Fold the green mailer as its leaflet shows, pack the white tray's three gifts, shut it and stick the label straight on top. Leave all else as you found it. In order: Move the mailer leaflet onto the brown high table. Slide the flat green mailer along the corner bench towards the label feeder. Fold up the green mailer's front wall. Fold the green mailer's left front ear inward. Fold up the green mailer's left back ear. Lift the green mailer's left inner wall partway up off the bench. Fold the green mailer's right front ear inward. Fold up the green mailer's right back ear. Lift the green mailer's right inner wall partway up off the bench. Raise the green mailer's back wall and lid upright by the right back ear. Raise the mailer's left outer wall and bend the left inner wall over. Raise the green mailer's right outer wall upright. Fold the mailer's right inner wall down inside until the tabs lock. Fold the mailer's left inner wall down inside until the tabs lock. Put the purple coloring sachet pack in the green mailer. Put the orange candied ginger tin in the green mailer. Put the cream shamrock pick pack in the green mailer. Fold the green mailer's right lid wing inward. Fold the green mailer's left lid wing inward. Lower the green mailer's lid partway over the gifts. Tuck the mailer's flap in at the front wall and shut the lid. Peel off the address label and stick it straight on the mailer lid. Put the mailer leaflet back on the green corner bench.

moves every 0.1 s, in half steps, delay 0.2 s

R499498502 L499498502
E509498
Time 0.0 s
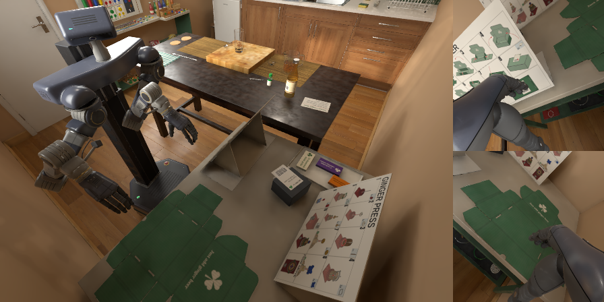C547 R397661349500600500590500457096t515488623i521606624m504606625r487607622l472604602e320663374 L444663426500600500410500543096t515512623i521394624m504394625r487393622l472396602e374665466

E532493
E565487
E597480
R499498504 E622475
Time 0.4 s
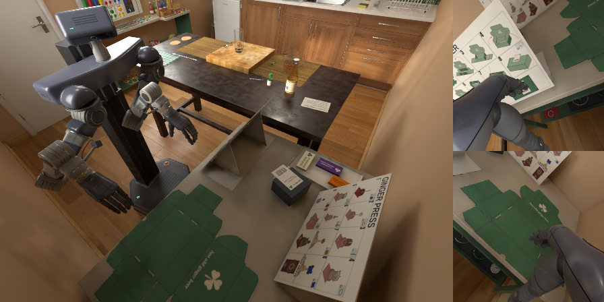C547 R397661348500600500590500457096t515488623i521606624m504606625r487607622l472604602e320663374 L444662426500600500410500543096t515512623i521394624m504394625r487393622l472396602e374665466

L499500504 E634472
E633473
E617476
E589482
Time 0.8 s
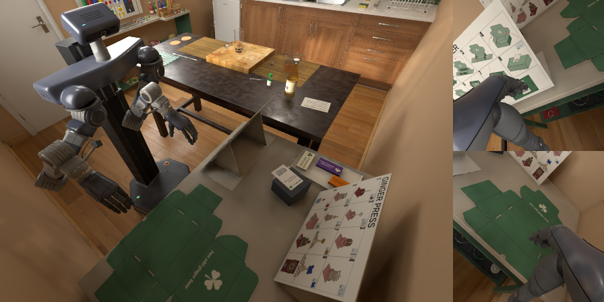C547 R397661349500600500590500457096t515488623i521606624m504606625r487607622l472604602e320663374 L444663426500600500410500543096t515512623i521394624m504394625r487393622l472396602e374665466

E553489
hold
hold
hold
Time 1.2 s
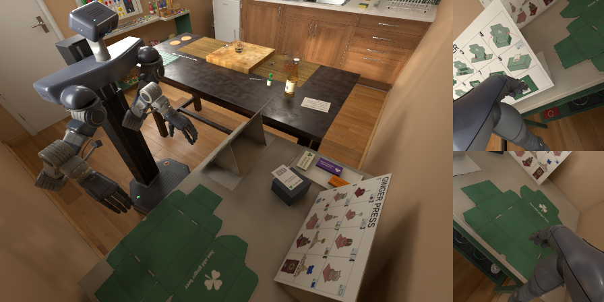C547 R397661349500600500590500457096t515488623i521606624m504606625r487607622l472604602e320663374 L444663426500600500410500543096t515512623i521394624m504394625r487393622l472396602e374665466

hold
hold
hold
E502500
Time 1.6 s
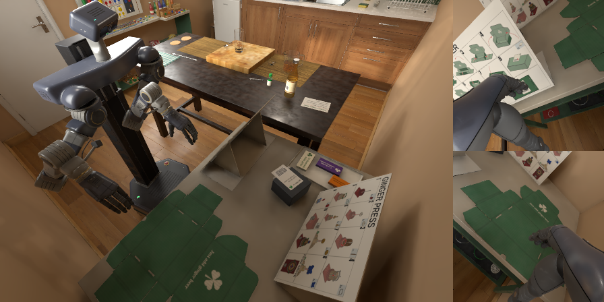C547 R397661349500600500590500457096t515488623i521606624m504606625r487607622l472604602e320663374 L444663426500600500410500543096t515512623i521394624m504394625r487393622l472396602e374665466

E516500
E542500
E575500
E606500
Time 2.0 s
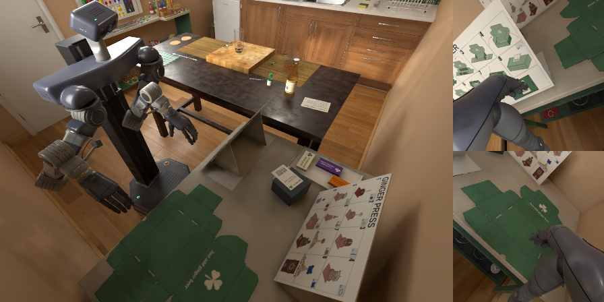C547 R397661349500600500590500457096t515488623i521606624m504606625r487607622l472604602e320663374 L444663426500600500410500543096t515512623i521394624m504394625r487393622l472396602e374665466

E629500
E641500
E641500
E630500
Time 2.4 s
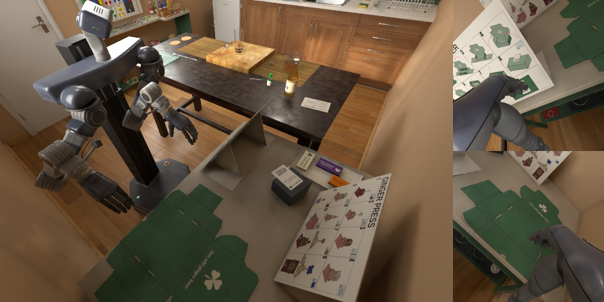C547 R397661349500600500590500457096t515488623i521606624m504606625r487607622l472604602e320663374 L444663426500600500410500543096t515512623i521394624m504394625r487393622l472396602e374665466

E607500
E575500
hold
hold
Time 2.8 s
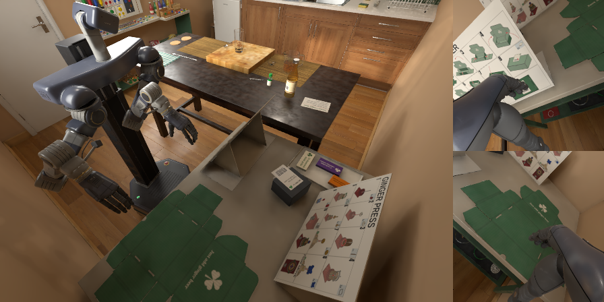C547 R397661349500600500590500457096t515488623i521606624m504606625r487607622l472604602e320663374 L444663426500600500410500543096t515512623i521394624m504394625r487393622l472396602e374665466

hold
hold
hold
hold
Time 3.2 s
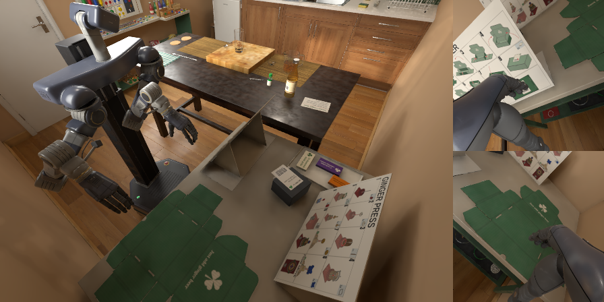C547 R397661349500600500590500457096t515488623i521606624m504606625r487607622l472604602e320663374 L444663426500600500410500543096t515512623i521394624m504394625r487393622l472396602e374665466

hold
L499498503
R499492503e500494500 L499492503e500492500
R499482503e500484500 L499482503e500482500
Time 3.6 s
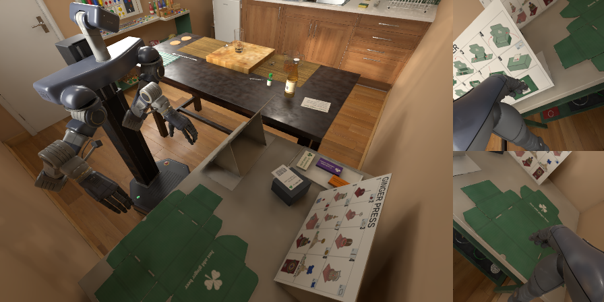C547 R397661349500600500590500457096t515488623i521606624m504606625r487607622l472604602e320663374 L444663426500600500410500543096t515512623i521394624m504394625r487393622l472396602e374665466

R499472503e500474500 L499472503e500474500
R499464503e500466500 L499464503e500466500
R499456503e502460499 L499456503e502458499
R499448503e501454497 L499450503e501454497
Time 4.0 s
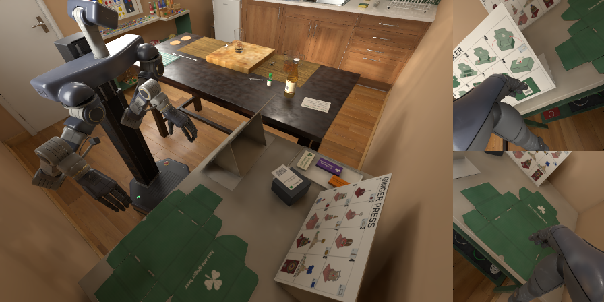C547 R397656349500600500590500457096t515488623i521606624m504606625r487607622l472604602e320658374 L444657426500600500410500543096t515512623i521394624m504394625r487393622l472396602e374659465

R499448503e500452496 L499450503e501452497
R498454504e499458498 L499456503e499456498
R497458502e500462500 L499460503e500462500
R498458501e500462500 L498460504e500462500
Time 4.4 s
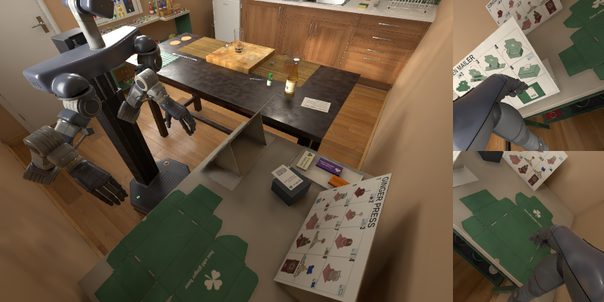C547 R397645349500600500590500457096t515488623i521606624m504606625r487607622l472604602e320647373 L445646426500600500410500543096t515512623i521394624m504394625r487393622l472396602e374649465

R499460503e500462500 L498462504e500462500
R500462504e501464502 L499464503e500464500
R499460503e500462500 L499460503e500462500
R499460503e500462500 L499460503e500460500
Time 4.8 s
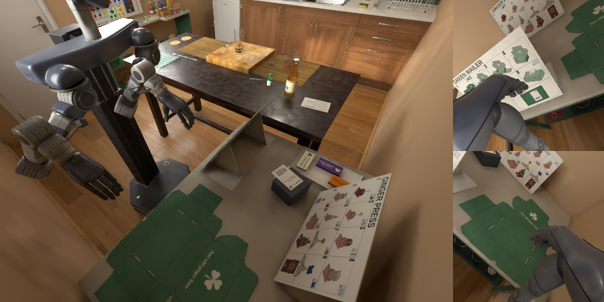C547 R397636349500600500590500457096t515488623i521606624m504606625r487607622l472604602e320639373 L444637426500600500410500543096t515512623i521394624m504394625r487393622l472396602e374640465

R499462503e499464503 L499462503e500462500
R499460503e500462500 L499460503e500462500
R499460503e500462500 L499460503e500462500
R499458503e500462500 L499460503e500460500
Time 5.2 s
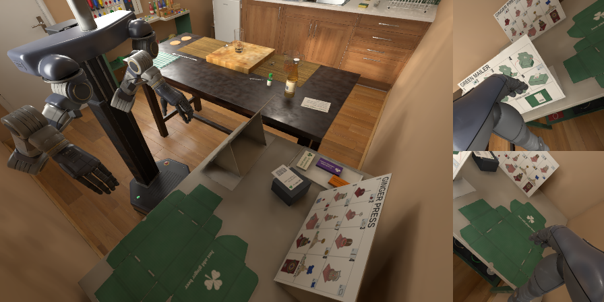C547 R397627348500600500590500457096t515488623i521606624m504606625r487607622l472604602e320630373 L444629426500600500410500543096t515512623i521394624m504394625r487393622l472396602e374632465

R498458504e500460500 L499458503e500460500
R498460504e499462503 L498462504e501462502
R499460503e499462503 L498460504e501460502
R499456503e500458500 L499458503e500458500
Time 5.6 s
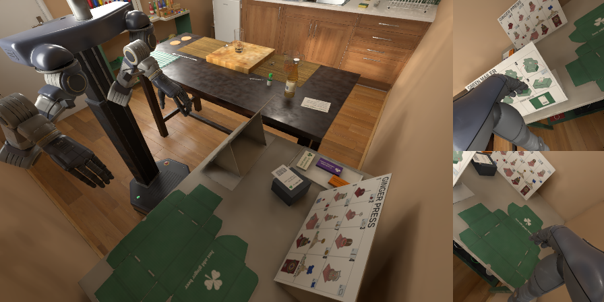C547 R397619348500600500590500457096t515488623i521606624m504606625r487607622l472604602e320621373 L444620426500600500410500543096t515512623i521394624m504394625r487393622l472396602e374623465

R499454503e499458498 L499454503e499456498
R499458503e500460500 L499458503e500460500
R499458503e500460500 L499458503e500460500
R499460505e501462502 L500460504e500460500
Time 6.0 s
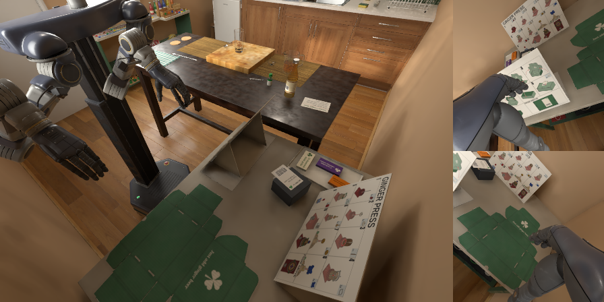C547 R397609348500600500590500457096t515488623i521606624m504606625r487607622l472604602e320612373 L444610426500600500410500543096t515512623i521394624m504394625r487393622l472396602e374613465

R499466505e499466505 L499466505e498464504
R499474503e497474506 L498476504e497474506
R499484503e499484503 L499486503e499484503
L499494503
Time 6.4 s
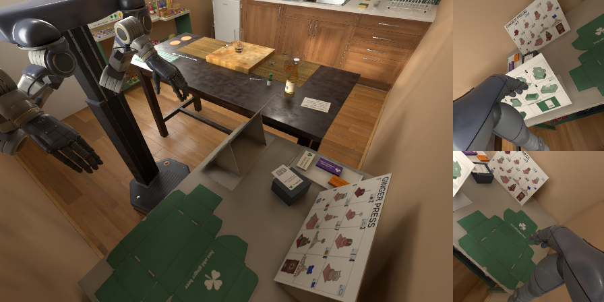C547 R397602348500600500590500457096t515488623i521606624m504606625r487607622l472604602e320604374 L444603426500600500410500543096t515512623i521394624m504394625r487393622l472396602e374606466

hold
hold
hold
hold
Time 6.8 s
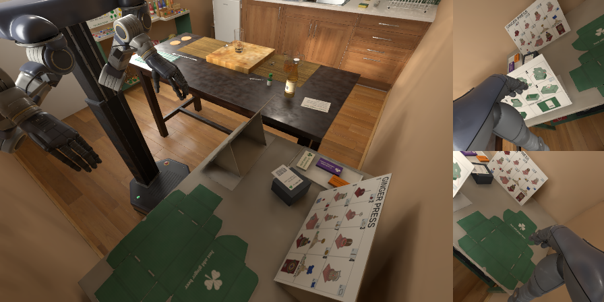C547 R397602348500600500590500457096t515488623i521606624m504606625r487607622l472604602e320604374 L444603426500600500410500543096t515512623i521394624m504394625r487393622l472396602e374605466

E492501
E472505
E444509
E413514
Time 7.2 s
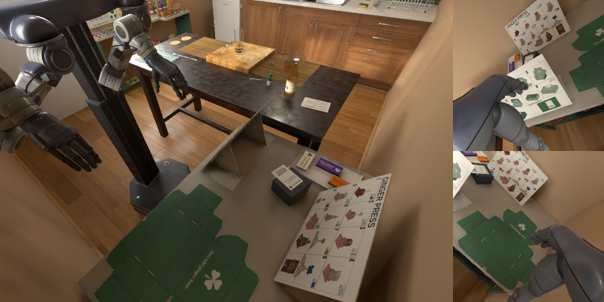C547 R397601349500600500590500457096t515488623i521606624m504606625r487607622l472604602e320604374 L444603426500600500410500543096t515512623i521394624m504394625r487393622l472396602e374605466

E386518
E364522
E348524
E340525
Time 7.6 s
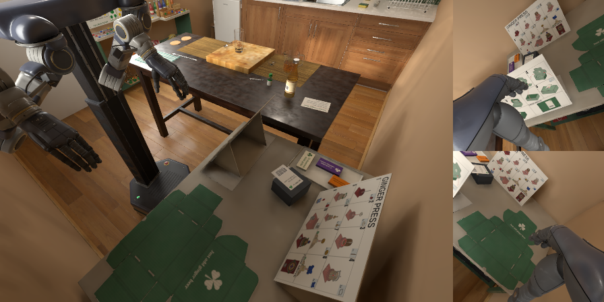C547 R397601348500600500590500457096t515488623i521606624m504606625r487607622l472604602e320603374 L444603426500600500410500543096t515512623i521394624m504394625r487393622l472396602e374605466

E341525
E350524
E366522
E388518
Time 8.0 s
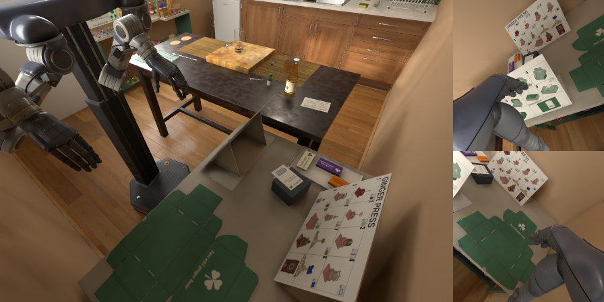C547 R397601348500600500590500457096t515488623i521606624m504606625r487607622l472604602e320603374 L444603426500600500410500543096t515512623i521394624m504394625r487393622l472396602e374605466

E417513
E449508
hold
hold
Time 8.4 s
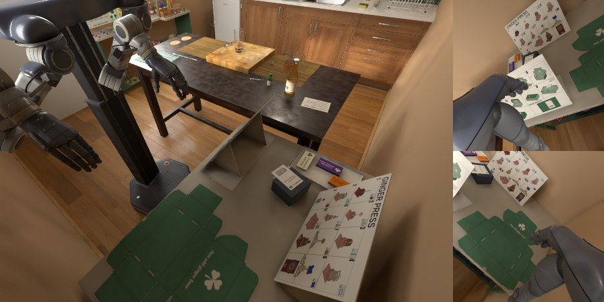C547 R397601348500600500590500457096t515488623i521606624m504606625r487607622l472604602e320603374 L444603426500600500410500543096t515512623i521394624m504394625r487393622l472396602e374605466

hold
hold
hold
hold
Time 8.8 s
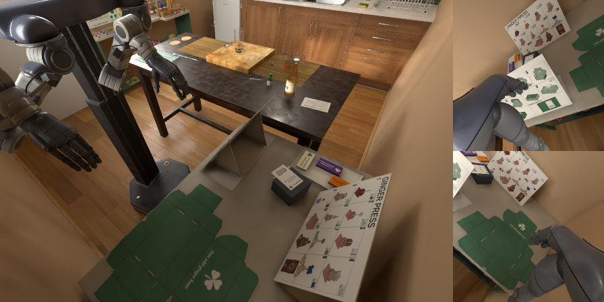C547 R397601349500600500590500457096t515488623i521606624m504606625r487607622l472604602e320603374 L444603426500600500410500543096t515512623i521394624m504394625r487393622l472396602e374605466

L541500492501504502500t500498501i500502501m500502500r500503500l500502501
L583500484502506503500t500490501i500510501m500511500r500511500l500508504
L600502484501506504500t500489501i500511501m500512500r500512500l500508504
L600504489501506504500t500487500i500512500m500512500r500512500
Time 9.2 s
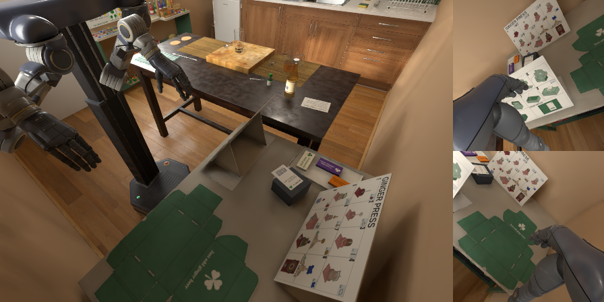C547 R397601349500600500590500457096t515488623i521606624m504606625r487607622l472604602e320603374 L453603424499600502411498545096t515509624i521398625m504397625r488397622l472399604e380602462

L599504497502508503500t500488500i500511500m500512500r500512500l501505503e573466476
L598506502502508503500t500487500i500512500m500512500r500512500l501512503e576464481
L596508508501506504500t500493500i500511500m500511500r500511500l500509503e579468489
L597508512501506504500t500494500i500504500m500505500r500505500l500508501e580470495
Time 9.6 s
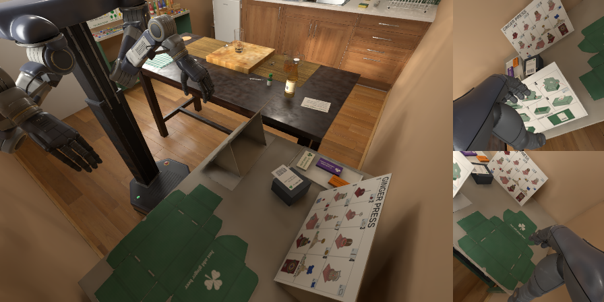C547 R397601348500600500590500457096t515488623i521606624m504606625r487607622l472604602e320603374 L476604422495600504414493550064t515493624i521414626m504414625r488414622l473408608e397594456

L598508514502508503500t500499500m499500500r500503500l499501499
L598512517502508503500t500490500i500504500m500502500l499501498
L595512521501506502500t500498500i500502500l499493498
L592512523499506503500t500493499i500505499m500503499l499499498
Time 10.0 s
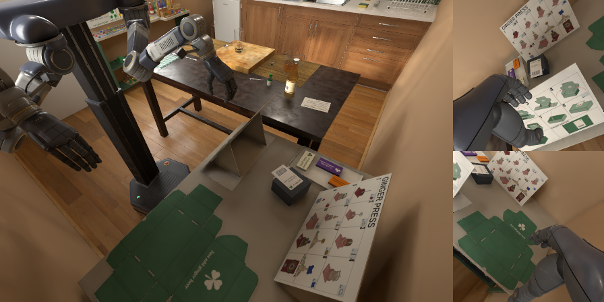C547 R397601348500600500590500457096t515488623i521606624m504606625r487607622l472604602e320604374 L497607424491599506417489555053t515487624i521419626m504418625r488420622l473419611e416588456

L583510524499506503500t500502500i500499500m500501500
L568508522501504502500
L538504513l500501500
L512500507500502500500t500502500
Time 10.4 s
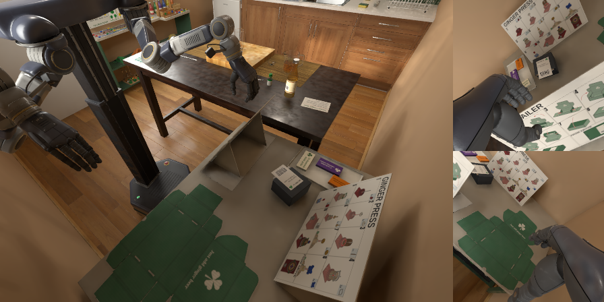C547 R397601349500600500590500457096t515488623i521606624m504606625r487607622l472604602e320604374 L516609429489599508420486558048t515484624i521421625m504421625r488420622l472418609e433582462

hold
hold
hold
hold
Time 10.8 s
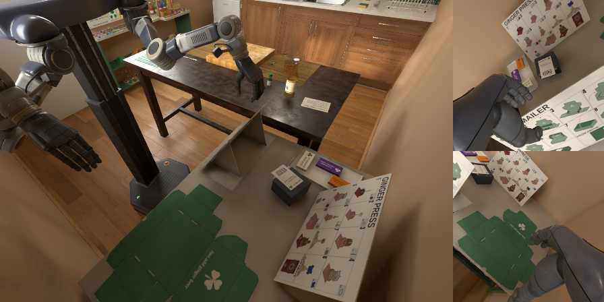C547 R397601348500600500590500457096t515488623i521606624m504606625r487607622l472604602e320604374 L518609429488599508420486559050t515486624i521421626m504421625r488420622l472418609e435581463

L499500506
L498498508
hold
hold
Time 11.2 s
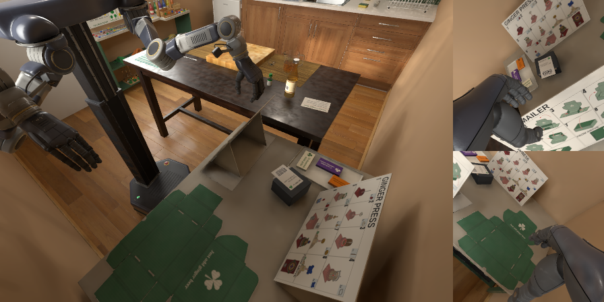C547 R397601349500600500590500457096t515488623i521606624m504606625r487607622l472604602e320604374 L518609430489599508420486559050t515486624i521421626m504421625r488420622l472418609e435582463

hold
hold
L499500503
B501499500
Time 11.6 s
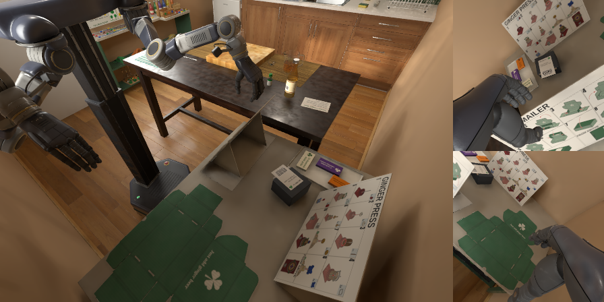C547 R397601348500600500590500457096t515488623i521606624m504606625r487607622l472604602e320604374 L517609430489599508420486559050t515486624i521421626m504421625r488420622l472418609e435582463

B501498500
B502497501
B502496501
B503495501
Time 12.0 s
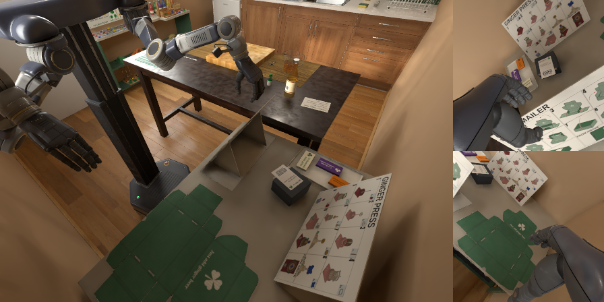C547 R397601348500600500590500457096t515488623i521606624m504606625r487607622l472604602e320604373 L518609429489599508420486559050t515486624i521421626m504421625r488420622l472418609e435582462

B503494500
B504494501
B504493501
B504493501
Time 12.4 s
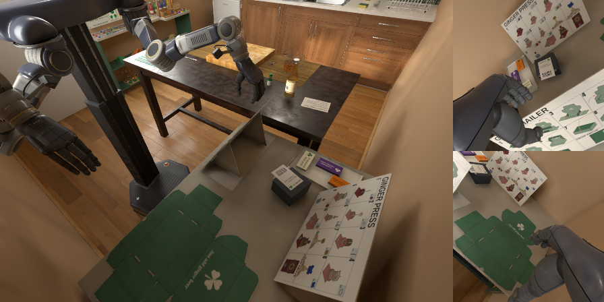C547 R398601345500600500590500457096t515488623i521606624m504606625r487607622l472604602e321604370 L518609426489599508420486558050t515486624i521421626m504421625r488420622l472418609e435582459

B505492501
B505492501
B505491501
B505491501
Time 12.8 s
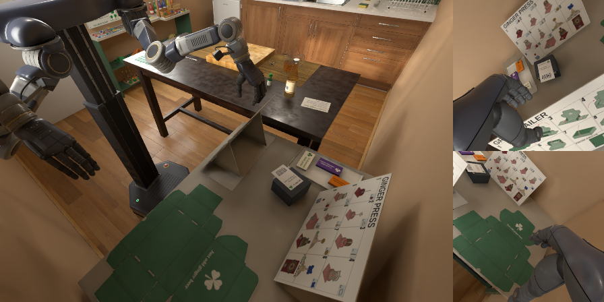C547 R399601341500600500591500458096t515488623i521606624m504606625r487607622l472604602e321604366 L519609423489599508420486558050t515486624i521421626m504421625r488420622l472418609e436582455

B506491502
B505491502
B505491501
B505492501
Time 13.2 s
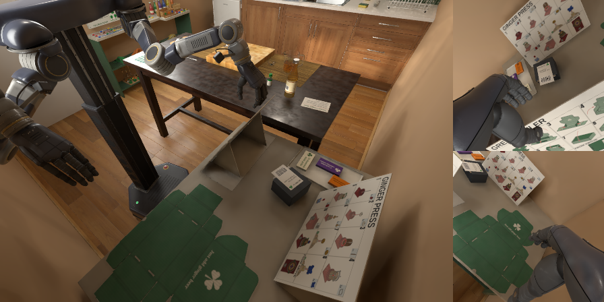C547 R400601336500600500591500458096t515488623i521606624m504606625r487607622l472604602e322604361 L519609419488599508420486558050t515486624i521421626m504421625r488420622l472418609e436582451

B505493501
B504493501
B504493501
B504493501
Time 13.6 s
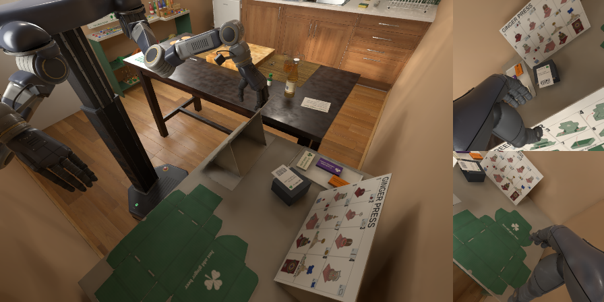C547 R401601333500600500591500458096t515488623i521606624m504606625r487607622l472604602e323604357 L520609415488599508419486557050t515486624i521421626m504421625r488420622l472418609e437582447

B503494501
B503496500
B502497500
B502497501
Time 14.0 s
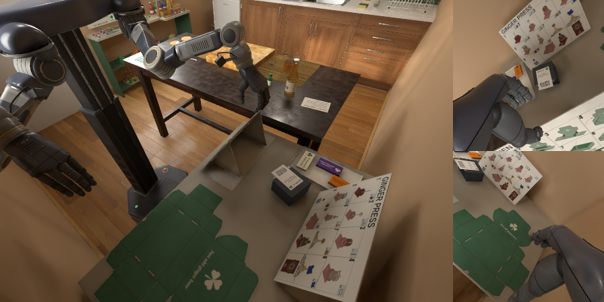C547 R401601329500600500591500458096t515488623i521606624m504606625r487607622l472604602e324604354 L520609413488599508419486557050t515486624i521421626m504421625r488420622l472418609e437582445

hold
hold
hold
hold
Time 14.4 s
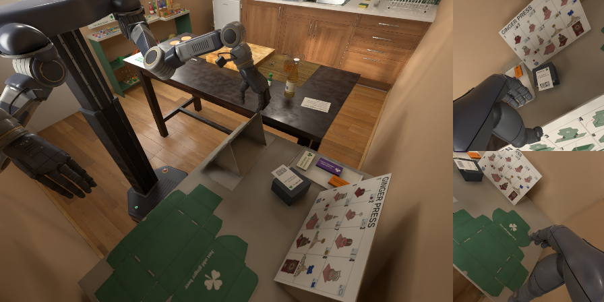C547 R402601329500600500591500459096t515488623i521606624m504606625r487607622l472604602e324604353 L521610412488599508419486557050t515486624i521421626m504421625r488420622l472418609e437582444

hold
hold
hold
hold
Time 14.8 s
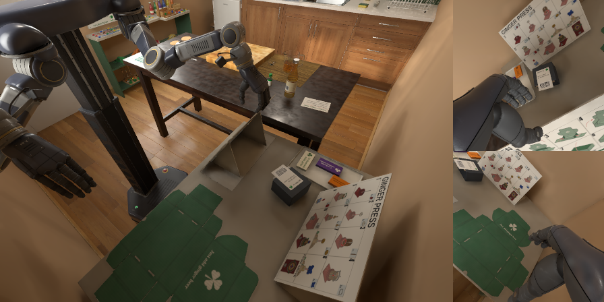C547 R402601329500600500591500459096t515488623i521606624m504606625r487607622l472604602e324604353 L521609412488599508419486557050t515486624i521421626m504421625r488420622l472418609e437582444

hold
hold
hold
hold
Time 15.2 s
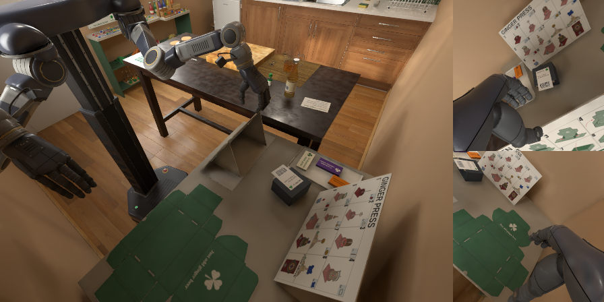C547 R402601329500600500591500459096t515488623i521606624m504606625r487607622l472604602e324604353 L521609412488599508419486557050t515486624i521421626m504421625r488420622l472418609e437582444

hold
hold
hold
hold
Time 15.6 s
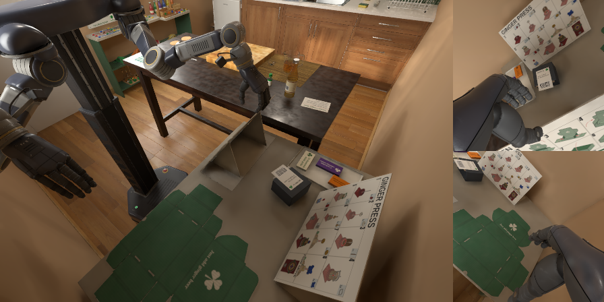C547 R402601329500600500591500459096t515488623i521606624m504606625r487607622l472604602e324604353 L521609412488599508419486557050t515486624i521421626m504421625r488420622l472418609e437582444

hold
hold
hold
L519526519504502507500t500495500i500505500m500505500r500505500l500504500
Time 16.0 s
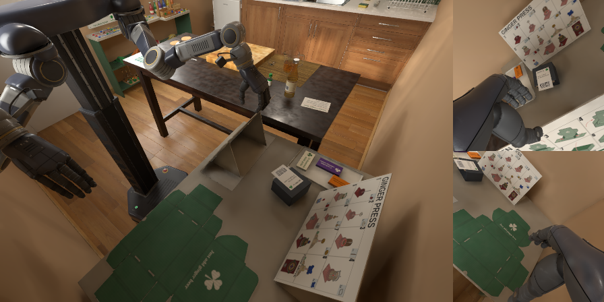C547 R402601329500600500591500459096t515488623i521606624m504606625r487607622l472604602e324604353 L521609412488599508419486557050t515486624i521421626m504421625r488420622l472418609e437582444

L537554536511502514500
L537566540511502517500t500495500i500505500m500505500r500505500l500504500
L526566538510504515500t500496500i500505500m500504500r500505500l500504500
L508560531510504512500t500501500i500501500m500501500l500504500
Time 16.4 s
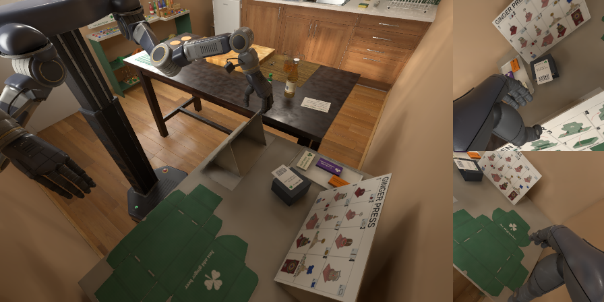C547 R402601329500600500591500459096t515488623i521606624m504606625r487607622l472604602e324604353 L527619418480597515422475557041t515481624i521425626m504426625r488425622l472422609e446581450

L492550524508502509500t500493499i500504499m500502499r500505500l500506500
L481546519503500505500t500498500i500504500m500503500l500502500
L477544517t500496500i500505500m500505500r500505500l501505500
L479542516t500497500i500504500
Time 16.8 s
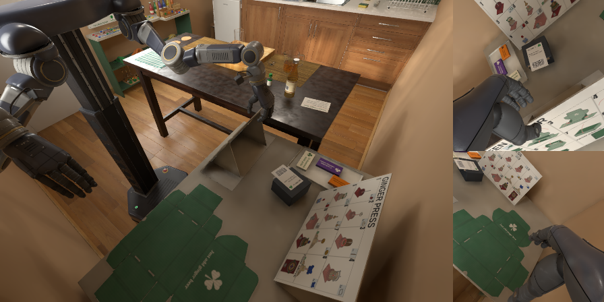C547 R402601329500600500591500459096t515488623i521606624m504606625r487607622l472604602e324604353 L526632423473594520425466557033t515477624i521430625m504429625r488430622l472428609e449584454

L483536518i500505500m500505500r500505500l500505500
L488526515t500496500i500504500m500505500l500504500
L491516508i500503500
Lt500497500
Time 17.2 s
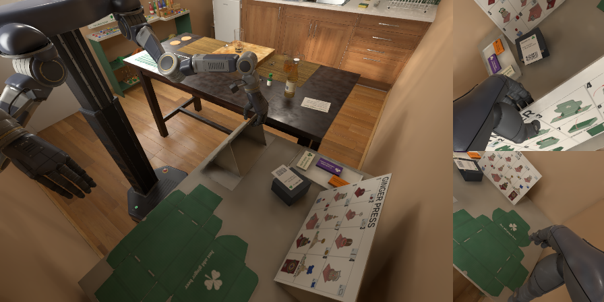C547 R402601329500600500591500459096t515488623i521606624m504606625r487607622l472604602e324604353 L523640426473594520425466557024t515474624i521435625m504435625r488435622l472433610e445592453

Lt500499500i500501500
Lt500491498i500505499m500502499r500503500l500503500
Lt500496500i500503500m500503500
L499500506
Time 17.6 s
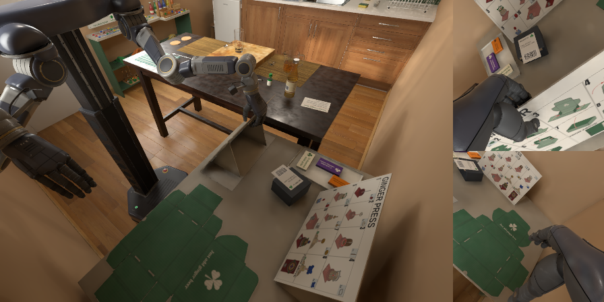C547 R402601329500600500591500459096t515488623i521606624m504606625r487607622l472604602e324604353 L522641426473594520425466557018t515470624i521438625m504437625r488437622l473434609e444592453

Lt500498500i500501500m500501500
Lt501486496i500508498m500503499
Lt500499500i500501500m500501500
Lt500493498i500503499m500502500r500506500l500506500
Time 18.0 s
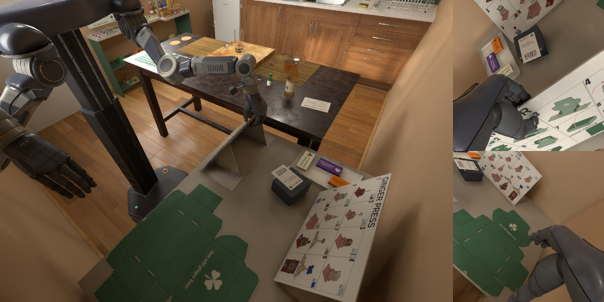C547 R402601329500600500591500459096t515488623i521606624m504606625r487607622l472604602e324604353 L522641427473594520425466557009t516465623i521442625m504440625r488439622l472437609e444593453

Lt501488496i500505498m500504499
Lt503477490i499513495m500507497r500502500l500502500
L499498503i499511496r500503500l500503500
Lt502483492i499512495m500505498r500505498l500503500
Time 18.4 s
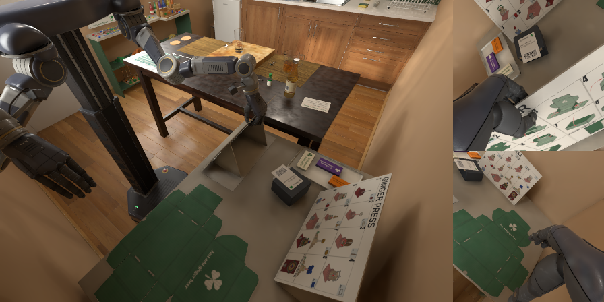C547 R402601329500600500591500459096t515488623i521606624m504606625r487607622l472604602e324604353 L522641427473594520425466557000t516458622i521445624m504444624r488443622l472442610e444593453

Lt502482491i500513494
Lt503480490i500515494m501506498r501506498l501503499
Lt503479490m501506498r501505498l501503499
hold
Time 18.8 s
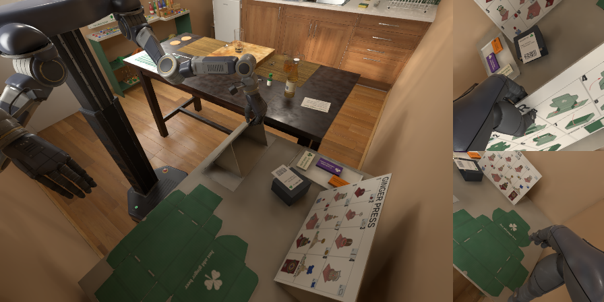C547 R402601329500600500591500459096t515488623i521606624m504606625r487607622l472604602e324604353 L522641426473594520425466557000t516458622i522445624m504445624r487445622l472443610e444593453

Li497514494
hold
L497492502e502490496
L498486504e501486494
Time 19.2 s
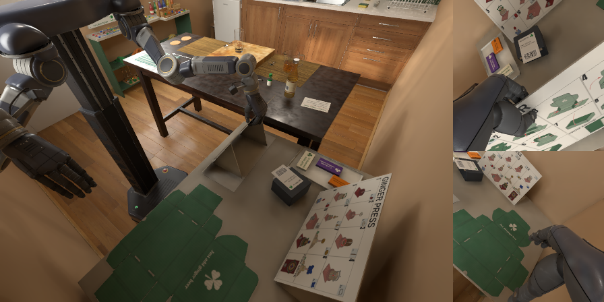C547 R402601329500600500591500459096t515488623i521606624m504606625r487607622l472604602e324604353 L522641426472594520425466557000t516458622i522446624m504445624r488446622l472444609e444593453

L499480503t502477489i498515493m500506497
L499478503
L499482503
hold
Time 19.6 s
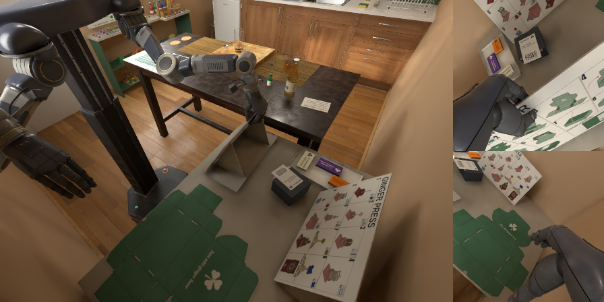C547 R402601329500600500591500459096t515488623i521606624m504606625r487607622l472604602e324604353 L522638426473594520425466557000t516458622i520446624m504445624r488446621l472445609e444590452

hold
hold
L493480507
L489456512
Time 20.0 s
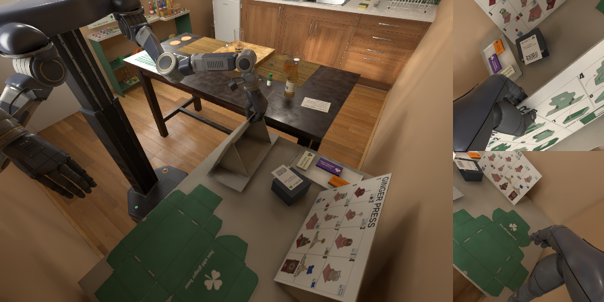C547 R402601329500600500591500459096t515488623i521606624m504606625r487607622l472604602e324604353 L522637426473594520425466557000t515458622i519445624m504446624r488446621l473446609e444590452

L487432517i501516493r500502499l500501500
L488418526
L495418544501496502500t502477489i500517493m500505498r500500501
L504428559501490502500
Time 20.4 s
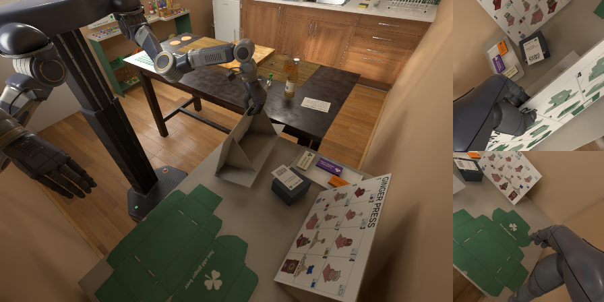C547 R402601329500600500591500459096t515488623i521606624m504606625r487607622l472604602e324604353 L520624430473594520425466557000t517458622i522446624m504446624r488448620l473446609e443587450

L513444572500478500500
L516458580500470500500i497514493r500504498l500501500e518482510
L517468586501468502500
L518476588501468502500
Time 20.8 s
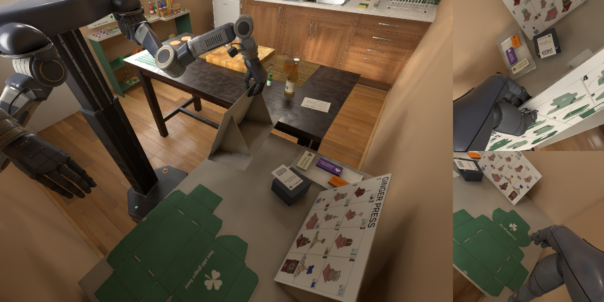C547 R402601329500600500591500459096t515488623i521606624m504606625r487607622l472604602e324604353 L522611444470594516417466545000t516459623i522447625m504446624r487446622l473447609e446583451

L516482589500468500500
L516486589502468499500t501475488i499518492m501506498r501501500l500501500
L515490590502466499500
L513492591500466500500e527494528
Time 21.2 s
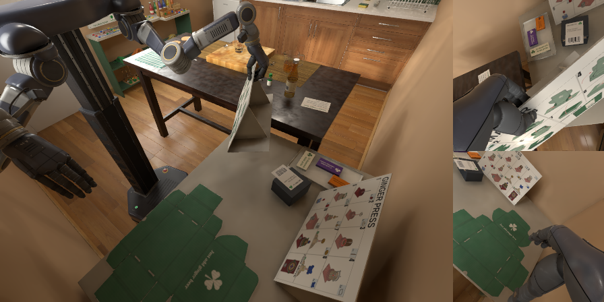C547 R402601329500600500591500459096t515488623i521606624m504606625r487607622l472604602e324604353 L527607463467594508409466522000t516458622i522446625m504447624r487448621l473447609e452582456

L511492592500468500500i492514494l501501499e527490528
L511494592500468500500
L509496592500468500500
L504498592500468500500i498516492
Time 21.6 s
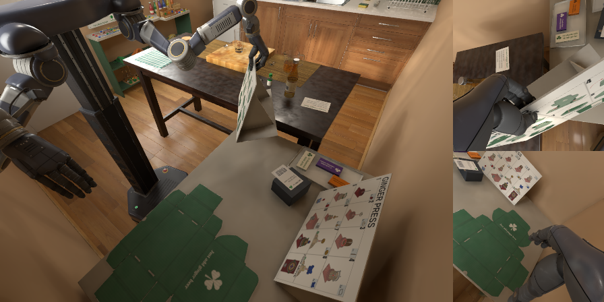C547 R402601329500600500591500459096t515488623i521606624m504606625r487607622l472604602e324604353 L530606483466594499406466498000t515459623i521447625m504446625r488446622l473448609e457582462

L500498593500468500500
L499498591500468500500
L496498590500468500500t506474487l499499500e519496533
L493500592500468500500e519492533
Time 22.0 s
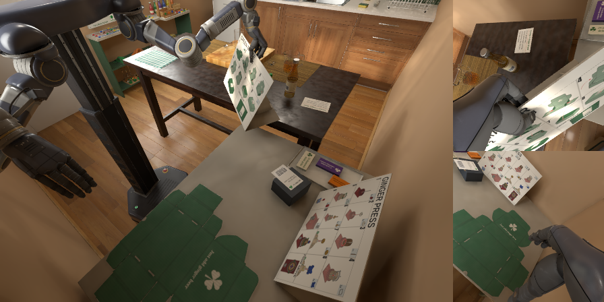C547 R402601329500600500591500459096t515488623i521606624m504606625r487607622l472604602e324604353 L530606503467594490409466475000t513459623i516446625m504447625r488448621l473448608e462582470

L490500592501466502500
L484500591503466501500
L479500589502468499500
L473500588500468500500i503517492r499500500
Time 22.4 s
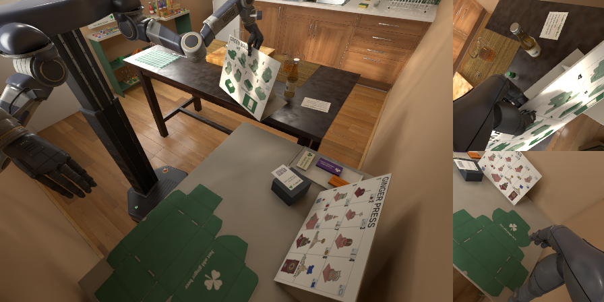C547 R402601329500600500591500459096t515488623i521606624m504606625r487607622l472604602e324604353 L529607523471594483419466452000t513459623i517446624m504447625r488448621l473447608e466582478

L467502585500468500500
L462502581500468500500
L460502575500470500500
L458500567500472500500
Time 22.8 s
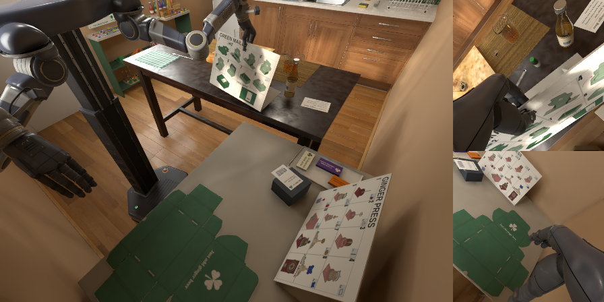C547 R402601329500600500591500459096t515488623i521606624m504606625r487607622l472604602e324604353 L522608541476594476433466434000t513459623i517446624m504447625r487447622l473447608e469583486

L459500555501482502500e505500518
L466500540501494502500
L481498519r501504498
hold
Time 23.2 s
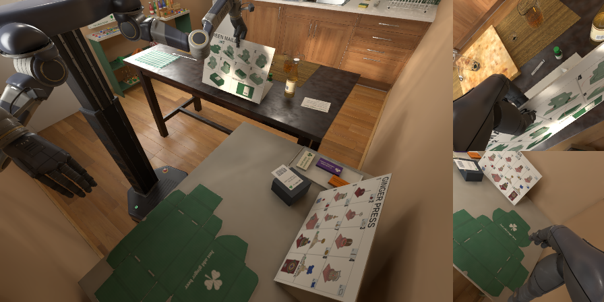C547 R402601329500600500591500459096t515488623i521606624m504606625r487607622l472604602e324604353 L514608553480594473444466425000t514459623i517446624m504447625r487447622l473447608e470584491

hold
Li503518492r501502499
hold
L496496500
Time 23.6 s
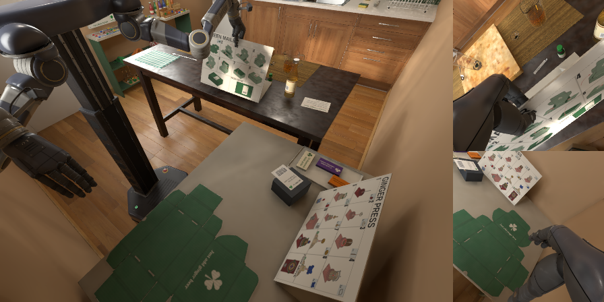C547 R402601329500600500591500459096t515488623i521606624m504606625r487607622l472604602e324604353 L514609554479594473443466425000t514459623i517446624m504447625r488449621l473447608e470584492

Lt506474487r500501500
L497496499
hold
hold
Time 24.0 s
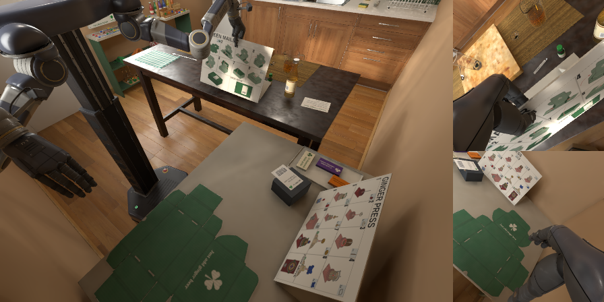C547 R402601329500600500591500459096t515488623i521606624m504606625r487607622l472604602e324604353 L513608554479594473443466425000t514459623i516446625m504447625r488448621l473447608e470584491

Li503519491
E508500
E531498
Li500517493 E563496
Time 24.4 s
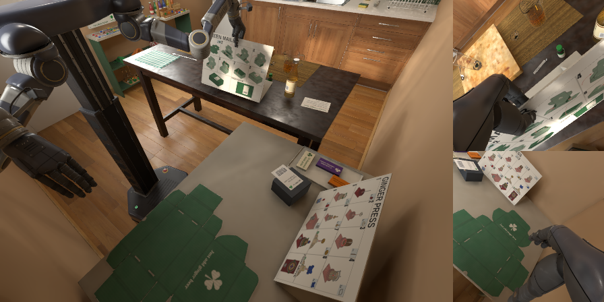C547 R402601329500600500591500459096t515488623i521606624m504606625r487607622l472604602e324604353 L514608554479594473443466425000t515459623i520446625m504447625r488448621l473447608e470584491

E595494
Li497514494 E618493
Li494510495m500505497 E626492
E617493
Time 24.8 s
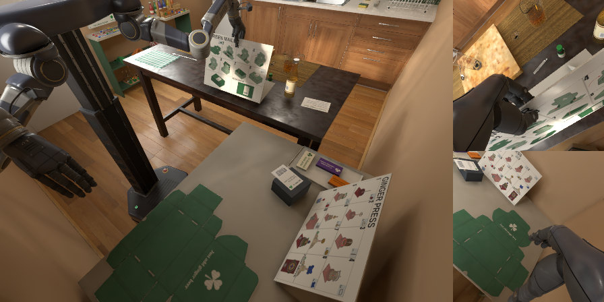C547 R402601329500600500591500459096t515488623i521606624m504606625r487607622l472604602e324604353 L513608554479594473443466425000t518460623i526448625m504447625r488446622l472447609e470584491

L496498502500498500500t502472486i497518492m500508496 E593494
E558496
hold
Lt500473486i493515493m501506497
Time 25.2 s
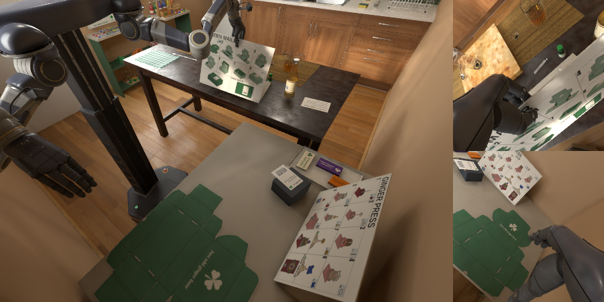C547 R402601329500600500591500459096t515488623i521606624m504606625r487607622l472604602e324604353 L513608554479594473444466424000t519459623i527447625m503447624r488448621l472447608e470584491

Lt500472486i492512494l501500500
hold
Lt501472486i495517493
Li498520491m501507497
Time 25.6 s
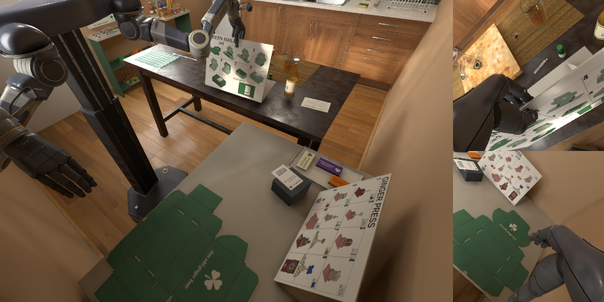C547 R402601329500600500591500459096t515488623i521606624m504606625r487607622l472604602e324604353 L513608554479594473444466424000t517458623i522445626m503447625r488447622l473447609e470584491

L496498499498502499500t501474487i498521490r500503499
L491504493497508497500
L489514489497514495500
L490518491497512495500
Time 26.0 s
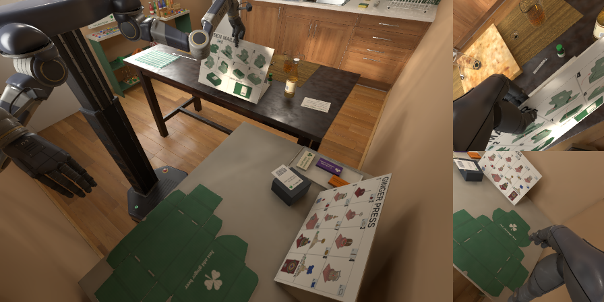C547 R402601329500600500591500459096t515488623i521606624m504606625r487607622l472604602e324604353 L513609553480594472442466426000t516458623i521445626m503447625r488449621l473447609e470585491

L494520498495508495500
L504520514492506498500
L515518527491504502500
L520514533493502504500
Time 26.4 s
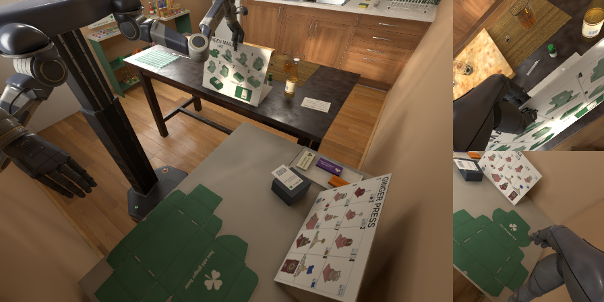C547 R402601329500600500591500459096t515488623i521606624m504606625r487607622l472604602e324604353 L512614553480594471435465432000t516459623i522446626m503447625r487449621l473447609e469587491

L520514531493500504500
L519514528493500504500
L517514528494500507500
L514514523495500505500
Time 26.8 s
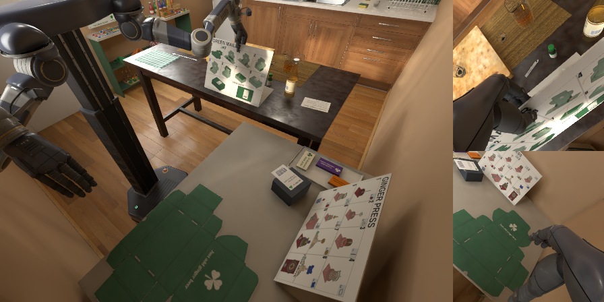C547 R402601329500600500591500459096t515488623i521606624m504606625r487607622l472604602e324604353 L517618559477591465436459435000t516459623i522446626m503447625r487449621l473447609e471584501

L511512520t501478490i498516493m501505498r500502499
L505508512t500491497i499506498m500502499r500501500
L499502504500500500500t500501500i500499500m500499500r500499500l500499500
Lt500502500i500498500m500498500r500498500l500498500
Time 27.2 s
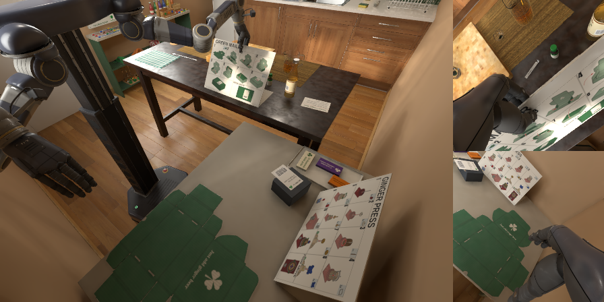C547 R402601329500600500591500459096t515488623i521606624m504606625r487607622l472604602e324604353 L520620563475589463437456436000t516459624i521446626m503447625r487449621l473447609e472583507

Lt500503500i500497500m500497500r500496500l500496500
L498500499t500504500i500496500m500496500r500496500l500495500
Lt499511500i500489499m500489500r501491500l498488501
Lt499515500i500486499m500485500r501487500l499488501
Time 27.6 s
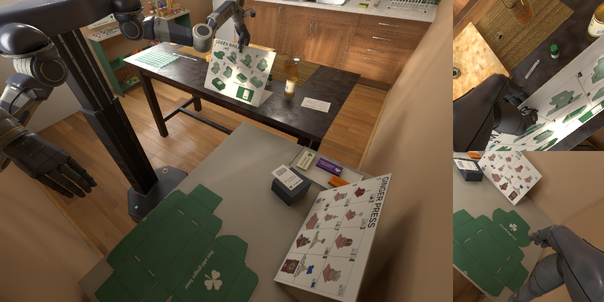C547 R402601329500600500591500459096t515488623i521606624m504606625r487607622l472604602e324604353 L520620563475589463437456436004t516462624i521442626m503444625r487445621l473443609e472583507

Li500489500l500490501
Lm501493500r500490500l500492500
hold
Lt500501501
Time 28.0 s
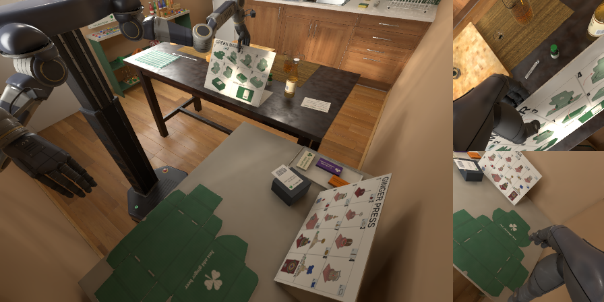C547 R402601329500600500591500459096t515488623i521606624m504606625r487607622l472604602e324604353 L520620563475589463437456436032t515476624i522429625m503429625r488432622l473430610e472583507

hold
L498498501
hold
hold
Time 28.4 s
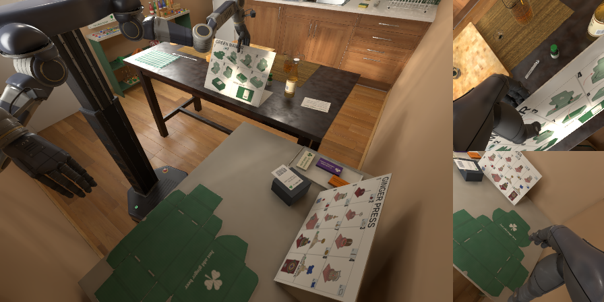C547 R402601329500600500591500459096t515488623i521606624m504606625r487607622l472604602e324604353 L520620563475589463437456436034t515477625i522428626m504428625r488429621l472427609e472583507

L506478510
L512454518
L510430507e507450519
L506418485500502500500e506450500
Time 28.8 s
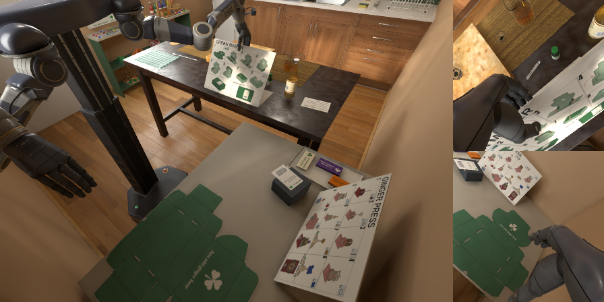C547 R402601329500600500591500459096t515488623i521606624m504606625r487607622l472604602e324604353 L522616565475589463437456436034t515477625i522428626m504428625r488429621l472427609e472579510

L495424451501504498500e507466469
L486440425501508496500e501486436
L479456411504518493500e496500418
L475468404507526491500
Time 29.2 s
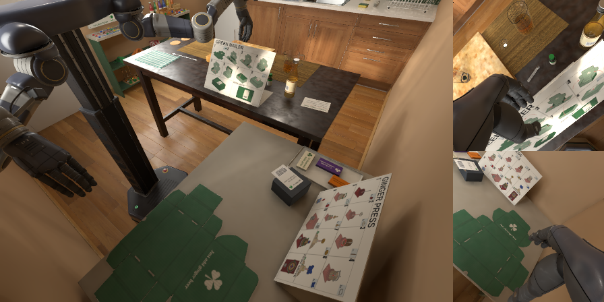C547 R402601330500600500591500459096t515488623i521606624m504606625r487607622l472604602e324604353 L522600556475590464434457438034t515477625i522428626m504428625r488429621l472427609e473572503

L473476403507530490500
L475482404508532488500e472506401
L474488406508530488500e463488394
L473490403507530490500e454490398
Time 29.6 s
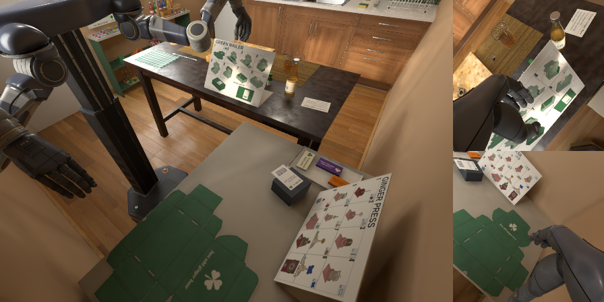C547 R402601329500600500591500459096t515488623i521606624m504606625r487607622l472604602e324604353 L517594534476594476419467452034t515477625i522428626m504428625r488429621l472427609e469575482

L471494403507532490500e450506411
L473498403507530490500e447520423
L475502404507530490500e444526432
L474502406507530490500e439528437
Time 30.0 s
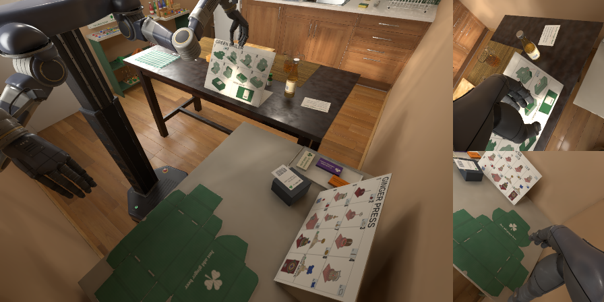C547 R402601329500600500591500459096t515488623i521606624m504606625r487607622l472604602e324604353 L511593512480597487407477471034t515477625i522428626m504428625r488429621l472427609e458576461

L473504405507530490500e437530445
L474506408507530490500e433532450
L476506416505528489500e440530462
L480506430505522491500e446526470
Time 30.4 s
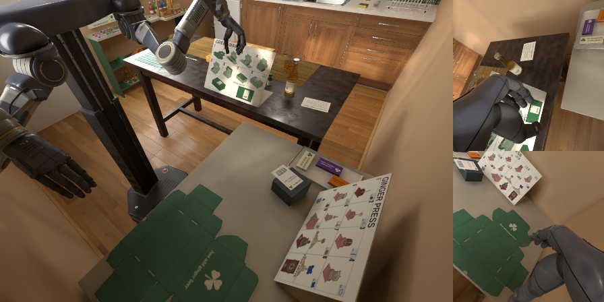C547 R402601329500600500591500459096t515488623i521606624m504606625r487607622l472604602e324604353 L506594491487599497401487492034t515477625i522428626m504428625r488429621l472427609e443582448

L490504462504512495500
L496500493500504500500
hold
hold
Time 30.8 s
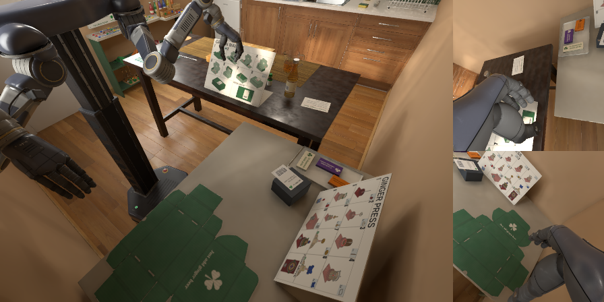C547 R402601329500600500591500459096t515488623i521606624m504606625r487607622l472604602e324604353 L503595481491600501400491503034t515477625i522428626m504428625r488429621l472427609e436586444

L499500504
hold
L499500504
hold
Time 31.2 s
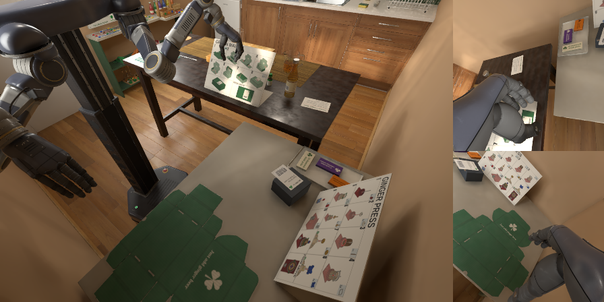C547 R402601329500600500591500459096t515488623i521606624m504606625r487607622l472604602e324604353 L503595481491600500400491503034t515477625i522428626m504428625r488429621l472427609e436586444

hold
hold
E492501
E470503
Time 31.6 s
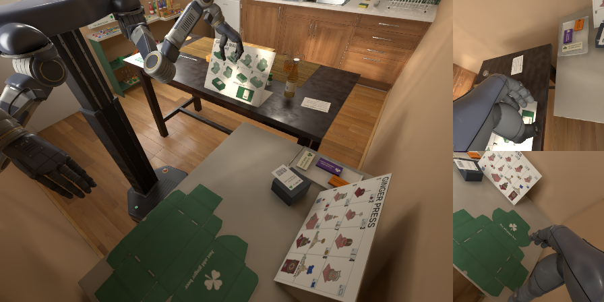C547 R402601329500600500591500459096t515488623i521606624m504606625r487607622l472604602e324604353 L503595481491600500400491503034t515477625i522428626m504428625r488429621l472427609e436586444

E439505
E406508
E380510
E365512
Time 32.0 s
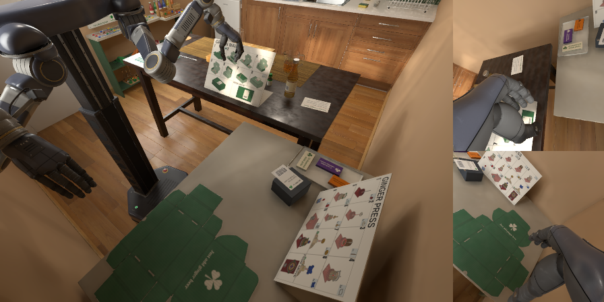C547 R402601329500600500591500459096t515488623i521606624m504606625r487607622l472604602e324604353 L503595481491600500400491503034t515477625i522428626m504428625r488429621l472427609e436586444

E364512
E378511
E404508
E440505
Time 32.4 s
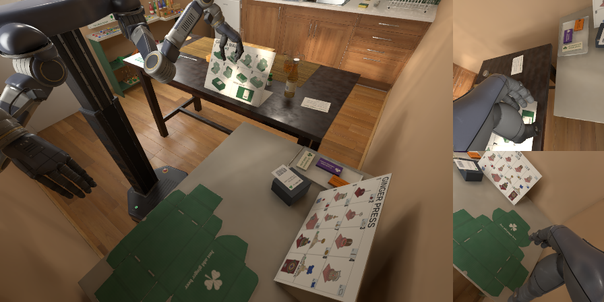C547 R402601329500600500591500459096t515488623i521606624m504606625r487607622l472604602e324604353 L503595481491600500400491503034t515477625i522428626m504428625r488429621l472427609e436586444

hold
hold
hold
hold
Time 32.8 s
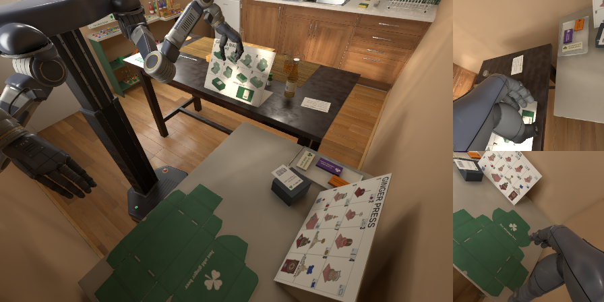C547 R402601329500600500591500459096t515488623i521606624m504606625r487607622l472604602e324604353 L503595481491600500400491503034t515477625i522428626m504428625r488429621l472427609e436586444

hold
hold
hold
L500498503
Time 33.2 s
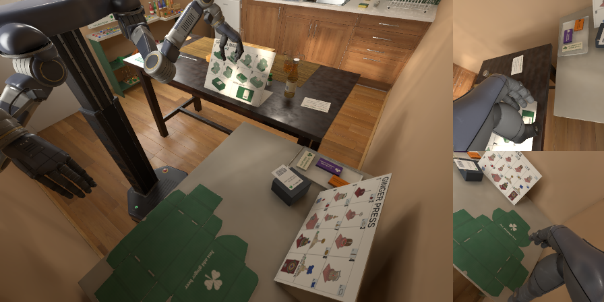C547 R402601329500600500591500459096t515488623i521606624m504606625r487607622l472604602e324604353 L503595481491600500400491503034t515477625i522428626m504428625r488429621l472427609e436586444

L503492500502500496500
L509482495500502492500
L512474489501502489500e505506506
L516464485502502485500e504516507
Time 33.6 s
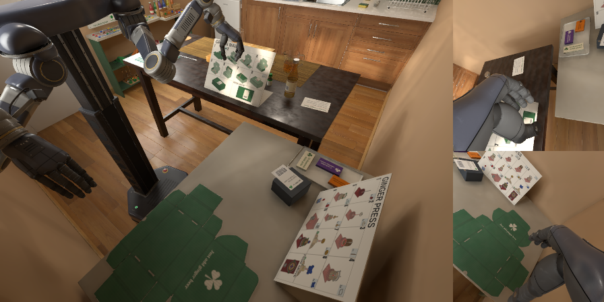C547 R402601329500600500591500459096t515488623i521606624m504606625r487607622l472604602e324604353 L504593480494600501400494503034t515477625i522428626m504428625r488429621l472427609e436586444

L521456478504504480500e504514507
L521448470504506478500e504514507
L520440460504508475500e505516509
L518434451505510473500e505516509
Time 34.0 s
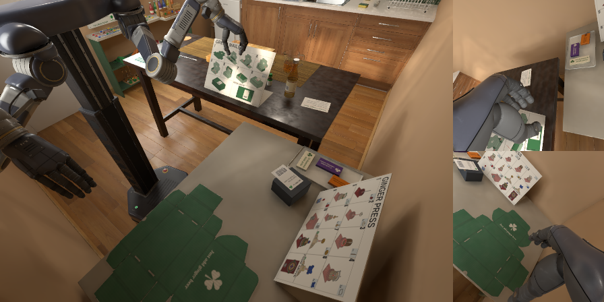C547 R402601329500600500591500459096t515488623i521606624m504606625r487607622l472604602e324604353 L510584475508600504401508506034t515477625i522428626m504428625r488429621l472427609e437589446

L513432440504512472500e508516512
L507432428504514472500e509518513
L501434418506516471500e508522515
L492440405506520471500e509520516
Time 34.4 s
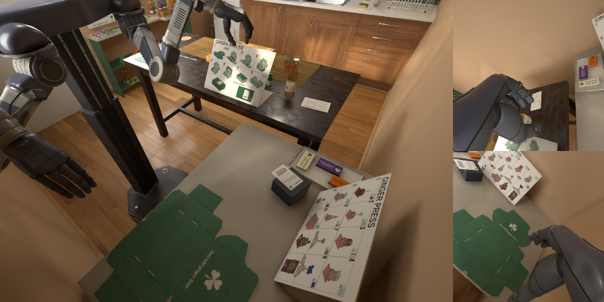C547 R402601329500600500591500459096t515488623i521606624m504606625r487607622l472604602e324604353 L514569461530595506405528516034t515477625i522428626m504428625r488429621l472427609e439592448

L479448394505524473500e509520516
L470462387507526475500e511520517
L460476382507528478500e509522519
L450492377509528481500e509520519
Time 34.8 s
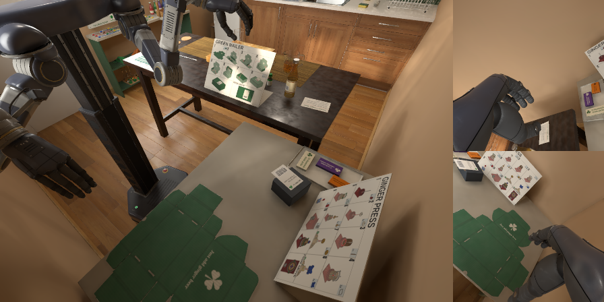C547 R402601329500600500591500459096t515488623i521606624m504606625r487607622l472604602e324604353 L511557437550586505418546534034t515477625i522428626m504428625r488429621l472427609e441596452

L442510377511530485500e510518520
L435528381510532488500e510518520
L429546386512532492500e509518519
L424560393512530495500e509514519
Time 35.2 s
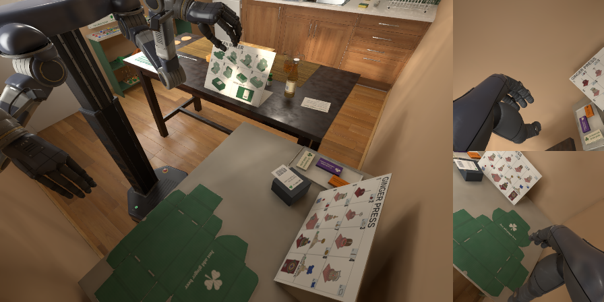C547 R402601329500600500591500459096t515488623i521606624m504606625r487607622l472604602e324604353 L499559408561579499434551555034t515477625i522428626m504428625r488429621l472427609e443600456

L424568402510530499500e512510519
L425572409506530503500e513506518
L427574415501530507500e515502516
L429572422497528511500e518496516
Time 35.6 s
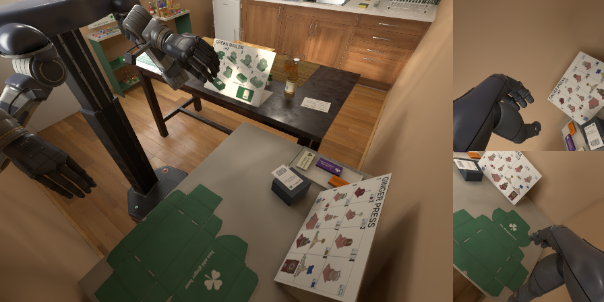C547 R402601329500600500591500459096t515488623i521606624m504606625r487607622l472604602e324604353 L482574384561579492449547572034t515477625i522428626m504428625r488429621l472427609e445603460

L432570429494526517500e519492515
L436564439489524521500e521488514
L443556449488520525500e521486514
L451550458487518528500e519486512
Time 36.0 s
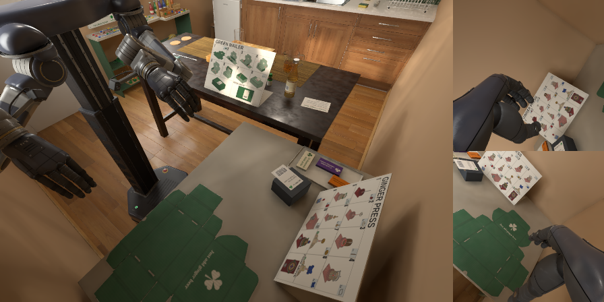C547 R402601329500600500591500459096t515488623i521606624m504606625r487607622l472604602e324604353 L466590367549584478459545580034t515477625i522428626m504428625r488429621l472427609e449601463

L460542468490514528500e519484512
L467536479490510525500e517486509
L474528486492506521500e512488508
L481520491495504518500e508492506
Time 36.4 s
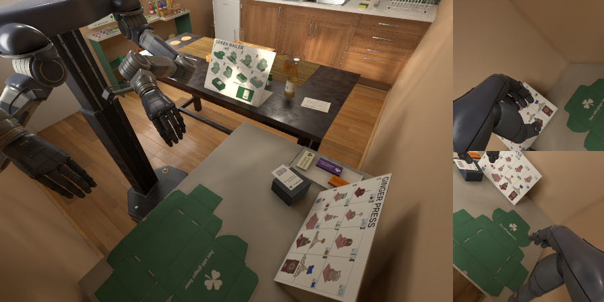C547 R402601329500600500591500459096t515488623i521606624m504606625r487607622l472604602e324604353 L456601359529590467459542581034t515477625i522428626m504428625r488429621l472427609e453598466

L487512495497502511500e506494503
L494506500497502506500e504498504
hold
L498498504500500500500
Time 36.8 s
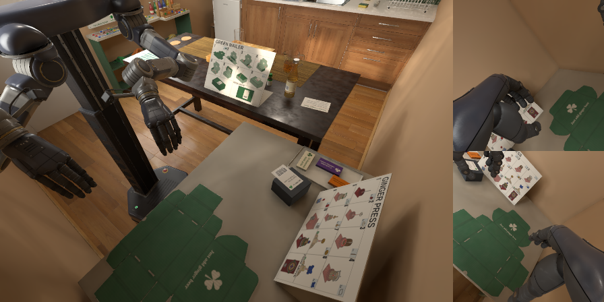C547 R402601329500600500591500459096t515488623i521606624m504606625r487607622l472604602e324604353 L453605356519591464457541580034t515477625i522428626m504428625r488429621l472427609e455597467

hold
hold
hold
hold
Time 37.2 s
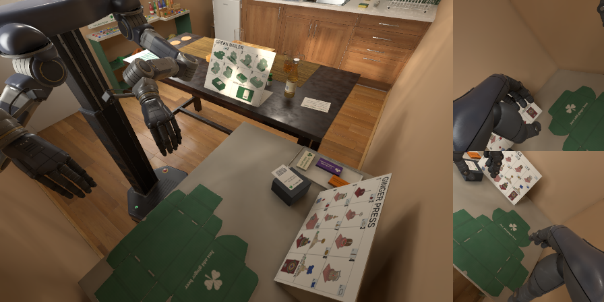C547 R402601329500600500591500459096t515488623i521606624m504606625r487607622l472604602e324604353 L453605357519591464457541581034t515477625i522428626m504428625r488429621l472427609e455597467

L498496504
hold
hold
hold
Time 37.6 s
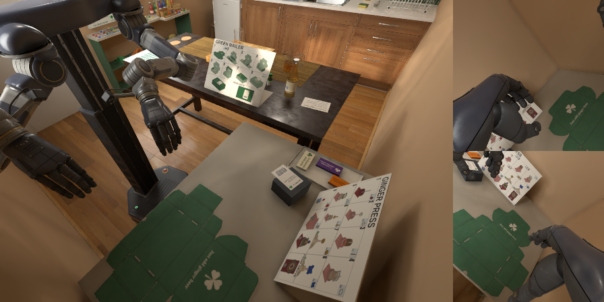C547 R402601329500600500591500459096t515488623i521606624m504606625r487607622l472604602e324604353 L453605357519591464457541581034t515477625i522428626m504428625r488429621l472427609e455597467

hold
R498504504e501506499 L500504503e499506499
R498514504e501516499 L500514503e499516499
R500522503e501524499 L498524504e499524499
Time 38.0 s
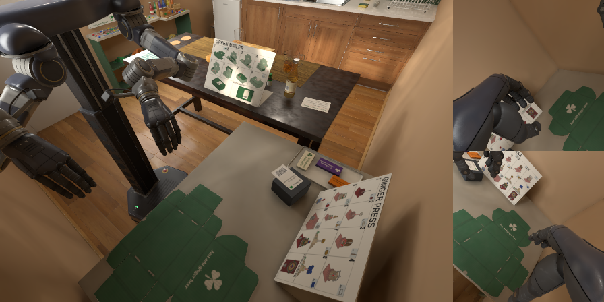C547 R402602329500600500591500459096t515488623i521606624m504606625r487607622l472604602e324604353 L453605357519591464457541580034t515477625i522428626m504428625r488429621l472427609e455597467

R500530503e501530499 L498530504e500530500
R500538503e500538500 L498536504e500538500
R497544503e500546503 L500544503e499544499
R497550503e501550504 L500550503e497546500
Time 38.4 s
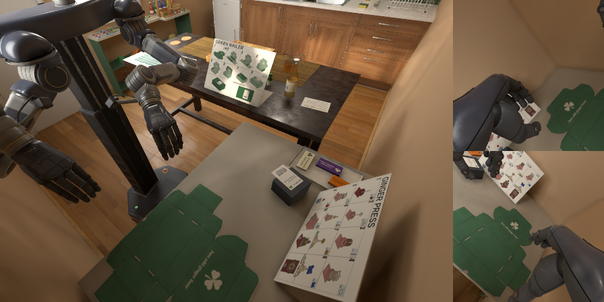C547 R402609329500600500591500459096t515488623i521606624m504606625r487607622l472604602e324611353 L453613357519591464457541581034t515477625i522428626m504428625r488429621l472427609e455604467

R498544504e501546501 L497544503e499544499
R500540503e501542499 L498540504e499542499
R500538503e501540499 L498538504e499540499
R498538504e501540499 L500538503e499538499
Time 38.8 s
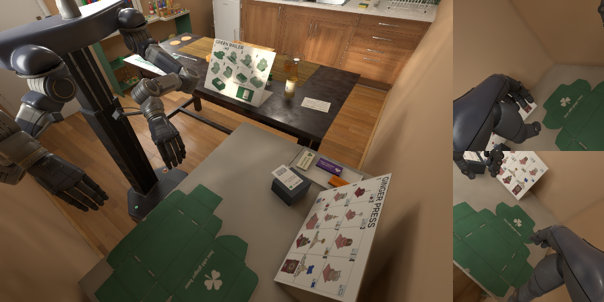C547 R402620329500600500591500459096t515488623i521606624m504606625r487607622l472604602e324622354 L453623357519591464457541581034t515477625i522428626m504428625r488429621l472427609e455614467

R498538504e500540500 L499540501e499540499
R499536501e501538499 L497538503e499538499
R499534501e501538499 L498534504e501536499
R500538503e501540499 L498538504e500538500
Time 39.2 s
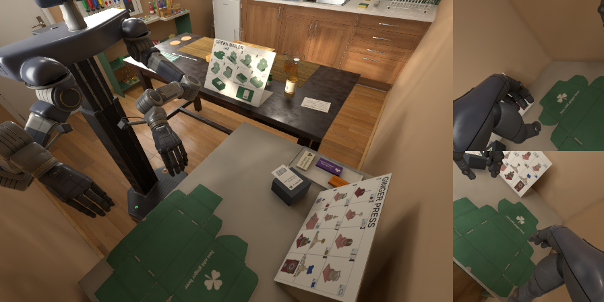C547 R402629329500600500591500459096t515488623i521606624m504606625r487607622l472604602e324631354 L453632357519591464457541581034t515477625i522428626m504428625r488429621l472427609e454624467

R498538504e501540499 L500538503e499540499
R498538504e500540500 L500538503e499540499
R500538503e500538500 L497538503e499538499
R499536501e501538499 L497536503e499536499
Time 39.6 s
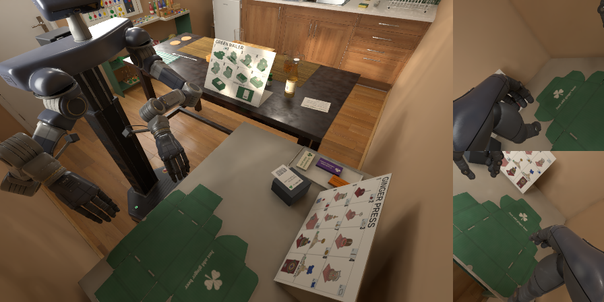C547 R402638329500600500591500459096t515488623i521606624m504606625r487607622l472604602e324640354 L453641357519591464457541581034t515477625i522428626m504428625r488429621l472427609e455632467

R497534503e501536499 L500534503e500536497
R498536504e501538499 L500536503e500538500
R500536503e501538499 L500536503e499538499
R500536503e501538499 L498536504e499538499
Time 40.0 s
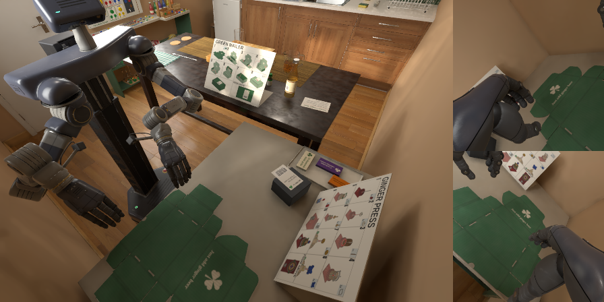C547 R402646329500600500591500459096t515488623i521606624m504606625r487607622l472604602e324648354 L453650357519591464457541581034t515477625i522428626m504428625r488429621l472427609e455641467

R500536503e501538499 L498536504e500538500
R499536501e501538499 L500536503e501538499
R499536501e501538499 L499538501e500538497
R498536504e501538499 L499538501e499538499
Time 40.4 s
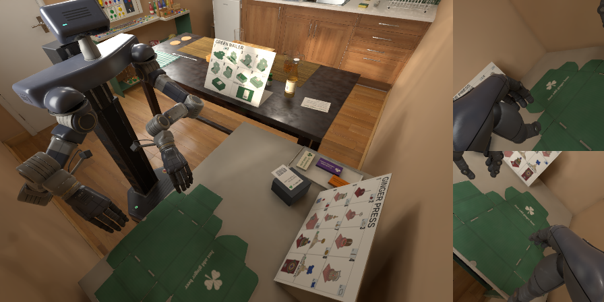C547 R402655329500600500591500459096t515488623i521606624m504606625r487607622l472604602e324657354 L453658357519591464457541581034t515477625i522428626m504428625r488429621l472427609e455650467

R498536504e500538500 L497536503e499538499
R500538503e500538500 L498536504e500538500
R500536503e501538499 L500536503e500538500
R499530501e502534496 L500532503e500534497
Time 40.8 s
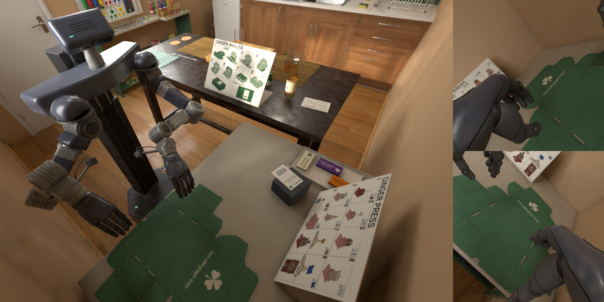C547 R402664329500600500591500459096t515488623i521606624m504606625r487607622l472604602e324665354 L453667357519591464457541581034t515477625i522428626m504428625r488429621l472427609e455658467

R499522501e502528493 L500522503e502530496
R498514504e503518494 L499512501e502520496
R498506504 L497506503
L498502504
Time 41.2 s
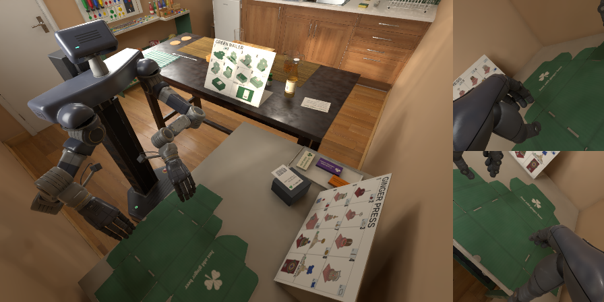C547 R402669329500600500591500458096t515488623i521606624m504606625r487607622l472604602e324672353 L453673357519591464457541581034t515477625i522428626m504428625r488429621l472427609e455665467

hold
L500500503
R500500503
hold
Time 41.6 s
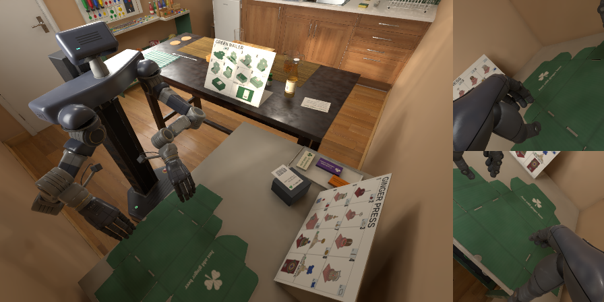C547 R402669329500600500591500459096t515488623i521606624m504606625r487607622l472604602e324672353 L453673357519591464457541580034t515477625i522428626m504428625r488429621l472427609e455665467

Lt509496500i500492500m500497501r500499500
Lt536479494i501474499m500480504r499490502l500497500
Lt550459480i503450488m500456501r498472501l496485498
Lt542443464i504443476m500431482r496443488l491469491
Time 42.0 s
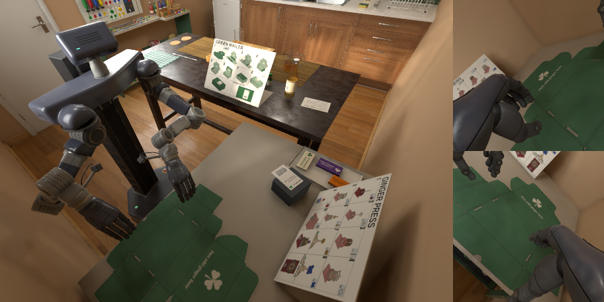C547 R402670329500600500591500459096t515488623i521606624m504606625r487607622l472604602e324672353 L453673357519591464457541581037t528472625i522419626m504423627r488426622l472426609e455665467

Lt507438455i504456474m500444477r496442478l490463484
Lt489456467i502478483m500470482r497459477l492468480
Lt490479483i501494494m500490491r499489492l498487490
Lt496495496i498506506m500499499r500499499l499494494
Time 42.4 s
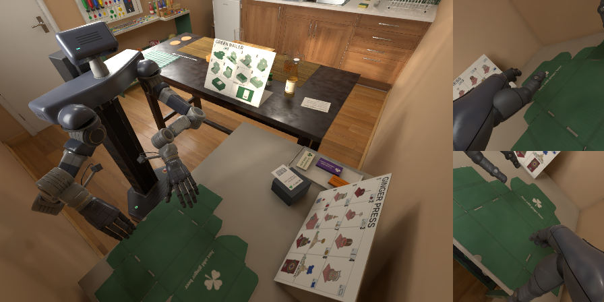C547 R402670329500600500591500459096t515488623i521606624m504606625r487607622l472604602e324672353 L453673357519591464457541581032t563404580i526360600m504354609r483362605l462387595e455665467

Lt499510506i492533523m499528516r501517511l500504503
Lt491524512i491565528m500580510r503560515l503530514
Lt480538510i494575518m502595477r506592487l512568502
Lt468545499i498558504m503570451r506577454l515572472
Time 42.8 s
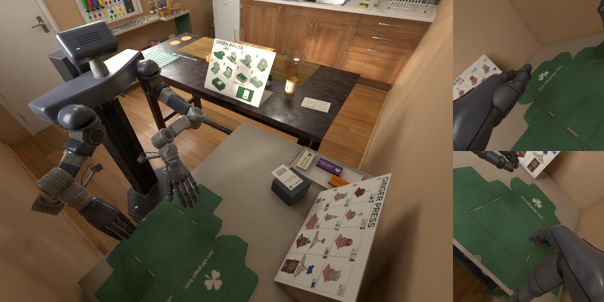C547 R402670329500600500591500459096t515488623i521606624m504606625r487607622l472604602e324672353 L453673357519591464457541581004t555408583i519390622m503386624r484383616l462390596e455665467

Lt473535494r504538450l509546459
Lt485519495i500510498l505512469
Lt494506497m500501495r500501491l503500487
Lt498502498i500503499r500500497l502500495
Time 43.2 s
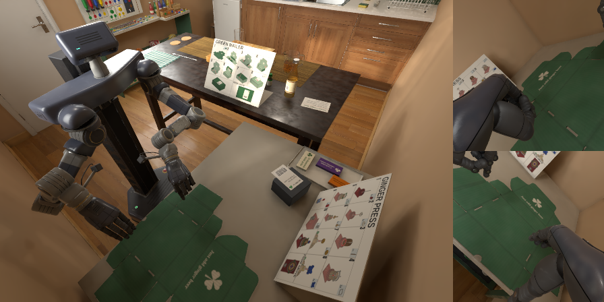C547 R402670329500600500591500459096t515488623i521606624m504606625r487607622l472604602e324672353 L453673357519591464457541580000t524453582i517446626m506456576r490460569l476461565e455665467

Rt511507502i500505498m500502500 Lt498503499i500503499
Rt543532499i502515493m500510498r500506498l499501499 Lt498502499i500504499l501500499
Rt559563483i504530481m500524494r498514495l496506496 Ll500500499
Rt545585463i505529479m500538483r496528485l492513489
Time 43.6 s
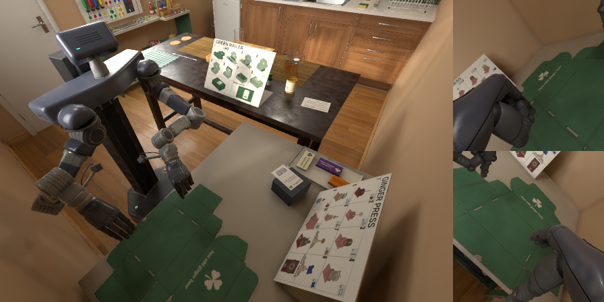C547 R402670329500600500591500459096t530496625i521611622m504609625r487608621l472604602e324672353 L453673357519591464457541581000t522456581i517452625m506456575r490460566l478461560e455665467

Rt501587453i504524478m500535480r496530480l491515487
Rt484556466m501517488l492513487
Rt482525486i501503496m501508492r499507494
Rt493504499i498495505m500498501r499499500l497504495
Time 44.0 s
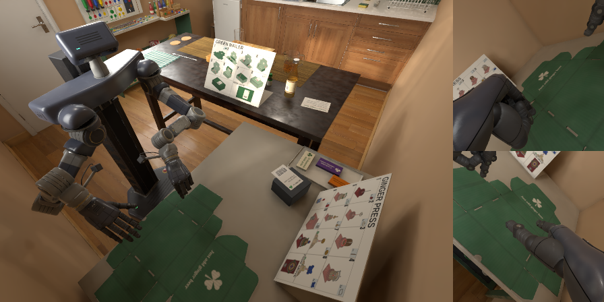C547 R402670329500600500591500459035t568595578i526641600m504650606r483641602l463616593e324672353 L453673357519591464457541581000t521456580i517452625m506456575r490460566l478461560e455665467

Rt495491508i492469522m499472516r500481514l498501498
Rt489476512i491437526m499418514r503436517l503470514
Rt479463509i494427517m502401475r506407487l512432502
Rt468455497i498445503m503427454r506422454l516425473
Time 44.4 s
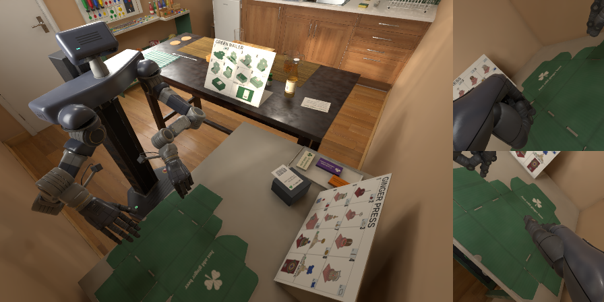C547 R402670329500600500591500459006t556591585i519608623m503616624r484617617l461613596e324672353 L453673357519591464457541581000t521456580i517452625m506456575r490460566l478461560e455665467

Rt475467493r503463452l510452457
Rt483480494i500490498l506487467
Rt494495497i500496499m500499494r501498492
Rt497498498i500496499m500500496r500500495l501500495 L500500503
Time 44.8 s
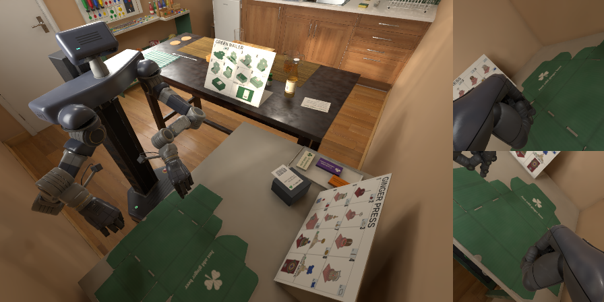C547 R402670329500600500591500459000t525547582i517554626m506543578r490540571l477538564e324672353 L453673357519591464457541581000t521456580i517452625m506456575r490460566l478461560e455665467

R516502496500488494500t498498499i500497499l501500498 L506526500
R536504492501474489500i500497499r500501498 L513560496
R546506488502468487500 L512574495
R547506487501466486500 L507568499
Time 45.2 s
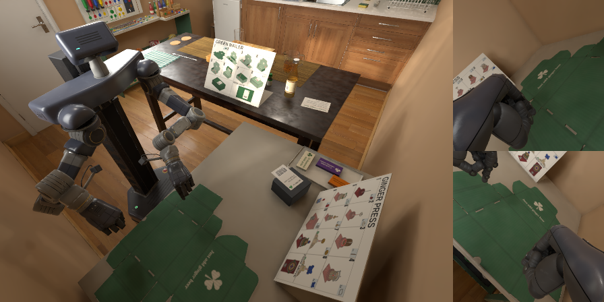C547 R406670328504600501595497468000t521545581i517549625m506543574r490540566l478539560e326673353 L455680356519591464457540581000t521456580i517452625m506456575r490460566l478461560e454668468

R544508486501466486500i500499500 L500558503e492524512
R543510488501466486500 L498546504e495516510
R546510488502466485500 L500528503
R546512488502468485500
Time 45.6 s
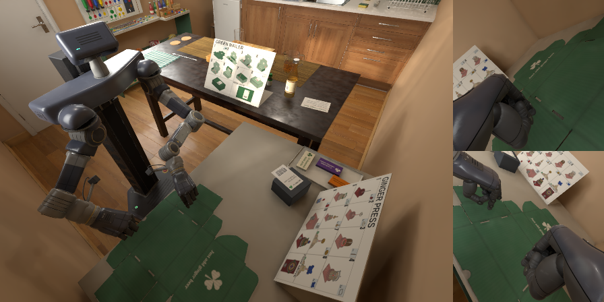C547 R417672324513599504599487494000t521544581i517548625m506543574r490540566l478539560e333675351 L455693356519591464457541581000t521456580i517452625m506456575r490460566l478461560e452674471

R543516488501468486500
R542518486501466486500
R542518486501466486500
R542522489501468486500
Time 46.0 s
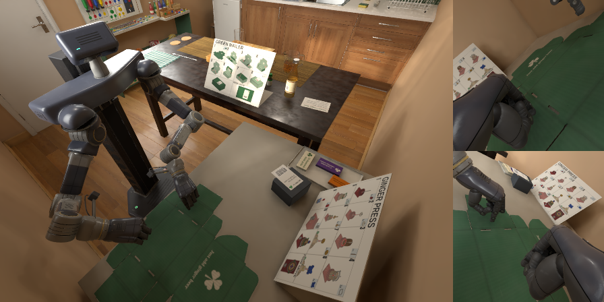C547 R427676321522597511595476519000t521544581i517547624m506543574r490540566l478539560e342675348 L456695356519591464457541581000t521456580i517452625m506456575r490460566l478461560e451675471

R539526489501468486500e542486486
R536530489501466486500
R532536490499468487500
R529542493501472489500
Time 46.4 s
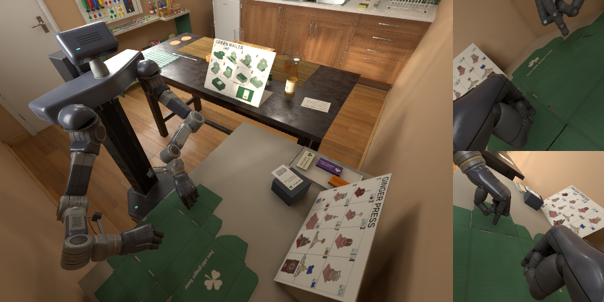C547 R436682318529594519584466542000t521544581i517547624m506543574r490540566l478539560e352672345 L456695356519591464457541581000t521456580i517452625m506456575r490460566l478461560e452675471

R520548495500482492500
R513550499
R504534502
hold
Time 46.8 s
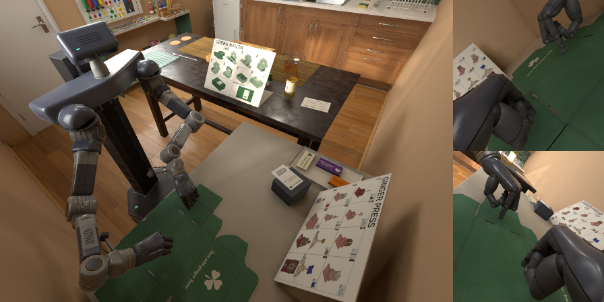C547 R442693317531592524575461553000t521544581i517547624m506543574r490540566l478539560e360671345 L456695356519591464457541581000t521456580i517452625m506456575r490460566l478461560e452675471

R499498501
hold
hold
R500498503
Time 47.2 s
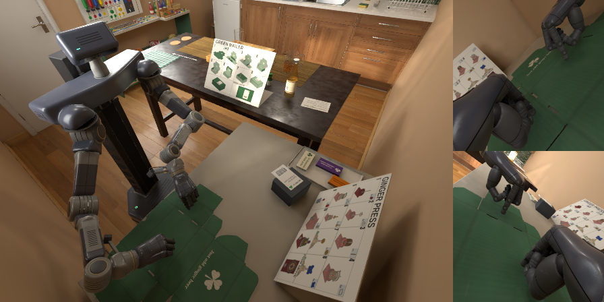C547 R442695317531592524575461553000t521544581i517547624m506543574r490540566l478539560e360671345 L456694356519591464457541581000t521456580i517452625m506456575r490460566l478461560e452675471

hold
R500496506
hold
hold
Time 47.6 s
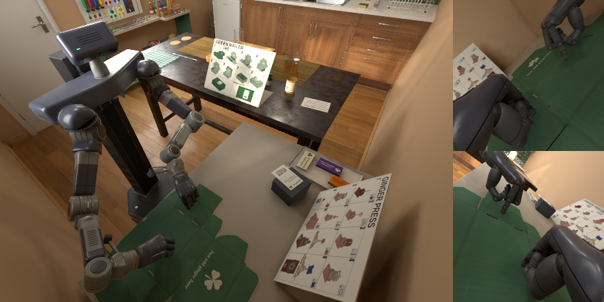C547 R442694317531592524575461553000t521544581i517547624m506543574r490540566l478539560e360672345 L456695356519591464457541581000t521456580i517452625m506456575r490460566l478461560e452675471

R496510504 L497510503
R494520503 L494520503
R494526503 L494526503
R498526504 L497528503
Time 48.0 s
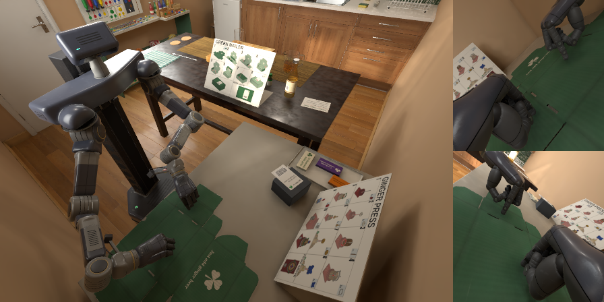C547 R441697317531592524575461553000t521544581i517547624m506543574r490540566l478539560e360673346 L455697356520591464457541580000t521456580i517452625m506456575r490460566l478461560e451676471

R502528509 L503530506
R508528515 L507530510i500503499
R514528528e495516510 L515528522
R522528542e494522514 L525528537i501506498
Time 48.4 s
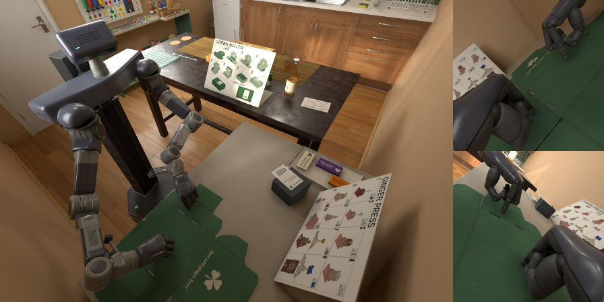C547 R441697318534591523575459552000t521544581i517547624m506543574r490540566l478539560e360673346 L455697357520590462458543580000t521456580i516448626m506456575r490460566l478461560e450677473

R530528557e498530518 L537526550i501507498
R535530565e500534521 L541526560i502511497
R539530570 L544526566i502513496
R542530575 L545524570i502515495e511516563
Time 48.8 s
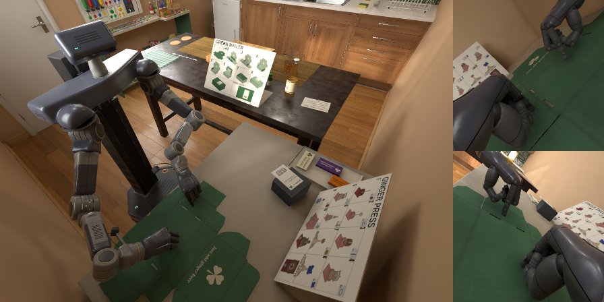C547 R446696327533591523575460552000t521544580i518544623m506543574r490540566l478539560e359677349 L459697366520590461458543580000t521456580i516443627m506456575r490460566l478461560e453681482

R545530578 L548524576e510514567
R546530580i499504501 L549524577e504514570
R546530580 L549526577507496505500i502511496e500512568
R543530577 L546526574e498510566
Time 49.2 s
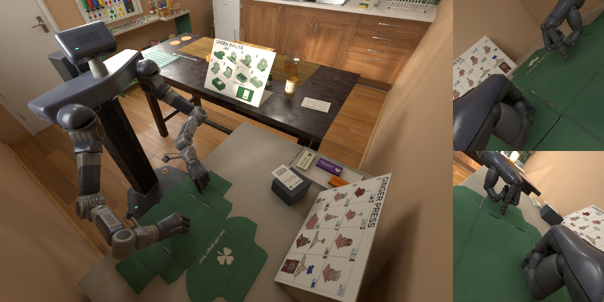C547 R455697342533591523575460552000t521544580i518544623m506543574r490540566l478539560e360683353 L468697380520590461458544580000t521456580i517450625m506456575r490460566l478461560e455684497

R541528571500496503500 L544528569507498502500e496508561
R538528565 L541528563e495506554
R534528558 L536528554e495502545
R528528548i499505502 L531528545
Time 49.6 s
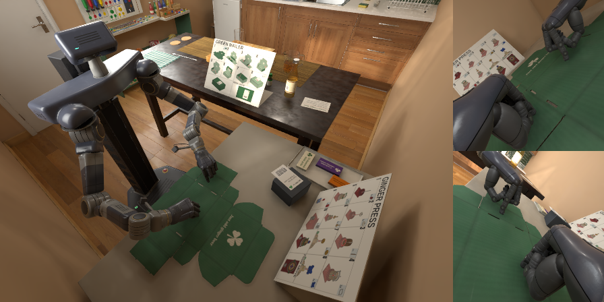C547 R463697355533591524574459553000t521543580i518544623m506543574r490540566l478539560e363685356 L476697394520590461457544579000t521456580i517452625m506456575r490460566l478461560e454685510

R521528538i499506502 L525528534
R514528528i499508502 L519524523
Ri499508502 L513506515
Ri499508502 L504486510506498500500
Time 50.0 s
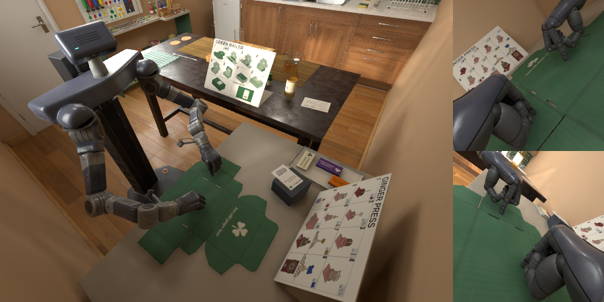C547 R466697361533591524574459553000t521544580i518545623m506543574r490540566l478539560e365687357 L479697400520590462457543579000t521456580i518453624m506456575r490460566l478461560e454685516

L467472506497498497500i501507497
L428468504488500492500i499499500
R504528510 L408478503483500491500i499495502e450546505
L404488504483500491500i499494502
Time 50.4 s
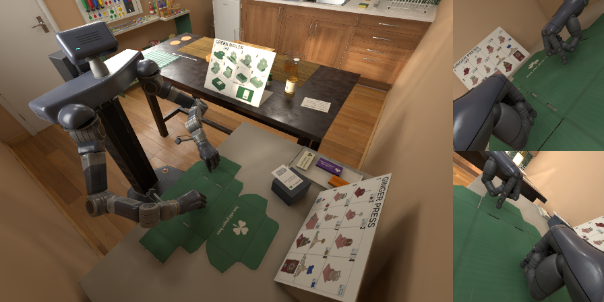C547 R467697362533591524574459553000t521543580i518544623m506543574r490540566l478539560e365687357 L472692402522589460457546578000t521457581i518457623m506456575r490460566l478461560e451688516

Ri498509502 L405494503485500492500
Ri498510503 L407500501485500492500i500498501
L414508500485500492500e409550504
Ri498512503 L422512501488500492500e412538510
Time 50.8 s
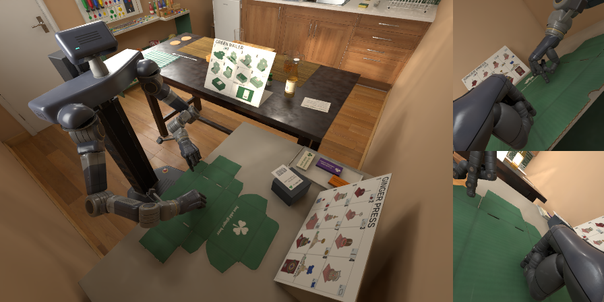C547 R467697362533591524574459553000t521543580i518544623m506543574r490540566l478539560e365686357 L450690402528581449460558571000t521456580i518454624m506456575r490460566l478461560e434700516

Ri498513503 L439518501489500494500e426526516
Ri498514503 L456522499490500495500e452512519
L479518500494500497500e480504513
Ri497515503 L496508501
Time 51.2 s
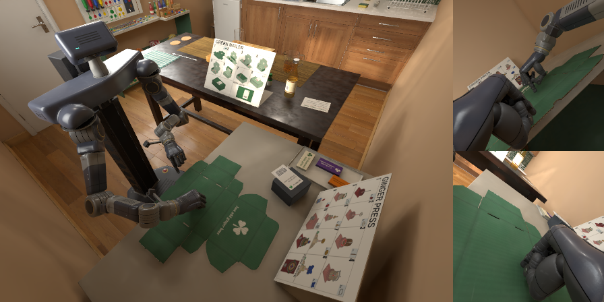C547 R466697362533591524574459553000t521544580i517547624m506543574r490540566l478539560e365687357 L436693401532575442464566565000t521456580i518452625m506456575r490460566l478461560e418706519

Ri498512502
hold
hold
hold
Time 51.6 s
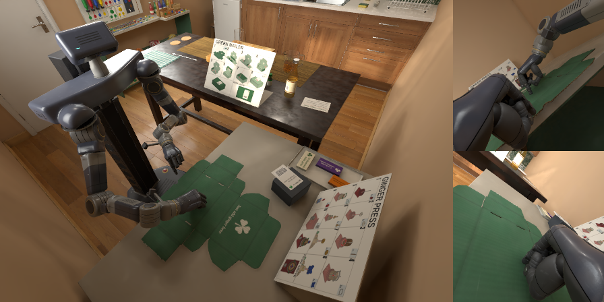C547 R467697362533591524574459553000t521544580i516554626m506543574r490540566l478539560e365687357 L435694401532574441464567565000t521456580i518452625m506456575r490460566l478461560e417707520

L503502500
Ri499506501 L504504499
hold
Ri499505500
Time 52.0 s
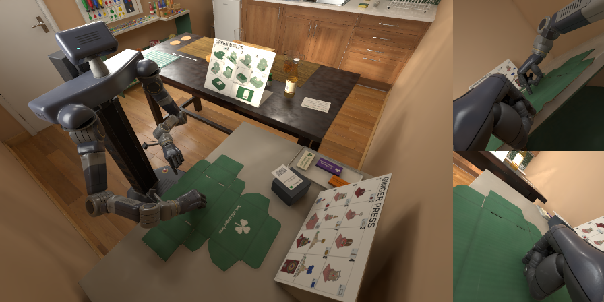C547 R467697362533591524574459553000t521544580i516554626m506543574r490540566l478539560e365687358 L435694401532574441464567565000t521456580i518452625m506456575r490460566l478461560e417707520

Ri499504500
hold
Ri499503500 Le511496501
Ri500502500 Le535488500
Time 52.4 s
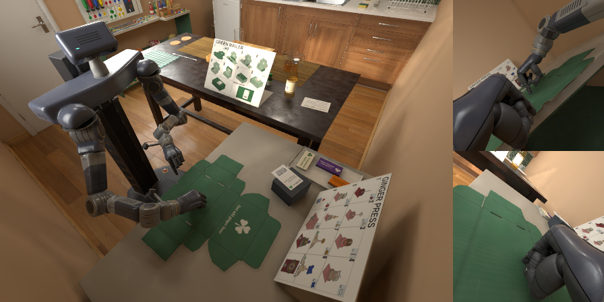C547 R467697362533591524574459553000t521544580i516554626m506543574r490540566l478539560e365687358 L435694401532574441464567565000t521456580i518452625m506456575r490460566l478461560e417707520

Le557482500
Ri500501500 Le567476499
Le568470495
Ri500501500 Le568466492
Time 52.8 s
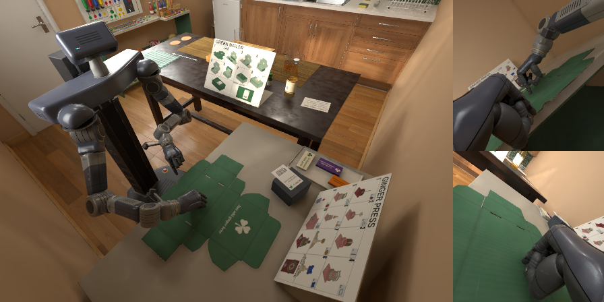C547 R467697362533591524574459553000t521544580i516553626m506543574r490540566l478539560e365687358 L435694401532574441464567565000t521456580i518452625m506456575r490460566l478461560e428703520

Le568462489
Ri500501500 Le553468490
hold
Ri500500499
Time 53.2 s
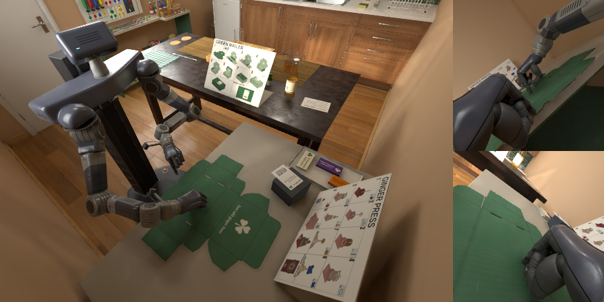C547 R467697362533591524574459553000t521544580i516552626m506543574r490540566l478539560e365687358 L436694401532574441464567565000t521456580i518452625m506456575r490460566l478461560e442695517

hold
hold
R500534506 L507522496
R498544504 L512542492
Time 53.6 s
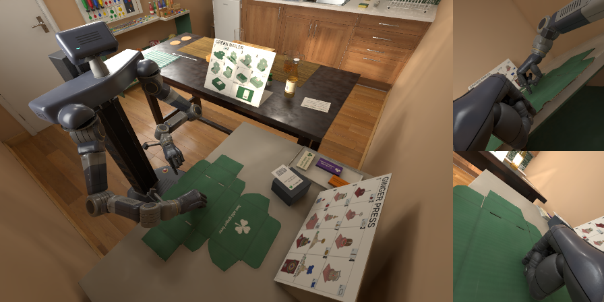C547 R467697362533591524574459553000t521544580i517552626m506543574r490540566l478539560e365687358 L436694401532574441464567565000t521456580i518452625m506456575r490460566l478461560e442695517

Ri500499499 L515536489
R501544504 L516522491
L519512488
R503544506i501496498 L519502488
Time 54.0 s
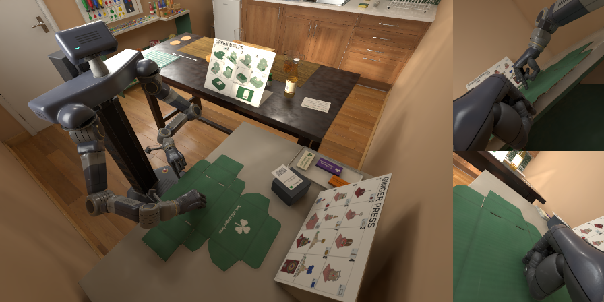C547 R467697362535590525574457553000t521544580i516553626m506543574r490540566l478539560e365688358 L438701399532574441464567565000t521456580i518452625m506456575r490460566l478461560e441696519

L512488492
L509476495
Ri501495498 L513466494503502503500e528482486
L517460492507506505500i499496501e543466482
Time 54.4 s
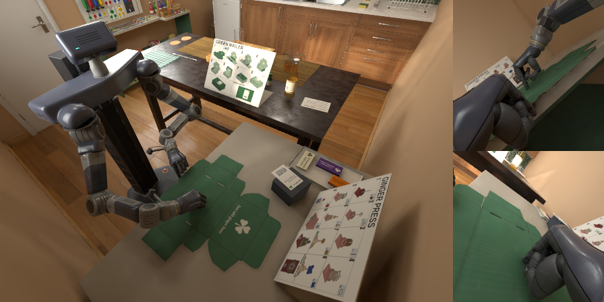C547 R467697362535590525574457553000t521544580i516553626m506543574r490540566l478539560e365688358 L440699398532574441464567565000t521456580i518456623m506456575r490460566l478461560e443695517

Ri501494498 L528454486510512508500e562444476
L536450478512516510500i498490504e579422477
Ri501493497 L549452471516518512500i497486505
L560462464516520512500i497484506
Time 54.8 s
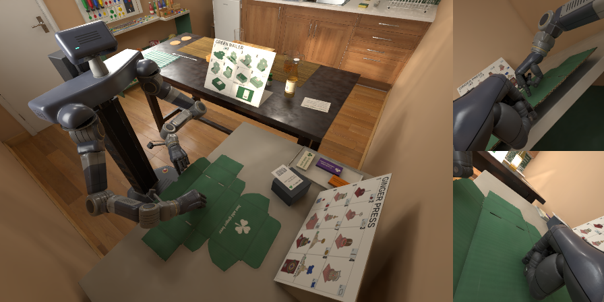C547 R467697362535590525574457553000t521544580i516553626m506543574r490540566l478539560e365688358 L443689395522580444467560573000t521456580i519462620m506456575r490460566l478461560e455683512

L564478460516520512500i496484506
L561488460515518513500i497486505
Ri501493497 L560496467508510509500i497488503
L559506476i498492502e513456491
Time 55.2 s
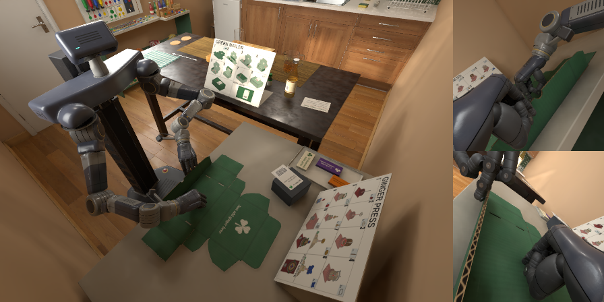C547 R467697362535590525574457553000t521544580i517552626m506543574r490540566l478539560e365688358 L454684388507588452473548584000t521456580i517452624m506456575r490460566l478461560e469660508

Ri501493497 L556522487e506480500
L548532497e500498503
L537530499e500502506
Ri501492497 L527526500e498506504
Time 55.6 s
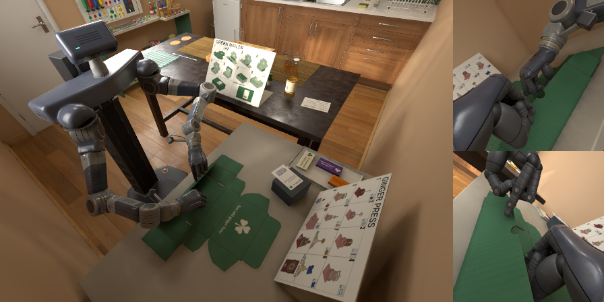C547 R467697362535590525574457553000t521544580i517552626m506543574r490540566l478539560e365688358 L464686385504588452474547584000t521456580i517450625m506456575r490460566l478461560e471654508

L525524501i499495501
L522520504
L511506515
Ri502490496 L497492527
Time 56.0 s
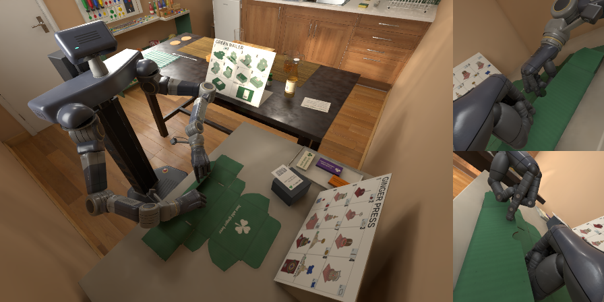C547 R467697362535590525574457552000t521544580i516552626m506543574r490540566l478539560e365688358 L465687385504587451475548584000t521456580i517451625m506456575r490460566l478461560e471654508

L480484534
R501540504 L466484539i499496501
R503512500 L463494539i499497501
R509484498495500510500 L467502538
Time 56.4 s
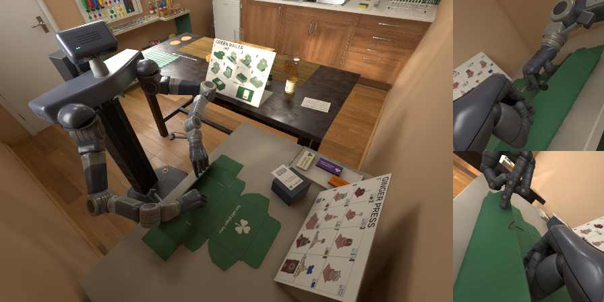C547 R468697363535590525574457553000t521544580i517550625m506543574r490540566l478539560e365687358 L461684392505588453474547584000t521456580i517450625m506456575r490460566l478461560e470656515

R523476493494506511500 L471508540i499499500e490510534
R530478491492512512500i500500499 L475510544503500500500
R520488498494510508500i499504502e516474482 L497510562506494500500i500504499
Ri499505502 L522510575508488500500i501503499
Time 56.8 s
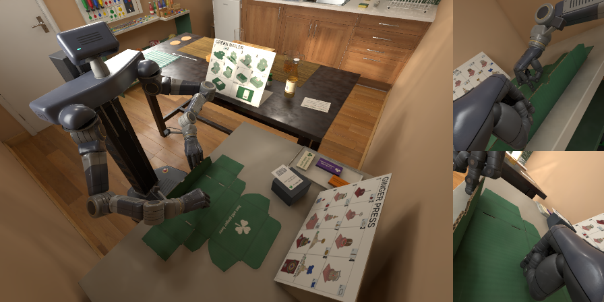C547 R472694361528594520579466551000t521543580i518544623m506543574r490540566l478539560e370682354 L455685401505588453473546585000t521456580i517448626m506456575r490460566l478461560e468659523

L539512573511486501500i501503499
R499500501i500502501 L547514563511486501500
L547516549510488502500i500501500
L542516534508490500500i500502500e495476524
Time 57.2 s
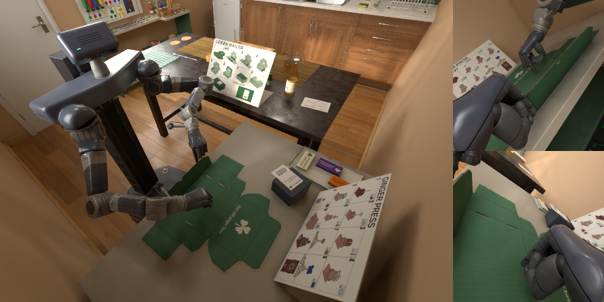C547 R473693361527594518580467550000t521544580i517548625m506543574r490540566l478539560e370681353 L463688417509591461465540585000t521456580i518452624m506456575r490460566l478461560e464656536

L526512520i500501500e498482510
hold
L500500500
hold
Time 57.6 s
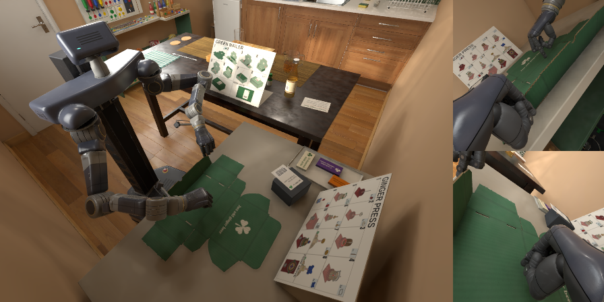C547 R473693361527594519580467550000t521544580i518548625m506543574r490540566l478539560e370681353 L469691422511593465461537584000t521456580i517452624m506456575r490460566l478461560e463652540

hold
hold
R497500500 L496498501
R497502500
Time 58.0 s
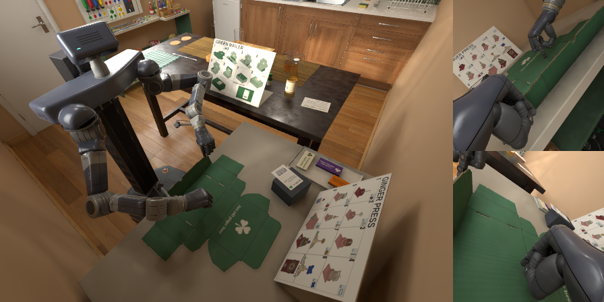C547 R473693361527594519580467550000t521544580i518548625m506543574r490540566l478539560e370681353 L469691421511593465461537584000t521456580i517452624m506456575r490460566l478461560e463652540

hold
hold
hold
R497512500 L510504491500512500500
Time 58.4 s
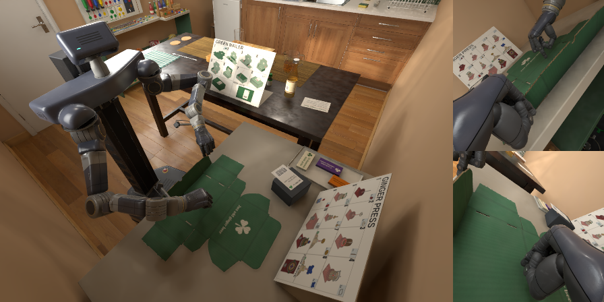C547 R473694360527594519580467550000t521544580i518548625m506543574r490540566l478539560e370681353 L469690421511593465461537584000t521456580i517452624m506456575r490460566l478461560e463652540

R496526498 L521508481500524500500
R499526499 L522502483499522499500
R499520501499500501500 L518496487499514499500
R499526501 L515496487500510500500
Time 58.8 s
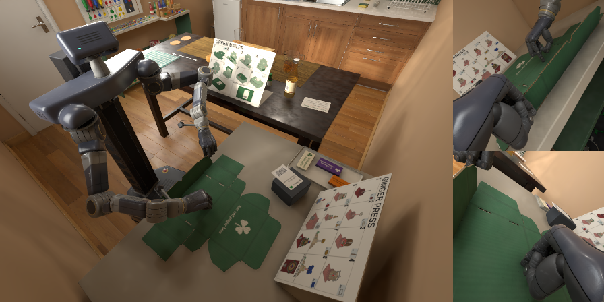C547 R473696360528594519580466550000t521544580i518548625m506543574r490540566l478539560e369682354 L472691418507593463472537589000t521456580i518453624m506456575r490460566l478461560e466642538

R500534500 L516496485500510500500i499499500
R500540500i499500500 L512498486500512500500e509430468
R500546500 L515498487500512500500i499498501e506438465
R501550501 L524496473499512499500
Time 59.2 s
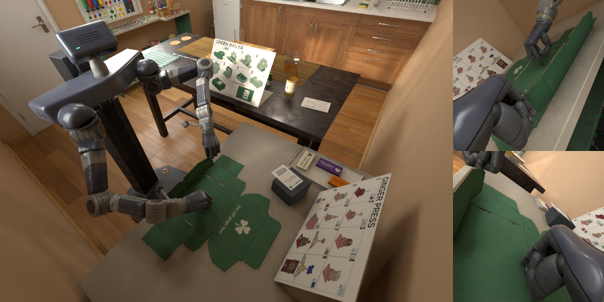C547 R472696360529594519580465549000t521544580i517548625m506543574r490540566l478539560e369683355 L475690416504593463480537591000t521456580i518454624m506456575r490460566l478461560e469628532

Ri500499500 L527494459499518499500
L523498454500524500500i499497501
L518502446503528500500i499498501
L507506434507532499500
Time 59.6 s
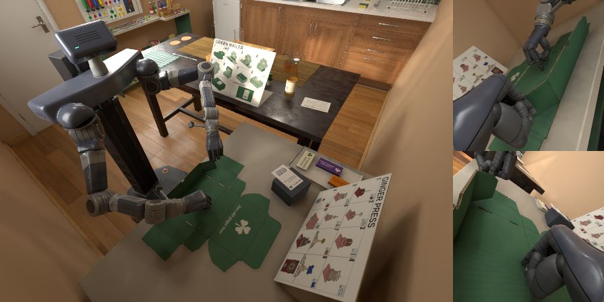C547 R472697360530593519579464549000t521544580i517548625m506543574r490540566l478539560e369683355 L479689409499592462493538592000t521456580i517452624m506456575r490460566l478461560e470641527

Ri500499500 L490512430509536498500
L479514435507536496500
L470514446507534496500e502504425
L461512457507532496500
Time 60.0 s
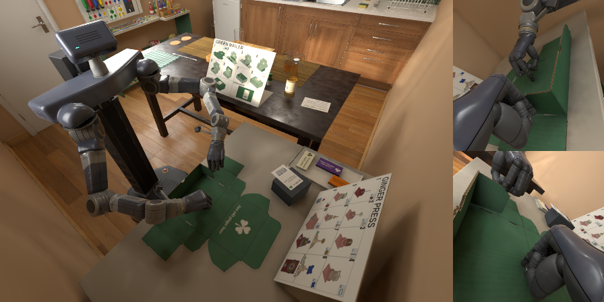C547 R472697360530593519579464549000t521544580i517548624m506543574r490540566l478539560e369683355 L477691395491594468518533593000t521456580i517452625m506456575r490460566l478461560e472651509

L456512470509534495500i500501500
L456512481509534495500
L458510490506530495500
L460512498503526497500i500499500
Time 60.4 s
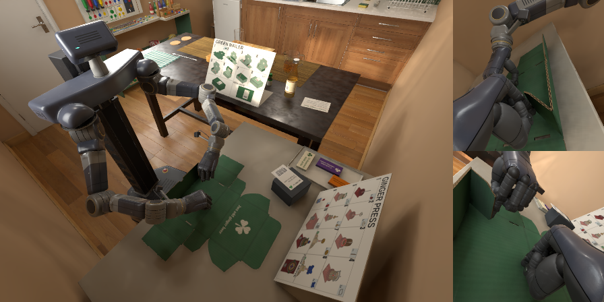C547 R472697360530593519579464549000t521544580i517548624m506543574r490540566l478539560e369683355 L467693388487596477543526587000t521456580i517453624m506456575r490460566l478461560e471651496

L473510503501518499500
L489506502i499497501
L519500497e500494494
L548496494498498504500e499494484
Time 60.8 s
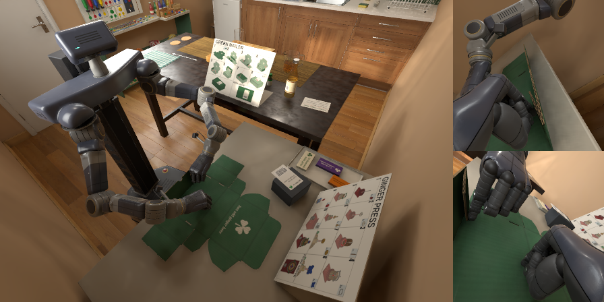C547 R472697360530593519579464549000t521544580i517548624m506543574r490540566l478539560e369683355 L461694389487597480554524580000t521456580i518454624m506456575r490460566l478461560e470651493

L565494500497488506500i499498501e501496501
L567494514497474503500
L561494528497466503500i500501500
Ri499500500 L549496536497466503500
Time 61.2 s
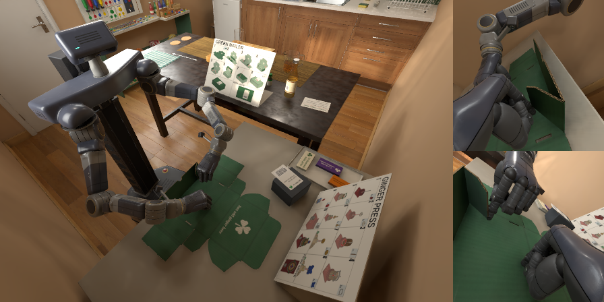C547 R472697360530593520579464549000t521544580i517548624m506543574r490540566l478539560e369683355 L473693390486596477546527585000t521456580i517452625m506456575r490460566l478461560e471650495

L539494543497466503500
L530490548497466503500e502488579
L538482539500468500500
Ri500501500 L554474524507470496500
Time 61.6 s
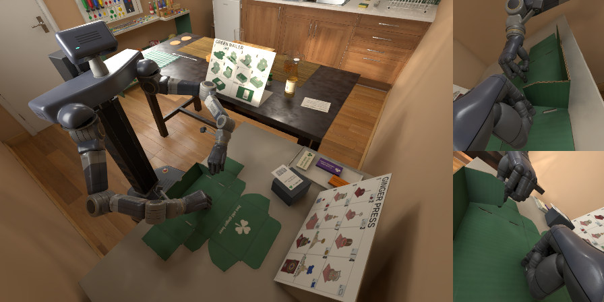C547 R472697360530593519579465549000t521544580i517548624m506543574r490540566l478539560e369683355 L481691399492595471521530593000t521456580i517452625m506456575r490460566l478461560e472650511

L565476506510470493500
L571484492510470493500e506450483
L574492481510470493500e506450468
L573500474509470492500e503458459
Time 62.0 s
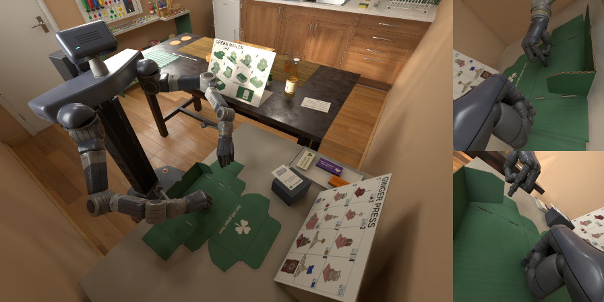C547 R472697360530594519579465549000t521544580i517547624m506543574r490540566l478539560e369683355 L495685402502597476500524597000t521456580i517452625m506456575r490460566l478461560e473640513

R500548500i499502500 L567512469509470492500
Ri499503500 L560524467509472492500
L542538475507478493500
Ri499504501 L523544484506484495500
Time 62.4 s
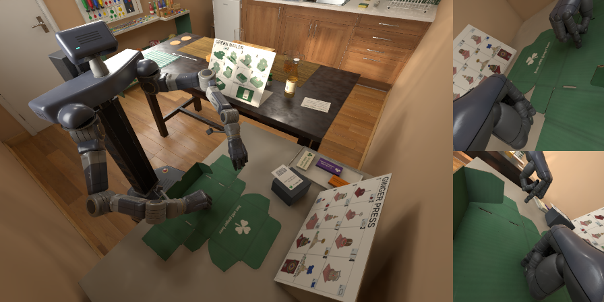C547 R472697360530594519579465549000t521544580i517547624m506543574r490540566l478539560e369683355 L510687397512598484479518596000t521456580i517452625m506456575r490460566l478461560e473633502

Ri499504501 L510534491503490497500
Ri499505501 L503516494
Ri499506501
hold
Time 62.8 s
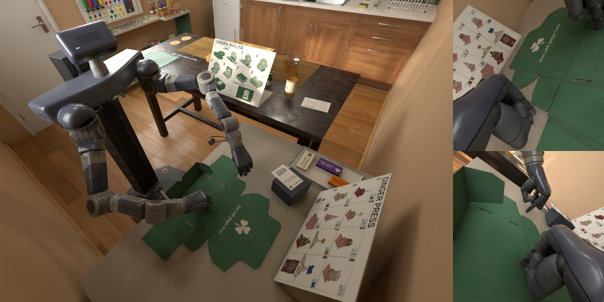C547 R472697360530594519579465549000t521544580i517548624m506543574r490540566l478539560e369683355 L513693395515598487472517594000t521456580i517452625m506456575r490460566l478461560e473634497

Ri498506501
Ri498506501
Ri498507501 L504504499
L506508497
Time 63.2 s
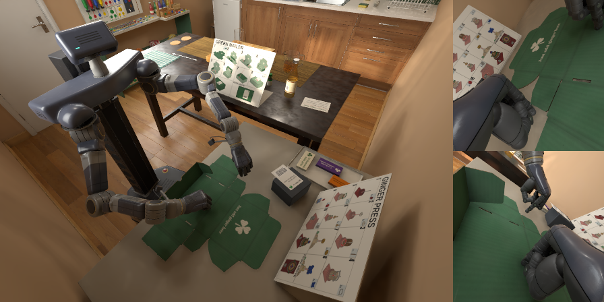C547 R472697360530594519579465549000t521544580i517549625m506543574r490540566l478539560e369683355 L513693395515598487472517594000t521456580i517452625m506456575r490460566l478461560e473634498

Ri498507501
Ri498508501 L504504496
hold
L503504497
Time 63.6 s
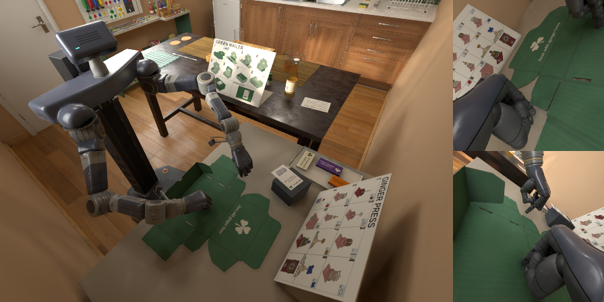C547 R472697360530594519579465549000t521544580i517549625m506543574r490540566l478539560e369683355 L513694395515598487472517594000t521456580i517452625m506456575r490460566l478461560e473634497

Ri498508501
L504514499e501500499
Ri498509501 L506528500e500504497
L503528494e499508493
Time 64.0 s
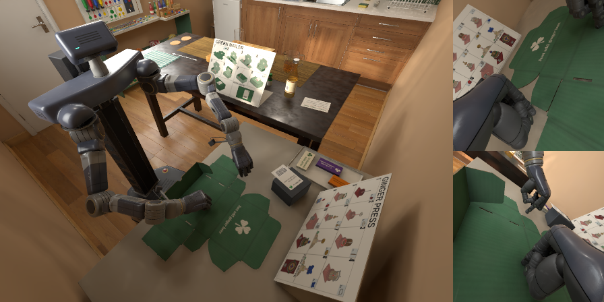C547 R472697360530594519579465549000t521544580i517550625m506543574r490540566l478539560e369683355 L514695395515598488472516595000t521456580i517452625m506456575r490460566l478461560e473635497

L496516487e498508491
L489516483i500499500e498504489
L484516477
Ri498509502 L488516481495500507500i500499501
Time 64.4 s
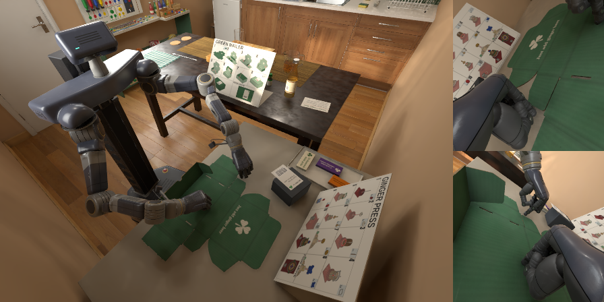C547 R472697360530594519579465549000t521544580i517550625m506543574r490540566l478539560e369683355 L513697393516598487472517594000t521456580i518455623m506456575r490460566l478461560e473635495

L489516485482502516500
Ri498510502 L488514490476502522500i499496502
L489512491475502523500i499494503
L488510490474502521500i499493503
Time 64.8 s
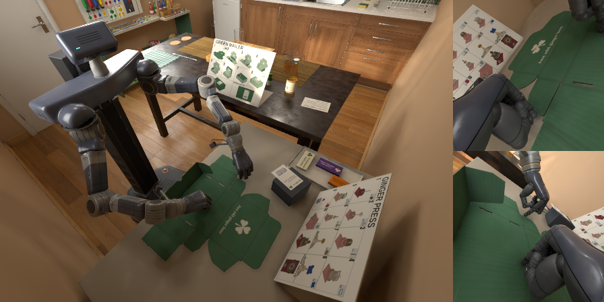C547 R472697360530594519579465549000t521544580i517549625m506543574r490540566l478539560e369683355 L513697392508597477469525592000t521456580i518458622m506456575r490460566l478461560e473642498

Ri498512502 L488506490475502520500i499492503
L488500487475504520500i499491503
L488496487474504521500i498490503e485548508
Ri497513502 L487492485479502516500e491528502
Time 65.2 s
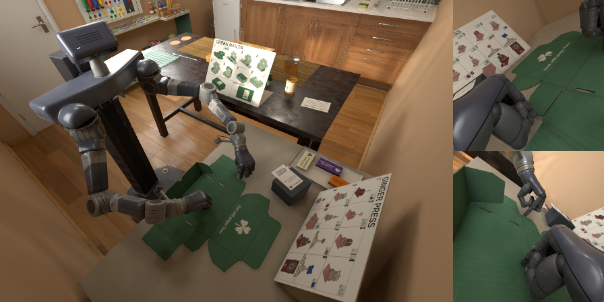C547 R472697360529594519580465549000t521544580i517549625m506543574r490540566l478539560e369683355 L513697393495591459465537586000t521456580i518458622m506456575r490460566l478461560e471655503

L482488481e497510497
L479482474500504503500e503490492
L475476469503504500500i498489504
L471474462504504499500i498488504
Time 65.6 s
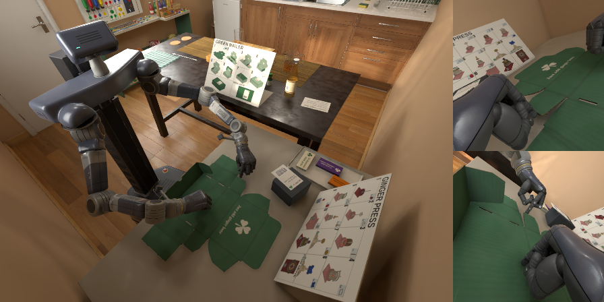C547 R472697360529594519580465549000t521544580i517549625m506543574r490540566l478539560e369683355 L513693393490587451463542583000t521457581i518458622m506456575r490460566l478461560e470657504

L465474456504504499500i498487504
L474474459506500497500i498489503
L478476461507500496500
L475484458506500495500
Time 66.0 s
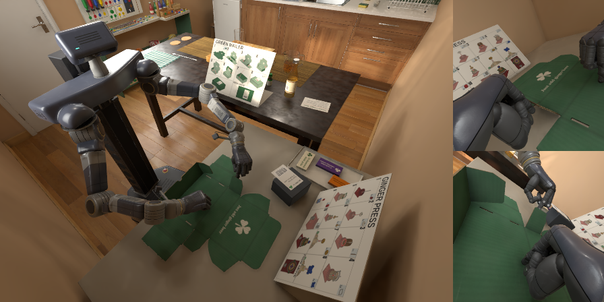C547 R471697360530594520579465549000t521544580i516552626m506543574r490540566l478539560e369683355 L506686385491589454465540585000t521456580i516447626m506456575r490460566l478461560e472650501

L472494455504500496500i499495501e502462463
L471504453504500499500i500498500e497472462
L471516453i500499500e495490459
L475530461i500502500
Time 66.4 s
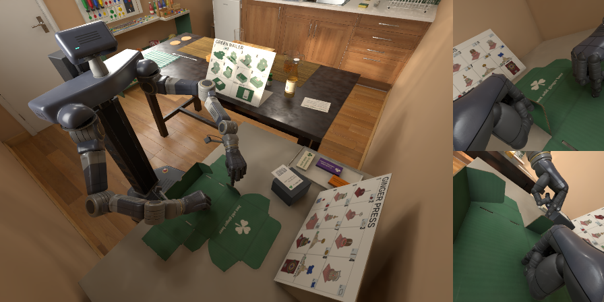C547 R471697360530594519579465549000t521544580i517551625m506543574r490540566l478539560e369683355 L500684376493591458466537586000t521456580i515442627m506456575r490460566l478461560e472642493

L482540468i501505499
Ri498510502 L488548475
L494548481
L496536490i500503499
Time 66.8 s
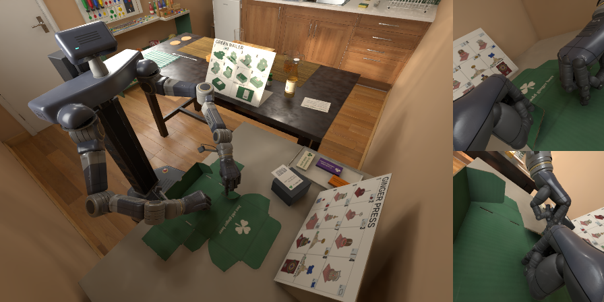C547 R471697360530594519579465549000t521544580i517551625m506543574r490540566l478539560e369683355 L495691369493591458466537586000t521456580i517448626m506456575r490460566l478461560e470645487

Li500503499
L508492506
Ri498509501 L516472515
L527462527e512470525
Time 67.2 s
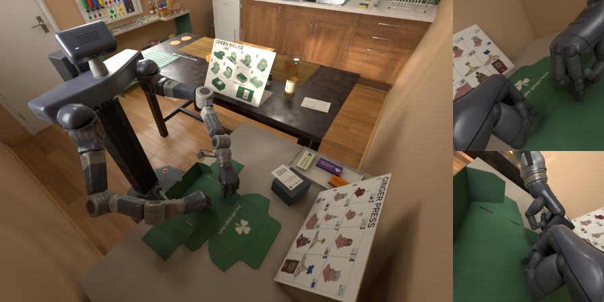C547 R471697360530593520579465549000t521544580i517551625m506543574r490540566l478539560e369683355 L494694368493591458466537586000t521456580i517453624m506456575r490460566l478461560e470647486

L532466535e511478530
L532476538
L531488537
L531500534
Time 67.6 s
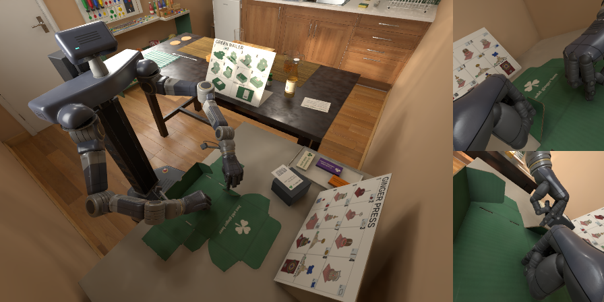C547 R472697360530593519579465549000t521544580i517550625m506543574r490540566l478539560e369683355 L499686376494591458466537586000t521456580i517453624m506456575r490460566l478461560e472643493

L528510531
L529504544506500497500
L531494564513500491500e508468547
L532492576518500487500e506454557
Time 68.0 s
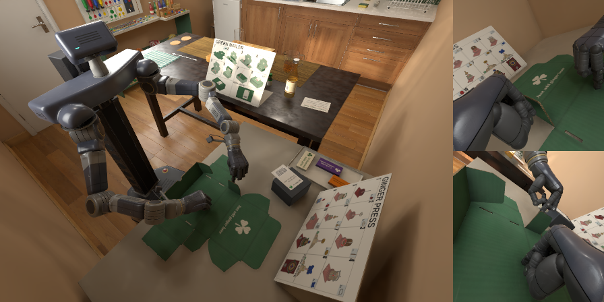C547 R472697360530593520579465549000t521544580i517550625m506543574r490540566l478539560e369683355 L505686384494591460466536587000t521456580i517453624m506456575r490460566l478461560e473645499

L528498581519500488500e502464558
L526506579517500489500e499470555
Ri498510502 L525514578519500488500e495474551
L522522572517500489500e495482545
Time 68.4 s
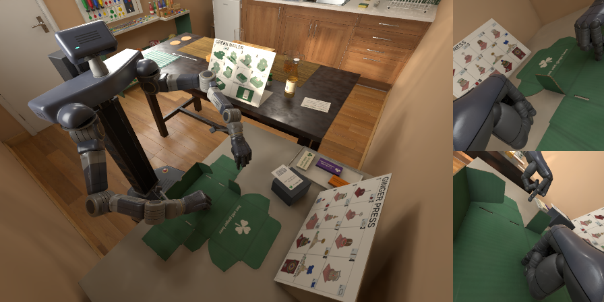C547 R472697360530594519579465549000t521544580i517550625m506543574r490540566l478539560e369683355 L511685403504596472469528591000t521456580i517453624m506456575r490460566l478461560e473636512

L518530562515500489500e496488537
L514538544512500492500e496498525
L509542524509500495500e497504514
L505534512e500506503
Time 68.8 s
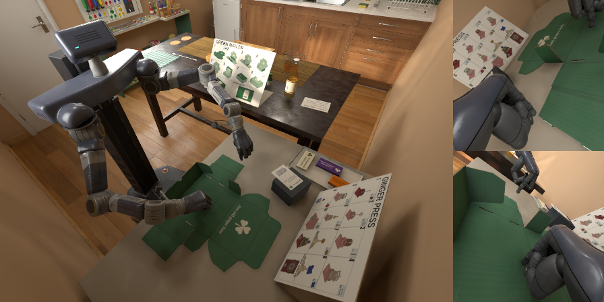C547 R472697360530594519579465549000t521544580i517550625m506543574r490540566l478539560e369683355 L515690417512598483471520594000t521456580i517453624m506456575r490460566l478461560e472634521

L504514502503500500500
hold
hold
hold
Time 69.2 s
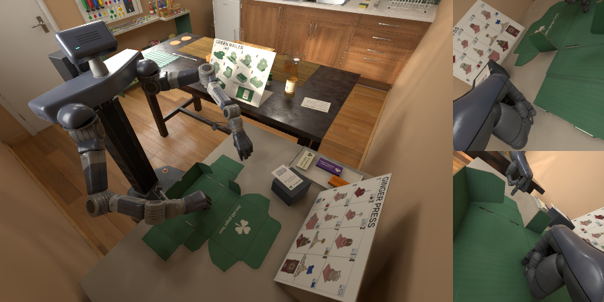C547 R472697360530594519579465549000t521544580i517550625m506543574r490540566l478539560e369683355 L515694419513598485472518594000t521456580i517453624m506456575r490460566l478461560e472634521

hold
Ri498511502 L506504497
hold
L504504496
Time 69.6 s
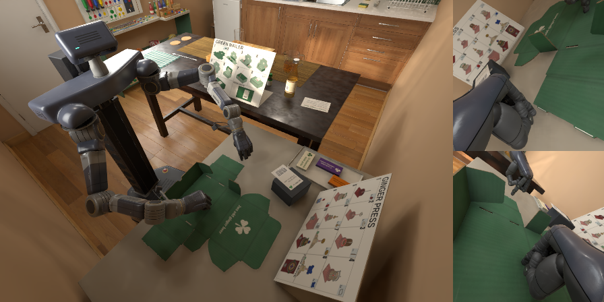C547 R472697360530594519579465549000t521544580i517550625m506543574r490540566l478539560e369683355 L515694419513598485472518594000t521456580i517453624m506456575r490460566l478461560e472634521

hold
hold
L504518499
L503532497
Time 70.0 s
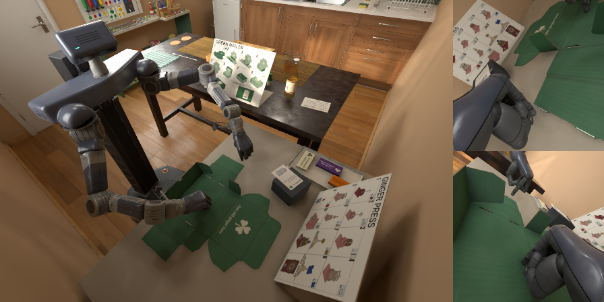C547 R472697360530594519579465549000t521544580i517551625m506543574r490540566l478539560e369683355 L515694419513598485472518594000t521456580i517453624m506456575r490460566l478461560e472634521

L499526493
L494514487
L487516480
L486516475500502503500
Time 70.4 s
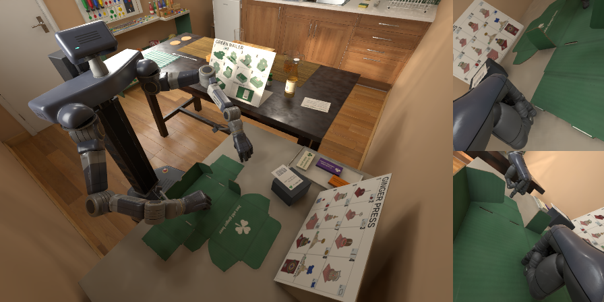C547 R472697360530594519579465549000t521544580i517551625m506543574r490540566l478539560e369683355 L515697418514598485471519594000t521456580i518455624m506456575r490460566l478461560e472636520

L487516480491502511500i500497501
Ri498511502 L485514484481502518500i499497501
L487514485478502520500e491560517
L487510485476502522500i499495502e490560512
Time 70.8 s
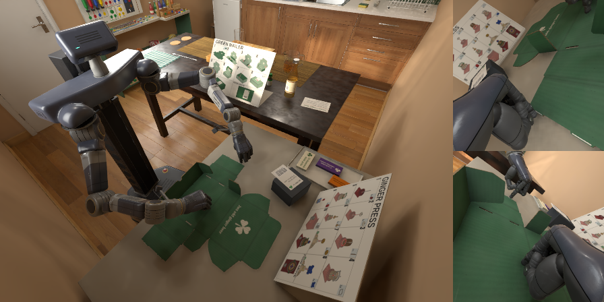C547 R472697360530594519579465549000t521544580i517549625m506543574r490540566l478539560e369683355 L515697417510597478470524592000t521457580i518457623m506456575r490460566l478461560e472641521

Ri498513502 L485508487476504522500i499494502e487562509
L485504484475504520500i499493502
L485498484475504520500i499492503
L485494484476504519500
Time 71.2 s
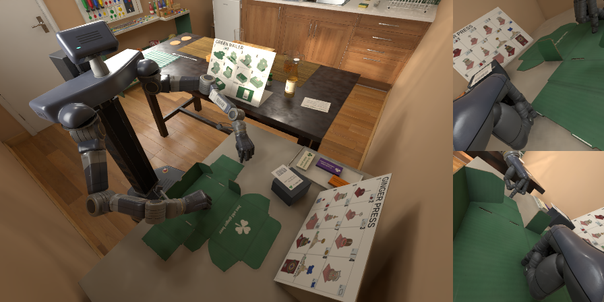C547 R472697360529594519580465549000t521544580i517549625m506543574r490540566l478539560e369683355 L515697417497592460466536587000t521457580i518458622m506456575r490460566l478461560e469654525

L481488479487502512500i498491503
L477484475i498488504
L472478469501504501500i498487504
L468474465504504499500i498486504
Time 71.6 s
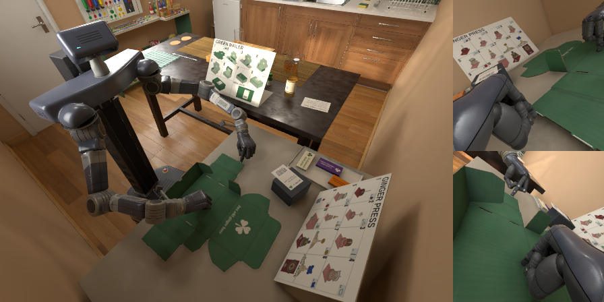C547 R472697360529594519580465549000t521544580i517549625m506543574r490540566l478539560e369683355 L515693417491587451462542582000t521456580i518458622m506456575r490460566l478461560e467659525

L462472456507506499500e515458489
L457476447507506499500e516452482
L472474455507500496500i498487503
L473478459507500496500
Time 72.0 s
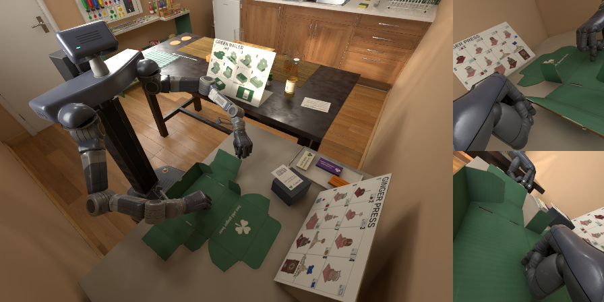C547 R471697360530594519580465549000t521544580i517552626m506543574r490540566l478539560e369683355 L509686410491589455465540585000t521456580i517451625m506456575r490460566l478461560e470650523

L474486456506500497500i498491502
L476494457i499493501
L484512468
Ri498510501 L492532485i499496501
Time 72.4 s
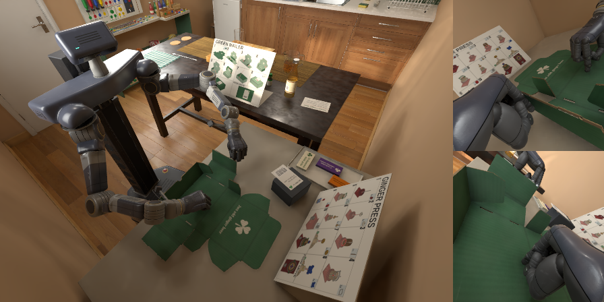C547 R471697360530594519579465549000t521544580i517551625m506543574r490540566l478539560e369683355 L503682402494591458466537586000t521456580i516444627m506456575r490460566l478461560e472642518

L510550508e496530504
L523560522i500499500e491542514
L520558519i500502499e490544512
L511548506i501504499e493534501
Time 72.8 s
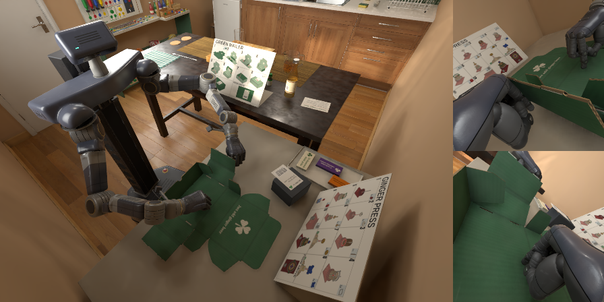C547 R472697360530594519579465549000t521544580i517551625m506543574r490540566l478539560e369683355 L503691403494591458466537586000t521456580i515441627m506456575r490460566l478461560e471648518

L502528493i501506499
L495508486
L494494487
L499482490i500502499
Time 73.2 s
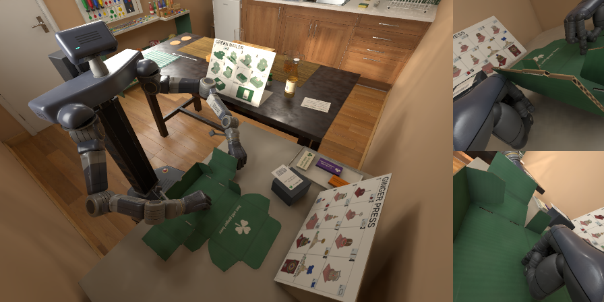C547 R472697360530594519579465549000t521544580i517551625m506543574r490540566l478539560e369683355 L503697403493591458466537586000t521456580i517447626m506456575r490460566l478461560e471652518

Ri498510502 L499472490i500504499
L496466487
L491462481i501506498
L486460472i501504499e508452485
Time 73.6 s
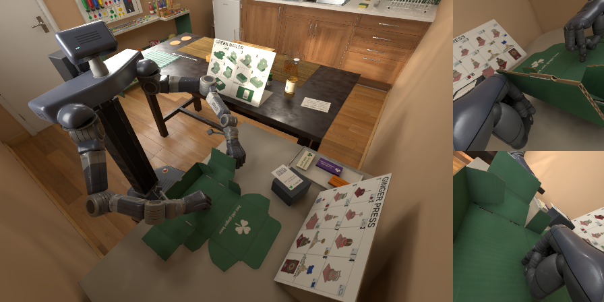C547 R472697360530594519579465549000t521544580i517551625m506543574r490540566l478539560e369683355 L502691401493591458466537586000t521456580i517451625m506456575r490460566l478461560e472647517

L480462467
L475466461
L474476456i500499500
L476484459
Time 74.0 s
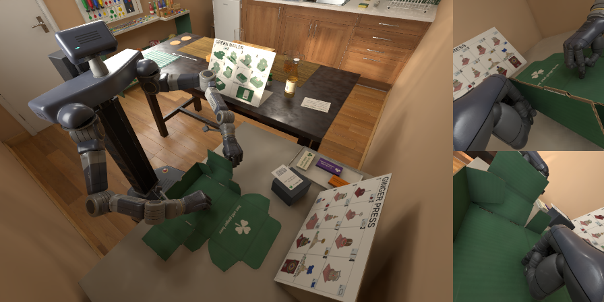C547 R472697360530594519579465549000t521544580i517551625m506543574r490540566l478539560e369683355 L497682394494591459466537586000t521456580i518455624m506456575r490460566l478461560e473637512

L504498499i499499500e501494504
R506540503 L536508543i499496501e497522541
R504502499498510507500 L555516566i499495502e495540551
R497456494500518506500i498509501 L554512565500502500500e492538548
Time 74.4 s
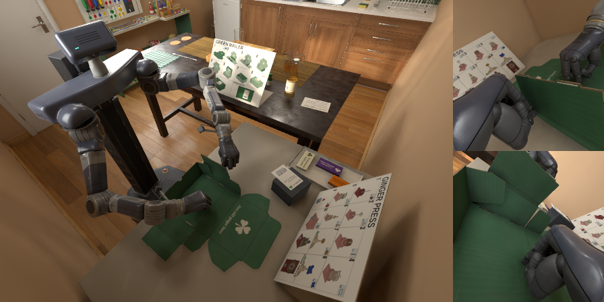C547 R471697360529594519579465549000t521544580i517551625m506543574r490540566l478539560e369683355 L497680394494591459466537586000t521456580i518456623m506456575r490460566l478461560e473636513

R481416488500522500500 L532466547506510497500i500498501
R455400484499524499500i501496499 L502416526512520492500
R433408480500524497500i501493498e457482482 L482396498513522491500e506440471
R420428478501522499500i501494498e447488486 L472408472515522492500e505438446
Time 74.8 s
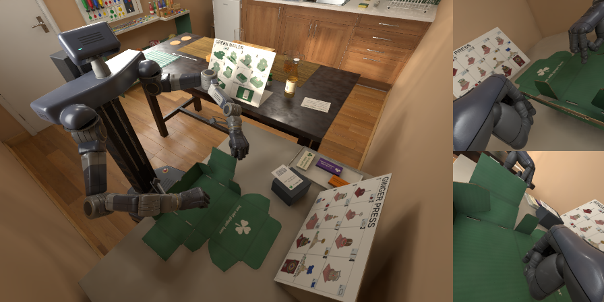C547 R468682357530594515587466536000t521544580i516554626m506543574r490540566l478539560e365681352 L505673405493593463474534590000t521456580i517452625m506456575r490460566l478461560e473637519

R413450476501522499500 L459440443515524492500e504452421
R406466477501522499500 L448478423515524492500e499470407
R399484484503522500500i500502501 L443510417515524492500e493490403
R396500490503522500500i500502501 L446534420515522492500e489506396
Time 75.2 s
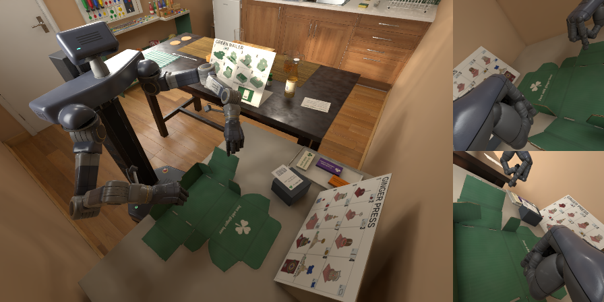C547 R449670351534594510591465520000t521544580i518546624m506543574r490540566l478539560e351681351 L496660393493597475492525597000t521456580i518452625m506456575r490460566l478461560e473626504

R397520494501520499500 L450552427515522492500e482516403
R401538498500520500500 L454562431513524491500e475524404
R412556505501522501500 L458570436512524492500e467532405
R427570509503520500500e495574621 L460576442512520492500e460534406
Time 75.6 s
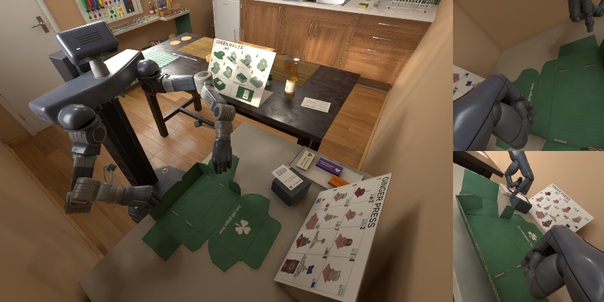C547 R426673349536593505593463503000t521544580i518548625m506543574r490540566l478539560e336691365 L485670376495599487512513598000t521456580i518452625m506456575r490460566l478461560e469628482

R453572511501516499500e535572628 L467576452509514495500e461536422
R476566509500514500500e554554610 L475570463504508496500e466534442
R491542508500508503500e537526564 L487542482503504497500
R498514504 L494512497
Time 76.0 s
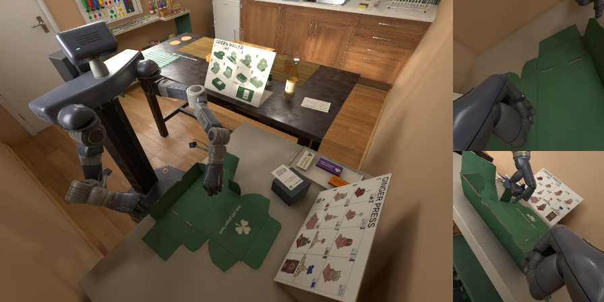C547 R415688350538592501592462489000t521544580i518548625m506543574r490540566l478539560e341706392 L478687365498600495524505597000t521456580i518452625m506456575r490460566l478461560e461636465

hold
R499500501
hold
hold
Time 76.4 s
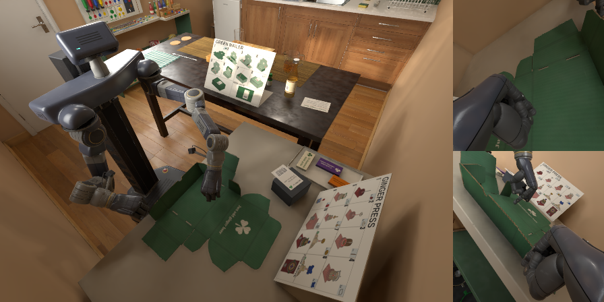C547 R415690350537593500592463489000t521544580i518548625m506543574r490540566l478539560e342707395 L477688364499600496525504597000t521456580i518452625m506456575r490460566l478461560e460636463

L498498504
R500498503 L495494507
L495494507
L497496506
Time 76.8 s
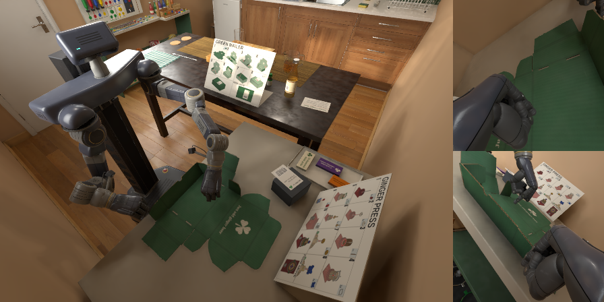C547 R415690350537593500592464489000t521544580i518548625m506543574r490540566l478539560e342707394 L477688365499600496524505597000t521456580i518452625m506456575r490460566l478461560e460636464

R500498503
hold
hold
L494522497
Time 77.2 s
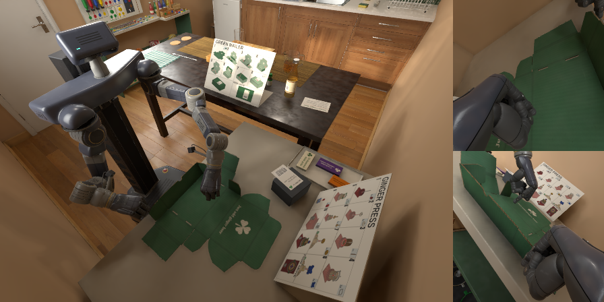C547 R415690350537593500592463489000t521544580i518548625m506543574r490540566l478539560e342707394 L477688365499600496524505597000t521456580i518452625m506456575r490460566l478461560e461636465

L492542491
L493530495
L497508500
hold
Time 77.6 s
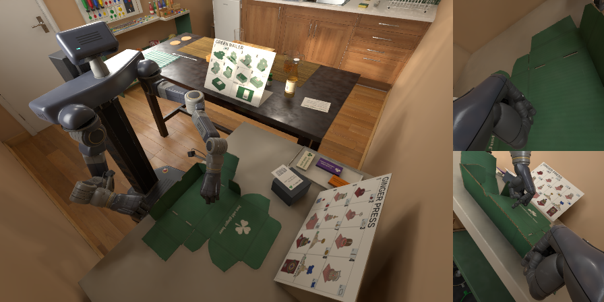C547 R415690350537593500592463489000t521544580i518548625m506543574r490540566l478539560e342707394 L476694363498600496525505597000t521456580i518452625m506456575r490460566l478461560e459639463

hold
R515504487500488500500 L499512501
R531508472499474499500 L499528499
R543498467499468499500 L499540499
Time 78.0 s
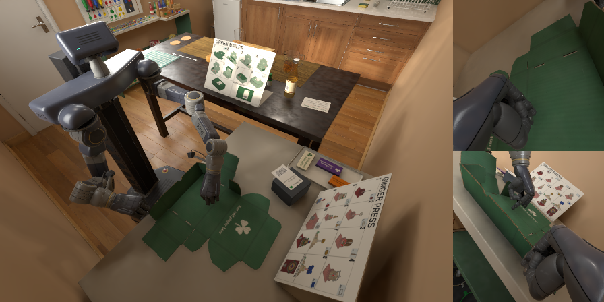C547 R416691349537593502593464492000t521544580i518548625m506543574r490540566l478539560e341706391 L476695363499600495524505597000t521456580i518452625m506456575r490460566l478461560e459640462

R551486470499468499500 L498548504
R562484479499468499500 L500550508i499495502
R571490489499466499500i499501500 L499550511i499494502
R572496505499466501500
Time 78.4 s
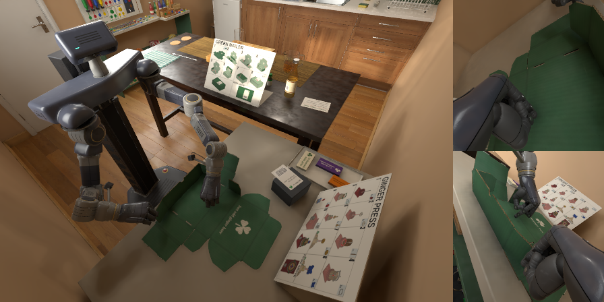C547 R427689343536593510591463516000t521544580i518547624m506543574r490540566l478539560e341697372 L476696362499600493524507597000t521456580i519459622m506456575r490460566l478461560e457642460

R569502519497466506500
R559506532495466507500i500499500 Li498490504
R549508542494466505500i499500500e537472466 Li498489505
R537510550494468505500i500499500 L499548517504502499500i497488505
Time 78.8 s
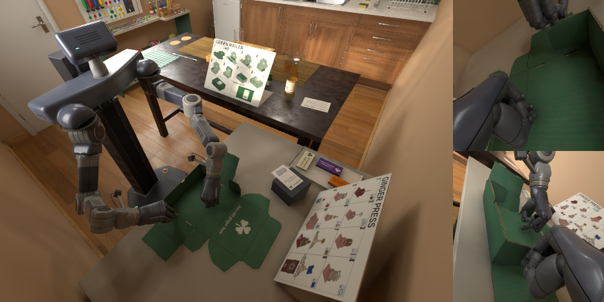C547 R441689347529594517585466541000t521544580i517547624m506543574r490540566l478539560e351689359 L476697361498600493524507597000t521456580i519460621m506456575r490460566l478461560e457642460

R526512552494468505500i499502501
R513514553494466505500 Li497487504
R501514548493466504500i499503501 Li497486504
R494512544494470503500i499503501 Li497485505
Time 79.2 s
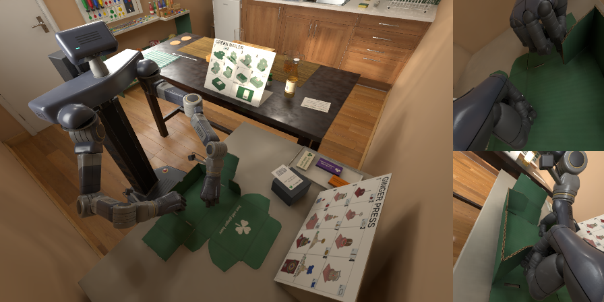C547 R447692358520596519573472563000t521544580i517546624m506543574r490540566l478539560e358685355 L476696362498600492524508597000t521456580i518459622m506456575r490460566l478461560e458642461

R488512538496474504500i499503501 Li497485505
R490510525497484503500 Li497484505
R497504508
R511496479503500500500 Li496480505
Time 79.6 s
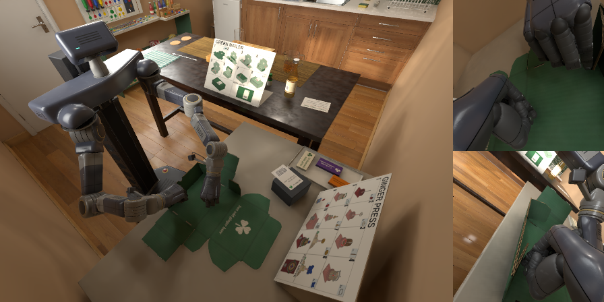C547 R444694366515597519560476577000t521544580i517549625m506543574r490540566l478539560e360685355 L476696362498600493524508597000t521456580i518458622m506456575r490460566l478461560e458642461

R521490451504504499500 Li496480505
R514488436504516496500e499480482 Li496480505
R500490432506528497500i500499500e481492491 Li496479505
R489492437504534499500i500498499e472504502 Li496481504
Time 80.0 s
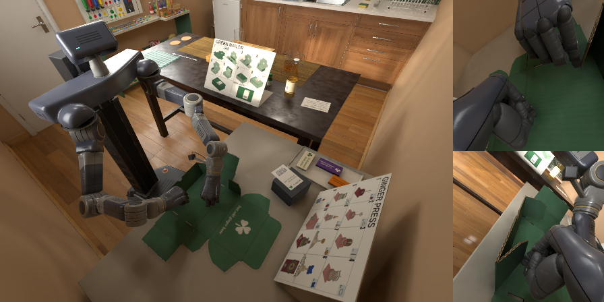C547 R447692358517596520563474573000t521544580i517550625m506543574r490540566l478539560e361682352 L476696362498600492524508597000t521457580i518457623m506456575r490460566l478461560e458642461

R478494444504534499500e464512508 Li496479505
R468492453503534497500e457518515
R464490457501534499500i500499500
R478484449497532503500i500498500 Li496478505
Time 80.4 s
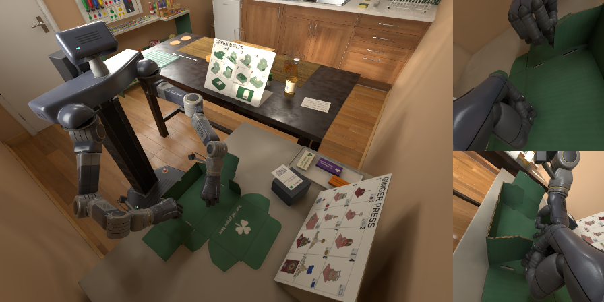C547 R442690346524595518579470553000t521544580i517548624m506543574r490540566l478539560e354684354 L476696362498600493524508597000t521456580i518457623m506456575r490460566l478461560e458642461

R499480436493530504500i500499500
R519480431490530507500i500501500 Li496477505
R534486434491530508500
R543494437490530507500 Li496476505
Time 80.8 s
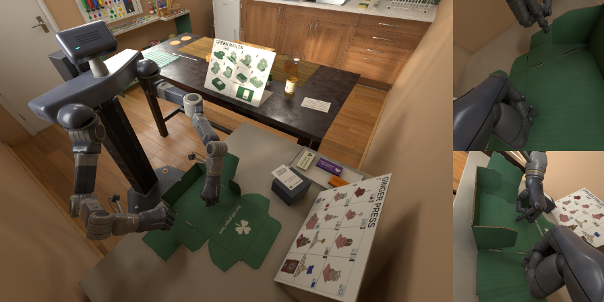C547 R440686332524597508591474534000t521544580i517547624m506543574r490540566l478539560e351682352 L476696362498600493524508597000t521456580i518457623m506456575r490460566l478461560e458642461

R548502440490530507500e521472481
R549516447490530507500i500502501e522478485 Li495475505
R547530457490528507500
R535542470491522505500
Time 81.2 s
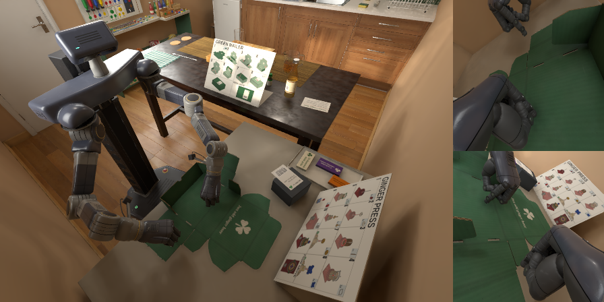C547 R450686319520598496597481513000t521544580i518546624m506543574r490540566l478539560e356676348 L476696362498600493524508597000t521456580i518456623m506456575r490460566l478461560e458642461

R522546485494514503500 Li495474505
R510532496497508500500
R503512497 Li495473505
R501504499499500501500
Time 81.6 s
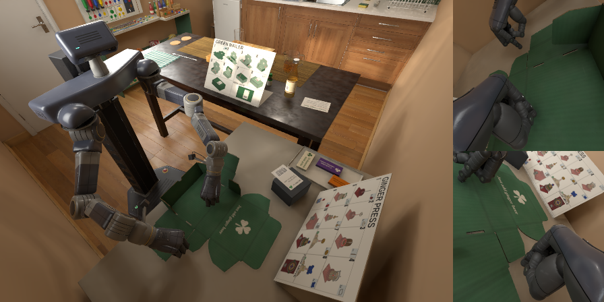C547 R455693315517598489599484502000t521544580i518548625m506543574r490540566l478539560e359678349 L476696362498600493524508597000t521456580i518456623m506456575r490460566l478461560e458642461

Li495472505
R503506497
R502520493 Li495471505
R503532492
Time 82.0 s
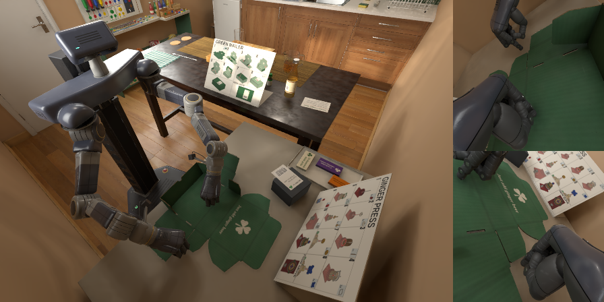C547 R454693315516598488599484502000t521544580i518548625m506543574r490540566l478539560e359678349 L476696363498600493524508597000t521456580i518456623m506456575r490460566l478461560e458642461

R507526499 Li495470505
R511514506
R515514516i499501500 Li495469505
R519514521503500500500 Li495468505
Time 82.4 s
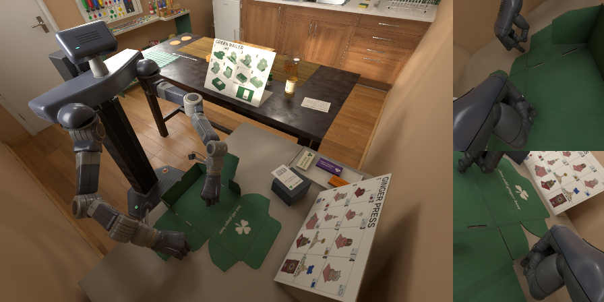C547 R455697315517598488599483502000t521544580i518546624m506543574r490540566l478539560e359679350 L476696363498600493524508597000t521456580i518455624m506456575r490460566l478461560e458642461

R515514513513500494500i499503501
R511512512525498486500i499503501
R508510512528496483500i499506502 Li495469505
R508510512528496483500e495514510
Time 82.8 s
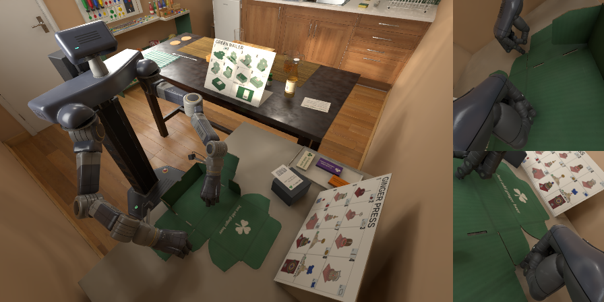C547 R456697316523597496597477499000t521544580i518544623m506543574r490540566l478539560e359681352 L476696362498600493524507597000t521456580i518456623m506456575r490460566l478461560e458642461

R508506512528498483500i498508503 Li494467506
R507502513529498481500
R507498513529496481500i498509503 Li494466505
R509494513526496481500i498509503
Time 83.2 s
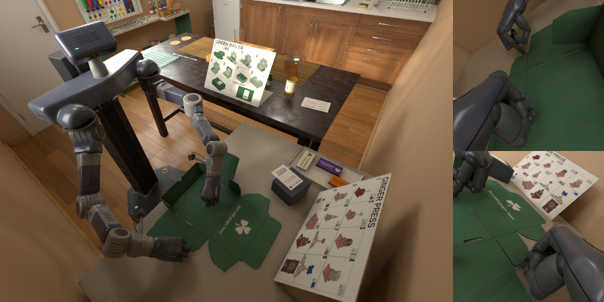C547 R456697315536592514593464494000t521544580i518544623m506543574r490540566l478539560e359684354 L476696362498600493524507597000t521456580i518456623m506456575r490460566l478461560e458642461

R513490518517496489500i498509503
R516488523i498511503 Li494467505
R520482528501496501500
R524478532498496504500i498512504
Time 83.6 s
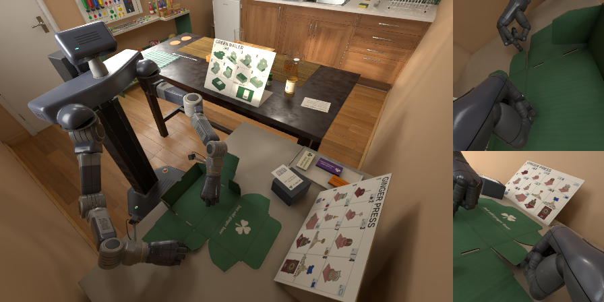C547 R456693315544586525590457490000t521544580i518544623m506543574r490540566l478539560e359684354 L476696363498600493524507597000t521456580i518455623m506456575r490460566l478461560e458642462

R529478538497496506500i498510503
R526472528496500504500i498508502 Li495467504
R526472528496500504500i499504501
R530476533496500504500i500502500e505490493 Li495468504
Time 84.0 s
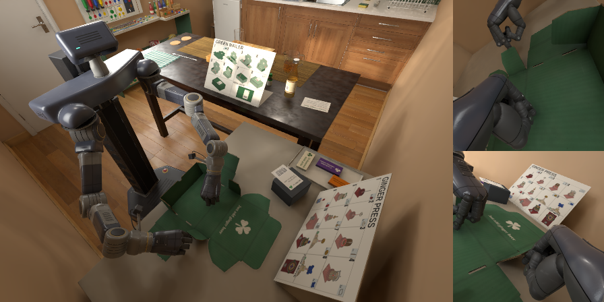C547 R461687323541588523591460492000t521544580i516554626m506543574r490540566l478539560e361683353 L476696363498600493524508597000t521456580i517453624m506456575r490460566l478461560e458642462

R532488538494500503500i500499500e507492496
R535498541494500503500i500498499
R536510543497500503500i500498500
R535522538i501495499
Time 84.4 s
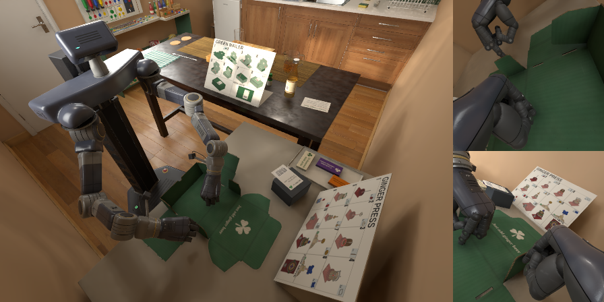C547 R467683331539590519592462494000t521544580i516554626m506543574r490540566l478539560e363681353 L476696363498600493524508597000t521456580i517453624m506456575r490460566l478461560e458642462

R530534532i500498500
R523544525i500497499
R516548518i500499500
R512546508i500499500
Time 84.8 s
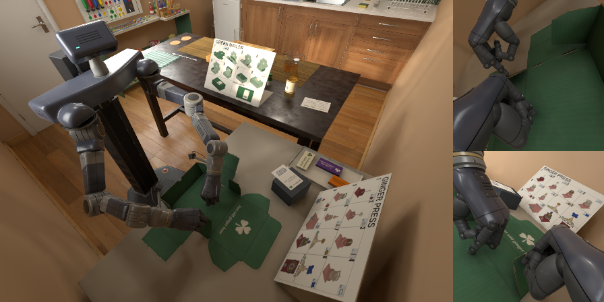C547 R473689340538591519592462494000t521544580i517550625m506543574r490540566l478539560e365685356 L476696363498600493524508597000t521456580i517454624m506456575r490460566l478461560e458642462

R508530503
R503510497
R495486486
R488466475
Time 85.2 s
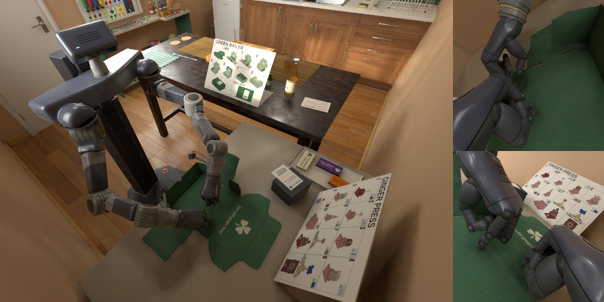C547 R474694341538591518592462494000t521544580i517549625m506543574r490540566l478539560e365688358 L476696363498600493524508597000t521456580i517454624m506456575r490460566l478461560e458642462

R482462465e491476476
R475470458i499500500
R472482455i500499500
R475494458
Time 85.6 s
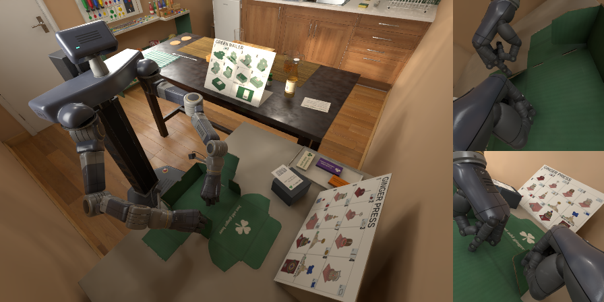C547 R470686335538591518592462494000t521544580i517548625m506543574r490540566l478539560e364683354 L476696363498600493524508597000t521456580i517454624m506456575r490460566l478461560e458642462

R478504461
R476508462500500503500
R461502454493500507500
R444494448485500511500
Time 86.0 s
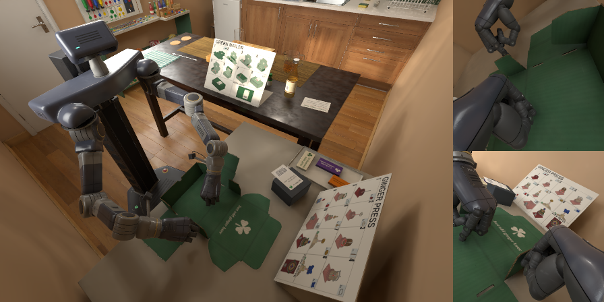C547 R464685327538591518593463494000t521544580i517547624m506543574r490540566l478539560e362682353 L476696363498600493524508597000t521456580i517454624m506456575r490460566l478461560e458642462

R434494446482500513500e463480483
R432500449482500513500
R431508452484500515500
R436516453485500513500
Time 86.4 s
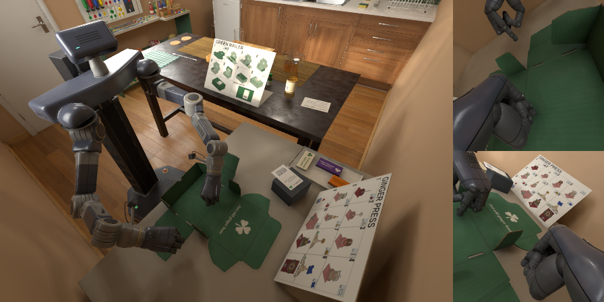C547 R449684316530595506595470498000t521544580i517547624m506543574r490540566l478539560e354678350 L476696363498600493524508597000t521456580i517454624m506456575r490460566l478461560e458642462

R441526459484500512500
R449534465487500512500 Li495468504
R467542476491500508500
R484544485494500505500
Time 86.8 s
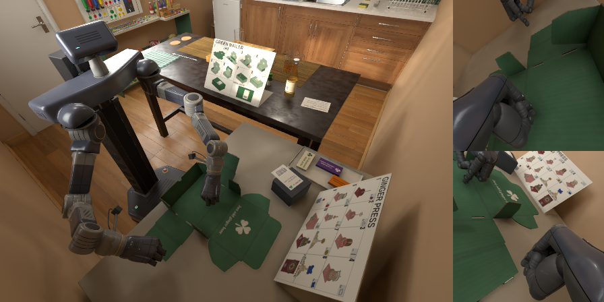C547 R435688307521598495598479501000t521544580i517547624m506543574r490540566l478539560e348679350 L476696363498600493524508597000t521456580i517454624m506456575r490460566l478461560e458642462

R495528491
hold
R504504496499500501500
hold
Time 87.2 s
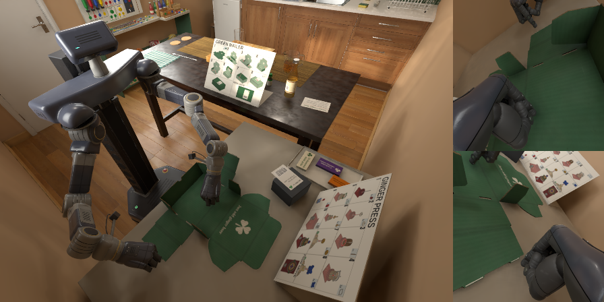C547 R432694305519598492598481502000t521544580i517547624m506543574r490540566l478539560e346681352 L476696363498600493524508597000t521456580i517454624m506456575r490460566l478461560e458642462

R503504497
R503506497e494496497
R503520497
R503530497
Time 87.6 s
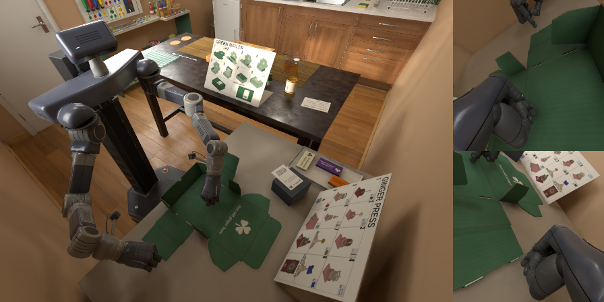C547 R432694305518598491598482502000t521544580i517547624m506543574r490540566l478539560e346680352 L476696363498600493524508597000t521456580i517454624m506456575r490460566l478461560e458642462

R506526503
R511516509
R516514515
R520514519504500502500
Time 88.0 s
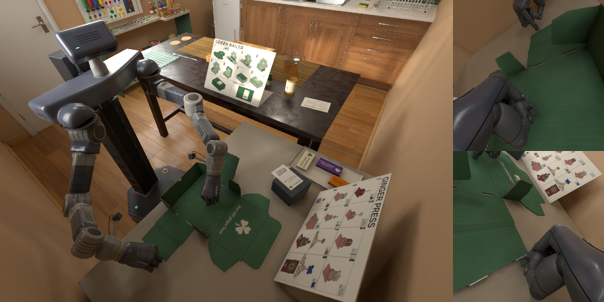C547 R432697306519598491598481502000t521544580i517546624m506543574r490540566l478539560e345682353 L476696363498600493524508597000t521456580i517453624m506456575r490460566l478461560e458642462

R518514516513498494500
R513514515523496487500 Li495468504
R511512515528496486500i499505502
R511510515528496483500i499506502
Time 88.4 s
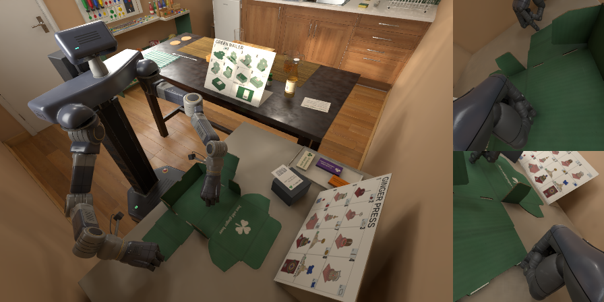C547 R433697307524597497597476499000t521544580i518543623m506543574r490540566l478539560e346684354 L476696363498600493524507597000t521456580i518456623m506456575r490460566l478461560e458642461

R512506516528496483500i499507502
R512502516528496483500i499508503 Li494466505
R512498516528496483500i498510503
R513494518526496484500 Li494465505
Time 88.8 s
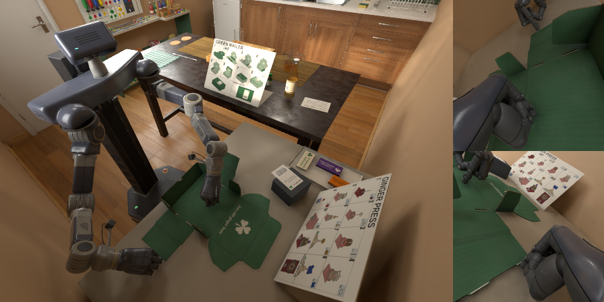C547 R433697306537592515593464494000t521544580i518543623m506543574r490540566l478539560e347685355 L476696362498600493524507597000t521456580i518456623m506456575r490460566l478461560e458642462

R517490522516496491500i499509503
R521486526e499500499
R524480532501496501500i498510503 Li494464505
R528476537498496504500i498511504
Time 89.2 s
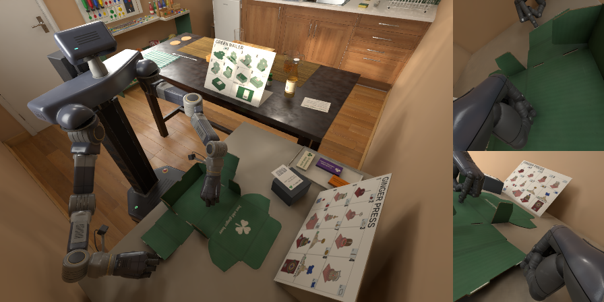C547 R433693307544587524590457489000t521544580i518543623m506543574r490540566l478539560e348684354 L476696363498600493524507597000t521456580i518456623m506456575r490460566l478461560e458642462

R533476545497496506500i498512504
R534474540494498505500i498511503
R531476534494500505500
R531480534494500505500i499505501
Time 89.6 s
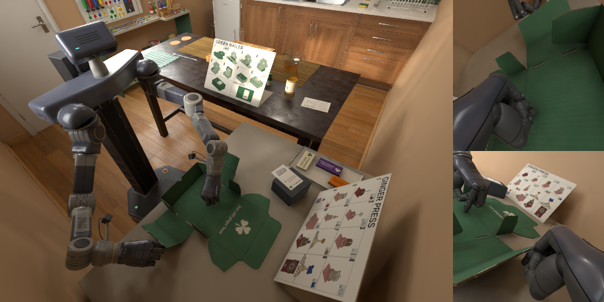C547 R438686315540589521591460493000t521544580i516554626m506543574r490540566l478539560e348684354 L476696363498600493524508597000t521456580i517452624m506456575r490460566l478461560e458642462

R535486538i501500500 Li495468504
R534494537i500498500 Li495469504
R524514524500500503500i500497499
R514532509i500501500e497508508 Li495469504
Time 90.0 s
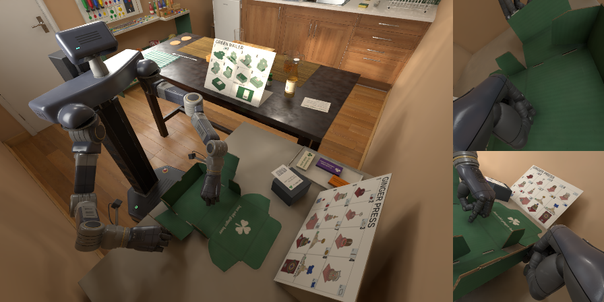C547 R444682323539590518592462493000t521544580i516554626m506543574r490540566l478539560e350684354 L476696363498600493524508597000t521456580i517453624m506456575r490460566l478461560e458642462

R496550487i500501500
R484560471i500501500 Li495469504
R488558475i500499500
R498548489i500498500 L499552501
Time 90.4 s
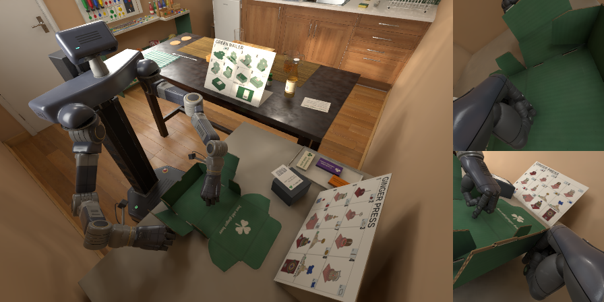C547 R444691322538591519593463494000t521544580i516553626m506543574r490540566l478539560e349687357 L476696363498600493524508597000t521456580i518454624m506456575r490460566l478461560e458642462

R507530502500500500500i500497499
R511510509i500499500 Li495469505
R511494509i501496499
R508482503
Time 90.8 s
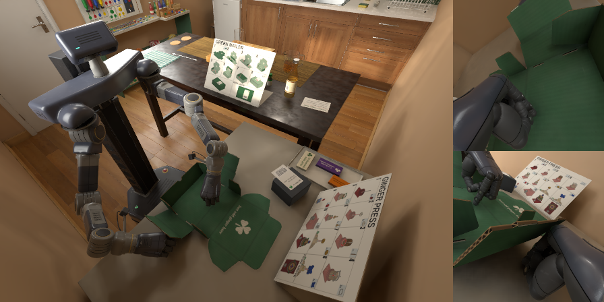C547 R444697322538590519592462494000t521544580i517549625m506543574r490540566l478539560e349690360 L476696363498600493524508597000t521456580i518455624m506456575r490460566l478461560e458642462

R508472503 Li495470505
R510464508i500499499 Li495469505
R515462516e501484486
R520458522i500499500
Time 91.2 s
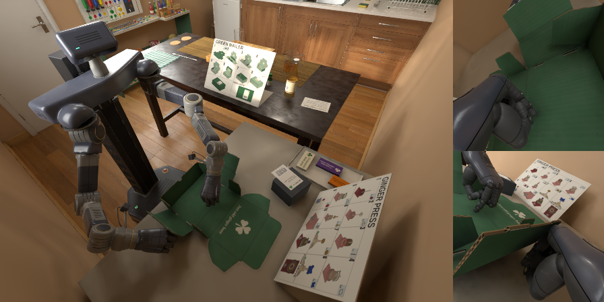C547 R445691324538591519592462494000t521544580i518547624m506543574r490540566l478539560e350688358 L476696362498600493524508597000t521456580i518454622m506456575r490460566l478461560e458642461

R526460528 Li495474507
R530466535 Li495471507
R533474543i500499500 Li496477507
R531482537i500501500 Li495473507
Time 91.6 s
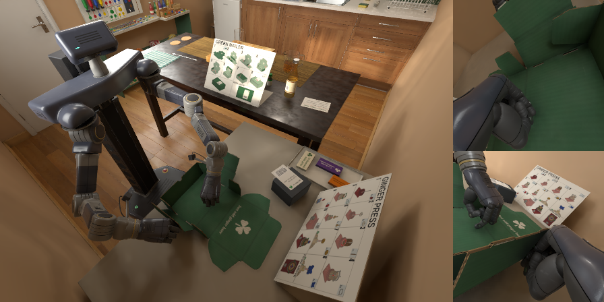C547 R450682330538591518593463494000t521544580i518546624m506543574r490540566l478539560e352685355 L476696362498600493524507597000t521456580i518454622m506456575r490460566l478461560e458642461

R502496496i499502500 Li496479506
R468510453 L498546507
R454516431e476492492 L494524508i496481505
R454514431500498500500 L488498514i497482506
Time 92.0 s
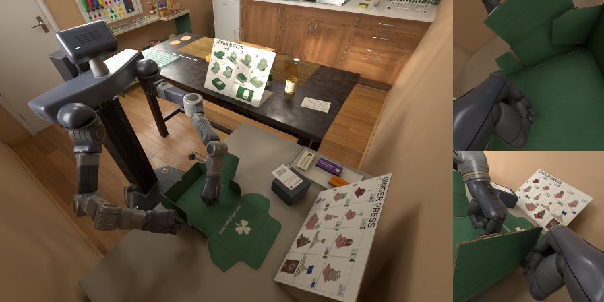C547 R450680330538591518593463494000t521544580i518545624m506543574r490540566l478539560e352685355 L476696362498600493524508597000t521456580i518454622m506456575r490460566l478461560e458642461

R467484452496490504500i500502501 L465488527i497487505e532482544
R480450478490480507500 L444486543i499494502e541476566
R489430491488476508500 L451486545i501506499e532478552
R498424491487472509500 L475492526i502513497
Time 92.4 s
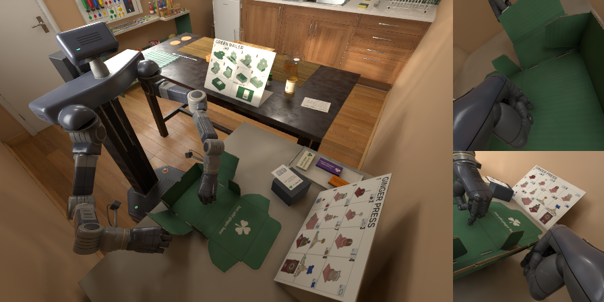C547 R443677318534592518594465502000t521544580i518546624m506543574r490540566l478539560e350677349 L470694367499600495524505597000t521456580i515439628m506456575r490460566l478461560e464638471

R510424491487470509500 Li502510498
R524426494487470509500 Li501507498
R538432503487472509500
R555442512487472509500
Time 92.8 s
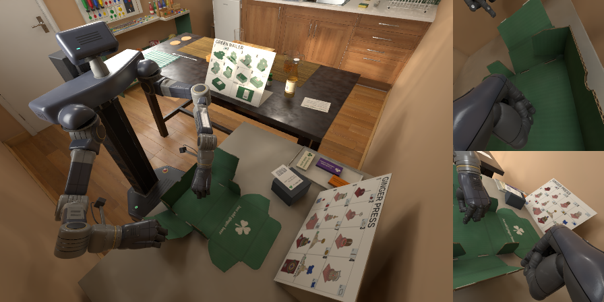C547 R444660316524596516593473526000t521544580i518547624m506543574r490540566l478539560e359659340 L467694370499600495524505597000t521456580i517451625m506456575r490460566l478461560e466637474

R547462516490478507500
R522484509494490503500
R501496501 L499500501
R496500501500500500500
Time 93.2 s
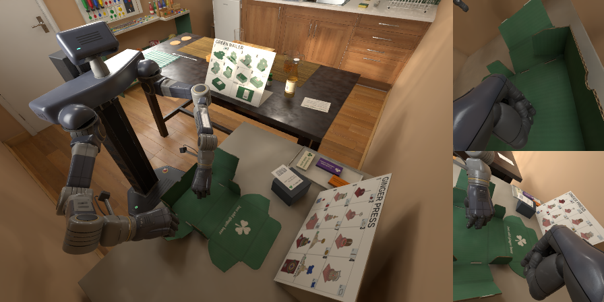C547 R453652318517598512588480542000t521544580i518547624m506543574r490540566l478539560e372645338 L467694370498600495524505597000t521456580i517452624m506456575r490460566l478461560e466637474

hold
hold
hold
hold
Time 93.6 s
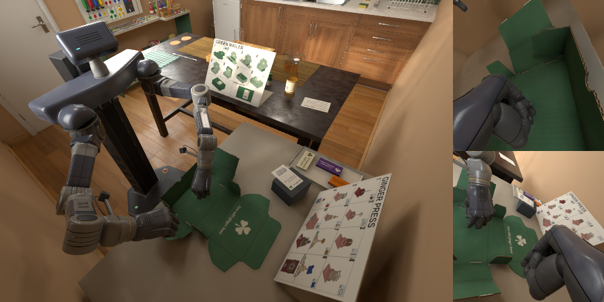C547 R453652318516598512588480542000t521544580i518547624m506543574r490540566l478539560e372645338 L467694370499600495525505597000t521456580i517452624m506456575r490460566l478461560e466637474

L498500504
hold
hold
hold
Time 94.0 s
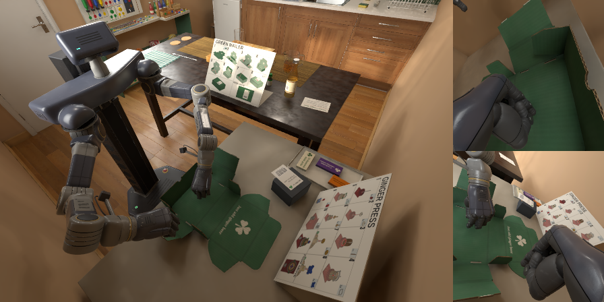C547 R453652318516598512588480542000t521544580i518547624m506543574r490540566l478539560e372646338 L467694370499600495524505597000t521456580i517452624m506456575r490460566l478461560e466637474

Rt500500502i499504501
Rt499498518i498518504
Rt497481538i497534504
Rt495458540i498550499
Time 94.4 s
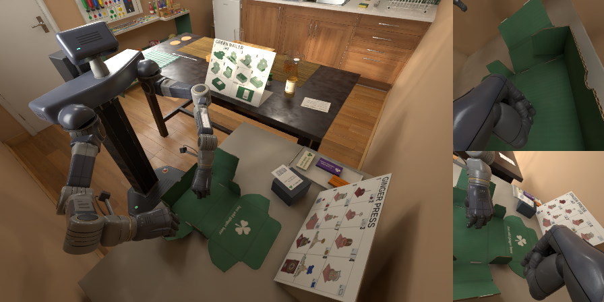C547 R453652318516598512588480542000t521544585i517551626m506543574r490540566l478539560e371646338 L467694370499600495524505597000t521456580i517452624m506456575r490460566l478461560e466637474

Rt495448524l501500500
Rt497461506
Rt499482499i500514496
Rt500494499
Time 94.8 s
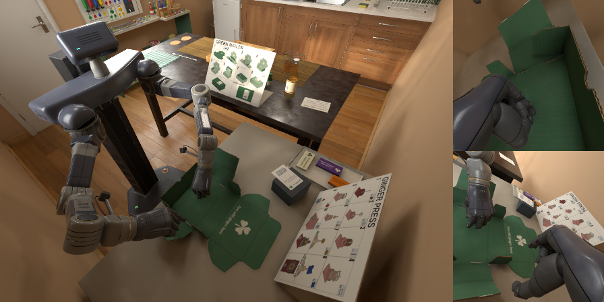C547 R453652318516598512588480542059t515495624i515596627m506543574r490540566l478539560e371646338 L467694370499600495524505597000t521456580i517452624m506456575r490460566l478461560e466637474

Rt500497500
R501500504499498501500t500500501i500504499
R508502509496494501500
R514504512494490500500t500503501i500498501
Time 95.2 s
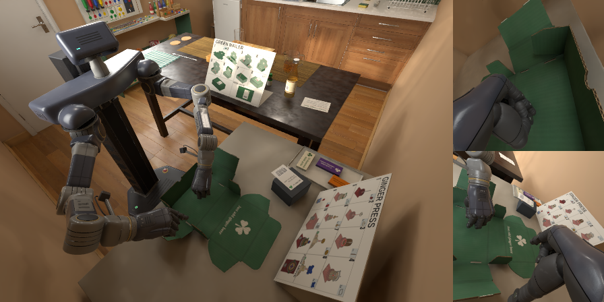C547 R453652318516598512588480543069t515488623i515601625m506543574r490540566l479539560e372645338 L467694370499600495524505597000t521456580i517452624m506456575r490460566l478461560e466637474

R515504511494488503500t500509503i500489503m500500498r500500498l500501499
R516504512494488503500t500505501i500496501m500501500r500500499l500501500
R515504513493488501500t500508502i500493502m500500499l500500499
R514506512493486501500t500498499i500505498m500500501r500500501l500500501
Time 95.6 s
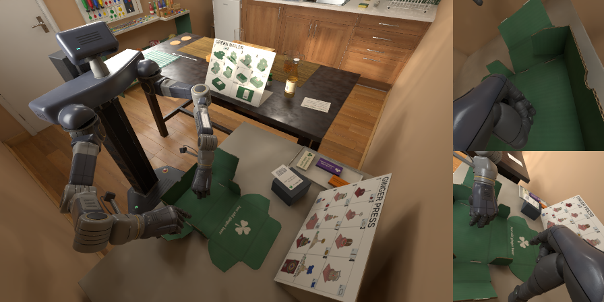C547 R457653319514599509584483551059t515496625i515595627m506543573r490540565l478539559e376643339 L467694370499600495524505597000t521456580i517452624m506456575r490460566l478461560e466637474

R515506511494488503500t500501499i500503498
R516504512494488503500i500502499
R514504512494488503500t499502499i500497499
R514506512494488503500t499504500i500495500
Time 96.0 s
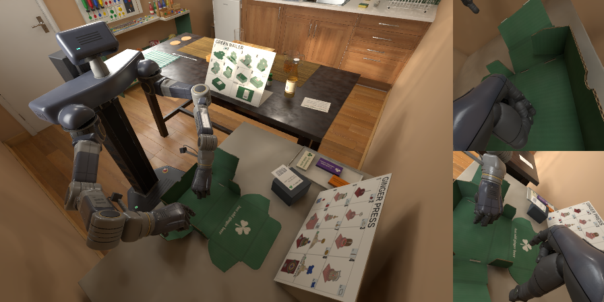C547 R460655321512599506579487560058t515497625i515597625m506543574r490540566l478539560e381641341 L467694370499600495524505597000t521456580i517452624m506456575r490460566l478461560e466637474

R515506513493488501500t500505500
R515504513493488501500t500505500i500494500
R514504512496488501500t500504500
R514504512496488501500t500504500i500495500
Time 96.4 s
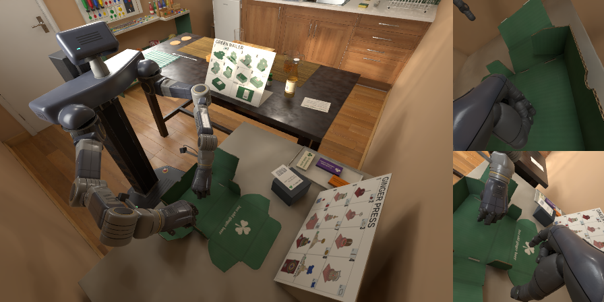C547 R464656323510600502573492568050t515502624i515591625m506543574r490540566l478539560e386638342 L467694370499600495524505597000t521456580i517452624m506456575r490460566l478461560e466637474

R515506513493488501500t500504500i500496500
R515506513493488501500t500504500i500495500
R516504512494488503500t500504500
R515504511494488503500t500504500i500495500
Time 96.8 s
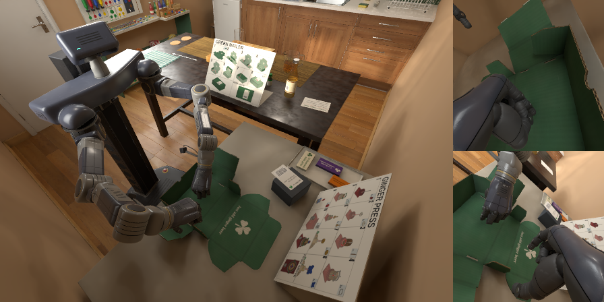C547 R467658325509600499566495575042t515507624i515585625m506543574r490540566l478539560e391636345 L467694370499600495524505597000t521456580i517452624m506456575r490460566l478461560e466637474

R514504512493488501500t500504500
R511512512494490503500t500504500i500495500
R504526510t500504500
R495538507t500503500i500495500
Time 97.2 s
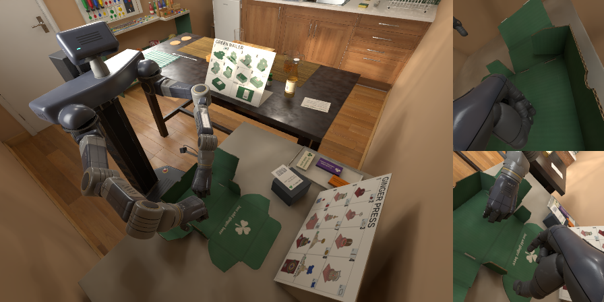C547 R471660327507600495560500580035t515511624i515580625m506543574r490540566l478539560e396632348 L467694370499600495524505597000t521456580i517452624m506456575r490460566l478461560e466637474

R494544505t500504500e486532491
R496540504t500504500i500495500
R497532506t500504500i500496500
R497528506t500504500i500495500
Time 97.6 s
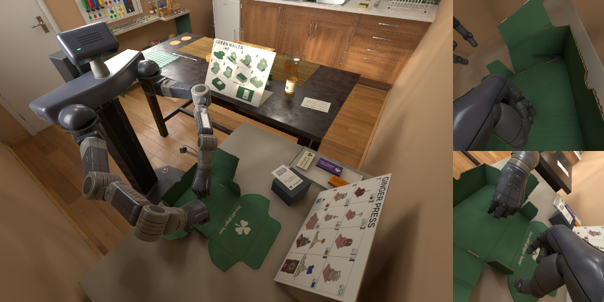C547 R471669327507600495559500580028t515516624i515575625m506543574r490540566l478539560e394639347 L467694370499600495525505597000t521456580i517452624m506456575r490460566l478461560e466637474

R496526504t500504500i500496500
R497522503t500505500
R498510504t500505500
Rt500505499i500495499l501500499
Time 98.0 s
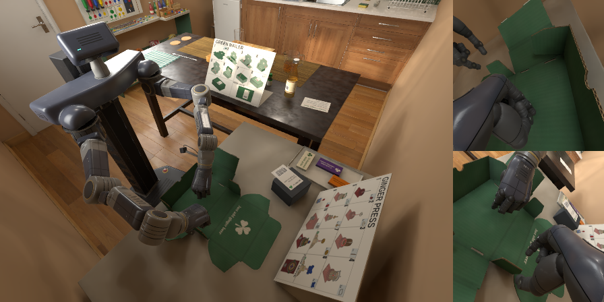C547 R470675327507600495559500580021t515521624i515570625m506543574r490540566l478539560e392643346 L467694370499600495524505597000t521456580i517452624m506456575r490460566l478461560e466637474

Rt501511498i501488498m500500497r500500497l501500498
Rt500501500i500501500m500500501r500501500l501500500
Rm500500501r500500501
Ri499507501
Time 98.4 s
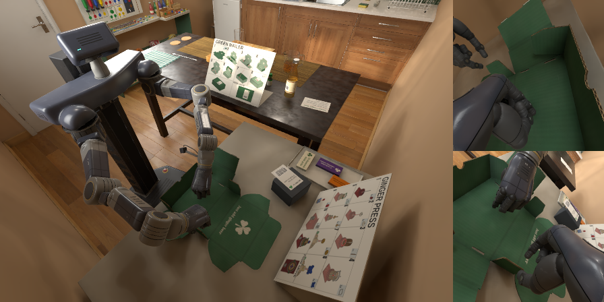C547 R470676328507600495559500580009t516529623i516563624m506543573r490540565l479539559e392644346 L467694370499600495524505597000t521456580i517452624m506456575r490460566l478461560e466637474

hold
R496496504
hold
hold
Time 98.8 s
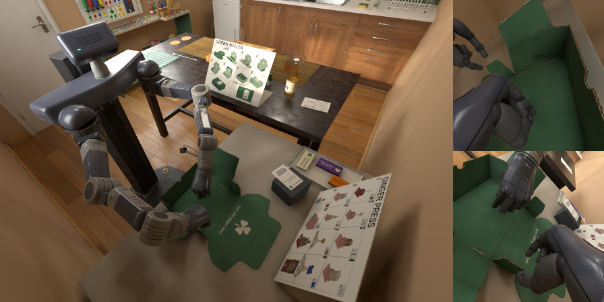C547 R470676328507600495559500580016t515525624i515569625m506543574r490540566l479539560e392644346 L467694370499600495524505597000t521456580i517452624m506456575r490460566l478461560e466637474

hold
hold
Le497524497
Le496540498
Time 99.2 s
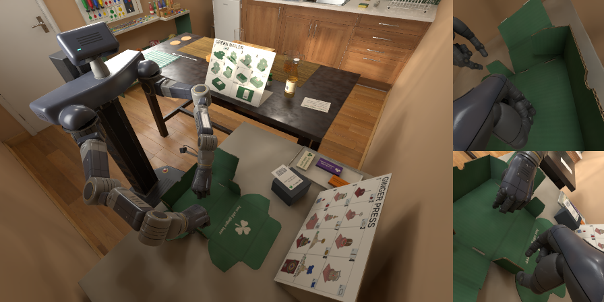C547 R470676328507600495559500580017t515525624i515569625m506543574r490540566l479539560e392644346 L467694370499600495524505597000t521456580i517452624m506456575r490460566l478461560e466637474

Le494542497
Le493540495
Le492536494
Le490532492
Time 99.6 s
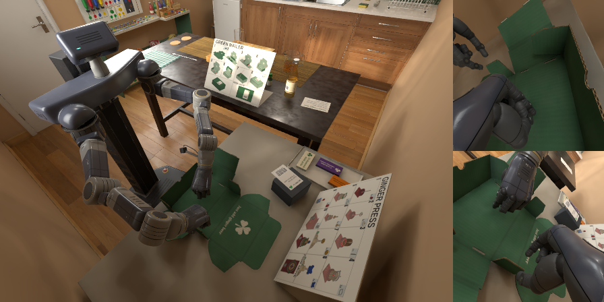C547 R470676328507600495559500580017t515525624i515569625m506543574r490540566l479539560e392644346 L467694370498600495524505597000t521456580i517452624m506456575r490460566l478461560e465646474

hold
hold
hold
R497520500t500503500i500498500 L497512500
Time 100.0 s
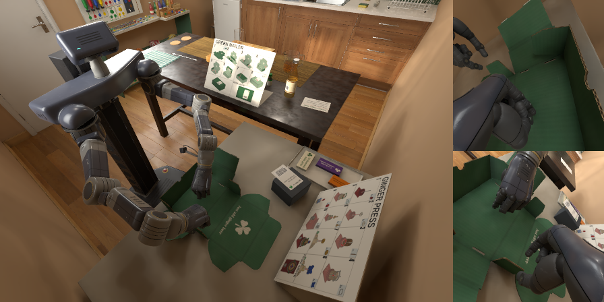C547 R470676328507600495559500580017t515525624i515569625m506543574r490540566l479539560e392643346 L467694370499600495525505597000t521456580i517452624m506456575r490460566l478461560e464650474

R497540497500498500500t501509498i501492498m500500498r500500498l500500498 L496528498
R496542498t500505500i500495500m499500500r500500499l500499500 L497538500
R499532501t500503500m500500501 L498548504
R501522501t499501501i499499501m500500501r500500501l500500501 L500550508
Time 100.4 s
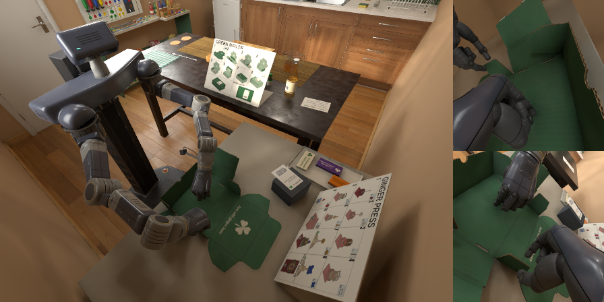C547 R470682327507600495559500581008t516531623i516564624m506543573r490540565l479539559e392647346 L466696369498600493524507597000t521456580i518456623m506456575r490460566l478461560e464651473

R501514501t500499500i499500500
Rt500507498i501492498m500500499r500500499l500501499 Li499493503
Rt500502500i500497500m500501500r500501500l501500500 Li498491503
Rt501505499i501495499m500500499r500500499l500500499 Li498490504
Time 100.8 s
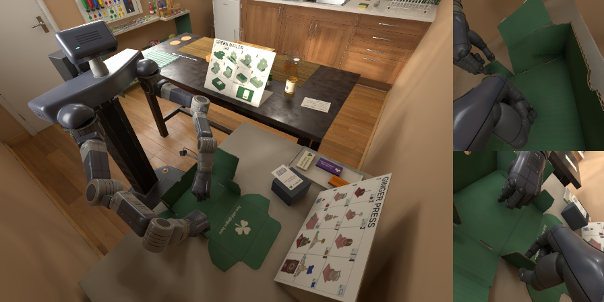C547 R469686327507600495559500581006t515532624i515563625m506543574r490540566l479539560e392648347 L466696368498600492524508597000t521456580i518459622m506456575r490460566l478461560e463652473

Rt500498501i500501501m500500501r500500501l500500501 Li498491503
R503500500t500502499i500497499m499500500l500499500
Rt501511497i502489496m500500498r500500498l500500498 L499550511i498489504
Rt500500501i500499500m500501500r499500500l501500500 Li498486505
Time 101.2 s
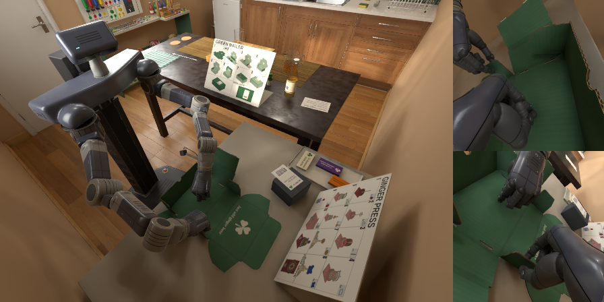C547 R469685327507600495559500581002t515534624i516559625m506543574r490540566l479539560e392648347 L466696368498600492524508597000t521456580i518458622m506456575r490460566l478461560e463652473

Rt501507498i501494498m500500499r500500499l500501499 Li497485505
Rt501514494i502487494m500500497r500500497l500501498 Li497484505
Rt502520492i503481492r500500497l501500497 Li497484505
Rm500500497r500500497l501501498 Li497483504
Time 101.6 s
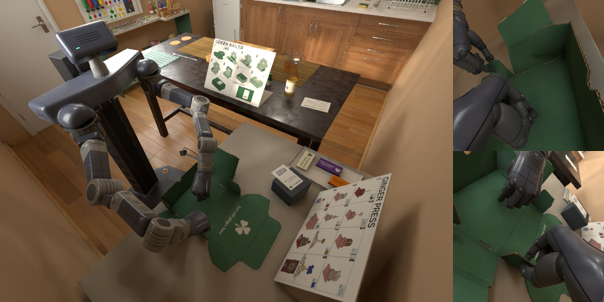C547 R470685327507600495559500581000t516540622i517554623m506544572r490540564l478540558e392648347 L466696369498600492524508597000t521456580i518458622m506456575r490460566l478461560e463652473

R501500501m500500497r500500497l501501498 Li497483504
R501502504500500500500t501519492i500481491m500500497l500500498 Li497484504
R501502504m500500497r500500497l500500498 Li497481505
R503502503m500500497r500501497l500500498
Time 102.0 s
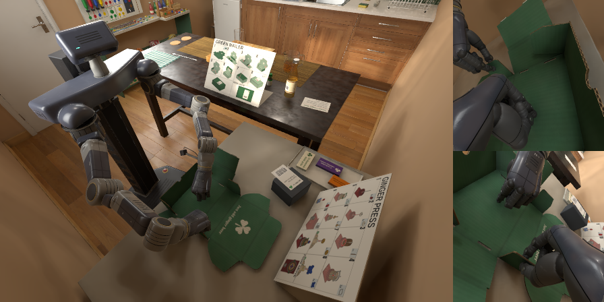C547 R470685328507600495559500581000t517540623i520553624m506544568r490540560l479540555e392648347 L466696369498600492524508597000t521457580i518457623m506456575r490460566l478461560e463652473

Li497480505
Rt503519492m500500497r500501498l500501498
R497498503499500499500 Li497482505
R490494507496500496500
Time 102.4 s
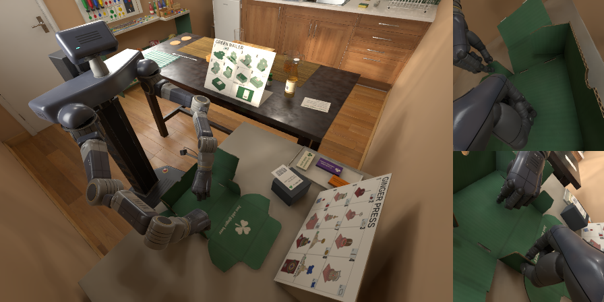C547 R470685328507600495559500581000t516540623i517553624m506544565r490541558l478541553e392649347 L466696369498600492524508597000t521457580i518457623m506456575r490460566l478461560e463652473

R483490511495500491500m500501499r500501499l500501499 Li497480505
R477488516493500490500 Li496477505
R469490523492500488500e441538486
R465494527491500487500t504520491i504480490r499502499e437542490
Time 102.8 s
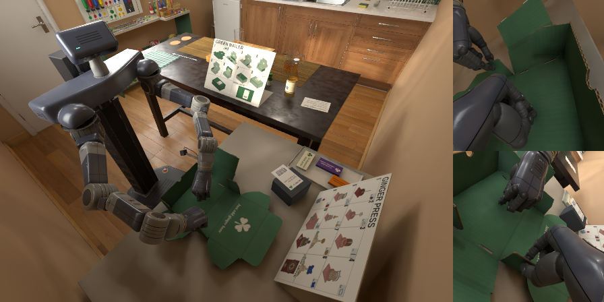C547 R467683330513599490559500581000t515541623i517553624m506545563r490542556l478542551e384655344 L466696369498600492524508597000t521456580i518458623m506456575r490460566l478461560e463652473

R461500528491498487500e438546497 Li496476505
R461506528489498485500e440548503
R461514528491500487500e441550510 Li496476505
R463520528491500487500 Li496475505
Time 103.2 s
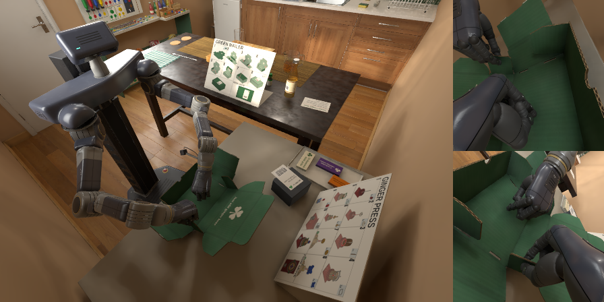C547 R460683336524595482559501581000t515541623i517553624m506545563r490543556l478542551e370665343 L466696369498600492524508597000t521456580i518456623m506456575r490460566l478461560e463652473

R466526525491498487500
R471530521492498488500 Li496474505
R475528517493500490500
R481524515496500493500 L498546507i496473505
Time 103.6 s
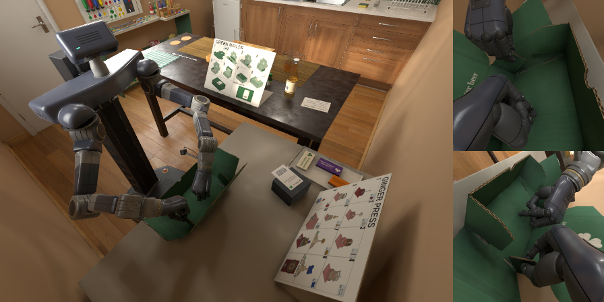C547 R453687341535590474559500581000t515541623i517553624m506545563r490543556l478542551e359676348 L466696369498600492524508597000t521456580i518456623m506456575r490460566l478461560e463652473

R490516509 L497522508
R496508504500498500500 L495492507504498499500i496472505
L494458505500486503500i496474504e513472515
L497424508496472504500i499493501
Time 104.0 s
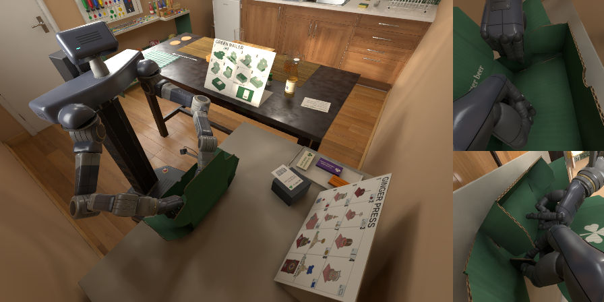C547 R451690342539588472559500581000t515541623i517553624m506545563r490543556l478542551e355681351 L466695370498600495524506597000t521456580i515440627m506456575r490460566l478461560e464652474

L501412518494466505500i501509499
L503416524495466507500i502515498
L506420530494466508500i502513498e518458538
L510424534494466508500i501508498e517454539
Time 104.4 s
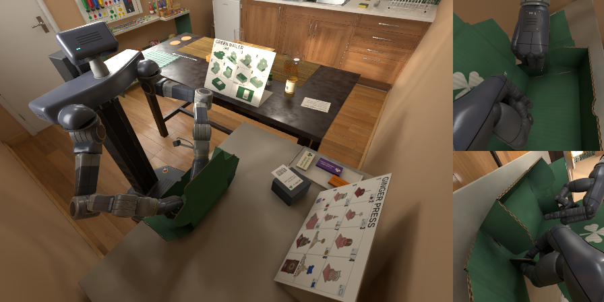C547 R451690342539588472559500581000t515541623i517553624m506545563r490543556l478542551e355681351 L466678373496599491500509600000t521456580i515442627m506456575r490460566l478461560e468643480

L515428543495466507500i501506498
L518432549495466507500
L520440555494466508500i500501500
L523448560494466508500
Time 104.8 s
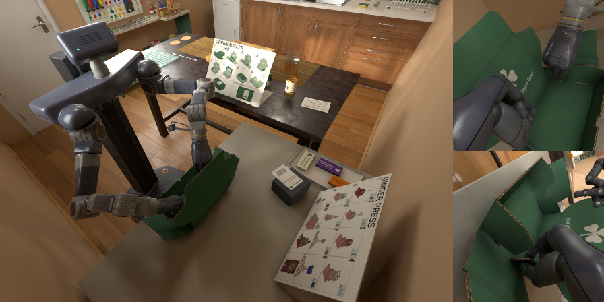C547 R451690342539588473559499581000t515541623i517553624m506545563r490543556l478542551e355681351 L470662382494599485473513595000t521456580i517454624m506456575r490460566l478461560e472633491

Rt505519492 L527454568495466507500e506472563
L527460571495466507500e501468564
L529470574495466507500
L531478575495466507500
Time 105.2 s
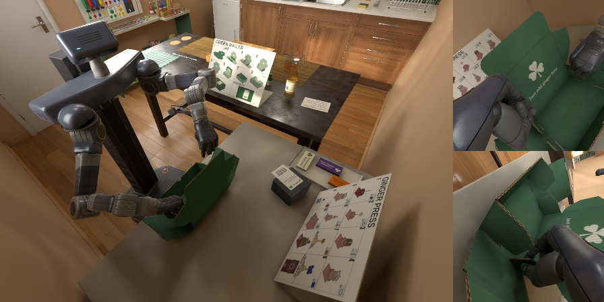C547 R451690342539588472559499581000t515541623i517553624m506545563r490543556l478542551e355681351 L475651396493597478448515584000t521456580i517452624m506456575r490460566l478461560e473627505

L530484578495466507500
L532492579495466507500e490492566
L530502578494466508500e487498566
L530510578495466507500e486508564
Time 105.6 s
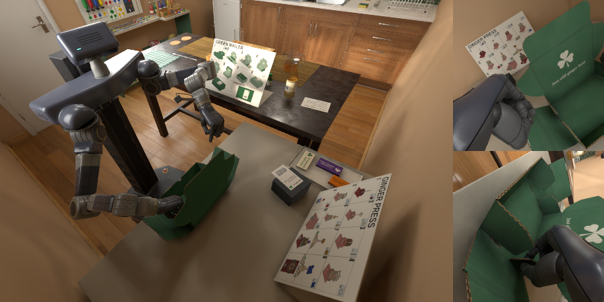C547 R451690342539588472559500581000t515541623i517553624m506545563r490543556l478542551e355681351 L483647412495596473427515567000t521456580i517452624m506456575r490460566l478461560e472625520

L529520576495466507500e485516560
L529528574495468507500e482516554
L525540569495468507500e481520550
L520544560495468507500e482522543
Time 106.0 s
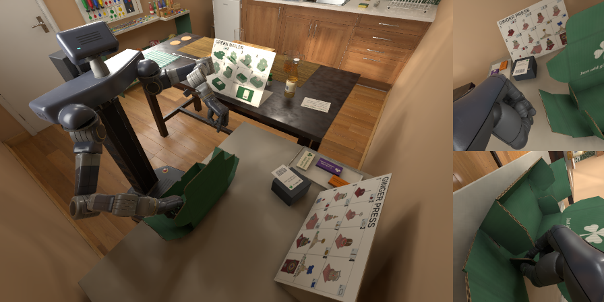C547 R451690342539588472559500581000t515541623i517553624m506545563r490543556l478542551e355681351 L490651429498594467412513545000t521456580i517452624m506456575r490460566l478461560e468627535

L511528536498480504500
hold
hold
hold
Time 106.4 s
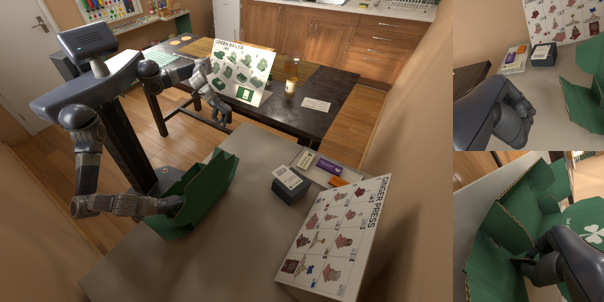C547 R451690342539588472559500581000t515541623i517553624m506545563r490543556l478542551e355681351 L493658437500594465405511530000t521456580i517452624m506456575r490460566l478461560e465631541

L499500501500500500500
hold
Rt506520492 Lt500500502i500497501
Lt499501516i499484504m500499510r500501505l500500501
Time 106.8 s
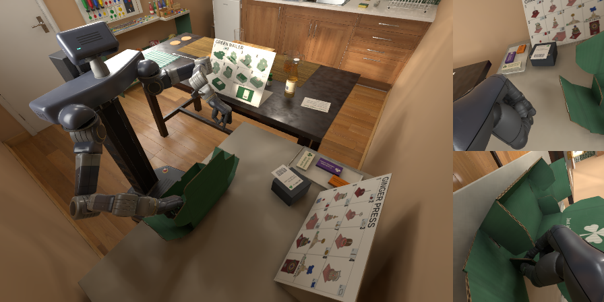C547 R451690342539588472559500581000t515541623i517553624m506545563r490543556l478542551e355681351 L493658437500594465405511530000t521456580i517452624m506456575r490460566l478461560e465630541

Lt497518537i500463504m499490531r500500524l501503514
Lt495546541i502454500m498461547r498474550l499490539
Lt496551526i504459496m498441538r497446550l495457546
Li504476495m499448518r498436528l493435528
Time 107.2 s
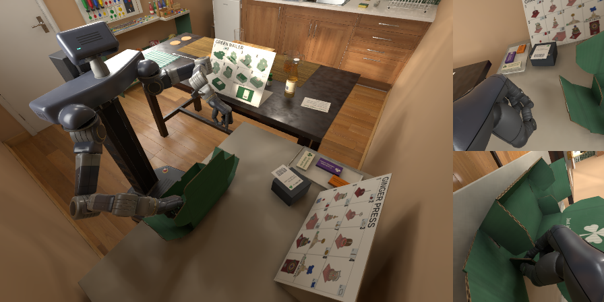C547 R451690342539588472559500581000t515541623i517553624m506545563r490543556l478542551e355681351 L493658437500594465405511530024t518472617i517419629m505446607r489459594l478464577e465630541

Lt499518498i503489497l496446504
Ll500477496
Lt499504499r500494499l501493497
L497502500m500499500r500497500l500496498
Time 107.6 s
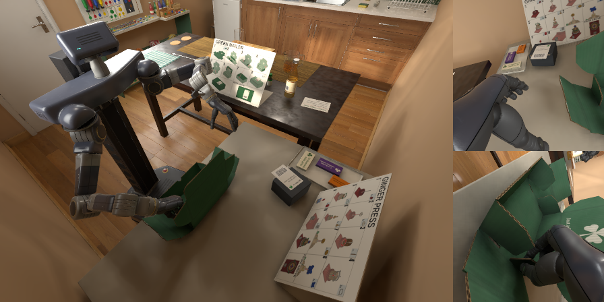C547 R451690342539588472559500581000t515541623i517553624m506545563r490543556l478542551e355681351 L493658437500594465405511530096t515510623i521395624m504395625r487396622l472400604e465630541

R499502501 L493532490496500504500l499496498
R500502500 L487572474490500507500
L482590465488500508500e505564487
R500502500 L476588462490502507500e504560483
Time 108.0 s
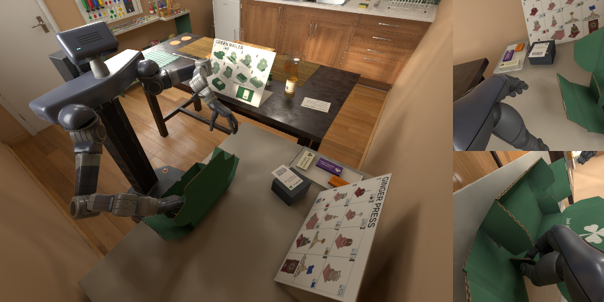C547 R451690342539588472559500581000t516541623i517553624m506545563r490543556l478542551e355681351 L491666434497592462405509530096t515512623i521394624m504394625r487393622l472396603e466637540

L469566460e508546471
L465542456499500501500e515526460
L467518457
L469498460
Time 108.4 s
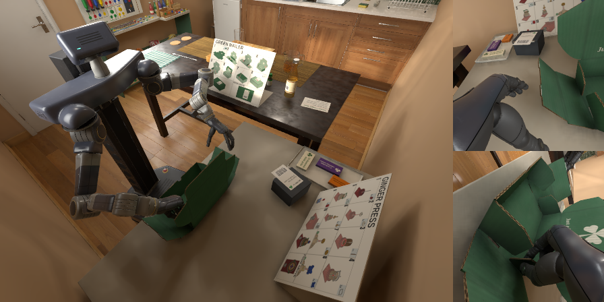C547 R451689342539588472559500581000t516541623i517553624m506545563r490543556l478542551e355681351 L485681425493590458405508531096t515512623i521394624m504394625r487393622l472396602e468646533

L467480457506500495500
L464466452516500488500i500501501e525454412
L463464447519500485500e520444400
L461474449519500485500t500499501i499502501m500502500r500502500l500501500e510448399
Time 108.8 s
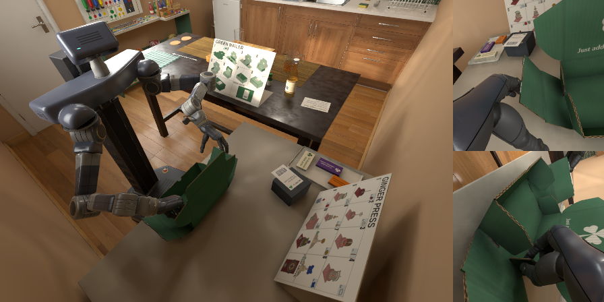C547 R451689342539588472559500581000t516541623i517553624m506545563r490543556l478542551e355680351 L478677415498593463405510531096t515512623i521394624m504394625r487393622l472396602e472642519

L469494466511496482500t501500500m500501500r500501500l499500500
L478510488497492479500t500499500r500501500l499500500
L483516496490490477500l500501501
L483520499488488475500m500501500r500501500l501501500
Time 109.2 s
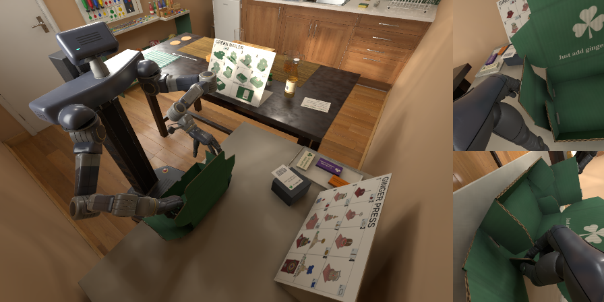C547 R451690342539588473559500581000t516541623i517553624m506545563r490543556l478542551e355681351 L472675407512595470406521528096t515512623i520395625m504395625r487394622l471396602e473636502

L482520498488488475500i501501500
L483520496488490478500t500497501i501503501m500503500r500502500l500501501e492512459
L492512494492492483500r500502500
L500504492496494487500t500496501i500505500m500503500l500501501
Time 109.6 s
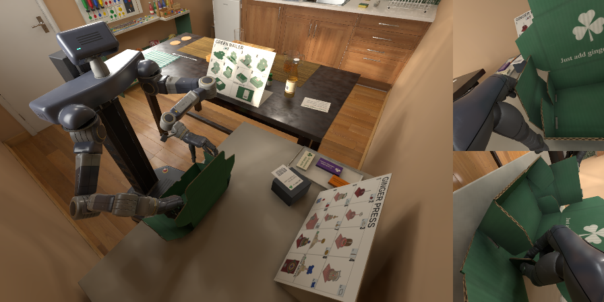C547 R451690342539588472559500581000t516541623i517553624m506545563r490543556l478542551e355681351 L469680406532588463410540517096t515511623i521397625m504396625r487396622l473400604e472639494

L506500492499494490500t500495502i500504501r500504500l500502501
L509498492502494490500t501486504i500507502m500504501r500506500l500504502
L509498492502496490500t501476504i500511503m500506501l500502501
L509498492499496490500t501475502i500512502m500506501
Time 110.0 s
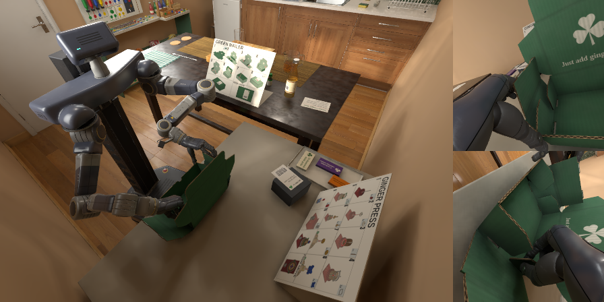C547 R451690342539588472559500581000t516541623i517553624m506545563r490543556l478542551e355681351 L471680404541584464413548513088t515504625i521401626m504399625r488400622l472402606e471639489

L509500492499494490500t501481501i500510501m500505500r500502500
L508500490499496490500t501489499i500508500r500502500l500501500
L501498489503502489500i500508500m500503500r500503500
L492496488508508490500i500507499l500502501
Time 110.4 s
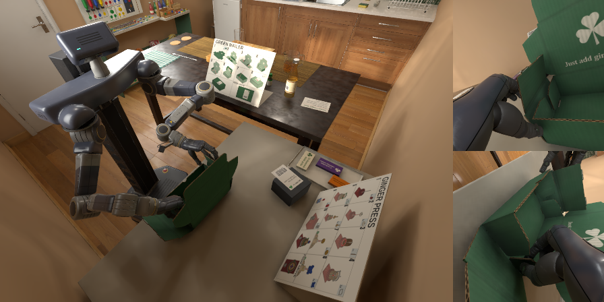C547 R451690342539588472559500581000t516541623i517553624m506545563r490543556l478542551e355681351 L473680402548580465417554510058t514482628i520413628m504406626r488404622l472404606e470640485

L489496488509512489500t502495498i500506499m500503500r500503500
L488498487509514489500t502494498i500505499m500504499r500503500l499500500
L487500485512512492500t502492497i500511498m500511499r500506500l500503501e496484487
L488500484516508496500t502492497m500513499r500509500l500507502e494484481
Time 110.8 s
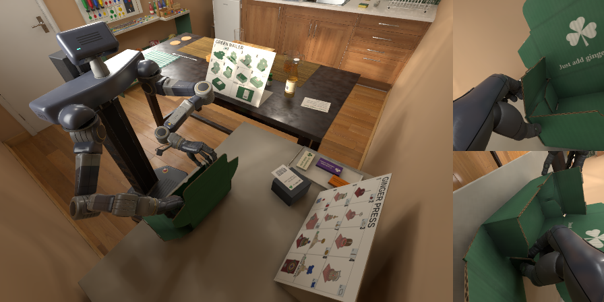C547 R451690342539588472559500581000t516541623i517553624m506545563r490543556l478542551e355681351 L472679399552578467423560520050t514479626i520418627m504410626r488407622l472406608e469638482

L489502485518504499500t501498500i500503500m500502501r500502500l500502501e494486478
L489504485520504501500t500498501i500500501m500495500r500498500l500499500
L491504487518504505500t499500502i501498501m500491501r500495500l500496499
Rt504519492i504479490 L492504488517500509500t499496501i501503500m500498500r500499500l500501500
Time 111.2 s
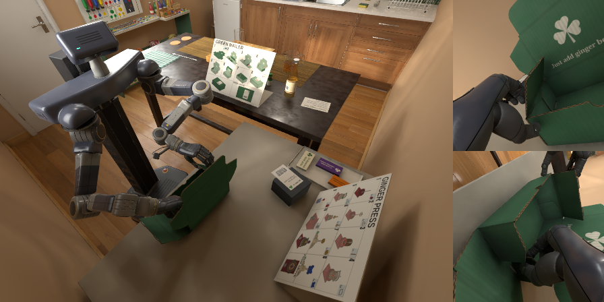C547 R451690342539588472559500581000t517541623i517553624m506545563r490543556l478542551e355680351 L469680396552582475424558531045t514478625i519420627m504416626r488412622l472410609e468634478

L493506490518500511500t500499500i501502500m500499500r500499500l501500500
L495508491519500512500t500503500i501499500m500496500r500497500l500497499
L501510499511492515500t500509499i502492501m500492500r500492500l500493497
L509512510502482517500i503492501m500495500r500495500l500496498
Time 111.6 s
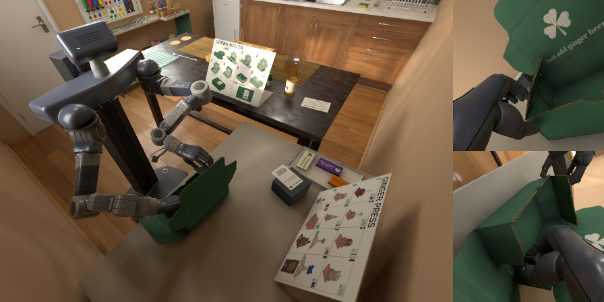C547 R451689342539588472559500581000t518541623i517553624m506545563r490543556l478542551e355680351 L468680394547587487421548537047t514476626i518418627m504412626r488409622l473408608e466633475

L515510519498480518500t500505500i503494501m500501500r500500499l500499500e505510509
Rt502519492i504478489 L517508522494482517500t500501500i503500500m500505500r500506500l500502501e509506519
L512506516495488513500t501508499i502490498r500504500l499505501
L504508507501498510500i500491498m500505500r500505500l500504501
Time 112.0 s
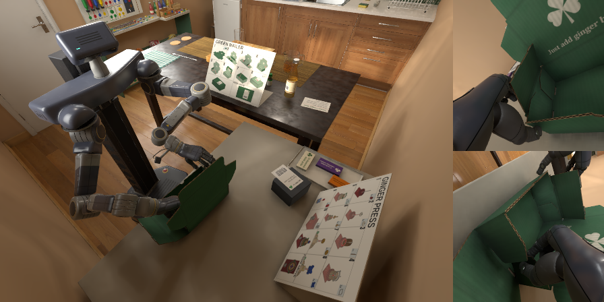C547 R451690342538588472559500581000t518541623i517553624m506545563r490543556l478542551e355680351 L471682397537592491411539525061t514485626i521408628m504409626r488407621l473407608e467635476

L501510501t501502499i499495499m500500499r500502500l500499500
L501508501t501489499i499506501m500502499r500501500
L500506503t502478497i500512502m500504499
Lt502475496i500514502m500506500l500501500
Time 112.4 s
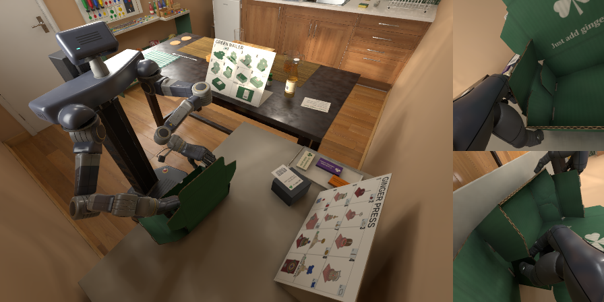C547 R451690342538588472559500581000t518541623i517553624m506545563r490543556l478542551e355680351 L471684398533594491409534525067t515488624i521402626m504412625r488410622l472408608e468636477

Lt501484497i500510501m500504500
Lt500494499i500507499m500506500r500506500l500506501
Lt499503501i501503498r500508500l500507501
Lt499506502i501500498m500503500r500508500l500507501
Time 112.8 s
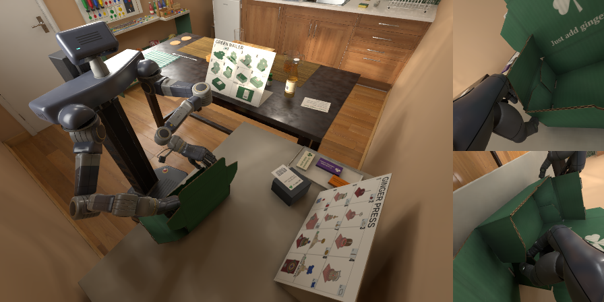C547 R451690342538588472559500581000t518541623i517553624m506545563r490543556l478542551e355680351 L471685398533594492409534525038t516469622i520414627m504418625r488411622l473410609e467637477

Lt500503501i501500499m500502500r500506500l500506500
Lm500502500r500505500l500505500
Rt500519492i504478488 Lt501501500
L497498500
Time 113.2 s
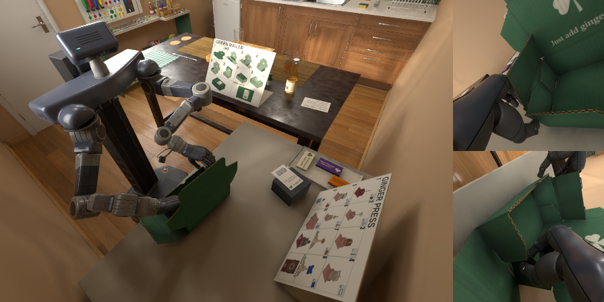C547 R451690342538588472559500581000t518540623i517553624m506545563r490543556l478542551e355680351 L471685398533594492409534525040t515474623i521415626m504422625r488421622l473420609e468637477

Lt500502501i500499500r500501500
hold
Lt500502501
Lt500501500
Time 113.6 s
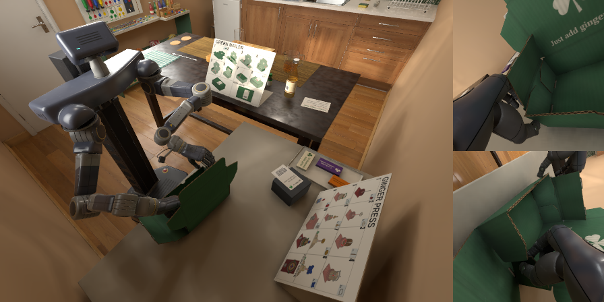C547 R451690342538588472559500581000t517540623i517553624m506545563r490543556l478542551e355680351 L471685398533594492409534525042t515476624i521414626m504423625r488423622l472421609e467637477

Lr500501500l500501500
Lt500510500m500493501r500493500l500497500
L501498501497500500500t500504500m500499501r500499500
L501496501490502495500t500504500i500502500m500499500r500499500
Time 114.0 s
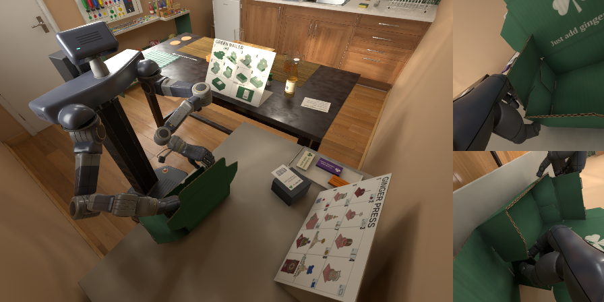C547 R451690342538588472559500581000t517540623i517553624m506545563r490543556l478542551e355680351 L471685398533594492409534525046t515479624i521414626m504422625r488422622l472421609e467637477

L503492503486506491500t500504500i500503500m500499500r500499500l500497500
L506490503485508489500t501506500i500504500m500497500r500497500l500497500
L504490502482508489500t501508500i501501500m500495500r500494500l500495500
L503492503482506489500t501507500i501499500m500496500l500497500e508502520
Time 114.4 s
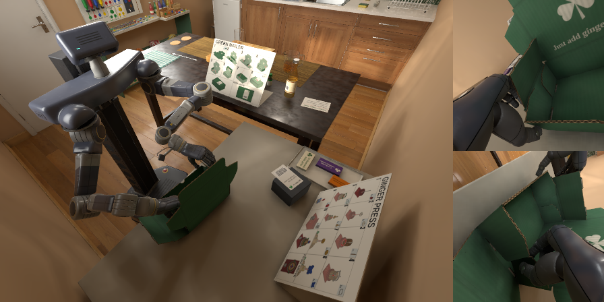C547 R451690342538588472559500581000t517540623i517553624m506545563r490543556l478542551e355680351 L472683397538591482412541524054t514486625i520416626m504419626r488419622l472416609e469637480

L503492503482506489500t501506500i501496500m500495500r500495500l500496500e505496514
Re502496496 L504492502482506489500t501506500i500495500m500496500r500496500l501499500e505500517
L504490502484508488500t501506500i500493500m500495500r500495500l500496499
L503490500488514487500t501506500i500493500m500495500r500495500l500496499
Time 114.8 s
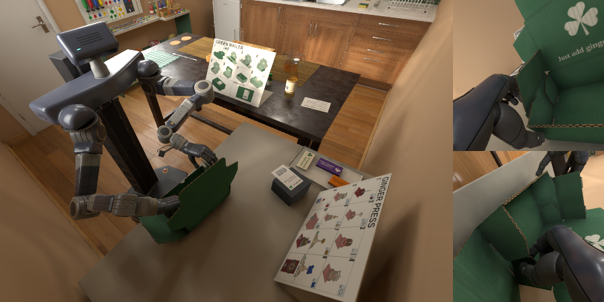C547 R451690342538588472559500581000t517540623i517553624m506545563r490543556l478542551e355680351 L473681397544584468417552522067t515495624i521413626m504413626r488413622l472411609e470637484

L500490500491518487500t501507499i501492499m500494500r500494500l500494498
Rt499519492i504477488 L501488499494520487500t501506499i501493499m500495500l500496498
L499490499496520487500
L494494497501518486500t500499501
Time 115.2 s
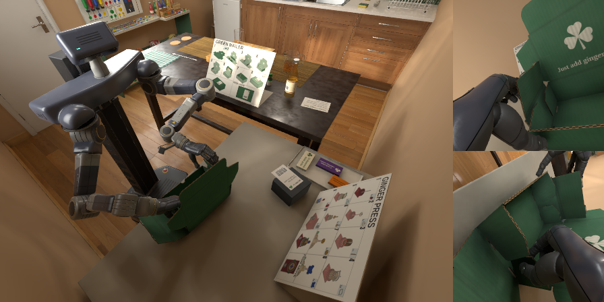C547 R451690342538588472559500581000t517540623i517553624m506545563r490543556l478542551e355680351 L474679396547577456426561528084t515504624i521403625m504407626r488406622l472406607e472637489

L493500495508514485500t500496501i500501500l501500500e501482501
L495500494511514485500l501501501e499476496
L495502494512514486500i500503501r500503500l500502501
L495504494515516489500t500493501i500505501m500501500r500504500l500504502
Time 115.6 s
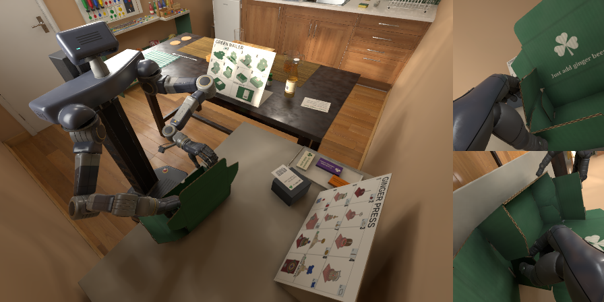C547 R451689342538588472559500581000t517540623i517553624m506545563r490543556l478542551e355680351 L473678394550573453438568539084t515503624i521402625m504406626r488406622l473405607e472633490

L496506493516518491500t500492501i500506501m500502500
L497506494517518492500t500492501i500506501r500503500
L496508493517516495500m500502500
L498508491519512497500i500505501m500502500r500502500l500501500e496470496
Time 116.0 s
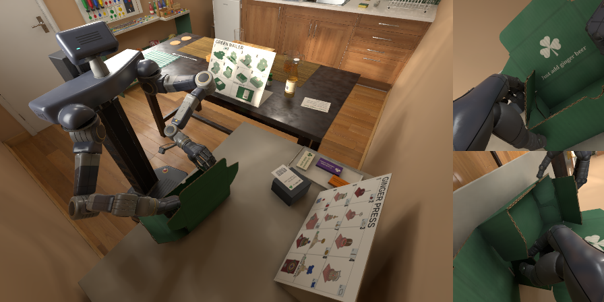C547 R451689342539588472559500581000t517540623i517553624m506545563r490543556l478542551e355680351 L472679393550575456449566555076t516497625i521405625m504407626r488410622l473409608e472628491

L498510491521508500500t500499500i500503500e492468485
L499512490523506498500t500501500r500501500l500501500
L500512492521506500500r500501500
L500506497511504501500r500502500l500501501
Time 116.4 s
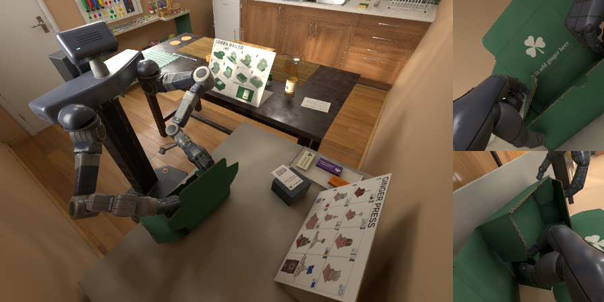C547 R451689342539588472559500581000t517540623i517553624m506545563r490543556l478542551e355680351 L471681391548580465455557568072t515496625i520408625m504409626r488412622l473410609e470622489

L500502500t500501500i501500500
Lt500502499i501498500m500497499r500493500l500494498
hold
Lt500502500m500497500
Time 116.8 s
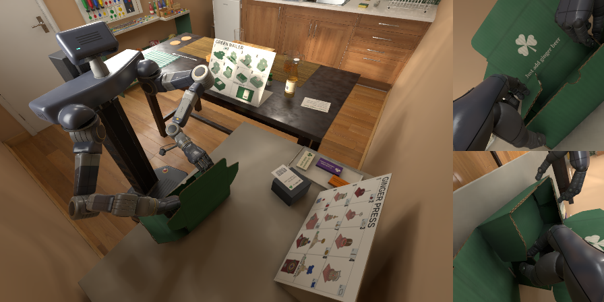C547 R451689342538588472559500581000t517540623i517553624m506545563r490543556l478542551e355680351 L471682390548582468456554572074t515497625i520408625m504409625r488412622l473409609e470621488

L503506500499494501500t500503500i501499500
L506512500494488503500i501499500
L507510502493482504500i501499500
L508506503494480503500e495514477
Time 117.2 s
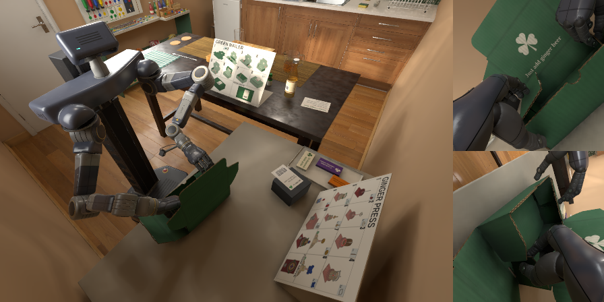C547 R451689342539588472559500581000t517540623i517553624m506545563r490543556l478542551e355680351 L472683390548581468453555569080t515500625i521405625m504405625r488405622l473404607e470623487

L508504503496478504500
L510504505494478505500i500502501
L508504506494476508500i500503501
L508504506495476513500t500499500
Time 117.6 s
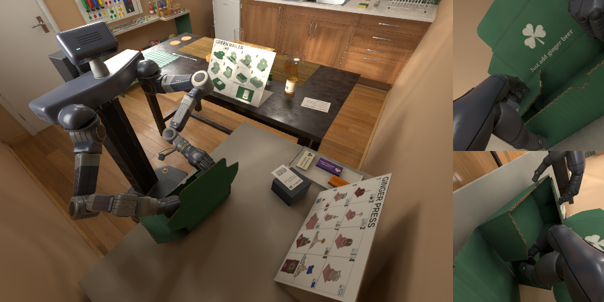C547 R451690342539588472559500581000t517540623i517553624m506545563r490543556l478542551e355680351 L473684390551581471441557558082t515502624i521403625m504405625r488405622l473404607e469626483

L510504505495476513500i500505501
L511504506495478513500e496508487
L507508505499486511500i500505501
Rt498518492i504477487 L506512503504494510500i499505501
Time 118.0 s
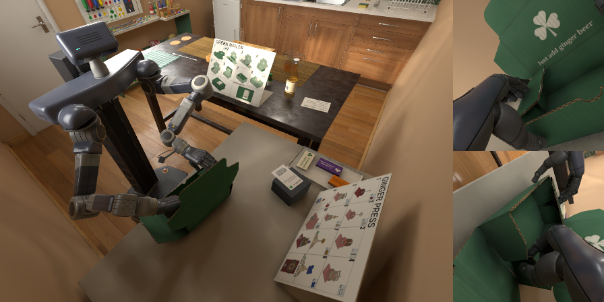C547 R451689342539588472559500581000t517540623i517553624m506545563r490543556l478542551e355680351 L475684391548584476428554544082t515502624i522403625m504405625r488405622l473404607e468629480

L504514502i499506501
L506516503503498506500
L506518503i500507501
Lt501498500i500508501
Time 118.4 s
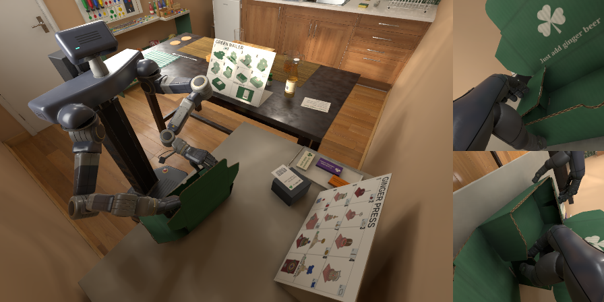C547 R451689342539588472559500581000t516540623i517552624m506545563r490543556l478542551e355680351 L475684391546586477426552543083t514502624i521403625m504404625r488405622l473404607e468629479

Lm501502500
Li500509501
Lm501503501
Li500510501
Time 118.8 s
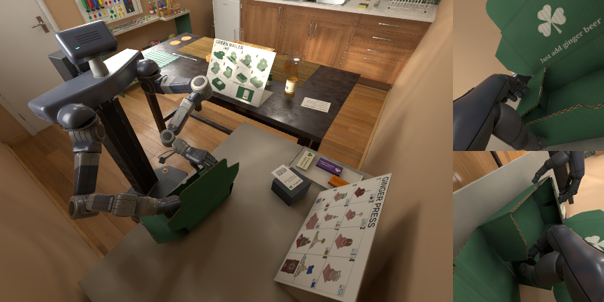C547 R451690342539588472559500581000t516540623i517552624m506545563r490543556l478542551e355680351 L475685391546585477426552542083t515501624i521403625m504404625r488405622l473404607e468630479

L504518504505498506500i499510501
L507518507505494506500i499510501
L509518510505490506500t501497501m500504501
L511518512504488507500i499511502
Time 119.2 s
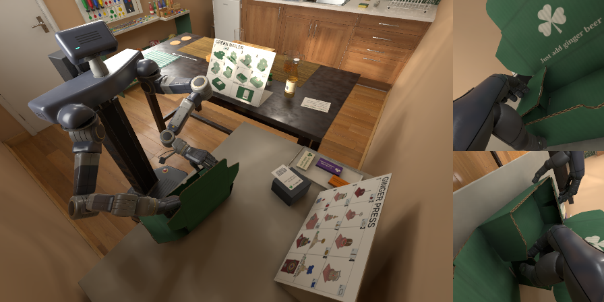C547 R451690342539588472559500581000t516540623i517552624m506545563r490543556l478542551e355680351 L475685391547585478425552541083t515502624i522404625m504404625r488405622l473404607e468630479

L511514512503488506500t501497501m500504500
L509514513504488504500
L508512512504488504500i499511501
Lt500498500m500502500
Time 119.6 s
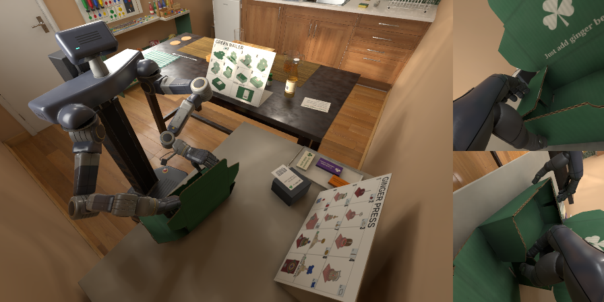C547 R451690342538588472559500581000t516540623i517552624m506545563r490543556l478542551e355680351 L477686393548586482422551535080t516501625i521405625m504407626r488405622l473404607e468631478

Lt499498500m499500500
Lm500499500
Lm500498500
hold
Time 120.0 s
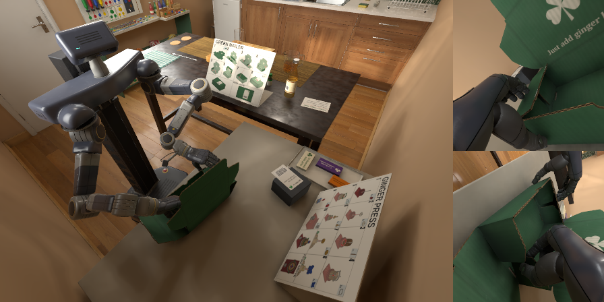C547 R451690342538588472559500581000t516540623i517552624m506545563r490543556l478542551e355680351 L478686394548586484420550533079t516501625i521405625m504407625r488405622l473404607e467631477

Lt499498500
R500502503t499513495i503483492 Li500512501
R500494503t500504499i501495498
R501488501t500499500i500501500
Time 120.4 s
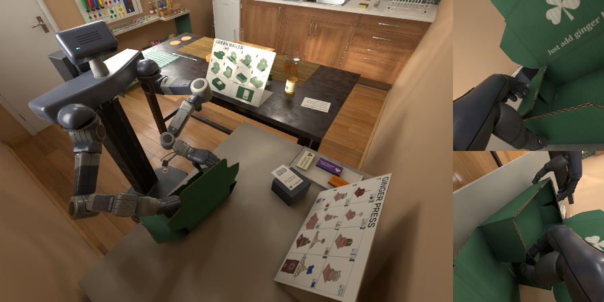C547 R451689342538588472559500581000t516539623i517552624m506545563r490543556l478542551e355680351 L478686394548586484420550533080t515501624i521405625m504406626r488405622l473404607e467631477

R501490504t499498500i499502500
Rt499497500i499503500
Rt499496500i499504500m500500501
Rt499492500i499509500m500501503r500499502l500500503
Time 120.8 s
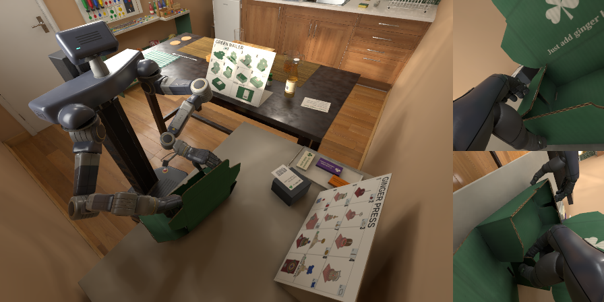C547 R451688342538588473559500581000t517537624i517555624m506545563r490543556l478542551e355679350 L478686394548586484420550533080t515501624i520405625m504406625r488405622l473404607e467631477

Ri499508501m500498507r500498506l501498505
Ri499506501m500499504r500498504l501497506 Li501512501
Ri499503501m500499507r500498506l500499503
R499490501m500500505r500499505l500500502
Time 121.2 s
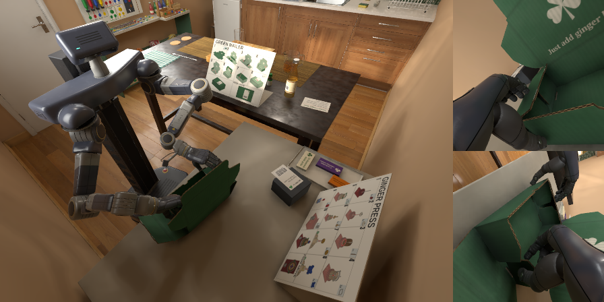C547 R451688342538588473559500581010t516529624i516564625m506544569r490541560l478540556e355679350 L478686394548586484420550533080t515501624i521405625m504406626r488405622l473404607e467631477

R494456505m500500505r500499505l500500502
R490426507504502502500t499500501r500500502
R490424507514506506500r500500501
R489432502524508511500l501500501
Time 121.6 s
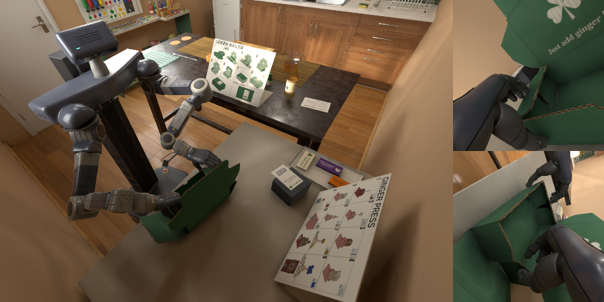C547 R450679343538589474559499581011t516528624i515565626m506544574r490540566l478540558e357675347 L478686394548586484420550533080t515501624i521405625m504406626r488405622l473404607e467631477

R487434501529508511500 Lt500499500
R484436501528510510500e512456478 Li500512501
R480438499526510511500l500499501
R475444493527508508500
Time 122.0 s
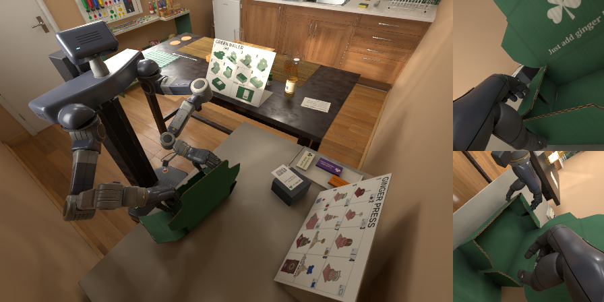C547 R447665343529595490565488575011t515529625i515565626m506544574r490540566l479540559e360665342 L478686394548586484420550533080t515501624i521405625m504406625r488405622l473404607e467632477

R473466482523506495500
R470488473516504482500 Lt500498501
R469498469515504475500
R470496470517502474500
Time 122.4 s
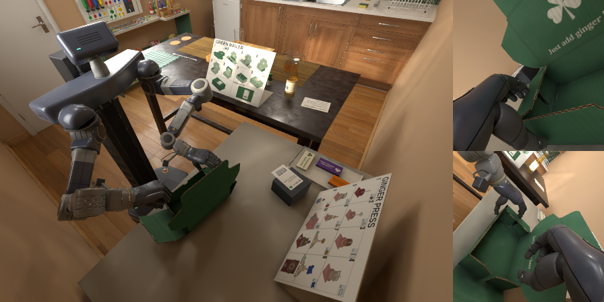C547 R441657340532595505568474569011t515529625i515565626m506544574r490540566l478539560e358664342 L478686394548586484420550533080t515501624i521406625m504406626r488405622l473404607e467632477

R473496473517502474500
R473496473517504477500
R472498472517502477500 Lt500498500
R473498473514502477500e484522515
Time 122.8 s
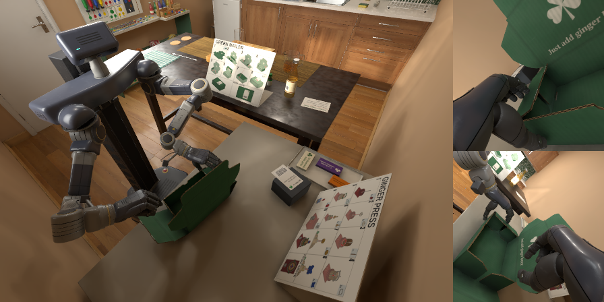C547 R435655334550585516562452562011t515529625i515565626m506544574r490540566l478539560e353673346 L478686394548586484420550533080t515501625i521406625m504406625r488405622l473404607e467632477

R485498487509502486500
Lt500498500
hold
hold
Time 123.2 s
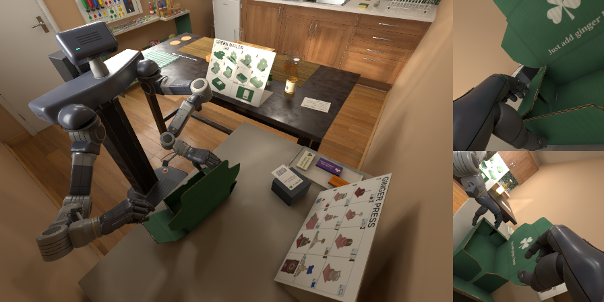C547 R432655330559578521557441558011t515529625i515565626m506544574r490540566l478539560e351676348 L478686394548586484420550533080t515501625i521406625m504406625r488405622l473404607e467632477

hold
R499500501
R500500500
R501498501
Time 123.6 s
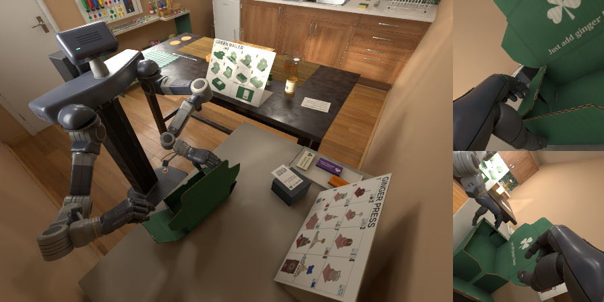C547 R432655330559578521557441558011t515529625i515565626m506544574r490540566l478539560e351676348 L478686394548586484420550533080t515501624i521406625m504406626r488405622l473404607e467632477

hold
Lt501498500
hold
hold
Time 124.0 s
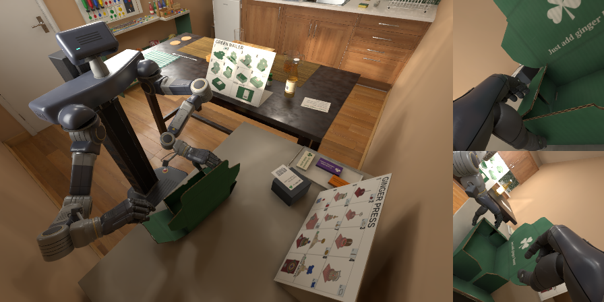C547 R432655330559578521557441558011t515529625i515565626m506544574r490540566l478539560e351676348 L478686394548586484420550533080t515501624i521406625m504406625r488405622l473404607e467632477

Rt500498500i500503500m500500501
Rt500489501i500514502m499498511r500500503l501500501
Rt500475502i501524502m498513535r500500526l501498516
Rt501469500i504533499m497543547r498525551l499512539
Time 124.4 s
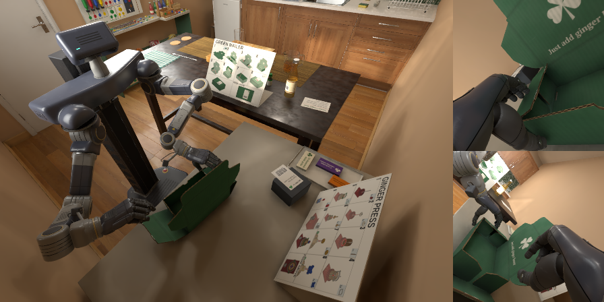C547 R432655330559578521557441558015t515526625i515569626m506543577r490540566l478539560e351676348 L478686394548586484420550533080t515501624i521406625m504406626r488405622l473404607e467632477

Rt500470497i504527497m498555537r496555551l493545546
Ri505516497m500545516r497565528l492565525
Ri503506498m500524501r500545505l495549505
Rm500513499l499525493
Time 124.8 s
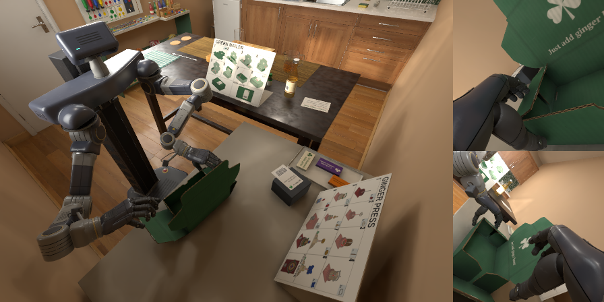C547 R432655330559578521557441558093t515491624i519604625m504593626r487587624l473578610e351676348 L478686394548586484420550533080t515501624i521406625m504406625r488405622l473404607e467632477

Rm500507500l500508496 Li501513501
Rl500505497
Rr500501500l500502499
hold
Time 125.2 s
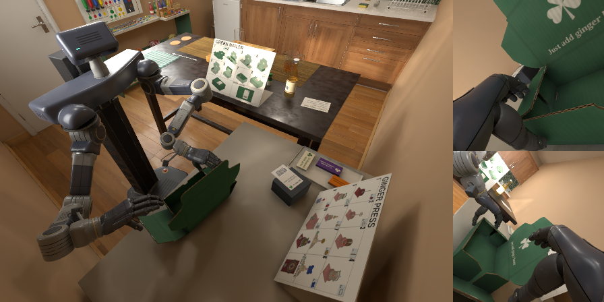C547 R432655330559578521557441558096t515488623i521606624m504606625r488606622l472603603e351676348 L478686394548586484420550533080t515501624i521406625m504406625r488405622l473404607e467632477

Li500512501
Rl500501500
hold
hold
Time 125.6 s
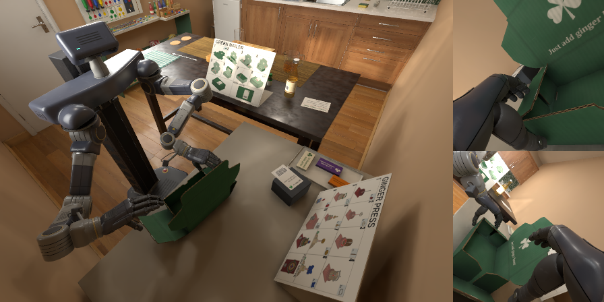C547 R432655330559578521557441558096t515488623i521606624m504606625r488607622l472604602e351676348 L478686394548586484420550533080t515501624i521406625m504406626r488405622l473404607e467632477

hold
Lt500498501
R496516498501500499500t500504501i500495501m500495500r500495500l500497502
R488554490503500494500 Li499512501
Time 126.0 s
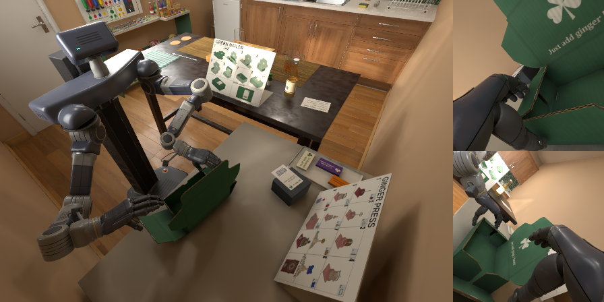C547 R432655330559578521557441558096t515488623i521606624m504606625r488607622l472603603e351676348 L478686394548586484420550533080t515501624i521406625m504406625r488405622l473404607e467632477

R489582488506500492500t500504501i500496501m500501500r500495500l500498501 Lt500498500
R499588499507500493500m500498500
R512582513507500493500e500540535
R527568530506500495500m500497500
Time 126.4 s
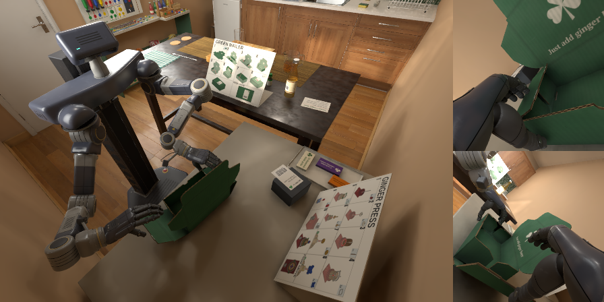C547 R431671328563574525554436555095t515492624i521601625m504604625r488601622l472599605e351684354 L478686394548586484420550533080t515501625i520406625m504406625r488405622l473404607e467632477

R534550537506500495500
R536530540506500495500
R532506535506502492500 Li501512501
R523478525512502486500
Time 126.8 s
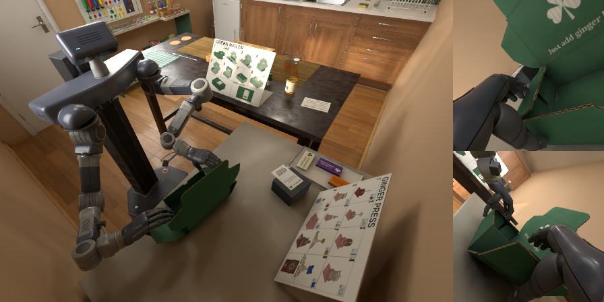C547 R438682335566570528551431552093t515493624i521600625m504601625r488601622l473599605e353692362 L478686394548586484420550533080t515501624i520406625m504406625r488405622l473404607e467631477

R515462516516502480500
R511464509519504477500
R510474508519504477500
R508480509518504478500
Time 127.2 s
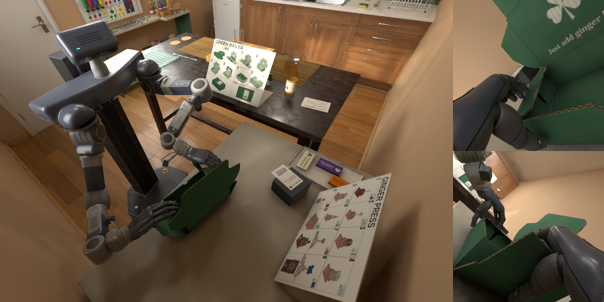C547 R443676339575556534541419542094t515492624i521600625m504601625r488601622l473599605e355695366 L478686394548586484420550533080t515501624i521406625m504406626r488405622l473404607e467631477

R509482510519504477500
R511486512519504477500t500502501
R511492509516504482500t500504501i500498500r500494500l500497501e503512519
R508500509t500509502i500496501m500498500
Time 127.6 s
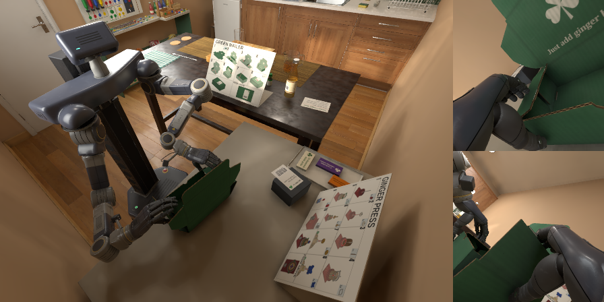C547 R445671341585537539527408528095t515491624i521600625m504601625r488601622l473599605e357699372 L478686394548586484420550533080t515501624i521406625m504406625r488405622l473404607e467632477

R503512506t500510502i500496501r500496500l500499501
R501522504t500510502i500496501m500498500
R501526504497500503500t500509501i500496500m500498500r500499500l499502499
R504526504493500507500t500508501m500498500
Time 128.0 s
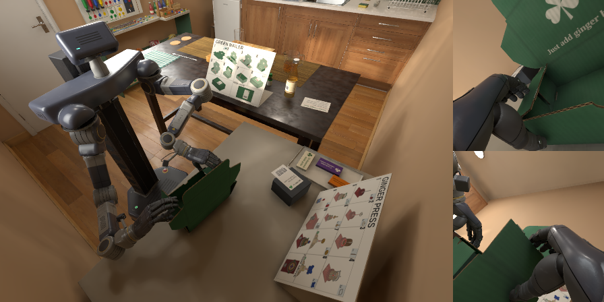C547 R446674342586532539524406524085t515498625i521597626m504599625r488596622l473595607e357700374 L478686394548586484420550533080t515501624i521406625m504406626r488405622l473404607e467632477

R507526507488498511500t501507500i500493501m500497500
R508526509487498515500t501506501m500494501
R508524509487500515500t501506501i500488503
R509520510485498516500r501497501
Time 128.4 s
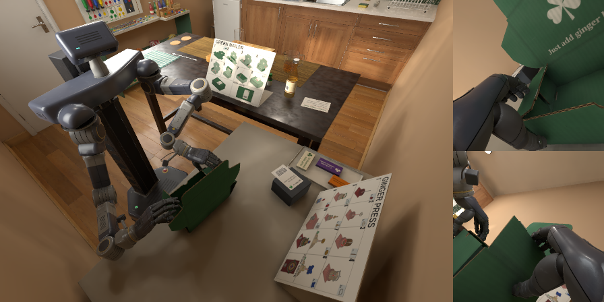C547 R446676342584541536530410532084t513505626i521604624m504604625r487599621l472595607e357699372 L478686394548586484420550533080t515501624i521406625m504406625r488405622l473404607e467632477

R512512510485498516500
R511508509488498514500
R507504507490498512500t504509501i500490502m500495500r500499500 Lt501498500
R505500506490500509500
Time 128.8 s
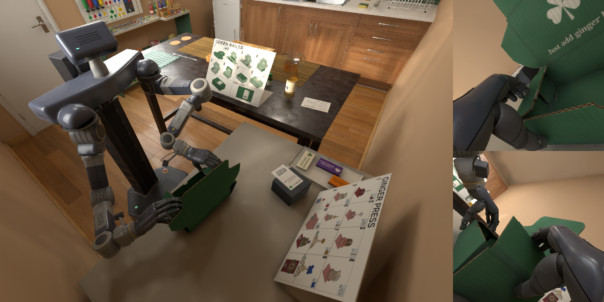C547 R447678342578554530541419541084t511502626i521601625m504601625r488597622l472595607e356698370 L478686394548586484420550533080t515501624i521406625m504406625r488405622l473404607e467632477

R504498504493500507500
Li500512502
Rr499500500
Rt502510500
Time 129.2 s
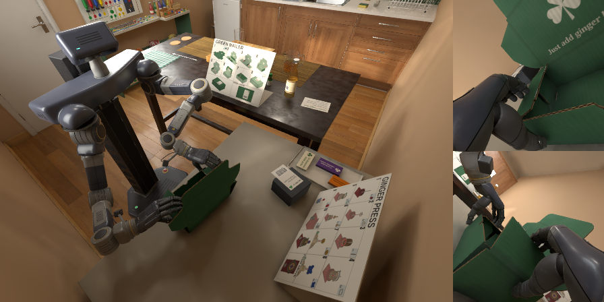C547 R447677343575560527545424546082t513502626i521599625m504600625r488596622l472595607e356697368 L478686394548586484420550533080t515501624i521405625m504406625r488405622l473404607e467632477

Li500513501
Rl500499501 Lt500499500
hold
Rt502511500i500492501m500496500r501499500
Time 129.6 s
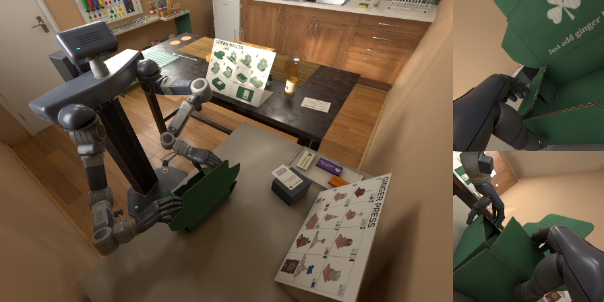C547 R447677343575560527545423546082t513502625i521599625m504600625r487596622l472595607e356697368 L478686394548586484420550533080t515501624i521406626m504406626r488405622l473404607e467632477

Li500512500
hold
hold
hold
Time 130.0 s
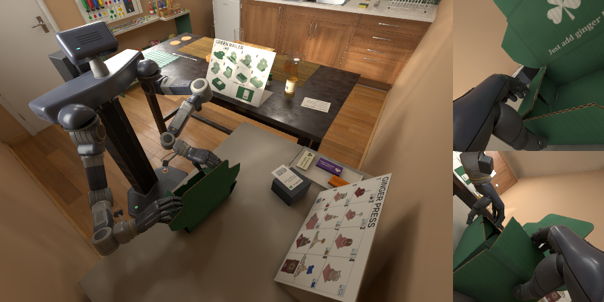C547 R447677343575560527545423546081t513502625i521598625m504599625r488596622l472594607e356697368 L478686394548586484420550533080t515501624i521406625m504406626r488405622l473404607e467632477

R503492506501500499500t501510501i500495501
R504486507504498496500t500504500i500498500m500499500 Lt500498501
R507482507506498495500t500499500i500501500m500501500r500501500 Li501511501
R507484507504498496500l500501500
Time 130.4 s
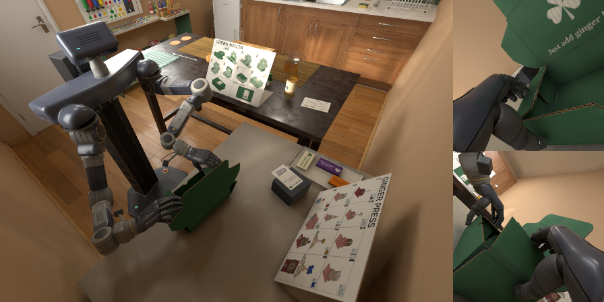C547 R448676343576559529544422545081t513503625i521598625m504599625r488595622l472594607e356697368 L478686394548586484420550533080t515501624i521406625m504406625r488405622l473404607e467632477

R501484507506500495500t500497500i500503500m500503500r500503500l500502499
R497486508506500495500t500499500i500501500m500501500r500501500l500501500
R495488510506500495500t500497500i500504500m500504500r500504500l500504498 L497508503
R495490507507502493500t502490499m500506500r500507500l499509495
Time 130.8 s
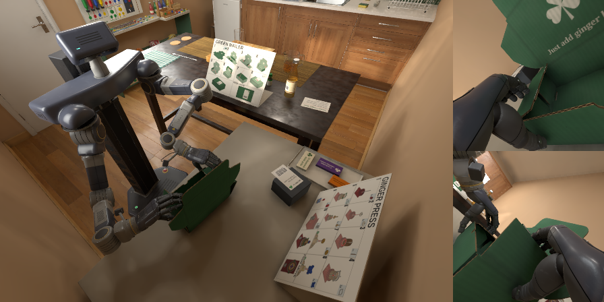C547 R448673344578555531541419542087t512499625i521601625m504601625r488597622l472594607e357697368 L478686394548586484420550533080t515501625i521406625m504406625r488405622l473404607e467632477

R494494503514508495500t504489498i500504499m500504500r500507500l500508496e489512518 Lt501498500
R490498498523516498500t505491497r500505500
R489500497528520501500t505495498
R490500495530522500500t506497499 Lt501498500
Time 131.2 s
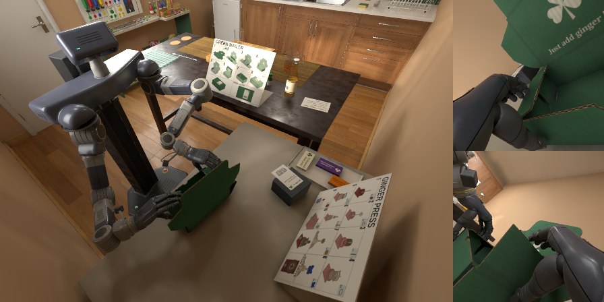C547 R447671344581549532540413529096t514487622i521605624m504606625r487605622l472604603e355700373 L478686394548586484420550533080t515501625i521406625m504406626r488405622l473404607e467632477

R490500495528522498500t503500500
R489500497527520500500t502502501 Li500511502
R489500497528520501500t502504501
R492500497528522501500t503504501
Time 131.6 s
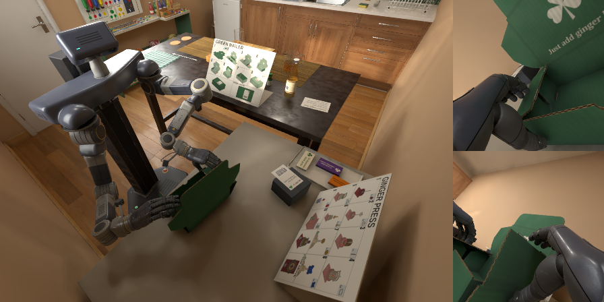C547 R445671343586542528543410503096t516484621i521605624m504606625r487606622l472603603e353705383 L478686394548586484420550533080t515501624i521406625m504406625r488405622l473404607e467632477

R492500497527522500500t503504501 Lt501498500
R489500497527520500500t504504501
R489500497528520501500t501504501 Li500511501
R492500497527520500500t502506502i500497501m500497500r500497500l500498501
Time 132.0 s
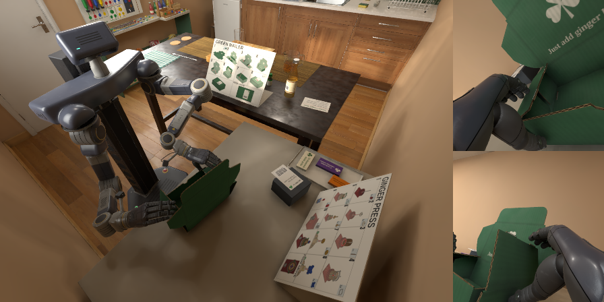C547 R443671341590537522542412477096t516488622i521605624m504606625r487606622l472603603e352708394 L478686394548586484420550533080t514501624i521405626m504406626r488405622l473404607e467632477

R496502501516512499500t500506502
R497504506t501506502i500495501m500496500r500497500l500498501
R497506506t500505502i500495501m500499500r500497500l500498501 Lt502498501i501512500
R497506503t500509502i500494501m500498500r500495500l500496502
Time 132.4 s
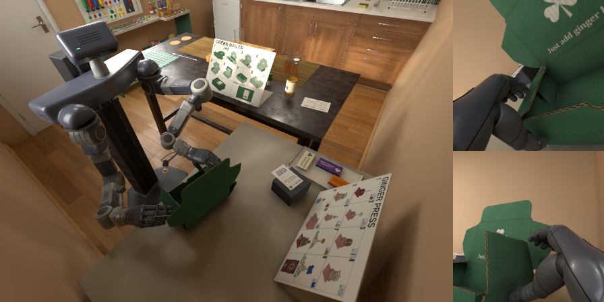C547 R441672341592535518539416462094t515493624i521602625m504603625r488603622l472601604e352709401 L478686394548586484420550533080t514500624i520405626m504406626r488405622l473404607e467632477

R498506504t501513502i500493501m500497501
R498506504t501509501i500496501m500498501r500496500l500497502
R498506504t501509501i500496501m500497501r500497500l500498501 Lt503498500
R498506504t501503500i500499500m500499500r500497500l500498501
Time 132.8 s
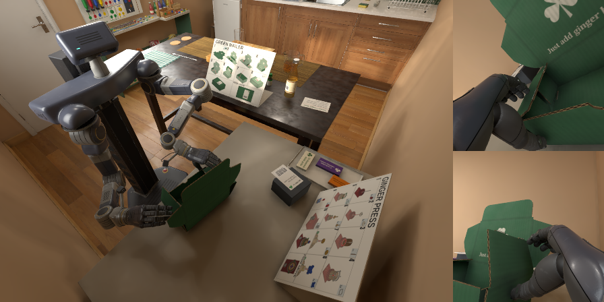C547 R441673341592535519539416462080t514502626i521594626m504600626r488598622l472598606e352710402 L478686394548587485420550533080t515501625i521406625m504406625r488405622l473404607e467632477

R498504504t501506500i500497500m500498500
R497504506t502502500i500500499
R497506506t502505500i500498500m500498500r500498500l500499500
R498506504t502502500r500497500l500498501
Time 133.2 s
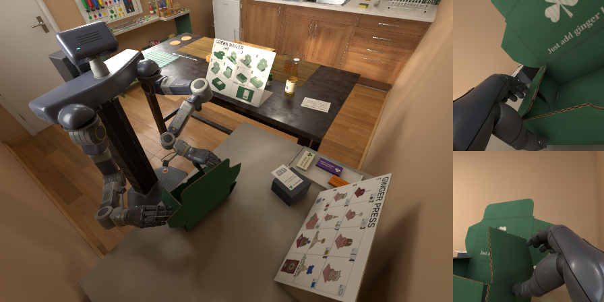C547 R440675342592535518539416462073t513506626i521592626m504598626r488595622l472595607e352710403 L478686394548587484420550533080t515501624i521406625m504406625r488405622l473404607e467632477

R498506504t502505500i500497500m500497500 Li500511501
R497506506t502501500r500497500l499500500
R497506506t502504500i500497500m500497500l500499500 L497506503500500503500
R498504504t502505499i500496499m500496499r500497500l500498501
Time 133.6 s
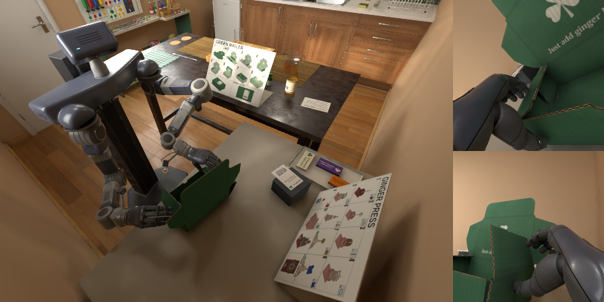C547 R440676342592535518539416462067t513510626i521589626m504595626r488592622l472593608e353710405 L478686394548587484420550533080t515501624i521406625m504406625r488405622l473404607e467632477

Rt502506499r500497500
R500500503t502507499i500495500m500496500r500496500l500497501
Rt502509499i500493500m500493500r500494500l500494501 Lt502498501i500511502
Rt501509499i500492500m500492500
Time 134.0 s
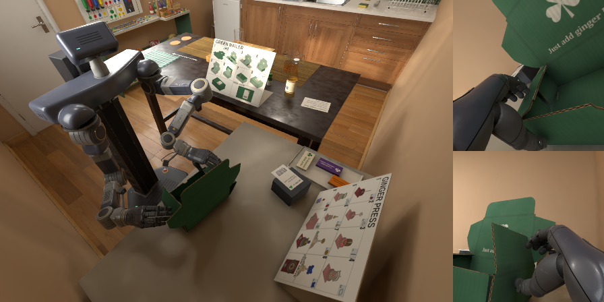C547 R439677343592535519539416462058t514515625i521585625m504591625r488588622l472590609e353710405 L478686394547587484420550533080t515501624i521406625m504406625r488405622l473404607e468632477

Rt501494500i500500499m500493500
R504498502491494502500t501489500i500503500
R510500502478486506500t501487500
R513500502473480506500t502491500 Lt501498500
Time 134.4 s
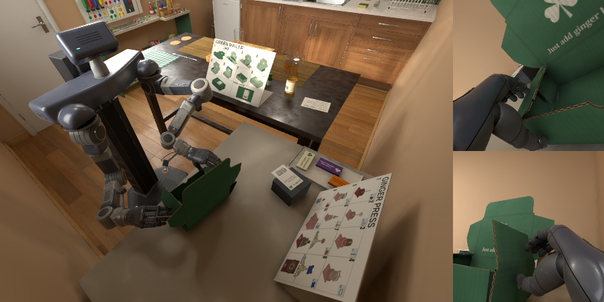C547 R440677343591536519541415465052t514515624i521581625m504582625r488583622l472585610e353710404 L478686394547587484420550533080t516501625i521406626m504406626r488405622l473404607e468632477

R513500502473480506500 L499508501
R513500502473480506500t501499500
R513500502471480507500t500503500e496484442 Li500511500
R511500501471480507500t500504500e496482442
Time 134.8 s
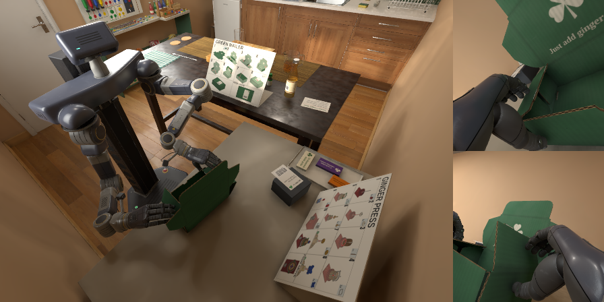C547 R442678343586545524548413490061t515507624i521582626m504582625r488583622l472585610e353708392 L478686394548586484420550533080t515501624i521406626m504406625r488405622l473404607e468632477

R511500501471480507500t500504500e501480445
R514500503471480507500e504478448
R513500505471480507500 Lt501497500
R511500503473480506500
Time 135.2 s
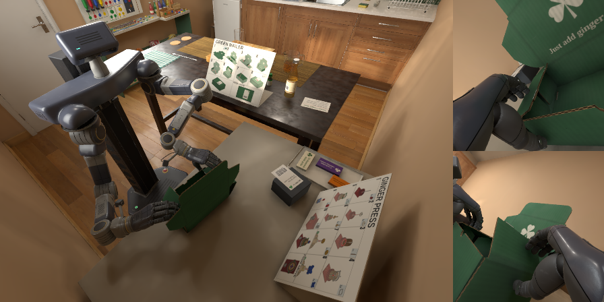C547 R445678343579555526552416517056t515511624i521582626m504582625r488583622l472585610e352703379 L478686394548587484420550533081t515501624i521406625m504406625r488405622l473404607e468632477

R513502502473480506500
R514502503471480507500i501500499
R513500505471482507500 Li500511501
R508500503480488505500
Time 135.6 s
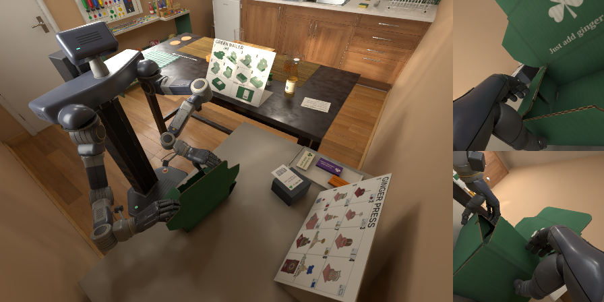C547 R447679343573564525551425543056t515511624i521582625m504582625r488583622l472585610e355697369 L478686394548587484420550533080t515501624i521406625m504406625r488405622l473404607e468632477

R503500503 Lt501497501
Ri501500501
hold
Rt500502500i500498501m500499500r500498500l500499500
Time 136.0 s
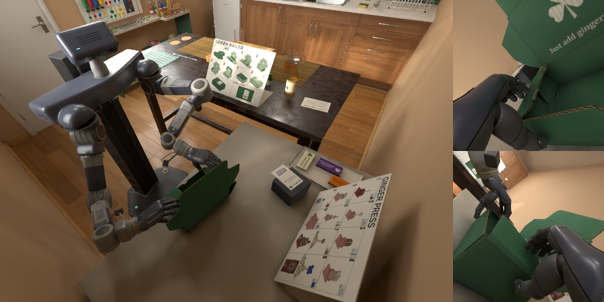C547 R448679343570568523550430552056t515511624i521582625m504582625r488583622l472585610e356695366 L478686394548587484420550533080t515501624i521406625m504406625r488405622l473404607e468632477

R504500513494502505500t500505500l500498500 Li500511502
R507502523487506512500t500509500i499495500m500498500r500498500
R508504520482504516500t500508500m500498500r500494500l500494500
R506506516484500518500 Lt501497500
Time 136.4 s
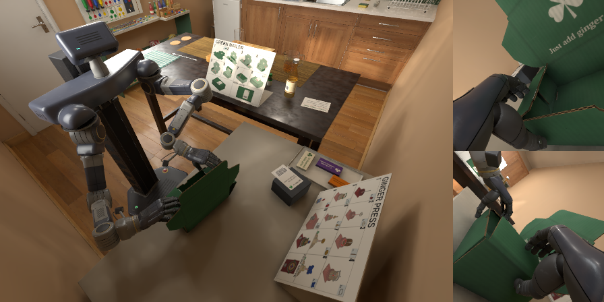C547 R448679344567572518554435553054t514512624i521580626m504581625r488581622l472583610e355695366 L478686394547587484420550533080t515501625i521405626m504406625r488405622l473404607e468632477

R508508512485500516500
R508508512485500516500
R508508512484500512500e499488484 Li501512501
R507512510484500509500i501499500
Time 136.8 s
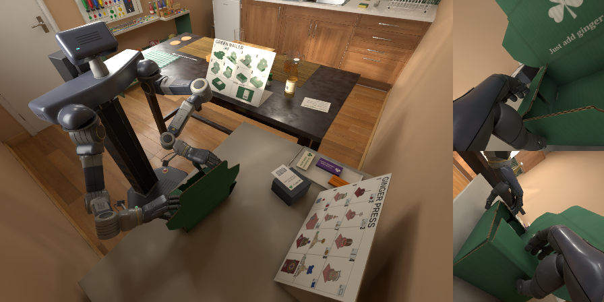C547 R449681345558581508562450560051t512513624i520579625m504580625r488576622l472578610e355693363 L478686394548586484420550533080t514501624i521405626m504406625r488405622l473404607e468632477

R507514507484502509500 Lt502497501
R507514507484502509500
R507516507477502507500
R508522506470504506500 Li501511500
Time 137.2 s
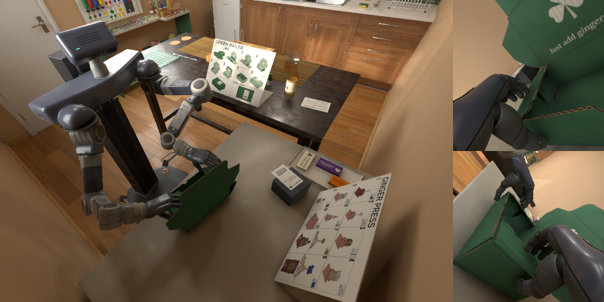C547 R449683346552586496566463565050t512514624i521578625m504580625r488576622l472578610e355691361 L478686394548586484420550533080t515501625i521406626m504406625r488405622l473404607e468632477

R507526502466506504500 Lt502497500
R504526499465506500500
R500526497465506494500t501509499i500496499m500497499r500497500l501497500
R497524494466504490500t501509499i500494499m500496499
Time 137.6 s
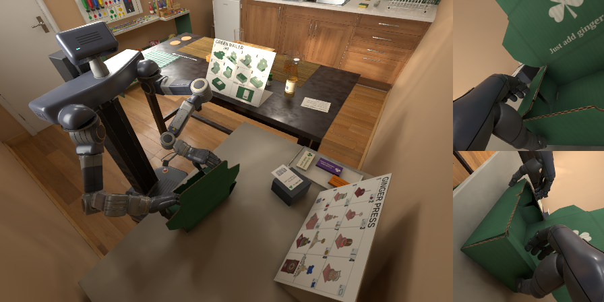C547 R450687345549583473570481569049t514516624i521578625m504580625r488576622l472578610e353693363 L478686394547587484420550533080t515501624i522406625m504406626r488405622l473404607e468632477

R499518493469502496500t501509499i500493500m500496500r500497500l500497500
R502516496472502502500t501508499i500493500m500497500r500498500l500498500 Li500512501
R502514496473502506500t500509499i500493500m500496500r500497500l500497500e493500504 Li499512501
R503514497474500507500t500509499i500493499m500496500r500497500l500497500
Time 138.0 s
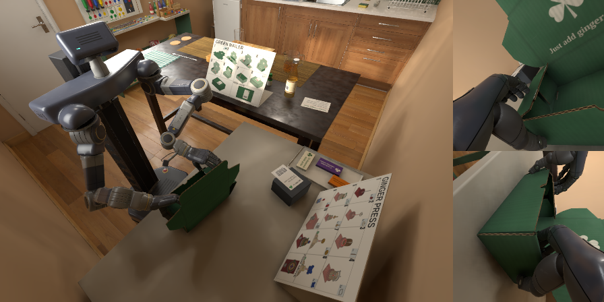C547 R450691343551573453571496570037t514522624i521573625m504575625r488573622l472575610e351698370 L478686394547587484420550533080t515501624i522406625m504406625r488405622l473404607e468632477

R501510499483500505500t500509499m500496500r500497500l500497500
Rt501509499i500495499m500496500r500496500l500496500
hold
Li500512502
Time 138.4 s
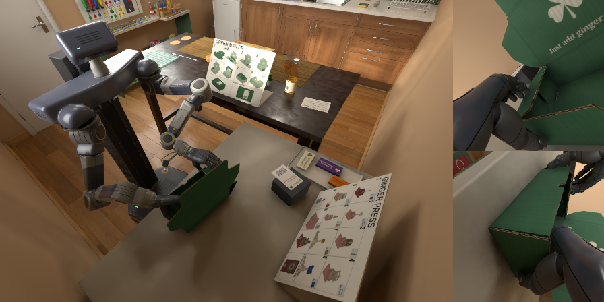C547 R450692342548568444571507570028t513526623i521569625m504570625r488569622l472571610e350697369 L478686394547587484420550533080t515501624i521406625m504406625r488405622l473404607e468632477

Rt501505499
Rt502512497i500493499m500498500
R501504501t502516495i500492498m500498499 Lt501497501
R500504500501498499500t502519495i500489498m500495499r500498500l500498500 Li501512501
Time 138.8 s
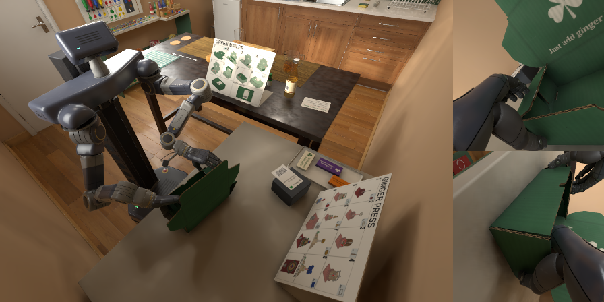C547 R450692342548568444571507570026t513527624i521568624m504568625r488567622l472569610e350697369 L478686394548586484420550533080t515501624i521406626m504406625r488405622l473404607e468632477

R499502499506498495500t502520494i499488497r500497500l500497500
R497500497509500492500t503520494i499487497m500496499
R497500497508500490500t503521493i499485496m500496499r500497500l500497500
R497498497508500490500t504521493i500484496m500495499
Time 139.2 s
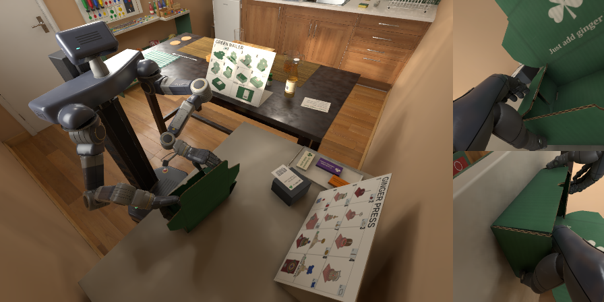C547 R449692341550568447571502571021t513530623i521568625m504565624r488564622l472566610e349698371 L478686394548586484420550533080t515501625i521406626m504406625r488405622l473404607e468632477

R496498496509500492500t504522493i500483495m500494499 Lt500497500
R496498496507500493500i499482495m500493498r500499500l500498500
Rt504517495i499484495m500494498r500498500
hold
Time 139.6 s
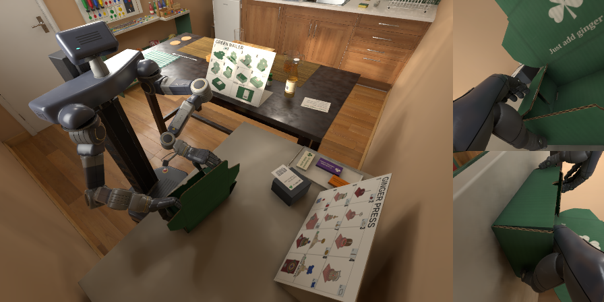C547 R449692340555568452570493571017t512533623i522566625m504564625r488562622l472564610e348700373 L478686394547587484420550533080t516501624i521406626m504406625r488405622l473404607e468632477

Ri499487496m500494498
Rt504517495i499486496m500493498r500496499l500498500 Li500511500
hold
Rt504519493
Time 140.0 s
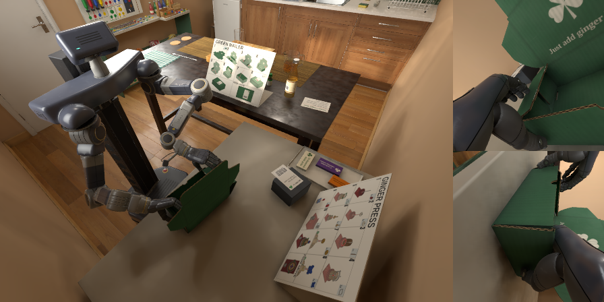C547 R449692340555568452571493570013t512534623i521563625m504562624r488561622l472562610e348700374 L478686394548586484420550533080t516501624i521406626m504406625r488405622l473404607e467632477

Rt503517494i499489496
Rt501506498i500497499m500499499r500499500 Lt499496500
Rt500499500i500502500m500501500r500501500l500501500
Rt500497500i500503500m500503500r500503500l500503500
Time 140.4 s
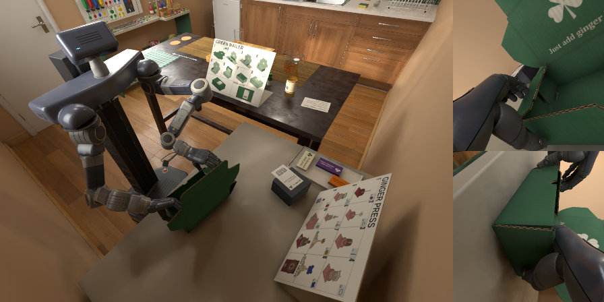C547 R449692340555568452571493570011t512535623i521561625m504561624r488560622l472561610e348700373 L478686394547587484420550533080t515501624i521406625m504406625r488405622l473404607e468632477

Rt500496500i500504500m500504500r500504500l500505500 Li501511502
hold
Rr500503500l500503500
Rt502498501m500502501r500504500l500505500 Lt500497501i501511501
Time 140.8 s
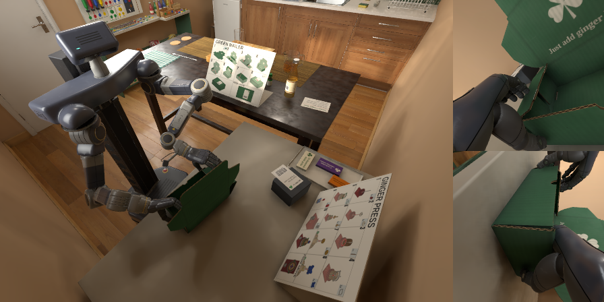C547 R449692340555568452571493570019t512531623i521565625m504565624r488564622l472565610e348700373 L478686394547587484420550533080t515501624i521405625m504406625r488405622l473404607e468632477

Rt502497501i500501500r500504500
Rt502497501m500502501
hold
R501500504494500505500
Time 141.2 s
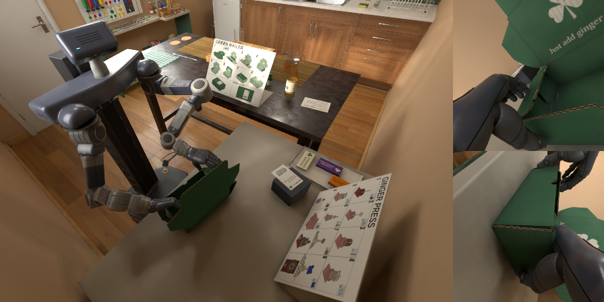C547 R449692340555568452571493570024t514528624i521566625m504567625r488568622l472570610e348700373 L478686394548586484420550533080t515501625i521406626m504406625r488405622l473404607e467632477

R504502507487500512500t501499500
R507502507484500515500i500501500
R507502507484498515500
R503502506490498509500 Li500510501
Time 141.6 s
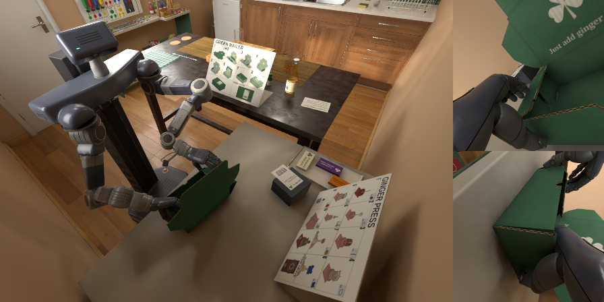C547 R449693341550568446571504571025t515527624i521567625m504567625r488568622l472570610e349698371 L478686394547587484420550533080t515501625i521406626m504406626r488405622l473404607e467632477

Rt500499500i500501500m500497500r500497500l501497500
R499498501501500499500t501510498i500496499m500497499r500495500l501495500 Lt501497500
R499498501504502496500t502523493i499489497m500494498
R497498500506502495500t503532488i499482495m501493497
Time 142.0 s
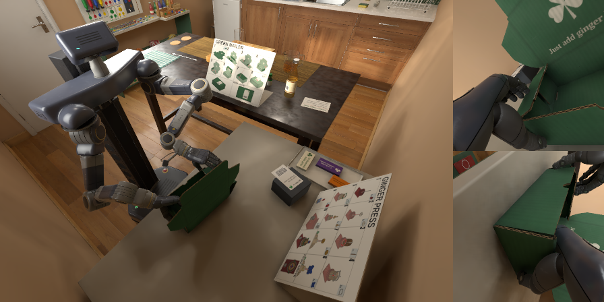C547 R450693341548568444570509571025t515527624i521568625m504565625r488566622l473568610e350697369 L478686394547587484420550533080t515501625i521406625m504406625r488405622l473404607e467632477

R499496501507500493500t503528489
R500496503507498493500t504527489i500485495m500494498r500498500l500498500
R498498504506498492500i500486495m500493498r500497500l500497500
R498496504506500492500t504526489i500486495r500497500l500496500 Lt501498501
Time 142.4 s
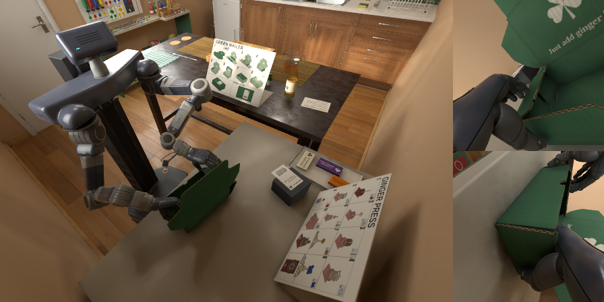C547 R449693340550569447571503571011t515535622i521562624m504561623r488563622l473565610e349698371 L478686394548586484420550533080t514501624i521406625m504406626r488405622l473404607e468632477

R498494504506500492500t504526489m500493498r500497500
R498496504506498492500t504527488r500497500l500498500
R497496503506496492500m500493497
Rr500495498 Lt502497500
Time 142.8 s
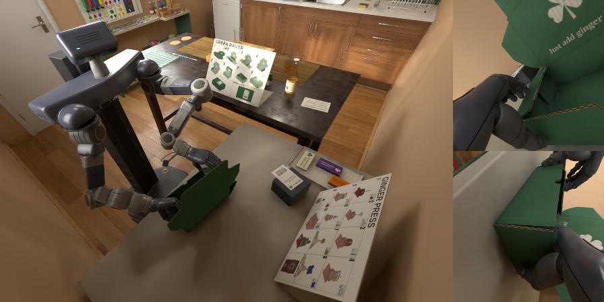C547 R449693340553569450571496570008t515536623i522559623m504559624r488559622l473561610e349699373 L478686394547587484420550533080t515501625i521406625m504406625r488405622l473404607e468632477

R500496503502498496500i498489496r501494498
hold
hold
Ri500491497r500496498
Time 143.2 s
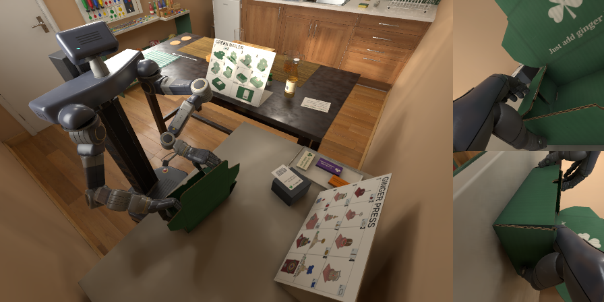C547 R449693340554569451571494570006t515536623i520557623m504558623r488558622l473560610e349700373 L478686394547587484420550533080t515501624i521406625m504406625r488405622l473404607e468632477

Ri500492497
hold
R498504504497498500500t503525489i500493497m500495498
R498514504496498501500t502518493i500497499m500497499r500497499
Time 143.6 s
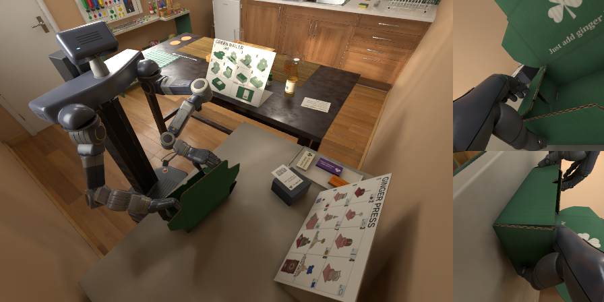C547 R449693340554569451571494570006t515536623i520557623m504558623r487558622l473560610e349700373 L478686394548587484420550533080t515501624i521406625m504406625r488405622l473404607e468632477

R501538504497496500500t503519493i500496499 Li501510500
R501564504t504522491i500494498m501496498r501496498
R500570503499496501500t504526488i500491496r501496499
Rt506527487i500490496 Lt500497500i500509501
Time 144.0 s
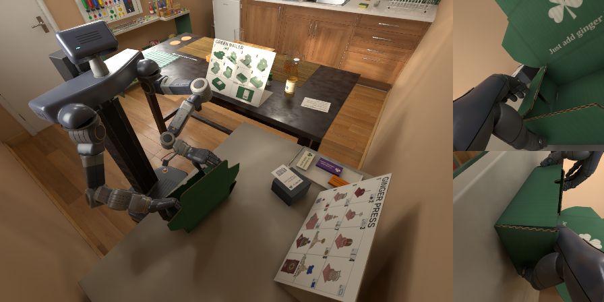C547 R448694340553569450572495569006t513536623i521557623m504558624r487558622l473560610e349700374 L478686395547587484420550533080t516501624i522407625m504406626r488405622l473404607e468632477

R503502494497500494500r500496499 L502502496500500500500i500508501
hold
Rt507527488i499489496m500493498r500495498l500498500 L502504496501500501500
Rl500497500 L499502501t500496501
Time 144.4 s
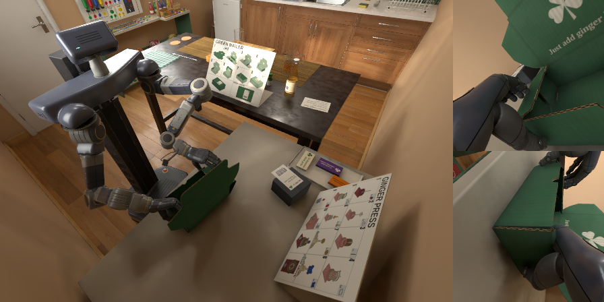C547 R449694340550572452572496569004t512538622i521556623m505558623r487558622l473561610e349699372 L478686394548586483420551532080t515502624i521407625m504406625r488405622l473404607e468632477

hold
R499506501495496494500l500497499 Li500507502
R497508500492492491500
R497526500492490491500t506528487r501495498 L499504501
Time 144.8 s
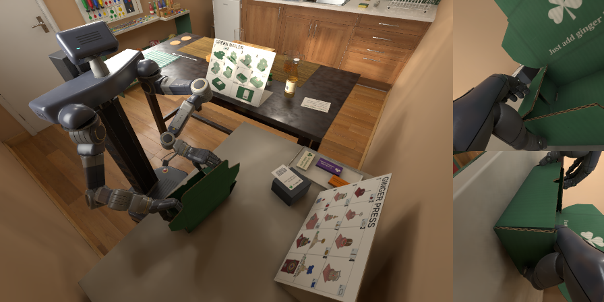C547 R449694340551570451572496569004t512537622i521556623m504557624r487558622l472559610e349699373 L478686394548586484420550533080t515502624i521407625m504406625r488405622l473404607e468632477

R497556500 Li501506501
R497568500493494493500t507529487
R497568500 Lt500496500i501505500
R502506493503500500500 L502504493
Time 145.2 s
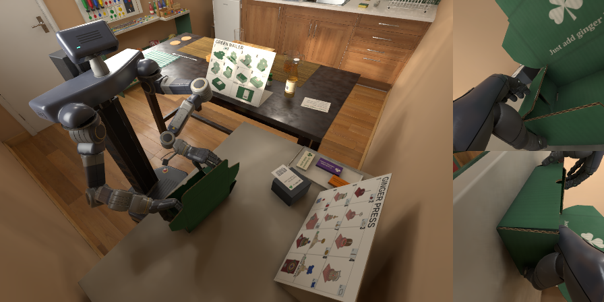C547 R449694340553569450571497570004t510537622i521556623m504557624r487558622l472558609e349700374 L478685395548586483420550532079t515501624i521407626m504406625r488405622l473404607e468632477

Rt508528487 Li500504500
Ri499488495 L500500494500500500500
Rl500497499 Lt501498501
hold
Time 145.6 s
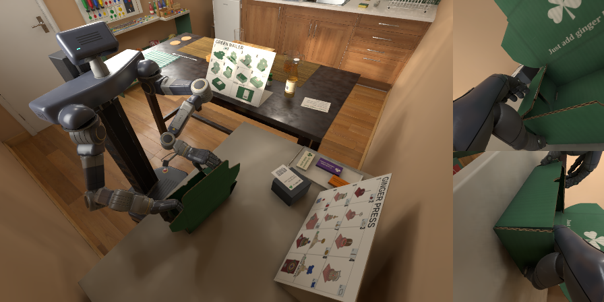C547 R449694339550572452572497570004t510538622i521556624m504558624r488558622l472559609e350699371 L478686394548586484420550533078t514499624i521406626m504406625r488405622l473404607e468632477

R497504500i500489495 Lt502499501i500505500
R497502500
L497500500500502500500t502500500i500504500m500499500r500499500l500499500
L493496498499512501500
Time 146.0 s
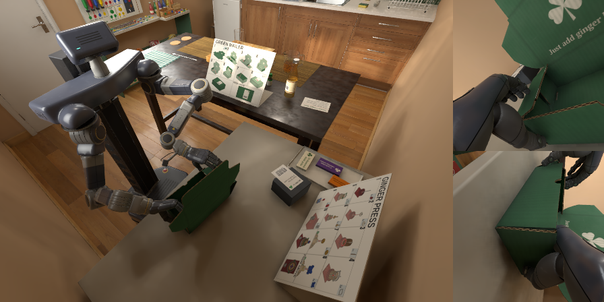C547 R449694339551571451571497570004t510538622i521556624m504558624r488558622l472559609e350699372 L478686394548586483420550533078t515500625i521406625m504406626r488405622l473404607e467632477

L492492497497520500500t501500500i500502501m500500499r500500499l499500500
L492492500499526499500m500501500
L493494501500532497500i500503500m500501500r500504500l500502501e514478545
L494496503501534499500t500495500i500505500r500506500l500504501
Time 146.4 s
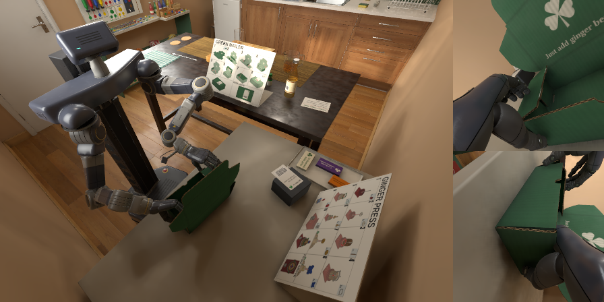C547 R449694339551571451571497570004t511538622i521556624m504558624r488558622l472559609e350699372 L477684393545586476425551543079t516500625i521406626m504406625r488405621l472406607e469630482

L494496503501532499500t500494500i500505500m500501500
L496498504501530499500t499501499i500499500r500498500l500497499
L497498503501530499500l500498499e507482543
L499498501503530500500l500498500
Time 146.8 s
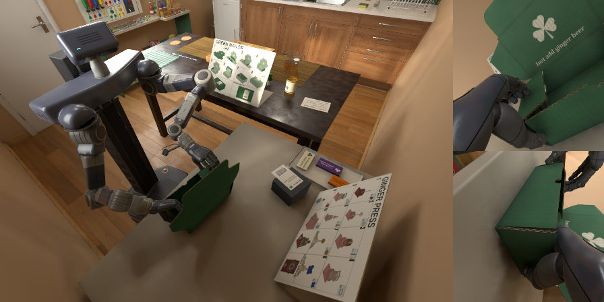C547 R449694339551571451571497570004t511538622i521556624m504558624r488558622l472559609e350699372 L475684393540586467439551560074t516496625i521408625m504407625r488410621l472409608e472627492

L499498501503530500500l500499500
L500498503503530500500l501500500
L500498503503526500500l500499500
L499498501501514499500
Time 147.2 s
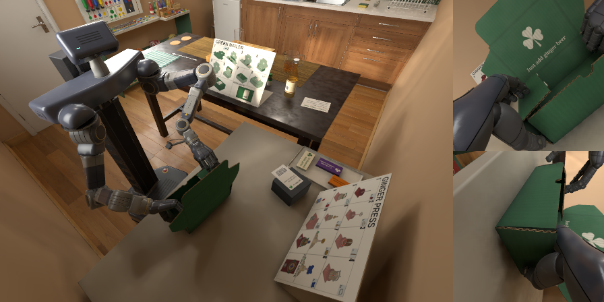C547 R449694339551571451571497570004t511538622i521556624m504558624r488558622l472559609e350699372 L475683393531586461455550574078t515500624i521406625m504407625r488407621l472406607e472623501

L499500501500504500500
L497500500i501502500
hold
L500498500500506500500t500499500i501503500m500501500r500501500l500499500
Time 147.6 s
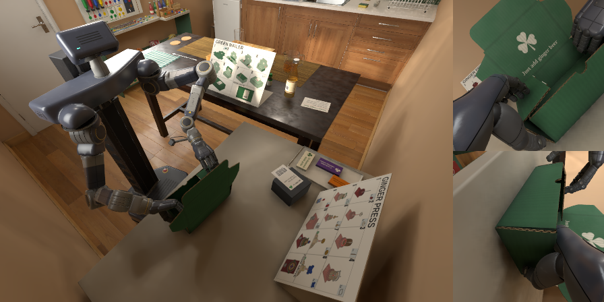C547 R449694339551571451571497570004t511538622i521556624m504558624r488558622l472559609e350699372 L475683393529587459460550577078t515500624i521406625m504407625r488407621l472407608e472622504

Rt507527488l501497499 L504498502501520499500i500503501e498486515
L508498503504532499500t500498500m500502500r500502500l500501500
L511498503504536499500i500503500
L511498501501536499500t500496501i500504500m500504500r500504500l500503501
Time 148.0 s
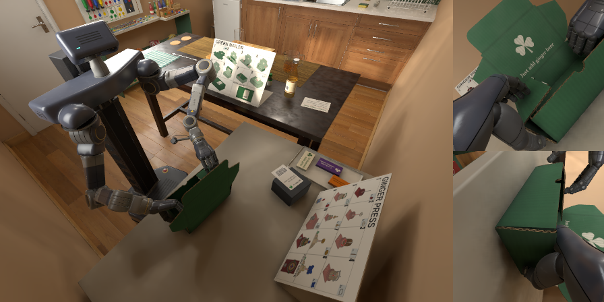C547 R449694339551571451571497570004t510538622i521556624m504558624r488558622l473559609e350699372 L476683393524587457471549583076t515499624i521408626m504408625r488408621l472406608e472619507

L510496491500536497500
L511496485500536497500t500495500i500501500m500501500r500505500l500504501
L511496482497536497500t500491500i500502500m500501500
L511498482496536496500t500490500i500503500m500501500r500503500l500503501
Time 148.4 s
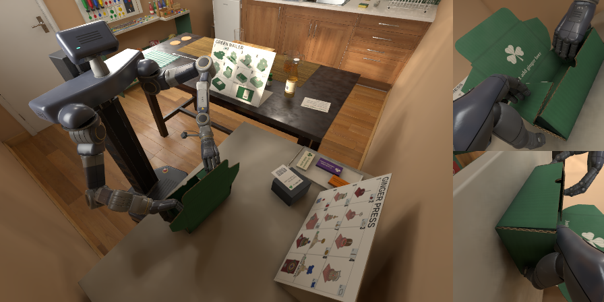C547 R449694339551571451571497570004t510538622i521556624m504558624r488558622l473559609e350699372 L478682391513587453496548588069t515495625i521411626m504411625r488412621l472410609e472619509

L511498482497536494500t501487499i500506500m500504499r500503500l500503500
L511498482496536493500t500493499m500505500r500504500l500504500
L509496481495534491500t501491499i500506500m500505500r500504500
L508498482495534491500l500502500
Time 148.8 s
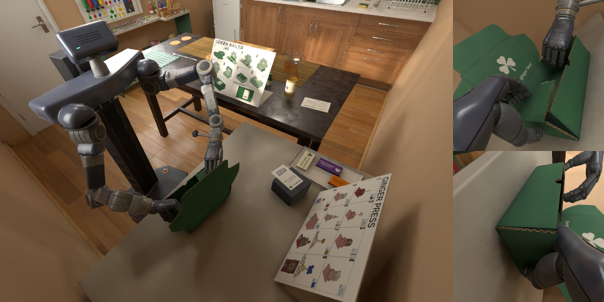C547 R449694339551571451571497570004t511538622i521556624m504558624r488558622l473558609e349699372 L481682387503586448522550584054t515484624i521415625m504414625r488416621l473415609e473624505

L509498483493534490500t501490499i500508500m500506500r500505500l500505500
L509500483492534488500t500496500i500505500r500506500l500506500
L509500483492534488500t499497500r500506500l500506500
L508500488492528488500t499497500i500503500m500503500r500505500l500505500
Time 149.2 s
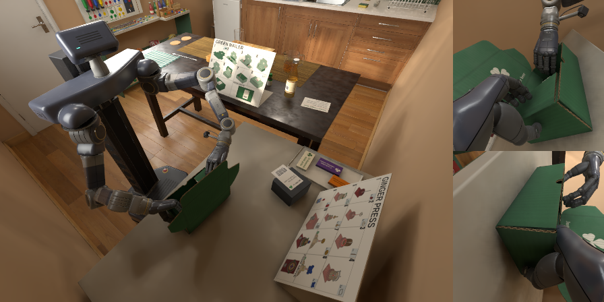C547 R449694339551571451571496570004t511538623i521556624m504557624r488558622l473558609e349699372 L483681382496583444547551572043t516479624i521421626m504421625r488422621l472420609e473630496

L502500493495516494500t499497500i500502500r500504500
Lt499498500i500501500
Lt499499500l500501500
Lt499500500
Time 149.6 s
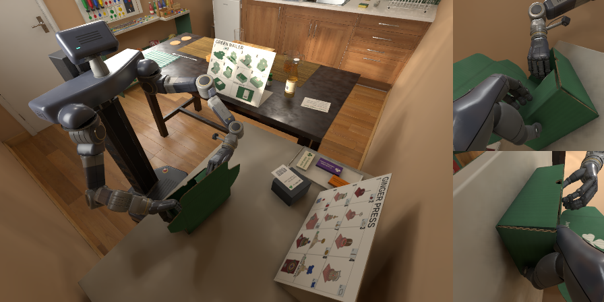C547 R449694339551571451572497570004t511538623i521556624m504557624r488558622l473558609e349699372 L484681381492581442559551563042t516480624i521423626m504423625r488427621l472425609e472634490

L496500496503498497500
Rt506528487i499490496l500499500 L495504491506500489500t500499500
L492508485509500483500t501500500i500499500m500499500r500499500l500498500
L491510481511500479500t500501500i500497500m500497500r500497500l500497500
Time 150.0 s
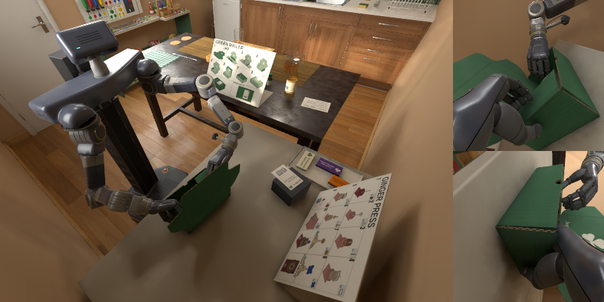C547 R449694339551571451572497569004t511538623i521556624m504557624r488558622l473558609e349699372 L484682380495583444561547564044t516482624i521423626m504424625r488427621l472425609e471632489

Rl500498499 L489512483511500476500t500498500i500499500m500499500r500498500l500498500
L491518487508496473500m500501500
L496522493504494469500t499498500m500501500r500501500l500501500
L499524496500494465500t500492499i500503500
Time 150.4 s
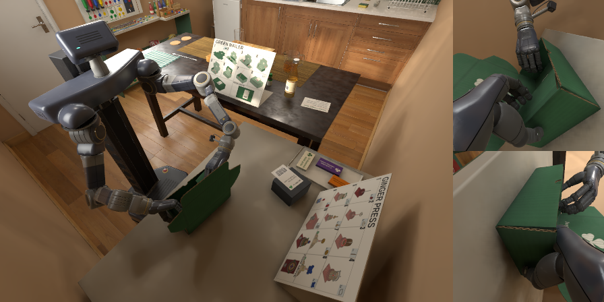C547 R449694339550571450572497569004t510538623i521556624m504557624r488558622l472558609e349699372 L484685377511586451567530568050t515487625i521421626m504422625r488425621l472423609e470626486

L501524499499494466500t501487499i500505500m500501500
Rr501495498 L501518501495496474500t501484498i500507499m500502499l500501500
L501514501494498481500t502487498
Rl500499500 L501514501494498484500t502487498i500508499m500503500r500503500l500503500
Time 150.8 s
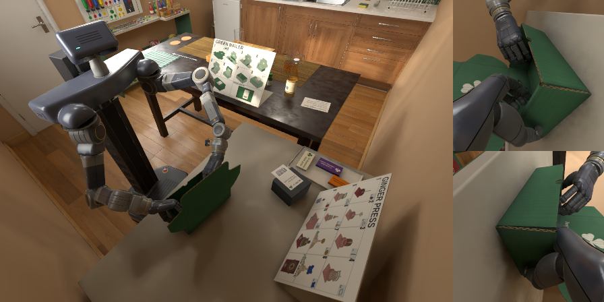C547 R448694339550571450572497569004t510538623i521556624m504557624r488558622l472558609e350699372 L485688377533581451570514570044t515482624i521423625m504424625r488426621l472424609e470622488

Rr500495498 L501514499495498483500
L500516497500498479500i500507499m500503500l500503500
L500516497505500476500t502490499i500506500m500503500r500502500l500502500
L499516496507500475500t502490499i500505500m500503500r500502500l500502500
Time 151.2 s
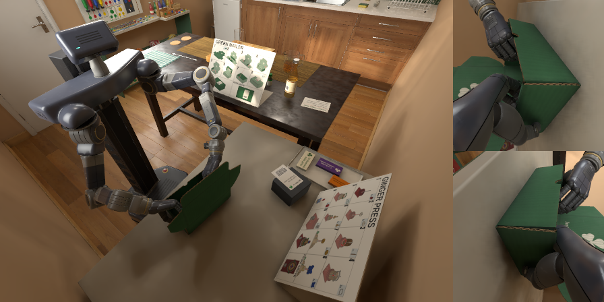C547 R449694339550571450572497569004t510538623i521556624m504557624r488558622l472558609e349699372 L487691377545574449570506571034t515477623i521428625m504427625r488429621l472427609e470622489

Rl501498500 L497514497505500479500t502490499m500503500r500503500l500502500
L499510499503500489500t501489498i500504499m500503500r500503500l500503500
L496506498502500496500
Rl500498499 Lt501493499
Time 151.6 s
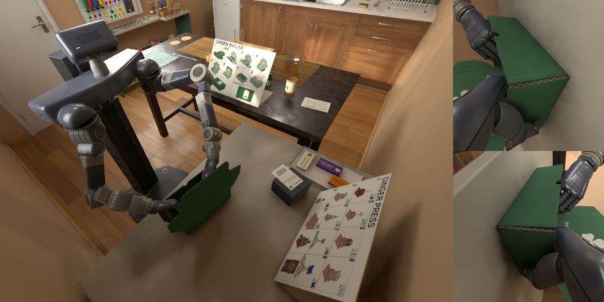C547 R448694339550571450572497569004t510538623i521556624m504557624r488558622l473558609e350699372 L488692377555568452570493571028t516474624i521431625m504430625r488432621l472429609e468618485

L494506497t501495499i500501500
L496506498t501490498i500503500
L499504501t502479494i499509498m500503499
L500504503499500501500t503471489i499514496m500506498
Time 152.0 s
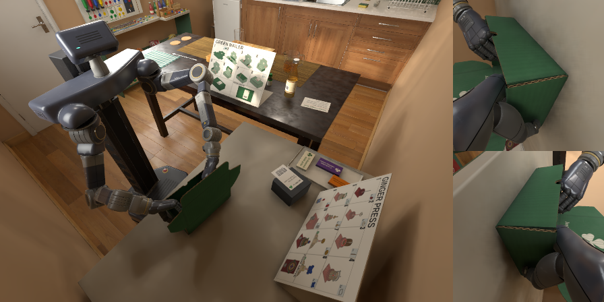C547 R449694339550571450572497569004t510538623i521556624m504557624r488558622l473558609e349699372 L488692377555568452570492571027t516473624i521432625m504432625r488433621l472431609e468617485

L500504503494500505500
Rl500499500 L501502504491500508500t504472489i500518495m500506498r500503500l501503500
L501500504491500508500r500504500l501504500
Ri499491496 L501500504491500508500i500519494m500506498
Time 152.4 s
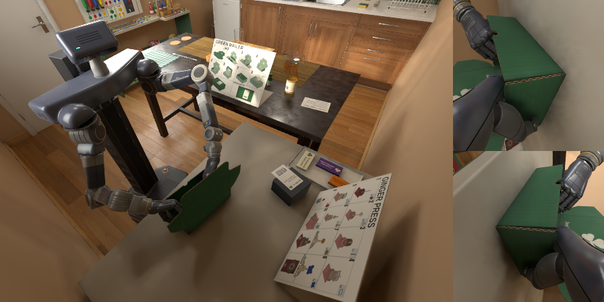C547 R449694339550571450572497569004t510538623i521556624m504557624r488558622l472558609e350699372 L489693378553568450571497571019t515468622i520432625m504436623r488433621l472431609e470621489

Rl500498500 L501500504491500508500t504474490i499520494m500507499r500503500l500503500
L503498506491500508500m500507498
hold
Rt506528487 Lt506474490i500520493m500509497r500502500l500502500
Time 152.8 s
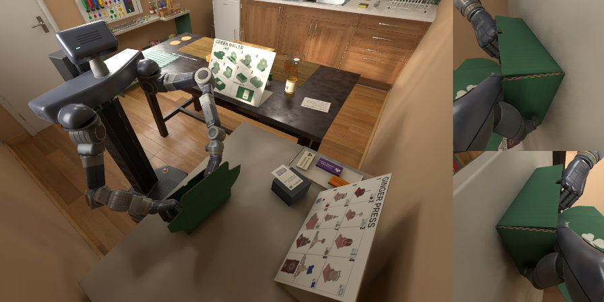C547 R449694339550571451572497569004t510538623i521556624m504557624r488558622l472558609e349699372 L489692378549568445571506570016t514466622i521434625m504436624r488438621l473436609e472627493

hold
Lt505480493i499515495m500507498
L497498500t504482494i499512496r500502500
Lt505479492i499512496r500501500
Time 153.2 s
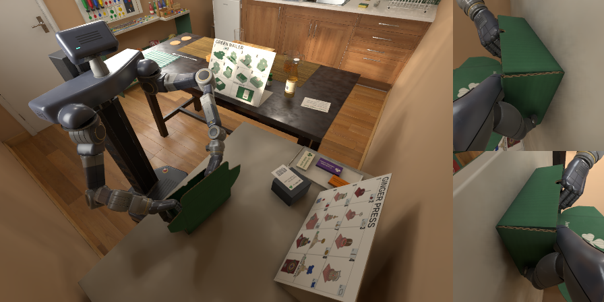C547 R449694339551571451572497569004t510538623i520556624m504557624r488558622l472558610e349699372 L490692379549568445571506571010t515464622i522439624m504439623r488439622l473438609e472627494

L497498500499500501500t505475489i499514495m501506497
hold
Lt505473488i499516494m501509497r500505498l500503500
L497500500
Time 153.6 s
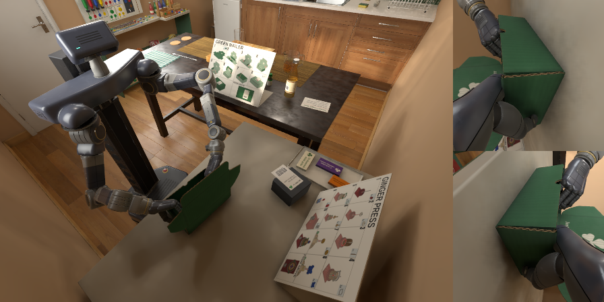C547 R449694339551571451572497569004t510538623i520556624m504557624r488558622l472558610e349699372 L490692379549568446570506571009t515464623i521440624m504440623r488440622l473438609e472627494

Ri500491497 Lm500508497l500502500
L497498500494502505500i499511495
L497498500488502511500i499509496
L499498501484500515500l500502500
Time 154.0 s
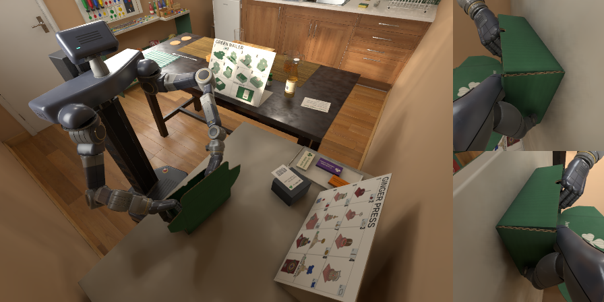C547 R448694339551571450572497569004t510538623i521556624m504557624r488558622l472558610e349699372 L490692379548568445570508571004t515463623i521445623m505443623r488442621l472440609e472628494

L500496503481500518500t506474488i500508497
L500496503484502512500
Ri499491496 L501496501i500506498l500505499
hold
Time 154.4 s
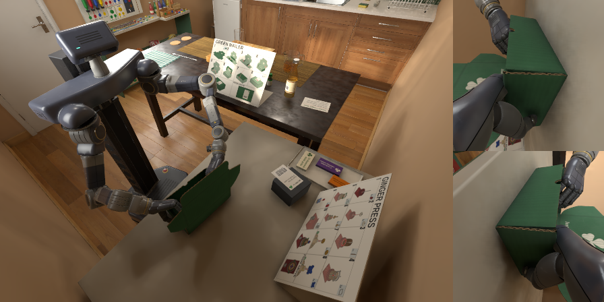C547 R449694339551570450572497569004t510538623i521556624m504557624r488558622l472558610e349699373 L490692379541567438569522569005t515464623i520446623m505443623r488440621l473437610e473638499

Lm500505497
hold
Lr500505498l499506498
Lt507473488
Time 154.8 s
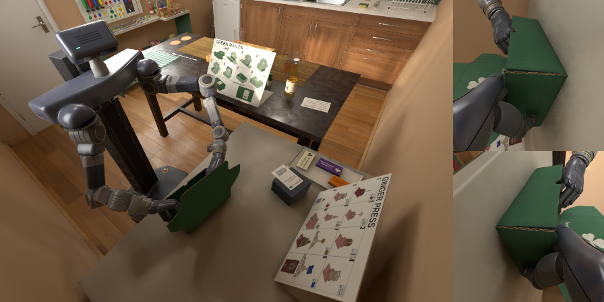C547 R448694339551570450572497569004t510538623i521556624m504557624r488558622l472558610e349699373 L490692379541567438569522569005t515464623i520445623m504443623r488440621l473437610e473638499

L499500501501500499500
L497506500509500489500
Rt506528486 L496512498513500485500l499505499
L496516498515500484500t506475489m500506497r501505498
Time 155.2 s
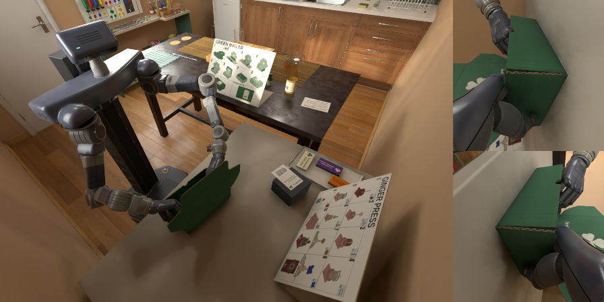C547 R449694339551570450572497569004t510538623i521556624m504557624r488558622l472558610e349699373 L490692379544568441569515570005t515463623i520445623m504442623r487440621l473438609e473633497

L496536498512500486500i500508497
L496562498
R503504503 L496572501t504474487i500510495m500504499r500502499l501501500
L497570503
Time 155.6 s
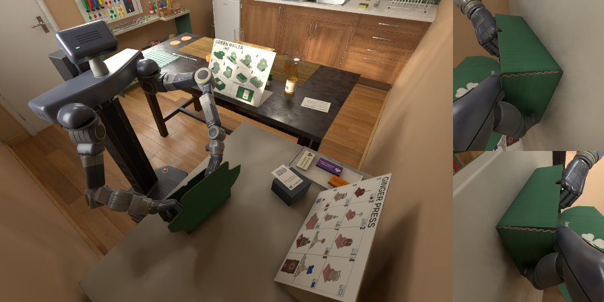C547 R448694339551571450572497569004t510538622i521556624m504557624r488558622l472558610e350699372 L490693379551568447569504572004t514462622i520444624m504443623r488442621l471441609e472627492

Lt506474488
R506506495500500500500 L506506495500500500500
L506504495
R503504497t505528487
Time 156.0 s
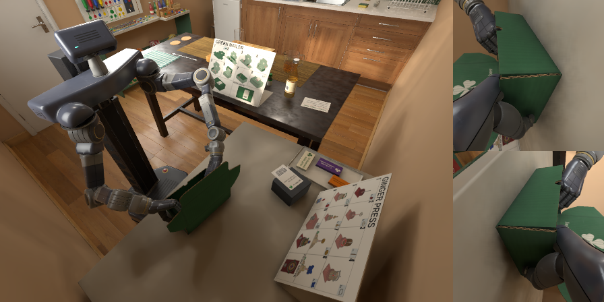C547 R448694339549571450573497568004t510538622i521556624m504557624r488558622l472558610e350699372 L490694379549572451568504573004t511461622i520443623m504441624r487440621l472440609e471624490

hold
hold
R492504491 L490508492
R487504482 L482508484
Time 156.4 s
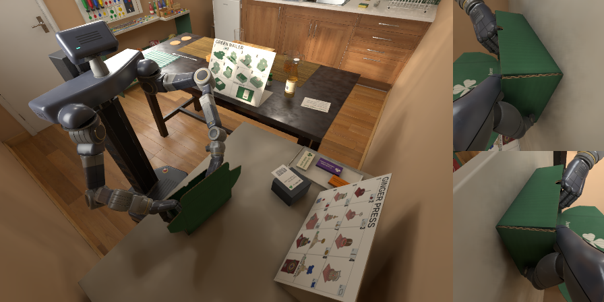C547 R449694338549571450573497568004t510538622i521556624m504557624r488558622l472558610e350699372 L491694378550571449568504573004t512461622i520443623m504441624r487440621l473440609e471625491

R481504476 L480508478
R481504476t504521492i500493498m500495498r501496498 L478506476t504481492i500508497m500504498r500502499
R488502484t501507497i500498499m500498499r500499500l500499500 L484504485t501493498i500503499m500501499r500501500l500501500
R495500491t500499500i500501500m500501500r500501500l500501500 L490502495t500501500i500499500m500499500r500499500l500499500
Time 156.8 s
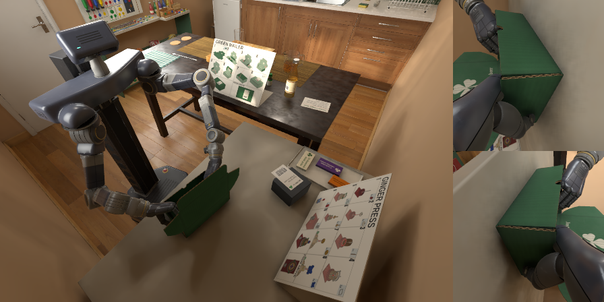C547 R446694335549571450573497568004t510538622i521557624m504557624r488558622l472558610e349698372 L488694374550570449568504573004t512461622i520443623m504441624r487440621l473440609e470625487

R497498497t500498500i500502500m500502500r500502500l500503500 L494500500t500502500i500498500m500498500r500498500l500498500
R499494499t500498500i500504500m500504500r500504500l500502500 L497498503t500503500i500497500m500497500r500496500l500497500
R497490500t500497500i500504500m500505500r500505500l500505500 L497492503t500503500i500496500m500496500r500495500l500495500
R497480503t502492501i500508501m500507501r500508500l500510500 L496480504t502508501i500494501m500495501r500495500l500492500
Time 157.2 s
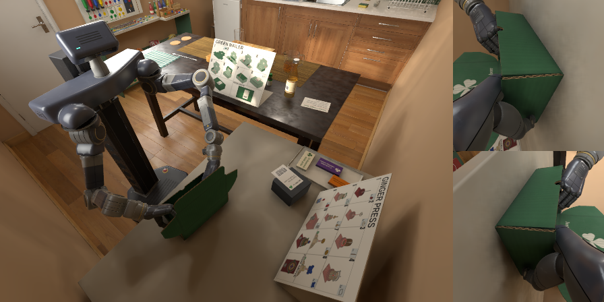C547 R445694334550571450573497569010t510535623i521559624m504560624r488560622l472560610e348698371 L487693373549570449568505573009t511464622i521441623m504439624r487438621l473438609e470624486

R493456507506504497500t504492501i500505501 L492444512499498501500t503507501m500496501
R491440508510506496500i500504501 L492418518498496504500t503506501i500496501m500497501
R493458507507504499500t503498501m500502500 L494440514500496503500t502503501i500498501r500499501e495462515
Ri500501500 Lt501502501e504504510
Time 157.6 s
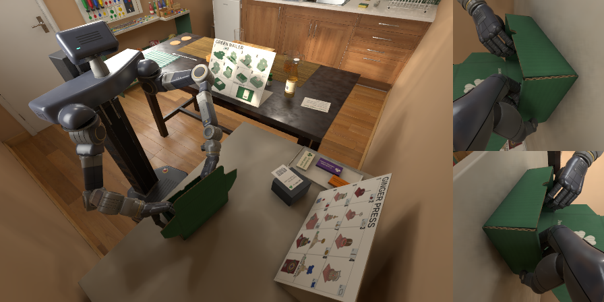C547 R444685334550572452574493567024t513527624i521566625m504566625r488568622l472570610e349696367 L486682375549570449567506574022t514472623i521435624m504434625r487433621l473430609e469615489

Ri500501500 Li500499501e508524509
Lm500499500e509528510
Le509530510
Le508530509
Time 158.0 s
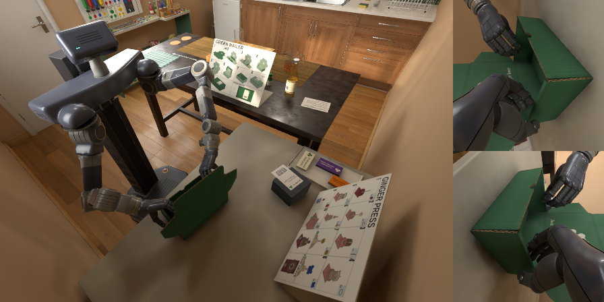C547 R444684334549573453575493566026t515527624i521567625m504567625r488568622l472570610e349695366 L486680375550571450567506574026t515474624i521433626m504433625r487432622l473430609e470617491

R498496504501502499500 L497492506499498501500t500504500i500496499m500496500r500496500l500496500e506524513
R496480504510510496500 L496458522498490507500t500513500i500487499m500488500r500489500l500489500e502486526
R493468507520516495500 L497428538498484513500t500520500i500480500m500481500r500482500l500480499
R493476507516510496500 L494444529498490510500t500518500i500482500m500483500e496468528
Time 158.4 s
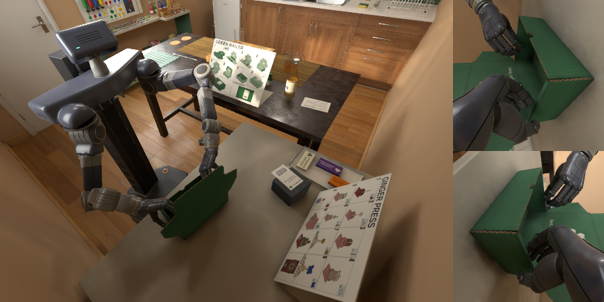C547 R444682335549574453577489563026t515527624i521567625m504567625r488568622l472570610e349695366 L486677377550572451564508576034t515478624i521428625m504428625r487428622l473425610e471619495

Lm500489500r500488499e505514514
R500498500 Le511542506
L503500500l500499500e511548506
Le510550508
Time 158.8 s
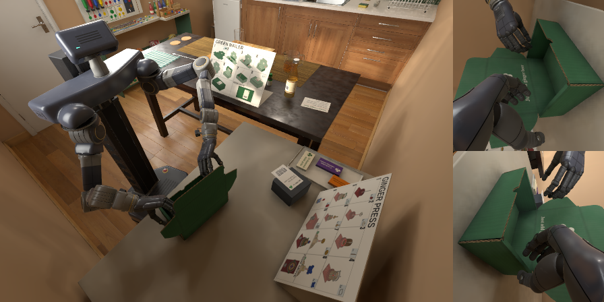C547 R443679335548576457579484559026t515527624i521567625m504567625r488568622l472570610e350694366 L485670381548574453560511579069t515495624i521411625m504411625r487411621l473409608e471618500

Le508554506
R497494503501504499500t500495500i500505500m500505500r500505500l500505500 L498492510500498500500e505548512
R494482505513510496500t500493500i500507500m500507500r500507500l500507500e499498496 L505466538498490507500e503516536
R488466511523516493500e499494496 L513440567498482515500e499478564
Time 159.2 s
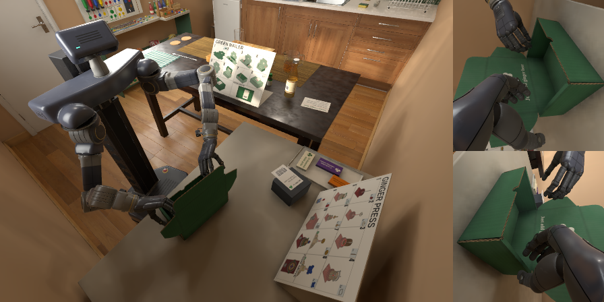C547 R443679335548576457580483558027t515526624i521568625m504568625r488569622l472571610e350694365 L485669382549574453560511580070t515496624i521411625m504411625r487410621l473408608e473628502

R484460515526520493500 L519434583498480515500e492462575
R481464518529520493500 L524444589498480515500e488472576
R479468516529520493500i500501500 L529450588498480518500e484478574
R479472519527520491500 L532460585499480517500e483488567
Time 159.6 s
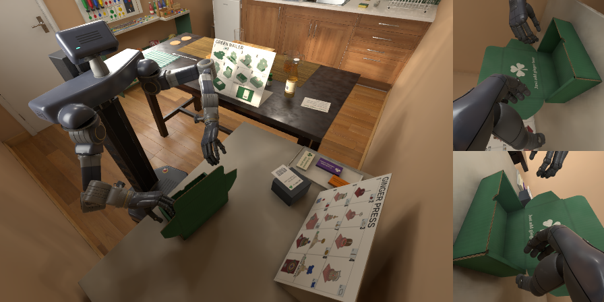C547 R440672338546582466586469541039t515520624i521574625m504574625r488575622l472577610e349693365 L490656399547578459545519587070t515496624i521411625m504411625r487410621l473408608e472622519

R475476523526520493500 L531466575499482514500
R473480524527520494500 L526472561499486511500
R473484527529520493500 L511486533
R472488528529520493500 L501496510
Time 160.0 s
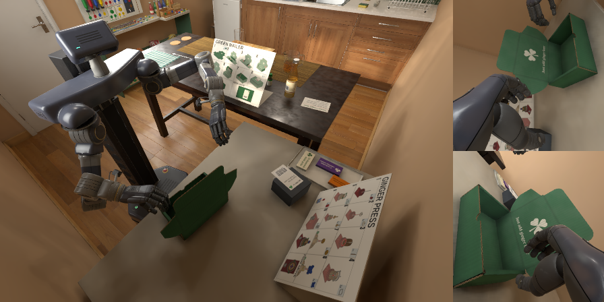C547 R435666343547585476588457520040t515520624i521574625m504574625r488575622l472577610e349695368 L496649415542583464531524592070t515496624i521411625m504411625r487410621l473408608e468620532

R472494528527520494500 L497500500500500500500
R472496528526520493500
R472498528527522491500
R473500530529520493500 L499498501
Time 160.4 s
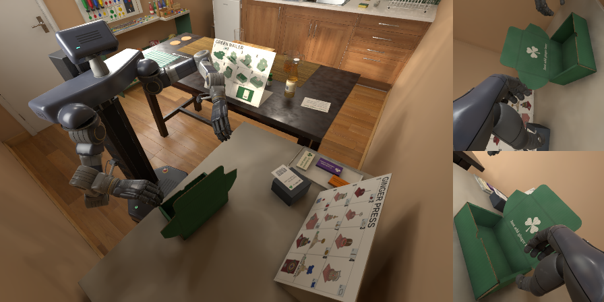C547 R429665350549586487587451496040t515520624i521574625m504574625r488575622l472577610e348700375 L497648416542583464530524592070t515496624i521411625m504411625r487410621l473408608e467620533

R473502533527520494500
R475504529524518494500
R485502516516510496500
hold
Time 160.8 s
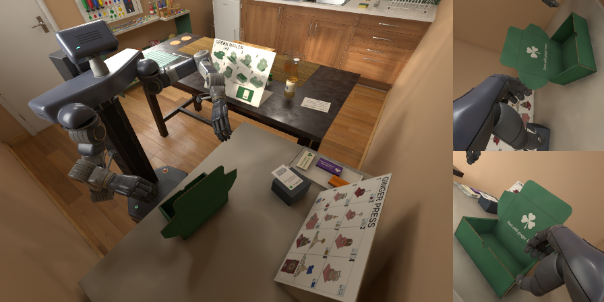C547 R423665357552585497581449472040t515520624i521574625m504574625r488575622l472577610e348704384 L497648416542583464530524592070t515496624i521411625m504411625r487410621l473408608e467620533

hold
hold
hold
hold
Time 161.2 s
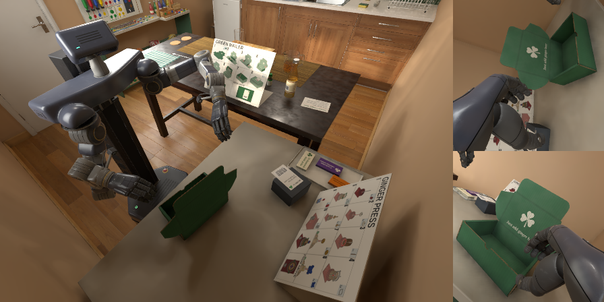C547 R423666357552585499581450470040t515520624i521574625m504574625r488575622l472577610e348704385 L497648416542583464530524592070t515496624i521411625m504411625r487410621l473408608e467620533

hold
R497500500
hold
hold
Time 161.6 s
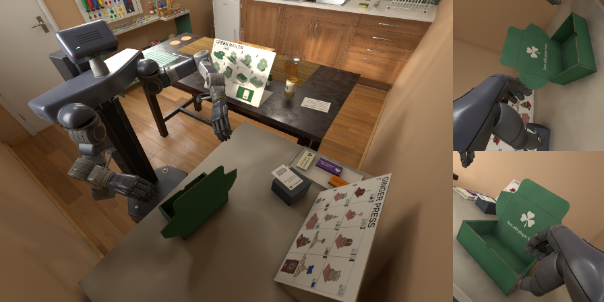C547 R423666357552585499581450470040t515520624i521574625m504574625r488575622l472577610e348704385 L497648416542583464530524592070t515496624i521411625m504411625r487410621l473408608e467620533

hold
R499496501 L499496501
R499486501e496486498 L499486501e501488499
R499472501e497472503 L499472501e501472499
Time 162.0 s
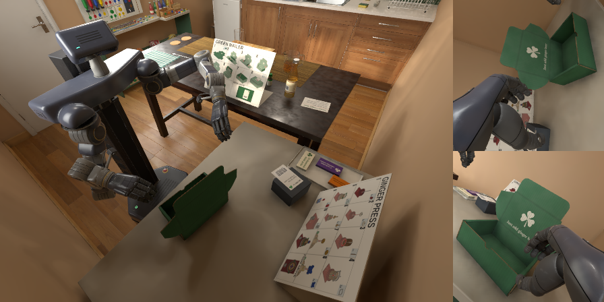C547 R423665357552585499581450470040t515520624i521574625m504574625r488575622l472577610e348704385 L497648416542583464530524592070t515496624i521411625m504411625r487410621l473408608e467620533

R499462501e501462504 L499460501e501462499
R497454503e500456494 L497454503e501458499
R499448501e499452484 L499448501e500454497
R499450501e499454487 L499450501e500456497
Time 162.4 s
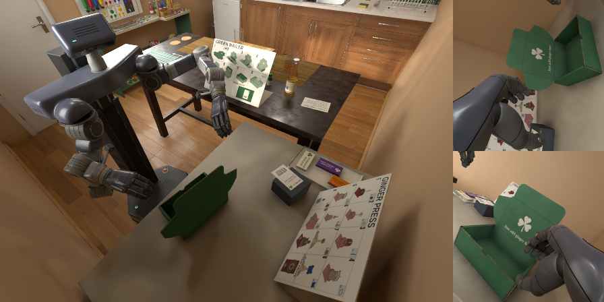C547 R423657357552585498581450470040t515520624i521574625m504574625r488575622l472577610e348696384 L497640416542583464530524592070t515496624i521411625m504411625r487410621l473408608e467611533

R499456501e500458497 L497456500e500460497
R499458501e501460501 L497458500e501462499
R499458501e501460501 L499458501e501462499
R499460501e500460503 L499460501e501462499
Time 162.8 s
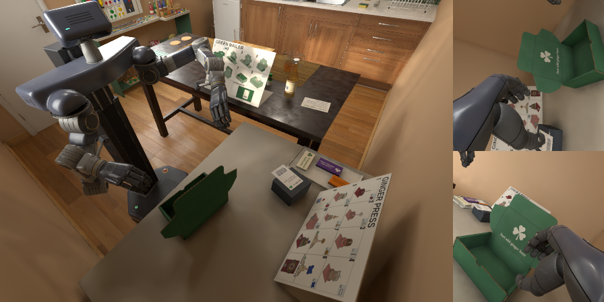C547 R423647357552585498581450470040t515520624i521575625m504574625r488575622l472577610e348686382 L497630416542583464530524592070t515496624i521411625m504411625r487410621l473408608e467602533

R499458501e500460500 L499458501e500460500
R497458500e500460500 L497458503e500460500
R497460500e501460501 L499460501e500462500
R499460501e501460501 L499460501e501462499
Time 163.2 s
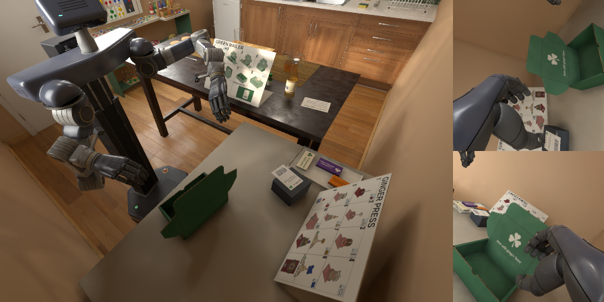C547 R423638357552585498581450470040t515520624i521575625m504574625r488575622l472577610e348677382 L497620416542583464530524592070t515496624i521411625m504411625r487410621l473408608e467592533

R499458501e500460500 L499458501e501460499
R499460501e500462506 L499460501e501462499
R497470503e501468518 L499470501e501466499
R497484503e501482516 L496484501
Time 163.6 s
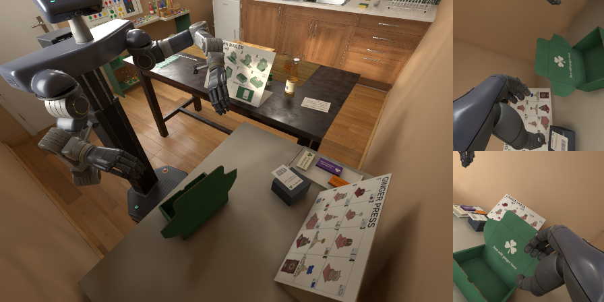C547 R423629357552585498581450470040t515520624i521575625m504574625r488575622l472577610e348668383 L497611416542583464530524592070t515496624i521411625m504411625r487410621l473408608e467583533

hold
L499500501
hold
hold
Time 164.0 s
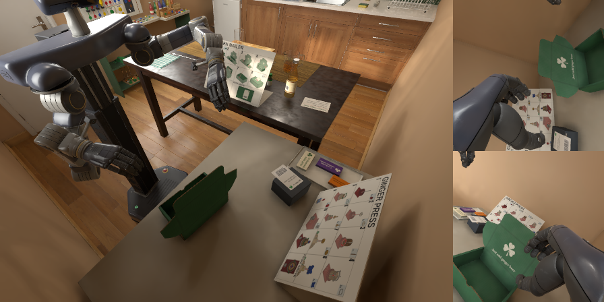C547 R423627357552585499581450470040t515520624i521575625m504574625r488575622l472577610e348666385 L497610416542583464530524592070t515496624i521411625m504411625r487410621l473408608e467581533

hold
Le503510497
Le507528493
Le509540495
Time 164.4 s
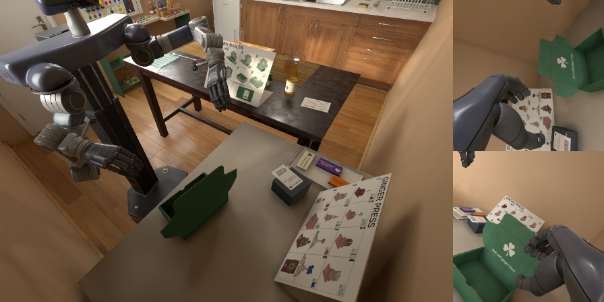C547 R423627357552585499581450470040t515520624i521575625m504574625r488575622l472577610e348666385 L497610416542583464530524592070t515496624i521411625m504411625r487410621l473408608e467581533

hold
hold
hold
hold
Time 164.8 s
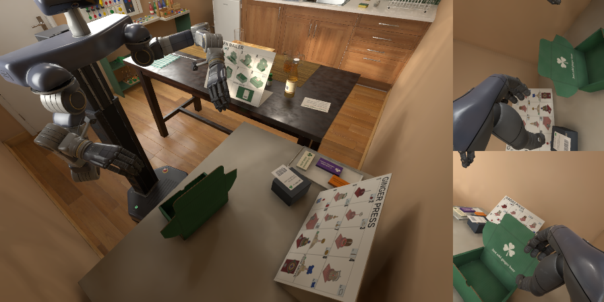C547 R423627357552585499581450470040t515520624i521575625m504574625r488575622l472577610e348666385 L497610416542583464530524592070t515496624i521411625m504411625r487410621l473408608e468586532

B501502496
B504506487
B508512477
B512517468
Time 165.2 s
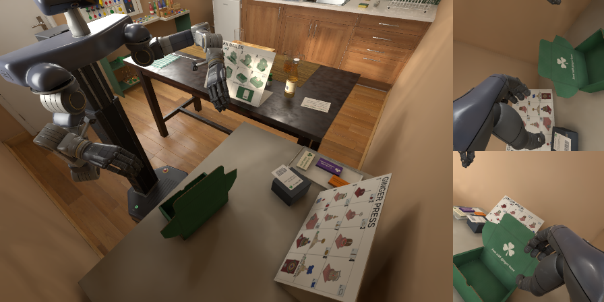C547 R421627356552585498580450468040t515520624i521575625m504574625r488575622l472577610e347666386 L496610414542583463532524592070t515496624i521411625m504411625r487410621l473408608e471586531

B515521459
B517524451
B520527444
B522530437
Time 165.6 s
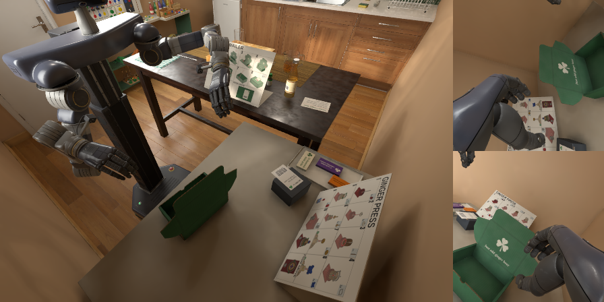C547 R418627355552585491576450459040t515520624i521575625m504574625r488575622l472577610e347666393 L499610403537583459543524587070t515496624i521411625m504411625r487410621l473408608e487586522

B524533432
B526535428
B528536425
B528537422
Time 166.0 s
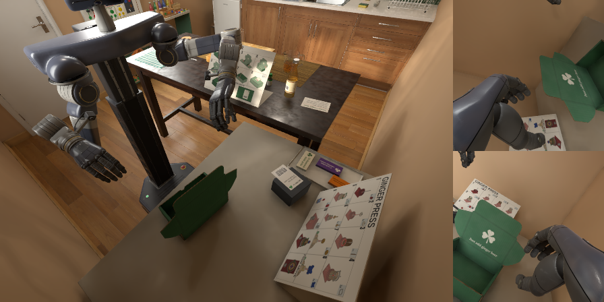C547 R409627353549585481566450444040t515520624i521575625m504574625r488575622l472577610e348666405 L499610384527583452560524576070t515496624i521411625m504411625r487410621l473408608e512586502

B528537422
B528537423
B528536424
B527535427
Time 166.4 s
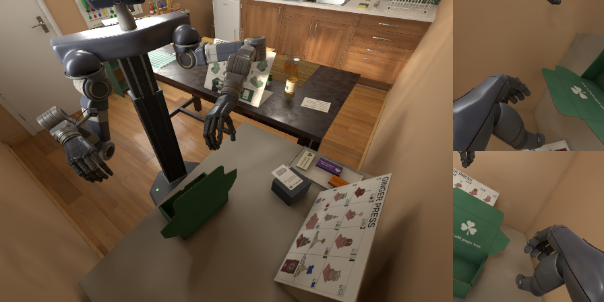C547 R399627354543585469550450430040t515520624i521575625m504574625r488575622l472577610e352666419 L494610361515583447577524559070t515496624i521411625m504411625r487410621l473408608e535586473

B525533432
B522530438
B520527444
B517524451
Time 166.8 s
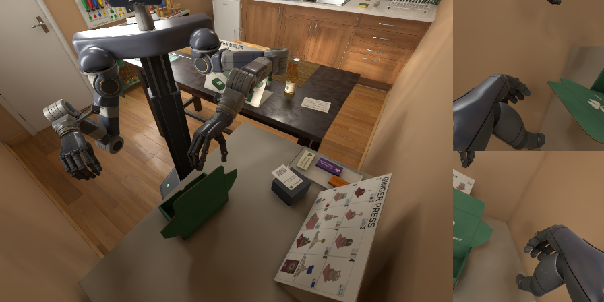C547 R391627355535585461534450421040t515520624i521575625m504574625r488575622l472577610e359666429 L485610343503583445588524542070t515496624i521411625m504411625r487410621l473408608e549586443

R496500502 B514520458
B511516467
B508511477
B504506487
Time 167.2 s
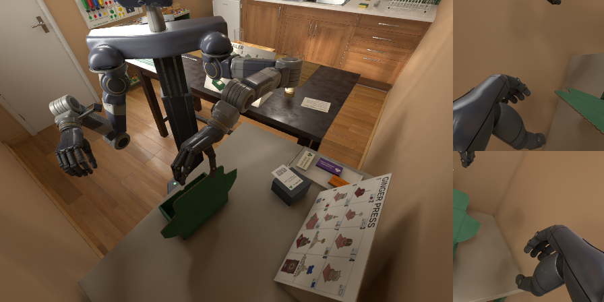C547 R385627358529585457523450417040t515520624i521575625m504574625r488575622l472577610e364666435 L477610333496583445592524530070t515496624i521411625m504411625r487410621l473408608e554586424

hold
hold
hold
hold
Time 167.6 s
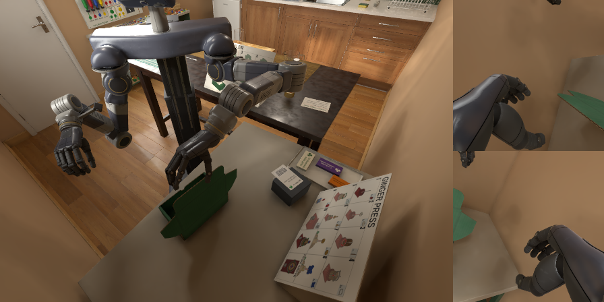C547 R384627358529585456521450416040t515520624i521575625m504574625r488575622l472577610e365666436 L475610331495583445593524528070t515496624i521411625m504411625r487410621l473408608e554586421

hold
hold
hold
hold
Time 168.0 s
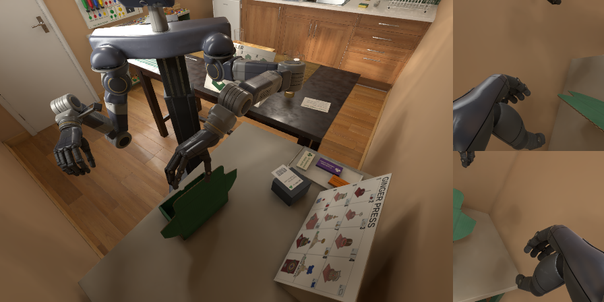C547 R384627358529585456521450416040t515520624i521575625m504574625r488575622l472577610e365666436 L475610331495583445593524528070t515496624i521411625m504411625r487410621l473408608e554586420

hold
E512500
E538500
E567500
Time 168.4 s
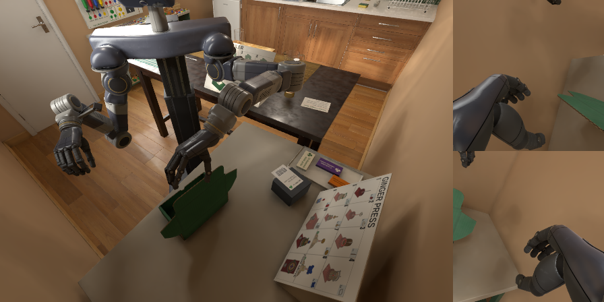C547 R384627358529585456521450416040t515520624i521575625m504574625r488575622l472577610e365666436 L475610331495583445593524528070t515496624i521411625m504411625r487410621l473408608e554586420

E583500
E579500
E554500
hold
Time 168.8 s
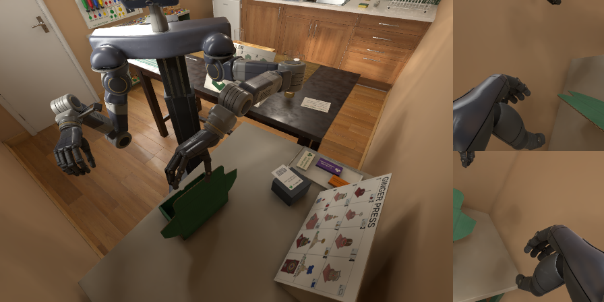C547 R384627358529585456521450416040t515520624i521575625m504574625r488575622l472577610e365666436 L475610331495583445593524528070t515496624i521411625m504411625r487410621l473408608e554586420

hold
hold
hold
hold
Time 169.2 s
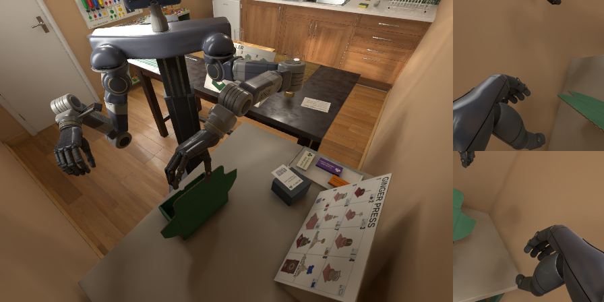C547 R384627358529585456521450416040t515520624i521575625m504574625r488575622l472577610e365666436 L475610331495583445593524528070t515496624i521411625m504411625r487410621l473408608e554586420

hold
hold
L499498502
L493494502499502504500
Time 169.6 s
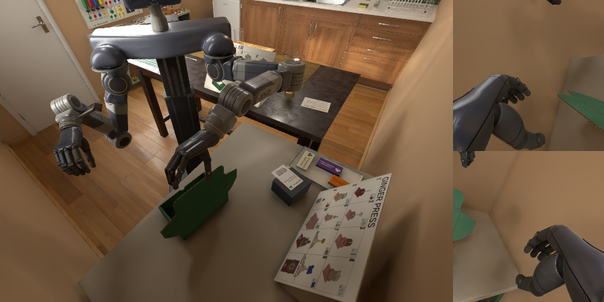C547 R384627358529585456521450416040t515520624i521575625m504574625r488575622l472577610e365666436 L475610331495583445593524528070t515496624i521411625m504411625r487410621l473408608e554586420

L487490502498504508500
L481484501495504511500e499504498
L477478500494506515500e499504498
L473472500492508519500e499516496
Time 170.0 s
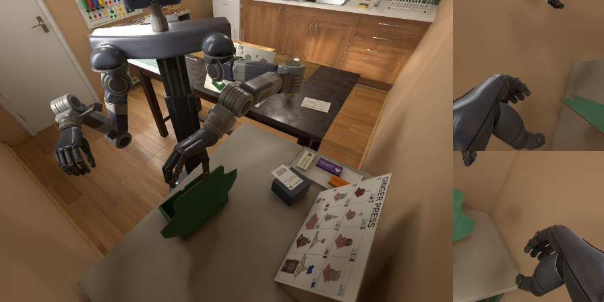C547 R384627358529585456521450416040t515520624i521575625m504574625r488575622l472577610e364666436 L472608331489582443592530525070t515496624i521411625m504411625r487410621l473408608e554587420

L469464499489506524500e499520496
L467458499488506528500e496518493
L468452497487506530500e495524490
L471442493486504533500e496524493
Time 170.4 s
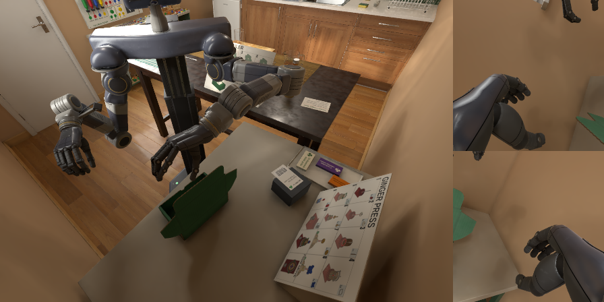C547 R384627358529585456521450416040t515520624i521575625m504574625r488575622l472577610e364666436 L465600330472574439587547517070t515496624i521411625m504411625r487410621l473408608e554590419

L478438489487500538500e495526494
L487434486486496540500e493530490
L497430482486494542500e491536489
L509430478487488544500e492534491
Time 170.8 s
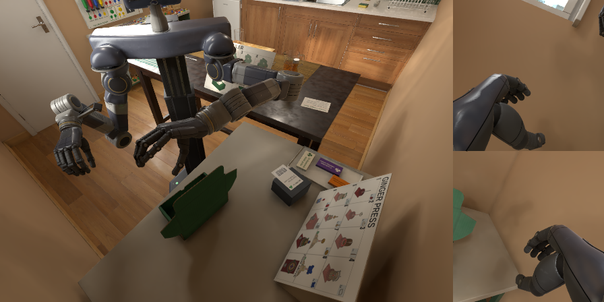C547 R384627358529585456521450416040t515520624i521575625m504574625r488575622l472577610e364666436 L459586327454557432570571511070t515496624i521410625m504411625r487410621l473408608e553595417

L523436471491482545500e490536491
L535446465495478546500e488540490
L550458458501474546500
L562478453509468542500
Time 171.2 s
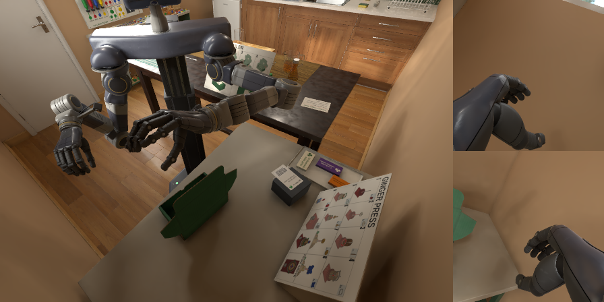C547 R384627358529585456521450416040t515520624i521575625m504574625r488575622l472577610e364666436 L464571320447534422540591512070t515496624i521410625m504411625r487410621l473408608e551603416

L569500449515466540500e485542494
L573526450523466536500e481546492
L575554451533466529500e481546494
L575582457541466523500e485542500
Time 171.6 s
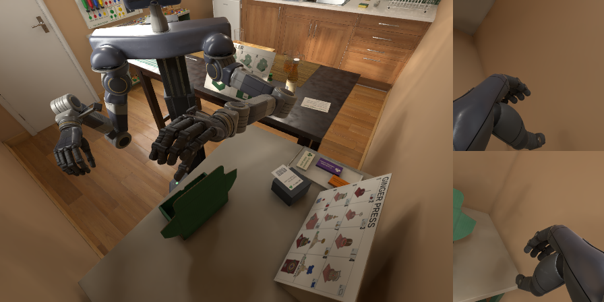C547 R384627358529585456521450416040t515520624i521575625m504574625r488575622l472577610e364666436 L479571308459529414506595530070t515496624i521410625m504411625r487410621l473408608e548612415

L575610466550470515500e490538505
L575630478555474504500e493532508
L578646496559482492500e502526515
L586648513559490484500e512518524
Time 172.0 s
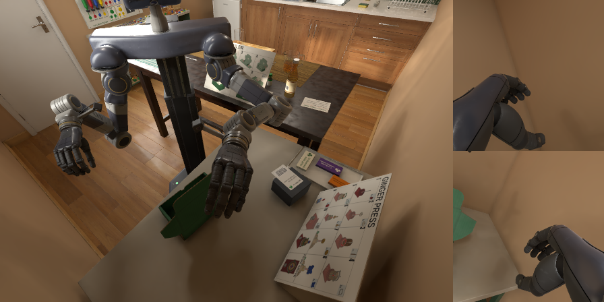C547 R384627358529585456521450416040t515520624i521575625m504574625r488575622l472577610e365666436 L497596299474557422485578561070t515496624i521410625m504411625r487410621l473408608e546620416

L596640528555496476500e519510528
L605626541550502471500e525502535
L614612552544508469500e530496540
L622598561540512470500
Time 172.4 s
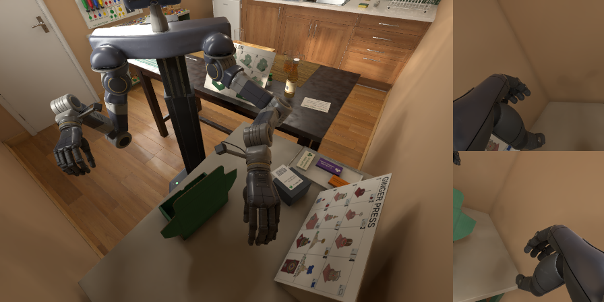C547 R384627358529585456521450416040t515520624i521575625m504574625r488575622l472577610e365666436 L518629306489587452492547588070t515496624i521410625m504411625r487410621l473408608e550624423

L626588568535514473500
L626576576531516474500e532490549
L621568583528518477500e531484551
L618560589527518481500e527484552
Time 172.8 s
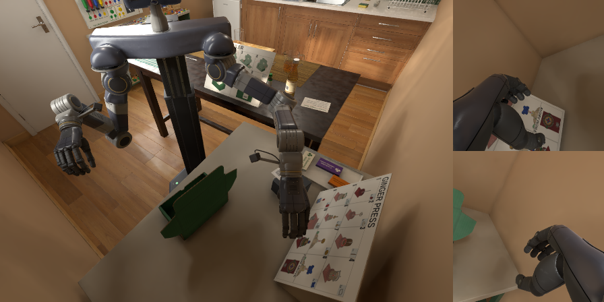C547 R384627358529585456521450416040t515520624i521575625m504574625r488575622l472577610e365666436 L547650322505597478509522597070t515496624i521410625m504411625r487410621l473408608e557622434

L610554593523520484500e522488552
L603546595518522487500e520488552
L595540597515522490500e518486553
L586534598512520493500e514488552
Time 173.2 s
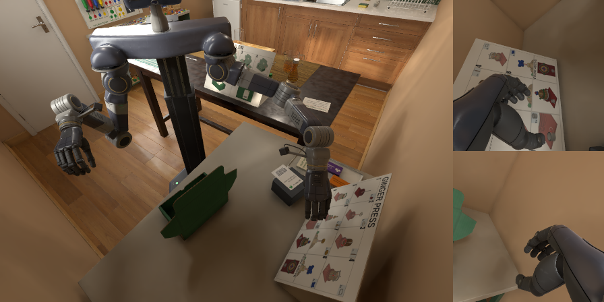C547 R384627358529585456521450416040t515520624i521575625m504574625r488575622l472577610e365666436 L572662343515599494526503597070t515496624i521410625m504411625r487410621l473408608e562620446

L580528596508520494500e512488551
L572524594506520495500e509488548
L565520592504520495500e505492545
L558516588499518496500e505488545
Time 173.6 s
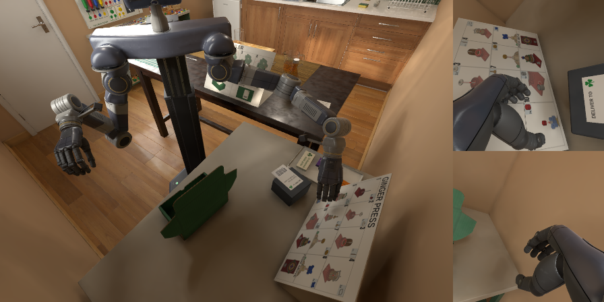C547 R384627358529585456521450416040t515520624i521575625m504574625r488575622l472577610e365666436 L591670364518598498540495591070t515496624i521410625m504411625r487410621l473408608e565617459

L553512582497516495500e502492542
L548510579497516495500e499492539
L541506574495514496500e499490537
L536504569493512496500e497490539
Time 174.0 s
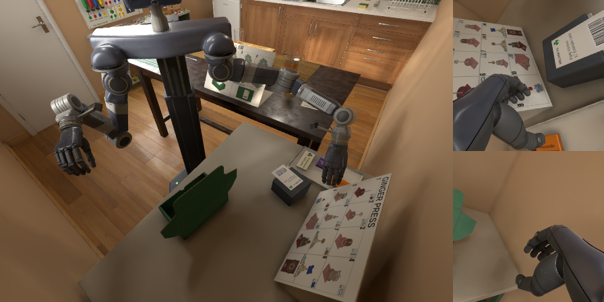C547 R384627358528585456521450416040t515520624i521575625m504574625r488575622l472577610e365666436 L603673382521598494552495585070t515496624i521410625m504411625r487410621l473408608e566615469

L531502563493510496500e496492534
R498500501 L527500558493510496500e495494530
L525500551493508496500e498496522
L520500545493506496500e495496524
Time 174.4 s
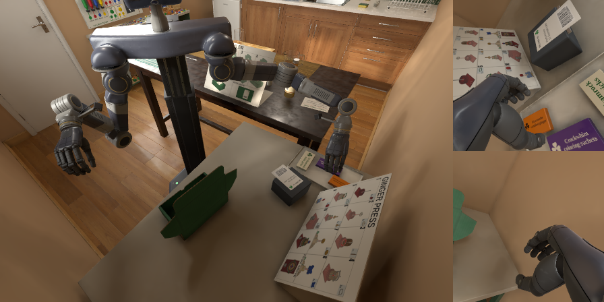C547 R384627358528585456521450416040t515520624i521575625m504574625r488575622l472577610e365666436 L611674396523596486559498581070t515496624i521410625m504411625r487410621l473408608e565614477

L515498540495506494500e496494522
L513496533495506494500e497496516
L511496526e497498510
L507498519496502499500e495498509
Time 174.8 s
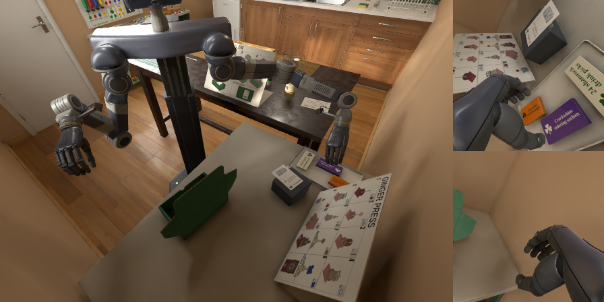C547 R384627358528585456521450416040t515520624i521575625m504574625r488575622l472577610e364666436 L616674405526595480563499578070t515496624i521410625m504411625r487410621l473408608e564613482

L503498511
L500498506
L499496504501500498500
L498498501
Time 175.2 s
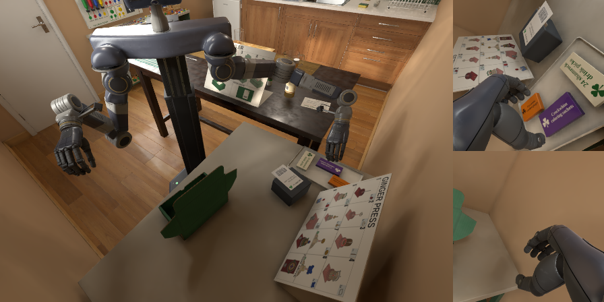C547 R385627358528585456521450416040t515520624i521575625m504574625r488575622l472577610e365666436 L617674408526594478563501577070t515496624i521410625m504411625r487410621l473408608e564613483

L498498501
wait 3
L496498501
hold
L495498503
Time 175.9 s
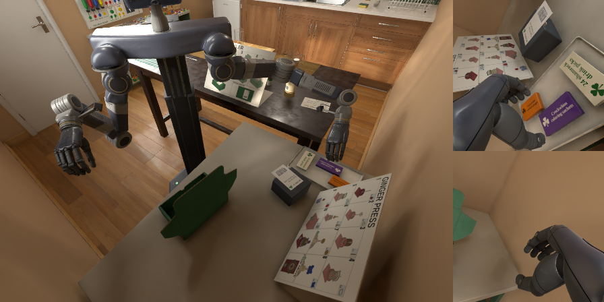C547 R385627358528585456521450416040t515520624i521575625m504574625r488575622l472577610e365666436 L617674408527594479563500577070t515496624i521410625m504411625r487410621l473408608e564612483

hold
hold
L500528500t500499500i500501500m500501500r500501500l500501500
L503560497
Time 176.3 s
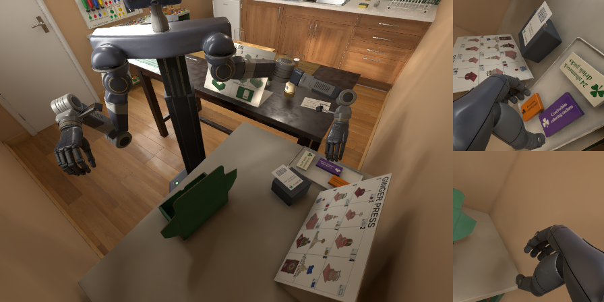C547 R384627358528585456521450416040t515520624i521575625m504574625r488575622l472577610e365666436 L616674408527594479563500577070t515496624i521410625m504411625r487410621l473408608e564613484

L504572495
L503568497e499528468
L502554501
L499538502
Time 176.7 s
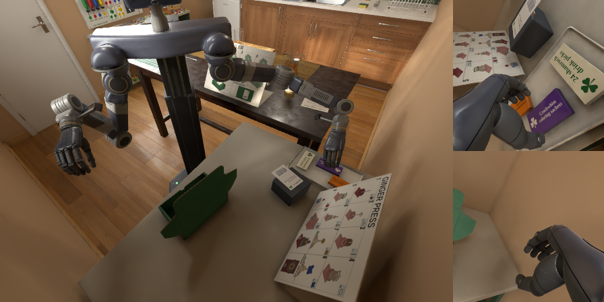C547 R385627358528585456521450416040t515520624i521575625m504574625r488575622l472577610e364666436 L618689407526594479563500577069t515495624i521411625m504411625r487411621l473409608e563620477

L498526501
L498516501
L498506501
hold
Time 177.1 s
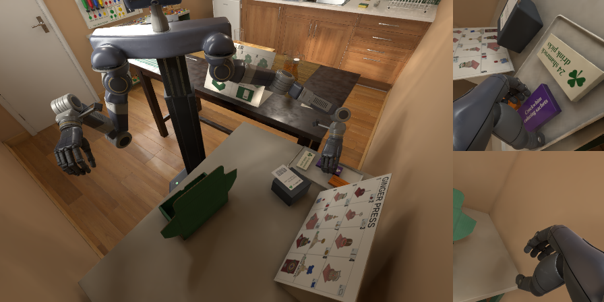C547 R384627358528585456521450416040t515520624i521575625m504574625r488575622l472577610e364666436 L618695407526594478563500577069t515495624i521411625m504411625r487411621l473409608e562623474

hold
Li501502500r500503500l500502501
Lt501494500i501504500m500501500
Lt501490500i501506501m500503500
Lt501487500i500508501m500504500
Lt500493500m500504500r500503500l500503500
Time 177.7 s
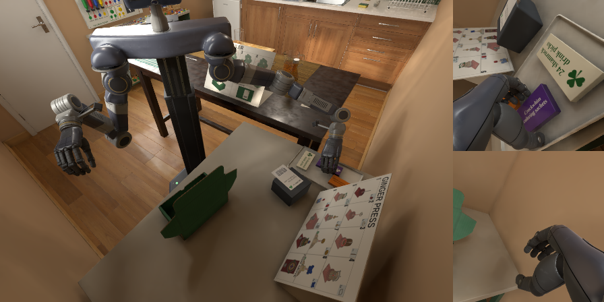C547 R384627358529585456521450416040t515520624i521575625m504574625r488575622l472577610e365666436 L618695407526594478563500577065t515492624i521412625m504412625r487413621l473411609e562623474

Lt500493500i500509500m500505500
Lt499503500i501500500r500504500
Lt500499500i501501500m501500500r500505500l499504500
Lt500494499i501502500m501500500
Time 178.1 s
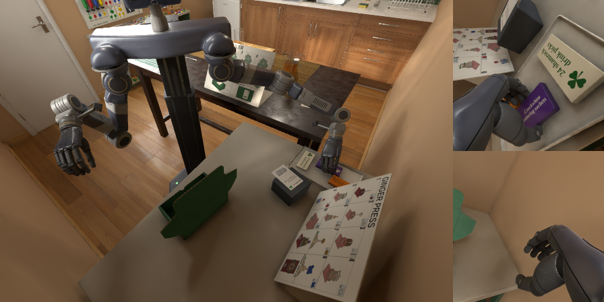C547 R384627358529585456521450416040t515520624i521575625m504574625r488575622l472577610e364666436 L617695406526594478563501577052t516484624i520416626m504416625r487416621l473414609e562623474

Lt501488499i501505500m500501500
hold
L499504504t500491499i500508500m500505500r500501500l500502500
Lm500506499r500502500
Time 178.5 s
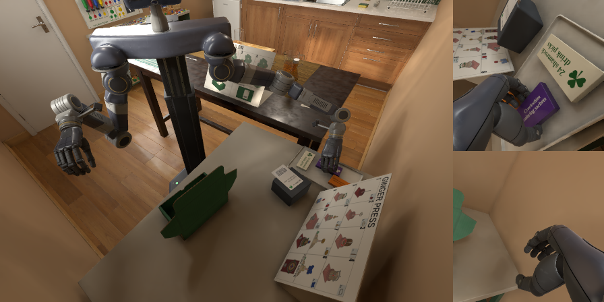C547 R384627358529585456521450416040t515520624i521575625m504574625r488575622l472577610e365666436 L618695406526594478563501577051t516482624i520415625m504415625r487420621l472418609e562623474

Ll500502500
Li501509499
hold
L501500504
L501488504t500490498i501507500
L497470503
L487436496503502497500e506464535
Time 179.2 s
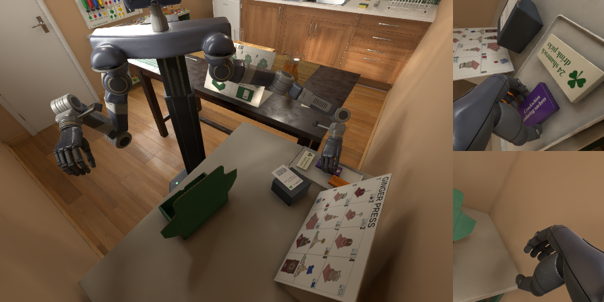C547 R384627358528585456521450416040t515520624i521575625m504574625r488575622l472577610e364666436 L618695407526594478563500577050t516482624i521417625m504417625r487422621l472420609e562623475

L474408490506502493500e506446550
L455406485509500490500e504442551
L438418478509500490500e499444546
L424432474509502490500e498446537
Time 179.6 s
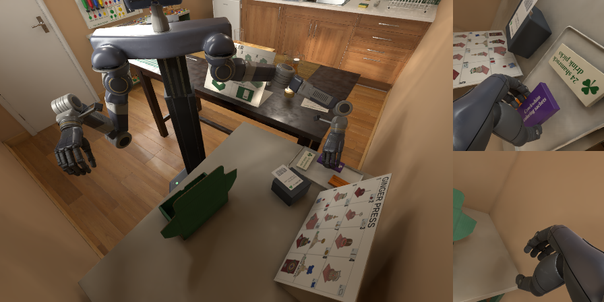C547 R385627358528585456522450416040t515520624i521575625m504574625r488575622l472577610e364666436 L614680405530594481564495577050t515482624i521417625m504417625r487422621l472420609e563613484

L414446475511502491500e498444527
L404456480511502491500e498446520
L398464485509502490500t502490499i499506500e497446516
L397472489509502492500e498442506
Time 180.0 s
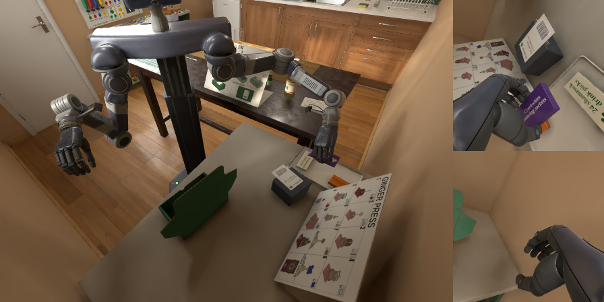C547 R385627358528585456521450416040t515520624i521575625m504574625r488575622l472577610e365666436 L597666400537592489563483576050t515482624i521417625m504417625r487422621l472420609e563600491

L396478492508504494500e499442496
Re502500501 L393482494508504494500e500450492
L395486496506502495500e500456485
L396492499505502497500e502458480
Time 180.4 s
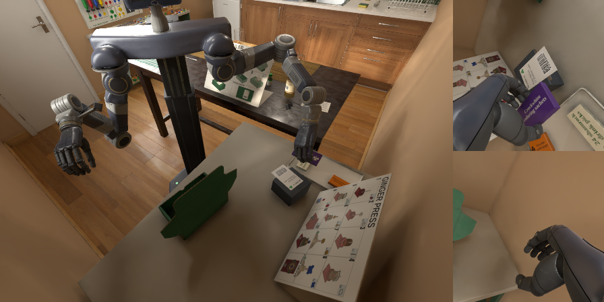C547 R384627358528585456521450416040t515520624i521575625m504574625r488575622l472577610e364666436 L575661398543590495564474573050t517482624i520417625m504417625r487422621l472420609e563587491

L395496503505502497500e503464474
L394496500t499490499e506472466
L394500498499502502500e508480459
L396502499
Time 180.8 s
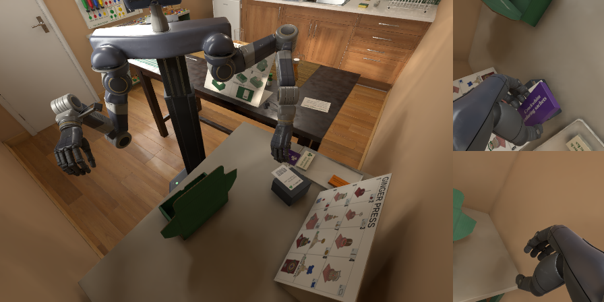C547 R384627358528585456521450416040t515520624i521575625m504574625r488575622l472577610e364666436 L552659397546588497564469570050t517482624i520417625m504417625r487422621l472420609e563579485

L399504497499502504500
L398506493496502505500
L396506491496502505500
L398508487496502507500e510534409
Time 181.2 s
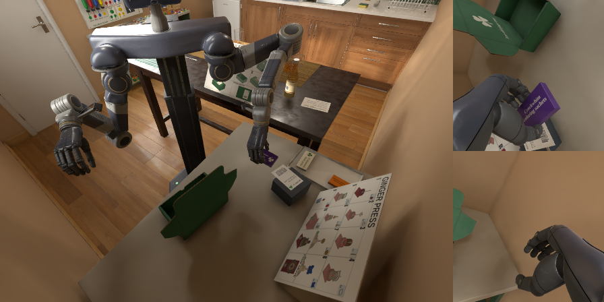C547 R384627358528585456521450416040t515520624i521575625m504574625r488575622l472577610e365665436 L529660396545589496566470569050t516482625i520417625m504417625r487422621l472420609e566580473

L401508481493500508500e503538403
L403510476493500508500
L405510470493502508500
L407512462491502510500
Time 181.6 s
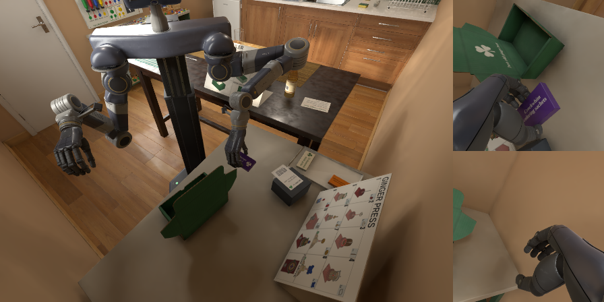C547 R384627358528585456521450416040t515520624i521575625m504574625r488575622l472577610e365665436 L506662392540591491568477570050t516482625i520417625m504417625r487422621l472420609e567589451

L410512457491502510500
L414512452491502510500e453542405
L418512445491502510500
L422514440491502508500
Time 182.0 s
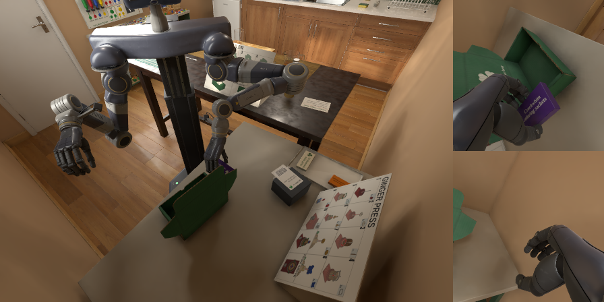C547 R384627358528585456521450416040t515520624i521575625m504574625r488575622l472577610e365666436 L486665382534593485570486570050t516482625i520417625m504417625r487422621l472420609e559601428

L428514433491502508500
L435516429491502508500
L443516425491500508500e448522451
L451518425494500507500
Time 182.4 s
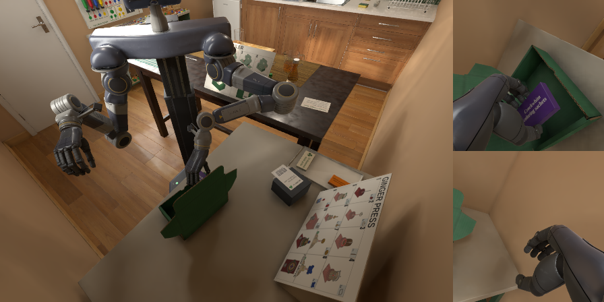C547 R384627358529585456521450416040t515520624i521575625m504574625r488575622l472577610e365666436 L468668367528594480571494570050t516482625i520417625m504417625r487422621l472420609e547609413

L463518435494500505500
L482510461
L497500489
hold
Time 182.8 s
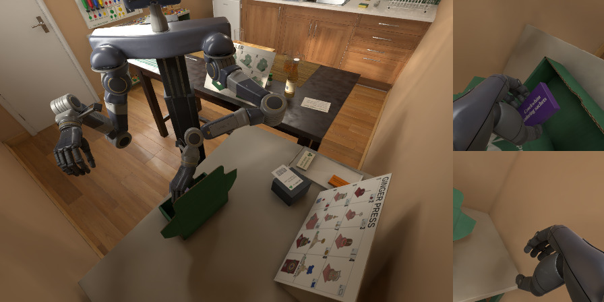C547 R384627358529585456521450416040t515520624i521575625m504574625r488575622l472577610e365666436 L458673352524594476571499570050t516482625i520417625m504417625r487422621l472420609e539612406

hold
hold
hold
L502500501
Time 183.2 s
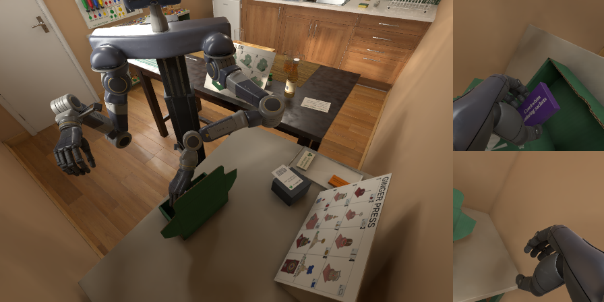C547 R384627358529585456521450416040t515520624i521575625m504574625r488575622l472577610e365666436 L458673352524594476571500570050t516482625i520417625m504417625r487422621l472420609e539613406

L504500501
hold
hold
hold
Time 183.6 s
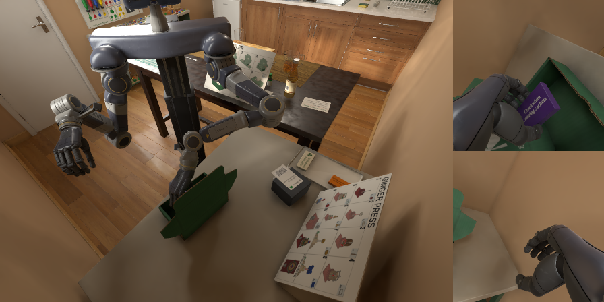C547 R384627358529585456521450416040t515520624i521575625m504574625r488575622l472577610e365666436 L458673351524594476571500570050t516482625i520417625m504417625r487422621l472420609e539613406

L490540499
L483582495e474548497
L485586496e475546499
L490572497e482542505
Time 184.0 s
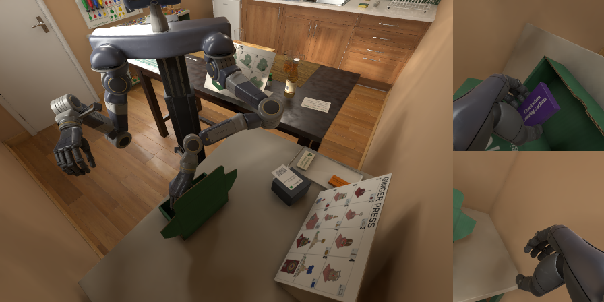C547 R384627358529585456521450416040t515520624i521575625m504574625r488575622l472577610e365666436 L456682351524594476571500570050t516482625i520417625m504417625r487422621l472420609e536618406

L496556501e486534506
L499540504t500492499i500505500m500503500
L501520502t500497500i500502500m500501500
Lt500501500i500499500m500499500r500499500l500499500
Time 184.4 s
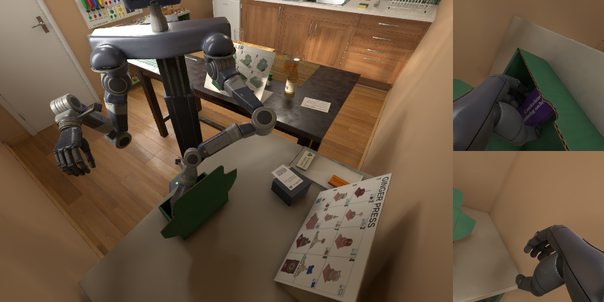C547 R384627358529585456521450416040t515520624i521575625m504574625r488575622l472577610e365666436 L455695350524594476571500570050t516482625i520417625m504417625r487422621l472420609e533626407

Lt500502500i500497500m500498500r500497500l500497500
Lt500503500i501496500m500496500r500496500l500496500
Lt501504500i501494500m500495500r500495500l500495500
Lt500510500i501491500r500493500l501496500
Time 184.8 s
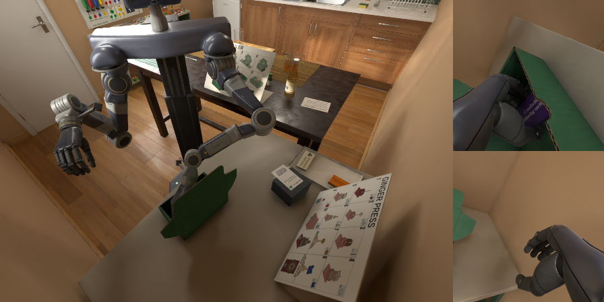C547 R384627358529585456521450416040t515520624i521575625m504574625r488575622l472577610e365666436 L455695350524594475572501570055t515485625i519417625m504415625r487420621l472417609e533626407

Lt500508500i502489500m501500500
Lt499505500i502489500m500501500
Li502491500l500498500
Li502493500
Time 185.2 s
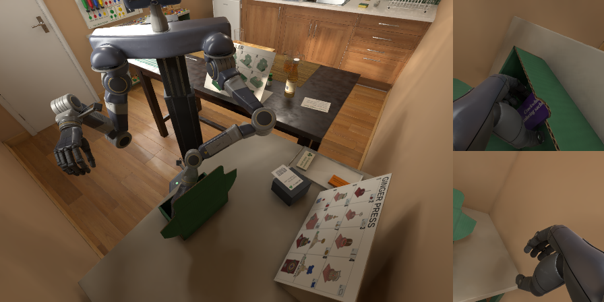C547 R384627358529585456521450416040t515520624i521575625m504574625r488575622l472577610e365666436 L455695350523594475572501570067t515494625i520410625m504412625r487413621l473413609e533626408

Ll499498500
Li503496499
L499502502
L499498502i503498499
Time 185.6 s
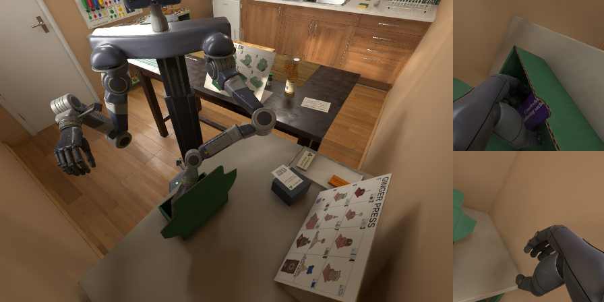C547 R384627358529585456521450416040t515520624i521575625m504574625r488575622l472577610e365666436 L455695350523594475571501570070t515494625i520406626m504412625r487413621l472411609e533626408

L499484504i502499500
L498466506i501501500
L500436515i499505501
L505412526i498508501e521452494
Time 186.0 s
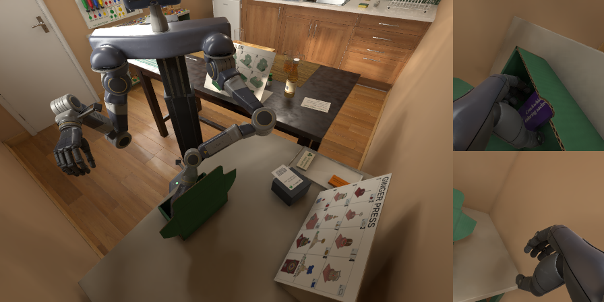C547 R384627358529585456521450416040t515520624i521575625m504574625r488575622l472577610e365666436 L455692350524594475572500570070t515494625i523405625m504412625r487413621l472411609e533624407

L516412544e532450503
L528426560i499504500e542460519
L542442571e551468534
L553456574
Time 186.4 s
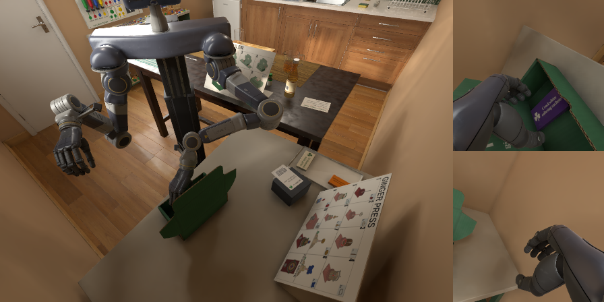C547 R384627358529585456521450416040t515520624i521575625m504574625r488575622l472577610e365666436 L458674359524594475571500570067t515494625i521412626m504412625r487413621l472411609e541615408

L564468575502500499500
L570474573503500497500
L576480568504500495500e559460578
L580484563506498493500t500501500i500499500m500499500r500498500l500498499
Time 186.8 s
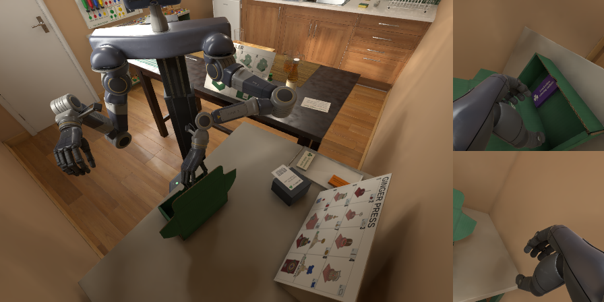C547 R384627358529585456521450416040t515520624i521575625m504574625r488575622l472577610e364666436 L471666375525594476572499570066t515494625i521413626m504412625r487413621l472411609e554610422

L581486557507498492500
L585488552507498490500
L588488547508498488500e529430600
L590488541506496487500e518424601
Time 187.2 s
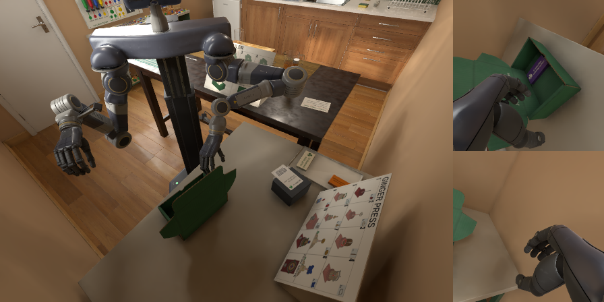C547 R384627358529585456521450416040t515520624i521575625m504574625r488575622l472577610e364666436 L490662388531593480571492570068t515495625i521412626m504412625r487411621l473412610e566599443

L592490533506496487500
L596492528508498488500l499497499
L598492522508498486500
L597492516506498487500e483460580
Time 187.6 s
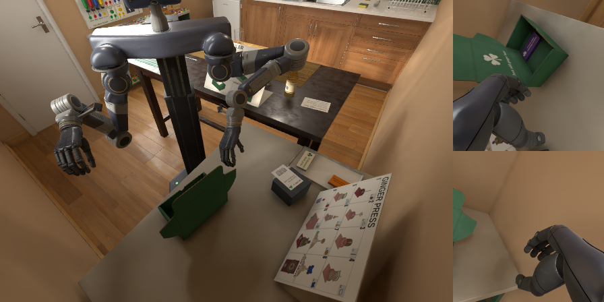C547 R384627358529585456521450416040t515520624i521575625m504574625r488575622l472577610e365666436 L511660396540591485568482571068t515495625i521412626m504412625r487411621l473412610e567582466

L599494512505498489500e484490577
L600494508503498488500e484500562
L601496505503498488500e489508553
L599498502503498490500e490510541
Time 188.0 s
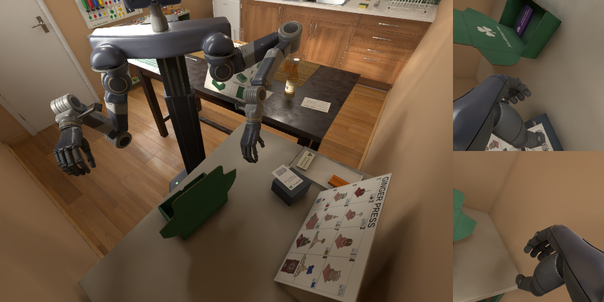C547 R384627358529585456521450416040t515520624i521575625m504574625r488575622l472577610e365666436 L534659399548587490564473572068t515495625i521412626m504412625r487411621l473412610e563576483

L599498498500498494500e490502533
L600498494497500495500
L600500492497500495500
L599500489494498498500
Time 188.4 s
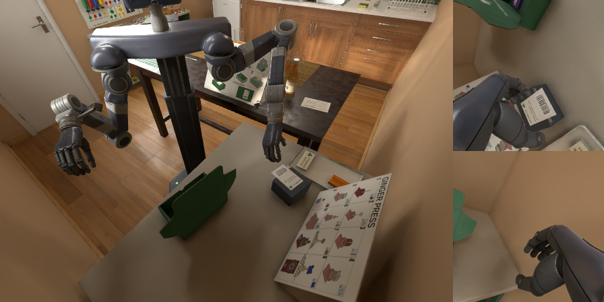C547 R384627358529585456521450416040t515520624i521575625m504574625r488575622l472577610e365666436 L557658398552585491562469572068t515495625i521412626m504412625r487411621l473412610e561578491

L600504487492498500500e504538507
L600506486491498502500e507542498
L599508483491498504500
L599510483489498503500
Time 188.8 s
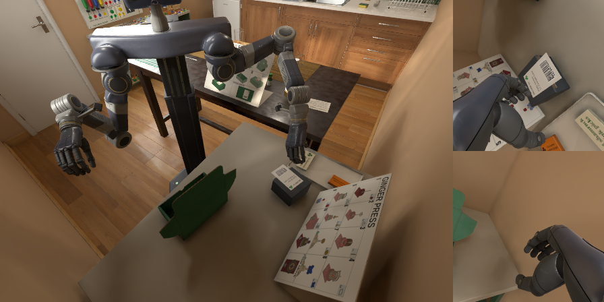C547 R384627358529585456521450416040t515520624i521575625m504574625r488575622l472577610e364666436 L580660395552584487561474575068t515495625i521412626m504412625r487411621l473412610e562587492

L597514481486498504500
L595520480486498506500
L595528480486498506500
L591536481488498507500
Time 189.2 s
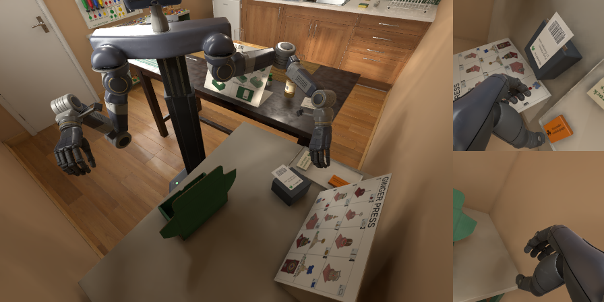C547 R384627358528585456521450416040t515520624i521575625m504574625r488575622l472577610e364666436 L601663390548585480561484578068t515495625i521412626m504412625r487411621l473412610e564603488

L579548479487500509500
L565558477490500507500e505546420
L542564479492498506500e500536427
L522558483494498505500
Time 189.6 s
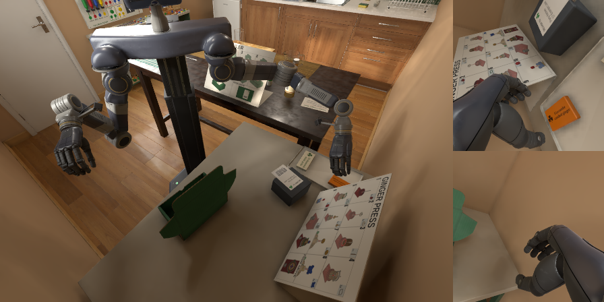C547 R385627358528585456521450416040t515520624i521575625m504574625r488575622l472577610e364666436 L619674384541587472561496579068t515495625i521412626m504412625r487411621l473412610e565616473

L508534494
L500508500498500499500
hold
hold
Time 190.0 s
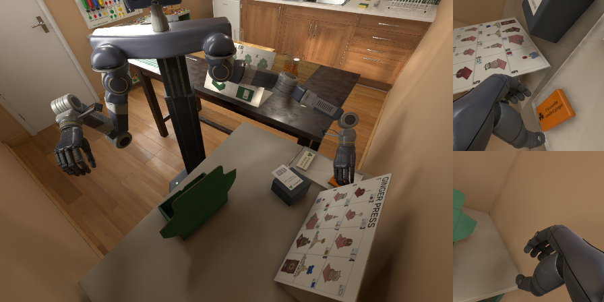C547 R385627358528585456521450416040t515520624i521575625m504574625r488575622l472577610e365666436 L622683381539587469561500579068t515495625i521412626m504412625r487411621l473412610e564620465

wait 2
L498496501
hold
L497496503
hold
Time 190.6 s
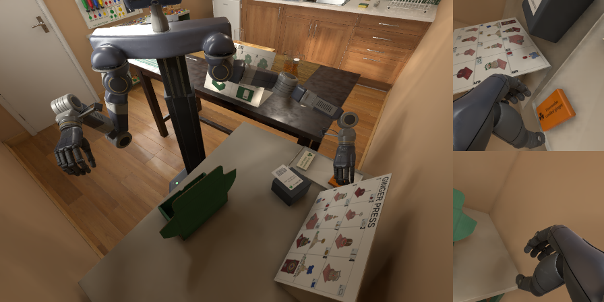C547 R385627358528585456521450416040t515520624i521575625m504574625r488575622l472577610e365666436 L622683382539587469561500579068t515495625i521412626m504412625r487411621l473412610e564620465

hold
hold
L496526501
L496550501
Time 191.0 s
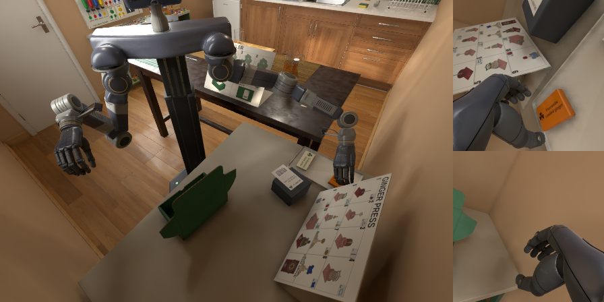C547 R384627358528585456521450416040t515520624i521575625m504574625r488575622l472577610e365666436 L622682382539587469561500579068t515495625i521412626m504412625r487411621l473412610e564620465

L498552501
L498540501
L498526501
L498516501
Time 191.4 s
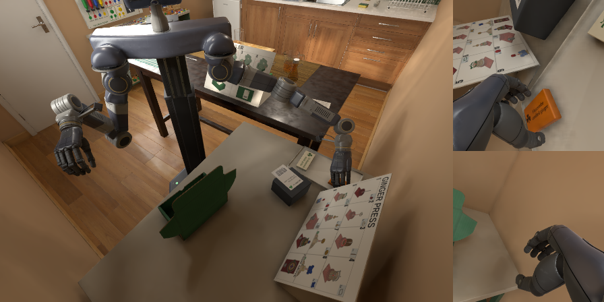C547 R385627358528585456521450416040t515520624i521575625m504574625r488575622l472577610e365666436 L621693382539587469561500579068t515495625i521412626m504412625r487411621l473412610e562626461

hold
hold
hold
Lt500498500i501502500m500503500r500503500l499500500
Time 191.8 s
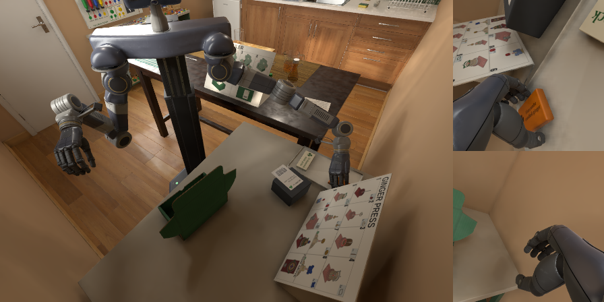C547 R384627358529585456521450416040t515520624i521575625m504574625r488575622l472577610e365666436 L621695382539587469561501579068t515495625i520412625m504412625r487411621l473412610e562627459

Lm500501500
Lt501494500i501504500m500502500
Lt501489500i501507500m500503500l500498499
Li501507500m500504499
Lt500503499i501501500m500501500l501500500
L501504504t499502499i501501500r500504500l499498499
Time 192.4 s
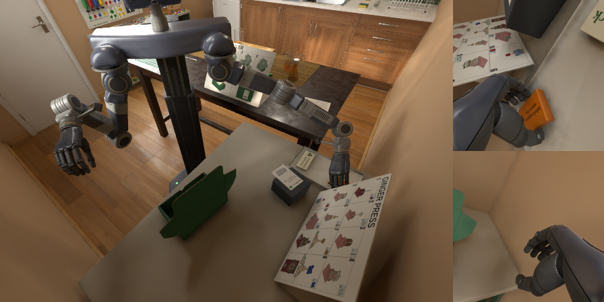C547 R384627358529585456521450416040t515520624i521575625m504574625r488575622l472577610e365666436 L621695381539587469561501579057t516487625i520415625m504415625r487414621l473415610e562627459

Lt499504499i501502500m500502500r500503500l499499499
Lm500502500l499499499
Lt500501500i501504500l499498499
Lt500498500i501502500r500503500l499499498
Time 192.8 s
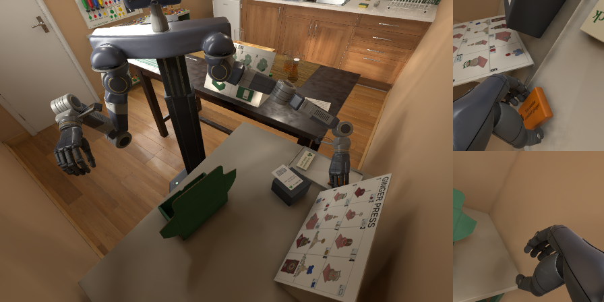C547 R384627358529585456521450416040t515520624i521575625m504574625r488575622l472577610e365666436 L621695381539586469561501579058t515489624i520415625m504416625r487417621l474417611e562627459

Lt500493500i501504500m500501500l499500498
Lt501489500i501506501m500502500
Lt501488499i501508500m500503500r500503500l499502499
Lt500490499i501509500m500505499r500503500l500503500
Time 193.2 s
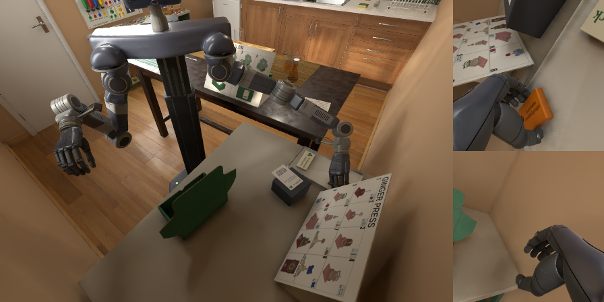C547 R384627358529585456521450416040t515520624i521575625m504574625r488575622l472577610e365666436 L621695381539586469561501579055t515486624i520415625m504417625r487419621l473418609e562627459

Lm500507499r500503500l500503500
Lr500502500
Lr500502500
Ll500501500
Lt499491499i501508500
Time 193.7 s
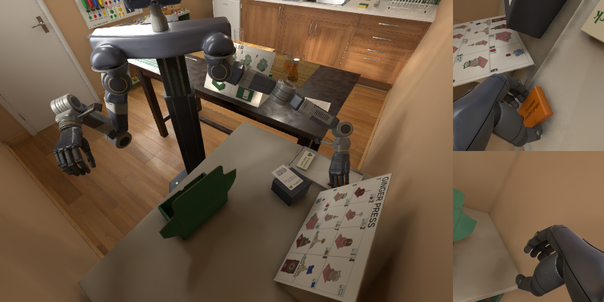C547 R384627358529585456521450416040t515520624i521575625m504574625r488575622l472577610e365666436 L621695381539586468561501579051t516483624i520417625m504417625r487424621l473421609e562627459

L501496504
L501482504
L495452509503500497500e512474539
L486418519506500493500e518456568
L467408528509500490500e513448585
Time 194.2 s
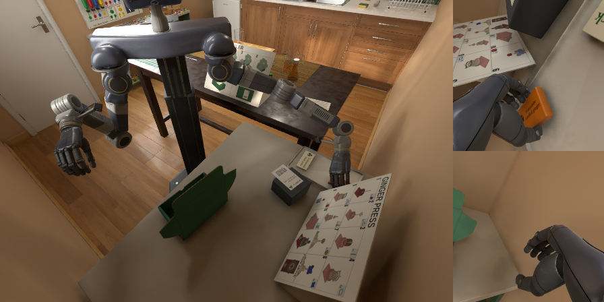C547 R385627358528585456522450416040t515520624i521575625m504574625r488575622l472577610e365666436 L621690382540587470561499579051t515484624i521419626m504417625r487424621l473422609e563624464

L442414527510502488500e506444585
L424426524512502489500e501440575
L412442522511502491500e495440567
L404454522511504491500e495434553
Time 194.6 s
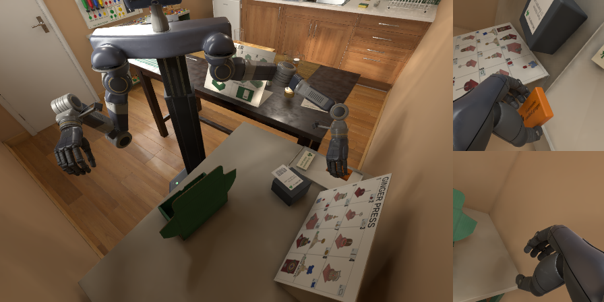C547 R384627359528585456521450416040t515520624i521575625m504574625r488575622l472577610e364666436 L611672388547585477561488578051t515484624i521419626m504418625r487424621l473422609e564611482

L400462523511504491500e491436545
Re502500501 L397470524509504492500e490438535
L396476522509504492500t501489498i499506499e491434522
Re495502496 L396480522508504494500e492442514
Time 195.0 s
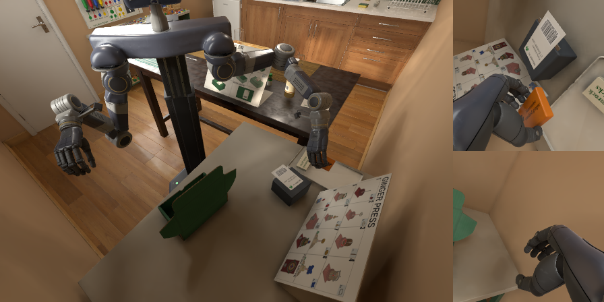C547 R384627358528585456522450416040t515520624i521575625m504574625r488575622l472577610e365665436 L590663393553583482561477576051t515484624i521419626m504417625r487424621l473422609e562597493

L394482519507502496500e493448510
L396488522505502497500e493456502
L396492520502504499500
L394494519502504501500
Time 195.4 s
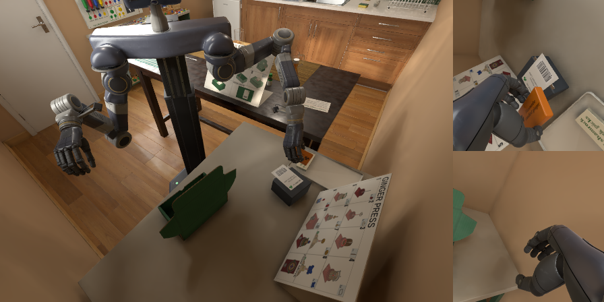C547 R384627358528585456521450416040t515520624i521575625m504574625r488575622l472577610e365665436 L567660398557581485562470573051t516484624i520419625m504418625r487424621l473422609e560585495

L395496517
L396498513499502502500
L395500509498502506500
L396502507498502508500e518538459
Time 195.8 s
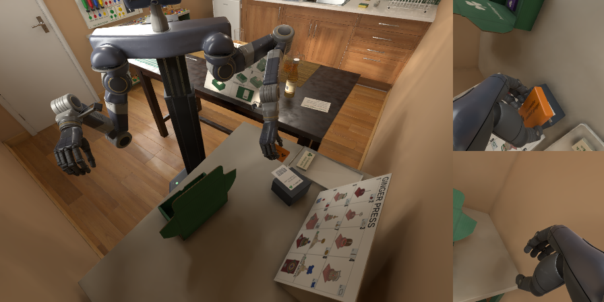C547 R384627358529585456521450416040t515520624i521575625m504574625r488575622l472577610e365666436 L544659401556581484564470571051t516484624i520419625m504418625r487424621l473422609e561585494

L396504505496504507500
L396506499494504507500
L398508493493502508500
L400510487493502510500
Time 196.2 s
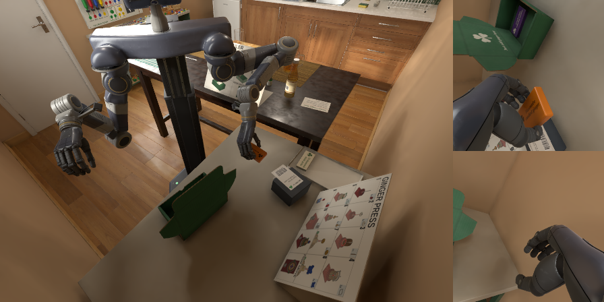C547 R384627358529585456521450416040t515520624i521575625m504574625r488575622l472577610e364666436 L520660401552583480567475570051t516484624i520419625m504418625r487424621l473422609e566597483

L399510481493504510500
L402512471491504508500
L407514462491502510500t499490499m501506499
L412516451491502510500
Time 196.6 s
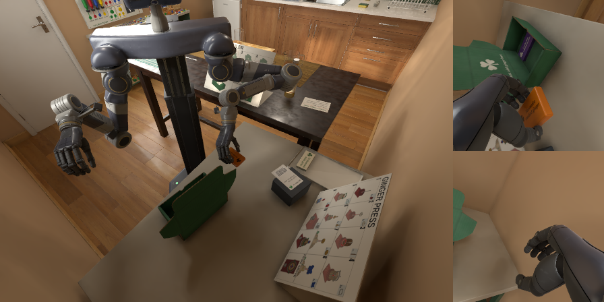C547 R384627358528585456521450416040t515520624i521575625m504574625r488575622l472577610e364666436 L498663396545585474570484570051t516484624i520419625m504418625r487424621l473422609e565617458

L419518443491502510500
L428520433491502508500e450542421
L438520426491502508500e453528432
L450522423491502508500e459520448
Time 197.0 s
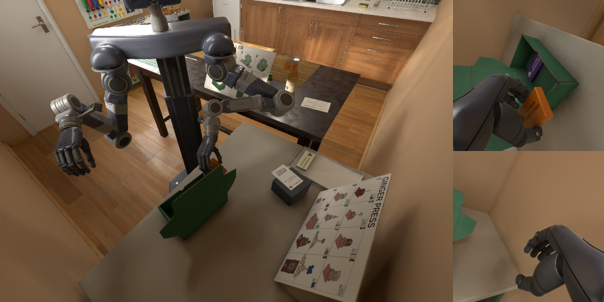C547 R384627358529585456521450416040t515520624i521575625m504574625r488575622l472577610e365666436 L480668383539587469571493570051t515485624i521419625m504418625r487424621l473422609e554631436

L462522424492502506500
L475516443
L491506474
hold
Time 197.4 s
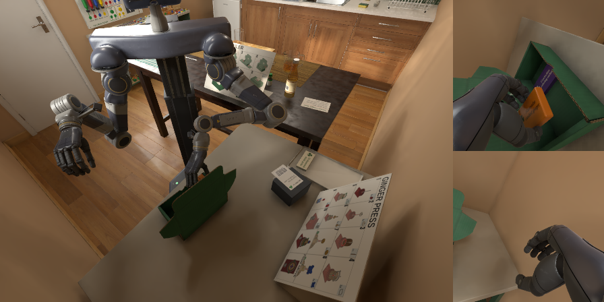C547 R384627358529585456521450416040t515520624i521575625m504574625r488575622l472577610e364666436 L470673367535587465572499570051t515485624i521419625m504418625r487424621l473422609e546634426

hold
hold
Lt501489499i500505500m500505499
hold
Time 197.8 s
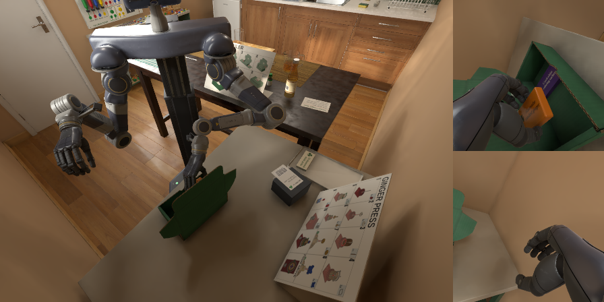C547 R384627358529585456521450416040t515520624i521575625m504574625r488575622l472577610e365666436 L470673367535587464572500570051t515485624i521419625m504418625r487424621l473422609e546634426

L502500501
hold
hold
hold
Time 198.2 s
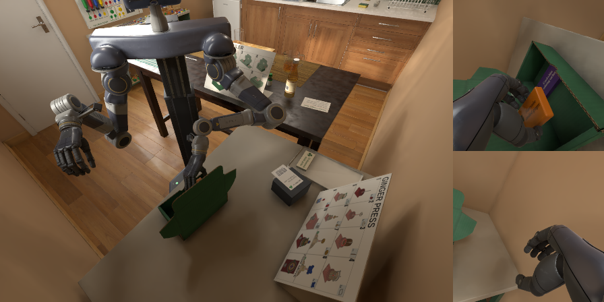C547 R384627358529585456521450416040t515520624i521575625m504574625r488575622l472577610e365666436 L471673366535587464572500569051t516484624i521419625m504418625r487424621l473422609e546634426

L500540492
L499580481
L499586483
L498572491e490522514
L501554498e493514510
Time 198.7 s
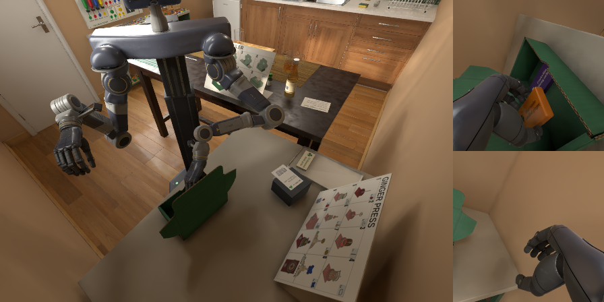C547 R384627358529585456521450416040t515520624i521575625m504574625r488575622l472577610e364666436 L470684363535587464572499570051t516484624i521419625m504418625r487424621l473422609e544640429

L500538500t500492499i500504500m500504500e495512509
L499520502t500497500i500501500m500501500
L499506502t500501500i500499500m500499500r500499500l500499500
Lt500502500i501498500m500498500r500497500l500497500
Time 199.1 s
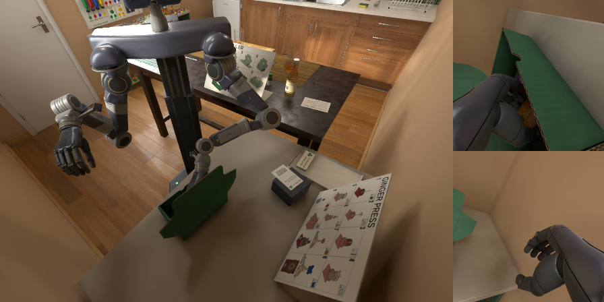C547 R384627358529585456521450416040t515520624i521575625m504574625r488575622l472577610e365666436 L470695362535586464572500569051t515485624i520419625m504418625r487424621l473422609e542642431

Lt500503500i501496500m500496500r500496500l500496500
Lt500504500i501495500m500495500r500495500l500495500
Lt500507500i501493500m500497500r500491500l501494500
Lt500505500i502493501r500493500
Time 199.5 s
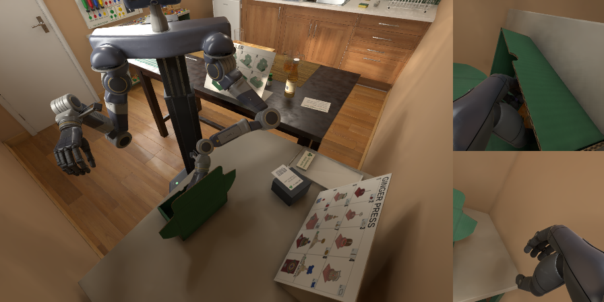C547 R384627358529585456521450416040t515520624i521575625m504574625r488575622l472577610e365666436 L470695362534586463572501569057t515487624i520417625m504415626r487421621l473419609e542642431

L501504502i502493501m500501500l500498501
Li503493500
Ll499498500
hold
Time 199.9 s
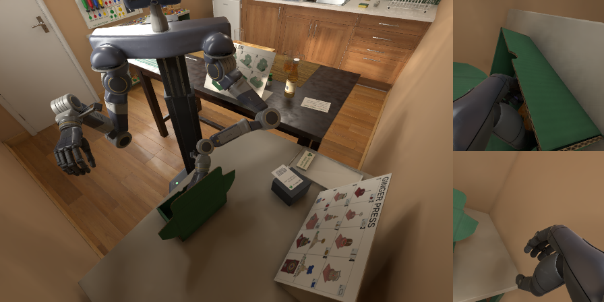C547 R384627358529585456521450416040t515520624i521575625m504574625r488575622l472577610e365666436 L470695362534586463572501569065t515493624i520413626m504413626r487413621l473413610e542642432

L499504502i503495500
L499502502i503495500
L499498504
L499486504i503496500
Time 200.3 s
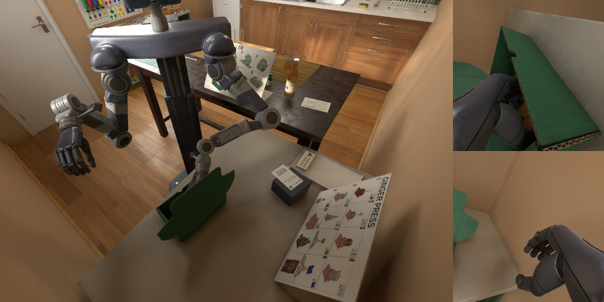C547 R384627358529585456521450416040t515520624i521575625m504574625r488575622l472577610e365666436 L470695362534586463572501570066t515493624i521411625m504413626r487413621l473411609e543642432

L499468504i502498500
L500434508i499504500
L503408518i498506500
L515406534e525462493
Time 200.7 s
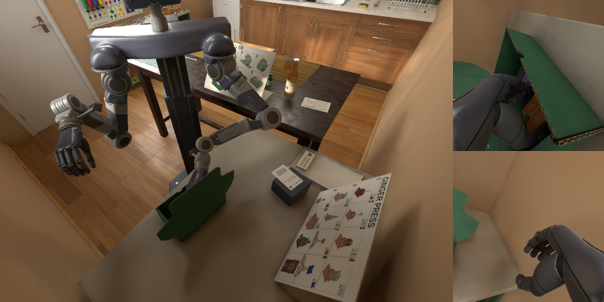C547 R384627358529585456521450416040t515520624i521575625m504574625r488575622l472577610e365666436 L470687363535587464572500569067t515493624i523408625m504413626r487413621l473411609e544640430

L527414550e535462510
L543430560e544466536
L558448567e554466564
L573462565e557460590
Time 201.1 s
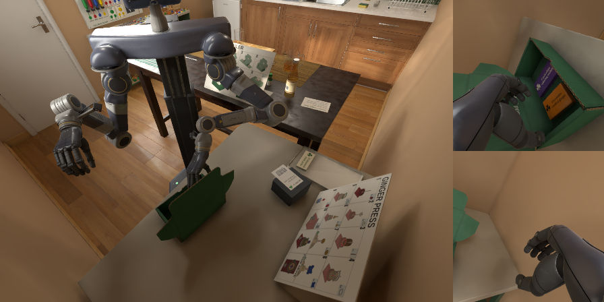C547 R384627358529585456521450416040t515520624i521575625m504574625r488575622l472577610e365666436 L476669373535586464572500569065t515493624i521413625m504413626r487413621l473411609e551632433

L580470561e559448611
L586478556502500499500
L590482549
L594486542503498497500
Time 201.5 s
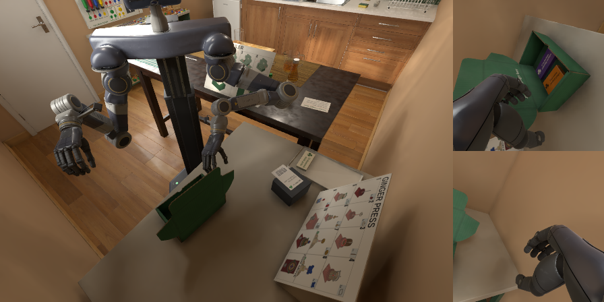C547 R384627358529585456521450416040t515520624i521575625m504574625r488575622l472577610e364666436 L493662386535586464572500569065t515493624i521413625m504413626r487413621l473411609e564620457

L593488538503496497500
L583490529502488501500
L573494521503478505500
L564496517503472505500
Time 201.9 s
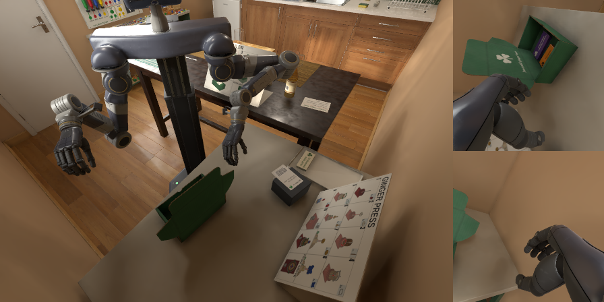C547 R384627358529585456521450416040t515520624i521575625m504574625r488575622l472577610e364666436 L513659394537587467569498572065t515493624i521413625m504413626r487413621l473411609e565602486

L561496514501468504500
L559496513501466504500
L559496511501466504500
L559496511500466506500e486498527
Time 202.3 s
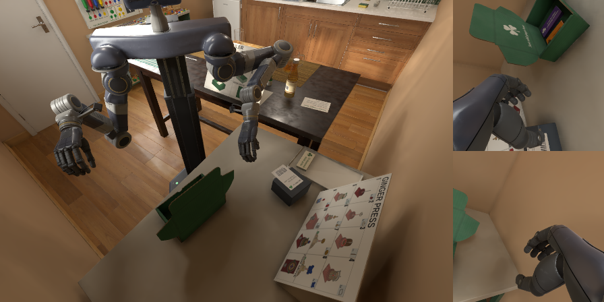C547 R384627358529585456521450416040t515520624i521575625m504574625r488575622l472577610e364666436 L527658398540589477550499586065t515493624i521413625m504413626r487413621l473411609e560599497

L559498511498468506500e487482521
L559498511499468504500e495456509
L560500509499466504500e502444501
L560500509498468506500e498450499
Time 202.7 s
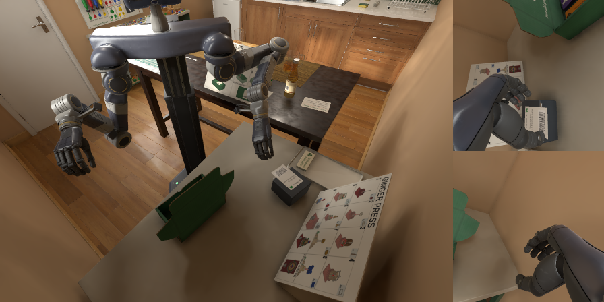C547 R384627358529585456521450416040t515520624i521575625m504574625r488575622l472577610e364666436 L541658400541591487527501596065t515493624i521413625m504413626r487413621l473411609e558595502

L560502509498468508500e497460497
L562502510498466508500e498472499
L560502509496468505500e499480498
L559504511496468507500e498486499
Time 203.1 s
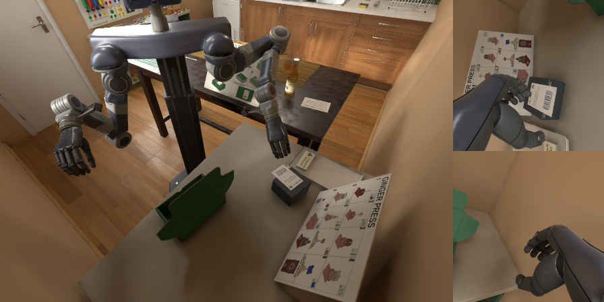C547 R384627358529585456521450416040t515520624i521575625m504574625r488575622l472577610e364666436 L555659402537593496501504600065t515493624i521413625m504413626r487413621l473411609e558586501

L559506511495468509500e498492499
L561508512495466509500e500498500
L559510513495466509500e501504502
L558512515495468509500e501506502
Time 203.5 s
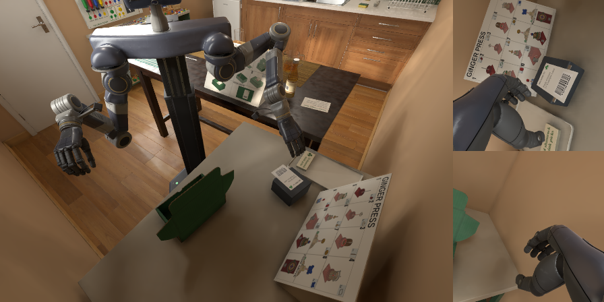C547 R384627358529585456521450416040t515520624i521575625m504574625r488575622l472577610e364666436 L569660404531595502475506597065t515493624i521413625m504413626r487413621l473411609e557583501

L558516517495468511500e501512502
L556520516495468511500e502522499
L553524518495468511500e503524503
L546530520495468511500e503528503
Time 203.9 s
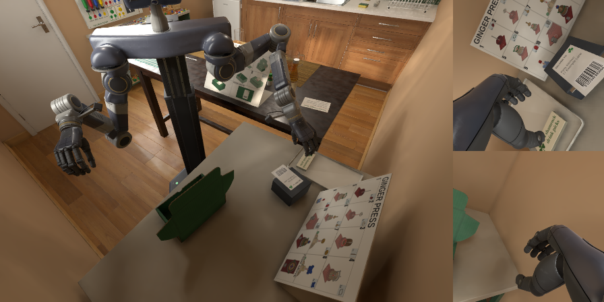C547 R384627358528585456521450416040t515520624i521575625m504574625r488575622l472577610e364666436 L582664408522597505451506587065t515493624i521413625m504413626r487413621l473411609e558586501

Re498500499 L543536523495468511500e502534501
L535542523495468511500e501538502
L527546522495466511500
L517550520497468512500
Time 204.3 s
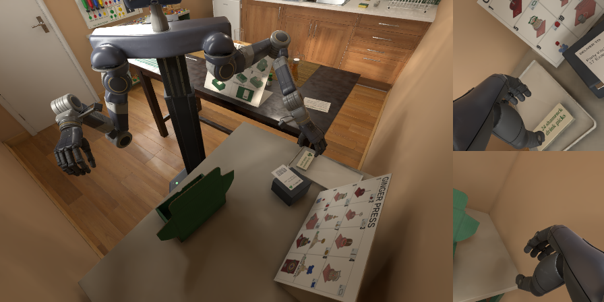C547 R384627358529585456521450416040t515520624i521575625m504574625r488575622l472577610e364666436 L591673412511599505431504572065t515493624i521413625m504413626r487413621l473411609e558593501

L509552519497470512500
L503532511498482506500
hold
hold
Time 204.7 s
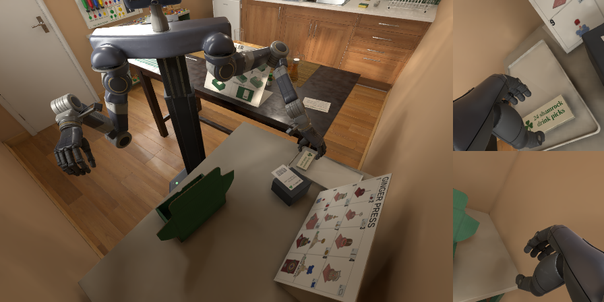C547 R385627358528585456521450416040t515520624i521575625m504574625r488575622l472577610e364666436 L594683415503600504417500556065t515493624i521413625m504413626r487413621l473411609e558603501

hold
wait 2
L497496503
hold
hold
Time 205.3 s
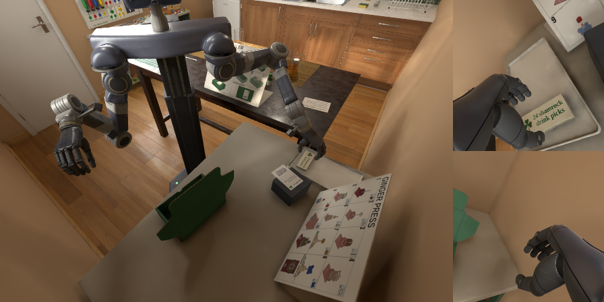C547 R384627358528585456521450416040t515520624i521575625m504574625r488575622l472577610e365666436 L593683415503600505417500556065t515493624i521413625m504413626r487413621l473411609e558603501

hold
L498526499e508496486
L496552499500498500500e511510478
L498552501e504526487
L498540501e500526494
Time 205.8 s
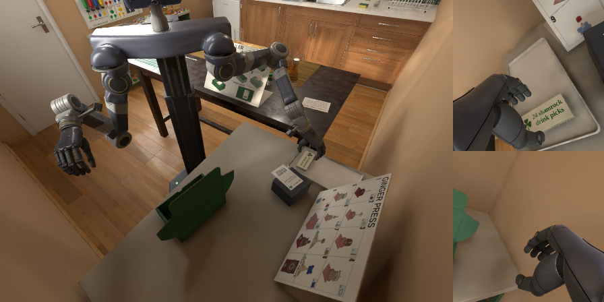C547 R384627358529585456521450416040t515520624i521575625m504574625r488575622l472577610e365665436 L593687415503600505417500556065t515493624i521413625m504413626r487413621l473411609e559604499

L498526501e499520496
L498516501
hold
hold
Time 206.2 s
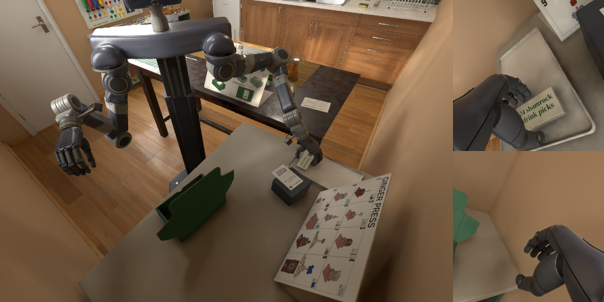C547 R384627358528585456521450416040t515520624i521575625m504574625r488575622l472577610e364666436 L593695415503600505417500555065t515493624i521413625m504413626r487413621l473411609e559609498

L499502502
Lt500497500i500503500m500503500r500502500l500502500
Lt500495500m500501500
Lt500491500i500505500m500502500l500502500
Lt500487499i500507500m500503499
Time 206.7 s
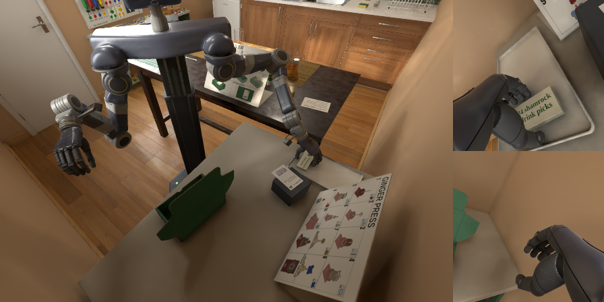C547 R384627358529585456521450416040t515520624i521575625m504574625r488575622l472577610e364666436 L593695415503600504417500555063t515492624i521413625m504415625r487414621l473413610e559609498

Li500508500m500504499r500503500l500503500
Lt501490499i500508500m500505500
Lt500506500i500501500m500502500r500503500
Lt500508501i500501500m500501501
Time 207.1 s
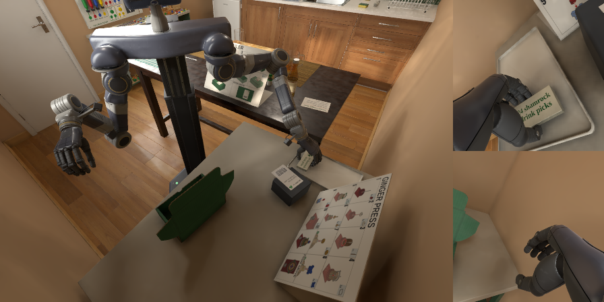C547 R384627358529585456521450416040t515520624i521575625m504574625r488575622l472577610e364666436 L593695415503600504417500555048t515481624i521418625m504417625r487416621l473415610e559609497

Lt499502500r500504500l500503500
Lt500494500i500504500m500501500r500503500
Lt500488499i500506500m500502499
Lt501487499i500507500m500503499r500504500l500503500
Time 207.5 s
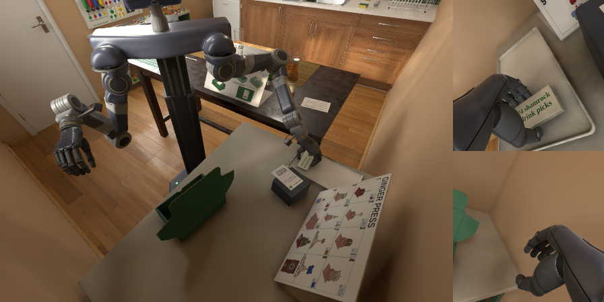C547 R384627358529585456521450416040t515520624i521575625m504574625r488575622l472577610e364666436 L593695415503600504417500555052t515486624i521418625m504419626r487420621l473418609e559609498

Lr500502500l500503500
Li500507500m500504500l500503500
Lt500490498l499502500
Li500508499
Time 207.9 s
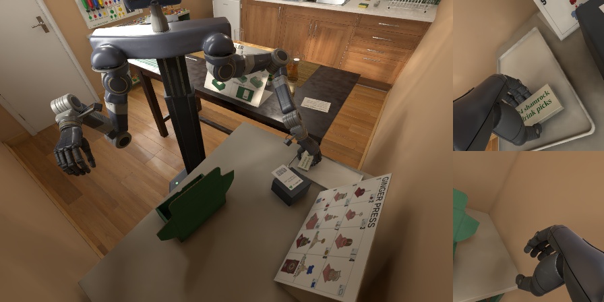C547 R384627358529585456521450416040t515520624i521575625m504574625r488575622l472577610e364666436 L593695415503600504417500555046t516481624i521420626m504420625r487420622l473422609e559609498

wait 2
L497500503
L497486503
L498468501
L494438492
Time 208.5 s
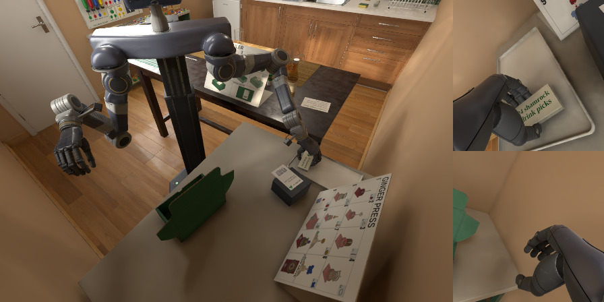C547 R384627358528585456521450416040t515520624i521575625m504574625r488575622l472577610e364666436 L593694415503600505417500555045t516481624i521421625m504420625r487421622l472423609e559608498

L485414481e510438493
L466410473499502502500
L448418470499504502500
L434432470498504501500
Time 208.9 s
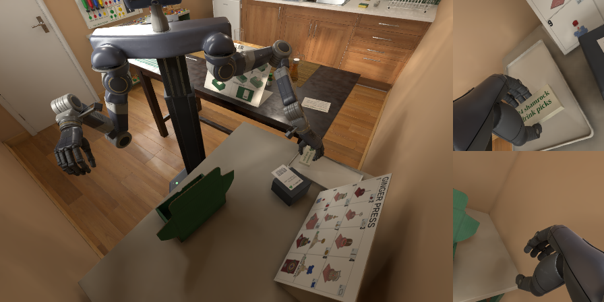C547 R384627358528585456521450416040t515520624i521575625m504574625r488575622l472577610e365665436 L589678411503600504417500556045t516481624i521421625m504420625r487421622l472423609e560597497

L422444473498504501500e506474487
L413454479497506503500e506478481
L408464479497506503500e509490484
L405474483496506505500e510502480
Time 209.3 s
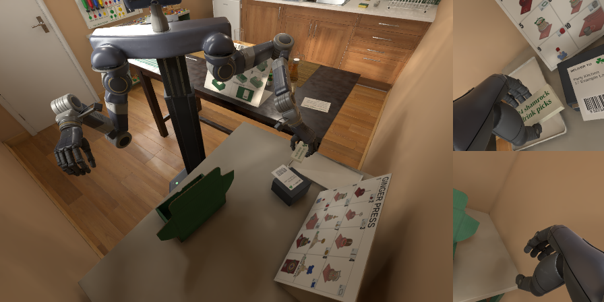C547 R384627358528585456521450416040t515520624i521575625m504574625r488575622l472577610e364666436 L573665405501600502419500559045t516481624i521421625m504420625r487421622l472423609e562591494

L403480484496506507500e512506472
L402486486494506507500t499489498r501502500l500501500e514510467
L401490488492506506500e513518456
L400494487491506508500e517528451
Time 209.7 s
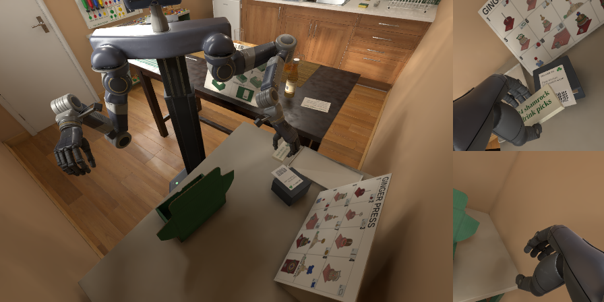C547 R384627358528585456521450416040t515520624i521575625m504574625r488575622l472577610e364665436 L551660401498600499422499562045t516481624i521421625m504420625r487421622l472423609e564592488

L400496487493506508500e516536438
L402500486493506508500e514540425
L403504484491506508500e508540409
L403506482492506506500e504544395
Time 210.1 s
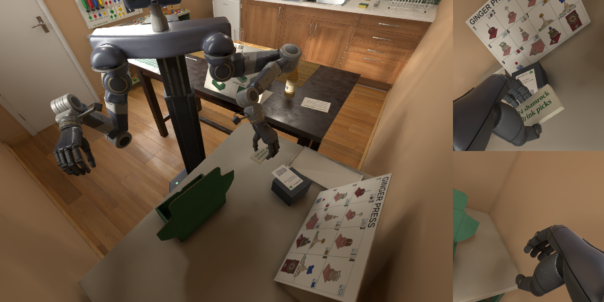C547 R384627358528585456521450416040t515520624i521575625m504574625r488575622l472577610e365665436 L529660397492599493425498566045t515481624i521421625m504420625r488420622l472424609e567600475

L402506480494506507500e491548381
L403508476494506505500e476550370
L404510472495506503500e460548365
L405512468498506501500e445544369
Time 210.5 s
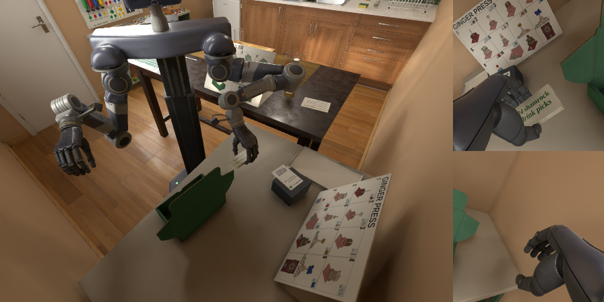C547 R384627358528585456521450416040t515520624i521575625m504574625r488575622l472577610e364666436 L507661392487598488428499569045t515481624i521421625m504420625r488420622l472424609e566610448

L407512462501506498500e429538373
L409514457504506495500e416530382
L412514453506506493500e409520396
L416516446507506490500e410492403
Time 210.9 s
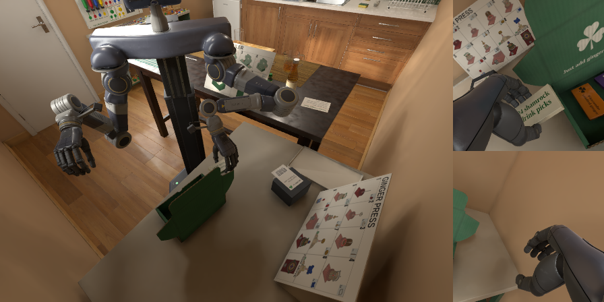C547 R384627358528585456521450416040t515520624i521575625m504574625r488575622l472577610e364666436 L487664383488599489431500572045t515481624i521421625m504420625r488420622l472424609e550619420

L420518439510506488500e407472410
L426516432512504489500e406478429
L432518428512502487500e408488444
L446520430510500488500e418492459
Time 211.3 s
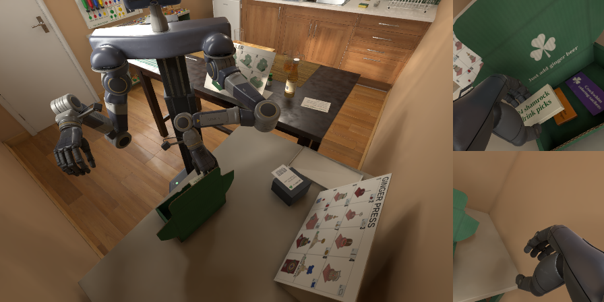C547 R384627358529585456521450416040t515520624i521575625m504574625r488575622l472577610e364666436 L469668369497600497433500574045t515481624i521421625m504420625r488420622l472424609e529616401

L460518436507500492500e435494473
L482510463504500495500
L497502489t501489499r500502499
hold
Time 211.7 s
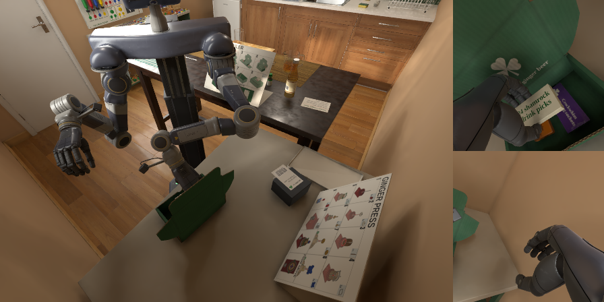C547 R384627358529585456521450416040t515520624i521575625m504574625r488575622l472577610e364666436 L460672357504600504433500574045t515481624i521421625m504420625r488420622l472424609e515614394

hold
hold
hold
L503500503
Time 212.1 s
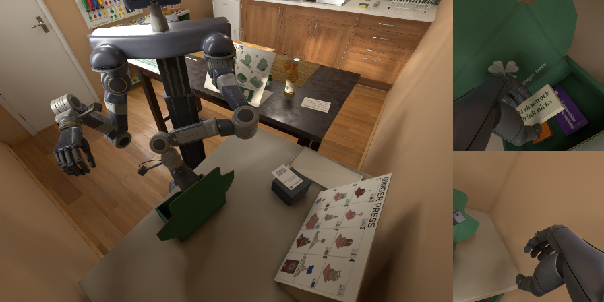C547 R384627358529585456521450416040t515520624i521575625m504574625r488575622l472577610e364666436 L460672356504600504433500574045t516481625i521421625m504420625r488421621l472424609e515614394

hold
L503500503
hold
hold
hold
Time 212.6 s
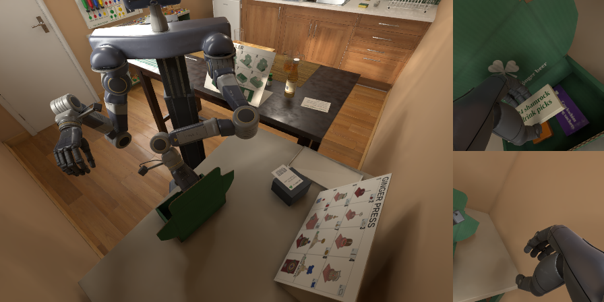C547 R384627358529585456521450416040t515520624i521575625m504574625r488575622l472577610e364666436 L460673356504600504433500574045t516481625i521421625m504420625r488421621l472424609e515614394

L504534493
L506570485
L508574488e493532508
L506560493e492522506
L502546499e493518504
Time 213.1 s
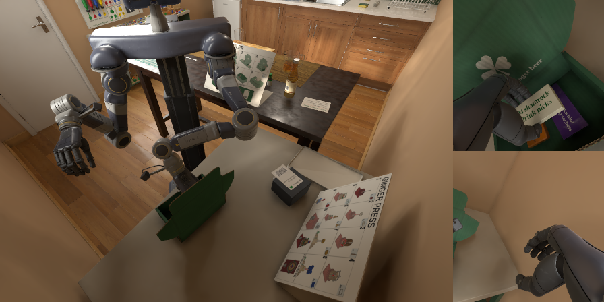C547 R384627358529585456521450416040t515520624i521575625m504574625r488575622l472577610e364666436 L461683354504600504433500574045t516481625i521421625m504420625r488421621l472424609e514620396

L501534502t500492499i500505500r500501500e495512503
L501518502t500497500i500502500m500501500e497510503
Lt500501500i500499500m500499500r500499500l500499500e498504501
Lt500502500i500498500m500497500r500498500l500497500
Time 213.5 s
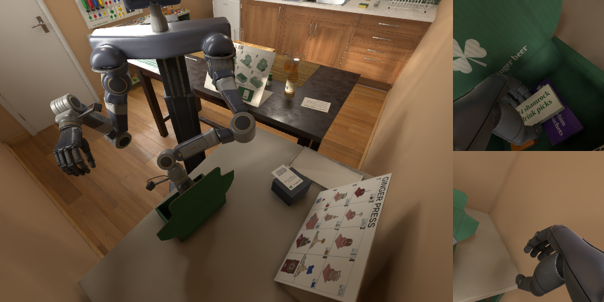C547 R384627358529585456521450416040t515520624i521575625m504574625r488575622l472577610e365665436 L461692353504600503433500574046t515481625i521421625m504421625r488421621l472424609e513623396

Lt500503500i500496500m500496500r500496500l500496500
Lt500504500i500495500m500495500r500495500l500495500
Lt500509500i500491500m500496500r500495500l500491500
Lt500507500i500489500m500498500r500497500
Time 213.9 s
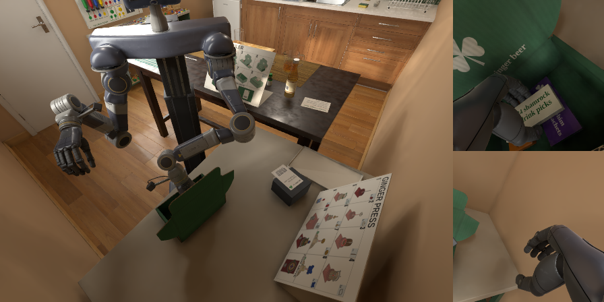C547 R384627358529585456521450416040t515520624i521575625m504574625r488575622l472577610e365666436 L461692353504600503433501574051t515484625i521420625m504417625r488418621l472421609e513623396

Li500490500
Li500492500
hold
hold
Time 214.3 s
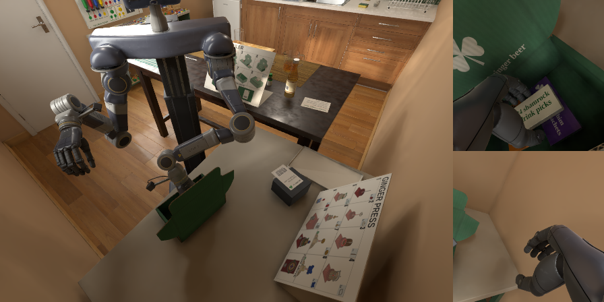C547 R384627358529585456521450416040t515520624i521575625m504574625r488575622l472577610e365666436 L461692353504600503433501574064t515491625i521411625m504414625r488414621l472412609e513623396

hold
L501498502i501500500
L501494502i500501501
L501482504i500503501
L501464504i500505500
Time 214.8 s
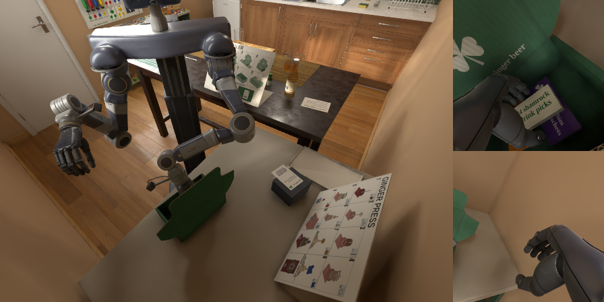C547 R384627358529585456521450416040t515520624i521575625m504574625r488575622l472577610e365666436 L461692353504600503433501574066t515492625i521407625m504415625r488414621l472412609e513623396

L496436507i500506500
L491412510e504458487
L491408510492508500500
L488414511484516499500
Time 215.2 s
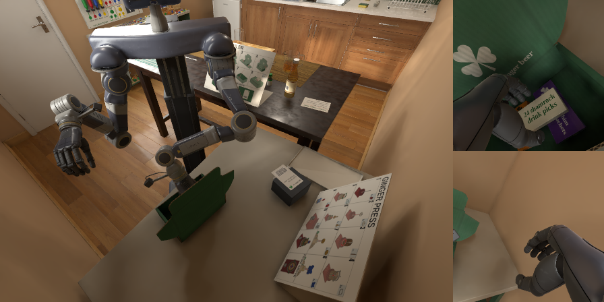C547 R384627358529585456521450416040t515520624i521575625m504574625r488575622l472577610e365666436 L461682354504600503433500574063t515492625i521413626m504415625r488414621l472412609e514617395

L488420513479522500500
L486424513477524500500e516458496
L484426512475524499500e514454496
L484426512475526499500e511458499
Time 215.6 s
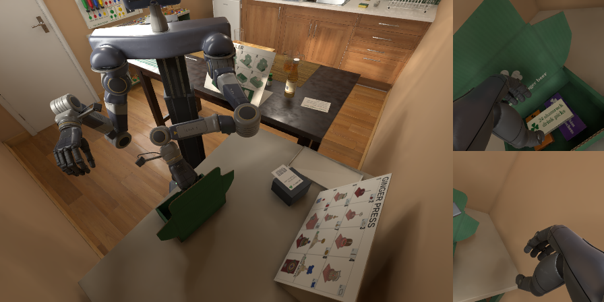C547 R384627358529585456521450416040t515520624i521575625m504574625r488575622l472577610e364666436 L458663356504599490443510582062t515492625i521414626m504415625r488414621l472412609e518608393

L482426513475526499500e515460500
L480426513477526500500e510460501
L480430513477524500500e512464501
L482436511477522500500e510468503
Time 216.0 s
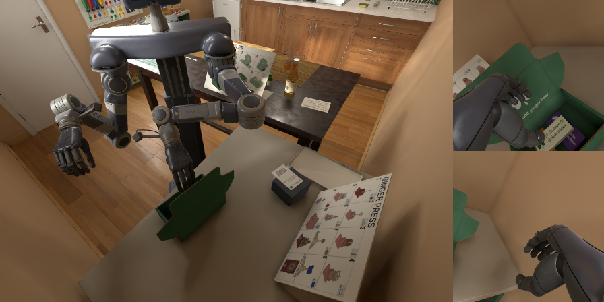C547 R384627358529585456521450416040t515520624i521575625m504574625r488575622l472577610e364666436 L453646357501596471461527588062t515492625i521414626m504415625r488414621l472412609e520599393

L490460507487514500500
L499486504496504501500
L501500502
hold
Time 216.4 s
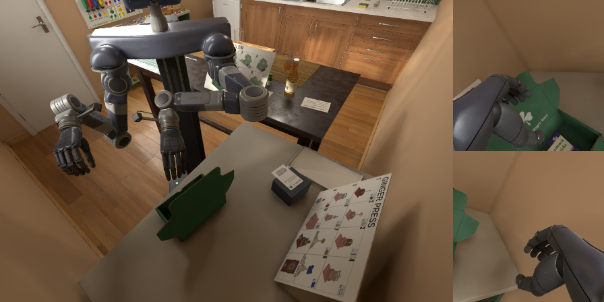C547 R384627358529585456521450416040t515520624i521575625m504574625r488575622l472577610e364666436 L450634358496591459472538588062t515492625i521414626m504415625r488414621l472412609e522594394

hold
hold
B499498503
B497493511
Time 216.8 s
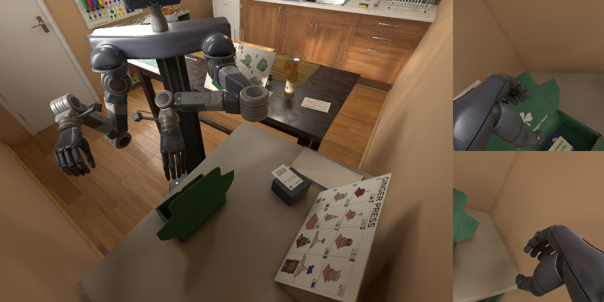C547 R384627358529585456521450416040t515520624i521575625m504574625r488575622l472577610e364666436 L450635358496591459472539588062t515492625i521414626m504415625r488414621l472412609e522594394

B493485523
B489476535
B486468545
B484463554
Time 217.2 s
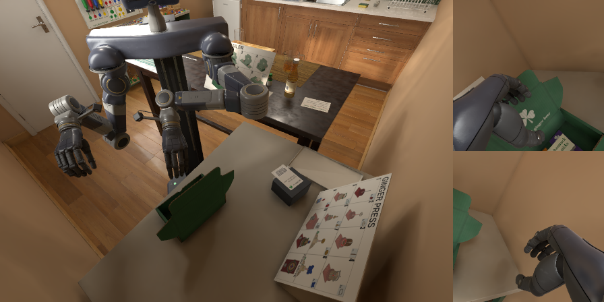C547 R386627356531585458527450418040t515520624i521575625m504574625r488575622l472577610e360666433 L452635361499591459466538586062t515492625i521414626m504415625r488414621l472412609e520594401

B483458562
B482453568
B481450572
B480450575
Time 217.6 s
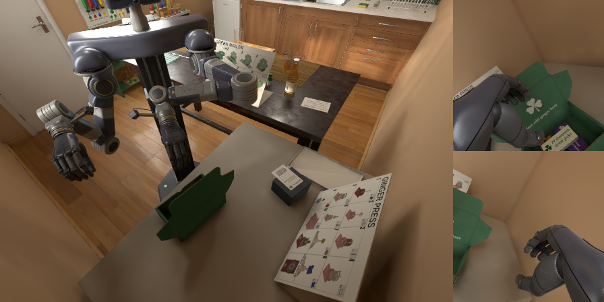C547 R389627352539585465542450424040t515520624i521575625m504574625r488575622l472577610e350666422 L452635369507591459451539578062t515492625i521414626m504415625r488414621l472412609e512594421

B480450575
B480451572
B481453568
B483457563
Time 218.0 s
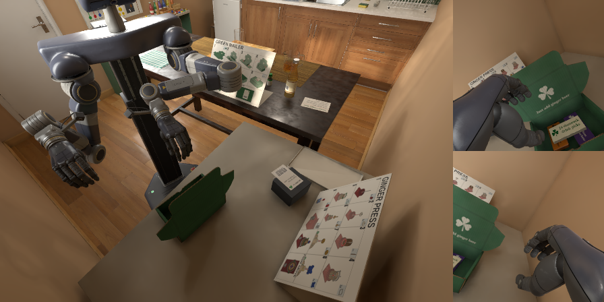C547 R393627348546585475558450436040t515520624i521575625m504574625r488575622l472577610e340666407 L451635379516591462434539565062t515492625i521414626m504415625r488414621l472412609e499594443

B485462556
B487469547
B490476536
B493484525
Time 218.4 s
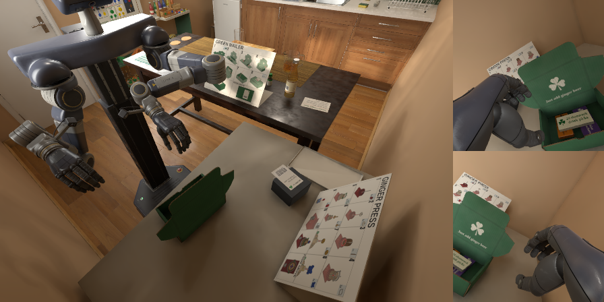C547 R398627344550585483568450447040t515520624i521575625m504574625r488575622l472577610e335666394 L449635385523591465424539552062t515492625i521414626m504415625r488414621l472412609e485595458

B496492513
hold
hold
hold
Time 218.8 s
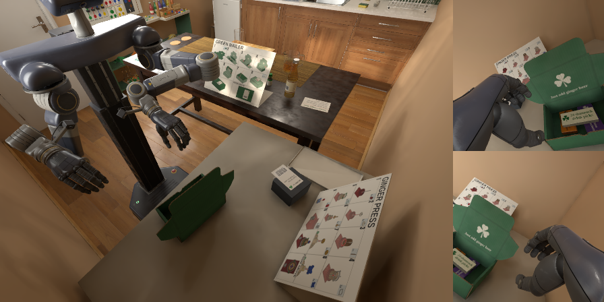C547 R400627344550585486571450451040t515520624i521575625m504574625r488575622l472577610e334666390 L449635388524591466421539548062t515492625i521414626m504415625r488414621l472412609e481595462

hold
hold
hold
hold
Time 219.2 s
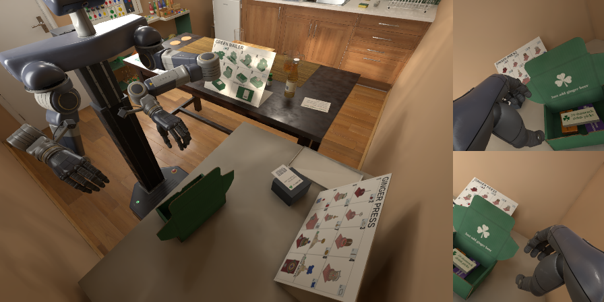C547 R400627344550585485571450451040t515520624i521575625m504574625r488575622l472577610e334666391 L449635388524591466421539548062t515492625i521414626m504415625r488414621l472412609e481594461

hold
hold
R499508503e500508500 L499508503e500510500
R499522503e500524500 L499522503e500524500
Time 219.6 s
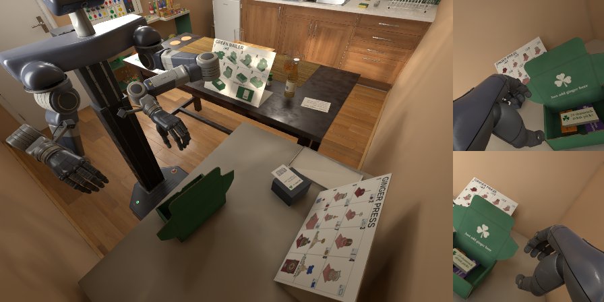C547 R400627344550585485571450451040t515520624i521575625m504574625r488575622l472577610e334666391 L449635388524591466421539548062t515492625i521414626m504415625r488414621l472412609e481594461

R499536503e501538502 L499538503e500538500
R499548503e504544509 L499548503e500546500
R499548503e505546511 L499548503e500546500
R499542503e503542505 L499542503e500544500
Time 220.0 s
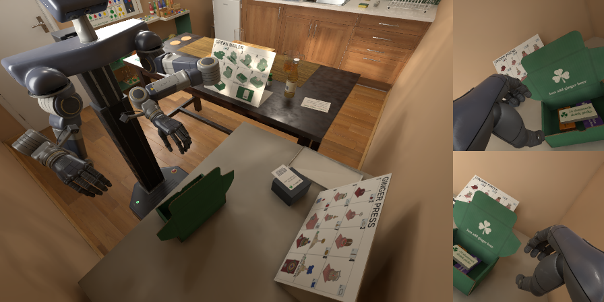C547 R400635344550585485571450451040t515520624i521575625m504574625r488575622l472577610e335673392 L449643388524591466421539548062t515492625i521414626m504415625r488414621l472412609e481602461

R499536503e500538496 L499536503e500540500
R498536501e500538496 L499536503e500538500
R498536501e499538498 L498536501e500538500
R499532503e497536492 L498532501e500536500
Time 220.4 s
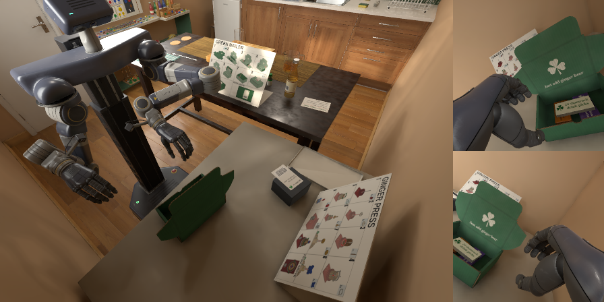C547 R400645344550585485571450451040t515520624i521575625m504574625r488575622l472577610e335682393 L449652388524591466421539548062t515492625i521414626m504415625r488414621l472412609e481611461

R499520503e493528481 L499520503e501528502
R498506504e495512484
hold
hold
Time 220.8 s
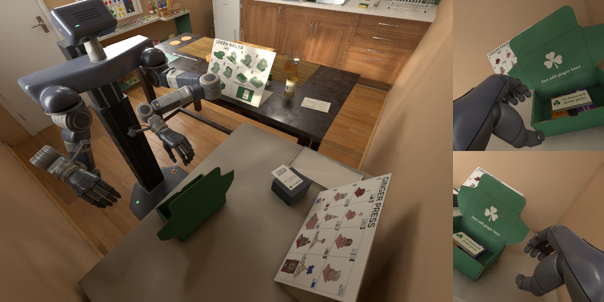C547 R400650344550585486571450450040t515520624i521575625m504574625r488575622l472577610e334688390 L449657387524591466421539548062t515492625i521414626m504415625r488414621l472412609e481617461

hold
R501500502
R510500489t500493500i500506500m500507500r500507500l500506500 L501486494500502500500t500495500i500505500m500507500r500507500l500506500
R529502457t500492500i500507500l500507500 L505452478499506498500t500490500i500510500m500512500r500512500l500511500
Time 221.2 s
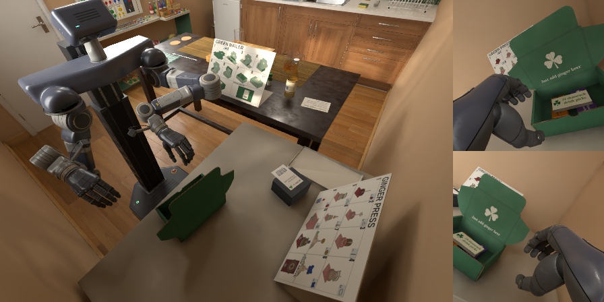C547 R400649344550585485571450451040t515520624i521575625m504574625r488575622l472577610e334688390 L449657388524591466421539548062t515492625i521414626m504415625r488414621l472412609e481617461

R548502431m500506500r500506500 L508424464497508499500t500490500i500511500m500512500r500512500l500510500e499464503
R555504424 L511418455497510499500t500490500i500506500m500505500r500505500l500503499e497456502
R555504424504500500500 L513420451497510499500t500497500i500506500m500504500r500503500l500503500e496462500
R553504428516500499500 L516424447497510499500t500497500l500503500e492468495
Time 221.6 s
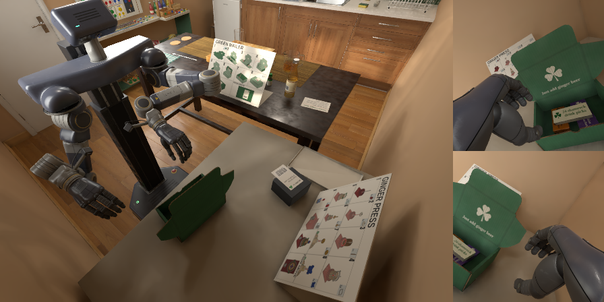C547 R409650331550585486571450451054t514512624i521581625m504581625r488582622l473584610e335684381 L451643380523591464425540552041t515482625i521425626m504427626r488426621l472423609e480610462

R552504433528500499500 L518428443497510499500t500498499i500504499
R551504436532500498500 L522434438497510499500i500501500
R552506438532498498500 L528442432496510498500
R554508439532498498500 L532454427496510498500i500499500e487492480
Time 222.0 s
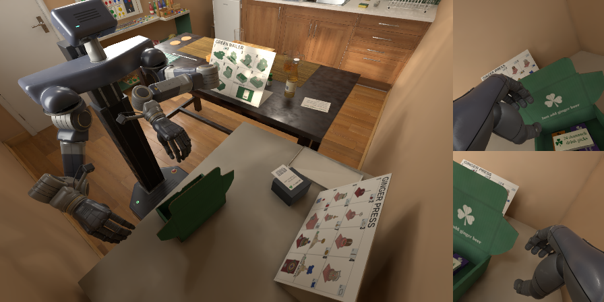C547 R421652316550587503572460443055t514512624i521581625m504582625r488582622l473584610e339675366 L455627366520590461429540557034t515478624i521430625m504429626r488428621l472426609e478604459

R557510441534500497500 L535468425497510499500e486496478
R561512447534500497500 L540484426497510499500e486504478
R564514452533498500500 L541500431494510499500
R568516458533498500500 L537514443494508499500
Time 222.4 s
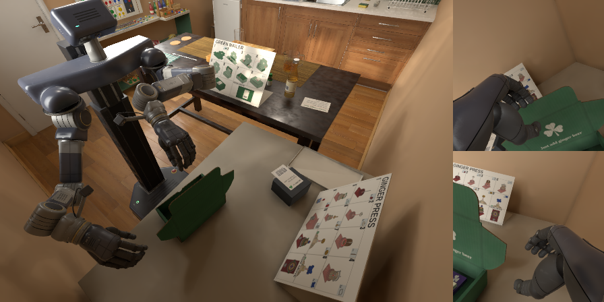C547 R434654303551582526572476436055t514512624i521581625m504582625r488582622l473584610e347664354 L463620349517590459434541563034t515478624i521429625m504429626r488428621l472426609e475603454

R568518473532500498500 L529518460497506499500
R562520493529500498500 L515512483
R549516506522500500500
R523508506510500501500
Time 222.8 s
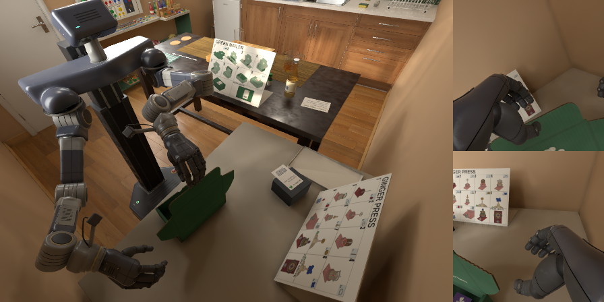C547 R449659297550573546574492433055t514512624i521581625m504582625r488582622l473584610e360654349 L469623339515589457437543565034t515478624i521429625m504429626r488428621l472426609e473607451

R505500504
hold
hold
L501526502m500501500r500503500l500503500
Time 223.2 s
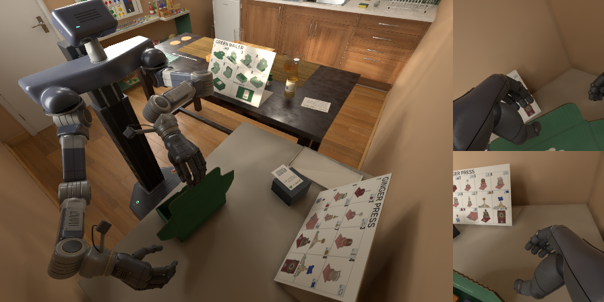C547 R452660298550571550574495433055t514512624i521581625m504582625r488582622l473584610e363652348 L469623339516589456437543565034t515478624i521429625m504429626r488428621l472426609e473607451

L504552502t500494499i500504499m500503499r500506500l500506500e506522501
L504552502t500498501i500503500m500504500r500502500l500503500
L501538502t500497501i500504500m500505500r500504500l500505500
L498526501t499498501i500503501m500504501r500504500l500504500
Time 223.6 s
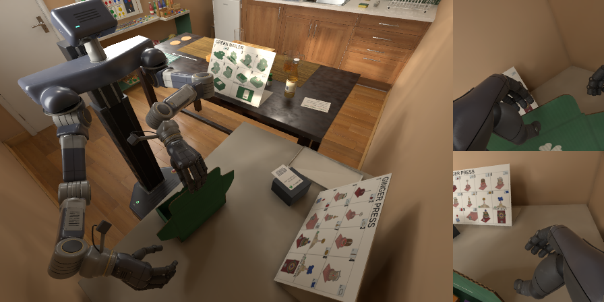C547 R452660298550571550574495433055t514512624i521581625m504582625r488582622l473584610e363652349 L470631339516589456437543565028t516475624i521431625m504431625r488432621l472430609e474610451

L499514503t500495500i500504500m500504500
Lt500497500i500501500m500501500r500503500
Lt501489497i500506498m500504498
Lt500497500i500503500m500504500r500502500l500504500
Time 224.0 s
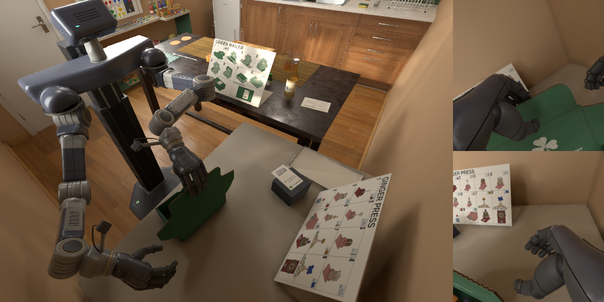C547 R452660298550571550574495433055t514512624i521581625m504582625r488582622l473584610e363652349 L470635338516589456437543565021t515471625i521435625m504436626r488436621l473434609e474613451

Lt500497500i500504500r500503500
Lt499500501i500502501
Lt500495499i500502500m500502500
Lt501486496i500506498m500504498r500504500l500503500
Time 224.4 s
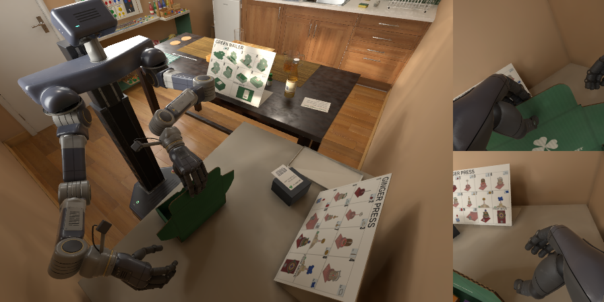C547 R452660298550571550574495433055t514512624i521581625m504582625r488582622l473584610e363652349 L470635338516589456437543565012t515467624i521439625m504440626r488439621l473438609e474613451

Lt500499500i500501500m500501500
Lt501492498i500506499m500503499
Lt502483492i499511496m500505498r500504500l500504500
Lt503473486i499516493m500508496r500504500l500504500
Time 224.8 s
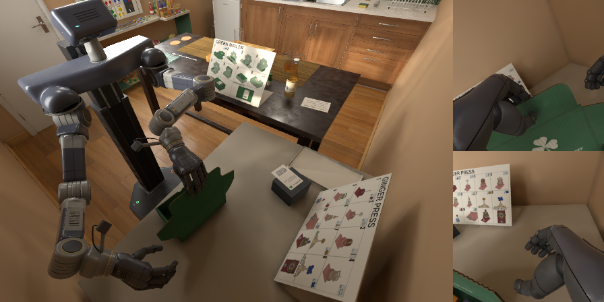C547 R452660298550571550574495433055t514512624i521581625m504582625r488582622l473584610e363652349 L470635338516589456437543565003t516460623i521442625m504442625r488442621l473440610e474613451

Lt503476487l500503499
Lt503477488i499515493m501507497r500503500l501504499
L498500504r501504498
R500498507502500496500 L498502504i499516493r501505498l501502499
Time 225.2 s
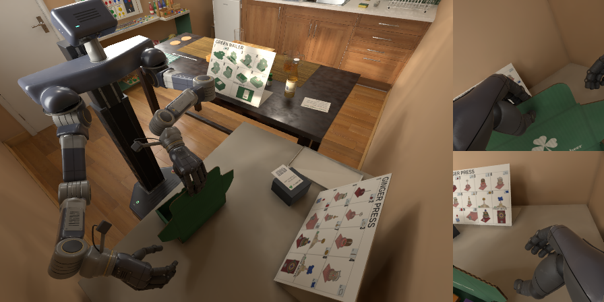C547 R452660298550571550574495433055t514512624i521581625m504582625r488582622l473584610e363652349 L470635338516589457437543565000t516456621i521444624m504445624r487445622l472443609e474613451

R512500526511500488500 L499506503t503477488m500507497l501502499
R519500545519500481500e498536518 L499508503
R505500549515500483500
R485500543511500491500 L501508502
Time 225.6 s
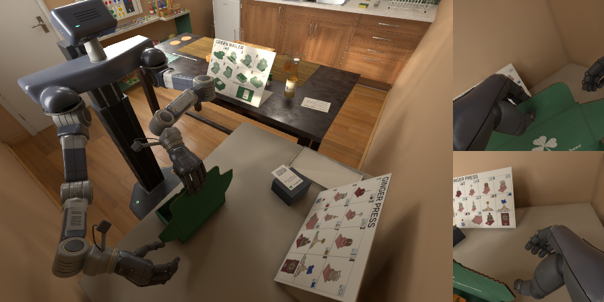C547 R454660303556563555573494432055t514512624i521581625m504582625r488582622l473584610e362656351 L470635338516588456437543565000t516456621i520444624m504445624r488446621l472444609e474613451

R477500541509500492500t501499500
R475502542509500492500t502498500
R483500547509500492500
R494500549507500493500t502494500
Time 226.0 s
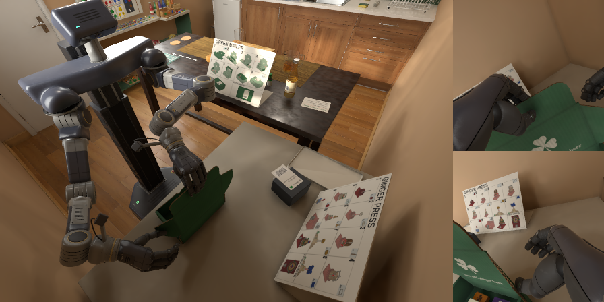C547 R450660312560554559573494431050t514516624i521581625m504582625r488582622l473584610e358666357 L470635338516588456437543565000t516456621i520444624m504445624r488447621l472444609e474613451

R508500549506498494500t502493500 Lt502477489i500517493r500503499l501501500
R518500546506498494500t501497500r500498500l500498500
R526500540507500493500i500498500m500498500
R529502534506500494500t501503501i500496500m500496500r500496500
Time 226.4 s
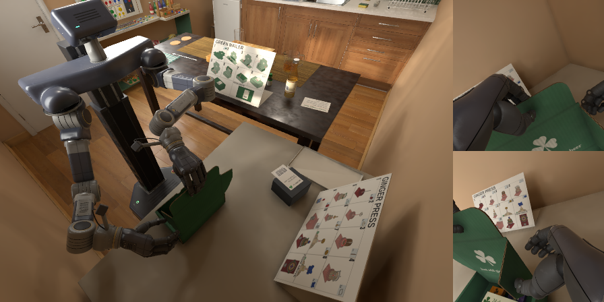C547 R451660322562548562573494431054t514513624i521581625m504582625r488582622l473583610e356673363 L470635338516588456437543565000t516456622i519444624m504445624r488446621l472443609e474613451

R525502524503500498500t501505500i500498500m500499500l500497499
R520500516502500499500t502514499i500494500m500497500r500495500l500495500
R516500511t502519497i500491499m500496499r500496500l500495500
R515498509t501510499i500495500m500497500
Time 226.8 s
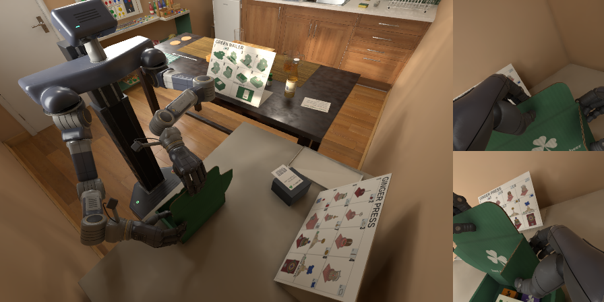C547 R456660327564544563572494431046t514518624i521578625m504579625r488577622l473579609e358674365 L470635338516588456437543565000t516456622i519444625m504445624r488446622l472443609e474613451

R514498507t500504500i500498500m500497500r500495500l500495500 Lt502478489r501505498l500502499
R512498504t500501500i500499500m500497500r500494500l500494500
R510500505t501502500i500498500m500496500
R510500505t501503500i500497500r500497500l500497500
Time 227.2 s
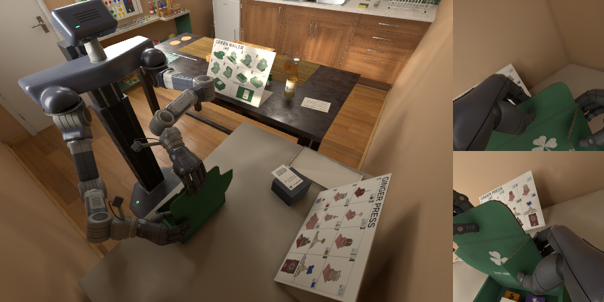C547 R459660328564544563572494431033t514526623i521572625m504575625r488571622l473573609e360674365 L470635338516588456437543565000t516456622i519444625m504445624r488446621l472444609e474613451

R509500503t501503500m500498500r500498500l500498500
R507498503t501503500i500498500m500498500r500498500l500498500
R507498503t501504500i500498500m500498500r500497500l500498500
Rt501505500i500497500m500497500l500498500
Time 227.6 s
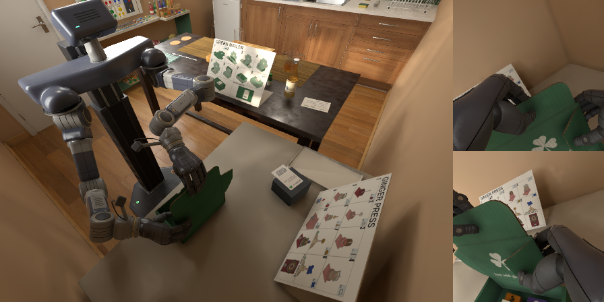C547 R461660329564544563572494431028t515528623i521569625m504571625r488568622l473570610e361674365 L470635338516588456438543565000t516456622i519444625m504445624r488446621l472444609e474613451

R504500502t501506499i500496500m500497500r500498500l500498500
R499498503m500497500r500498500l500497500
R487494506498500501500t500495501i500501500m500499500r500503500l500502500e487500499
R473490506497502502500t500490501i500506500m500503500r500506500l500506500 Lt501479489i501518492l501501500
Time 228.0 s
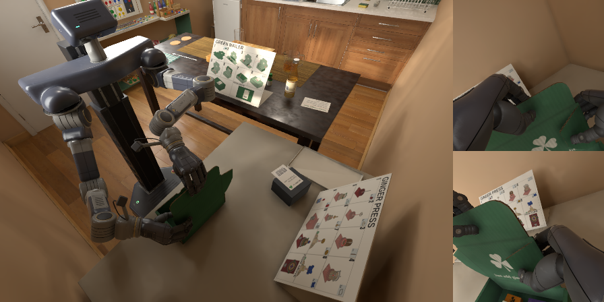C547 R462660329564544563572494431020t515531623i521565625m504568625r488565622l473567610e361674365 L470635338516588456438543565000t516456622i519444625m504445624r488446621l472444609e474613451

R464490499494502506500t501489501
R461494492492500510500t501492500m500503500r500504500l500504500 Lt501484493i500513495m500505498r500503498
R463496483489498512500t501495500 L499502503t500494498i498505498m500502499r500501500
R464496478487498513500i500498500 L501498502t499500500i499499500m500499500r500499500l499499500
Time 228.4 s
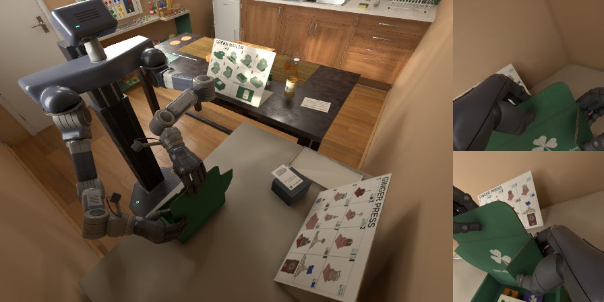C547 R455659328562549561572494431038t515520624i521573625m504573626r488572622l473573610e357674364 L470635339516588456437543565000t516457622i521444625m504445624r488447621l473444609e474613451

R470496472484500515500t500502500i500499500m500499500r500497500l499498500 L504496502t500501500i499498500m500498500r500498500l499498500
R478488474482502516500t501511499i500495499m500497499r500496500l499496500 L503494505t500502500i499496500m500496500r500496500l500498500
R478456481476504515500t501520497i499491499m500496499r500496500 L505486508t500503500i499496500m500496500r500496500l500498500
R476422492472506511500t502523495i499490498m500495499r500502500l500502500 L511482514498500501500t499516501i500487500m500488500r501489500l500488500
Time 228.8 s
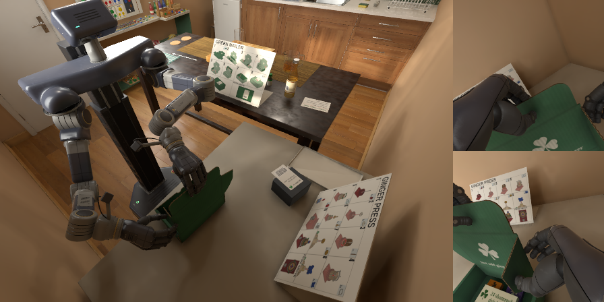C547 R448658322556563554573494432036t515521624i521572625m504572625r488570622l472572610e354670360 L470635338515589457437543565002t516459622i519441625m504443624r488444622l472441609e474613451

R482406505471508507500t499495501i500502501m500501501e492458465 L537486538496502512500t499525502i501480501m500480501r500480500l499482500e529500545
R494404516471508507500m500503501 L562494562493506526500t499524501i501482500m500484501r500482500l500480500e549516583
R514408529471508507500 L576500573490510533500t500515501i501489500m500487501e549534594
R530414540471508507500i500502500 L579504570488510534500t500507500i501496500r500492500l501492500e539544594
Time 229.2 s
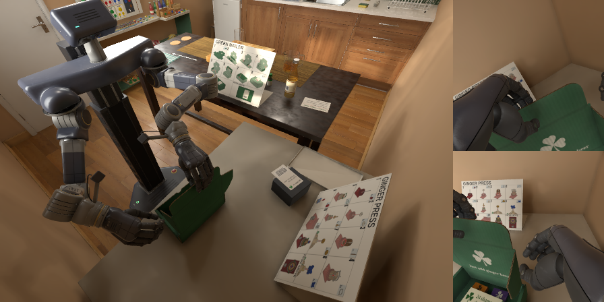C547 R444640321554576536569484430026t515528624i521569625m504570625r488572622l472573610e353661352 L477632346506588454434538565042t515481624i520422626m504425625r488426622l471424610e480614461

R543428548471508507500 L578510566489508531500e527544582
R553446556472508508500 L578518562489508531500e516552573
R562462560472508508500 L579524556489510531500e507556559
R571472561471506507500 L581532552489510531500
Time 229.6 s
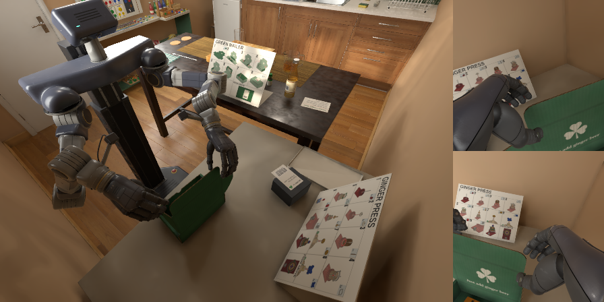C547 R453625330550585514566473430034t515523625i521571625m504571626r488572622l472573610e360649347 L494635360481583447431527567054t515488624i521418625m504419626r488418622l472416610e487624481

R572488560471506507500 L581546541490508533500
R564498554474506505500 L573550529491508530500
R537500531485504503500 L541534516495506518500
R509498511
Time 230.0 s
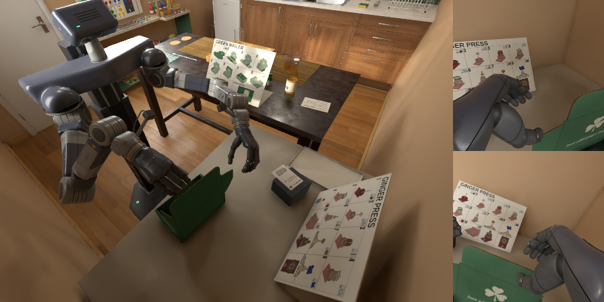C547 R469621342546589493565462434034t515523625i521571625m504571626r488572622l472573610e374641347 L511644369459571443430516570054t515488624i521418625m504419626r488418622l472416610e486637486

hold
hold
hold
hold
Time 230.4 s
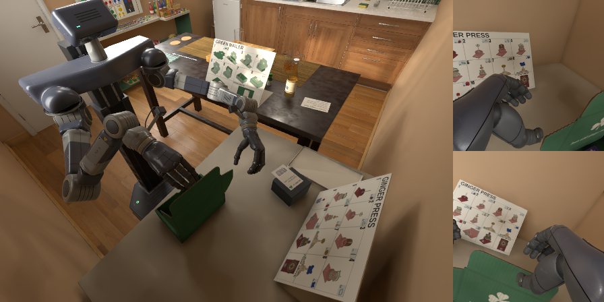C547 R470621343545589491564460434034t515523625i521571625m504571626r488572622l472573610e375640348 L512645369456569443431514571054t515488624i521418625m504419626r488418622l472416610e485638485

R500502500
hold
hold
hold
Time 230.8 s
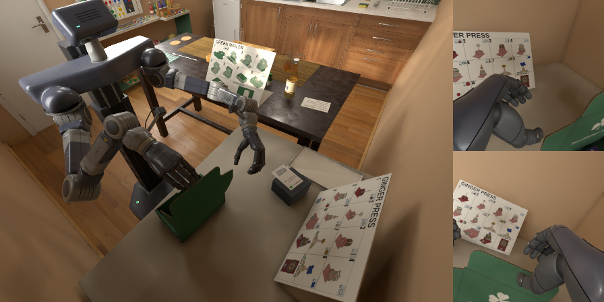C547 R470622343545589491564461434034t515523625i521571625m504571626r488572622l472573610e375641348 L513645369456570443431514570054t515488624i521418625m504419626r488418622l472416610e485638485

hold
R521502517492502503500 L523532495496504512500
R539506532485504503500e535482510 L541564490492508524500
R530506524488504503500 L530574483491506527500
R508500509 L508560478492504522500
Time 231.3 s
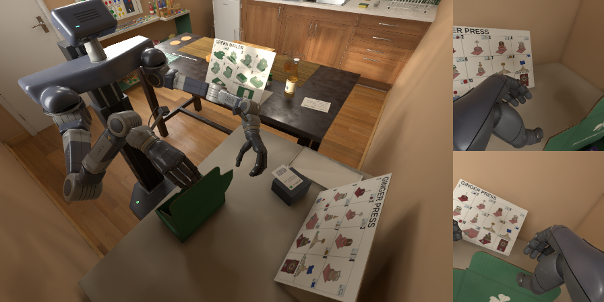C547 R475622346544589486564458436034t515523625i521571625m504571626r488572622l472573610e379639349 L517652368448564443432510572054t515488624i521418625m504419626r488418622l472416610e483641480

R497498502 L493532485
L493506497499500503500
L497498502500500500500
hold
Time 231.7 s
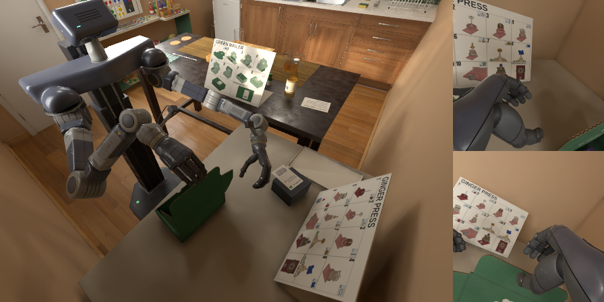C547 R476623346543589483564457436034t515523625i521571625m504571626r488572622l472573610e380638349 L518660364441556442433505574054t515488624i521418625m504419626r488418622l472416610e481644474

hold
R501526497500496500500t500502500m500499500r500497500l500498500
R500552493500494500500t501507499i500497500m500498500r500494500l500495500
R500552493500496500500t500504500m500496500r500496500l500497500
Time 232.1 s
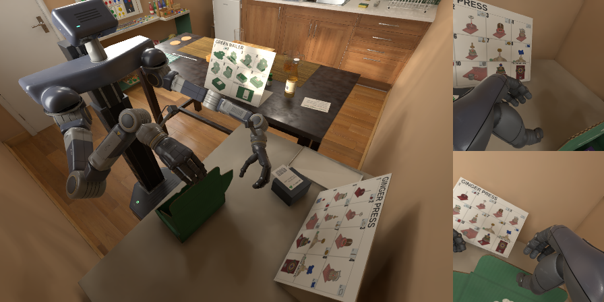C547 R476625346543589484564457437033t515523625i521571625m504571626r488571622l472573610e379640349 L518660365441556442433506574054t515488624i521418625m504419626r488418622l472416610e481644473

R501538497t500505500i500495500m500495500r500494500l500495500
R498524501t500503500i500495500m500495500l500496500
R498514501t500503500i500495500m500495500
Rt501508498i500496499m500497499
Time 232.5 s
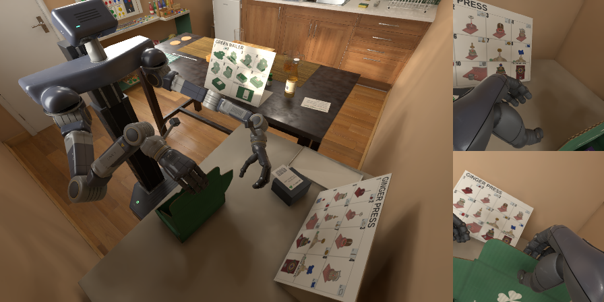C547 R477634345544589485566457438022t515529624i521566625m504566626r488564622l472567610e376647350 L518660364441556442433506574054t515488624i521418625m504419626r488418622l472416610e481644473

R498500501t500501500i500498500m500498500
Rt500505498i500496499m500498499r500497500l500496500
Rt499499501i500498500m500497500
Rt500505499i500497499m500498499
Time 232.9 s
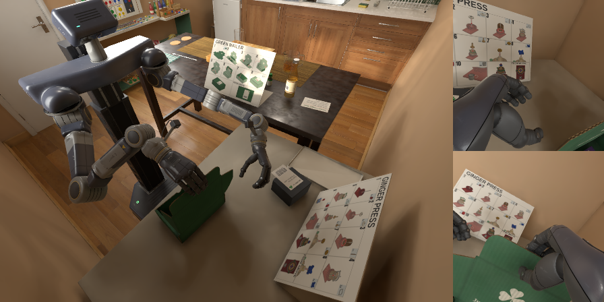C547 R477635345544589485566457438014t516533624i521562625m504563625r488563622l472565610e376647351 L518660365441556442433506574054t515488624i521418625m504419626r488418622l472416610e481644473

Rt502516495i500492498m500496499
Rt500501500i500500501m499500500
Rt501508497i500496499m500497499r500496500l500496500
Rt501513495i499492497m500496499
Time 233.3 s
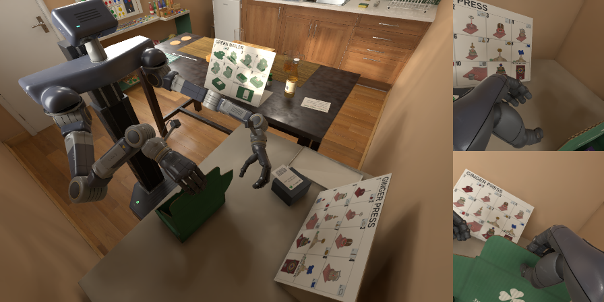C547 R477635345543589485566457438002t516541622i521558624m504559624r488560622l472562610e376647351 L518660365441556442433506574054t515488624i521418625m504419626r488418622l472416610e481644473

Rt503524489i499486494m501492497r500495500
Ri499486494l501497499
Rt503522489i500485494m500494498l501496499
Ri500484494r500498499
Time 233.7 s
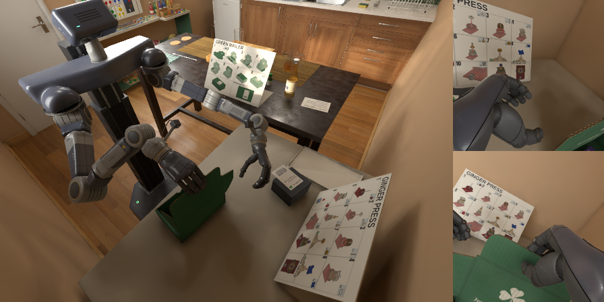C547 R477635345543589485566457438000t516544621i520557624m505556623r488556622l472559610e376647351 L518660365441556442433506574054t515488624i521418625m504419626r488418622l472416610e481644473

R497500502m500493497l500498500
R497502502t502522489i499483493r500497500 L493498500
R498506501t502523488m501493497r500496498e496500498 L468498487500496500500
R498508501 L444498476500494500500e498518518
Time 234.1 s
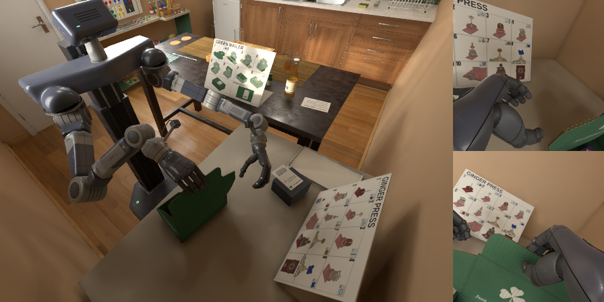C547 R477635345544589485566457438000t517544621i521557625m504556624r488555622l473557609e375648351 L517660364441556442433506574054t515488624i521418625m504419626r488418622l472416610e481644474

R499510503r501495498l500498499 L442498492500496500500e501518528
Rr501496499 L455500515e499520539
L460500526497500502500t501501500e496526538
L457500525494500506500e493530538
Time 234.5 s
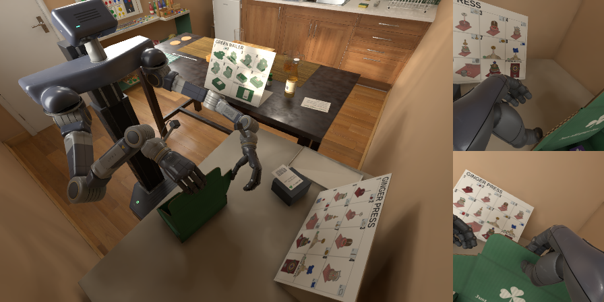C547 R476635345544588484565457438000t517544621i522557625m505555624r488554622l472557609e375647350 L507660363443556440430506571053t514486624i521418625m504419626r488418622l472416610e481648480

L453500516493500507500t501505501e491528530
L451500505493502507500t501507501
L452500493493502507500t501508501
L456500483494500506500t501502500r500502500l500502500
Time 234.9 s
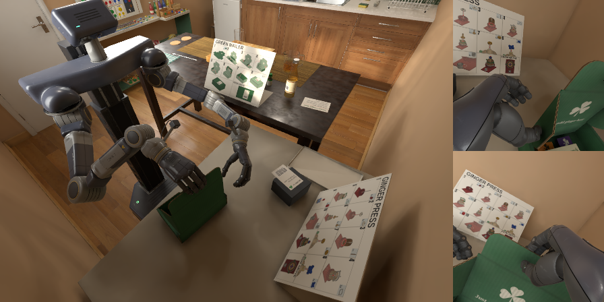C547 R476635345544588484565457438000t517544621i522557625m505555624r488554622l472557609e375647350 L497660366441550437430506571052t514485625i521418625m504419626r488418622l472416610e479654488

L460500476494500506500t501494500i500503500m500502500
L467502471494500506500t502485498i500506499m500504499r500505500l500504499
Rt501522489i498482492m500492497r500496498l501499500 L477502475t503477496i500511499m500506499
L488500482t503475494i500513498m500508498r500505500l500504500
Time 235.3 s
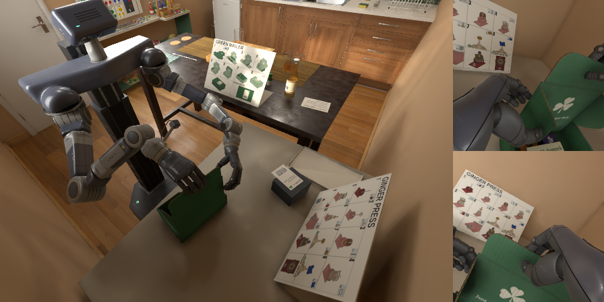C547 R476635345544588484565457438000t517544621i522557625m505555624r488554622l472557609e375647350 L489660361438545435430506571047t514483625i521421625m504420625r488420622l472419610e477658485

L492498484t502480495i500510499m500507499r500505500l500505500
L493498485t500494499m500505500r500505500l500505500
L494500487498500501500t499505502i500503500r500507500l500508500
L496500491t500508503r500506500
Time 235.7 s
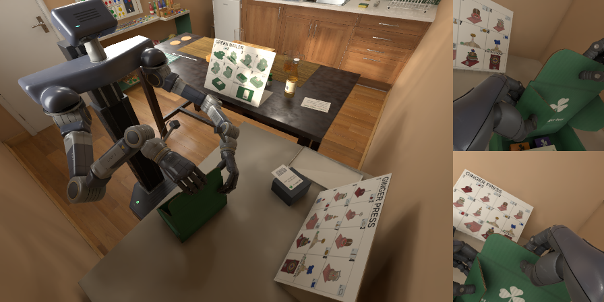C547 R476635345544588484565457438000t518544622i526556625m505555624r487553622l474557609e375647350 L486660357438544435430506571018t515463621i521431624m504429624r488426622l473425609e476657482

L496500491t501504501m500501500
Rt499523488i494482491r501496498l501499500 L496498491t501499500i500499500l500502500
R502508503 L497500492t501499500
L500500496t501498500i500500501m500501500r500502500l500502500
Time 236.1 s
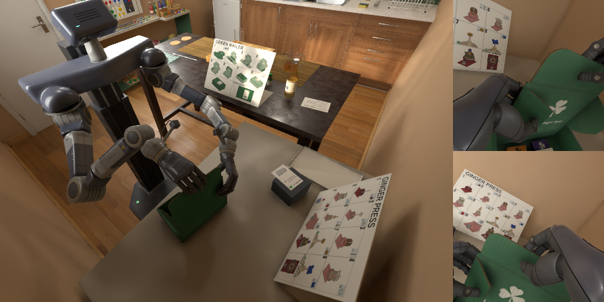C547 R476635345544588484565457438000t518544622i527556625m505554624r487553621l474557609e375647350 L486660355438544435430506571023t515470623i521433624m504430624r488432622l473430609e476657480

Ri491481491 L501498497
L501498497t501496499i500502500m500501500
L499500498t501495499i500503499m500502500r500502500l500502500
Ri496482491m500493496l500498499 L497500499t501493499i500503499m500502500
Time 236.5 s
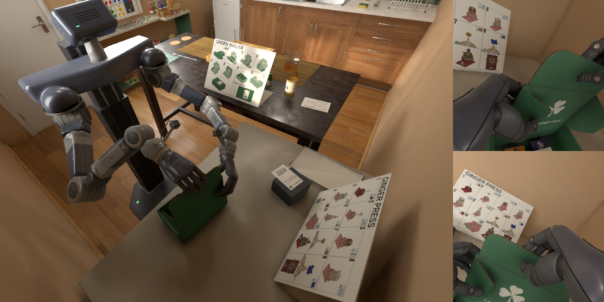C547 R477635345544588485565457438000t518543622i524555625m505554624r487554622l474557610e375647350 L486660354438544435430506571023t515470623i521433625m504431624r488434622l473432609e476657479

L494500502t501493498i500503499m500502500e504496502
Ri499483493 L493500504t501492498i500503500m500502500r500501500l500501500
Rt500522489i503486494m500492496l502499499 L496498505t501493498i500503500m500503500r500501500l500501500
Ri502484493 L496498505t501493498i500505499
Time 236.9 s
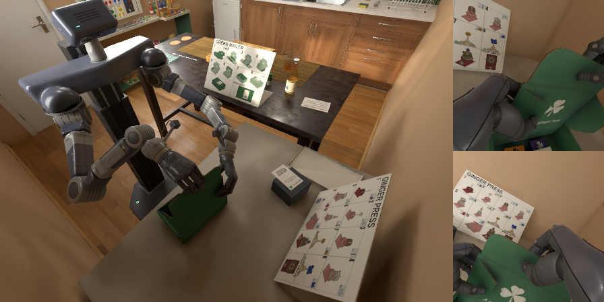C547 R477636345544588485566457438000t517544621i518556624m504555624r487554622l473557609e375647350 L485660354438544435430506571015t515464622i521435624m504433624r488436622l473434609e476656480

Ri498482491l501500500 Lt501493498i500507498m500503499r500503500l500502500
Lt501492498i500509498m500504499r500504499l500502500
Ri499482492m501491495l499500500 Lt501492498r500505498
Ri502484493 Lt501492497i500509497m500504499r500505498l500501500
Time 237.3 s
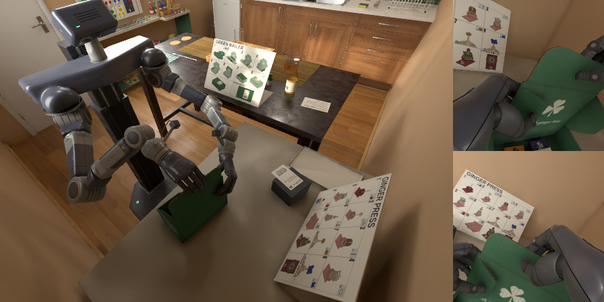C547 R477636345544588485566457438000t517544621i518556624m504555624r487554621l474558609e375647350 L485660355438544435430506571009t516460621i521436624m504436624r488437622l473436609e476657481

L497500502t500492498i500511497m500505499l500502500
R500508500500500500500 Lt500492498i499511497m500505499
L495502503t500491497i499511497l500502500
Lt501488495i499513495m501506498l500502500
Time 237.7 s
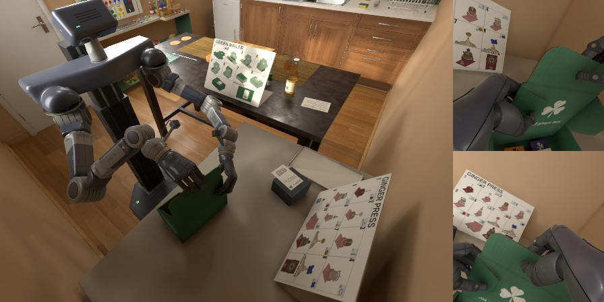C547 R477636345544588485566457439000t517544621i519556625m504555624r487554621l473558609e375648350 L485660354438544435430506571004t516457621i521438625m504438624r488438621l473438609e476657480

Lt501487494i500514495m501507498l500502500
Rt499521490i501483493l499499500 Lt501486494i500515495r500504499
Lt501485494
R500506500t499516493i501487495m500493497r501497499 Lt501484493i499516494m500508497l500502499
R500502500t499506498i500495499m500498499r500499500l501500500 Lt501482492i499517494r501505498
R500496500t500499500i499501500m500501500r500501500l500501500 Lt501481491i499518493m500509497
R500494500t500498500i499502500m500502500r500502500l500503500
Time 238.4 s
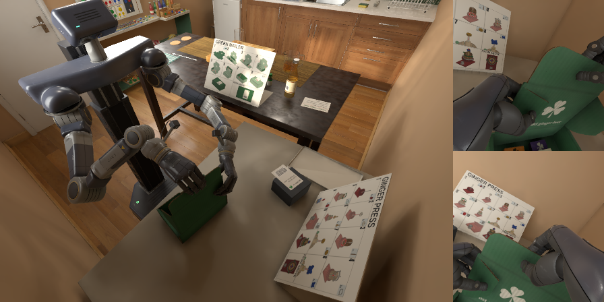C547 R477635345544588485566457439000t517544621i519556625m504555624r488554622l472557609e375647350 L485660355438543434429507571003t516457622i521439625m504439625r487439621l473439609e476657481

R498492501t500497499i499503499m500503499r500504500 Lt502478489i498519492r500504499
R494488499t500497500i500504500m500504500r500504500l501505500
R487484491502500499500t499484501i501512500m500513500r500515500l499512500
R470486472514498496500t499475503i502520501m500516501r500519500l500516501 L497504502
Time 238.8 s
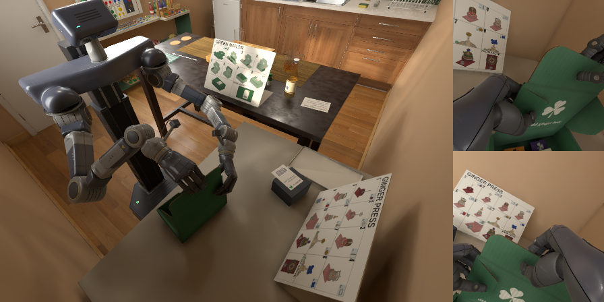C547 R477634345544589485566457438003t517540622i518559625m504558624r488557622l473560609e375646350 L485660355438543434430506571003t516458622i520440625m504440625r488440621l473440609e476657481

R455492456527494490500t499476502i502518500m500519501l500514500
R446500447530492488500t499485501i502512500m500514501r500511500l501511499e445528495
R445502445530492488500t499493500r500508500l500509499e446526497
R446506447533494488500m500503500e454526503 Lm500509496r501504499l501500500
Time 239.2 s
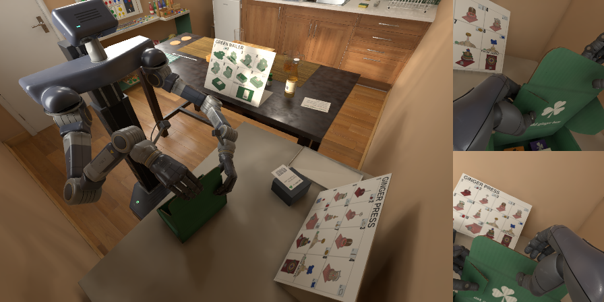C547 R470632338549587498566462435046t516517624i520579625m504577625r487576622l473577610e367650349 L485660355438543434430507571003t515458622i519440625m504440625r487440621l472440609e476657481

R449514447533494488500e459528507
R451520450530492488500
R451526450530492488500
R457534452531494489500
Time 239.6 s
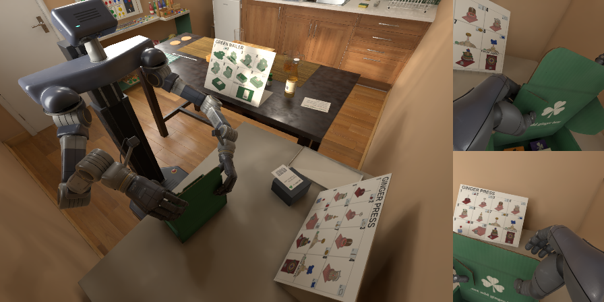C547 R458634327556580522566473430055t515512624i521582625m504582625r487582622l473584609e357657350 L485660355438543434430507571003t515458622i519440625m503440625r488440622l473440609e476657481

R462544456531494489500
R471554466531492489500
R480562477531492489500
R497564492530494488500
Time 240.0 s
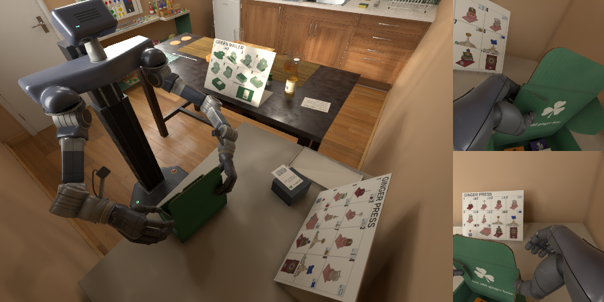C547 R449643317561567543568484429055t515512624i521582625m504582625r487582622l473584609e353663354 L485660355438543434430507571003t515458622i519440625m503440625r488440622l473440609e476657481

R513560509527494490500 Lt501478489m501509496
R523536525516496495500
R526510533
R523498533e503504505
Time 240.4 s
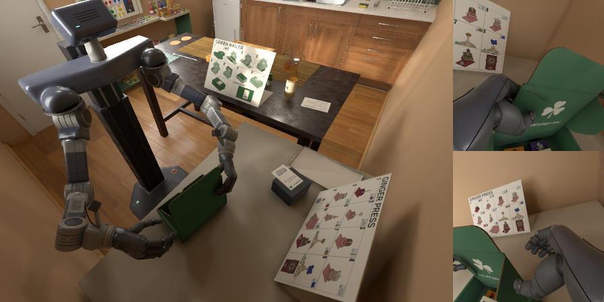C547 R450655317563551559571494430055t515512624i521582625m504582625r487582622l473584609e355668359 L485660355438543434430507571003t515458622i519440625m503440625r488440622l473440609e476657481

R517498527 L495506503499500498500
R502502525497500495500 L488508510491500489500
R488506529492500491500 L480510520481500479500
R481510529489502490500 L475514523478500476500
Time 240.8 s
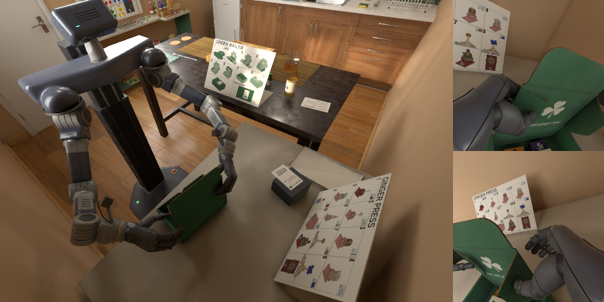C547 R454656323563550559571493430055t514512624i521582625m504582625r487582622l473584609e355671361 L485660355439543434430509571003t515458622i519440625m503440625r488440622l473440609e475659482

R480512527488500489500t501499501 L476516522476500477500
R479516526488500489500 L476520522477502479500
R479518523489500490500 L478522521480500480500
R481520522489500490500t501500500 L478524521481500481500
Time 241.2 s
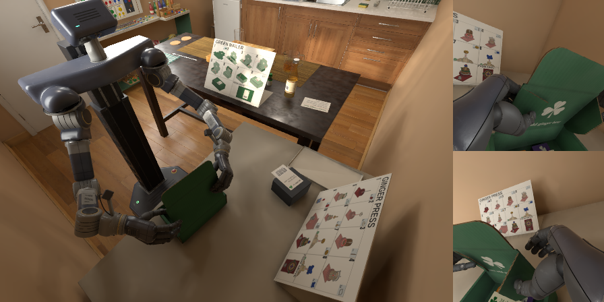C547 R450658329567550555570481431055t514512624i521582625m504582625r487582622l473584609e351678369 L481662359447540426433534566003t515458622i519440625m503440625r488440622l473440609e466671487

R481520519489500490500 L480526520482500483500
R484522520491500489500t501500500 L481530519484500482500
R486524519491500489500 L483532518485500484500
R486526516489500490500t502501500 L485534517484500486500
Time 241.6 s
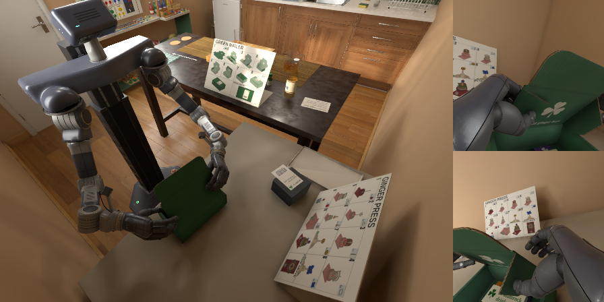C547 R446663333571549550568470433056t515511625i521582625m504582625r487582622l473584609e348684379 L477665363452536420440554559003t515458622i519440624m503439625r488439622l473439609e453681488

R483522511489500490500t501504500i500496500m500496500r500496500l500495500 L488534515487500487500i501517493l499502500
R466494496492500495500i500495500m500495500r500495500 L494526509494500494500
R450462482494500502500t500504500
R460442490489506509500t500503500i500499500m500499500 Li500514494r500506498l498504499
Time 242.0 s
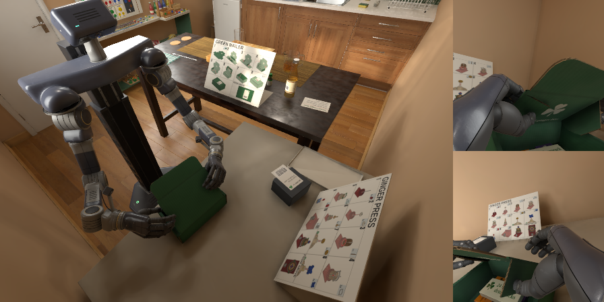C547 R442668335575547547565460435053t515512625i521580625m504580625r487580622l473582609e347687385 L474669366456532416448567552004t514459622i519442624m504440625r488438622l473437609e445686488

R484432508483512518500t500513498i500494499m500497499e487488473
R505432526480514520500t500502500i500499500m500499500e493484467
R517436537478516521500i500501500
R528444544478514521500m500501501 L503512501502498503500
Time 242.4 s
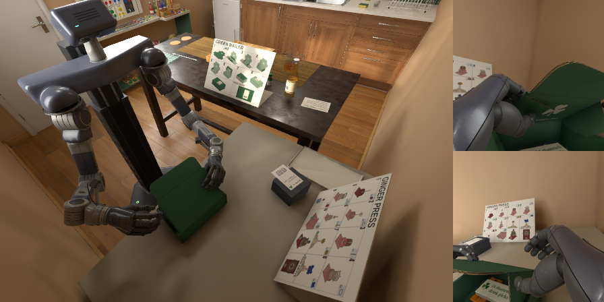C547 R436655334573558536565460435040t515521624i521575625m504576625r487578622l473580609e345684379 L474669366456531416448568552004t513460622i520442624m504440625r488438622l473437609e445686487

R535452547478514521500m500501500 Lt504475488
R540460551478514521500
R544466553479514519500
R547474555479514519500
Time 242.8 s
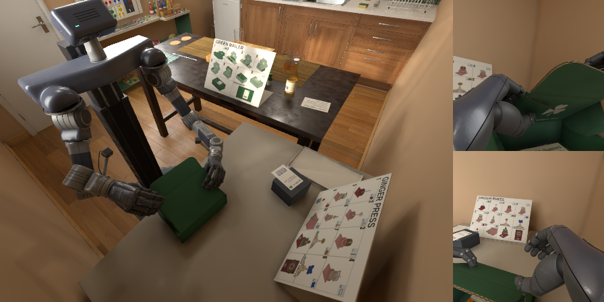C547 R442644343565574517564459435045t515517625i521577625m504577625r487577622l473580609e350678369 L474669366457531416448568552004t514460622i520442624m504440625r488438622l473437609e445686487

R550482556478516521500
R552488555477516520500e572448463
R551496553479514519500
R548508548484512515500
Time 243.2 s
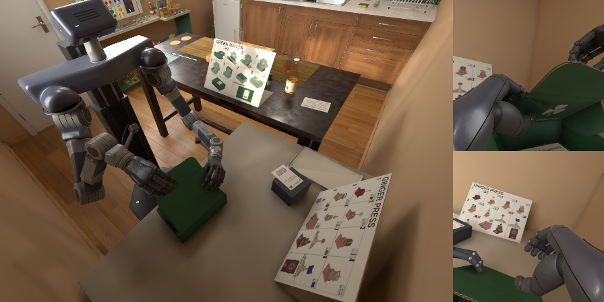C547 R452639354553585497563458435045t515517625i521577625m504577625r487577622l473580609e364668360 L474669366456531416448568552004t514460622i520442624m504440625r488438622l473437609e445686487

R540516541488508510500 Lt505475488
R522512524492504505500
R507504507
hold
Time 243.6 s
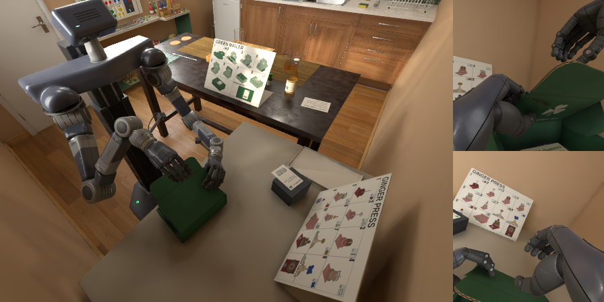C547 R461641363543588483562457435045t515517625i521577625m504577625r487577622l473580609e375663360 L474669366456531416448568552004t514460623i520442624m504440625r488438622l473437609e445686487

hold
R485516514501498502500t500501499r500498500l500498500 L501506502
R470532527501496502500t500506499i500498500m500499500 L499502503
R470534527t500501500m500498500
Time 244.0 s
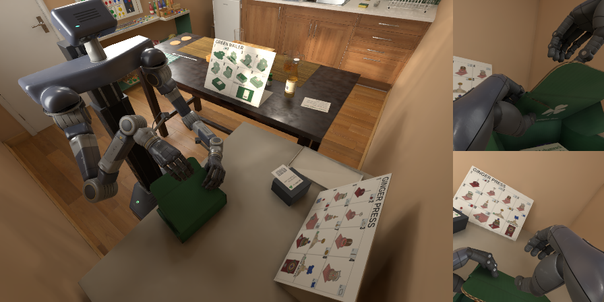C547 R461642364543588482562457435045t515517625i521577625m504577625r487577622l473580609e374664361 L474669366456531416448568552004t514460623i520442624m504440625r488438622l473437609e445686488

R478532521t500504500m500499500e471526514
R486534519t499496500m500499500e473524513
R489534512e475526516 Lt507474487m501508496r500505498l498504500
R495534508t499492501e476526518 Lt508472486i501511495
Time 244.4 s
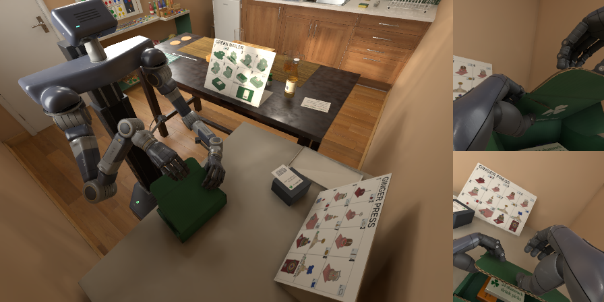C547 R456649369543589483563457436037t515524624i521575625m504576625r487576622l473578609e368671365 L473669366456532416448567552004t513461623i520444624m504440625r488438622l473437609e445686488

R498532504500500500500t499490501e478522517 L502496499i501509496r500504499
R499522503t499490501 L500494500499500503500i500507497m500505497l498505499
Rt499489501 Lt511469486i499504499m500505498l498506499
Rt499488501 Lt512469485i499503499m500504498
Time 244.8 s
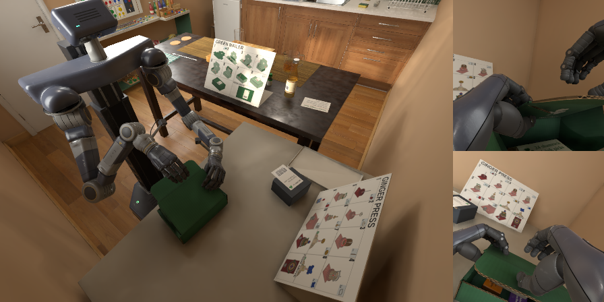C547 R454655370544588483563457435037t515524623i521575625m504575625r487576622l473578609e364675367 L474670366457532416448567553004t511464624i521448622m504442623r487438622l472436610e445686488

Rt499488501
R500510500t499486501i500501500m500502500r500502500l500502500 Lt513468485
R504536495t499485501
R510564489t499485501l500501500 Lm500503499
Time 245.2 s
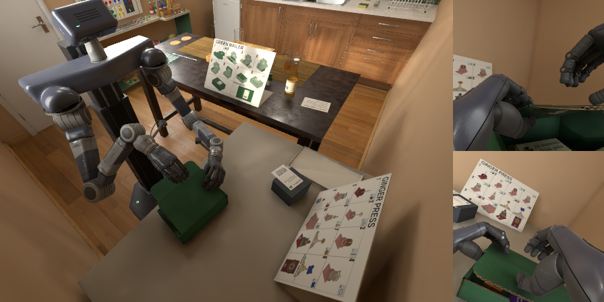C547 R455656370544588483563457435039t515521623i521575625m504575625r487576622l473578609e364675368 L474670366456532416448567553004t511465624i520448622m504442623r487438622l472436610e445686488

R516560485t500487501 Lt514467484i500502499r500505498
R519542481t500496501i500498500m500497500r500498500l500497500
R519526478t501511500i500497500m500498500 Lt514467483l498506499
R519522481t501515499r500499500l500495500e497496495 Li500505498r500503499
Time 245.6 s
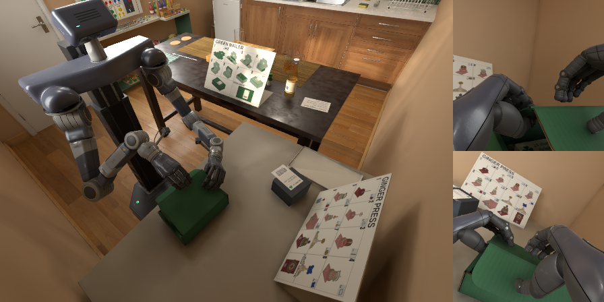C547 R457665368543589483563457436054t514508625i521576625m504578625r487578622l473579609e359679372 L474670366457532416448567552004t512464624i520447623m504442624r487438622l472438610e445686488

R517518482r500498499
R514516484i500497500m500497500 Lm500504498l499505499
R510514486
R508510490 Lm500505498
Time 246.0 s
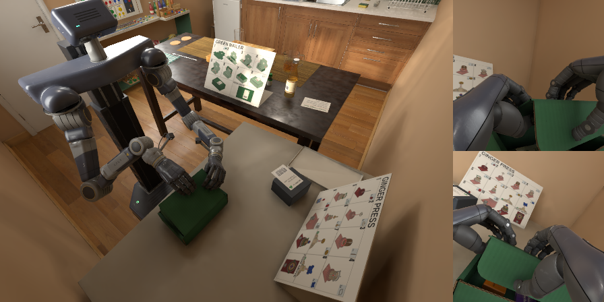C547 R461668364544588483563456436048t515513624i521575625m504578625r488577621l473574609e359679371 L474669366457532416448567552004t513462623i521445623m504442624r487438622l472438610e445686488

R505508492
R502508496 Lt513469483r501504499
hold
hold
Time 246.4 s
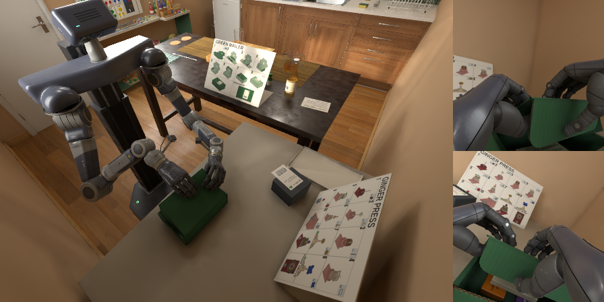C547 R462668362544588483563456436043t516517624i521574625m504576625r488576621l473574609e359678371 L474669366457532416448567552004t513462623i521445623m504441624r487438622l472438609e445686488

R498498497501492502500 Ll499505499
R496490493501484502500t499505500
R495498496501488502500 L493508504500500500500
R496512500 L492516505499500498500t512470484i499509497
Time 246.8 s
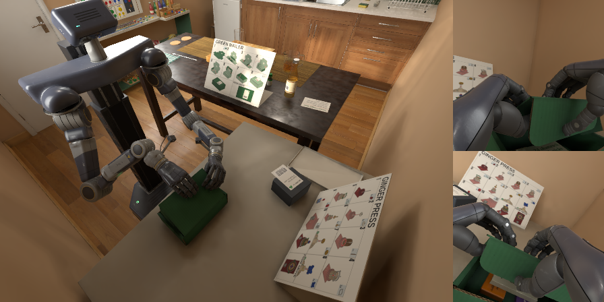C547 R462667362544588485566456439043t516517624i521574625m504576625r488576621l473574609e358678370 L474669366457531416448568552004t515461623i521444623m504441624r487439622l472439609e445686488

R494518502t497507499i500495499m500495499r500501501l500497500 L492520505
R495520503t496507499 L492522505
R497520502 L492522505
R496520500t498507499r500499500 L493522504
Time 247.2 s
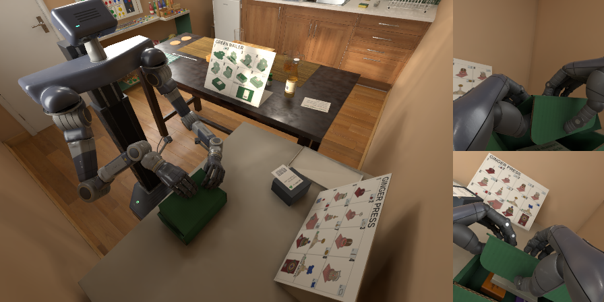C547 R461669363545588486568456441042t516518625i521573625m504576625r487577621l473572609e355680372 L473670367457531415449570551004t515461623i521444624m504441624r487438622l473438609e443687488

R496522500i500497500 L493522504
R496520500t500505499i500498500m500497500 L493522504i500506497
R490514499t500502500i500499500m500499500
R485508495t501499500i500501500m500501500r500502500l500501500 L496516500
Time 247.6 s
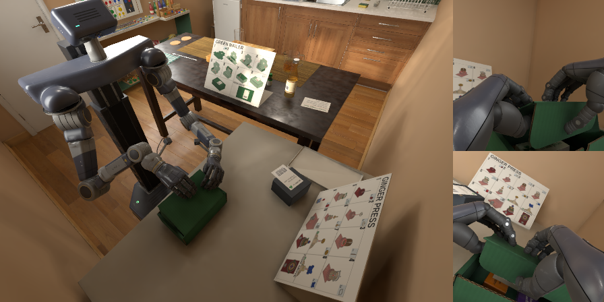C547 R460672363545588486568456441041t514518624i521572625m505576625r487576622l473571609e353682374 L472672368458531415450571550005t514463624i521446623m504440624r487437622l473436610e441687488

R481500500t500499500i500501500r500502500l500502500 Li500504499m500506498
R478496507e491502501
R485498507 Lt514467483
Rt500504500i499499500m499500500l499504500 Lt514467482i499504498
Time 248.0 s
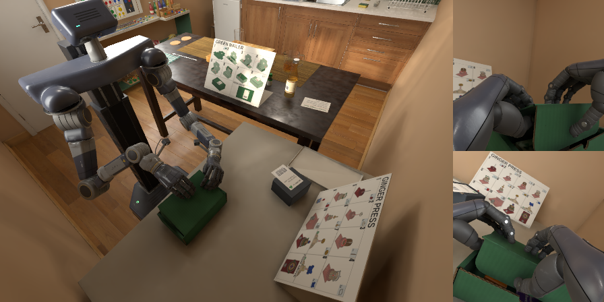C547 R457672364545588486568456441049t516514625i522576625m505580625r487579622l473572609e351683376 L472673368458531415450571550005t514463624i521446623m504440624r488436622l474435610e441688488

Rt501507500i499496500m499498500l499502500 Ll496508499
Rt501509499i499495499
Lt511475489i500503499m500505498r500505499l499505499
R494502499t500507499m500496499 Lt504491497i500501499m500502499r500502500l499502500
R490504499t500506499 Lt500501500i500499500m500499500r500499500l500499500
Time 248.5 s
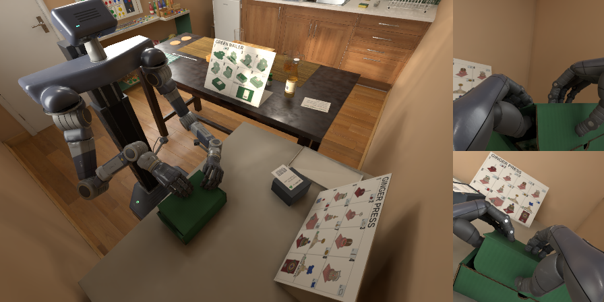C547 R456671365545588486568456441047t515517625i521577625m504581625r487580622l472575609e351682376 L472673368458531415450571550005t514463624i521446623m504440625r488436622l474435610e441688488

Rr500498499 Lt500502500i500498500m500498500r500498500l499498500
R496500500500500500500i500496500l500499500 Lm500497500l500498500
Rt499501500i500498500m500498500r500499500 Ll498499500
Rt499500500m500499500 L499508498504500502500t501502499i500498500m500496500r500497499l499498500
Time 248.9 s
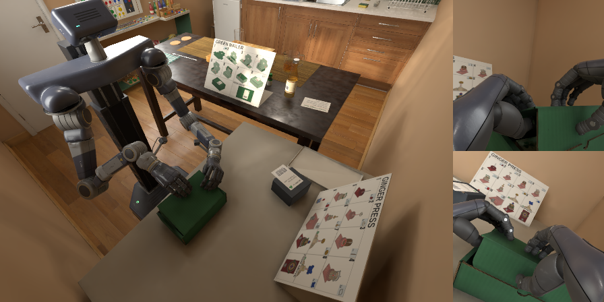C547 R455672365545589487568457441042t515521624i521575625m504579625r487578621l472575609e350683377 L472674368457531415449569551010t513466624i521444623m504438625r488433623l476432610e441688489

Rt498499500i500499500 L501506497515492505500m500497500l498498500e511496514
Rt499499500 L501504497523484506500t502507500i500495501m500496501r500495499l496495499
Rt500499500 L499502510515488505500t502507500i500493501l497497499
Rt501499500i500499500 L498500523t502509501i500490502m500497501r499496499l496498499
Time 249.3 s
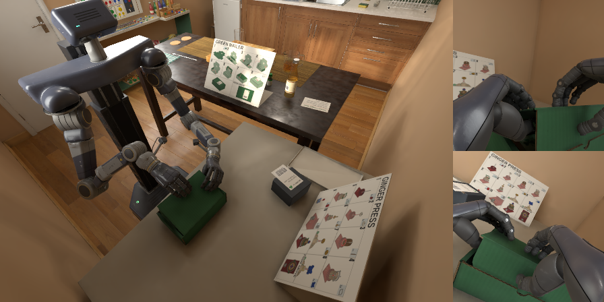C547 R454672365545588487568457441042t514520624i521575625m504579625r488578622l472574609e350683377 L472674368461538416444563554018t513470623i521441623m504434625r488429622l475427610e443687491

Rt501499500 L500496529t502507500m500498500l497501500
Rt500499500 L506492532t502507500i500492501m500496499r500497499l497500500
L513490532t502505500m500496500r500498500
L520486530t502502500r500501500l500499500
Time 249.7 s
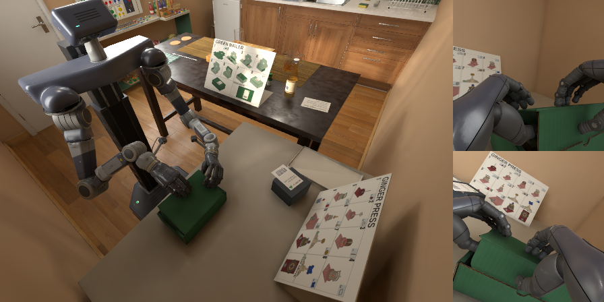C547 R454672365545589487568457441043t515518624i521575625m504579625r488578622l472574609e350683377 L473674373462539416442561554035t515481624i521431625m504430625r487424621l472425609e440688495

L526484536r500503501l501500500
R498502501 L531480544t500498500e507498519
R493508500 L537470550t499496500
R490516499 L540458551502498499500i500503500m500503500r500504500l501504500
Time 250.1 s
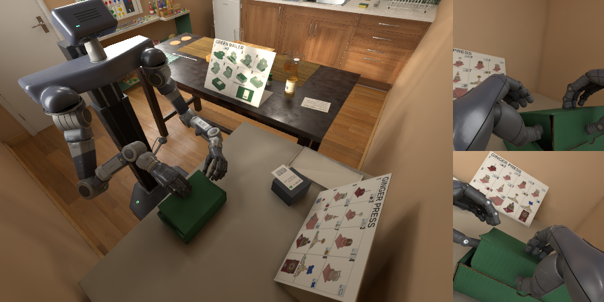C547 R454672365545588487568457441044t515518624i521575625m504579625r488578622l472574609e350683377 L479670381462539416442561554040t517483624i521428625m504427626r487426622l472424609e440688498

R487520499 L535454544506492491500t499495500
R483522496t500499500i500502500m500497500r500499500l500505500 L533454536511486481500t499496500
R483522496 L538464530515482476500t500493499i500503499m500502499
R485522495m499496500 L551478527514480474500t500498500i500501500m500501500
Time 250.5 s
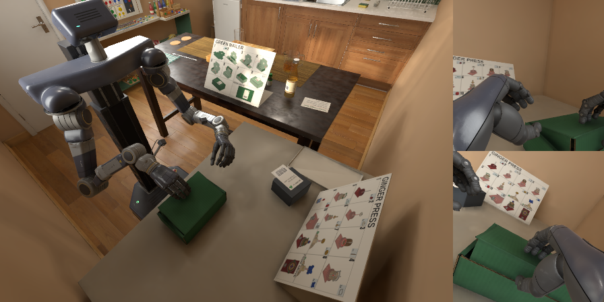C547 R452675364545588486568456441044t515518624i521575625m504580625r488578622l472575609e346686382 L488661391471545416443563553032t515477624i521431625m504430626r487429622l473428609e443687502

R488520496m499496500 L557490522513480475500t500495499i500503499m500502499
R491518497 L561498520514482477500t501489498i500506499m500504499e526484511
R491518497m500497500 L559504517515482476500t500502501i500499501m500499500e526484511
R491518494m500497500 L555506515514482477500m500498501
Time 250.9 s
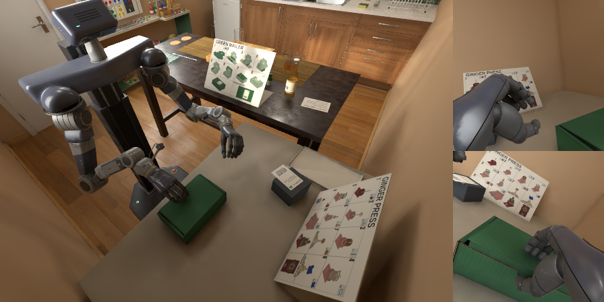C547 R450680364545588487568457441045t515517624i521577625m504577625r488577622l472579609e342688389 L501659396493558419448567553023t516471623i521434624m504432625r487430622l473428609e449684505

R492518495 L532504508507488486500
R496516498e494502509 L508500502i500498500
R499516498e496500500
R499514498e500500496 L499500498
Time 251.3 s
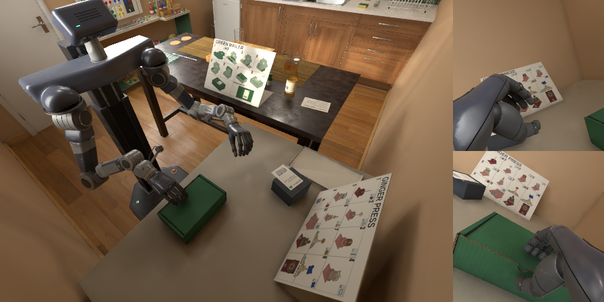C547 R449682363546588486568455442045t515517624i521577625m504578625r488577622l472579609e340690393 L509660399506563423451569553030t515476625i521431626m504431626r487430622l473428609e451682505

R497500499
R496486500m499495501
R497486499
R497490502m500499500
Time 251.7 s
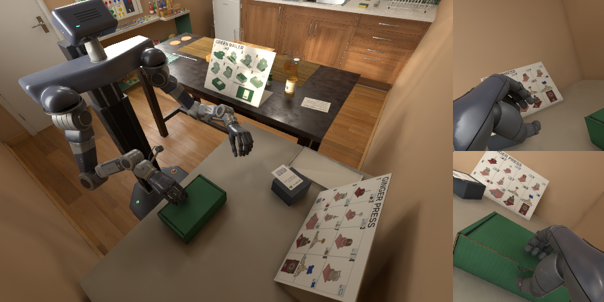C547 R449681363544588486568457441044t515517624i521577625m504575625r488577622l472579609e341689390 L510661398506563423451569553030t515476625i521431626m504431626r487430622l473428609e451682505

Rm500502499
Rm500503499
hold
Rm500501500
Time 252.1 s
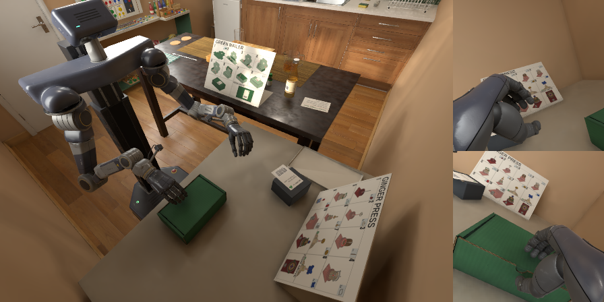C547 R448680363544589487568457441044t515517624i521577625m504576625r488577622l472579609e341689389 L509660398506563423451569553030t515476625i521431626m504431626r487430622l473428609e451682505

R497498499
L497500499
R497498499
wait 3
R495486492499486506500t500505500i500495500m500496500r500495500l500494500 L531498515505494492500
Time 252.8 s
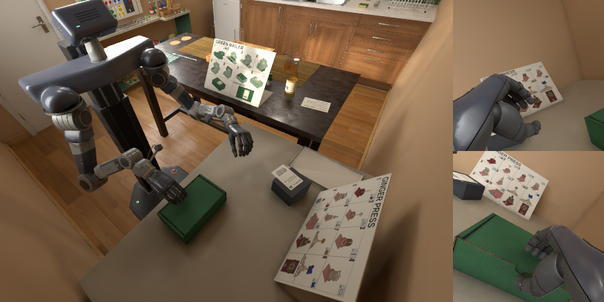C547 R448680363544589487568457441044t515517624i521577625m504577625r488577622l472579609e341689389 L509660398506563423451569553030t515476625i521431626m504431626r487430622l473428609e451682505

R492472484498472511500 L564498530509488485500
R490470478497466514500i500495500m500496500r500495500l500494500 L577500531511486481500
R491474475497466514500t500503500i500496500m500496500r500496500 L578508526511486481500
R490476470497468514500i500498500m501500500 L577518519511486481500
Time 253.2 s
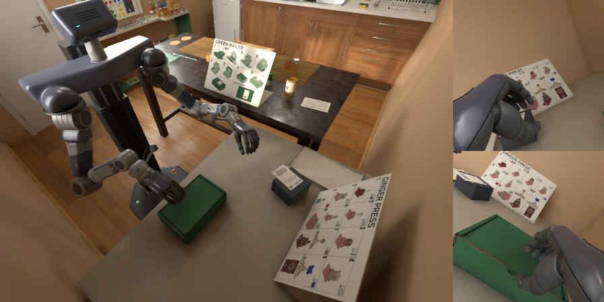C547 R447676360540591492580461455036t515522624i521572625m504573625r488573622l472573609e339682375 L522661403518566427453571553030t515476625i521431626m504431626r487430622l473428609e455680506

R490478470497468514500t501513498i500493499m500497500e488438427 L573526510510486482500
R490480470497466514500t500502500i500498500m500499500 L567534497510486482500
R491482468499466513500t501511497i500493498m500496499 L555542486509488485500e521484484
R493484467499468513500t500495501i500503500m500499500 L539544479509490487500e517488482
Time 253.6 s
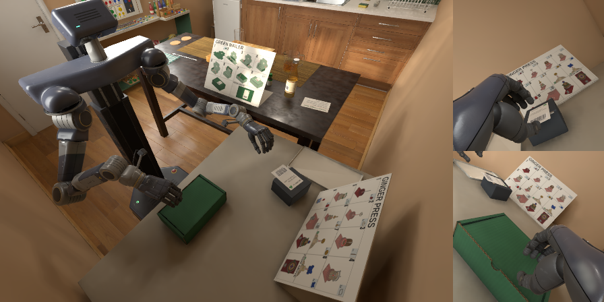C547 R445671353530595499593470478024t515529623i521566625m504570625r488570622l472572609e337669359 L539667405534568436458573554030t515476625i521431626m504431626r487430622l473428609e460676505

R494484468497468514500 L526538478505492490500
R492484469497468514500m500501501 L512522485
R492486469496466512500
R493488467496466512500
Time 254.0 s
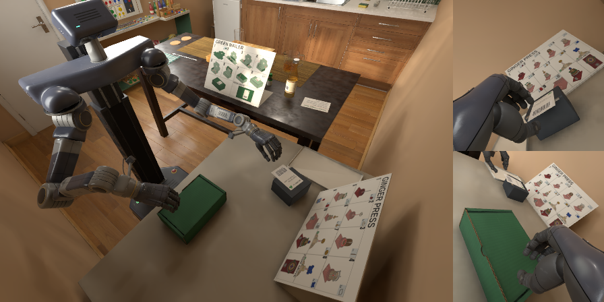C547 R443668345519598503598480502029t515525624i521569625m504569625r488570622l472572609e339657350 L546675401543568441460573555030t515476625i521431626m504431626r487430622l473428609e463675501

R494490466497468514500
R494490466497468514500
R494490466497468514500
R493492467497468514500e540450481
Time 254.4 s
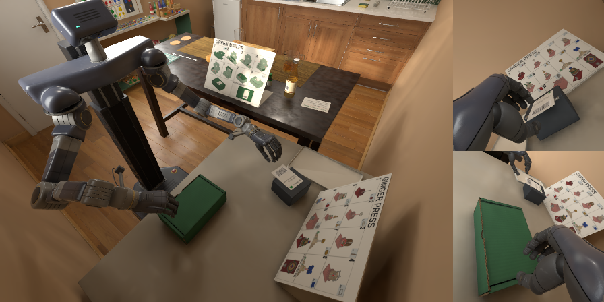C547 R442666338508600504596491528030t515525624i521569625m504569625r488570622l472572609e346648345 L546675401543568441460573555030t515476625i521431626m504431626r487430622l473428609e463675501

R494492468496468512500
R494492468496466512500
R494492466497466514500
R494492466497468514500
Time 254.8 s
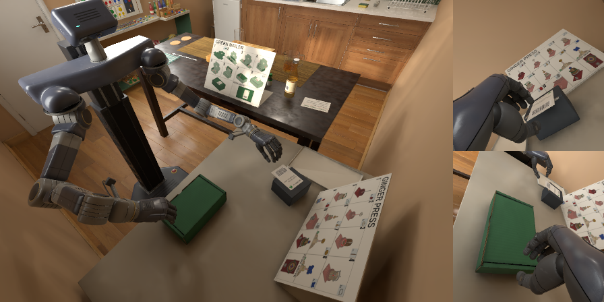C547 R440664330497600503586501552030t515525624i521569625m504569625r488570622l472572609e355638342 L546675401543568441460573555030t515476625i521431626m504431626r487430622l473428609e463675501

R494494466494468513500
R493494467494468513500
R493494471496470512500
R496496483498482508500
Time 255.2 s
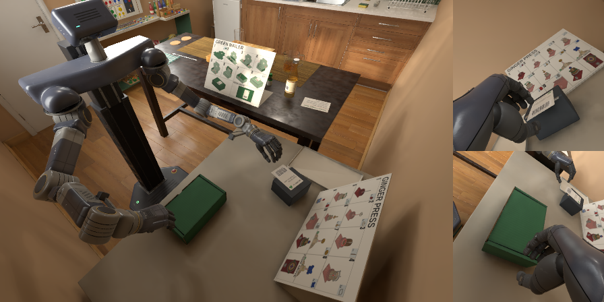C547 R439663322487599498569510571030t515525624i521569625m504569625r488570622l472572609e368627342 L546675401543568441460573555030t515476625i521431626m504431626r487430622l473428609e463675501

hold
hold
hold
hold
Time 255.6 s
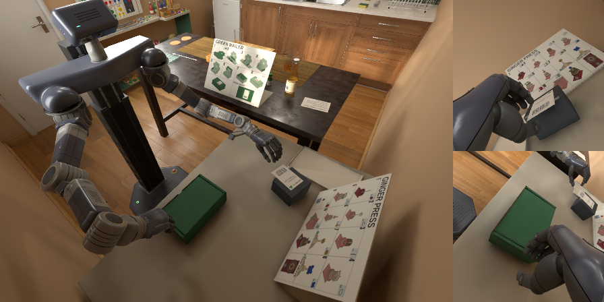C547 R438662319483599497563513577030t515525624i521569625m504569625r488570622l472572609e374623344 L546675401543568441460573555030t515476625i521431626m504431626r487430622l473428609e463675501

hold
R498498504 L498498501
hold
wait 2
L513512480
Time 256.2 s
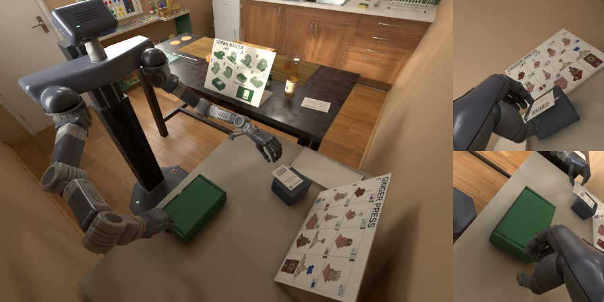C547 R438662319483599496563513576030t515525624i521569625m504569625r488570622l472572609e374623343 L546675401543568441460573555030t515476625i521431626m504431626r487430622l473428609e463675501

L527528461500498500500t500498500i500501500m500501500r500503500l500503500
L526526462t500493498i500503499m500502499
L518516472t500496500i500504500m500504500r500503500
L511506484t500496500i500502500m500501500r500504500l499503500
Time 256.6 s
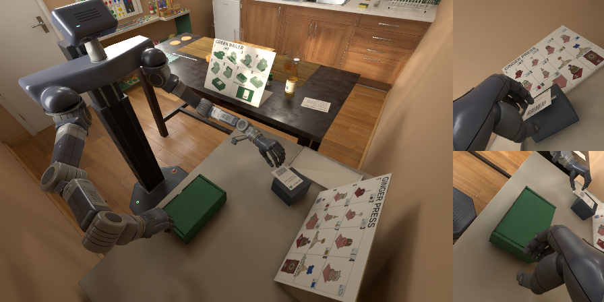C547 R438662319483599496563513576030t515525624i521569625m504569625r488570622l472572609e374623343 L551680394543568441460573555027t515474624i521432625m504431625r487432622l473430609e466672495

L503502493t500491498i500504499m500502499
L500498500t500499500i500501500m500501500
L498498501t500493498i500505499m500503499
Lt500504502i500500501m500502501
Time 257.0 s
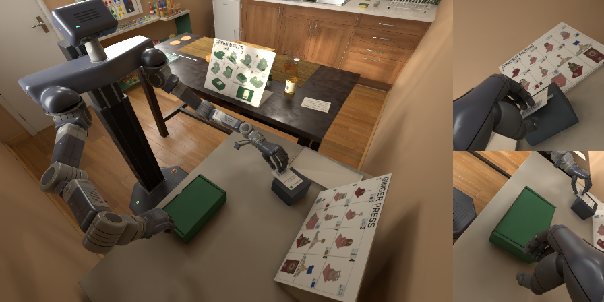C547 R438662319483599496563513576030t515525624i521569625m504569625r488570622l472572609e373623343 L553681392543568441460573555016t515466623i521436625m504434625r487436622l472433609e466671492

Lt500498500i500501500m500501500r500503500l500503500
Lt500502501i500501500m500502500
Lt500496499r500502500
Lt501489497i500506499m500503499
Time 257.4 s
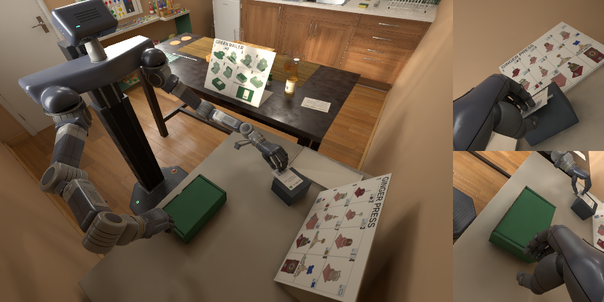C547 R438662319483599497563513576030t515525624i521569625m504569625r488570622l472572609e374623343 L553681392543568441460573555015t515467624i521437625m504436625r487438622l472435609e466671491

Lt500499500i500499500m501500500
Lt500494498i500503499m500502499
Lt500497499i500502499m500501500r500504500l500504500
L498498501t500495499m500502500
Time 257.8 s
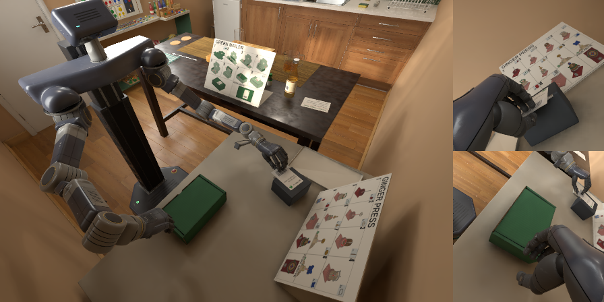C547 R438662319483599496563513576030t515525624i521569625m504569625r488570622l472572609e374623343 L553681392543568441460573555008t516462623i521439625m504438624r487438622l472436609e466671492

Lt500498500m500501500
L498500501t500499500i500501500
Lr500501500l500501500
hold
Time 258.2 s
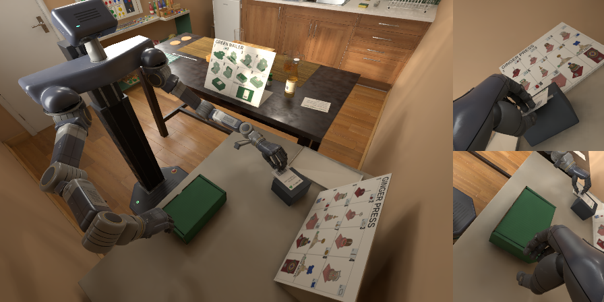C547 R438662319483599496563513576030t515525624i521569625m504569625r488570622l472572609e374623343 L553681392543568441460573555007t516461623i521440624m504438625r487442622l472440609e466671491

Lr500501499
Lr500502499
Li500501500m500501500
L498498501r500501500
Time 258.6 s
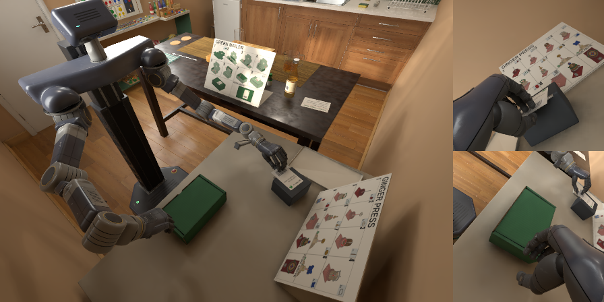C547 R438662319483599496563513576030t515525624i521569625m504569625r488570622l472572609e374623343 L553681392543568441460573555007t516461623i521440624m504439624r487442621l472441609e466671491

L498496501
L501488497
L505478492i500501500m500501500l500501500
L507468488t500496499i500502500m500501500r500501500
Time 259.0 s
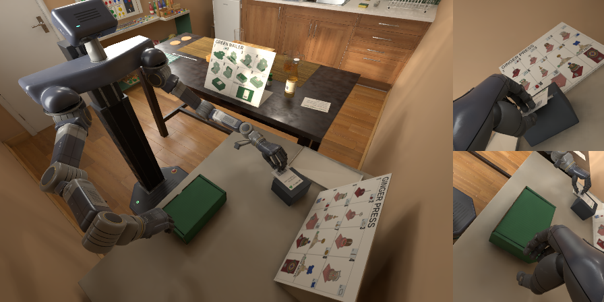C547 R438662319483599496563513576030t515525624i521569625m504569625r488570622l472572609e374623343 L553680392543568441460573555007t515462623i521441624m504439625r487443621l472441609e467671492

L511462484t500495499m500501500e527470494
L511458481t500495499i500502500m500501500e531464492
L512450482t501495498i500503499m500502499r500501500l500501500e528464489
L512442482t501495498i499503499m500503499e528462484
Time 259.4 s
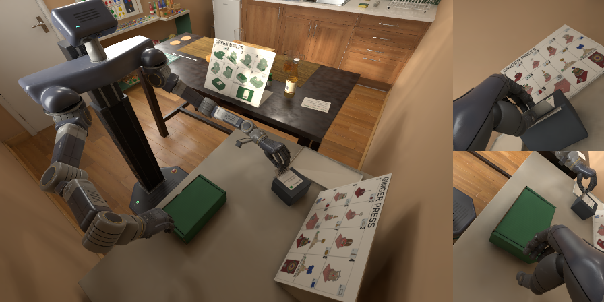C547 R438662319483599497563513576030t515525624i521569625m504569625r488570622l472572609e374623343 L555673388543568441459573555001t516458622i521443624m504440625r487444621l472441609e472665491

L511438481t500495498i499504498r500502499l500502500
L509434485t500494498
L501436487t501494498i500504499
L476452485500498500500t501493498i500505499m500502500
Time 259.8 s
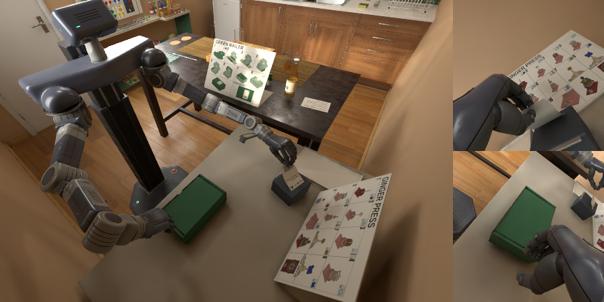C547 R438662319483599496563513576030t515525624i521569625m504569625r488570622l472572609e373623343 L559660384543568441460573555000t516455621i520444624m504442624r487446621l472443609e478657488

L449472480500496500500t501492497i500506498m500503499
L438482481500496500500t501491496i500507497m500504499
R497500502 L424484482500496500500t501489495i500508497l500501500
L406488484500494500500t501488495
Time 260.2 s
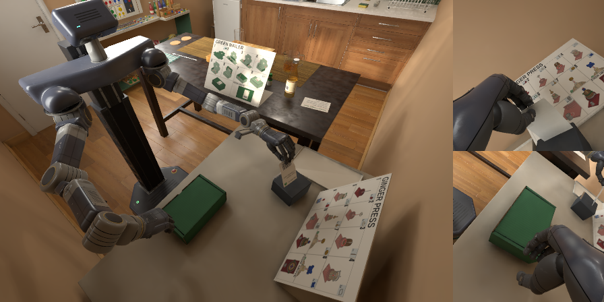C547 R438662319483599496563513576030t515525624i521569625m504569625r488570622l472572609e373623343 L550653380544569442458573554000t516455621i521444624m504443624r487446621l472444609e475660486

L399492487500492500500i499508497m501504498
L398494490502492499500i499509497
L398496490502492499500
L399498487501494502500
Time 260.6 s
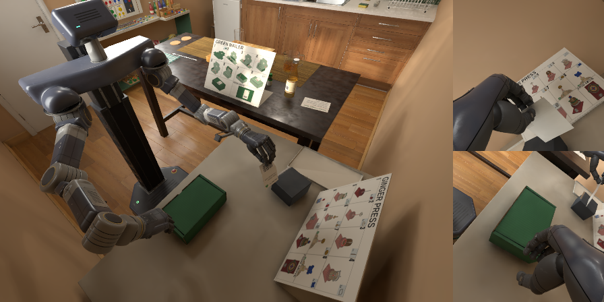C547 R438662319483599497563513576030t515525624i521569625m504569625r488570622l472572609e373623343 L529651377547569444455573552000t516454621i521444624m504443624r487446621l472444609e462673480

L398500485501494502500
L399500484502492499500e459520481
L398502482502494499500
L399502480501494502500
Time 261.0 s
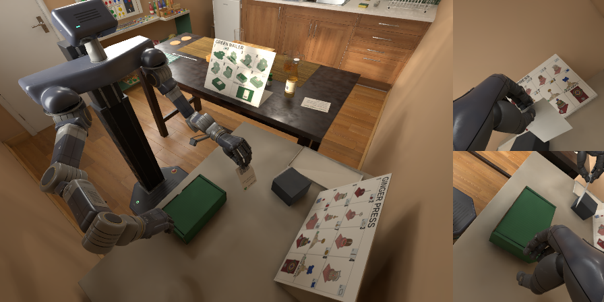C547 R438662319483599497563513576030t515525624i521569625m504569625r488570622l472572609e374623343 L506651373550569448452572550000t516454621i521444625m505443624r487446621l472445609e451680475

L399502477501494502500
L402504473502494499500
L402504470502494499500
L405506466501492502500
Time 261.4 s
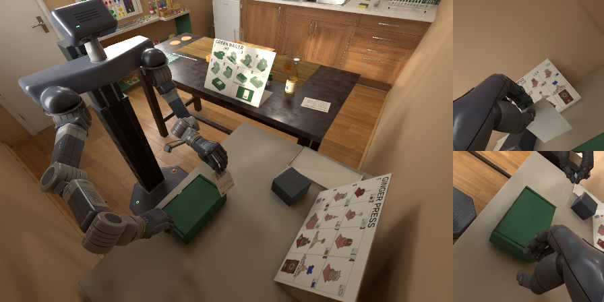C547 R438663319483599497563513576030t515525624i521569625m504569625r488570622l472572609e374623343 L484651368552570450450572548000t516454621i521444625m505443624r487446621l472445609e443682470

L410506460501492502500
L414508455500494500500
L426508452500496500500
L443506456501496502500e490472452
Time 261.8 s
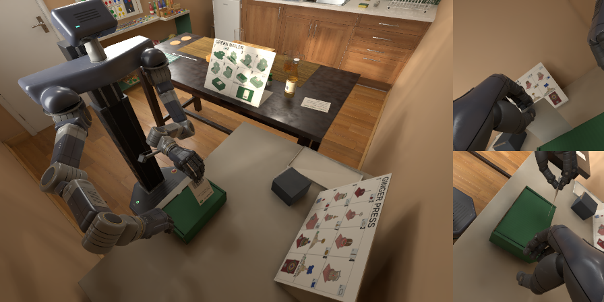C547 R438663319483599497563513576030t515525624i521569625m504569625r488570622l472572609e374623343 L464653359554570454447571545000t516454621i521444625m505443624r487446621l472445609e438679459

L467502474
L488500493
L499500503500500500500
hold
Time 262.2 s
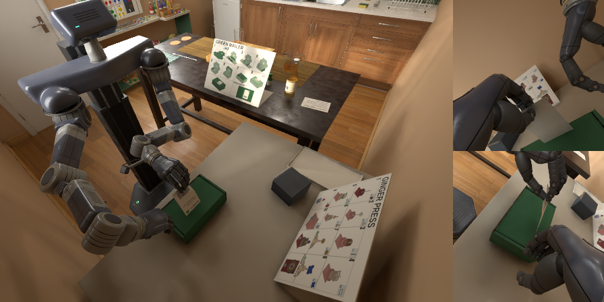C547 R438663319483599497563513576030t515525624i521569625m504569625r488570622l472572609e374623343 L455654352555571455445571545000t516454621i521444625m505443624r487446621l472445609e436676453

hold
hold
hold
L502500503
hold
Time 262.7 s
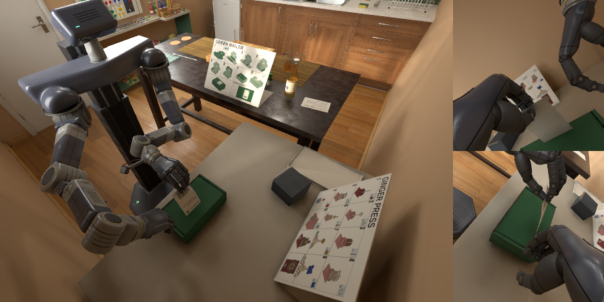C547 R438663319483599497563513576030t515525624i521569625m504569625r488570622l472572609e374623343 L455654352555571455445571545000t516454621i521444625m505443624r487446621l472445609e436676453

L500498504
hold
hold
R502508499 L512504492
R506518494 L524508482
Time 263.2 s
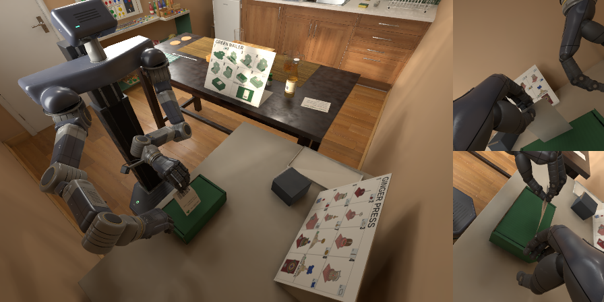C547 R438663319483599497563513576030t515525624i521569625m504569625r488570622l472572609e374623343 L456654352555571455445571545000t516454621i521444625m505443624r487446621l472445609e436676453

R508522490 L529510479
R508522490 L524512482
R508522490 L512514492
R506520491497498499500 L499518503
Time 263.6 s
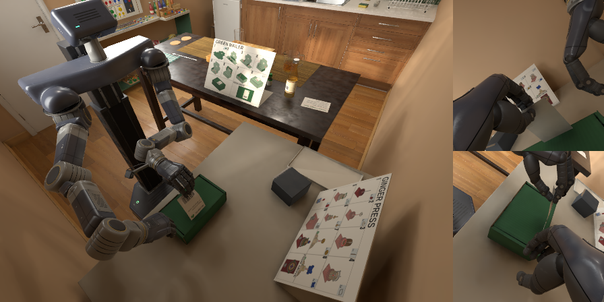C547 R440667316483599497563513576030t515525624i521569625m504569625r488570622l472572609e378623345 L461657348555571455445571545000t516454621i521444625m505443624r487446621l472445609e437674452

R507520493 L487520513
R506520494 L480520520t502488495
R500512500 L478522521
L479522519
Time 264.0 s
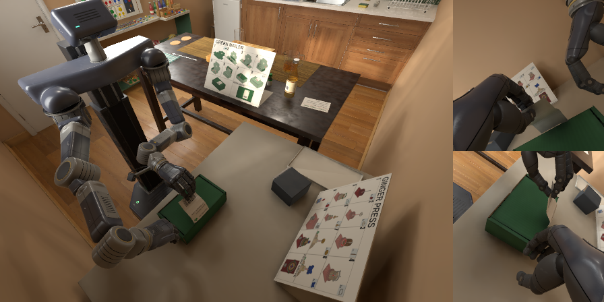C547 R442673313483599496563514577030t515525624i521569625m504569625r488570622l472572609e385621349 L459662349555571455445571545000t516454622i521444625m505443624r487446621l472445609e436677454

L478524517m500504498
L480526517
R499498506 L485526517501498502500
L485530514502498503500m500504499
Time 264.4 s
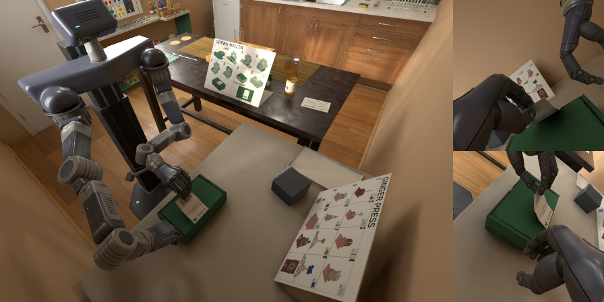C547 R441673313484599496562514577030t515525624i521569625m504569625r488570622l472572609e385622349 L455667353555571455445571545000t516454622i521444625m504443624r487446621l472445609e434680458

L487530513502500503500
L489528512502500503500
L494516509
hold
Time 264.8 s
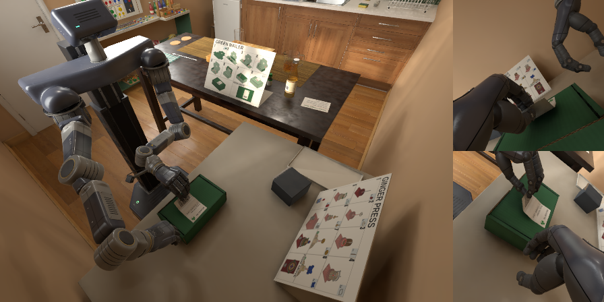C547 R442673313483599496563514577030t515525624i521569625m504569625r488570622l472572609e386621349 L452674355553573457443569545000t516454622i521444625m504443625r487446621l472445609e432682461

hold
L499498503
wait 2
R497496507
hold
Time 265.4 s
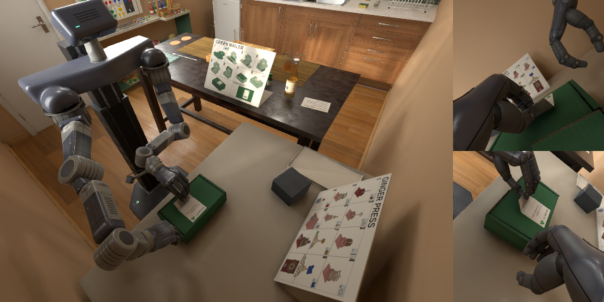C547 R442673313483599496563514577030t515525624i521569625m504569625r488570622l472572609e386621349 L452675355553573457443569546000t516455622i521444625m504443625r487446621l472445609e432682461

hold
R499498506
hold
hold
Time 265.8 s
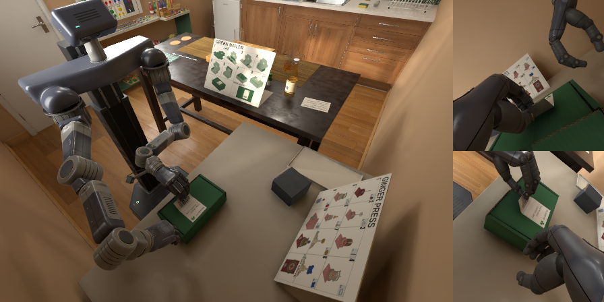C547 R442673313484599496563514577030t515525624i521569625m504569625r488570622l472572609e386621349 L452675355553573457443569546000t516455622i521444625m504443625r487446621l472445609e432682461

R517484537500500500500 L498498504
R536472570 L496498505
R542472583e485516491 L494498506
R543478584e496506498 L493498507
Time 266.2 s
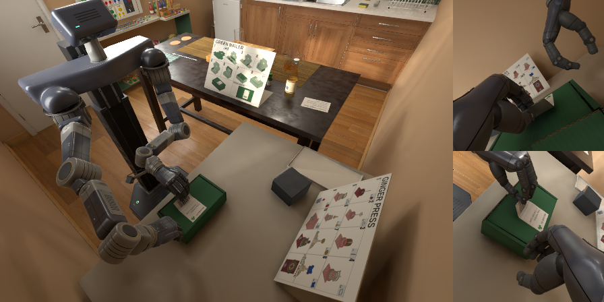C547 R446670320483599496562514577030t515525624i521569625m504569625r488570622l472572609e382625347 L451675356553573457443568546000t516455622i521444625m504443625r487446621l472445609e432682461

R543494582e508512505
R541510574
R532524558
R523534540
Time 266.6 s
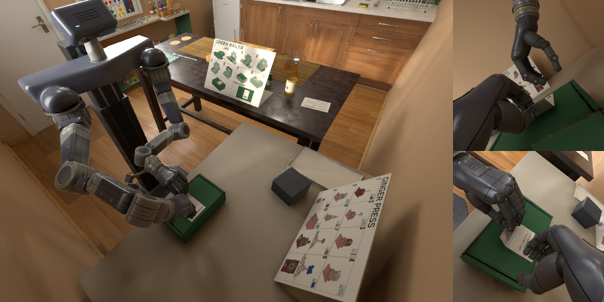C547 R456669338483598495562514577030t515525624i521569625m504569625r488570622l472572609e382628348 L450675356553573457443569546000t516455622i521444625m504443625r487446621l472445609e432682462

R511538521
R503538508 Lt502488495m500505498l500501500
R499530503
R498524501 Lt501490496i500507497m500504498
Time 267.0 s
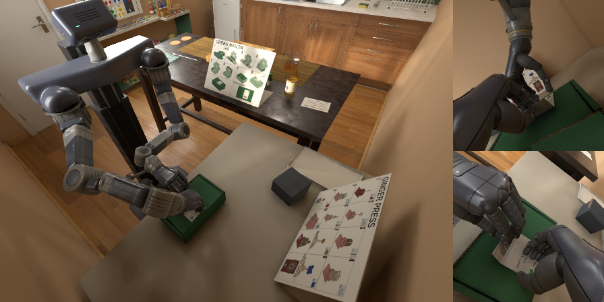C547 R459677343483599496563514577029t515525624i521569625m504569625r488570622l472572609e383633349 L451675356553573457443568546000t516455622i521444625m504443625r487446621l472445609e432682462

R497524499i500501501 Lt501496498i500503499m500501499
R496524498m500504502 Lt500501500i500499500m500499500r500499500l500499500
R495524496m500505503r500503501 Lt500502500i500498500m500498500r500498500l500497500
Ri500504502m499507503 Lt500502500i500496500m500496500r500496500l500495500
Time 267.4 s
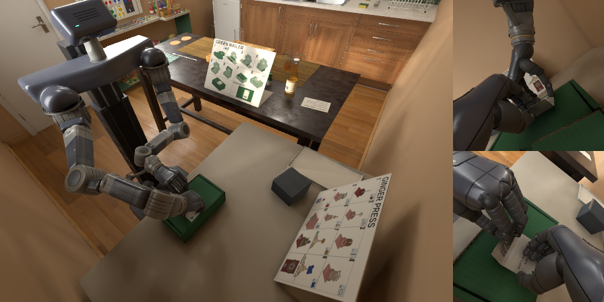C547 R459678343485599496563512577026t515525624i521567624m504565623r488567621l472572609e383634350 L450675356553573457443568546000t516456622i521444625m504443624r487446621l473445609e432682462

Rr499504501 Lt500503499i500495500m500495500r500495500l500495500
Ri500505502m499508504r499505501 Lt499511500i500493500m500493500r500490501l500489500
Ri500506502m499509504r499505501 Lt499514501i500494501m500494501l500491500
Rm500510504 Lt499514501l500493500
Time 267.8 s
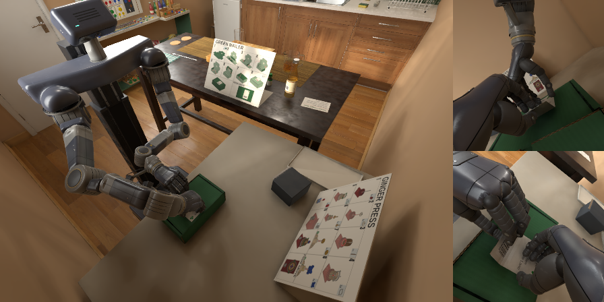C547 R459678343486599497563512577027t515525624i521567625m504566624r487569621l472572609e383634350 L450675356553573457443569546009t516463623i521439624m504438624r487439621l473438609e432682462

Ri500507501r500504502 Lt499511501i500498501r500498500
Rm500511504 L498498504i500499500r500499500
Rm499511504 L493496507
Ri500507501m499512504 L485494514t498502500
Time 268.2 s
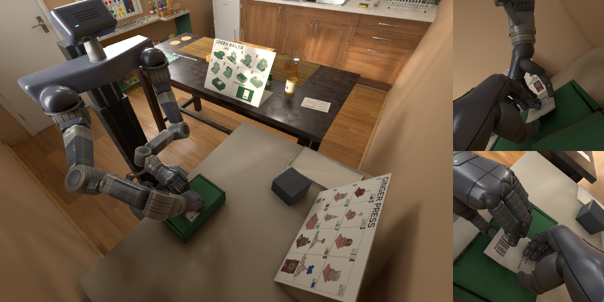C547 R459678343486599497563512577027t515525624i521568625m504566624r487570621l472572609e383634349 L450675356553573457443569545027t516476624i521434626m504434625r487434621l473432609e432682462

L480490520t498501500
Ri500507501m499513504r500502501 L488488522t500496500
L495484522t501500500i500495500m500495500r500495500l500495500
Rm499513504 L523476540
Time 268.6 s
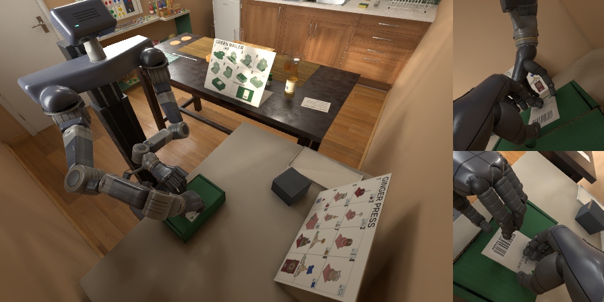C547 R459678343486599496563512577028t515525624i521569625m504567624r487571622l472572609e383634349 L447673360553573457443569545028t514477624i521434625m504434625r487434621l473431609e431684463

R497522499i500507501m499514505 L552470562503500501500
R497500499r500501501 L570470571503498505500i500498500
R494472502m499514505r500500501 L573472572507496510500
R479462519i500499500r500498500 L572474570510496512500
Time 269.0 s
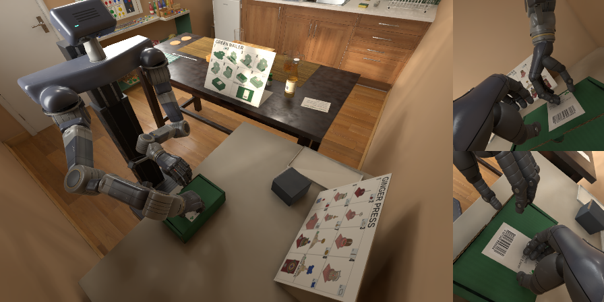C547 R459677343485599496563513577032t515524624i521574626m504569626r487572622l472572609e383633349 L456667372552574458442567546034t515478624i521429625m504429625r487429621l473427609e431687472

R459468536i500495499m500498499r500498499e455504479 L569476574510496512500e514502522
R444490546i500494499m501490497 L569476574508494512500e518500517
R442512547m501490496 L570478571508494512500
R463526531m500493498 L573480569510494512500
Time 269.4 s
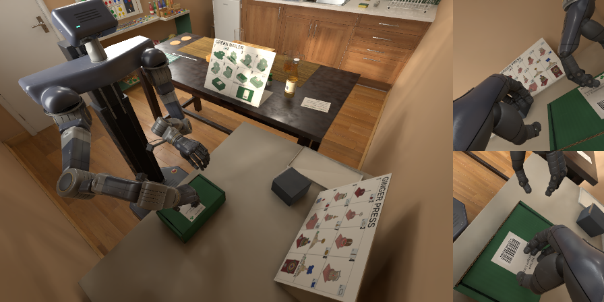C547 R452672349484599495563514577034t515524624i521571625m504576628r487570622l472572609e374635345 L472662388546582465434558549034t515478624i521429625m504429625r487429621l473427609e433688477

R489534512m500497499 L578482569510494512500
R501534502 L578484569509496513500
R501526502 L577482567509496513500
R497520499 L577482567510494512500
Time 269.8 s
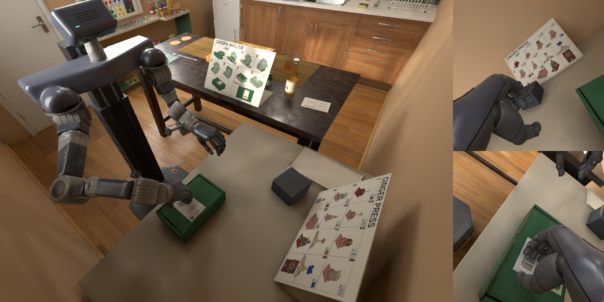C547 R447678353484599496563513577029t515524624i521569625m504568624r487570621l472572609e369641345 L489658403538588473427547550034t515478624i521429625m504429625r487429621l473427609e439687478

R496518498m500504502 L573484562509494511500
R496500498i500502501 L545490537505496508500
R495478496m500506503r500503501 L515496512
R485442488e498466489 L500498500
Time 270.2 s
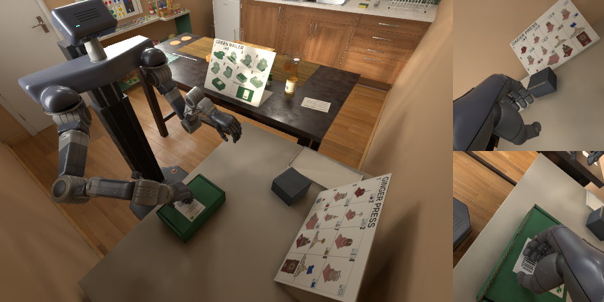C547 R447678353484599496563513577028t515524624i521569625m504567624r487569621l472572609e368642346 L503655416531593479422538550034t515478624i521429625m504429625r487429621l473427609e447683477

R471414481500500500500m500501500r501500500e489452483
R457426473501508497500m500498499r500499500
R449452466503518493500
R447470463502524489500
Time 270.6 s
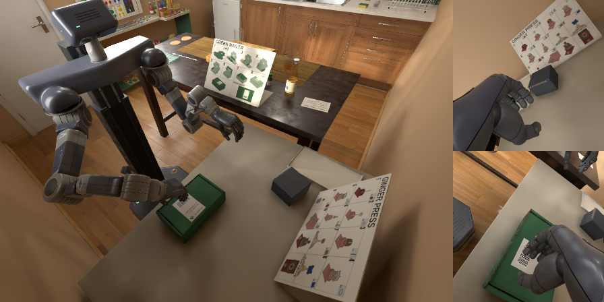C547 R442664348485599496565513575031t515525624i521570626m504571626r488570622l472572609e364635343 L503655416531593480422537550034t515478624i521429625m504429625r487429621l473427609e448682477

R448482464503530486500
R448490467503532486500
R447496470503532486500e423530509
R448500472502534484500e424532516
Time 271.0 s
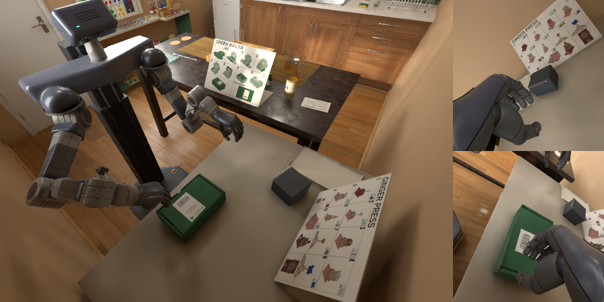C547 R430659340494600501580504559030t515525624i521570626m504569625r487570622l472572609e349640342 L503655416531593480422537550034t515478624i521429625m504429625r487429621l473427609e448682477

R447502473502534484500e429538522
R445504474505532485500e435540528 L499500503
R446508475505532485500e438540533
R447510477503532486500
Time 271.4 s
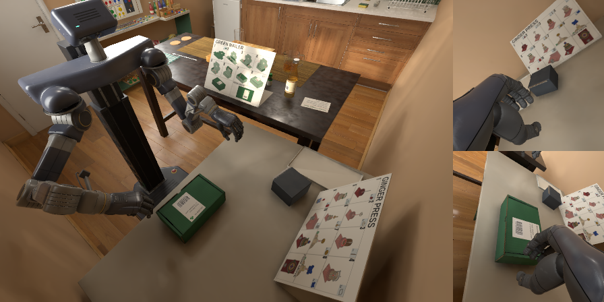C547 R419660334507600504593492537030t515525624i521570626m504569625r487570622l472572609e332648347 L503655416531593480422537550034t515478624i521429625m504429625r487429621l473427609e448682477

R448512479503530486500
R466508488501520490500
hold
hold
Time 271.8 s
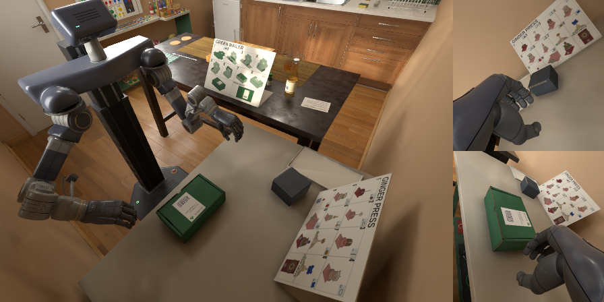C547 R409662329518598503597482516030t515525624i521570626m504569625r487570622l472572609e321657355 L503655416531593480422537550034t515478624i521429625m504429625r487429621l473427609e448682477

hold
hold
hold
R499496503 L498496504
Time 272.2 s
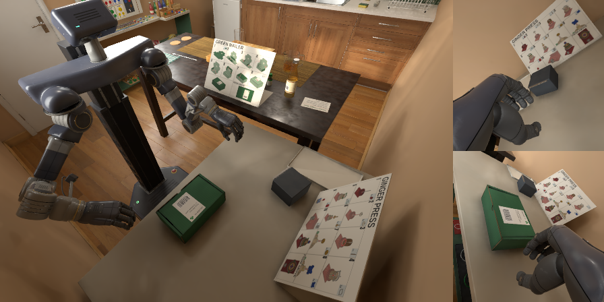C547 R409662329518598503597482516030t515525624i521570626m504569625r487570622l472572609e321657355 L503655416531593480422537550034t515478624i521429625m504429625r487429621l473427609e448682477

R499490503e501490497 L499492503e503492505
R499482503e502480499 L501482502e502482506
R499472503e502472499 L499472503e499474503
R499464503e502466499 L499466503e498466501
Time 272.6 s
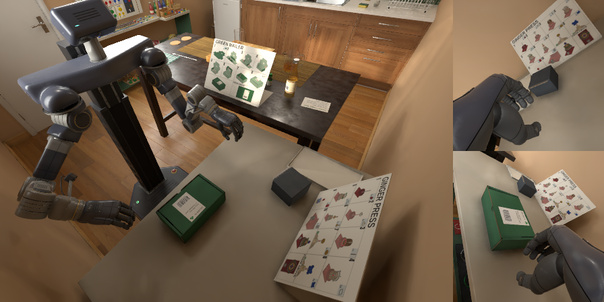C547 R409660329518598503597482516030t515525624i521570626m504569625r487570622l472572609e321655355 L503653416531593480422537550034t515478624i521429625m504429625r487429621l473427609e448680477

R499458503e503458498 L499458503e500460500
R499450503e502454496 L499450503e505454497
R499446503e503452493 L499446503e508454495
R499452503e502456496 L499452503e505458497
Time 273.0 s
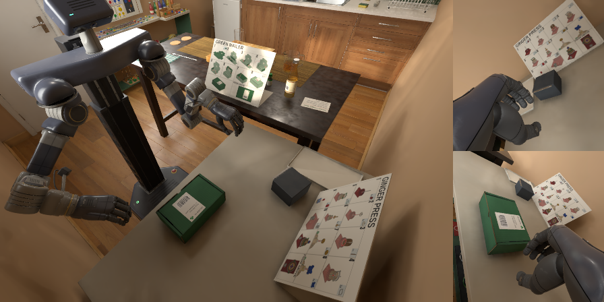C547 R409651329518598503597482516030t515525624i521570626m504569625r487570622l472572609e321646355 L503644416531593480422537550034t515478624i521429625m504429625r487429621l473427609e449671477

R499458503e503460498 L499460503e500460500
R499460503e502460499 L499462503e498462501
R499462503e502460499 L499462503e497462502
R499460503e502460499 L500460504e498460501
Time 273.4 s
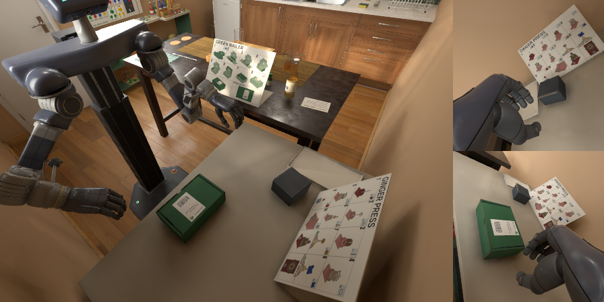C547 R409641329518598503597482516030t515525624i521570626m504569625r487570622l472572609e321636355 L503634416531593480422537550034t515478624i521429625m504429625r487429621l473427609e449662477

R499458503e502458499 L500458504e500460500
R499458503e502460499 L499460503e500460500
R499458503e502460499 L499458503e500460500
R499456503e503458498 L499456503e502458499
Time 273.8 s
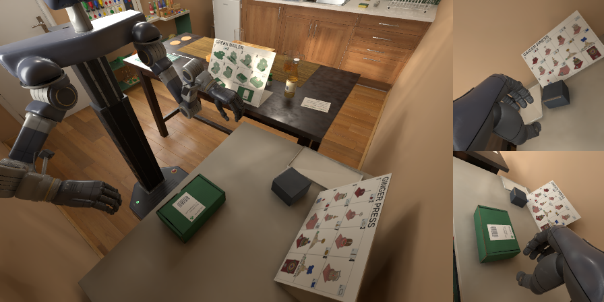C547 R409632329518598503597482516030t515525624i521570626m504569625r487570622l472572609e321627355 L503625416531593480422537550034t515478624i521429625m504429625r487429621l473427609e449653477

R499458503e502458499 L499460503e498460501
R499460503e502458499 L499460503e498460501
R498458504e502458499 L498458504e501460502
R498458504e502460499 L498458504e501460502
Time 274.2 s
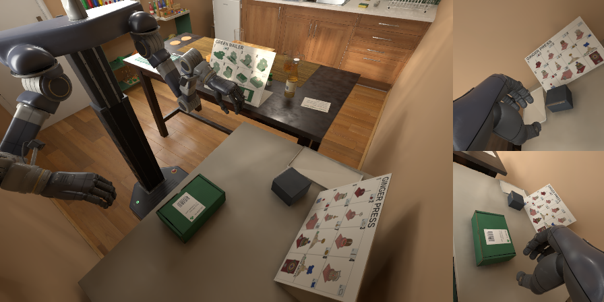C547 R409623329518598503597482516030t515525624i521570626m504569625r487570622l472572609e321618355 L504615416531593480422537550034t515478624i521429625m504429625r487429621l473427609e449643477

R499458503e502460499 L499460503e500460500
R499458503e503458498 L499458503e500460500
R499458503e503458498 L499458503e500460500
R500460504e502458499 L499460503e498460501
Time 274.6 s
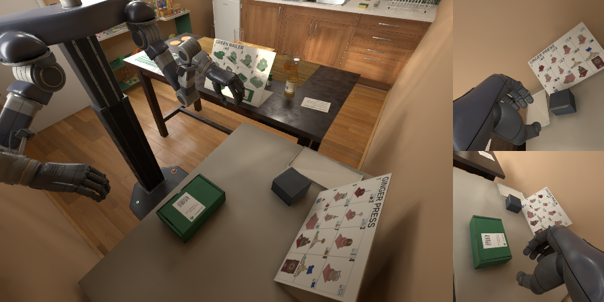C547 R409613329518598503597482516030t515525624i521570626m504569625r487570622l472572609e321609355 L503606416531593480422537550034t515478624i521429625m504429625r487429621l473427609e449634477

R500458504e502458499 L499460503e498460501
R499456503e503458498 L500458504e500460500
R499462503e502460499 L500462504e498462501
R499470503e501466502 L499470503e493466504
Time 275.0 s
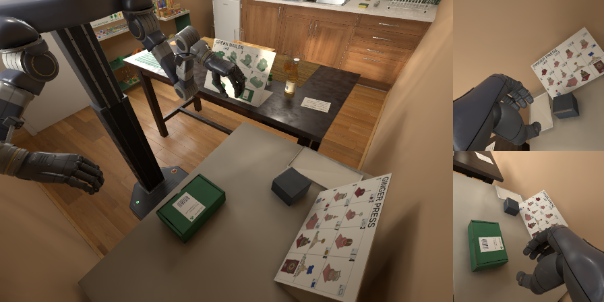C547 R409604329518598503597482516030t515525624i521570626m504569625r487570622l472572609e321600355 L503597416531593480422537550034t515478624i521429625m504429625r487429621l473427609e449625477

R498478504e502476503 L499478503e493476504
R498488504e503486501 L499488503e497488502
hold
hold
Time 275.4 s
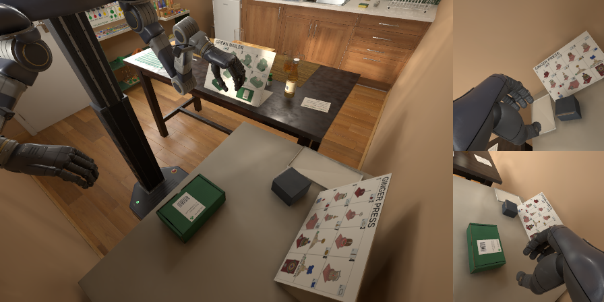C547 R409600329518598503597482516030t515525624i521570626m504569625r487570622l472572609e321594356 L503592416531593480422537550034t515478624i521429625m504429625r487429621l473427609e448620478

E502500
E519500
E548500
E578500
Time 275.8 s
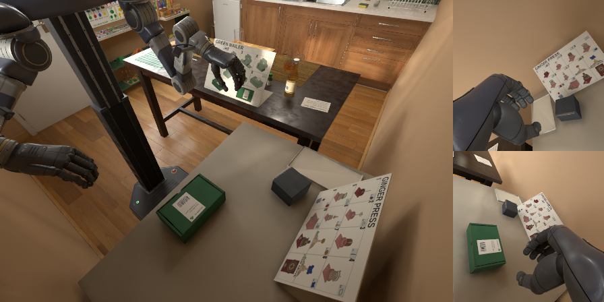C547 R409600329518598503597482516030t515525624i521570626m504569625r487570622l472572609e321594356 L503593416531593480422537550034t515478624i521429625m504429625r487429621l473427609e448620478

E595500
E593500
E570500
hold
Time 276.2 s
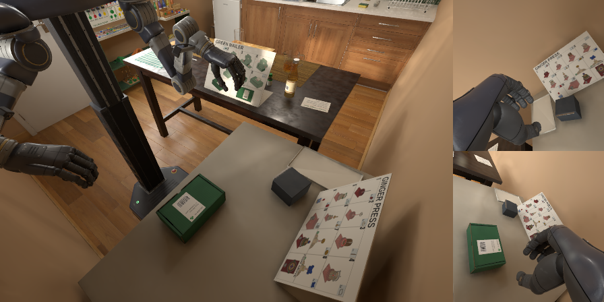C547 R409600329518598503597482516030t515525624i521570626m504569625r487570622l472572609e321594356 L503592416531593480422537550034t515478624i521429625m504429625r487429621l473427609e448620478

hold
hold
hold
hold
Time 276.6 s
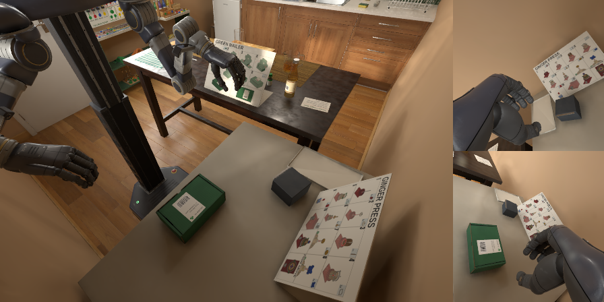C547 R409600329518598503597482516030t515525624i521570626m504569625r487570622l472572609e321594355 L503592416531593480422537550034t515478624i521429625m504429625r487429621l473427609e448620478

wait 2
L528500537
L556500569
L564502585498492506500
L560502587497480510500
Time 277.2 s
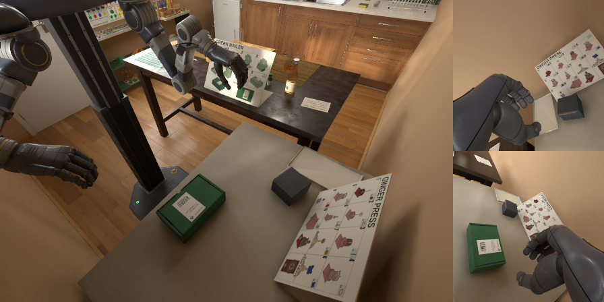C547 R409600328518598503597482516030t515525624i521570626m504569625r487570622l472572609e321594356 L509593423531593480422537550034t515478624i521429625m504429625r487429621l473427609e449620480

L553500589497476514500
L549500590497474516500
L543498592497472516500
L539498594499472516500
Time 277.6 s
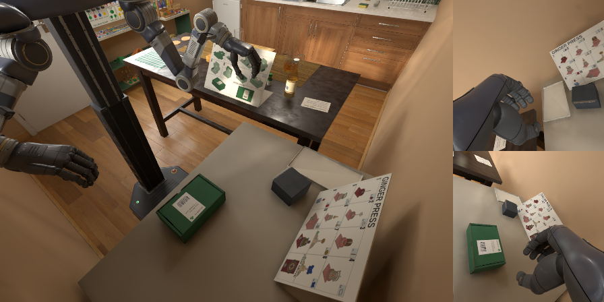C547 R409600329518598503597482516030t515525624i521570626m504569625r487570622l472572609e321594356 L522593442525595482411530535034t515478624i521429625m504429625r487429621l473427609e453618484

L535498596499472516500
L531500599497472516500
L527500599497474516500
R500498502 L523498599499474516500
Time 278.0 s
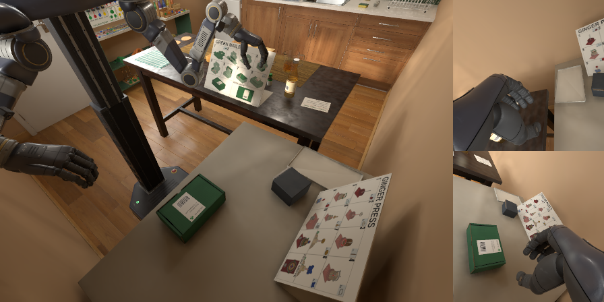C547 R409600329518598503597482516030t515525624i521570626m504569625r487570622l472572609e321594356 L530593464516598484403518514034t515478624i521429625m504429625r487429621l473427609e459615487

L521498601499472516500
L517500601497472516500
L513502601497474516500e526478537
L511502602497474516500
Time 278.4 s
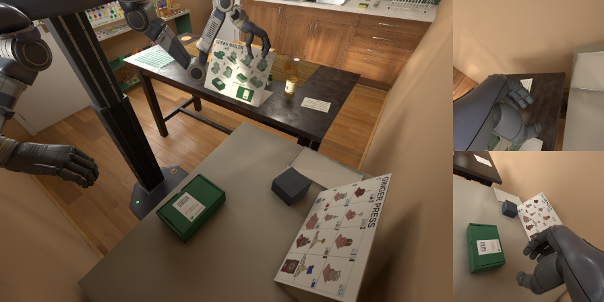C547 R410600329518598503597482516030t515525624i521570626m504569625r487570622l472572609e321594355 L534593486506599485400505493034t515478624i521429625m504429625r487429621l473427609e465610492

L509502602499472516500
L505502602499472516500
L501504602497474516500
L499504602497474516500
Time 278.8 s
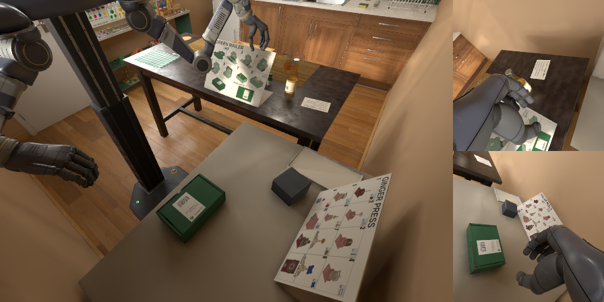C547 R410599329518598503597482516030t515525624i521570626m504569625r487570622l472572609e321594355 L536594508497598483404492472034t515478624i521429625m504429625r487429621l473427609e470605500

L497506602499472516500
L495508602499472516500
L491508601499474516500
L489510601499474516500
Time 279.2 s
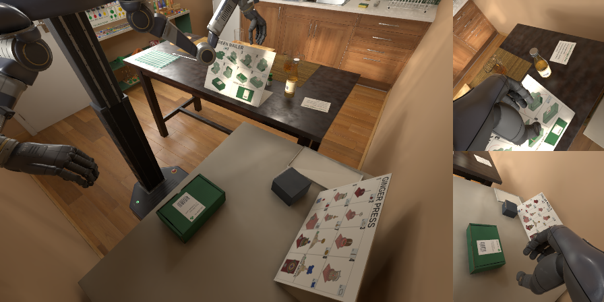C547 R410599329518598503597482516030t515525624i521570626m504569625r487570622l472572609e321594355 L536596531488597479414479453034t515478624i521429625m504429625r487429621l473427609e474599510

L485514601497472514500
L483518599497472514500
L479520593499474516500
L476524585499476514500
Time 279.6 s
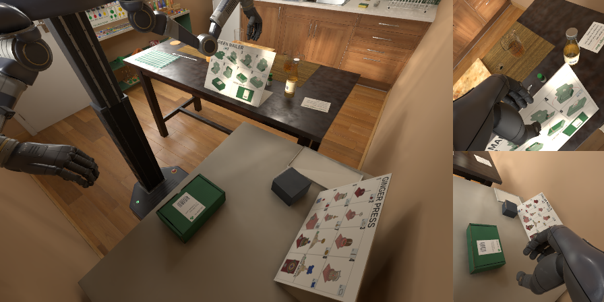C547 R410599329518598503597482516030t515525624i521570626m504569625r487570622l472572609e321594355 L533599553481594473429467437034t515478624i521429625m504429625r487429621l473427609e475592520

L478526573499478512500
L479524557499482510500
L486512531500490506500
L494502508
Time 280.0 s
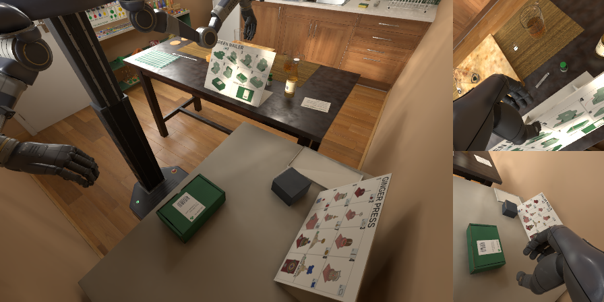C547 R410599329518598503597482516030t515525624i521570626m504569625r487570622l472572609e321594355 L528605569476591467444459428034t515478624i521429625m504429625r487429621l473427609e473588528

hold
hold
hold
L496500500
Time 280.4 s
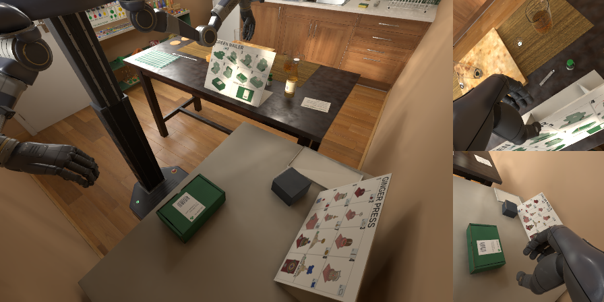C547 R410600329518598503597482516030t515525624i521570626m504569625r487570622l472572609e321594355 L528605570476591467446459427034t515478624i521429625m504429625r487429621l473427609e473587528

L492508494
L483524483
L479538475
L477550473
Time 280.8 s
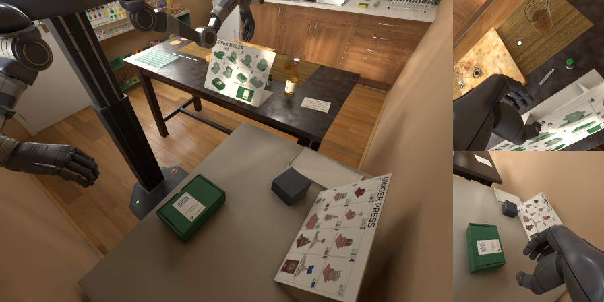C547 R410599329518598503597482516030t515525624i521570626m504569625r487570622l472572609e321594355 L526608569476591467445459427034t515478624i521429625m504429625r487429621l473427609e472591527

L481548477t500497500i500501500m500501500r500503500l500503500
L485536483t501487498i500506499m500504499
L490522491t500495500i500505500m500505500r500505500l500505500
L494510496t499497500i500504500
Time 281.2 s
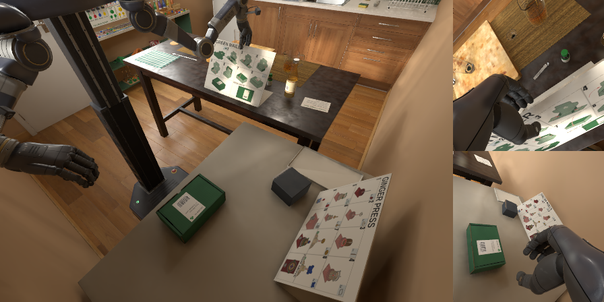C547 R410600329518598503597482516030t515525624i521570626m504569625r487570622l472572609e321594355 L523618563476591467446460427029t516474624i521430625m504430625r487431621l473429609e468600522

Lt500498500m500501500
L498500500t501486496i500507498m500504498
Lt500499500i500501500m500501500r500503500l500503500
Lt500493498i500505499m500503499
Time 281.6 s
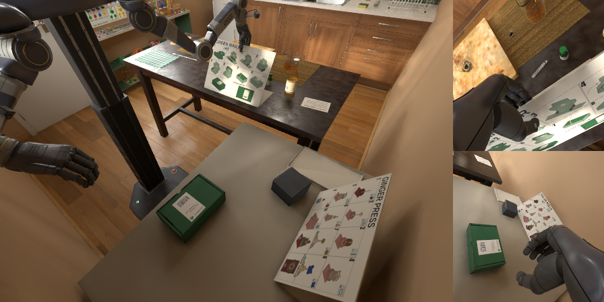C547 R410599329518598503597482516030t515525624i521570626m504569625r487570622l472572609e321594355 L522620563476591467446459427017t516467623i521435625m504434625r487434621l473432609e467602521

Lt499506502i500497501m500498501
Lt501493498i500504499m500502499
Lt499505502i500500501m500501501
Lt500497500i500502500m500501500
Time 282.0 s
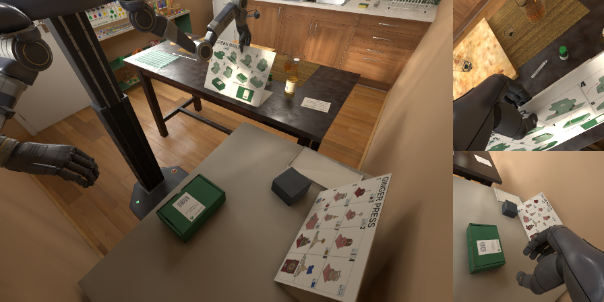C547 R410599329518598503597482516030t515525624i521570626m504569625r487570622l472572609e321594355 L522620563476591467446459427014t515465623i521437625m504435625r487437621l473435609e467602521

Lt501487496i500507498m500504499
Lt502479492i499511496m500506498
Lt499506502i500500501m500502501r500503500l500503500
Lt500505502i500497501m500498501r500505500l500505500
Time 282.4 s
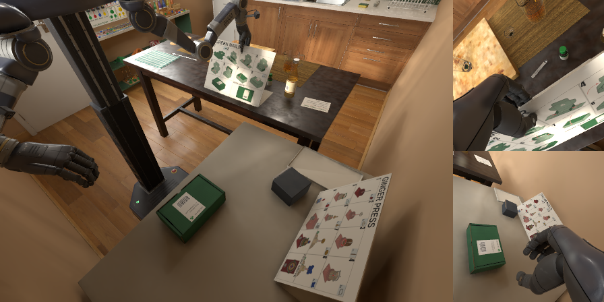C547 R410599329518598503597482516030t515525624i521570626m504569625r487570622l472572609e321594355 L522620563476591467446459427000t516457621i521443623m504440624r487437621l473435609e467602521

Lt501495499i500504499m500499500
Lt503479491i500511496m500505498r500501500l500501500
Lt502485494i500508498m500504499r500502500l500502500
Lt502481491i499512496m500505498r500502500l500502500
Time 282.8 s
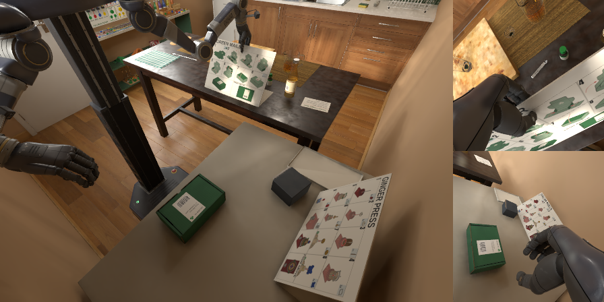C547 R410599329518598503597482516030t515525624i521570626m504569625r487570622l472572609e321594355 L522620563476591467446459427000t516457622i521443624m504440624r487441621l473439609e467602521

Lt502481491i499513495
Lt502480490i499515494m500506498r501505498l500503500
hold
Ll500501500
L496498498t502479490i499515494r500503499l500501500
L487490489506500496500m501505498
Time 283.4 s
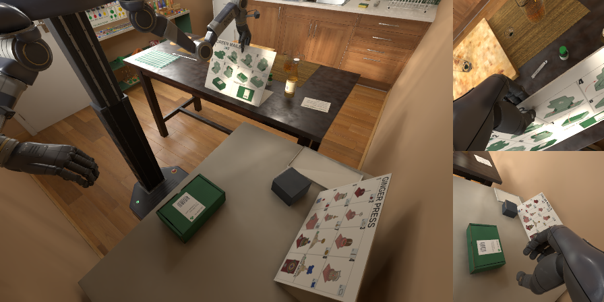C547 R410599329518598503597482516030t515525624i521570626m504569625r487570622l472572609e321594355 L522620563476591467445459427000t516456622i521444624m504443624r488443621l472442609e467602521

L481484479510500494500
L474476469513500489500
L468472460517500487500t502478489i499516493m500506497r501504499l501502499
L464470454519500487500
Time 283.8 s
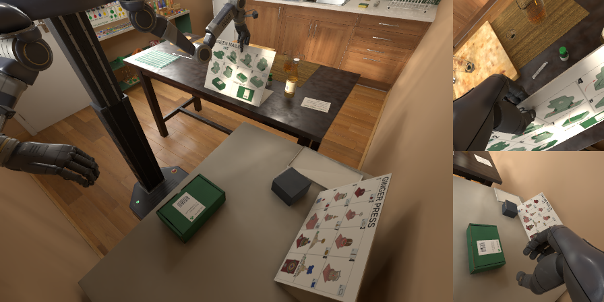C547 R410599329517598503597482516030t515525624i521570626m504569625r487570622l472572609e321594355 L520618560479594472444465425000t516455622i521443625m504443624r487442622l472442609e464607517

L462468454519500487500
L470460467512500491500
L483452481504500498500
L491452482e536476468
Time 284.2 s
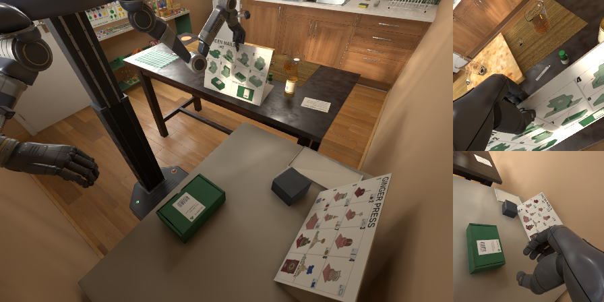C547 R410600329517598503597482516030t515525624i521570626m504569625r487570622l472572609e321594355 L513612551490598486441483421000t516455622i520443625m504443624r488444622l473443608e459614511

L491462478e547472432
L493480482e531482446
L496492492
hold
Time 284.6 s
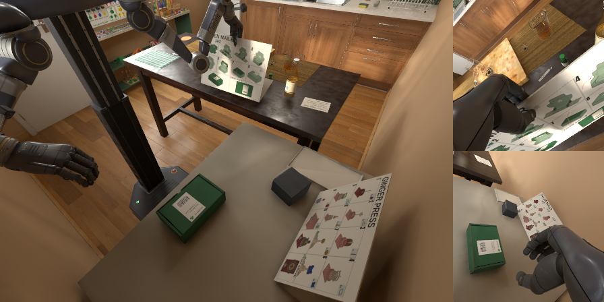C547 R410599329517598503597482516030t515525624i521570626m504569625r487570622l472572609e321594355 L511603546490599486441483421000t516455622i520443625m504443624r488444621l473443608e466609502

hold
hold
hold
hold
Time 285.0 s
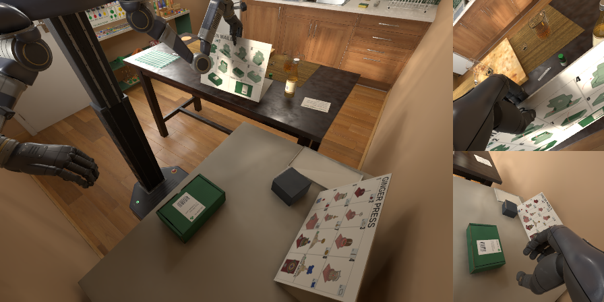C547 R410599329518598503597482516030t515525624i521570626m504569625r487570622l472572609e321594355 L511603546490599486441483421000t516455622i520443625m504443624r488444622l473443608e466609502

hold
L496498500
hold
hold
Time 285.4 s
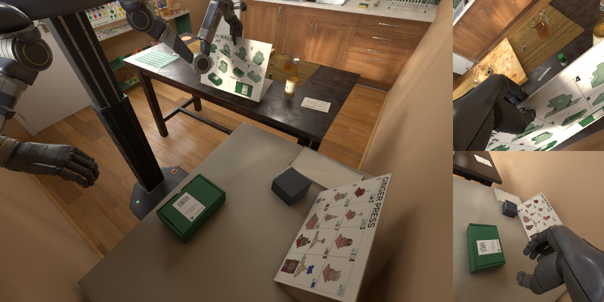C547 R410600329518598503597482516030t515525624i521570626m504569625r487570622l472572609e321594355 L511603546490599487441483421000t516455622i520443625m504443624r488444622l473443608e466609502

hold
L506494458e508496458
L514490417500502500500e510492421
L514490417500512500500t502479489i499518492m501505498r500502499l500499500e504494430
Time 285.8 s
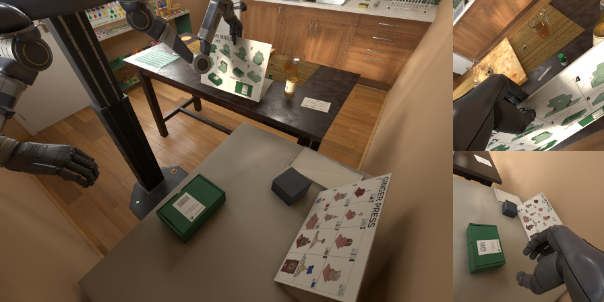C547 R410599329518598503597482516030t515525624i521570626m504569625r487570622l472572609e321594355 L511603545490599486441483421000t516455622i520443625m504443624r488444622l473443608e467609499

L507494438500522500500e500496454
L502496452500526500500e498498462
L502496456500526500500e496498464
L502496456498526500500e496496466
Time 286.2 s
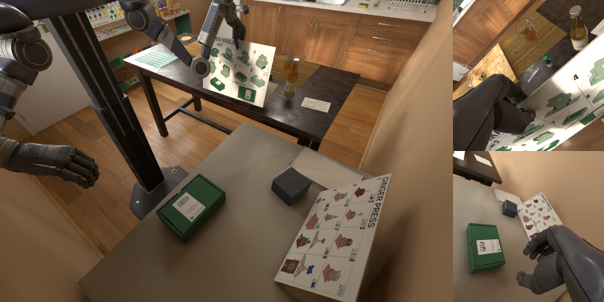C547 R410600328517598503597482516030t515525624i521570626m504569625r487570622l472572609e321594355 L514602528488599488432483428000t515455622i517443624m504444624r488445621l473443608e467608486

L502496454498526500500r499500500e494496466
L501496450500526500500e494498466
L501496450500526500500e492498466
L500496452500526500500t504479490i504519492r501503499e492496466
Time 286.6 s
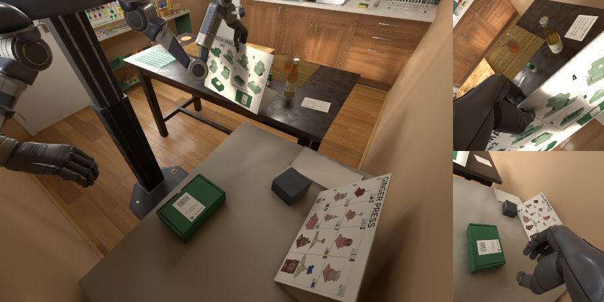C547 R410599329518598503597482516030t515525624i521570626m504569625r487570622l472572609e321594355 L514602518486599490419483443000t515455622i516443624m504444624r487445621l473442608e465607479

L498496452500526500500e490496466
L498498454498524500500i500518492e490496468
L500498454498524500500t498477488i493513494e490496468
L500498452500526500500e488496469
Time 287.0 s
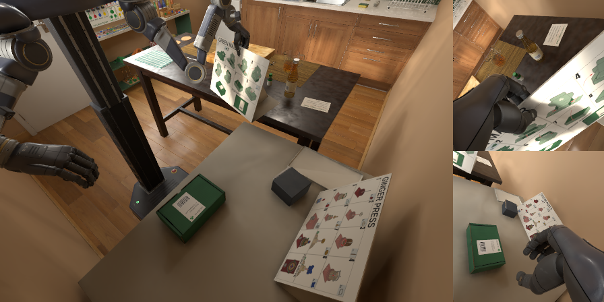C547 R410600329518598503597482516030t515525624i521570626m504569625r487570622l472572609e321594355 L514601506484599493410483461000t519458623i528446624m505444624r487444621l473442608e463607472

L498498452500526500500t501476488i498516493e489496471
L496498452500526500500e489496473
L496498452500526500500e487496473
L496498454500526500500i500519492m500504499r500501500l500499500e487496475
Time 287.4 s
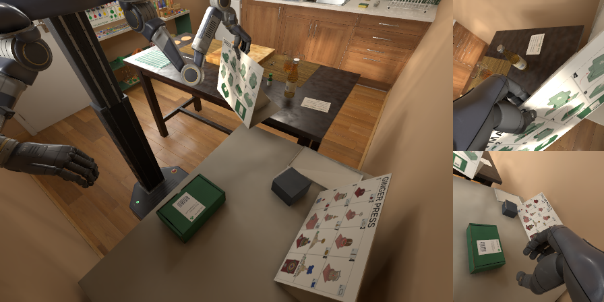C547 R410600329518598503597482516030t515525624i521570626m504569625r487570622l472572609e321594355 L515602495483599496404483479000t516456622i521443625m505444623r488446621l473442608e460606465

L496498454500526500500e487496475
L496500452498526500500e487496477
L496500452498526500500i496517492r500502499e487496479
L496500454500526500500e487496479
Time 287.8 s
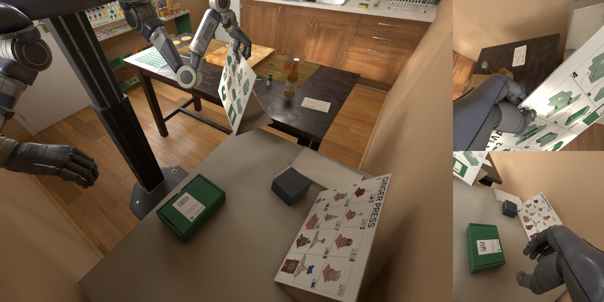C547 R409600329518598503597482516030t515525624i521570626m504569625r487570622l472572609e321594355 L514602484483599500401483499000t517456623i524444625m505444624r488445621l473441608e457605460

L496500454500526500500e487496481
L496500454500524500500e487498483
L494500454498524500500e487498485
L494500452498526500500e489498485
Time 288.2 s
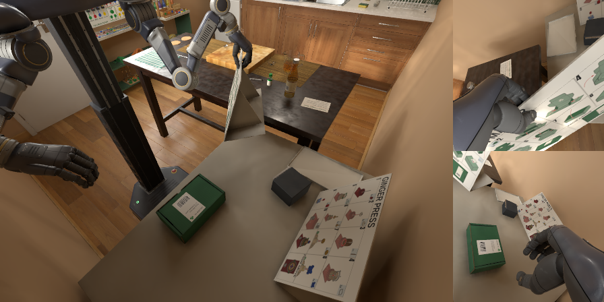C547 R410600329518598503597482516030t515525624i521570626m504569625r487570622l472572609e321594355 L513603474483599504403483519000t516456623i522444625m504444624r487445621l473441608e454605456

L494500452500526500500e489498487
L494500454500526500500e489500489
L494502454500526500500
L494502454498526500500
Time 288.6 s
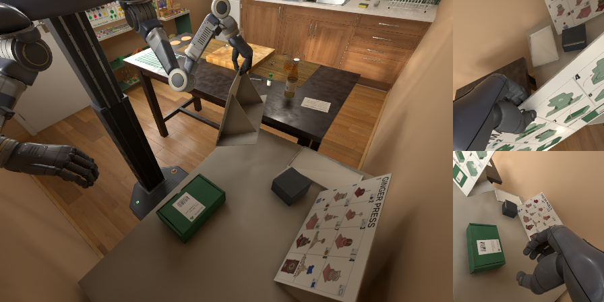C547 R409600329518598503597482516030t515525624i521570626m504569625r487570622l472572609e321594355 L512603462484599507409483538000t516456623i521444625m504444624r487445621l473441608e451605453

L492502454498526500500
L492502454500526500500
L492504454500524500500
L492506450498520500500
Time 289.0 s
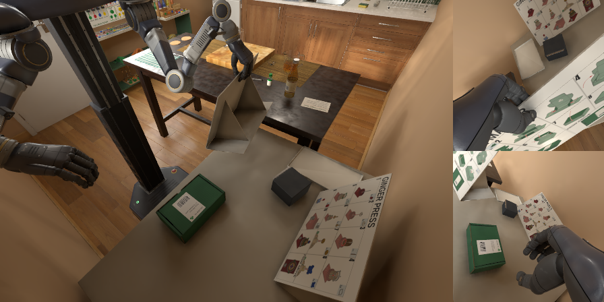C547 R409600329518598503597482516030t515525624i521570626m504569625r487570622l472572609e321594355 L511604452486599510419483556000t516456623i521444625m504444624r487445621l473441608e449605451

L489506448498518500500
L489508448500510500500i498518492
L490510454
L493506474
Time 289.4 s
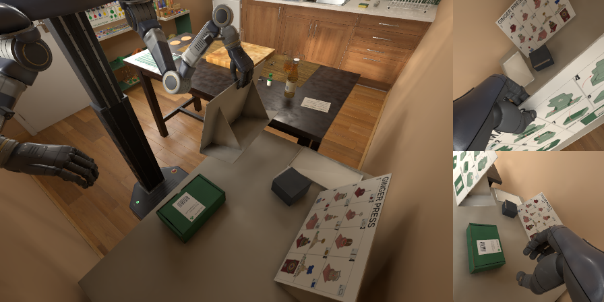C547 R409600329518598503597482516030t515525624i521570626m504569625r487570622l472572609e321594355 L509606440487598512428483567000t516456623i521444625m504444624r487445621l473441608e446605449

Lt504477489i503519491
hold
hold
hold
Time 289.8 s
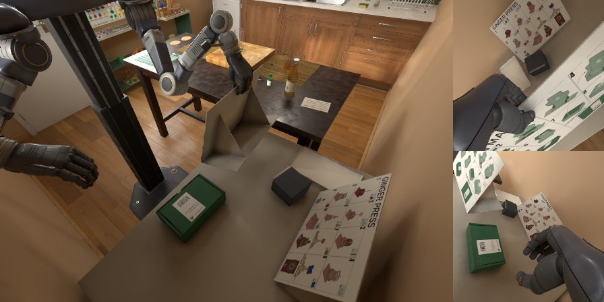C547 R409600328518598503597482516030t515525624i521570626m504569625r487570622l472572609e321594355 L508607434487598512428483567000t514456623i516444625m504444624r487447621l473441608e444605449

hold
L500496504i503520491r500500501
L500496506
hold
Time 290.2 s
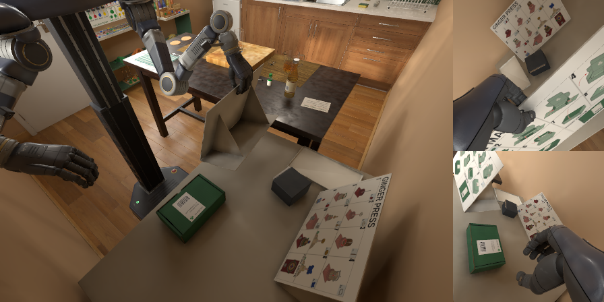C547 R409600329518598503597482516030t515525624i521570626m504569625r487570622l472572609e321594355 L508607435487598512428483567000t514456623i517444625m504444624r487446621l473441608e444605449

Lt502476488i498517492r500503499
Li497515493r501505498
L498502502
L498530502500498500500
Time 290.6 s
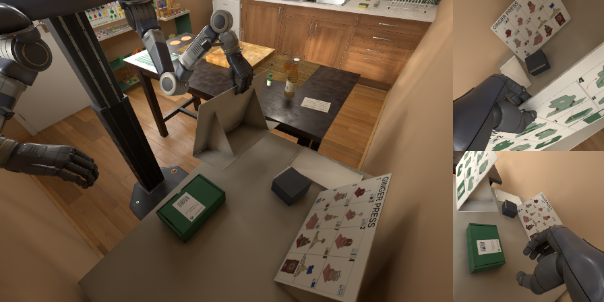C547 R409600329518598503597482516030t515525624i521570626m504569625r487570622l472572609e321594355 L508607435487598512428483567000t517457623i523445625m505444624r487444622l473441608e444605449

L498562500500494500500
L496574500500492500500i498517492r500503499e459538520
L496572500500494498500e461532520
L500560500500496500500
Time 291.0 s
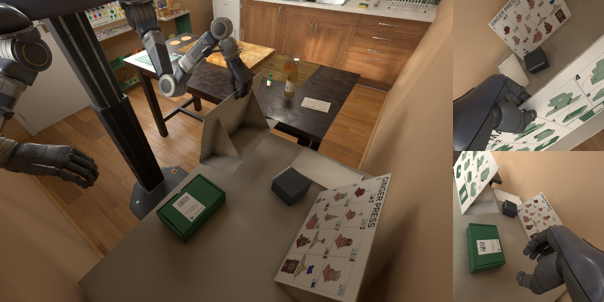C547 R409600329518598503597482516030t515525624i521570626m504569625r487570622l472572609e321594355 L508617435487598512426482565000t517456623i522444625m505444624r488446622l473441608e438612452

L504546500
L508534498502500502500
L512528493504500506500
L521522487506500510500
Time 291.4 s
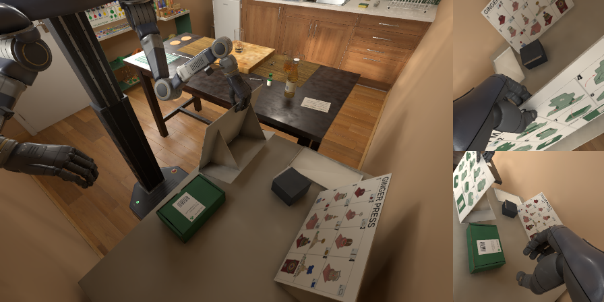C547 R409600329518598503597482516030t515525624i521570626m504569625r487570622l472572609e321594355 L509630434486598512425482563000t518457623i525445625m505444624r487445622l473441608e434615455

L529520481509500512500
L533516478511500513500
L531516478511500513500
L527514483509500512500
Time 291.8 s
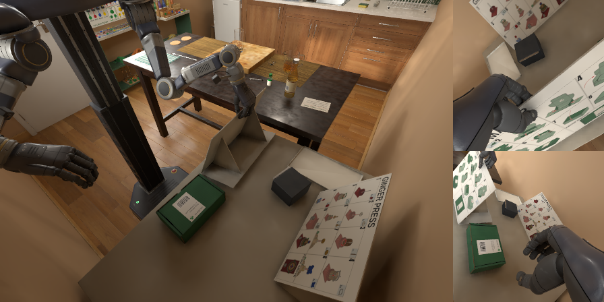C547 R409600329518598503597482516030t515525624i521570626m504569625r487570622l472572609e321594355 L514635430478596518426472562000t518457623i525444625m505445624r487446622l473441608e441610452

L519512487506500508500
L514508491506500506500
L510506496504500506500t499476488i495518492m500503499r501504498
R498498504 L506502500
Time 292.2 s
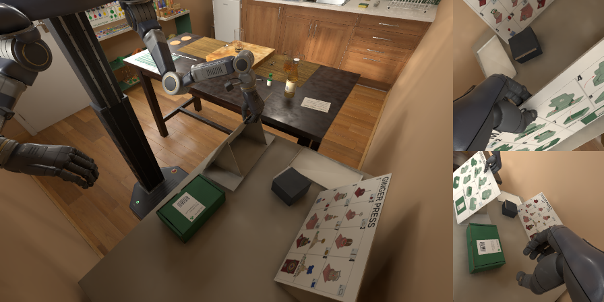C547 R409600328518598503597482516030t515525624i521570626m504569625r487570622l472572609e321594355 L519638426471592525429462559000t518457623i525444625m505445624r487446622l473441608e448604450

hold
hold
hold
hold
Li493518491
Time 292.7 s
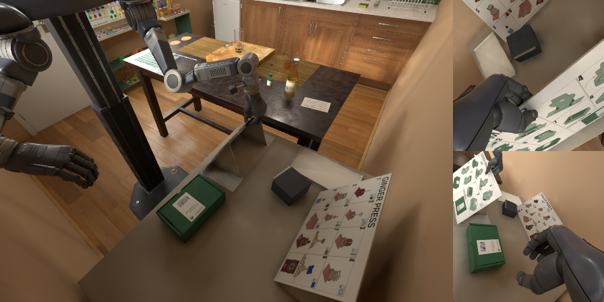C547 R409600329518598503597482516030t515525624i521570626m504569625r487570622l472572609e321594356 L520639425469591526430459559000t519457623i527445625m504445624r488446622l473441608e449603450

L498500502
Li493519490
L498500502
hold
Lt503477488i501518492m500504498
Lt503482492i503514494m500503499r500503499
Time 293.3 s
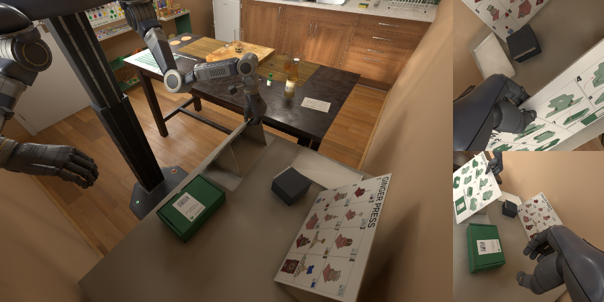C547 R409600329518598503597482516030t515525624i521570626m504569625r487570622l472572609e321594356 L520639425469591526430459559000t514456623i517444624m504444625r488445622l473441608e449604450

Lt501494498i501505499m500501500r500501500
Lt500501500i500499500m500499500r500499500l500499500
Lt500502500i499498500m500498500r500498500l500498500
Lt500503500i499497500m500497500r500496500l500496500
Lt500504500i499496500m500496500r500496500l500495500
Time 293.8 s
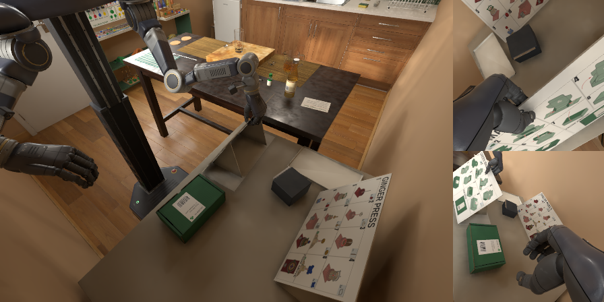C547 R409600329518598503597482516030t515525624i521570626m504569625r487570622l472572609e321594356 L520639425469591526430459559000t513458623i516443625m504443625r487444622l473441608e449603450

Lt501515501i501488500m500492500r501489499l499488501
Lt501516501i501489500m500489500l499489501
Lt501513501i503492500r500491500
Lt501507500i502496500r500494500
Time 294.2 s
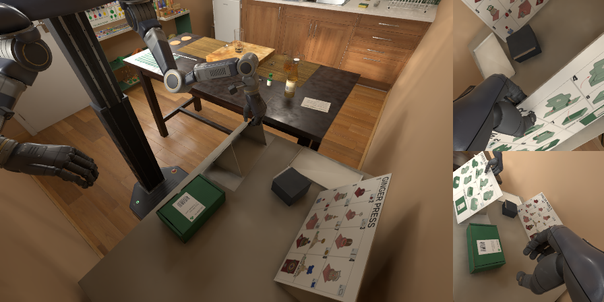C547 R409600329518598503597482516030t515525624i521570626m504569625r487570622l472572609e321594356 L520639425469591526430459559017t514467624i516435625m504436625r488436621l473431609e449603450

Lt501503500i503499500
Lr500498500
Li502500500
hold
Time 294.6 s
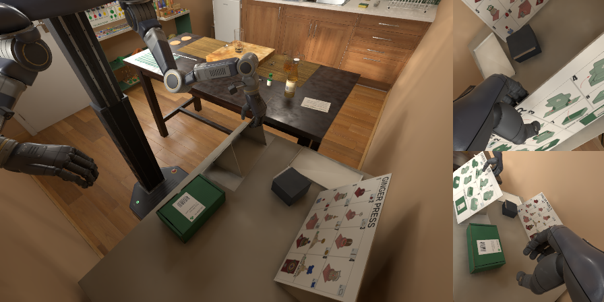C547 R409600329518598503597482516030t515525624i521570626m504569625r487570622l472572609e321594355 L520639425469591526430459559033t515477624i520429625m504429625r488429621l472427609e449603450

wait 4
L500498502
L504490500
L508478496
L515460489
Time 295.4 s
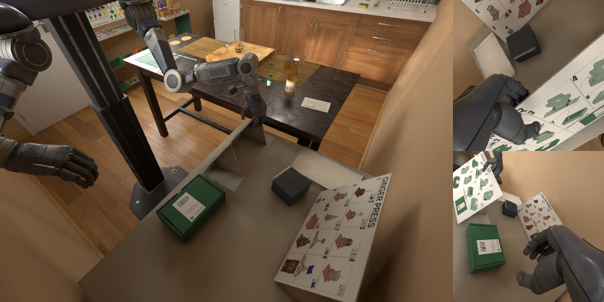C547 R409600329518598503597482516030t515525624i521570626m504569625r487570622l472572609e321594355 L520638425469591526430459559033t515477624i521429625m504429625r488428621l472427609e450603450

L523444485
L531428480
L537418476
L539412474
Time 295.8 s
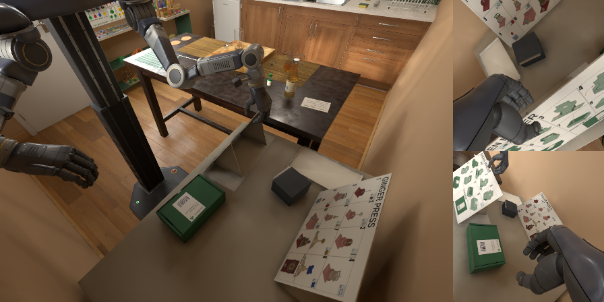C547 R409600329518598503597482516030t515525624i521570626m504569625r487570622l472572609e321594356 L526626421469591526430459559033t515477624i521429625m504429625r488428621l472427609e456594447

L535416476
L519448489
L504482500
L498498502
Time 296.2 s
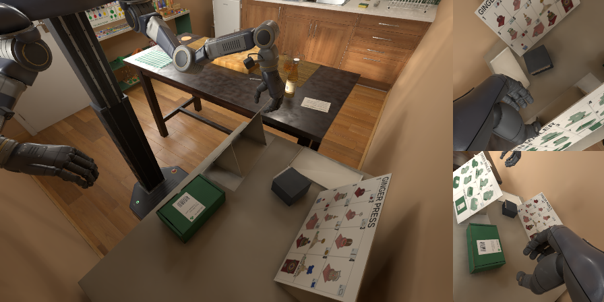C547 R409600329518598503597482516030t515525624i521570626m504569625r487570622l472572609e321594356 L533610415469591526430459559033t515477624i521429625m504429625r488428621l472427609e465579446

L498500502
hold
hold
hold
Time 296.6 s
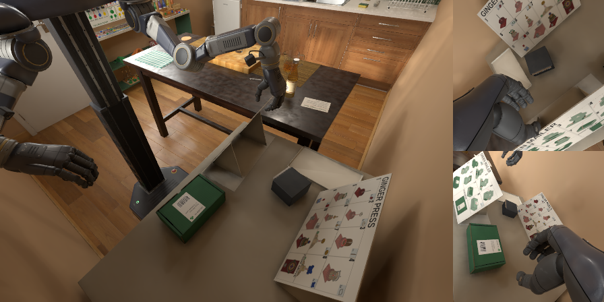C547 R409600329518598503597482516030t515525624i521570626m504569625r487570622l472572609e321594356 L533610415469591526430459559033t515477624i521429625m504429625r488428621l472427609e465579446

hold
hold
hold
hold
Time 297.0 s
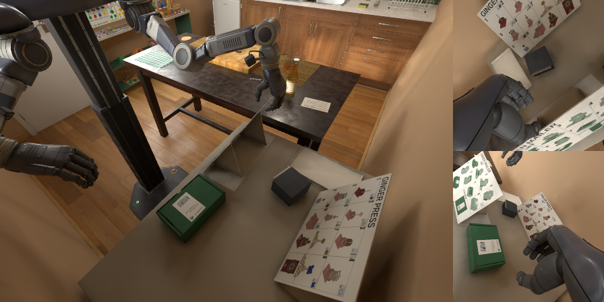C547 R409600329518598503597482516030t515525624i521570626m504569625r487570622l472572609e321594356 L533610415469591526430459559033t515477624i521429625m504429625r488428621l472427609e465579446

done
